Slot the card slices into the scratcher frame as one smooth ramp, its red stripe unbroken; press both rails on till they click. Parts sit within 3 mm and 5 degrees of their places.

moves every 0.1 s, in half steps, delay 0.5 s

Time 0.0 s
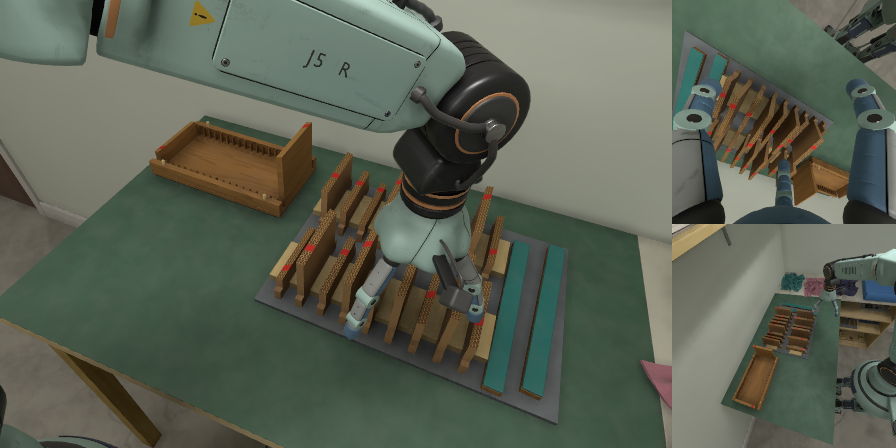C547 R525598321500600500406500535142t500418647i571541647m429541647e448508294

hold
R495496510506502498500
R486490528514504497500
R477484546521506495500
R474482560525506494500
R468480568532508494500
R466478575535510492500
R465474577537510492500
R463474578537510492500
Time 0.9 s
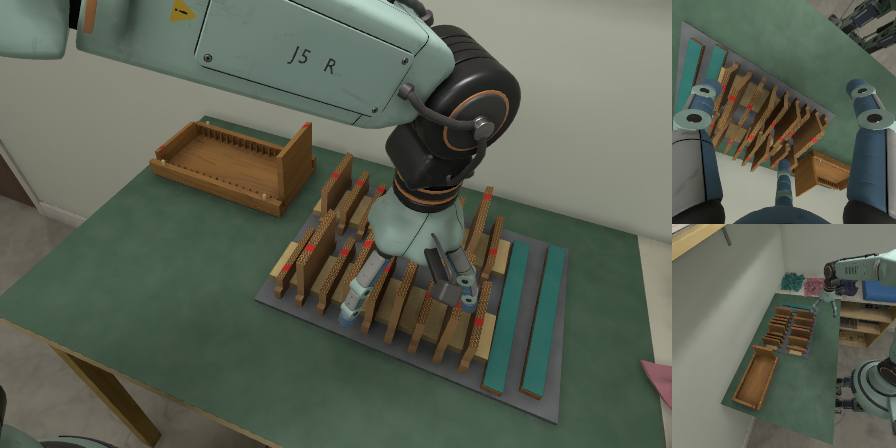C547 R522597327503600509407499538142t500418647i571541647m429541647e444506293

R464476575535510492500
R465478573535508492500
R470482563529506492500
R477486552525506494500
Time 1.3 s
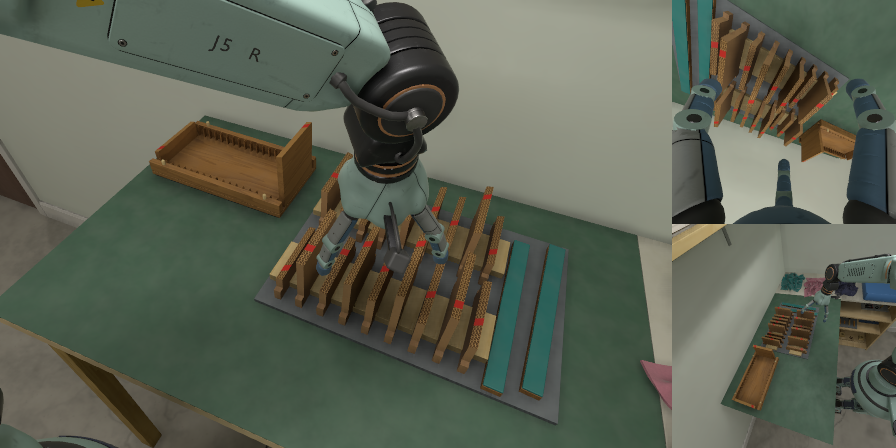C547 R515592344510594533410495543142t500418647i571541647m429541647e435504290

R482488542521506495500
R484490535518504496500
R487492523510502499500
hold
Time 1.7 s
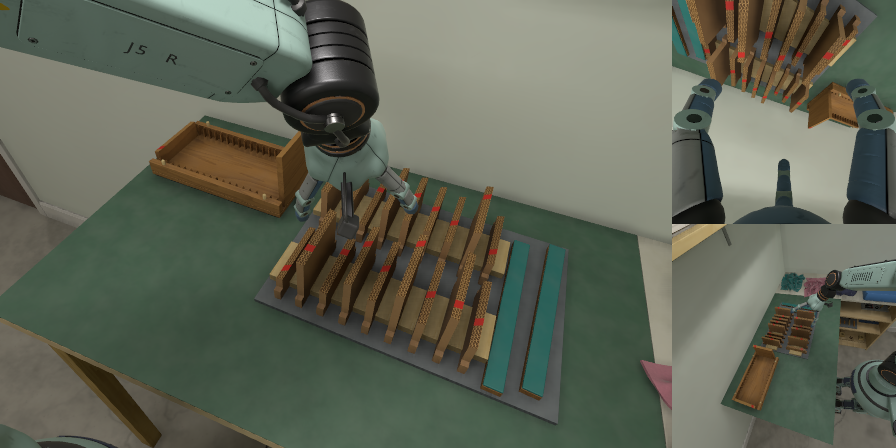C547 R509587360519583553412490547142t500418647i571541647m429541647e427502288

R501500502502500499500
hold
R500500500
hold
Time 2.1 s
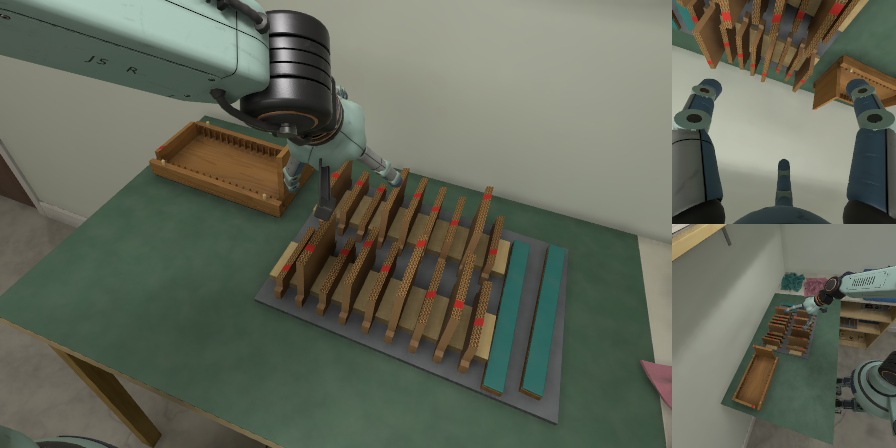C547 R505584368523575562414486548142t500418647i571541647m429541647e425502286

B501498500
B502493499
B505486498
B507479497
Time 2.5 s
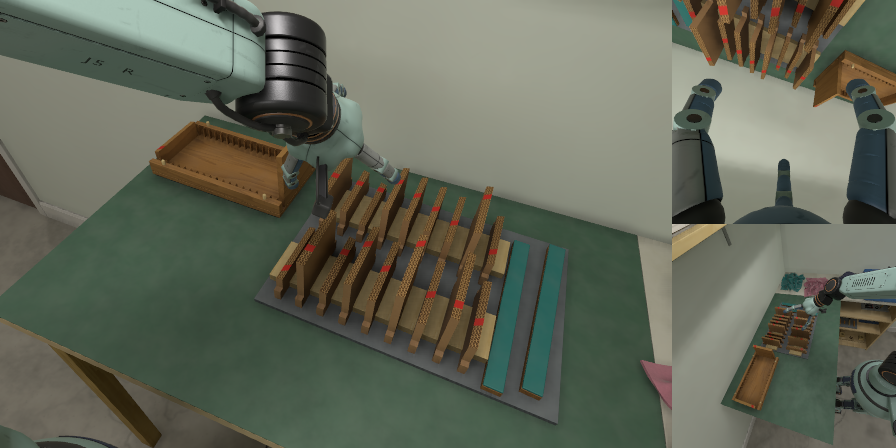C547 R505584368523574563414486548142t500418647i571541647m429541647e425502286

B509474497
B511470497
B512467496
B512466496
B511467496
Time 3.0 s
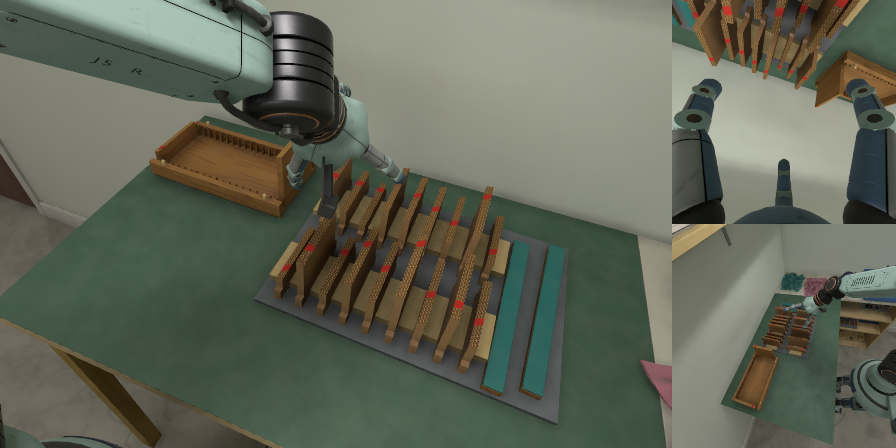C547 R511584368524574563414486549142t500418647i571541647m429541647e431502286

B510470496
B509474496
B508478497
B506483498
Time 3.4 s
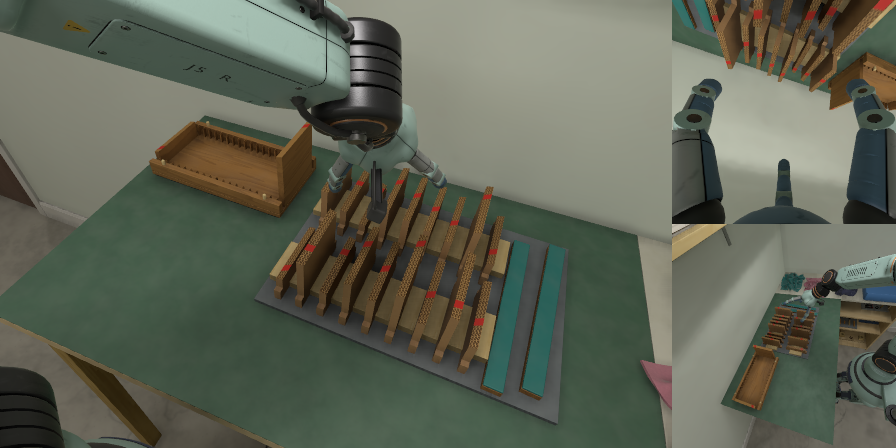C547 R525584367524574562414486550142t500418647i571541647m429541647e446502286

B503490499
hold
hold
hold
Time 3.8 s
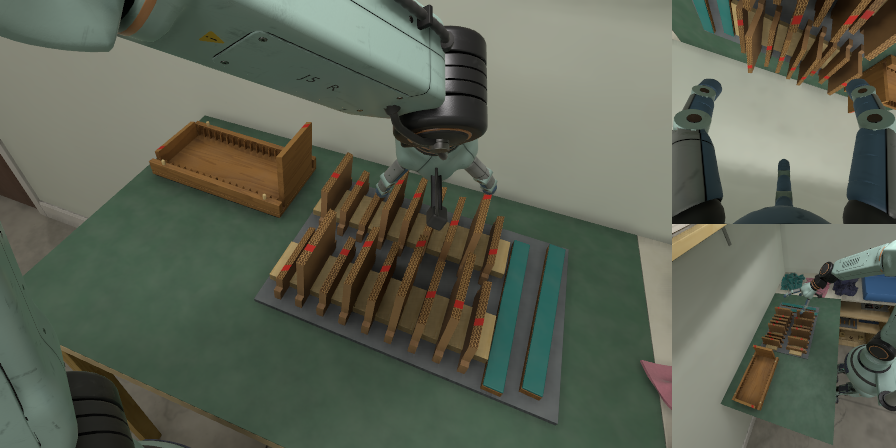C547 R540584365525574562415486551142t500418647i571541647m429541647e459502285

hold
hold
hold
hold
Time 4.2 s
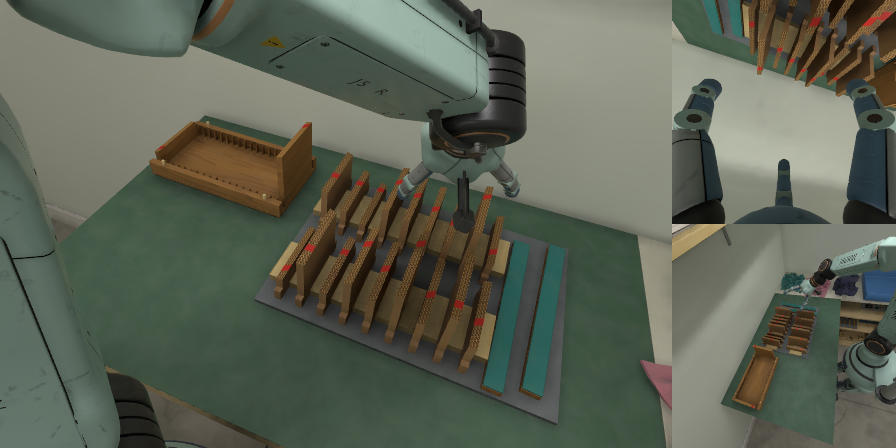C547 R544584364525574562415486551142t500418647i571541647m429541647e461502285

Rt500499500
Rt500494497i506503497m494503497
Rt500484490i514508491m486508491
Rt500478484i521512485m479512485
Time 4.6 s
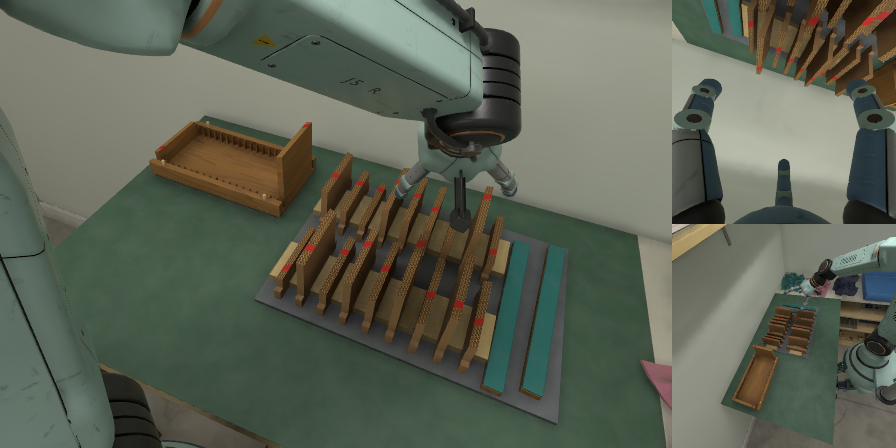C547 R544584365525574562415486551142t500418647i571541647m429541647e461502285

Rt500480484i519511485m481511485
hold
hold
hold
hold
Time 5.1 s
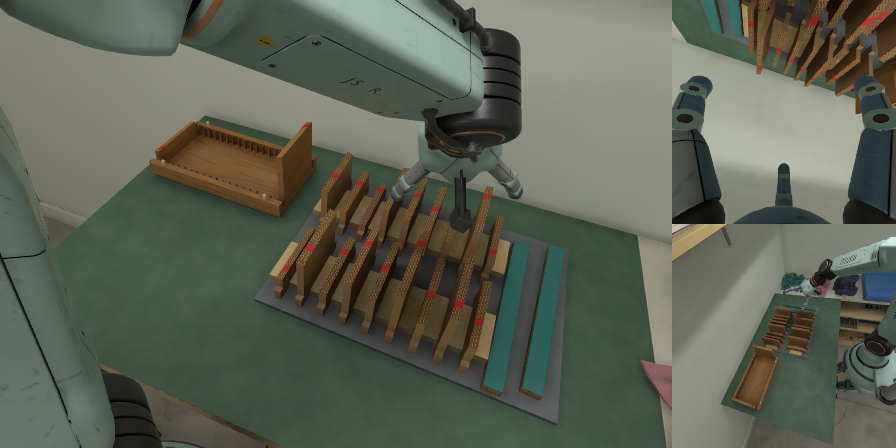C547 R544584365525574562415486551142t500403637i583548639m417548639e461502285

R493480504498500501500t500508507i492496505m508496505
R482464515496502501500t500512510i489494508m511494508
R453476537491506503500t500511509i489494508m511494508
R426500561485508507500t500513510i490494508m510494508
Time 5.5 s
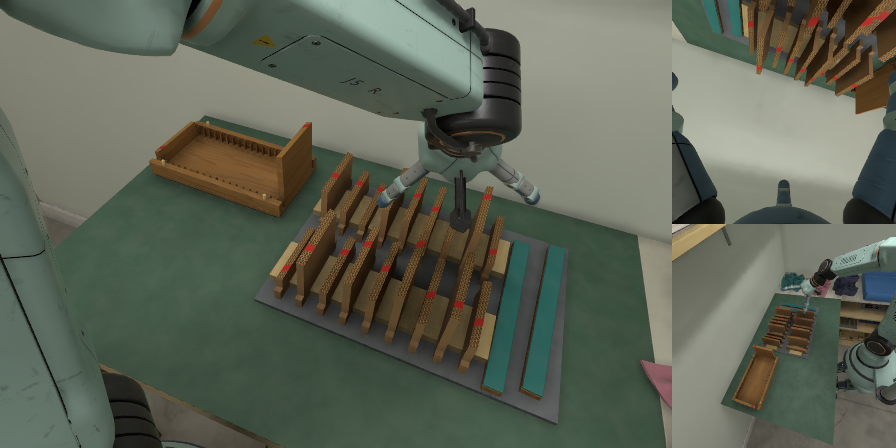C547 R544584365525574562415486551142t500391627i595555629m405555629e461502285

R411512574482508508500t500512508i488493509m512493509
R405522576480508511500t500513508i489493508m511493508
R403526577482510510500t500511505i489494506m511494506
R403530577482510510500t500508503i495497503m505497503
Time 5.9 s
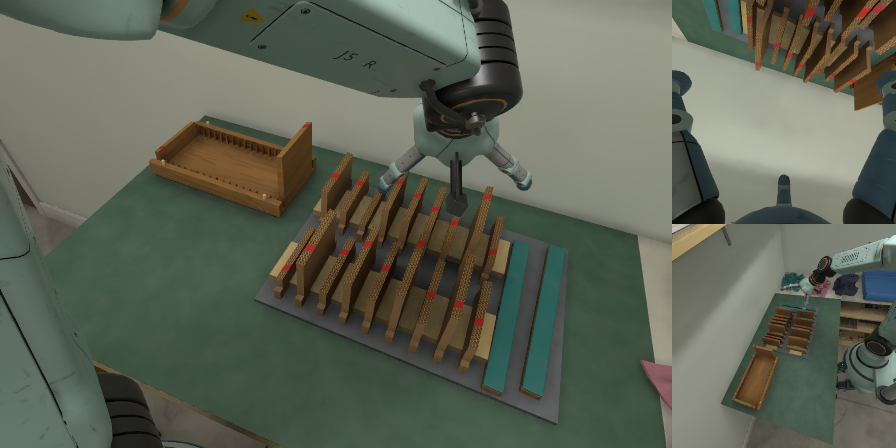C547 R539580368525577558416487553142t500401636i585550636m415549636e459501283

R407532574482510510500t500506501i497498501m503498501
R407534574480510511500t500497498i494496502m506496502
R409534573483510512500t500508502i477487505m523487505
R407534574483508512500t500502500i498499500m502499500
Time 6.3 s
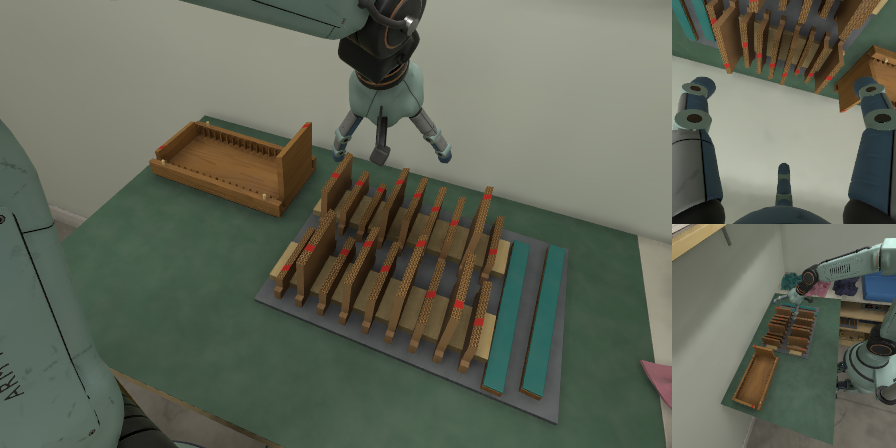C547 R519584385524586545421490561142t500417646i573542645m427542645e461502287

R407538574483508512500t500515503i486492502m515492502
R409542573484510514500t500497499i510506497m490506497
R410548572484510514500
R412554570485508513500i510506497
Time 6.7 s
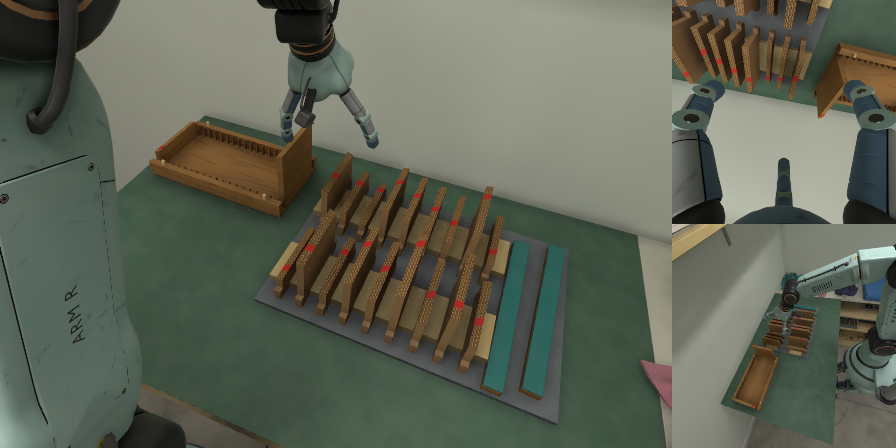C547 R499591401520593531427493568132t500421647i562536649m438536649e464506303

R417562566487508511500
R422570562487508511500
R427582558487506513500
R438590553491506511500
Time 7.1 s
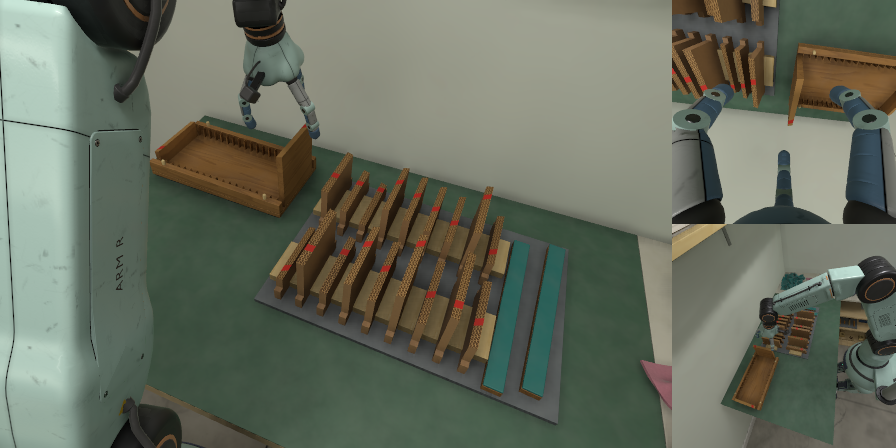C547 R476602419512598515434497575135t500424647i565537648m435537648e462517324

R450594540494506508500
R463594529496504506500
R479584518497502503500
R489570510
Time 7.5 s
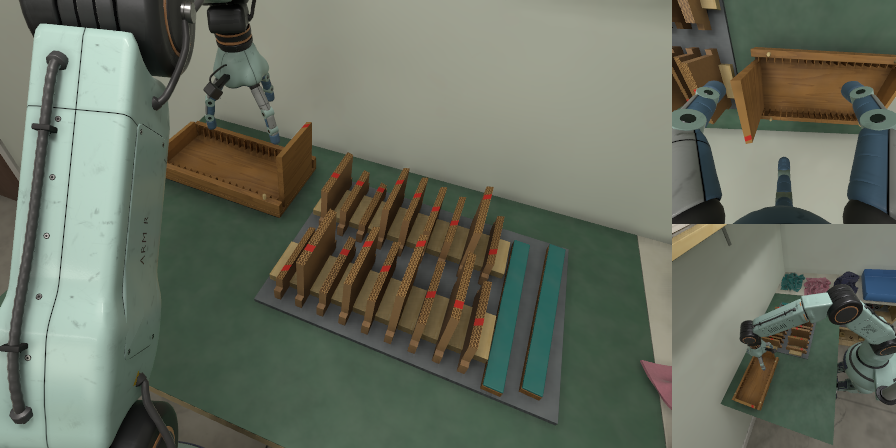C547 R461616431505600505438499578139t500422647i567539647m433539647e457534344

R495556504501500502500
R498542501
R500524500
hold
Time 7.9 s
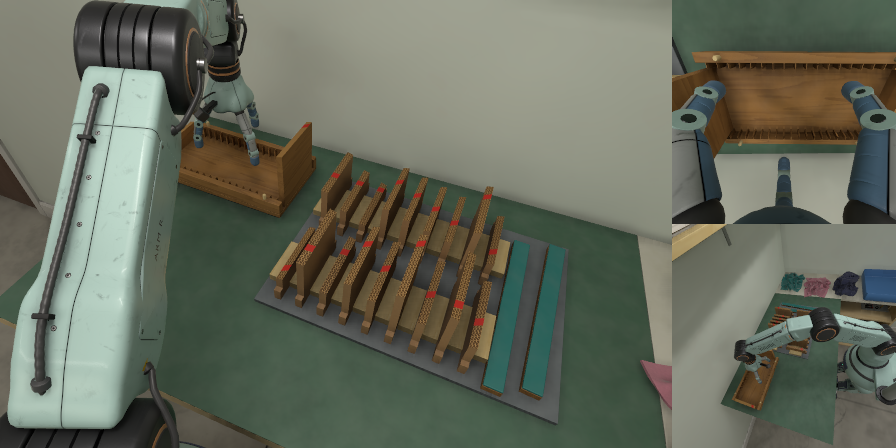C547 R453636438501600500440501580139t500422647i567539647m433539647e454550355

R502500499
hold
R500502500
R500510500
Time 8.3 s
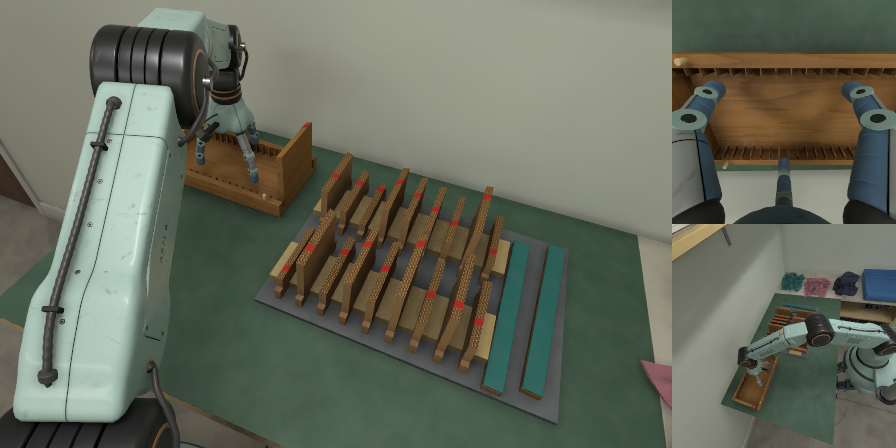C547 R452645439500600500440500580139t500422647i567539647m433539647e454555357

R503518501
R504524501
R504528501
R504524499
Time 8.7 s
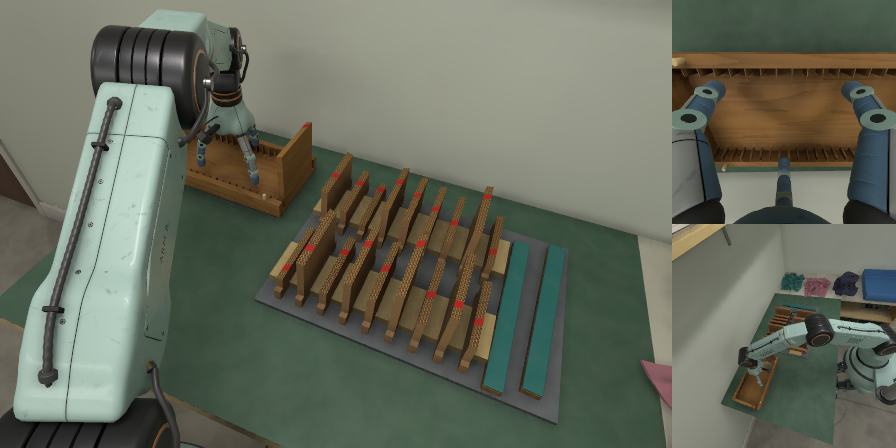C547 R452645439500600500440500580139t500422647i567539647m433539647e454555357

R502516499
R500508500
hold
hold
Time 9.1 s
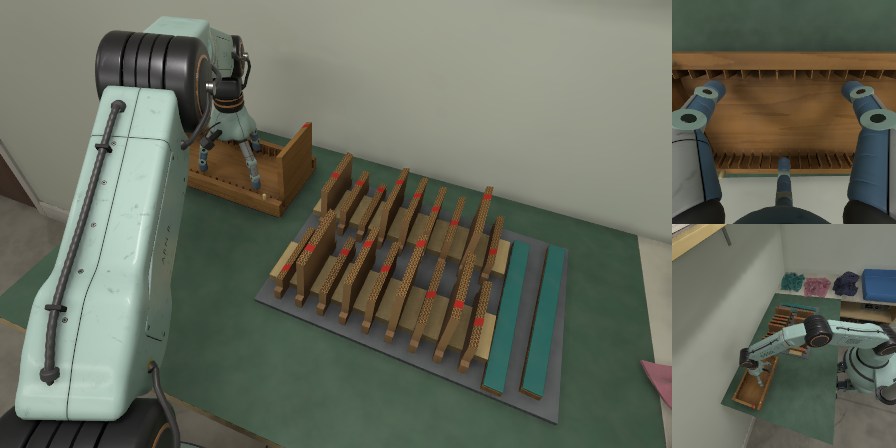C547 R453650439500600500440500580139t500422647i567539647m433539647e455557358

R500500500
R500504500
R500510500
R500512500
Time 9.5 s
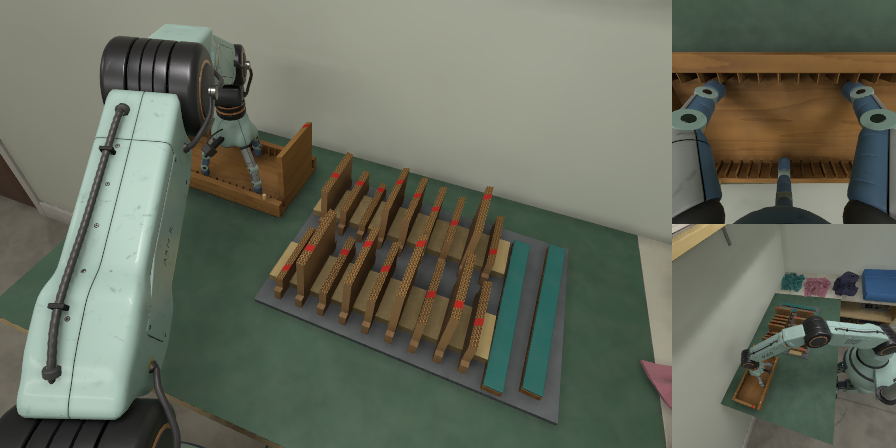C547 R453653439500600500440500580139t500422647i567539647m433539647e455558358

R500512500
R500512500
R500500500
Rt500501500m500500499
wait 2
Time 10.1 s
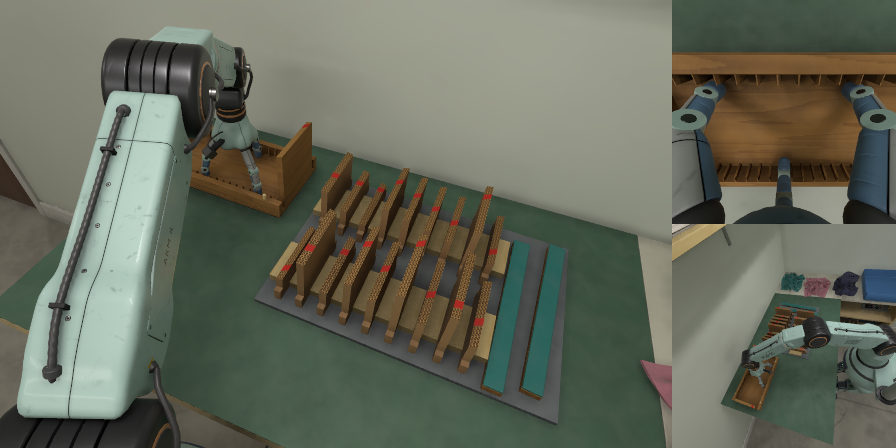C547 R453655439500600500440500580139t500422647i567539647m433539647e455559359

hold
hold
Rt500493498i506503498m494503499
Rt500484493i515508493m488507495
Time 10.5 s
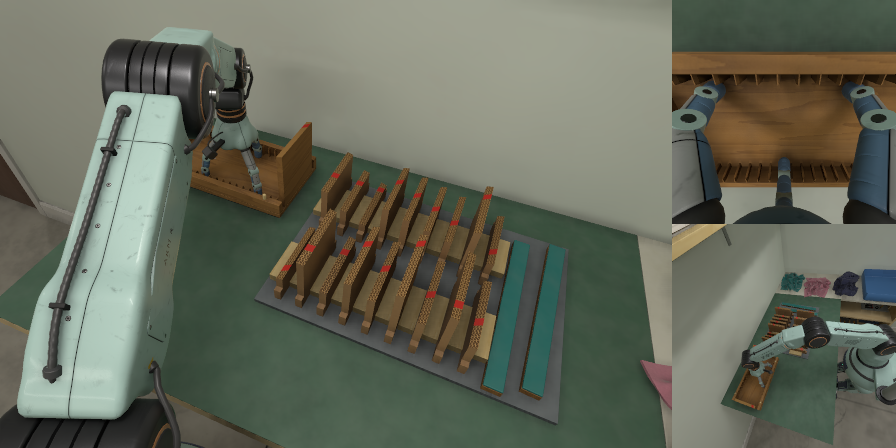C547 R453654439500600500440500580139t500422647i567539647m433539647e455559359

Rt500486494i514508493
Rt500492496i507504496
Rt500493497i506504496m490506495
R498498501t500496498i507503496m489506494
Ri508504495m488506493
Rt500499499i510504495m487507492
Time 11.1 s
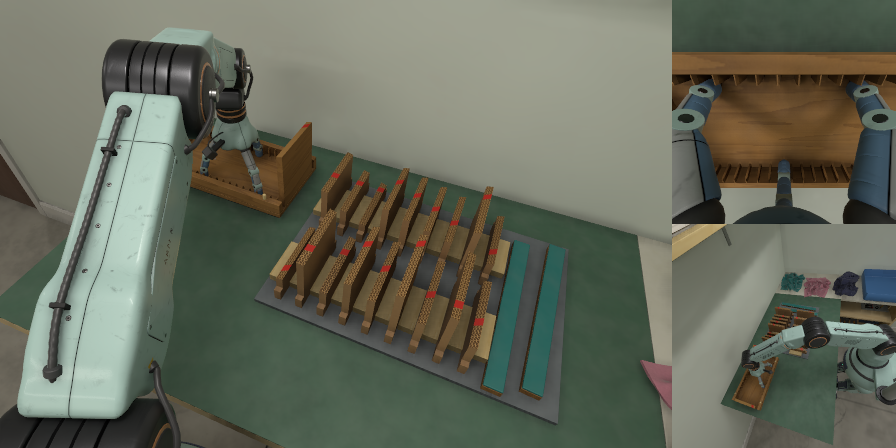C547 R453655439500600500440500580142t500415644i574543644m428541645e455559359

Rt500500499i510504494m485507491
Ri511505493m484508490
Rt500501500i512505493m483508490
Rt500502501i514505493m482509489
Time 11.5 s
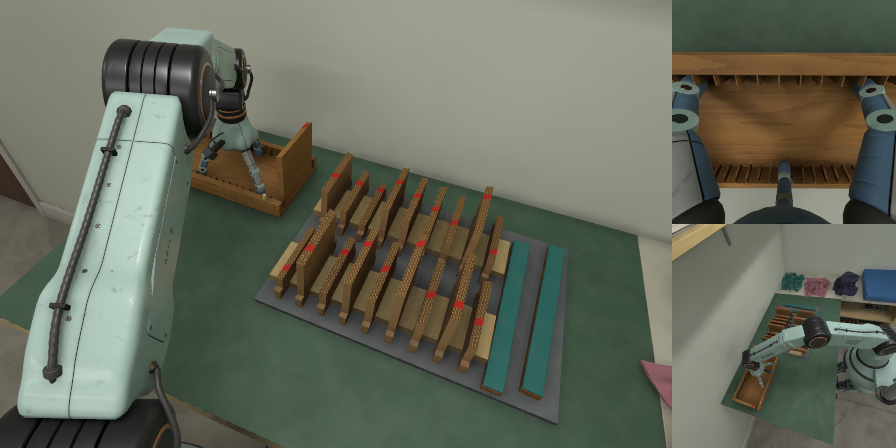C547 R453655438500600500440500580142t500408640i574544644m428542645e455559359

Rt500503502i515505492m481509488
Rt500503502i516505491m480509487
R497498503t500504502m478509486
Rt500505503i517505490m477510486
Ri518505489m476510484
Rt500505503i519505489m475510484
Rt500506503i520505488m474510482
Ri521506487m473510481
Rm473510480
Ri522506486m472511479
Ri523506485m471511478
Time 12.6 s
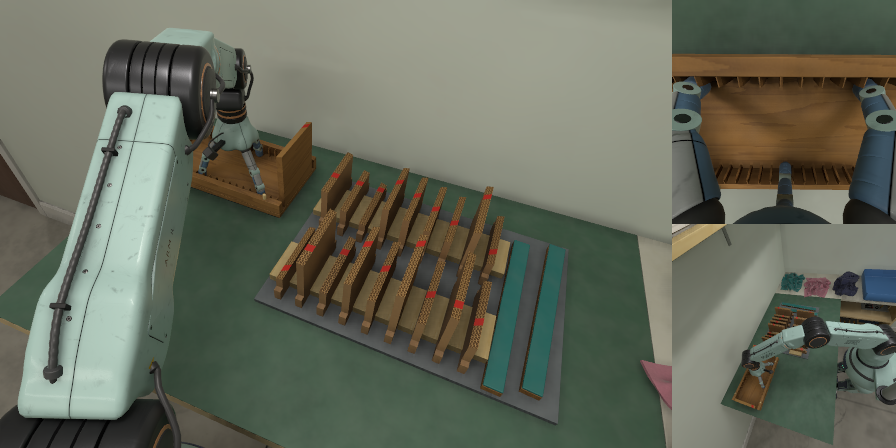C547 R453655438501600499440501580142t500411642i574545644m427544645e455559359

Ri524506484m470511477
Ri525506484m469512477
Ri525506484m468512476
Ri526507483m467512475
Ri527507482m466512474
Ri528507481m465513472
Rm465513469
Ri529507480m463513467
Ri530507479m464512468
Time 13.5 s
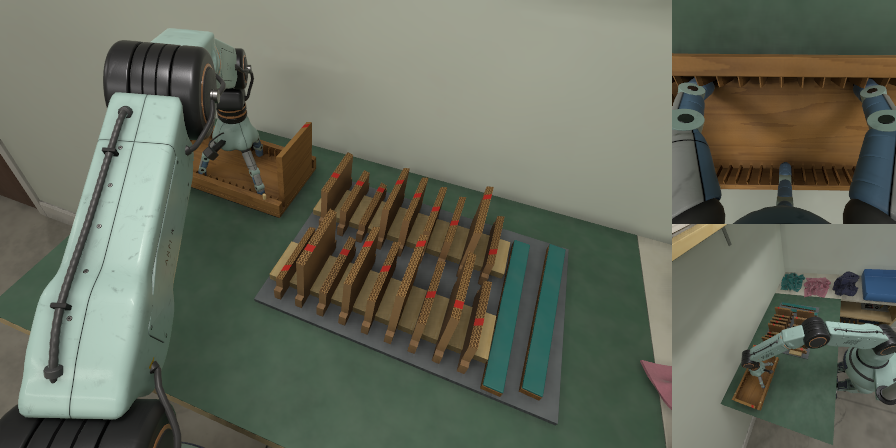C547 R453655438500600499440501580142t500412643i574545643m427544644e455559359

Rt500503501i530508478m465511470
Ri531508477m467510471
Ri532508477m468509473
Ri532509476m469508474
Ri533509476m471507475
Ri533510474m472506476
Ri533511472m474504477
Ri533511471m476503478
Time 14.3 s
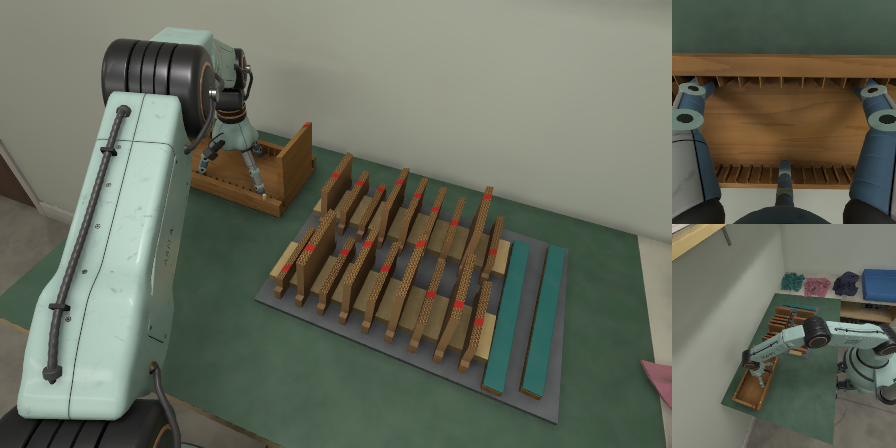C547 R454654438501600500440501580142t500413643i575544643m428543647e455559359

Ri533512470m477502479
Rt500496498i532512471
Rt500494497i528511473m477508483
Rt500494498i524510476m483510489
Rt500496499i522509478m484511489
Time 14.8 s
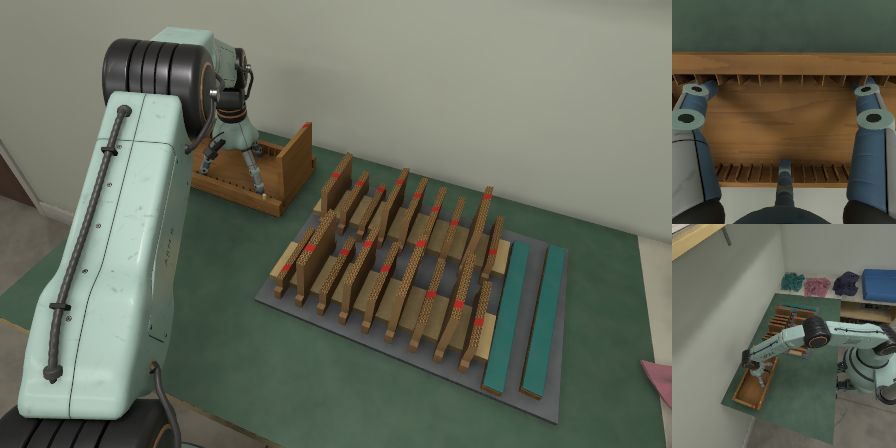C547 R454654438501600500440500580142t500416644i576543645m429542648e455559359

Ri520508479m484512489
Ri518507480m485513490
Rt500499499i515506482m485513491
Rt500493494i518509477m482517486
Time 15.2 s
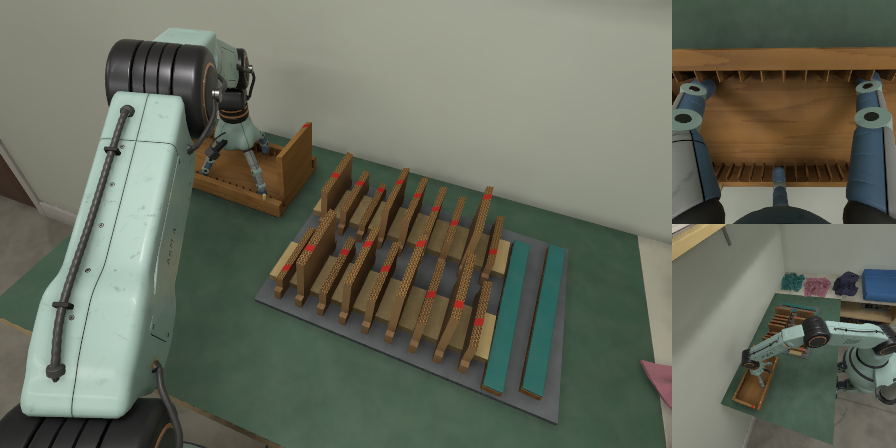C547 R455655439501600500441501581142t500411642i581542644m420537638e455559359

R492502501506496500500t500487489i521511474m479520480
R492506503510496499500i520512479m481520480
R492508503509496497500t500476480i531519473m473526466
R494510502509496495500t500473478i534521470m472529460
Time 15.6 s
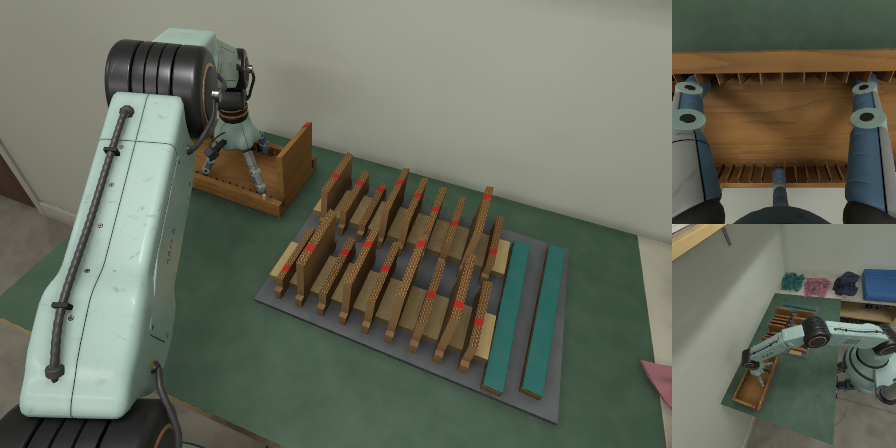C547 R454655438500600500442501581142t500410642i578542645m417538638e455559359

Rt500470476i537524463m469530456
Rt500467473i537525456m467531451
Rt500466470i537527454
Rt500464467m468532452
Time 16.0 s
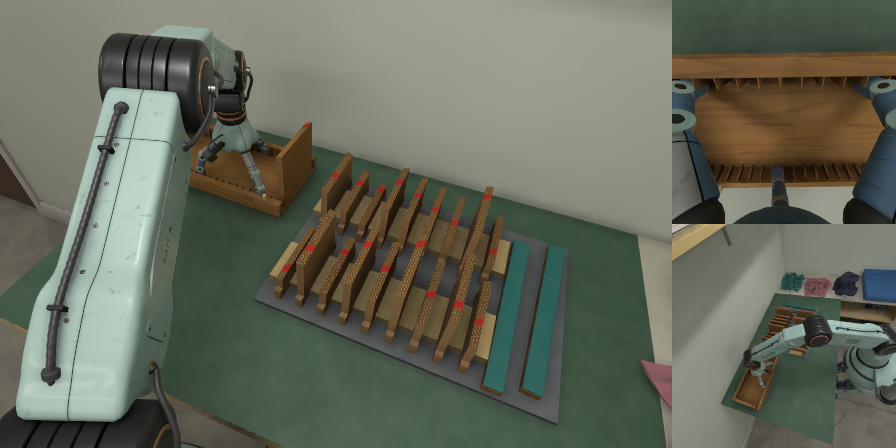C547 R453655438501600503441498581142t500409638i577539638m415537642e455556358

Rt500462465i537528453m468533451
Rt500461464i537529453
Rt500460462i537530452m468534450
Rt500460461
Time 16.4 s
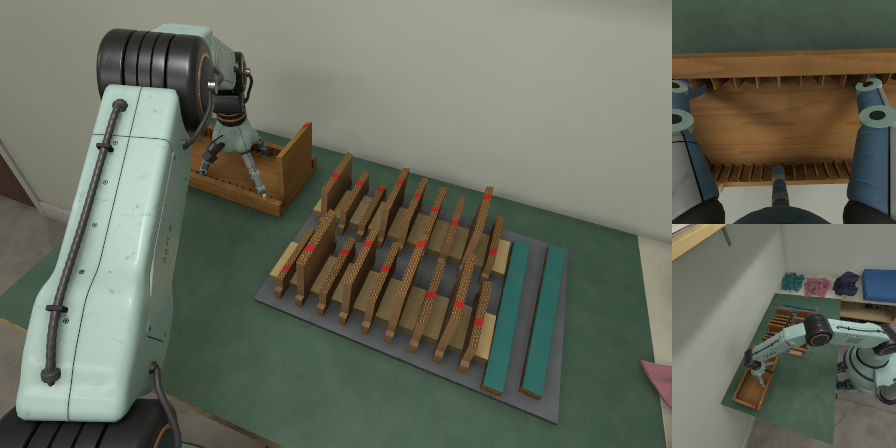C547 R454655439500600505442496582142t500408636i579538644m417538642e455556357

Rt500459460i537531451m468535449
R494510496504490494500t500459460
R493508492504484494500t500459460i537532450m468536449
R494506487506476494500t500458460i538532449m468536448
R492504482506468494500t500458459i539532447m469537448
R493502479507462496500t500457459i540531446
R494500477509458497500t500456458i541530445m471537448
R496500480509456497500t500455458i542529444
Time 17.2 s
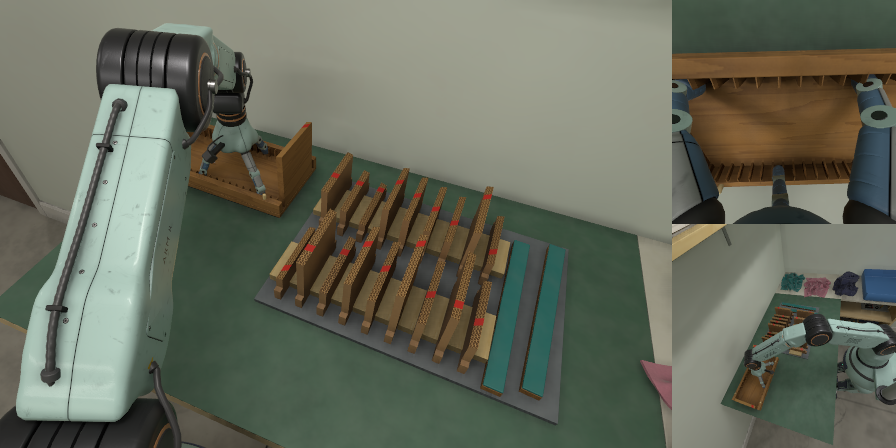C547 R453655438500600504441497581142t500409637i577539644m415538641e455555357

R496502480508456499500t500455458m472537448
R497502484507454502500t500454457
R497502486507452502500t500454457m473537448
R499502492507452502500t500454457i544526444
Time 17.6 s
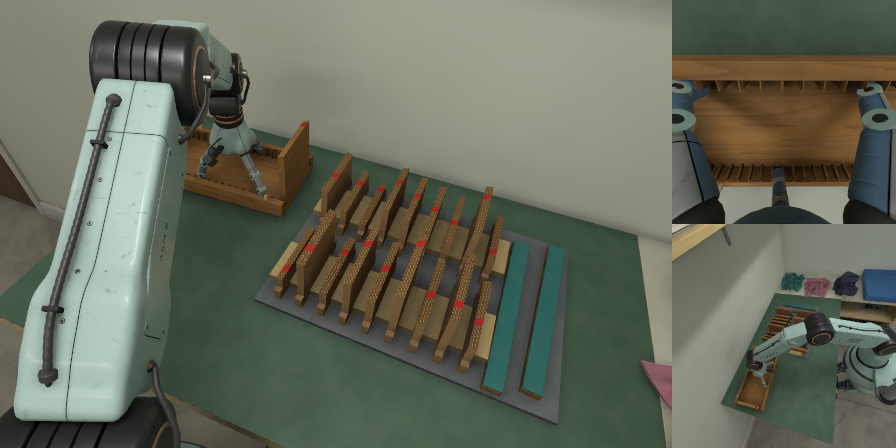C547 R452655435502600504431498573142t500412638i575544644m414540640e454552355

R499502496507450502500t500454457m474538448
R498502501506448504500t500454457i544524445
R499502503506446504500t500454457m474538447
R499502504506446504500t500455457
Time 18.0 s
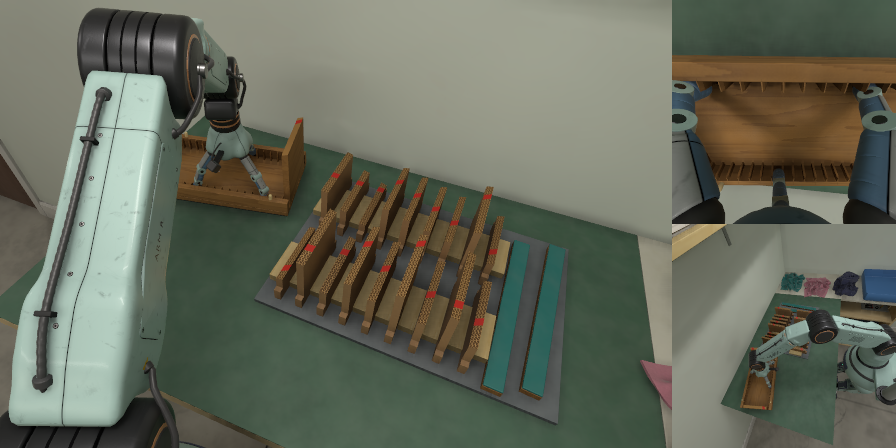C547 R452655432502600505420498560142t500413639i573546644m413540640e454549354

R500502506503450503500t500455457m474539447
R500502506502454506500t500454458i545523445
R497502505504456505500t500454458m474539448
R497502505504460505500t500455458i546522445
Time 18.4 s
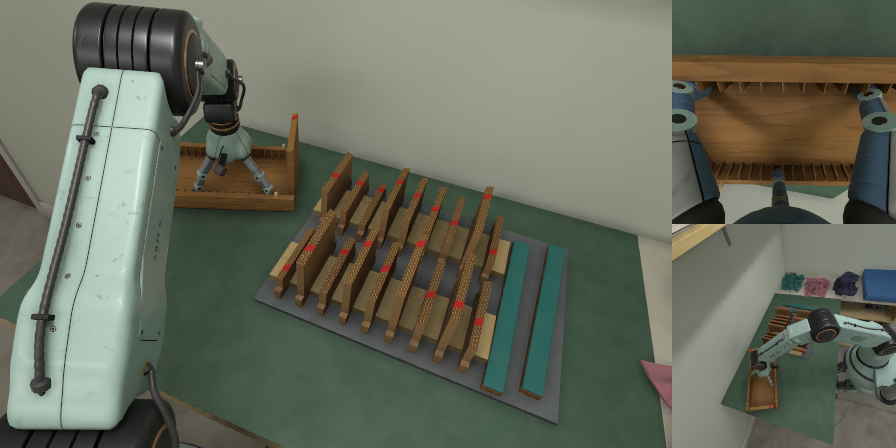C547 R452655431501600506411498546142t500412638i572548644m413540640e454548353

R499502503502464506500t500455457
Rt500455458i546522445
Rt500455457m473539447
Rt500455458i545522445m473539447
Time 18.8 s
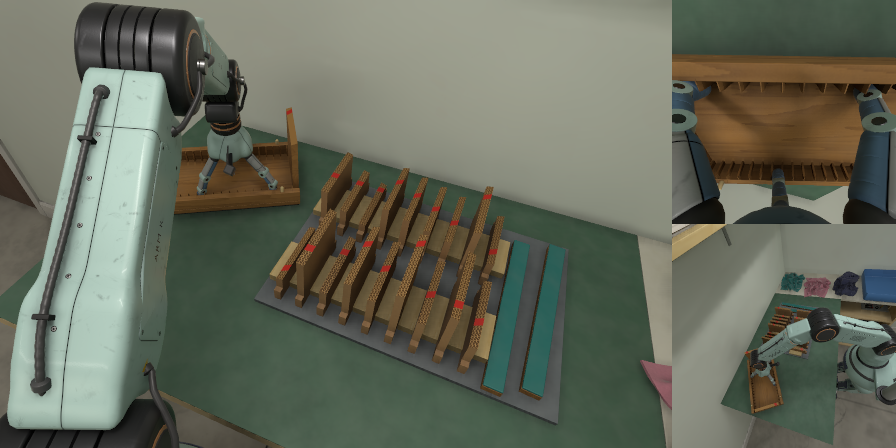C547 R452655431501600507405498532142t500411639i572548644m413540640e455548353

Rt500456458i545522445m473539447
Rt500456458i545522445
Rt500456458i545521445
Rt500456458m472539447
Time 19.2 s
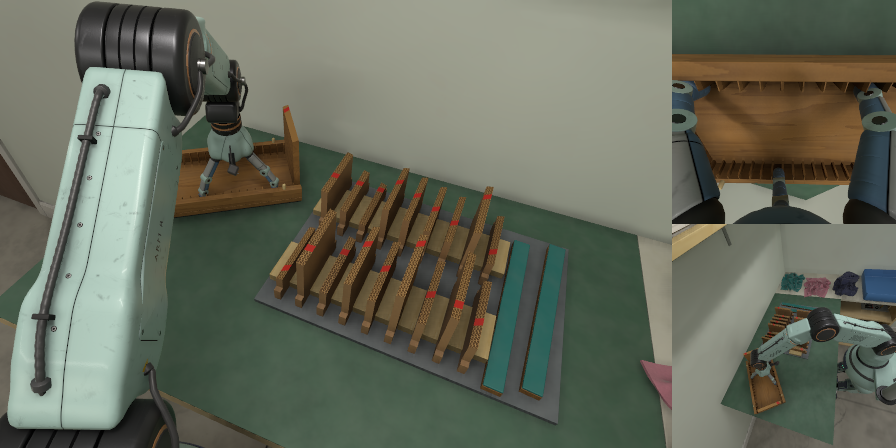C547 R452655431500600507404498528142t500411638i573547644m414540640e455548353

R498502501t500456458i545521445
Rt500456458m472539447
Rt500457458i545522445
Rt500457458m471539446
Rt500457458i545522445m471539446
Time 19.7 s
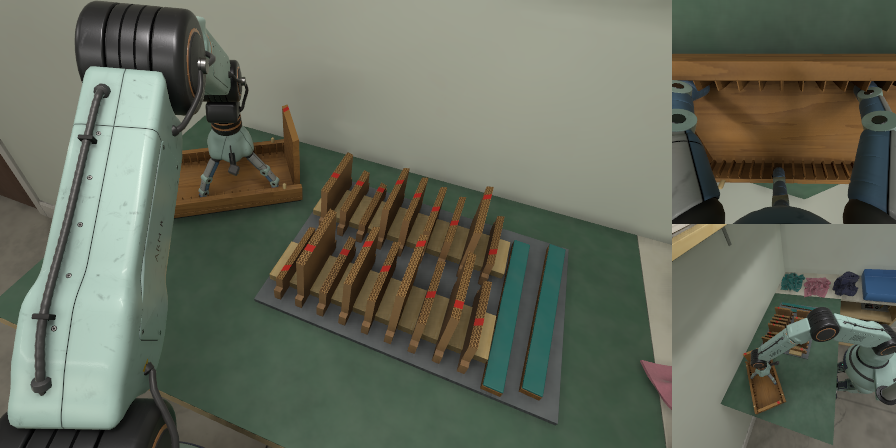C547 R452655432499600508404497527142t500410638i575546644m415540641e455548353

Rt500457458m471539446
Rt500457458m471539446
Rt500457458m471539446
Rt500457459m471539446
Rt500457459i545522445m471539446
Rt500457459m471539446
R499502498499474503500t500457459m471539446
R499502496499470503500t500457459m471539446
R497502491499466503500t500457459m471539446
R497502484499460503500t500457459m471540446
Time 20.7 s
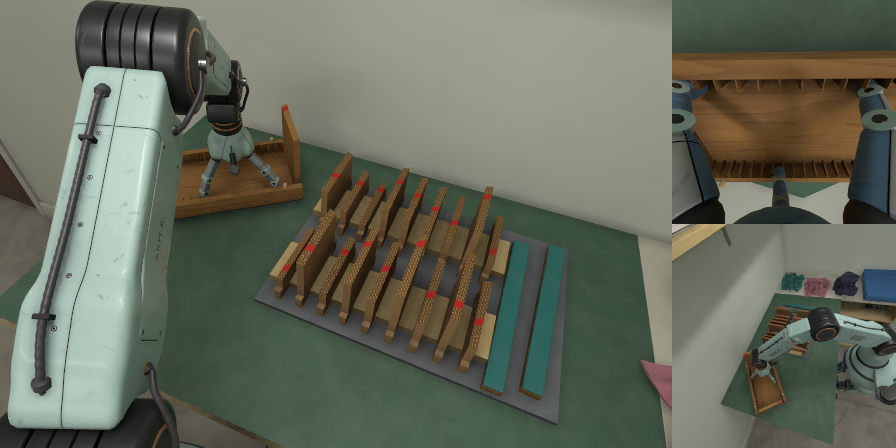C547 R452654432499600508404497526142t500409637i576544644m416539641e455547353

R495502479499454503500t500458459
R495502472501450502500t500458458
R497502467501448502500t500458458m472540446
R500502462498450501500t500458459m472540446
R503502459500452500500t500458459
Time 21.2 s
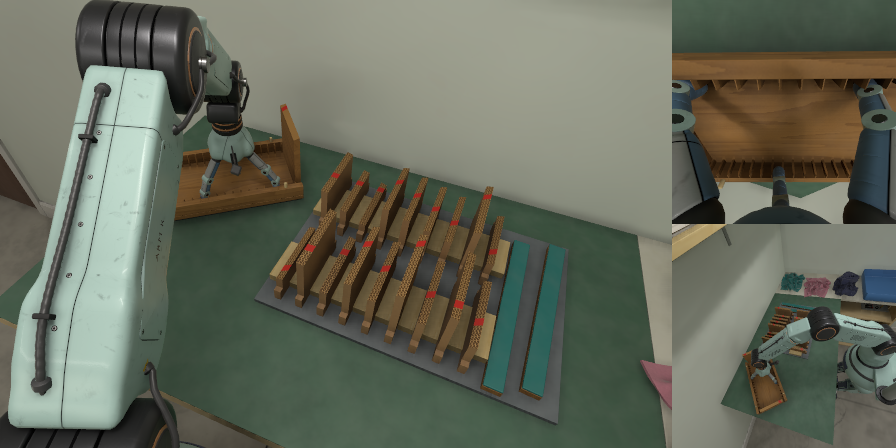C547 R452654431498600508403497522142t500409637i575544644m415539641e455546352

R506502456501452502500t500458459m472540446
R509502453499454503500t500458459i546522444
R512502454498456501500t500458459m472540446
R512502456500460500500t500458459
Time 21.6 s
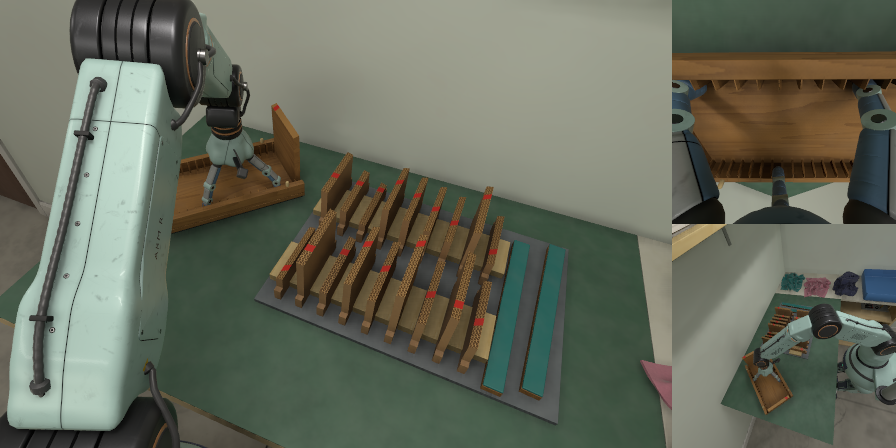C547 R452655427497600507400496504142t500409637i575544645m415539641e456543350

R514502459501464502500t500458459
R513502464501470502500t500458459m471539446
R511502469500474500500t500458459i545523444m471539446
R508502474t500458460m471539446
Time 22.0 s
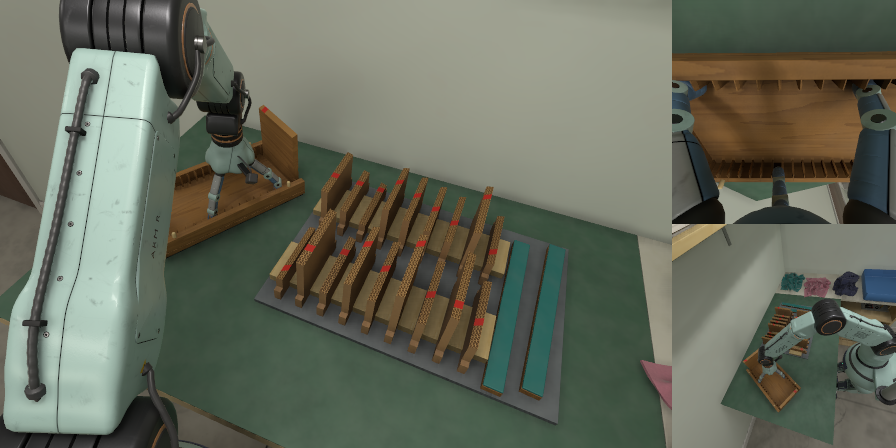C547 R453655420495600506401496484142t500409636i575543645m415539641e457539347

Rt500457459
Rt500457460m471539446
R505502484498486501500t500457460
Rt500457460m471539446
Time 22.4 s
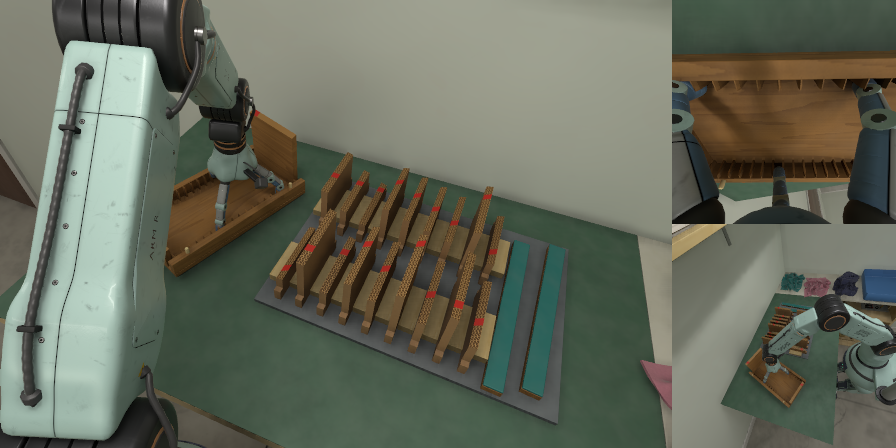C547 R455655415495600506404496471142t500409636i576543645m416540641e458536345

Rt500458459
Rt500458460m471539446
R504502488t500458460
Rt500458460i544524445m471539446
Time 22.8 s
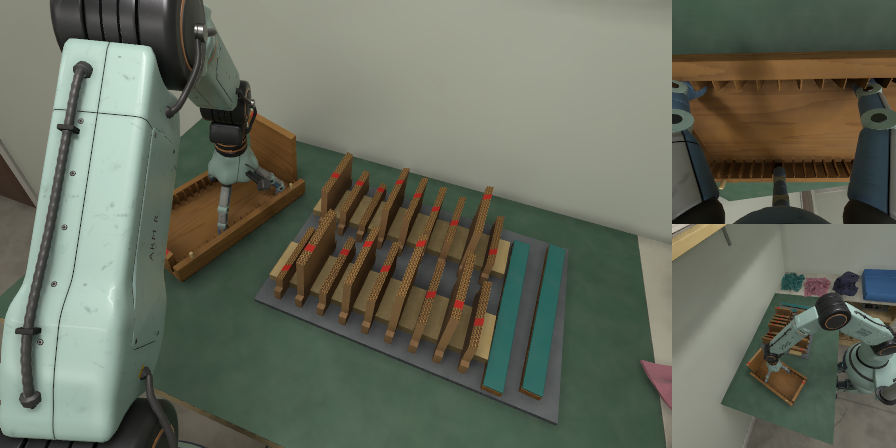C547 R455655414494600506405496468142t500409636i576543644m416540641e459536345

Rt500457460
Rt500457460
Rt500457460i544524445m471539446
Rt500457460
Rt500457460i544524445
Rt500457460
R502500489t500465474i537520460m479538461
R501498489495490497500i537520461m480537462
R497496491492492494500t500474483i511506492m502521493
R493494492489492493500t500495498i480489507m527497509
R489494493488494489500t500512504i456476507m548481510
Rt500525507i442468502m562473505
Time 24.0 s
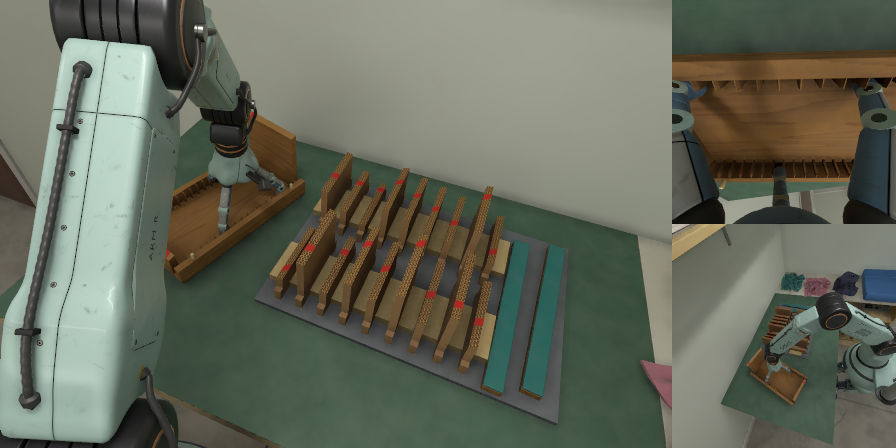C547 R455655414494600506406497467142t500409637i576543644m416540641e459535345

Ri452474496m548475497
Rt500526507i466482491m531482491
Rt500494501i529517495m473515496
Rt500491499i547527499m454526499
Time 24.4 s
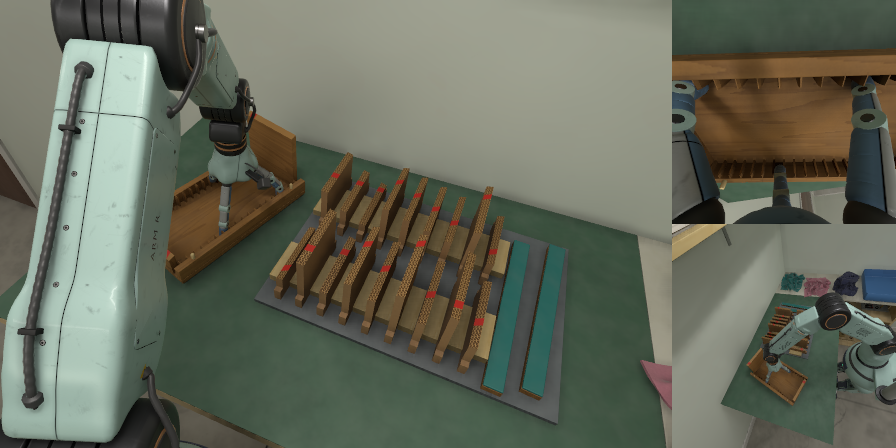C547 R455654414496600502405497468142t500408639i568538649m424536647e457536346

Rt500486498i547527499m454526499
Rm472516496
Rm489506498
Ri503501499m497502499
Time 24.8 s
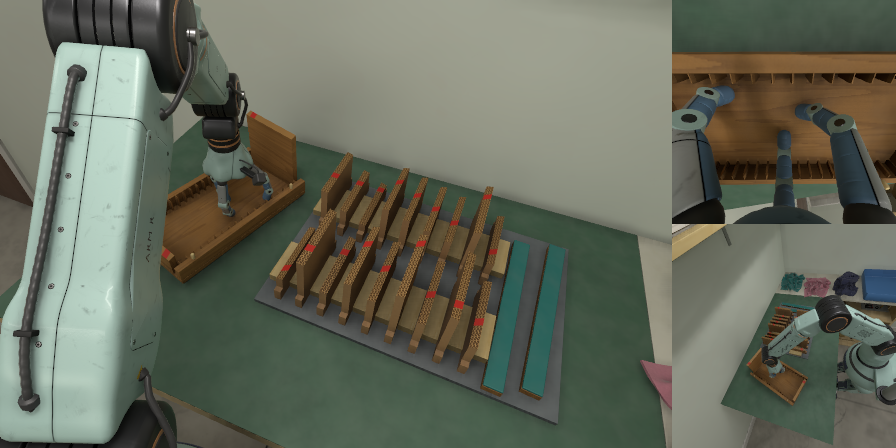C547 R454654413500600500406499465050t500438649i515509647m484510647e456537346

hold
hold
R500488500
R500476500
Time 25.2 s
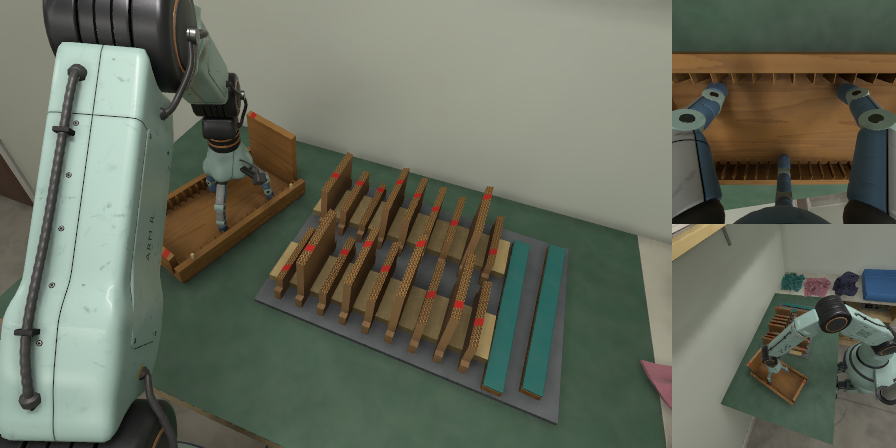C547 R454653413500600500406500465139t500423647i566539647m433539647e456537346

R500470500
R500470500
R500474500
R500482500
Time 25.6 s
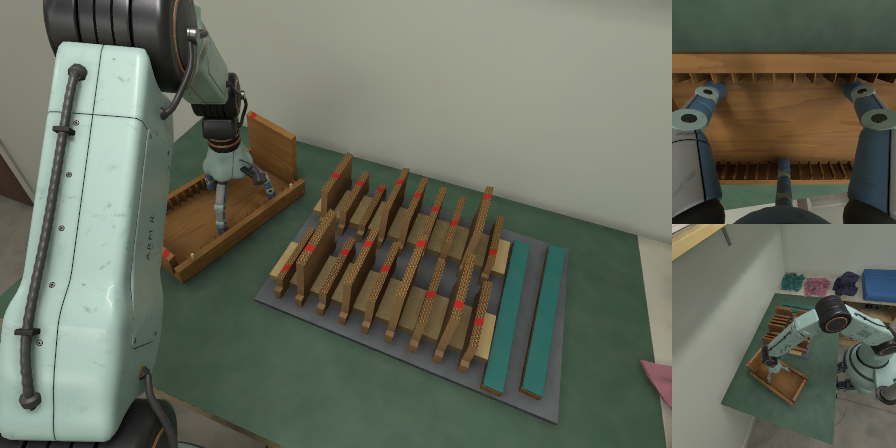C547 R454653413500600500406500465140t500422647i568539646m432539647e456536345

R500490500
hold
hold
R500476500t500494499i505503499m495503499
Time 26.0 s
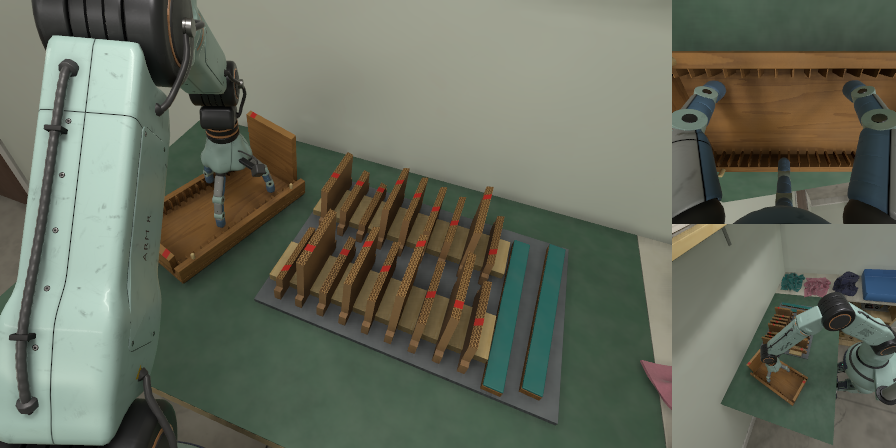C547 R454647413500600500406500466140t500422647i568539646m432539646e456533343

R505452496500504500500t500482491i515509491m485509491
R520434478498518501500t500482491i515509491m485508491
R541428459496534501500t500488493
R563432443494550502500t500496497
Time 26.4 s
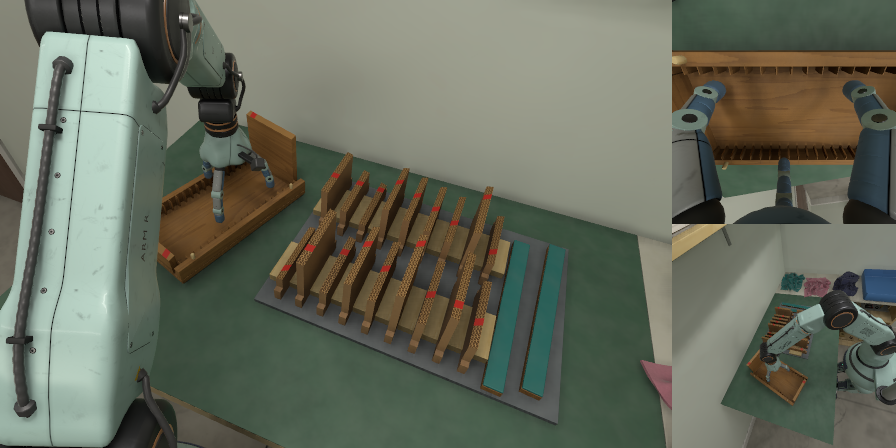C547 R454645413500600500406500465140t500422647i568539646m432539646e456533342

R576448432492560503500
R585460427491566503500
R591468425491568505500
R595476426494570506500
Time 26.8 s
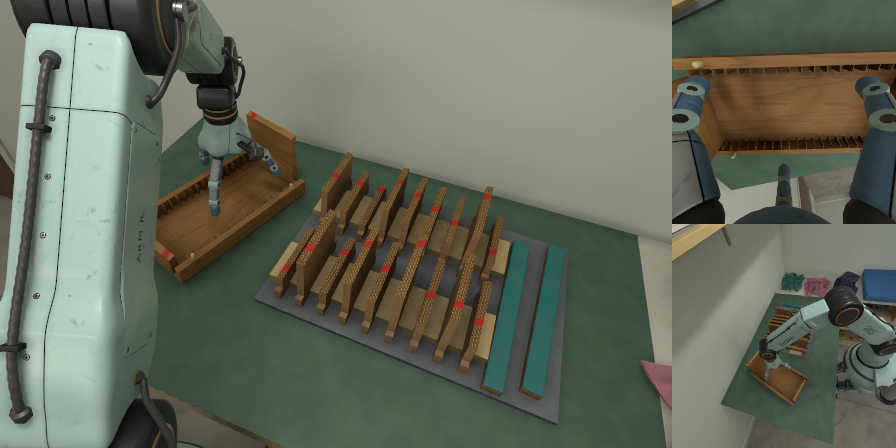C547 R457634410499600499403499475142t500405639i581547639m419547639e459525334

R598480429494570506500
R598484433494568506500
R600484433494568506500
R602484434496566506500
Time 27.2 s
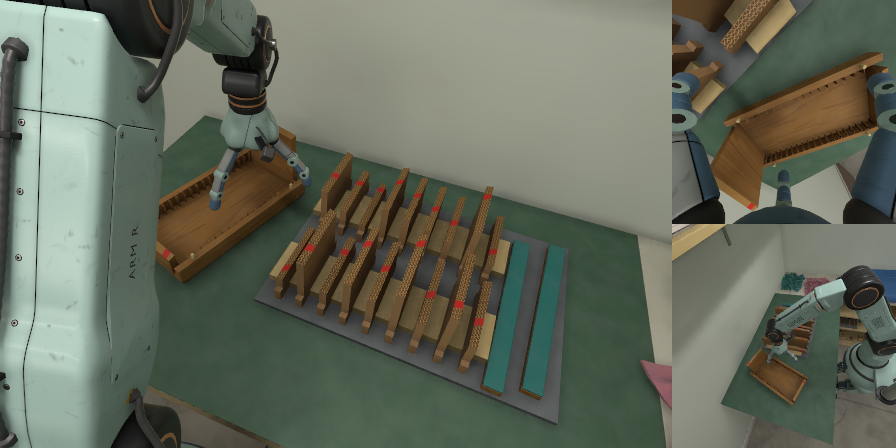C547 R473623394496600496402496520142t500403637i584548637m416548637e466516322

R601488436498564507500
R597490444498560507500
R588494449497552505500
R574500456499544504500
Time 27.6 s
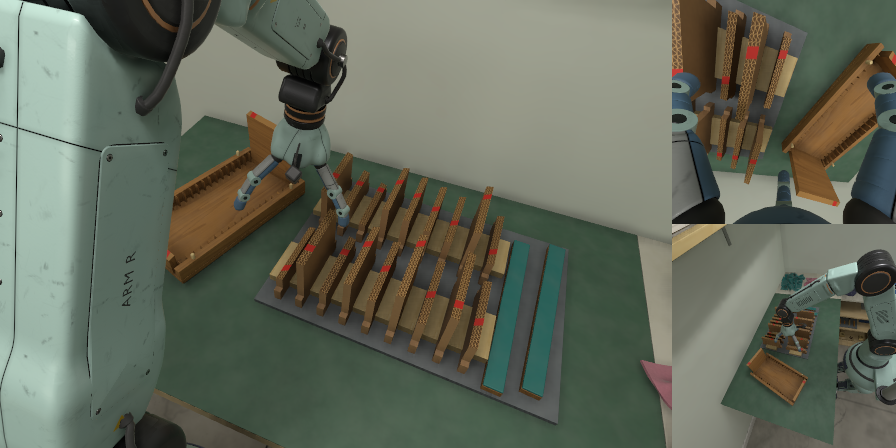C547 R494619379488599497426493567142t500403637i584548637m416548637e472512312

R562504464501536502500
R540512476500524500500
R521518489500512500500
R509512495500504500500
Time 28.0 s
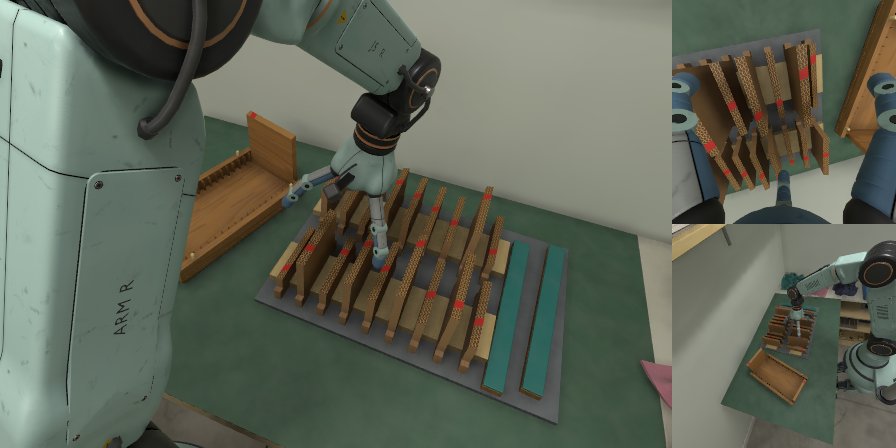C547 R515616365481598503466490593142t500403637i584548637m416548637e479511306

R502504499
hold
hold
R500512500
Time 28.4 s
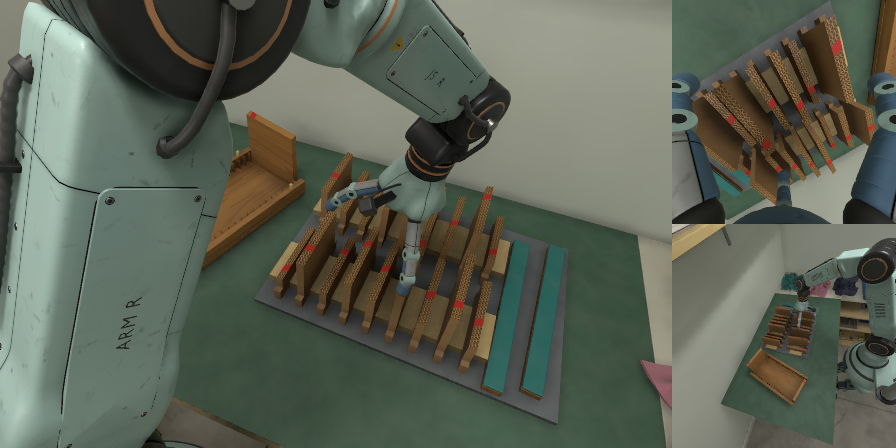C547 R526618358481598508489489599142t500403637i584548637m416548637e483512305

R500526500
R500534500
R502532499497500499500t500506504i495497504m505498504
R502526499t500504502i495497503m505497503
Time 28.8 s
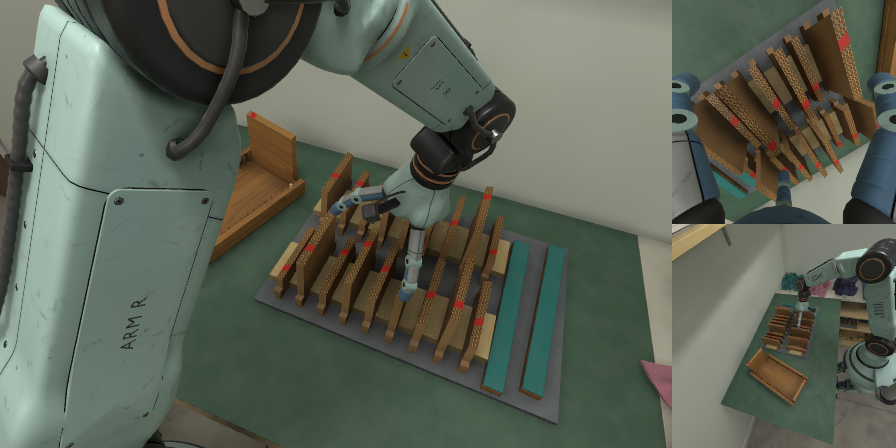C547 R527619358481598509490489599142t500403637i584548637m416548637e483512305

R500520500t500504503i496498503m504498503
Rt500502501i496498502m504498502
Rt500501501i500500501m500500501
R500500500t500502501i497498502m504498502
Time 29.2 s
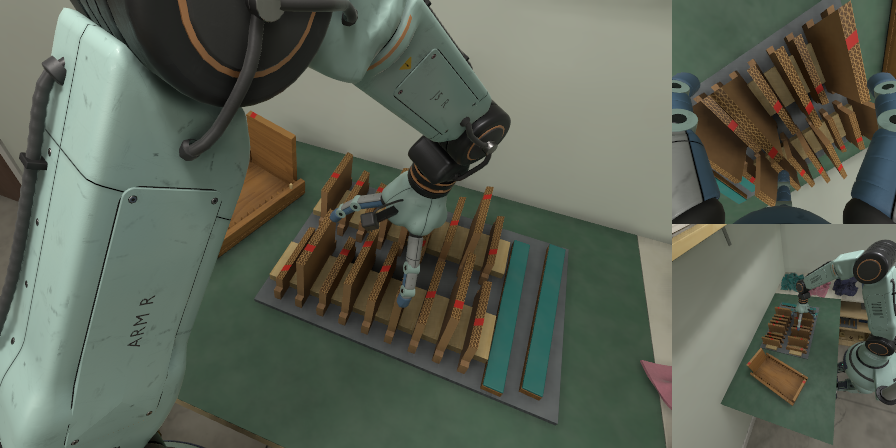C547 R527624358481598508490490599142t500403637i584548637m416548638e486514308

Rt500503502m503498502
Rt500511506i489494505m510494505
Rt500511505
Rt500498499i502501499m499500499
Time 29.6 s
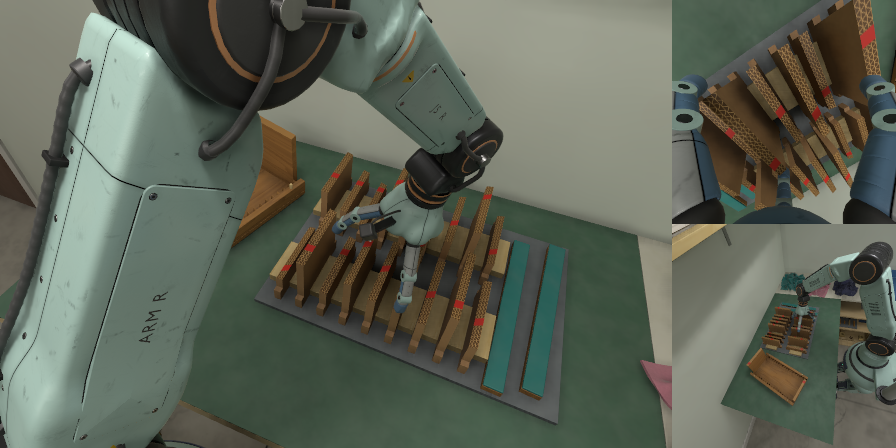C547 R527628358481598507490491599142t500408641i578545641m421545641e486514309

Rt500500499i501501500m502497502
Rt500502501i499499501m505495503
Rt500507503i494496503m508494504
Rt500510505i493496504m509493505
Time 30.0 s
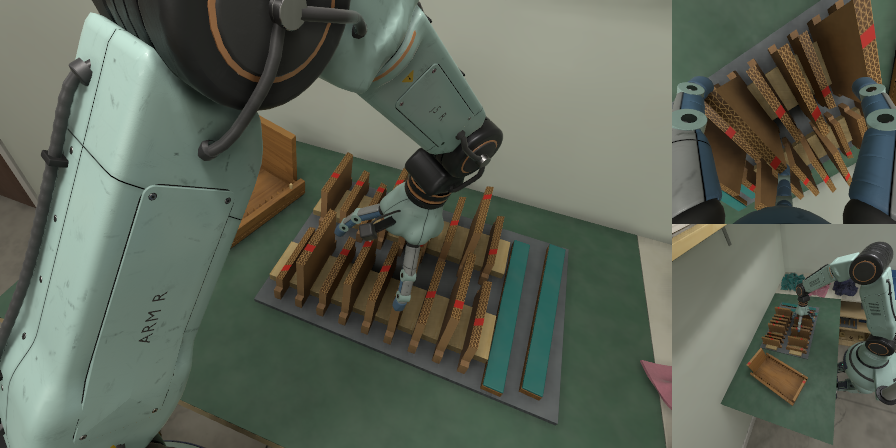C547 R527627358481598507490491599142t500414644i570540646m426545643e486514309

hold
Rt500508504m508492505
hold
R500490500
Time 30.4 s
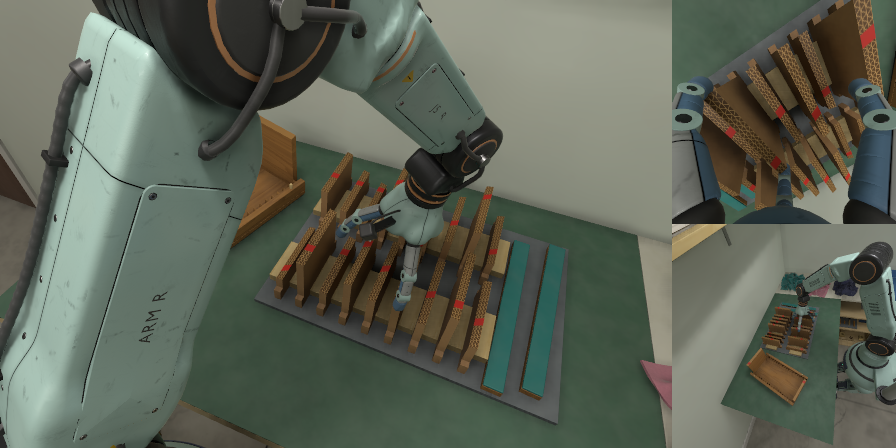C547 R527628358481598507490491599142t500412643i570540646m426544644e486514309

R500466500
R499436503m507490504
R496410506502498499500
R485396513500492500500
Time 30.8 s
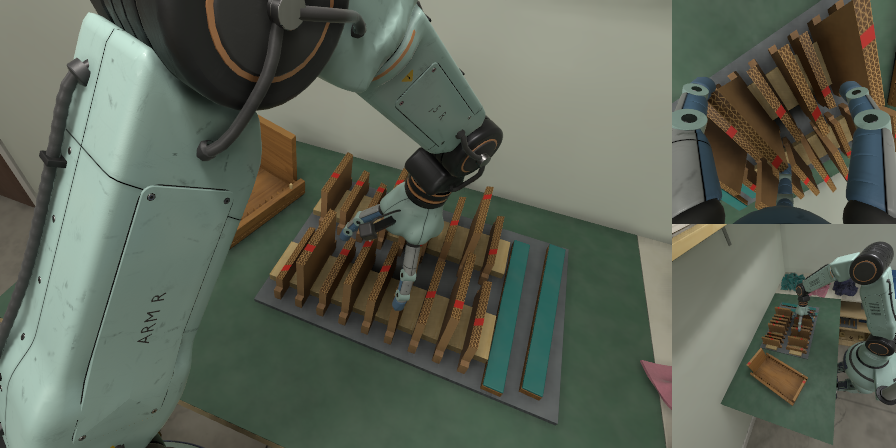C547 R527627358481598507490491599142t500413644i565538649m427545644e486514308

R472396529501484502500
R453406548501476502500
R434426562499470503500
R423446572499462503500
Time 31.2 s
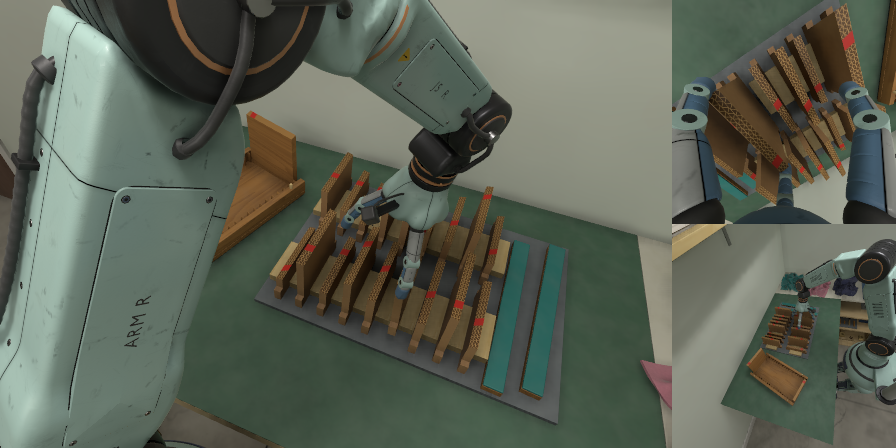C547 R527614358482598508489490599142t500413644i565538649m427545644e482511304

R419466580501458502500t501508503m506489504
R416478583501458504500
R414482584501456504500
R413482586501454504500
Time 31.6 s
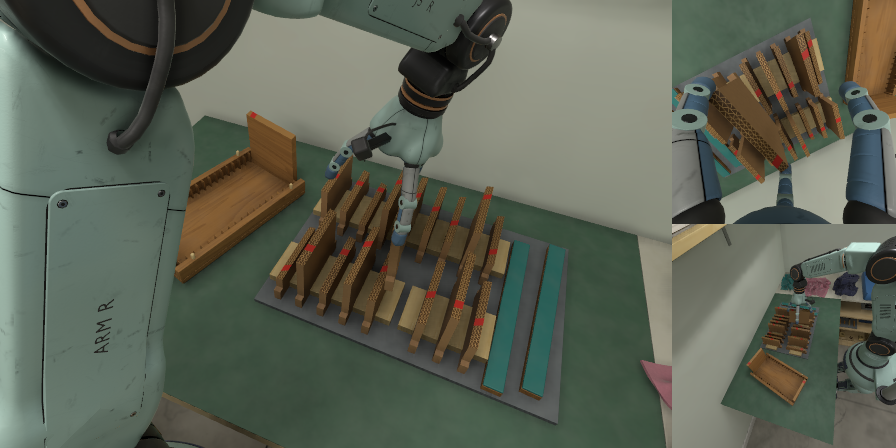C547 R517594368480598504473490596142t500413644i565538649m427545644e475508303

R414482588501454504500
R417484587501456502500
R418484589501456502500
R418488589501454504500
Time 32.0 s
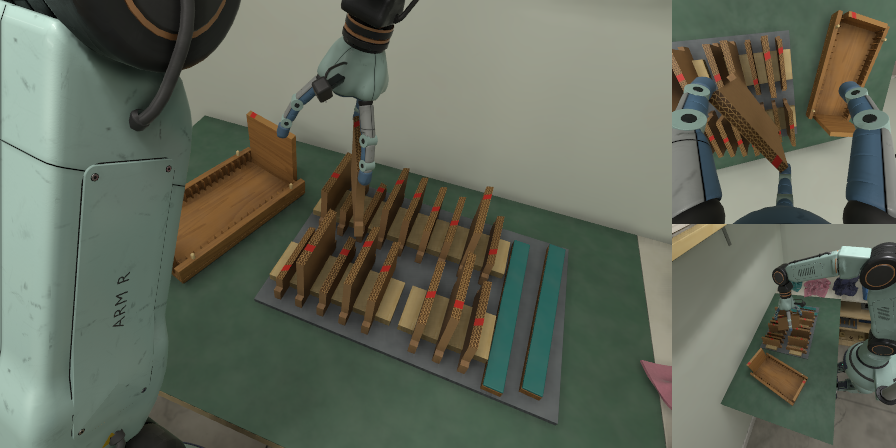C547 R499588386479598497443490582142t500413644i565538649m426545644e473512312

R421498590501454504500
R427524584501458502500
R438560574501464502500
R453584556501474502500
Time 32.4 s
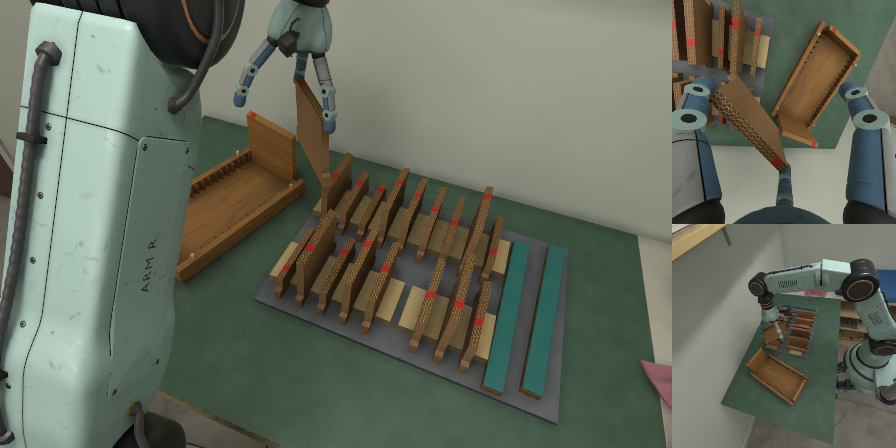C547 R481583405480597489419490557142t500413644i565538649m426545644e470522329

R470596536501484502500
R484590520501490502500
R494576508
R499562504
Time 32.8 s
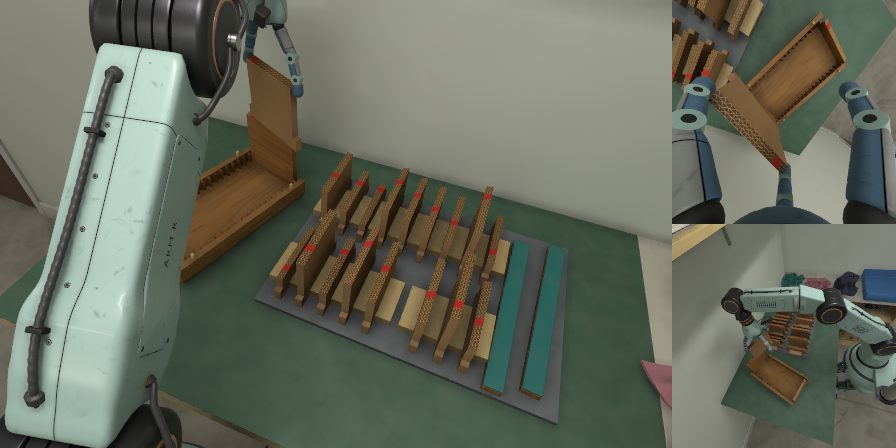C547 R465588423483597483405489529142t500413644i565538649m426545644e465542349

R501548502502500499500
R500532500t501507503m507489505
R500512500
R500502500
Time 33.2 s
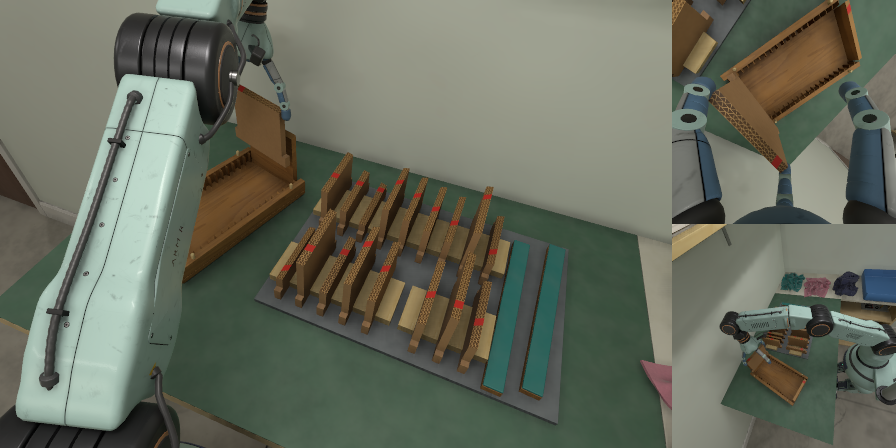C547 R461608429484597481403488520142t500413644i565538649m426545644e463551354

hold
hold
R503500501
R508500504501498502500
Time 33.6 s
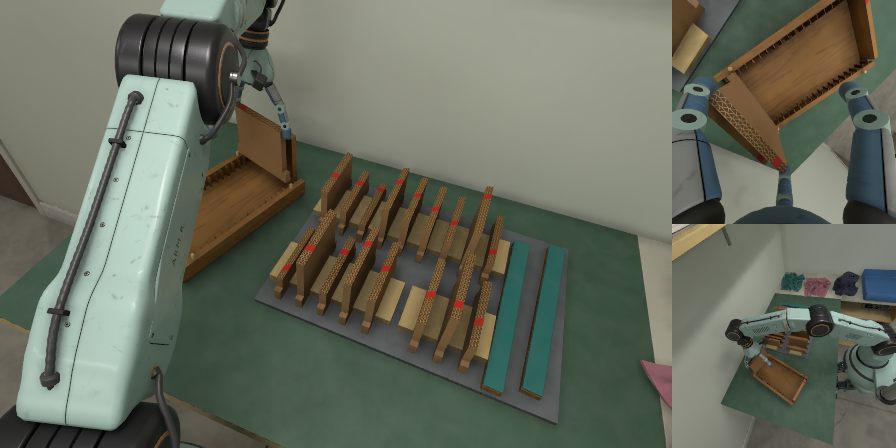C547 R461615429484597482403488520142t500413644i565538649m425544644e463551354

R510500505499498504500
R510500505500498506500
R510502505502498506500
R510502505501498504500
R505506503
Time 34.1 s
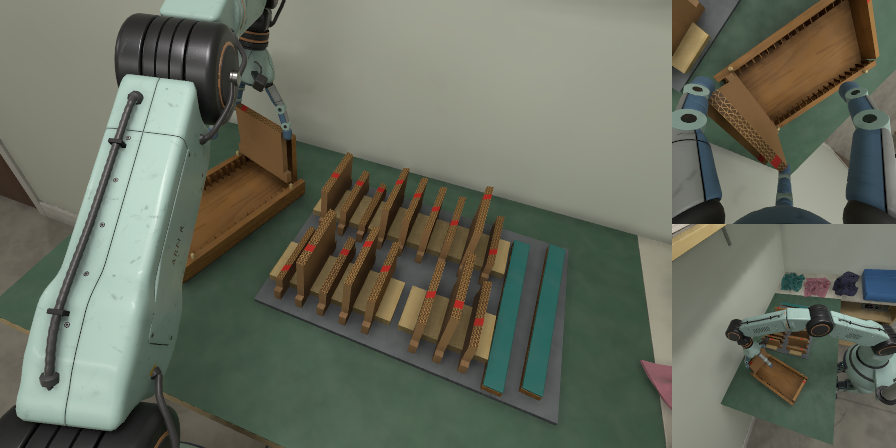C547 R461615429484597482403487519142t500413644i565538649m425544644e463551355

R503510501
R500510500
R501508497
R503504497
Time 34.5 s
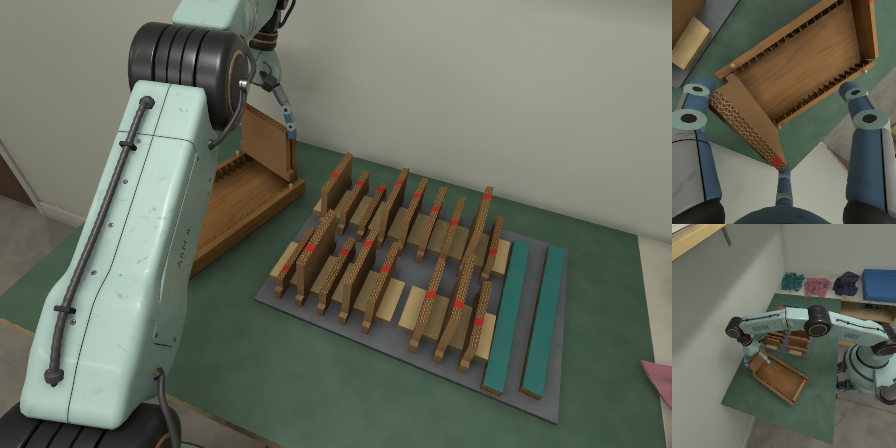C547 R464615430480596482403483518142t500413644i565538649m425544644e465554356

R502504499499500498500
R497508503497500497500
R493510504496500495500
R493510504496500495500
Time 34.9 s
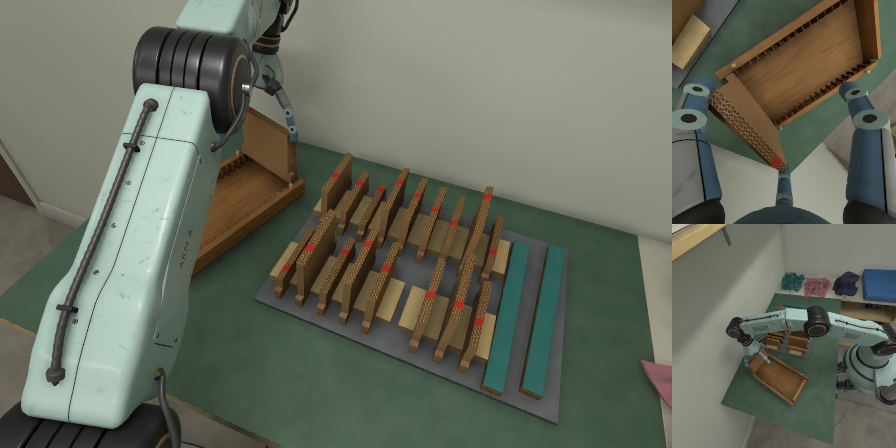C547 R464617430480596482403483517142t500413644i565538649m425544644e465554356

R493508504497500497500
R497510503
R498510501499500498500
R500512500
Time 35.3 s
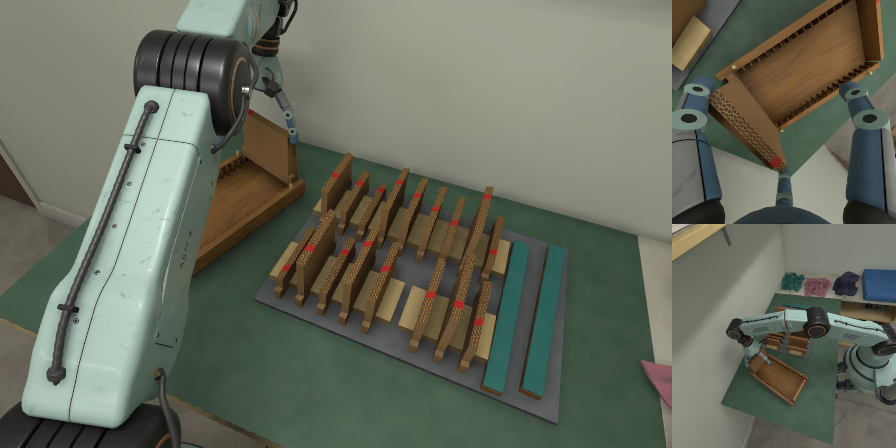C547 R464619431482596480403486518142t500413644i565538649m425544644e465557357

R500512500
R500512500
R500510500
R500510500
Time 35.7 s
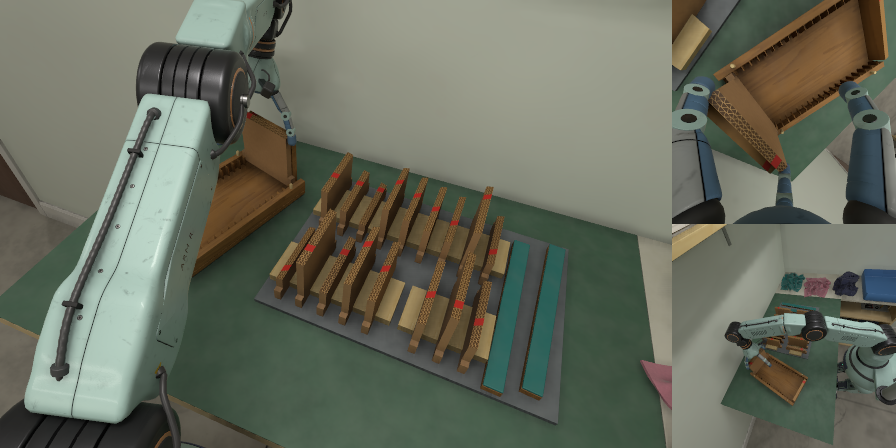C547 R463621431484596479402488518142t500413644i565538649m425544644e464560358

R500510500
R500510500
R500498500
hold
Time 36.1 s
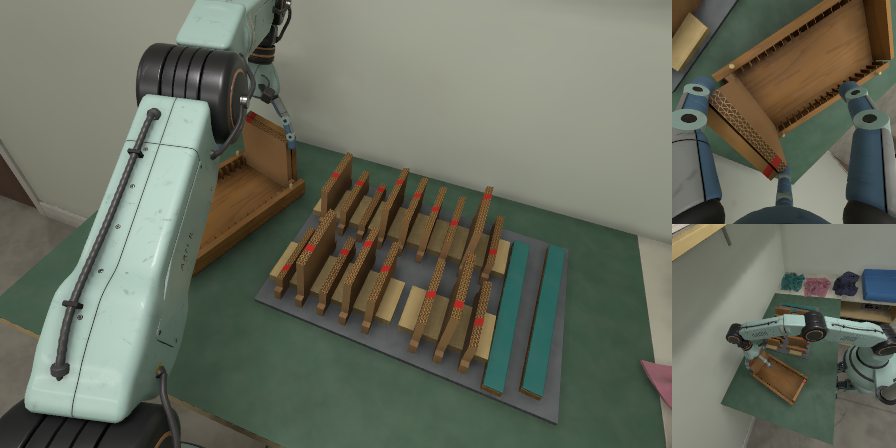C547 R463624431484596479402488518142t500413644i565538649m425544644e464560359

hold
hold
hold
hold
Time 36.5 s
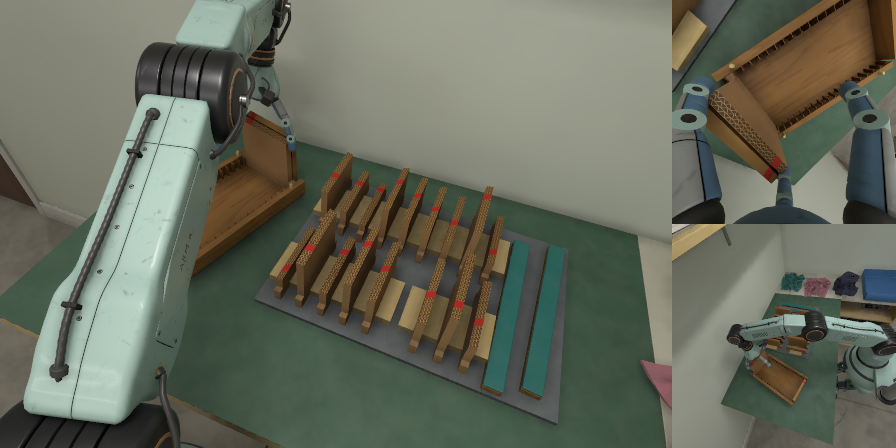C547 R463624431485597479402488518142t500413644i565538649m425544644e463560358

Rt501504502m504495503
Rt500501500m500500501
Rt500498499i502501499m498501499
Rt500496497i504502498m497501497
Rt500493495i510506494m495502495
Rt500495497i511506494
Rt500499499i509505495m499500499
Rt500502501
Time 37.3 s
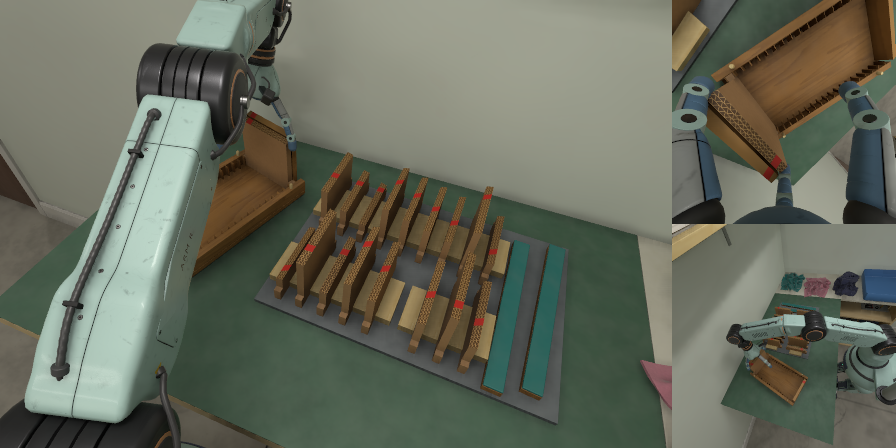C547 R463624431484596479402488518142t500412644i565538649m423546644e464560359

Rt500503501i503502498
Rt500502501m501499501
hold
hold
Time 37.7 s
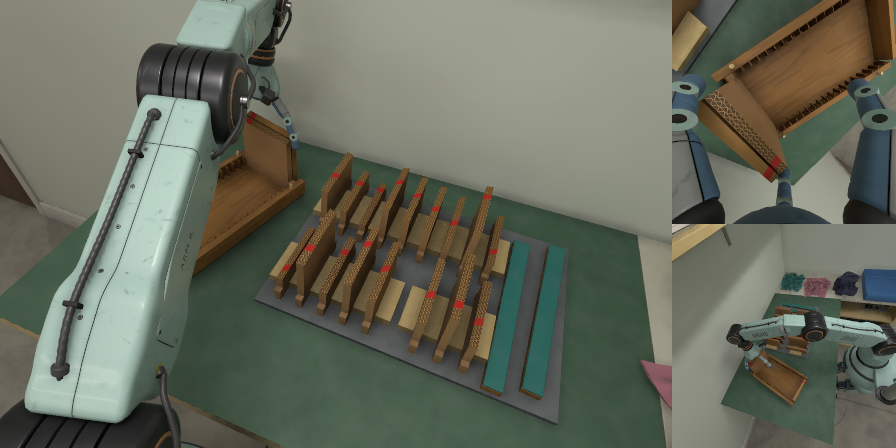C547 R463624431484596479402488518142t500405639i575543644m419547640e464560359

hold
R501476497500504500500
R504450494500512500500t500494496i505503496m495502496
R518442483500536500500
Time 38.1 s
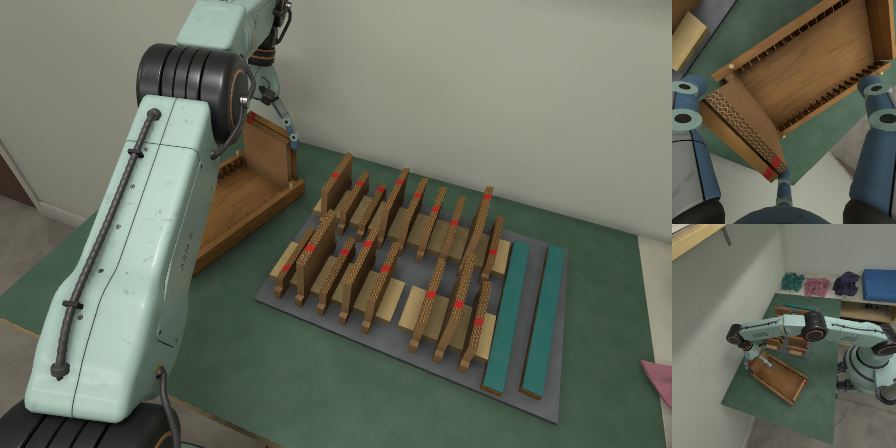C547 R463624431484596479402488518142t500408641i579546641m421546641e464560359

R532450470500562500500t500496497m496502497
R540462463500578500500
R547476463500582500500
R552486466502584499500
R554492467501584497500
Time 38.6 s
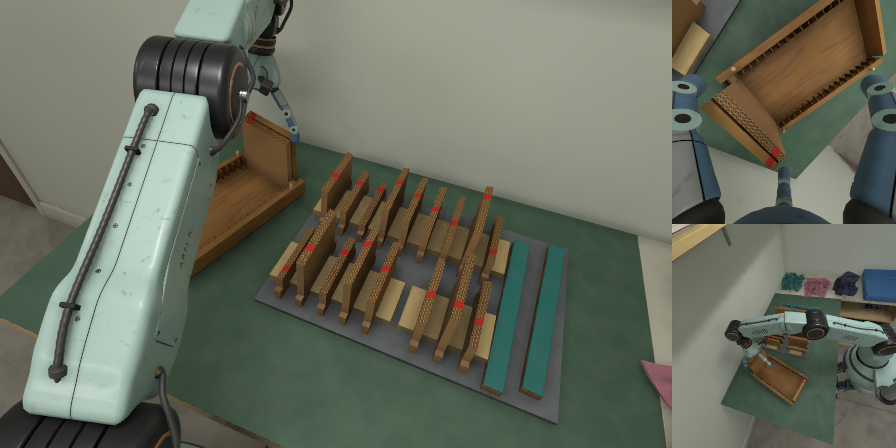C547 R464616430482597481406488531142t500404638i582548639m418547638e465554356

R559496468499584498500
R564498466500584500500
R570500464500584500500
R576502462497586499500
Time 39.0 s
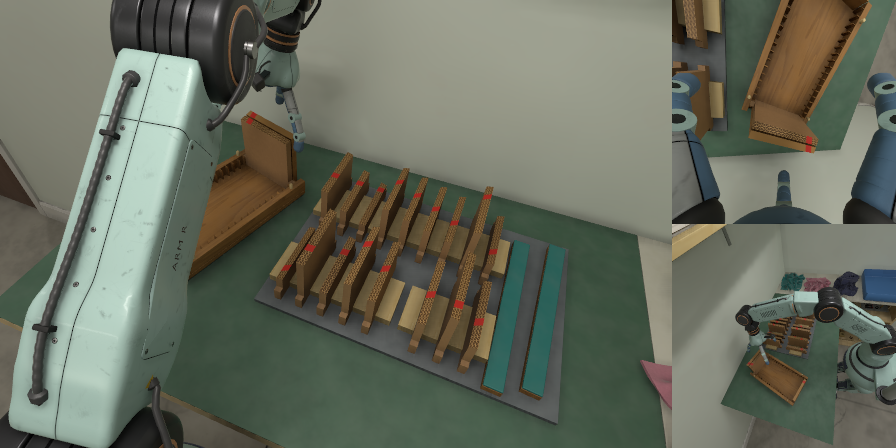C547 R475610421474597498447488584142t500403637i584549637m416548637e471534342

R576504462497584499500
R579504459499582498500
R583506453499584498500
R586506448497586499500
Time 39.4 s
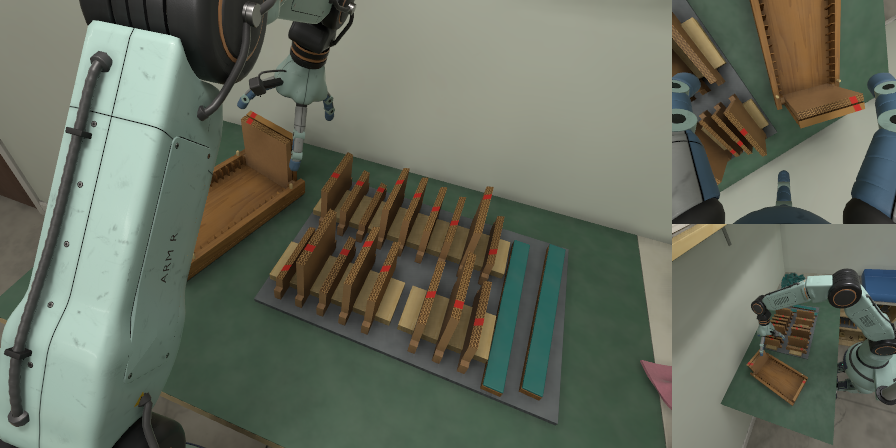C547 R488610415478597512501488599142t500403637i584549637m416548637e474523329

R585506446497584499500
R586508442497584497500
R586508437497584499500
R585508433497582499500
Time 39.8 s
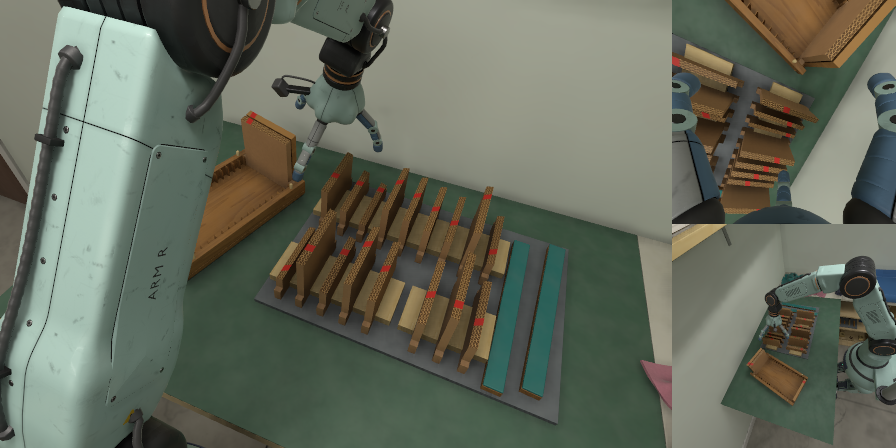C547 R506611405490597522561489578142t500403637i584549637m416548637e477517320

R585508427497584499500
R580508424497584499500
R580510418497586499500
R577510415497584499500
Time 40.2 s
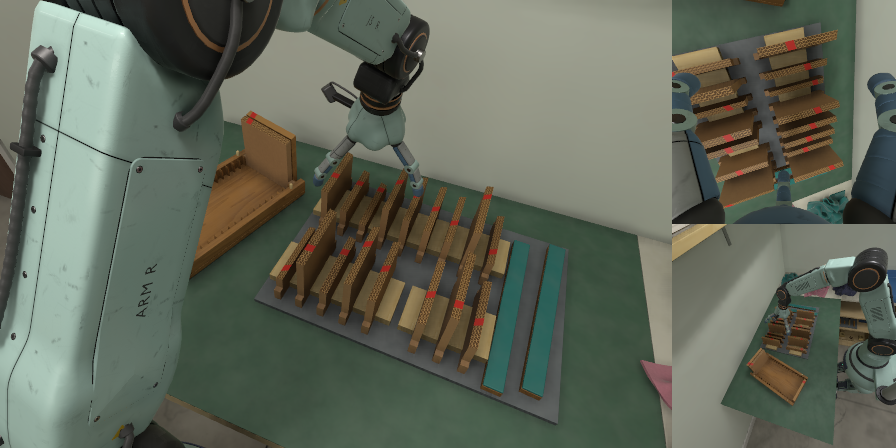C547 R525613392504597523596490526142t500403637i584549637m416548637e479514314

R574510412498586501500
R566512414498584501500
R560512416496580501500
R553514421496576501500
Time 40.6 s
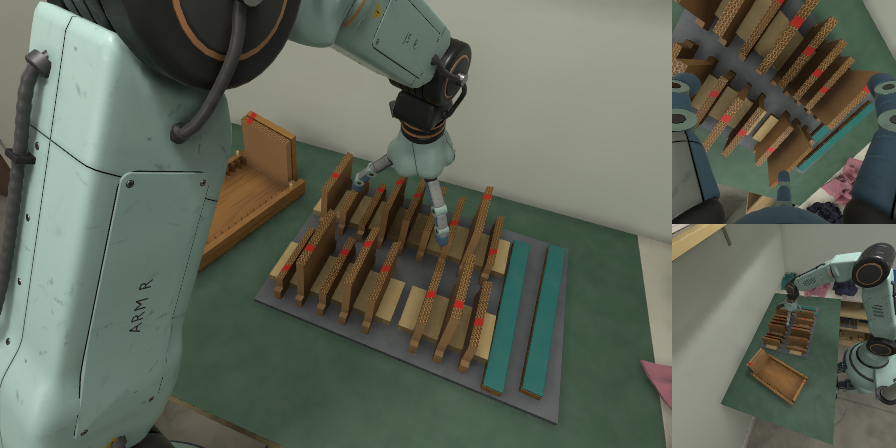C547 R543614375517597515592490463142t500403637i584549637m416548637e481513309

R542514431497564499500
R533514442497552499500
R521518461498536501500
R512522479498522501500
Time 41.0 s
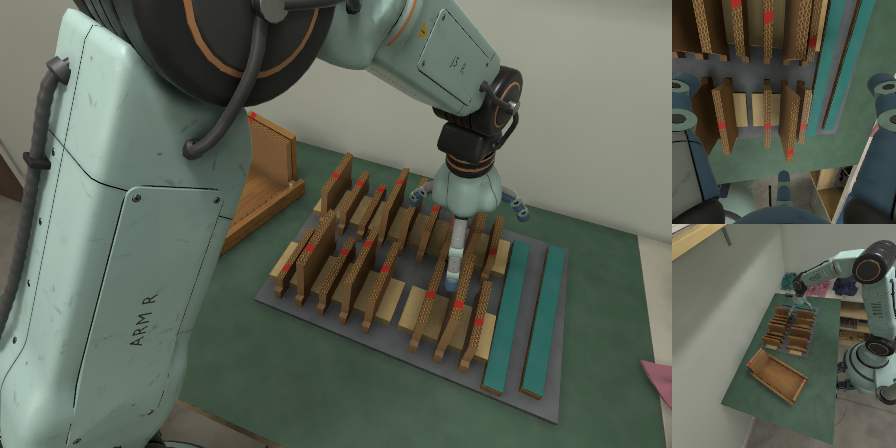C547 R558617355521598502552490415142t500403637i584549637m416548637e486514307

R506514492
R501506497
hold
hold
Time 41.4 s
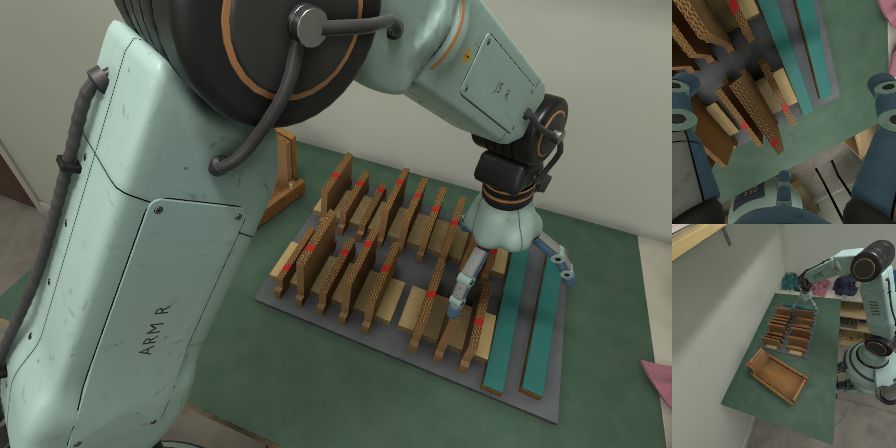C547 R565620342519598493514490402142t500403637i584549637m416548637e491515306

R500510500
R499518503
R499524503502500499500
R499524503t500505504i495497504m505498504
R498520501
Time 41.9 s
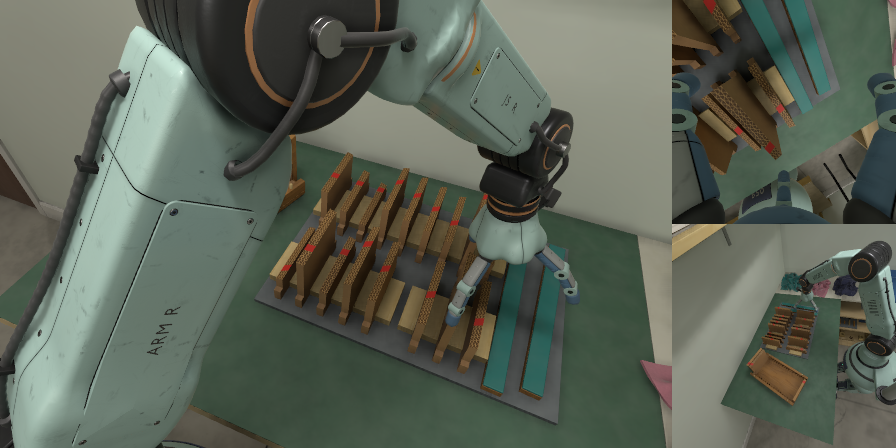C547 R566622341519598491510489401142t500403637i584549637m416548637e492516306

R500514500t500501500i498499501m502499501
R500508500t500504502i494496504m506496504
Rt500499500i500499500m501499501
Rt500503502i496498503m505497503
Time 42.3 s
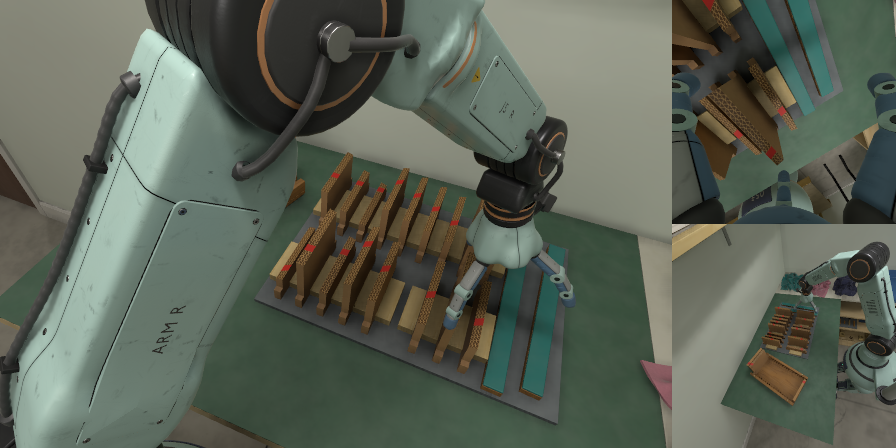C547 R566626341519598492511490401142t500403637i584549637m416548637e494517307

Rt500503502i497499502m504498502
Rt500512506i491495505m510494505
Rt500511505i491495504
Rt500500499i499499501m500499501
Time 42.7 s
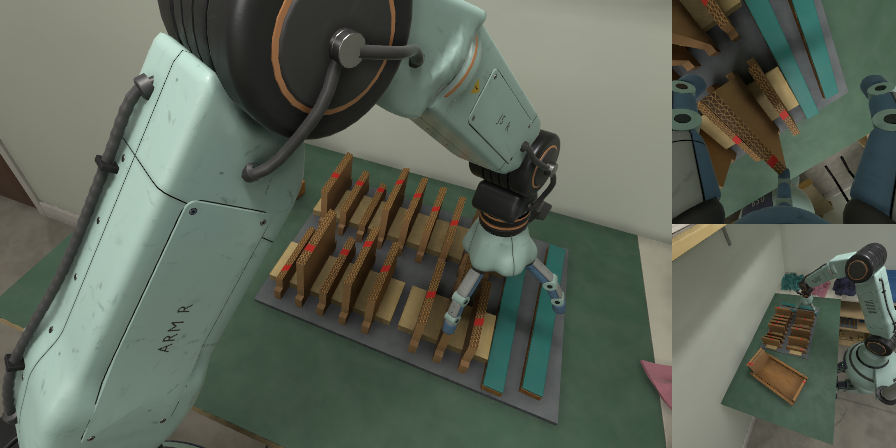C547 R566629341519598492511490401142t500408640i578545642m422545642e494518308

R500500500499500498500t500501500i498499501m503495502
Rm505494503
Rt500507504i494496503m510492505
Rt500509504i494496503
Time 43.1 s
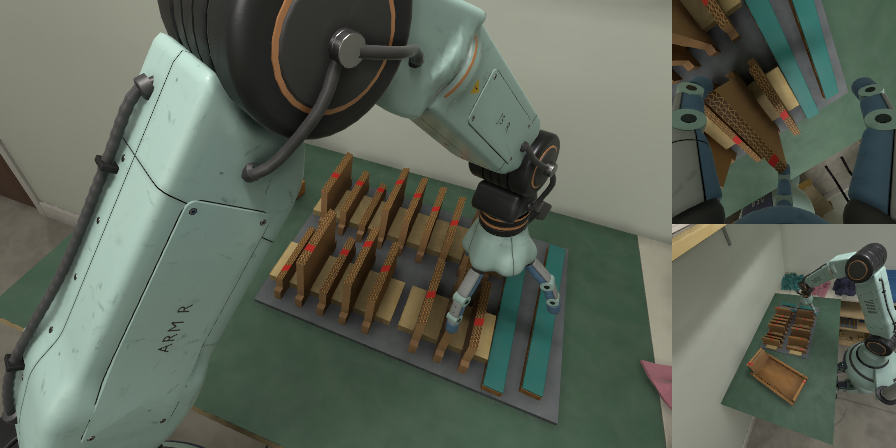C547 R566629341519598492510490401142t500413644i571541646m427544644e494518308

hold
Rm507492504
hold
R499498498
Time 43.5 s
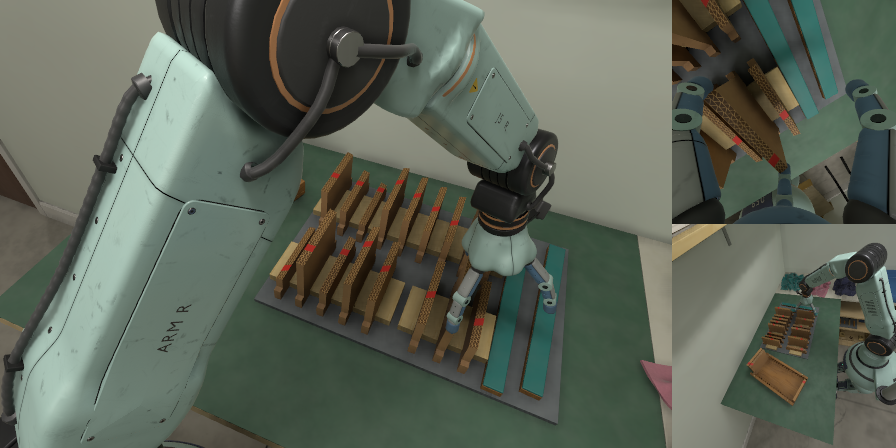C547 R566629341520598492510490401142t500412643i569540647m427544644e494518308

R500476500
R500448500
R501418502
R496400508500492500500
R478402535500466500500t500507503m507490504
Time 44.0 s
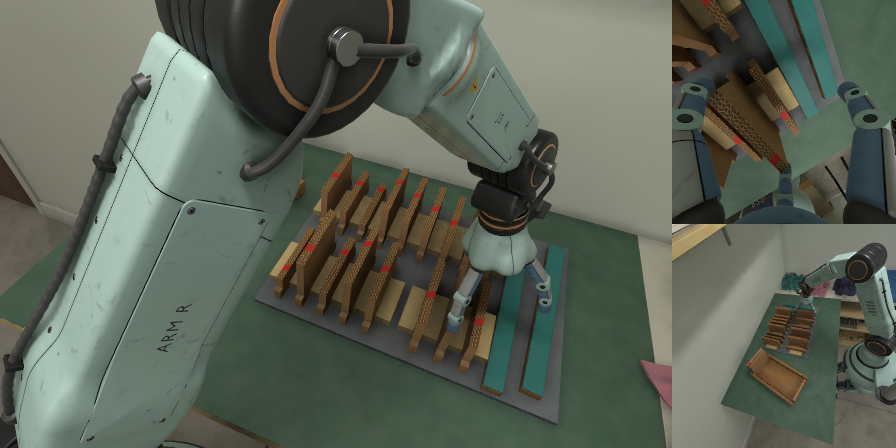C547 R566628341520598492510490401142t500413644i564537649m427545644e494518308

R460416564500440500500
R447436581498426501500
R441450583498420501500
R436460585500418500500
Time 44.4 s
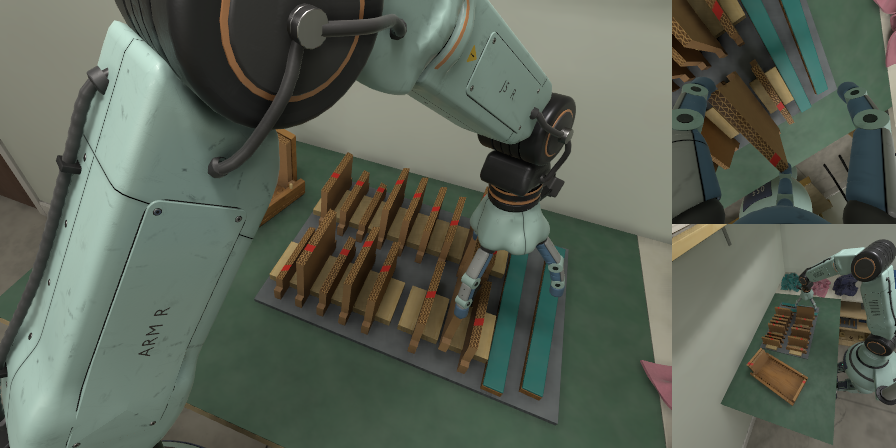C547 R565609343521598494517490402142t500413644i564537649m427545644e488513304

R431466584503416501500
R425470584503416501500
R423472579503418501500m507489504
R419472578503416501500
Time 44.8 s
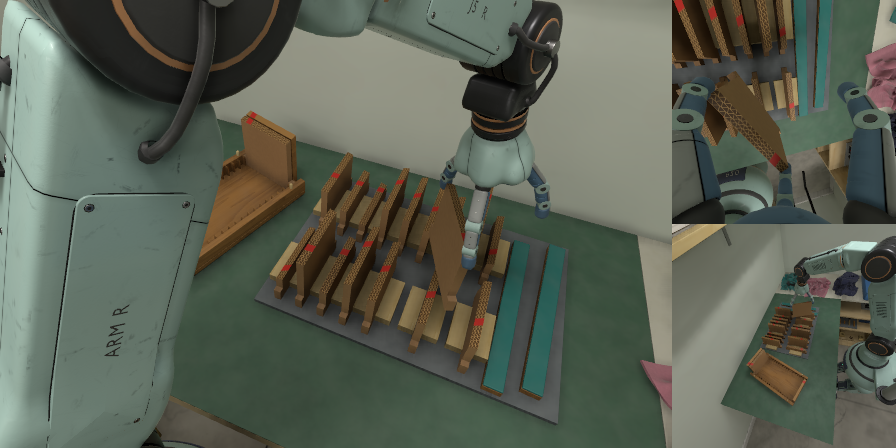C547 R555597359522598503561489422142t500413644i564537649m427545644e480509302

R417476574501416502500
R415478569501418502500
R410478566503416501500
R411480562503416501500
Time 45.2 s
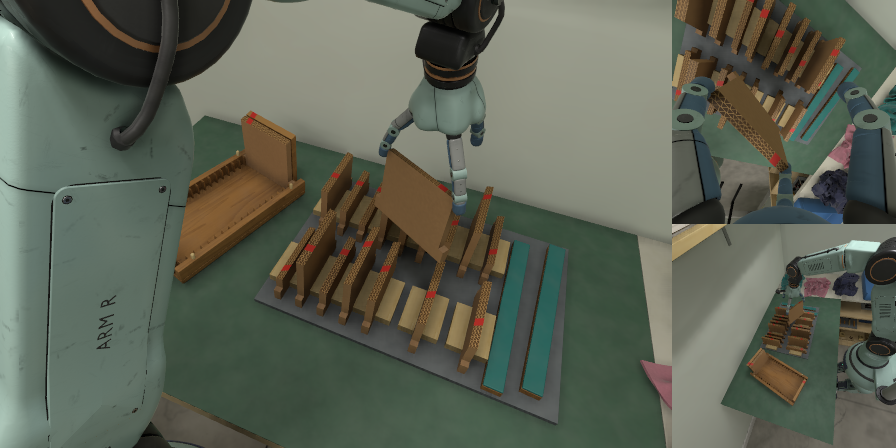C547 R539590377516597516596489473142t500413644i564537649m427545644e475509303

R412482557501416502500
R412482553501416502500
R413482548501416502500
R415482543501416502500
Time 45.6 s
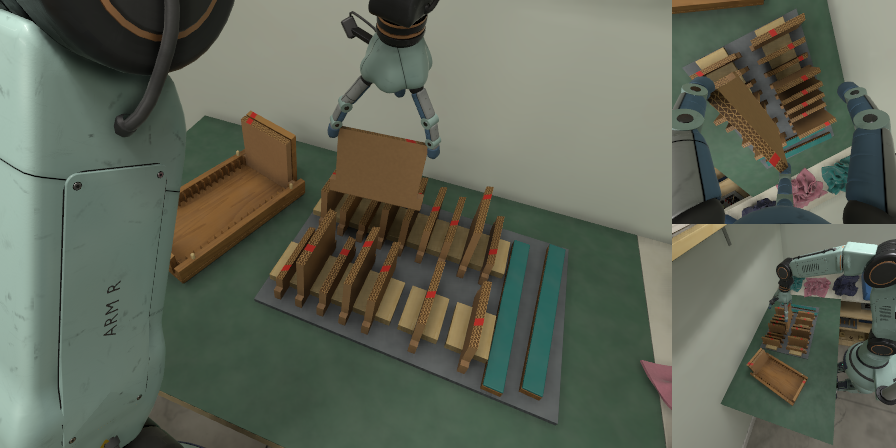C547 R520584393503597522593489536142t500413644i564537649m427544644e473509307

R419486540501418502500
R422488537501418502500
R427490533501418502500
R431494532501418502500
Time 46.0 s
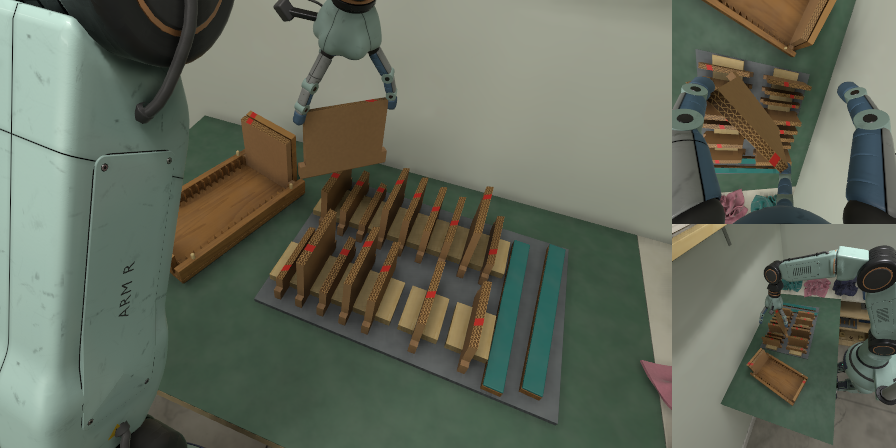C547 R498579406488597519546489588142t500413644i564537649m427544644e472513314

R432500531501416502500
R438506529501418502500
R443512530499418503500
R447524531499418503500
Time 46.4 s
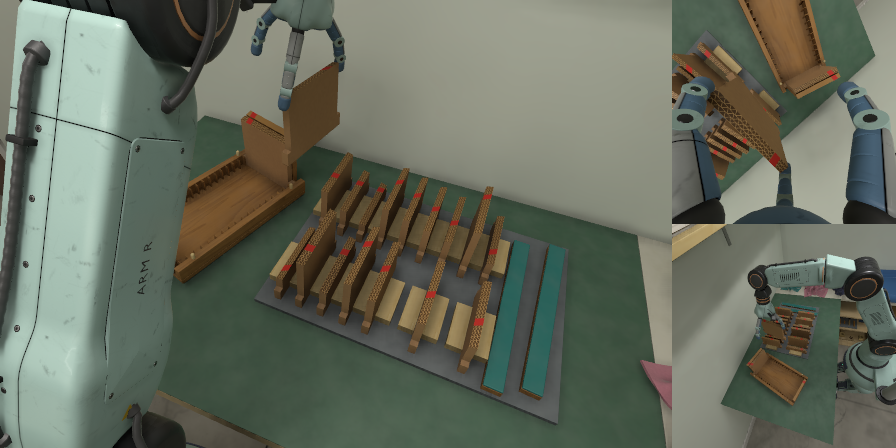C547 R483577413479597509493489599142t500413644i564537649m427544644e471519325

R451540531501420502500
R459566529500424500500
R467592526500434500500t501507503m506489504
R479604518500460500500
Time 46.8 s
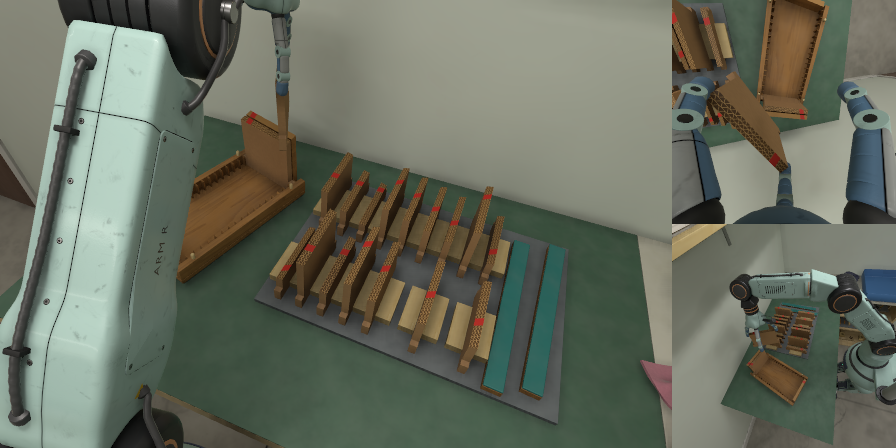C547 R469578420477597494435489575142t500413644i564537649m427544644e467531339

R491606510500482500500
R499590503
R502576499
R502554499502500499500
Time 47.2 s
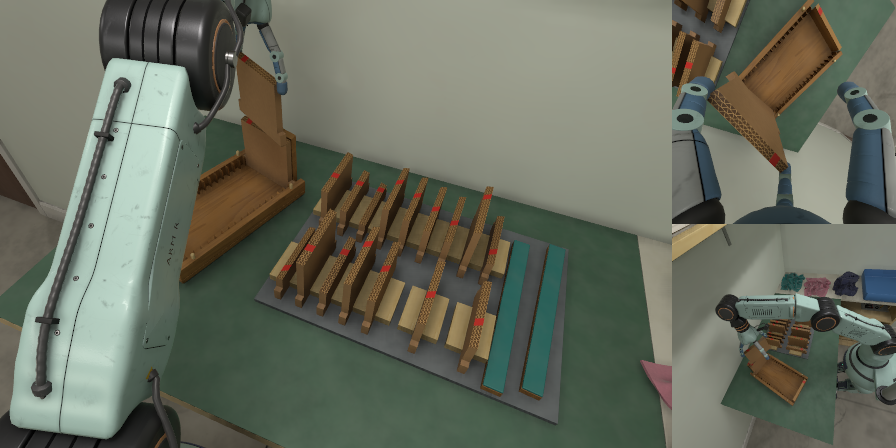C547 R460591426483597482405489528142t500413643i564537649m427544644e462546352

R500540500
R500520500
hold
R500500500
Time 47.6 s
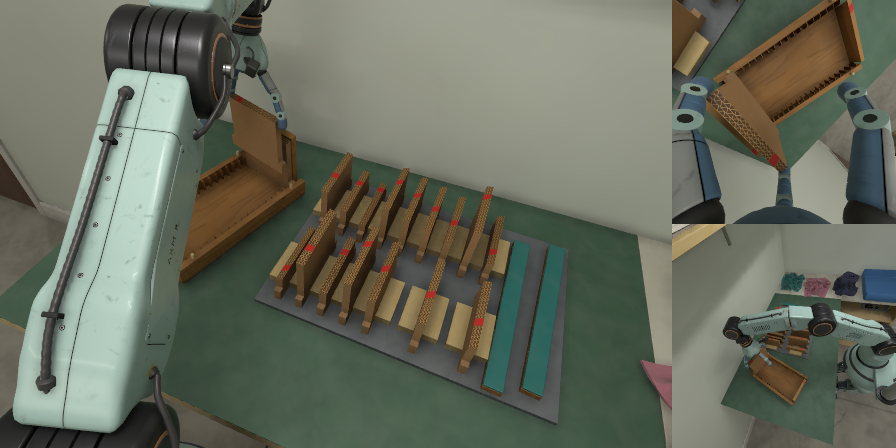C547 R459612427485597481403489520142t500412643i564537649m426543644e462548353

hold
hold
R498498507497498499500
R498498511494498496500
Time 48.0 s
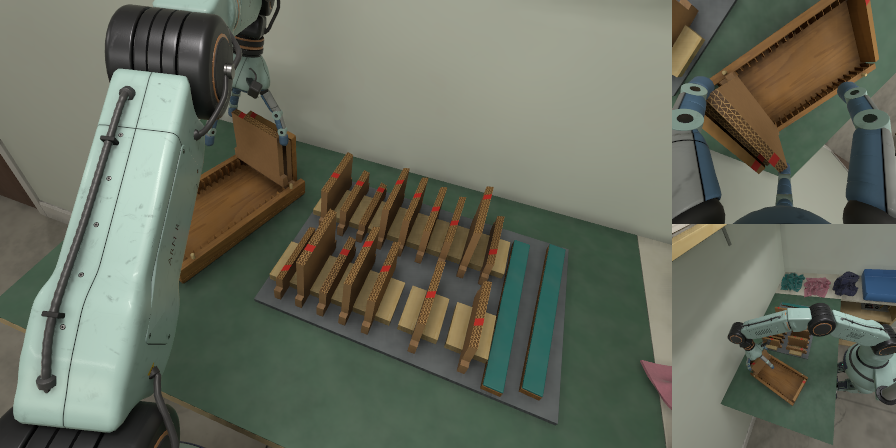C547 R459618427485597481403489520142t500412643i564537649m426543644e462548353

R498500511494498494500
R500504506496498495500
R501508502
R500508500
R496506501
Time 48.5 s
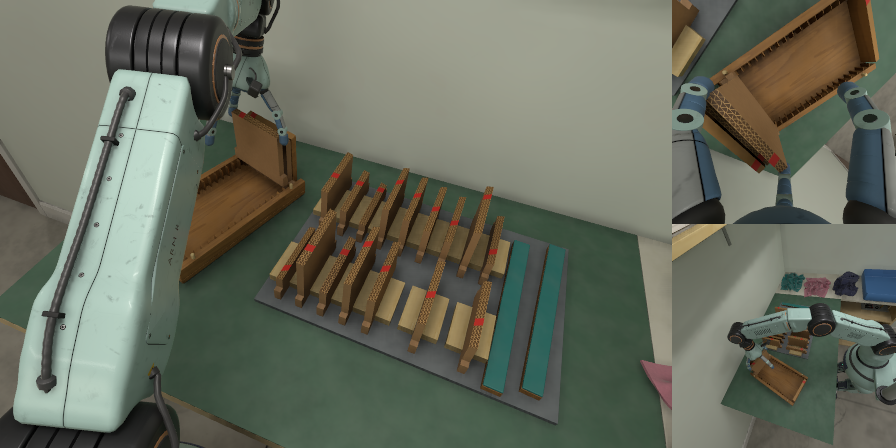C547 R459617428486597480402490519142t500412643i564537649m426543644e461552355

R496506501
R500506500501500502500
R505508496504500505500
R507508496504500505500
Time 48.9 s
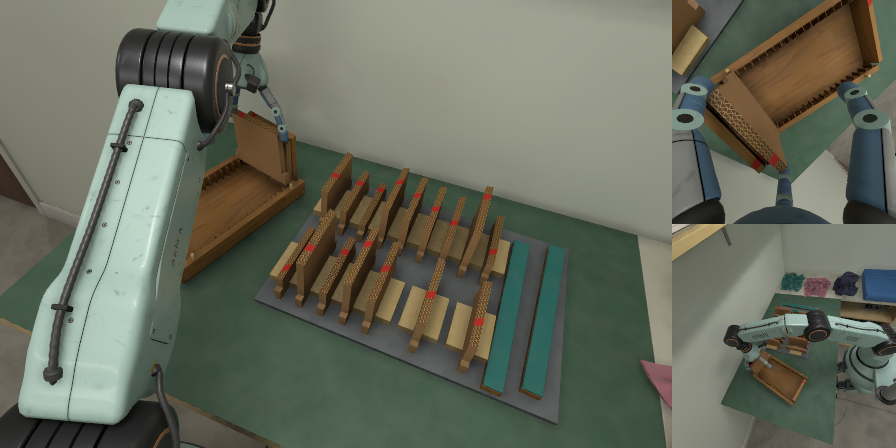C547 R459618429489597477402493518142t500412643i564537649m426543644e460556357

R507508496504500505500
R505510496
R503508497
R500510500
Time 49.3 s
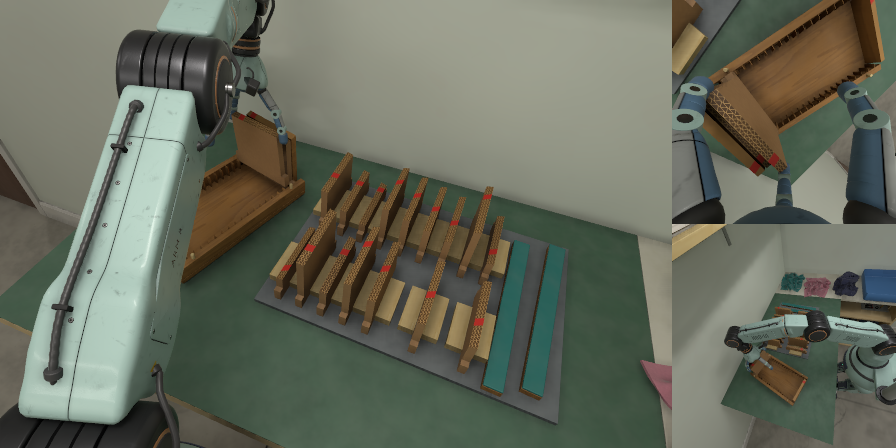C547 R459620429488597478402492518142t500412643i564537649m426543644e461554356

R500512500
R500512500
R500510500
R500510500
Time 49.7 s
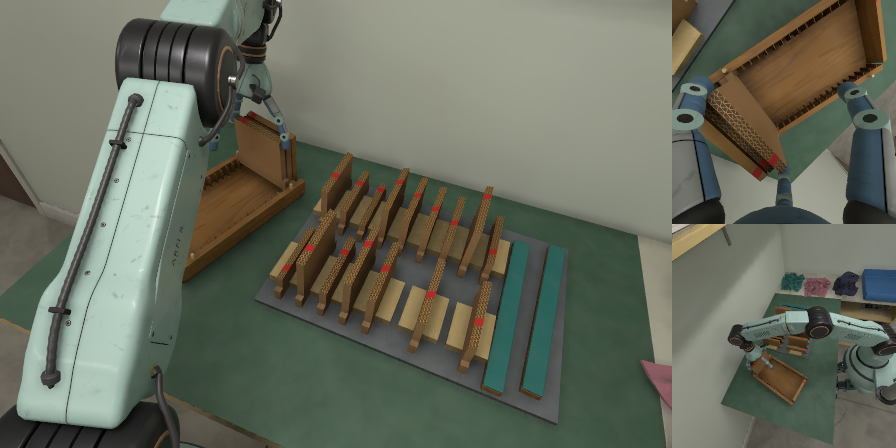C547 R460622428485597480402489518142t500412643i564537649m426543644e462552355

R500510500
R500512500
hold
R500498500
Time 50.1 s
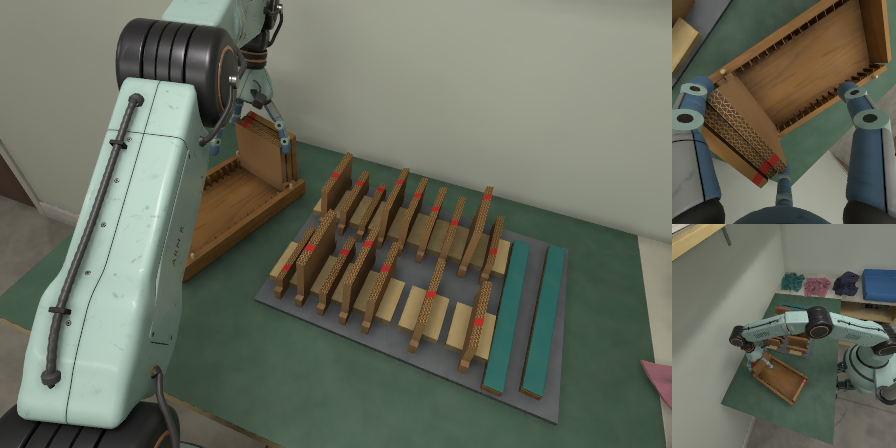C547 R460624428485597480402489518142t500412643i564537649m426543644e462552355

hold
Rt501507503m508491505
hold
hold
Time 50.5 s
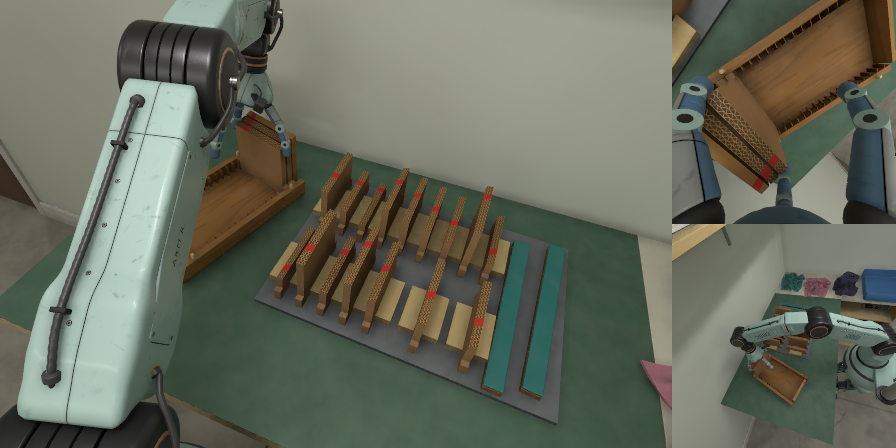C547 R460626428485597480402489518142t500412643i564537649m426543644e462552355

hold
Rt501504502m504495503
Rt500501500m500499500
Rt500498499i502501500m498501499
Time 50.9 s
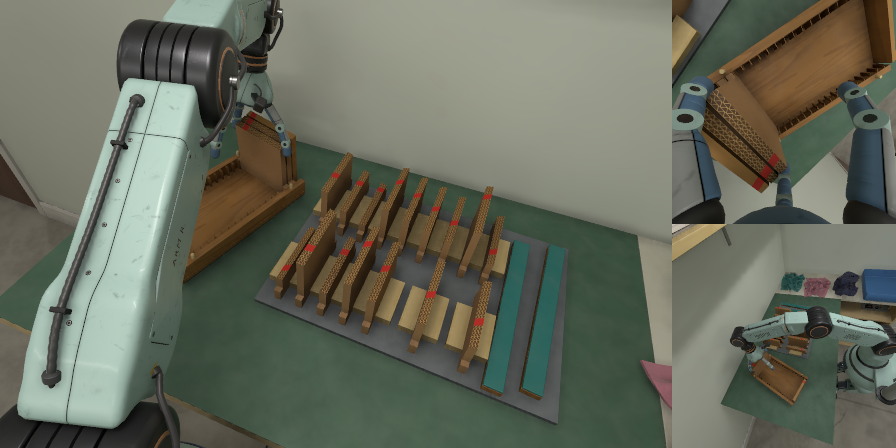C547 R460626428485597480402489518142t500412643i564537649m426544644e462553355

Rt500496498i504502499m497501498
Rt500492495i511506494m493503494
Rt500495496i511507493m493503494
Rt500500499i509506494m497501498
Rt500503502i506504497m501499502
Rt500503502i503502498m503498502
Ri502501499
hold
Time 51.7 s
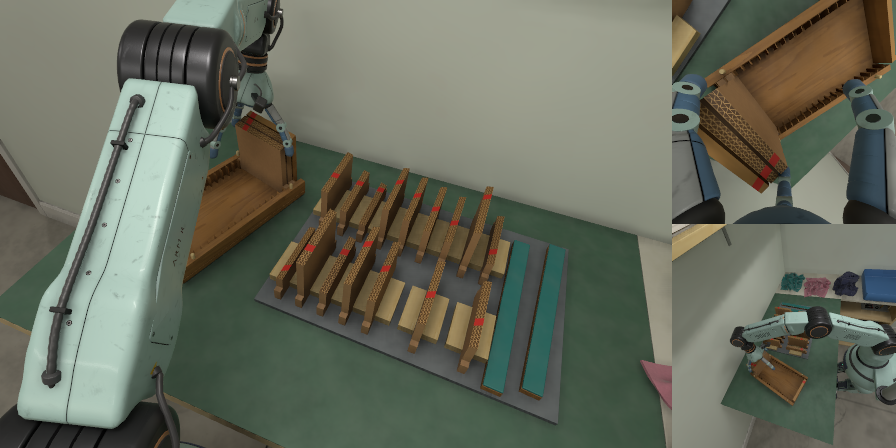C547 R460626428485597480402489518142t500404639i573542645m419547639e462553355

hold
hold
hold
hold
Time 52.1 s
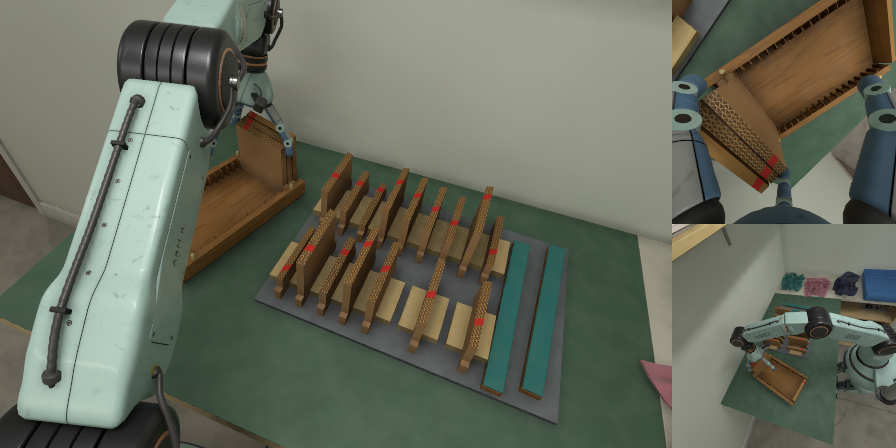C547 R460626428485597480402489518142t500408640i579545641m421546641e462553355

R502476499
R508452497500504500500t500495496i505503495m495503496
R535442486500514500500
R569444474500526500500
R596458466502534499500i502501499m498501499
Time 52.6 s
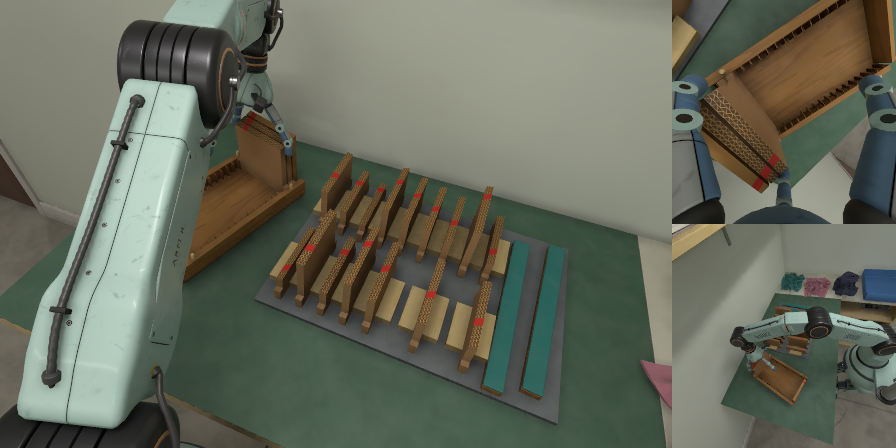C547 R460626428485597480402489518142t500408640i579546641m421546641e462553355

R609478461502538499500
R615490459500542500500
R618498460500542500500
R614506464501540497500
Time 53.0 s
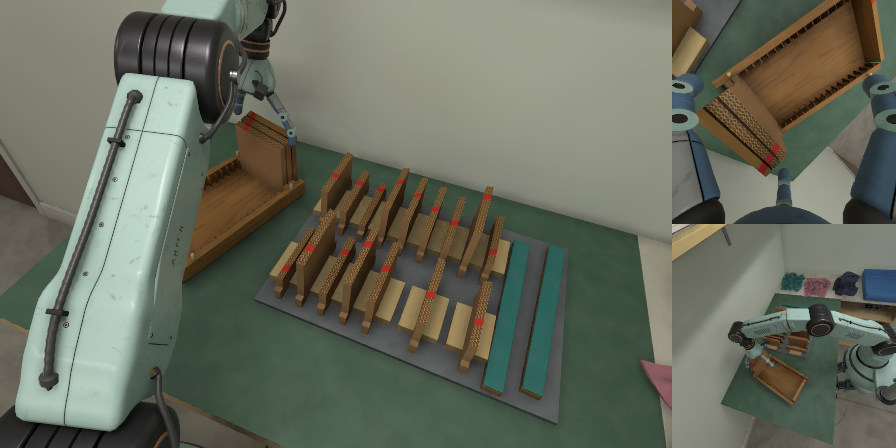C547 R465616426484597481404489526142t500404637i583548637m417548638e466546351

R616508463501542497500
R616510463499540498500
R614512464499540498500
R615514465501540497500
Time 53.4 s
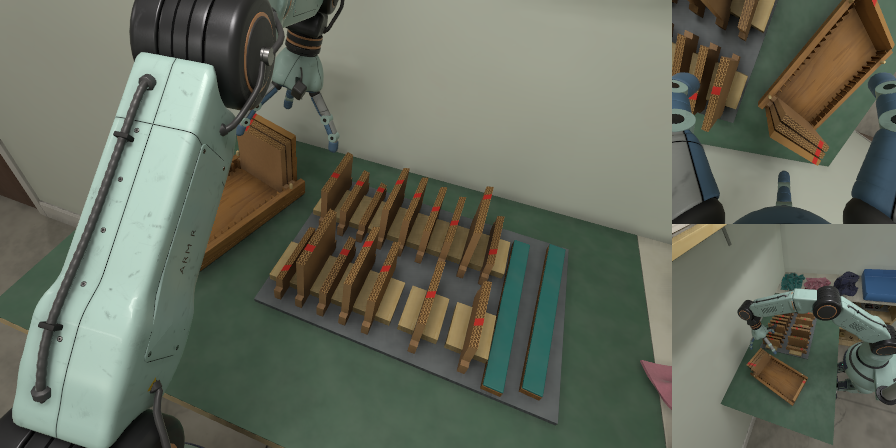C547 R489611417479597488416488553142t500403636i584549637m416549637e478537342

R617514465501540497500
R617514465499540498500
R615514465499538496500
R609516467499536496500
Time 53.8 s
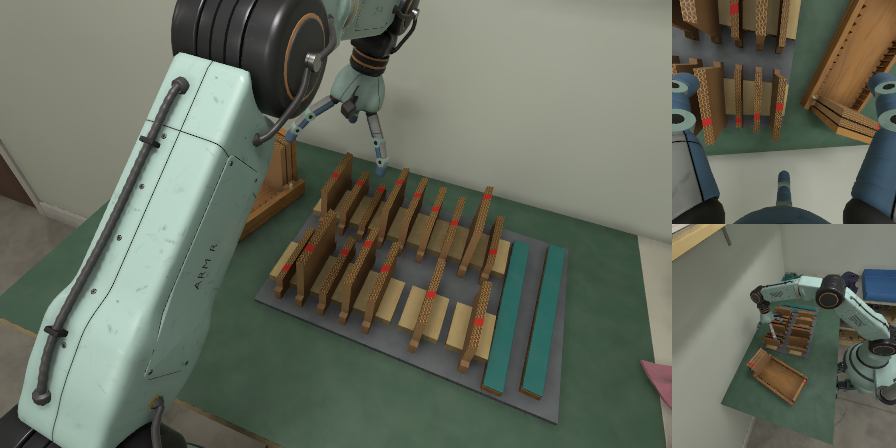C547 R514613409477597495436489576142t500403636i584549637m416549637e489536337

R598516471501532497500
R584518474501528497500
R569518479499522498500
R544520487499514498500
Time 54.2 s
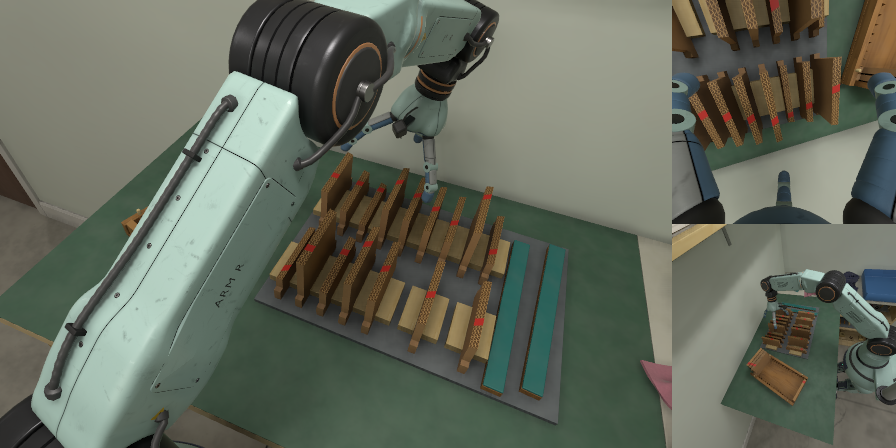C547 R540616401478597503462489592142t500403636i584549637m416549637e501541333

R523524494499508498500
R510514499
hold
hold
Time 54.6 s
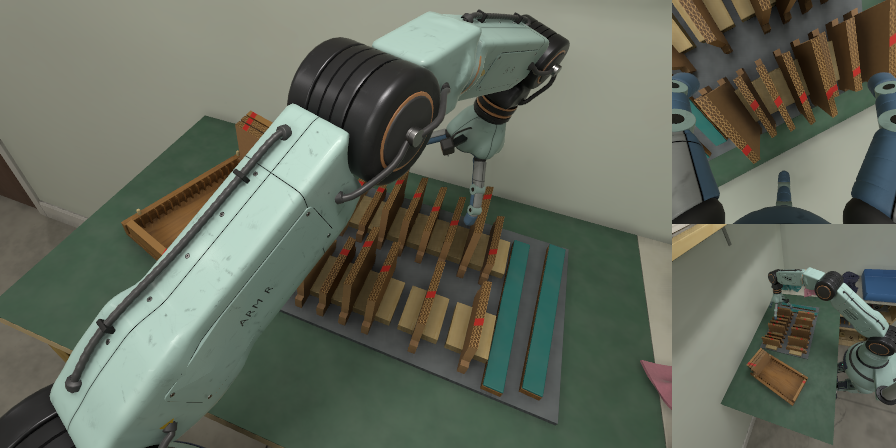C547 R562620394480598508486490598142t500403636i584549637m416549637e511549331

hold
R500510500
R500520500
R500524500
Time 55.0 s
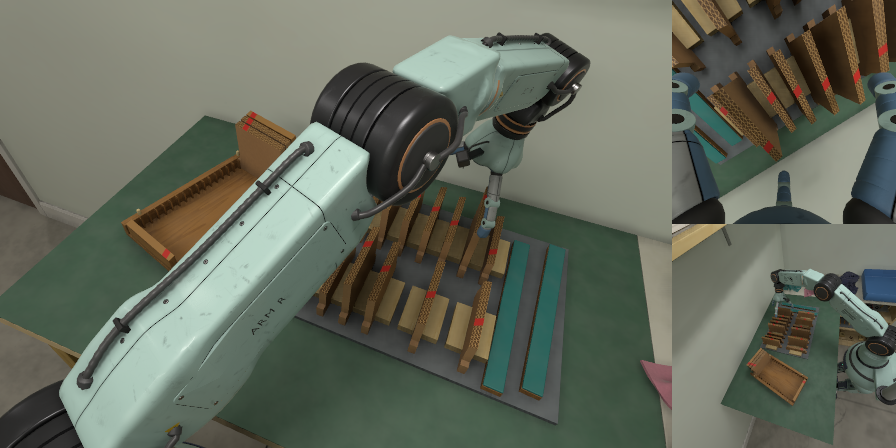C547 R565623393481598508490490599142t500403636i584549637m416549637e513551331

R502522499t500504503i495497504m505497504
R502520499
R502514499t500504503
R500508500t500499500
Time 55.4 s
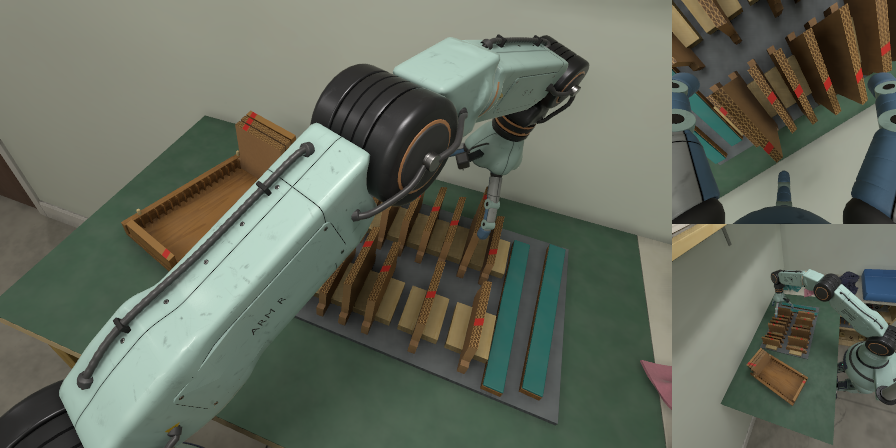C547 R565625393481598508490490599142t500403636i584549637m416549637e513552331

Rt500503501i494496503m506496503
Rt500501500i498499501m502499501
Rt500504502i495497503m505497503
Rt500503502i495497503m505497503
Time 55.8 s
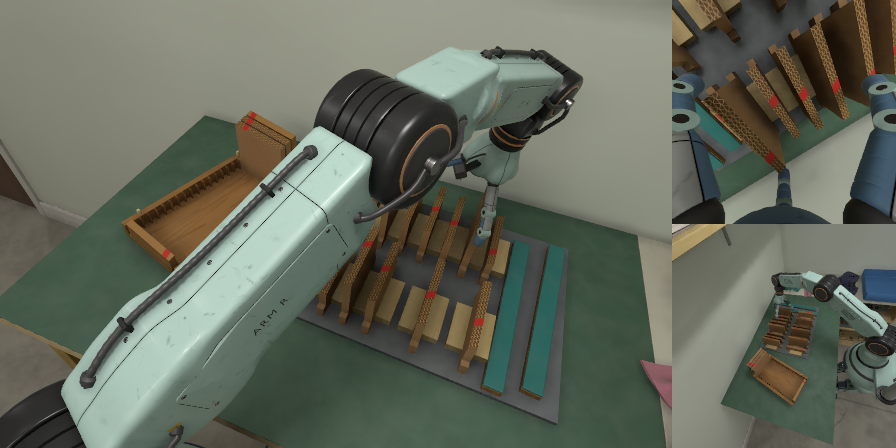C547 R566630393481598508489490599142t500407639i580546641m420546640e514553331

Rt500503502
Rt500504502i495497502m505497502
Rt500507504i494497503m507496504
Ri495497503m507495504
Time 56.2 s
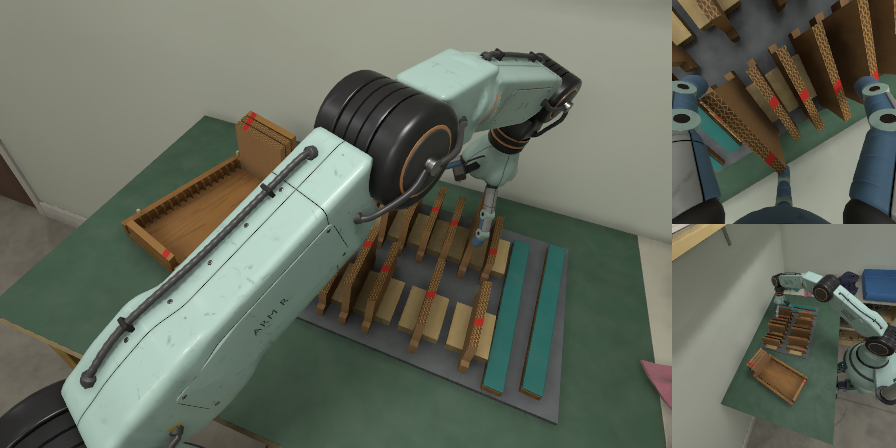C547 R565630393482598508489490599142t500409640i576544643m424544642e514553331

Rt500510505i493496504m509493505
Rm509492505
Rt500509504m508491505
R501498502
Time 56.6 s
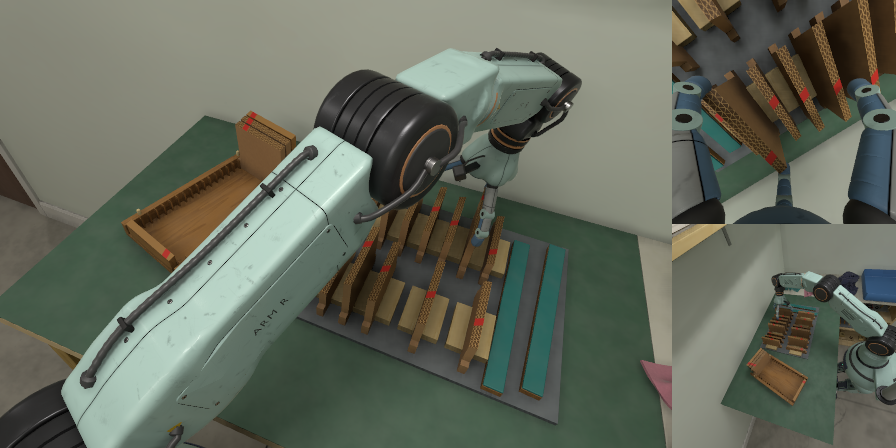C547 R565630393482598508490490599142t500411642i570540646m427543644e514553331

R501478502
R498450501
R490418501501498502500
R477398506501494502500
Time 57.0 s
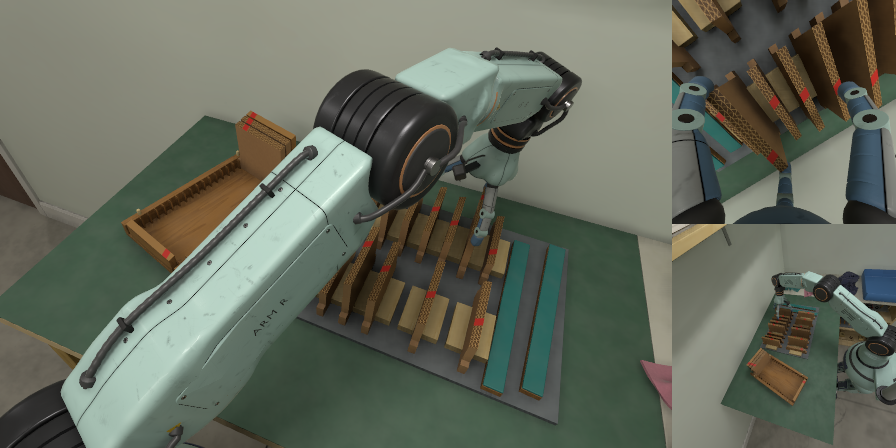C547 R565630393482598508490490599142t500412643i563536650m428545645e514553331

R451398512500484500500
R426402519500476500500
R407416525501472502500m508489505
R397430526501468502500
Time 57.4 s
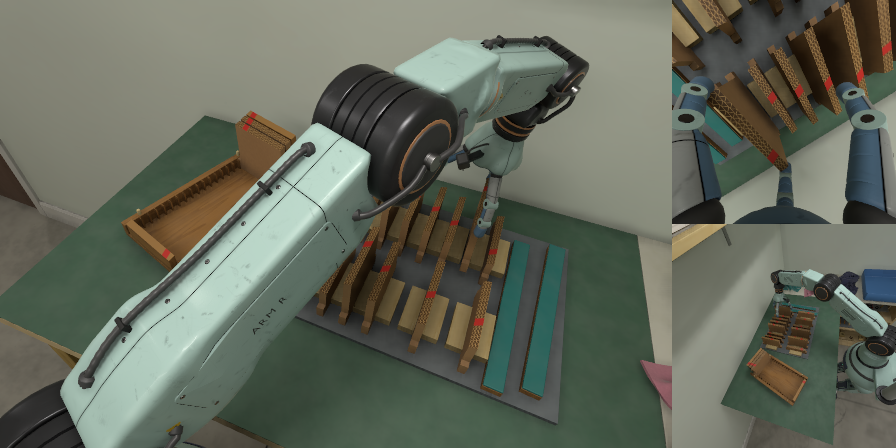C547 R564616393481598508489490599142t500412644i563536650m428545645e513550330

R389442527499464503500
R387450528499464503500
R384456531499462503500
R382462531499462503500
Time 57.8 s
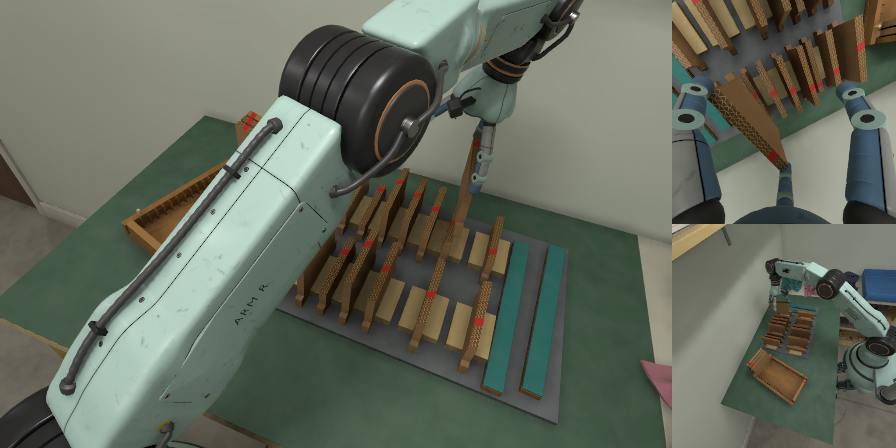C547 R550598397480598506474489596142t500412644i563536650m427545645e504540330

R382466531499462503500
R378468533501460502500
R378470533501460502500t501508503m508488504
R378474533499458503500
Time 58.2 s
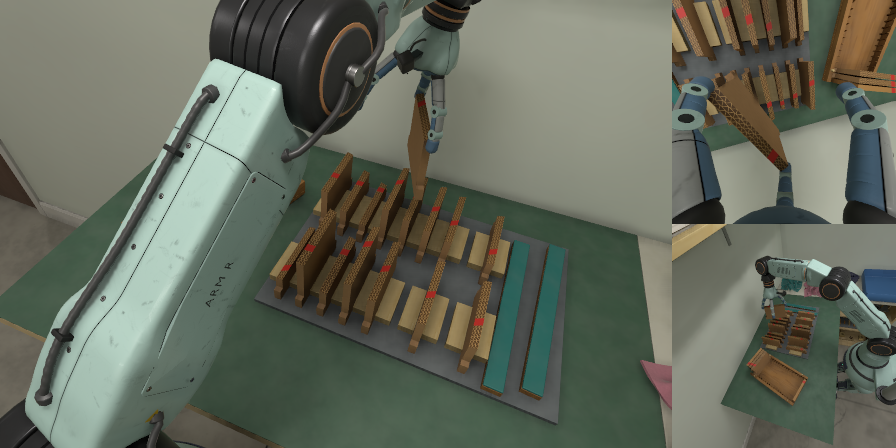C547 R525587404479598499448489585142t500412644i563536650m427545645e491533332

R379486535499458503500
R379498535499460503500
R379516535499460503500
R385538535499460503500
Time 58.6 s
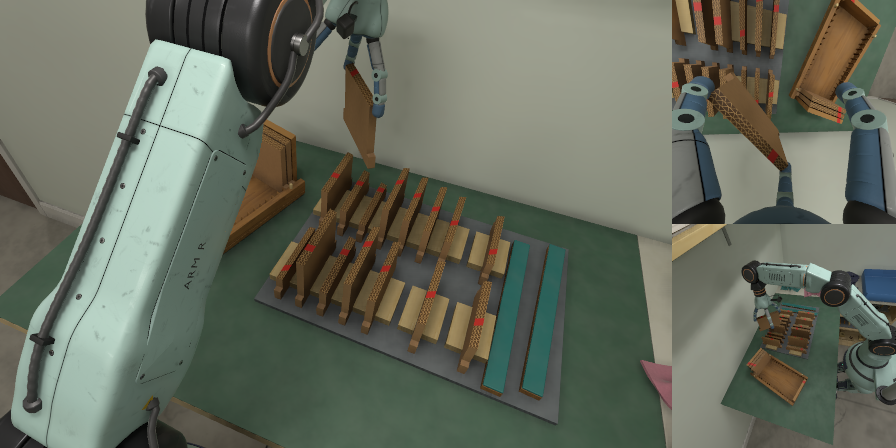C547 R499579411479598493426489566142t500412644i563536650m427545645e479531336

R408570529499468503500
R429596522501476502500
R461606511501486502500
R482608504
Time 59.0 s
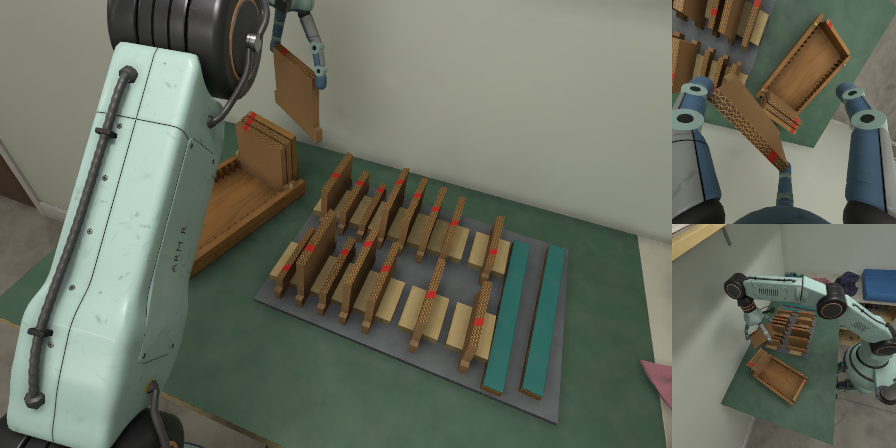C547 R472579419482597485409489539142t500412643i563536650m428544645e468537345

R496596501
R500578500502500499500
R500558500
R500542500
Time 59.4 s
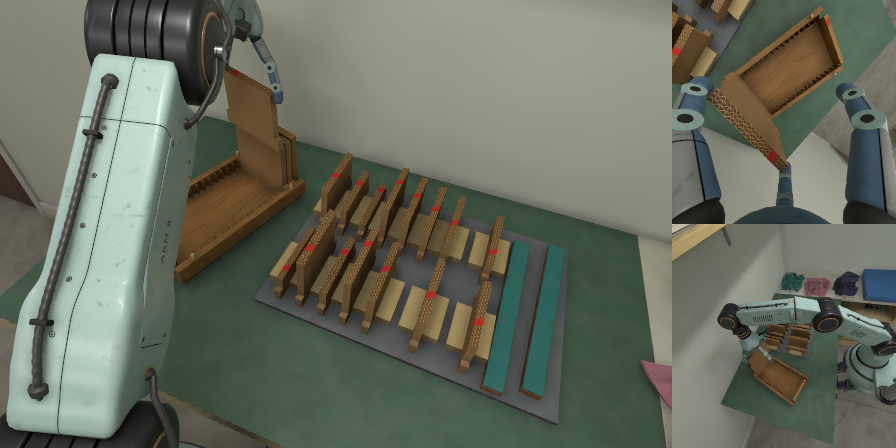C547 R456598424484597481403489521142t500412643i563536650m428544645e460542349

R502522499t501508504
Rt501508504
Rt501508504
Rt501508503
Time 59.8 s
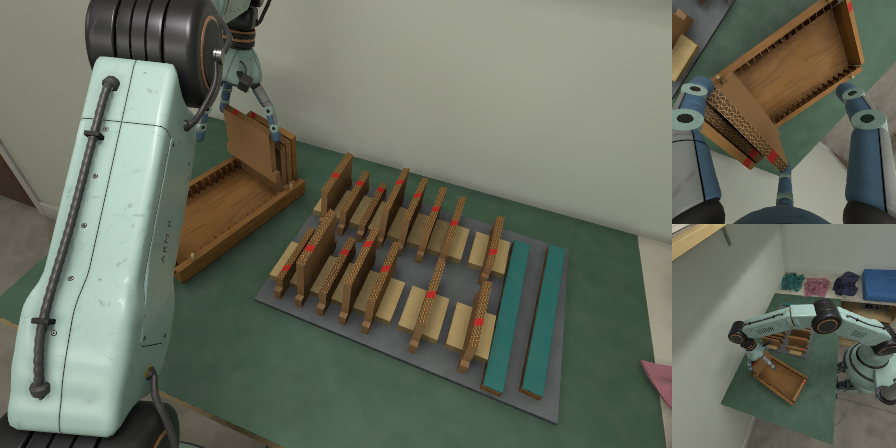C547 R456616424484597481403488520142t500412643i563536650m428544645e460543350

hold
R505498503501500504500
R509496503502498506500
R511498502502498506500
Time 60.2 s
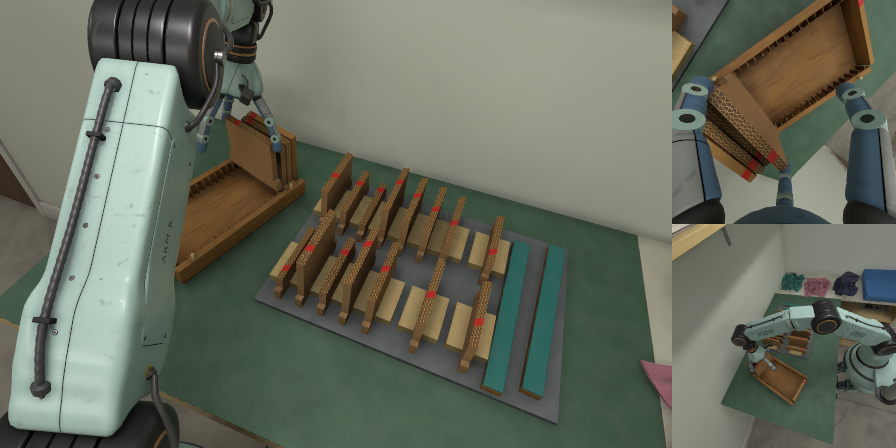C547 R456619424484597481403488521142t500411644i563536650m428544645e461544350

R509500503502498506500
R505504503499498504500
R502508499
R501510497
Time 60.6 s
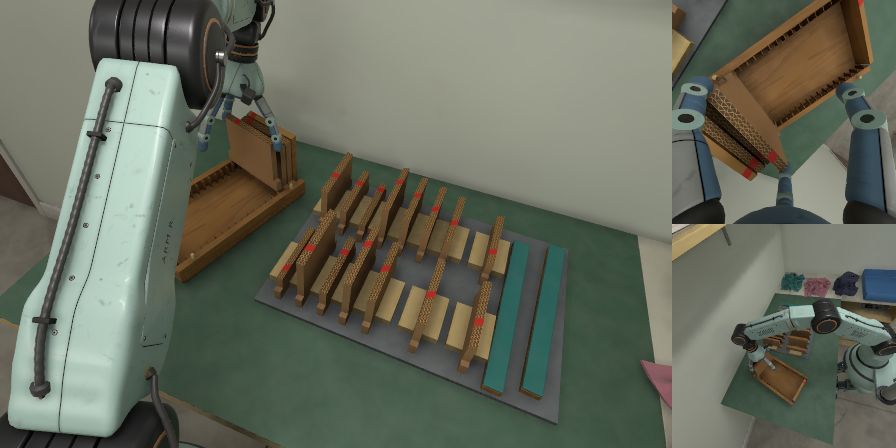C547 R457618424483597482403486520142t500412643i563536650m428544645e462544350

R503506497
R502504499499500498500
R499506503499500496500
R495508504496500495500
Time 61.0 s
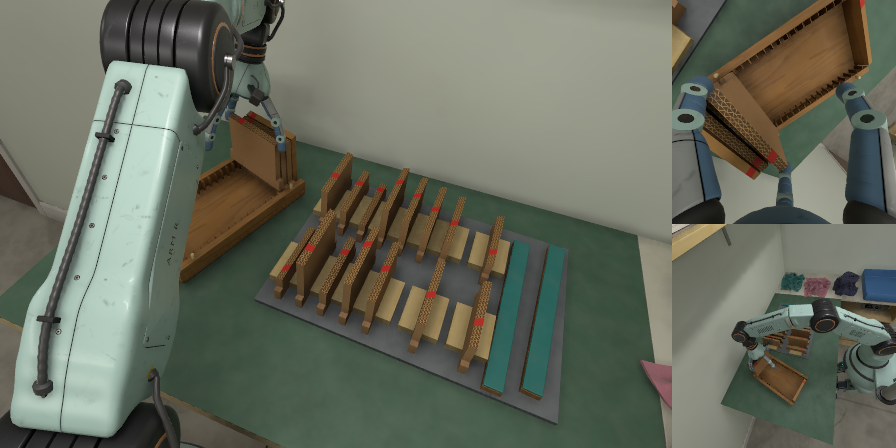C547 R458619425480596482403483519142t500412643i563536650m428544645e463545351

R493510504496500495500
R495510504497500497500
R496510501
R498510501499500498500
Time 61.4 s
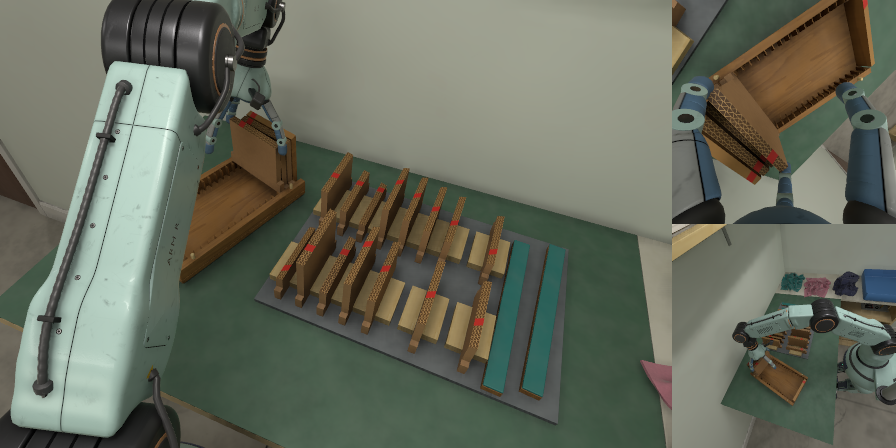C547 R458621424481596482403484519142t500412643i563536650m427544645e463545351

R498512501
R500512500
R500510500
R500510500
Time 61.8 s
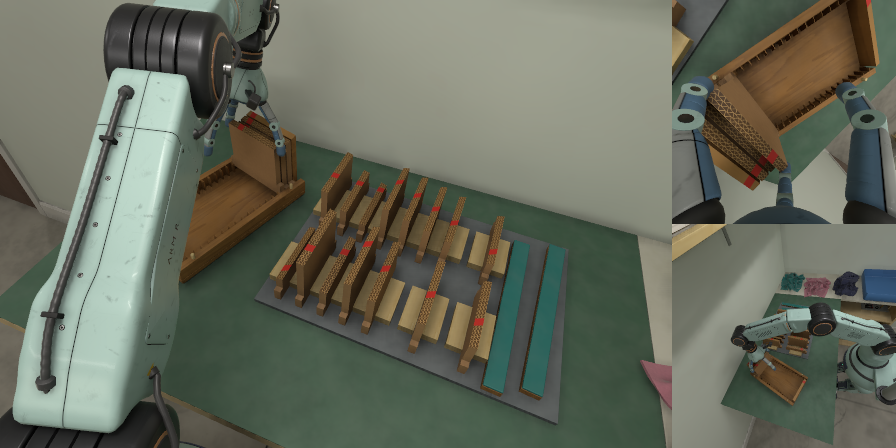C547 R457623425483596479403487519142t500412643i563536650m427544645e462548353

R500512500
R500512500
R500510500
R500500500
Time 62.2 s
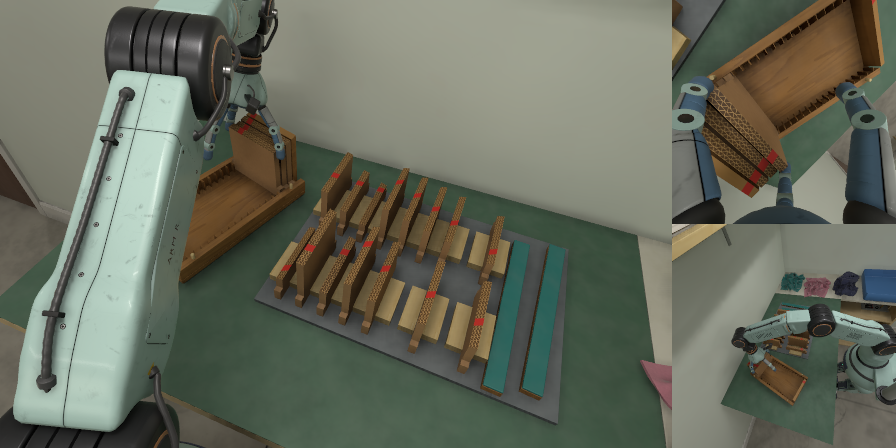C547 R457625425484596479403488519142t500412643i563536650m427544645e461549354

R500498500
hold
hold
hold
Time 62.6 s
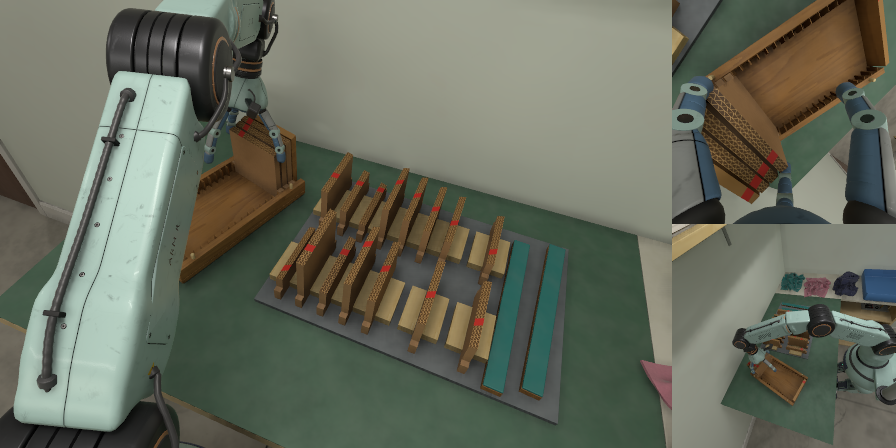C547 R457627425484597480403488519142t500411643i563536650m427544645e461549354

hold
Rt501505502m504494503
Rt500501501m501499501
Rt500498499i502501499m499501499
Rt500496498i504502499m497501498
Rt500493495i510506495m493503495
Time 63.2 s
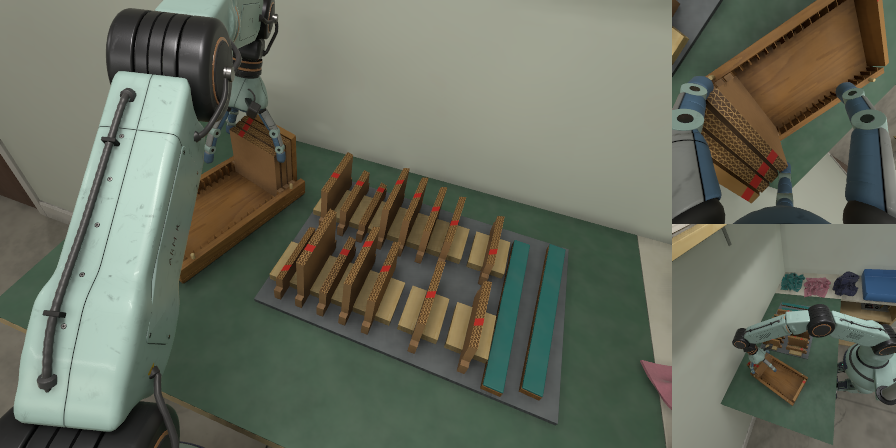C547 R457627425484596479403488519142t500410643i563536650m426545644e461549354

Rt500495496i512507494m491503494
Rt500500499i511506494m496501497
Rt500503502i507504496m500498501
Rt500503502i504503497m502498502
hold
Rt500501501
Ri501500499
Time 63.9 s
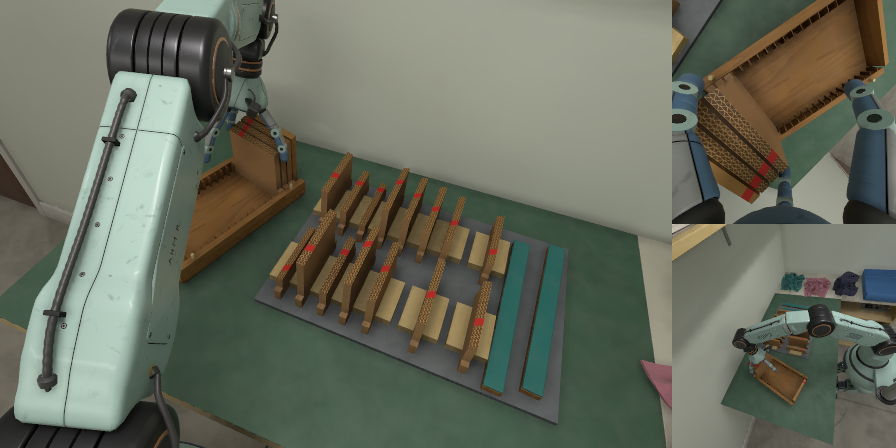C547 R457627425484596479403488519142t500404638i573542645m419548639e461549354

Rt500501500
hold
hold
R500474500500504500500
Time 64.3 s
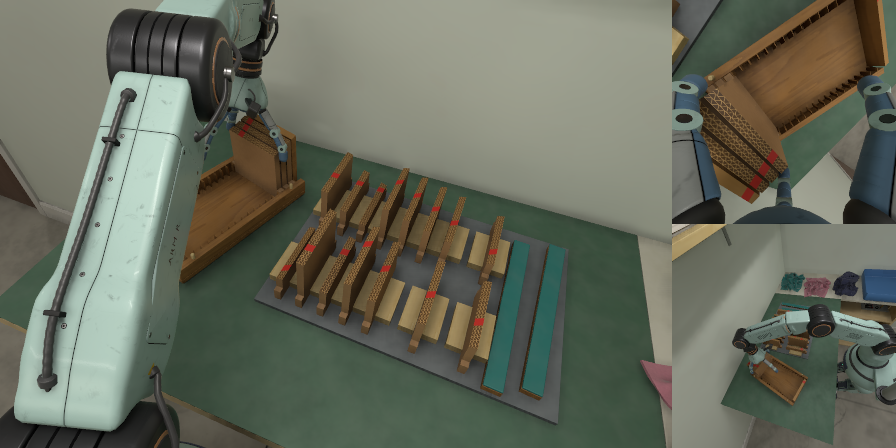C547 R457627425484596479403488519142t500408641i579545641m421546641e461549354

R501450497500512500500t500494496i505503496m495503496
R503444491500536500500
R505448484500562500500
R507462483500578500500
R511476484500582500500
R516486486500586500500
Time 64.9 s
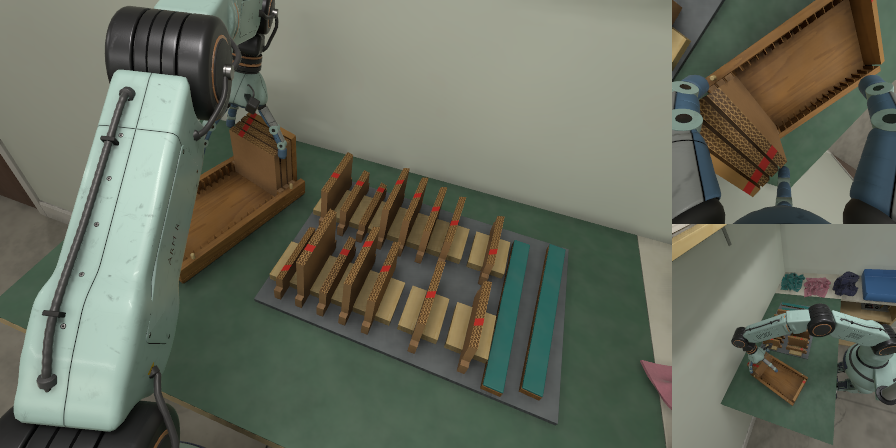C547 R457621425483596480403488523142t500407640i580546640m420546640e462547353

R521492487500586500500
R527496487499584498500
R531498485499584498500
R533500485499584498500
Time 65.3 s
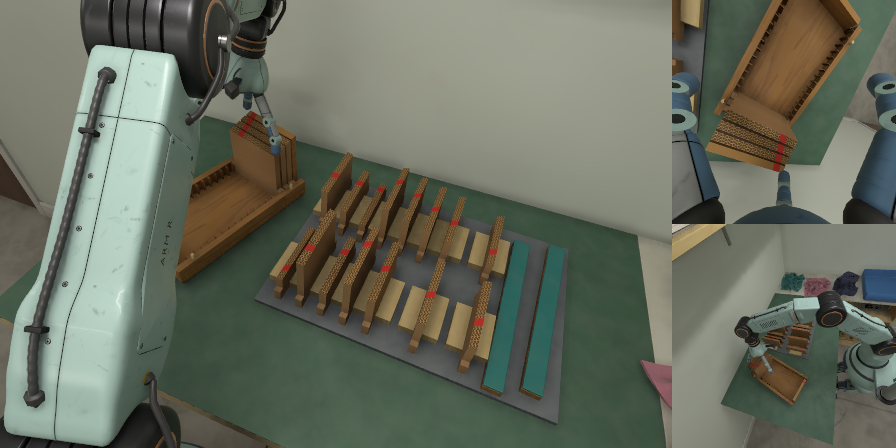C547 R459613422476597492429488570142t500403637i584548637m416549637e464535343

R539502483499584498500
R542504480499584498500
R545504476499584498500
R548504473499584498500
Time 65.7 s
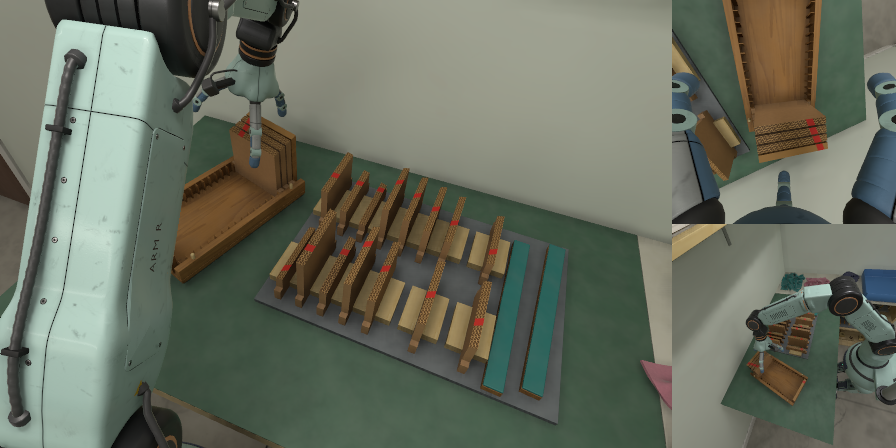C547 R464612419476597508486488598142t500403637i584548637m416549637e466525333

R549506471499584498500
R550506466497584499500
R550506462497584499500
R552508455497586499500
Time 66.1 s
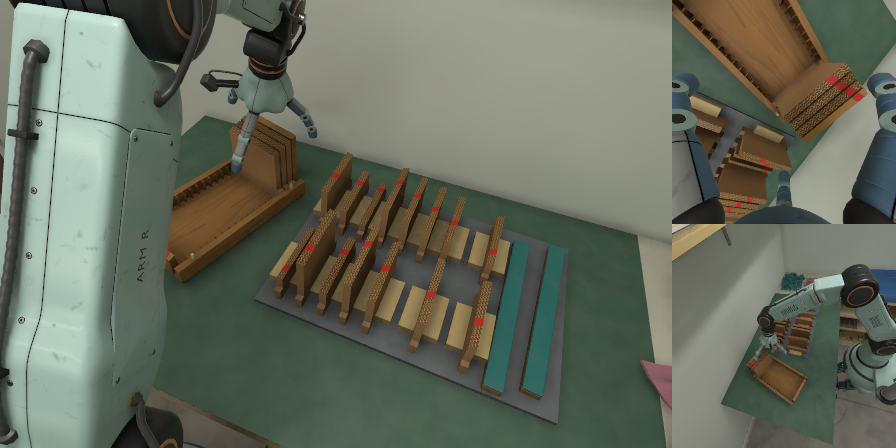C547 R473613415487597520548489587142t500403637i584548637m416549637e466518325

R549508452500584500500
R548508448500584500500
R549506444497584499500
R545508438496584499500
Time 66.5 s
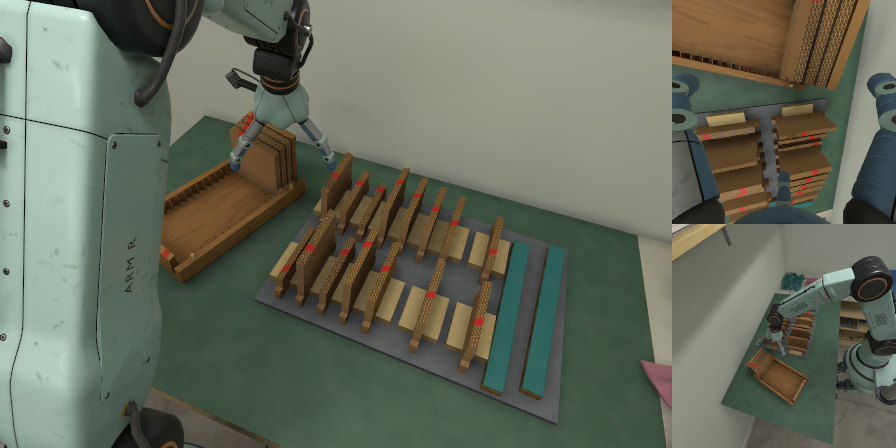C547 R485614408502597523591489540142t500403637i584548637m416549637e467514318

R540510436498586501500
R537510435498584501500
R533510434498582501500
R529510435498582501500
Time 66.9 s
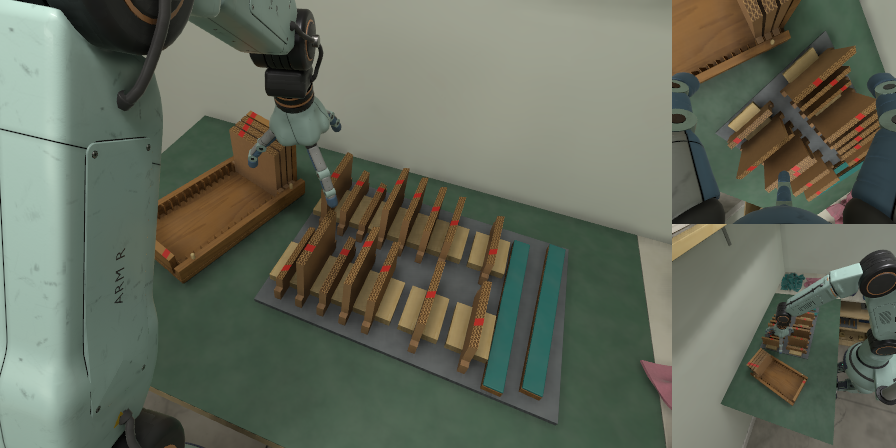C547 R497616394516597516595489470142t500403637i584548637m416549637e467511313

R523512437498576501500
R518514446497566499500
R511514456497552499500
R506518473498536501500
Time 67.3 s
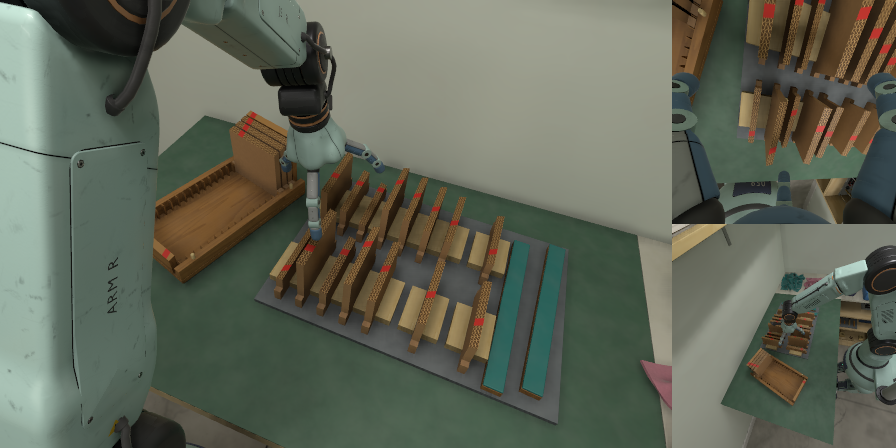C547 R505619379521598503559490420142t500403637i584548637m416549637e468510310

R502522482500522500500
R502514493500510500500
R499504498
hold
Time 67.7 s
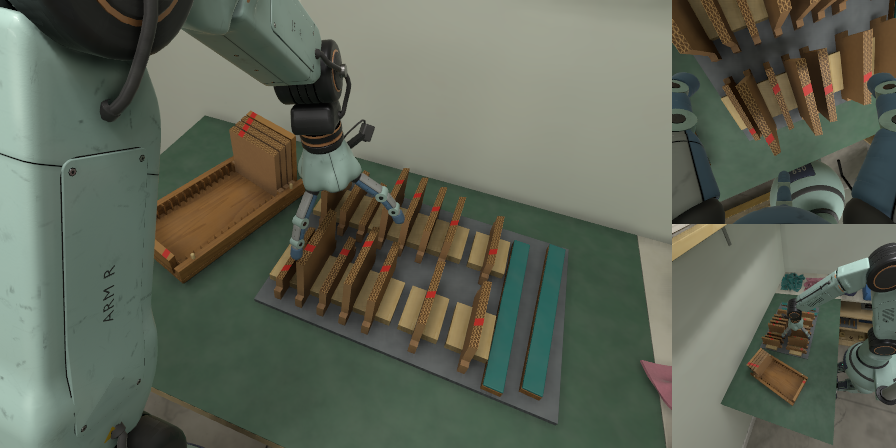C547 R508621368520598494520490403142t500403637i584548637m416549637e469509308

hold
R501510502
R501520502
R500526500
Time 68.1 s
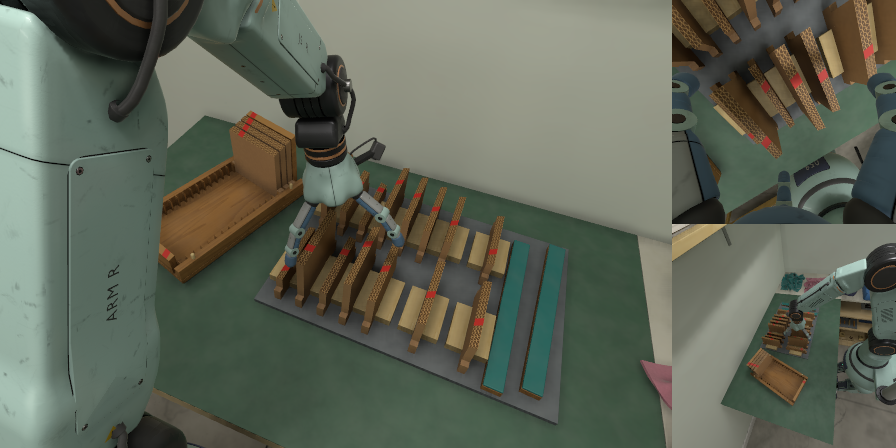C547 R508624366519598492510490401142t500403637i584548637m416549637e469510309

R500526500t500505504i496498503m505497504
R500522500
R500516500t500505503i496498503
R500508500m504497503
Rt500505502i494496503m508495504
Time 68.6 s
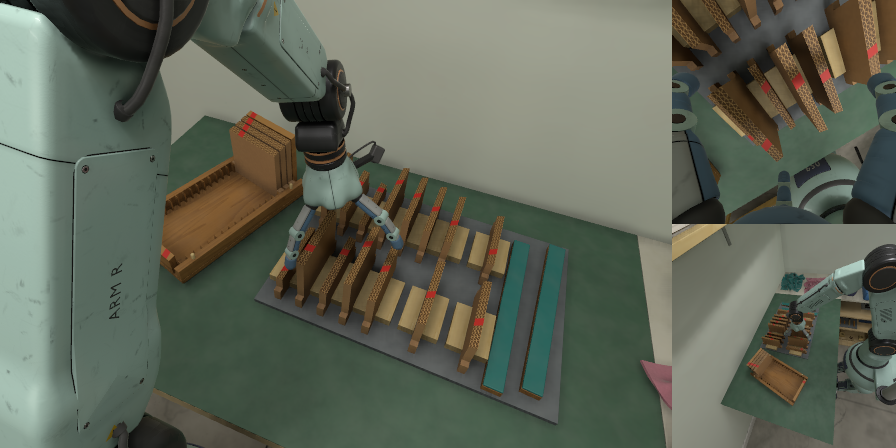C547 R508627366519598491510489401142t500403637i584548637m416549637e470511311

Rt500500499i499500500m502499501
Rt500503501i496498502m505497502
Rt500503502i496498503m505497503
Rt500503502
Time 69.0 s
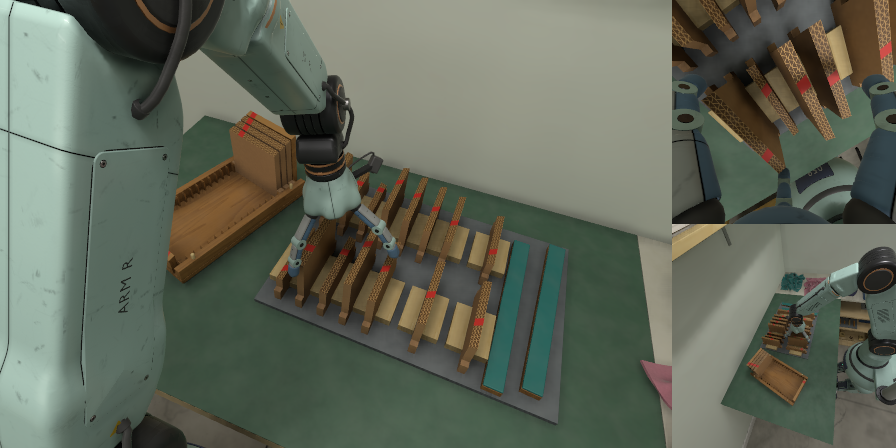C547 R508631366519598492510489401142t500408641i580546640m420546641e471512313

Rt500503502i497498502
Rt500504503i496498502m505496503
Rt500508504i494496503m508494504
Rt500509504
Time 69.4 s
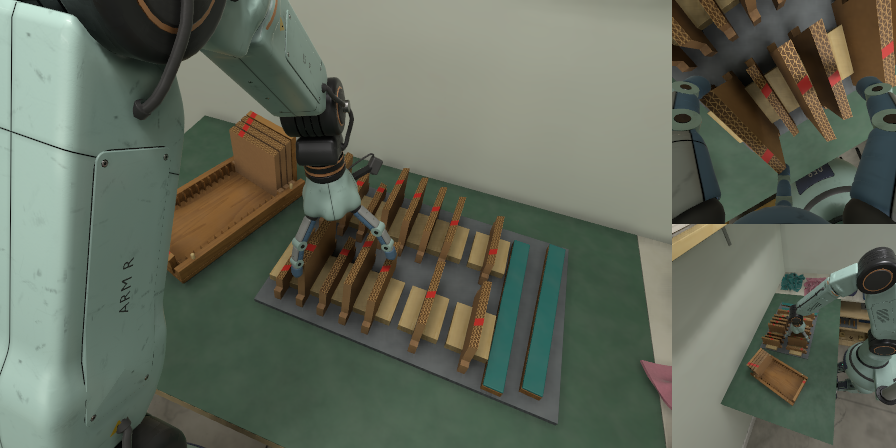C547 R508631366519598492510490401142t500411642i575544643m426543644e471512313

R500488500500498500500i496497502m508493504
R500464500m507492504
R499436509500490500500t500507503
R493412523500472500500
R488410540499450498500
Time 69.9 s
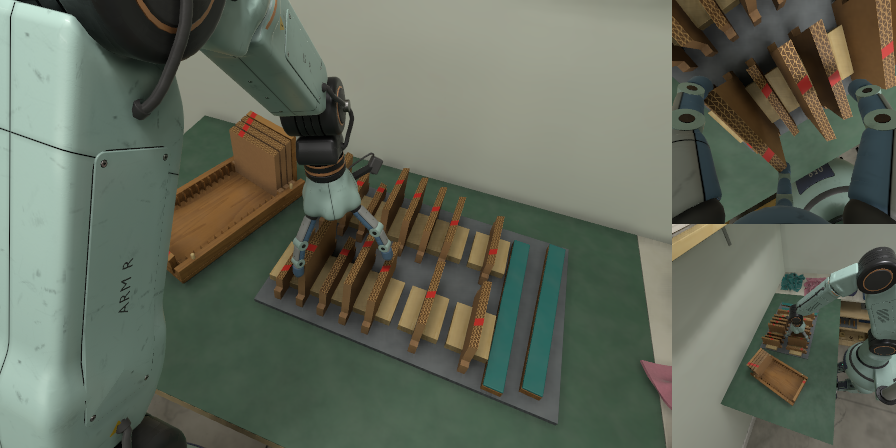C547 R508631366519598492510490401142t500412643i569540646m427544645e471512313

R481422555499430498500m508490505
R476438565500418500500
R468448568500414500500
R464456567500416500500
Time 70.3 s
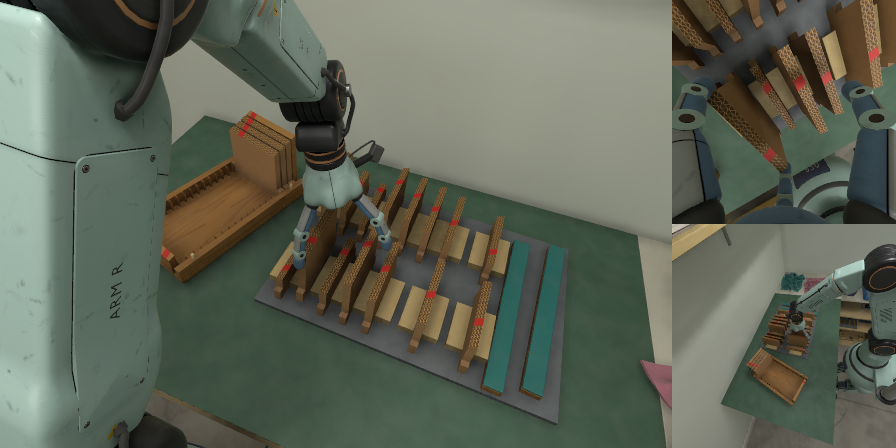C547 R508621368519598493516490402142t500413644i567538647m427545644e468508306

R462460563500418500500
R457462561503416501500
R454464558503414501500
R451466555502416499500
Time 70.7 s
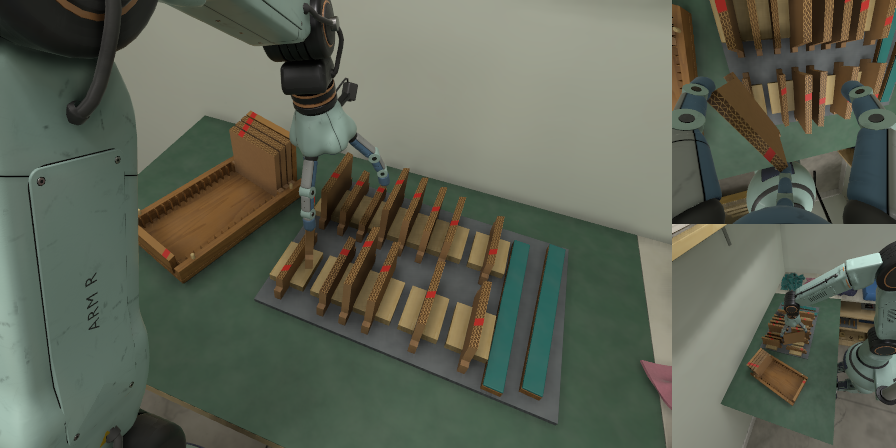C547 R504605381521598504565489425142t500413644i567538647m427545645e465507304

R448468551502416499500t501506503m508489505
R446470546501416502500
R446470541501416502500
R447470537501416502500t501508503m506489504
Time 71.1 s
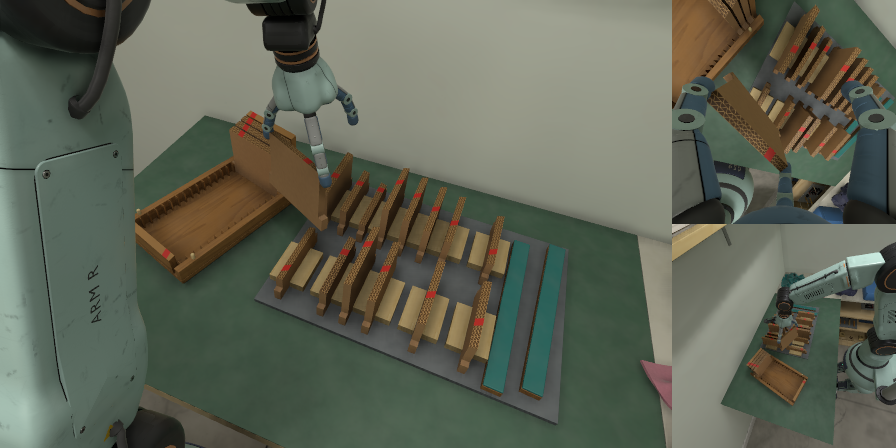C547 R495596395514598516597489478142t500413644i567538647m427545645e464508306

R446472533501414502500
R446474529503414501500
R451476523503418501500
R453476518501418502500
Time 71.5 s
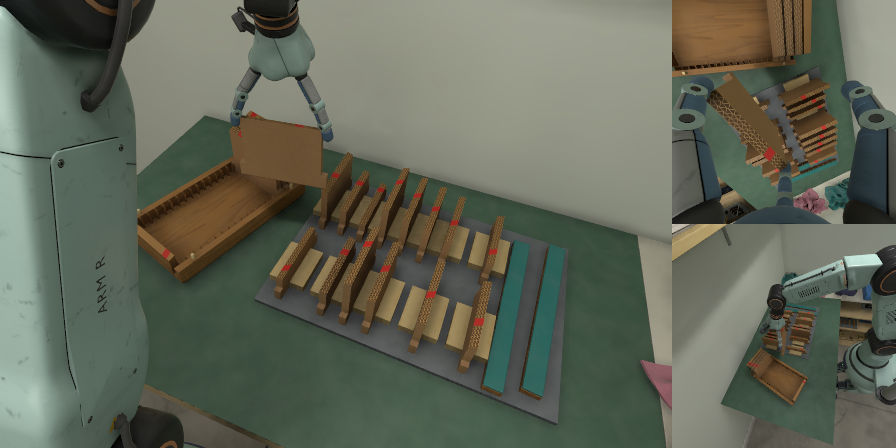C547 R483589406502598522591489541142t500411643i567538647m428544646e464509310

R455480517501414502500
R457486517501414502500
R462492513500416500500
R468498511500416500500
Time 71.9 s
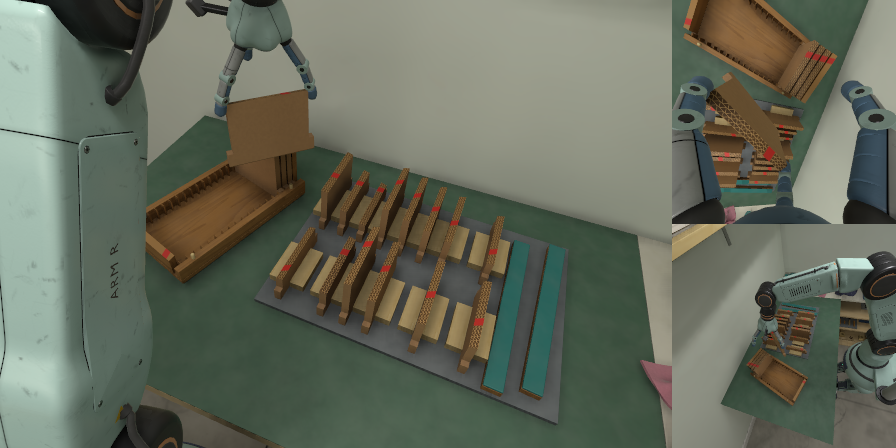C547 R471583413488597519548489587142t500412643i567538647m427544645e464513317

R472504510499418503500
R476516510499418503500
R480530511500416500500
R485554511500418500500
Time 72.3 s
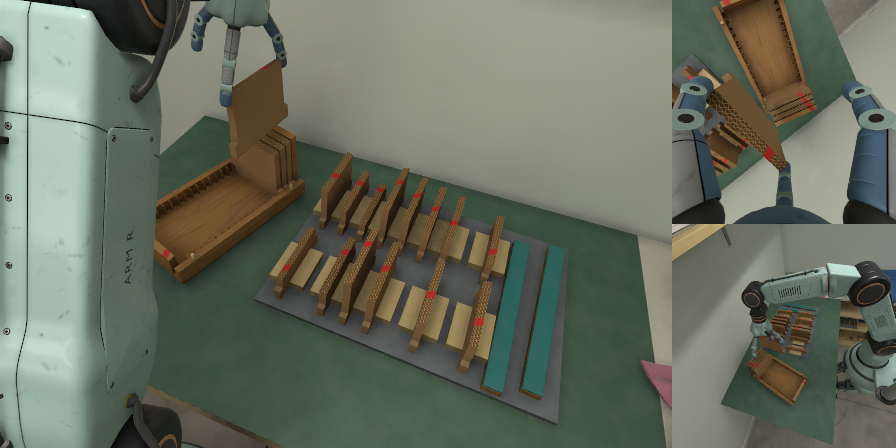C547 R461578416478597508485489598142t500412643i567538647m427544645e463519327

R489584512500424500500
R493604511500438500500t501508503
R496610508500460500500t501508503
R499600503500480500500t501508503m506490503
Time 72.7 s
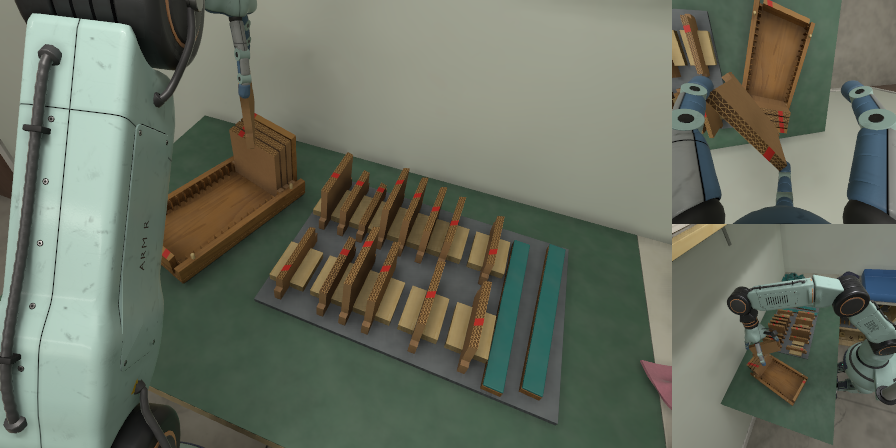C547 R455580418477597493429489570142t500412643i567538647m427544645e461529338

R500588500500492500500t501508503
R500568500t501508503
R500552500502500499500t501507503
R500532500t501507503m507490504
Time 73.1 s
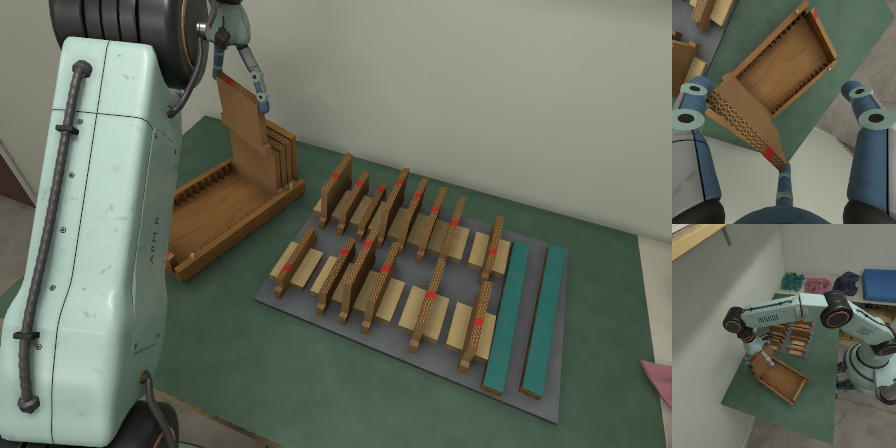C547 R453599420484597482404489526142t500412643i567538647m427544645e459537346

Rt501507503
R500500500500500500500t501507503
Rt501507503
Rt501507503
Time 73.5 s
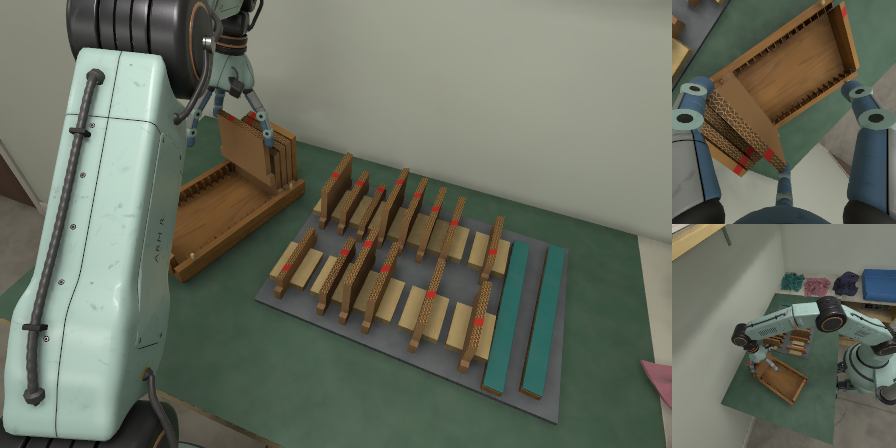C547 R453617421485597481403488520142t500412643i567538647m427543645e459540348

R503500501501500502500t501507503
R509498501504500505500t501507503
R513498500504500507500t501507503
R511498501504498505500t501507503
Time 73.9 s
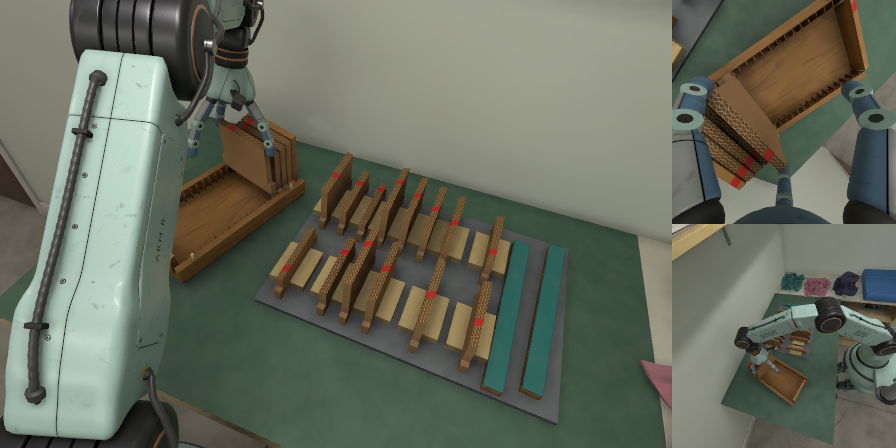C547 R453620421485597481403488520142t500412643i567538647m427543645e459540348

R506504500501498504500t501507503
R503510501t501507503
R502510499t501507503
R501506497t501507503
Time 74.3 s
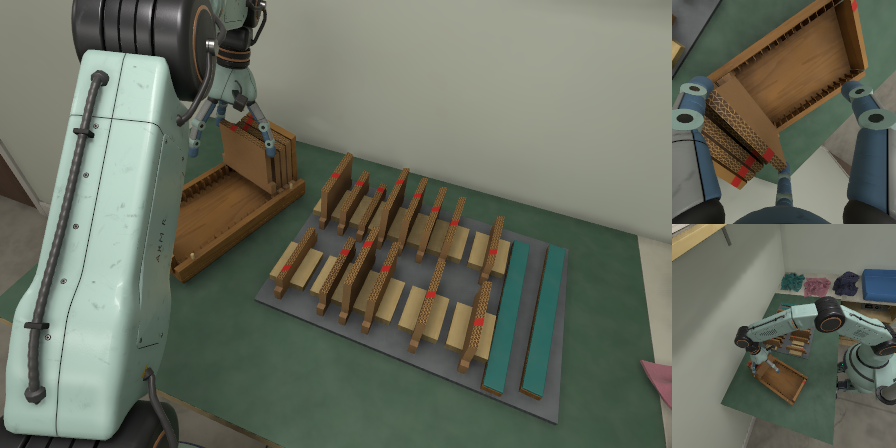C547 R454620421482597483403486519142t500412643i567538647m426543645e461539347

R501504497499500498500t501507503
R499506503497500497500t501507503
R495508504496500495500t501507503
R495510504496500495500t501507503
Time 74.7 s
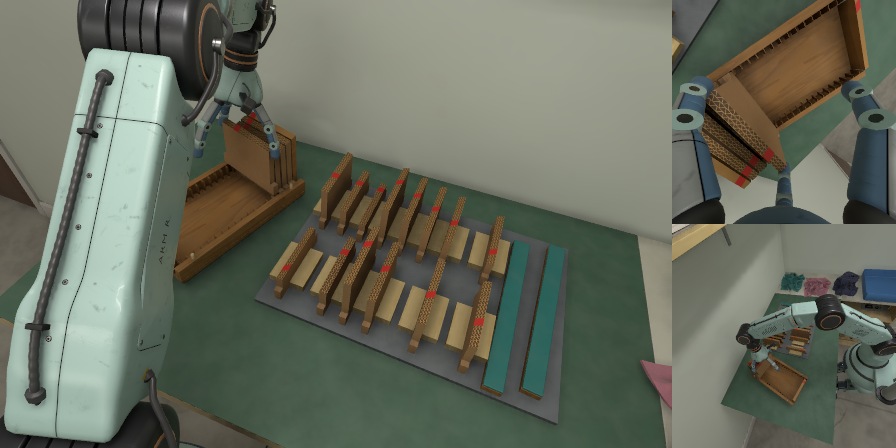C547 R455621421480597483403483518142t500412643i567538647m426543645e462540348

R495510504497500497500
R495510504
R499510503499500498500
R500512500
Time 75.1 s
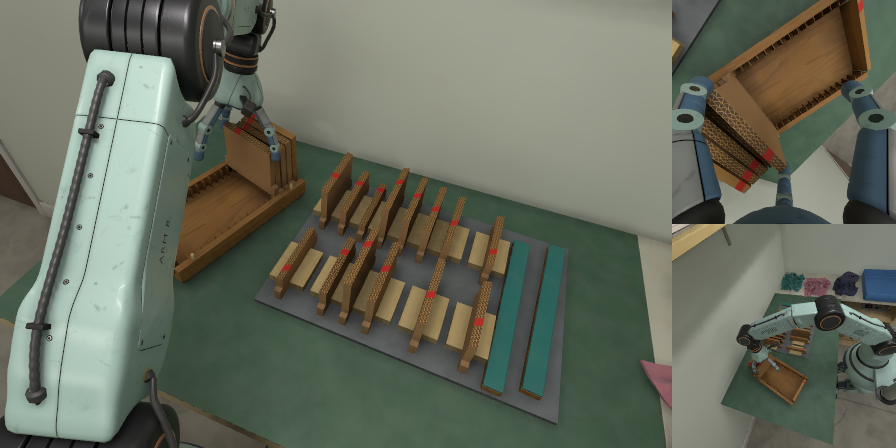C547 R455622421482597482403485518142t500412643i567538647m426543645e461541349

R500512500
R500512500
R500510500
R500510500
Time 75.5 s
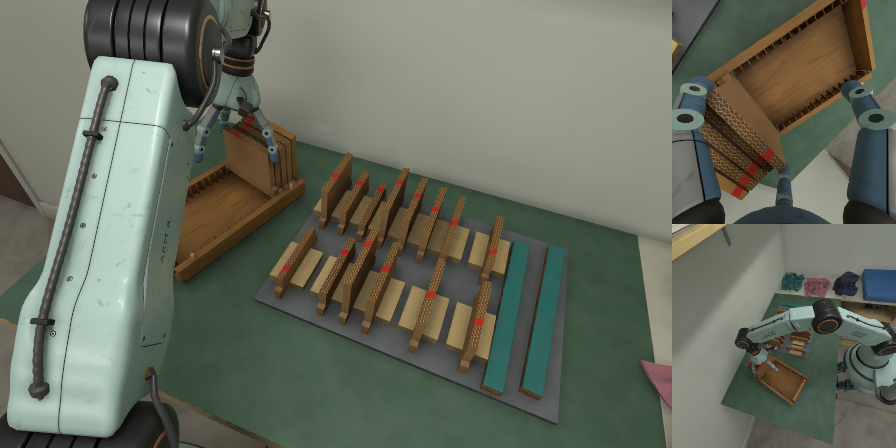C547 R454624422484597480403487519142t500412643i567538647m426543645e460543350

R500510500
R500510500
R500500500
hold
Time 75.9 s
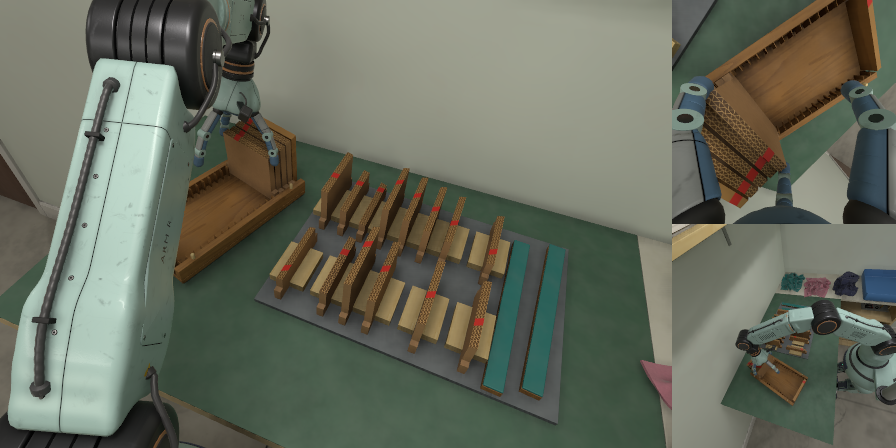C547 R454627422484597480403488519142t500412643i567538647m426543645e460544351

hold
hold
hold
hold
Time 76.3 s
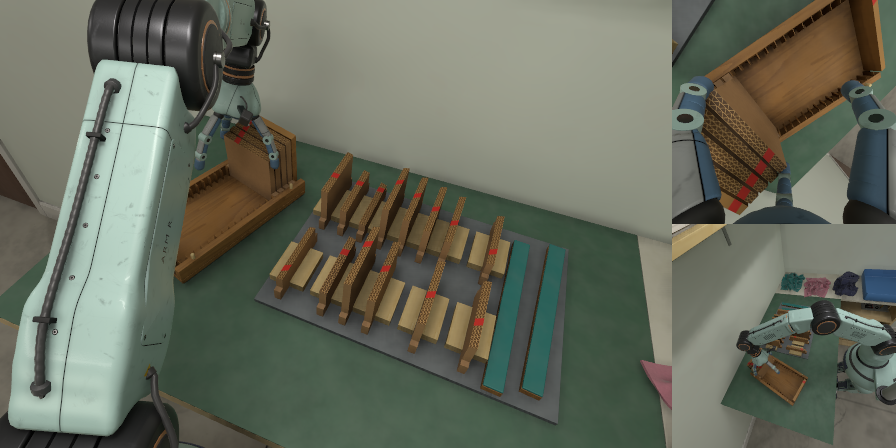C547 R454628422484597481402488519142t500412643i567538647m426543645e460544351

Rt501506503m507492504
Rt500502501m502497502
Rt500499500i501500500m499500500
Rt500497498i503502500m498501498
Rt500496497i505503499m496502497
Rt500494495i510506494m492504493
Rt500498498i509505494m493503495
Rt500501500m499500499
Rt500503502i503502498m502499502
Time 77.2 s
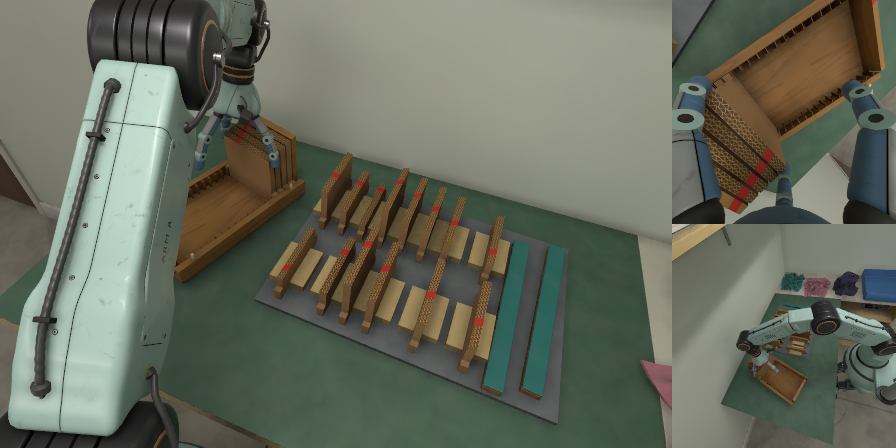C547 R454628422484597480403488519142t500409642i568539647m425544644e460544351

hold
hold
hold
hold
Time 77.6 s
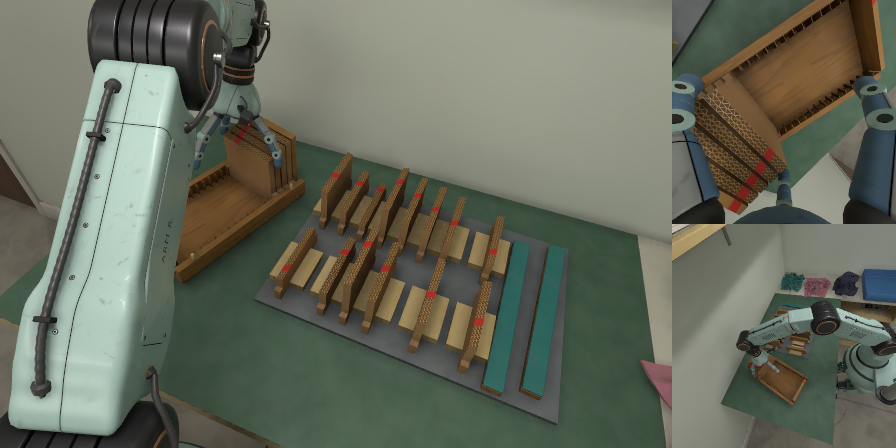C547 R454628422484597480403488519142t500406639i578544642m418547639e460544351

hold
hold
R501472497500502500500
R506446492500506500500t500495496i505503495m495502496
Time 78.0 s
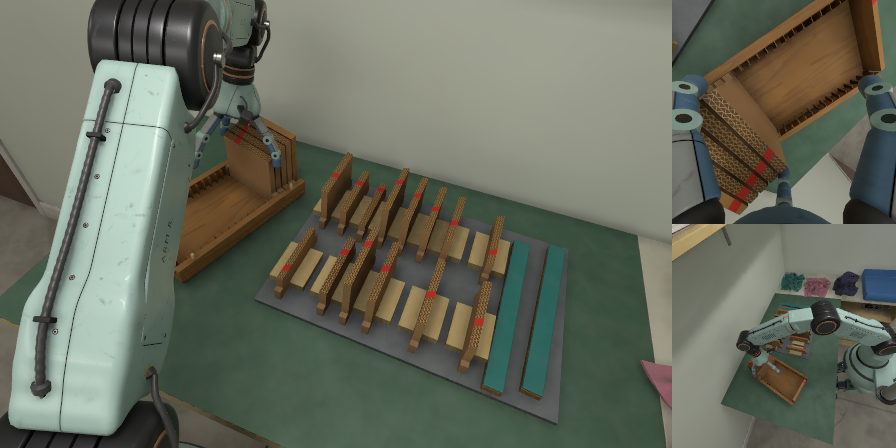C547 R454628422484597480403488519142t500408640i579545641m421546641e460544351

R528436465500522500500
R553440438500540500500i504503497
R573460416502552499500
R584484406501560497500
R590502404499564498500
R591512406499562498500
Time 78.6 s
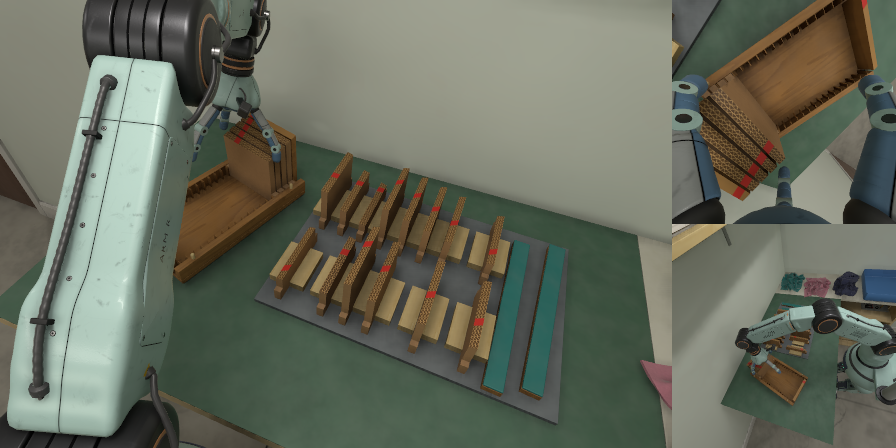C547 R455621420483597481403488523142t500405638i581546639m418547639e462538346

R593516407499562496500
R593518412499560496500
R590520417499556496500
R587522420499554496500
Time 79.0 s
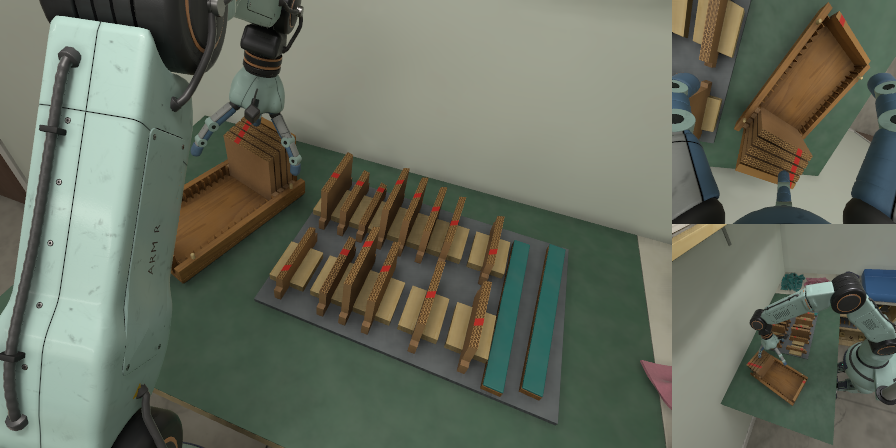C547 R471614401478597491421488560142t500403636i584549637m416548637e469520327

R574522433499544496500
R559522449499534498500
R539526466497522499500
R521526482497512499500
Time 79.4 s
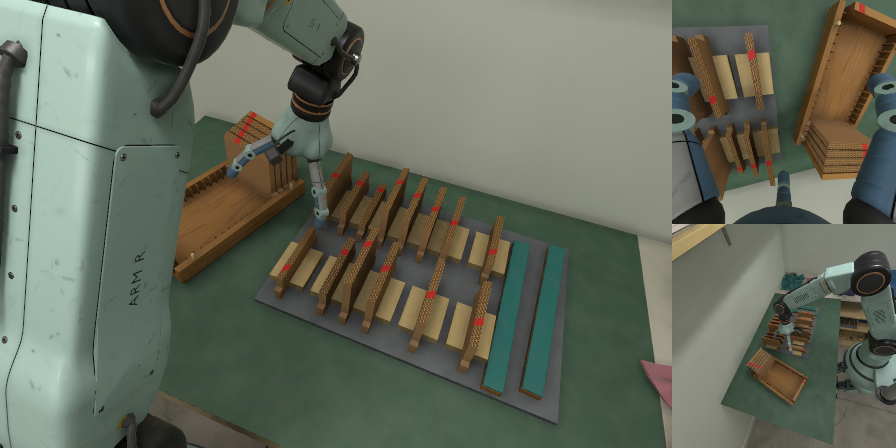C547 R491618381478597502457488589142t500403636i584549637m416548637e473512312

R508516493499506498500
hold
hold
hold
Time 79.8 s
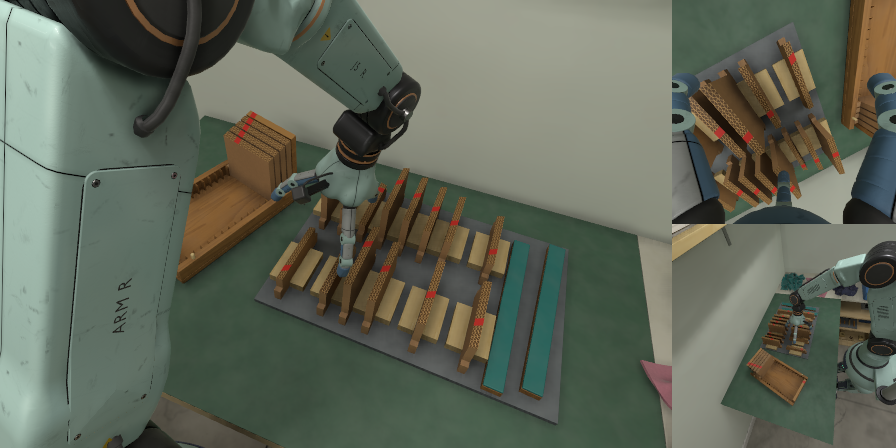C547 R506623368480598509486489598142t500403636i584549637m416548637e477511307

R501510502
R501520502
R503526501498498501500
R502524499t500504504i495497504m505498504
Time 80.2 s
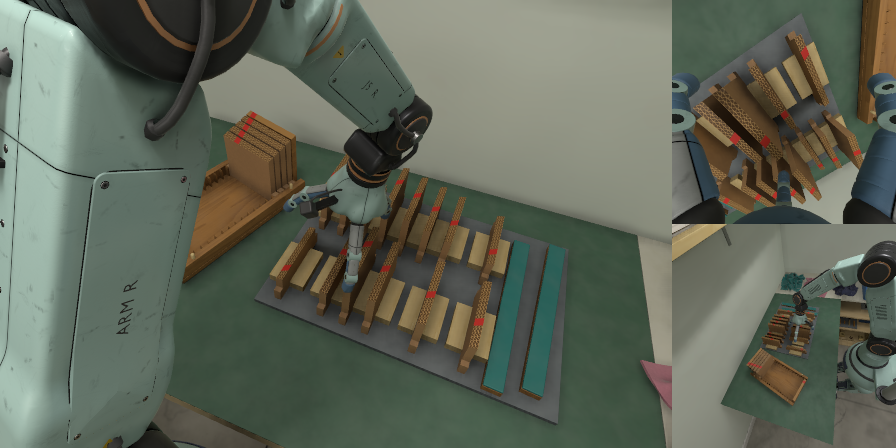C547 R508626366481598509490489599142t500403636i584549637m416548637e477511308

R502520499
R500514500t500505504
R500508500i495497503m505497503
Ri500499500m501499500
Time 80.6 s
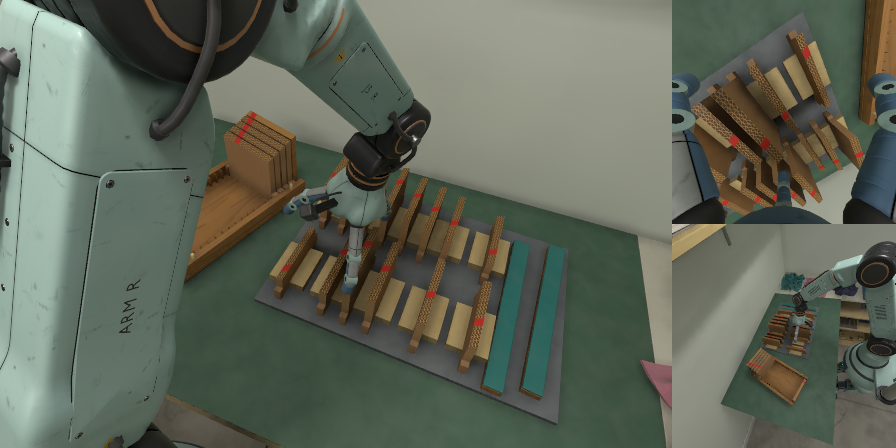C547 R508629366481598509490489599142t500403636i584549637m416548637e479512310

Ri501500500
Rt500511505i491495505m508495505
Rt500512505m508496506
Rt500508503i491495504m504498503
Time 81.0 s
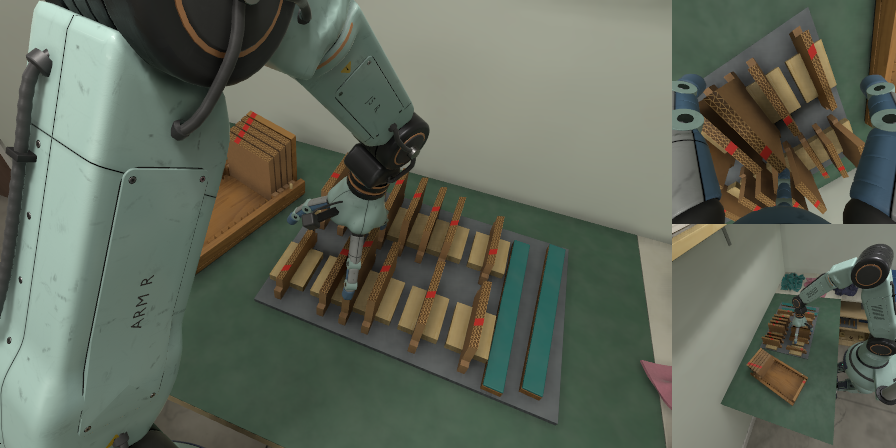C547 R508633366481598508489490599142t500408641i579546641m420546641e480513312

Rt500498499i500500499m501498500
Rt500500499i499499500m504494502
Rt500501500
Rt500508504i494497503m508493504
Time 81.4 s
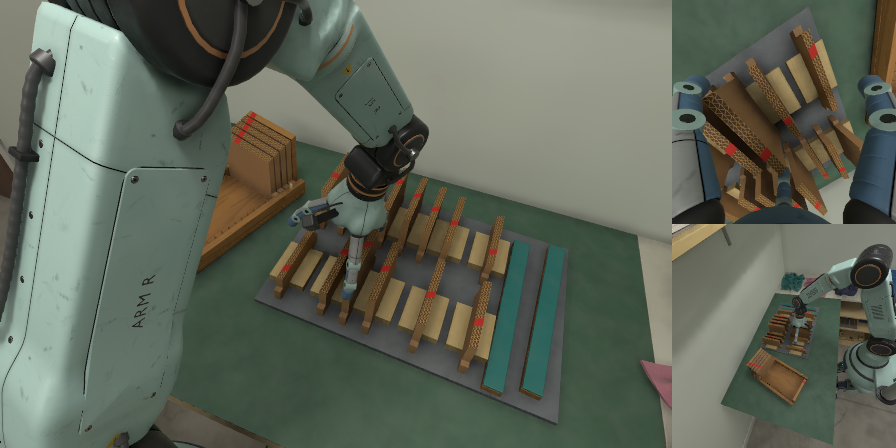C547 R508633366481598508489490599142t500413644i574543644m424544643e480513311

Rt500509505i494497504m508494505
hold
R501502502m507493504
Rm507492504
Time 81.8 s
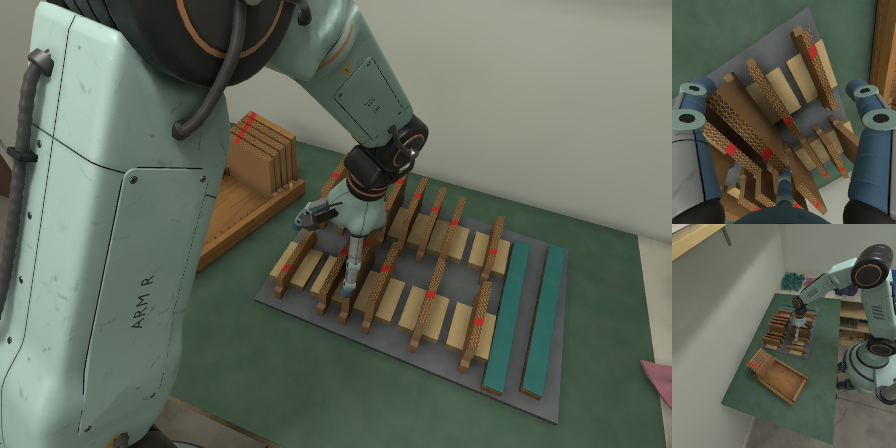C547 R508633366481598508489490599142t500413643i570540646m425544643e480513311

R501490502
R501466502
R493436504500496500500
R483412512500490500500
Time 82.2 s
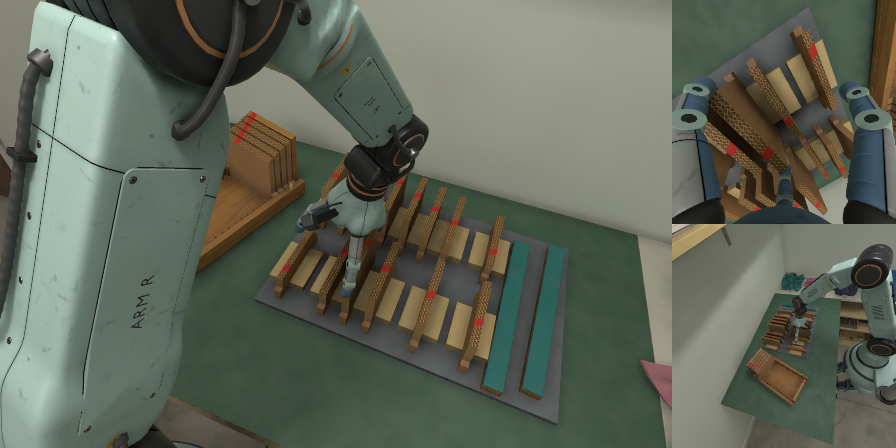C547 R508632366481598508490490599142t500414645i564537649m425545644e480513311

R465406527501480502500
R445412544501468502500m506490504
R429424558501458502500
R419436565501454502500
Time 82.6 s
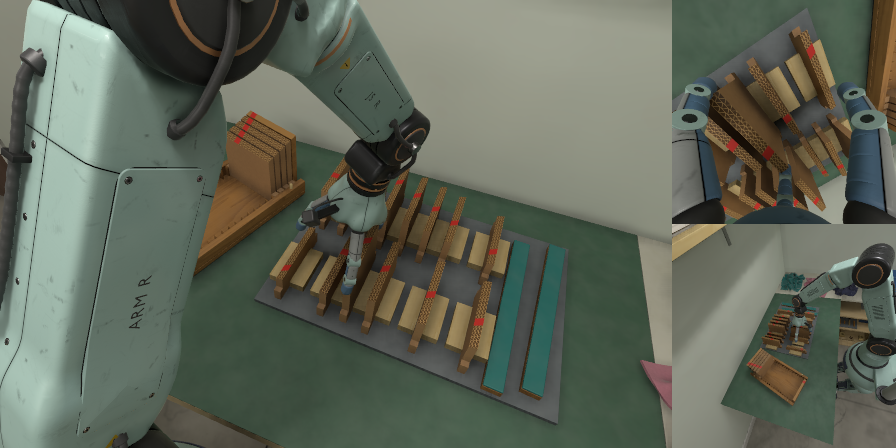C547 R508627366481598508489490599142t500414645i564537650m426546644e477511308

R414444569499450503500
R412450572499446503500
R413456574501446504500
R412458576501446504500
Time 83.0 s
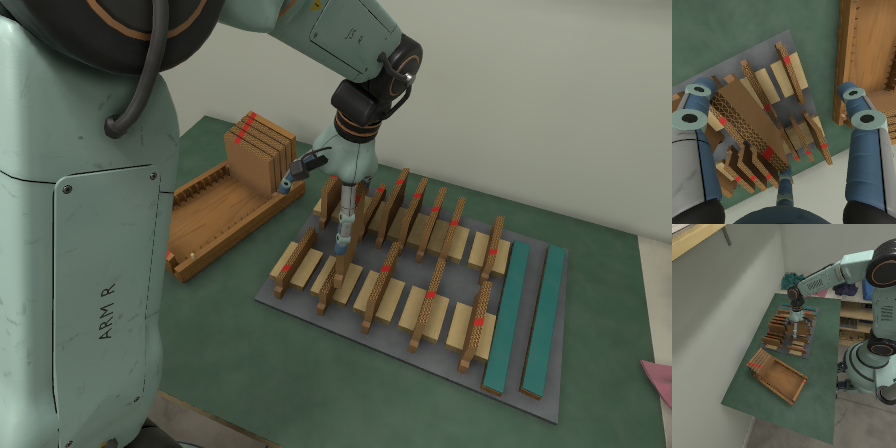C547 R499608374480598504471490595142t500414645i564537650m426546644e471508305

R410468579499442504500
R411484581499442504500
R417514579499446503500
R429552570501450502500
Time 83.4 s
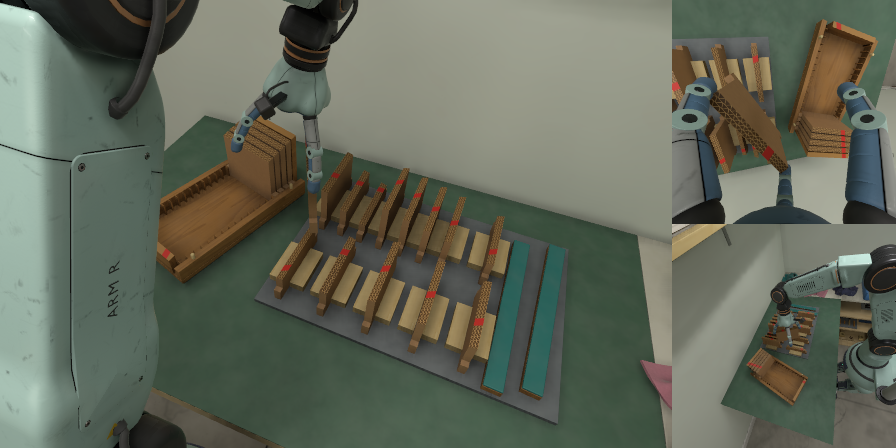C547 R480595389479598495437490577142t500414645i564537650m425545643e467512314

R445582555501462502500
R468596532501478502500
R486596515501490502500
R496582506503496501500
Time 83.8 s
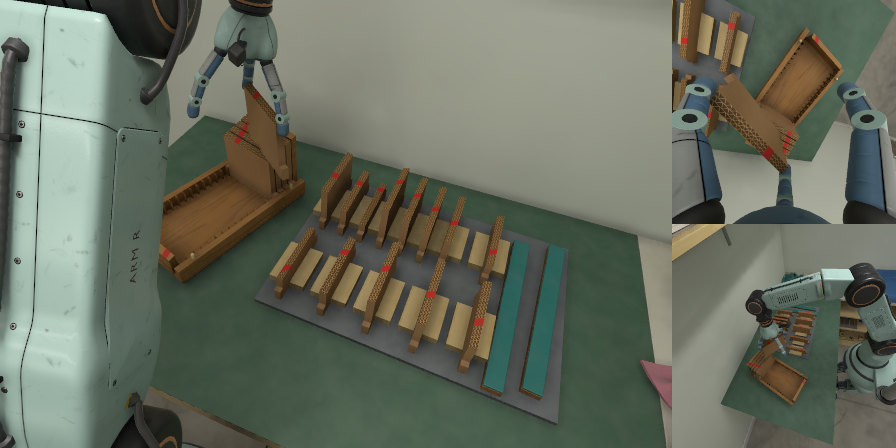C547 R461589406482597486410489543142t500414645i564537650m425545643e462523332

R499568503
R500550500
R502532499
R502512499
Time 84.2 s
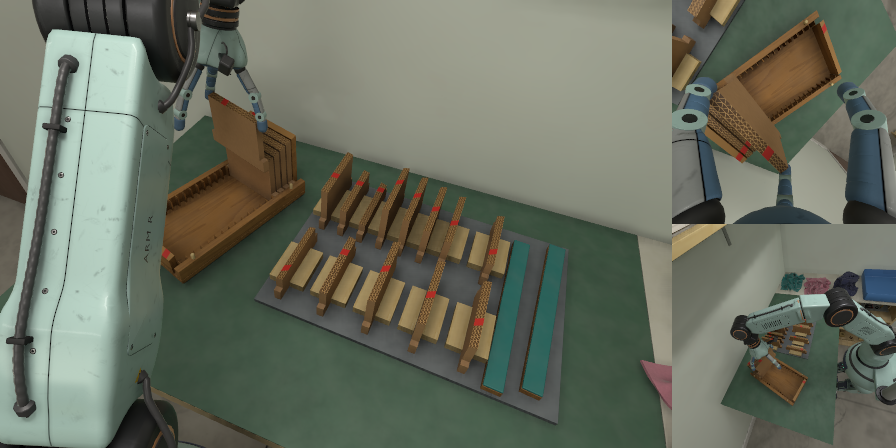C547 R451609417485597481402489519142t500414645i564537650m425545643e458534344

hold
hold
R503500501
R507500502501500504500
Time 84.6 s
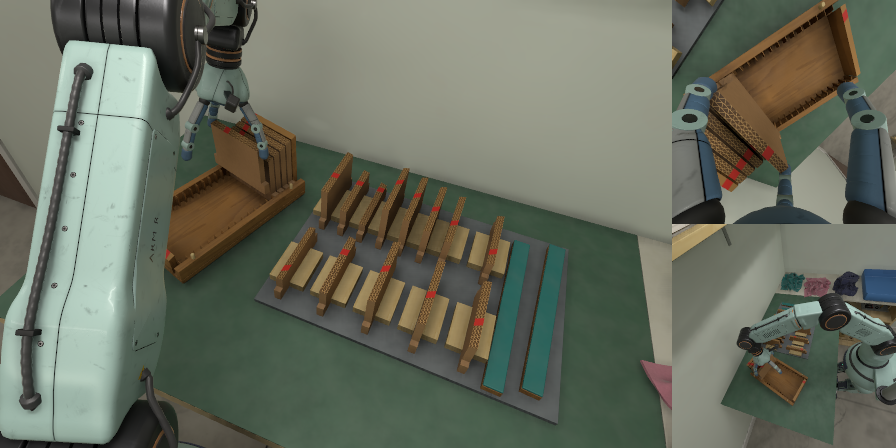C547 R451621417485597481402488518142t500414645i564537650m425545643e458537346

R511500502504500507500
R511500502
R506504500501502504500
R502508499
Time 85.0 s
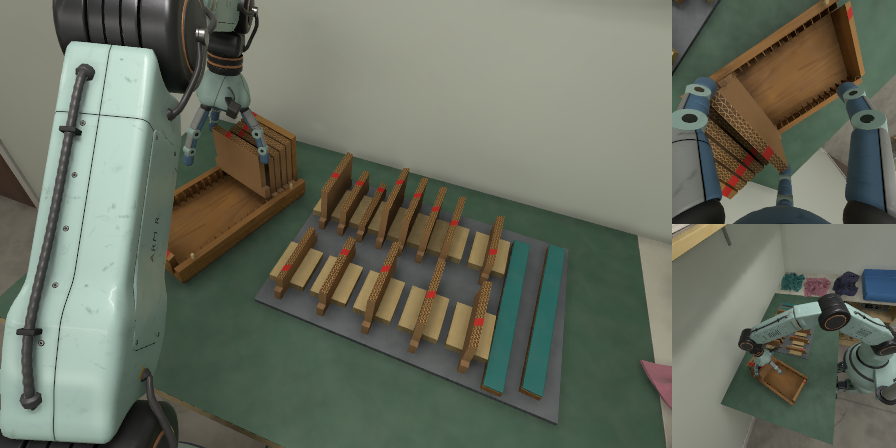C547 R451621417485597482402488518142t500414645i564537650m425545643e459537346

R502508499500500500500
R503506497
R502506499499500498500
R497508503499500496500
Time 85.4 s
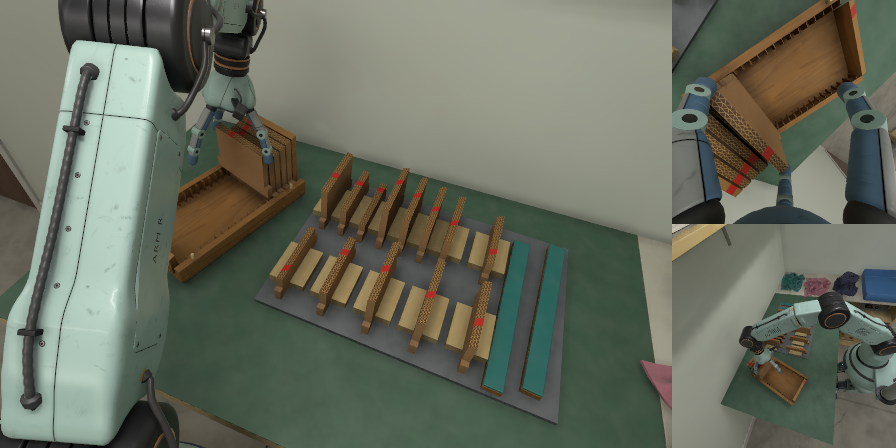C547 R453621418482597484403485518142t500414645i564537650m425545643e461536345

R495510504496500495500
R495508504496500495500
R495508504497500497500
R496510501497500497500
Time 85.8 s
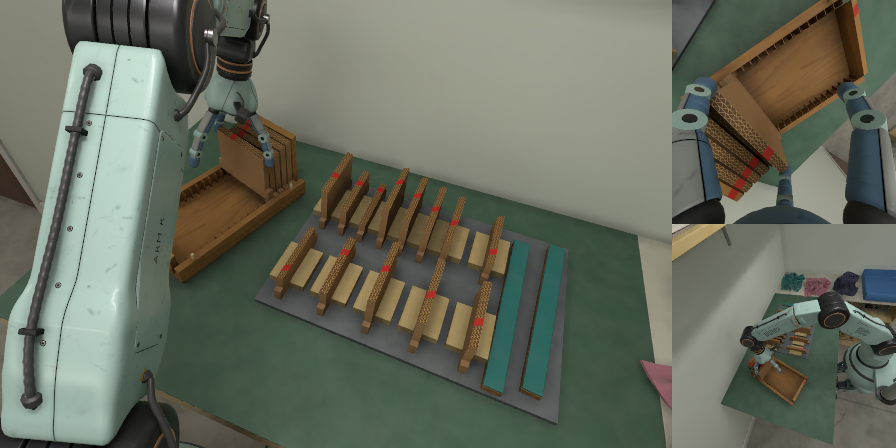C547 R453623417481597484403484519142t500414645i564537650m425545643e461536345

R498512501
R498512501
R500510500t501507503m506489505
R500510500
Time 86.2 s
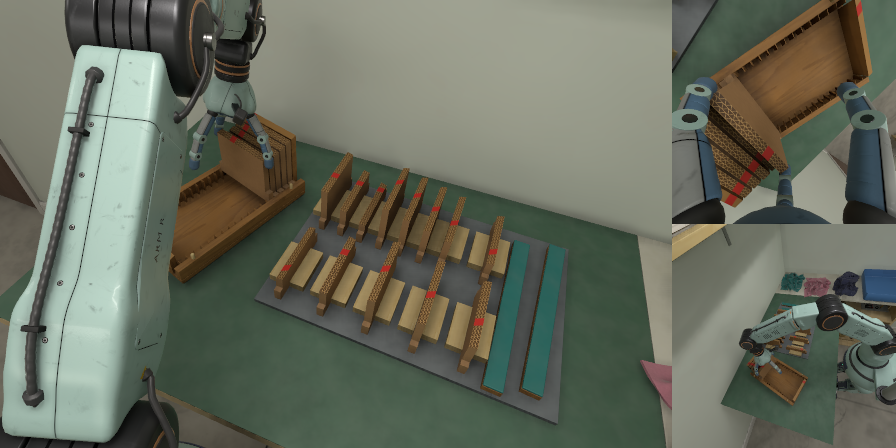C547 R452625418484597481403488519142t500414645i564537650m425545643e459539347

R500512500
R500512500
R502512499
R500500500
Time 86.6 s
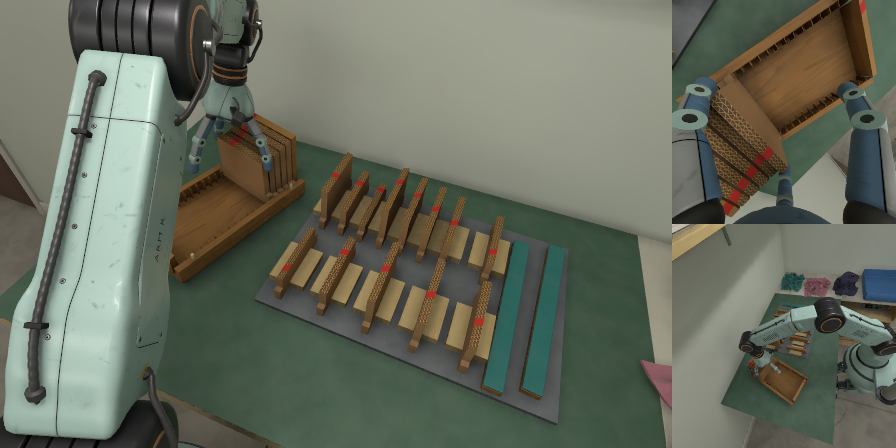C547 R452627418485597480402489519142t500414645i564537650m425545643e459540348

hold
hold
hold
hold
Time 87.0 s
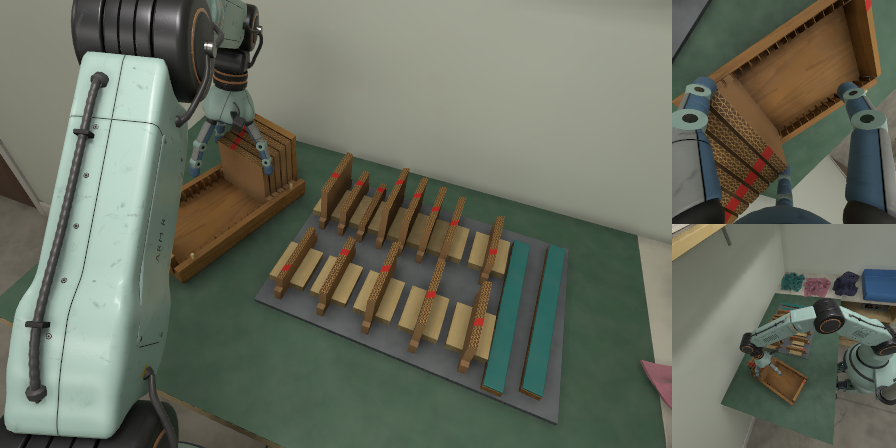C547 R452630418485597481402489519142t500414645i564537650m424545644e459541349

hold
Rt501507503m508492504
Rt500503501m503496502
Rt500499500m499500500
Rt500498499i503501499m497501499
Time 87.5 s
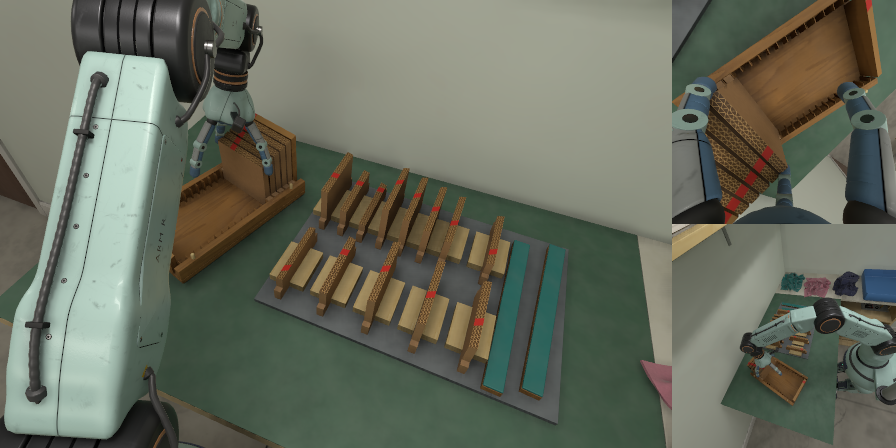C547 R452629418485597480402489519142t500413645i564537650m424545643e459541349

Rt500496497i505503497m496502497
Rt500493495i511506494m495502495
Rt500496496i511507493m496501496
Rt500499499i509505495m500499500
Rt500502501i506503497
hold
Ri502501499
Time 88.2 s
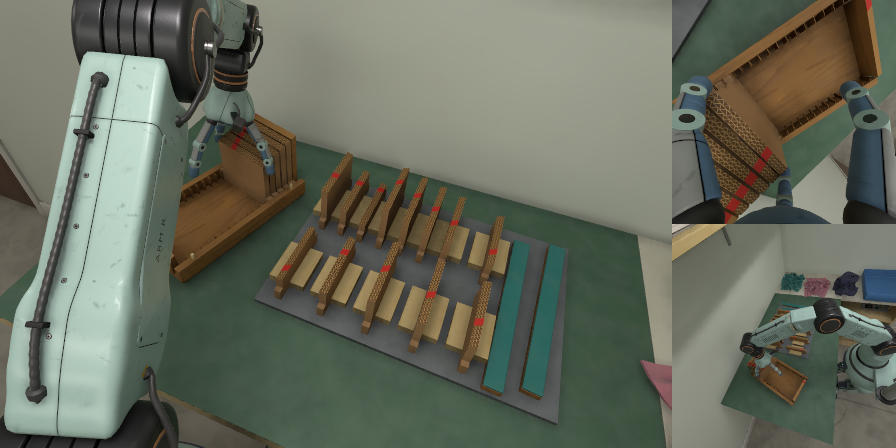C547 R452629418485597480402489519142t500408641i569540647m420547641e459541349

Ri501501499m501499501
hold
hold
R502476499
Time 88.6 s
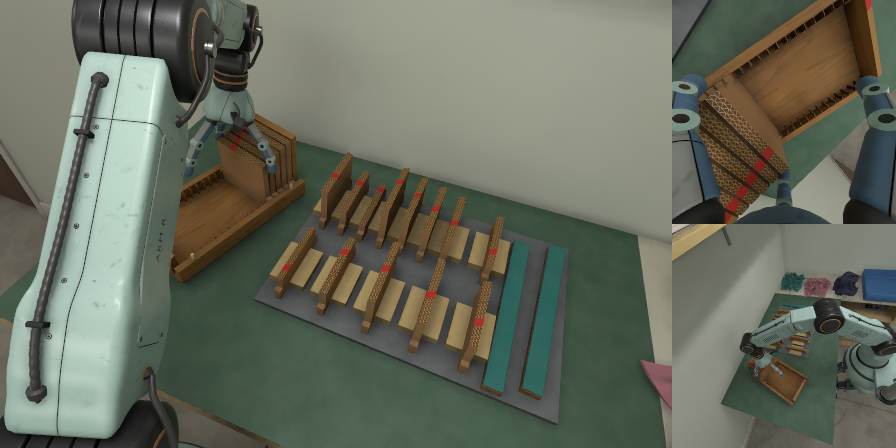C547 R452629418485597480402489519142t500408641i578545642m420547640e459541349

R508452499500504500500t500495496i505503496m495503496
R530434496500516500500
R558432491500530500500t500496497
R589446487502544499500
R607468485502554499500
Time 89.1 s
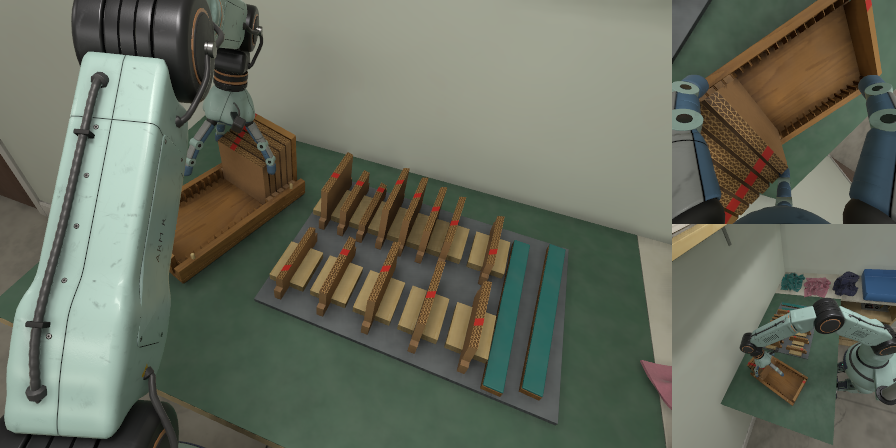C547 R452629418485597480402489519142t500408641i579546641m421546641e459540348

R618482486502560499500
R619494485499560498500
R618500488499558498500
R617506490501558497500
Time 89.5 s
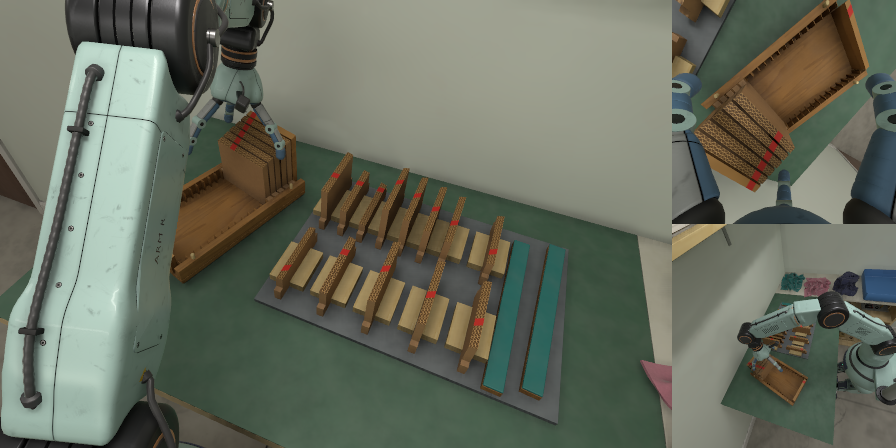C547 R461615417482597484407489535142t500403637i584548638m416549638e465534342

R616510488501556497500
R616516488501554497500
R609524491499550498500
R597532493499544496500
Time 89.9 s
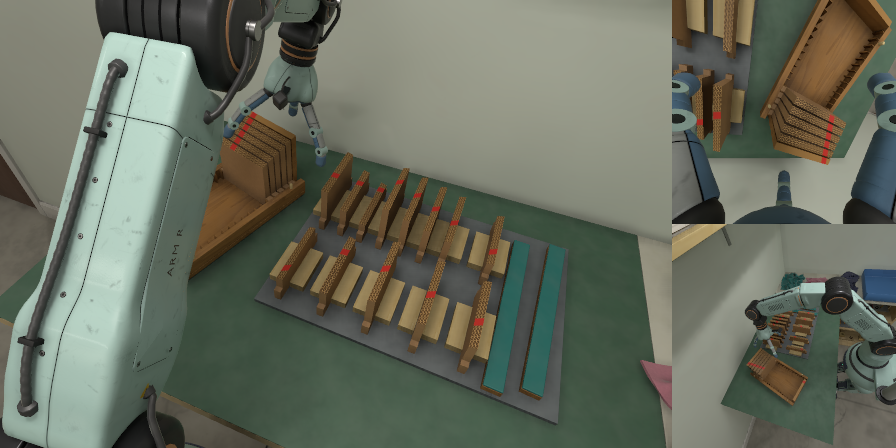C547 R487612413478597494431489572142t500403637i584549637m416549637e476531337

R574540494501534496500
R549544494501522497500
R525542498500512500500
R510536499
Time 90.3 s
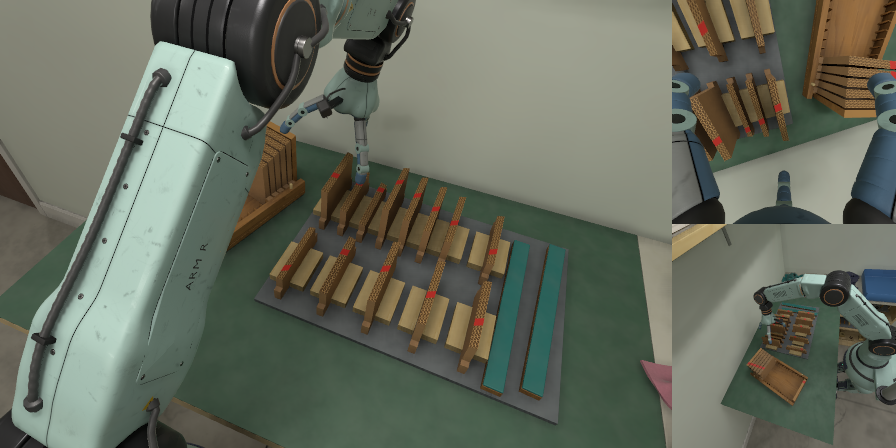C547 R512615411478598504467489594142t500403637i584549637m416549637e487533335

R502520499
hold
hold
hold
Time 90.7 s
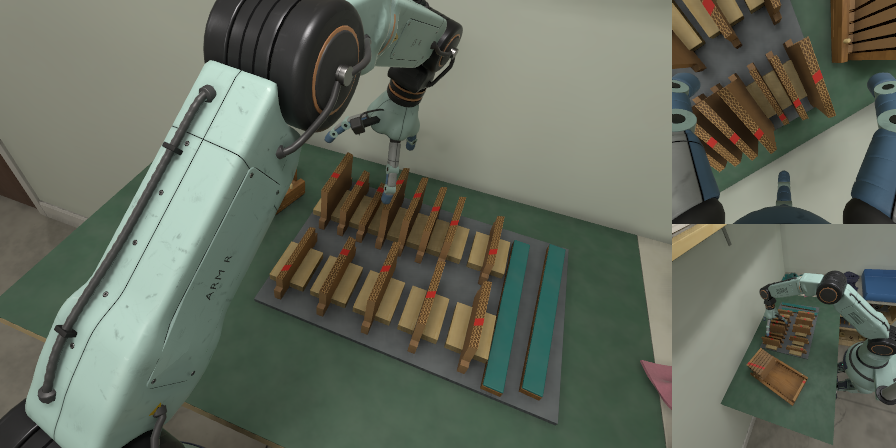C547 R526623409481598508489490599142t500403637i584549637m416549637e493538336

R501508502
R501518502
R501524502
R501522502t500505504i495497504m505497504
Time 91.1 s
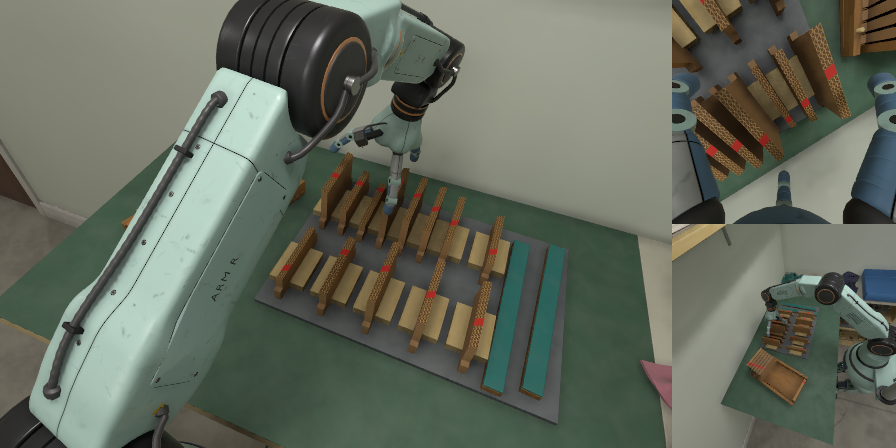C547 R527627409481598508490490599142t500403637i584549637m416549637e494539336

R501518502
R501514502t500504503
Rt500503501i495497503m506497503
Rt500501500i499500500m501500500
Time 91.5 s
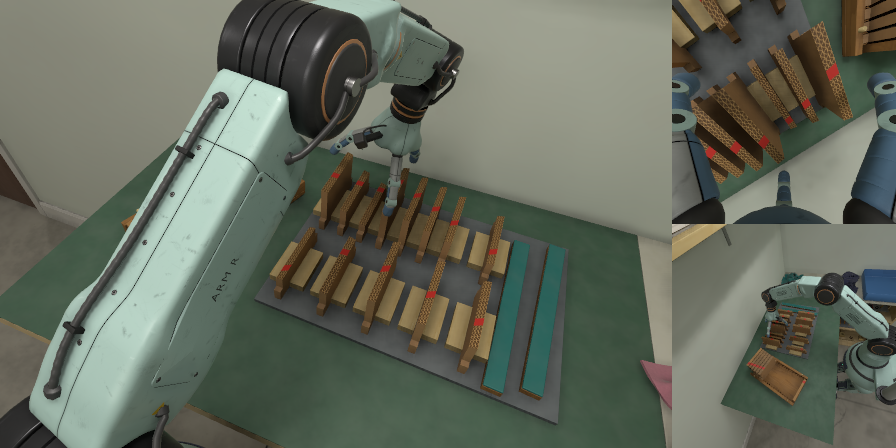C547 R527630410481598508490490599142t500403637i584549637m416549637e494540337

Rt500504503i495497504m505497504
Rt500509506i491495505m508495505
Rt500510505i490494504m510494504
Rt500500499i499499500m502498501
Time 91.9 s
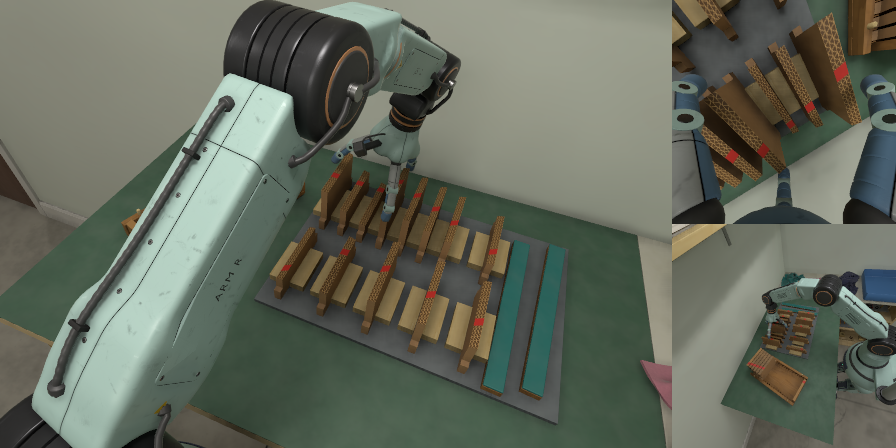C547 R527633410481598508490490599142t500408641i579546641m420546641e495541338

Rt500502500i498499501m504495503
Rt500503501i498499501m505494503
Rt500508504i493496504m509492505
Rt500509504
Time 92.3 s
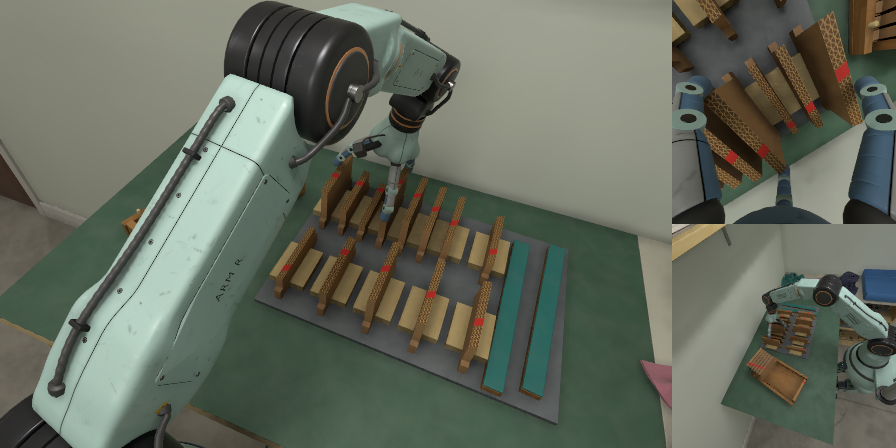C547 R527633410481598508490490599142t500412644i572542645m425544644e495541338

R500502500
Rm508491505
hold
R500498500
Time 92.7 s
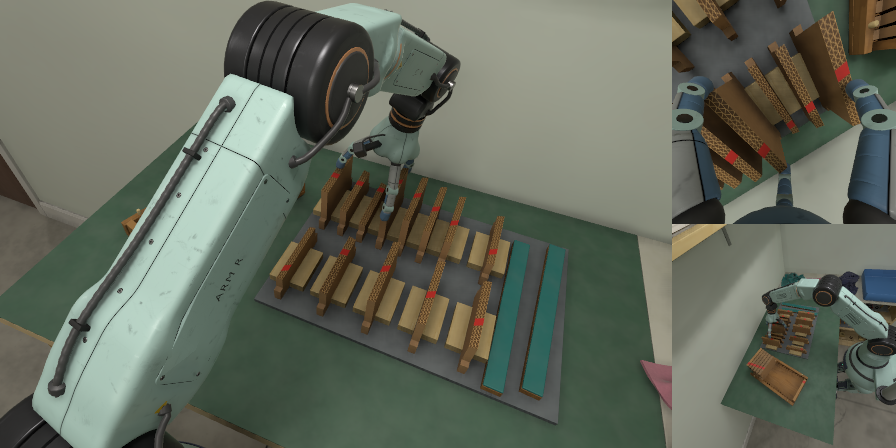C547 R527633410481598508490490599142t500412643i569540647m427544644e495541338

R500476500
R498450501500498500500
R492422501500496500500m507490504
R484404501500494500500
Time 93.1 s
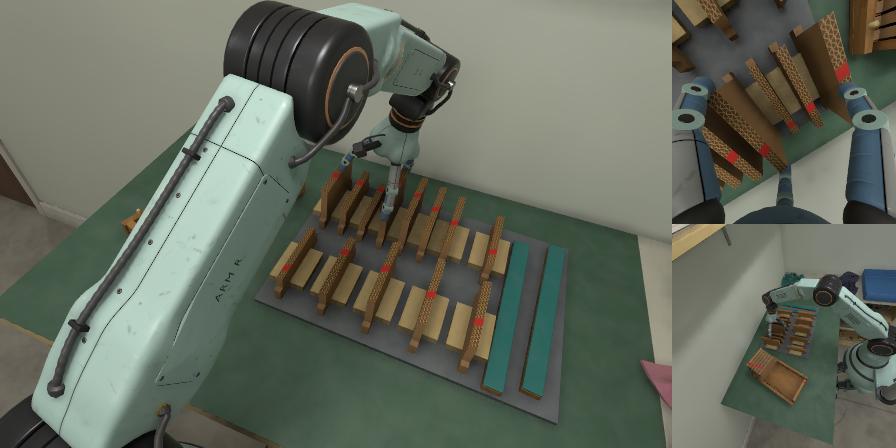C547 R527633410481598508490490599142t500413644i564537649m427545645e494541338

R469396502500488500500
R454396501500480500500
R434402503500470500500
R415418503499462503500
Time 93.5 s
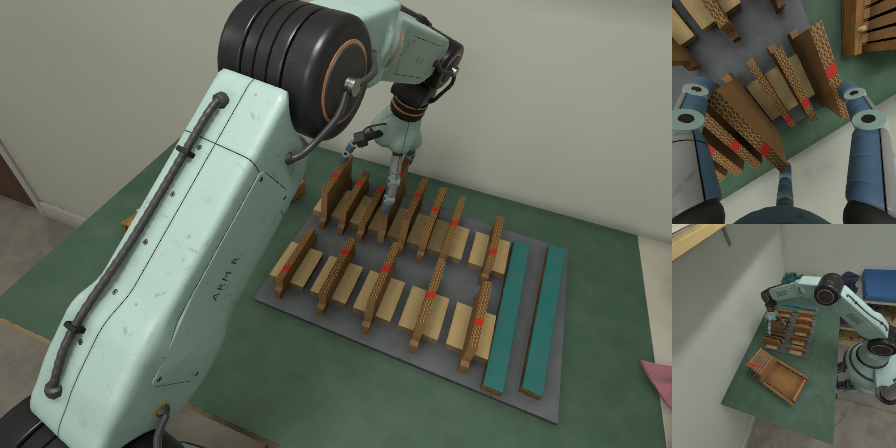C547 R526620410481598508488490599142t500413644i564537650m427545645e493538336

R400438504499456503500
R391452503499452503500t501507503m506489504
R383466504499448503500
R379478505499446503500
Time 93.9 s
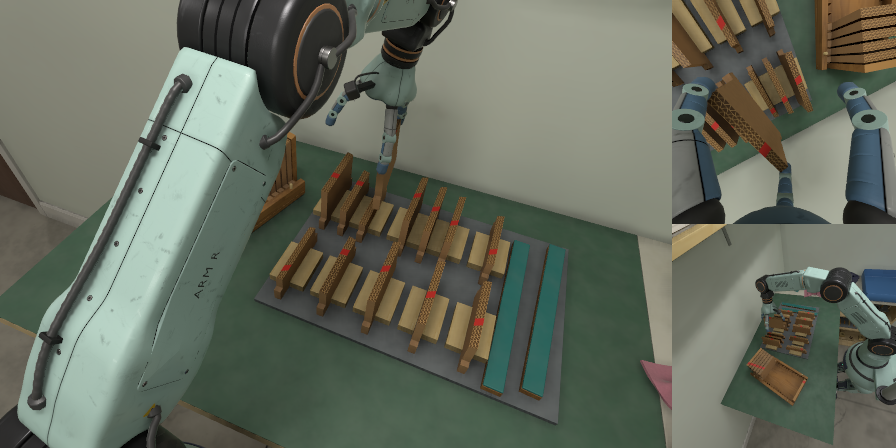C547 R516600410480598505474489596142t500413644i564537650m427545645e486530332

R379488505499446503500
R382494506499446503500
R380506507499444503500
R382522508499444503500
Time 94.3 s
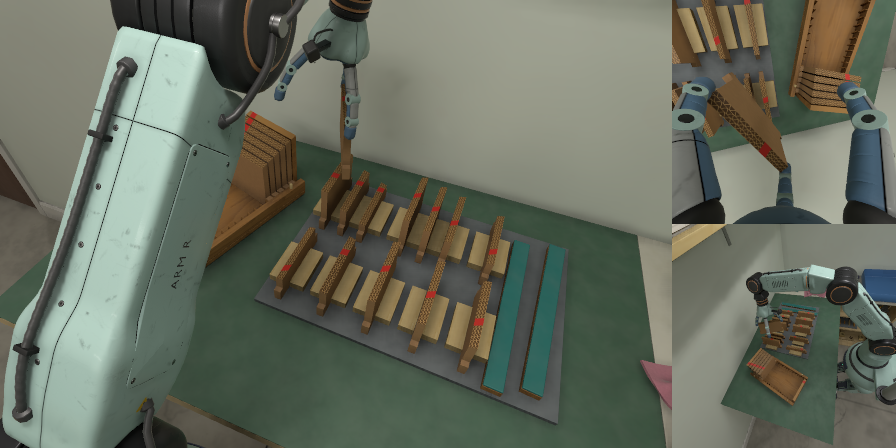C547 R493589411479598497441490580142t500413644i564537650m426544645e476526332

R397550507499450503500
R417576505499460503500
R453592503499476503500
R479600501500490500500
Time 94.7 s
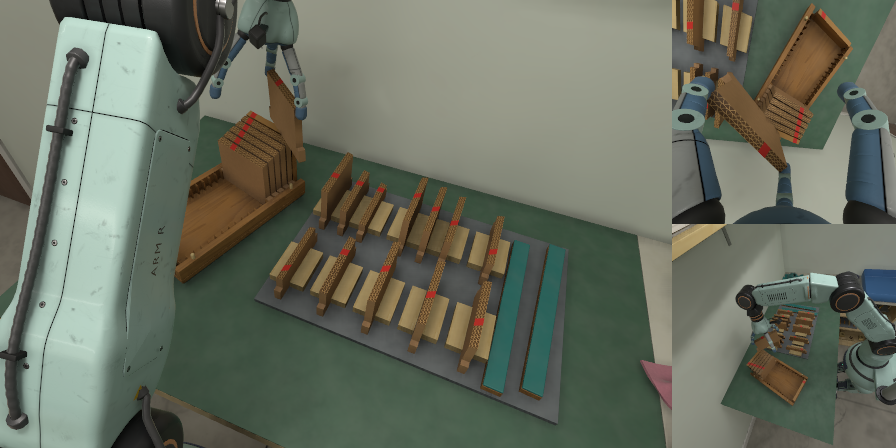C547 R466588413481597488414489549142t500413644i564537650m426544645e465526335

R496590499500498500500
R500572500t501508503
R502556499
R502540499t501508503
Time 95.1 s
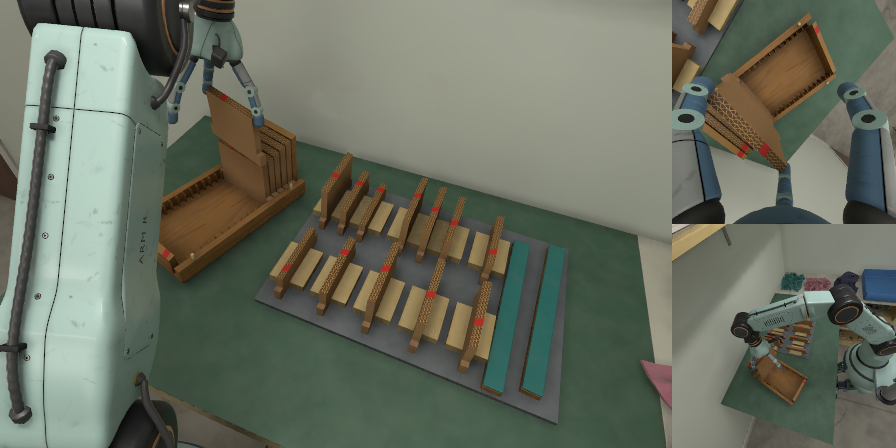C547 R449603414485597481403489521142t500413644i564537650m426544645e458530340

R500520500t501508503
Rt501508503
Rt501508503
Rt501508503
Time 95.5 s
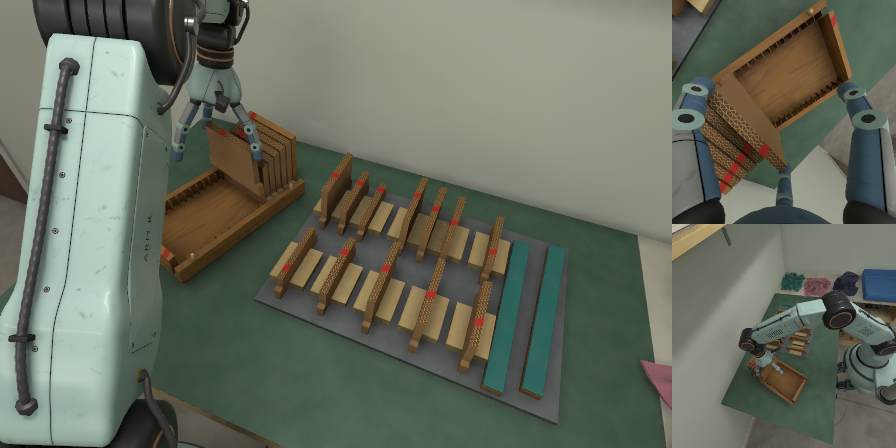C547 R448620414485597481403489520142t500413644i564537650m426544644e457534343

Rt501508503
R500500506499498496500t501508503
R501498510496498493500t501508503
R499500509494498494500t501508503
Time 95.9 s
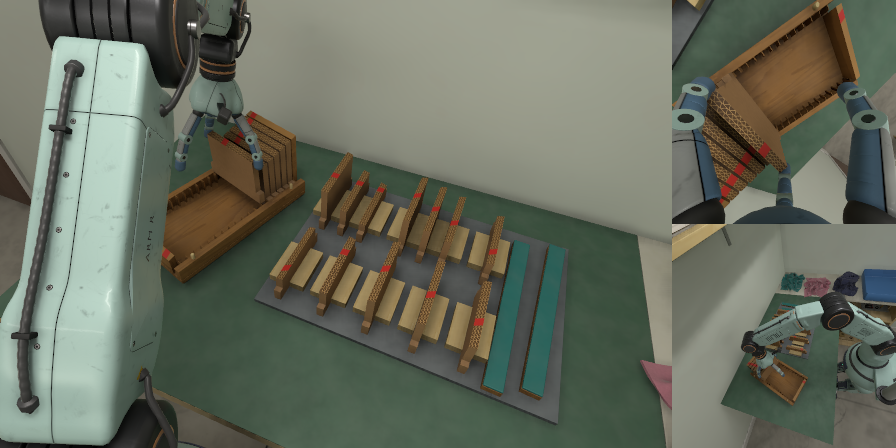C547 R448622414485597481403489520142t500413644i564537650m426544644e457535344

R499508504t501508503
R501510502t501508503
R499508503t501508503
R497506503t501508503
R498506501501500502500t501508503
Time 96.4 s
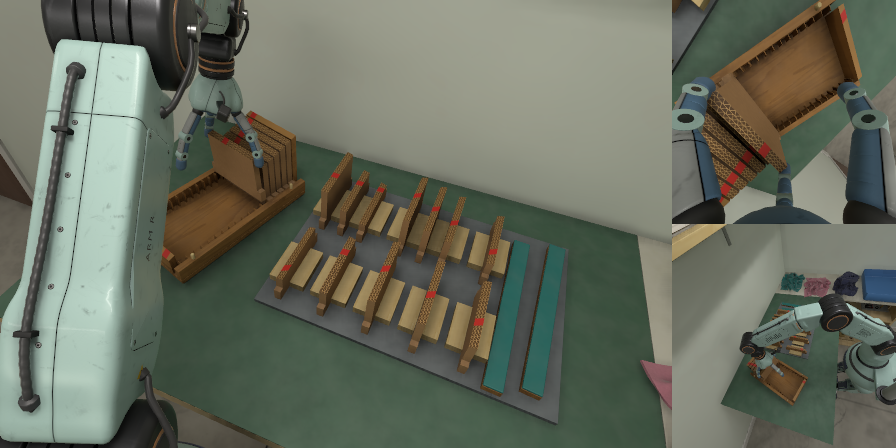C547 R448622415488597479402492520142t500413644i564537650m426544644e456537346

R501506497504500505500t501508503
R505508496506500504500t501508503
R507508496504500505500t501508503
R505508496t501508503
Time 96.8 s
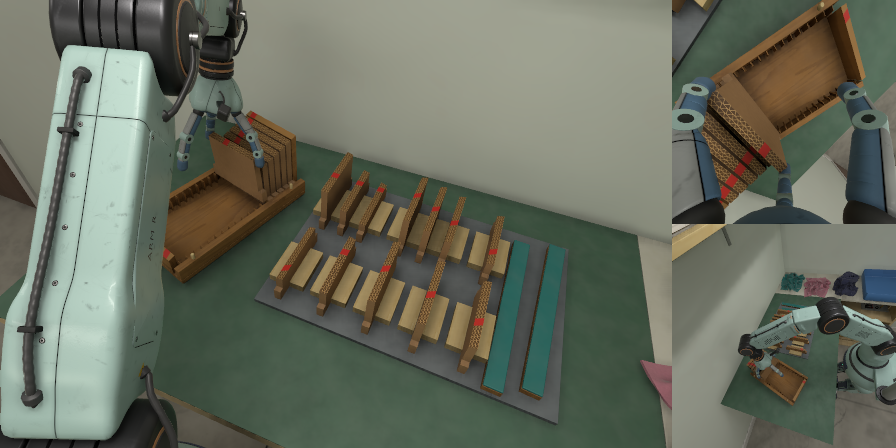C547 R448624416489597478402493519142t500413644i564537650m426544644e456539347

R503510497503500501500t501508503
R501512497t501508503
R500512500t501508503
R500512500t501508503
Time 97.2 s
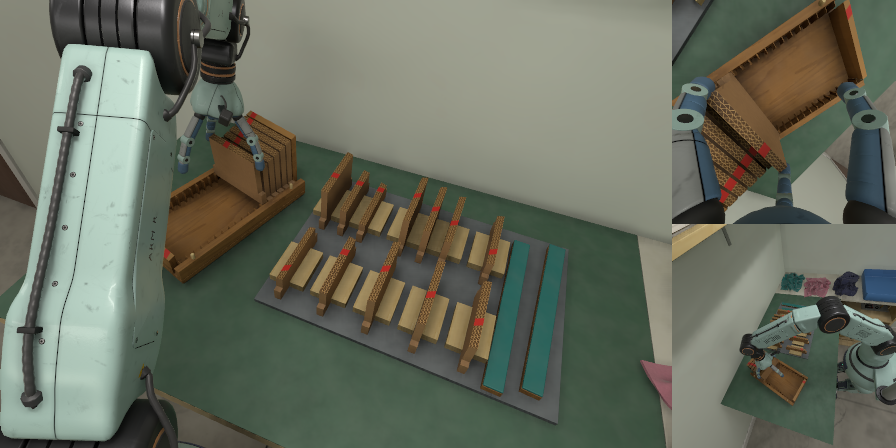C547 R449626415486597480402490519142t500413644i564537650m426544644e457537346

R500510500t501508503
R500510500t501508503
R500512500t501508503
R500512500t501508503
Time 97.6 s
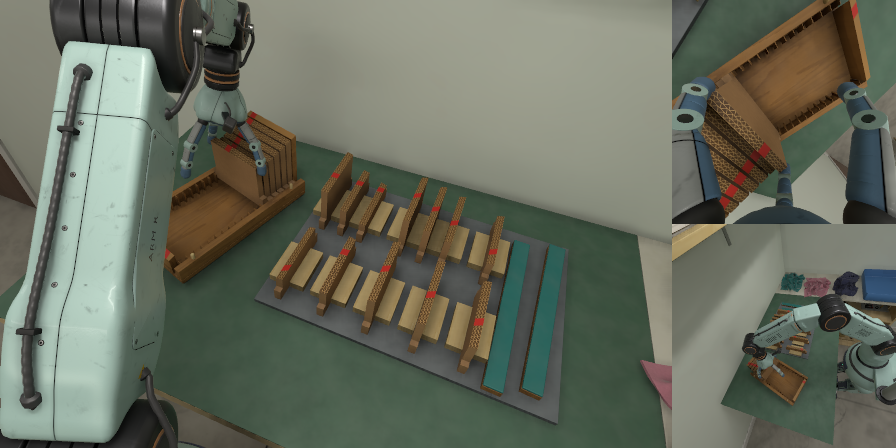C547 R449628415485597481402489519142t500413644i564537650m426544644e458537346

R500510500t501508503
R500498500t501508503
Rt501508504
Rt501508503
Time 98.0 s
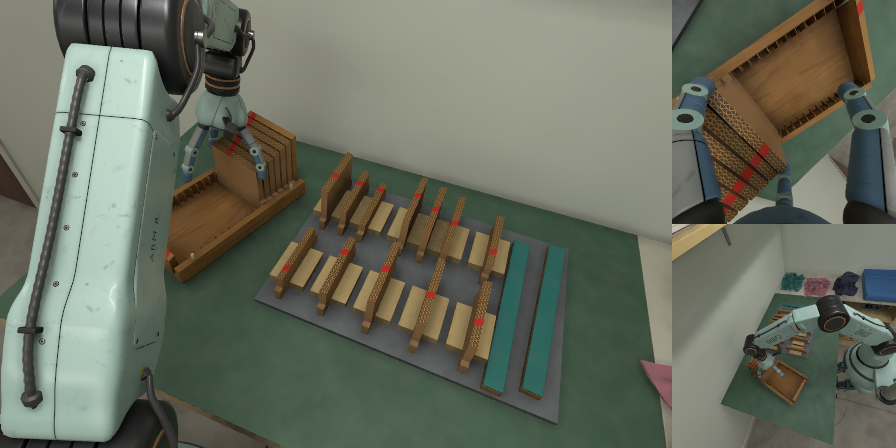C547 R449631415485597481402489519142t500413644i564537650m426544644e458538347

Rt501508503
Rt501508503
Rt501508503
Rt501504502m504495503
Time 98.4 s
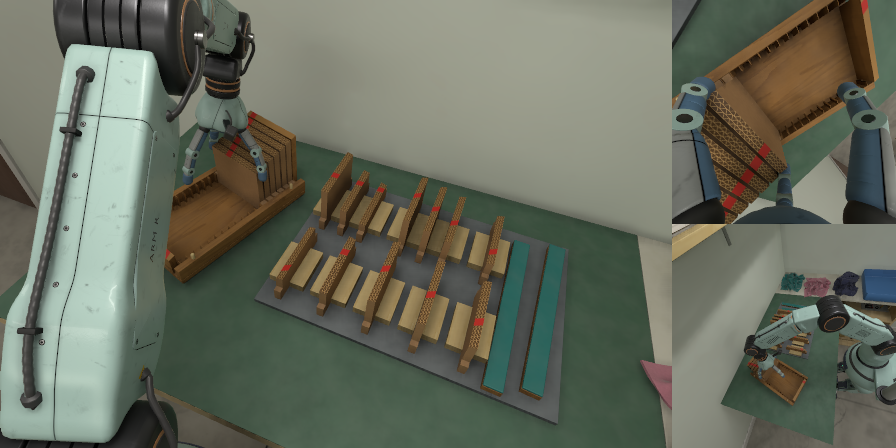C547 R449631415485597482402489519142t500413644i564537650m425544644e458538346

Rt500501500m500500501
Rt500498499i502501499m498501498
Rt500496498i504502498m497501497
Rt500492495i511506494m493503494
Rt500494496i511507494
Rt500499499i510506494m498500499
Rm502498502
Rt500503502i504502498
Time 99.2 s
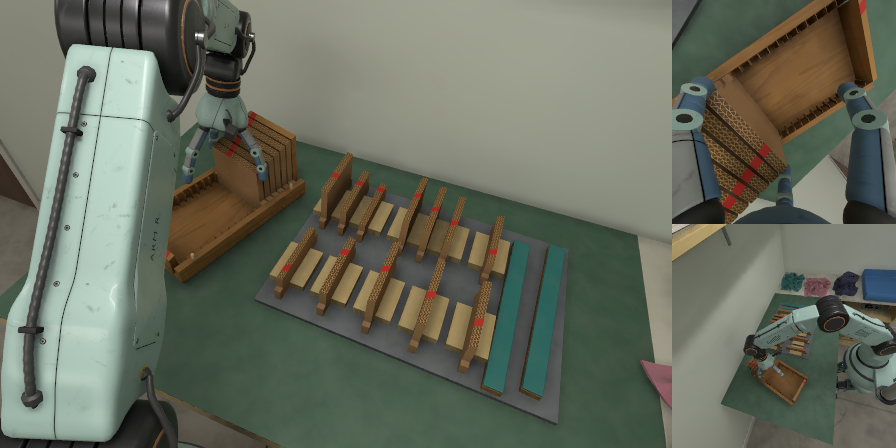C547 R449631415485597481402489519142t500411643i565537649m424546643e458538347

hold
hold
hold
R500474500500502500500
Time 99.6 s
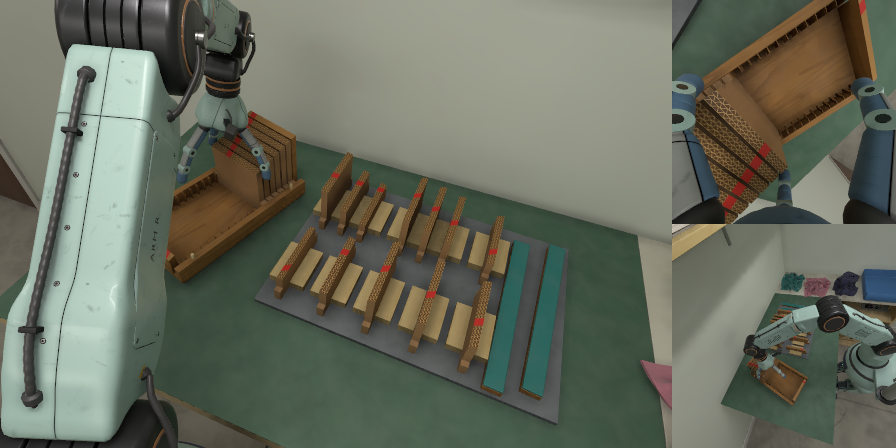C547 R449631415485597481402489519142t500406639i576544643m418548639e458538347

R501448502500510500500t500495496i505503496m495502496
R507438508500538500500
R513442515500564500500
R520452521500578500500
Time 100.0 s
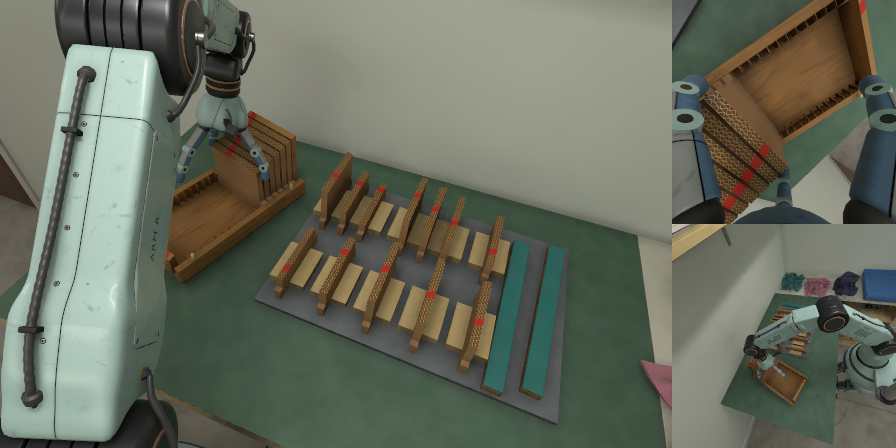C547 R449631415485597481402489519142t500408641i579546641m421546641e458538347

R525466523500586500500t500499500
R527476525500586500500
R532480525500586500500
R538484525500584500500
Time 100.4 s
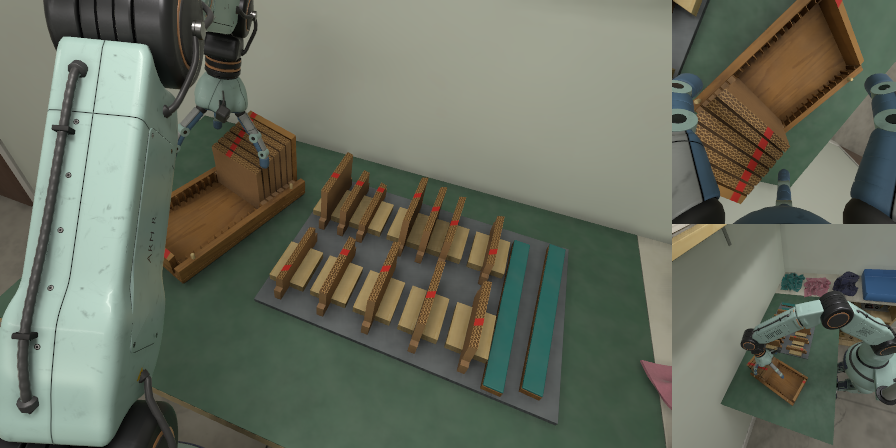C547 R450619417481597486411489544142t500404637i584548638m416548638e459533343

R542486526500586500500
R546488525500586500500
R551490521499586498500
R554492518499586498500
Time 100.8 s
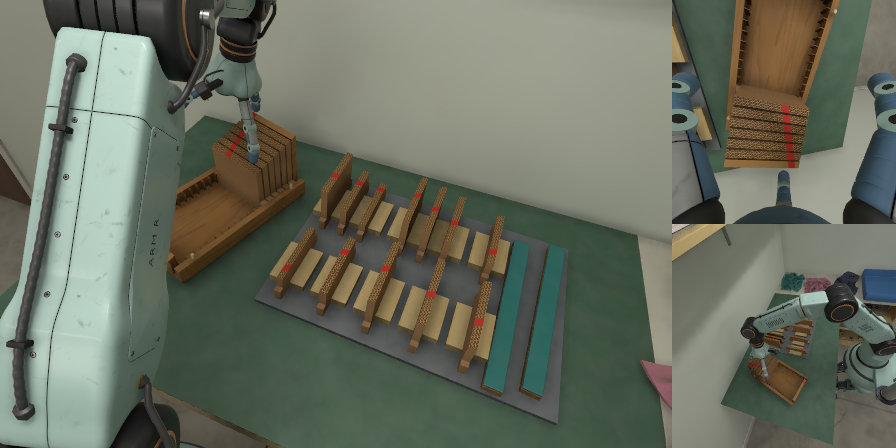C547 R456612423477597501457489589142t500403637i584549637m416548637e463530339

R558494516501586497500
R561494511501586497500
R561494507500586500500
R562494502500586500500
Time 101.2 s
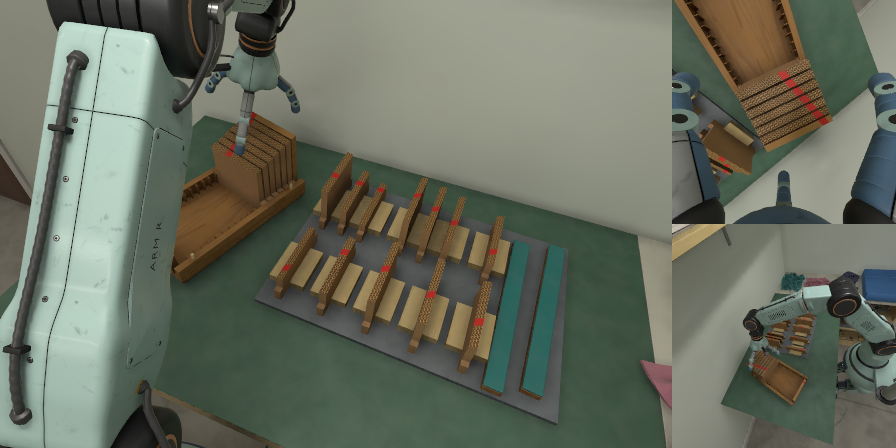C547 R467610428482597514521490597142t500403637i584549637m416548637e466527336

R565496499499586498500
R565496493499588498500
R563498487499588498500
R562500483499588498500
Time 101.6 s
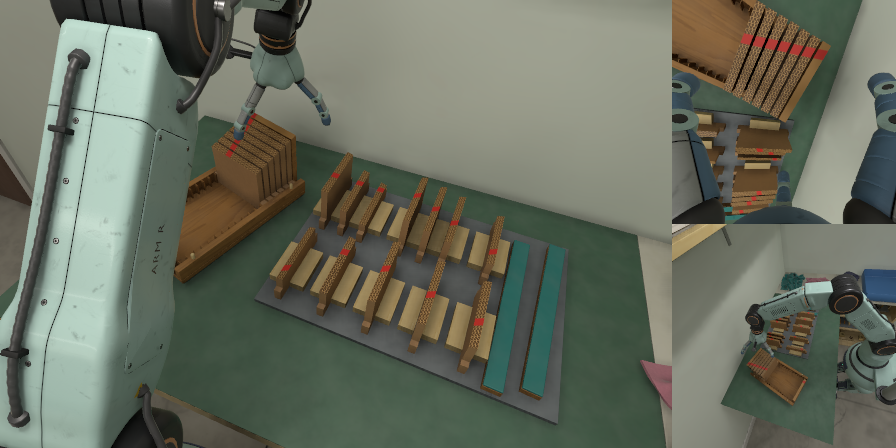C547 R480608431495597522576490564142t500403637i584549637m416548637e468526335

R559504480498586501500
R556508477498586501500
R551510475499586498500
R547516471499588498500
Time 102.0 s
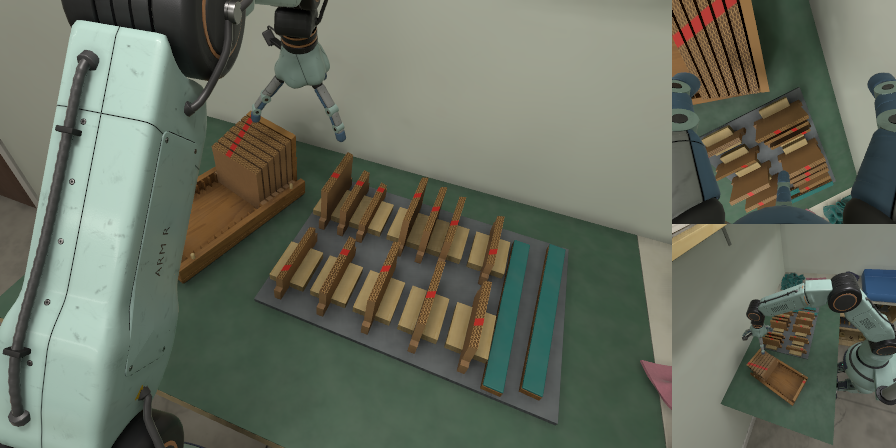C547 R495607429510598520599489504142t500403637i584549637m416548637e470527335

R542520469500586500500
R536532469498582501500
R530542471498576501500
R522554478500560500500
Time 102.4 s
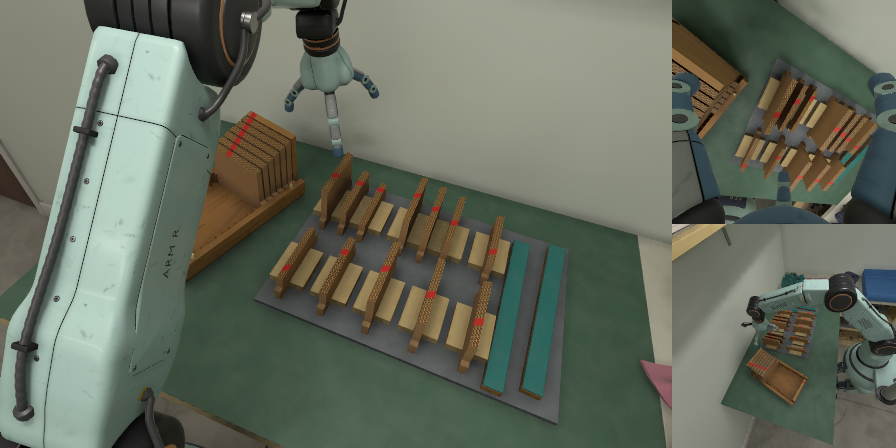C547 R508609423519598509581490442142t500403637i584549637m416548637e473529336

R513562483499544498500
R506556492499524498500
R501542497500508500500
R499522498500502500500
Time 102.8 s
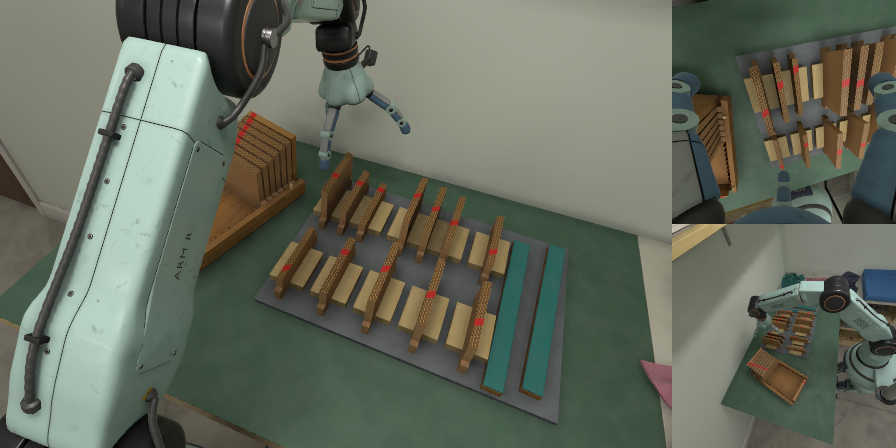C547 R516615416520598496532490406142t500403637i584549637m416548637e476533339

hold
R500500500
hold
R500502500
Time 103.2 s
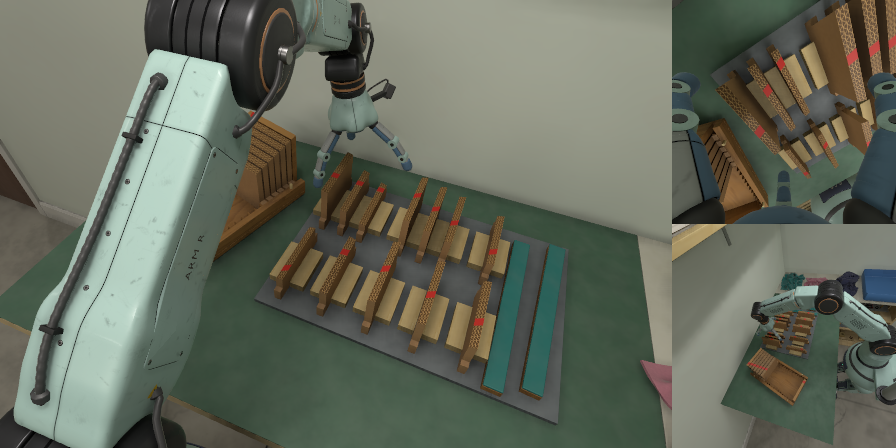C547 R518627414519598491510489401142t500403637i584549637m416548637e479537342

R501508502
R501518502
R501524502
R501524502501500502500t500506504i495497504m505498504
R498520501
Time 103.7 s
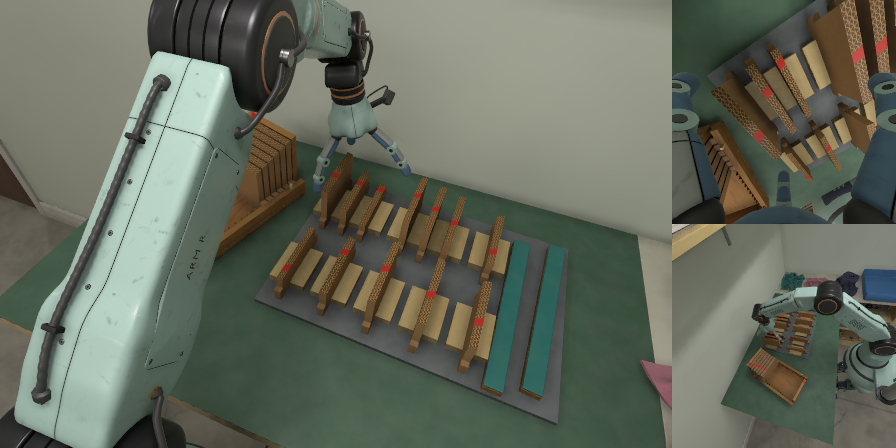C547 R518628414519598491510489401142t500403637i584549637m416548637e479538342

R500514500t500502501i497498502m502499501
R500508500t500504502i493496504m506497503
Rt500501501i499499501m501499501
hold
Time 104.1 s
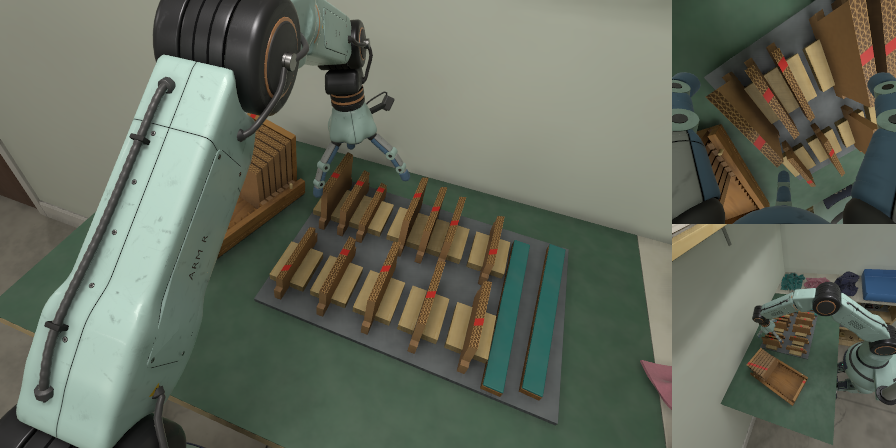C547 R518633414519598492510489401142t500404638i583548638m417548638e479540344

Rt500509505i492495504m507496505
Rt500512505i489494504m510494505
Rt500511504i491495504m510494505
Rt500499499i501501500m502497501
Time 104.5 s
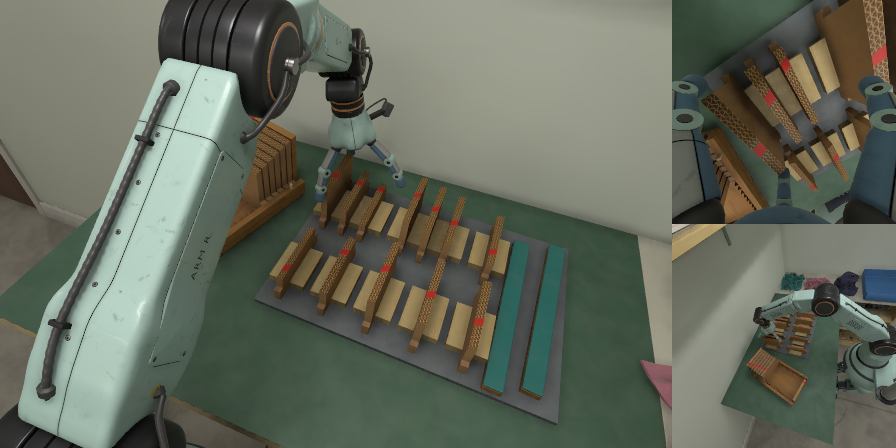C547 R518635414519598492510490401142t500409641i577545642m422545641e479540344

Rt500501500i500500501m505495503
hold
Rt500507504i494496503m509494505
Rt500508504i494496503m509493505
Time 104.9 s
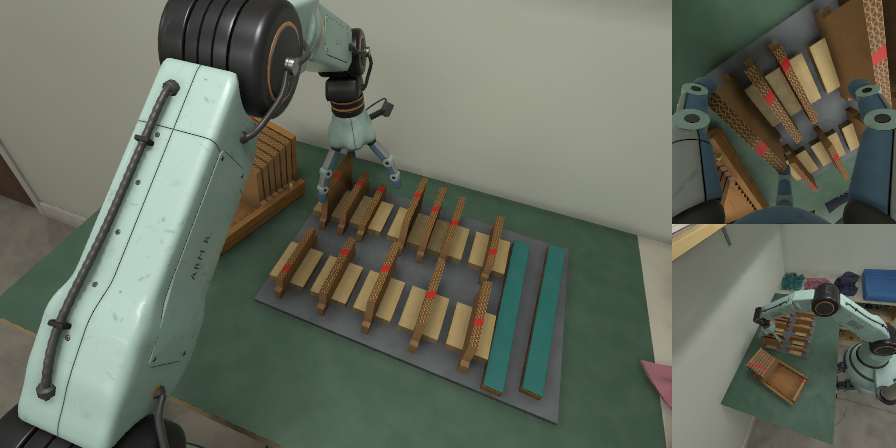C547 R518635414519598492510490401142t500416645i569540646m426545644e479540344

hold
hold
R500472500502498499500
R500440500500496500500
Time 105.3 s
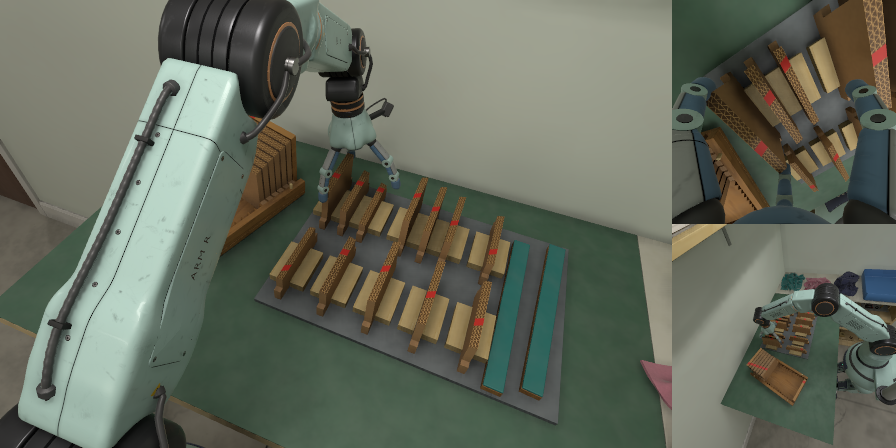C547 R518635414518598492510490401142t500414644i568540647m426544644e479540344

R496412501500492500500
R494394506500484500500t500507503m508489505
R489382512499468498500
R483378518499450498500
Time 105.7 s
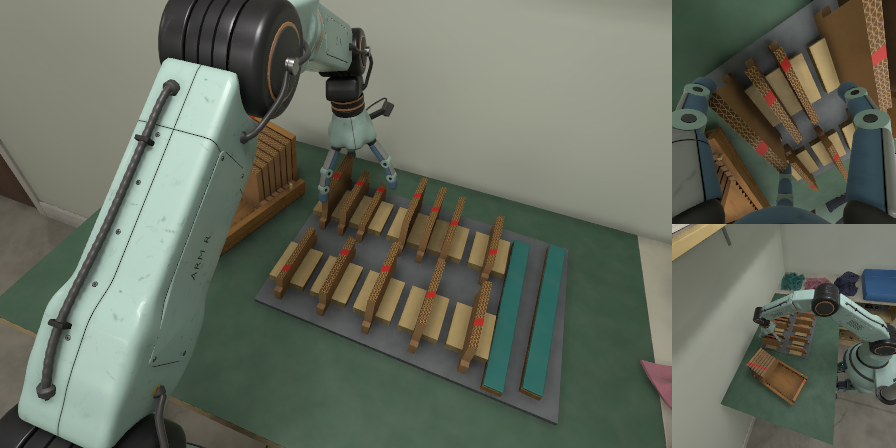C547 R518631414519598493510490401142t500414645i564537649m427546644e479539343

R472390524500432500500
R463406527500418500500
R457432529500414500500
R453450529500414500500m507489504
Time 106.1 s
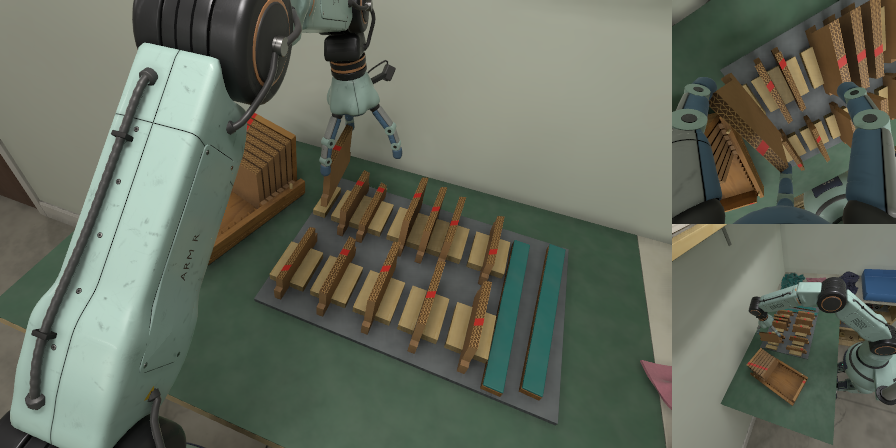C547 R516610416520598495524490403142t500414645i564536649m427546644e477532338

R448464526500414500500
R442474522500412500500
R439482519502412499500
R437486515502412499500
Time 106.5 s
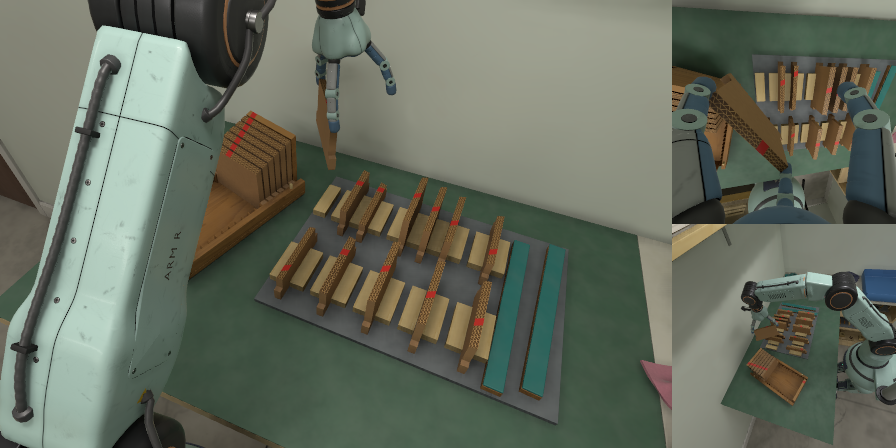C547 R508589422519598508578490439142t500414644i564536649m427546644e472527334

R436492509501412502500
R434498505501412502500
R433500501501412502500
R434502497501414502500
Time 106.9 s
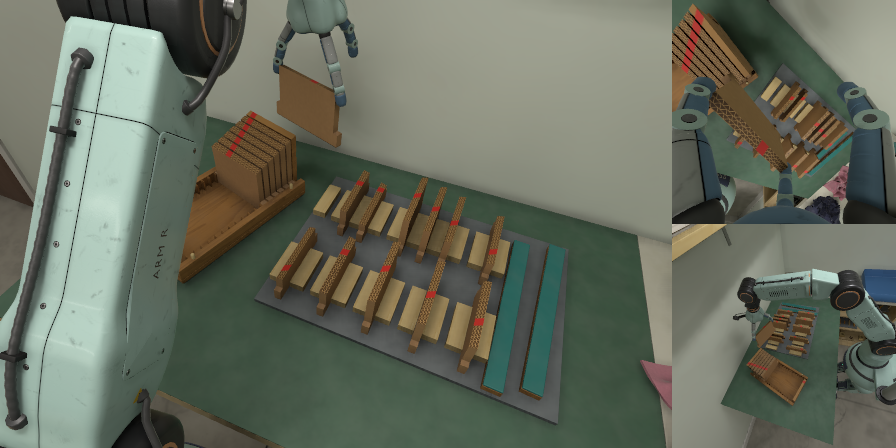C547 R496584427512598518599489492142t500414644i564536649m427545644e469524332

R434504491501412502500t501508503m506489505
R434504486500412500500
R437506483501412502500
R440508478501412502500
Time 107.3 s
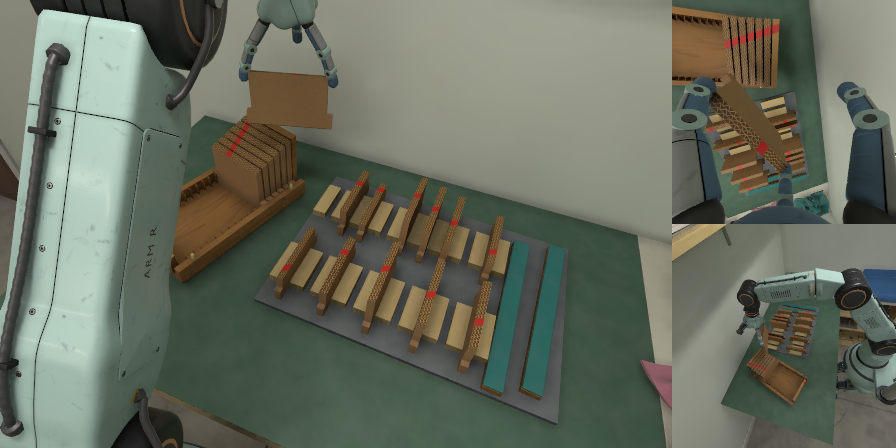C547 R481583429498598522583489555142t500414644i564536649m427545644e466522330

R446510476501412502500
R449510473501412502500t501507503m509489505
R454514471498412501500
R458518470498412501500
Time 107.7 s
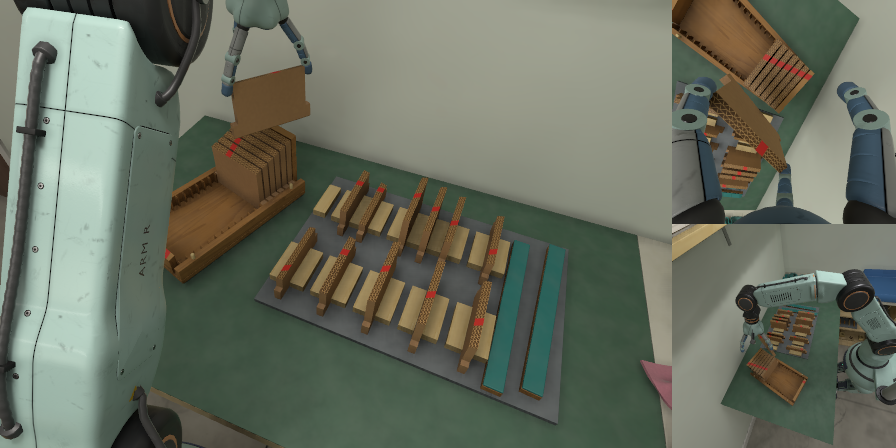C547 R466583426485597516531489595142t500414645i564536649m425545644e464522330

R463526470501412502500
R469532470501414502500
R473544471498412501500
R477560476498416501500
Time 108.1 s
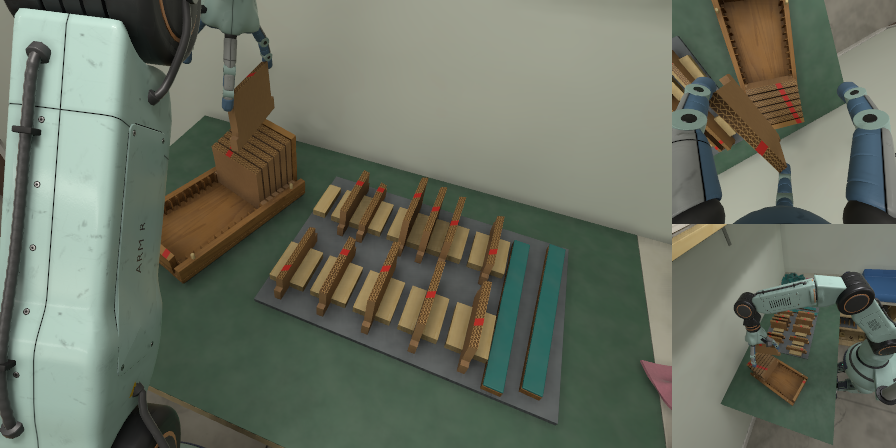C547 R455586420477597503466489593142t500413644i564536649m425545644e462523332

R484586484500436500500
R492604490500460500500
R497600492500480500500
R499582498
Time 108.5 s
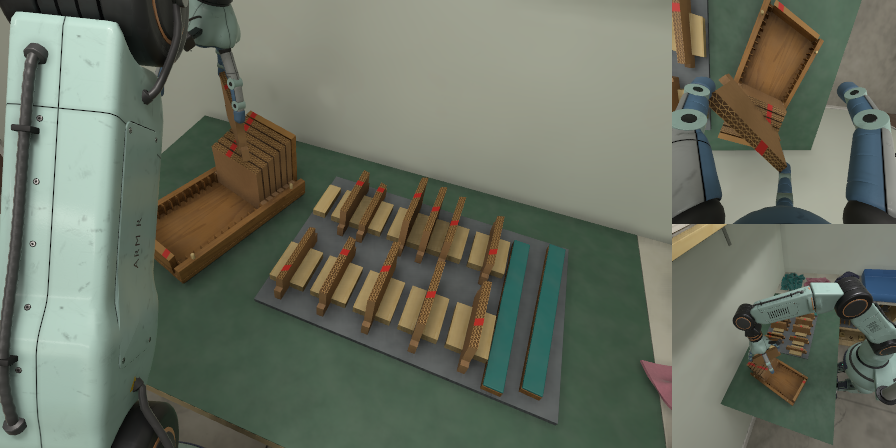C547 R448593413480597488415488552142t500413644i564536649m426545644e458525335

R500562500
R500542500
R500522500
hold
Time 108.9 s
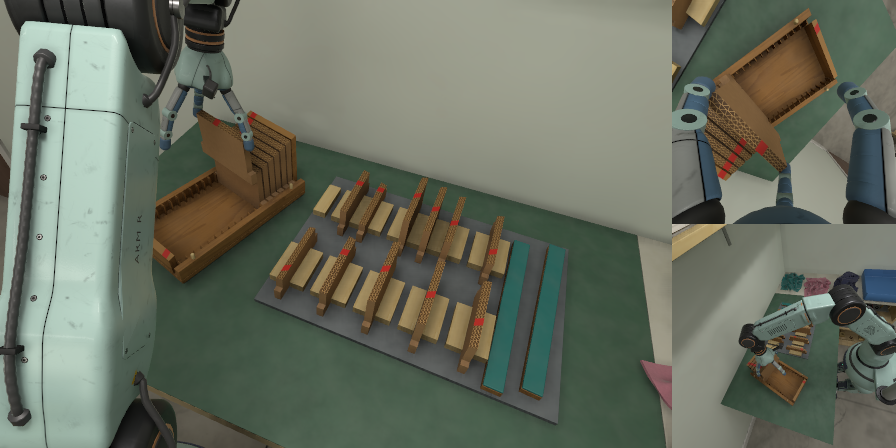C547 R446614411484597481403488520142t500413644i564536649m426545644e457529339

hold
hold
R501500502497500499500
R500498506492500496500
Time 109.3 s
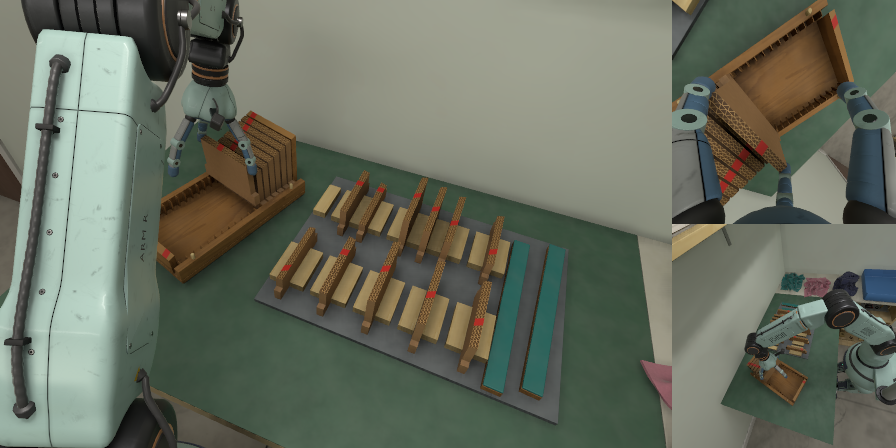C547 R445624411485597481403488520142t500413644i564536649m426545644e457532342

R498498511492500496500
R499502509495500497500
R499508503
R500510500
R498508501
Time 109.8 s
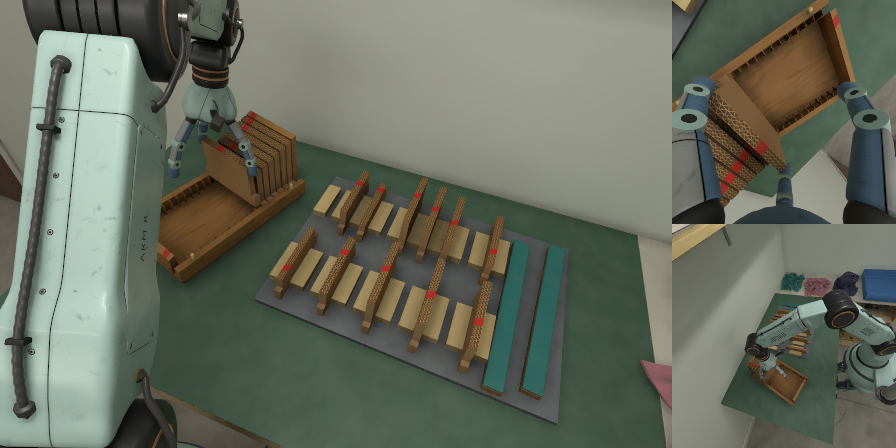C547 R446624411485597480403489520142t500413644i564536649m426545644e456534343

R496506501
R500506500501500502500
R505508496504500505500
R507508496504500505500
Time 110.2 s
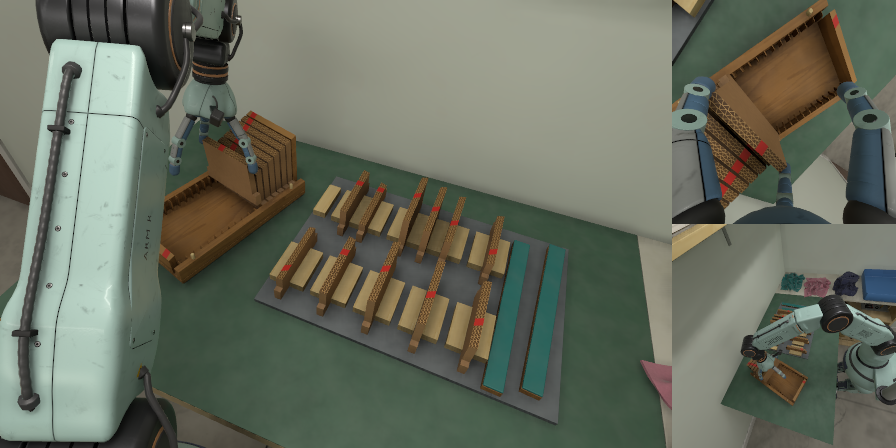C547 R445625412487596477402492520142t500413644i564536649m426545644e456536345

R505508496503500503500
R503510497503500503500
R504510499
R502510499
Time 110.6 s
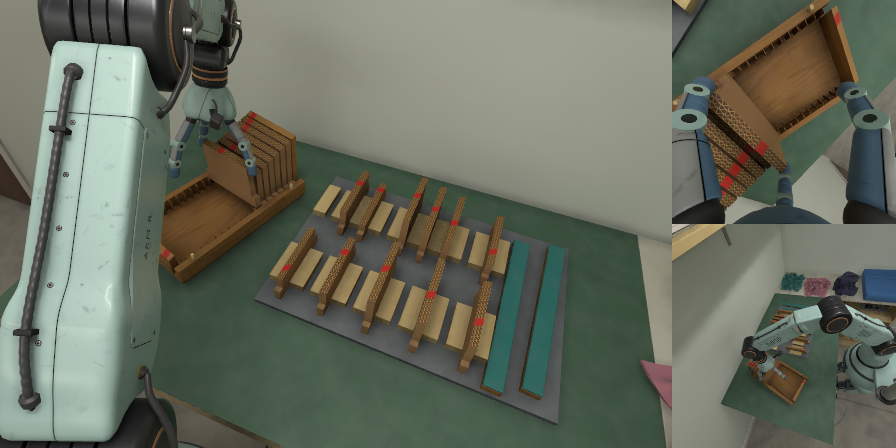C547 R445626412486596477403490520142t500413644i564536649m426545644e456536345

R500512500
R500512500
R500512500
R500510500t501508503m507489504
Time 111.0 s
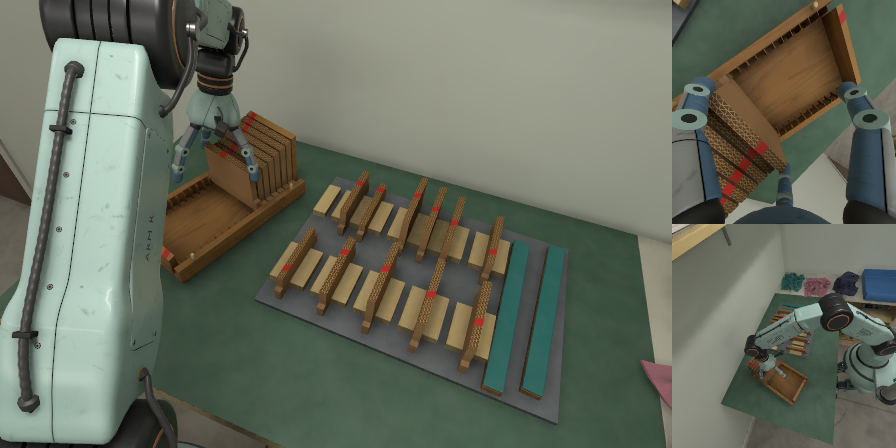C547 R446628412483596480403487520142t500413644i564536649m426545644e457535344

R500510500
R500510500
R500500500
hold
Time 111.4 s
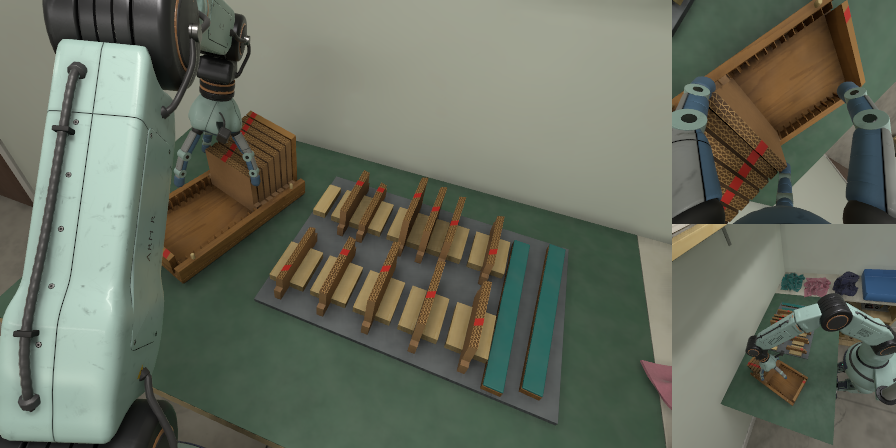C547 R446631412483596480403487520142t500413644i564536649m426545644e457536345

hold
R500500500
hold
hold
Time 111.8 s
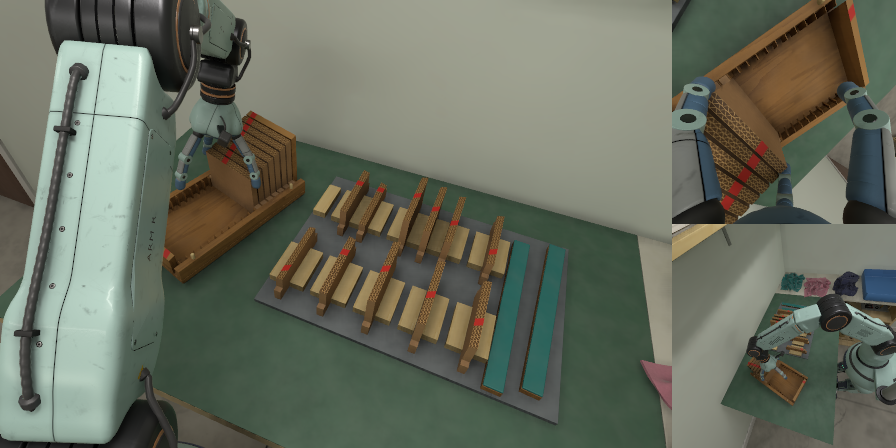C547 R446632412483597480403487520142t500413644i564536649m426545644e457536345

Rt501506503m506493504
Rt500502501m502497501
Rt500499499i501501500m499500499
Rt500497498i503502499m497501498
Rt500496497i505503498m496502497
Rt500494496i511507494m493503495
Rt500497498i511507494m496501497
Rt500500499i509505495m500499501
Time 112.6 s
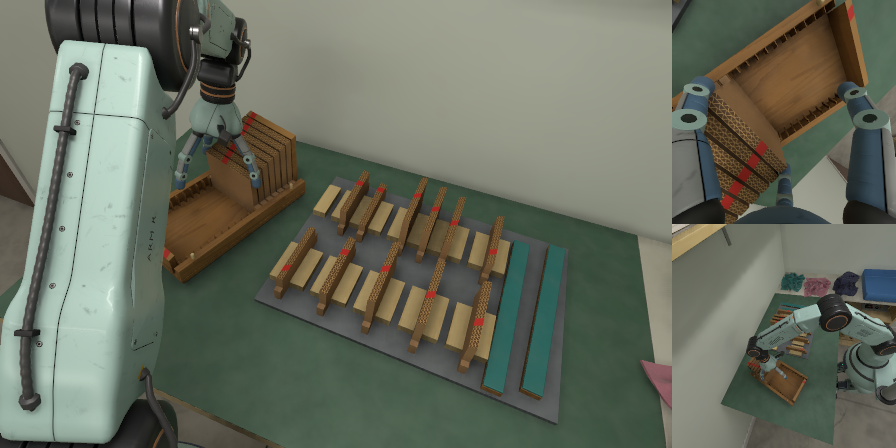C547 R446632412483597480403487520142t500411643i565537649m424545643e457536345

Rt500502501i505503497m502498502
hold
hold
Ri501501499
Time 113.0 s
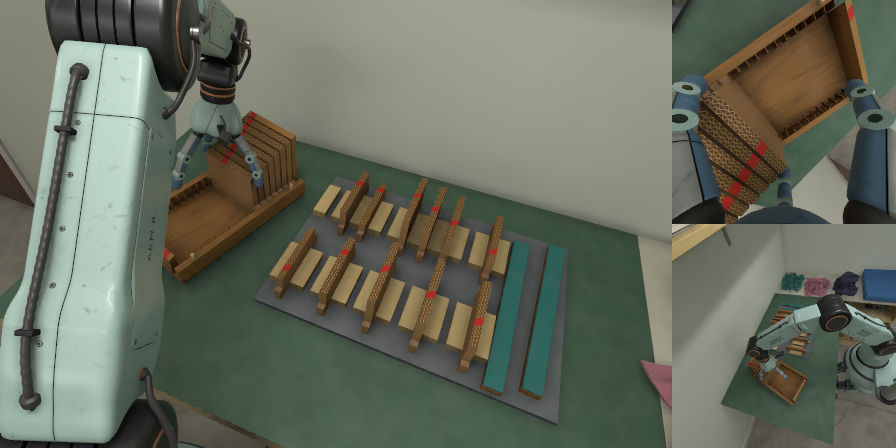C547 R446632412483596480403487520142t500406640i574543645m419548639e457536345

hold
hold
R500476500
R504448499500502500500t500495496i505503496m495503496
R520424497500508500500
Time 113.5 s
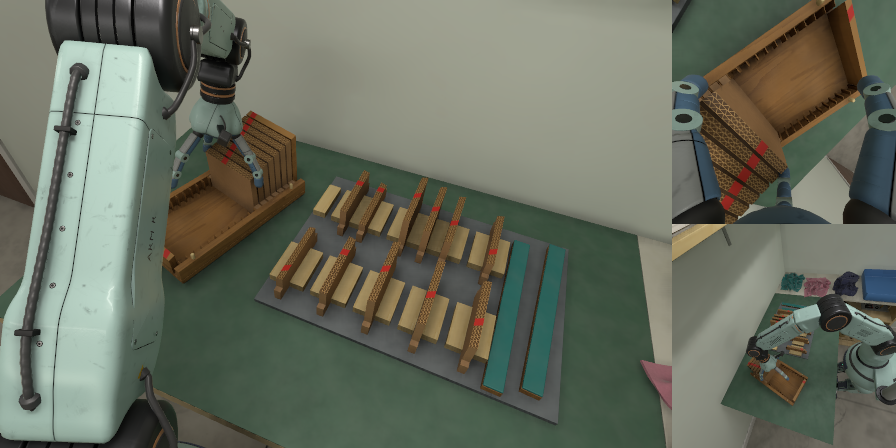C547 R446632412483596480403487520142t500408641i579546641m421546641e457536345

R541416497500518500500
R574428494500532500500
R602450491499542498500
R615480491501548497500
R620500491501550497500
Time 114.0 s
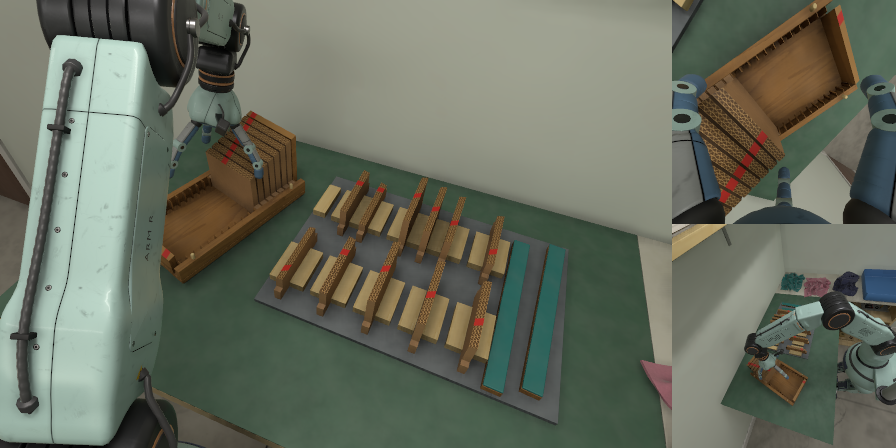C547 R448622411483597481403487522142t500404638i582548639m417548639e458532342

R622514493501550497500
R620522493501548497500
R620526493501548497500
R618528494501548496500
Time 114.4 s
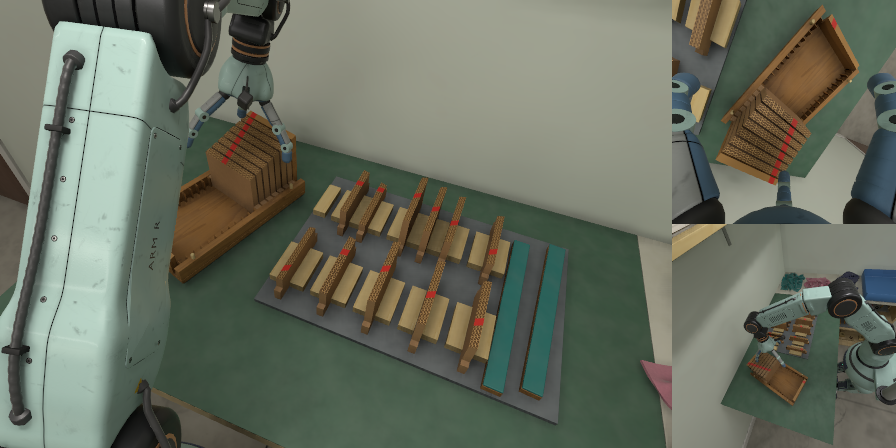C547 R468611410479597487414487550142t500403637i584549637m416549637e467527336

R616528495499548496500
R617530496499546496500
R613530496501542496500
R604530495501538496500
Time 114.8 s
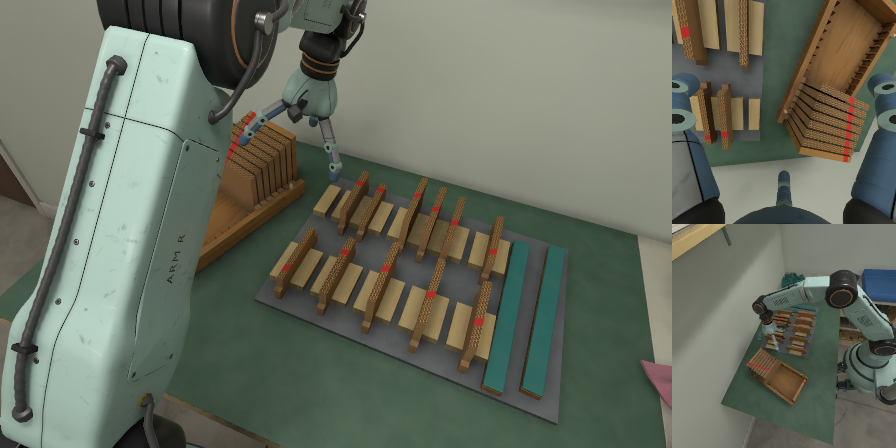C547 R495615408476597497439488578142t500403637i584549637m416549637e478528333

R587528494501534497500
R566526497501526497500
R544528498499516498500
R523526501499508498500
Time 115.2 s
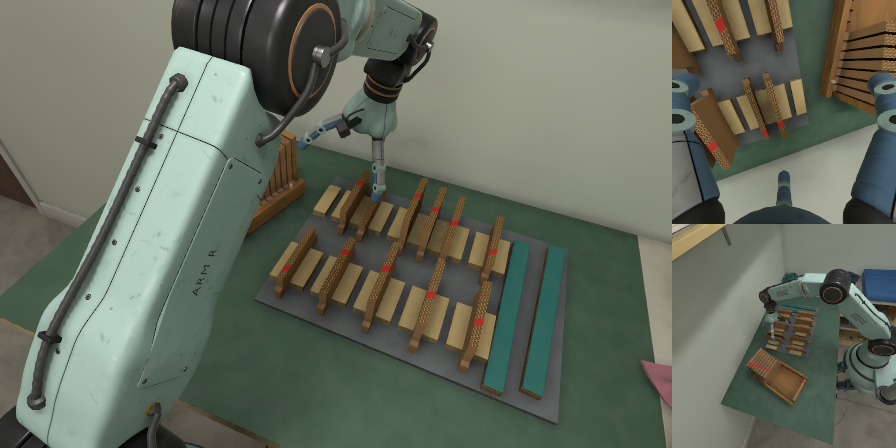C547 R520621407479598504469489594142t500403637i584549637m416549637e490534334

R511516501
hold
hold
hold
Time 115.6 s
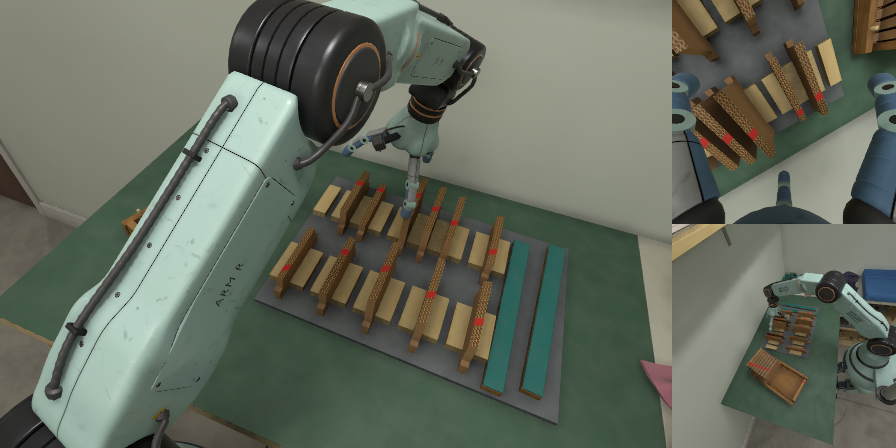C547 R535627405481598508488490599142t500403637i584549637m416549637e497540335

R500510500
R500520500501502502500
R500524500
R500524500t500504504i495497504m505497504
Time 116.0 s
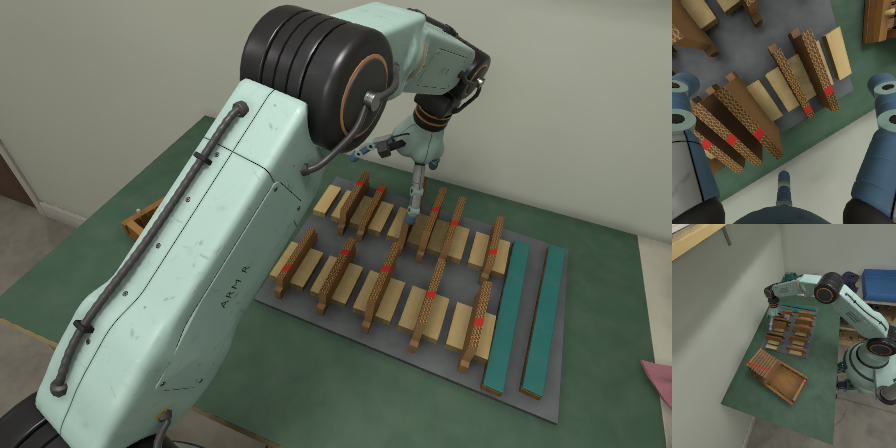C547 R537629405482598508489490599142t500403637i584549637m416549637e498541335

R501520502
R501514502t500505503
R500508500t500504501i494496503m506496503
Rt500501500i500499500m501499500
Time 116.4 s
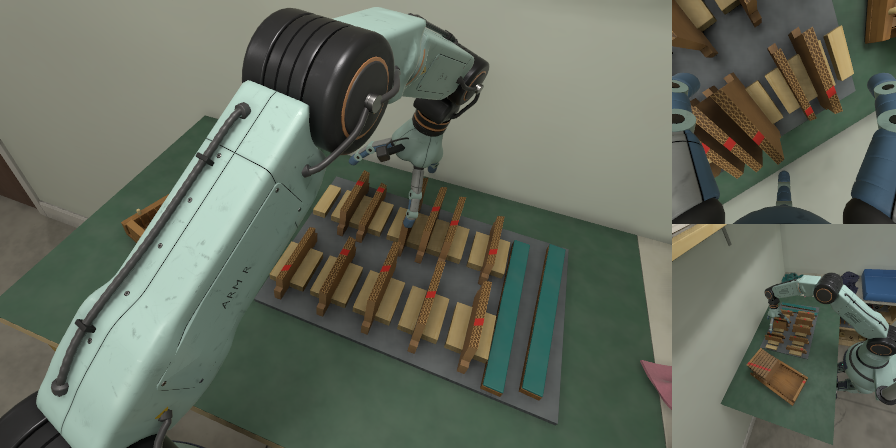C547 R537633405481598509490489599142t500403637i584549637m416549637e499542336

hold
Rt500503503i497498503m503499503
Rt500510506i491495505m508496505
Rt500511505i490495505m509495505
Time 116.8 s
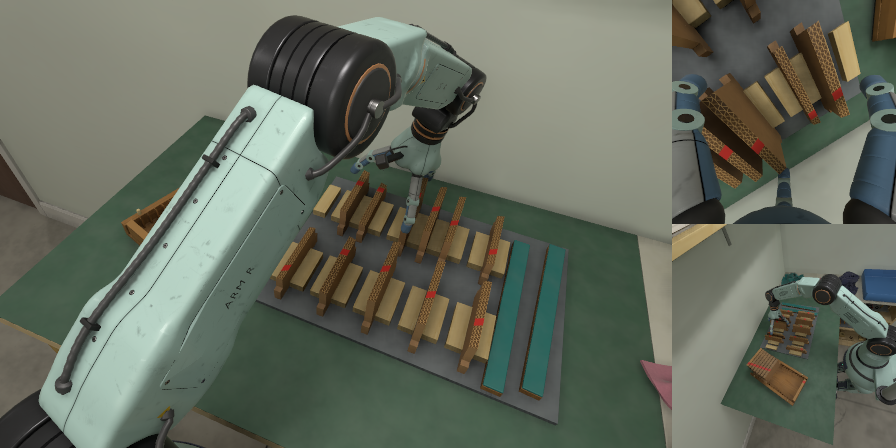C547 R537636406481598509490489599142t500409641i578545642m421545641e499544336

Rt500502500i499500500m501499500
R500502500t500501500i498499501m504495503
Rt500502501i497498501m506495503
Rt500506503i493496503m509493505
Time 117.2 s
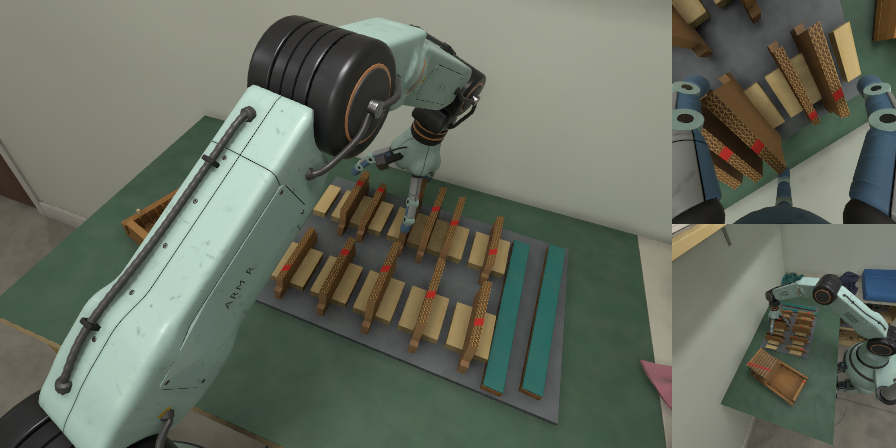C547 R537636406481598509490489599142t500412643i575543644m424544643e499544336

Rt500508504i494496503m510493505
hold
hold
Ri499499501m508491505
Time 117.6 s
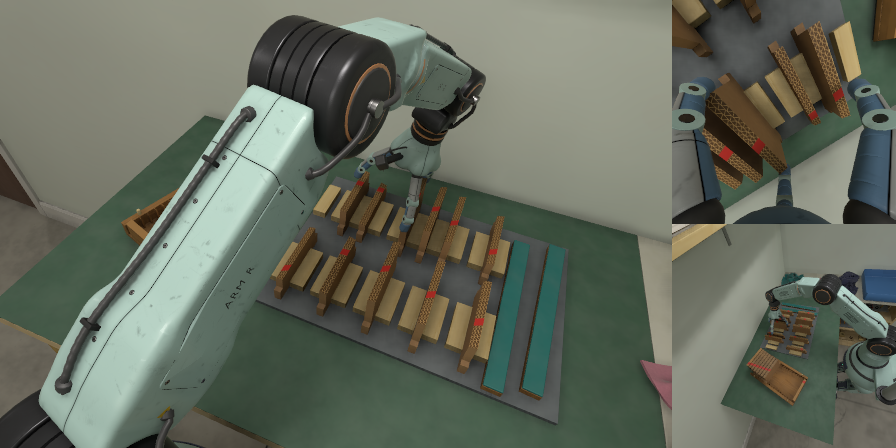C547 R537636406481598509490489599142t500413644i570540646m426544644e499544336

R501498502
R501476502
R498448501501498502500
R483420499500492500500
R462406500500486500500
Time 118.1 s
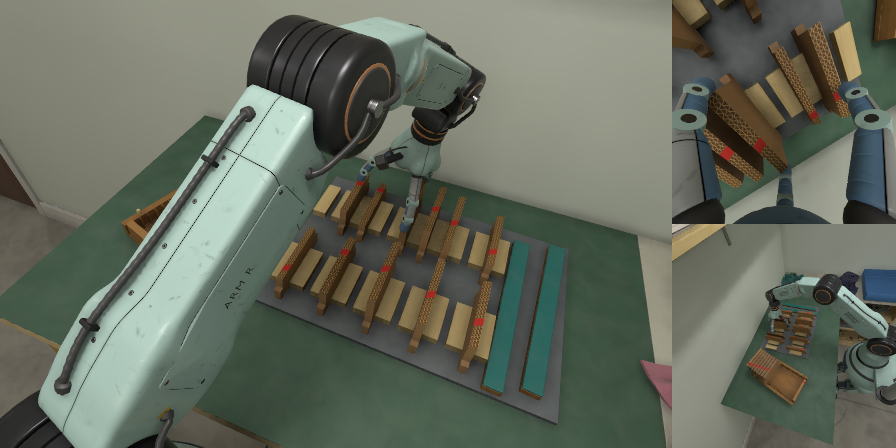C547 R537636405481598508491490599142t500413644i564537649m427545644e499544336

R431406502500476500500m508489504
R410418501499466503500
R394426500499460503500
R388438500499458503500
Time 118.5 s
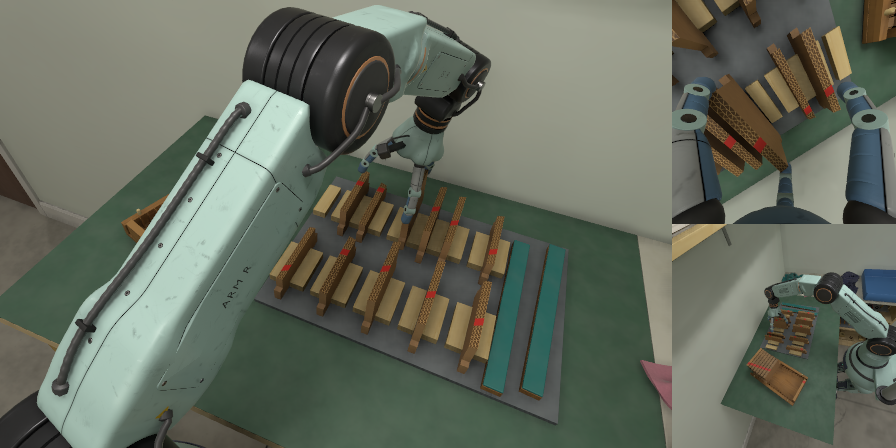C547 R535626406481598508488489599142t500413644i564536650m427546645e497540334

R384442501499456503500
R384448501499458503500
R382452502499456503500
R380452500499454503500t501508503m506489505
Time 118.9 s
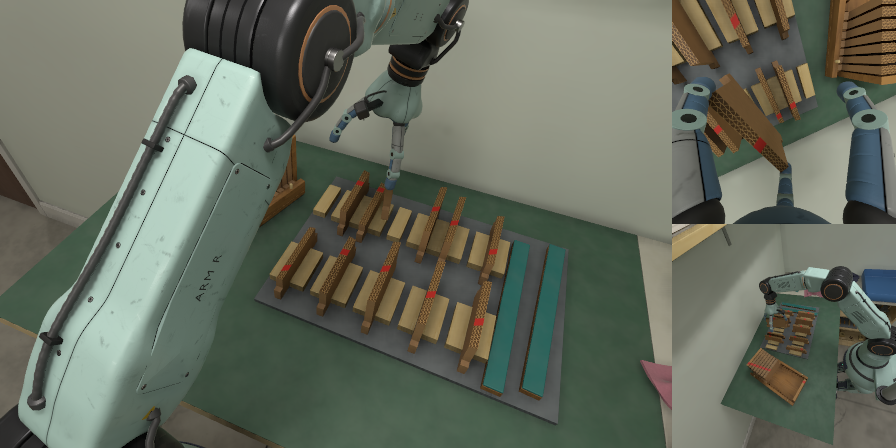C547 R517607406479598504466489593142t500413644i564536650m427545644e487529331

R378458501501452502500
R380470500501452502500
R374488502499450503500
R377512504499450503500
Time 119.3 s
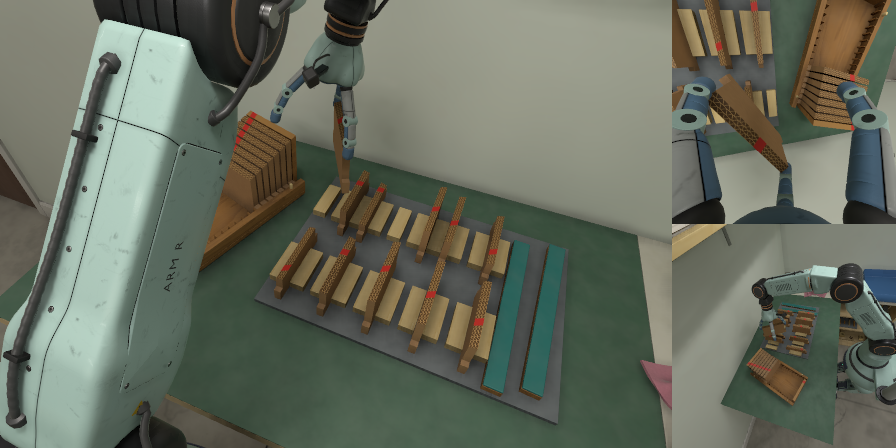C547 R491595406478598496437489577142t500413644i564536650m427545644e475523329

R392550505498456501500
R414580502498466501500
R443598500499476503500
R466602501501486502500
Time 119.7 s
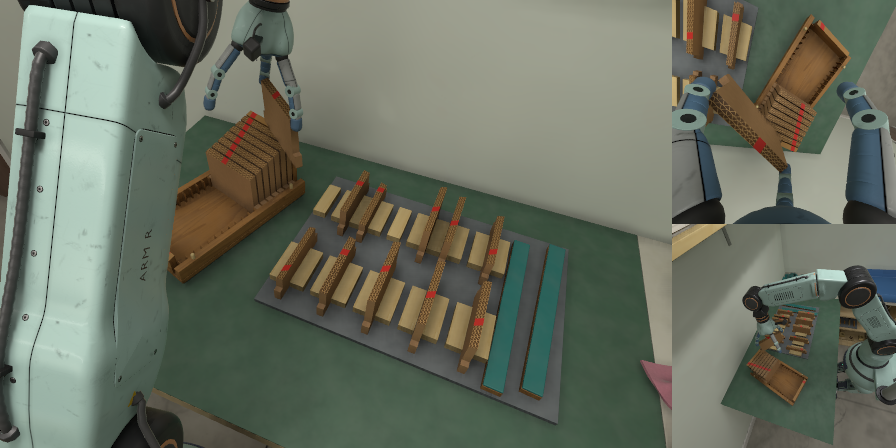C547 R465589406481597488414489549142t500414644i564536650m425545644e464521329

R484592501501494502500
R491578499500496500500
R497560499502498499500
R500544500
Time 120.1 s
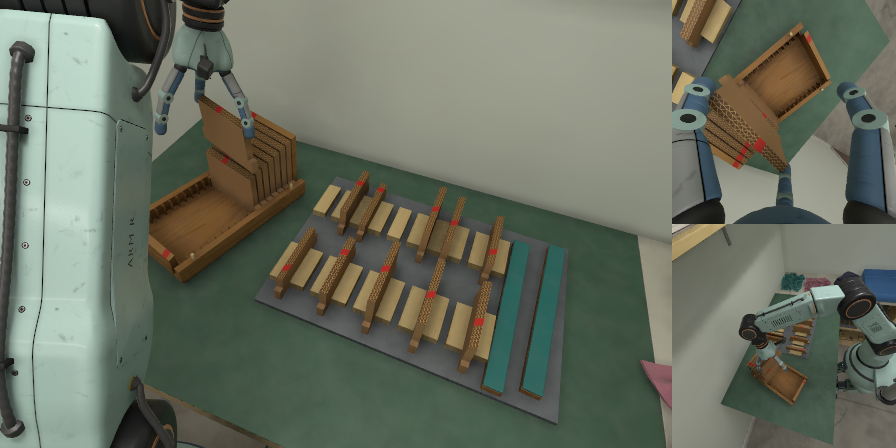C547 R445604407485597482403489524142t500414644i564536650m425545644e457525334

R500526500
hold
hold
hold
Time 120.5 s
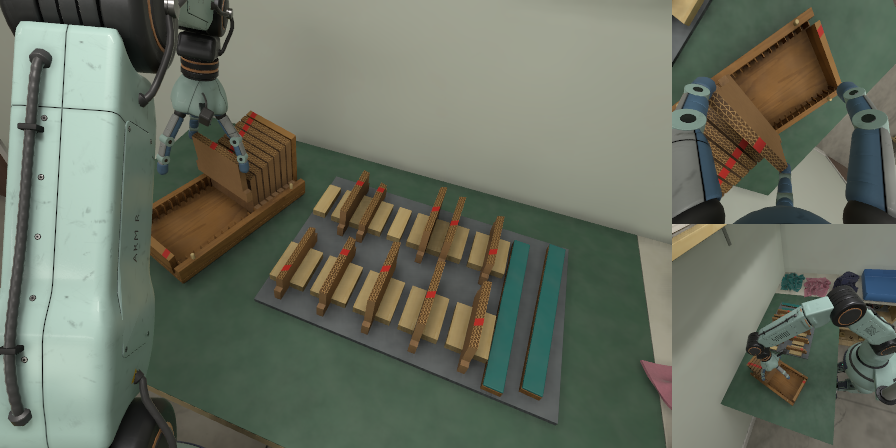C547 R443622407485597481403489520142t500414644i564536650m425545644e455529339

R501500504497500499500
R501498508493500498500
R502498512491498497500
R501502508t501507503m509488505
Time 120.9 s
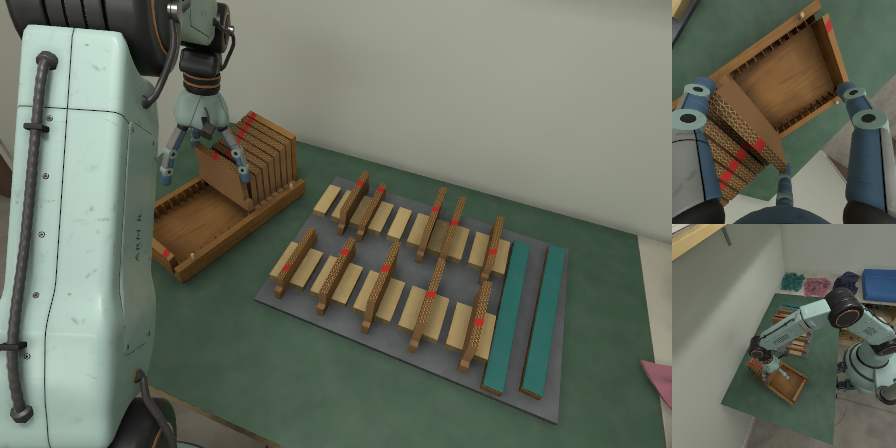C547 R443625407485597482403489520142t500414644i564536650m425545644e455530340

R501508502
R500510500
R498508501
R497504503
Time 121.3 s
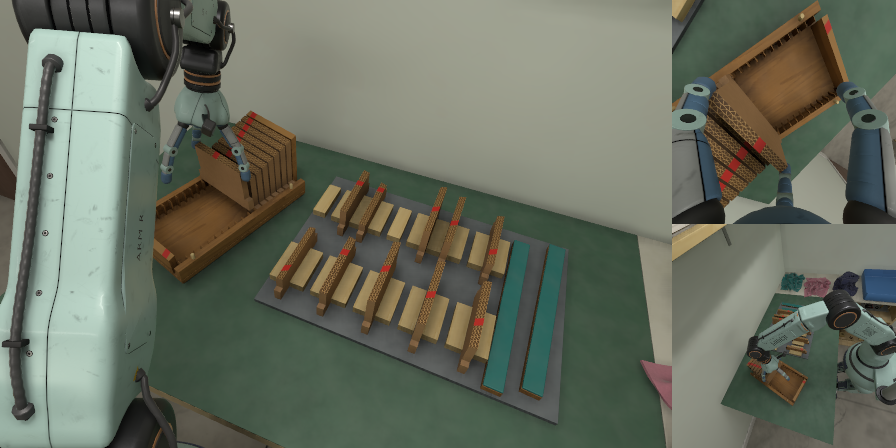C547 R443625409487596477402491520142t500414644i564536650m425545644e455533343

R500506500503500501500
R503508497503500503500
R507508496504500505500
R507510496504500505500
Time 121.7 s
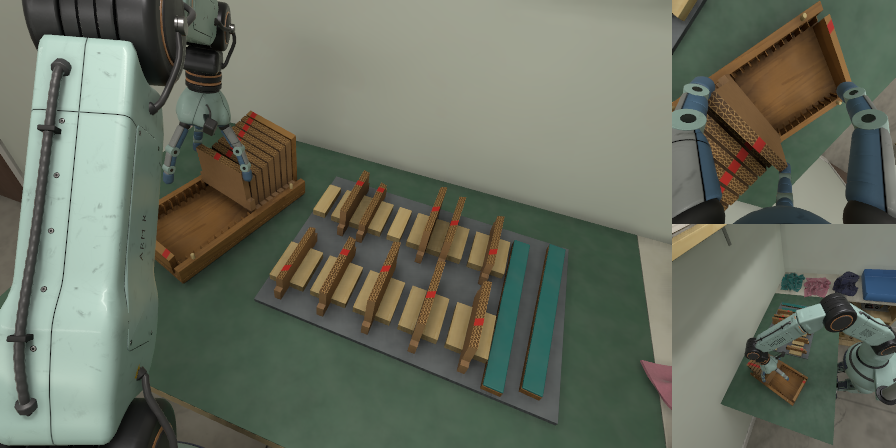C547 R443627409487596477402491520142t500413644i564536650m426544645e455534344

R503510497
R501510497
R500512500
R500512500
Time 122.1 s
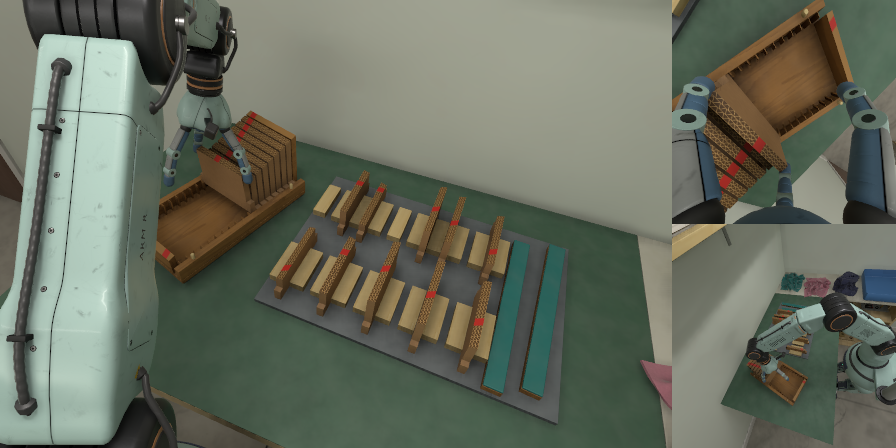C547 R443628409485596479403489519142t500413644i564536650m426545645e456533343

R500510500
R502512499
R502512499
R500512500
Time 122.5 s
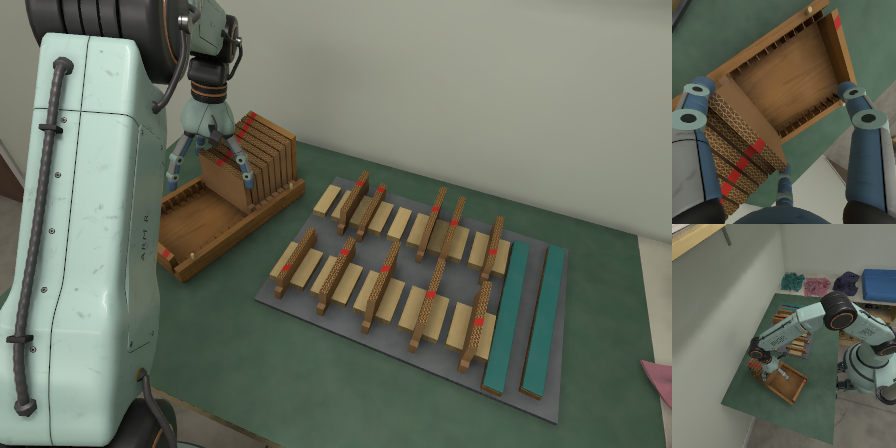C547 R444631408483597480403487519142t500413644i564536650m426545644e456533343

R499510498
R500498500
R500498500
hold
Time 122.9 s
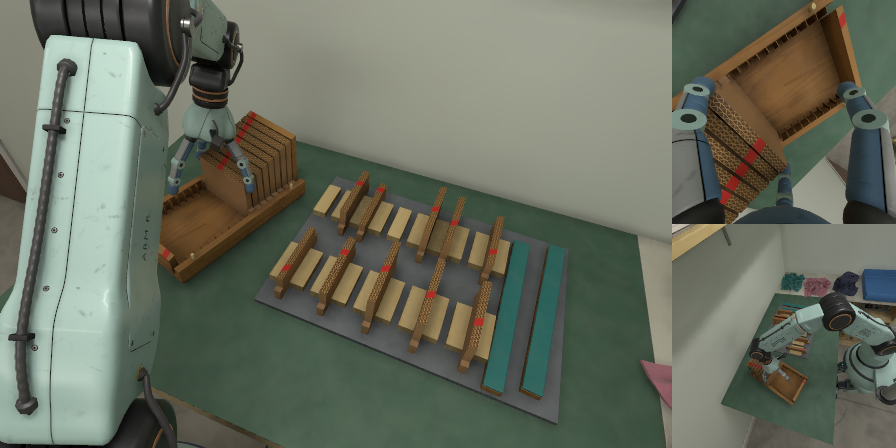C547 R444633408483597480403487519142t500413644i564536650m426545644e456534344

hold
hold
hold
Rt501504502m504494503
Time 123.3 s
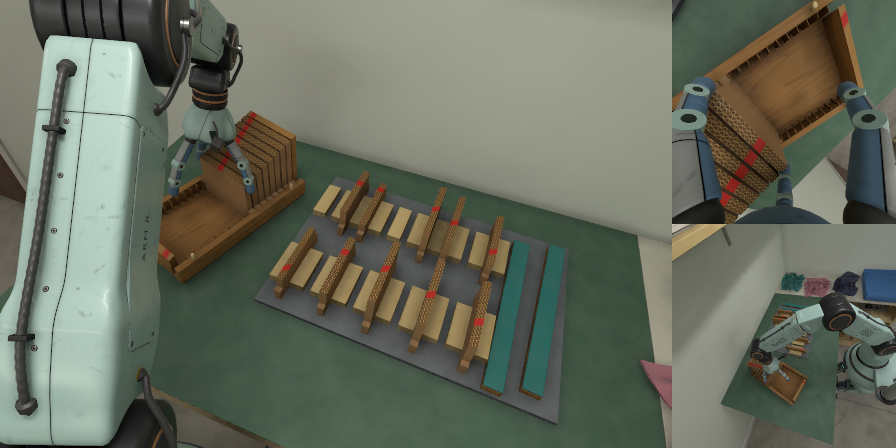C547 R444633408484597480403488519142t500413644i564536650m426545644e456534344

Rt500501500m500499500
Rt500498499i502501500m498501499
Rt500496498i504502499m497502498
Rt500492495i510506494m494503495
Rt500495496i511507493m494502495
Rt500499499i510506494m498499499
Rt500502501i506504496m501498501
Ri504502498
Rt500502501
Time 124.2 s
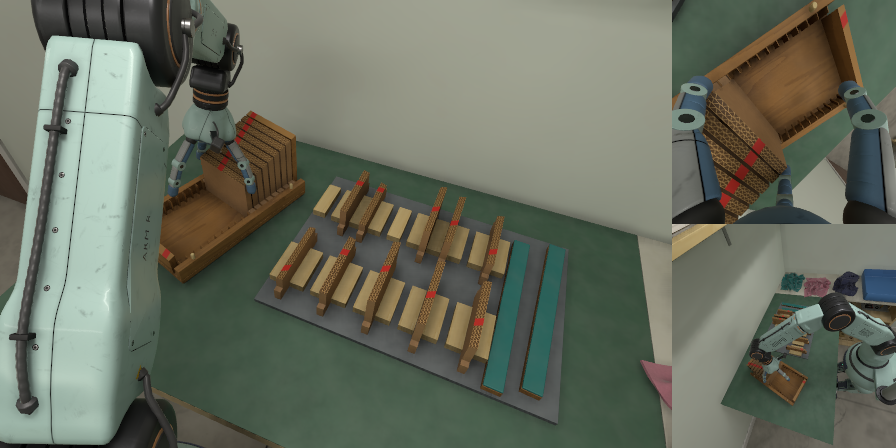C547 R444633408484597480403487519142t500409642i567538649m422547642e456534344

Ri501501499
hold
hold
R501472497500502500500
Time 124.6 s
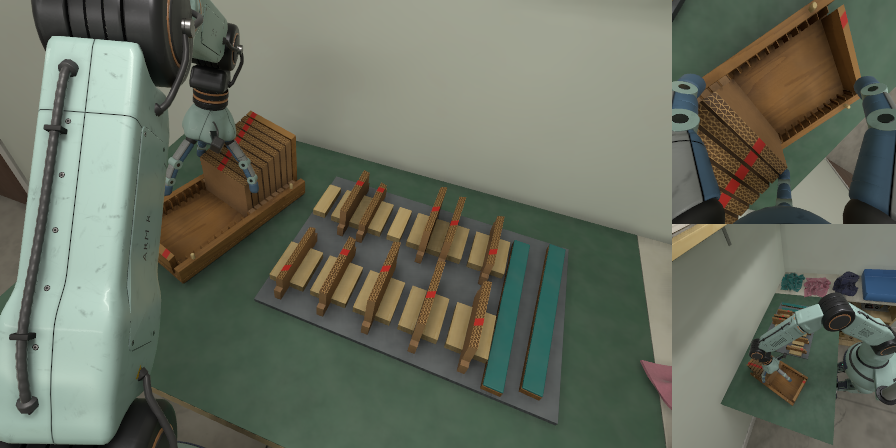C547 R444633408484597480403488519142t500407640i577544642m420547640e456534344

R508446493500506500500t500495496i505503496m496502496
R536432475500518500500
R565432455502532499500
R590448440502546499500m498501499
R603468431499554498500
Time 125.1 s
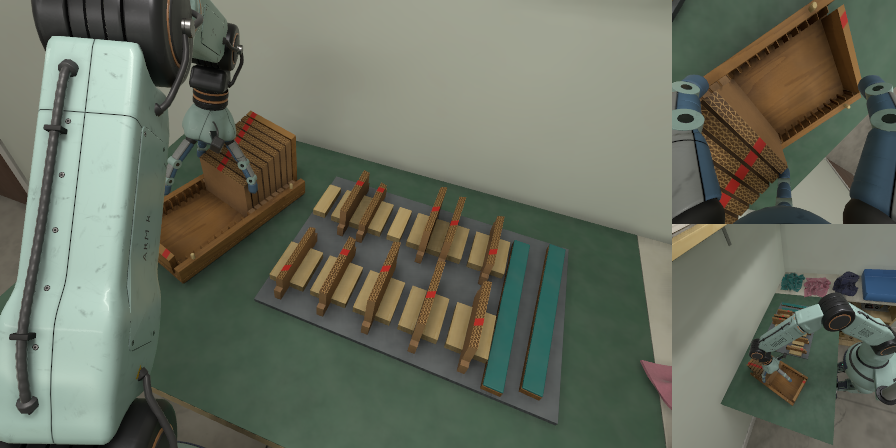C547 R444633408484596479403488519142t500408641i579545641m420546641e456533343

R607484430499554498500
R610494431499554498500
R614500430499556496500
R614504432499554496500
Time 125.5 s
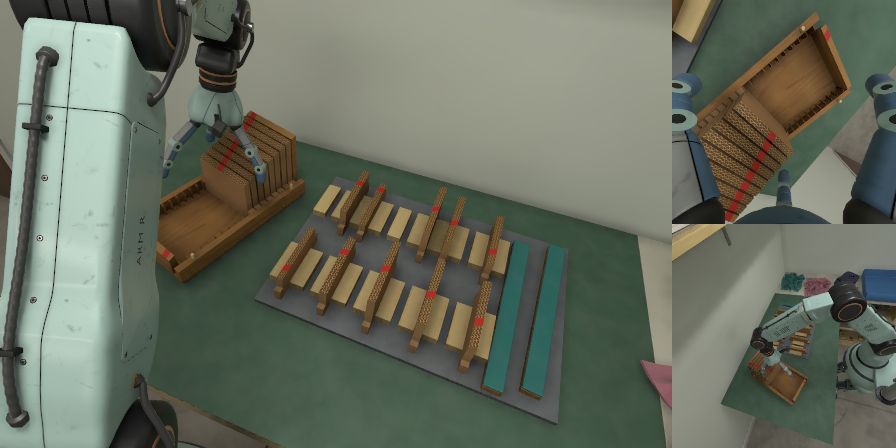C547 R454618401480597485408487537142t500404637i583548637m417548637e462521330

R612508433499552496500
R611514435499552496500
R607520441499550496500
R598528446499544496500
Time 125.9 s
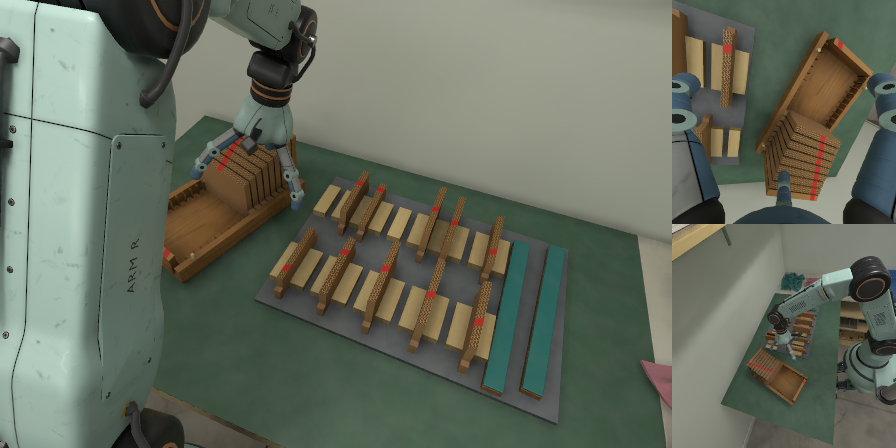C547 R480616384476597496435488575142t500403637i584548637m416548637e470513316

R580540456497536497500
R557546470497524497500
R534546482499514496500
R515540493499506498500
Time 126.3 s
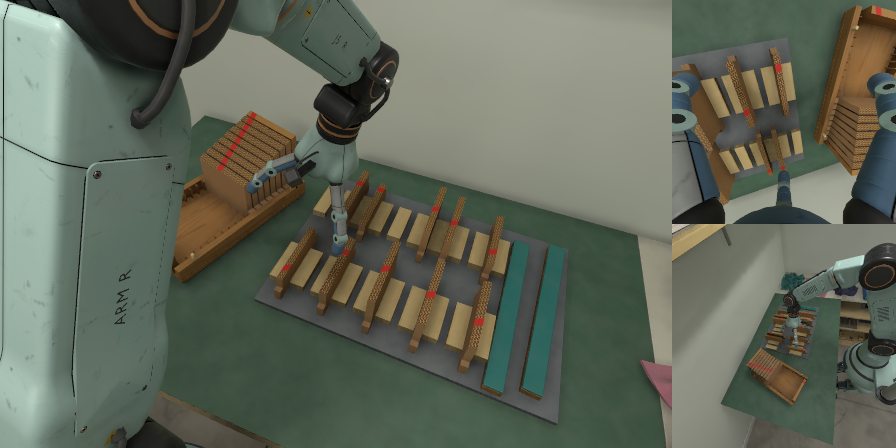C547 R501618371477597504465488593142t500403637i584548637m416548637e476510308

R504522499499502498500
R500508500
hold
hold
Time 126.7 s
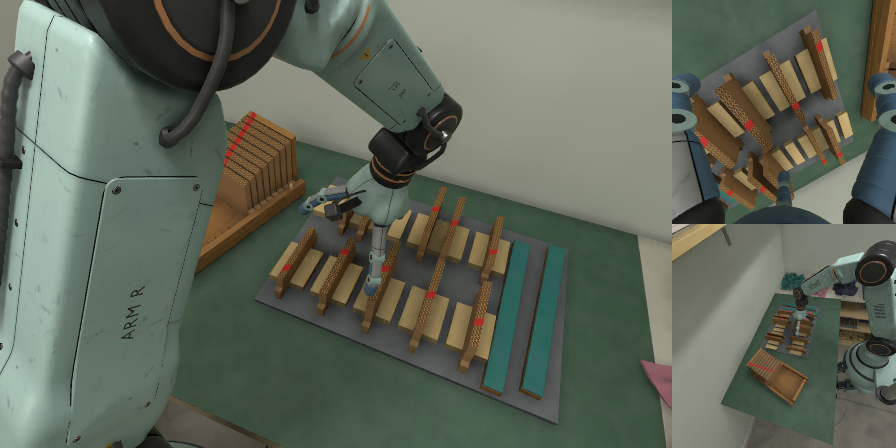C547 R517626362480598508488490599142t500403637i584548637m416548637e482513309

R500510500
R500520500
R501524502
R501524502t500505504i496498504m505497504
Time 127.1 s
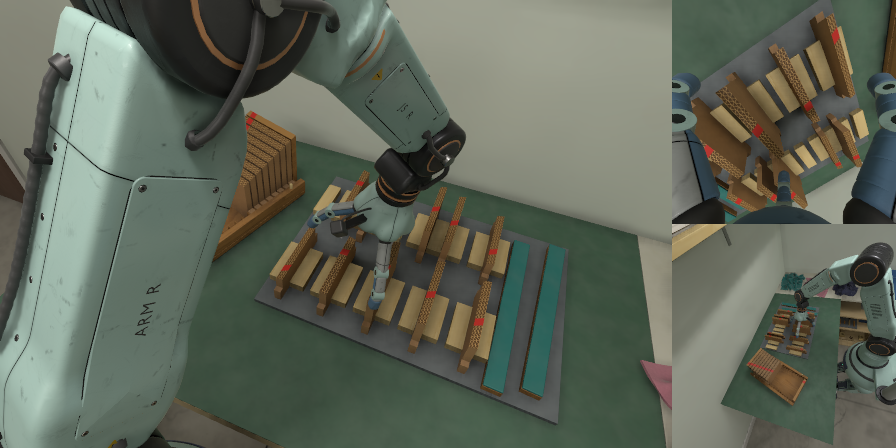C547 R518631362481598508490490599142t500403637i584548637m416548637e483514310

R500522500
R500516500t500501500i499499501m501499501
Rt500504502i494496503m506497503
Rt500499499i498499501m501500500
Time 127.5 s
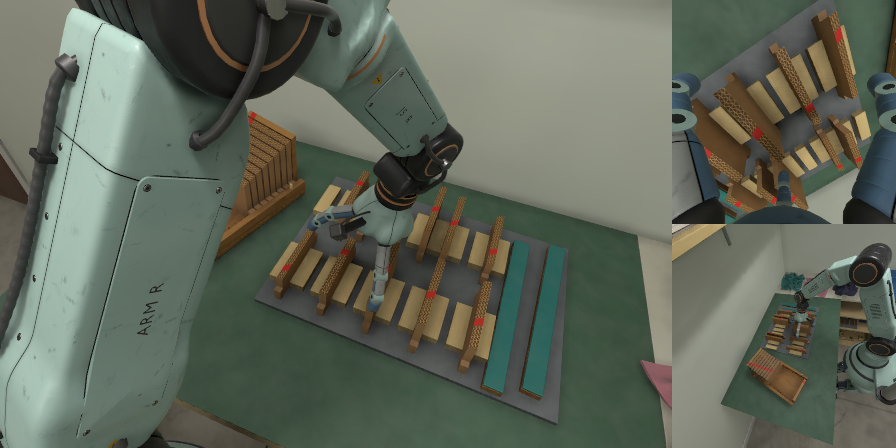C547 R518633362481598508490490599142t500403637i584548637m416548637e485515311

Rt500502501i494497503m504498502
Rt500502502i498499502m501499502
Rt500510507i492495505m507496506
Rt500510506i492495504m508495505
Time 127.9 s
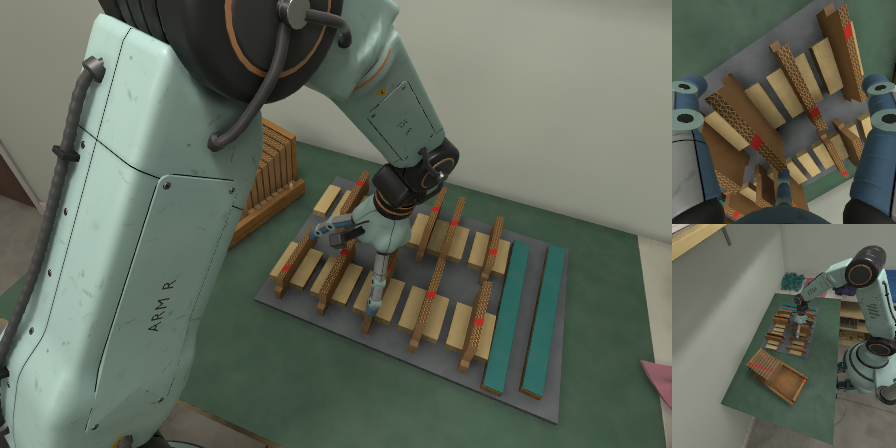C547 R518638362481598508490490599142t500407639i581547640m420546640e486516313

Rt500505502i501500500m501499501
Rt500501500i499500500m504495502
Rt500503500i497499501m507493503
hold
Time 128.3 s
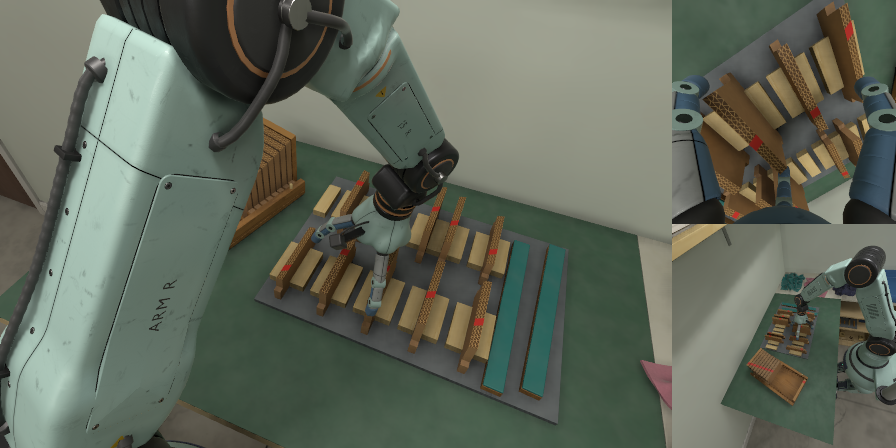C547 R518637362481598508490490599142t500412644i573542645m424545644e486516313

Rt500509504i493496503m509493505
Rm508493505
hold
R499498503
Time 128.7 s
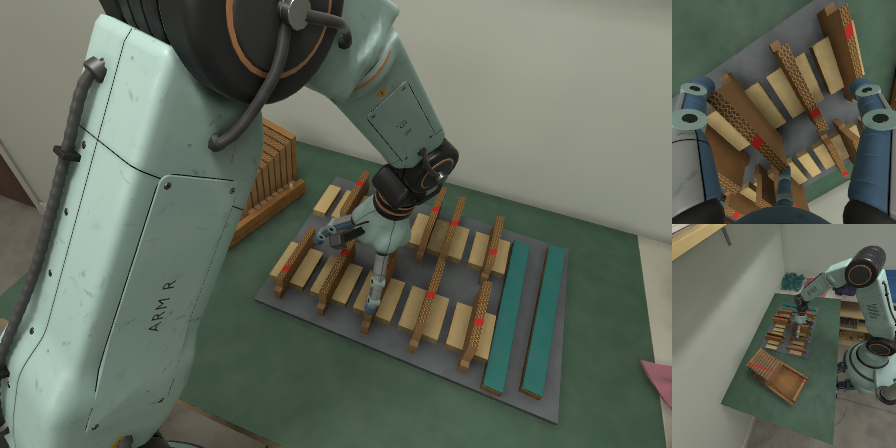C547 R518637362481598508490490599142t500412643i571541646m426544644e486516313

R499478503i499499501m508490505
R499450503501498502500
R485422505501492502500
R467408513500486500500
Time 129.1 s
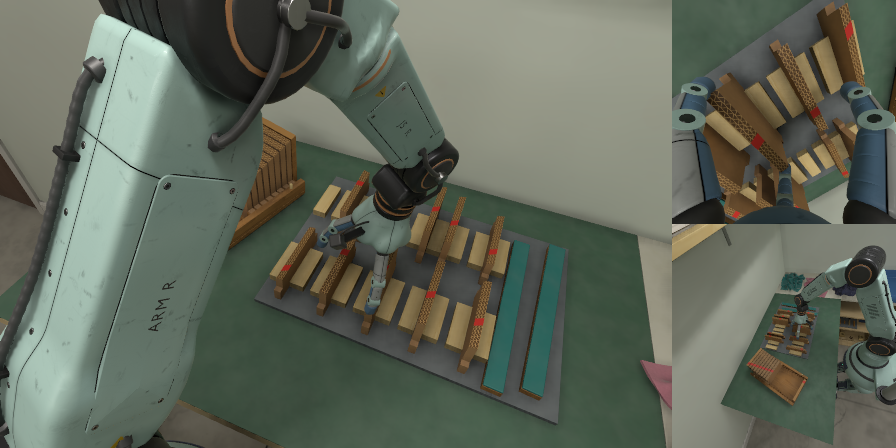C547 R518637362481598508490490599142t500413644i565538648m426545644e486516313

R441412531500474500500
R415426541501462502500
R400440548501458502500
R397450552499454503500
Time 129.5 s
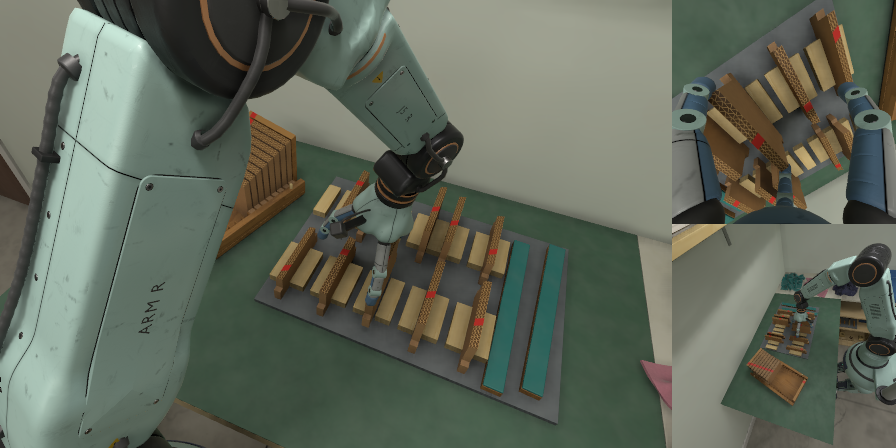C547 R517627363480598508488490599142t500413644i564537649m426545645e482513309

R393458553499452503500
R392464555499450504500m507489504
R390466556501450504500
R389470559501450502500
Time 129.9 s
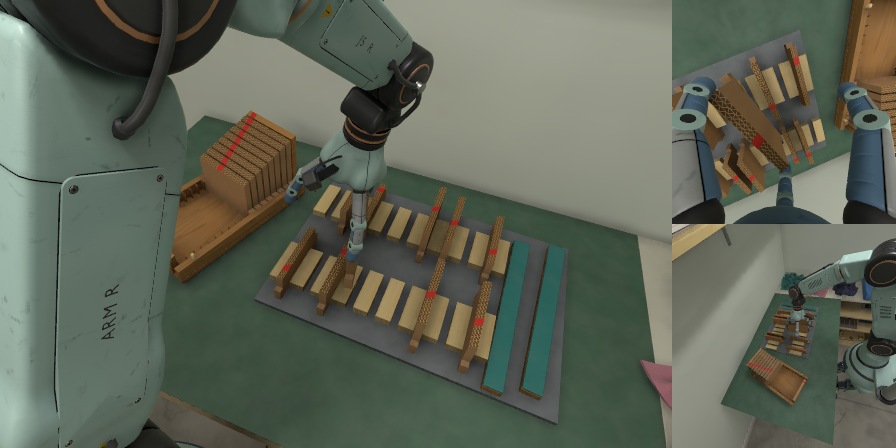C547 R500610371479598503463490592142t500413644i564537649m426545645e472508305

R391480558499448503500
R390492560499446504500
R392516562499448504500
R401542557501452502500
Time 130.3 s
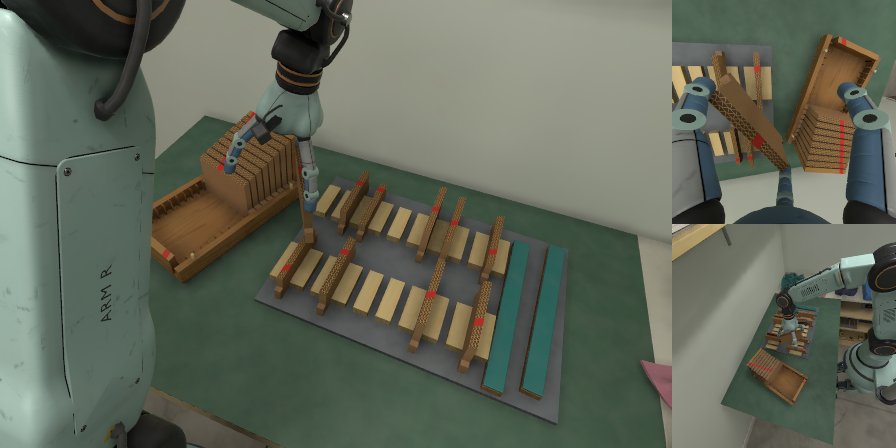C547 R476601383479598494432490573142t500413644i564537649m426545644e466509309

R422570545501462502500
R449586530501474502500
R472586518501486502500
R488572508501494502500
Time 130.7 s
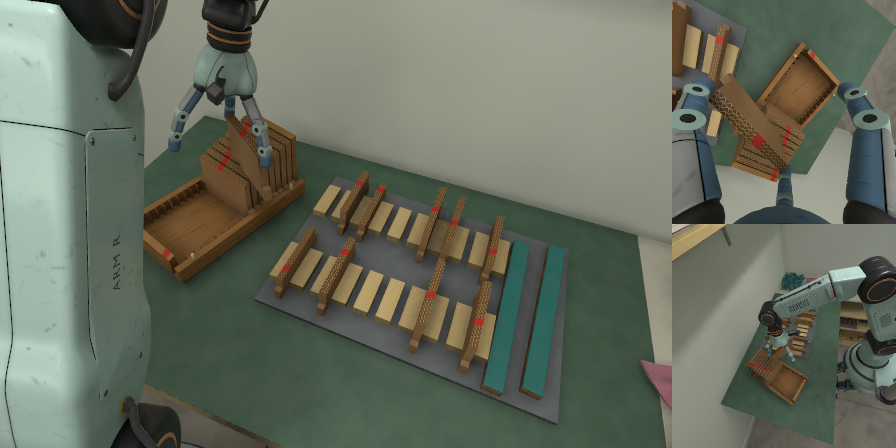C547 R453600396482597485409490541142t500413644i564537649m426545644e460515322

R494558502
R498544501
R500524500
hold
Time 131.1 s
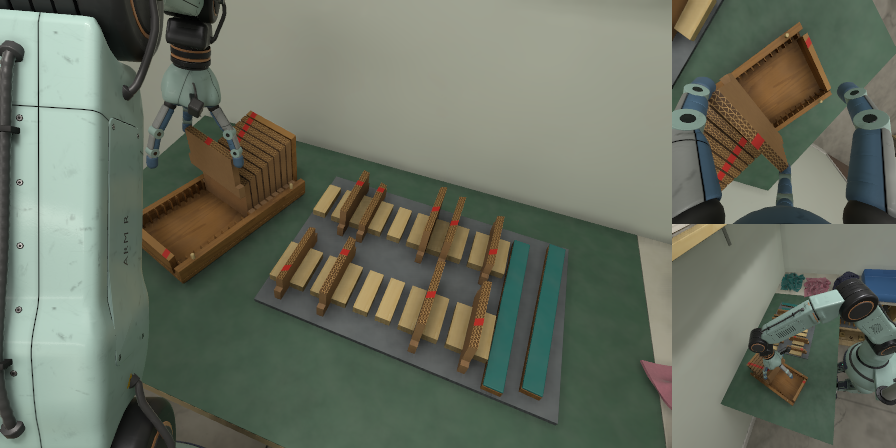C547 R441617404485597481403489520142t500413644i564537649m426545644e455525335

hold
R502500499502500499500
hold
hold
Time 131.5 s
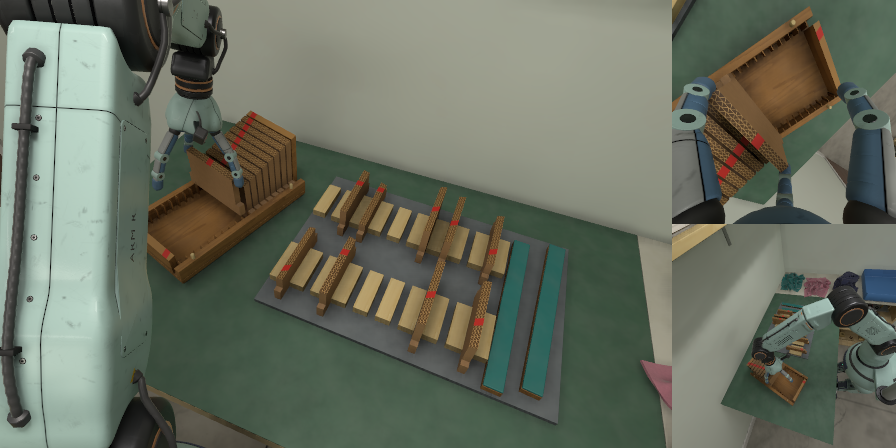C547 R440626404485597481403489519142t500413644i564537649m426545644e454528338

hold
R505498503501500504500
R509498503504500505500
R510500505506500506500
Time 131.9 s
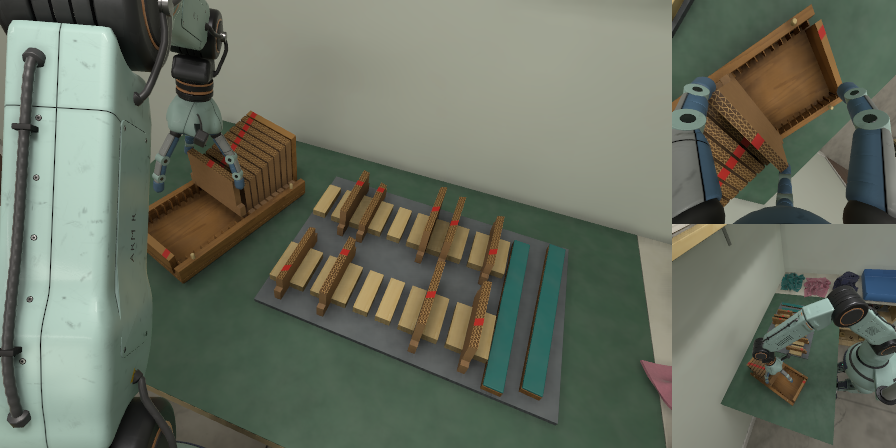C547 R440626404485597482403489519142t500413644i564537649m426545644e455528338

R505504503t501507503
R502510499t501507503
R502510499t501507503
R504506499t501508503
R501504497497500499500t501508503
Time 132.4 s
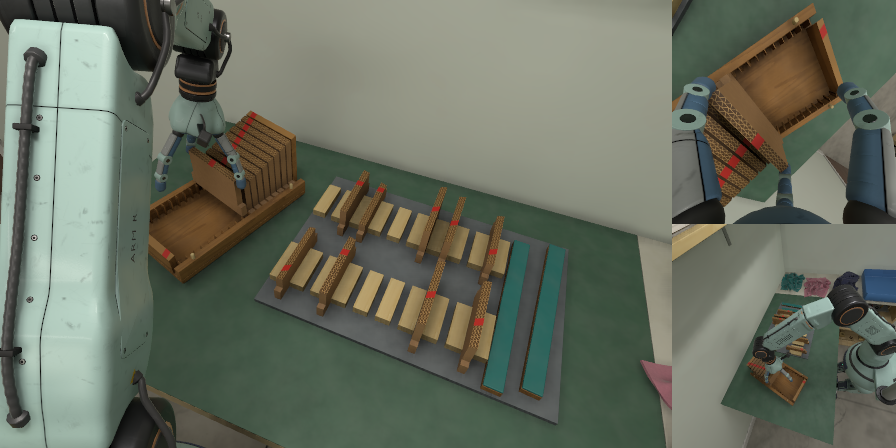C547 R441626404483597484403486519142t500413644i564537649m426545644e456527337

R498506501497500497500t501508503
R497510503496500495500t501507503
R495510504496500495500t501507503m508489505
R495510504496500495500t501507503
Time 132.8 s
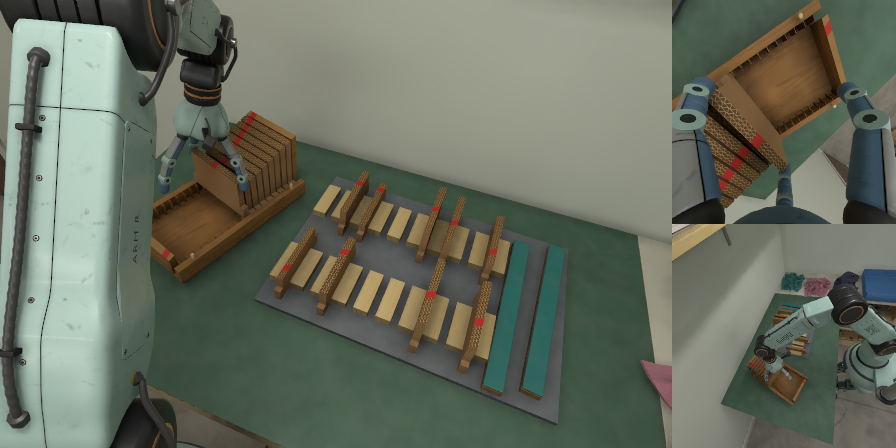C547 R442628405481597485403484519142t500413644i564537649m426544644e456527337

R497510503t501507503
R500512500t501507503
R500512500t501508503
R500510500t501508503
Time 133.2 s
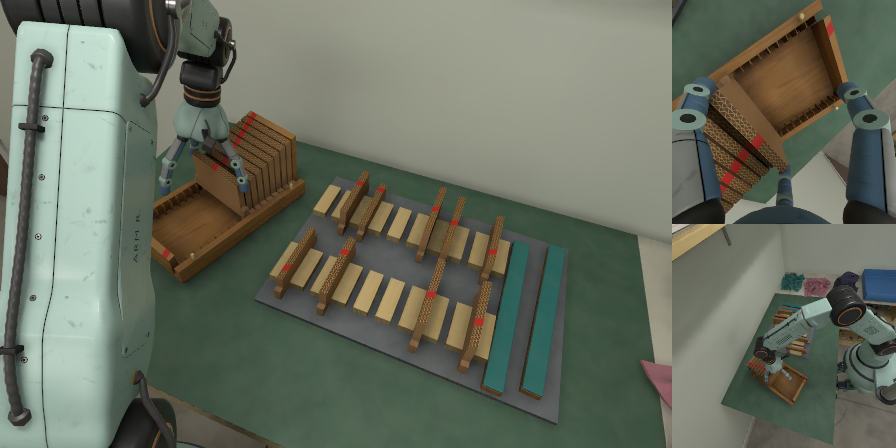C547 R442629405484597483403487519142t500414644i564537649m425545644e455529339

R500510500t501508503
R500512500t502507503
R500512500t502507503
R500512500t502507503
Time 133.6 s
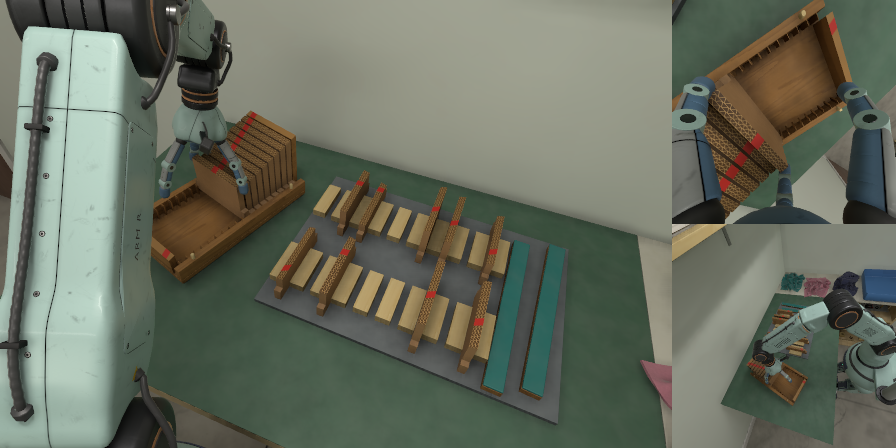C547 R441632405485597481402489519142t500413644i564537649m426544644e455531341

R502510499t502508503m507489504
R499498498t502508503
Rt502508503
R500500500t502507503
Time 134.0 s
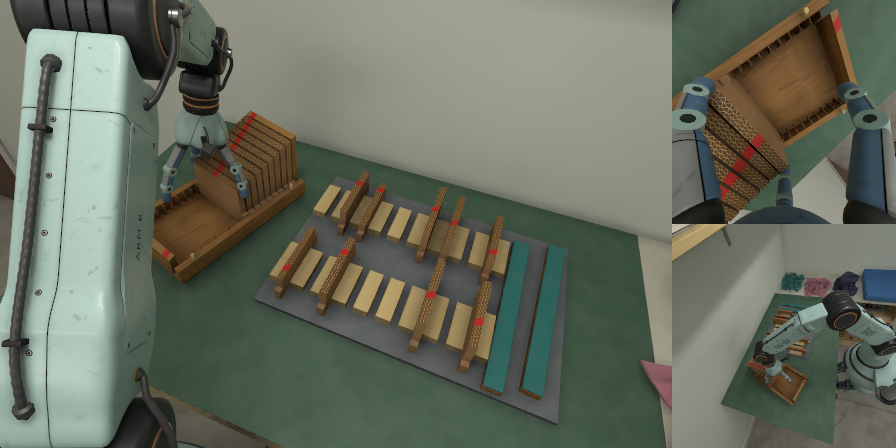C547 R441634405485597481402489519142t500413644i564537649m426544644e455532342

Rt502507503
Rt502507503
Rt502508503
Rt501504502m504495503
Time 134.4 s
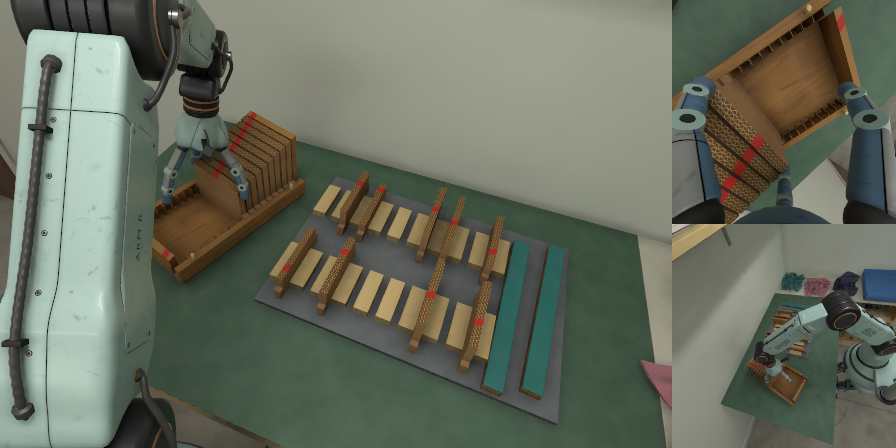C547 R441634405486597482402489519142t500413644i564537649m426544644e455532341

Rt500501500m500499500
Rt500498499i502501500m498501499
Rt500496498i504502499m497501498
Rt500492495i510506495m493503495
Rt500495496i511507493m493503494
Rt500499499i510506494m497501497
Rt500502501m502498501
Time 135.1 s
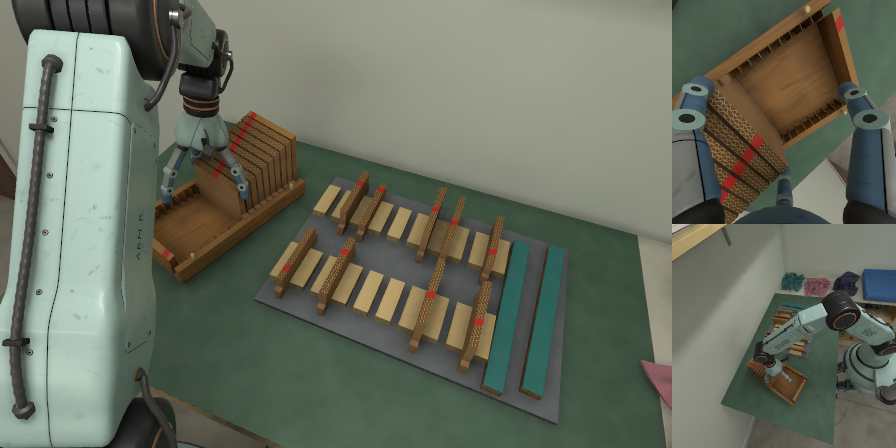C547 R441635405485597481402489519142t500412643i564537649m424545643e455532342

Rt500503502i504502498m503498503
Rt500502501
hold
hold
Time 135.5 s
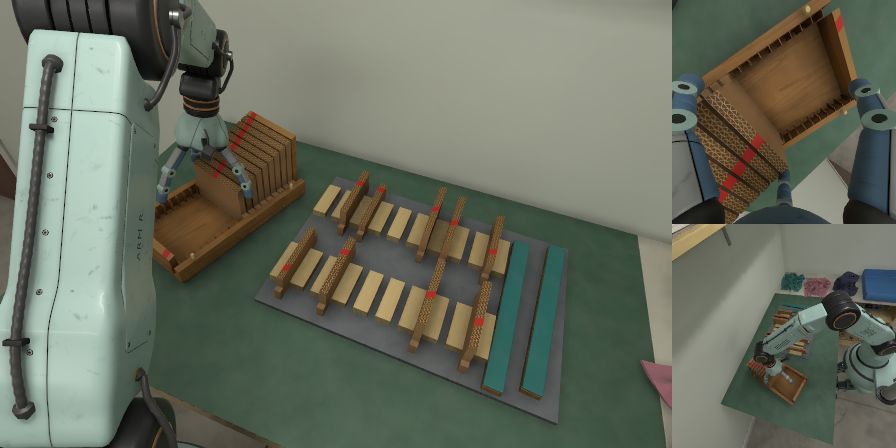C547 R441635405485597481402489519142t500406639i575544643m418548638e455532342

R500476500
R504448499500502500500t500495496i505503495m495503496
R521424499500508500500
R546416497500516500500t500496497
R579432497500528500500
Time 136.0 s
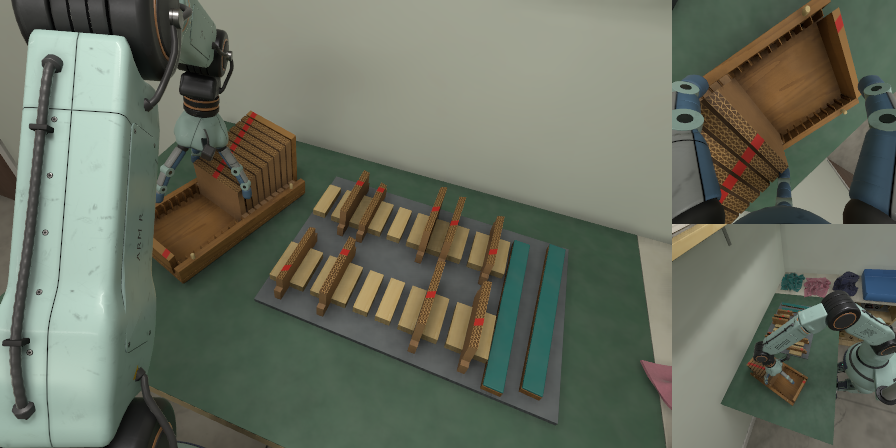C547 R441635405485597481402489519142t500408641i579546642m421546641e455532342

R608458495500538500500
R623480495500544500500
R625492496499546498500
R623498496499544498500
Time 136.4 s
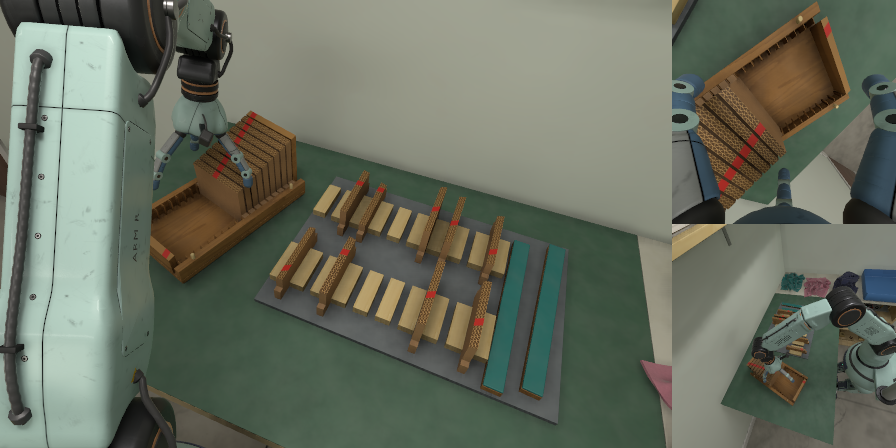C547 R444622405485597482403489523142t500404637i583548638m417548638e457526336

R625504496501544497500
R623508496501544497500
R623510496499544498500
R624512498499542498500
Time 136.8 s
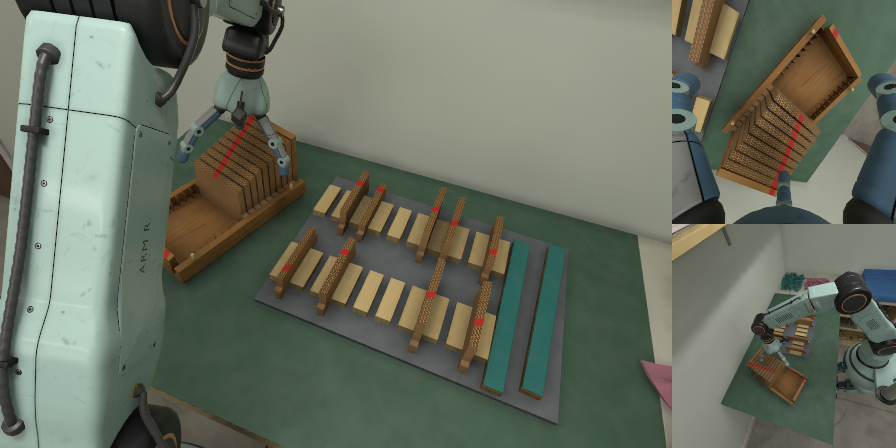C547 R468614404480597488414489550142t500403637i584548637m416549637e468523331

R626514498501542497500
R621518497501540497500
R621522497499540498500
R616528499499538498500
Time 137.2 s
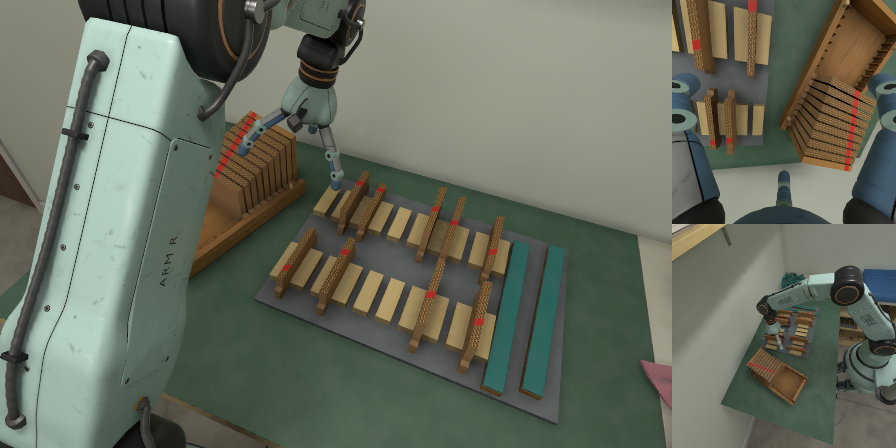C547 R495615403478597496436489576142t500403637i584548637m416549637e479526330

R603534499501534497500
R582542498501528497500
R558544497501520497500
R534542499501512497500
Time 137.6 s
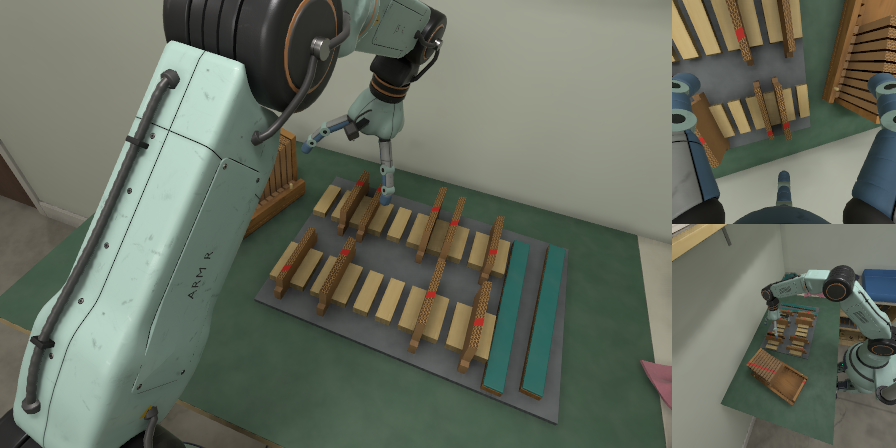C547 R522618402478598502463490593142t500403637i584548637m416549637e492533332

R513536502
R503522501
hold
hold
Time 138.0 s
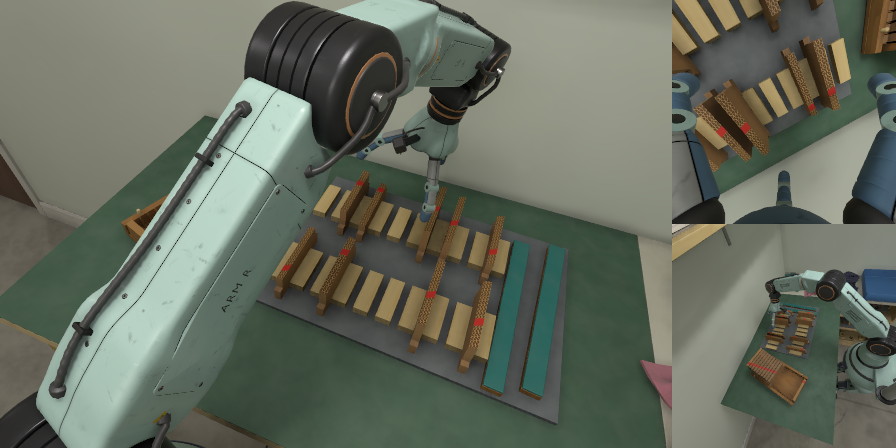C547 R543626401480598507486490599142t500403637i584548637m416549637e502543333

R500508500
R500518500
R500524500
R501522502t500505504i497498503m505497504
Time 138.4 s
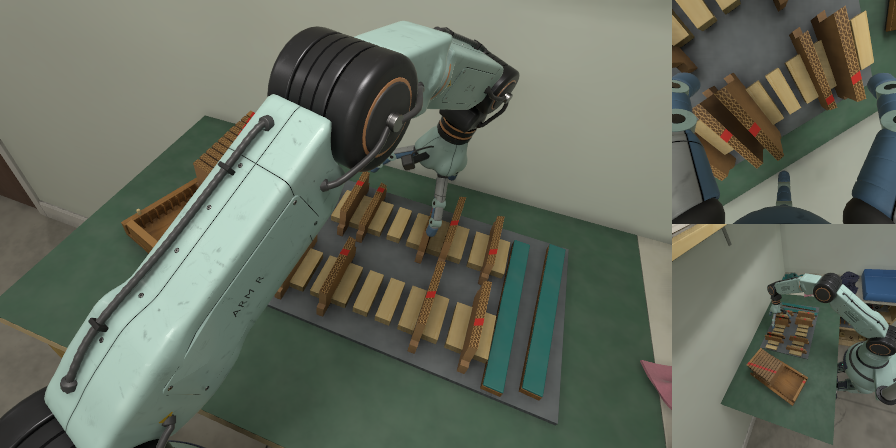C547 R546632401481598508490489599142t500403637i584548637m416549637e504545334

R501520502
R500514500t500504503i497498503
R500506500i499500501m503498502
R500502500t500504502i495497503m507496504
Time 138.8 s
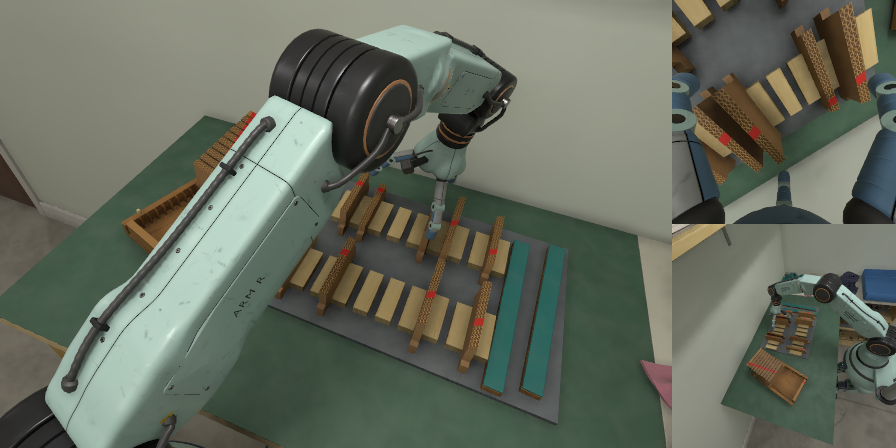C547 R547636401481598508490489599142t500403637i584548637m416549637e504546335

Rt500501500i498499501m503498502
Rt500504502i493496504m507496504
Rt500504502m506496503
Ri495497503m506496503
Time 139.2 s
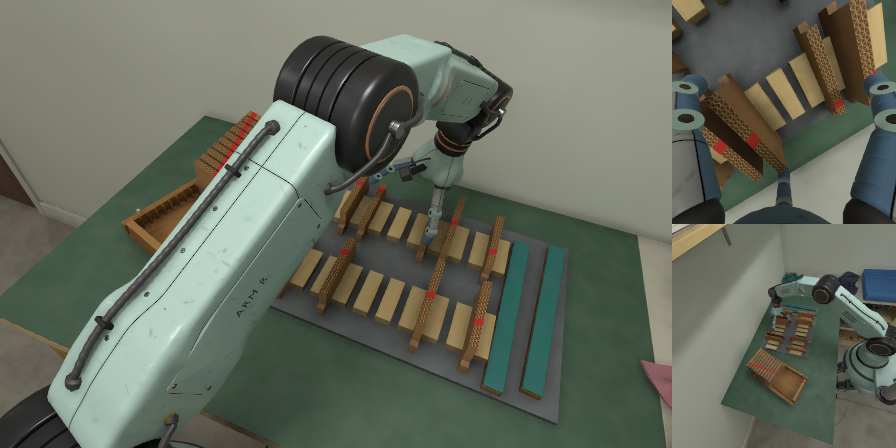C547 R547638401481598508490489599142t500408641i581547640m421546641e505547335

R500500500498500501500t500505502i496497502m505496503
Ri497498502m505496503
Rt500507504i495497503m508493504
hold
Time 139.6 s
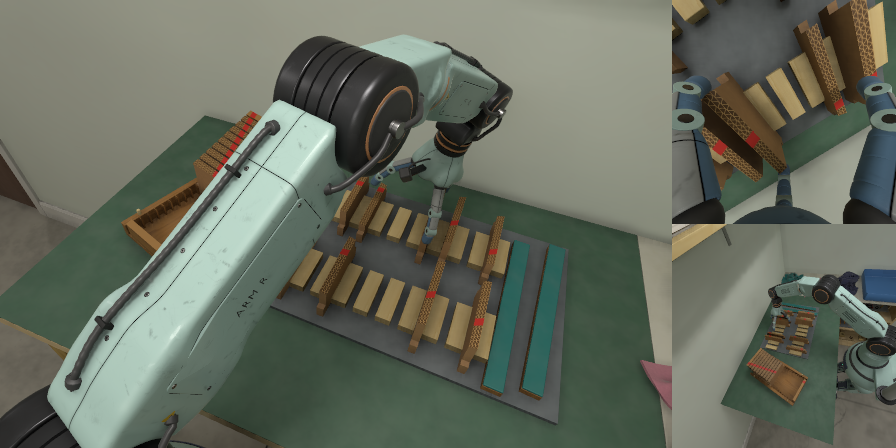C547 R547638401481598508490489599142t500411642i575543643m426543644e505547335

hold
R498476501
R496450501
R483424499502494499500m506491504
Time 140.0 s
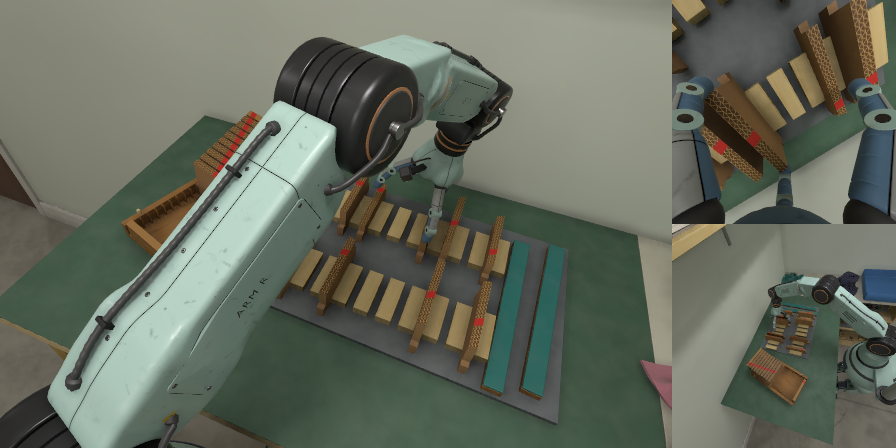C547 R547638401481598508490490599142t500412643i571541646m427544644e505548336

R461410498501488502500
R432412500501480502500
R407426500500470500500
R392440498498464501500
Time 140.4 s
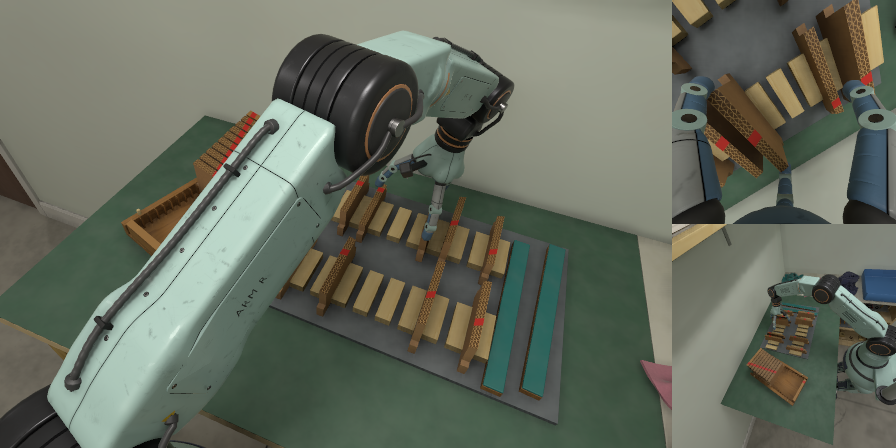C547 R546633401481598508490490599142t500412644i568539647m428545644e504546335

R387450498499464503500
R386456498499464503500
R383460497499462503500
R381464498499460503500
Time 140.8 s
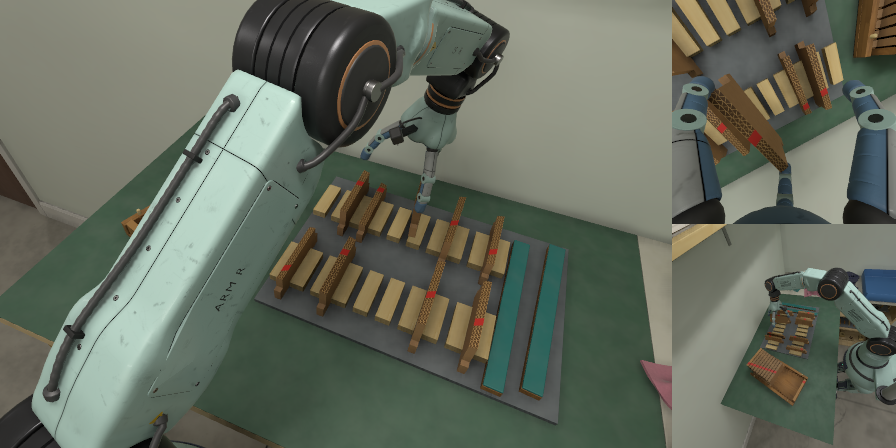C547 R532615401480598506475489596142t500412644i568539647m427545644e494533331

R379464499501460502500
R380466496499460503500t501506502m507490504
R379468497499460503500
R379476499499460503500
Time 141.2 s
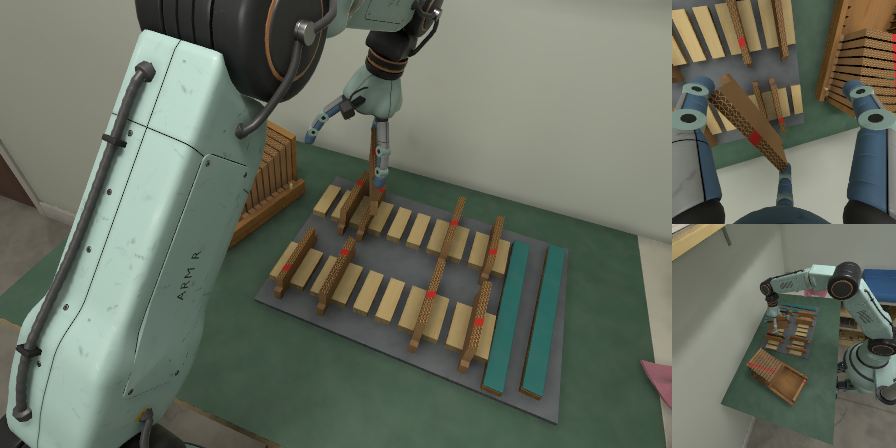C547 R507605401479598499449490586142t500412644i568539647m427545644e481524327

R377482499499458503500
R378494501499458503500
R378510501501458502500
R386538500501460502500
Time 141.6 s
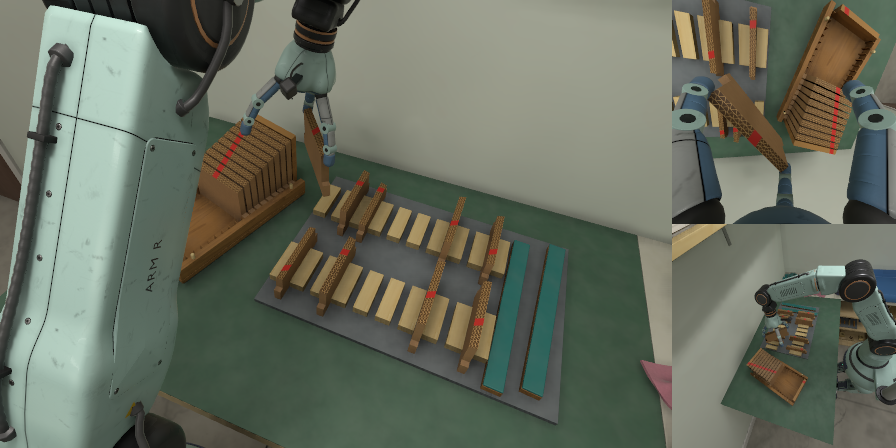C547 R481598400479598493426489566142t500412643i568539647m427544645e470518324

R401564500499466503500
R430584500499476503500
R456594502501486502500
R479590501501494502500
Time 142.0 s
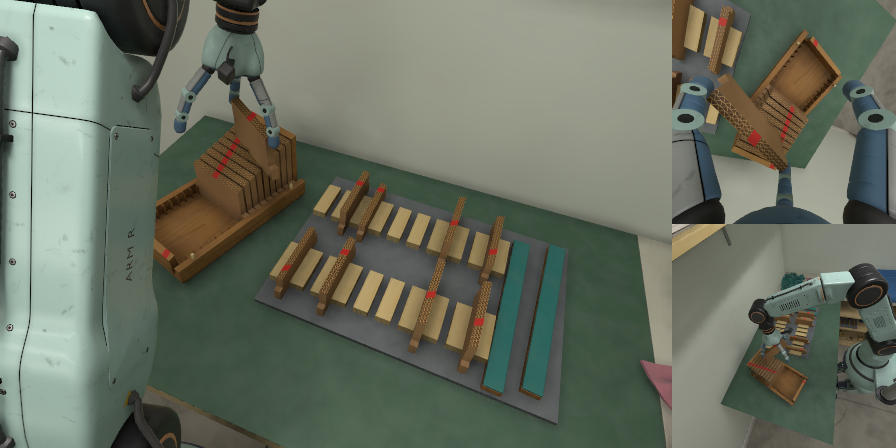C547 R454596401482597486409489540142t500412643i568539647m427544645e460518325

R495574497500498500500
R499558498
R500542500
R501520502t501506503m506490504
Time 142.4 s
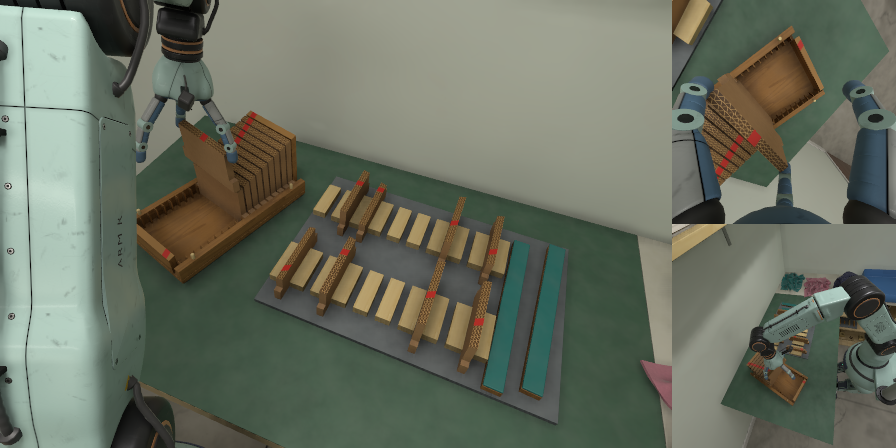C547 R438614401485597482403489521142t500412643i568539647m427544645e454522332

R502506499t501506503
Rt501506503
Rt501507503
Rt501507503
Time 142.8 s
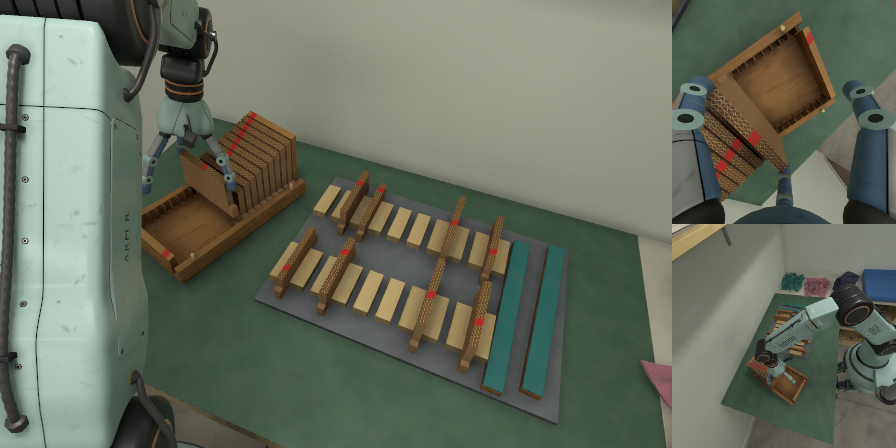C547 R437627401485597481403489520142t500412643i568539647m427544645e453526336

R505498503501498504500t501507503
R509496503503498508500t501507503
R510496505503498508500t501507503
R507502502502498506500t501507503
R501510502t501507503
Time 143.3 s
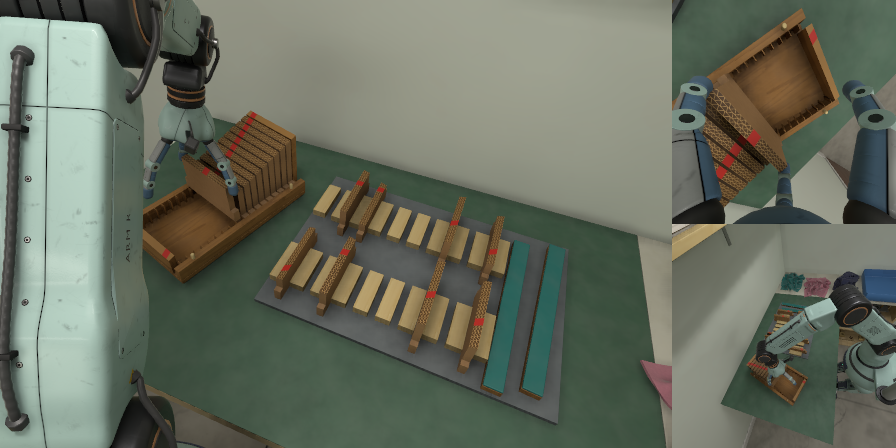C547 R437628401485597482403489520142t500411643i568539647m426543645e453526336

R500510500t501507503
R503506497t501507503
R503504497499500498500t501507503
R500506500499500496500t501507503
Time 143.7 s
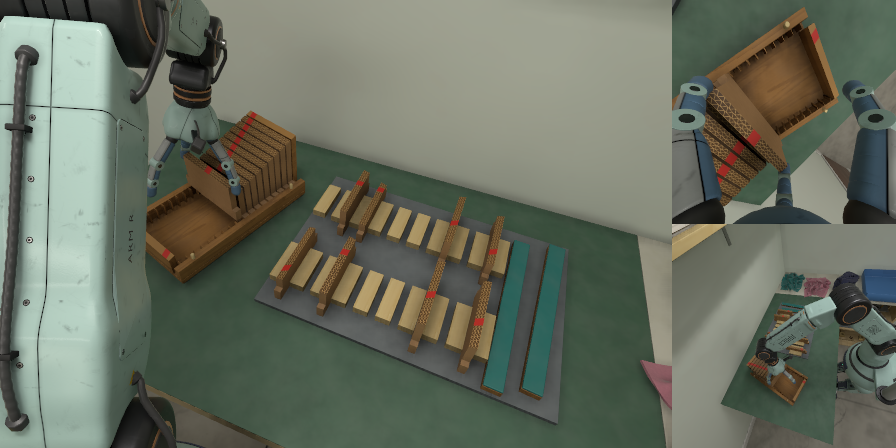C547 R439627402481597483403484519142t500411643i568539647m426543645e455526336

R497510503496500495500t501507502
R495512504496500495500t501506502
R495512504496500495500t501506502
R497510503t501506503
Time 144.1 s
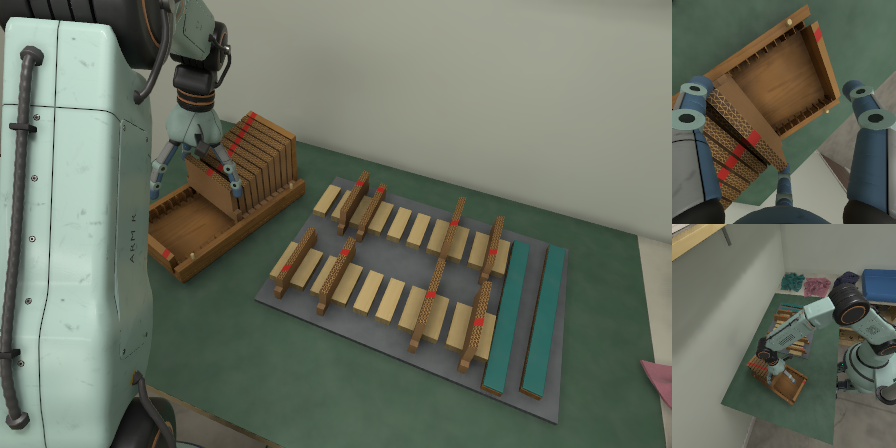C547 R439629401480597483403483518142t500411643i568539647m426543645e455527337

R498510501t501506503
R500512500t501506503
R500512500t501507503
R500510500t501507503
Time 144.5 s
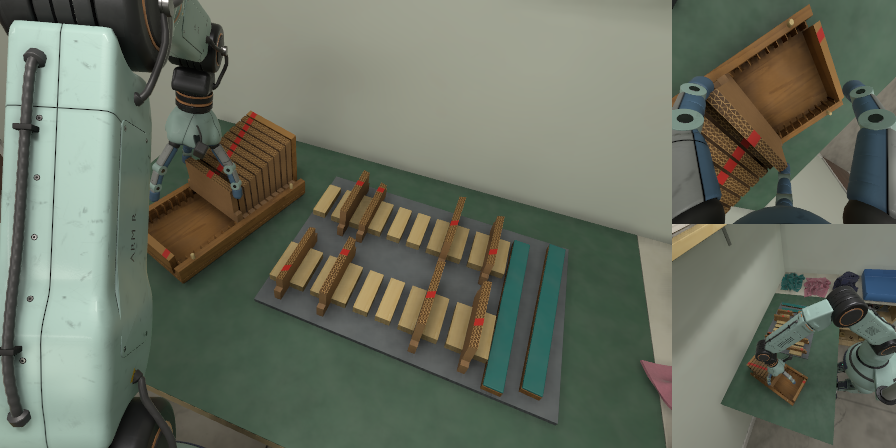C547 R438631402483597481403487519142t500412643i568539647m426543644e454529339

R500510500t501507503
R500512500t501507503
R500512500t501507503
R500508500t501507503
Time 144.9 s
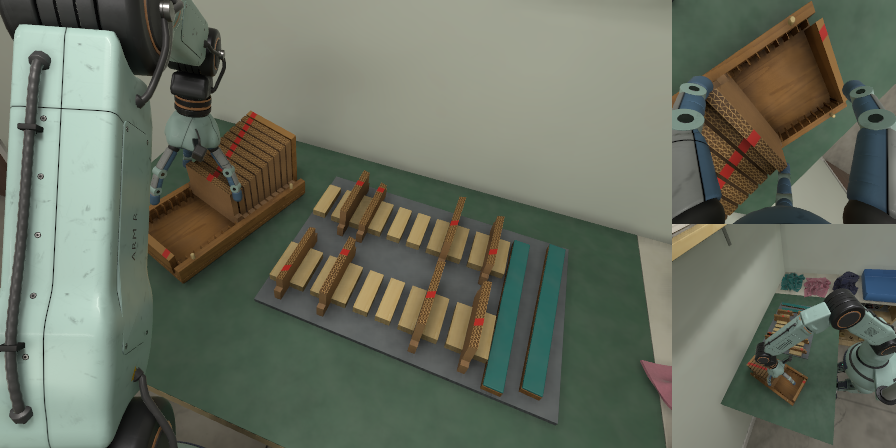C547 R438634402484597480402488519142t500411643i568539647m426543645e454530340

R500500500t501507503
Rt501507503
R500500500t501507503
Rt501507503
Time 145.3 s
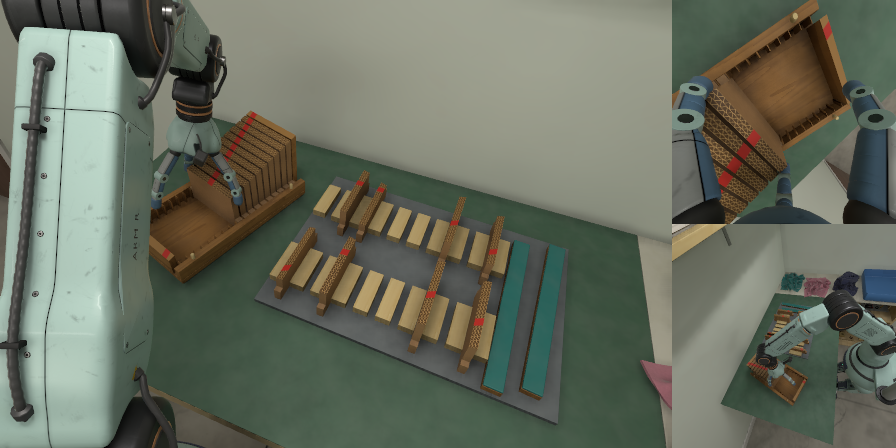C547 R438636402484597480403488519142t500411643i568539647m426543645e454531341

Rt501507503
Rt501507503
Rt501504501m504495502
Rt500501500m500499500
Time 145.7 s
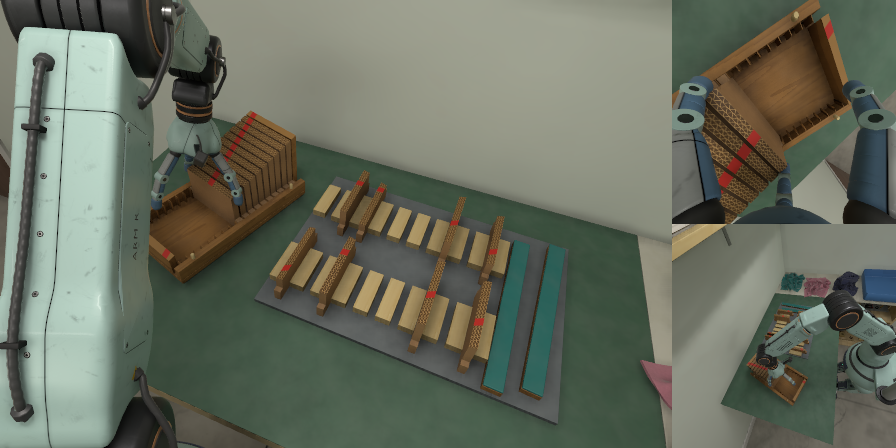C547 R438636402484597480402488519142t500411643i568539647m426543645e454531341

Rt500498499i502501500m498501499
Rt500496498i504502499m497502498
Rt500494496i510506494m494503495
Rt500496497m494503495
Rt500500499m498501499
Rt500502502i503502498m500499501
Rt500503502
hold
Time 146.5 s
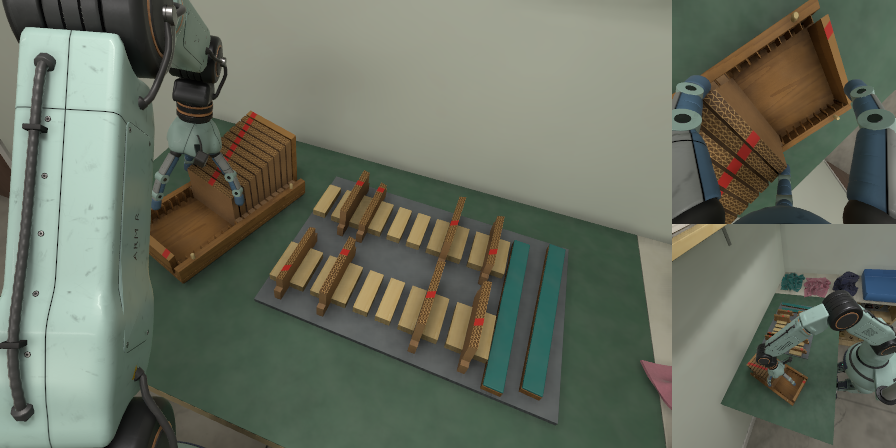C547 R438636402484597480403488519142t500407640i572542646m423545642e454531341

hold
hold
hold
R501476497
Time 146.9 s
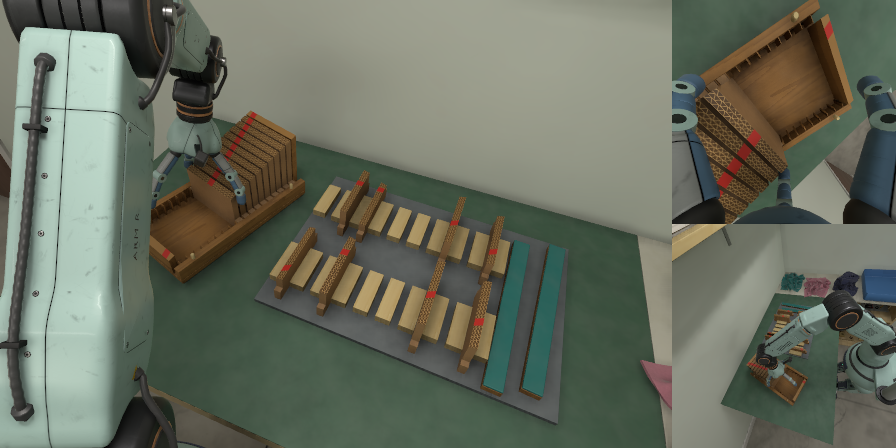C547 R438636402484597480403488519142t500407640i578545641m420546640e454531341

R509450495500504500500t500495496i505503496m496503496
R535436480500514500500
R564438466500526500500
R590450453500534500500t500498499i502501498
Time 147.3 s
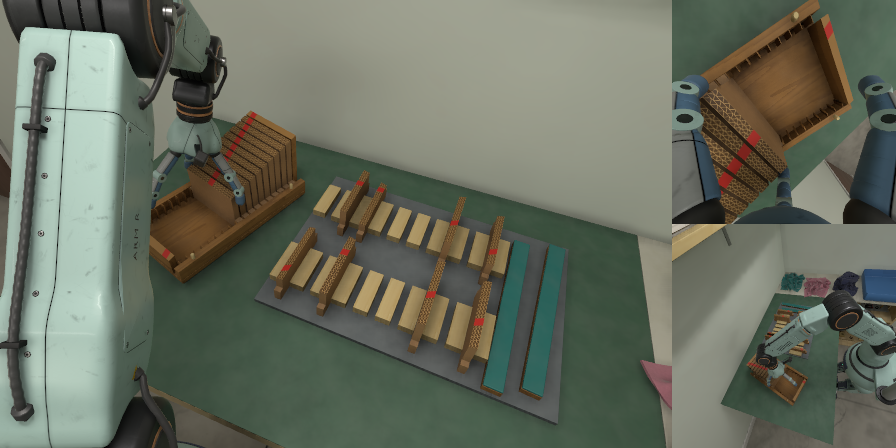C547 R438636402484597480403488519142t500408641i579545641m420546641e454531341

R604466446499540498500
R610480444499542498500
R614488443499542498500
R614496445499542498500
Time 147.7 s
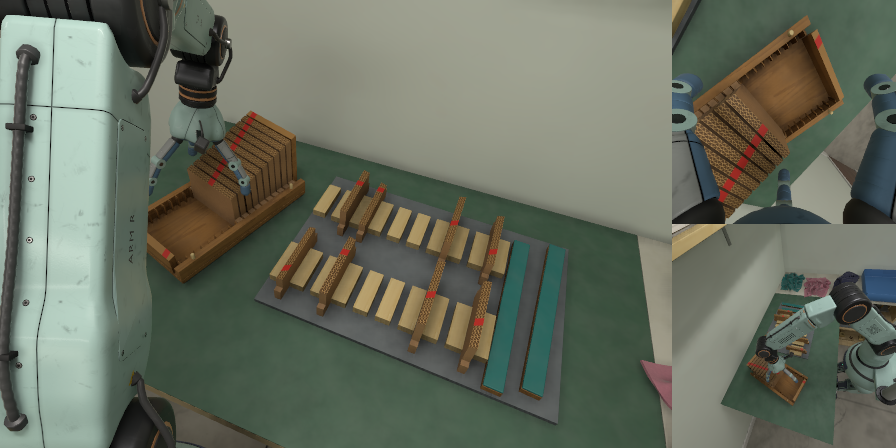C547 R446624398482597483405488529142t500404637i583548638m417548638e458523332

R613498447499542498500
R613502447499542496500
R615502446499542496500
R615506446499540496500
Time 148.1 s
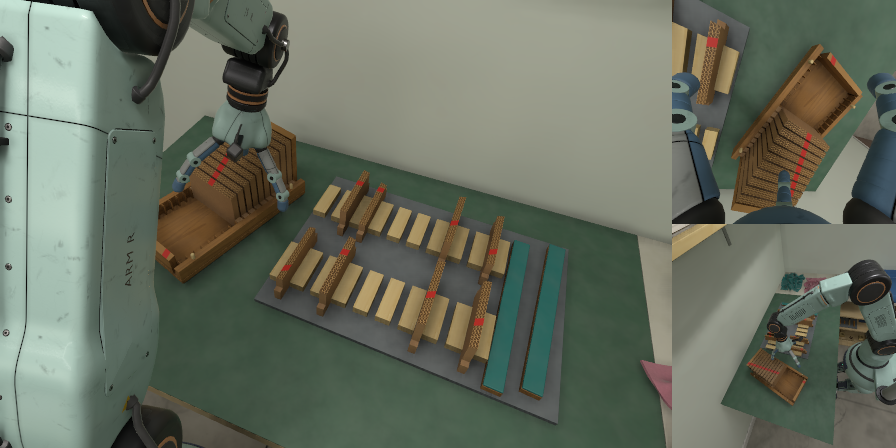C547 R472618384478597490421488560142t500403637i584548637m416548637e466514319

R616508448499540496500
R614512449499540496500
R614516451499540496500
R609522453499538496500
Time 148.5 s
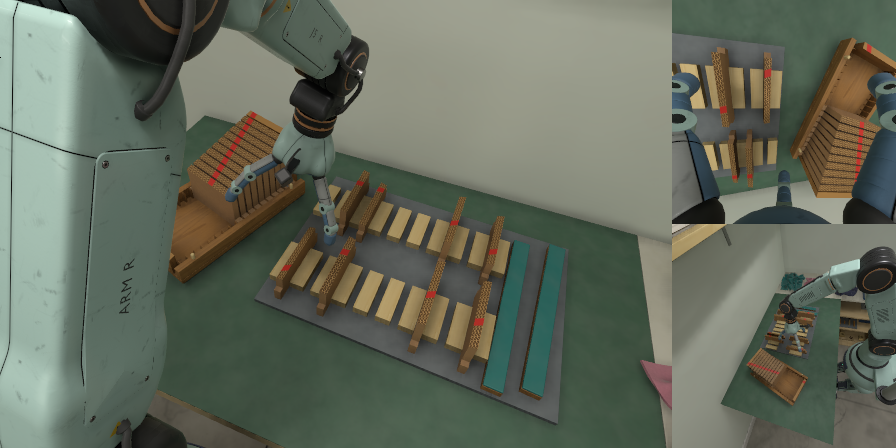C547 R493618374477597497441488580142t500403637i584548637m416548637e473511311

R598530459499534498500
R578536467499526498500
R557542475499520496500
R533542487499512496500
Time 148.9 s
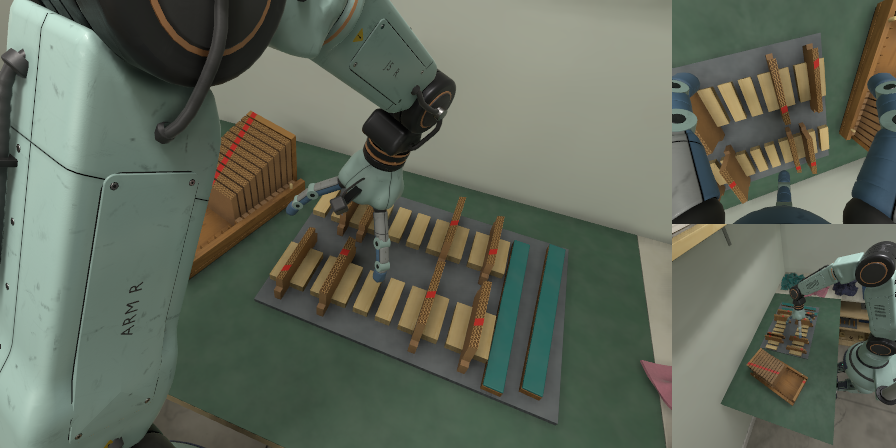C547 R518621362478597504467489594142t500403637i584548637m416548637e481512308

R513536496
R504522499
hold
hold
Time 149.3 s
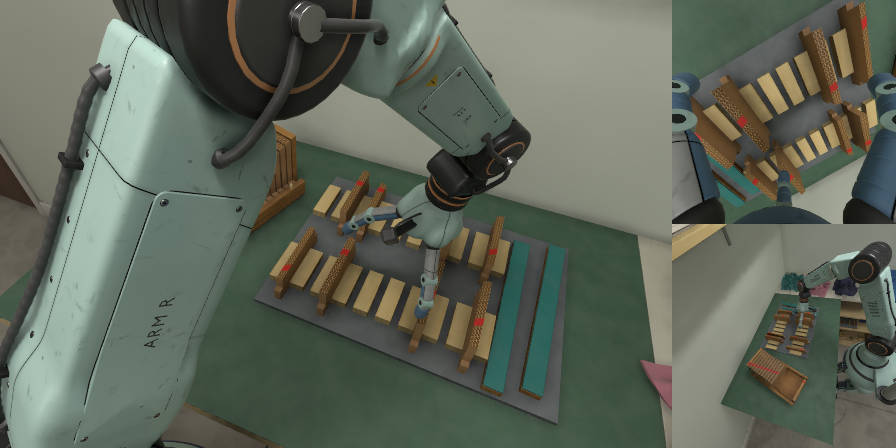C547 R535628354480598508488490599142t500403637i584548637m416548637e491516308

hold
R501508502
R501518502501500502500
R501524502
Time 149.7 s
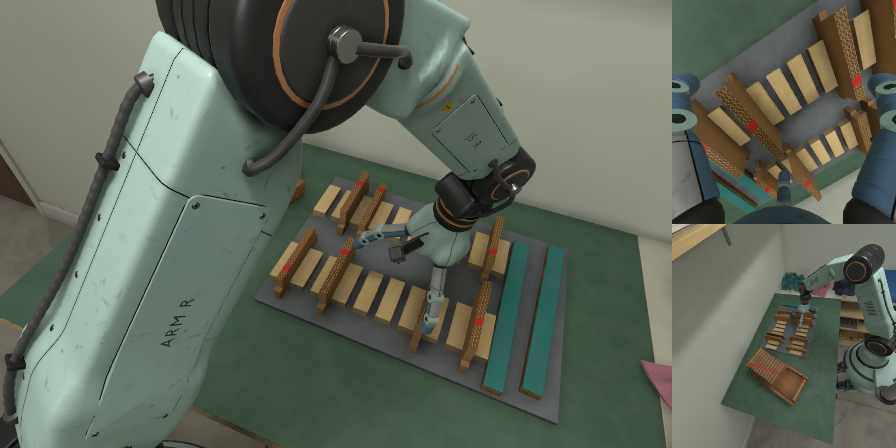C547 R537633353481598508490490599142t500403637i584548637m416548637e494518310

R500526500t500505504i497498503m503498503
R500522500
R500514500t500505503i496498503m504498503
Rt500503501i496498502m503498502
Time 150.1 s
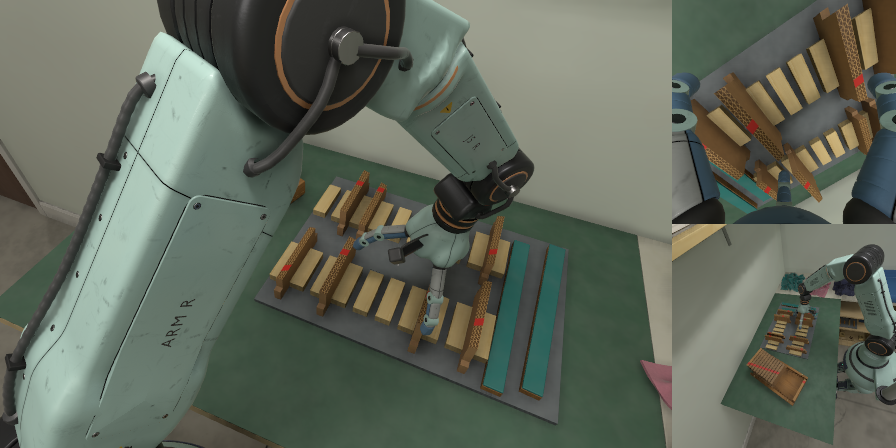C547 R537635354480598508490490599142t500403637i584548637m416548637e494519310

R500502500t500506503i493496504m507496504
Rt500500499i499499501m502499501
Rt500502501i496497503m505497503
Rt500507504i495497504m506496504
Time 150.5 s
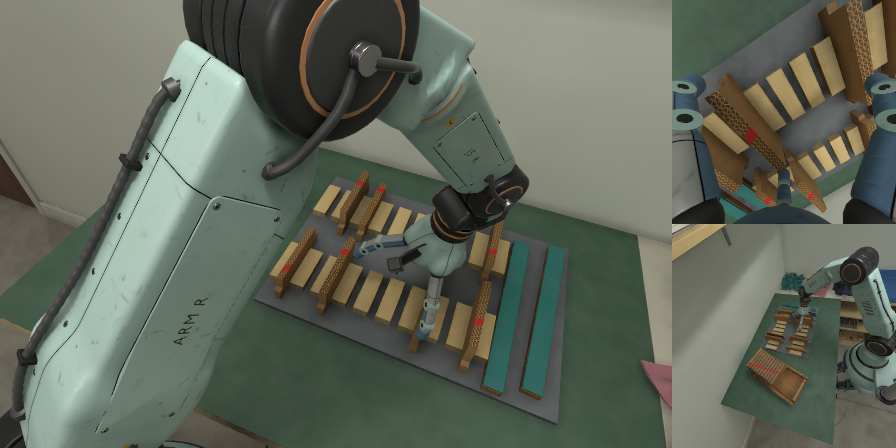C547 R537640354480598508490490599142t500408641i581547639m419547640e497521312

Rt500508505i492496504m507496504
Rt500498499i502501499m498501499
Rt500500499i499500500m502497501
Rt500502500i497499501m505495502
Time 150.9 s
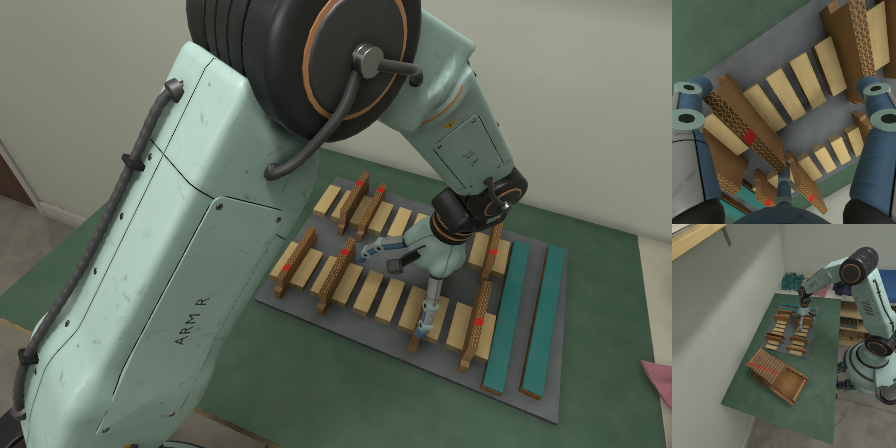C547 R537640354480598508490490599142t500411642i576544643m424544643e497521312

Rt500504502
Rt500508505i493496504m508494505
Rt500512506i492495504m509493506
Rt500511505
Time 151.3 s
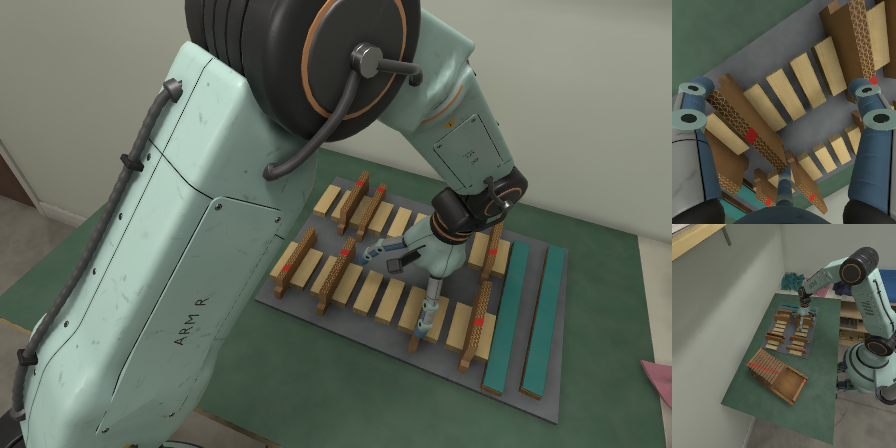C547 R537640354480598508490490599142t500411642i574542644m425544643e497521312

R501498502m509491505
R501476502
R495452504503498501500
R468432513503490501500
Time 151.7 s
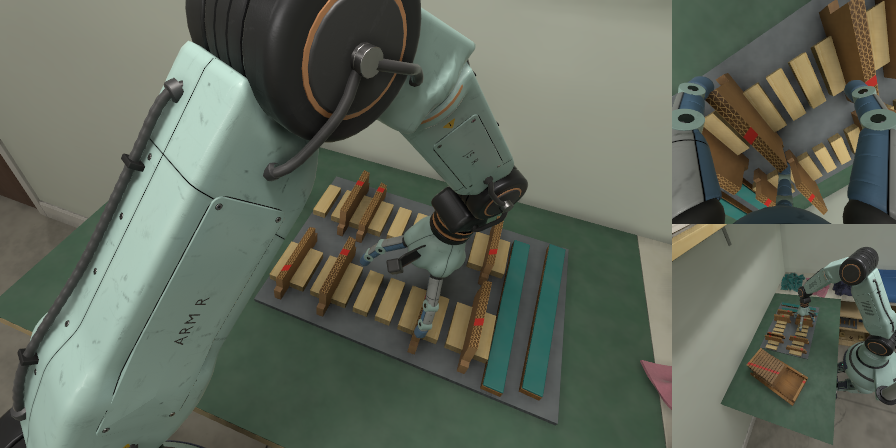C547 R537640354480598508490490599142t500413644i566539648m427544644e496521312

R438430523500480500500m509488505
R412436534498472501500
R396450541499466503500
R388456544501462502500
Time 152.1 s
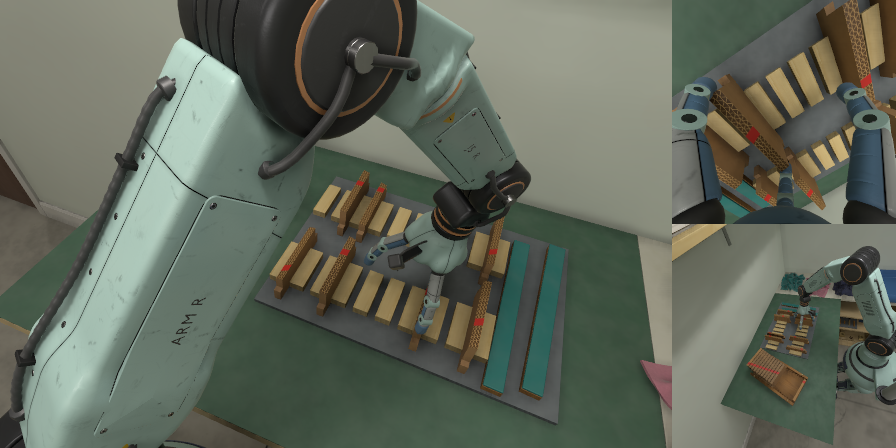C547 R537634354480598509489489599142t500414645i563536649m427546645e494519310

R386460545501462502500
R388462544501462502500
R384462545501460502500
R384464545499460504500m508487505
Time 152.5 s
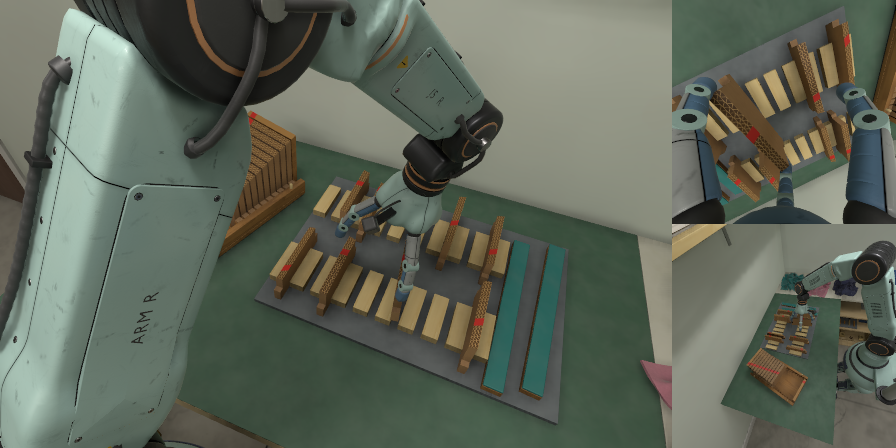C547 R519621361479598504470490595142t500414645i563536649m427546645e481512307

R383464548499460504500
R386468549501460502500
R386472549501458502500
R382480550499458504500
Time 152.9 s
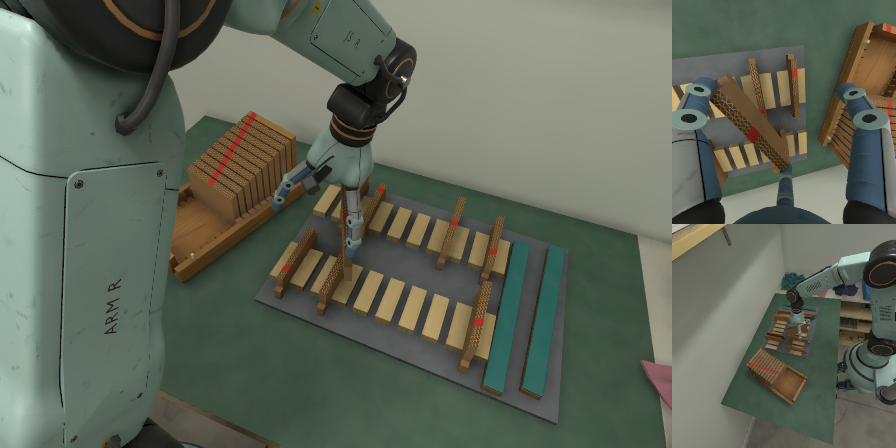C547 R495612371479598498444490582142t500414645i563536649m427546645e471509306

R380490551499458504500
R386510551501458502500
R392530549501460502500
R408558541501468502500
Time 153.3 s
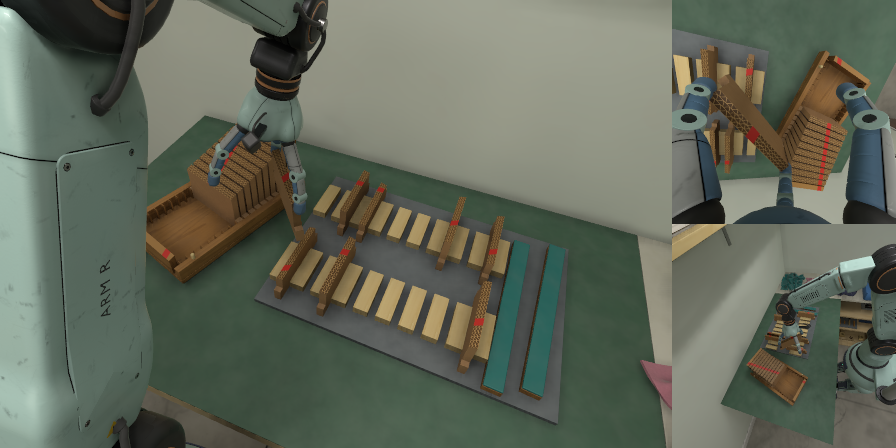C547 R470605381480598491421490561142t500414645i563536649m427545645e465509310

R431580532501476502500
R460582520501484502500
R482574510t501508503
R495560504501498502500
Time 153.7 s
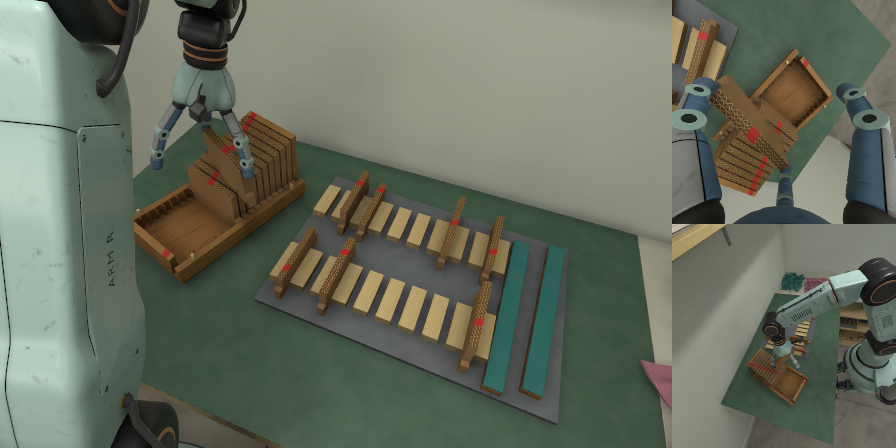C547 R445606392483597484406490533142t500414645i563536649m427545645e457515322

R498546501
R500526500
hold
hold
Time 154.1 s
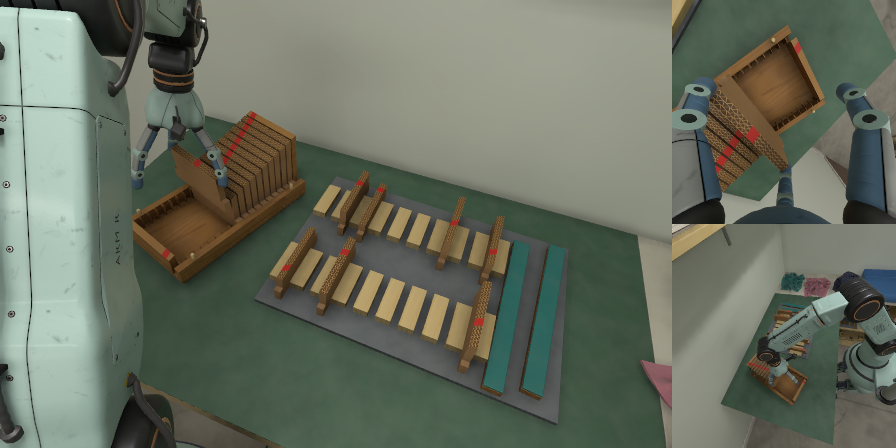C547 R434624398485597481403489521142t500414644i563536649m427545645e453523332

hold
R503500501503500501500
R508498504502498506500
R509496503503498508500
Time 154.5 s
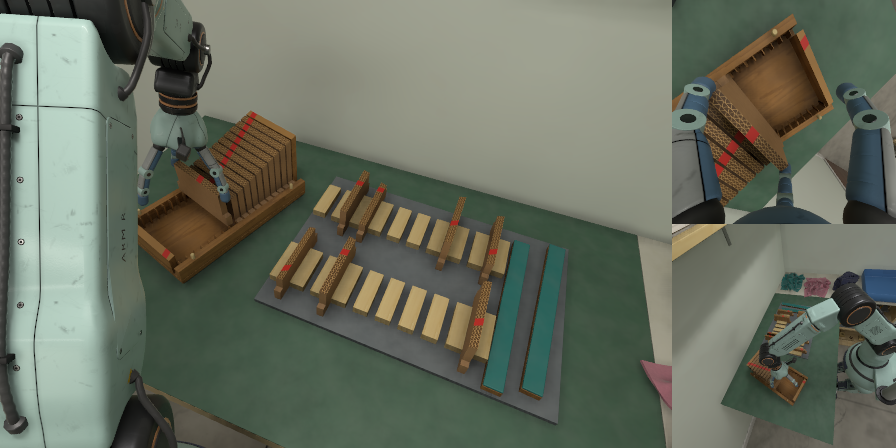C547 R434629398485597482403488520142t500413644i563536649m427545645e453525335

R510498505502498506500
R505504503501500504500
R502510499
R501510497
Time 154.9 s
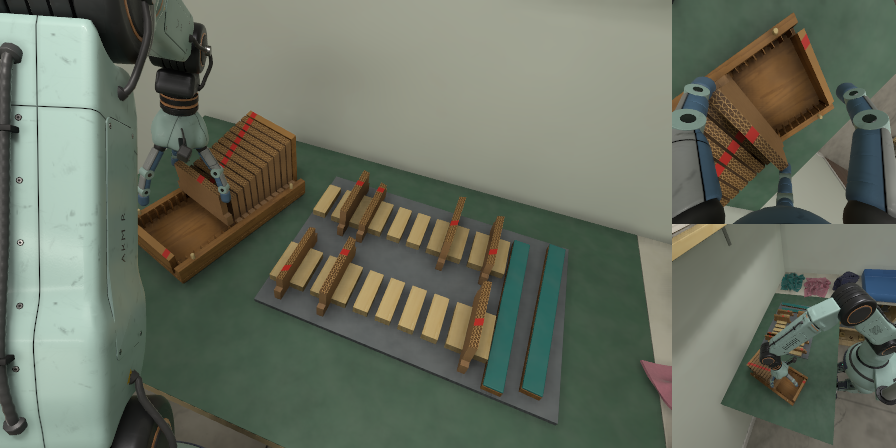C547 R435629398483597482403486520142t500413644i563536649m427545645e453525335

R504506499
R502504499499500498500
R498506501497500497500t501509504
R497510503496500495500t501509504
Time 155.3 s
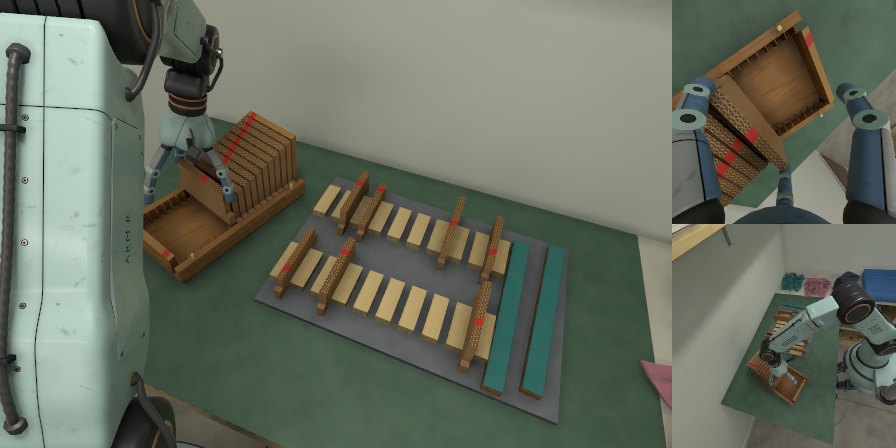C547 R436630398480597483403483519142t500413644i563536649m427545645e454525335

R495512504496500495500t501509504
R495510504497500497500t501509503
R497510503t501509504
R500510500499500498500t501509504
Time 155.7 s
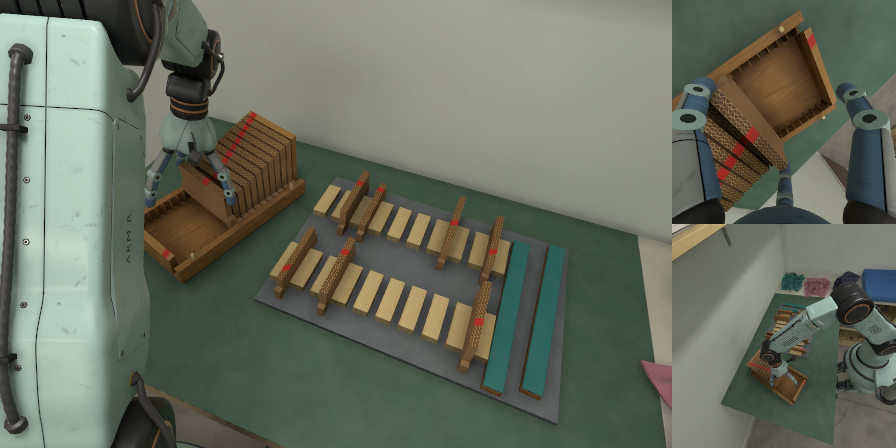C547 R436631398481597483403484519142t500413644i563536649m427545645e454526336

R500512500t501509504m508488505
R500512500t501509504
R500510500t501509504
R500510500t501509503
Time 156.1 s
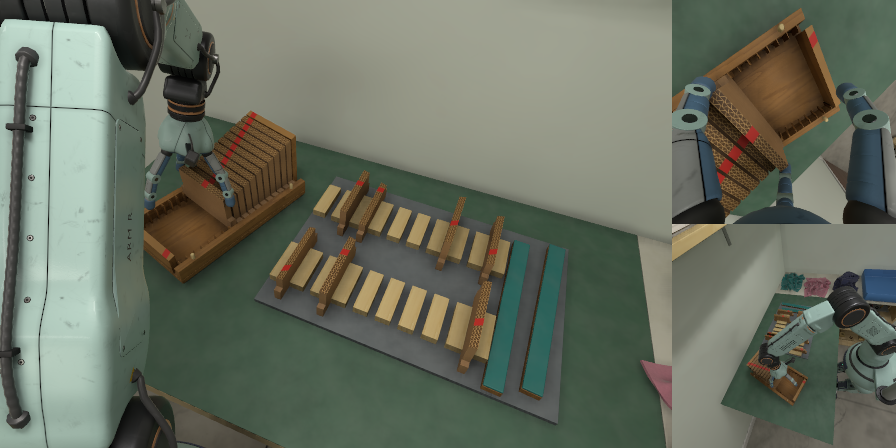C547 R436633399483597480403487519142t500413644i563536649m427545645e453528338

R500512500t501509503
R500512500t501509503
R500500500t501509504
Rt501509504
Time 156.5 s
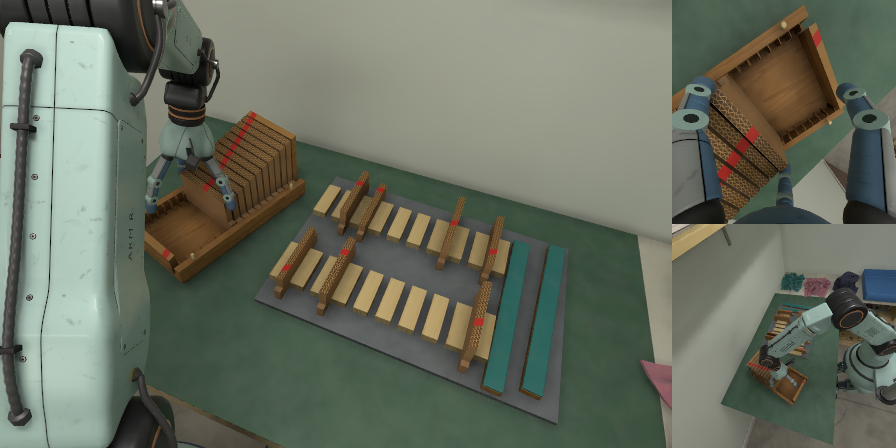C547 R436636399484597480403488519142t500413645i563536649m427545645e453529339

Rt501509504
Rt501509504
Rt501509504
Rt501509504
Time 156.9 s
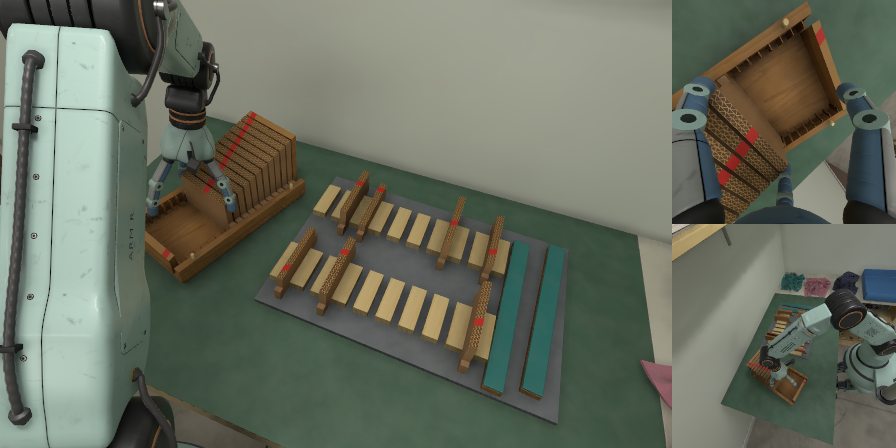C547 R436637399485597481403488519142t500413644i563536649m426545645e453529339

Rt501508503m508492504
Rt500503501m503496502
Rt500499500i501500500m499500500
Rt500497498i503502499m497501498
Rt500496497i505503498m496502497
Rt500494495i512507494m493502495
Rt500497497i512507493m495501496
Rt500500499i510506494m499499499
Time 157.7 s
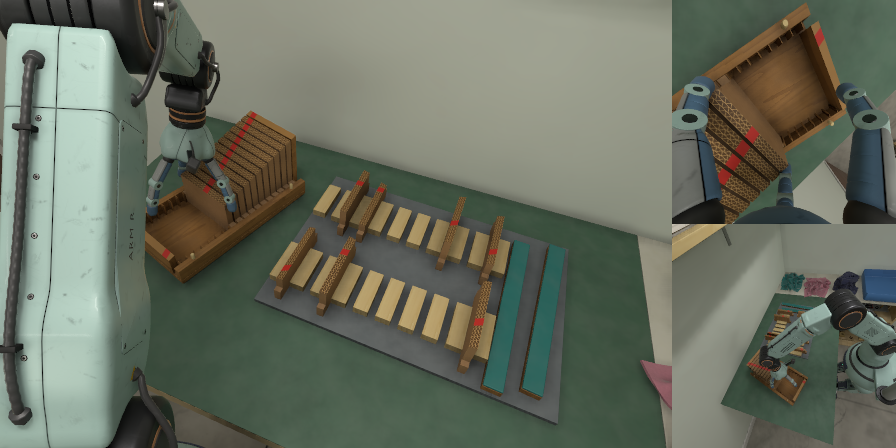C547 R436637399484597480403488519142t500411644i563536649m426546644e453529339

Rt500502502
Ri503502498
Rt500502501i502501499
hold
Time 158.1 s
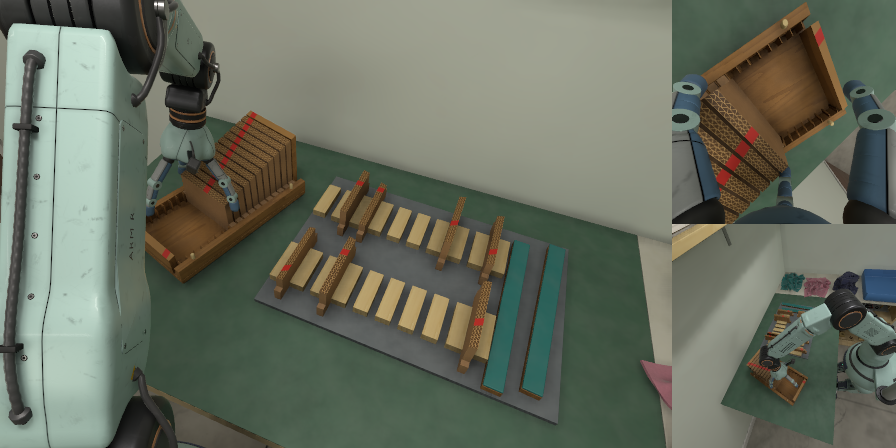C547 R436637399484597480403488519142t500406639i573542645m420547640e453529339

Rm500499501
hold
hold
R500474500
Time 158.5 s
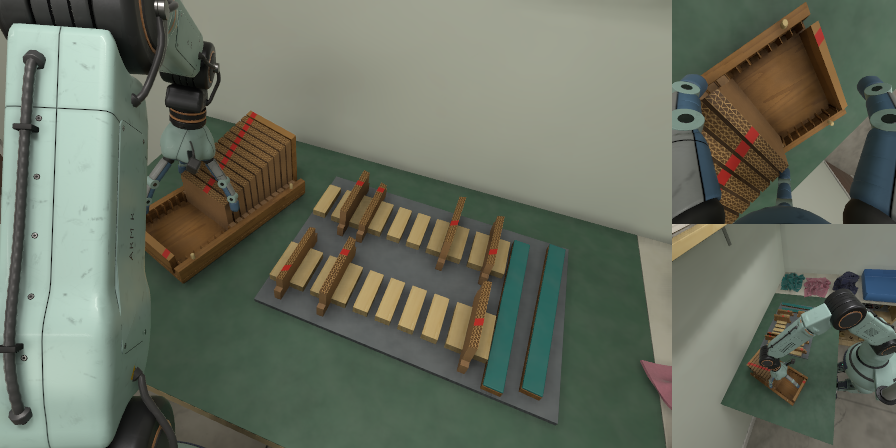C547 R436637399484597480403488519142t500409641i579546641m420546641e453529339

R506446498500502500500t500494496i505503496m496503496
R525424498500508500500
R550416498500516500500
R582424500500526500500
R607446498500534500500
R620468498500538500500
R624482498499538498500
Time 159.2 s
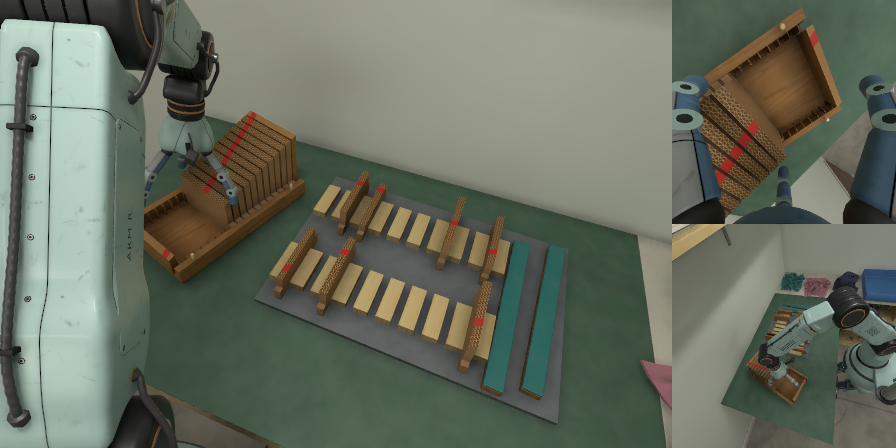C547 R437629399484597481403488521142t500406639i581547639m419547639e454525335

R624496498499538498500
R628502499501540497500
R628508499501538497500
R625512500499538496500
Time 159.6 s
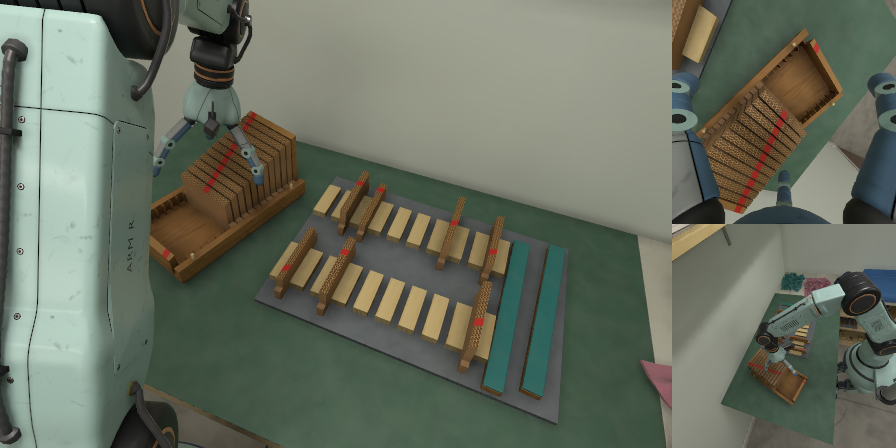C547 R456614398480597485410487541142t500403637i584549637m416549637e463520328

R627516501499538496500
R623516501501536497500
R623516501501538497500
R623518501501538496500
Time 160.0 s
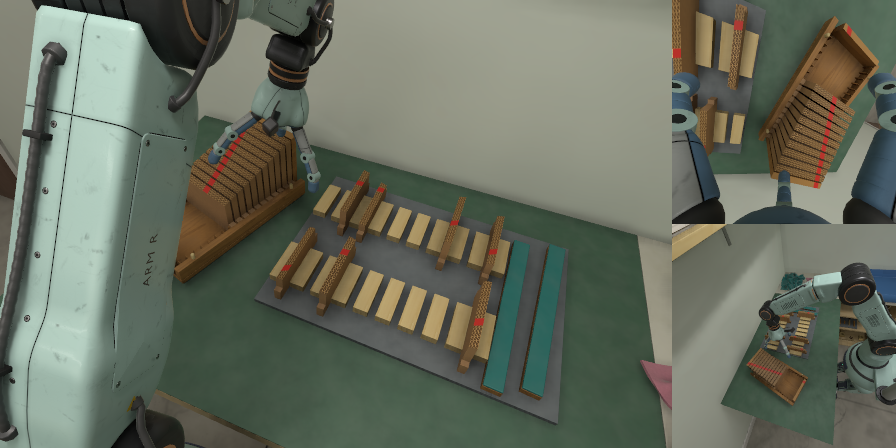C547 R484613397477597492426488566142t500403637i584549637m416549637e474521327

R623524501501536496500
R620528500501534497500
R614532500499534498500
R602538502499530496500
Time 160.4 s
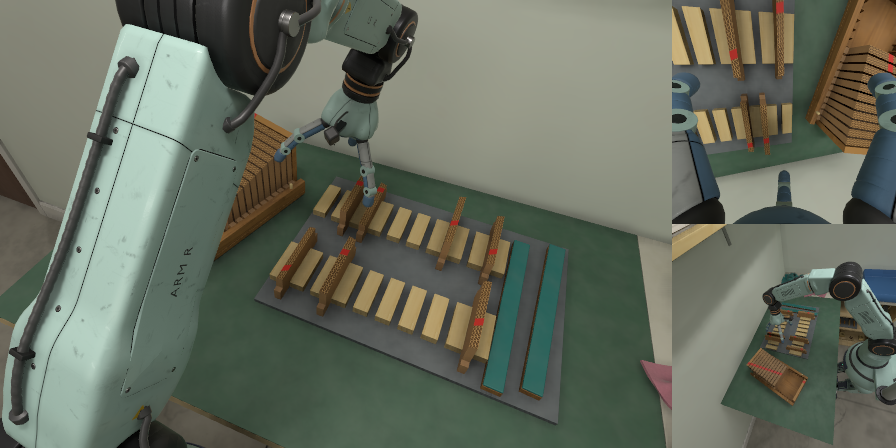C547 R511616397476597499448488584142t500403637i584549637m416549637e486527329

R581544502501524496500
R559546501501518497500
R534544501502510499500
R515536501502504499500
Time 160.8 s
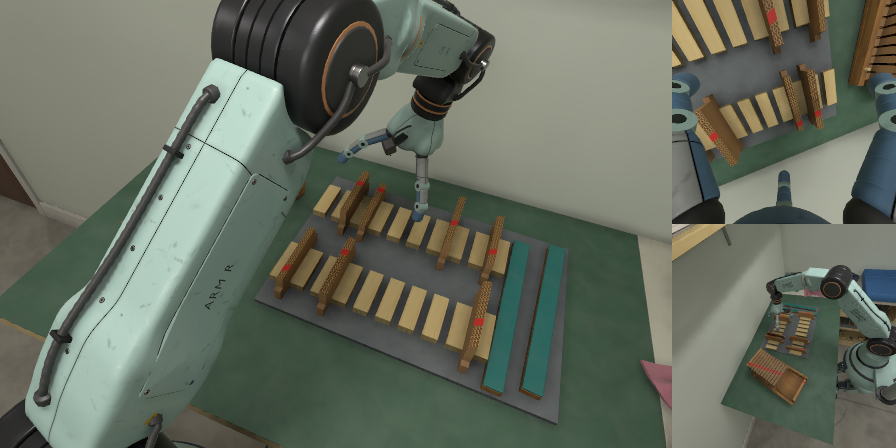C547 R538622397478597505473489596142t500403637i584549637m416549637e500538331

R504520501499502498500
R500508500
hold
hold
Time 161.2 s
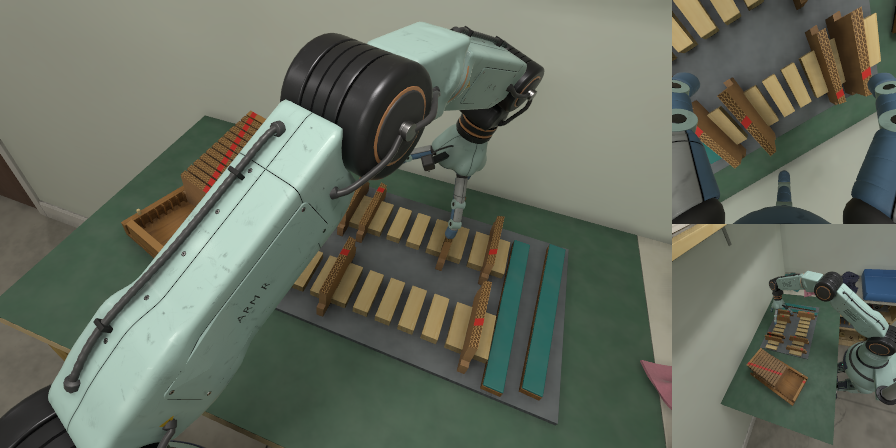C547 R555631397480598508489490599142t500403637i584549637m416549637e509548333

R500508500
R501516502
R501522502
R501522502503498501500t500506504i495497504m504497504
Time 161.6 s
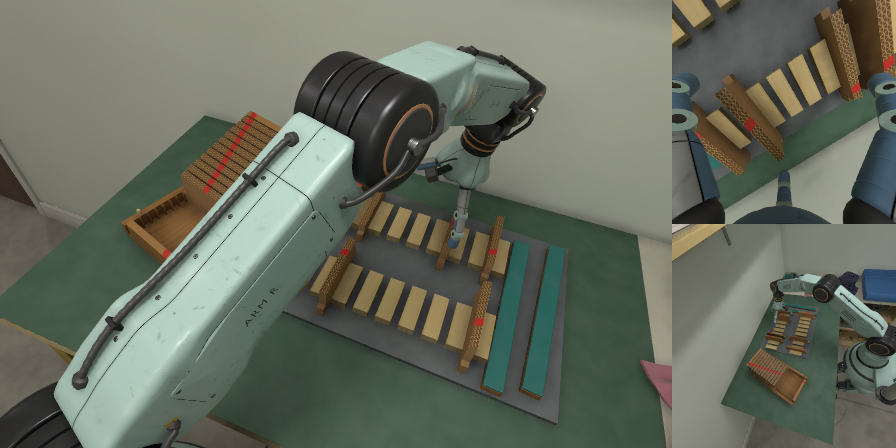C547 R556635397481598508490490599142t500403637i584549637m416549637e509550333

R501518502
R502514499t500501501i499499501m501499501
R500508500t500504502i495497503m506497503
Rt500499499i499500500m502499501
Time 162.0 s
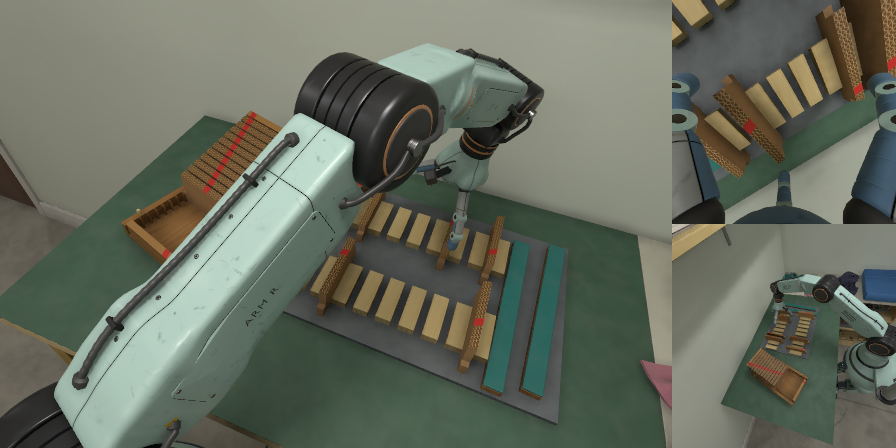C547 R556637397481598508490490599142t500403637i584549637m416549637e510551334

Rt500503501i496497502m505497503
Rt500503502i498499502m502499502
Rt500510506i493496505m508495505
Rt500509505i493496505m509495504
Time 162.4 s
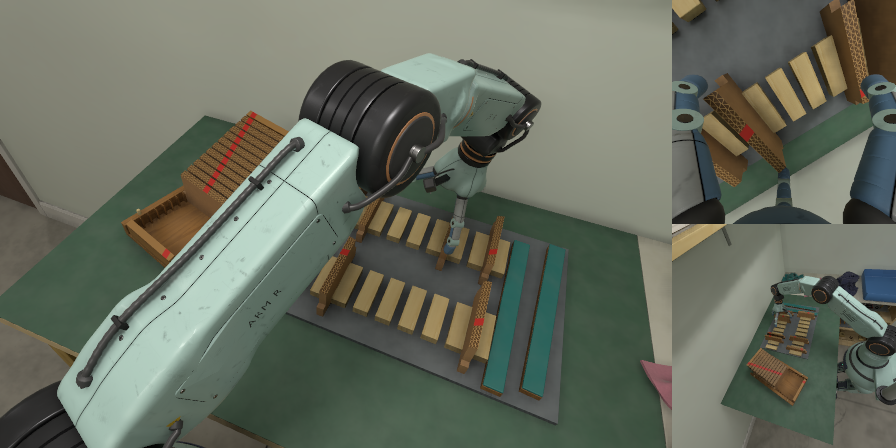C547 R556641397480598509489489599142t500407640i580546640m419547640e510552334

Rt500498499i501500500m500499500
Rt500501500i499499500m503496502
Rt500503501i497498501m505495503
Rt500505502
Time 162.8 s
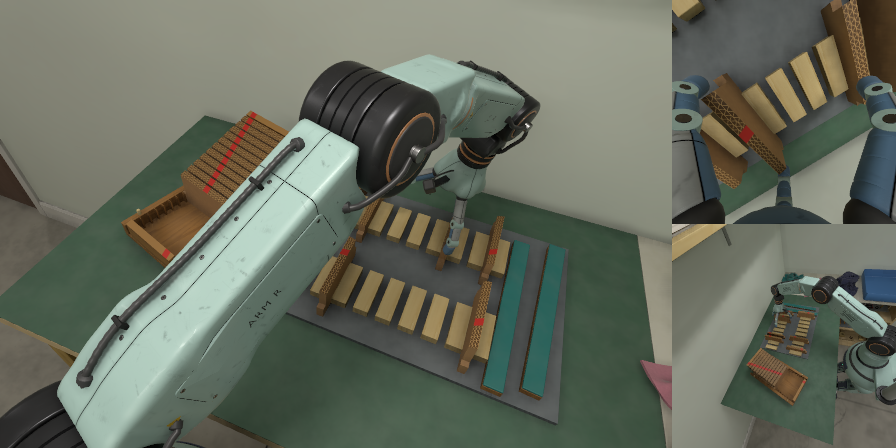C547 R556641397480598509489489599142t500411642i577544642m424544643e510552334

Rt500509504i493496503m509493505
hold
hold
hold
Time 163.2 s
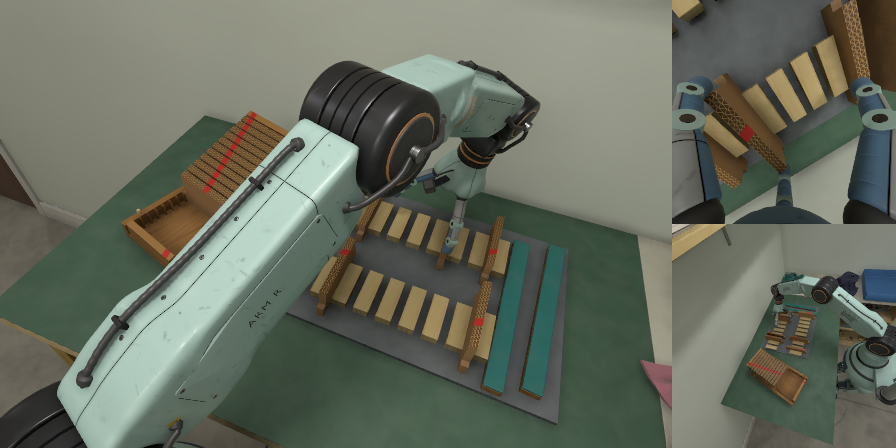C547 R556641397480598509489489599142t500412643i572541645m426544644e510552334

R500474500
R496446501m507491504
R478422499500494500500
R453410499500486500500
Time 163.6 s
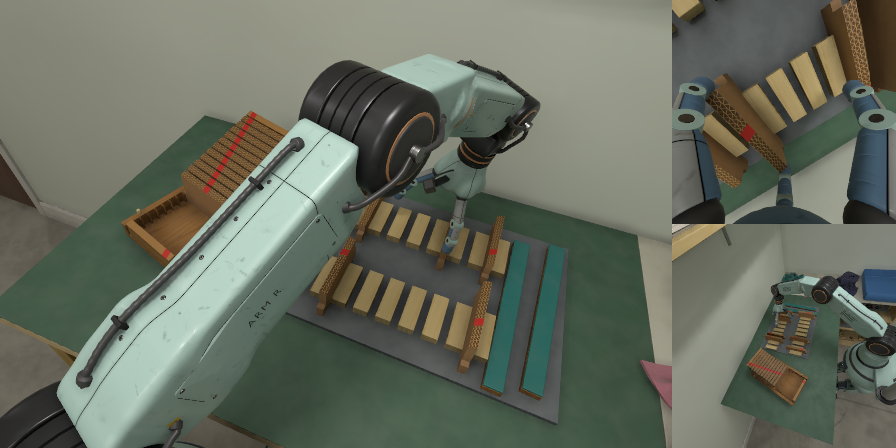C547 R556641397481598509490489599142t500413644i566538648m427544644e510552334

R421418497498478501500
R396434497499470503500
R385450497501468502500m507489505
R380458494501466502500
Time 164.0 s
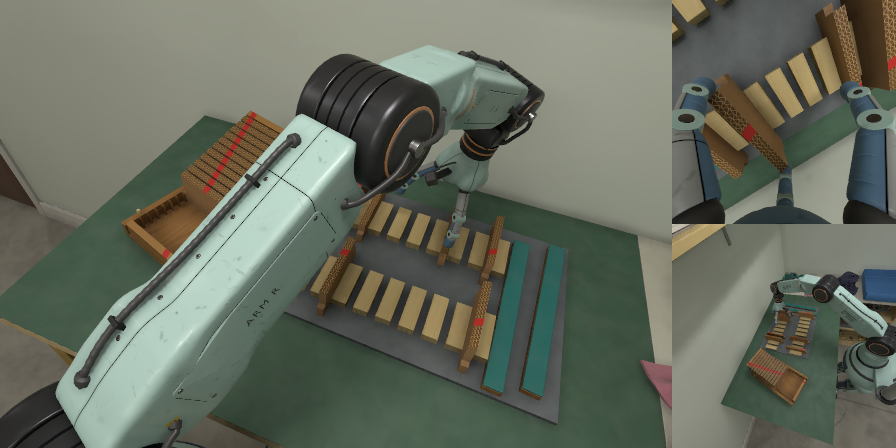C547 R555633397480598509489489599142t500414644i565538648m427545644e508547332

R378464495499464503500
R374468496498464501500
R374472496498464501500
R373474494499464503500
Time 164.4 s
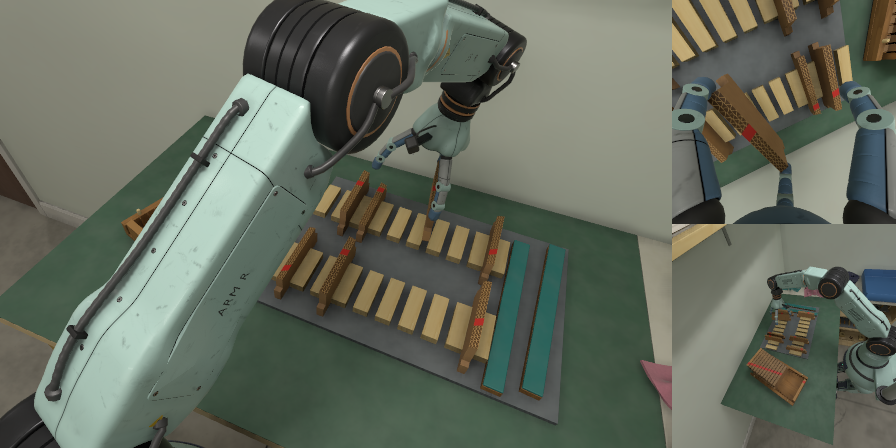C547 R536616397479598505471489595142t500414644i565538648m427545644e494532329

R373476494499462503500
R372476495499462503500t501507503m507489504
R370480497499462503500
R372486497499462503500
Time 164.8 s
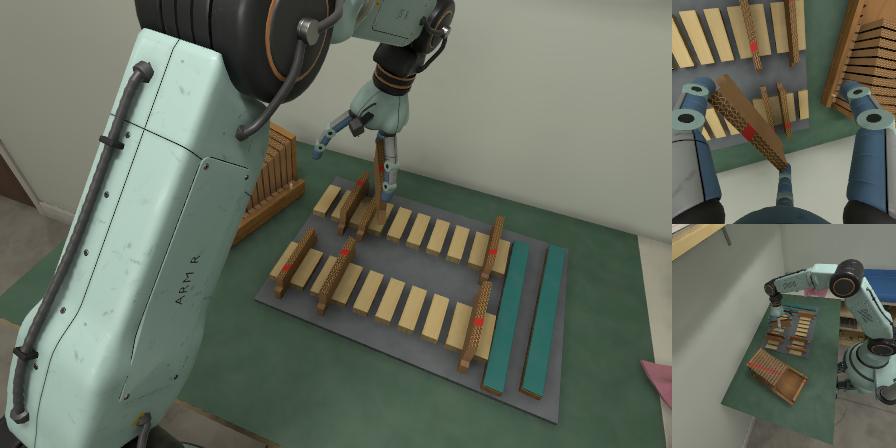C547 R509609396479598499447489584142t500413644i565538648m426545645e480521324

R370494495499462503500
R370504495499462503500
R377522497499462503500
R383540497501464502500
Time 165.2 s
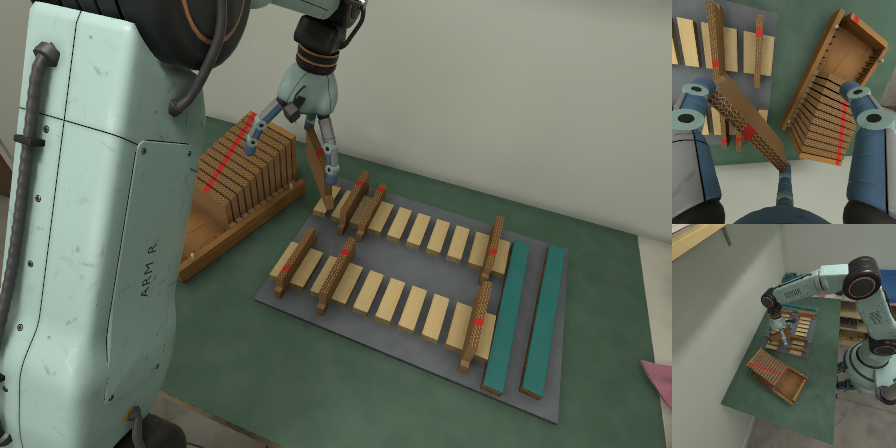C547 R481604395479598493426489566142t500413644i565538648m426545645e469516321

R400564498501470502500
R426580500501478502500
R456582500499486503500
R479574501501492502500
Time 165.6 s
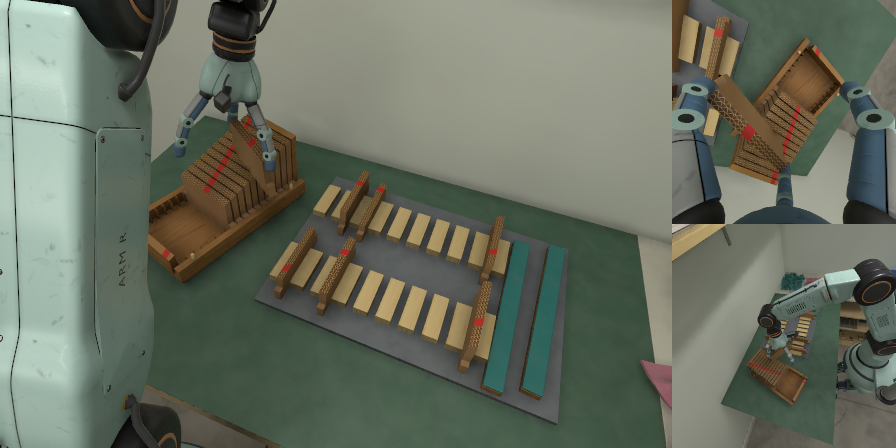C547 R453603394482597486410489542142t500413644i565538648m426544645e459515322

R492558501
R495546497
R497524499
hold
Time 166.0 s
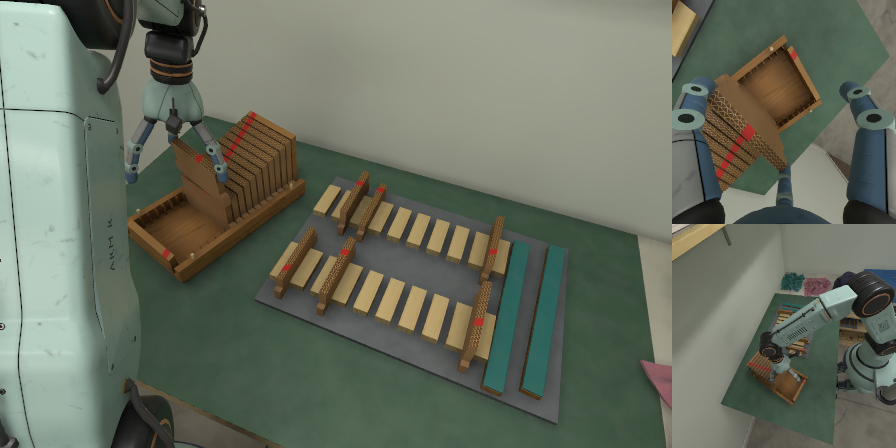C547 R433618394485597482403489522142t500413644i565538648m426544645e452520329

R502500499t501508503m506490504
Rt501508503
Rt501508503
R505498503501500504500t501507503
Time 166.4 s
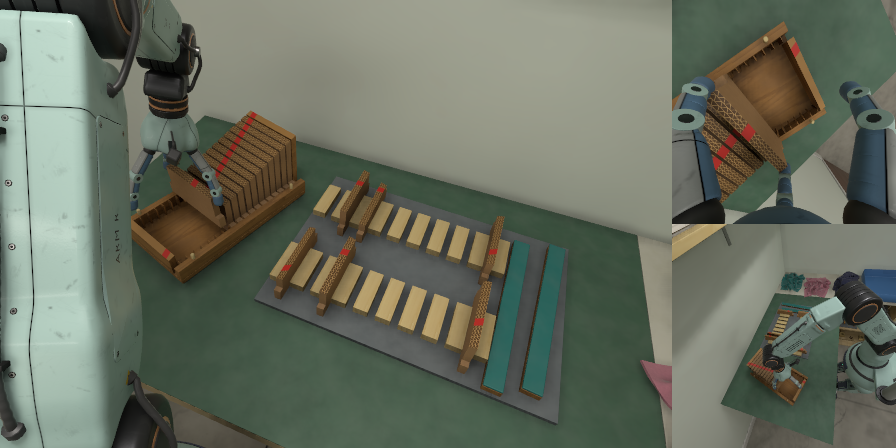C547 R431630394485597482403488519142t500413644i565538648m426544645e451523333

R510498505503498508500t501507503
R512498504503498509500t501507503
R508502504t501508503
R503508501t501508503
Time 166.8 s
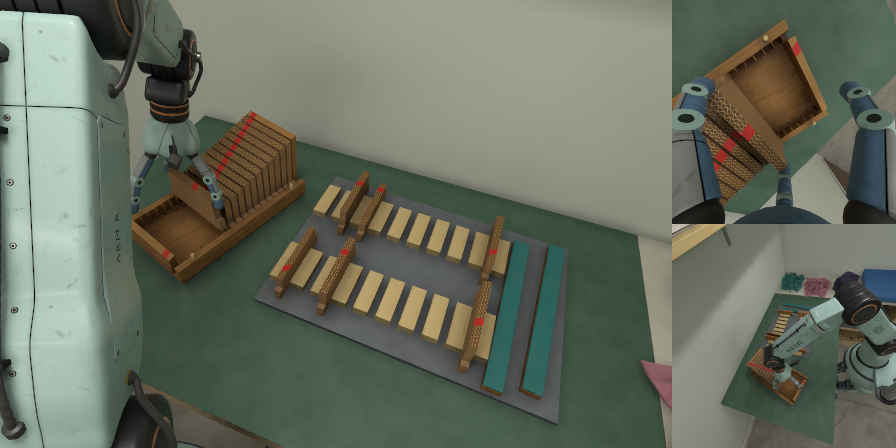C547 R432630394485597482403488519142t500413644i565538648m426544644e452523333

R500510500t501508503
R502506499t501507503
R504504499t501507503
R502506499497500499500t501507503
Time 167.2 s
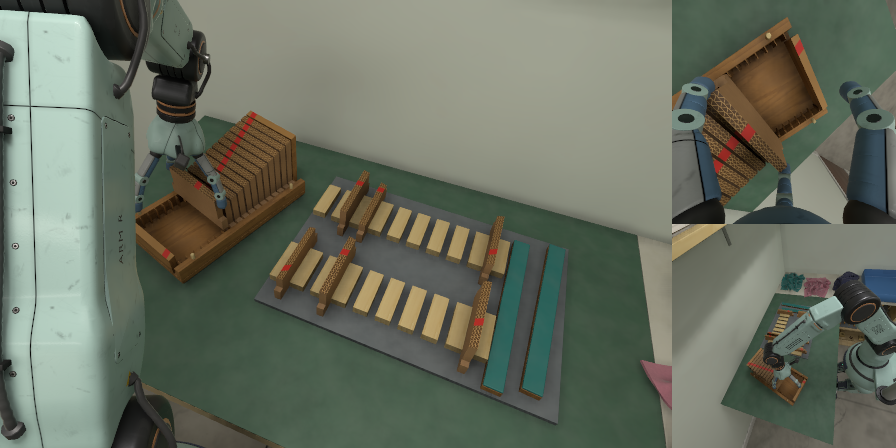C547 R433630395480597484403483518142t500413644i565538648m426544644e454523333

R496510501496500495500t501508503
R495510504496500495500t501507503
R497510503497500497500t501507503
R499510503497500497500t501507503
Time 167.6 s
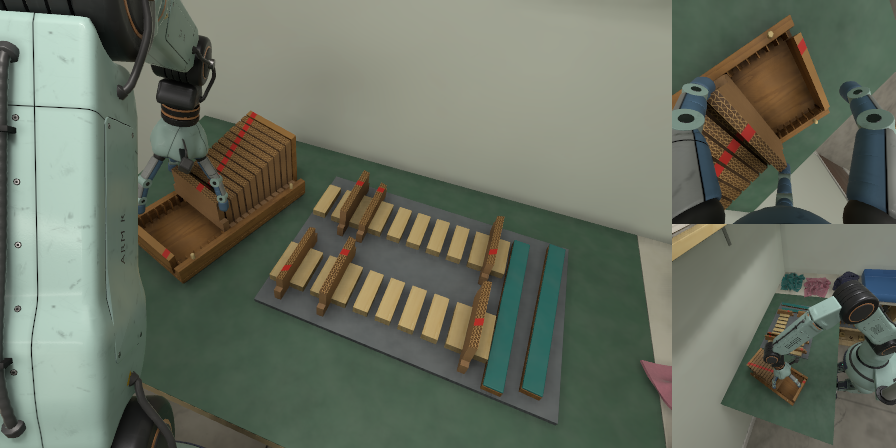C547 R434632395480597484403483518142t500413644i565538648m426544644e454524333

R498512501t501507503
R498512501t501507503
R500512500t501508503
R500510500t502508503
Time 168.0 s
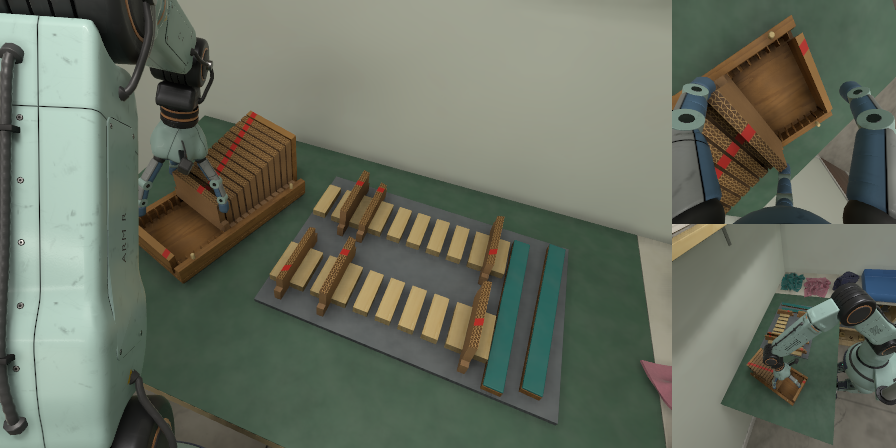C547 R433633395482597481403486518142t500413644i565538648m425544644e453526336

R500512500t502508503
R500512500t502507503
R500512500t502507503
R502510499t502507503
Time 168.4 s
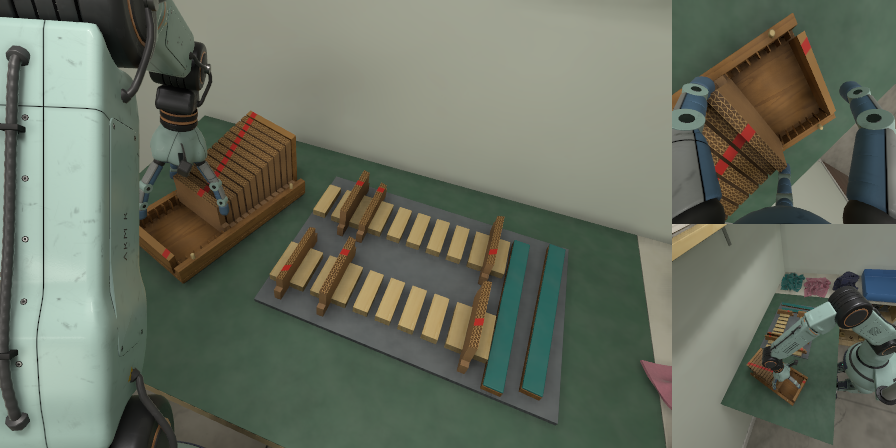C547 R433636396483597480403487518142t500413644i565538648m425544644e452527337

R500498500t502508503
Rt502507503
R500500500t502507503
Rt502507503
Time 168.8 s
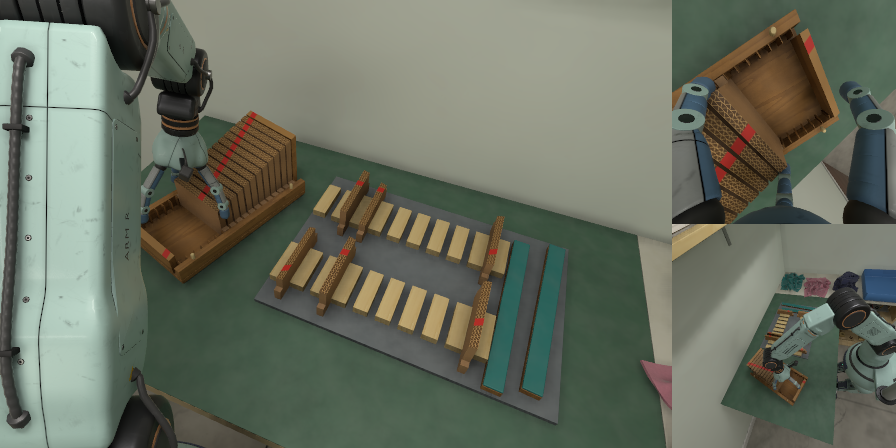C547 R433638396483597480403487518142t500413644i565538648m425544644e452528338

Rt502507503
Rt502507503
Rt501504502m504494503
Rt500501500m500499500
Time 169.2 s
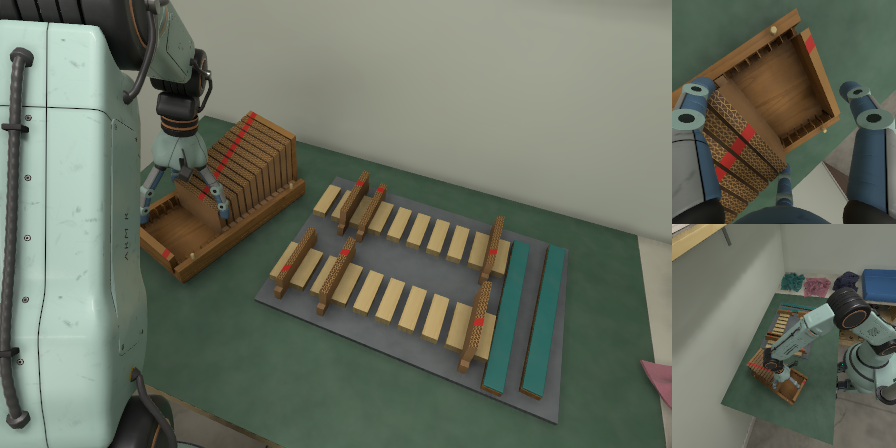C547 R433638396484597481403487518142t500413644i565538648m425544644e452528338

Rt500498499i502501500m498501499
Rt500496498i504502499m497502498
Rt500492495i511506494m493503494
Rt500495496i511506494m493503494
Rt500499499i508505495m498500498
Rt500502501i504503497m501498501
Rt500503502
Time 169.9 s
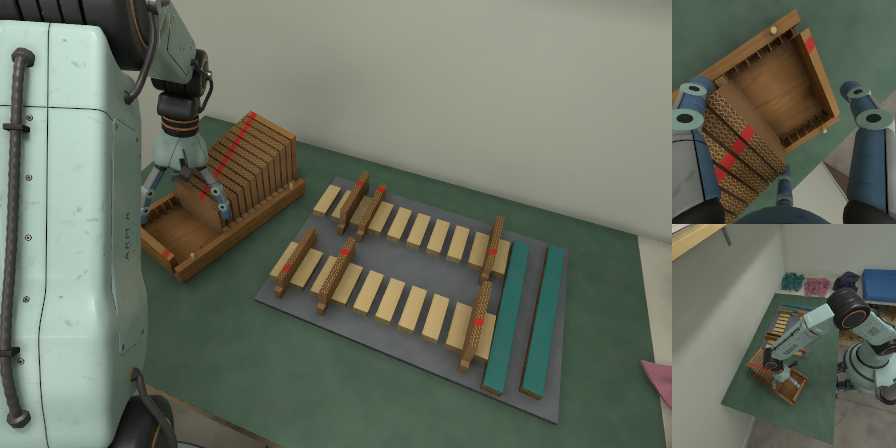C547 R433638396483597480403487519142t500410642i567539648m423546643e452528338

Ri502501499m502499502
hold
hold
hold
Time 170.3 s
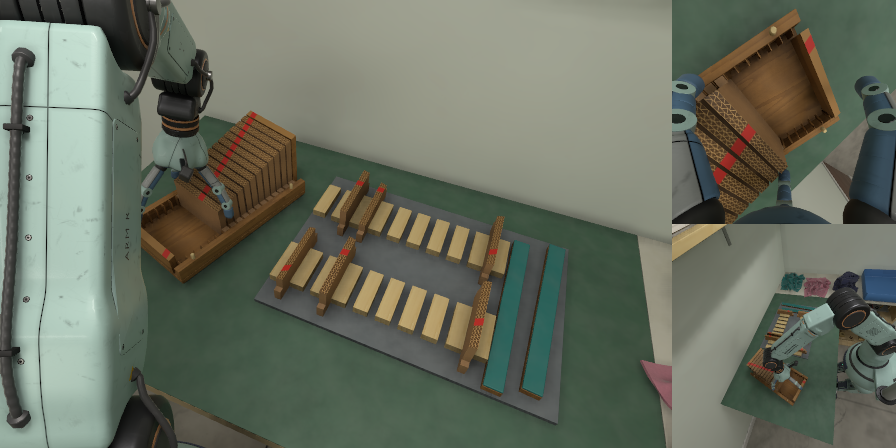C547 R433638396483597480403487519142t500406640i578545642m419547639e452528338

R502476499
R509452497500502500500t500495496i504503496m495502496
R537442483500512500500
R566442471500520500500t500496497
R588452462500526500500
R603466455499532498500
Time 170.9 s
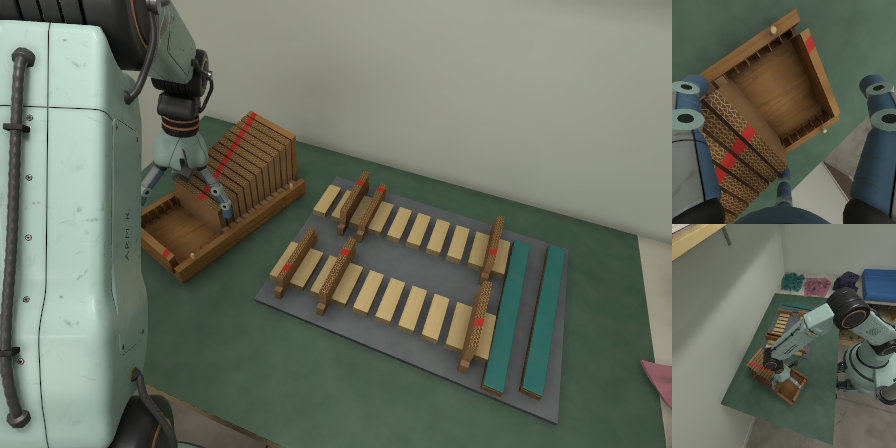C547 R433638395483597480403487519142t500408641i580546641m421546641e452527337

R611480452499534498500
R613486453499534498500
R611492454499534498500
R613496453499534496500
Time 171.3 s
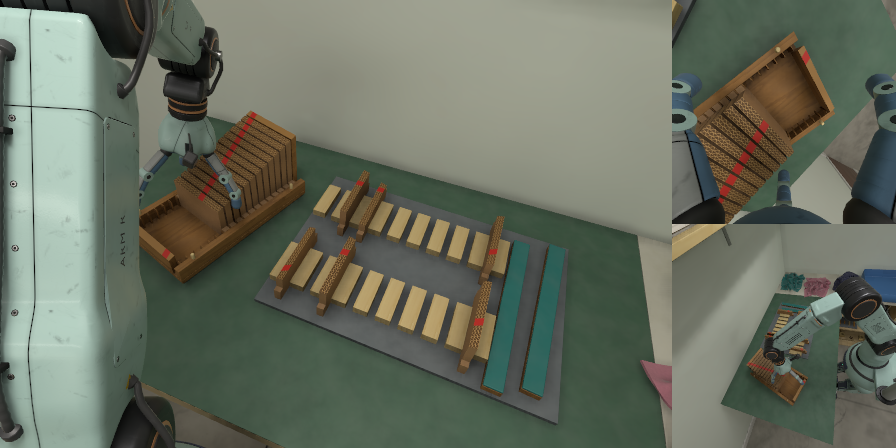C547 R443625391481597483405487529142t500404637i583548637m416548637e458518327

R616498455499534496500
R616500455499534498500
R612502456499534498500
R614502457499534496500
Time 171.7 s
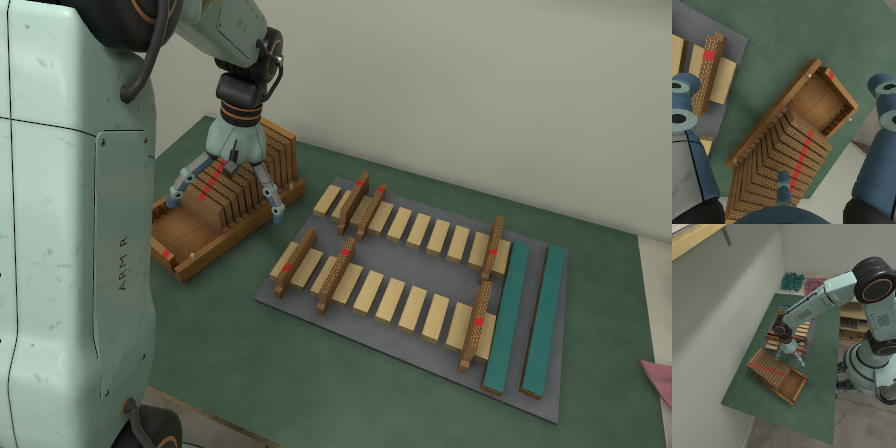C547 R467621380478597489416487552142t500403637i584549637m416548637e467513316

R616504457499532496500
R616506457499532496500
R614508457499534496500
R612510458499532496500
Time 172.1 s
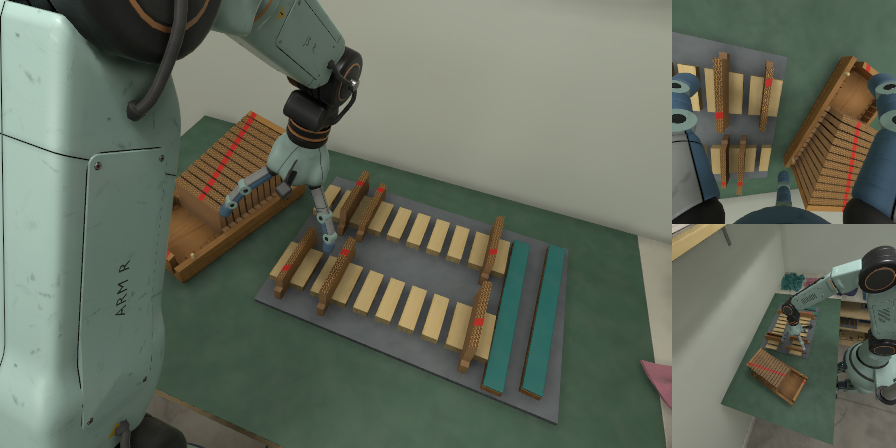C547 R491620370476597495432487572142t500403637i584549637m416548637e474511310

R613514460499532496500
R613518460499532498500
R604522463499528498500
R594528466499526496500
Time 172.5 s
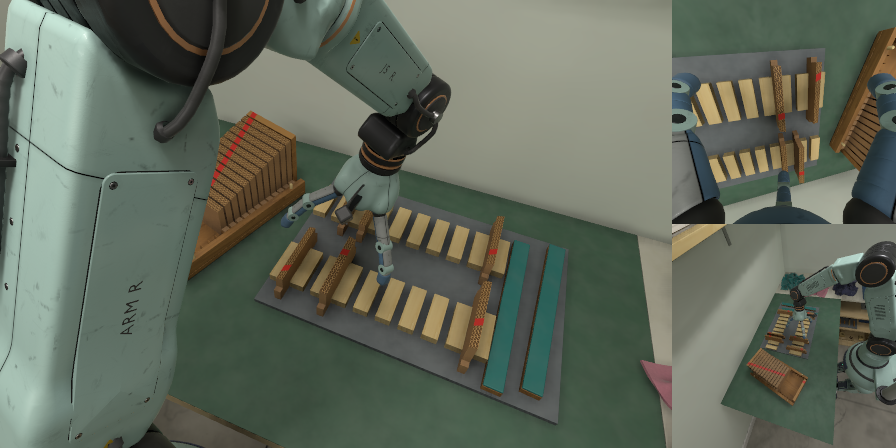C547 R516621360477597501452488587142t500403637i584549637m416548637e482513308

R575534473499522496500
R559540480499516498500
R534540488499510498500
R513534496
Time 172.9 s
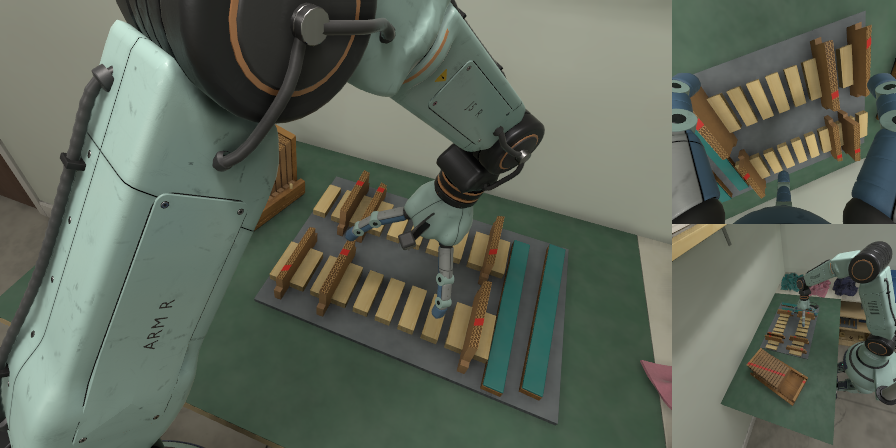C547 R540624351478597506475489596142t500403637i584549637m416548637e495518307

R502520499
hold
hold
hold
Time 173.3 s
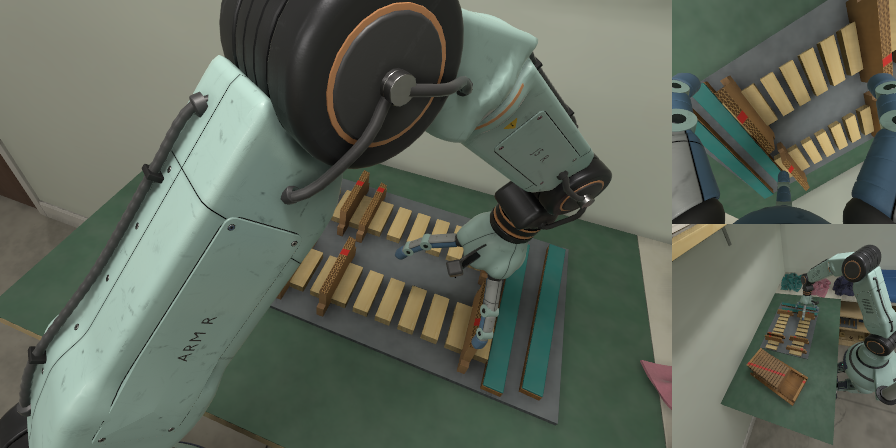C547 R556632345480598508489489599142t500403637i584549637m416548637e504524308

R500510500
R500520500
R501526502
R501526502t500505504i497498503m505498504
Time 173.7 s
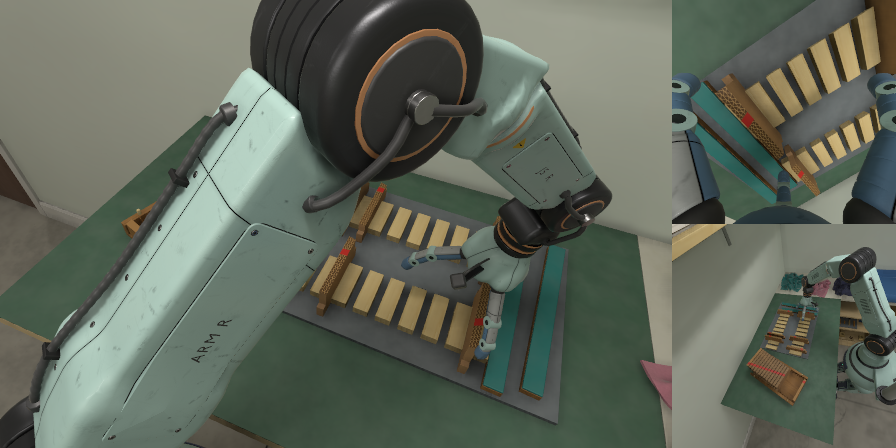C547 R556635345481598508490490599142t500403637i584549637m416548637e505525308

R501522502
R501516502t500504503i496498503m504498503
R500508500t500502501i497498502m504498502
Rt500506502i493496504m508496504
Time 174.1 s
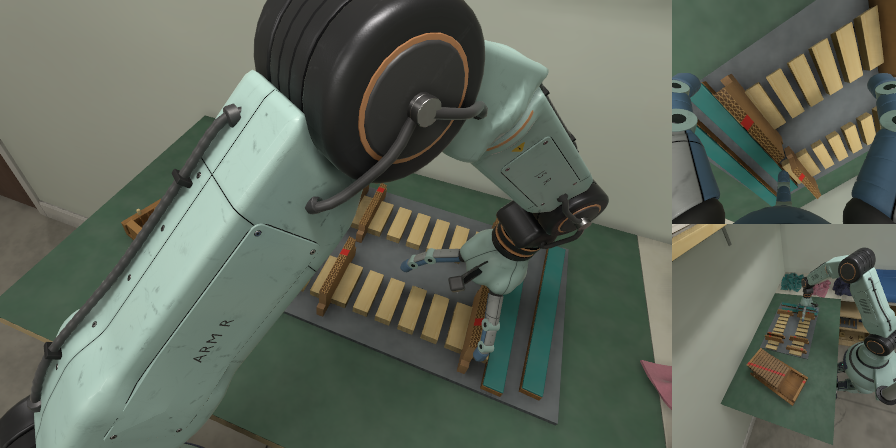C547 R556638345481598508490490599142t500403637i584549637m416548637e506526309

Rt500501500i499499501m502498501
Rt500502501i496498502m504497502
Rt500502501i496498502m504497502
Rt500504502i496497502m505497503
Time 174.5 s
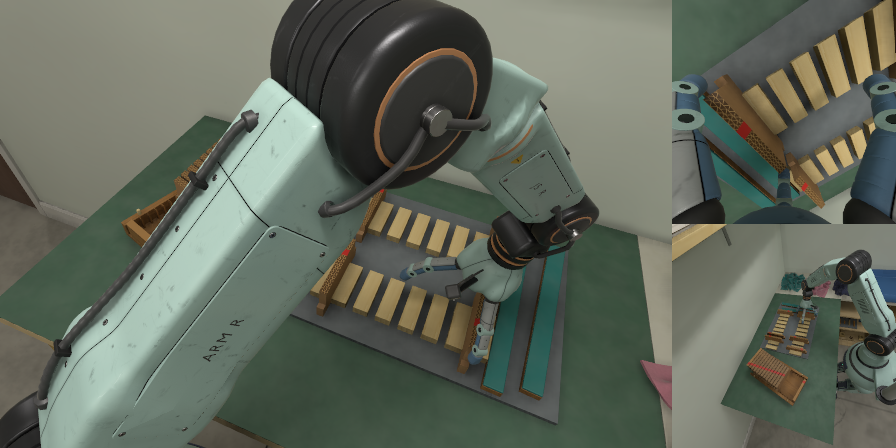C547 R556642345481598508490490599142t500408641i580547640m420546641e508528310

Ri497498502
Rt500507503i495497503m507495504
Rt500507504i495497503
Rt500507504i495497503m507494504
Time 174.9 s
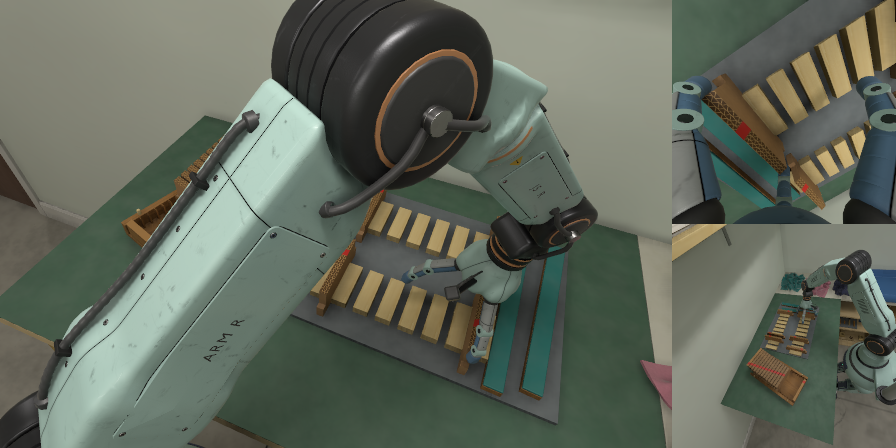C547 R556642345481598508490490599142t500411642i576544642m425543643e508528310

R501498502
R501478502m506493504
R496454501501498502500
R471440508500492500500
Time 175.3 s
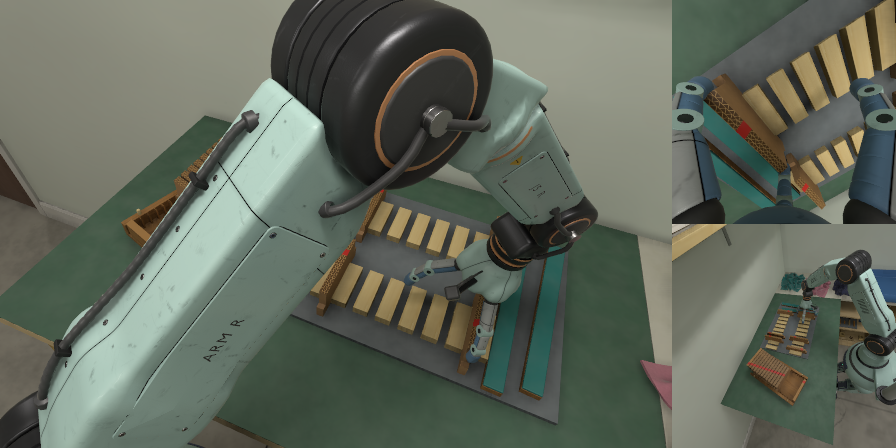C547 R556642345481598508490490599142t500413643i571541645m427544644e508528310

R443436519500484500500
R415446529501476502500
R396460535501472502500
R388468538499470503500
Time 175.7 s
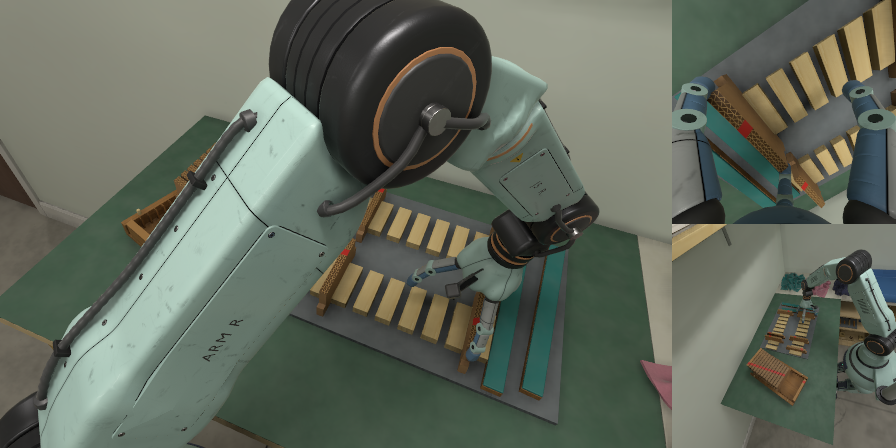C547 R556639346481598508490490599142t500413644i567539648m427545644e506525309

R388470536499468503500
R388472536501468502500
R386474538501468502500m507491504
R386474538501468502500
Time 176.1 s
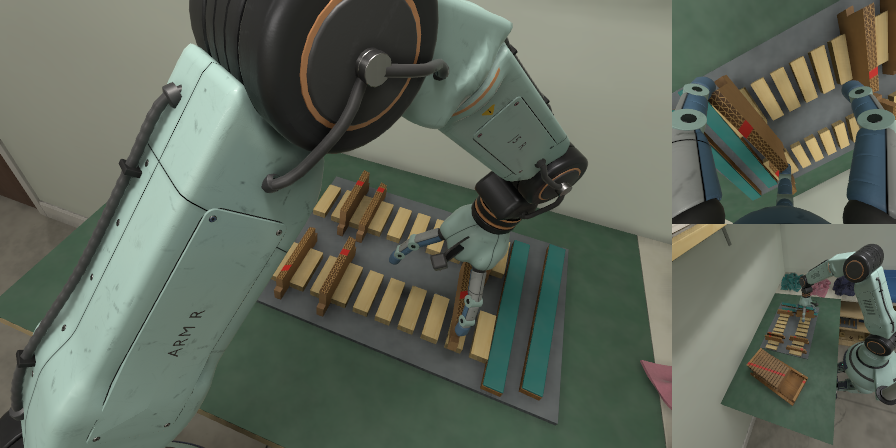C547 R542626350480598506476490597142t500413644i567539648m426545644e492516308

R386476538499468503500
R386476538499468503500
R385478541501468504500
R383478542501468504500
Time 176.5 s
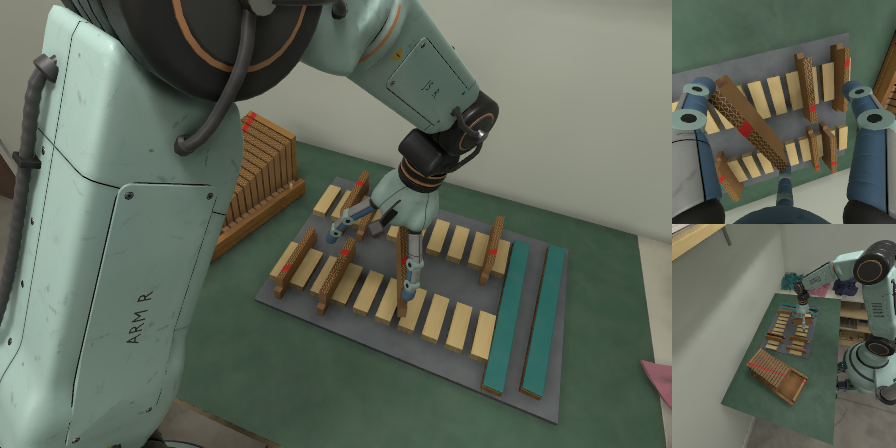C547 R514619360479598500451490587142t500413644i567539648m426545644e479511306

R383480542501466502500
R383482542501466502500
R383486542499466504500
R384492543499466504500
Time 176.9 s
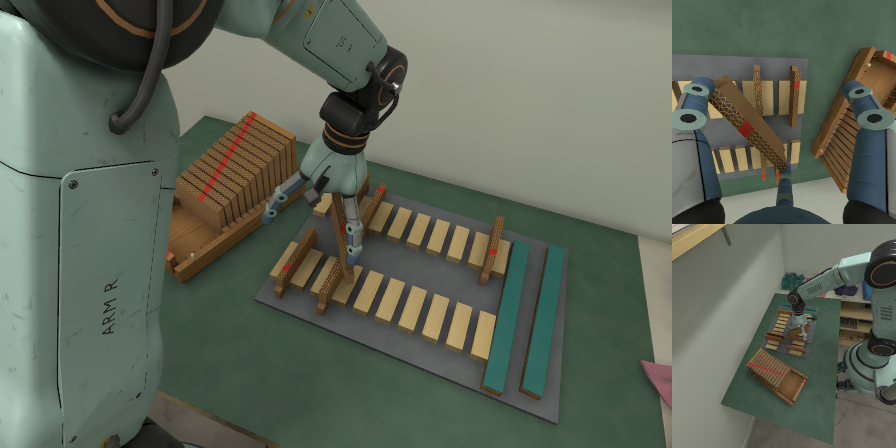C547 R493615367479598495434490575142t500413644i567539648m426545644e469508306

R384498543499466503500m507490504
R386508543501468502500
R390522543501468502500
R403544539501472504500
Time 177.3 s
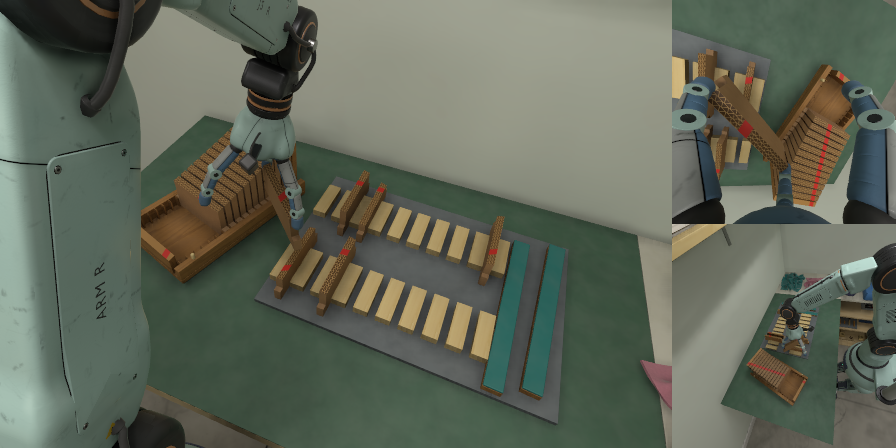C547 R467610376481598490417490556142t500413644i567539648m426545644e463509309

R427564529501480504500
R457572517501488502500
R482570508501494502500
R494558502
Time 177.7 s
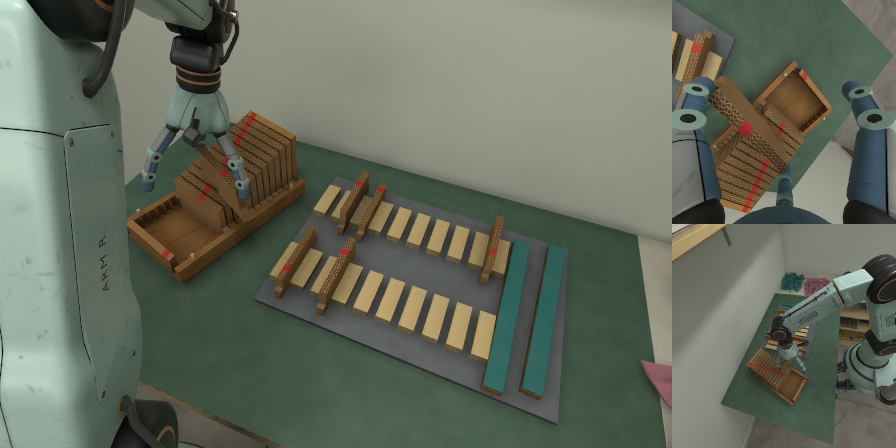C547 R443611386484597484406490533142t500413644i567539648m427544644e456514319

R500542500
R502522499
Rt501506502m506490504
R500500500
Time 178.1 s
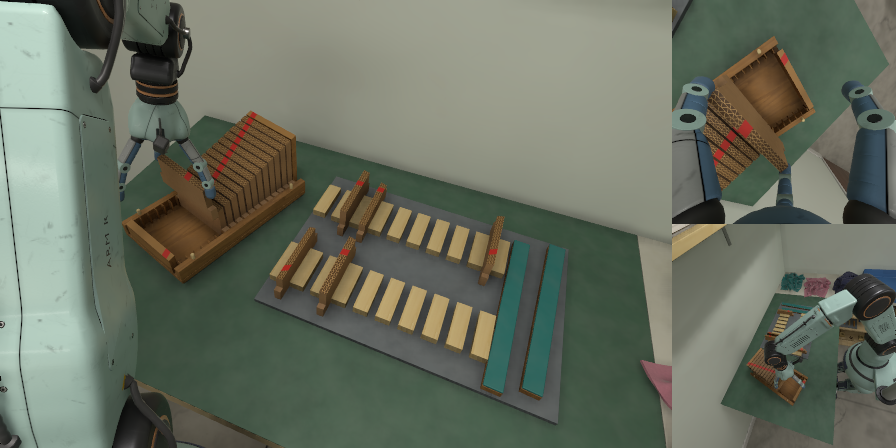C547 R430624391485597482403489520142t500413644i567539648m427544644e451521330

hold
hold
R500498506495500497500
R501498510490500495500
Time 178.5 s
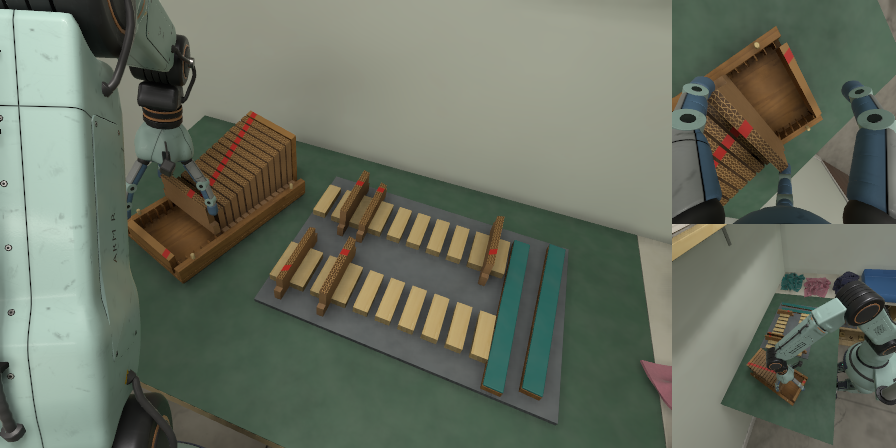C547 R429632391485597482403488519142t500413644i567539648m427544644e451522332

R501502510490500495500
R502506506
R500510500
R498508501
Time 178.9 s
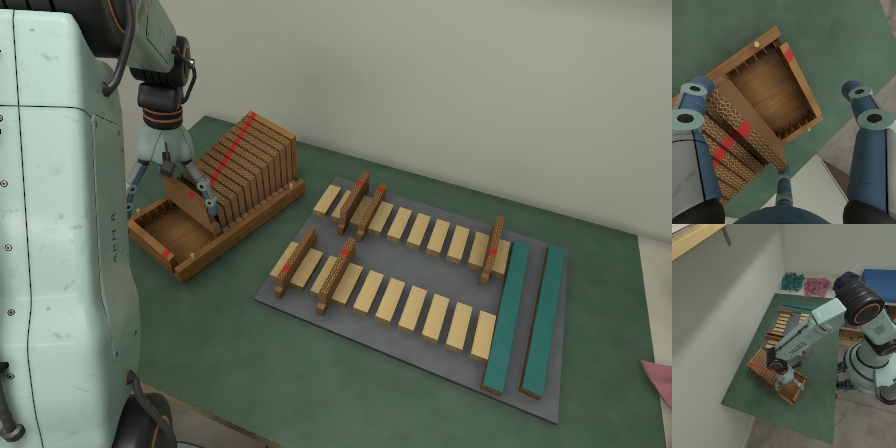C547 R429631392485597480403489519142t500412643i567539648m426543644e451523333

R497504503
R499504503501500502500
R501508497504500505500
R505510496506500504500
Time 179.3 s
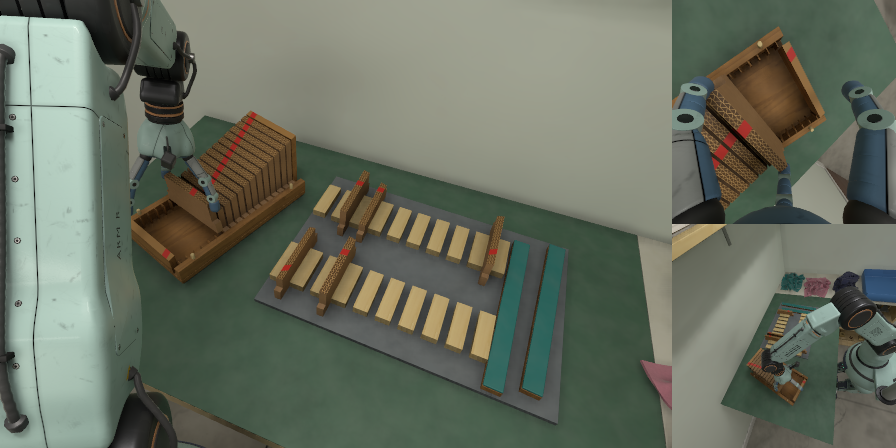C547 R430632393487596476402492520142t500412643i567539648m426543644e450526336

R505510496504500505500
R503510497
R504512499501500502500
R502512499
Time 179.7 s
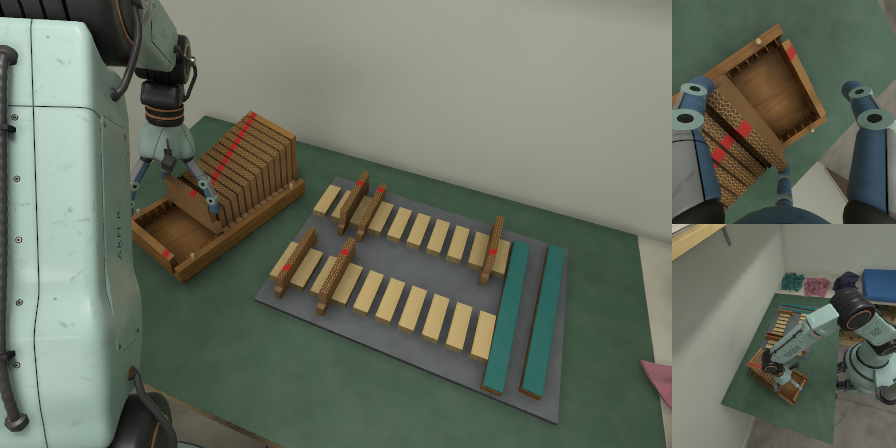C547 R429634393486596477402490520142t500412643i567539648m426543644e450526336

R500512500
R499510498
R500510500
R500512500
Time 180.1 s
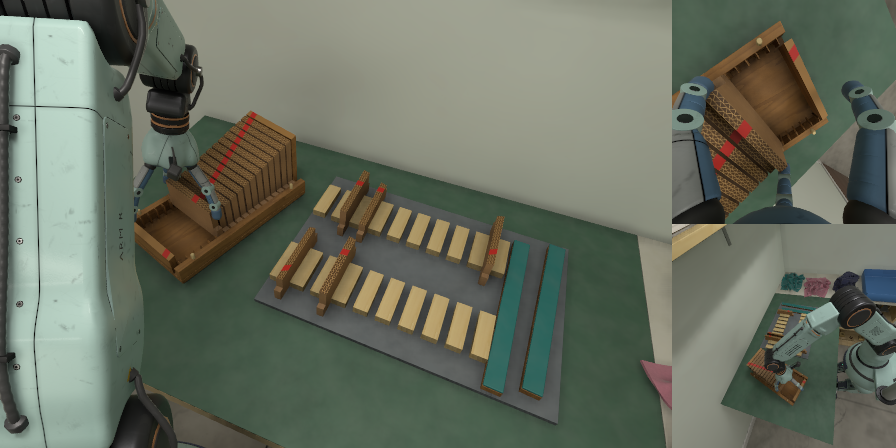C547 R430636392483596479403487519142t500412643i567539648m426543644e451526336

R500512500
R500510500
R500500500
hold
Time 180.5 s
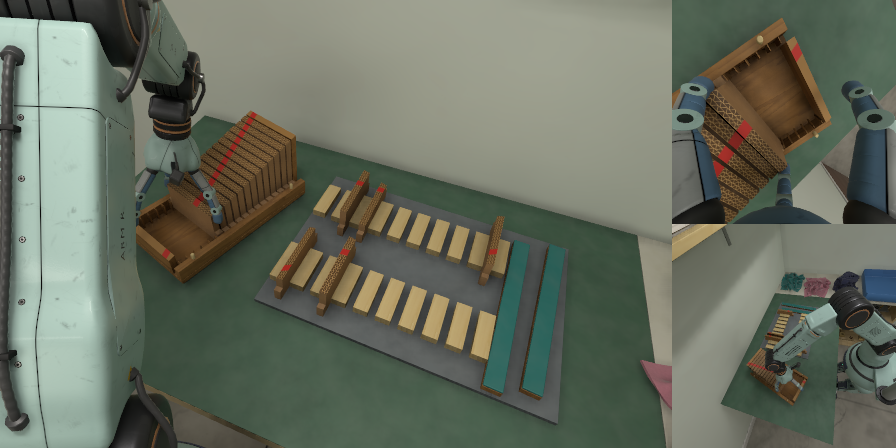C547 R430638392483596479403487519142t500412643i567539648m426543644e451527337

hold
hold
hold
hold
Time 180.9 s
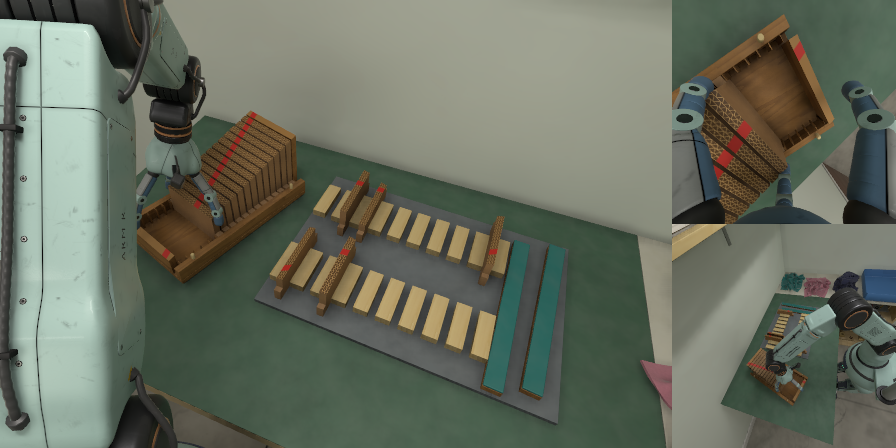C547 R430639392483597480403487519142t500412643i567539648m426543644e451527337

Rt501505502m504494503
Rt500501501m501498501
Rt500499500i501501500m499501499
Rt500497498i503502499m497501498
Rt500495496i506504497m496502496
R500500500t500494495i510505494m492504493
Rt500498499i509505495m494502496
Rt500501501i506503496m499500500
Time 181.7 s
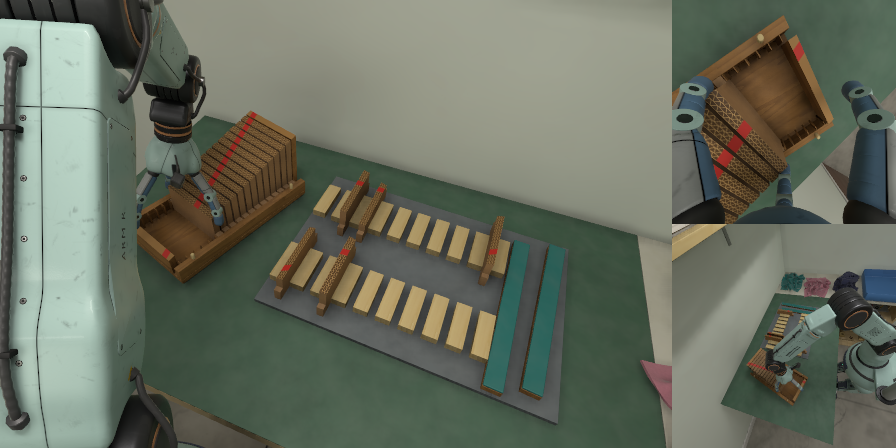C547 R430639392483596479403487519142t500411643i567539648m425545644e451527337

Rt500503502m502498503
Ri501501499
hold
hold
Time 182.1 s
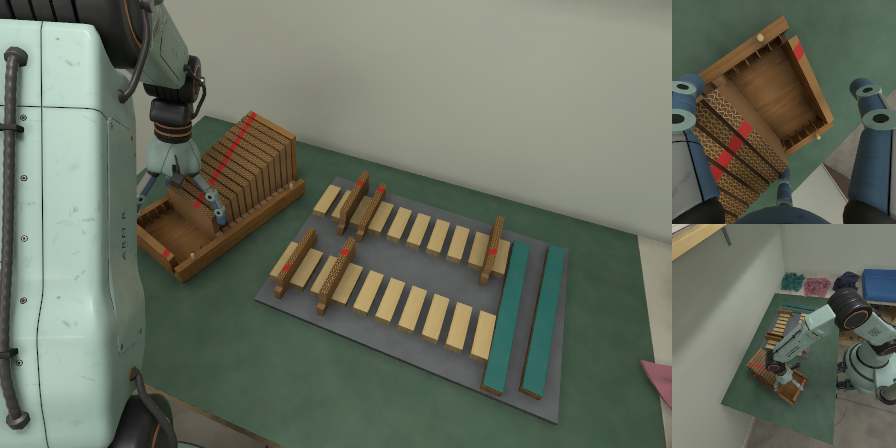C547 R430639392483596479403487520142t500405639i576544643m418548638e451527337

R500474500
R503444501t500495497i505503496m496503496
R512416504502508499500
R528400509504518499500t500496497
R561408519506538498500
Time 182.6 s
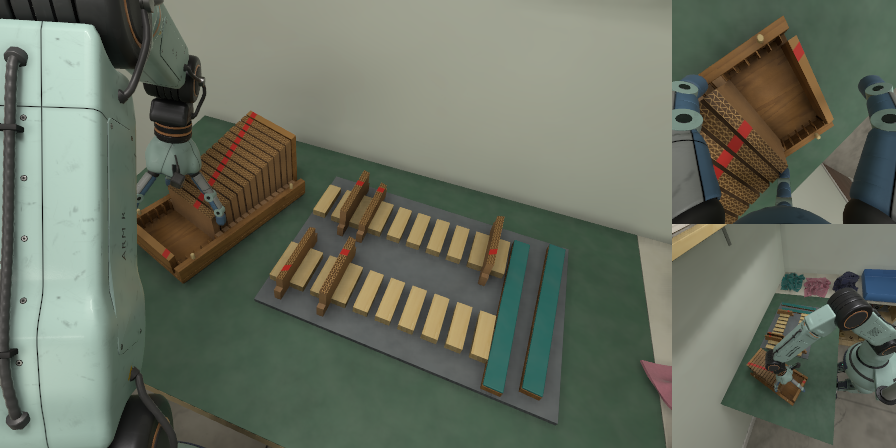C547 R430639392483596479403487520142t500408640i579546641m420546641e451527337

R594432529507556496500
R613458534509568495500
R619480534510574492500
R624496530509578489500
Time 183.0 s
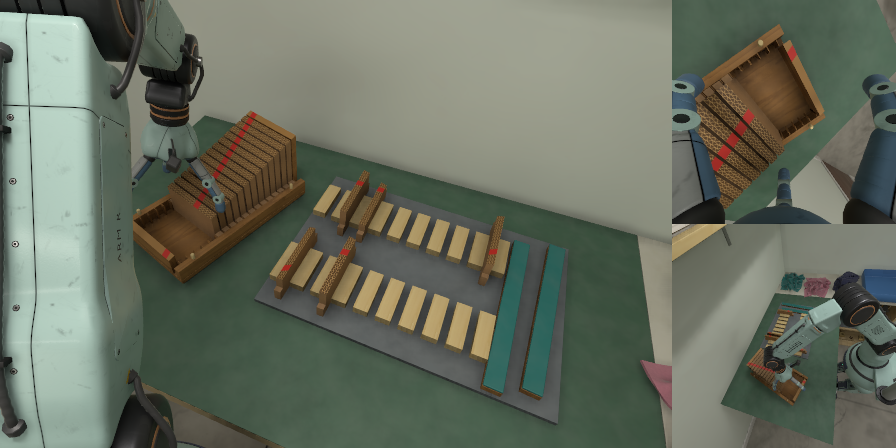C547 R432625393483597481404487524142t500404638i583548638m417548638e453520330

R623506526508578487500
R626514523508582485500
R623518520505582484500
R620522517502584482500
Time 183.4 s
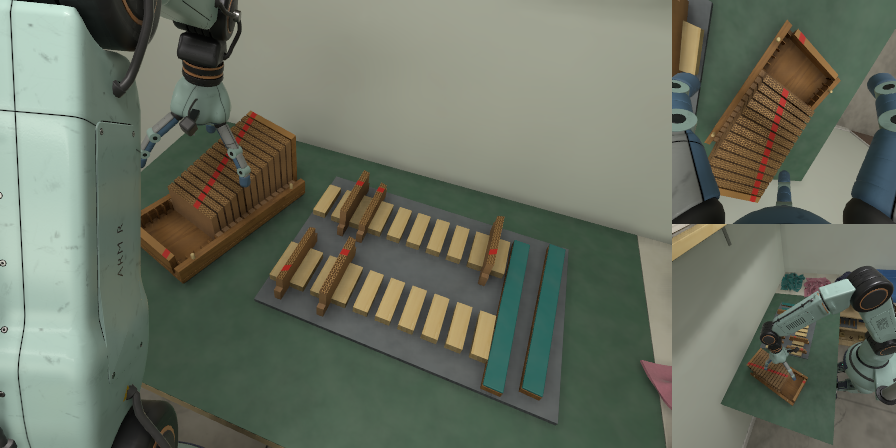C547 R453612399480598496423487562142t500403637i584549637m416549637e462516323

R617526515501584483500
R615532514496584482500
R608536514494584483500
R599542513492580484500
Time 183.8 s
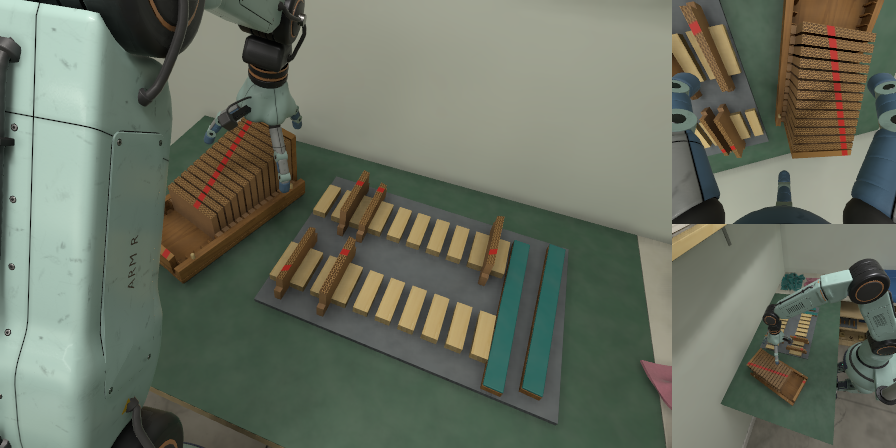C547 R481614405492599510471488595142t500403637i584549637m416549637e468517323

R589548512493574485500
R571556510494562489500
R549558509493544492500
R527552504496524495500
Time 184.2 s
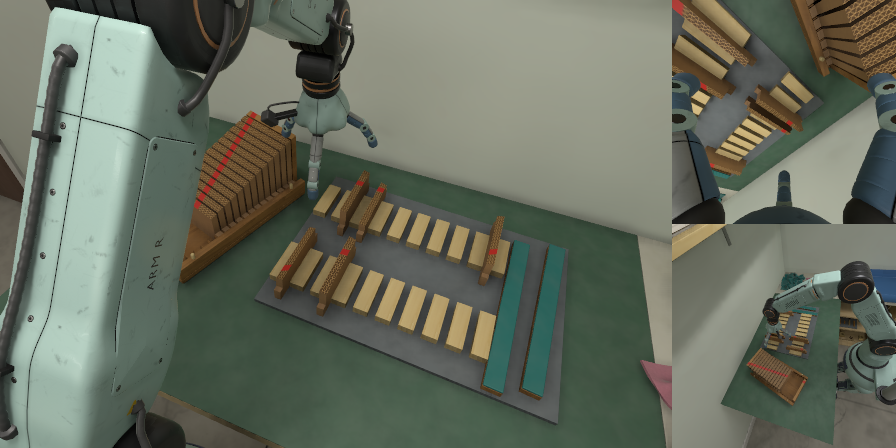C547 R507619407509599507533490594142t500403637i584549637m416549637e475524330

R509542501499510498500
R502522499
hold
hold
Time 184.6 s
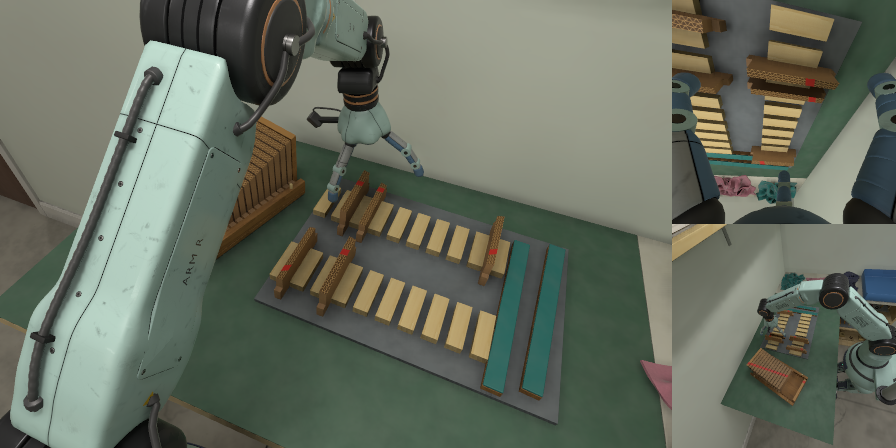C547 R525630409518598494575490566142t500403637i584549637m416549637e483537341

R501508502
R501518502
R499524503
R498524501t500505504i496497504m504497504
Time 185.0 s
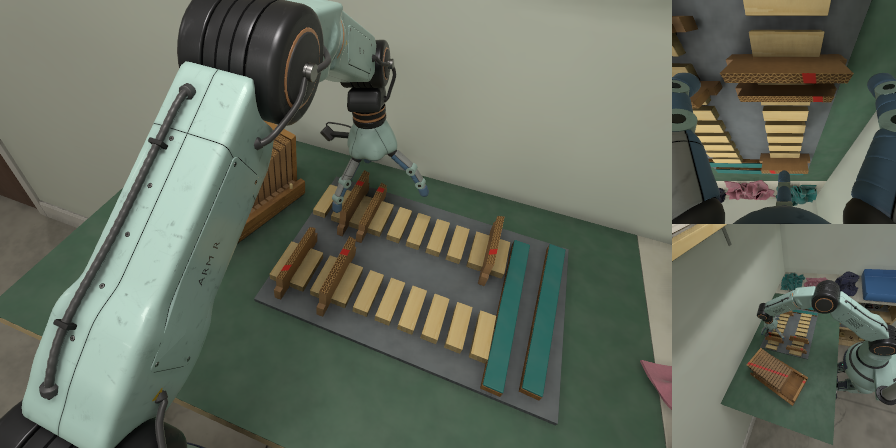C547 R527637409519598491579490560142t500403637i584549637m416549637e484540343

R500520500
R501514502t500501501i498499501m501499501
R501508502502502499500t500505503i493496504m507496504
Rt500502501i499499501m502499501
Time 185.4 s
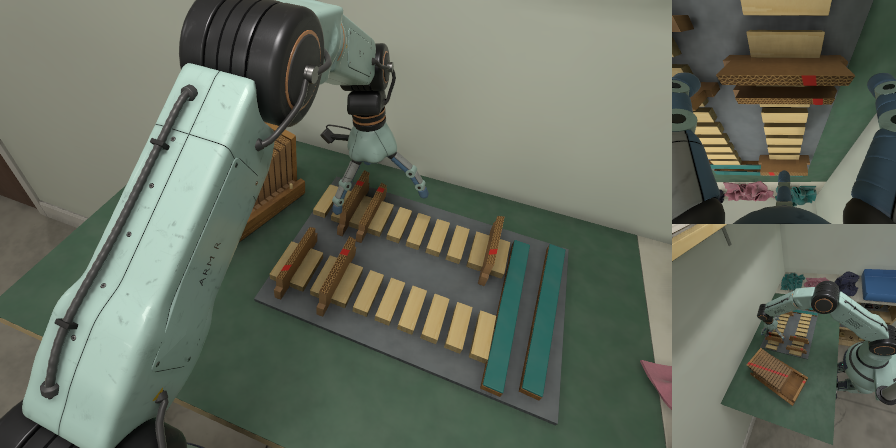C547 R527640410519598492579490560142t500403637i584549637m416549637e484542344

R499500498500500500500
Rt500504503i497498503m503498503
Rt500511505i489494505m509495505
Rt500511505m510494505
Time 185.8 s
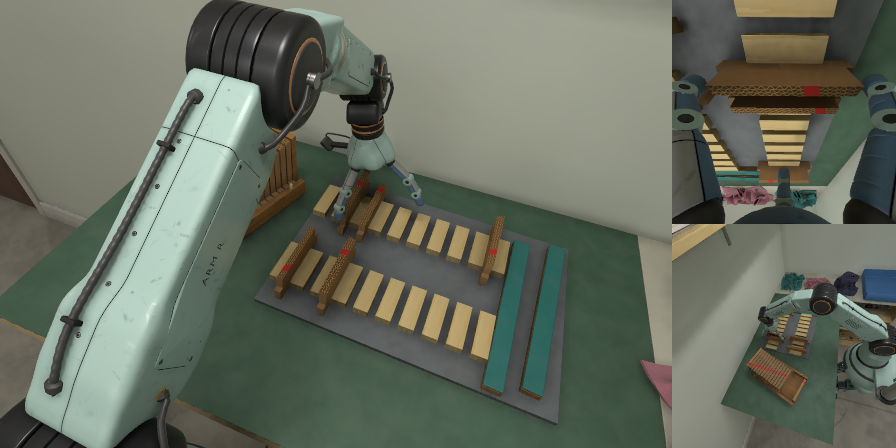C547 R527644410519598492579490560142t500407640i580546640m419547640e485543344

Rt500500499i497498502m502499501
Rt500502500i495494503m502499501
Rm502499501
Rt500507504i491493505m506497503
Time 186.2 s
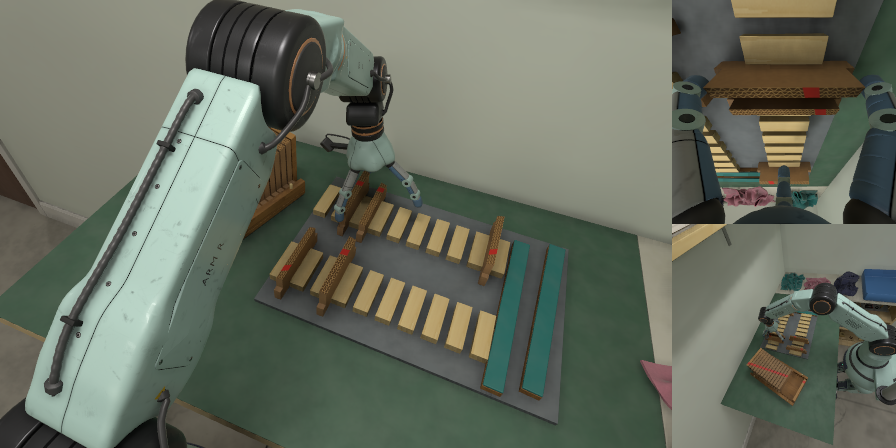C547 R527644410519598492580490560142t500411643i578544643m423544643e485543344

hold
hold
Ri492492505
hold
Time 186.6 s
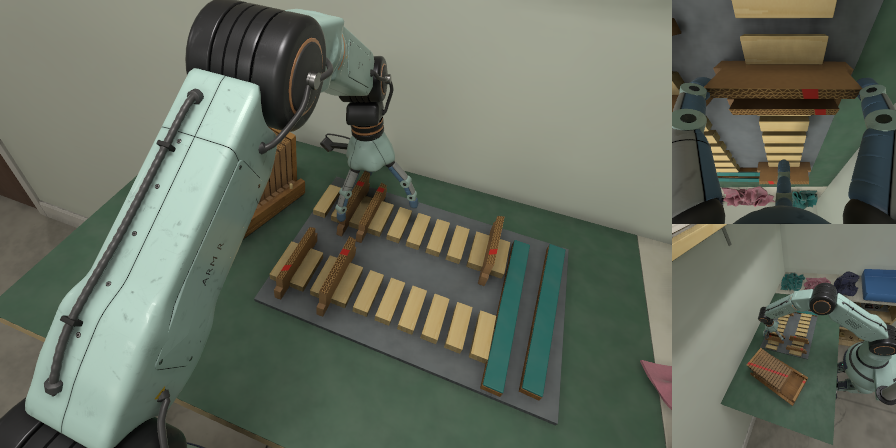C547 R527644410519598492580490560142t500414643i574544644m429541646e485543344

R501498502
R500476500
R497448499499504498500
R483422493500512500500i492490504
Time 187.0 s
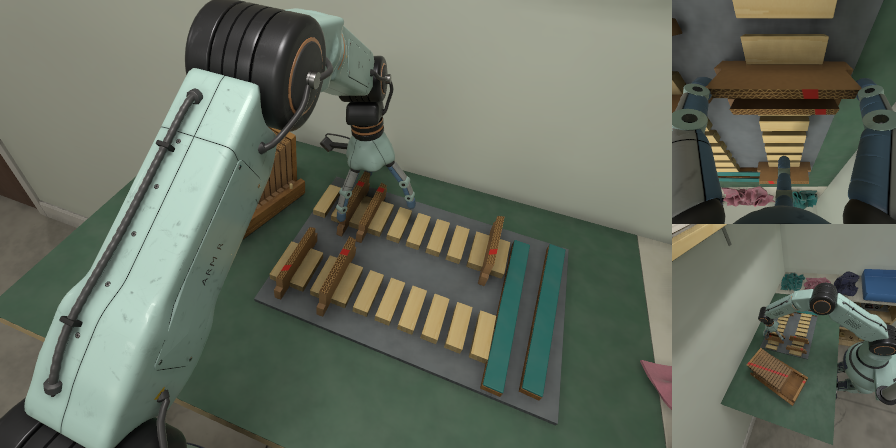C547 R527643410519598492579490560142t500413644i575545644m435538649e485543344

R464408487500520500500
R437410477499534498500
R416422469497546499500
R399438464498554501500t499508503i494489504
R390454463498560501500
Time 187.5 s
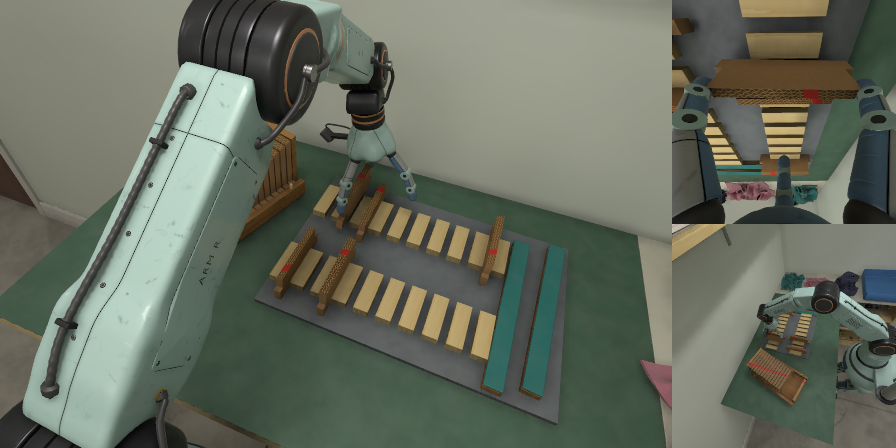C547 R526633409519598491582490557142t500413644i574545645m435538649e483538341

R386464462498562501500
R382472464498562501500
R379480467496562501500
R382484470496562501500
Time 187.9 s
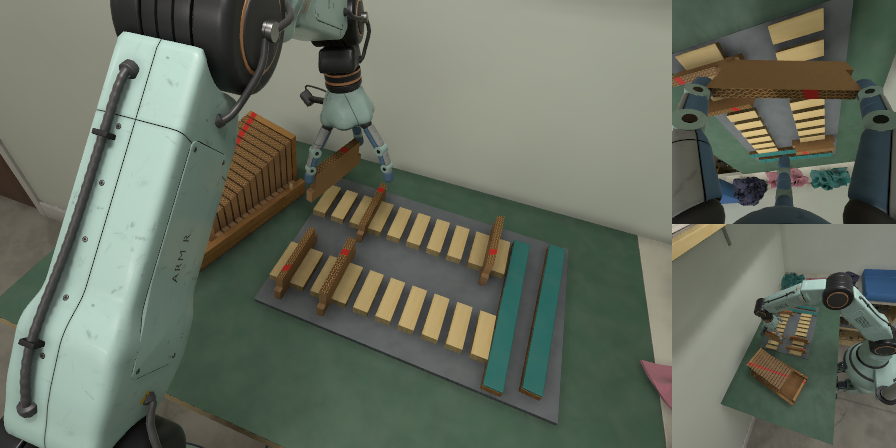C547 R508616403516598486595489528142t500413644i574545644m435538649e474527334

R378488471499562503500
R379492473499562503500
R375496474497564503500t499507503
R377502478497564503500t499507503
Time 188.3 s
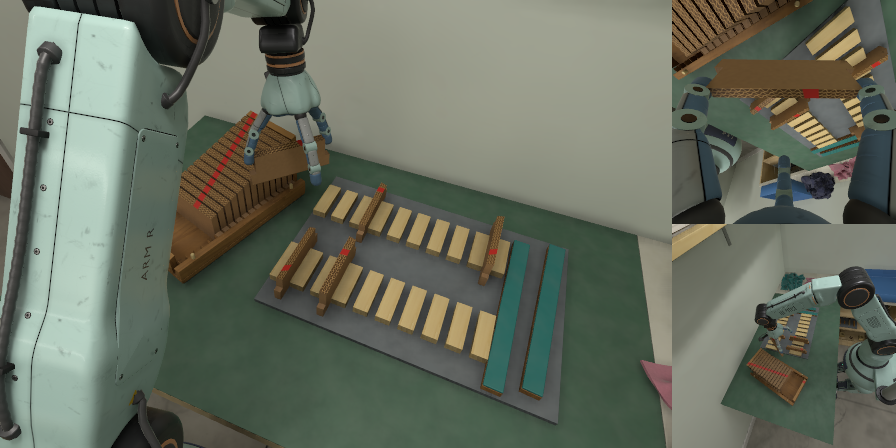C547 R483610395508598480598488483142t500413644i575544644m435538649e465520328

R378516482499562503500t499508503
R383532485499560503500t499508503
R403556486499552503500t499508503
R427574491499540503500t499508503
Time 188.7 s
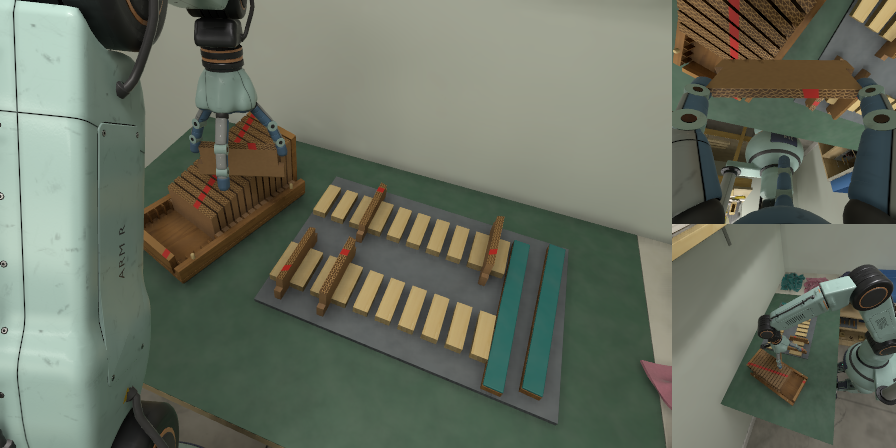C547 R456607390498597477579488440142t500413644i575544644m435538649e458516323

R457580498501522502500t499508503
R483574499501508502500t499508503
R496560499t499508503
R500542500t499507503
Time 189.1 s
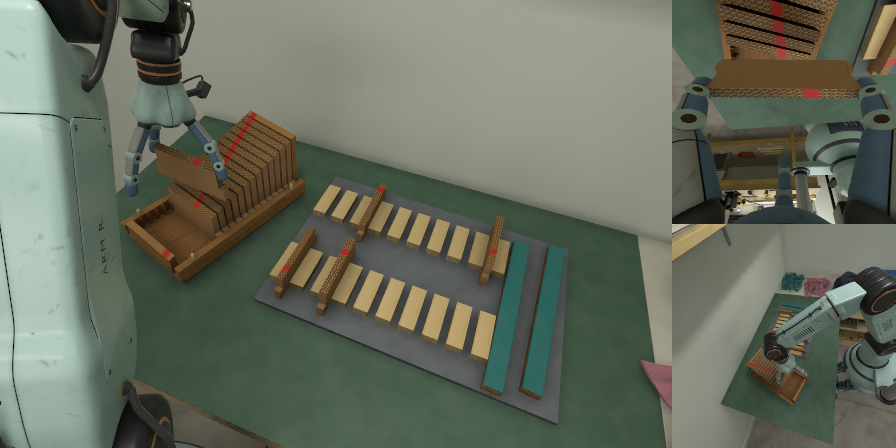C547 R429617386487597480543487411142t500413644i575544644m435538649e452516323

R500522500t499507503
Rt498508503
Rt498508503
Rt498508503
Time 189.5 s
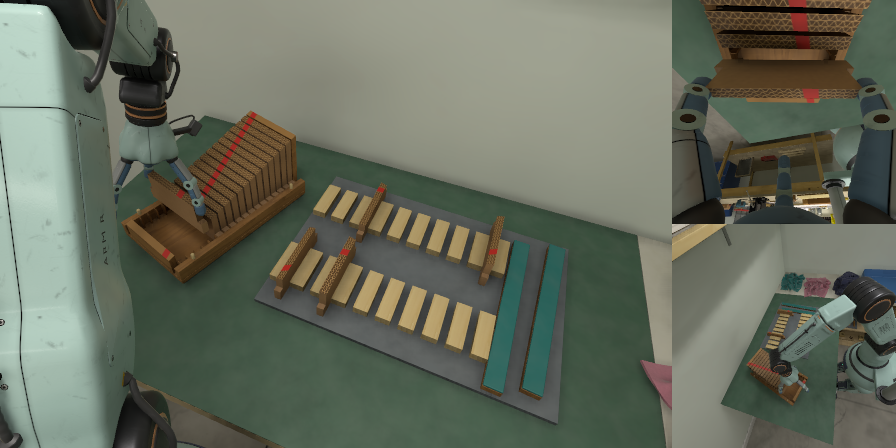C547 R425630386485597481537487408142t500413644i575544644m435538649e449520329

Rt498508503
R503500503503502501500t498508503
R508500504505502503500t498508503
R510500505506502504500t498508503
R511500507506502504500t498508503
R506502506505502503500t498507503
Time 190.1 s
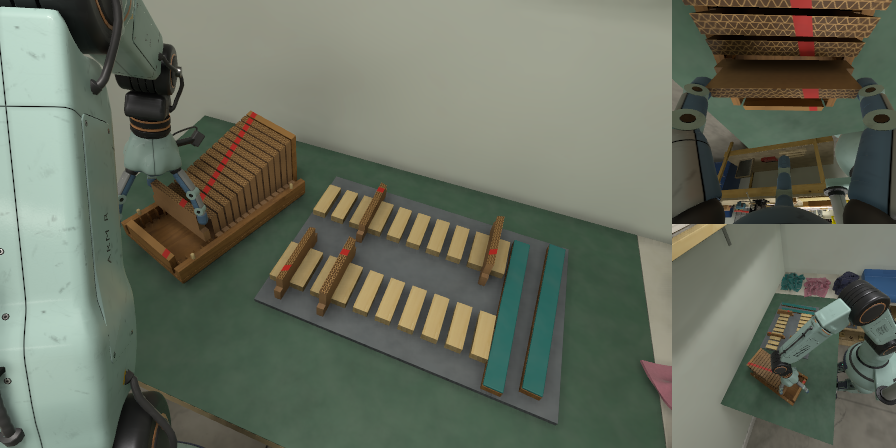C547 R425633386485597481537488408142t500413644i575544644m435538649e449521330

R503506503t498507503
R500510500t498508503
R502510499t498508503i494490504
R504506499t498508503
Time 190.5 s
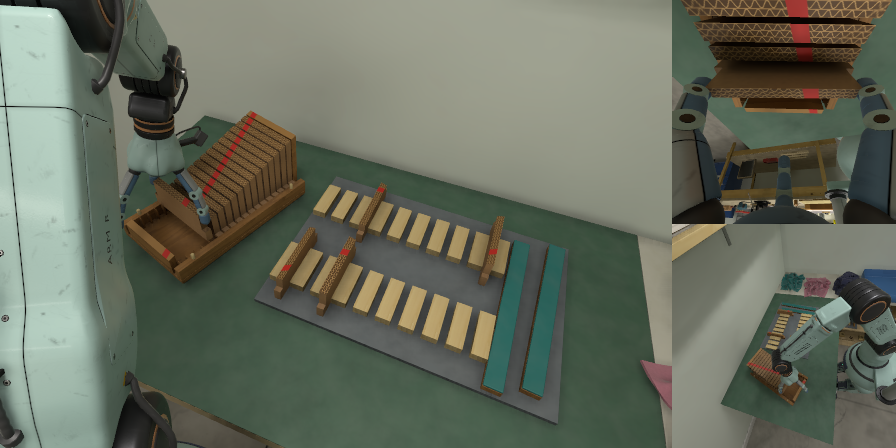C547 R427633387482597484536492407142t500413644i575544644m435538649e451520329

R502506499499500498500t498508503
R498508501496500495500t498508503
R496510501496500495500t498508503i493491504
R497512503497500497500t498508503
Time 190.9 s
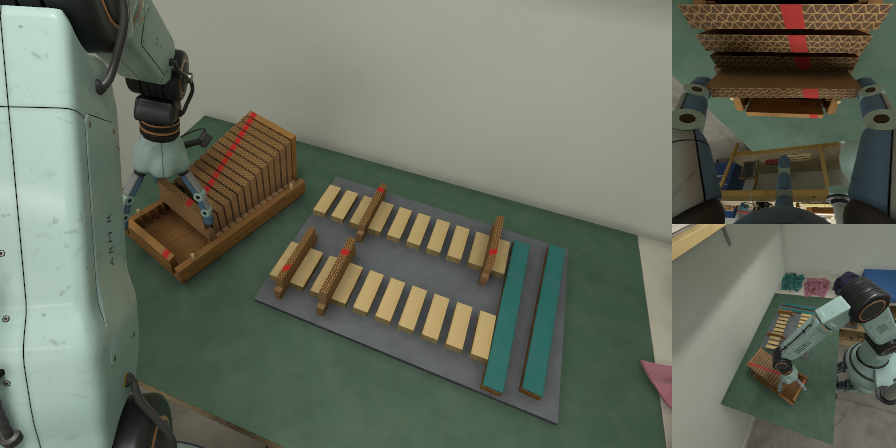C547 R427634388482597486535493407142t500413644i575544644m435538649e451521330

R497510503497500497500t498508503
R498510501t498508503
R500512500t498508503
R500512500t498508503
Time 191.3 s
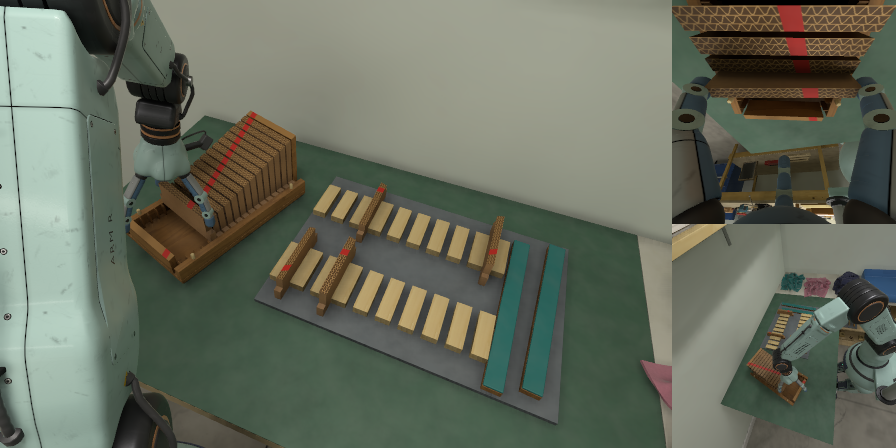C547 R428636388484597485535491407142t500413644i575543644m435538649e450522331

R500510500t498508503
R500510500t498508503
R500512500t498507503
R500512500t498507503
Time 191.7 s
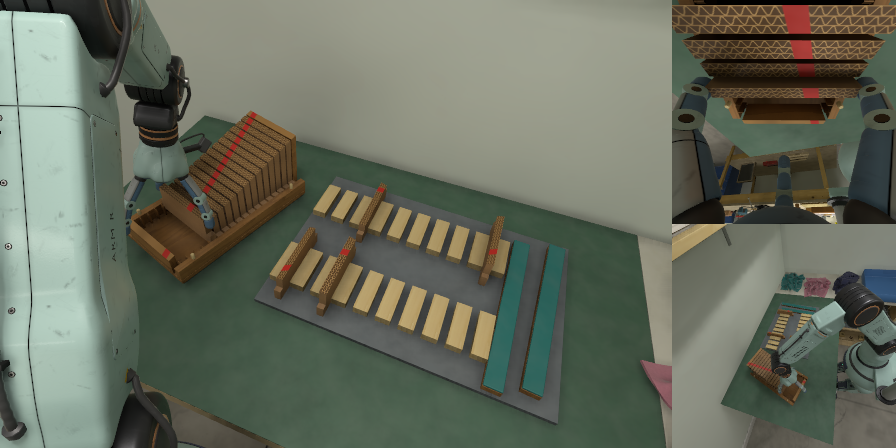C547 R427638388485597483535489407142t500413644i575544644m435538649e449524333

R500510500t498507503
R500500500t498508503
Rt498508503
Rt498508503
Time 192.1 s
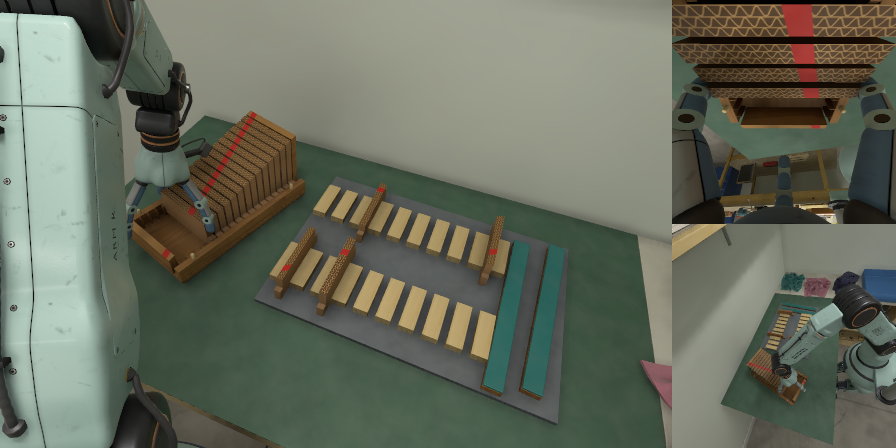C547 R427641388485597483535489407142t500414644i575544644m435538649e449525334

Rt498507503
Rt498507503
Rt498507503
R499500498t499505502i495494503
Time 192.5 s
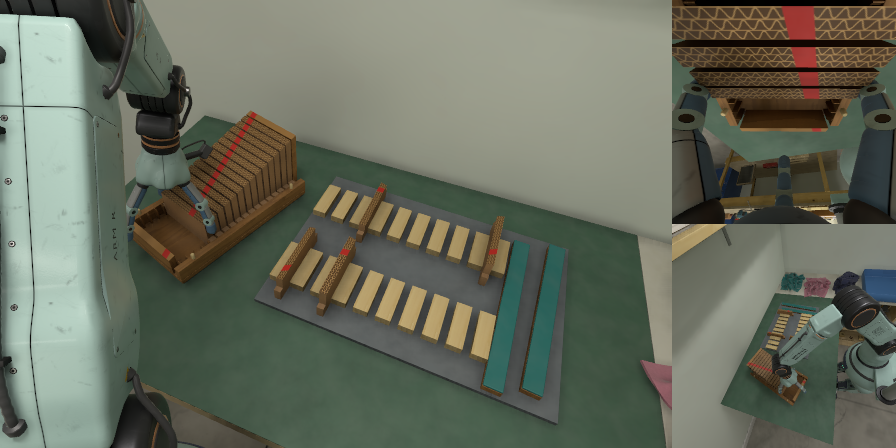C547 R427641389486598483535489407142t500414644i576544644m435538649e449525334

Rt500501501i499499501
Rt500499500i501501499m499501500
Rt500497499i503501498m496502499
Rt500494496i505503496m492505496
Rt500494495i507503494m490506494
Rt500497497i503502497m491505494
Rt500501500i499499501m494503496
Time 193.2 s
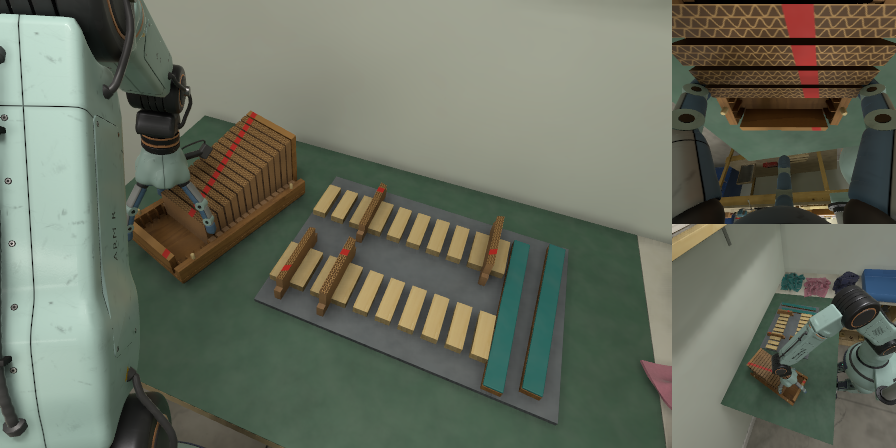C547 R427641388485597483535489407142t500412644i577545643m435538649e449525334

Rt500502502i497498503m496502498
Rm498501499
Rt500501501
Rt500501500
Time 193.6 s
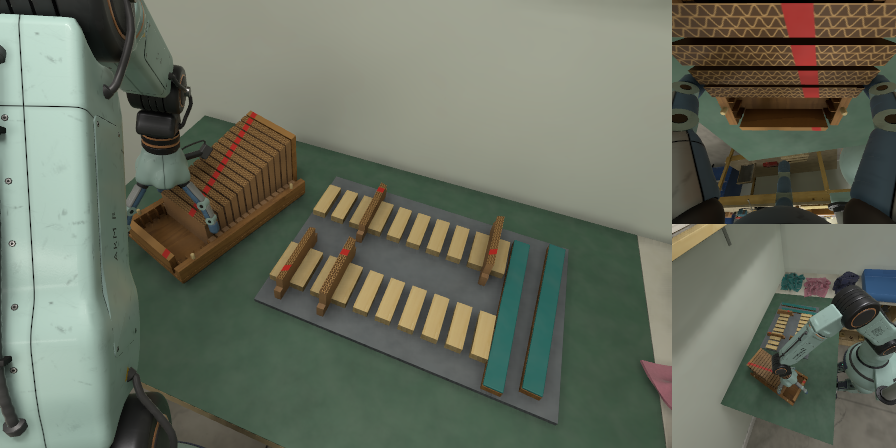C547 R427641388485597483535489407142t500406639i582548638m425544644e449525334

hold
hold
hold
R502476499
R510450499t500495496i505503496m495503495
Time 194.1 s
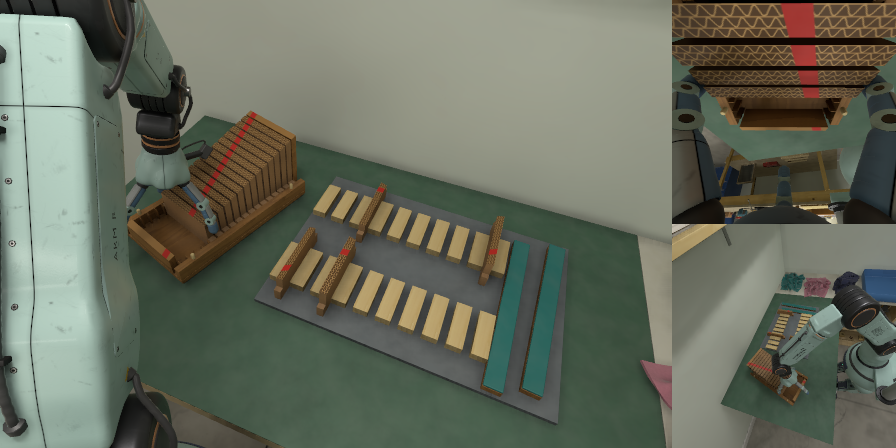C547 R427641388485597483535489407142t500408641i579546641m421546642e449525334

R537436492503502495500
R568436481504504492500t500496497
R594448472503506491500
R610466469502508487500
R616480469503508484500
R618490469503508484500
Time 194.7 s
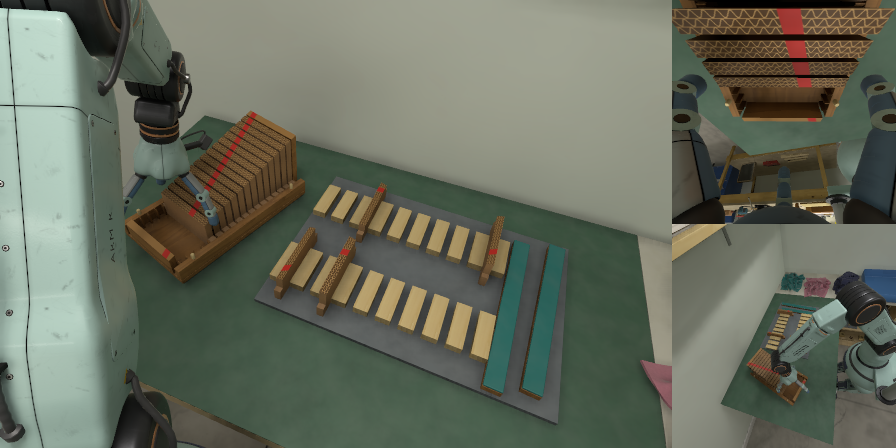C547 R431633388487598484534490407142t500405638i582548639m418548638e451520329

R621496465503508484500
R619500466503508484500
R618502467503508484500
R618506467503508484500
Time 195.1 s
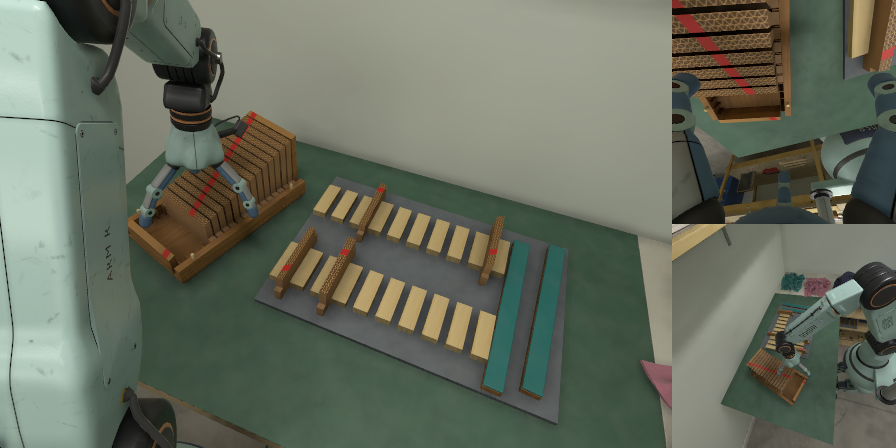C547 R453624381494599488528490405142t500403637i584549637m416549637e458513318

R616510469503508484500
R618516467503508484500
R608522470501508485500
R599530473501506485500
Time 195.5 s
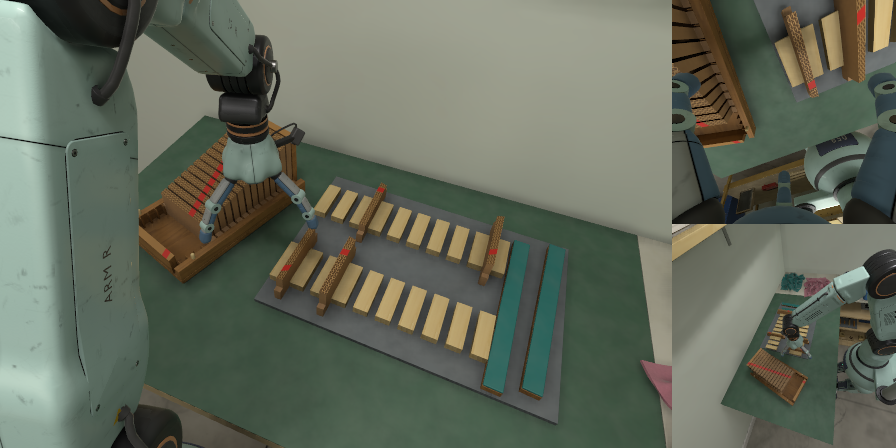C547 R480624373504599490521490403142t500403637i584549637m416549637e464510311

R577540478501504489500
R554546484501504491500
R531544492
R512536498
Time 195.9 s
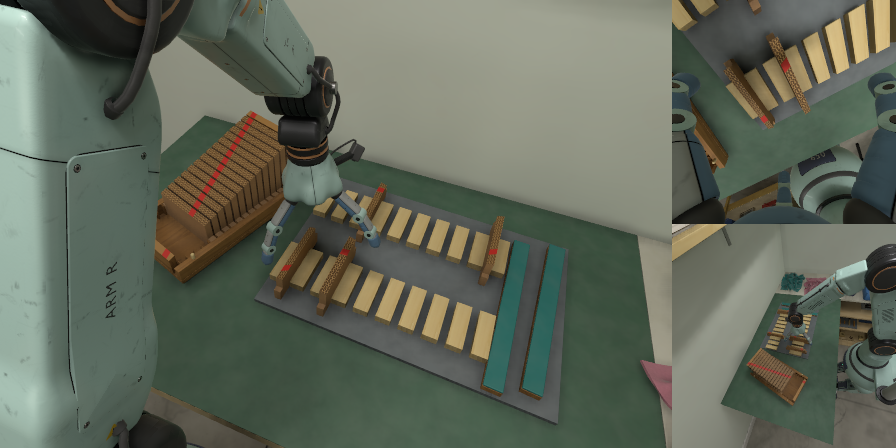C547 R505627365513599492513490401142t500403637i584549637m416549637e470510310

R504520499
hold
hold
hold
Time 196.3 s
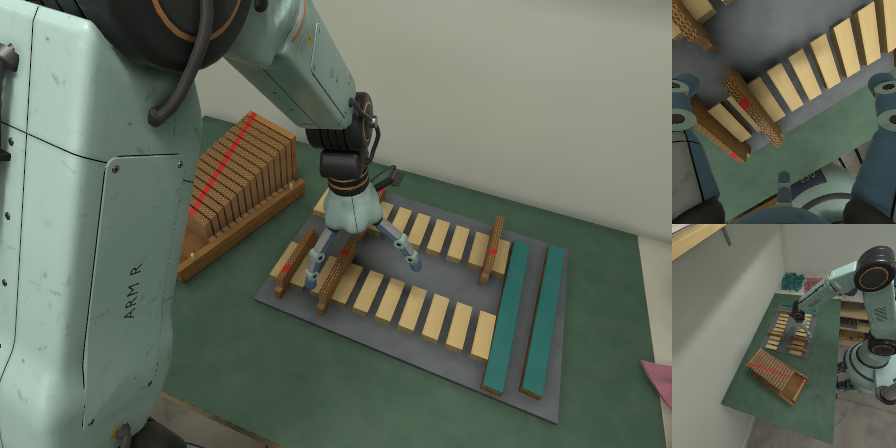C547 R517636362518598492510490401142t500403637i584549637m416549637e475513314

R498512501
R499522503
R501524502
R501524502t500504504i495497504m502498503
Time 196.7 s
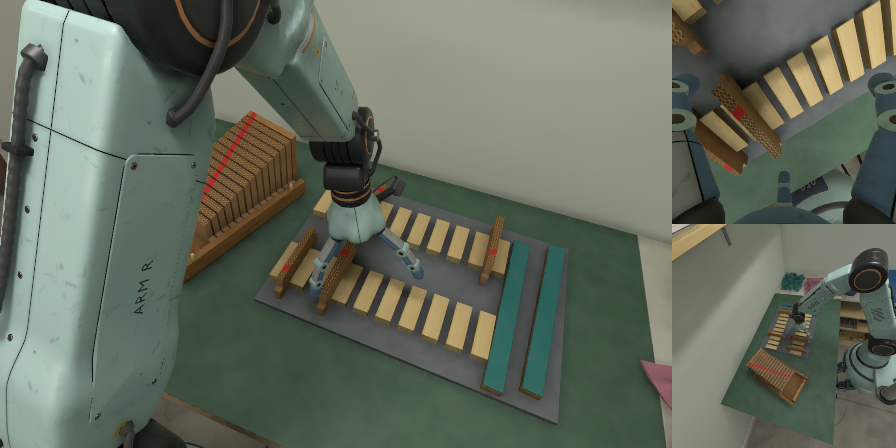C547 R518638361519598492510490401142t500403637i584549637m416549637e476514315

R501522502
R501516502t500505503m503498503
R500508500i496498502m503498502
Ri499499501m503499502
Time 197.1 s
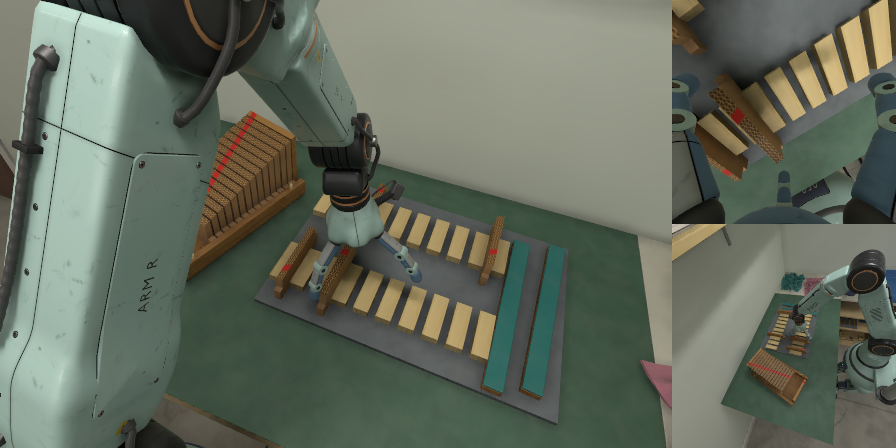C547 R518642362519598492510490401142t500403637i584549637m416549637e477516317

hold
Rt500503502i496497503m505497503
Rt500510506i489494505m511494506
Rm510494505
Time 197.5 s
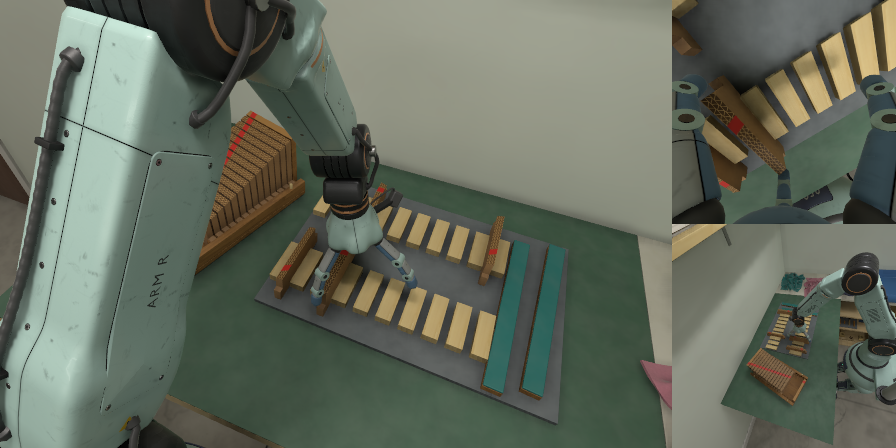C547 R518645362519598492510490401142t500409641i579546641m419547640e478517320

Rt500498499i500501500m499500500
R500502500t500500499i499500500m502496501
Rt500502500i498498501m504495502
Rt500508504i492495504m509493505
Rt500509505
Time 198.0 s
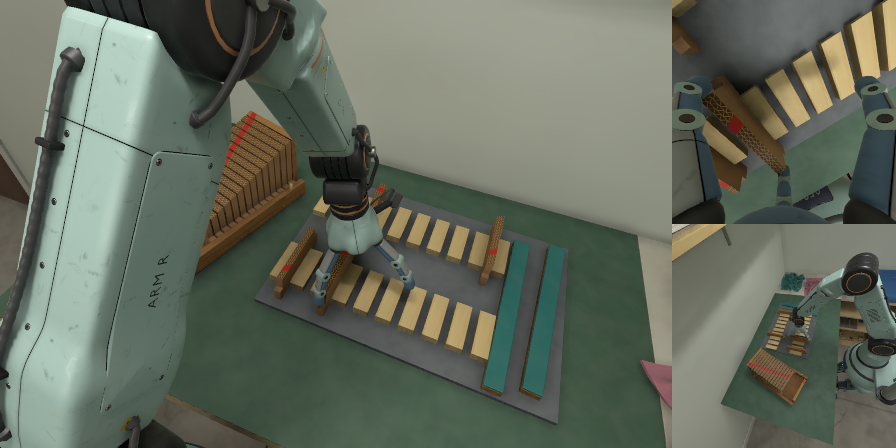C547 R518645362519598492510490401142t500413644i572541645m425544643e478517319

Rt500508504
hold
Rm507492505
R499498498
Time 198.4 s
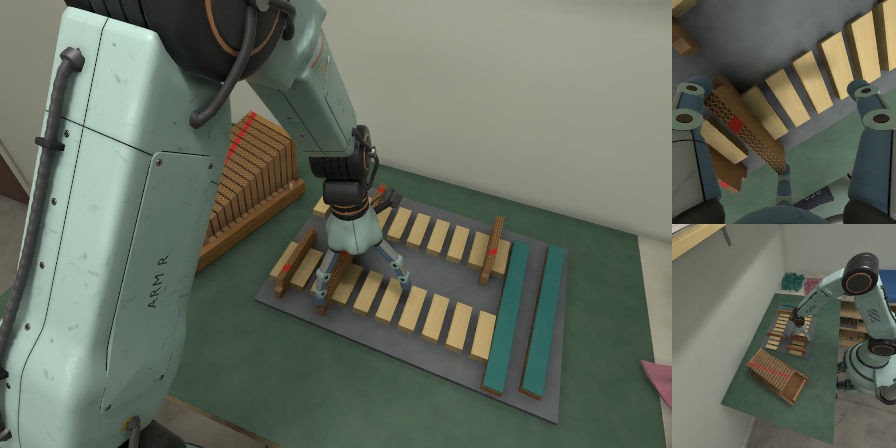C547 R518645362519598492510490401142t500412643i569540646m426544643e478517320

R500476500
R499450503499496498500
R489424510500478500500
R478412522498458501500
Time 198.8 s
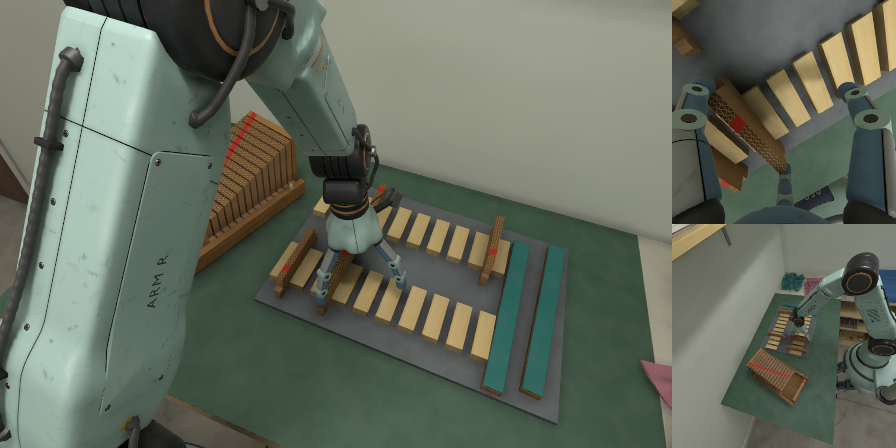C547 R518645362519598492510490401142t500413644i564537649m426545644e478517319

R465424533498438501500m507490504
R455444543500422500500
R446458546500416500500
R441466545500416500500
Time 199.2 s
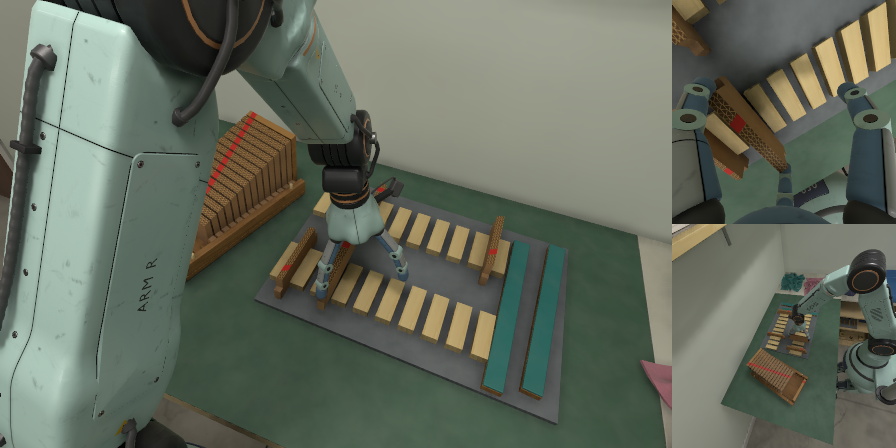C547 R517635363520598494517490402142t500414644i564537649m426546644e475513313

R436470543500416500500
R434474541503416501500
R429476539503414501500
R427480533500416500500
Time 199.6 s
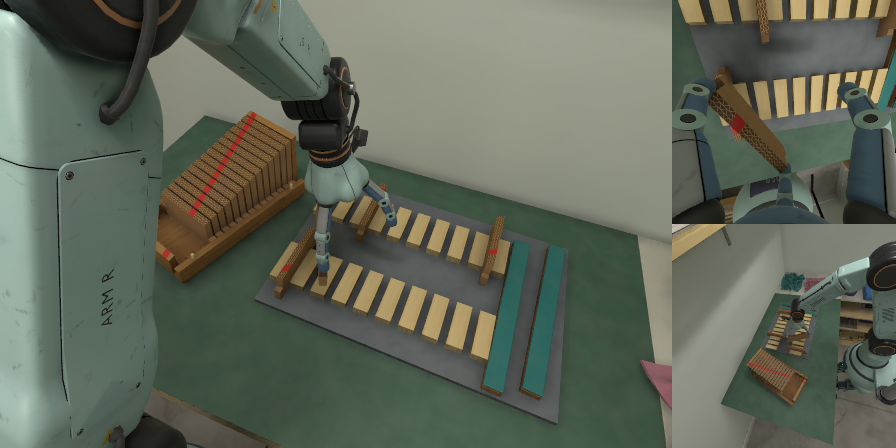C547 R507621372521598504565489425142t500413644i564537649m426545644e468508306

R424480530500416500500
R420482527501414502500t501507503m506489504
R420484521501414502500
R419484517501416502500
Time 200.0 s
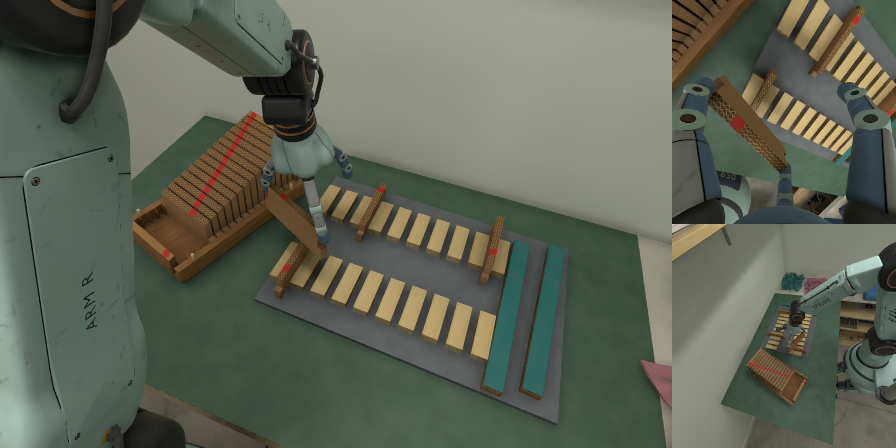C547 R493615382514598516597489480142t500413644i564537649m426545644e464506302

R420484512501416502500
R420484508501416502500
R423486505501416502500
R426488500499416503500
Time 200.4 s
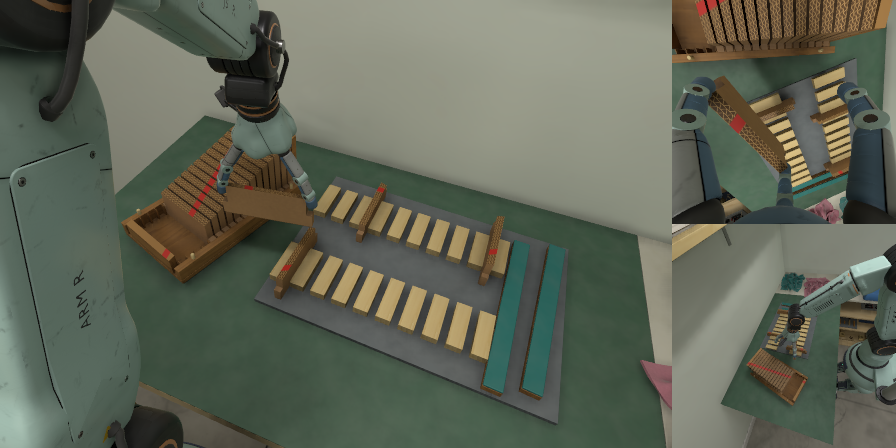C547 R475611388502598522589488544142t500413644i564537649m425545644e462506301

R429492496499416503500
R432494493499414503500
R435496490501414502500
R439502489501414502500
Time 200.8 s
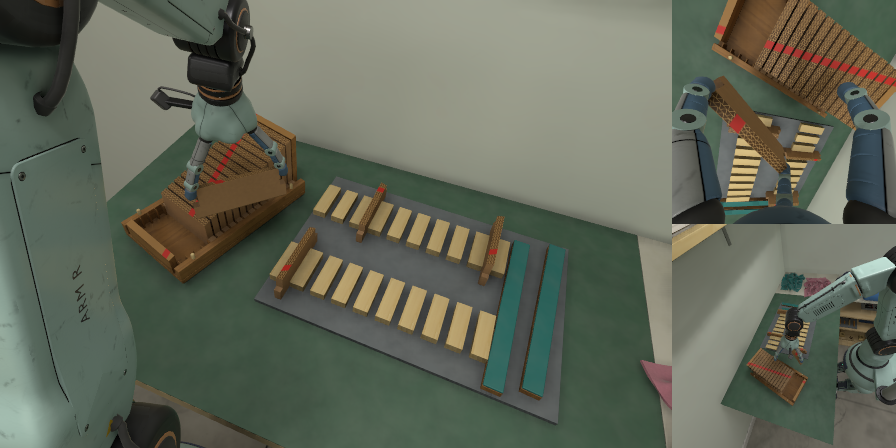C547 R457608390489598519545488588142t500413644i564537649m425544644e460506302

R446508489499416503500
R447514488499416503500
R452524489499414503500
R458538489501416502500
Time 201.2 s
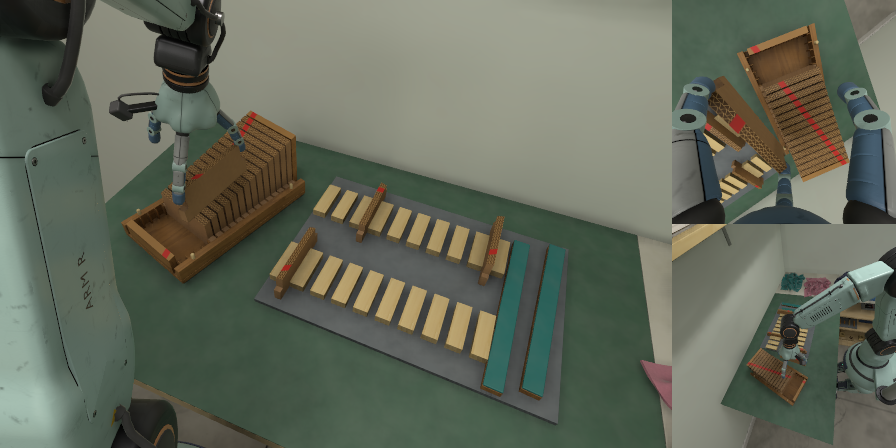C547 R442606389479598508482489598142t500413644i564537649m425544644e458507306

R465558491501424502500
R473576494500432500500
R482580498500454500500
R491574497500476500500
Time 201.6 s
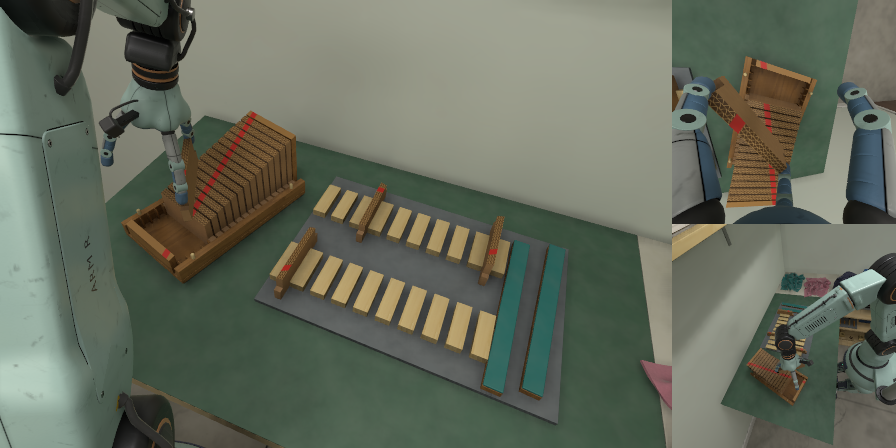C547 R430609386478597493427489567142t500413644i564537649m425544644e455510314

R497558499500490500500
R500544500
R500522500
R500506500
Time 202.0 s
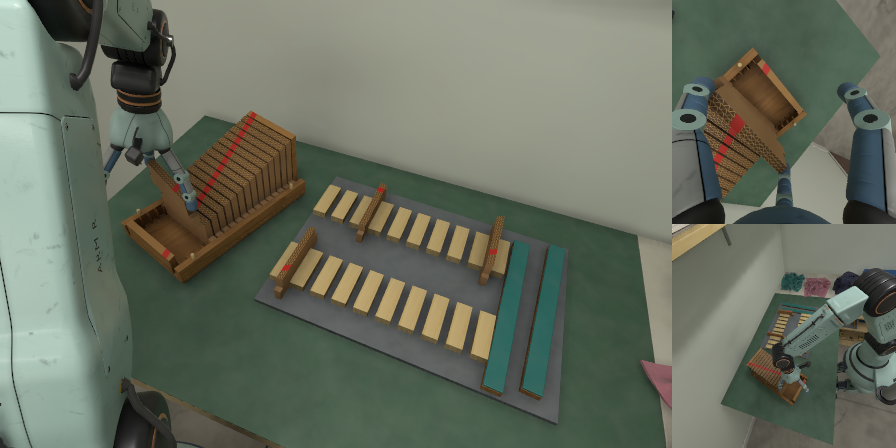C547 R424624384484597483404488525142t500413644i564537649m425544644e450517324

Rt501507503
hold
hold
R501498504495498497500t501507503
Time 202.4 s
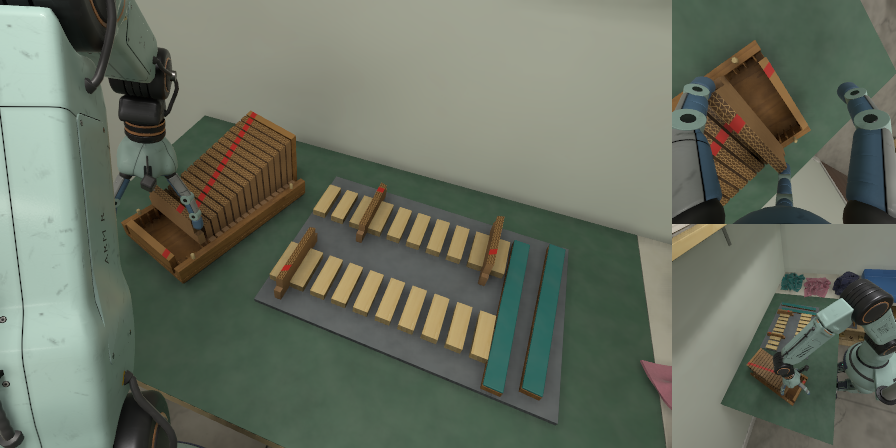C547 R424634384484597482403488520142t500413644i564537649m425544644e449520329

R503498509492496496500t501507503
R503502509492498496500t501507503
R502506506495500497500t501508503
R501508502t501508503
R500508500t501508503
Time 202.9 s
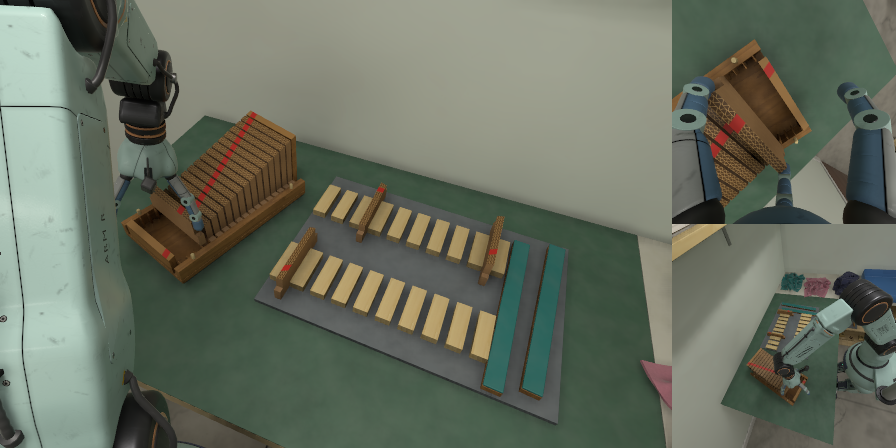C547 R424634384485597480403489520142t500413644i564537649m425544644e449521330

R497506503t501507503
R499506503501500502500t501507503
R502508499503500503500t501507503
R503508497504500505500t501507503
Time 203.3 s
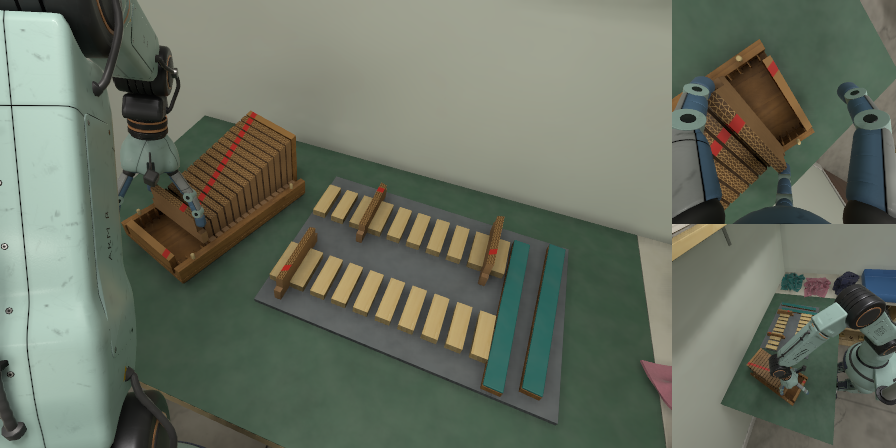C547 R424635386487596477402492519142t500413644i564537649m425544644e448523333

R503508497504500505500t501507503
R503510497503500503500t501507503
R501512497t501508503m506491504
R502512499t501508503
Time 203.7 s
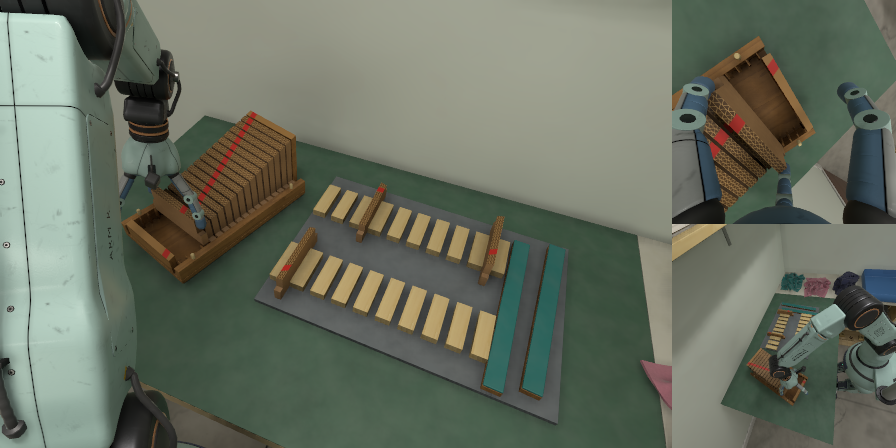C547 R424637386486596477402490519142t500413644i564537649m425544644e448524333

R500512500t501507503
R500512500t501507503
R500512500t501507503
R500510500t501507503
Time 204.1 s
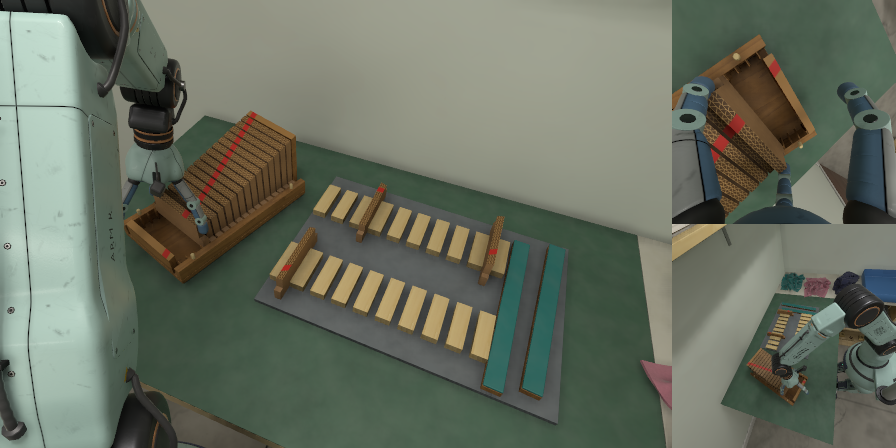C547 R425639386484597480403487519142t500413644i564537649m425544644e449523333

R500510500t501507503
R500512500t501507503
R500500500t501507503
Rt501507503
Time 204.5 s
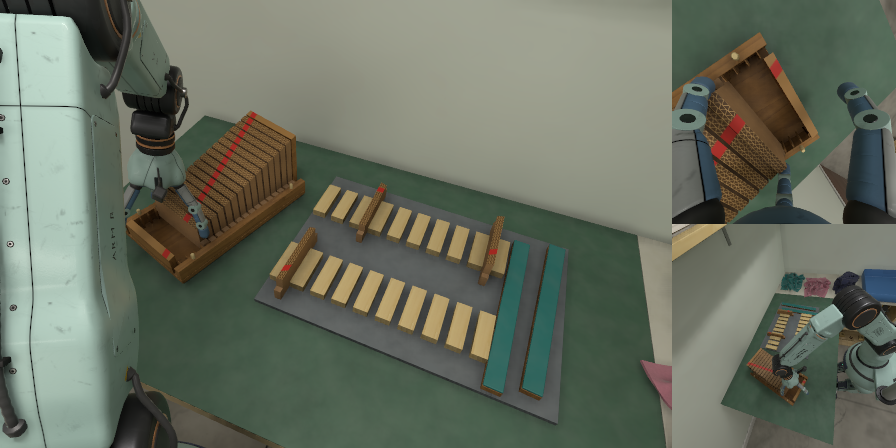C547 R425641386484597480403487519142t500413644i564537649m425544644e449525334

Rt501507503
Rt501507503
Rt501507503
Rt502507503
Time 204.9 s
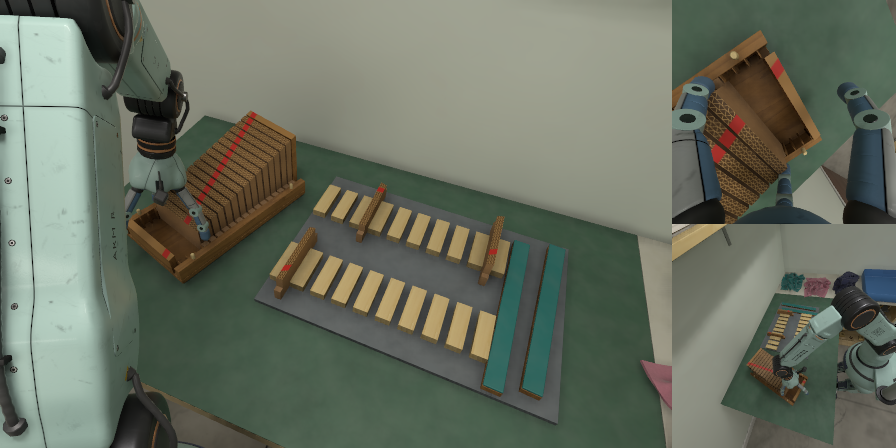C547 R425642386484597480403488519142t500413644i564537649m425544644e449525335

Rt501507503m507492504
Rt501503501m503496502
Rt500499500m499500500
Rt500497499i502501500m498501499
Rt500496497i505503498m496502497
Rt500494495i511507494m493503494
Rt500497497i512507494m494502495
Rt500500499i510505494m499499499
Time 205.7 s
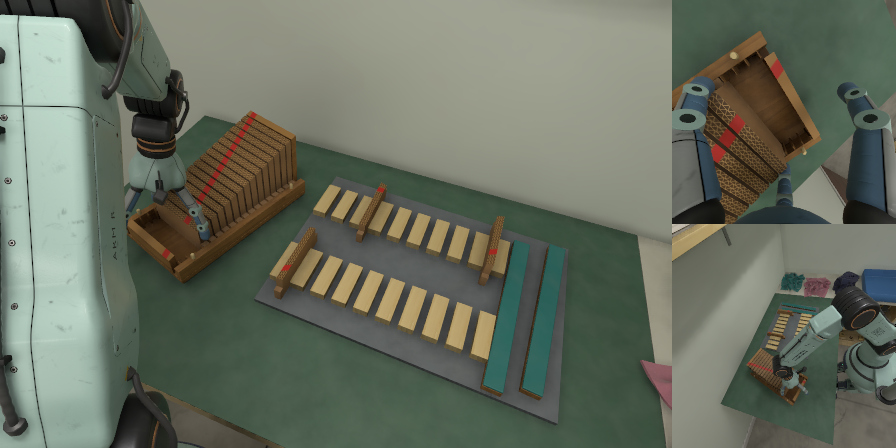C547 R425642386484597480403487519142t500412644i564537649m424545644e449525335

Rt500502502m502498502
Ri503501498
hold
Rt500501500
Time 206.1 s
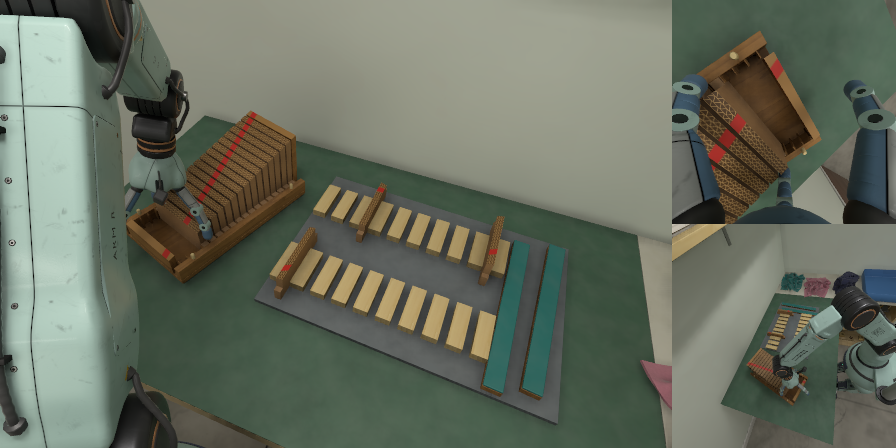C547 R425642386484597480403487519142t500406639i573543645m418548639e449525335

hold
Ri500501500
hold
hold
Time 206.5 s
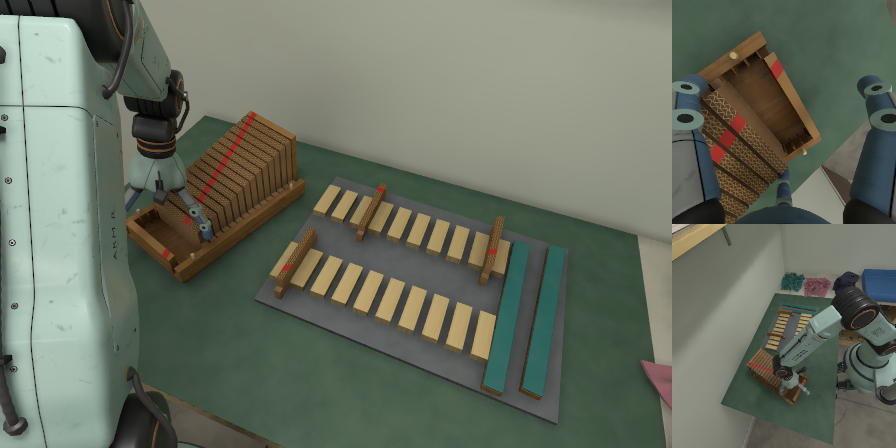C547 R425642386484597480403487519142t500408641i579545641m420546641e449525335

R502482499
R504456499t500498499i502501499m499501499
R521432499500504500500t500495496i505502496m496503496
R547416501500512500500i505502496
R577426504500520500500
R602444503500526500500
R619462502500530500500t500499500
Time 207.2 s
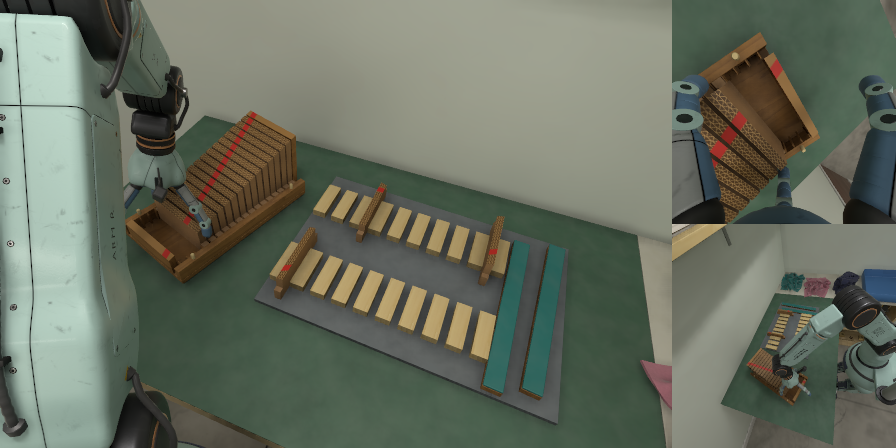C547 R425638385484597480403487519142t500408641i579546641m420546641e449523332

R623476503499530498500
R626486504501530497500
R628494503501532497500
R628500503499532496500
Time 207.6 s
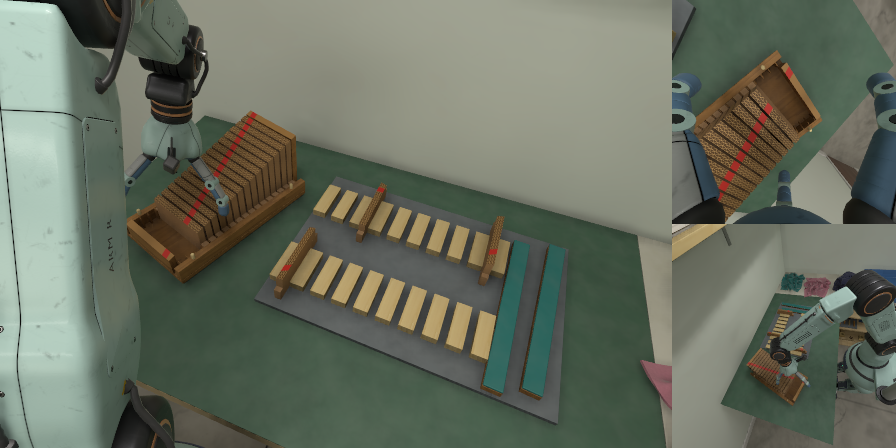C547 R444621386480597484407487535142t500403637i584548637m416549637e457516323

R628504505499532496500
R627508506501532497500
R626510504501530497500
R624512505501530496500
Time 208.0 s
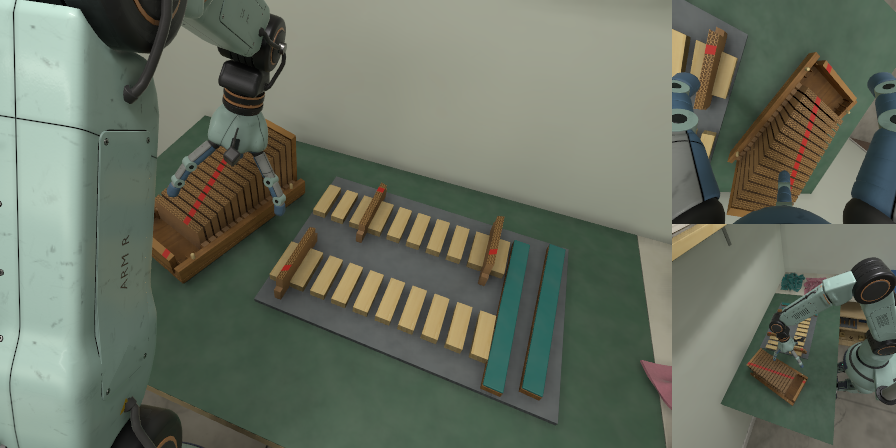C547 R468618386477597489417487554142t500403637i584548637m416549637e466515320

R625512507501530496500
R627514506499530496500
R624516505499530498500
R627516506501532497500
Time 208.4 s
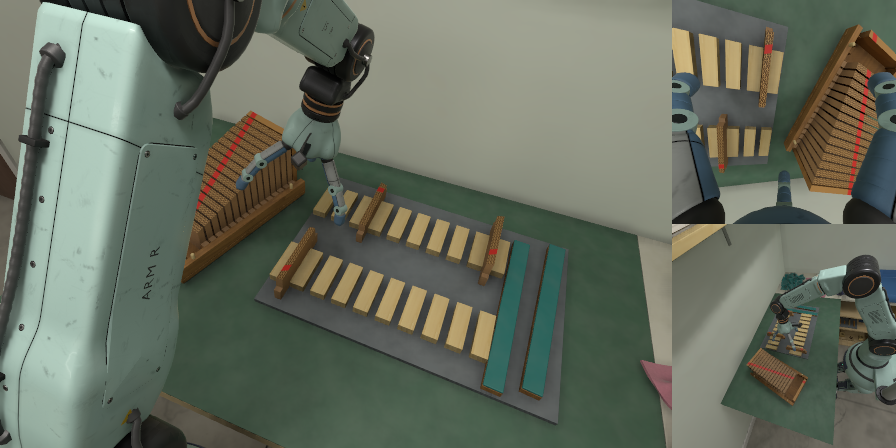C547 R496619386476597494432487572142t500403637i584548637m416549637e477518322

R625518507501530496500
R627522506501530496500
R625524507501530497500
R618528505501528497500
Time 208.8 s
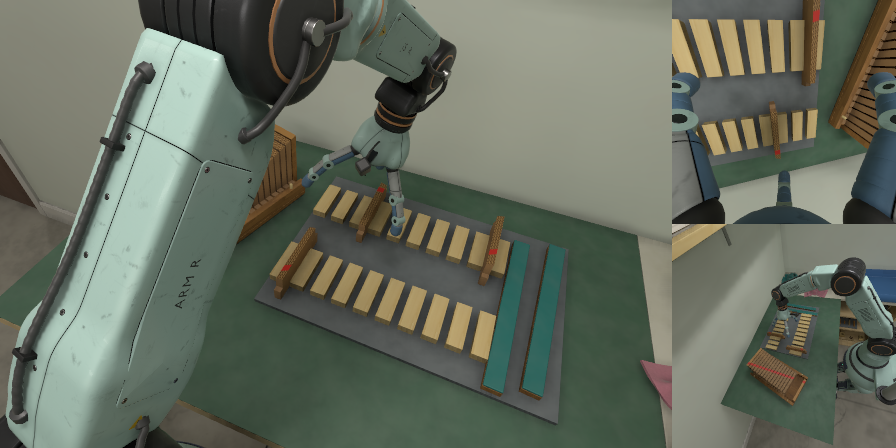C547 R524622387477597499450489586142t500403637i584548637m416549637e490526325

R609534505501526497500
R590540505501522497500
R571544504499518498500
R546542504499512498500
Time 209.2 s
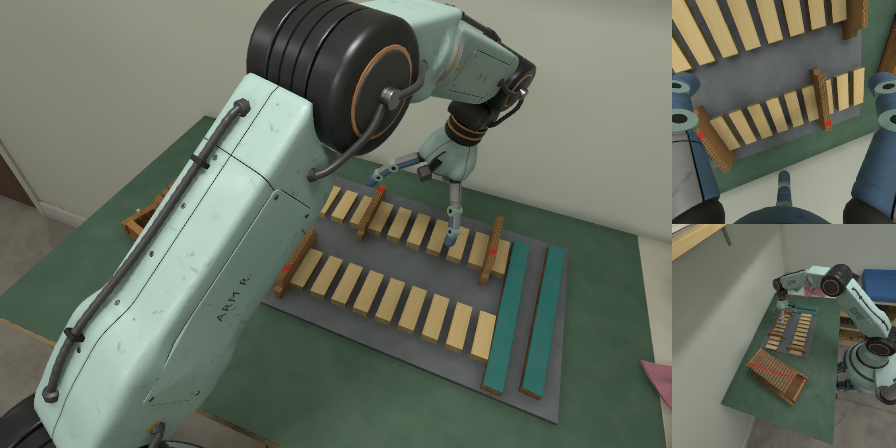C547 R552626388478598504471489595142t500403637i584548637m416549637e506540328

R522540503
R507526502
hold
hold
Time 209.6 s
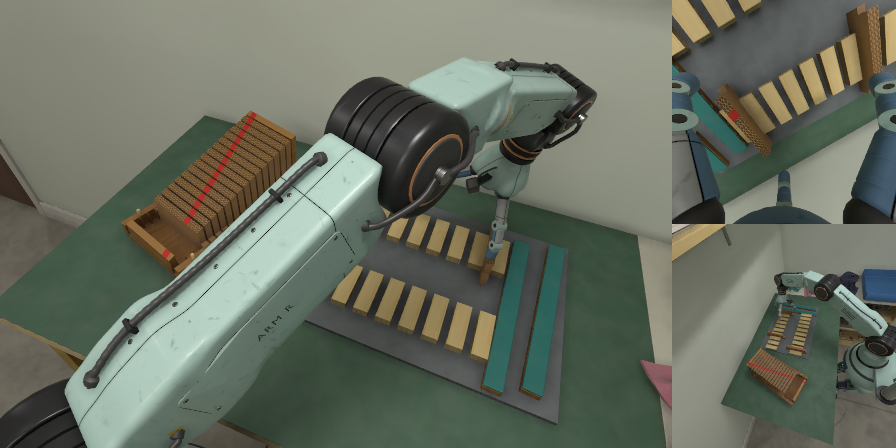C547 R572634388480598507488490599142t500403637i584548637m416549637e518558330

R500500500
hold
R500506500
R501516502
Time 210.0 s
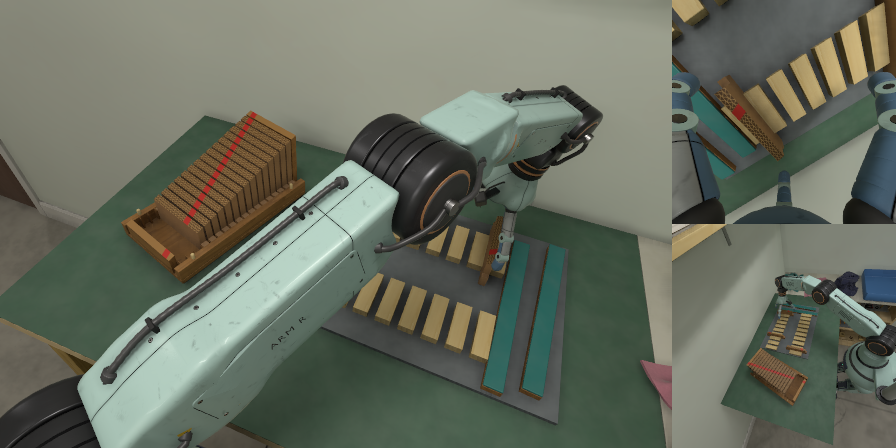C547 R575639389481598508490490599142t500403637i584548637m416549637e521564330

R501522502
R501524502t500503502i497499502m501499501
R500522500t500506504i495497504m504497503
R501518502499500498500
R501510502m503498503
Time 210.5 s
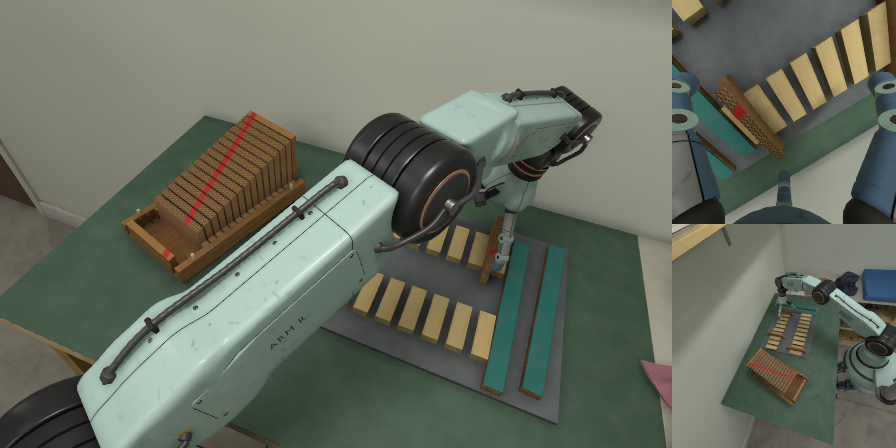C547 R575640389481598508490490599142t500403637i584548637m416549637e521564330

Rt500502501i496498502m503498502
Rt500499500i499500501m499500500
Rt500510505i490495505m509495506
Rt500511505i491495505
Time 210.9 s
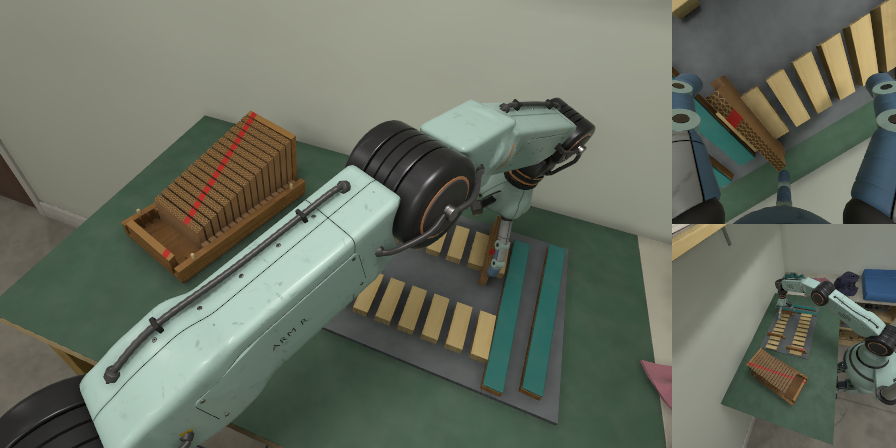C547 R575645389481598508490490599142t500407640i581547640m418547639e521566331

Rt500511504i491495504m510495505
Rt500498499i501501500m501498501
Rt500501500i499499500m505494502
hold
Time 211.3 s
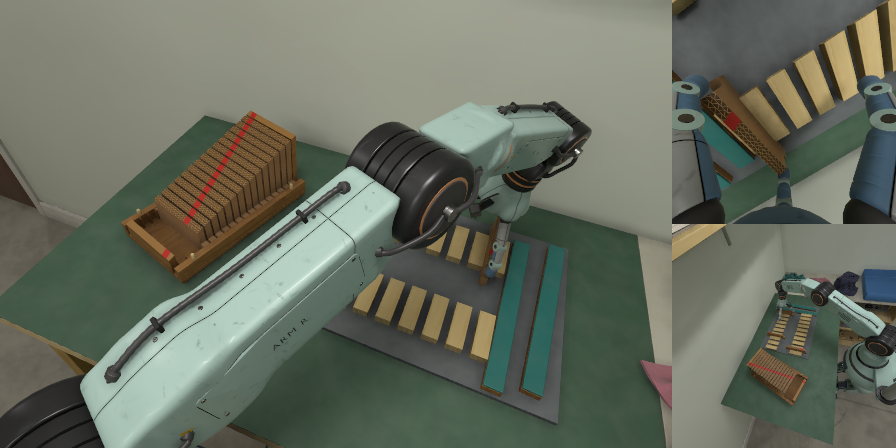C547 R575646389482598508490490599142t500411642i577544643m422545641e521567331

Rt500508504i494496503m508493505
Rt500509504
Rt500508504m507493505
Ri498499501m507492504
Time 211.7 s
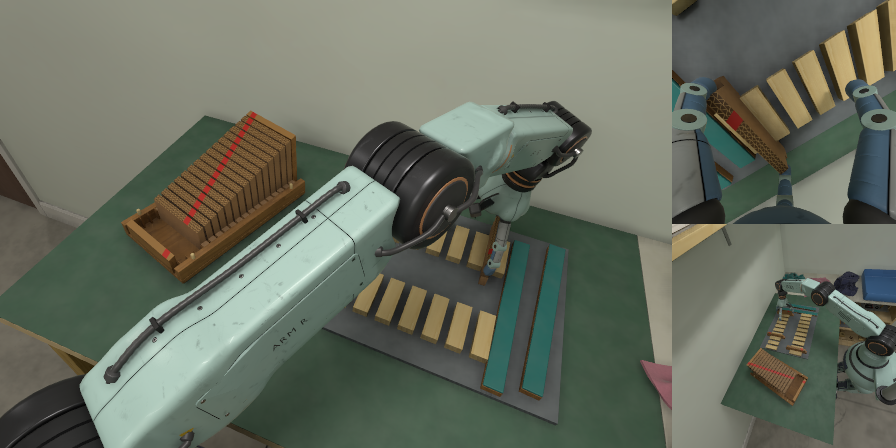C547 R576646389482598508490490599142t500413643i571541646m425545643e521566331

hold
R500484500
R498458501
R476440498502494499500
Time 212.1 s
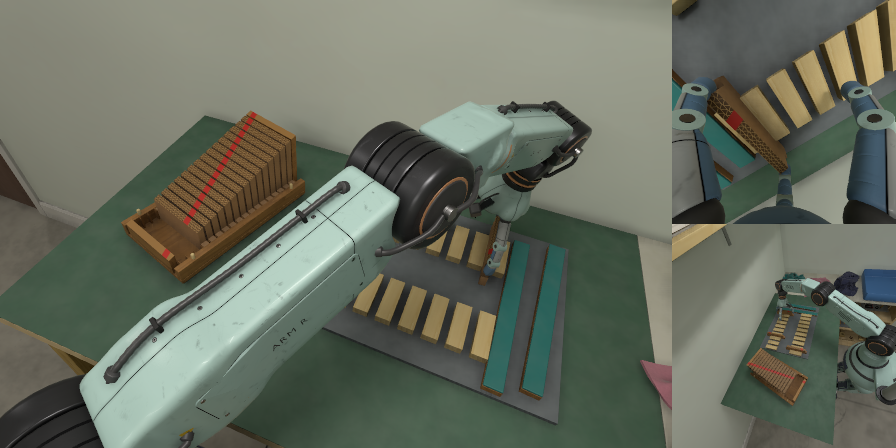C547 R576646389482598508490490599142t500414644i565537648m425545644e521566331

R444434496502486499500m506490504
R412440496501480502500
R391452495499476503500
R381462492499472503500
R379466490499472503500
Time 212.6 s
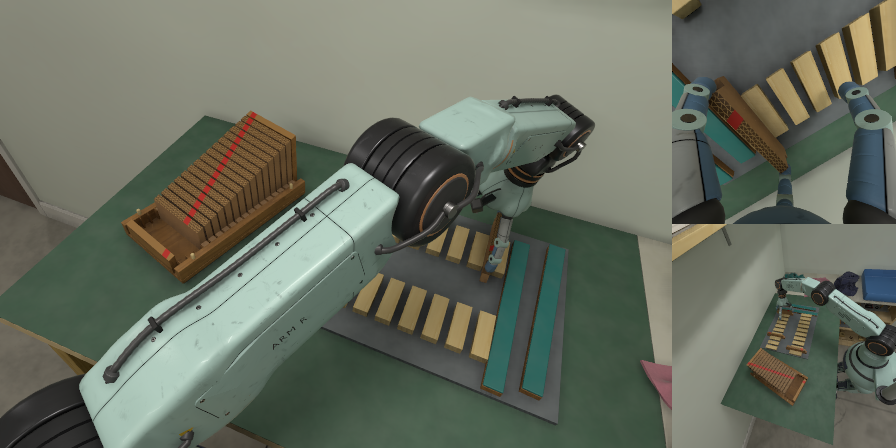C547 R575640389482598508489490599142t500414644i565537649m426545644e519560330

R377468491499472503500
R379470490498470501500
R379470492498470501500
R377470493499470503500
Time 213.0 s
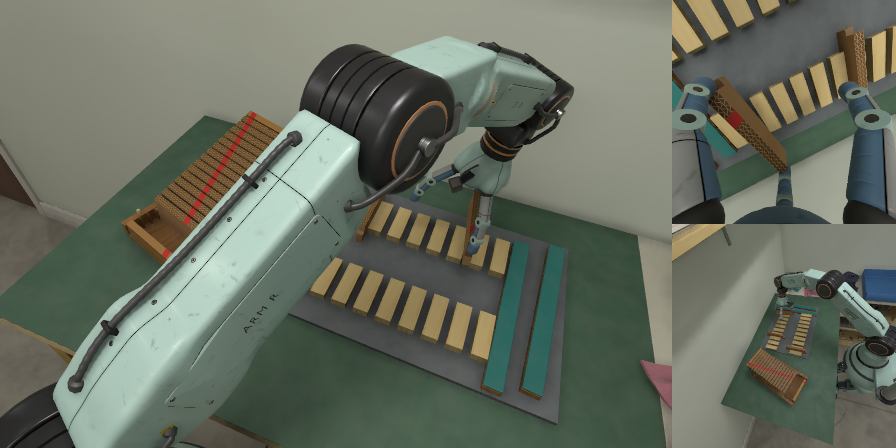C547 R554629388480598506474489596142t500414644i565537649m425545644e505539328

R375472492499470503500
R377474491499470503500
R377474493499470503500
R377474493499470503500
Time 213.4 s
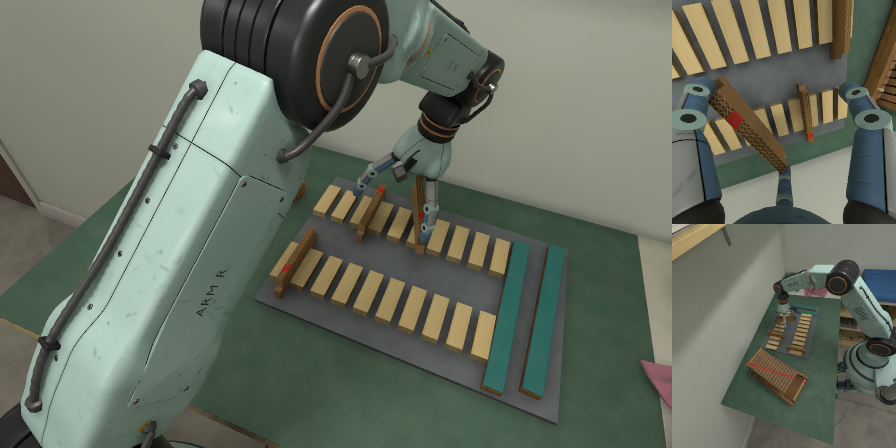C547 R528622386480598501453489588142t500414644i565537649m425545644e489524324

R375476493499470503500
R375478493499470503500
R375482493499470503500
R375486493499470503500
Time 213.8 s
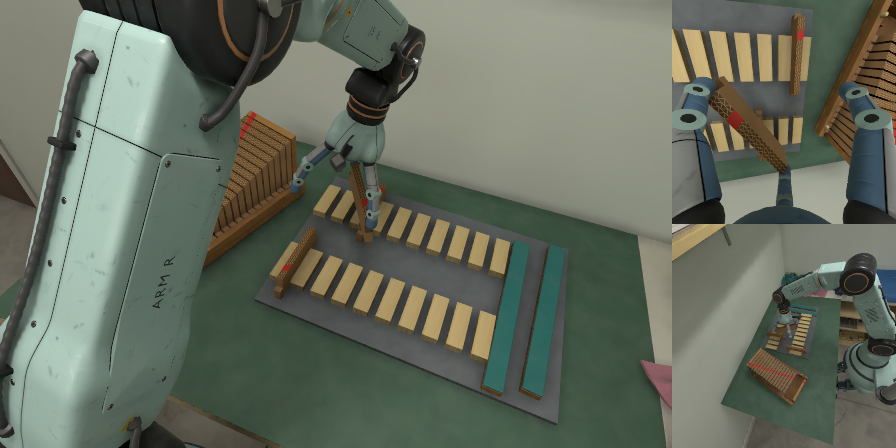C547 R500616385479598496435489575142t500414644i565537649m425545644e475516318

R373492494499470503500
R372502495499470503500
R378516495499470503500
R382530493499470503500
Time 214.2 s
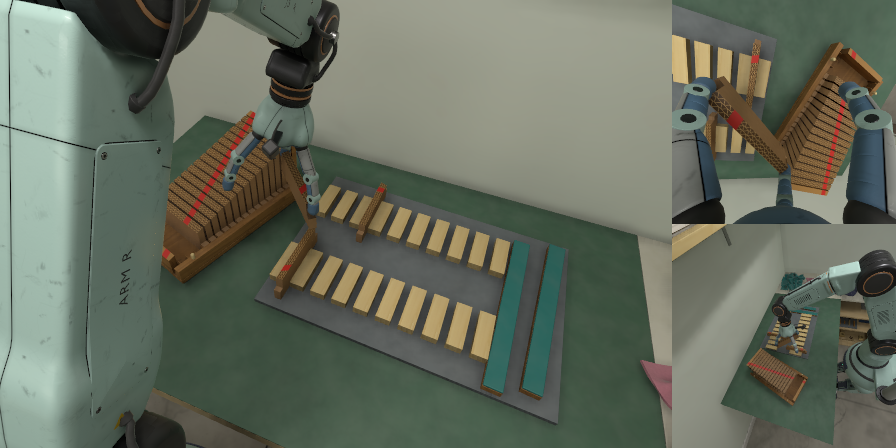C547 R473611383481598491420489559142t500414644i565537649m425545644e465511314

R391552495499474504500t501508503m506490504
R410570497499478504500t501508503
R442574498501486502500t501508503
R470572499501492502500t501507503
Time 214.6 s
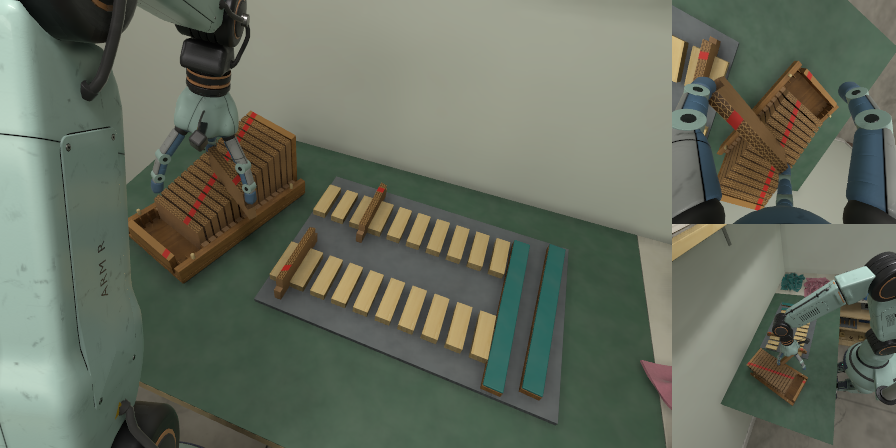C547 R446610382483598486408489539142t500414644i565537649m425545644e457511314

R487562500t501507503
R494548500t501507503
R497530499t501508503
R500512500t501508503
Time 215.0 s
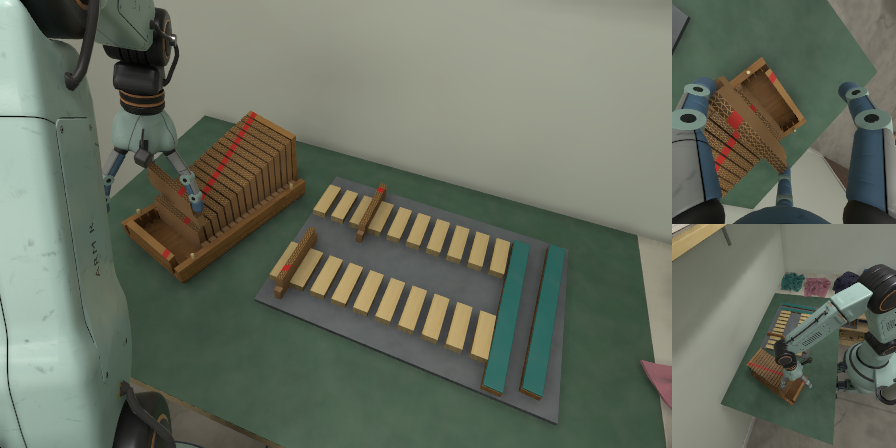C547 R424622381485597482403489521142t500414644i565537649m425545643e450516322

Rt501508503
Rt501508503
Rt501508503
R499498504497498497500t501507503
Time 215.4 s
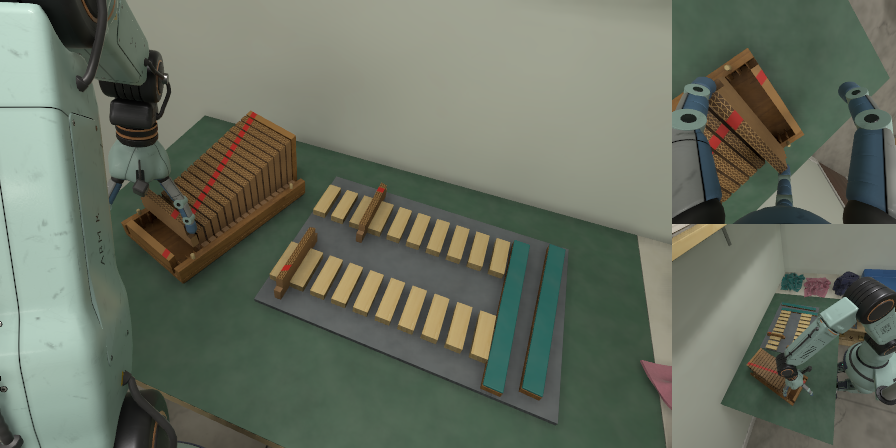C547 R421635381484597482403488519142t500414644i565537649m424544643e448519328

R501498508492498494500t501507503
R503500508492498494500t501507502
R502506506495498497500t502508503
R501508502t502508503
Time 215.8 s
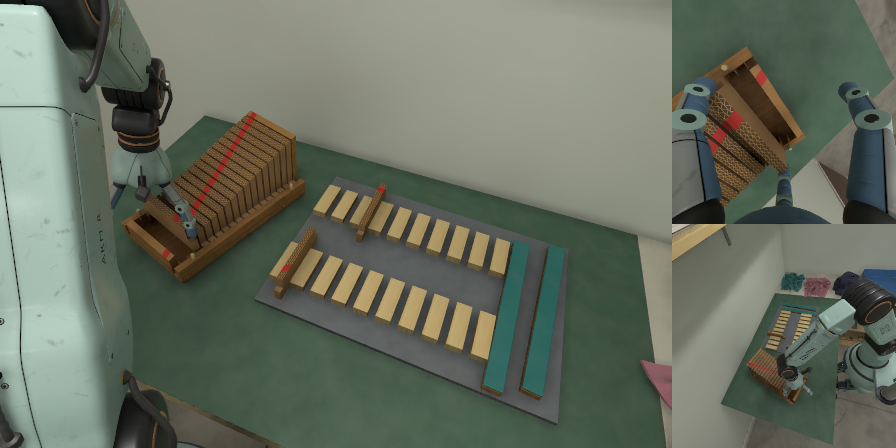C547 R422635381484597482403488519142t500414644i565537649m424545643e448520328

R500508500t501507503
R496506501t502507503
R498506501t502507503
R502508499503500503500t502508503
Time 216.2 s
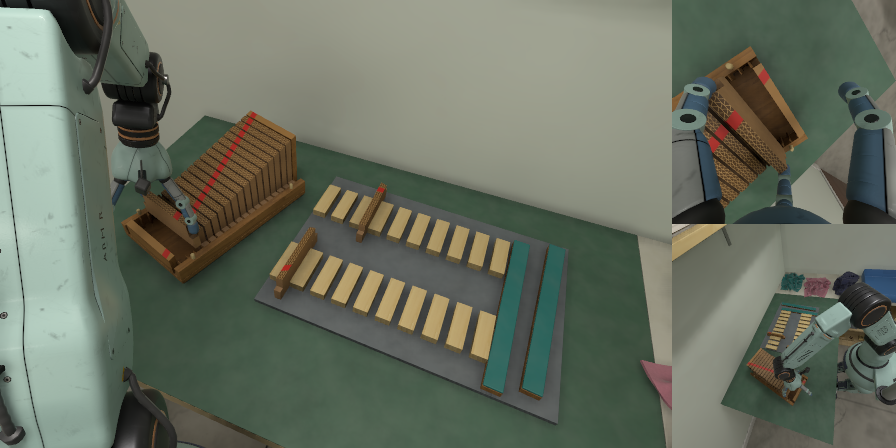C547 R422636382488596477402492518142t500414644i565537649m424544643e447522331

R504510499504502505500t502508503
R503510497504500505500t502508503
R503510497503500503500t502507503
R504510499t502507503
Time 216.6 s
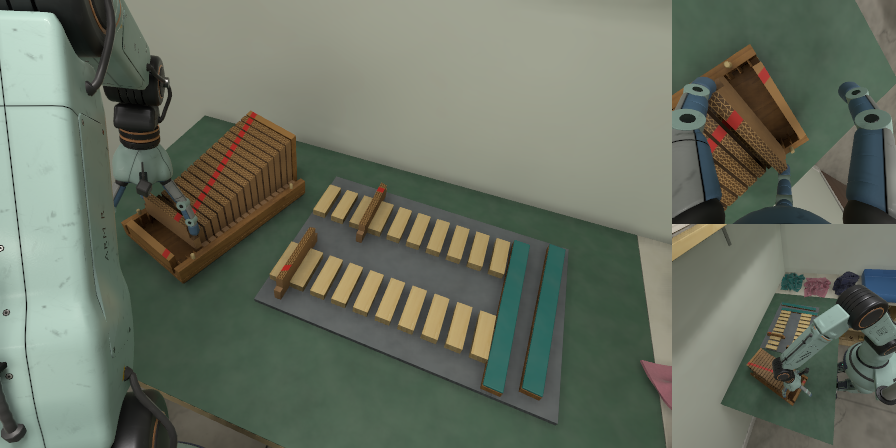C547 R422637383488596477402492518142t500414644i565537649m424544643e447523332

R502510499501500502500t502507503
R500512500t502507503
R500512500t502507503
R500510500t502508503
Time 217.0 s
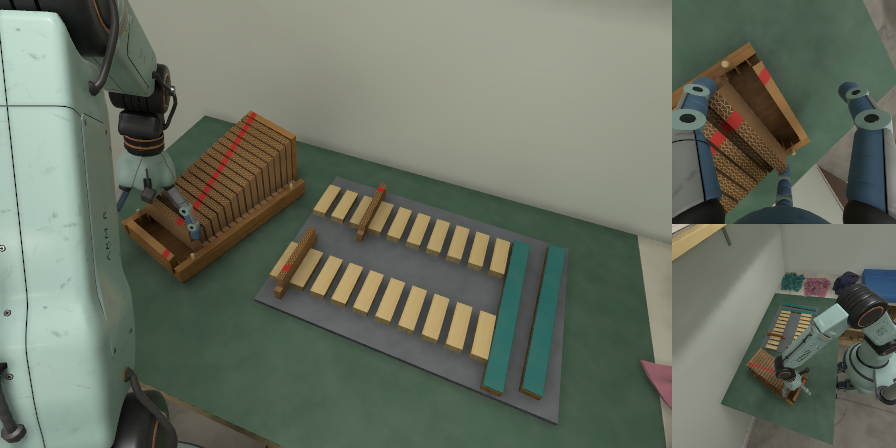C547 R422639382484597479402488518142t500414644i565537649m424544643e448522332

R500510500t502508503
R500512500t502508503
R500512500t502507503
R500500500t502507503
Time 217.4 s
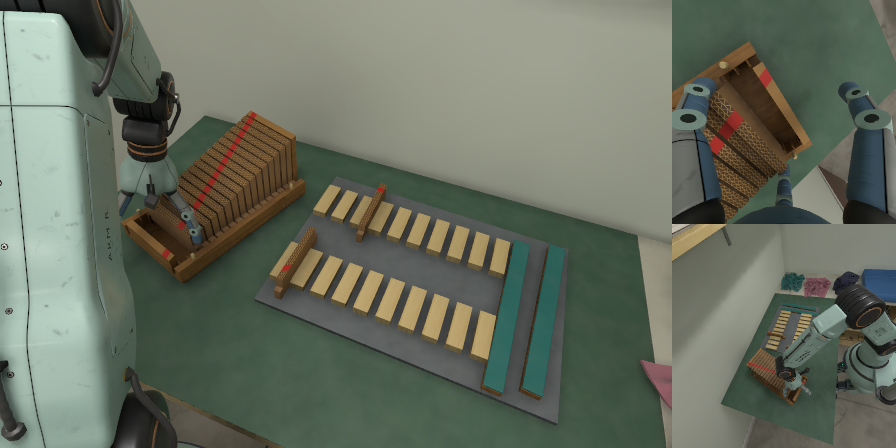C547 R422642382484596480402487518142t500414644i565537649m424544643e448523333

Rt502507503
Rt502507503
Rt502507503
Rt502507503
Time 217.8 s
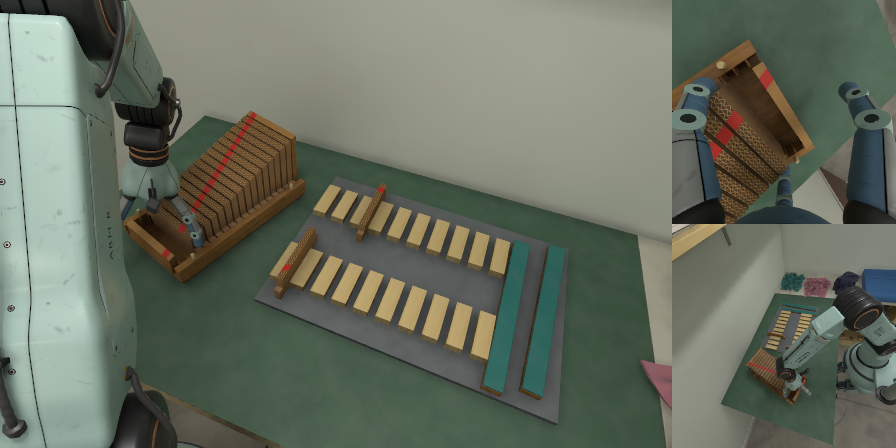C547 R422644382484597480402487518142t500414644i565537649m424545643e447524334

Rt502507503
Rt502507502m507492504
Rt501503501m503496502
Rt500499500m499500500
Rt500497499i502501500m498501499
Rt500496498i504503499m497502498
Rt500494495i511506494m494503495
Rt500496497i511506494
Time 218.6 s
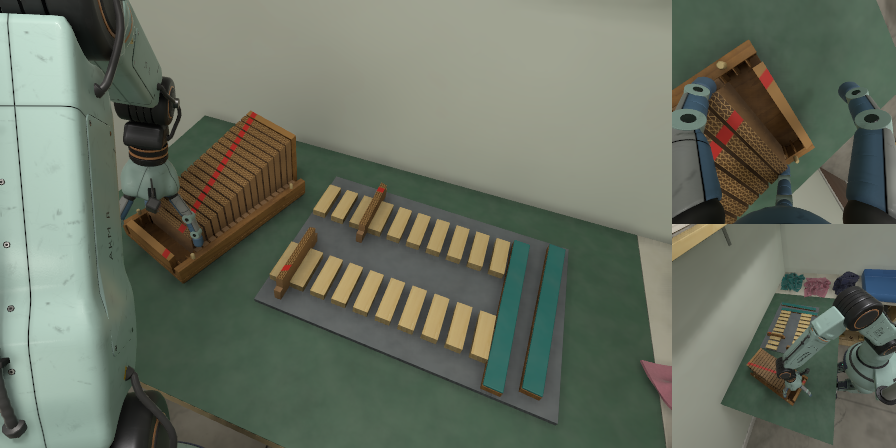C547 R422644382484597480402487518142t500414644i565537649m424545643e448524334

Rt500499499i509505495m499500499
Rt500501501i505503497m503498502
Ri503502498
Rt500501501
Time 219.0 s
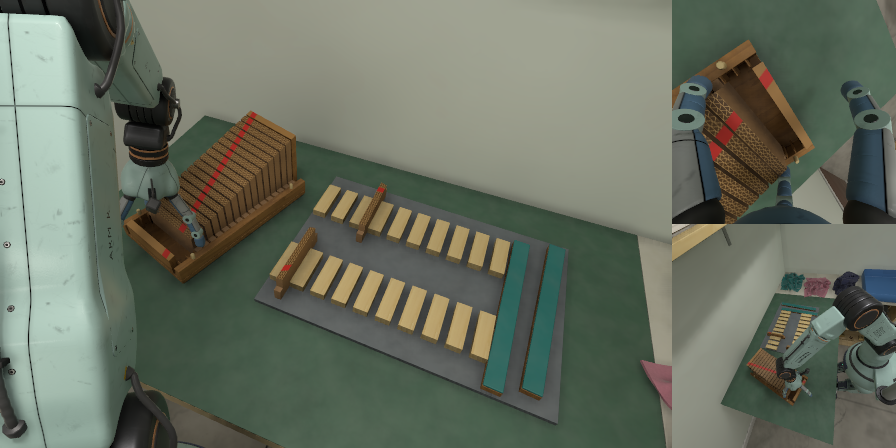C547 R422644382484597480402487518142t500409641i569540647m420547641e448524334

Rm501499501
hold
hold
R502476499
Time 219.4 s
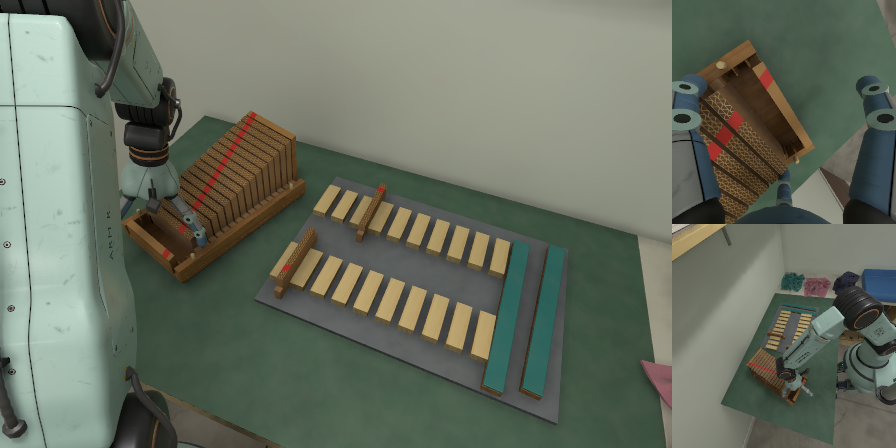C547 R422644382484597480402487518142t500408641i579545642m420547640e448524334

R506448500500504500500t500495496i504503496m496502496
R527430497502520499500i505503496m495503496
R553422495501538497500
R583434491499558498500i502501498
R605456492499572498500
R618474492501580497500
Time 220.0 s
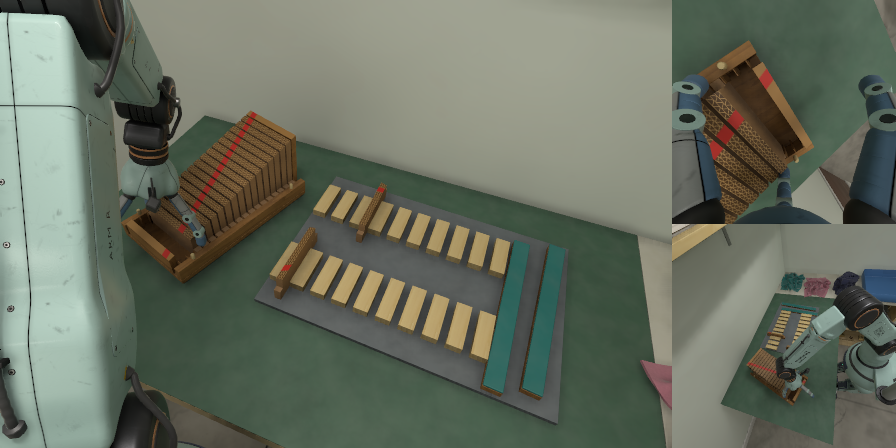C547 R423640382483597480402487518142t500408641i579546641m421546641e448522331

R623486495501580496500
R623496495499576496500
R621508495499574496500
R609526497498566494500
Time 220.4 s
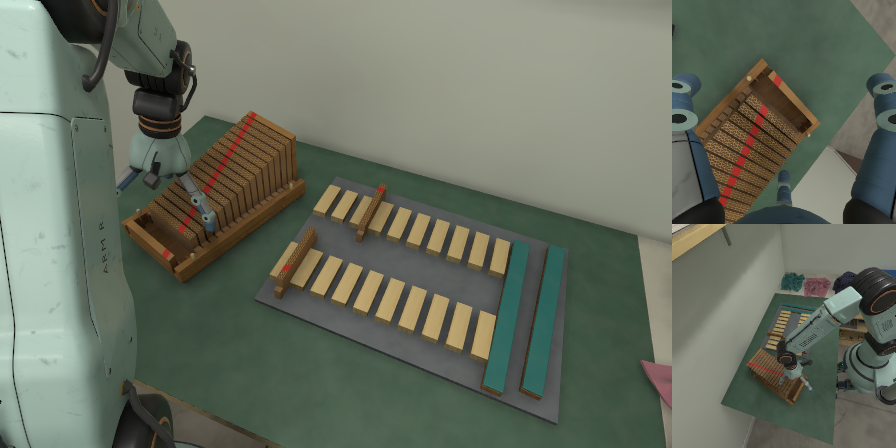C547 R436625381479597487414488550142t500403637i584548637m416549637e457513318

R590546497499552496500
R557560500499534496500
R523566501499514496500
R506556500
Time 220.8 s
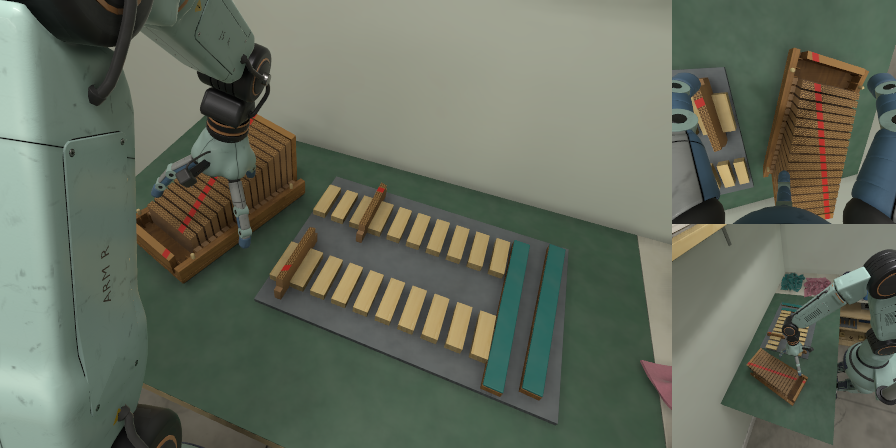C547 R463623379477597501457489590142t500403637i584549637m416549637e465510311

R500540500502500499500
R499522498502500499500
hold
hold
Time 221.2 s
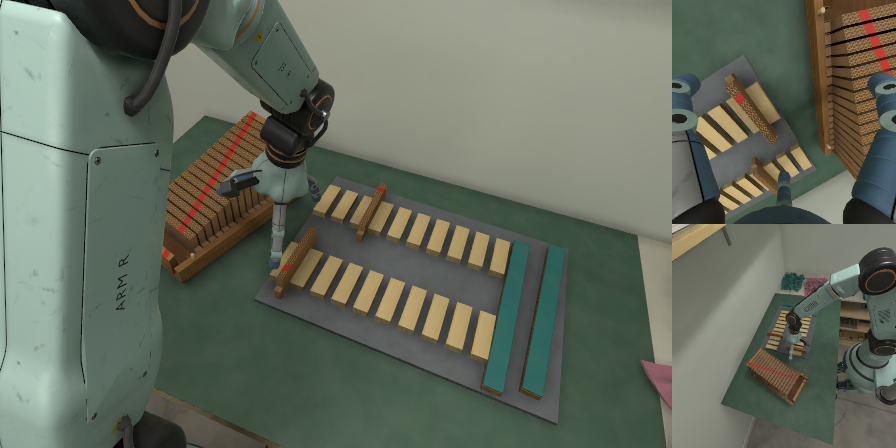C547 R479633379480598507489490599142t500403637i584549637m416549637e470513316

hold
R498512501
R496526501499500498500t500505504i496498503m505497504
R499528503
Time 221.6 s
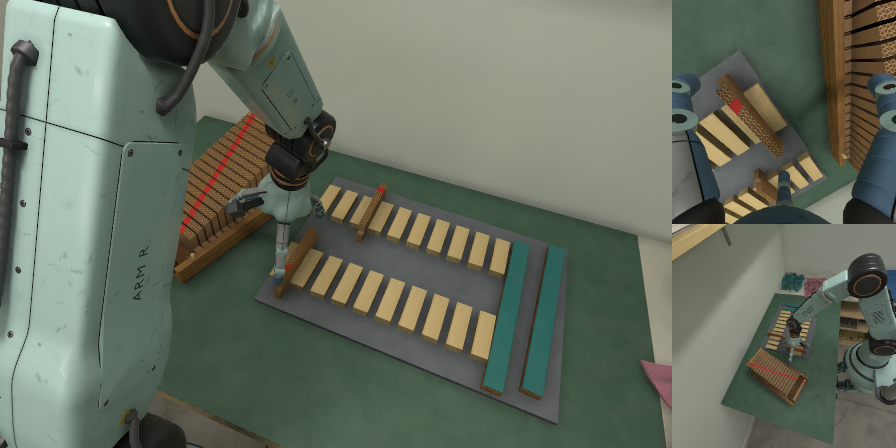C547 R480641379481598508490490599142t500403637i584549637m416549637e472515319

R499522503499498498500t500504503i497498503
R500512500t500503501i498499501m503498502
Rt500506503i494496504m507496504
Rt500500499i499499501m500499500
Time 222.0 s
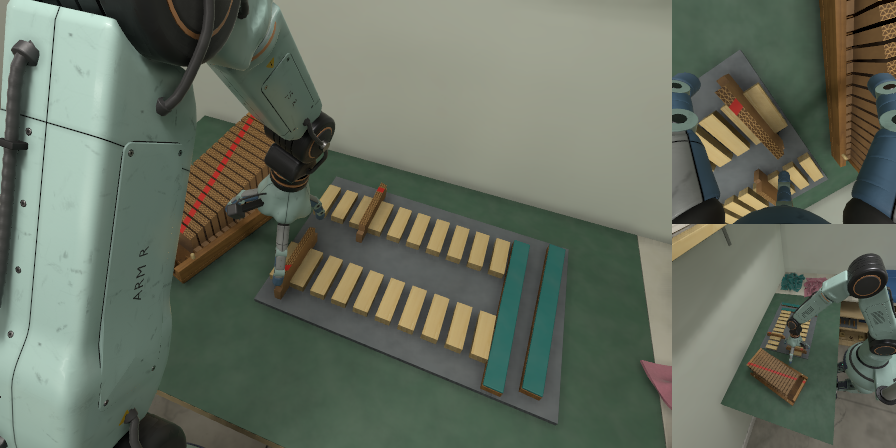C547 R479642379481598508490490599142t500403637i584549637m416549637e472516321

Rt500503503i498498503m503498503
Rt500509504i492495505m508495504
Rt500511504i490494505
Rt500500499i498499501m502499501
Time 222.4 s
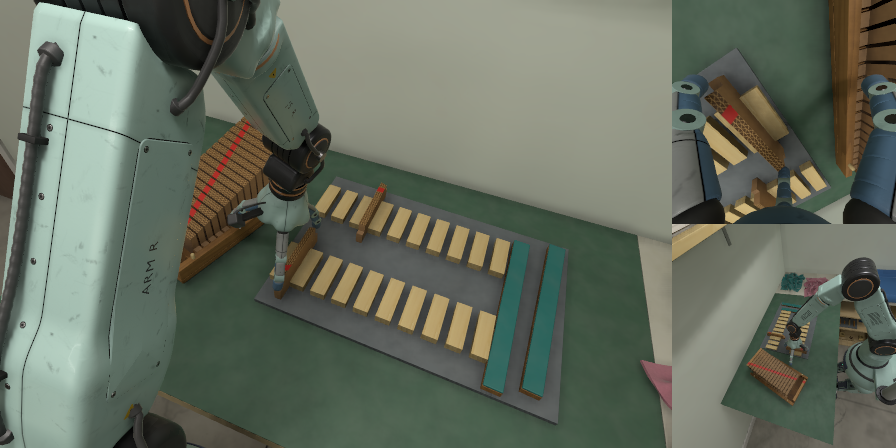C547 R479646379482598507489491599142t500410642i579546641m423545642e472518323

Rt500501500i497499501m505495503
Rt500502501m506494503
Rt500507504i494497503m509493505
Rt500508504i494496503m509493505
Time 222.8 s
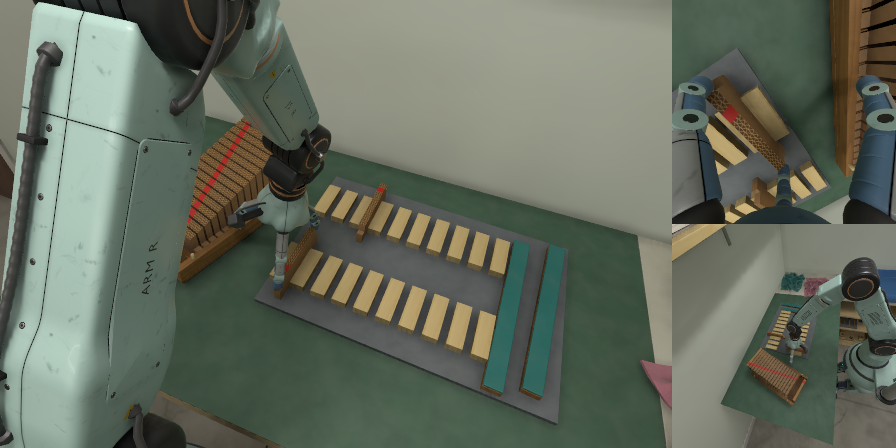C547 R479646379482598507489491599142t500415645i572541646m426544644e472518323

hold
Rm508492504
Rm508491504
R498498501
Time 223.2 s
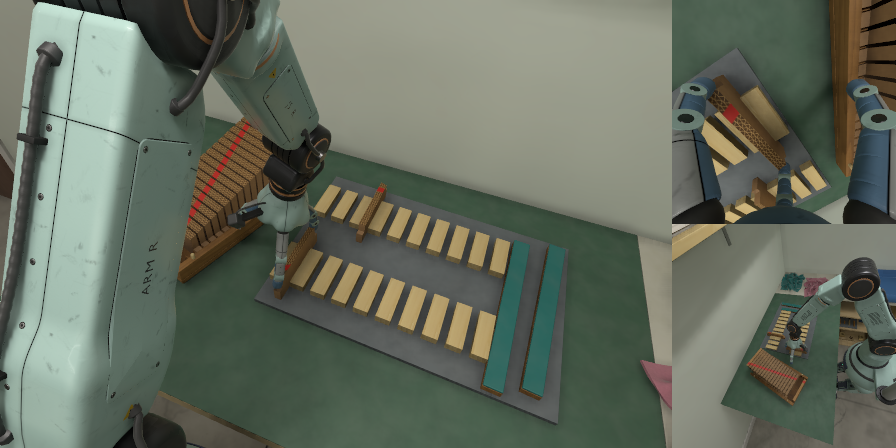C547 R479646379482598507489490599142t500414644i569540646m427543644e472518323

R499476503
R499448503
R494420500500496500500
R485402499500492500500
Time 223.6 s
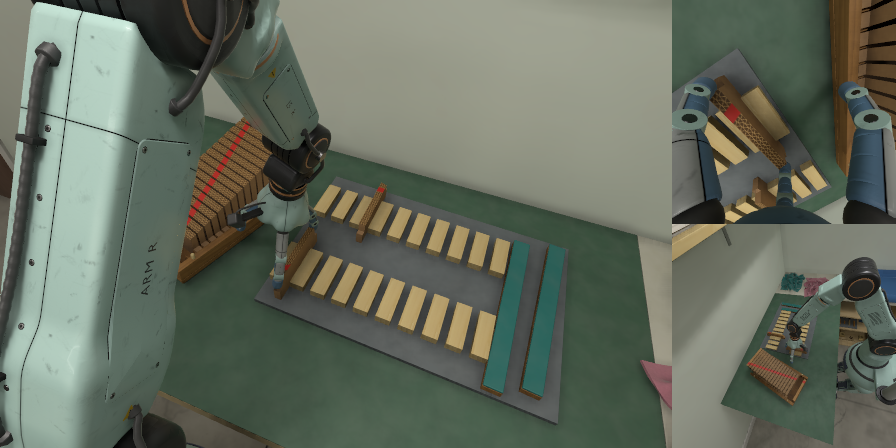C547 R479646379482598507489491599142t500414645i564537649m427544645e472518323

R466396499501482502500
R443400500501470502500
R417424498501454502500m507490504
R396456497499440503500
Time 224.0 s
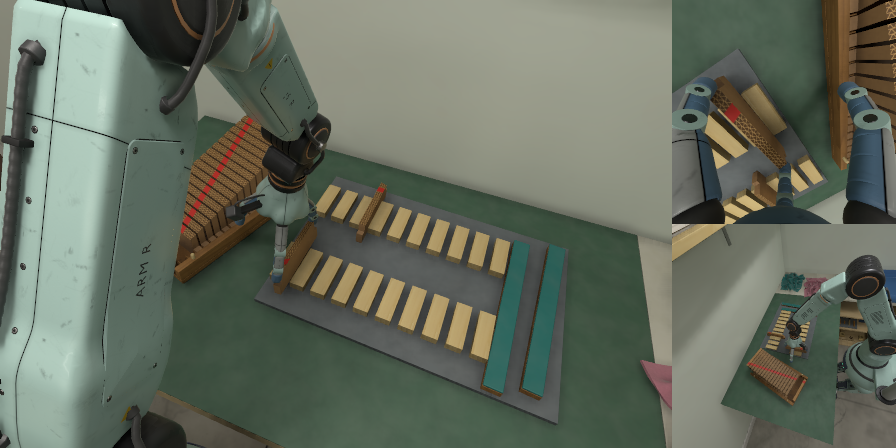C547 R479638379482598507489490599142t500414645i564537649m427544645e470513316

R385490497499432503500
R379516499499430504500
R377534497497428505500
R381540498497426503500
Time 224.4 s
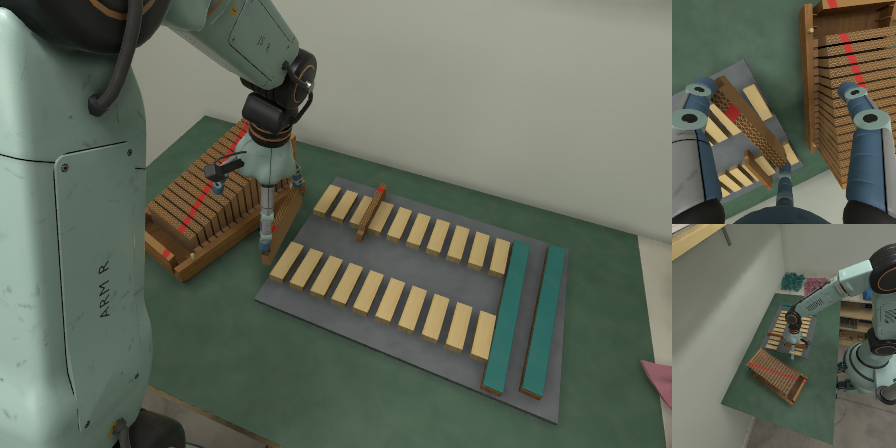C547 R469616379481598505471489595142t500414645i564537649m427544645e463507305

R390544499499430504500
R401548500499438504500t501508503m506489504
R432552500499456503500
R460558501499474503500
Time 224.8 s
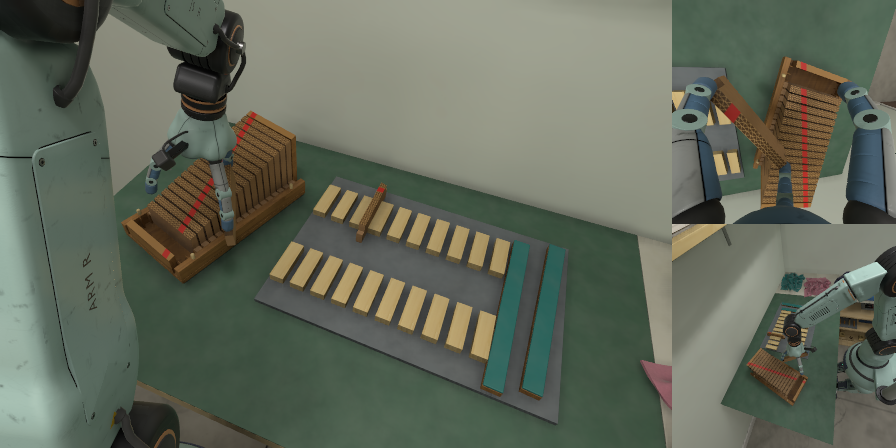C547 R444615378480598494428489569142t500414645i564537649m427544645e457509310

R485550501501490502500
R496538499
R499522498
hold
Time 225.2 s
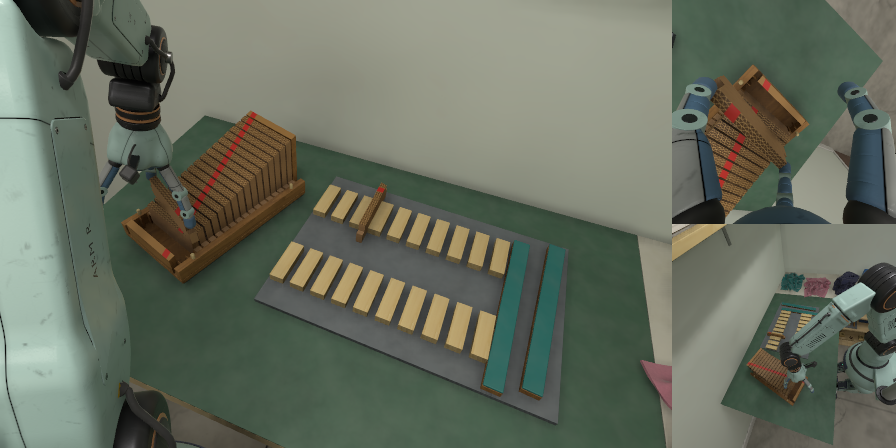C547 R422625378484597483404489527142t500414645i564537649m427544645e449515321

hold
hold
R501498504497498499500
R503498508492496496500
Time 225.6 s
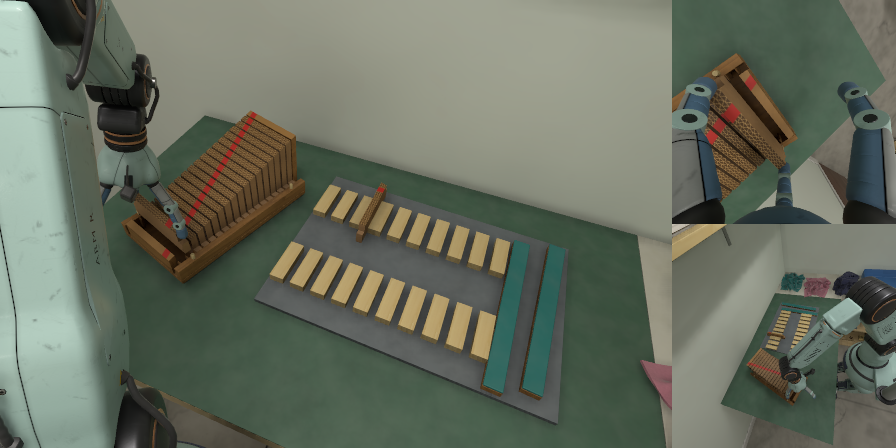C547 R418635378485597482403489520142t500414645i564537649m426543645e447518326

R505500509490496495500
R502506506
R501508502
R498508501
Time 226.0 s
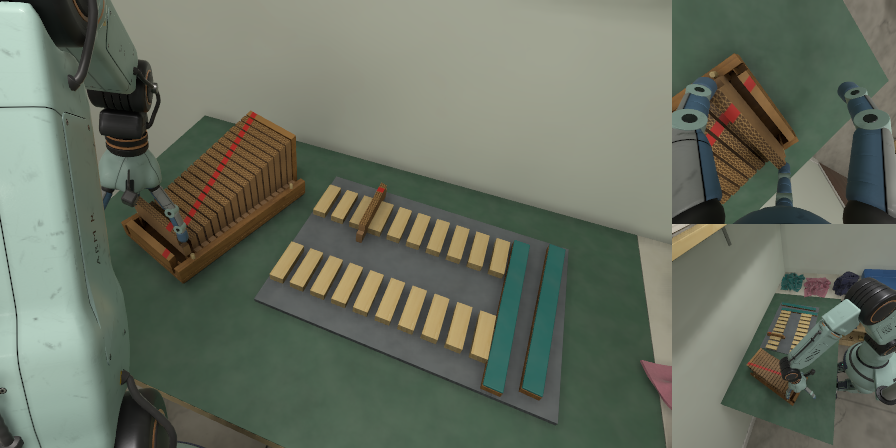C547 R419635378485597481402489519142t500414645i564537649m426543645e447519327

R496506501
R498506501501500502500
R502508499503500503500
R503510497504500505500
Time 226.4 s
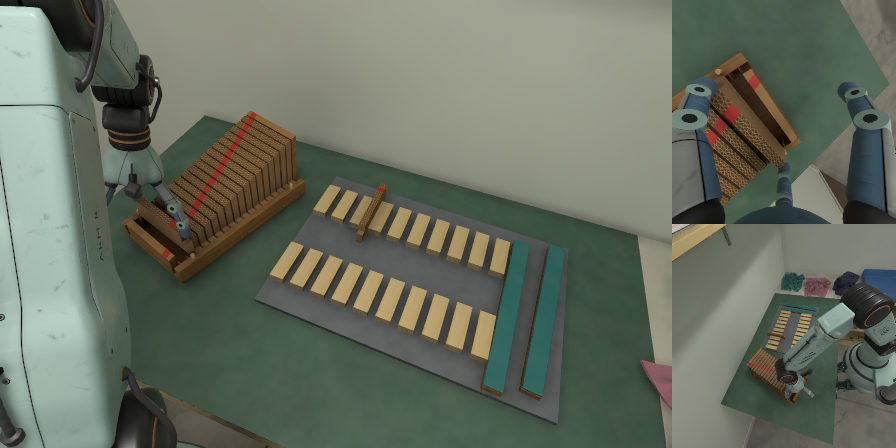C547 R419636379488596477402492518142t500414645i564537649m426543645e446521330

R503510497504500505500
R504510499503500503500
R502510499
R502510499
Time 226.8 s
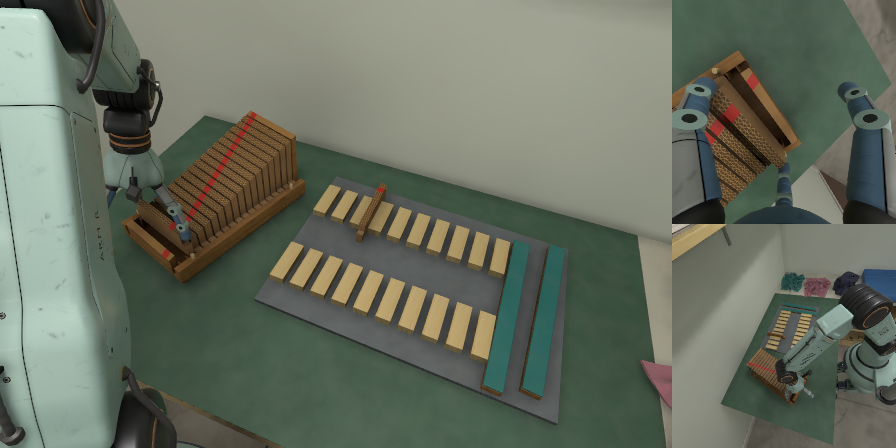C547 R419637379487596477402490518142t500414645i564537649m426543645e446521330

R500512500
R500512500
R500510500
R500510500
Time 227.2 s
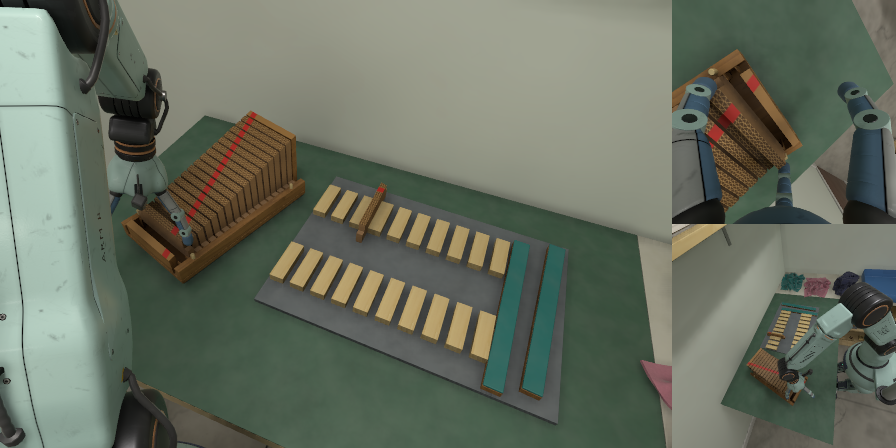C547 R419640379484597480402488518142t500414645i564537649m426543645e447521330

R500512500
R500512500
R500500500
hold
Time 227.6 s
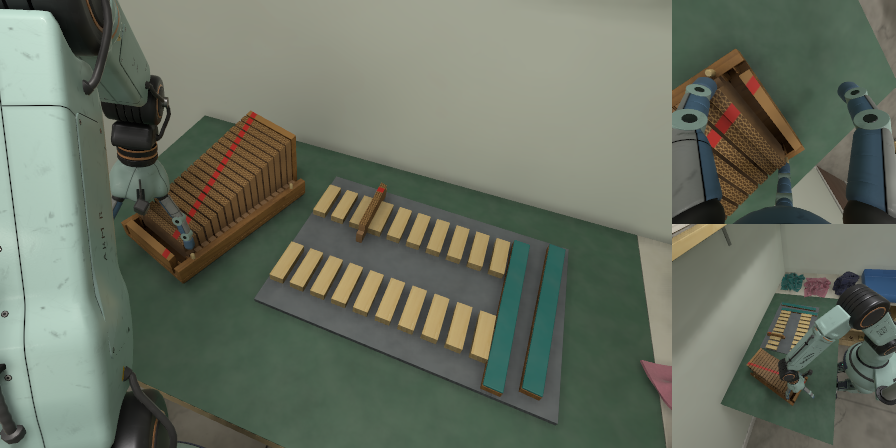C547 R419642379484597480402488518142t500414645i564537649m426543645e447522331

hold
hold
hold
hold
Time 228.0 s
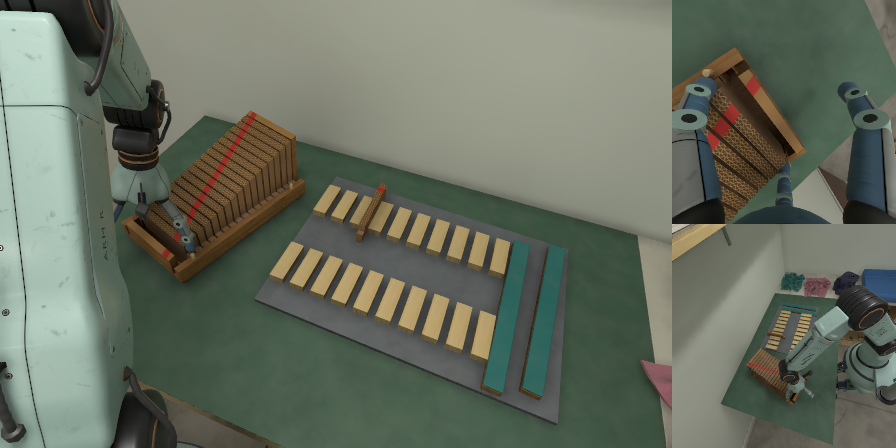C547 R419643379484597480402488518142t500414645i564537649m426543645e446523332

Rt501507503m507492504
Rt500503501m503497502
Rt500499500i501500500m499500500
Rt500497498i503502499m498501498
Rt500496497i505503498m496502497
Rt500493495i511507494m493503494
Rt500496497i511506494m495502496
Rt500499499i509505495m499500499
Rt500501501i505503497m501499501
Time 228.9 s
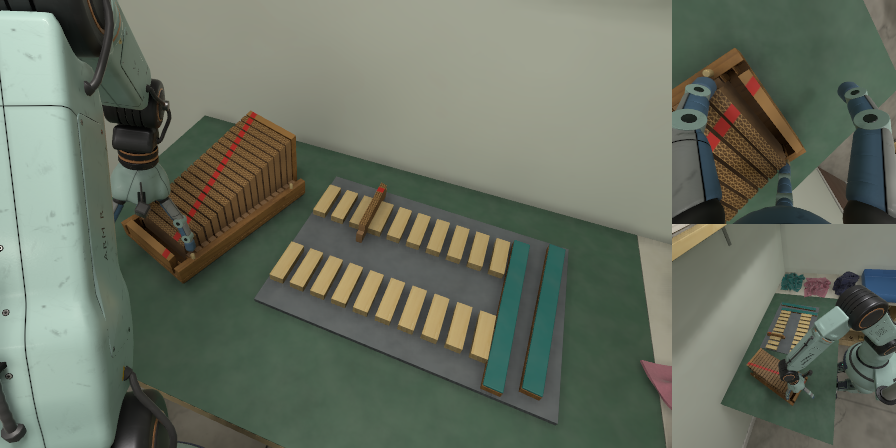C547 R419643379484597480402488518142t500413644i565537649m425545644e446523332

hold
hold
Rt500501500i501501499
hold
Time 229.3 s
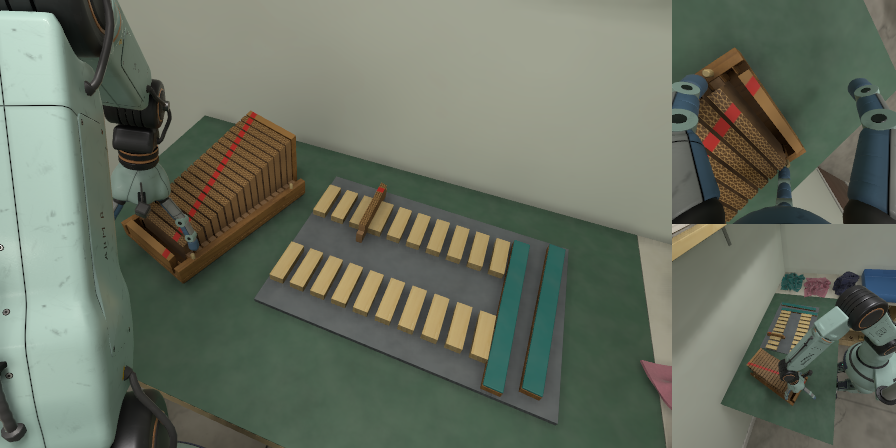C547 R419643379484597480402488518142t500407640i576544643m419547639e446523332

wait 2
R502474499500502500500
R503446503500506500500t500494496i505503496m496502496
R514424510500524500500
R526416521500546500500m496502497
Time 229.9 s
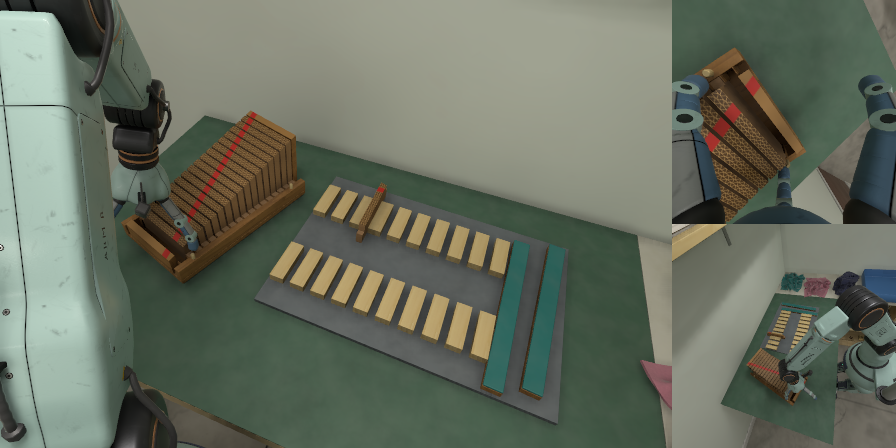C547 R419643379484597480402488518142t500409641i579546641m420546641e446523332

R540426531500566500500
R548448537500578500500
R554466541500580500500
R559474543499582498500
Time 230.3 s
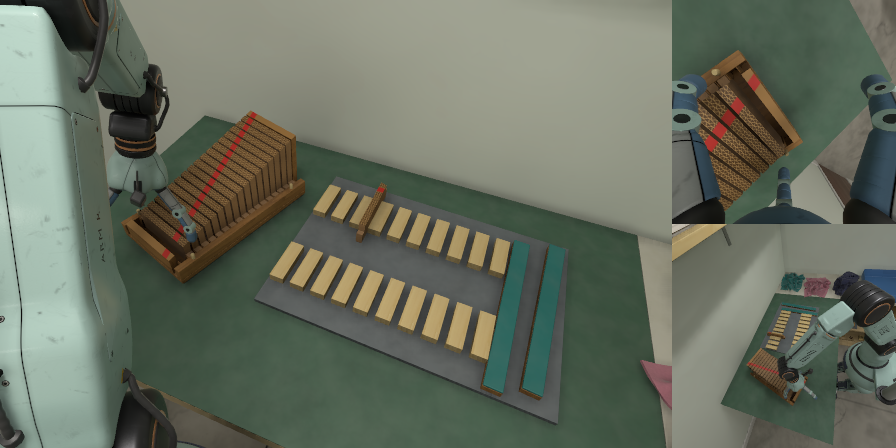C547 R421633380482597481404488526142t500404638i583548638m418547638e449518327

R565480543499584498500
R567486543500582500500
R574490543501582497500
R575494542501582497500
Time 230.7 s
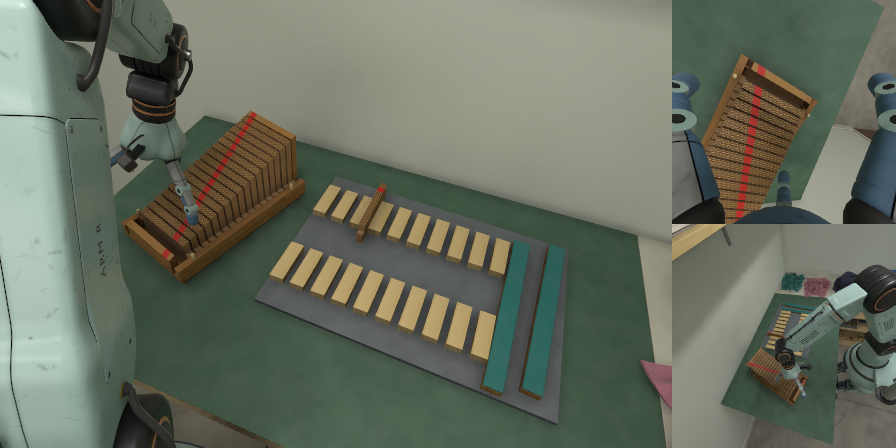C547 R431620388475597494432487573142t500403637i584549637m416548637e455514319

R580496538499584498500
R584498535499582498500
R585500534499582498500
R589502531499584498500
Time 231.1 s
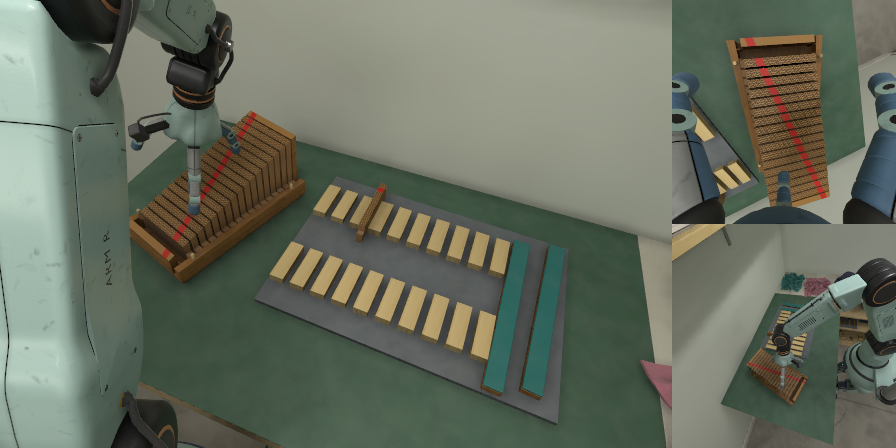C547 R446617397477597509488488599142t500403637i584549637m416548637e459513318

R591504524499582498500
R592502522499582498500
R592504517499582498500
R591506514499582498500
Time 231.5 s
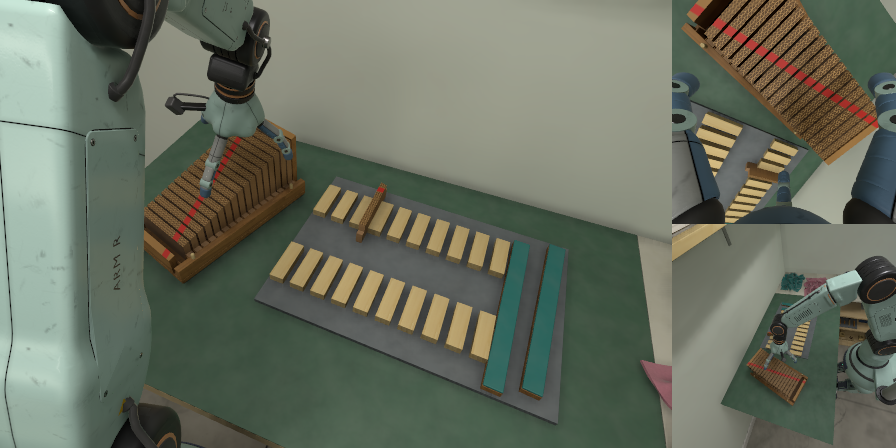C547 R465616406487597520549489586142t500403637i584549637m416548637e463514319

R592506509499584498500
R592508503499584498500
R589510500499582498500
R587514496497582499500
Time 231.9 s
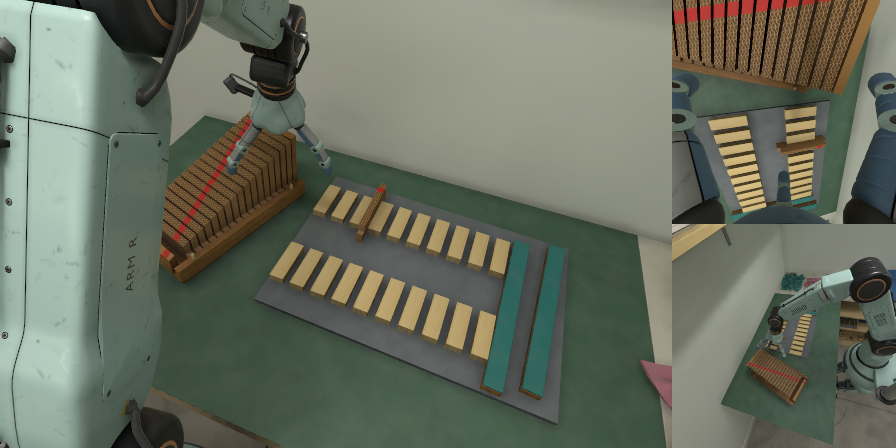C547 R485617410501597523591490541142t500403637i584549637m416548637e467516322

R582516493497582499500
R578520493499582498500
R575526490499582498500
R570532487500582500500
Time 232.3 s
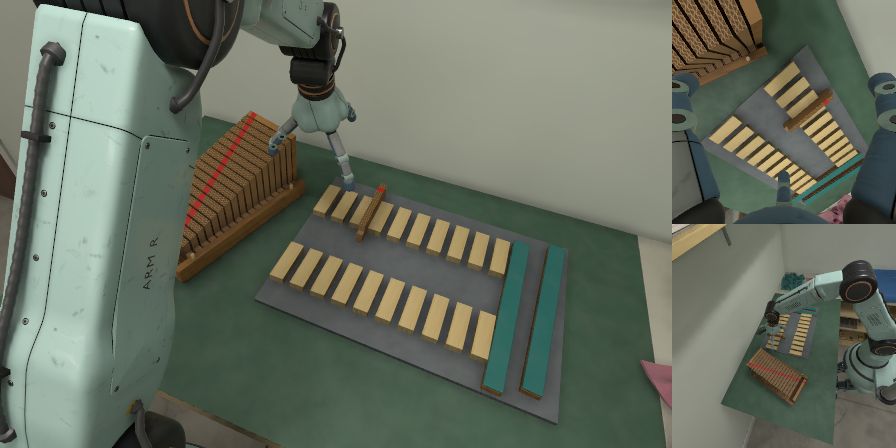C547 R506618411514598517597490479142t500403637i584549637m416548637e473520326

R563540487500578500500
R553550488500570500500
R539558491499556498500
R524562496499536498500
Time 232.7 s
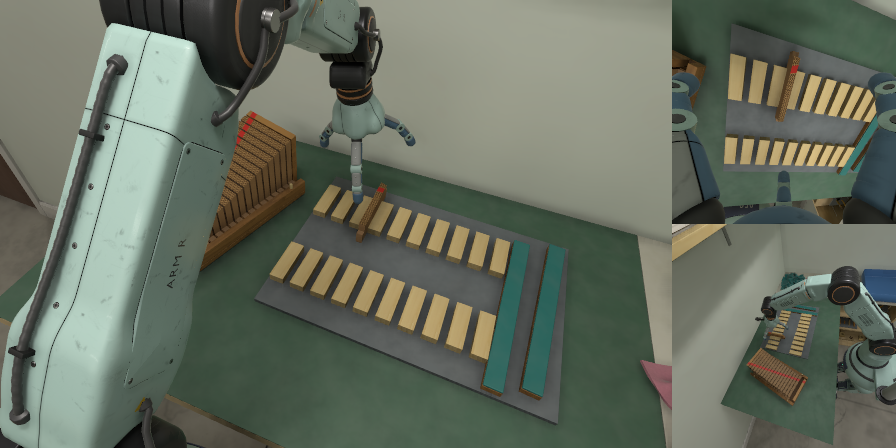C547 R524623409521598505566490426142t500403637i584549637m416548637e479528333

R512554498500518500500
R506542498500508500500
R502522499
hold
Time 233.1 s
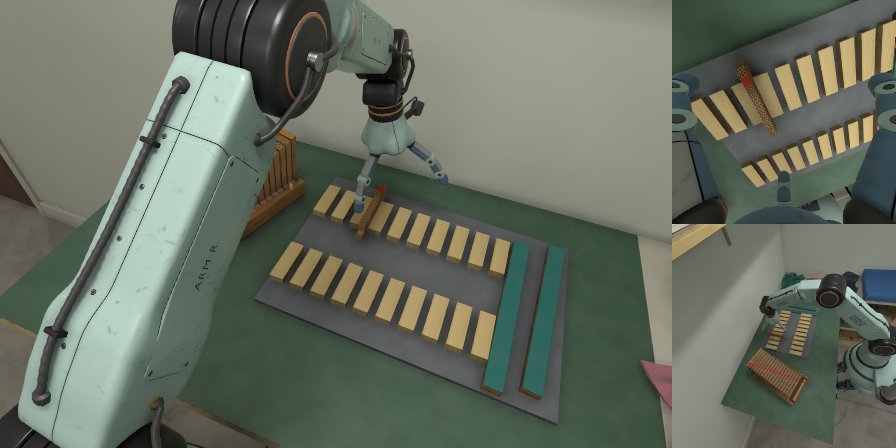C547 R536633406520598493519490402142t500403637i584549637m416548637e487538339

hold
R498512501
R497524503t500505504i495497504m504498504
R497524503500498500500
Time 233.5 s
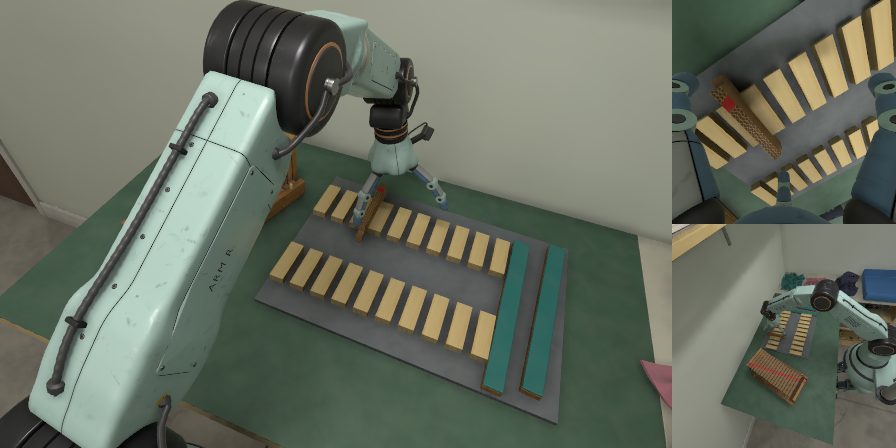C547 R537642405519598491510489401142t500403637i584549637m416548637e489543342

R499520503t500501501i498499502m502499501
R498512501t500505502i493496503m507496503
Rt500502501i499499501m502499501
hold
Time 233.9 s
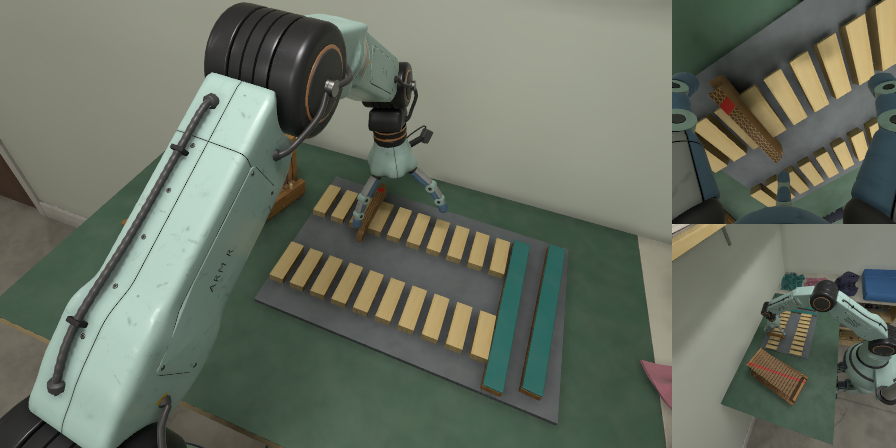C547 R537645405519598491510489401142t500404638i583548638m416548638e489544343

Rt500503502i498499502m502499502
Rt500511506i490494506m509495506
Rt500511505i489494505m509495505
Rt500504502i499500500m499500500
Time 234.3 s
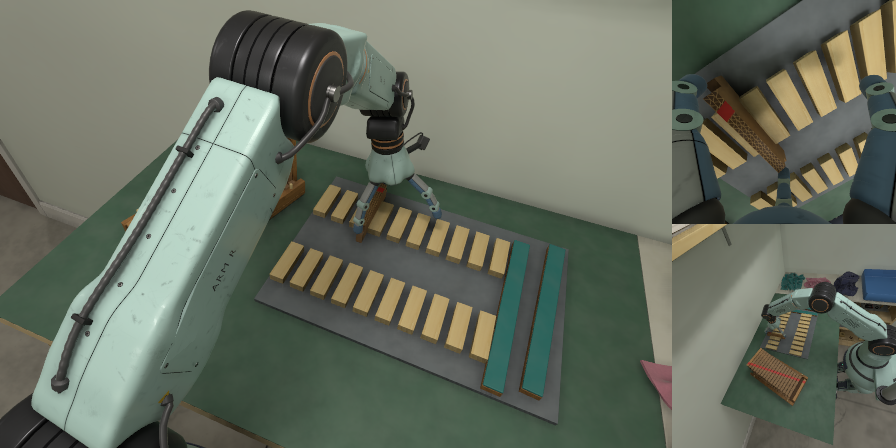C547 R537648406519598492511489401142t500409641i578545642m422545641e489546344

Rt500498499i499500500m503497501
Rt500500499i497498501m506494503
Rt500501500m507495503
Rt500508504i493496504m509494505
Ri494497503
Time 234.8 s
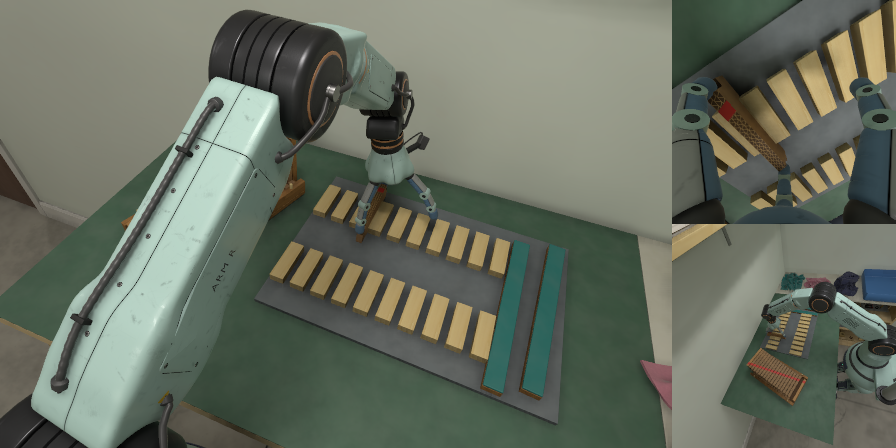C547 R537648406519598492511490401142t500416645i570540646m425544644e489545344

Rm509493505
hold
R502498499
R502476499
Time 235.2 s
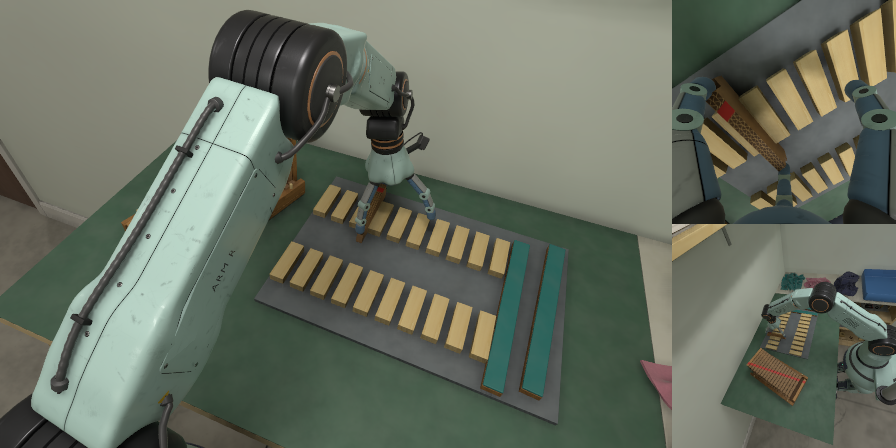C547 R537648406519598492511489401142t500413643i568539647m426544644e489546344

R500448500500498500500
R492416501502488499500m508491504
R480400503500472500500
R460406507500448500500
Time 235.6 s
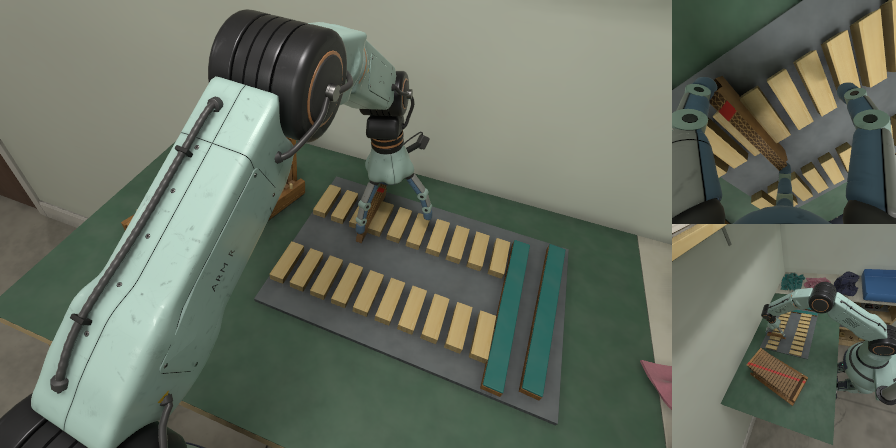C547 R537647406519598492511490401142t500414645i563537649m426545644e489545344

R442424511500428500500
R432442510500418500500m506490504
R427458510500416500500
R423470509500416500500
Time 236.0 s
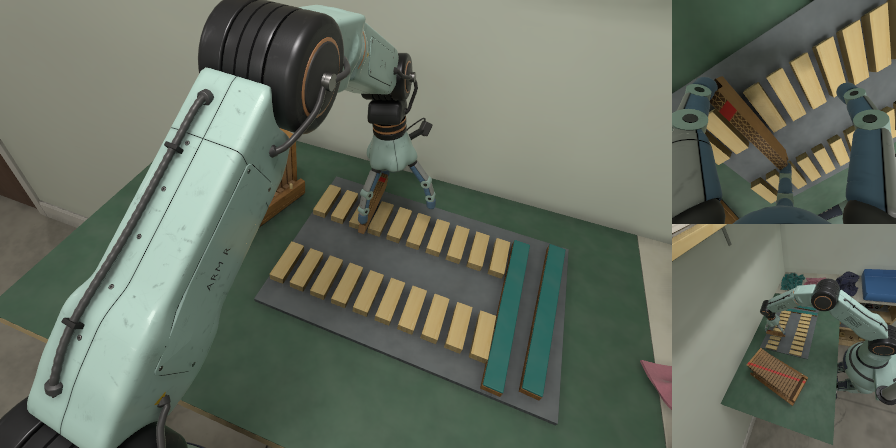C547 R536634406520598494517490402142t500414645i563537649m427545645e486537339

R420478506500416500500
R415482503500416500500
R411484500500416500500
R408488497500418500500
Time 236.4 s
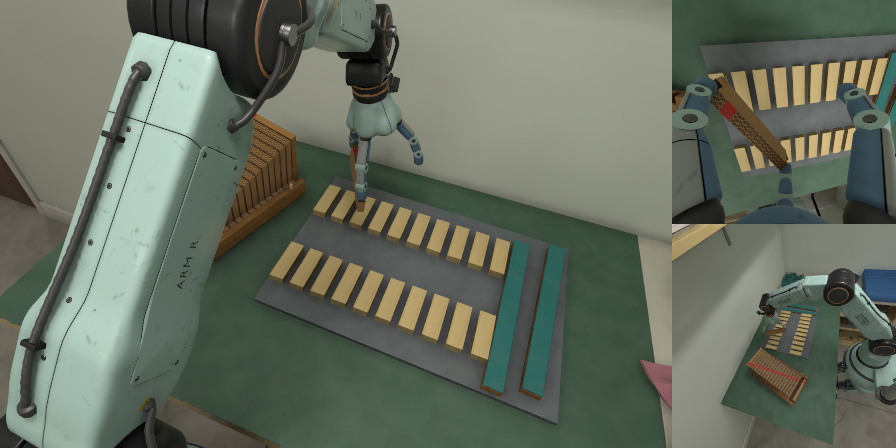C547 R523618409521598505566490426142t500414645i563537649m427545644e477525330

R405492494501416502500
R406494490499416503500t501507502m507489504
R404494484499414503500
R404496479501416502500
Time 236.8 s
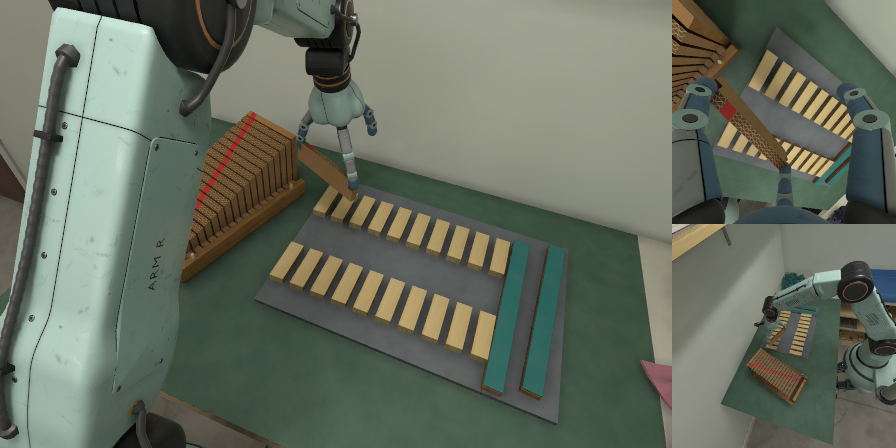C547 R504614410515598517597489480142t500414645i563537649m426545644e470518323

R403496476501416502500
R404498471501416502500
R407498468501416502500
R412500464499416503500
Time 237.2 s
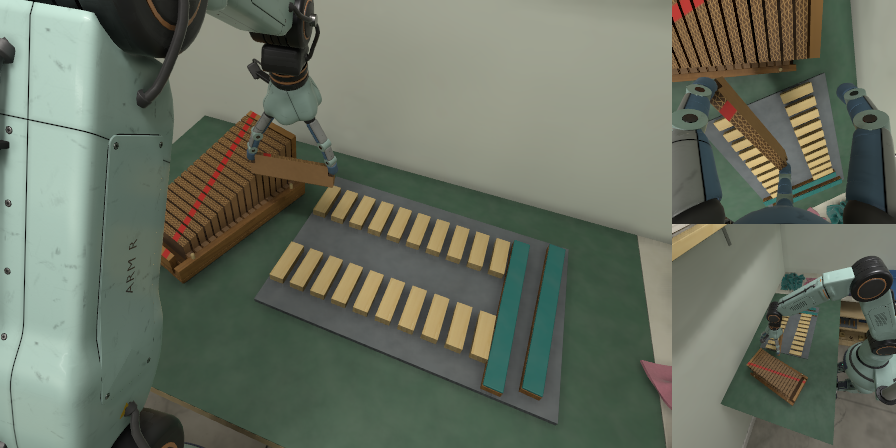C547 R483612409502598522590489543142t500414645i563537649m426544644e465514318

R413502460499414503500
R418504456498416501500
R420506455498416501500
R425508453499414503500
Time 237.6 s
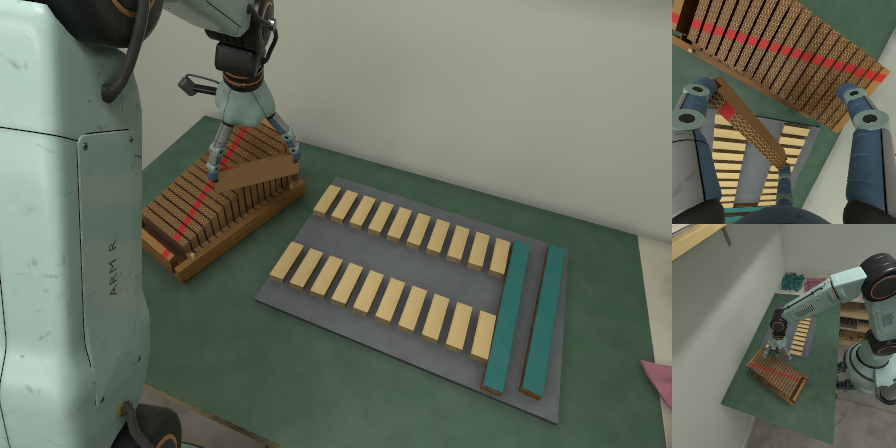C547 R461611403488597520547488588142t500414644i563537649m426544644e461511314

R432514453499416503500t501508503m506490504
R436520454499416503500t501508503
R438526453499416503500t501508503
R445534457501420502500t501508503m507491504
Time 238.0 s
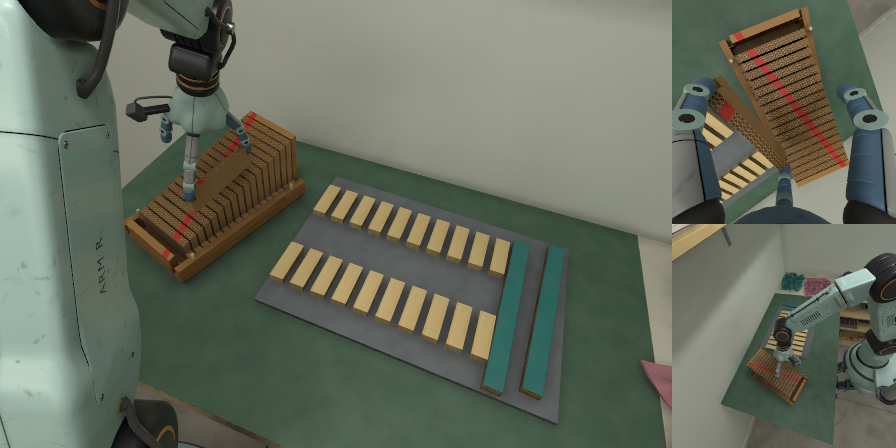C547 R442612394479597508484489598142t500414644i563537649m426544644e457510313

R454544463500428500500t501508503
R465554472498442501500t501508503
R477560482498460501500t501508503
R488554489500480500500t501508503
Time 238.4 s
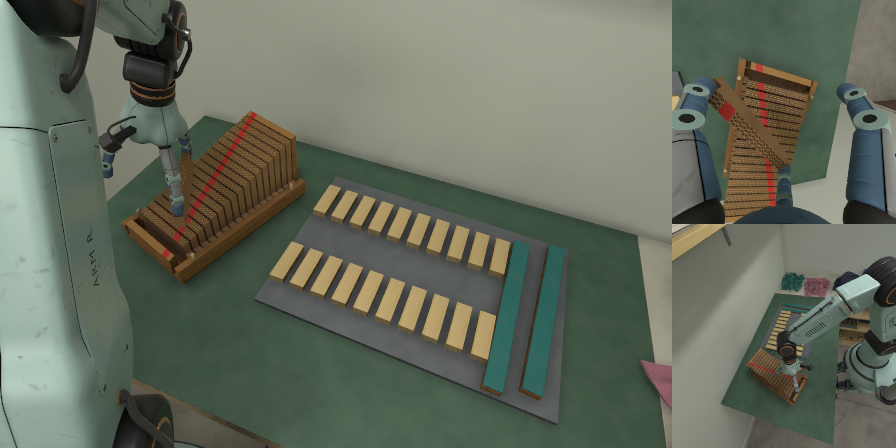C547 R427615384478597493428488568142t500414644i563537649m425543644e453511315

R496540495501494502500t501508503
R499522498501498502500t501508503
Rt501508503
Rt501508503
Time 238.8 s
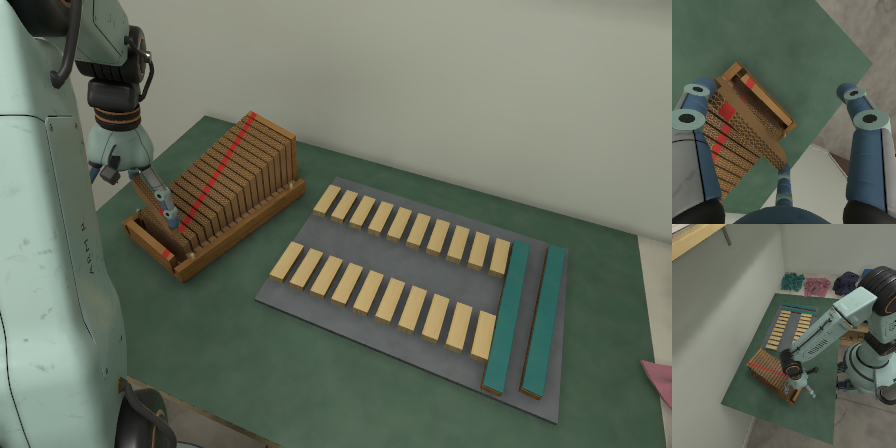C547 R417626376484597483404488525142t500414644i563537649m425543644e448515321

Rt501508503
R500502500t501508503
R501508502497500497500t501508503
R501514502494498494500t501508503
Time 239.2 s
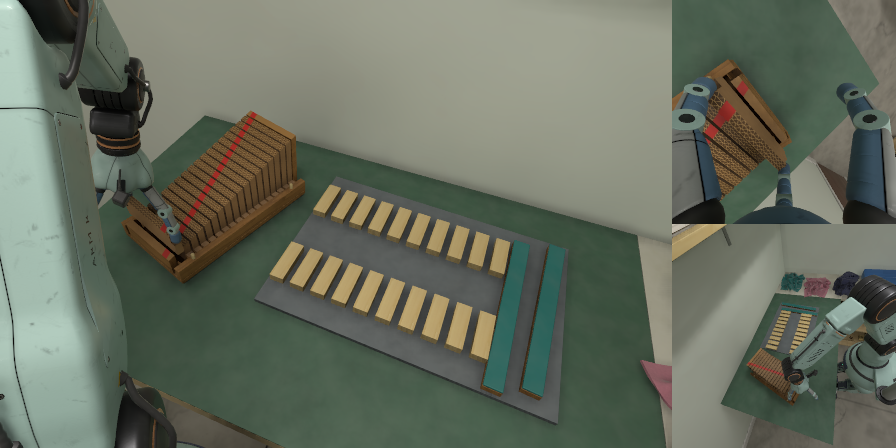C547 R416633376484597482403488519142t500414644i563537649m425543644e447517324

R499514503494498496500t501508503
R499512503497498497500t501508503
R500508500t501508503
Rt501508503
Rt501508503
Rt501508503
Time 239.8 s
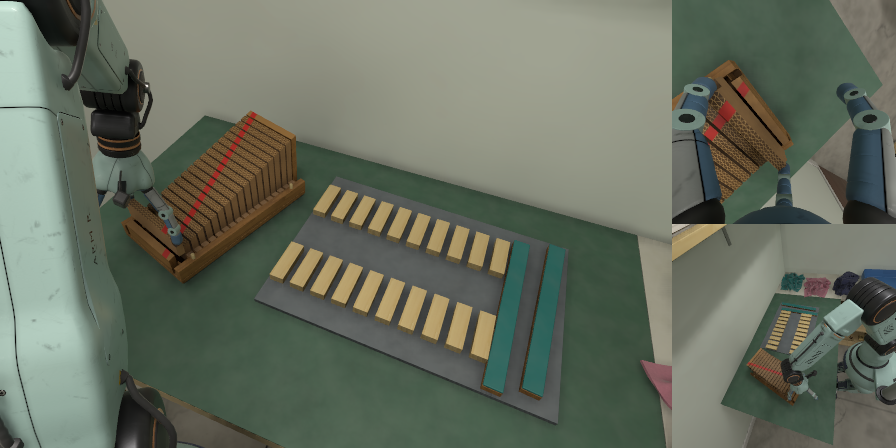C547 R417635376487597479402491519142t500414644i563537649m425544644e445519327

Rt501508503
Rt501508503
R500502500t501508503
R500506500t501508503
R500510500t501508503
R498510501t501508503
R496506501t501508503m507491504
R496504501t501508503
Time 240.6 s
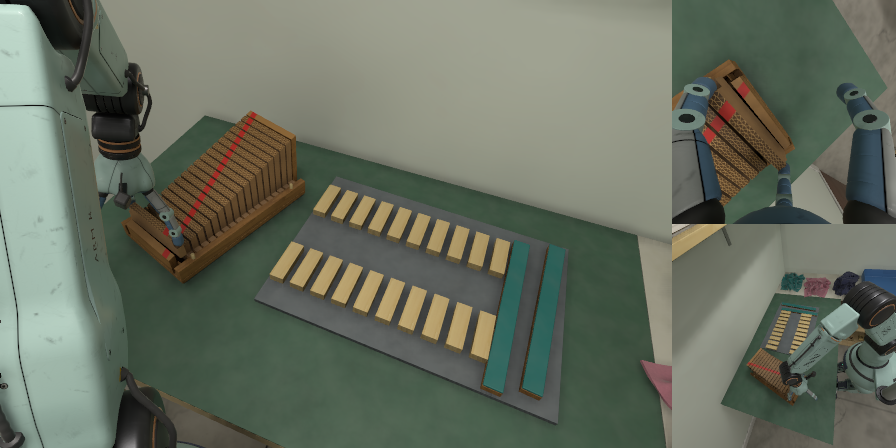C547 R417637376488597478402492518142t500414644i563537649m425544644e445520328

R500508500503500503500t501508503
R504510499504502505500t501508503
R506510498504500505500t501508503
R504510499504500505500t501508503
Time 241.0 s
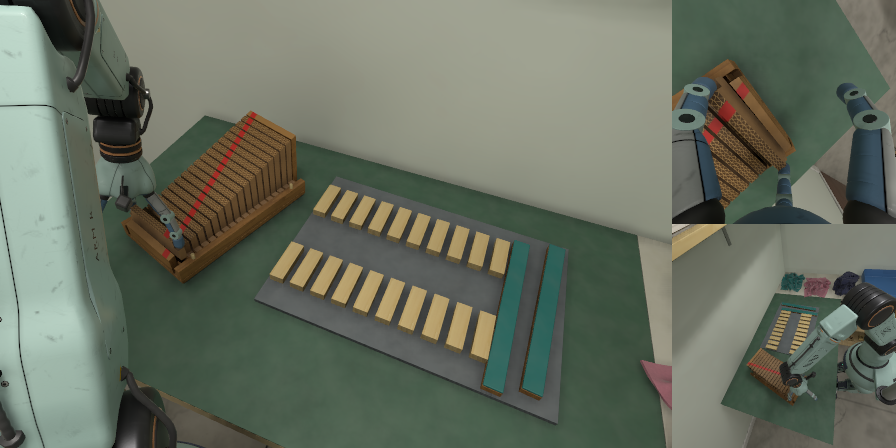C547 R416638376488597478402492518142t500414644i563537649m425543644e445521329

R501512497t501508503
R501512497t501508503
R500510500t501508503
R500512500t501508503
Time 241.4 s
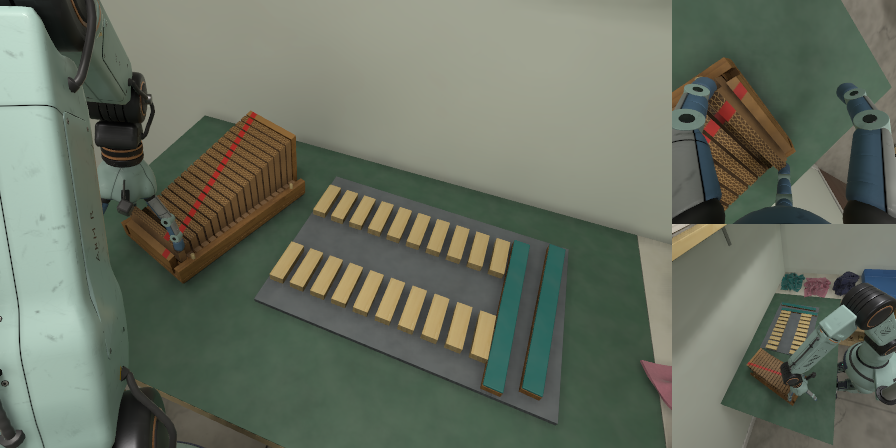C547 R416640376485597480402489519142t500414644i563537649m425543644e445520329

R500512500t501508503
R500510500t501508503
R500510500t501508503
R500512500t501508503
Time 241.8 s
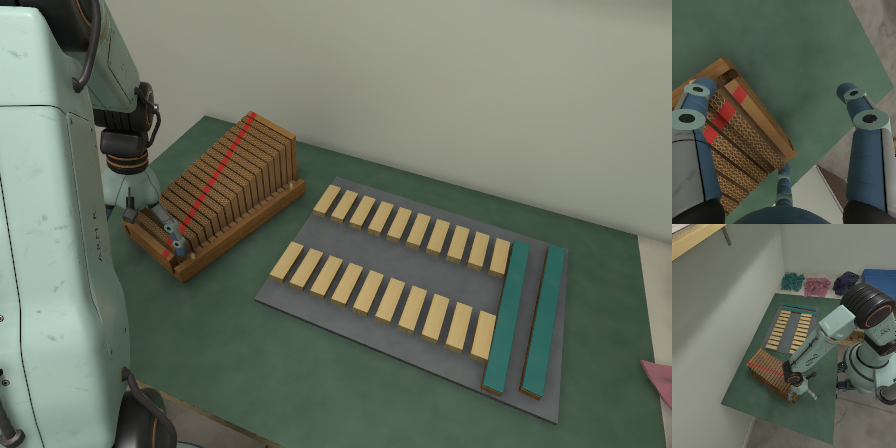C547 R417643376484597481403487519142t500414644i563537649m425544644e445521330

R500500500t501508503
Rt501508503
Rt501507503
Rt501507503
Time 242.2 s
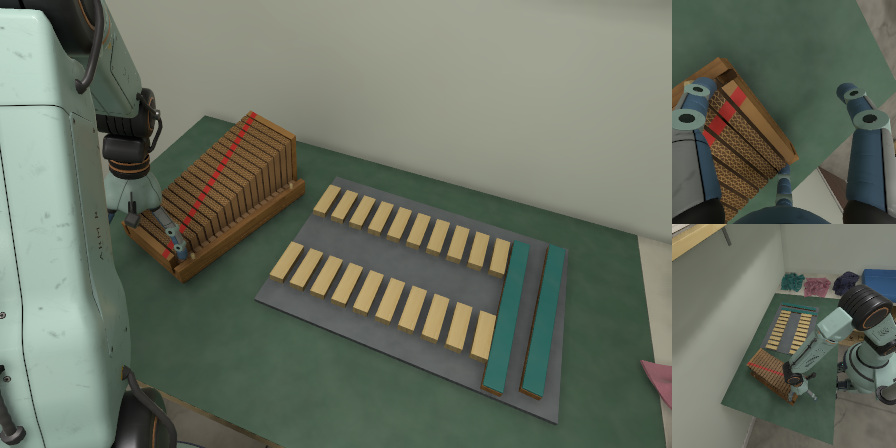C547 R417645376484597481403487519142t500414644i563537649m425544644e445522331

Rt501507503
Rt501507503
Rt501506503m506493504
Rt501503501m502497502
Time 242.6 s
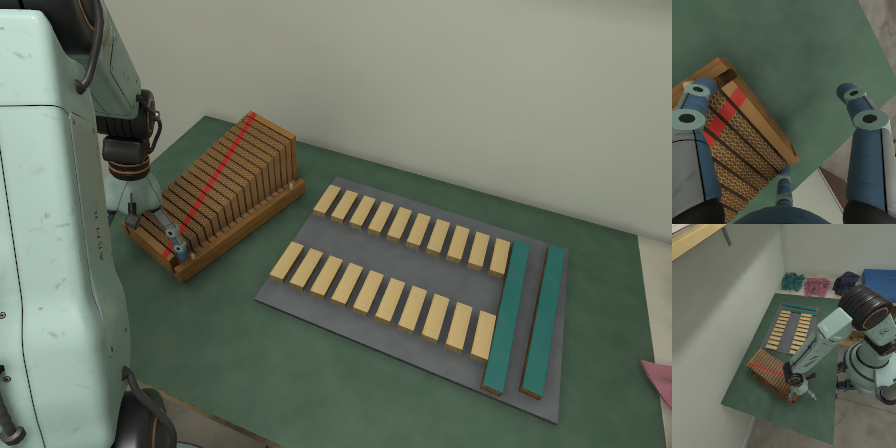C547 R417645376484597481403488519142t500414644i563537649m425544644e445522331

Rt500499500i501500500m499500500
Rt500497498i503502499m498501498
Rt500496498i505503499m496502497
Rt500493495i512507494m493503494
Rt500496497i512506494m494502496
Ri509505494m499500499
Rt500500499i505503496
Ri503502498m500499500
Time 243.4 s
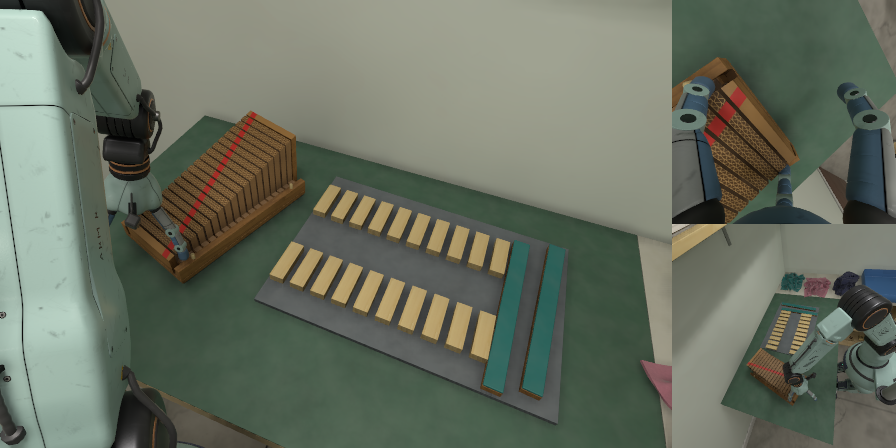C547 R417645376484597481403487519142t500411643i565538649m423545643e445522331

Rt500500501
Rt500500501
hold
hold
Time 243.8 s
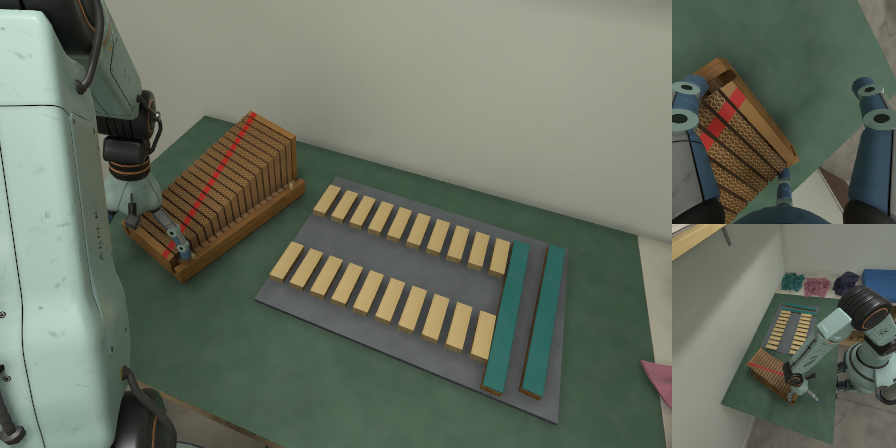C547 R417645375484597481403487519142t500408640i576544643m420547640e445522331

R503474501t500510506i491495505m506497505
R508446499t500513505i489493505m509495506
R536428494502500499500t500511504i490494504m510495505
R566426490501502497500t500507501i491495502m510494503
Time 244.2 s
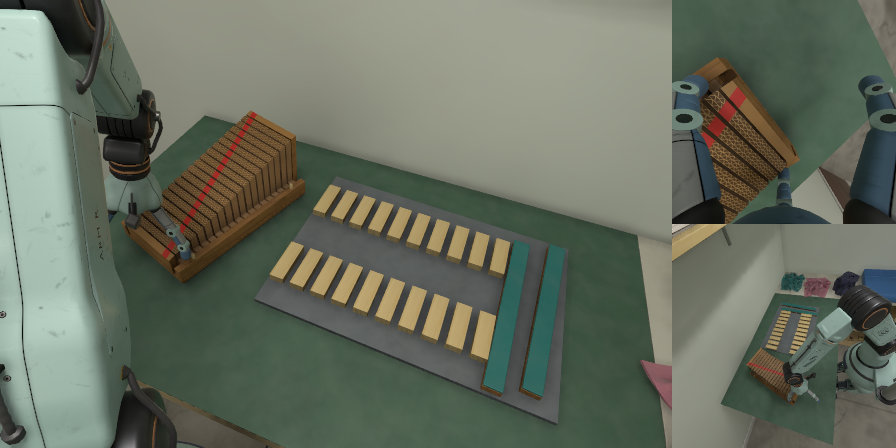C547 R417645376484597481403487519142t500408641i579546641m420546640e445522331

R593442488501504497500t500502500i488493500m510494501
R613460485503506497500t500502500i489494500m512493500
R623478484503506497500t500505500i490494500m511494500
R627488482503506495500t500510500i489494500m511494500
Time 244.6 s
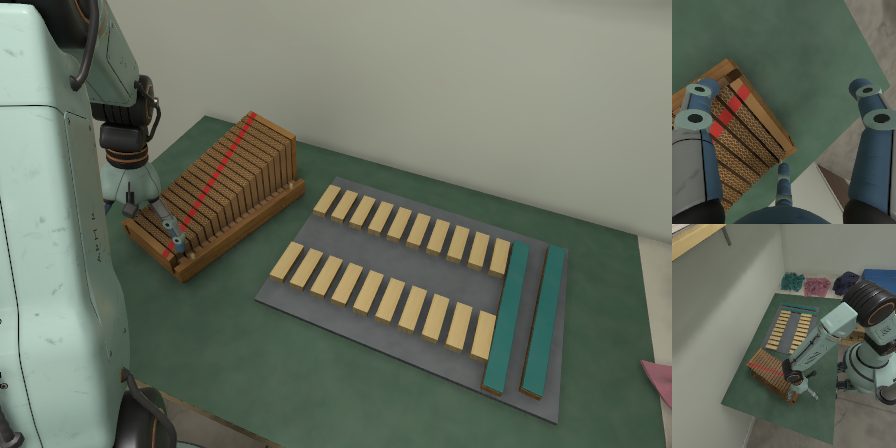C547 R420635375484597482403487519142t500420646i569540646m428542645e448517325

R627498482503506495500t500510500i489494500m511494500
R627504482503506495500t500509500i489494500m511494500
R627508482503504495500t500508500i489494500m511494500
R627512482502504493500t500509500i490494500m511494500
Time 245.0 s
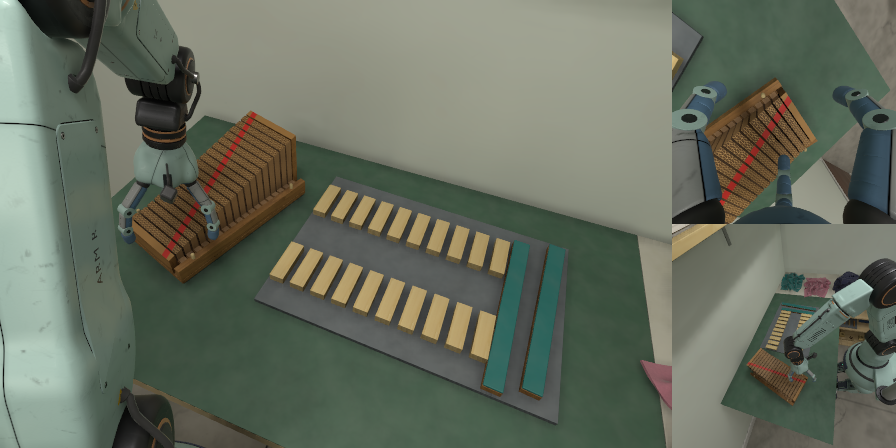C547 R443626372485598485403488522122t500425647i556533646m442533646e457511314

R627516482502506493500t500510500i490494500m510494500
R627518482503506495500t500510500i496497500m509495500
R627518482504506494500t500510500i496497500m504497500
R625520483504506492500t500510500m503498500
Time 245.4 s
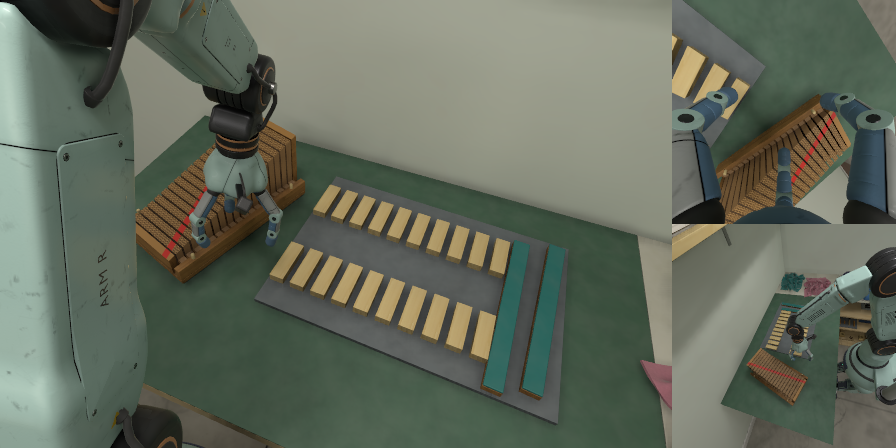C547 R471626367486598488404490526093t500438647i543525646m455526646e465509310

R628520484502506493500t500512500i498499500
R627522482503506495500t500512498i483491495m517490495
R625522483503506495500t500504500i499500500m501499500
R627524482504506492500t500501500i503502501
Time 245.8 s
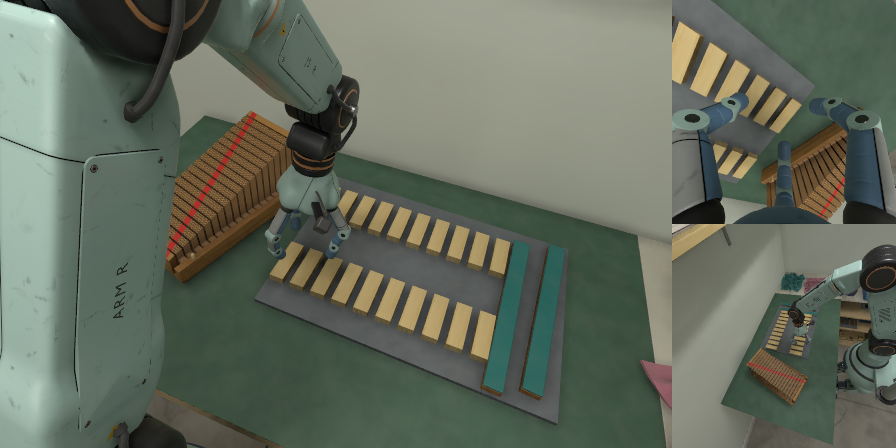C547 R498629363489599491405492530070t500450647i535520647m466520647e473511311

R625524483504506492500
R625522483503506495500
R627524482503504495500
R625526483504504492500
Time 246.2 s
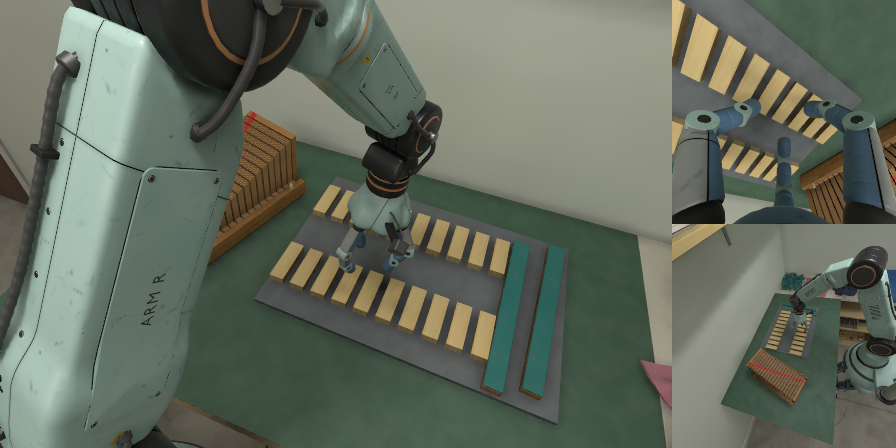C547 R529634359492599494406494535051t500463646i527516645m473516645e486517314

R623526484504506492500
R625526483503506495500
R621526484503506495500
R609526486504506494500
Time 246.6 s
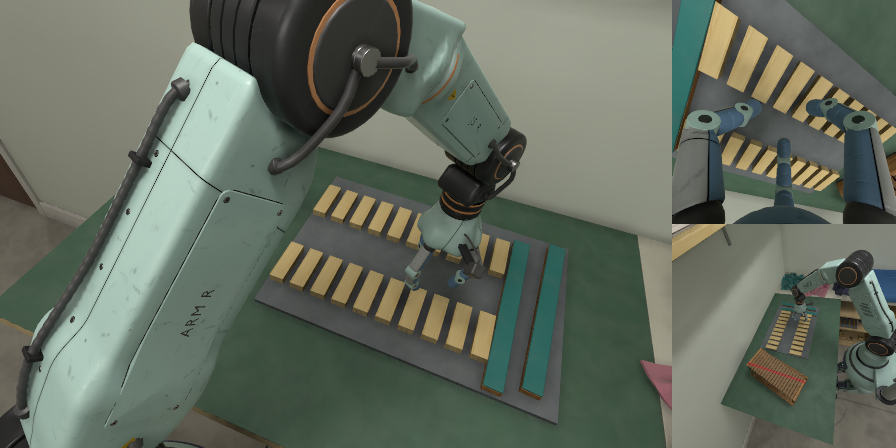C547 R553638355494600496408496538058t500463646i532519647m468518646e500525316

R595526487503506495500
R578526488503504495500
R551528494
R530526496
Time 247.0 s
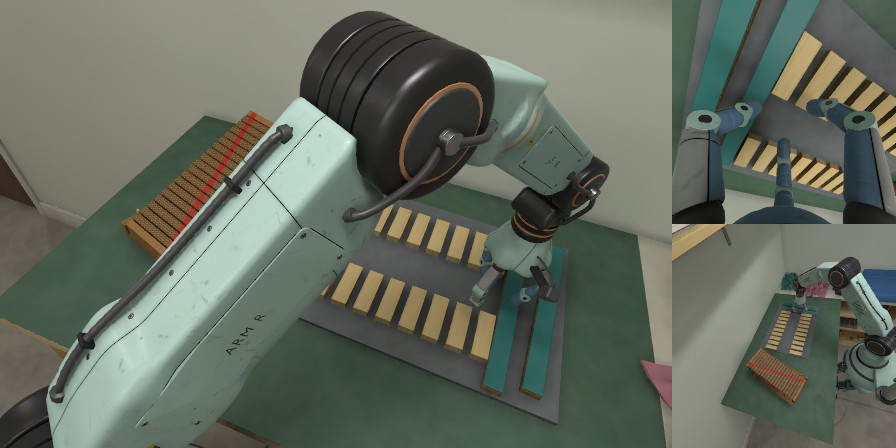C547 R580642351497600498409498542059t500463646i532519647m468518646e515538315

R513516500
hold
hold
hold
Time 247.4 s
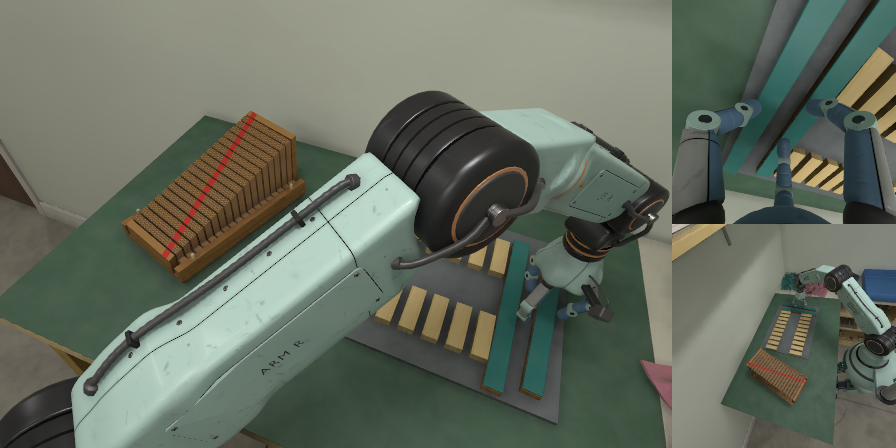C547 R597648348499600500410499544059t500463646i532519647m468518646e525551314

R500504500
R500508500499502498500
R497510499
R497510499
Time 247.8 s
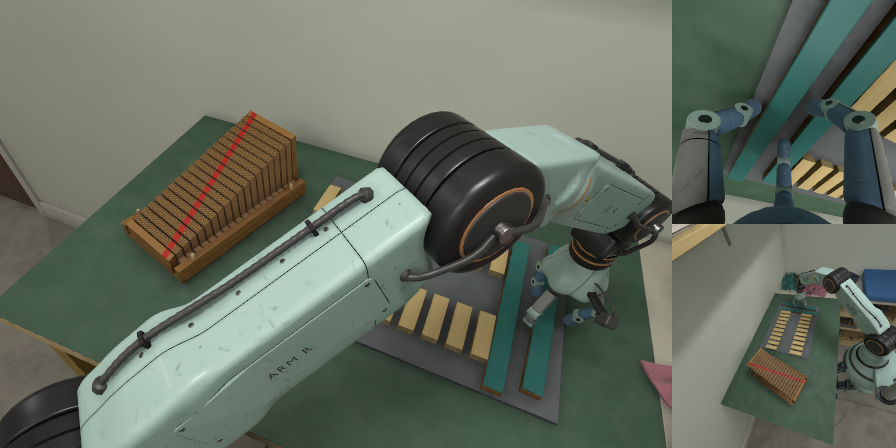C547 R598650348500600500410500544059t500463646i532519647m468518646e527553314

R500512500
R500512500
R500512500
R498512501
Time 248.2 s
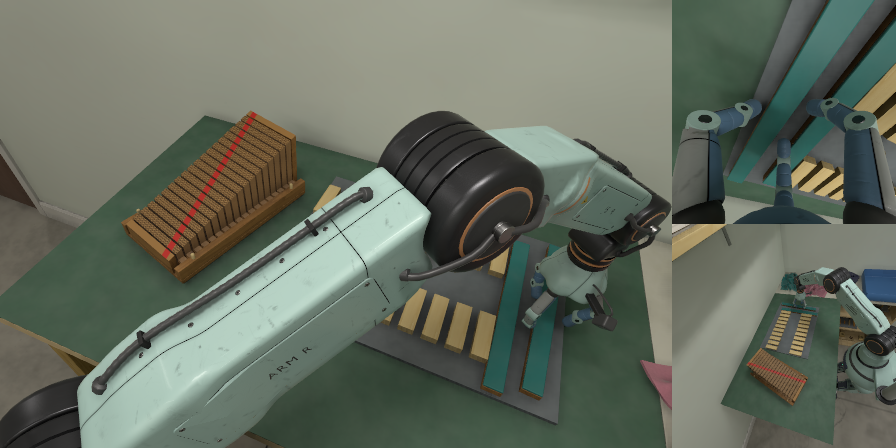C547 R598651348501600500411501545059t500463646i532519647m468518646e527553315

R500512500
R500512500
R500510500
R500510500
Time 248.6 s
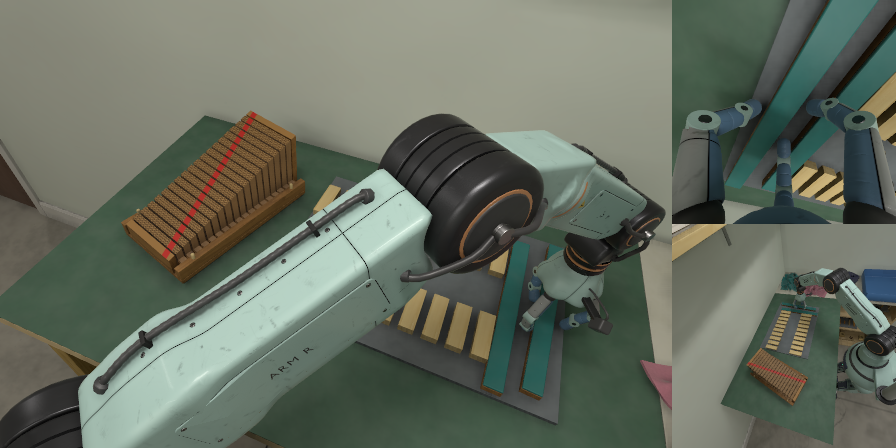C547 R598654348501600500411501545059t500463646i532519647m468518646e527554315

R500512500
R500500500m499501500
hold
hold
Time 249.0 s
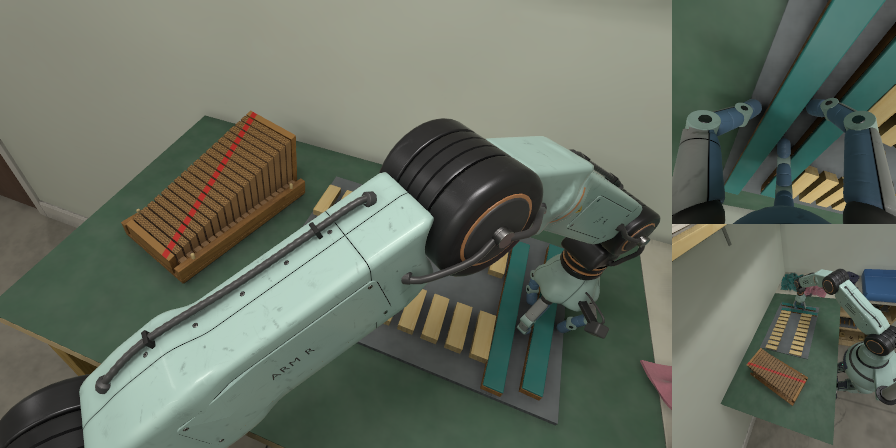C547 R598656348501600500411501545059t500463646i532519647m468518646e528555315

hold
hold
hold
R500502500498500494500t500504500i496498500m504498500
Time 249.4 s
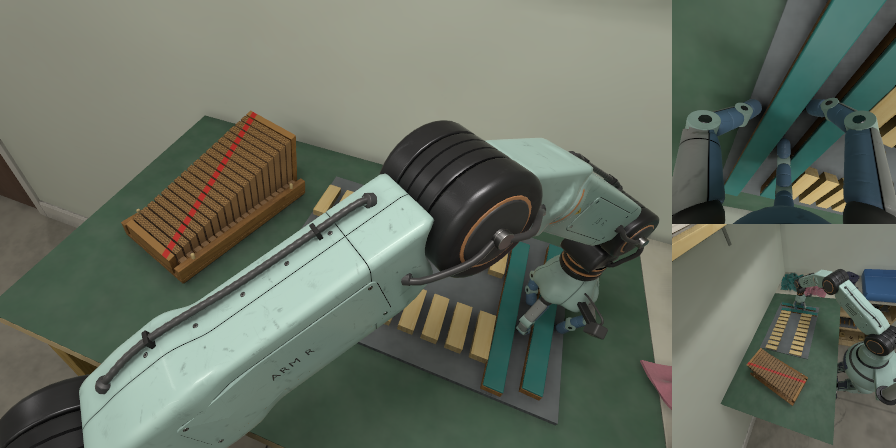C547 R598656348500600500411501545059t500463646i533519647m467519646e528556315

R498502501497500491500t500510500i491495500m509495500
Rt500511500i490494500m510494500
Rt500504499i494496499m505497499
Rt500508497i489493496m510494496
Rt500514494i482489492m516489492
Rt500516494i483488492m516489492
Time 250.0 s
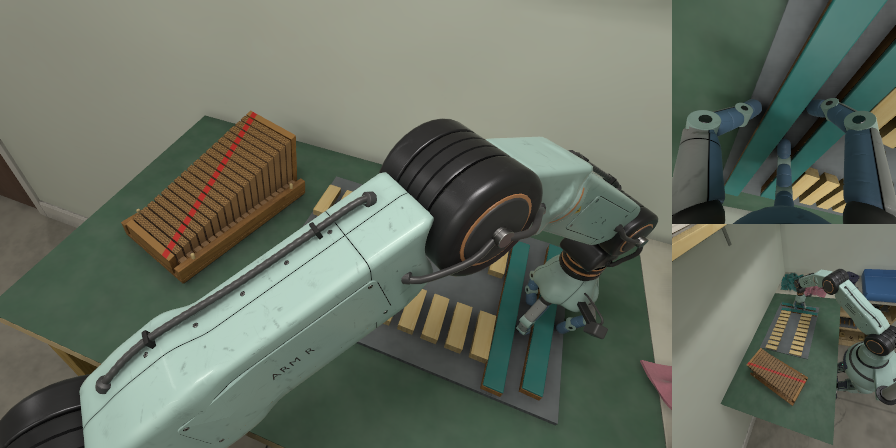C547 R598656348503600499411503545056t500465646i531519647m469518646e526554316

Rt500519493i487487493m513488493
Rt500520492i493487495m508487495
Rt500520493i494487496m506487496
Rt500519493i495486496m505486496
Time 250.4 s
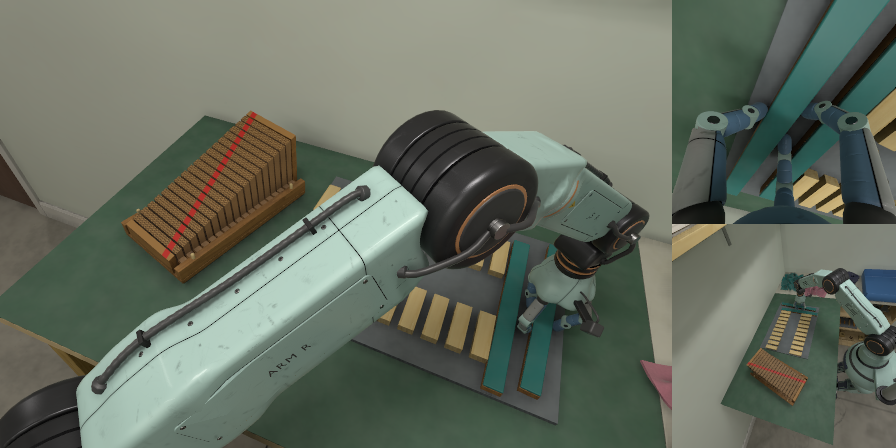C547 R598656348504600498411505545036t500471646i520514645m480514644e526554316

hold
R500496500i496485495m504485495
R496476501
R488454502i497485495m503485495
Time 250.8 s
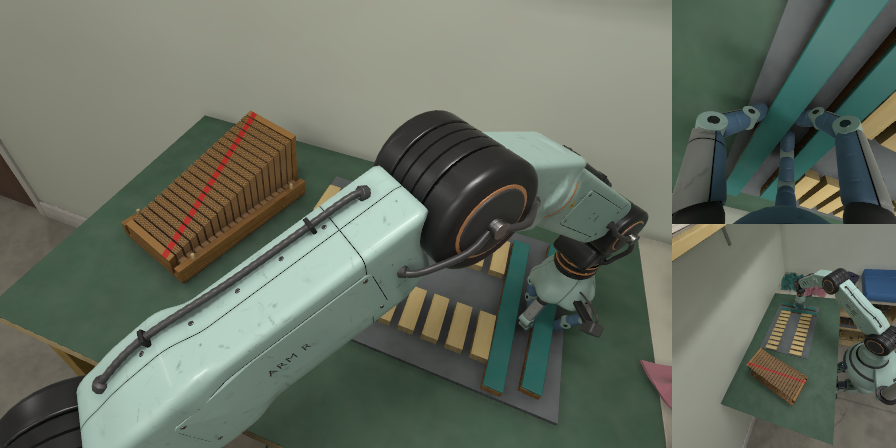C547 R598656348505600498411505545030t500471646i515514643m485513643e526554316

R454442509501502497500t500520492i498485496m502485496
R420440514503504497500
R396448518504504499500
R384460520504502501500i500485496m501485496
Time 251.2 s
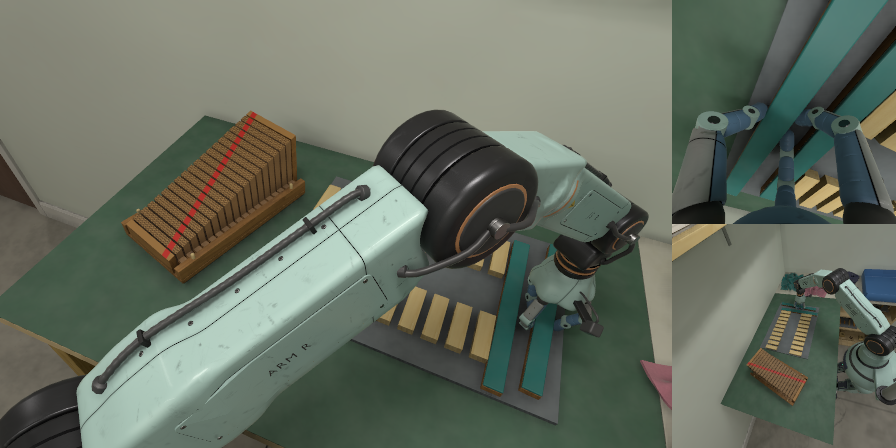C547 R598656348505600498411505545030t500470647i515513644m485513643e525552316

R379468522504502501500
R377474523504504499500t500521491m500485496
R377478523504504499500
R377480523504504501500i501485497
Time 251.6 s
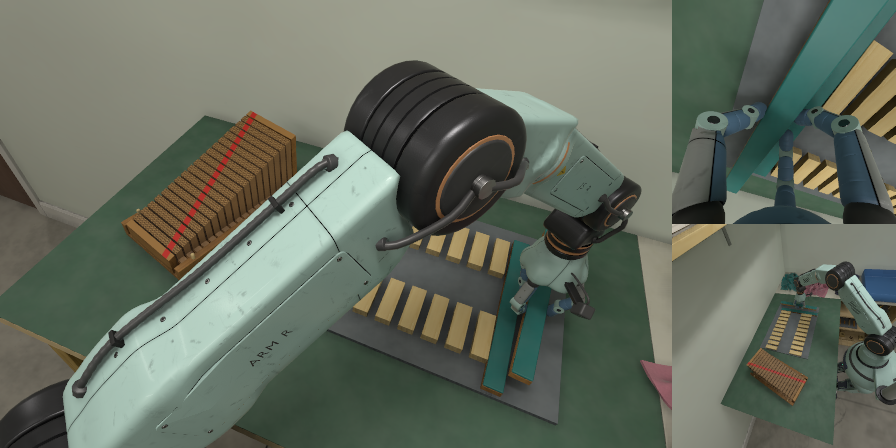C547 R586643350507600500412506547030t500470647i515512644m485512644e513536315

R377482523504504501500
R377484523504504499500
R377486523504502499500
R372488522504502501500t500521493i488491493m511491493
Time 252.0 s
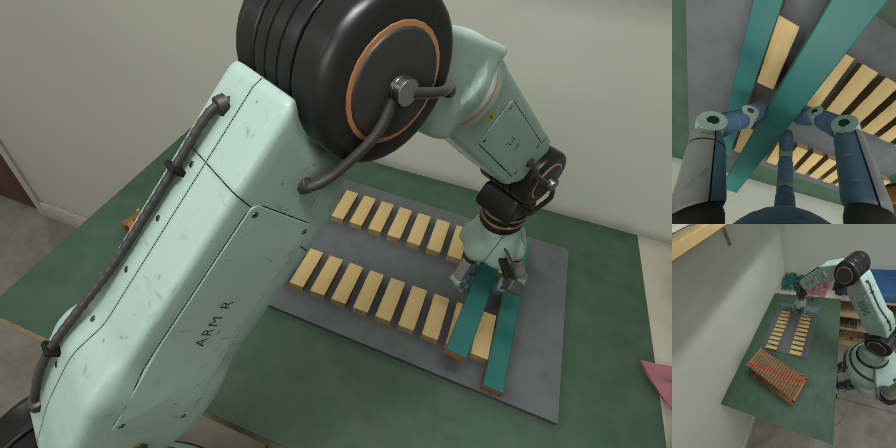C547 R559637356508600503413506549030t500469647i515512644m484511644e496521313

R374488521504504501500
R377488523504504499500
R377490523504504499500i492488494
R375490523504504501500t500517493i496488495m506489495
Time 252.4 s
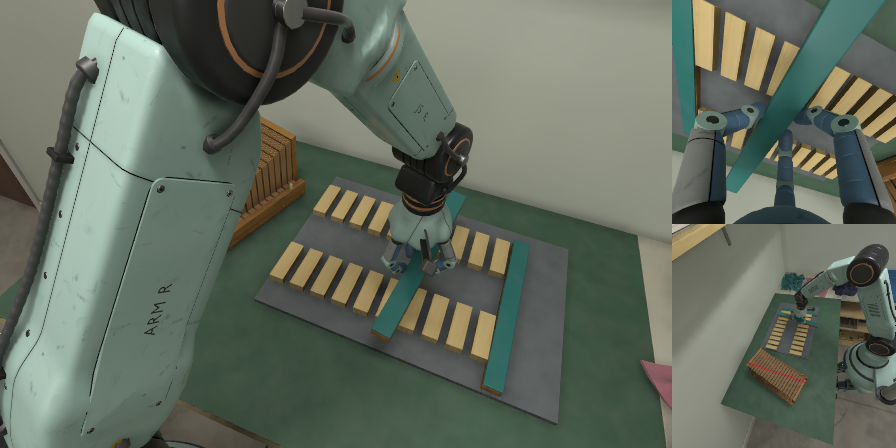C547 R532633361510599506415506552031t500469647i516511644m484511644e480513310

R375490523504502501500t500516494i498489497m503489497
R375492523504502499500t500515495i500490498m502490498
R375494523504504499500t500514495m501490498
R373494524504504501500i501490499m500491498
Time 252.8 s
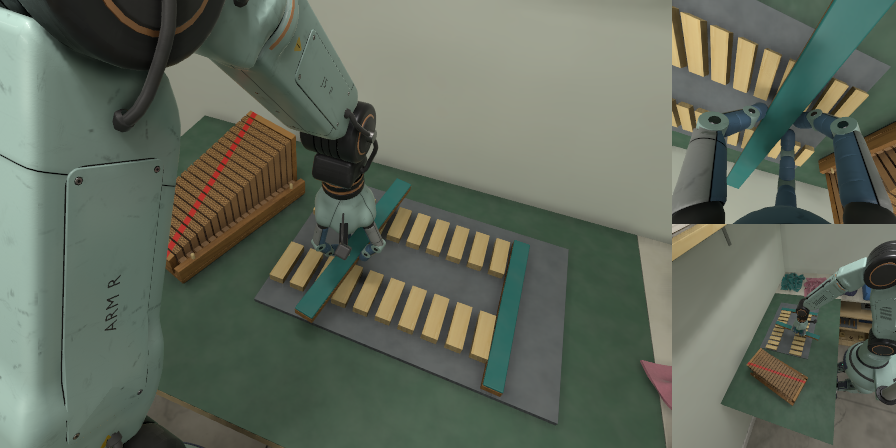C547 R505631366512599509416506554028t500471647i511514643m487513643e468508305

R375496523504504501500t500513495i502491499m499492498
R375498523504504499500t500512496i503492500m498492499
R375500523504502499500i500495499m499495499
R375502523504502499500i499495498m501495498
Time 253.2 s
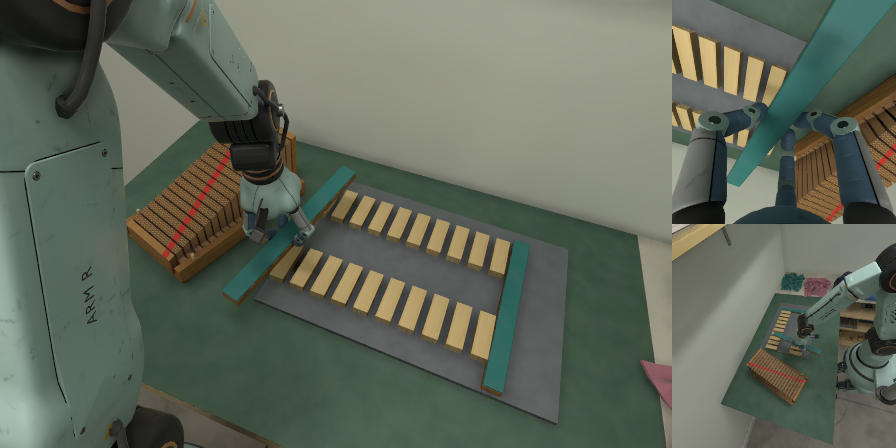C547 R477629372515598511418506557028t500470647i512513643m487513643e460507304

R375504523504504499500t500513495m501494498
R375508523506504500500i499493498m502494498
R377516523506502500500t500516494i496492497m504492497
R377522523504502499500t500518493i493490495m507490495
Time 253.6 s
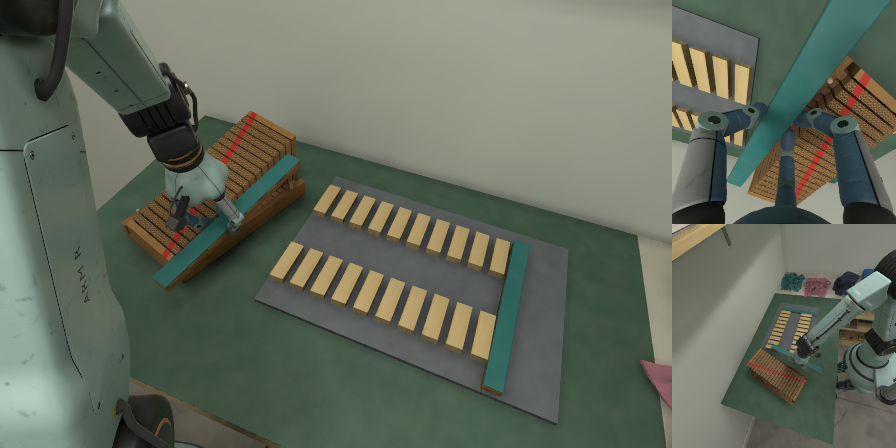C547 R450628377517598514420505560029t500470647i513513643m487513643e453508308

R383530523504504499500m507490495
R399540519
R422550514502502499500i494490496m506491496
R448554509
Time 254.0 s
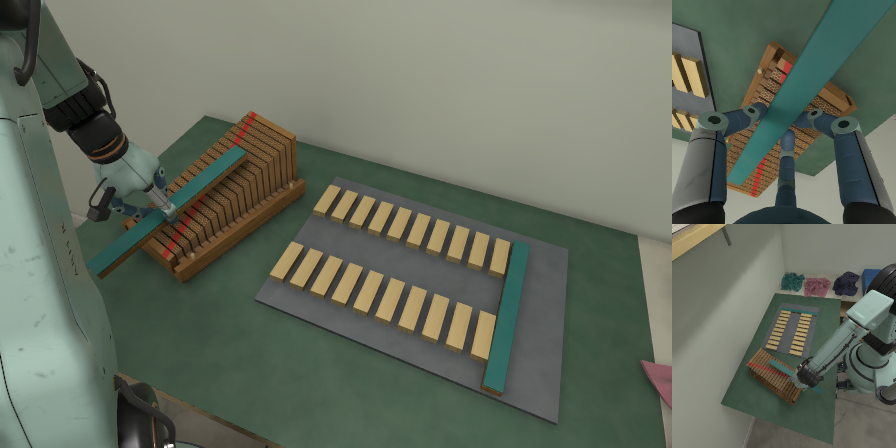C547 R420630383519597517422504562028t500470647i513513643m487513643e441513316

R472548505503500501500t500517494i495491496m504491496
R488538502
R498522501t500516494i497491497m503491497
Rt500515494m503492497
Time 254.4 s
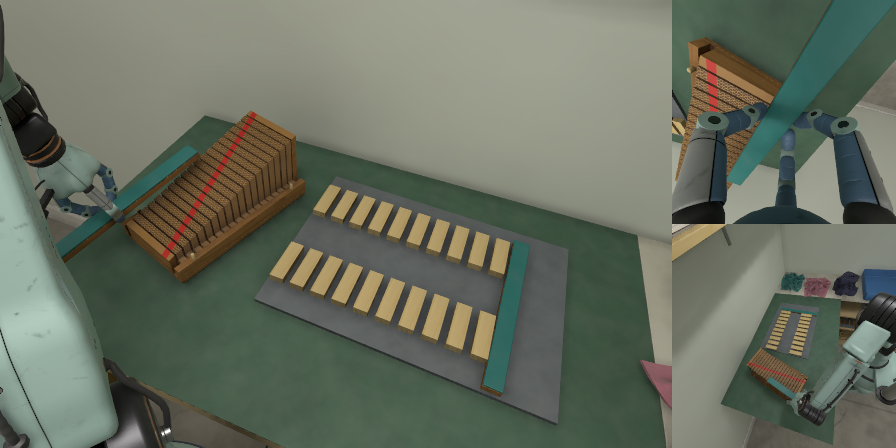C547 R400637387521596518423505564028t500471647i512513642m488513643e427522325

hold
hold
hold
R502500499501500497500
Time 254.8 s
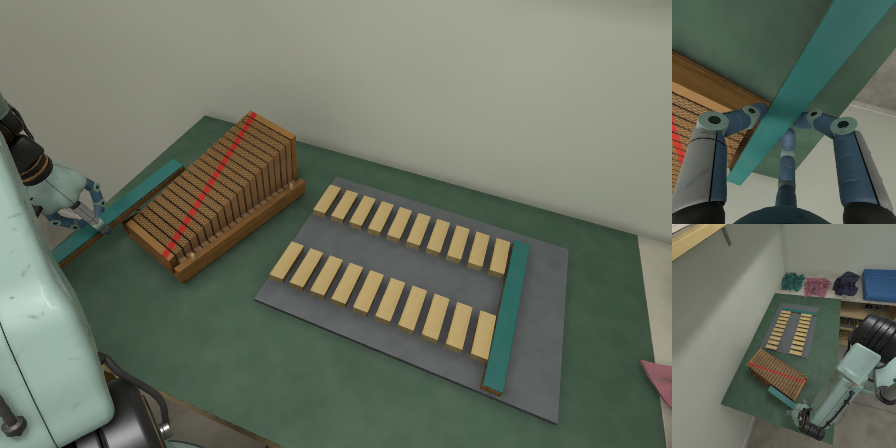C547 R394647388521596519423504564028t500471647i512513642m488513643e422527329

R502502499502500493500
R504504499503500491500
R504506499505502490500
R504508499503502491500
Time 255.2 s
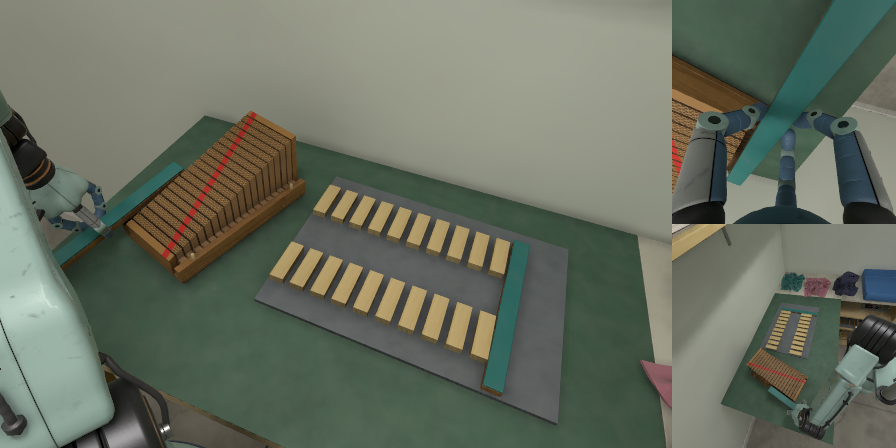C547 R394647388521596519423504564028t500471647i512513642m488513643e422527329

R502508499502500493500
R502506499503500495500
R502504499
Rt500516494i497490497m503491497
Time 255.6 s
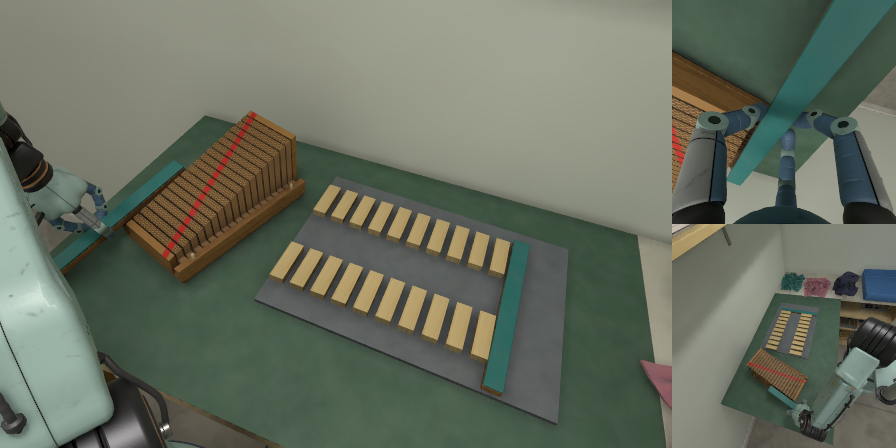C547 R395648388527594521424507565028t500471647i512513642m488513643e420529329

hold
hold
R500502500t500508498i498495499m502495499
Rt500500499i499500500m501500500
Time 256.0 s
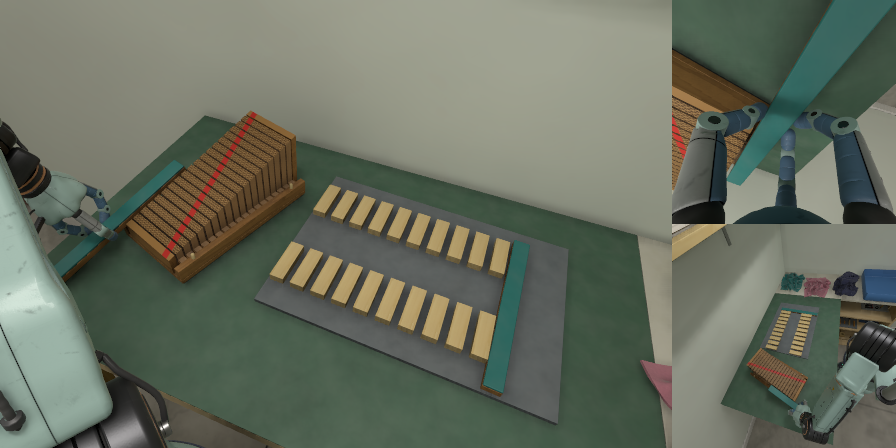C547 R396649388530593522425509565028t500471647i512513642m488513643e418530330

Rt500498500i502501500m498501500
Rt500496500i504502500m496502500
Rt500494500i512504502m489504502
Ri515504503m486504503
Rt500499500i512502503m488502503
Rt500502500i507500502
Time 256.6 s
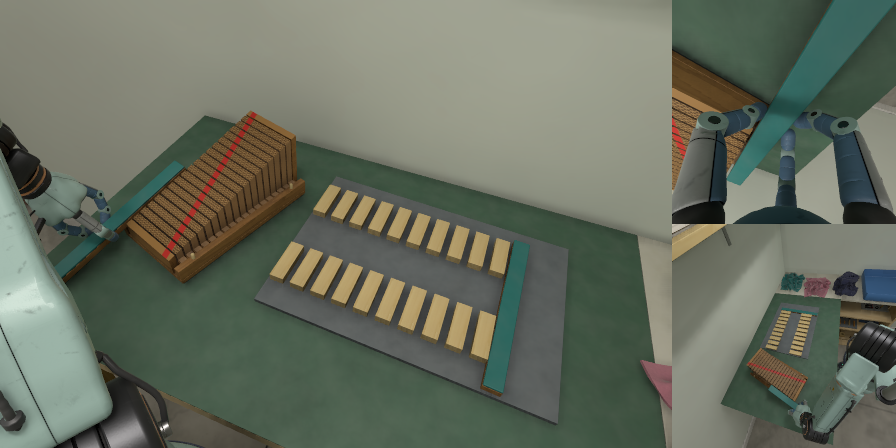C547 R396650388530593522425509565029t500469647i512514643m488514643e418530330

R499488498t500501500i505500501m495500501
R496470495
R484468478494492506500
R467480452482478515500
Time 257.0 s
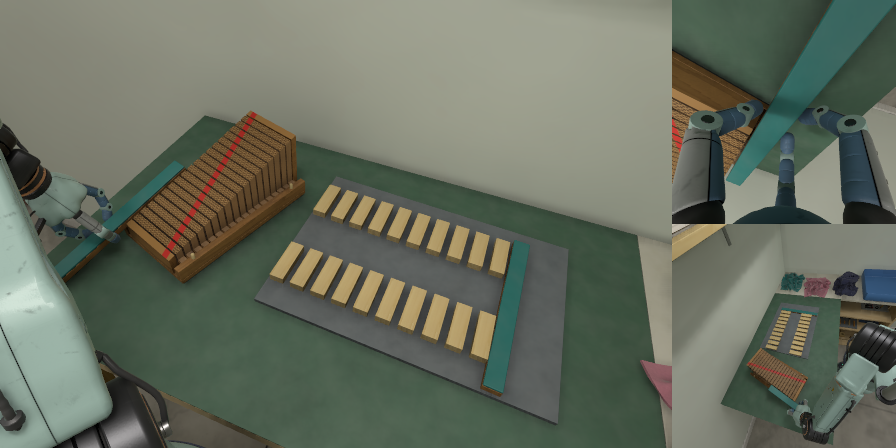C547 R396650388531593522425509565048t500463647i524518645m476517645e418530330

R457496434474468523500m499501500
R452510426471462527500
R450516426469460527500
R453516429469462527500
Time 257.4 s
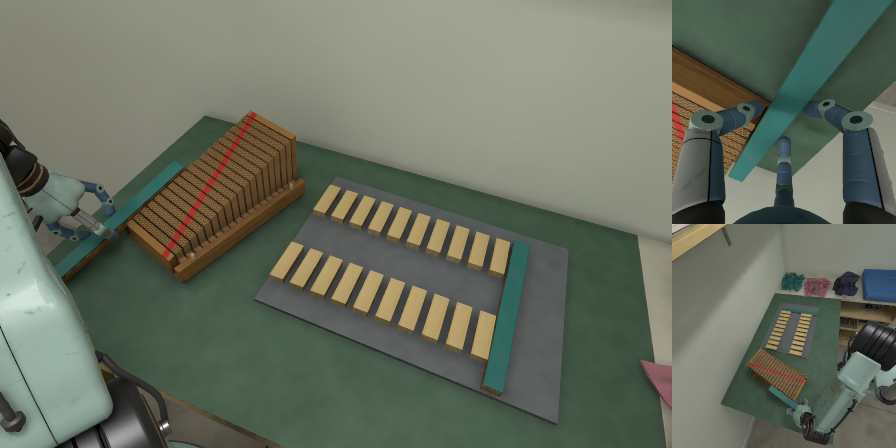C547 R395646387530593522424509564054t500464647i530517646m470517646e420527328

R458516438473466526500
R466516448478472522500
R475518464484480516500
R489522485490488508500
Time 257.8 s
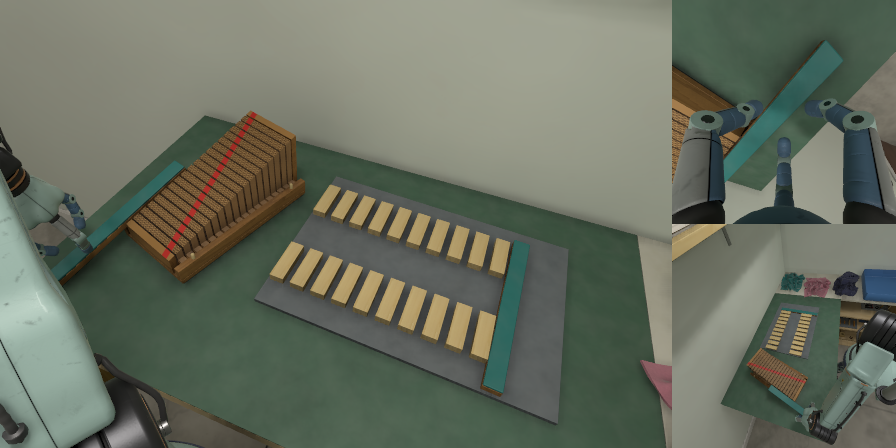C547 R385646372510599509409505542055t500464647i531518646m469518647e422523324

R499520496495496504500
hold
R502502499
hold
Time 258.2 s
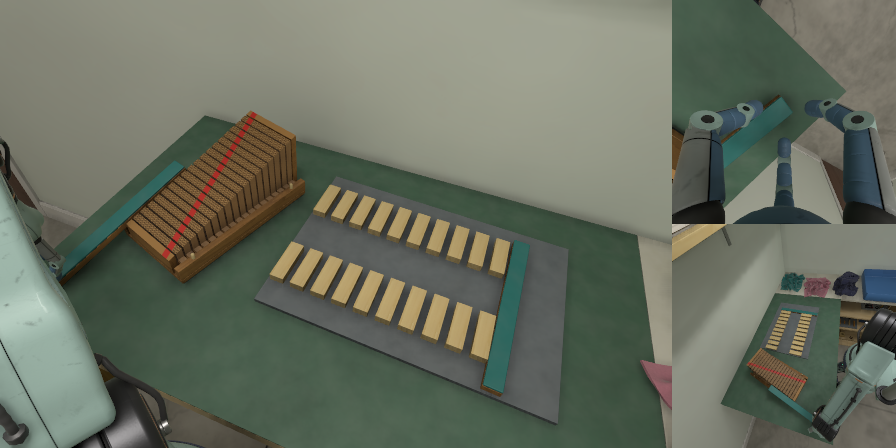C547 R375649359492599492402494520056t500464647i531518646m469518647e422524324

hold
R501508502499500498500
R501514504
R501516504497498499500
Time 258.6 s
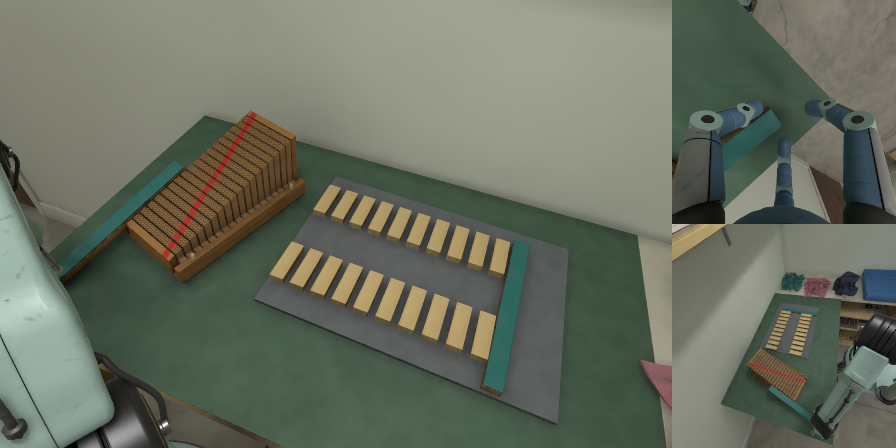C547 R374652358490599489402492517056t500464647i531518646m469518647e421525326

R502516506497498499500t500501500m500499500
R502514506499500498500t500505499i495497499m505496499
R501512504t500503500i498499500m502498500
Rt500506498i493496498m507496498
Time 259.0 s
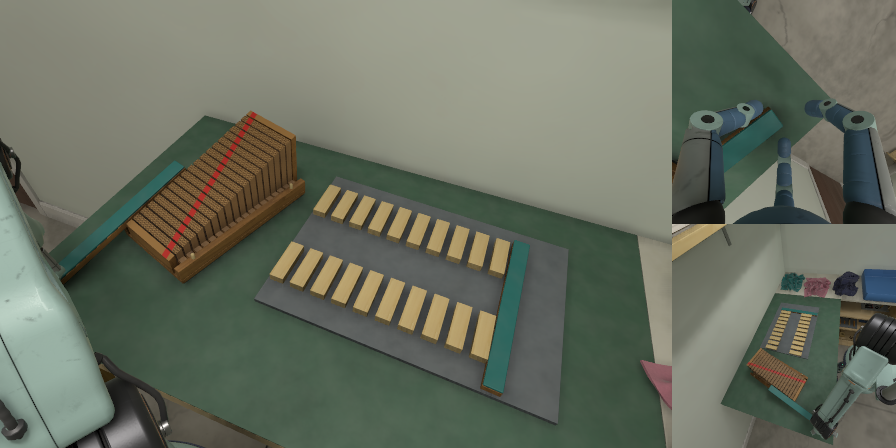C547 R375654358491599488402493517056t500464647i531518646m469518647e420526327

Rt500499501i501500501m500500501
Rt500504501i498499501m503498501
Rt500503501i498499501m502499501
Rt500504499i495497499m505497499
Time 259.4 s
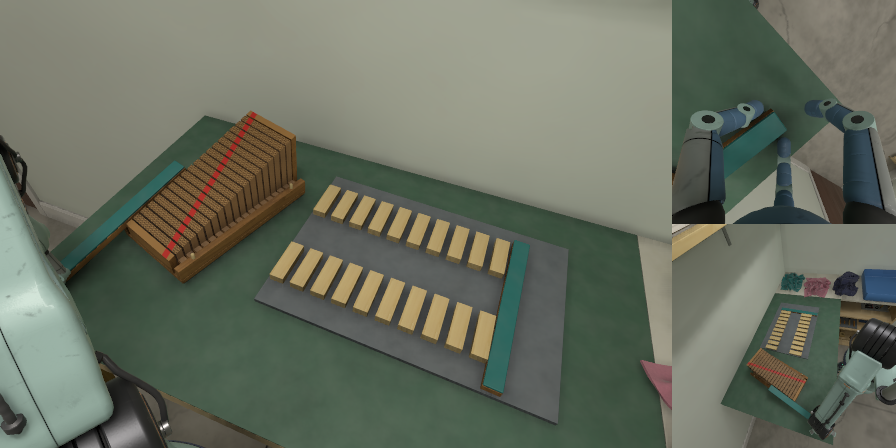C547 R375657359492599487401494516050t500467646i529516646m471516646e419529329

Rt500501500i498499500m502499500
Rt500505500i496498500m504498500
R500500500500502500500m504498500
R501500502500504500500t500500499i497498501m501500500
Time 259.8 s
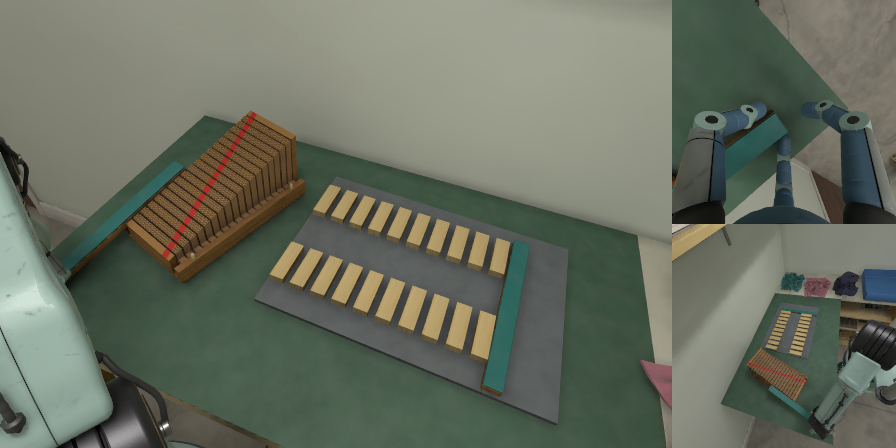C547 R375657359492599487402494516044t500470647i527515646m474515647e419529329

R503500501500506500500t500499499i496498500
R503500501i496498500
R501498502501502502500t500508498i494497497m508494497
Rt500513496i489493494m515490493
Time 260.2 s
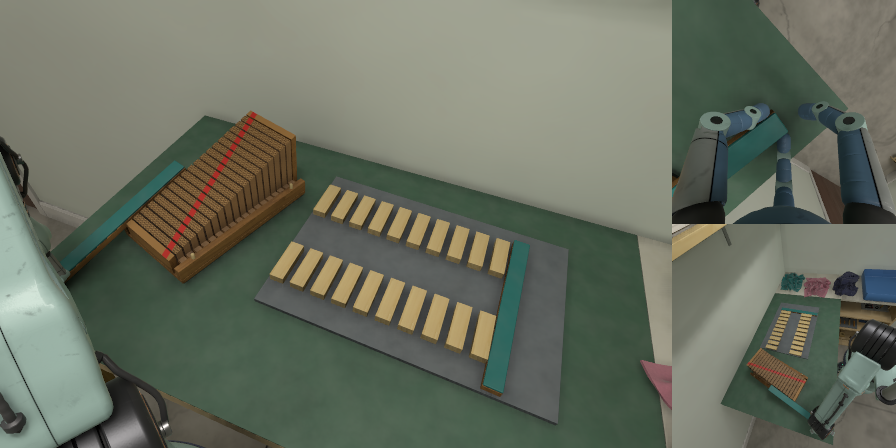C547 R375657359492599487402494516036t500474647i522513646m477513647e419529329

Rt500517494i485491491m520487490
Rt500515494m518486490
Rm517484490
Rt500514494i497499499
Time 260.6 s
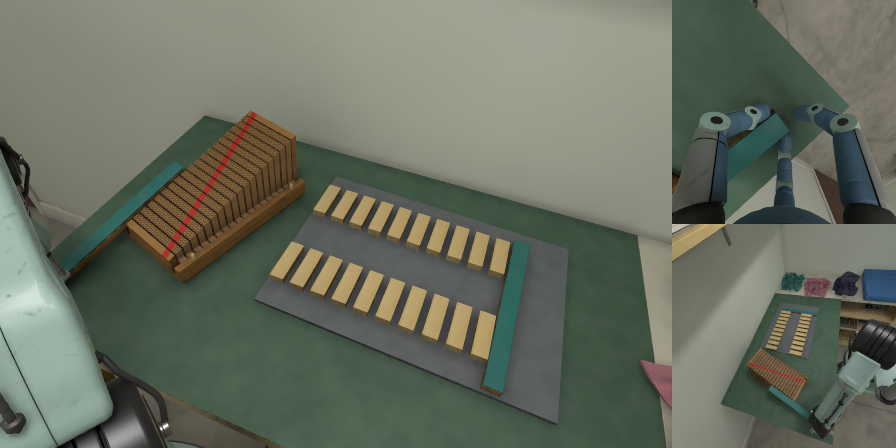C547 R375657360491599487402494519033t500473646i518511646m478514647e420528329

R501500502t500515494m517483490
R507496508
R514492516498500501500
R519488525497498503500i498500500m516482489
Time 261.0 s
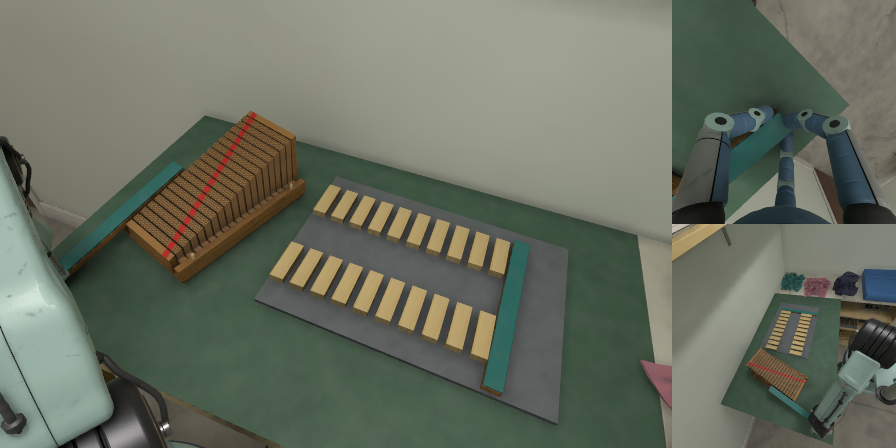C547 R375657360491599488402493520020t500477646i506503639m481515646e420528329

R525484532497498503500
R527482537497498503500i498501500m515481489
R530480540497498503500
R531480542497498503500
R530482540495500504500t500515493m514480489
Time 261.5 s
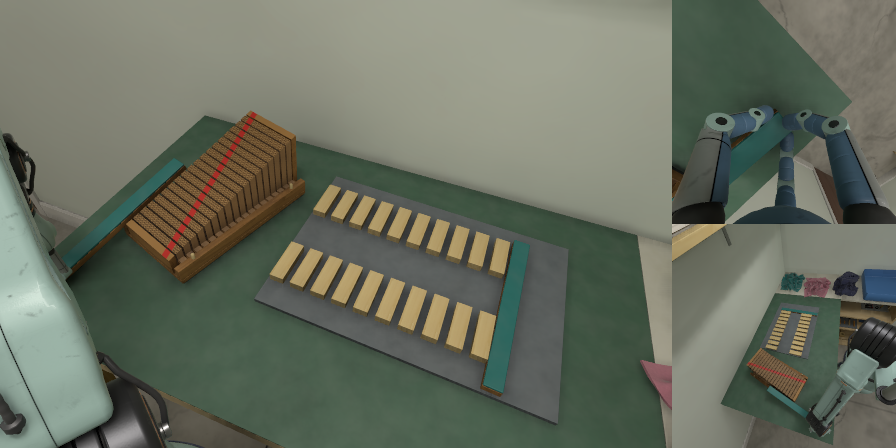C547 R377656362490599487402493520020t500478646i506503639m481515646e422528330

R530484540495500504500
R531484542494498506500
R530486538494498506500i498502500m514479489
R527488535495500504500
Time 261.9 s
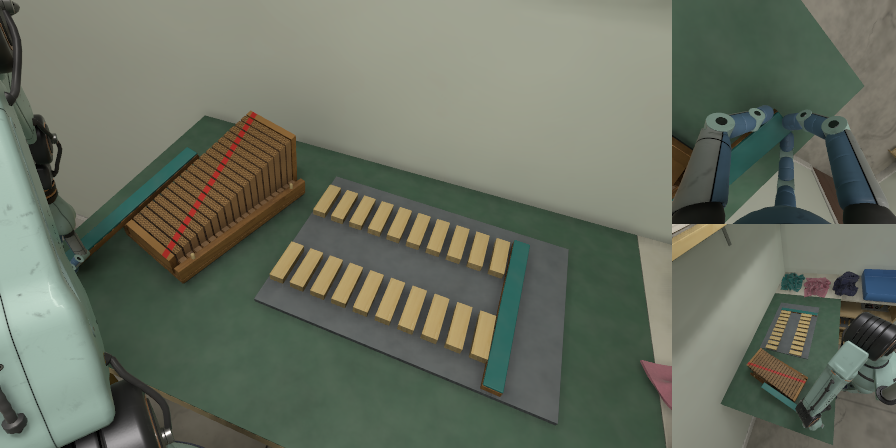C547 R384652370487598484402490519020t500477646i506503639m481515646e427528333

R523490530495500504500i499503501
R519492525495500504500
R515496518497500503500
R511496513
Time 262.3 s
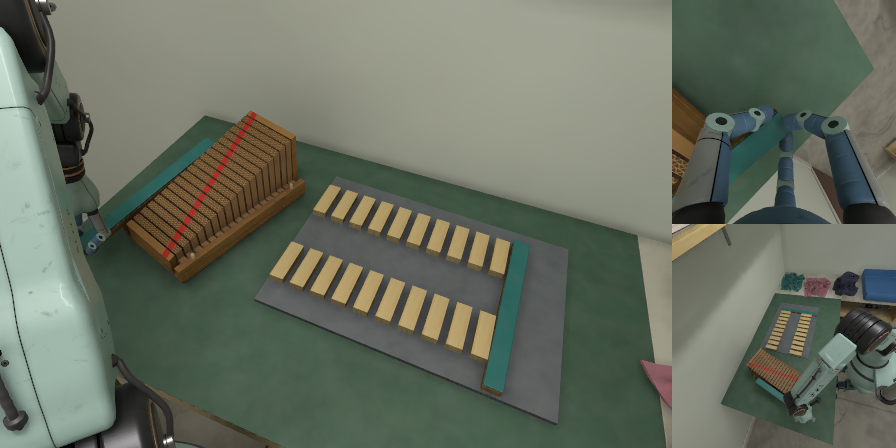C547 R390648379483596479403487518020t500477646i506503639m481515646e432530336

hold
R501500504500500500500i500503502m515478489
R501502502
hold
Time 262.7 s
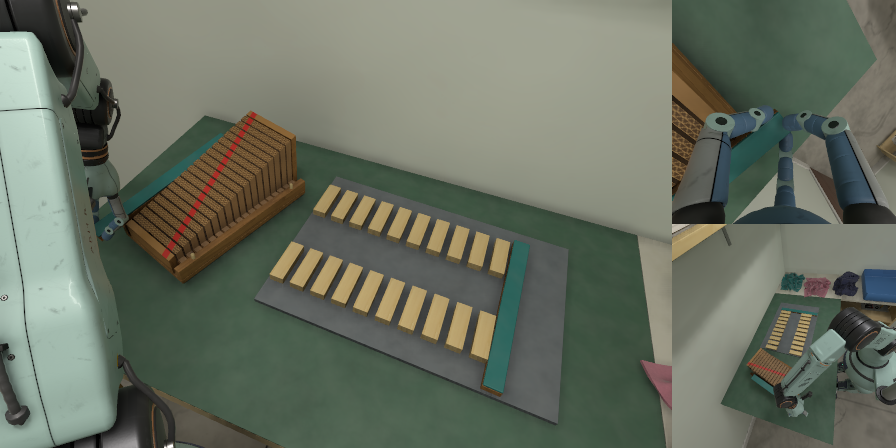C547 R396646385480595475403484519020t500477646i505504639m480514646e435532339

hold
R500500500498502501500
R499498503498504501500i502502502
hold
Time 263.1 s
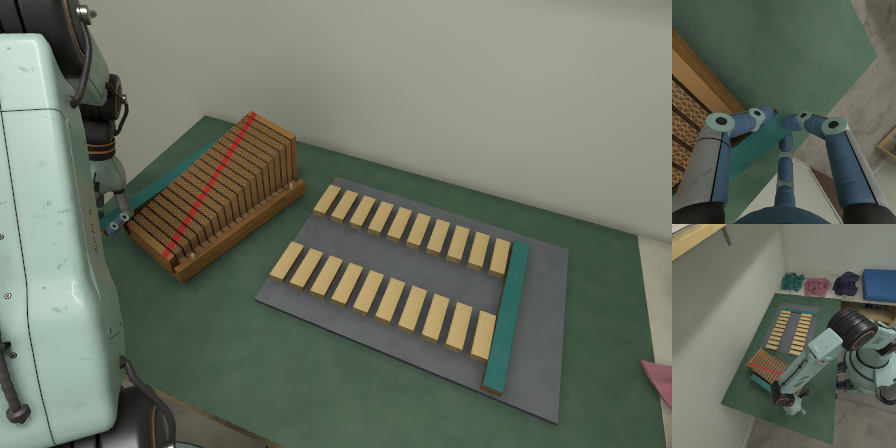C547 R396645386480595475403484519020t500477646i505504640m480514647e436532340

hold
hold
R501502502
R501502504500502500500
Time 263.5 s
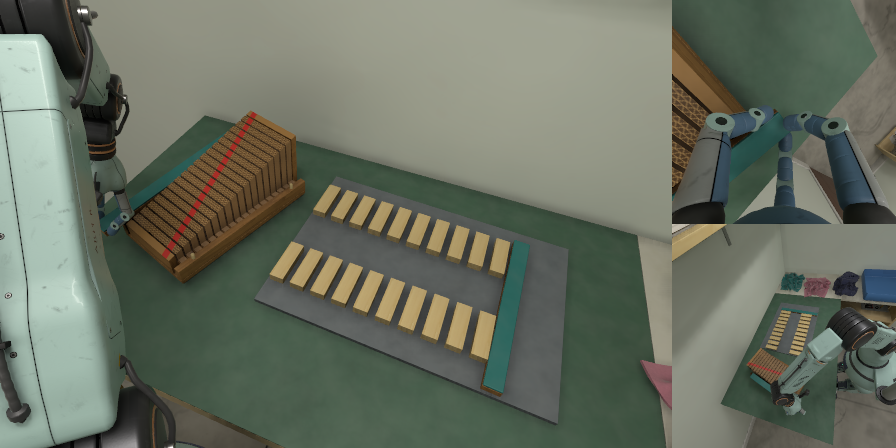C547 R396645386479594474403484520020t500477646i505505640m480514647e436533340

R504500505499502503500i499499499
R507498508497502503500
R507496508497502503500
R505494509497500503500
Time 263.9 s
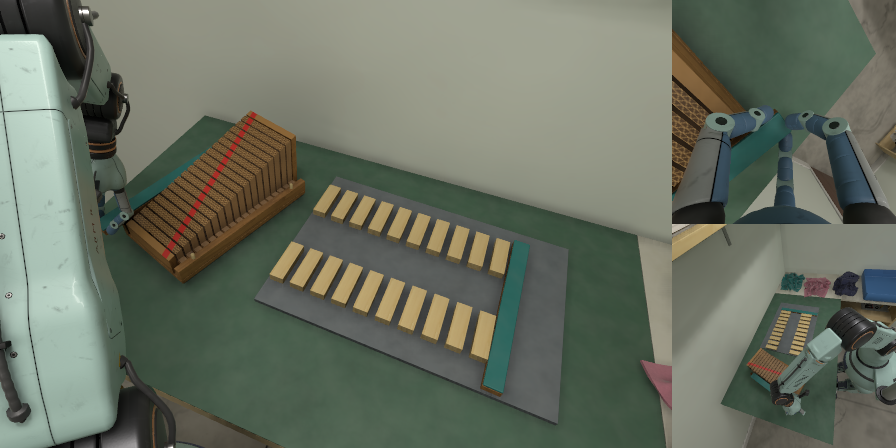C547 R396645386479594475403484521022t500478646i507507642m480514647e436533340

R505494509495500504500
R507496508495500504500
R507496508495500504500t499515493i501500500
R505494509497500503500
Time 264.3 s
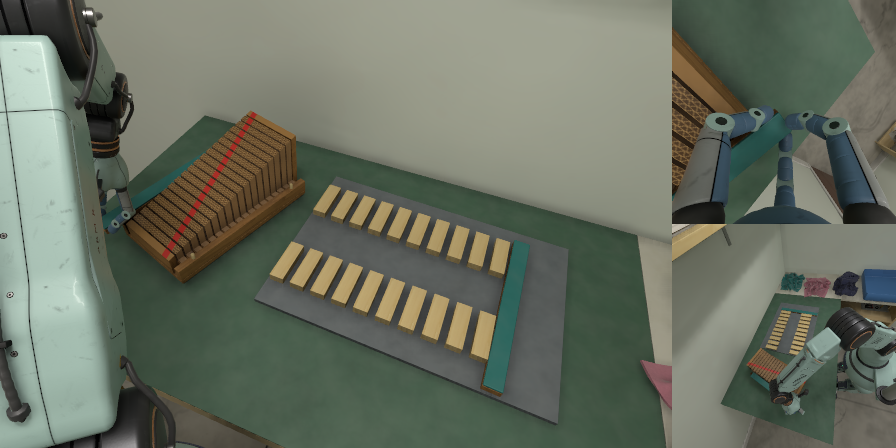C547 R397645388477594473404483522022t500478646i506506641m480514647e437533341

R507496508i496495496m516481489
R508498510
R508498510t499515493i500499500m515479489
R507498508
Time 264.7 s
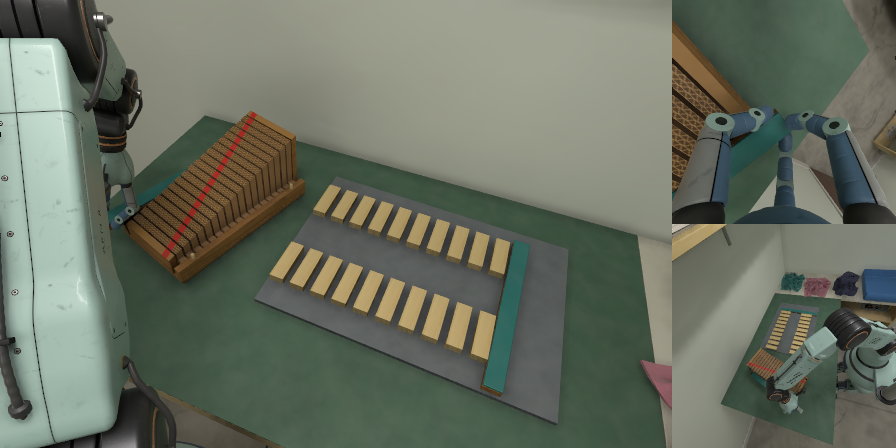C547 R398643389474592470405481523022t500477646i506506641m480514647e438535342

R507500508t499515493i502502502
R507500508
R504498507500506500500
R500498506499512503500
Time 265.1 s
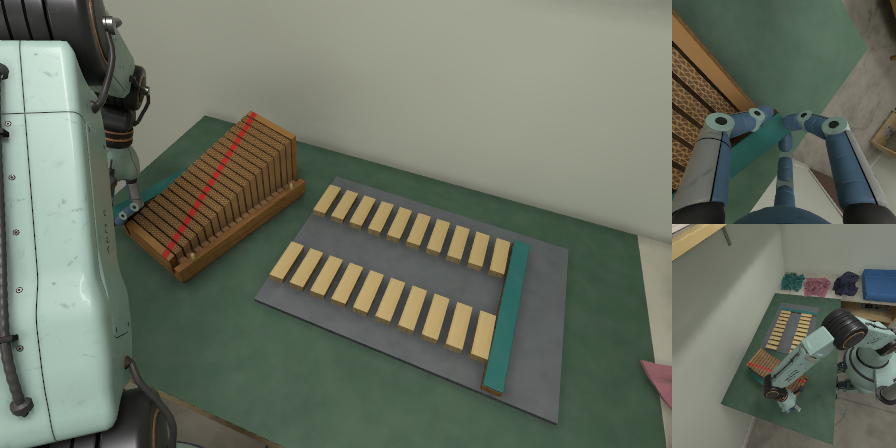C547 R400643391473591470405480523020t500477646i505504639m480514647e439536343

R497498505499514503500i495496497m516481489
R497500505498514501500
R497500505498514501500t499516493i500499500m514479489
R499500504500512500500t499516493i501501501
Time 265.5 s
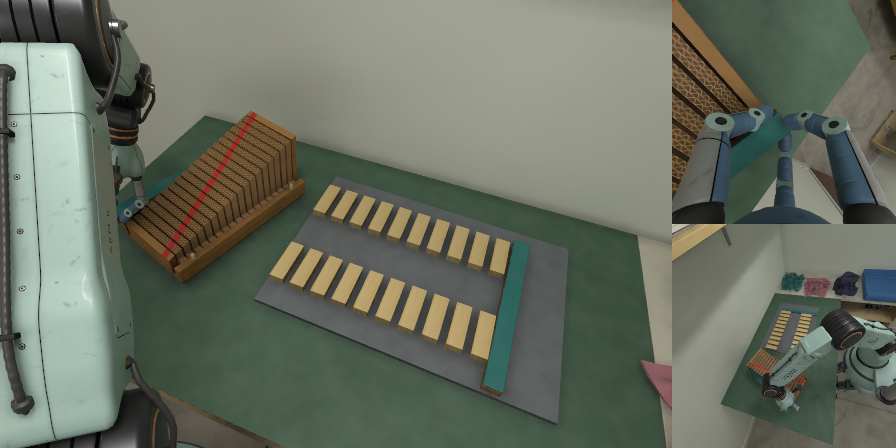C547 R401643393473591469405480524021t500477646i507505641m480514647e439536344

R501498504
R504498507
R507498508500502500500
R508498510t499516493i499502500m512478489
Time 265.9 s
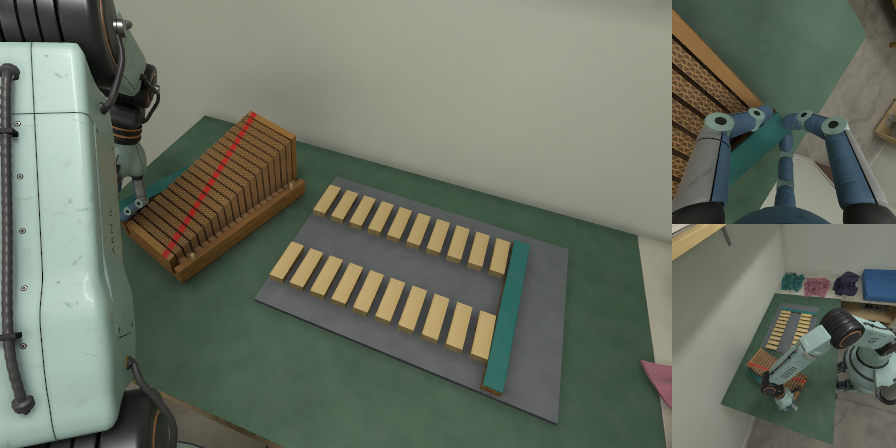C547 R401642394469591471408480533020t500477646i506504640m481514647e440536344

R507498508
R499500498
R499500498
hold
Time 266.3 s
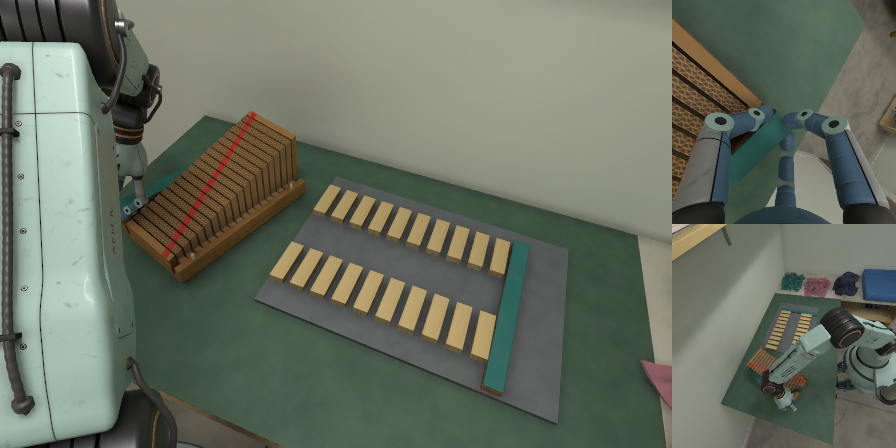C547 R401642395468591472409480537021t500477646i507504641m482515646e441536344

hold
Ri497501499
hold
hold
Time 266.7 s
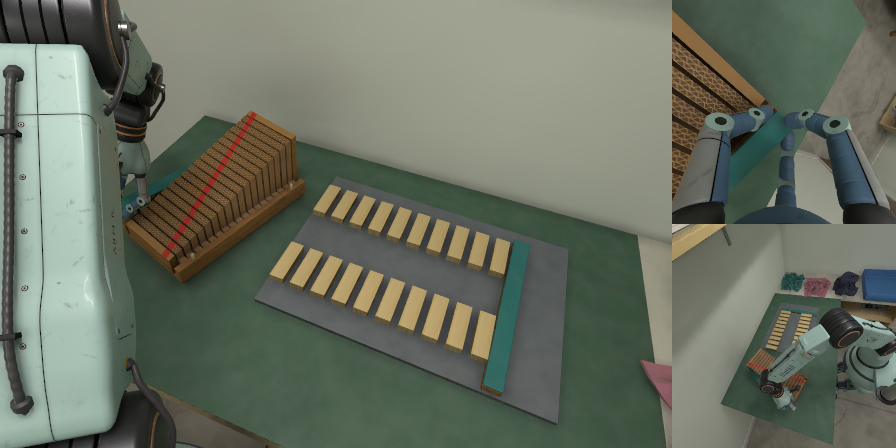C547 R402642396468591472410480537021t500477646i507505641m483515646e441536344

R503500503
R507500508
R500500500
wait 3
Rm511477490
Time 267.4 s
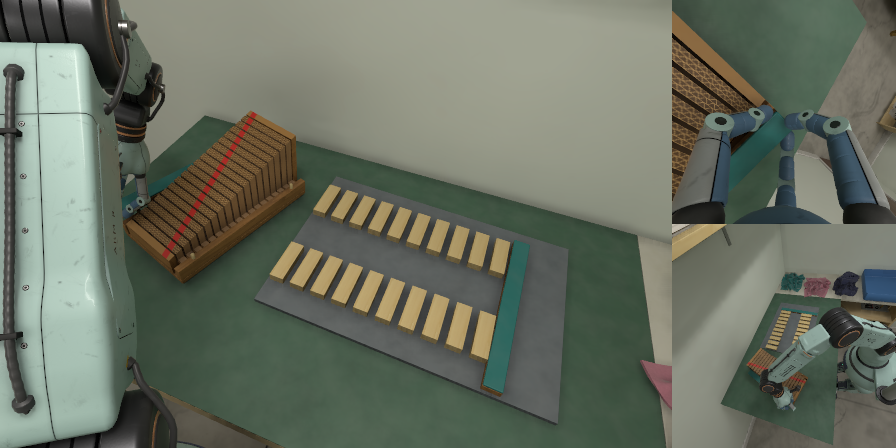C547 R402642396468591472409480537021t500477646i507506641m483515646e441537345

hold
hold
R502500499500500500500
R504500499500496500500
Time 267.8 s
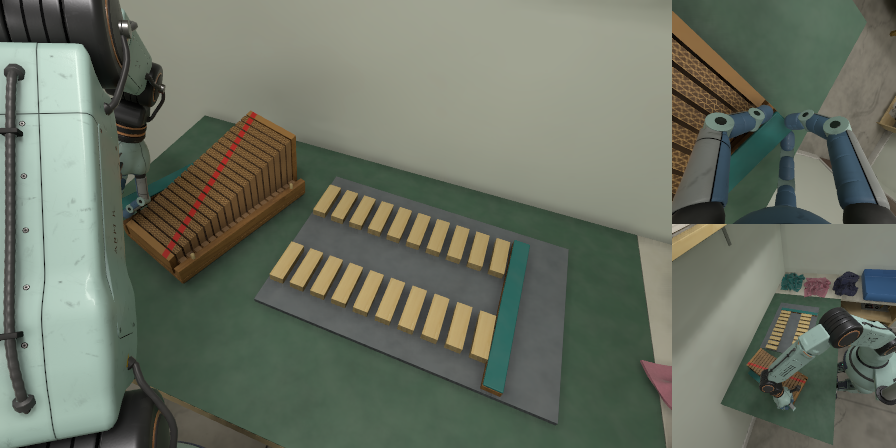C547 R402642396468591472409480537021t500477646i507506641m483515646e441537345

R503500497502492499500
R505500496502490499500
R505500496502490499500
R505502496500492500500
R503502497500494500500
R503500497502494499500m513480489
R501500497502494499500t500508497i499500500m507492496
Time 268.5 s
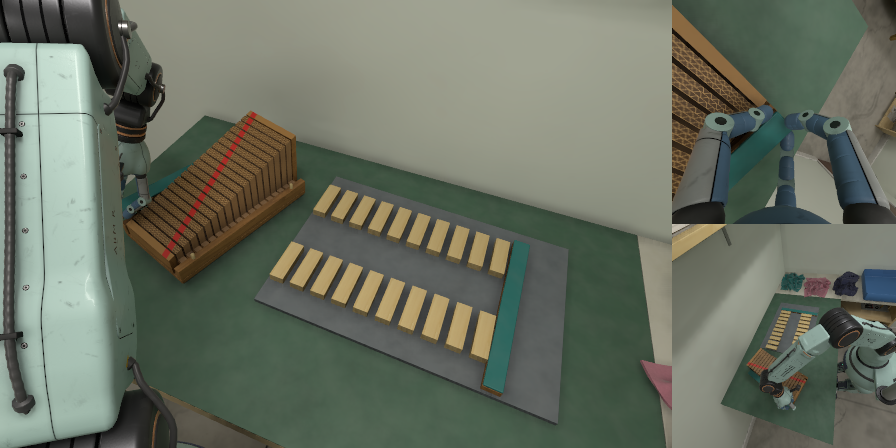C547 R402642395469591472408479533021t500477646i506506641m482515646e441536344

R500500500500498500500t500499500i501500500m501500500
Rt500497500i503501500m499501500
Rt500495500i505502501m497501500
Rt500493500i511506503m495501499
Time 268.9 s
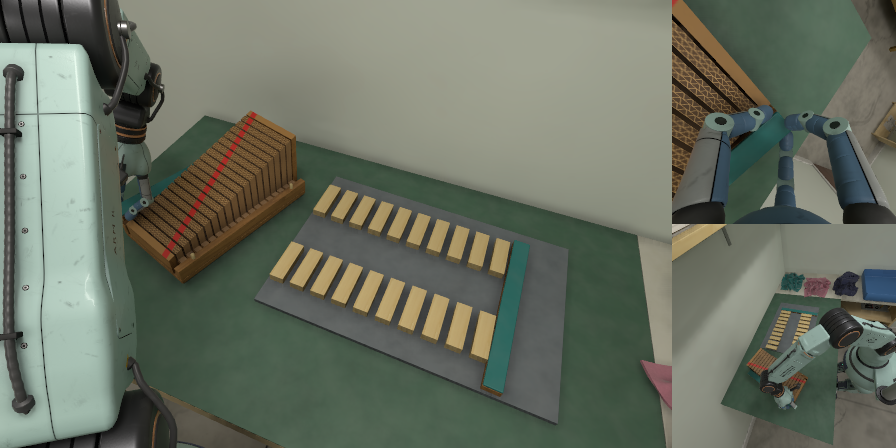C547 R403643394471591470406479527021t500477646i506506640m481514647e441536344

Rt500493500i513506504m495500499
Rt500494500i513505504m496499499
Rt500493501i510504503m498499500
R500500500499498498500t500488501i511505502m494502500
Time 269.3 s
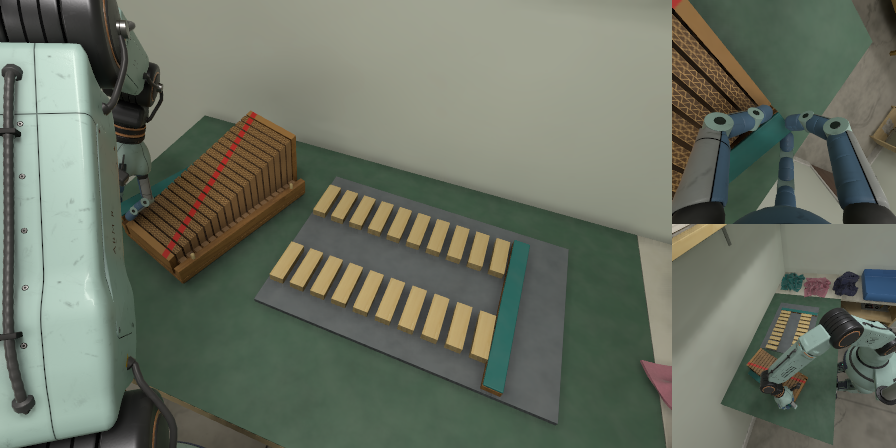C547 R403642394472591470406479526025t500475646i507507640m479516647e441536344

R499500498500498494500t500487501
R499502496498496488500t500487501i506503501
R498502494497494484500t500489501
R497502492497492484500
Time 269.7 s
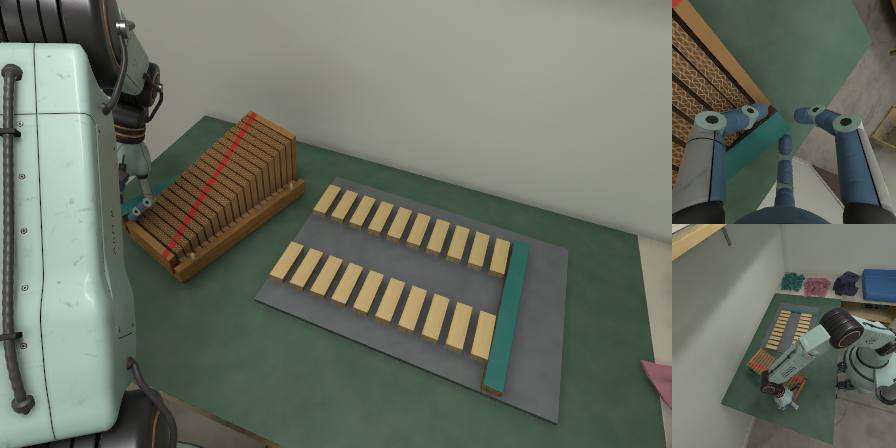C547 R403642394472591470406479526041t500470645i521513645m474516646e441536344

R499502490499492484500t500494501
R503500491498496488500t500497501
R506500492t500501501
R508500493t500508500
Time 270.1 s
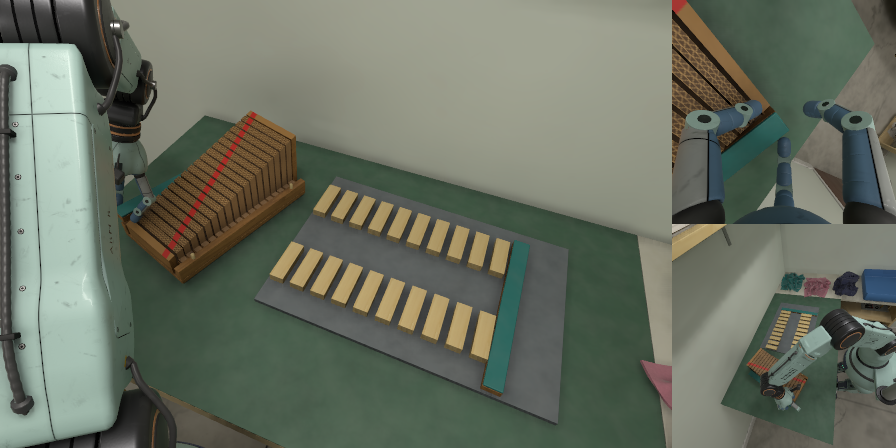C547 R403642393478592468404486524057t500461646i530517646m469518646e438537344

R507500496500498500500t500508500
R503500497t500506499
hold
Rm501497500
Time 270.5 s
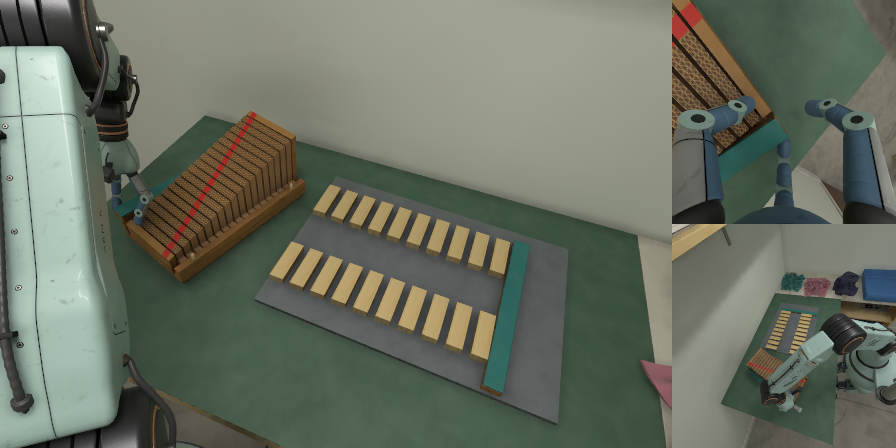C547 R403642391488593466402495521062t500455647i531518647m469518646e436537344

Rm502497500
hold
R497490503501500497500m502496500
R492476509503500497500m503496500
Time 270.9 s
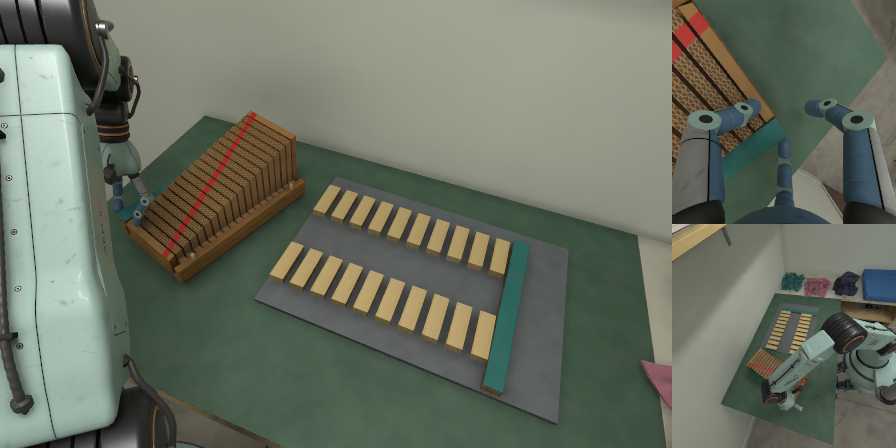C547 R404642390489593466402495520058t500464646i531518647m467520647e436537344

R484478520510498486500m502498500
R475490538522494471500m500501500
R478502554527490461500
R494510563526490458500
R518512572524490458500
R542514574519488462500
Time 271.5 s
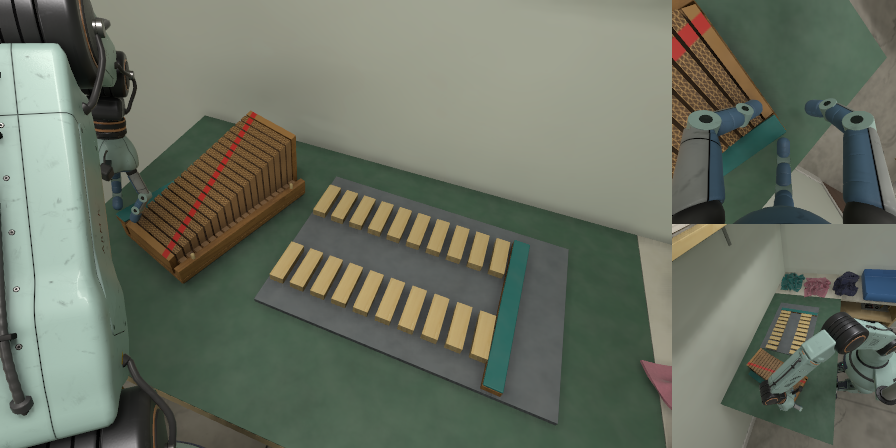C547 R403639392491594468402497520055t500464646i531518647m469516647e434536343

R555514568513488464500
R558514565512490466500
R553514556509492472500
R545516546507492477500
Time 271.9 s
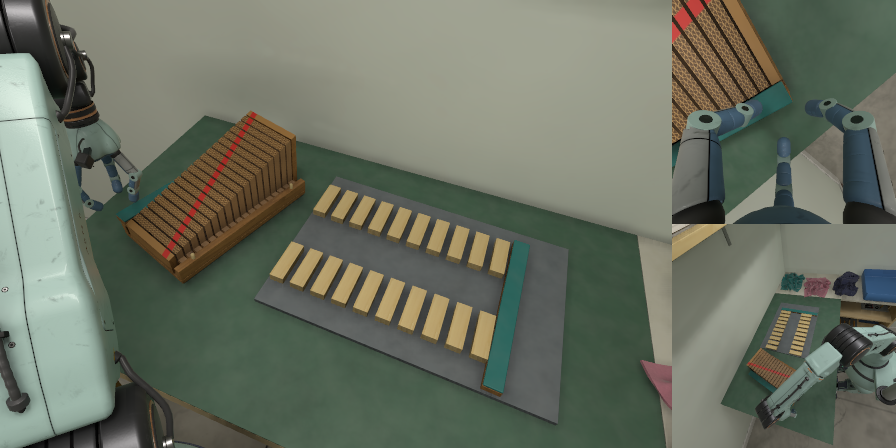C547 R402640405521597486404523515056t500464646i531518647m469518647e424544345

R535518535505494484500
R523520520
R515516508
R508508504
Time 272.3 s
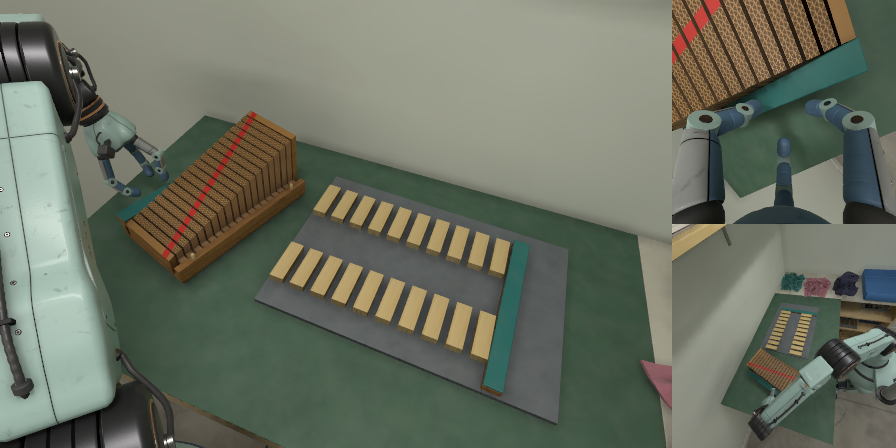C547 R414642420545589496412545510056t500464646i531518647m469518647e421556351

hold
Ri502498500
hold
R502506499i503498500
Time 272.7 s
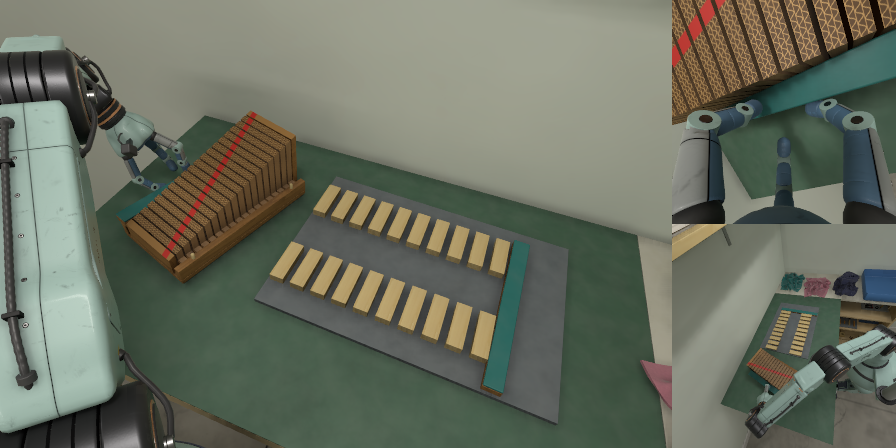C547 R421646426553585500416553509056t500464646i530519647m469518647e422561353

R502516499i503497500
R502522499
R500524500
R500522500
Rt500505500i495498499m506497499
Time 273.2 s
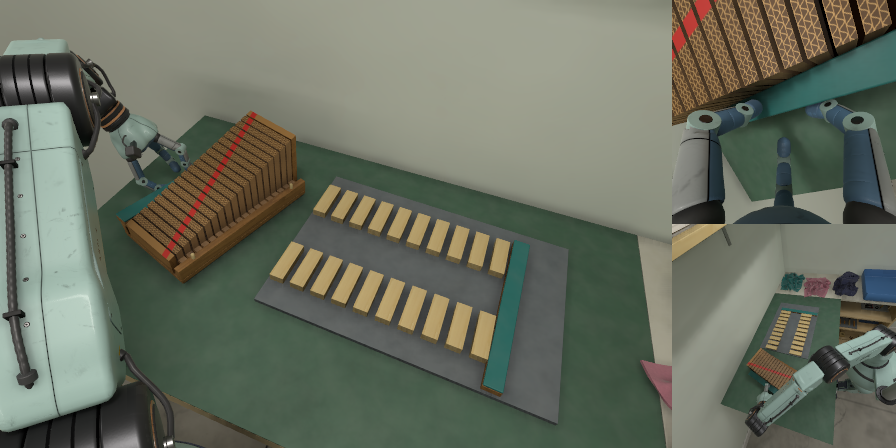C547 R421647426553584500416553509056t500464646i530519646m469518647e422562354

R504516499t500508499i492497498m508496498
Rm507496498
Ri496499499
Rt500504501i505504502m493504502
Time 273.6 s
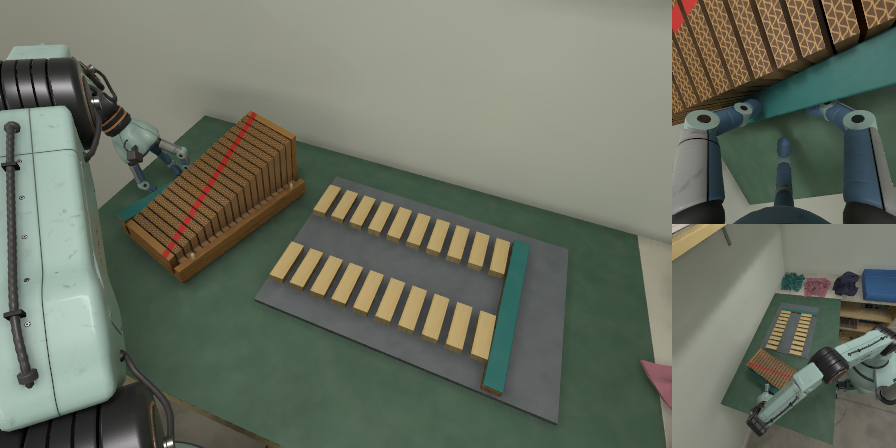C547 R421649426555584500416554509058t500461646i532516646m469518647e421564354

hold
R504520499t500505501
R504524499t500506501
R504526499t500507501
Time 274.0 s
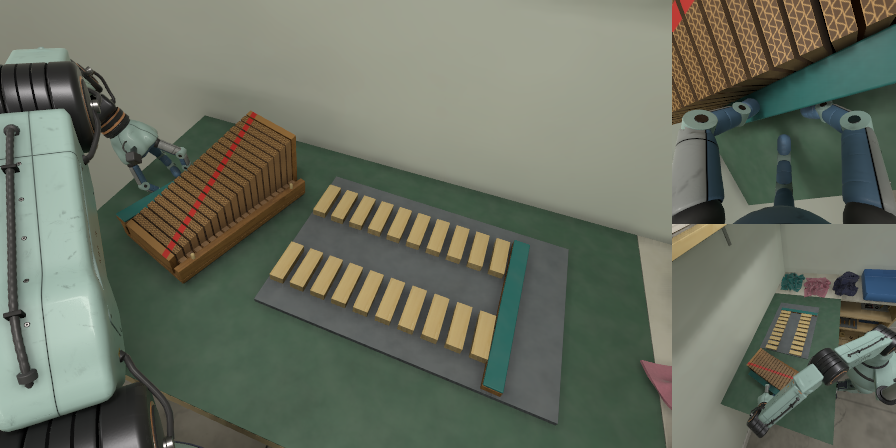C547 R421649426555583500417555509048t500461646i525514645m476514645e421564354

Rt500508501
Rt500510500
Rt500511500
hold
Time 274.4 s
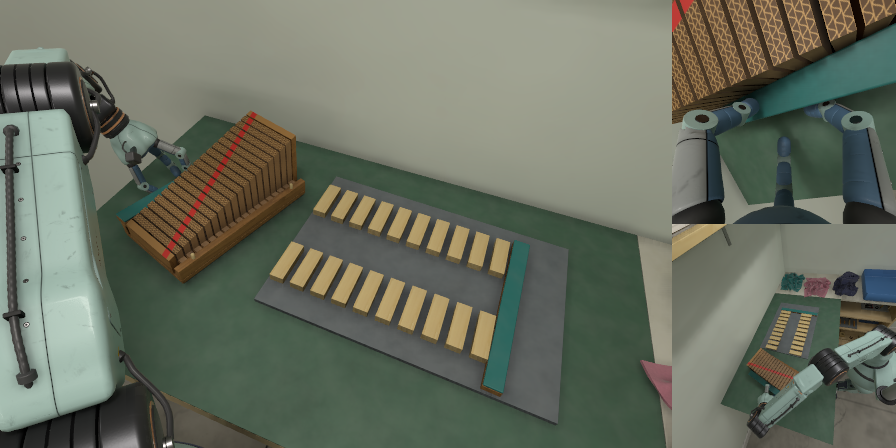C547 R421650426556583501417555509058t500460646i530518647m469518647e420565354

Rt500512499
R506524500t500512499
R506514500t500513499
R506498500t500513499
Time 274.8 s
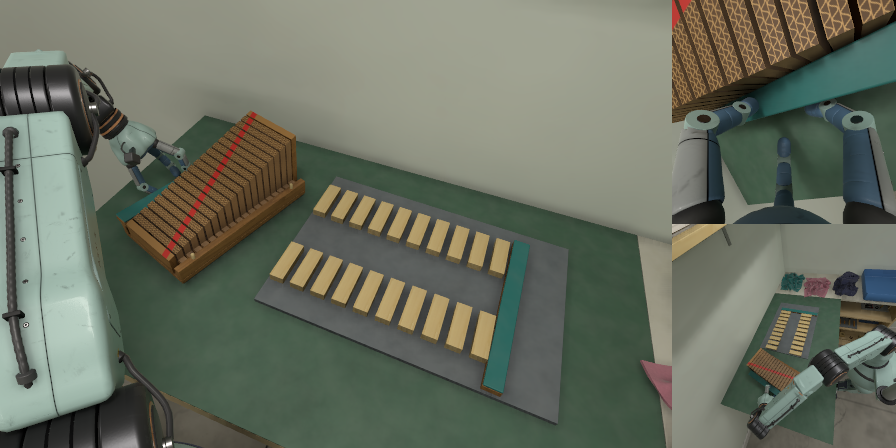C547 R421650426557582501418556509058t500460647i531518647m469518647e420565354

R501480502t500513498
R492466507
R488462508501500504500t500502499i501499500
R486470509t500493501
R490484508t500491501
hold
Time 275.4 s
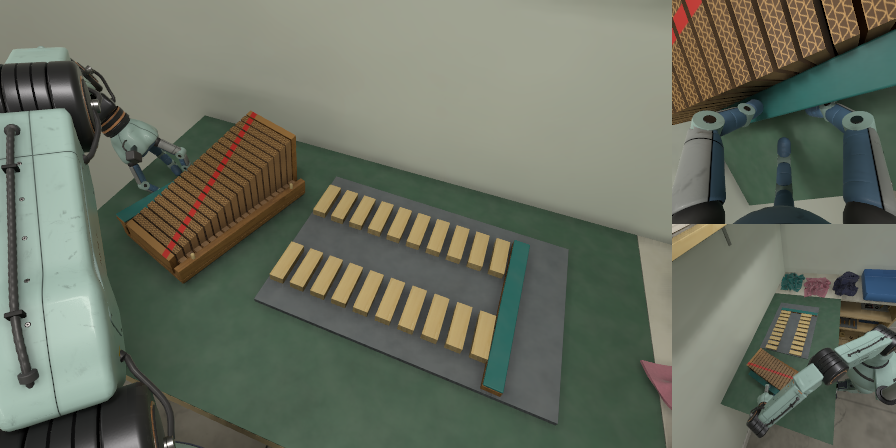C547 R421648426555583500417555509052t500470647i530519647m469518647e421563354

Rt500496500
hold
hold
R500484500t500498500i502501500m498501500
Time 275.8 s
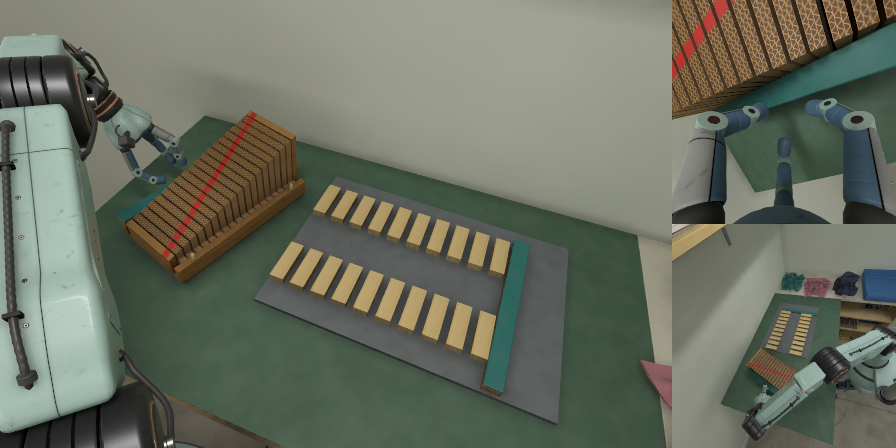C547 R419641428554584501416553509054t500468647i531518647m469518647e420562353

R502460499
R511434496t500499500
R525414492501502502500
R551410481499504504500
R577420472498506507500
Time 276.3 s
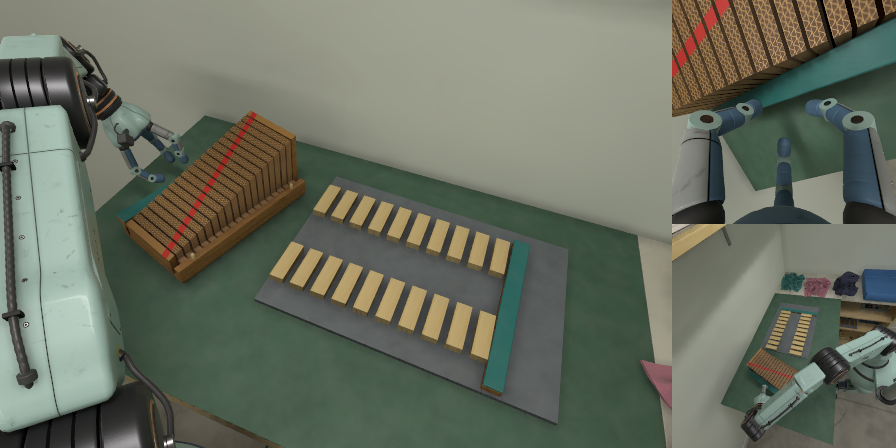C547 R419640428554584500416553509057t500463647i531518647m469518647e420562353

R597442463499506509500
R609462459499506511500
R612480456499508511500
R612492456499508511500
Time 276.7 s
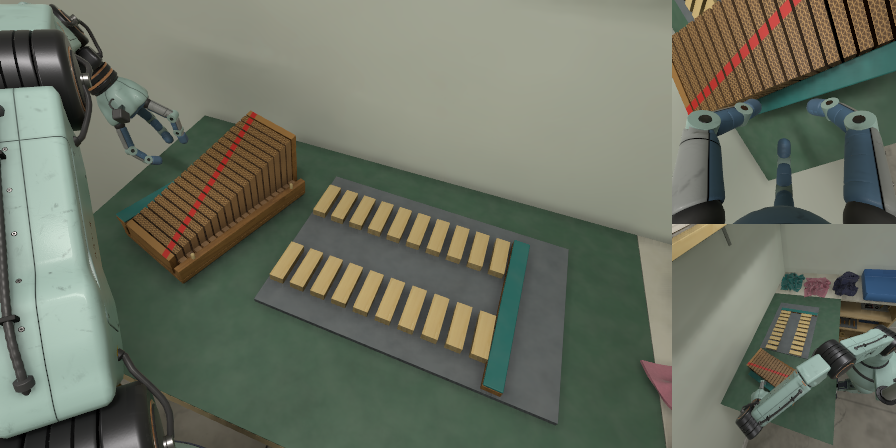C547 R424623426552585500415552510060t500462647i533519647m467519647e426549349

R612502458499506511500
R616508457499508511500
R616514457499508511500
R612518456501508510500
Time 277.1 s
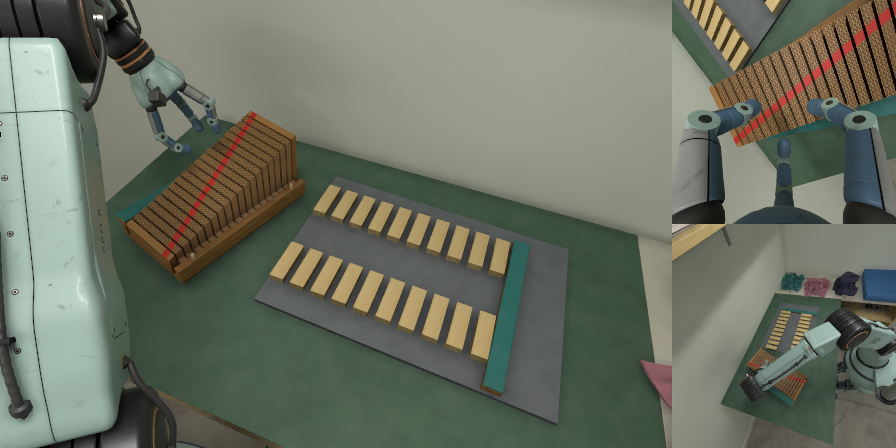C547 R447614417545589498412545515060t500462647i533519647m467519647e441531339

R612520458501506510500
R612522456501506510500
R612526458501508510500
R614528457501508510500
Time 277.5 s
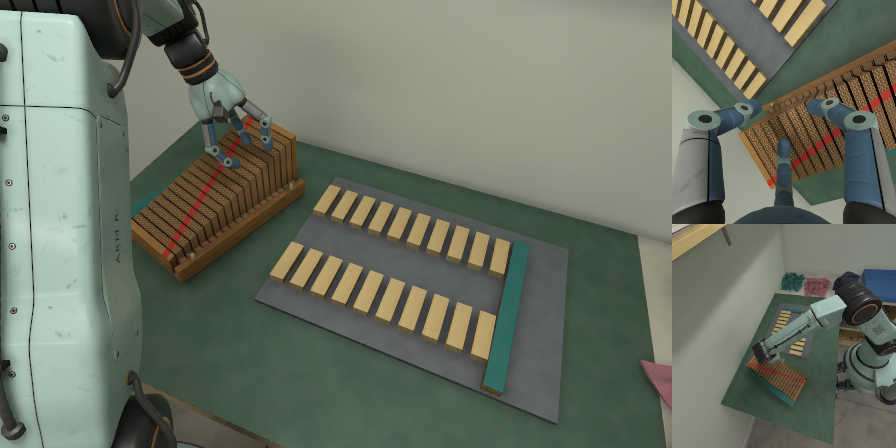C547 R472616406537593496409537519060t500462647i533519647m467519647e455522331

R612530456501506508500
R612530456501506508500
R612530456501506510500
R612528456501506510500
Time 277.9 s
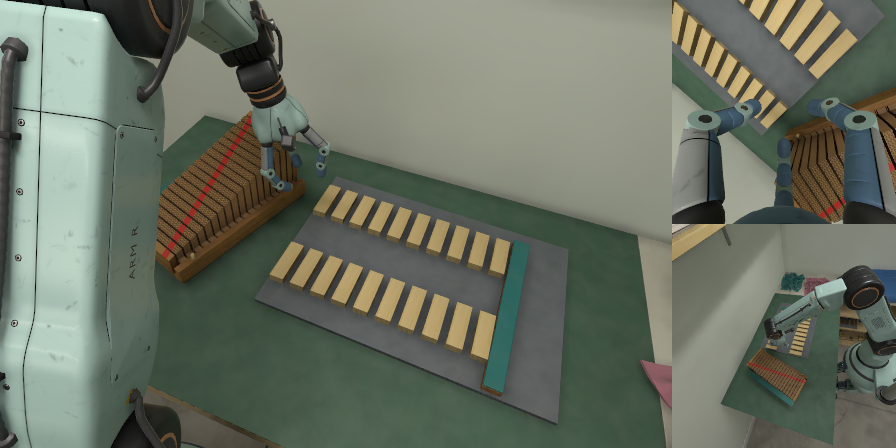C547 R496621396529596496408529525060t500462647i533519647m467519647e466518325

R614530455503508509500
R610530457503508508500
R611530459503506508500
R612532456503506509500
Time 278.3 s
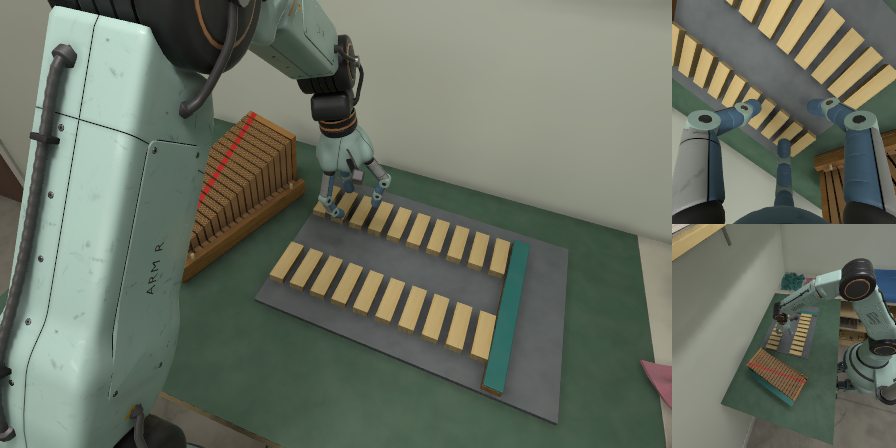C547 R520628386521598495407522529060t500462647i533519647m467519647e477520324

R612532456503506509500
R610532457503506508500
R608534457503506508500
R600534460503506508500
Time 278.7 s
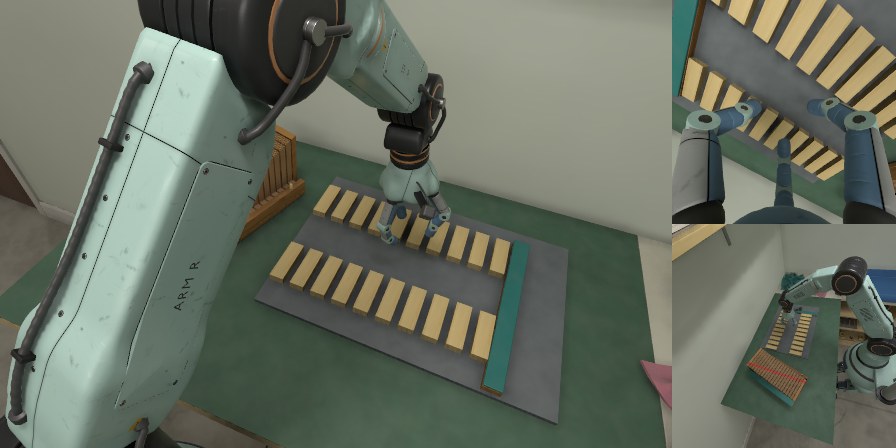C547 R545634376513599496407514534060t500462647i533519647m467519647e491525323

R587532464503506508500
R571528472502506506500
R551526481
R530526488501502502500
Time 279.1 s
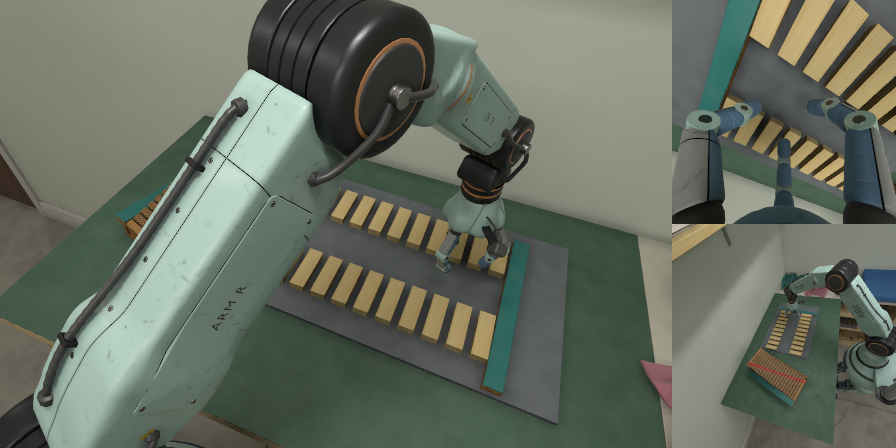C547 R569642367506600498408506539060t500462647i533519647m467519647e507535322

R515520493
hold
hold
hold
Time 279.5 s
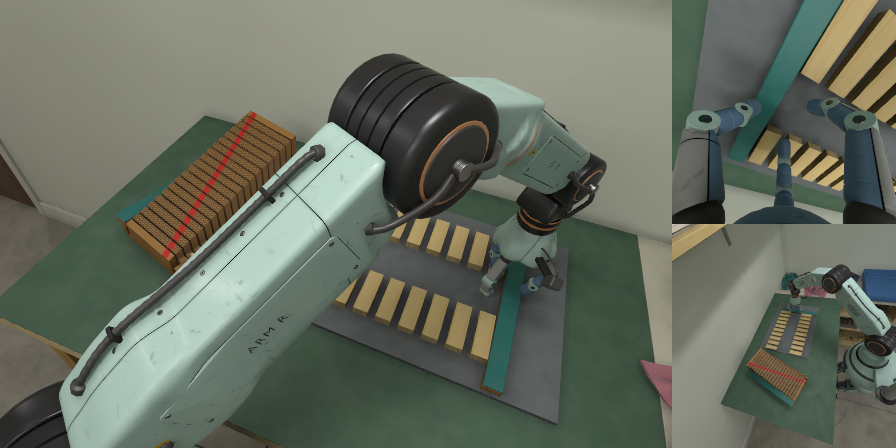C547 R584648360500600499409501542060t500462647i533519647m467519647e518546320

R501500502
R501502502
R501506504502498499500
R501508504
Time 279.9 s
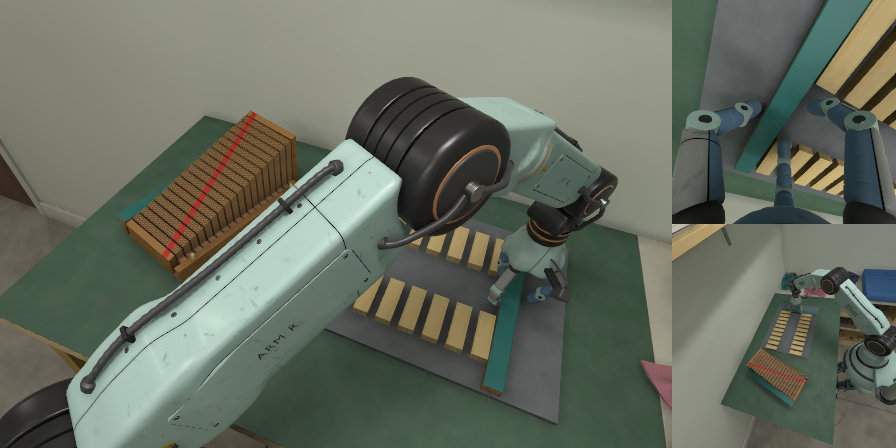C547 R586650359500600499410500543060t500462647i533519647m467519647e520549320

R501510504499498498500
R501510502
R498512501500500500500
R499512498
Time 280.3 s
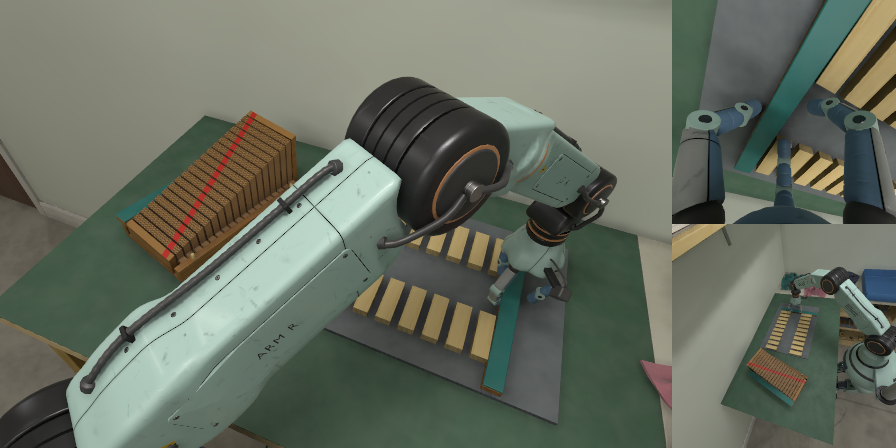C547 R587651360500600500409500542060t500462647i533519647m467519647e520549320

R500512500
R500512500
R500510500
R500512500m499500500
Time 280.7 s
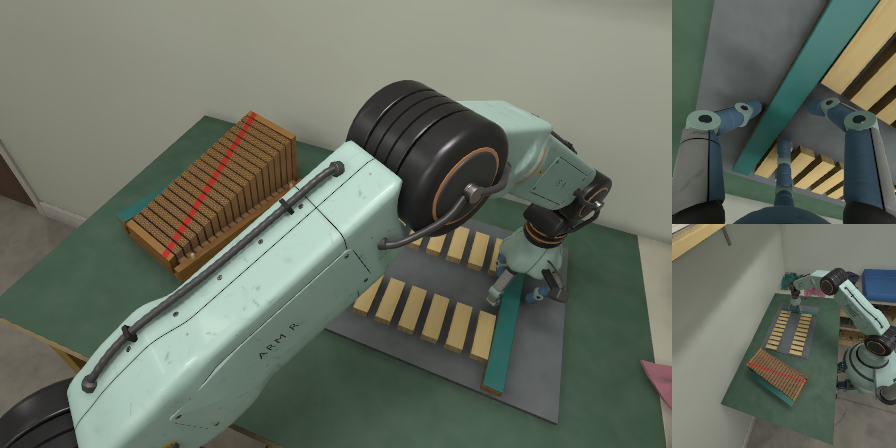C547 R587653360501600500409501542060t500462647i533519647m467519647e521550321

R500500500
Rm497500500
R501498502
hold
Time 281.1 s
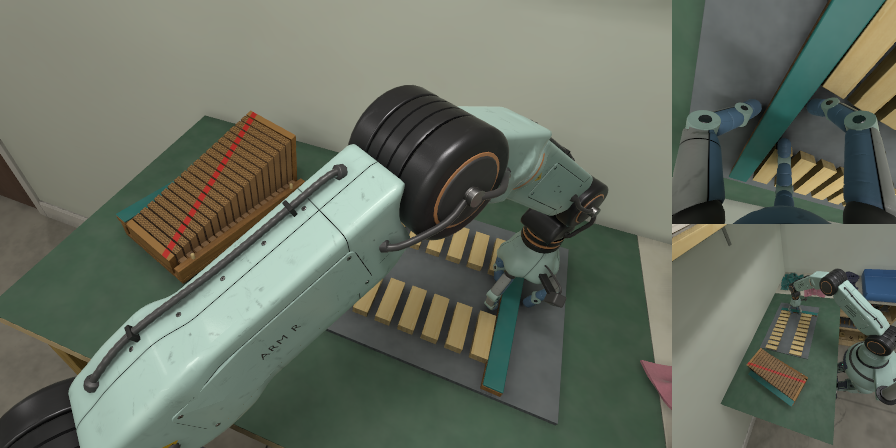C547 R587656360501600500409501542059t500462647i533519647m469519647e521551321

hold
hold
R501502502499500496500t500504500i497498500m501499501
R499502503497500492500t500503499i496497499m503498499
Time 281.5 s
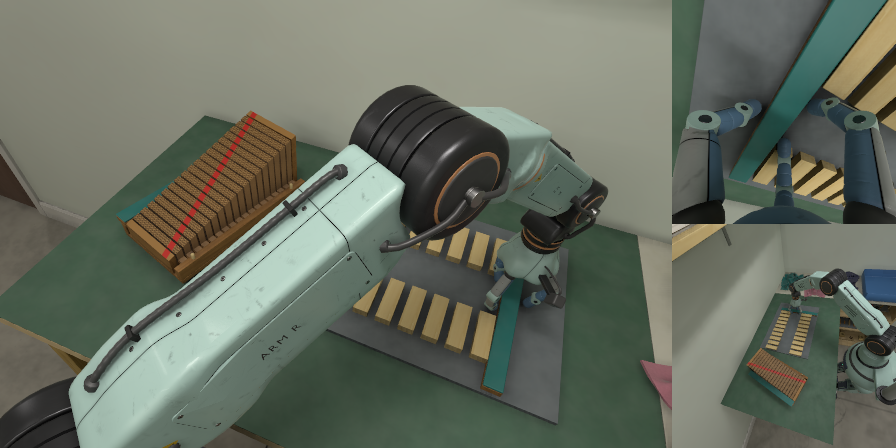C547 R587655360501600500409501542059t500462647i533519647m469518646e521551321

R498502501496500493500t500509498i489493497m510493497
Rt500515495i481489493m518489493
Rt500517495i479488492m520488492
Rt500515495i486491494m514491494
Rt500518494i491490496m509490496
Rt500519493i495489497m506489497
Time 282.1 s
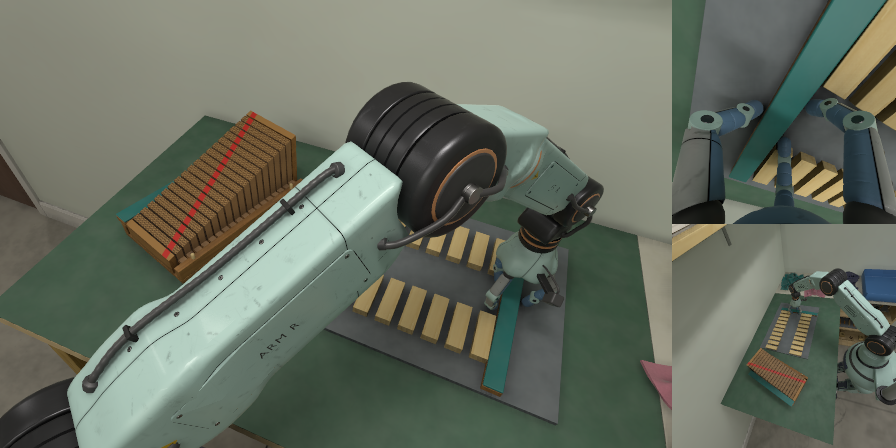C547 R586656360504600499409504541052t500466646i530517646m471517646e520550322

Rt500519493i496488497m505488497
Rt500518494i496487496m504487496
hold
hold
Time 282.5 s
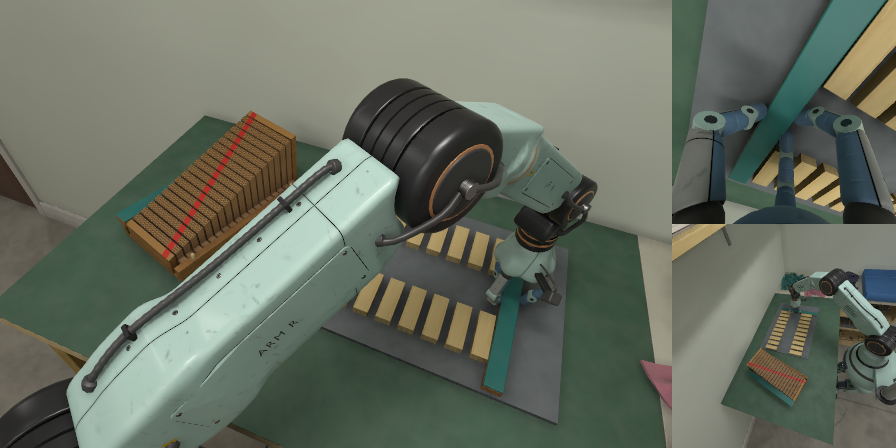C547 R587656360505600498409505542030t500470645i514513642m486513642e520550322

R502476499i497486496m503486496
R500446500
R485416501500492500500t500518493i490491494m510491494
R466402499498482501500
R434414497496464501500
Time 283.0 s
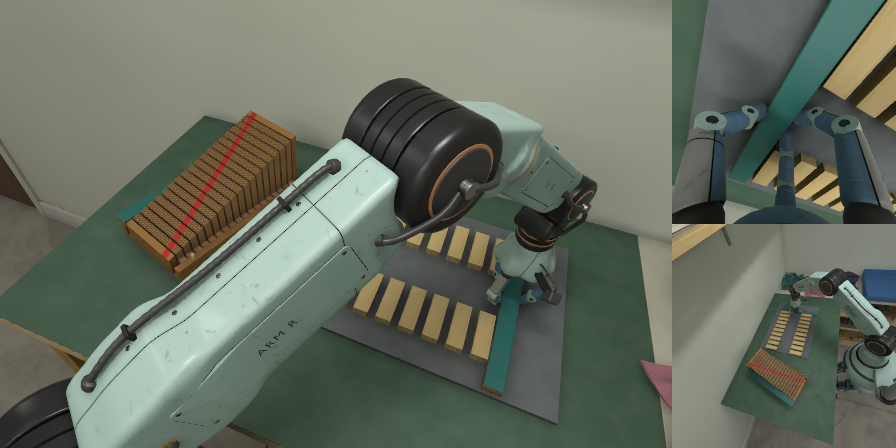C547 R586656360505600498409505542030t500470646i515512643m486512643e520550322

R402434497494448502500t500518493i494491495m507489495
R385456497492440503500m504489496
R384474495492438503500
R384486495492436501500
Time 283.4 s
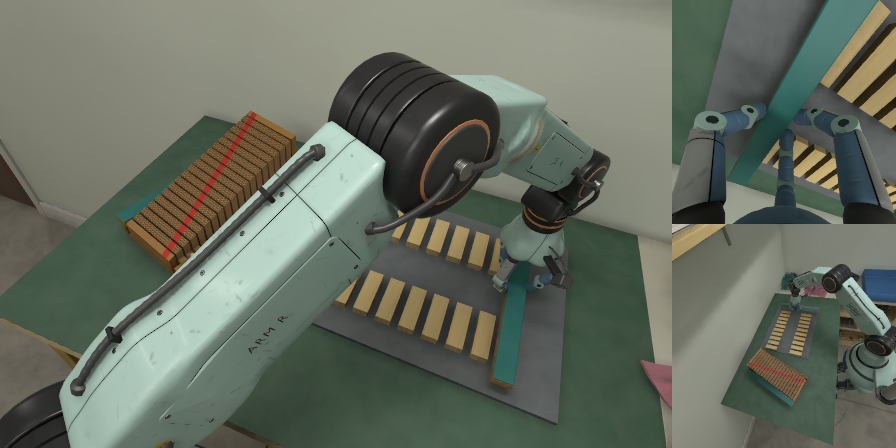C547 R583640360505600498407506535028t500470646i513512643m488513642e514540319

R380494496492436501500t500519493i496490496m503488496
R380500496494436500500
R384504495493438498500
R380508494495438497500
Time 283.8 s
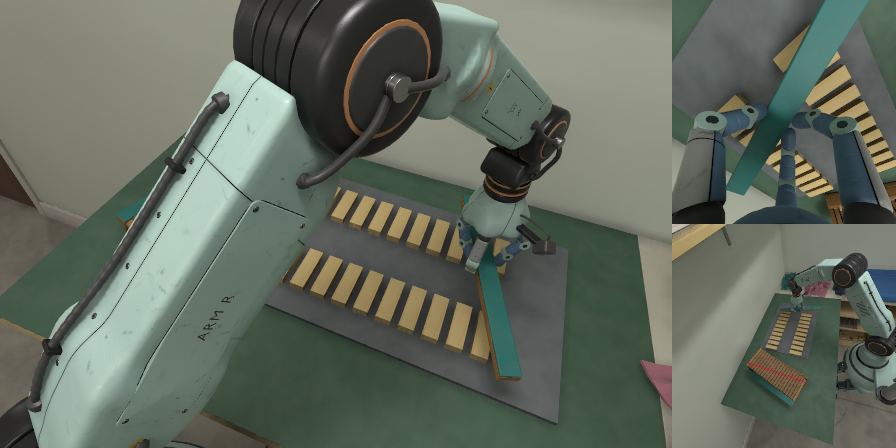C547 R560629359506600496400506493026t500470646i511512642m490512642e498524315

R382510495495438497500i497489496m503487496
R382512495495438497500
R380512494495436497500
R382512493497438497500
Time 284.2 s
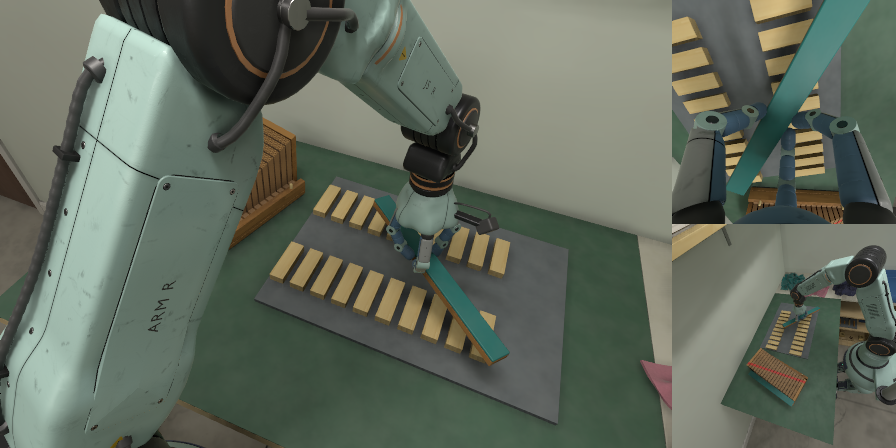C547 R534629359510599494415506447026t500470646i511512642m489512642e482514311

R382514493498438494500i497488496m502487496
R382516493498438494500
R382516493499436496500
R384516495499438496500
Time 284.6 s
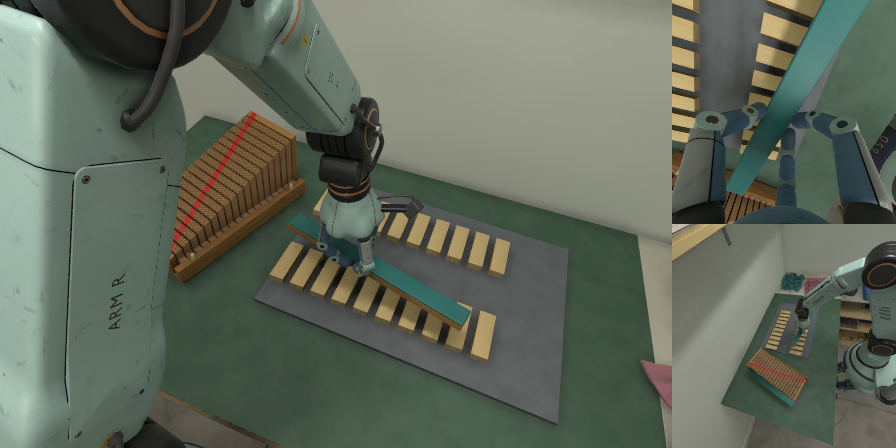C547 R508632358516599497450505414026t500470646i511512642m489512642e470509306

R382516493501438496500t500519493i499488497m501487497
R382518493503438497500
R386518494501438497500
R391520495501442497500
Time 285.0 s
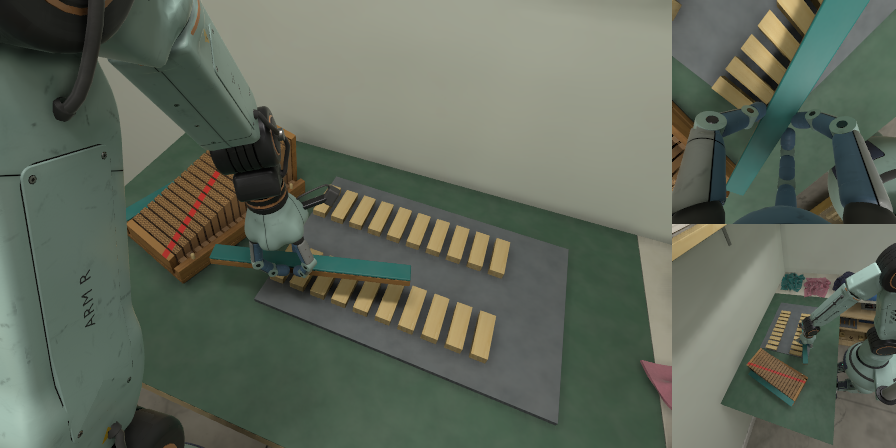C547 R480636357521598505502505400026t500469646i511512642m489512642e462506302

R397520495504446499500
R410520495504452499500m500486496
R427520495502462499500
R453524497502476499500
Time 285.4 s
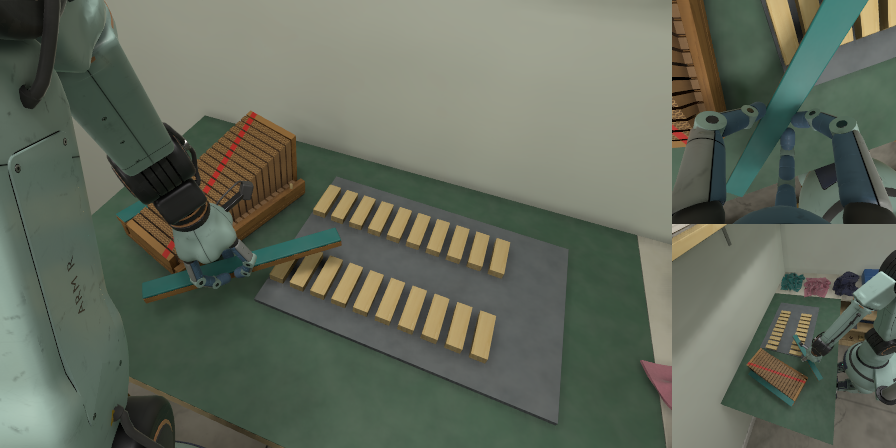C547 R457639356521597514543504410026t500469646i512511642m489512642e455506302

R473524501501486502500
R487516500501492502500
Rt500520492i500488497m500486497
hold
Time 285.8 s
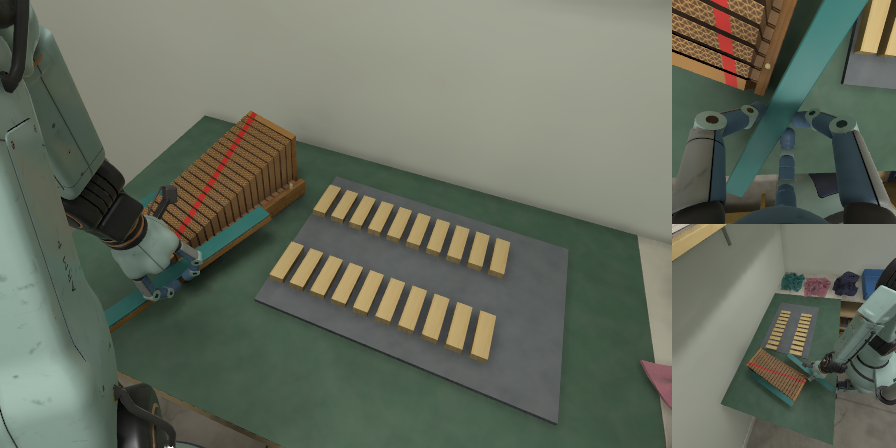C547 R437643356517596523572504431026t500469647i512511642m489511642e448507306

hold
R499500503502502499500
R496502501506502498500
R496504499509500495500
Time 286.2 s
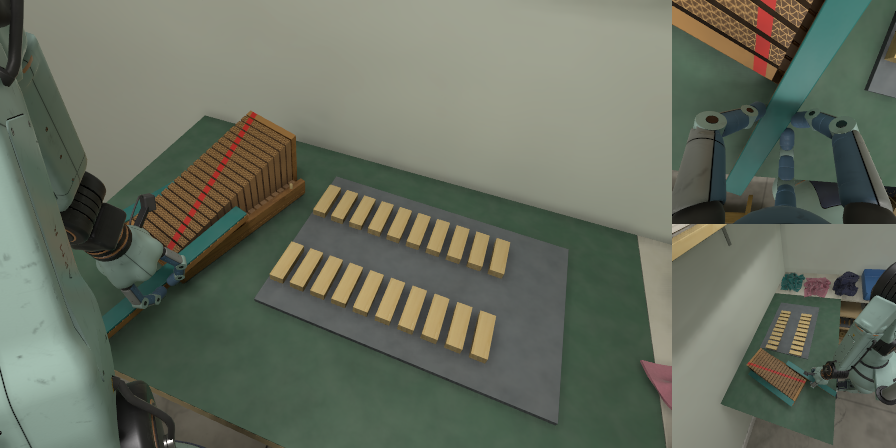C547 R433647356515596525577505437026t500469647i512511642m488511642e446509310

R496506499511500494500i501488497m499486497
R496506501511502494500
R496506501509502495500
R496506501
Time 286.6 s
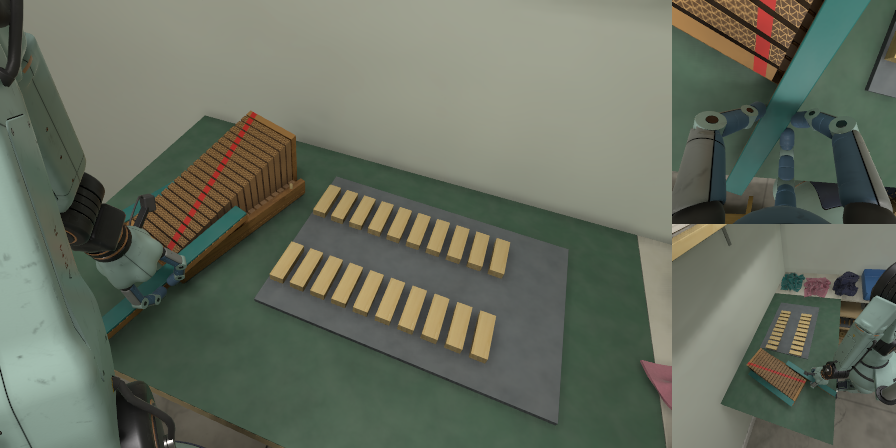C547 R433647356515595527577505436026t500469647i512511642m489511642e445509310

R500506500502500499500
Ri502488497m499486497
Rt500519493i493492495m507492495
hold
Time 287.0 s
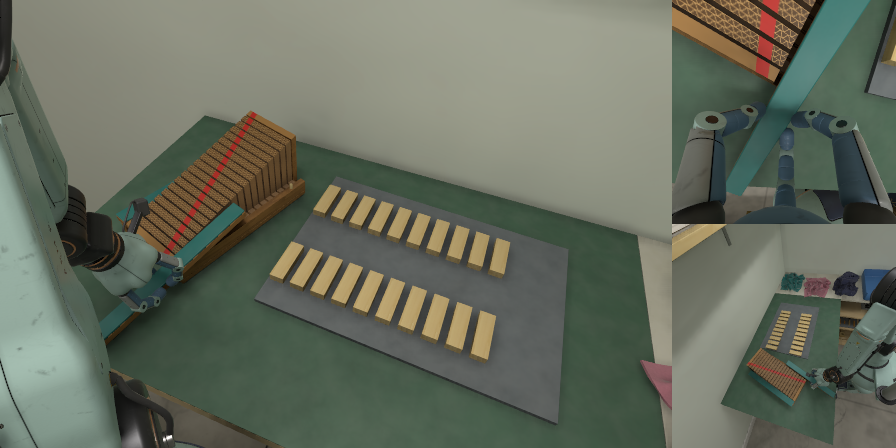C547 R432648356520592533577507436027t500469647i512511642m488511642e442510312

R501500502
Rt500514496i496494497m505494497
Rt500504499i499497499m501497499
R500502500t500498500i501500500m498500500
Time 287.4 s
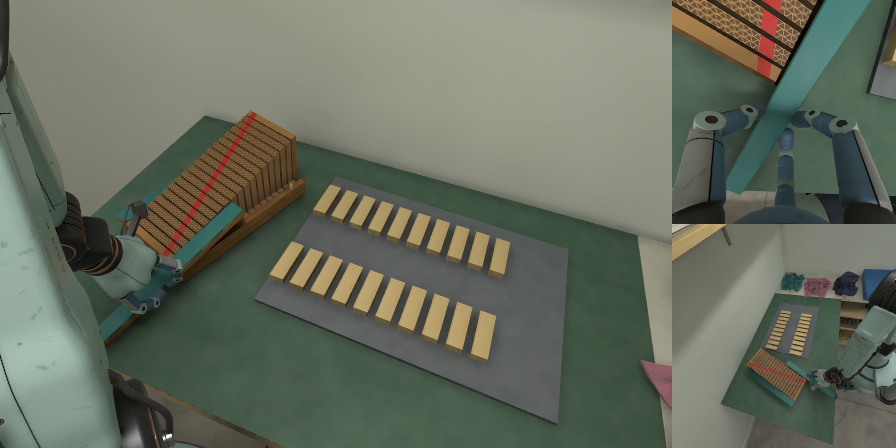C547 R432649356520592534577507436027t500468647i512511642m488511642e441511313

Rt500496500i503501501m496501501
Rt500495500i505502501m495502501
Rt500495500i515505503m486505503
Rt500498500i515504503m486504503
Rt500502500m489503503
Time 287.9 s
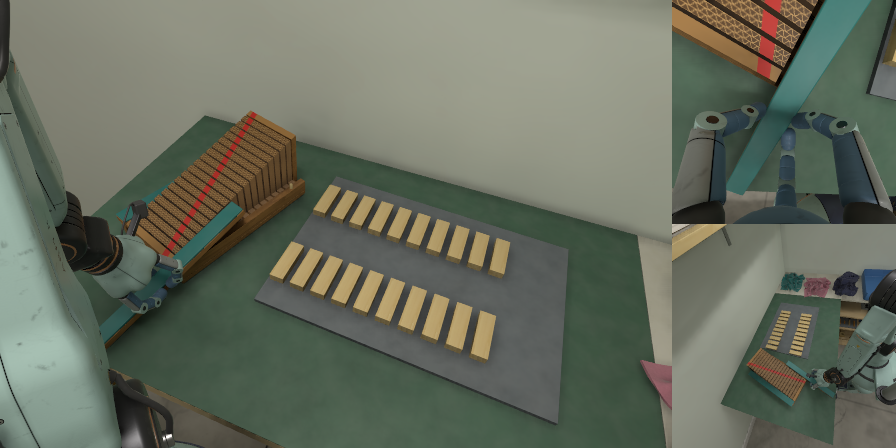C547 R432649357520592534577507436027t500468647i511512642m489512642e441511313

R500496500t500502500i507502502m492502502
R499480498491500505500t500501500
R496464493485504513500
R485468486487528517500i502500500
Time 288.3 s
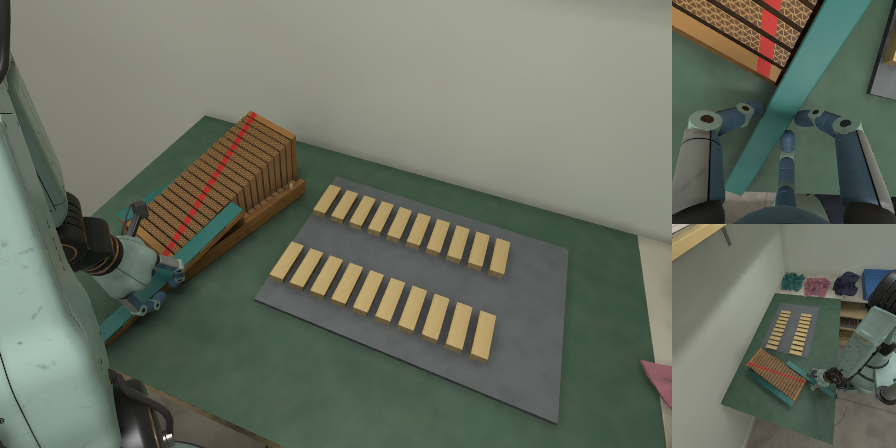C547 R432649357520592534577507436043t500462647i521515644m480516644e441511313

R477482480490556514500i501500500m499500500
R471496476491574511500
R472504474493578511500
R474508473495582510500
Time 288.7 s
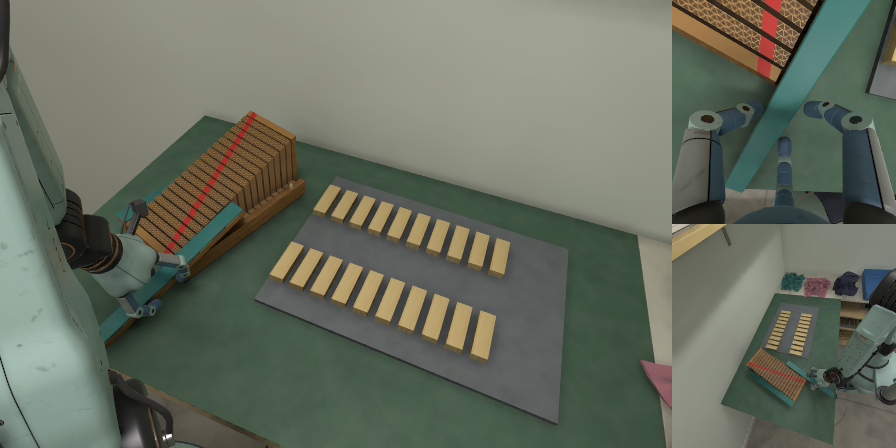C547 R432646356518594530576507435054t500464647i530518647m470518646e445508308

R475508475496580508500
R474508473494582508500
R475508475494582508500
R475510475496580508500
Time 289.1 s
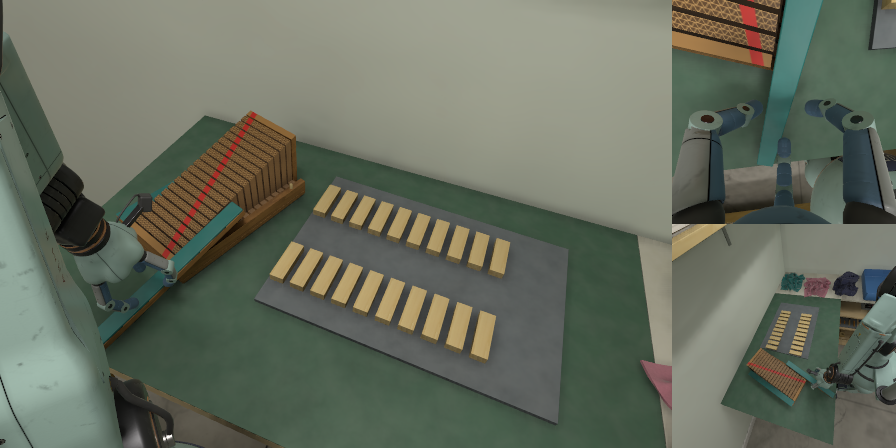C547 R427643351517597517540508409056t500464647i531518647m469518646e444508307

R475508475496580508500
R477508474494582508500
R477508474494580508500
R476510472496582508500
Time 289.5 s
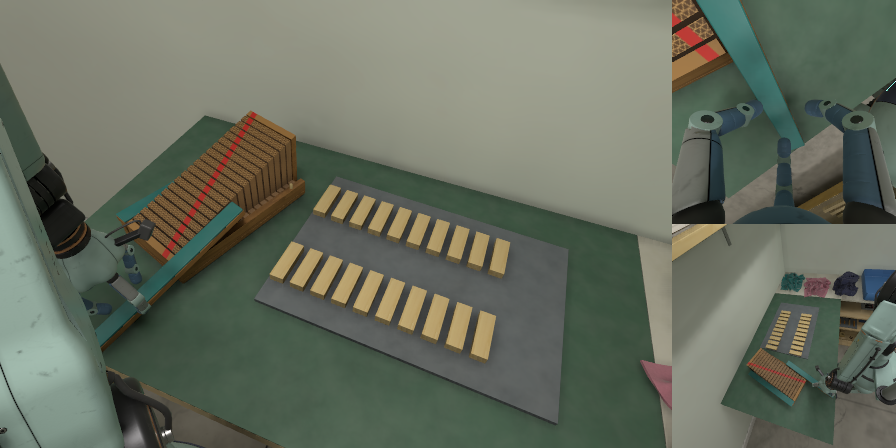C547 R421645345516599503479506402056t500464647i531518647m469518646e441510310

R476510472497582509500
R477508476497576509500
R480508477496568508500
R483508480496560506500
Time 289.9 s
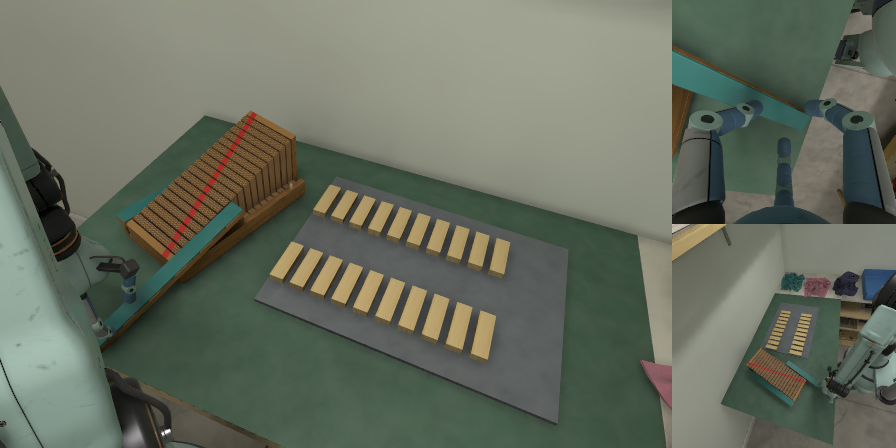C547 R415647339509599492426501433056t500464647i531518647m469518646e439511311

R486510484497550505500
R493516492499530504500
R499518498499512503500
R501512502
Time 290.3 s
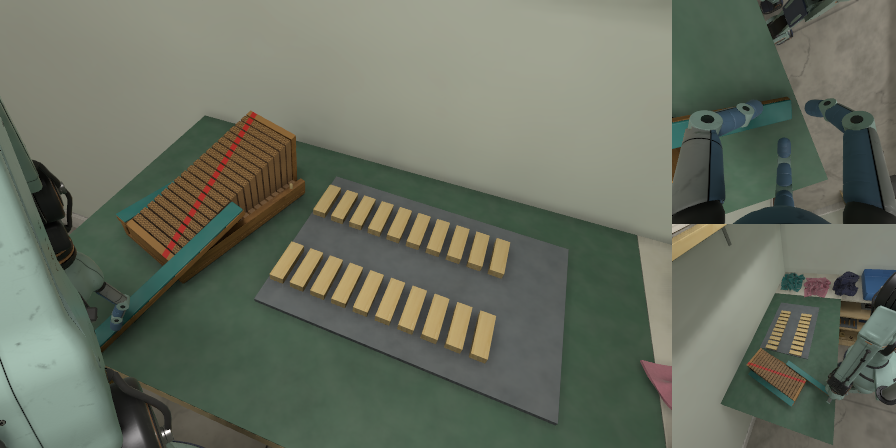C547 R409649333497599488401495487056t500464647i531518647m469518646e439510311

hold
R502500499500500500500
R502500499
R500502500
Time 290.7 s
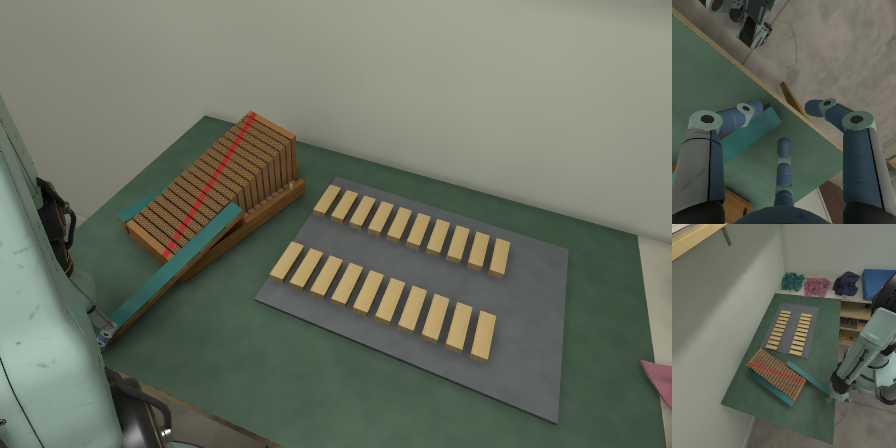C547 R407652330490599489402492518056t500464647i531518647m469518646e438511313

R499506503
R501512504499500498500
R503516503499502498500
R501518504499502498500t500501500i499500500
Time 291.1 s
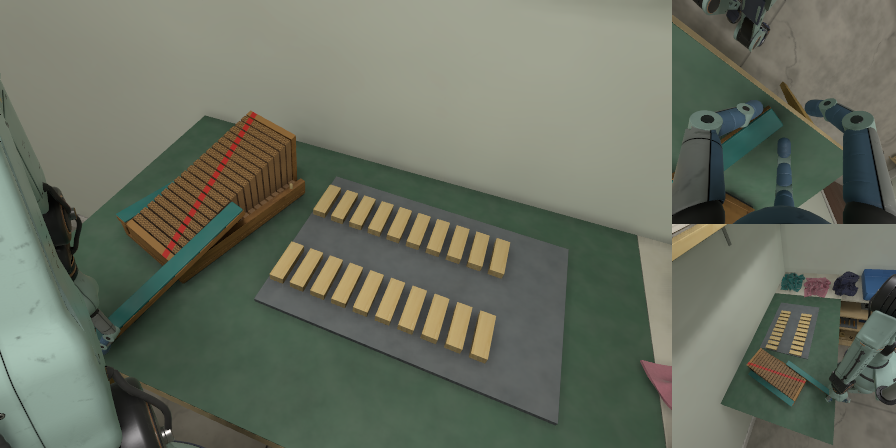C547 R407653330490599489402492519056t500464647i531518647m469518646e438512313

R501514504t500505499i494497498m505497499
R501510502t500503500i498499500m502498500
Rt500506498i493496498m507496498
R500502500t500500501i501500501m500500501
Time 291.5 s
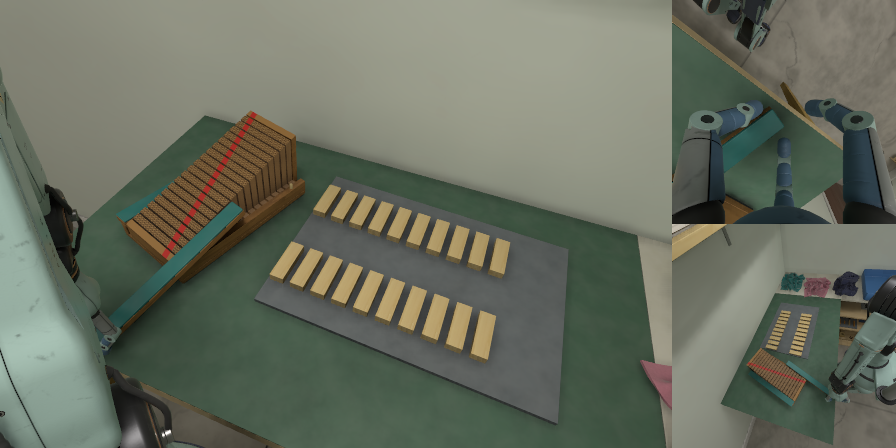C547 R407655331490599488402493519056t500464647i531518647m469518646e437513316

Rt500504501i497498501m503499501
Rt500503501m502499501
Rt500504499i495497499m505497499
Rt500501500i499499500m502499500
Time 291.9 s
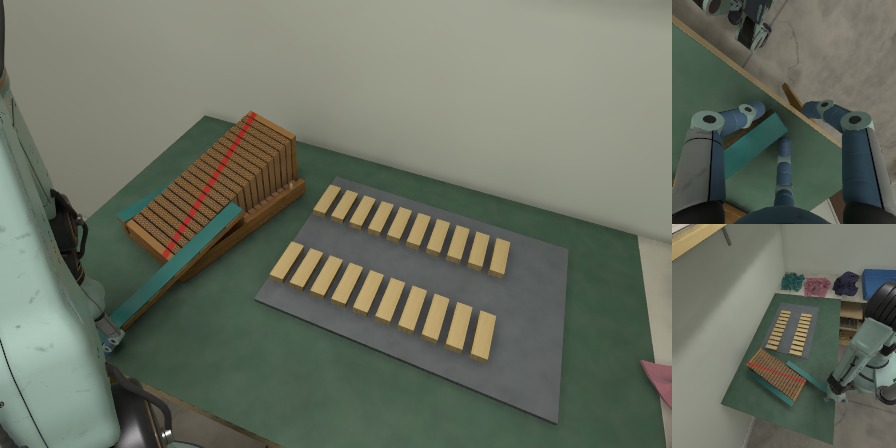C547 R407658332491599488402493520049t500468646i528516646m472516646e436515318

Rt500505500i496498500m504498500
R503500501500502500500
R503500501500504500500t500500499i496498500m501499500
R501498502500506500500t500499500i496497500m499499500
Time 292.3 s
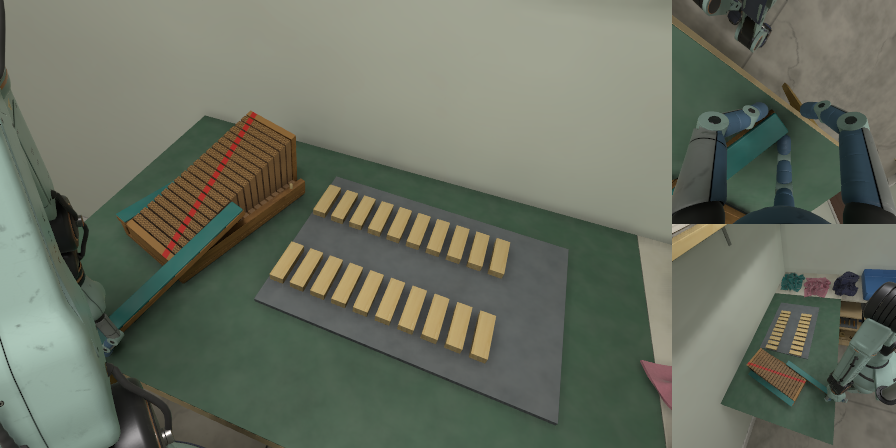C547 R407658332491599488402493520041t500472647i525514647m475515647e436515318

R501498502t500507498i494496497m506494497
R501500502t500514496i488493494m514491494
R501500502500502500500t500518493i484491490m520488490
Rt500515493i488493493m518486490
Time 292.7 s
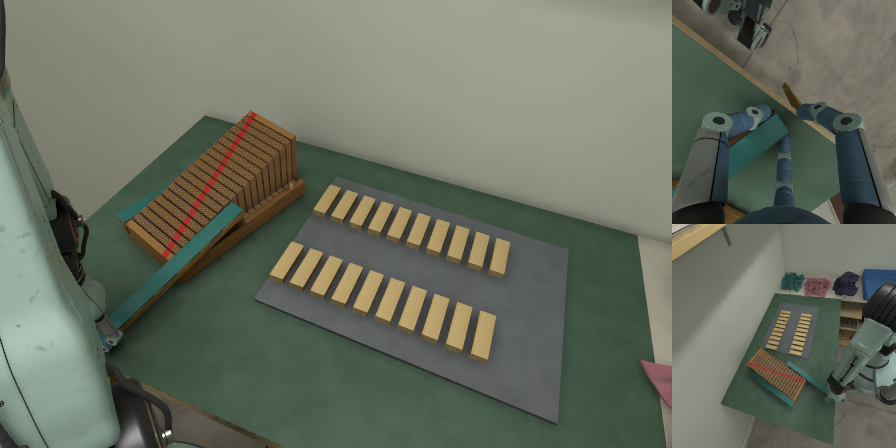C547 R408658332491599488402493521035t500475647i521512647m478514647e436515318

Rt500515494i493496497m518484490
Ri497499500m518483490
Rm518482490
R503500501
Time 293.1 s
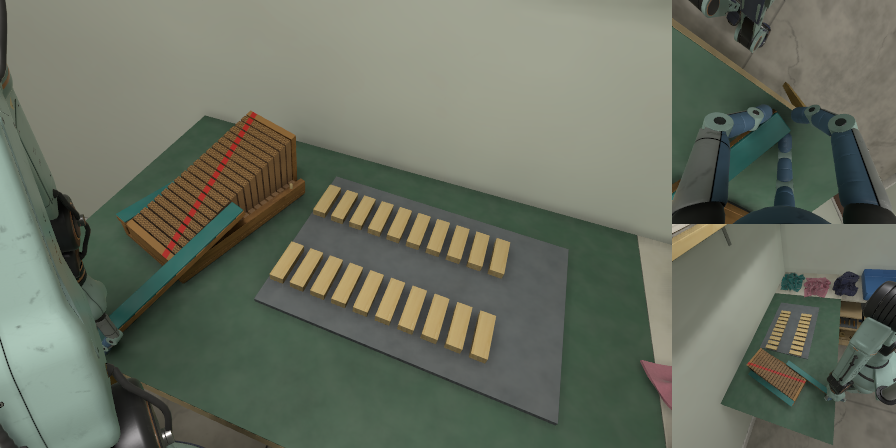C547 R408657332490599488403493523025t500477646i511506643m480515646e436515318

R507496508501498502500
R513492515499498503500t500515493i497500499m516482489
R521488525497500503500
R528484533497500503500
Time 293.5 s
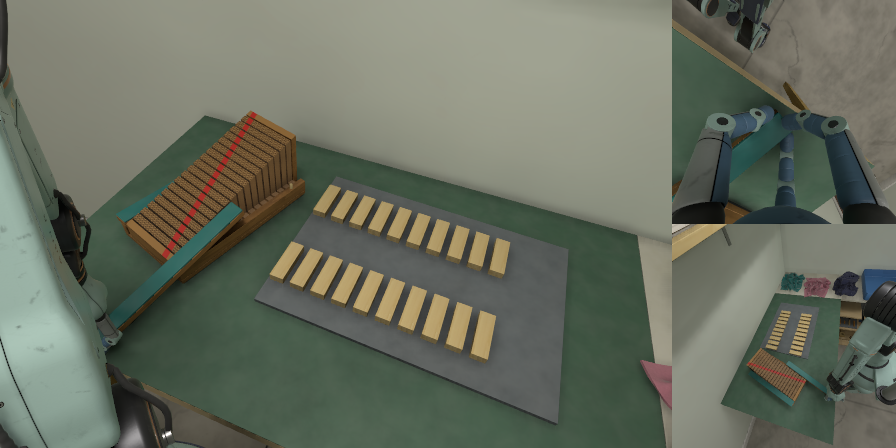C547 R408657332490599488403493524019t500478647i506503639m481516646e436515318

R531482536497500503500i497501499m515481489
R532480538497500503500
R532480540497498503500i497502499m515480489
R534482539497498503500
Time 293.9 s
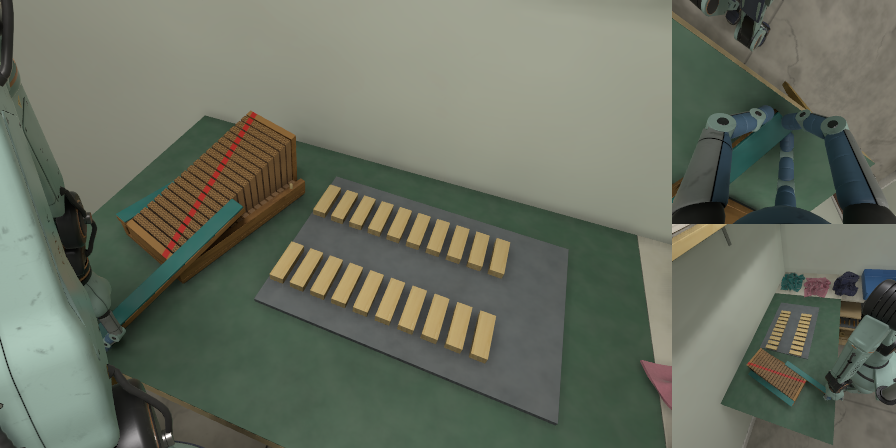C547 R410656334489599487403492523019t500478647i506502640m481516647e439514318

R535484541496500506500
R534484539496500506500i497502500m515479489
R532486538493498504500
R529488535493498504500
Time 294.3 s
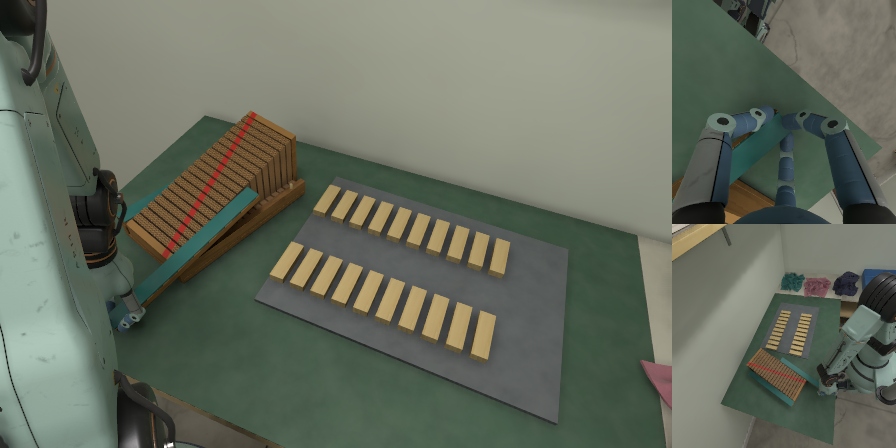C547 R417652342486598485403489523019t500478647i506503639m481515646e445513318

R525490530495500504500
R520492523497500503500
R517494518497500503500i499502501m515478489
R511496515
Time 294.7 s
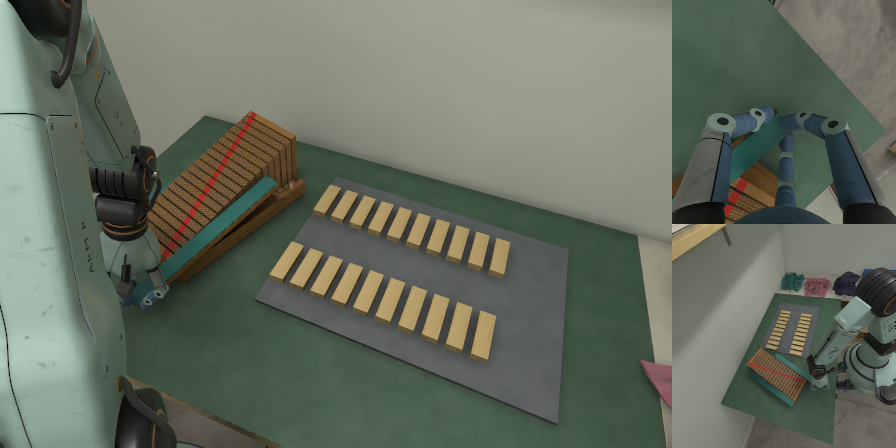C547 R424648350481596481404486523019t500478647i505503639m480515647e450514320

R505498509498500501500
hold
R500502500
hold
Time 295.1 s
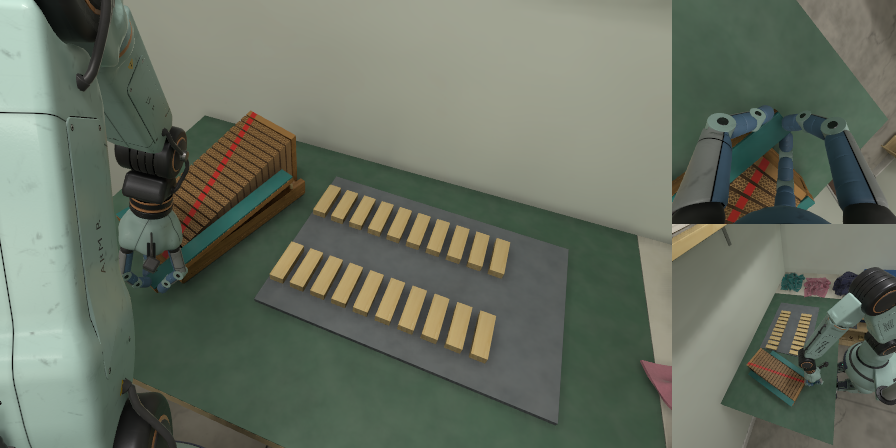C547 R429646356478595477404484523019t500478647i505503639m480515647e453515323

Ri501502501m515478488
R502498499500498500500
R502498499502496499500
hold
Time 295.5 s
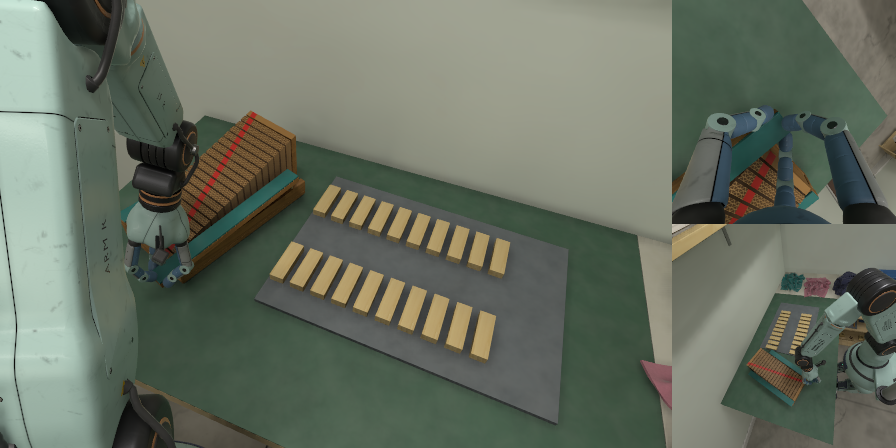C547 R430645358477594476404483523019t500478647i504503640m480514647e453516323

R501500502499498498500i501503502
hold
hold
hold
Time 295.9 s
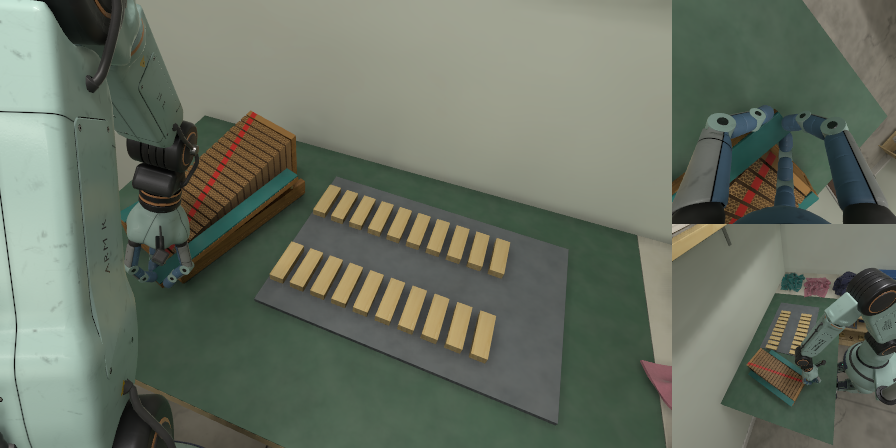C547 R430645357478595476404483522019t500478647i505503639m480514647e453516323

R503500501
R503500503499500503500
R504498505
R507498508497500503500i502501501
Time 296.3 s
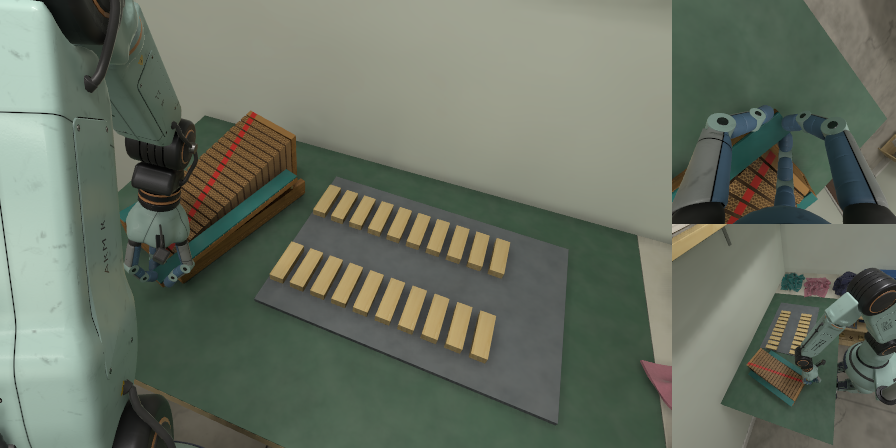C547 R430645358479595476404484521020t500478647i504504640m479514647e453516323

R507496508495500504500
R507496508495500504500
R507496508497500503500
R507496508497500503500
R508496510495500504500
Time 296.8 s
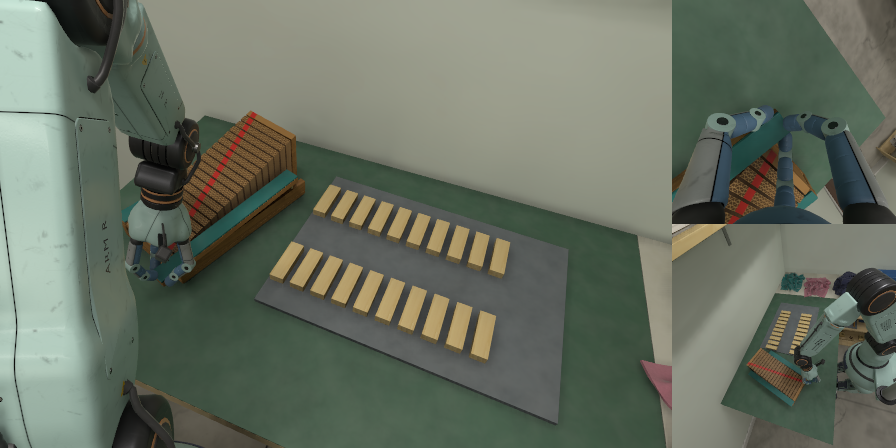C547 R431645358477594475404483521020t500478647i505505640m479514647e454516324

R508496510i496496497m516481489
R507498508
R507500508t499516493i500499500m515479489
R507500508
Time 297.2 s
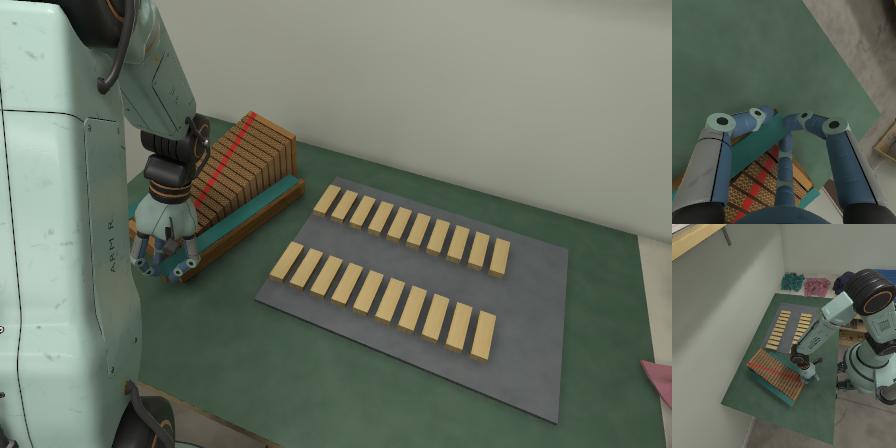C547 R433644360475593472404480522021t500477647i506505641m480514646e455517325

R507498508
R507498508
R508500506500496500500
R508500504498490501500t499516493i501501502
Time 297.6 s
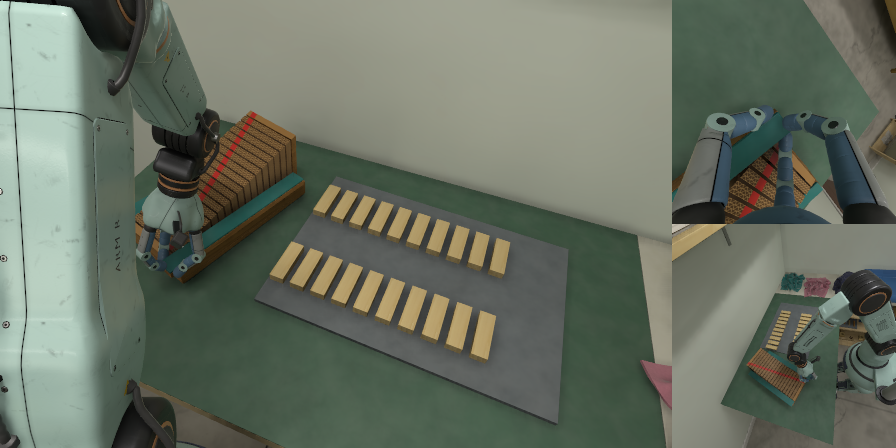C547 R434643362473592470405479522020t500477647i505503639m480514646e456518327

R506498500498486501500
R506500498500484500500
R505500496500486500500
R505500496498488501500t499516493i496497496m518482489
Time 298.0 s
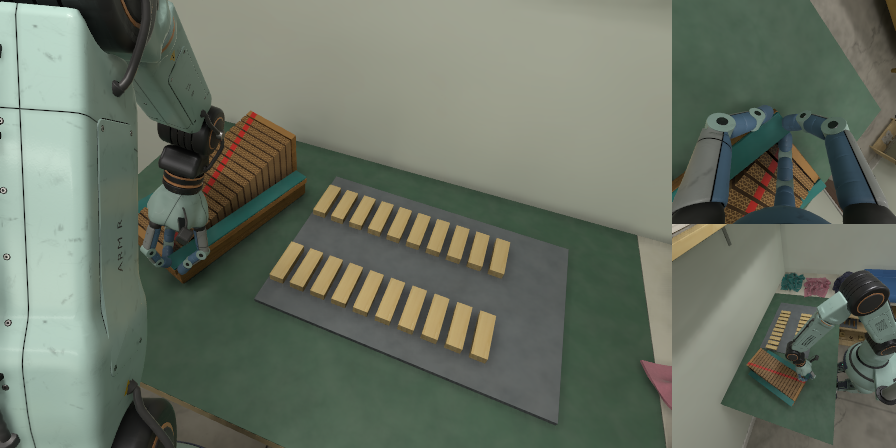C547 R436643364473592470405479522020t500477647i505503639m480514647e457519328

R504500501498490501500
R506500506
R507498508t499516493i502501502m518482489
R507498508
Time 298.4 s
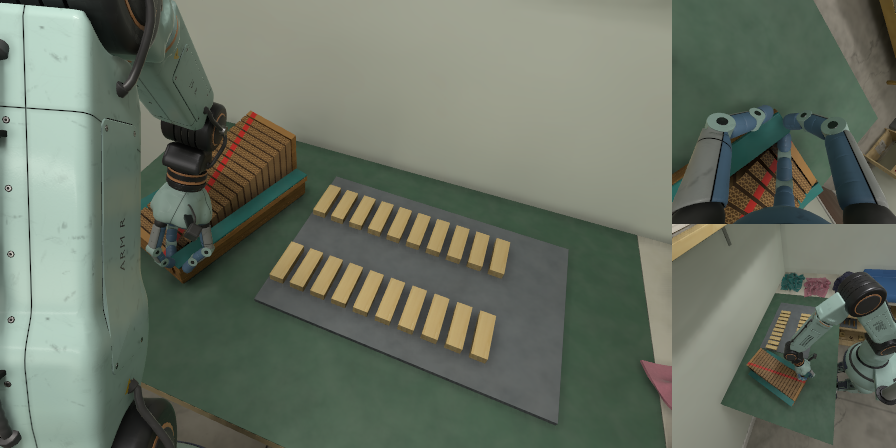C547 R437643363476591467403479512021t500477647i506504641m478513647e457520329

R508498510
R498500501t499516493i501500501
hold
hold
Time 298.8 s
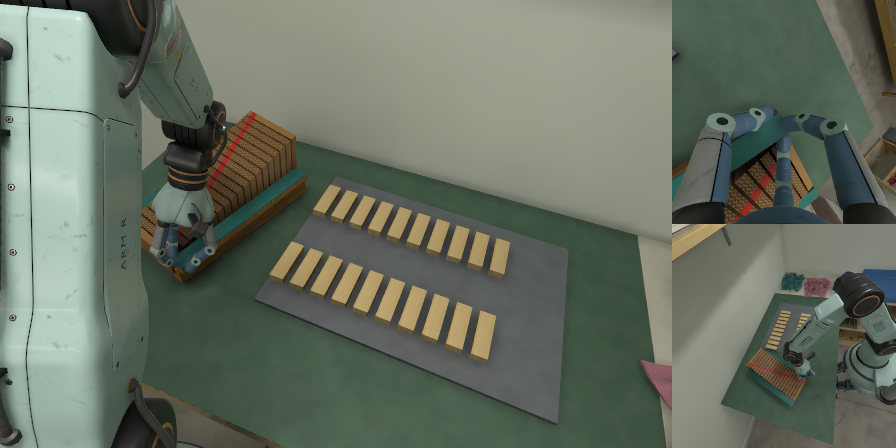C547 R439643364478591465403479507020t500477647i504503639m477512647e457521330

Rt499515493i500499500m519483489
hold
hold
R501498502
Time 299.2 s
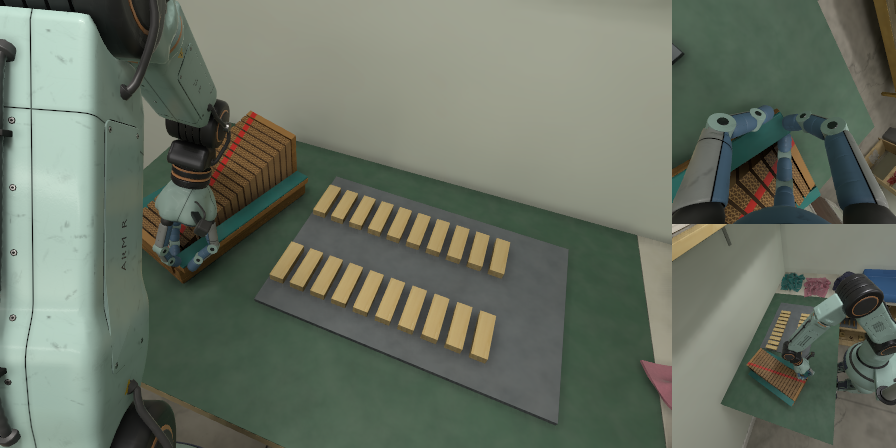C547 R439643364478591464403479507020t500478647i504503640m477513647e457521330

R504498505
R507498508
R500500500
Rt499515493i498499499
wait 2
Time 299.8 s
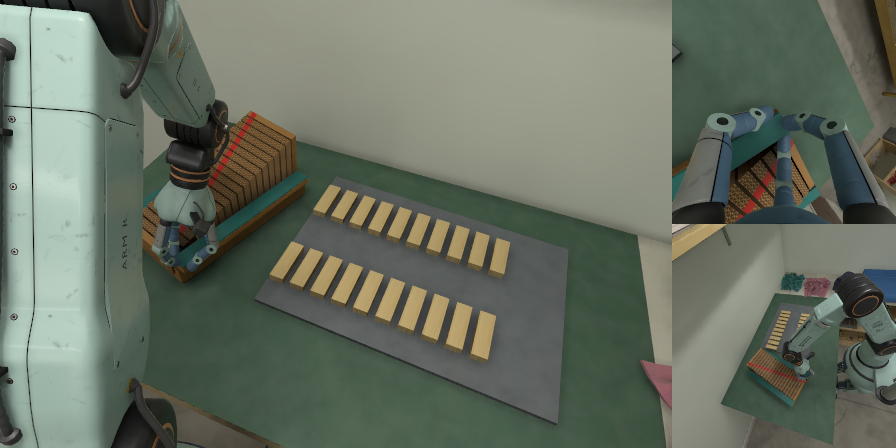C547 R439642364478591464403479508020t500478647i504503640m478513647e457521330

hold
Rt499515493i499499499m519484489
hold
R499500503500502500500
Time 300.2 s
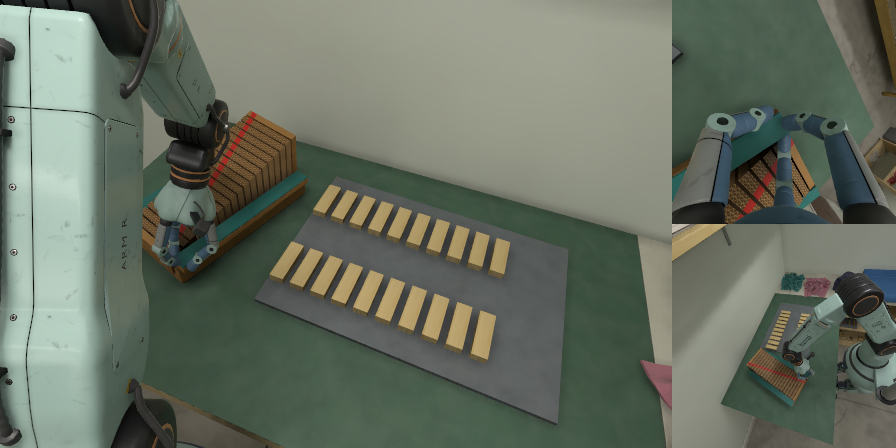C547 R439642364478591464403479508020t500478647i504504640m478513647e457521330

R497500503500506500500
R494500502500508500500
R494500502502508499500
R494500502502508499500
R494498502500508500500
R496500501500508500500
R498500501500506500500t499511495i498500499m515488492
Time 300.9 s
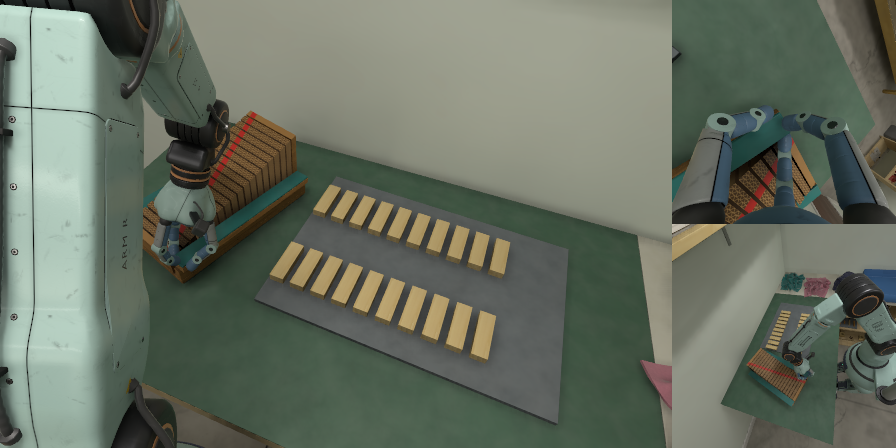C547 R438643364476591465403479511020t500478647i504503639m478514647e457521330

R497500499t500504499i499500500m505495498
Rt500499500i501501500m499500500
Rt500497500i503502501m497501500
Rt500495500i505503501m495502500
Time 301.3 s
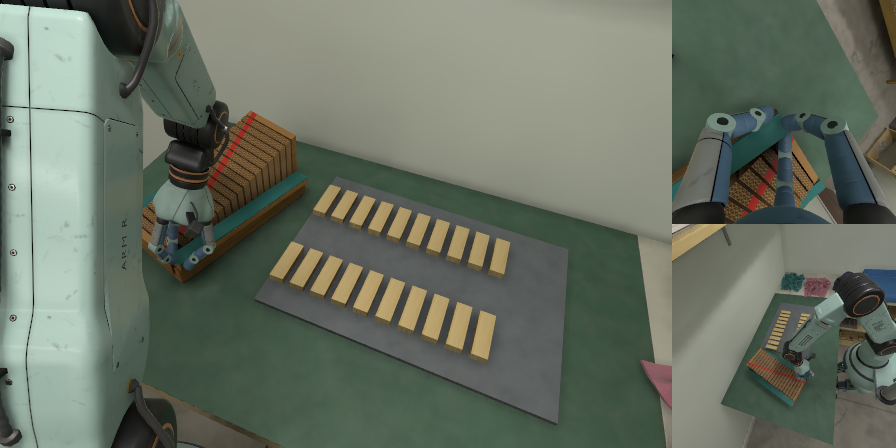C547 R437642365474591467404479517020t500478647i505503639m479514647e457520329

Rt500493499i514508504m494502499
Rt500496500i515508506m495501500
Ri514507505m496500500
Rt500495500i513507503m492502500
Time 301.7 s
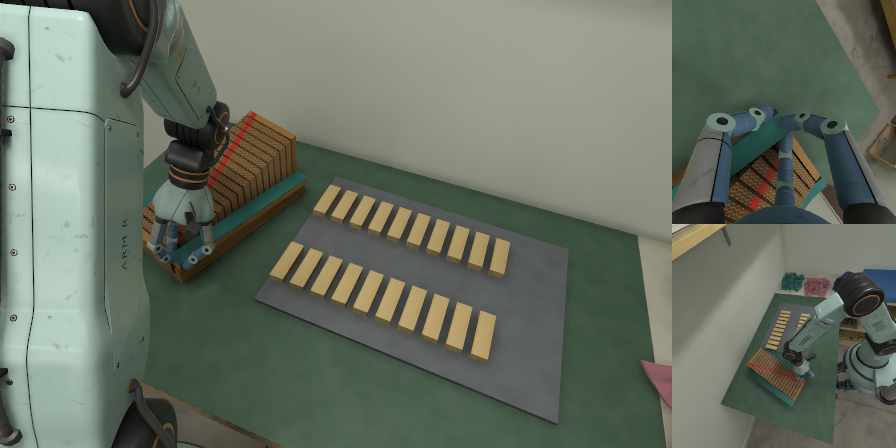C547 R437643365474591468404479519022t500476647i505503639m477515647e457520329

R500500500503500503500t500494500i510506501m490503500
R497500499508502504500i507504501m489503501
R495500497512502504500m491503501
R492500496516502505500m492502501
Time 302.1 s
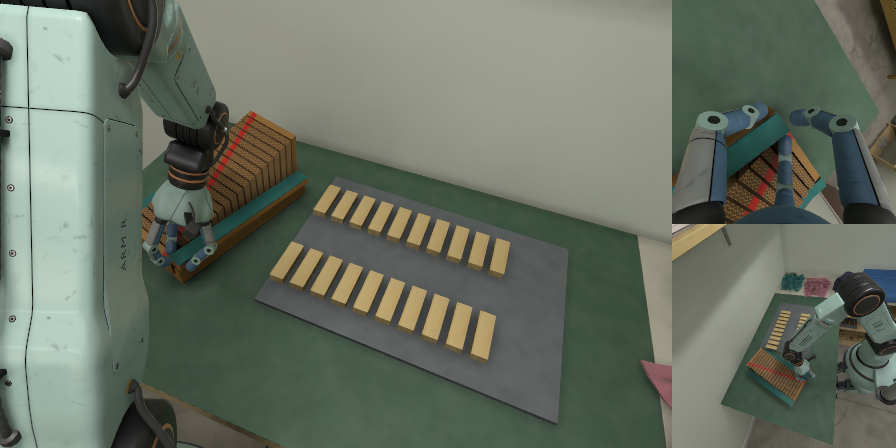C547 R437642365474591468404479519041t500470647i520512645m473517646e457520329

R491500499516504505500i501501500
R491500499514502504500
R491500503508500504500m501499500
R491500505m506497500
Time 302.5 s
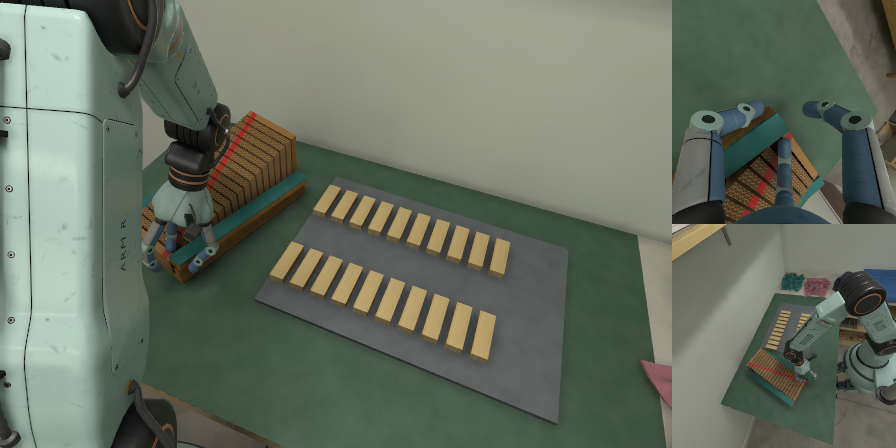C547 R436642365472592472405476518056t500464647i530517646m467520646e457518327

R494500506m507497500
R495500504m506498500
hold
hold
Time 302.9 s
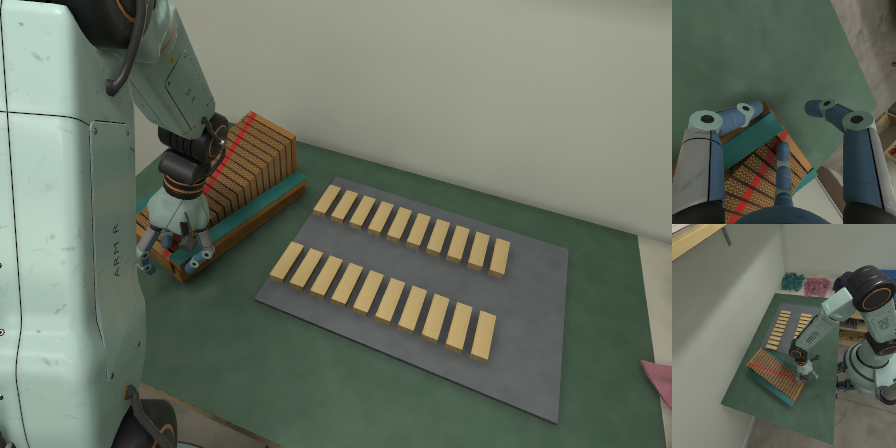C547 R434642365468593482406471517062t500464647i531518646m461521647e457516323

R506486498502502499500t500502499
R517474494504502499500
R542480486511502501500
R567494486518502502500
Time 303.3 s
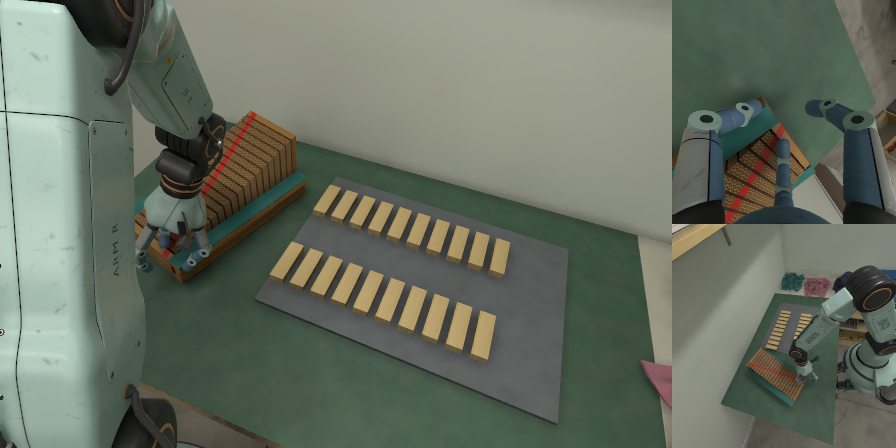C547 R433642366468593482406471517058t500462647i531518646m468518647e457516324

R577502510520502504500
R574504538518504504500
R564506559516504505500
R557508567515502506500
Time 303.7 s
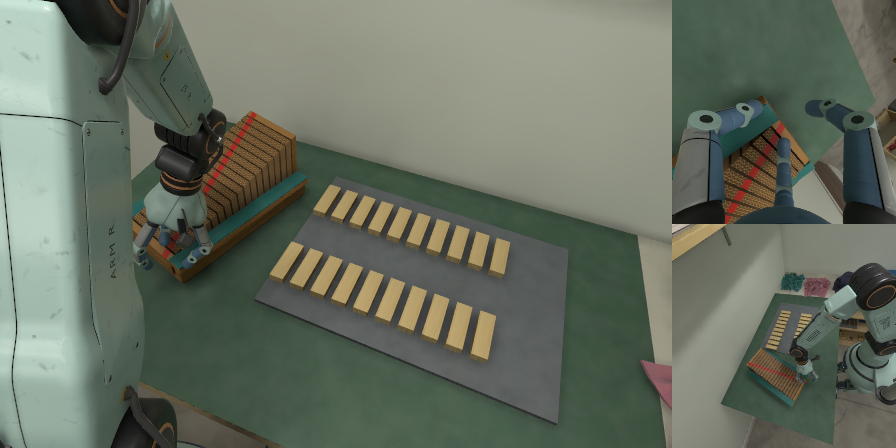C547 R436639365468594485406471517056t500464646i531518646m468518647e459513318

R551508565512502504500
R547508558512502504500
R538508550511502502500
R529512543509502501500
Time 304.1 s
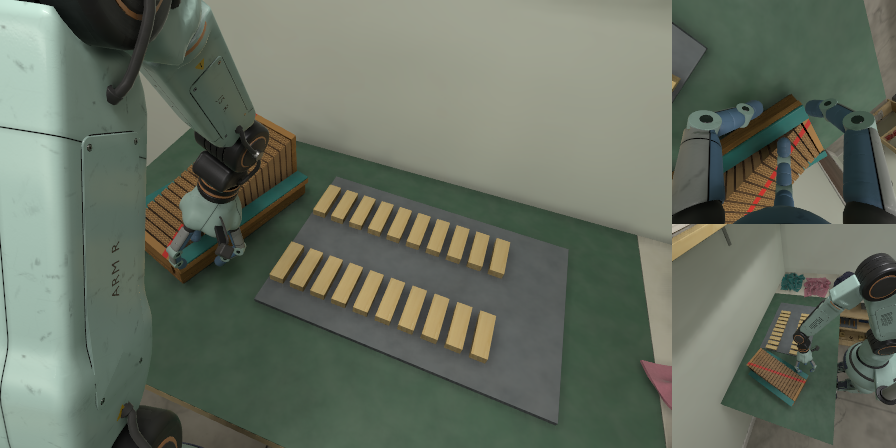C547 R453639371464593501408464514056t500464646i531518646m468518647e466513318

R518516530
R508518518
R503510509
hold
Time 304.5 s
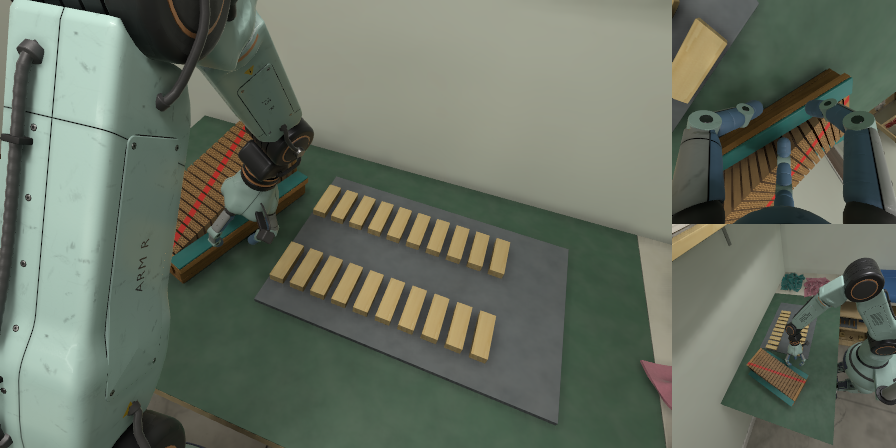C547 R463641383461592508409460512056t500464646i531518646m468518647e471519324

hold
hold
R498510501
R498520501
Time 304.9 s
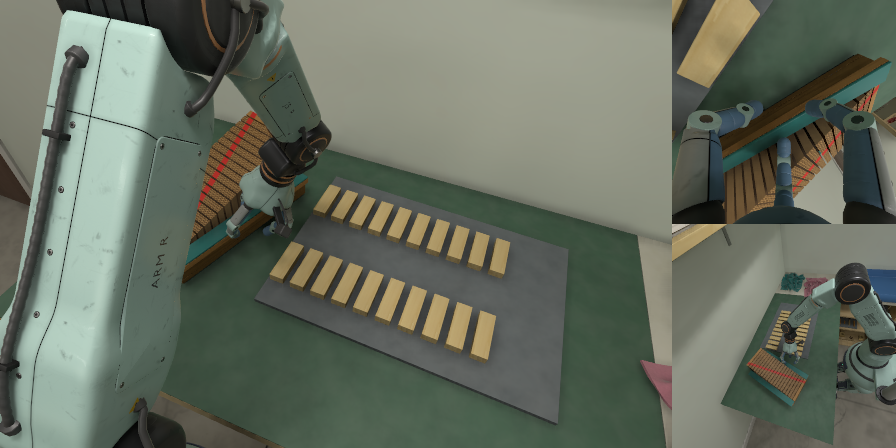C547 R466644389461591511409460512056t500464646i531518646m468518647e473522328

R500524500
R499528498
R497526497
Rm500495502
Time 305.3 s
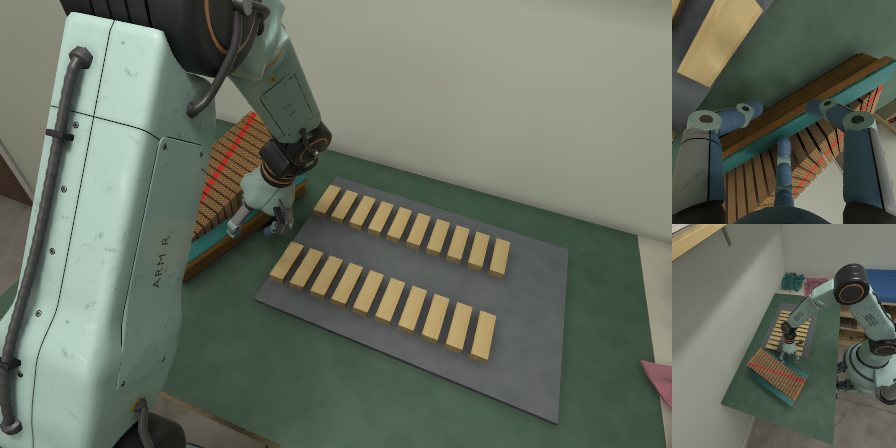C547 R466644389461591511409460512056t500464646i531518646m468518647e473522329

hold
Rm501493503
R493520498493498498500m501492503
Rm501491503
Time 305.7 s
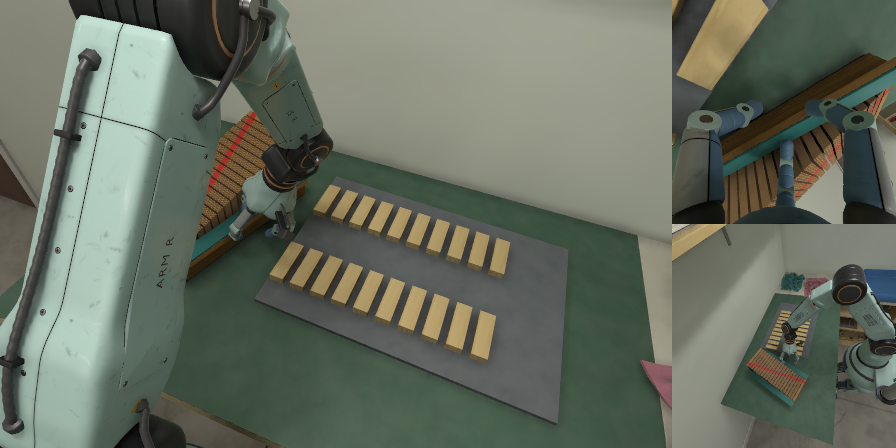C547 R467647389460591514410459511058t500464646i531518646m469523645e474523330

Rm501490504
R493516498
R493498498m501489503
R495476497m500488502
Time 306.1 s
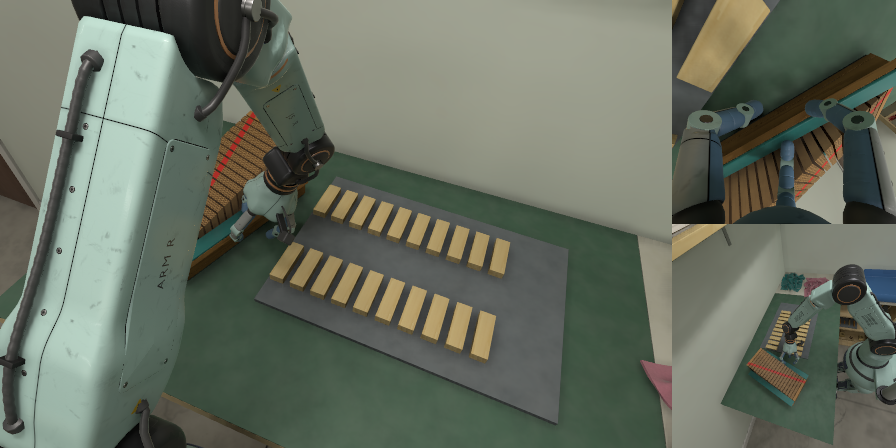C547 R467647389460590515410458511058t500464646i531518646m469523645e474523329

R504444494m501489501
R515414487t500494500i505502500m496503499
R513400487t500483500i515508500m485514498
R506396494t500472500i524514500m476521498
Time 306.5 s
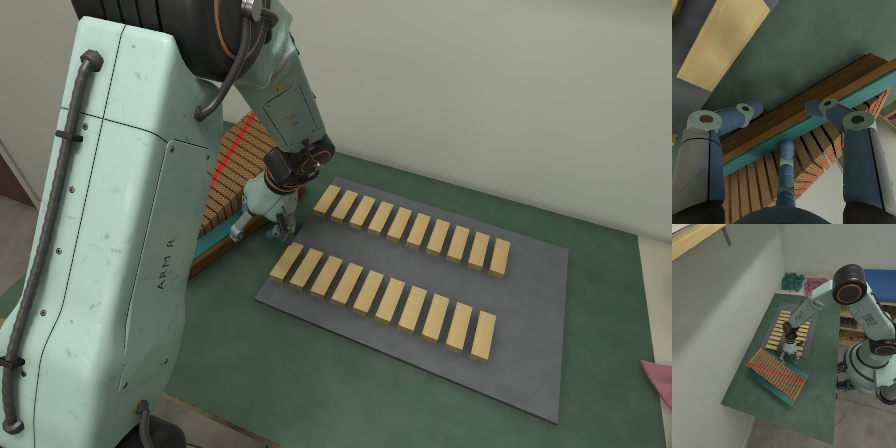C547 R467646389460590514410458511057t500464646i531518646m469522647e474523329

R497394491496500493500t500474500i524514500m476518499
R492394482494500483500t500483500
R482408466492498471500t500493500
R477424457490498463500
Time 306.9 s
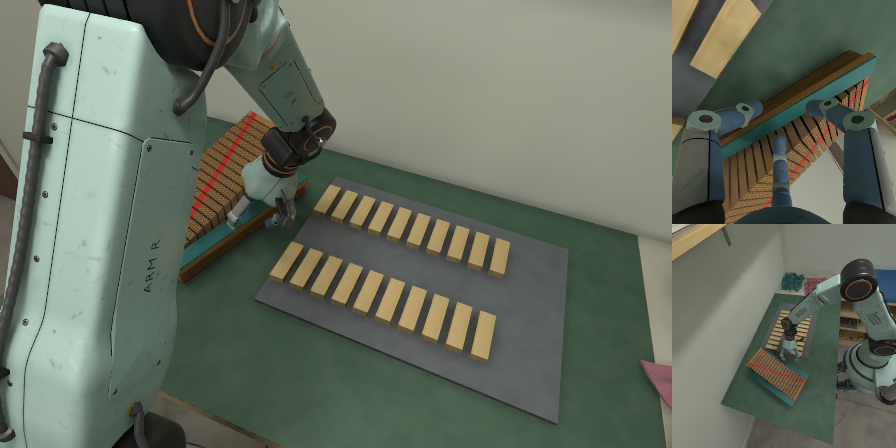C547 R468632387461591512409459511060t500461646i533519647m467514648e471515319

R478438459488500464500
R482450464489500468500
R487466473492500477500
R489476480494500483500
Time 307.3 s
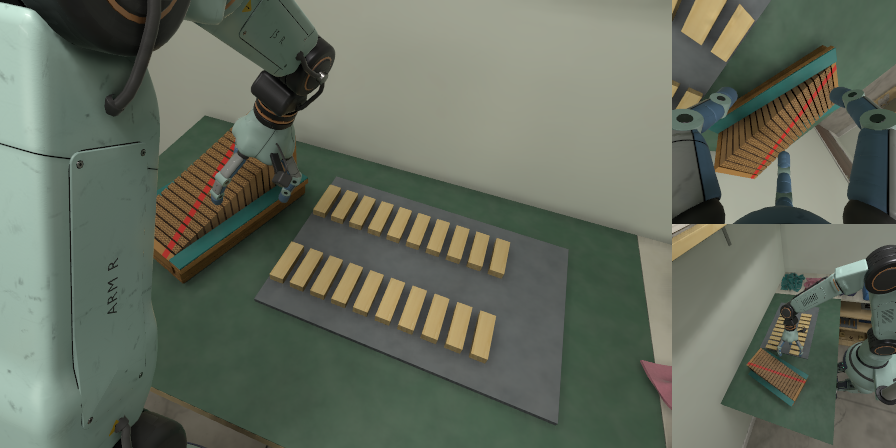C547 R468609384469595509406468513120t500431647i559534647m442534647e464507304

R495488491
hold
hold
hold
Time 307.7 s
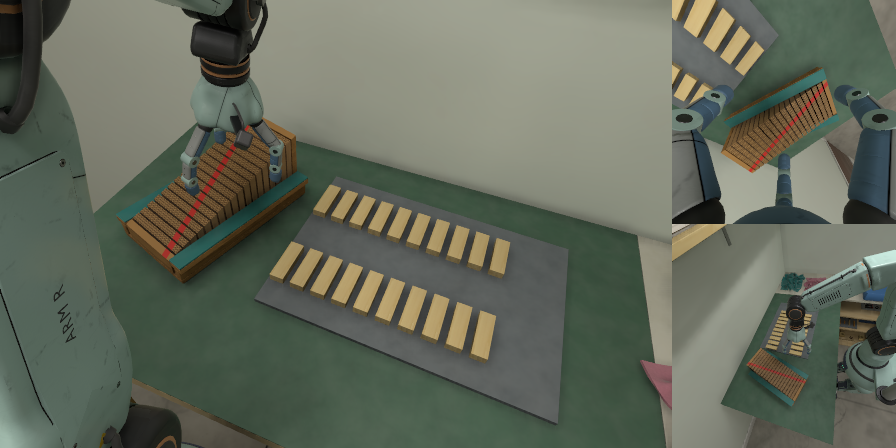C547 R464596374496600502401496514122t500431647i560535647m440535647e460503293

hold
hold
hold
hold
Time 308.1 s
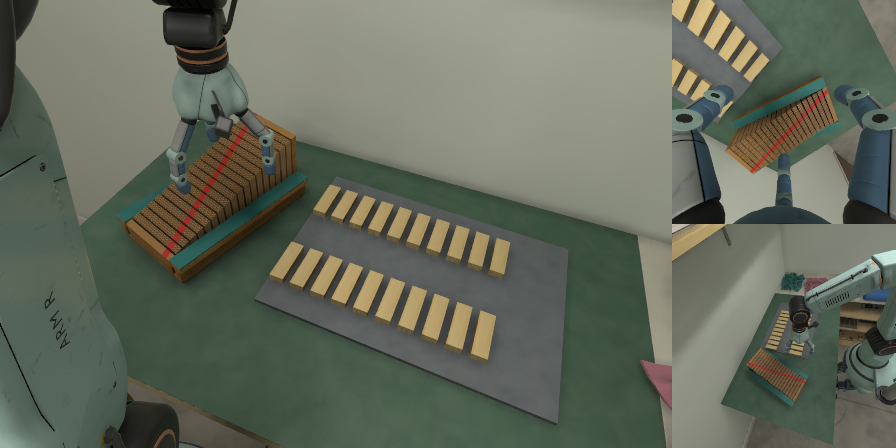C547 R463594373500600500401500514122t500431647i560535647m440535647e459503292

hold
hold
hold
hold
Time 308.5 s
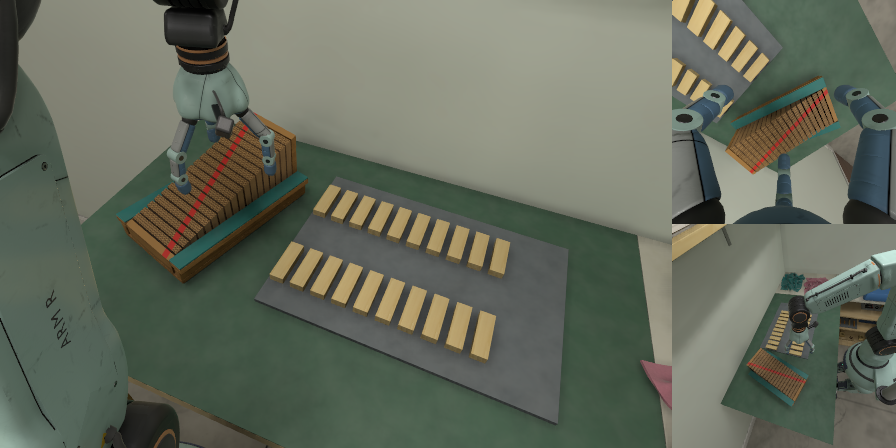C547 R463595373500600500401500514122t500431647i560535647m440535647e459503292

hold
hold
hold
hold
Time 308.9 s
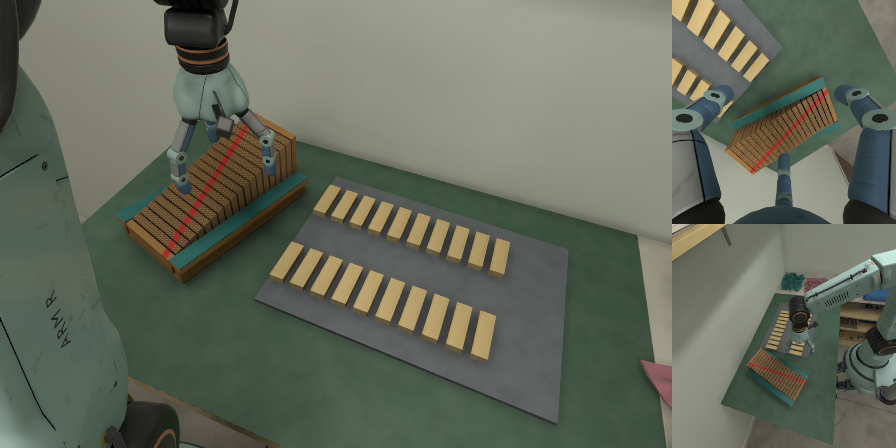C547 R463595373500600500401500514122t500431647i560535647m440535647e459503292

done
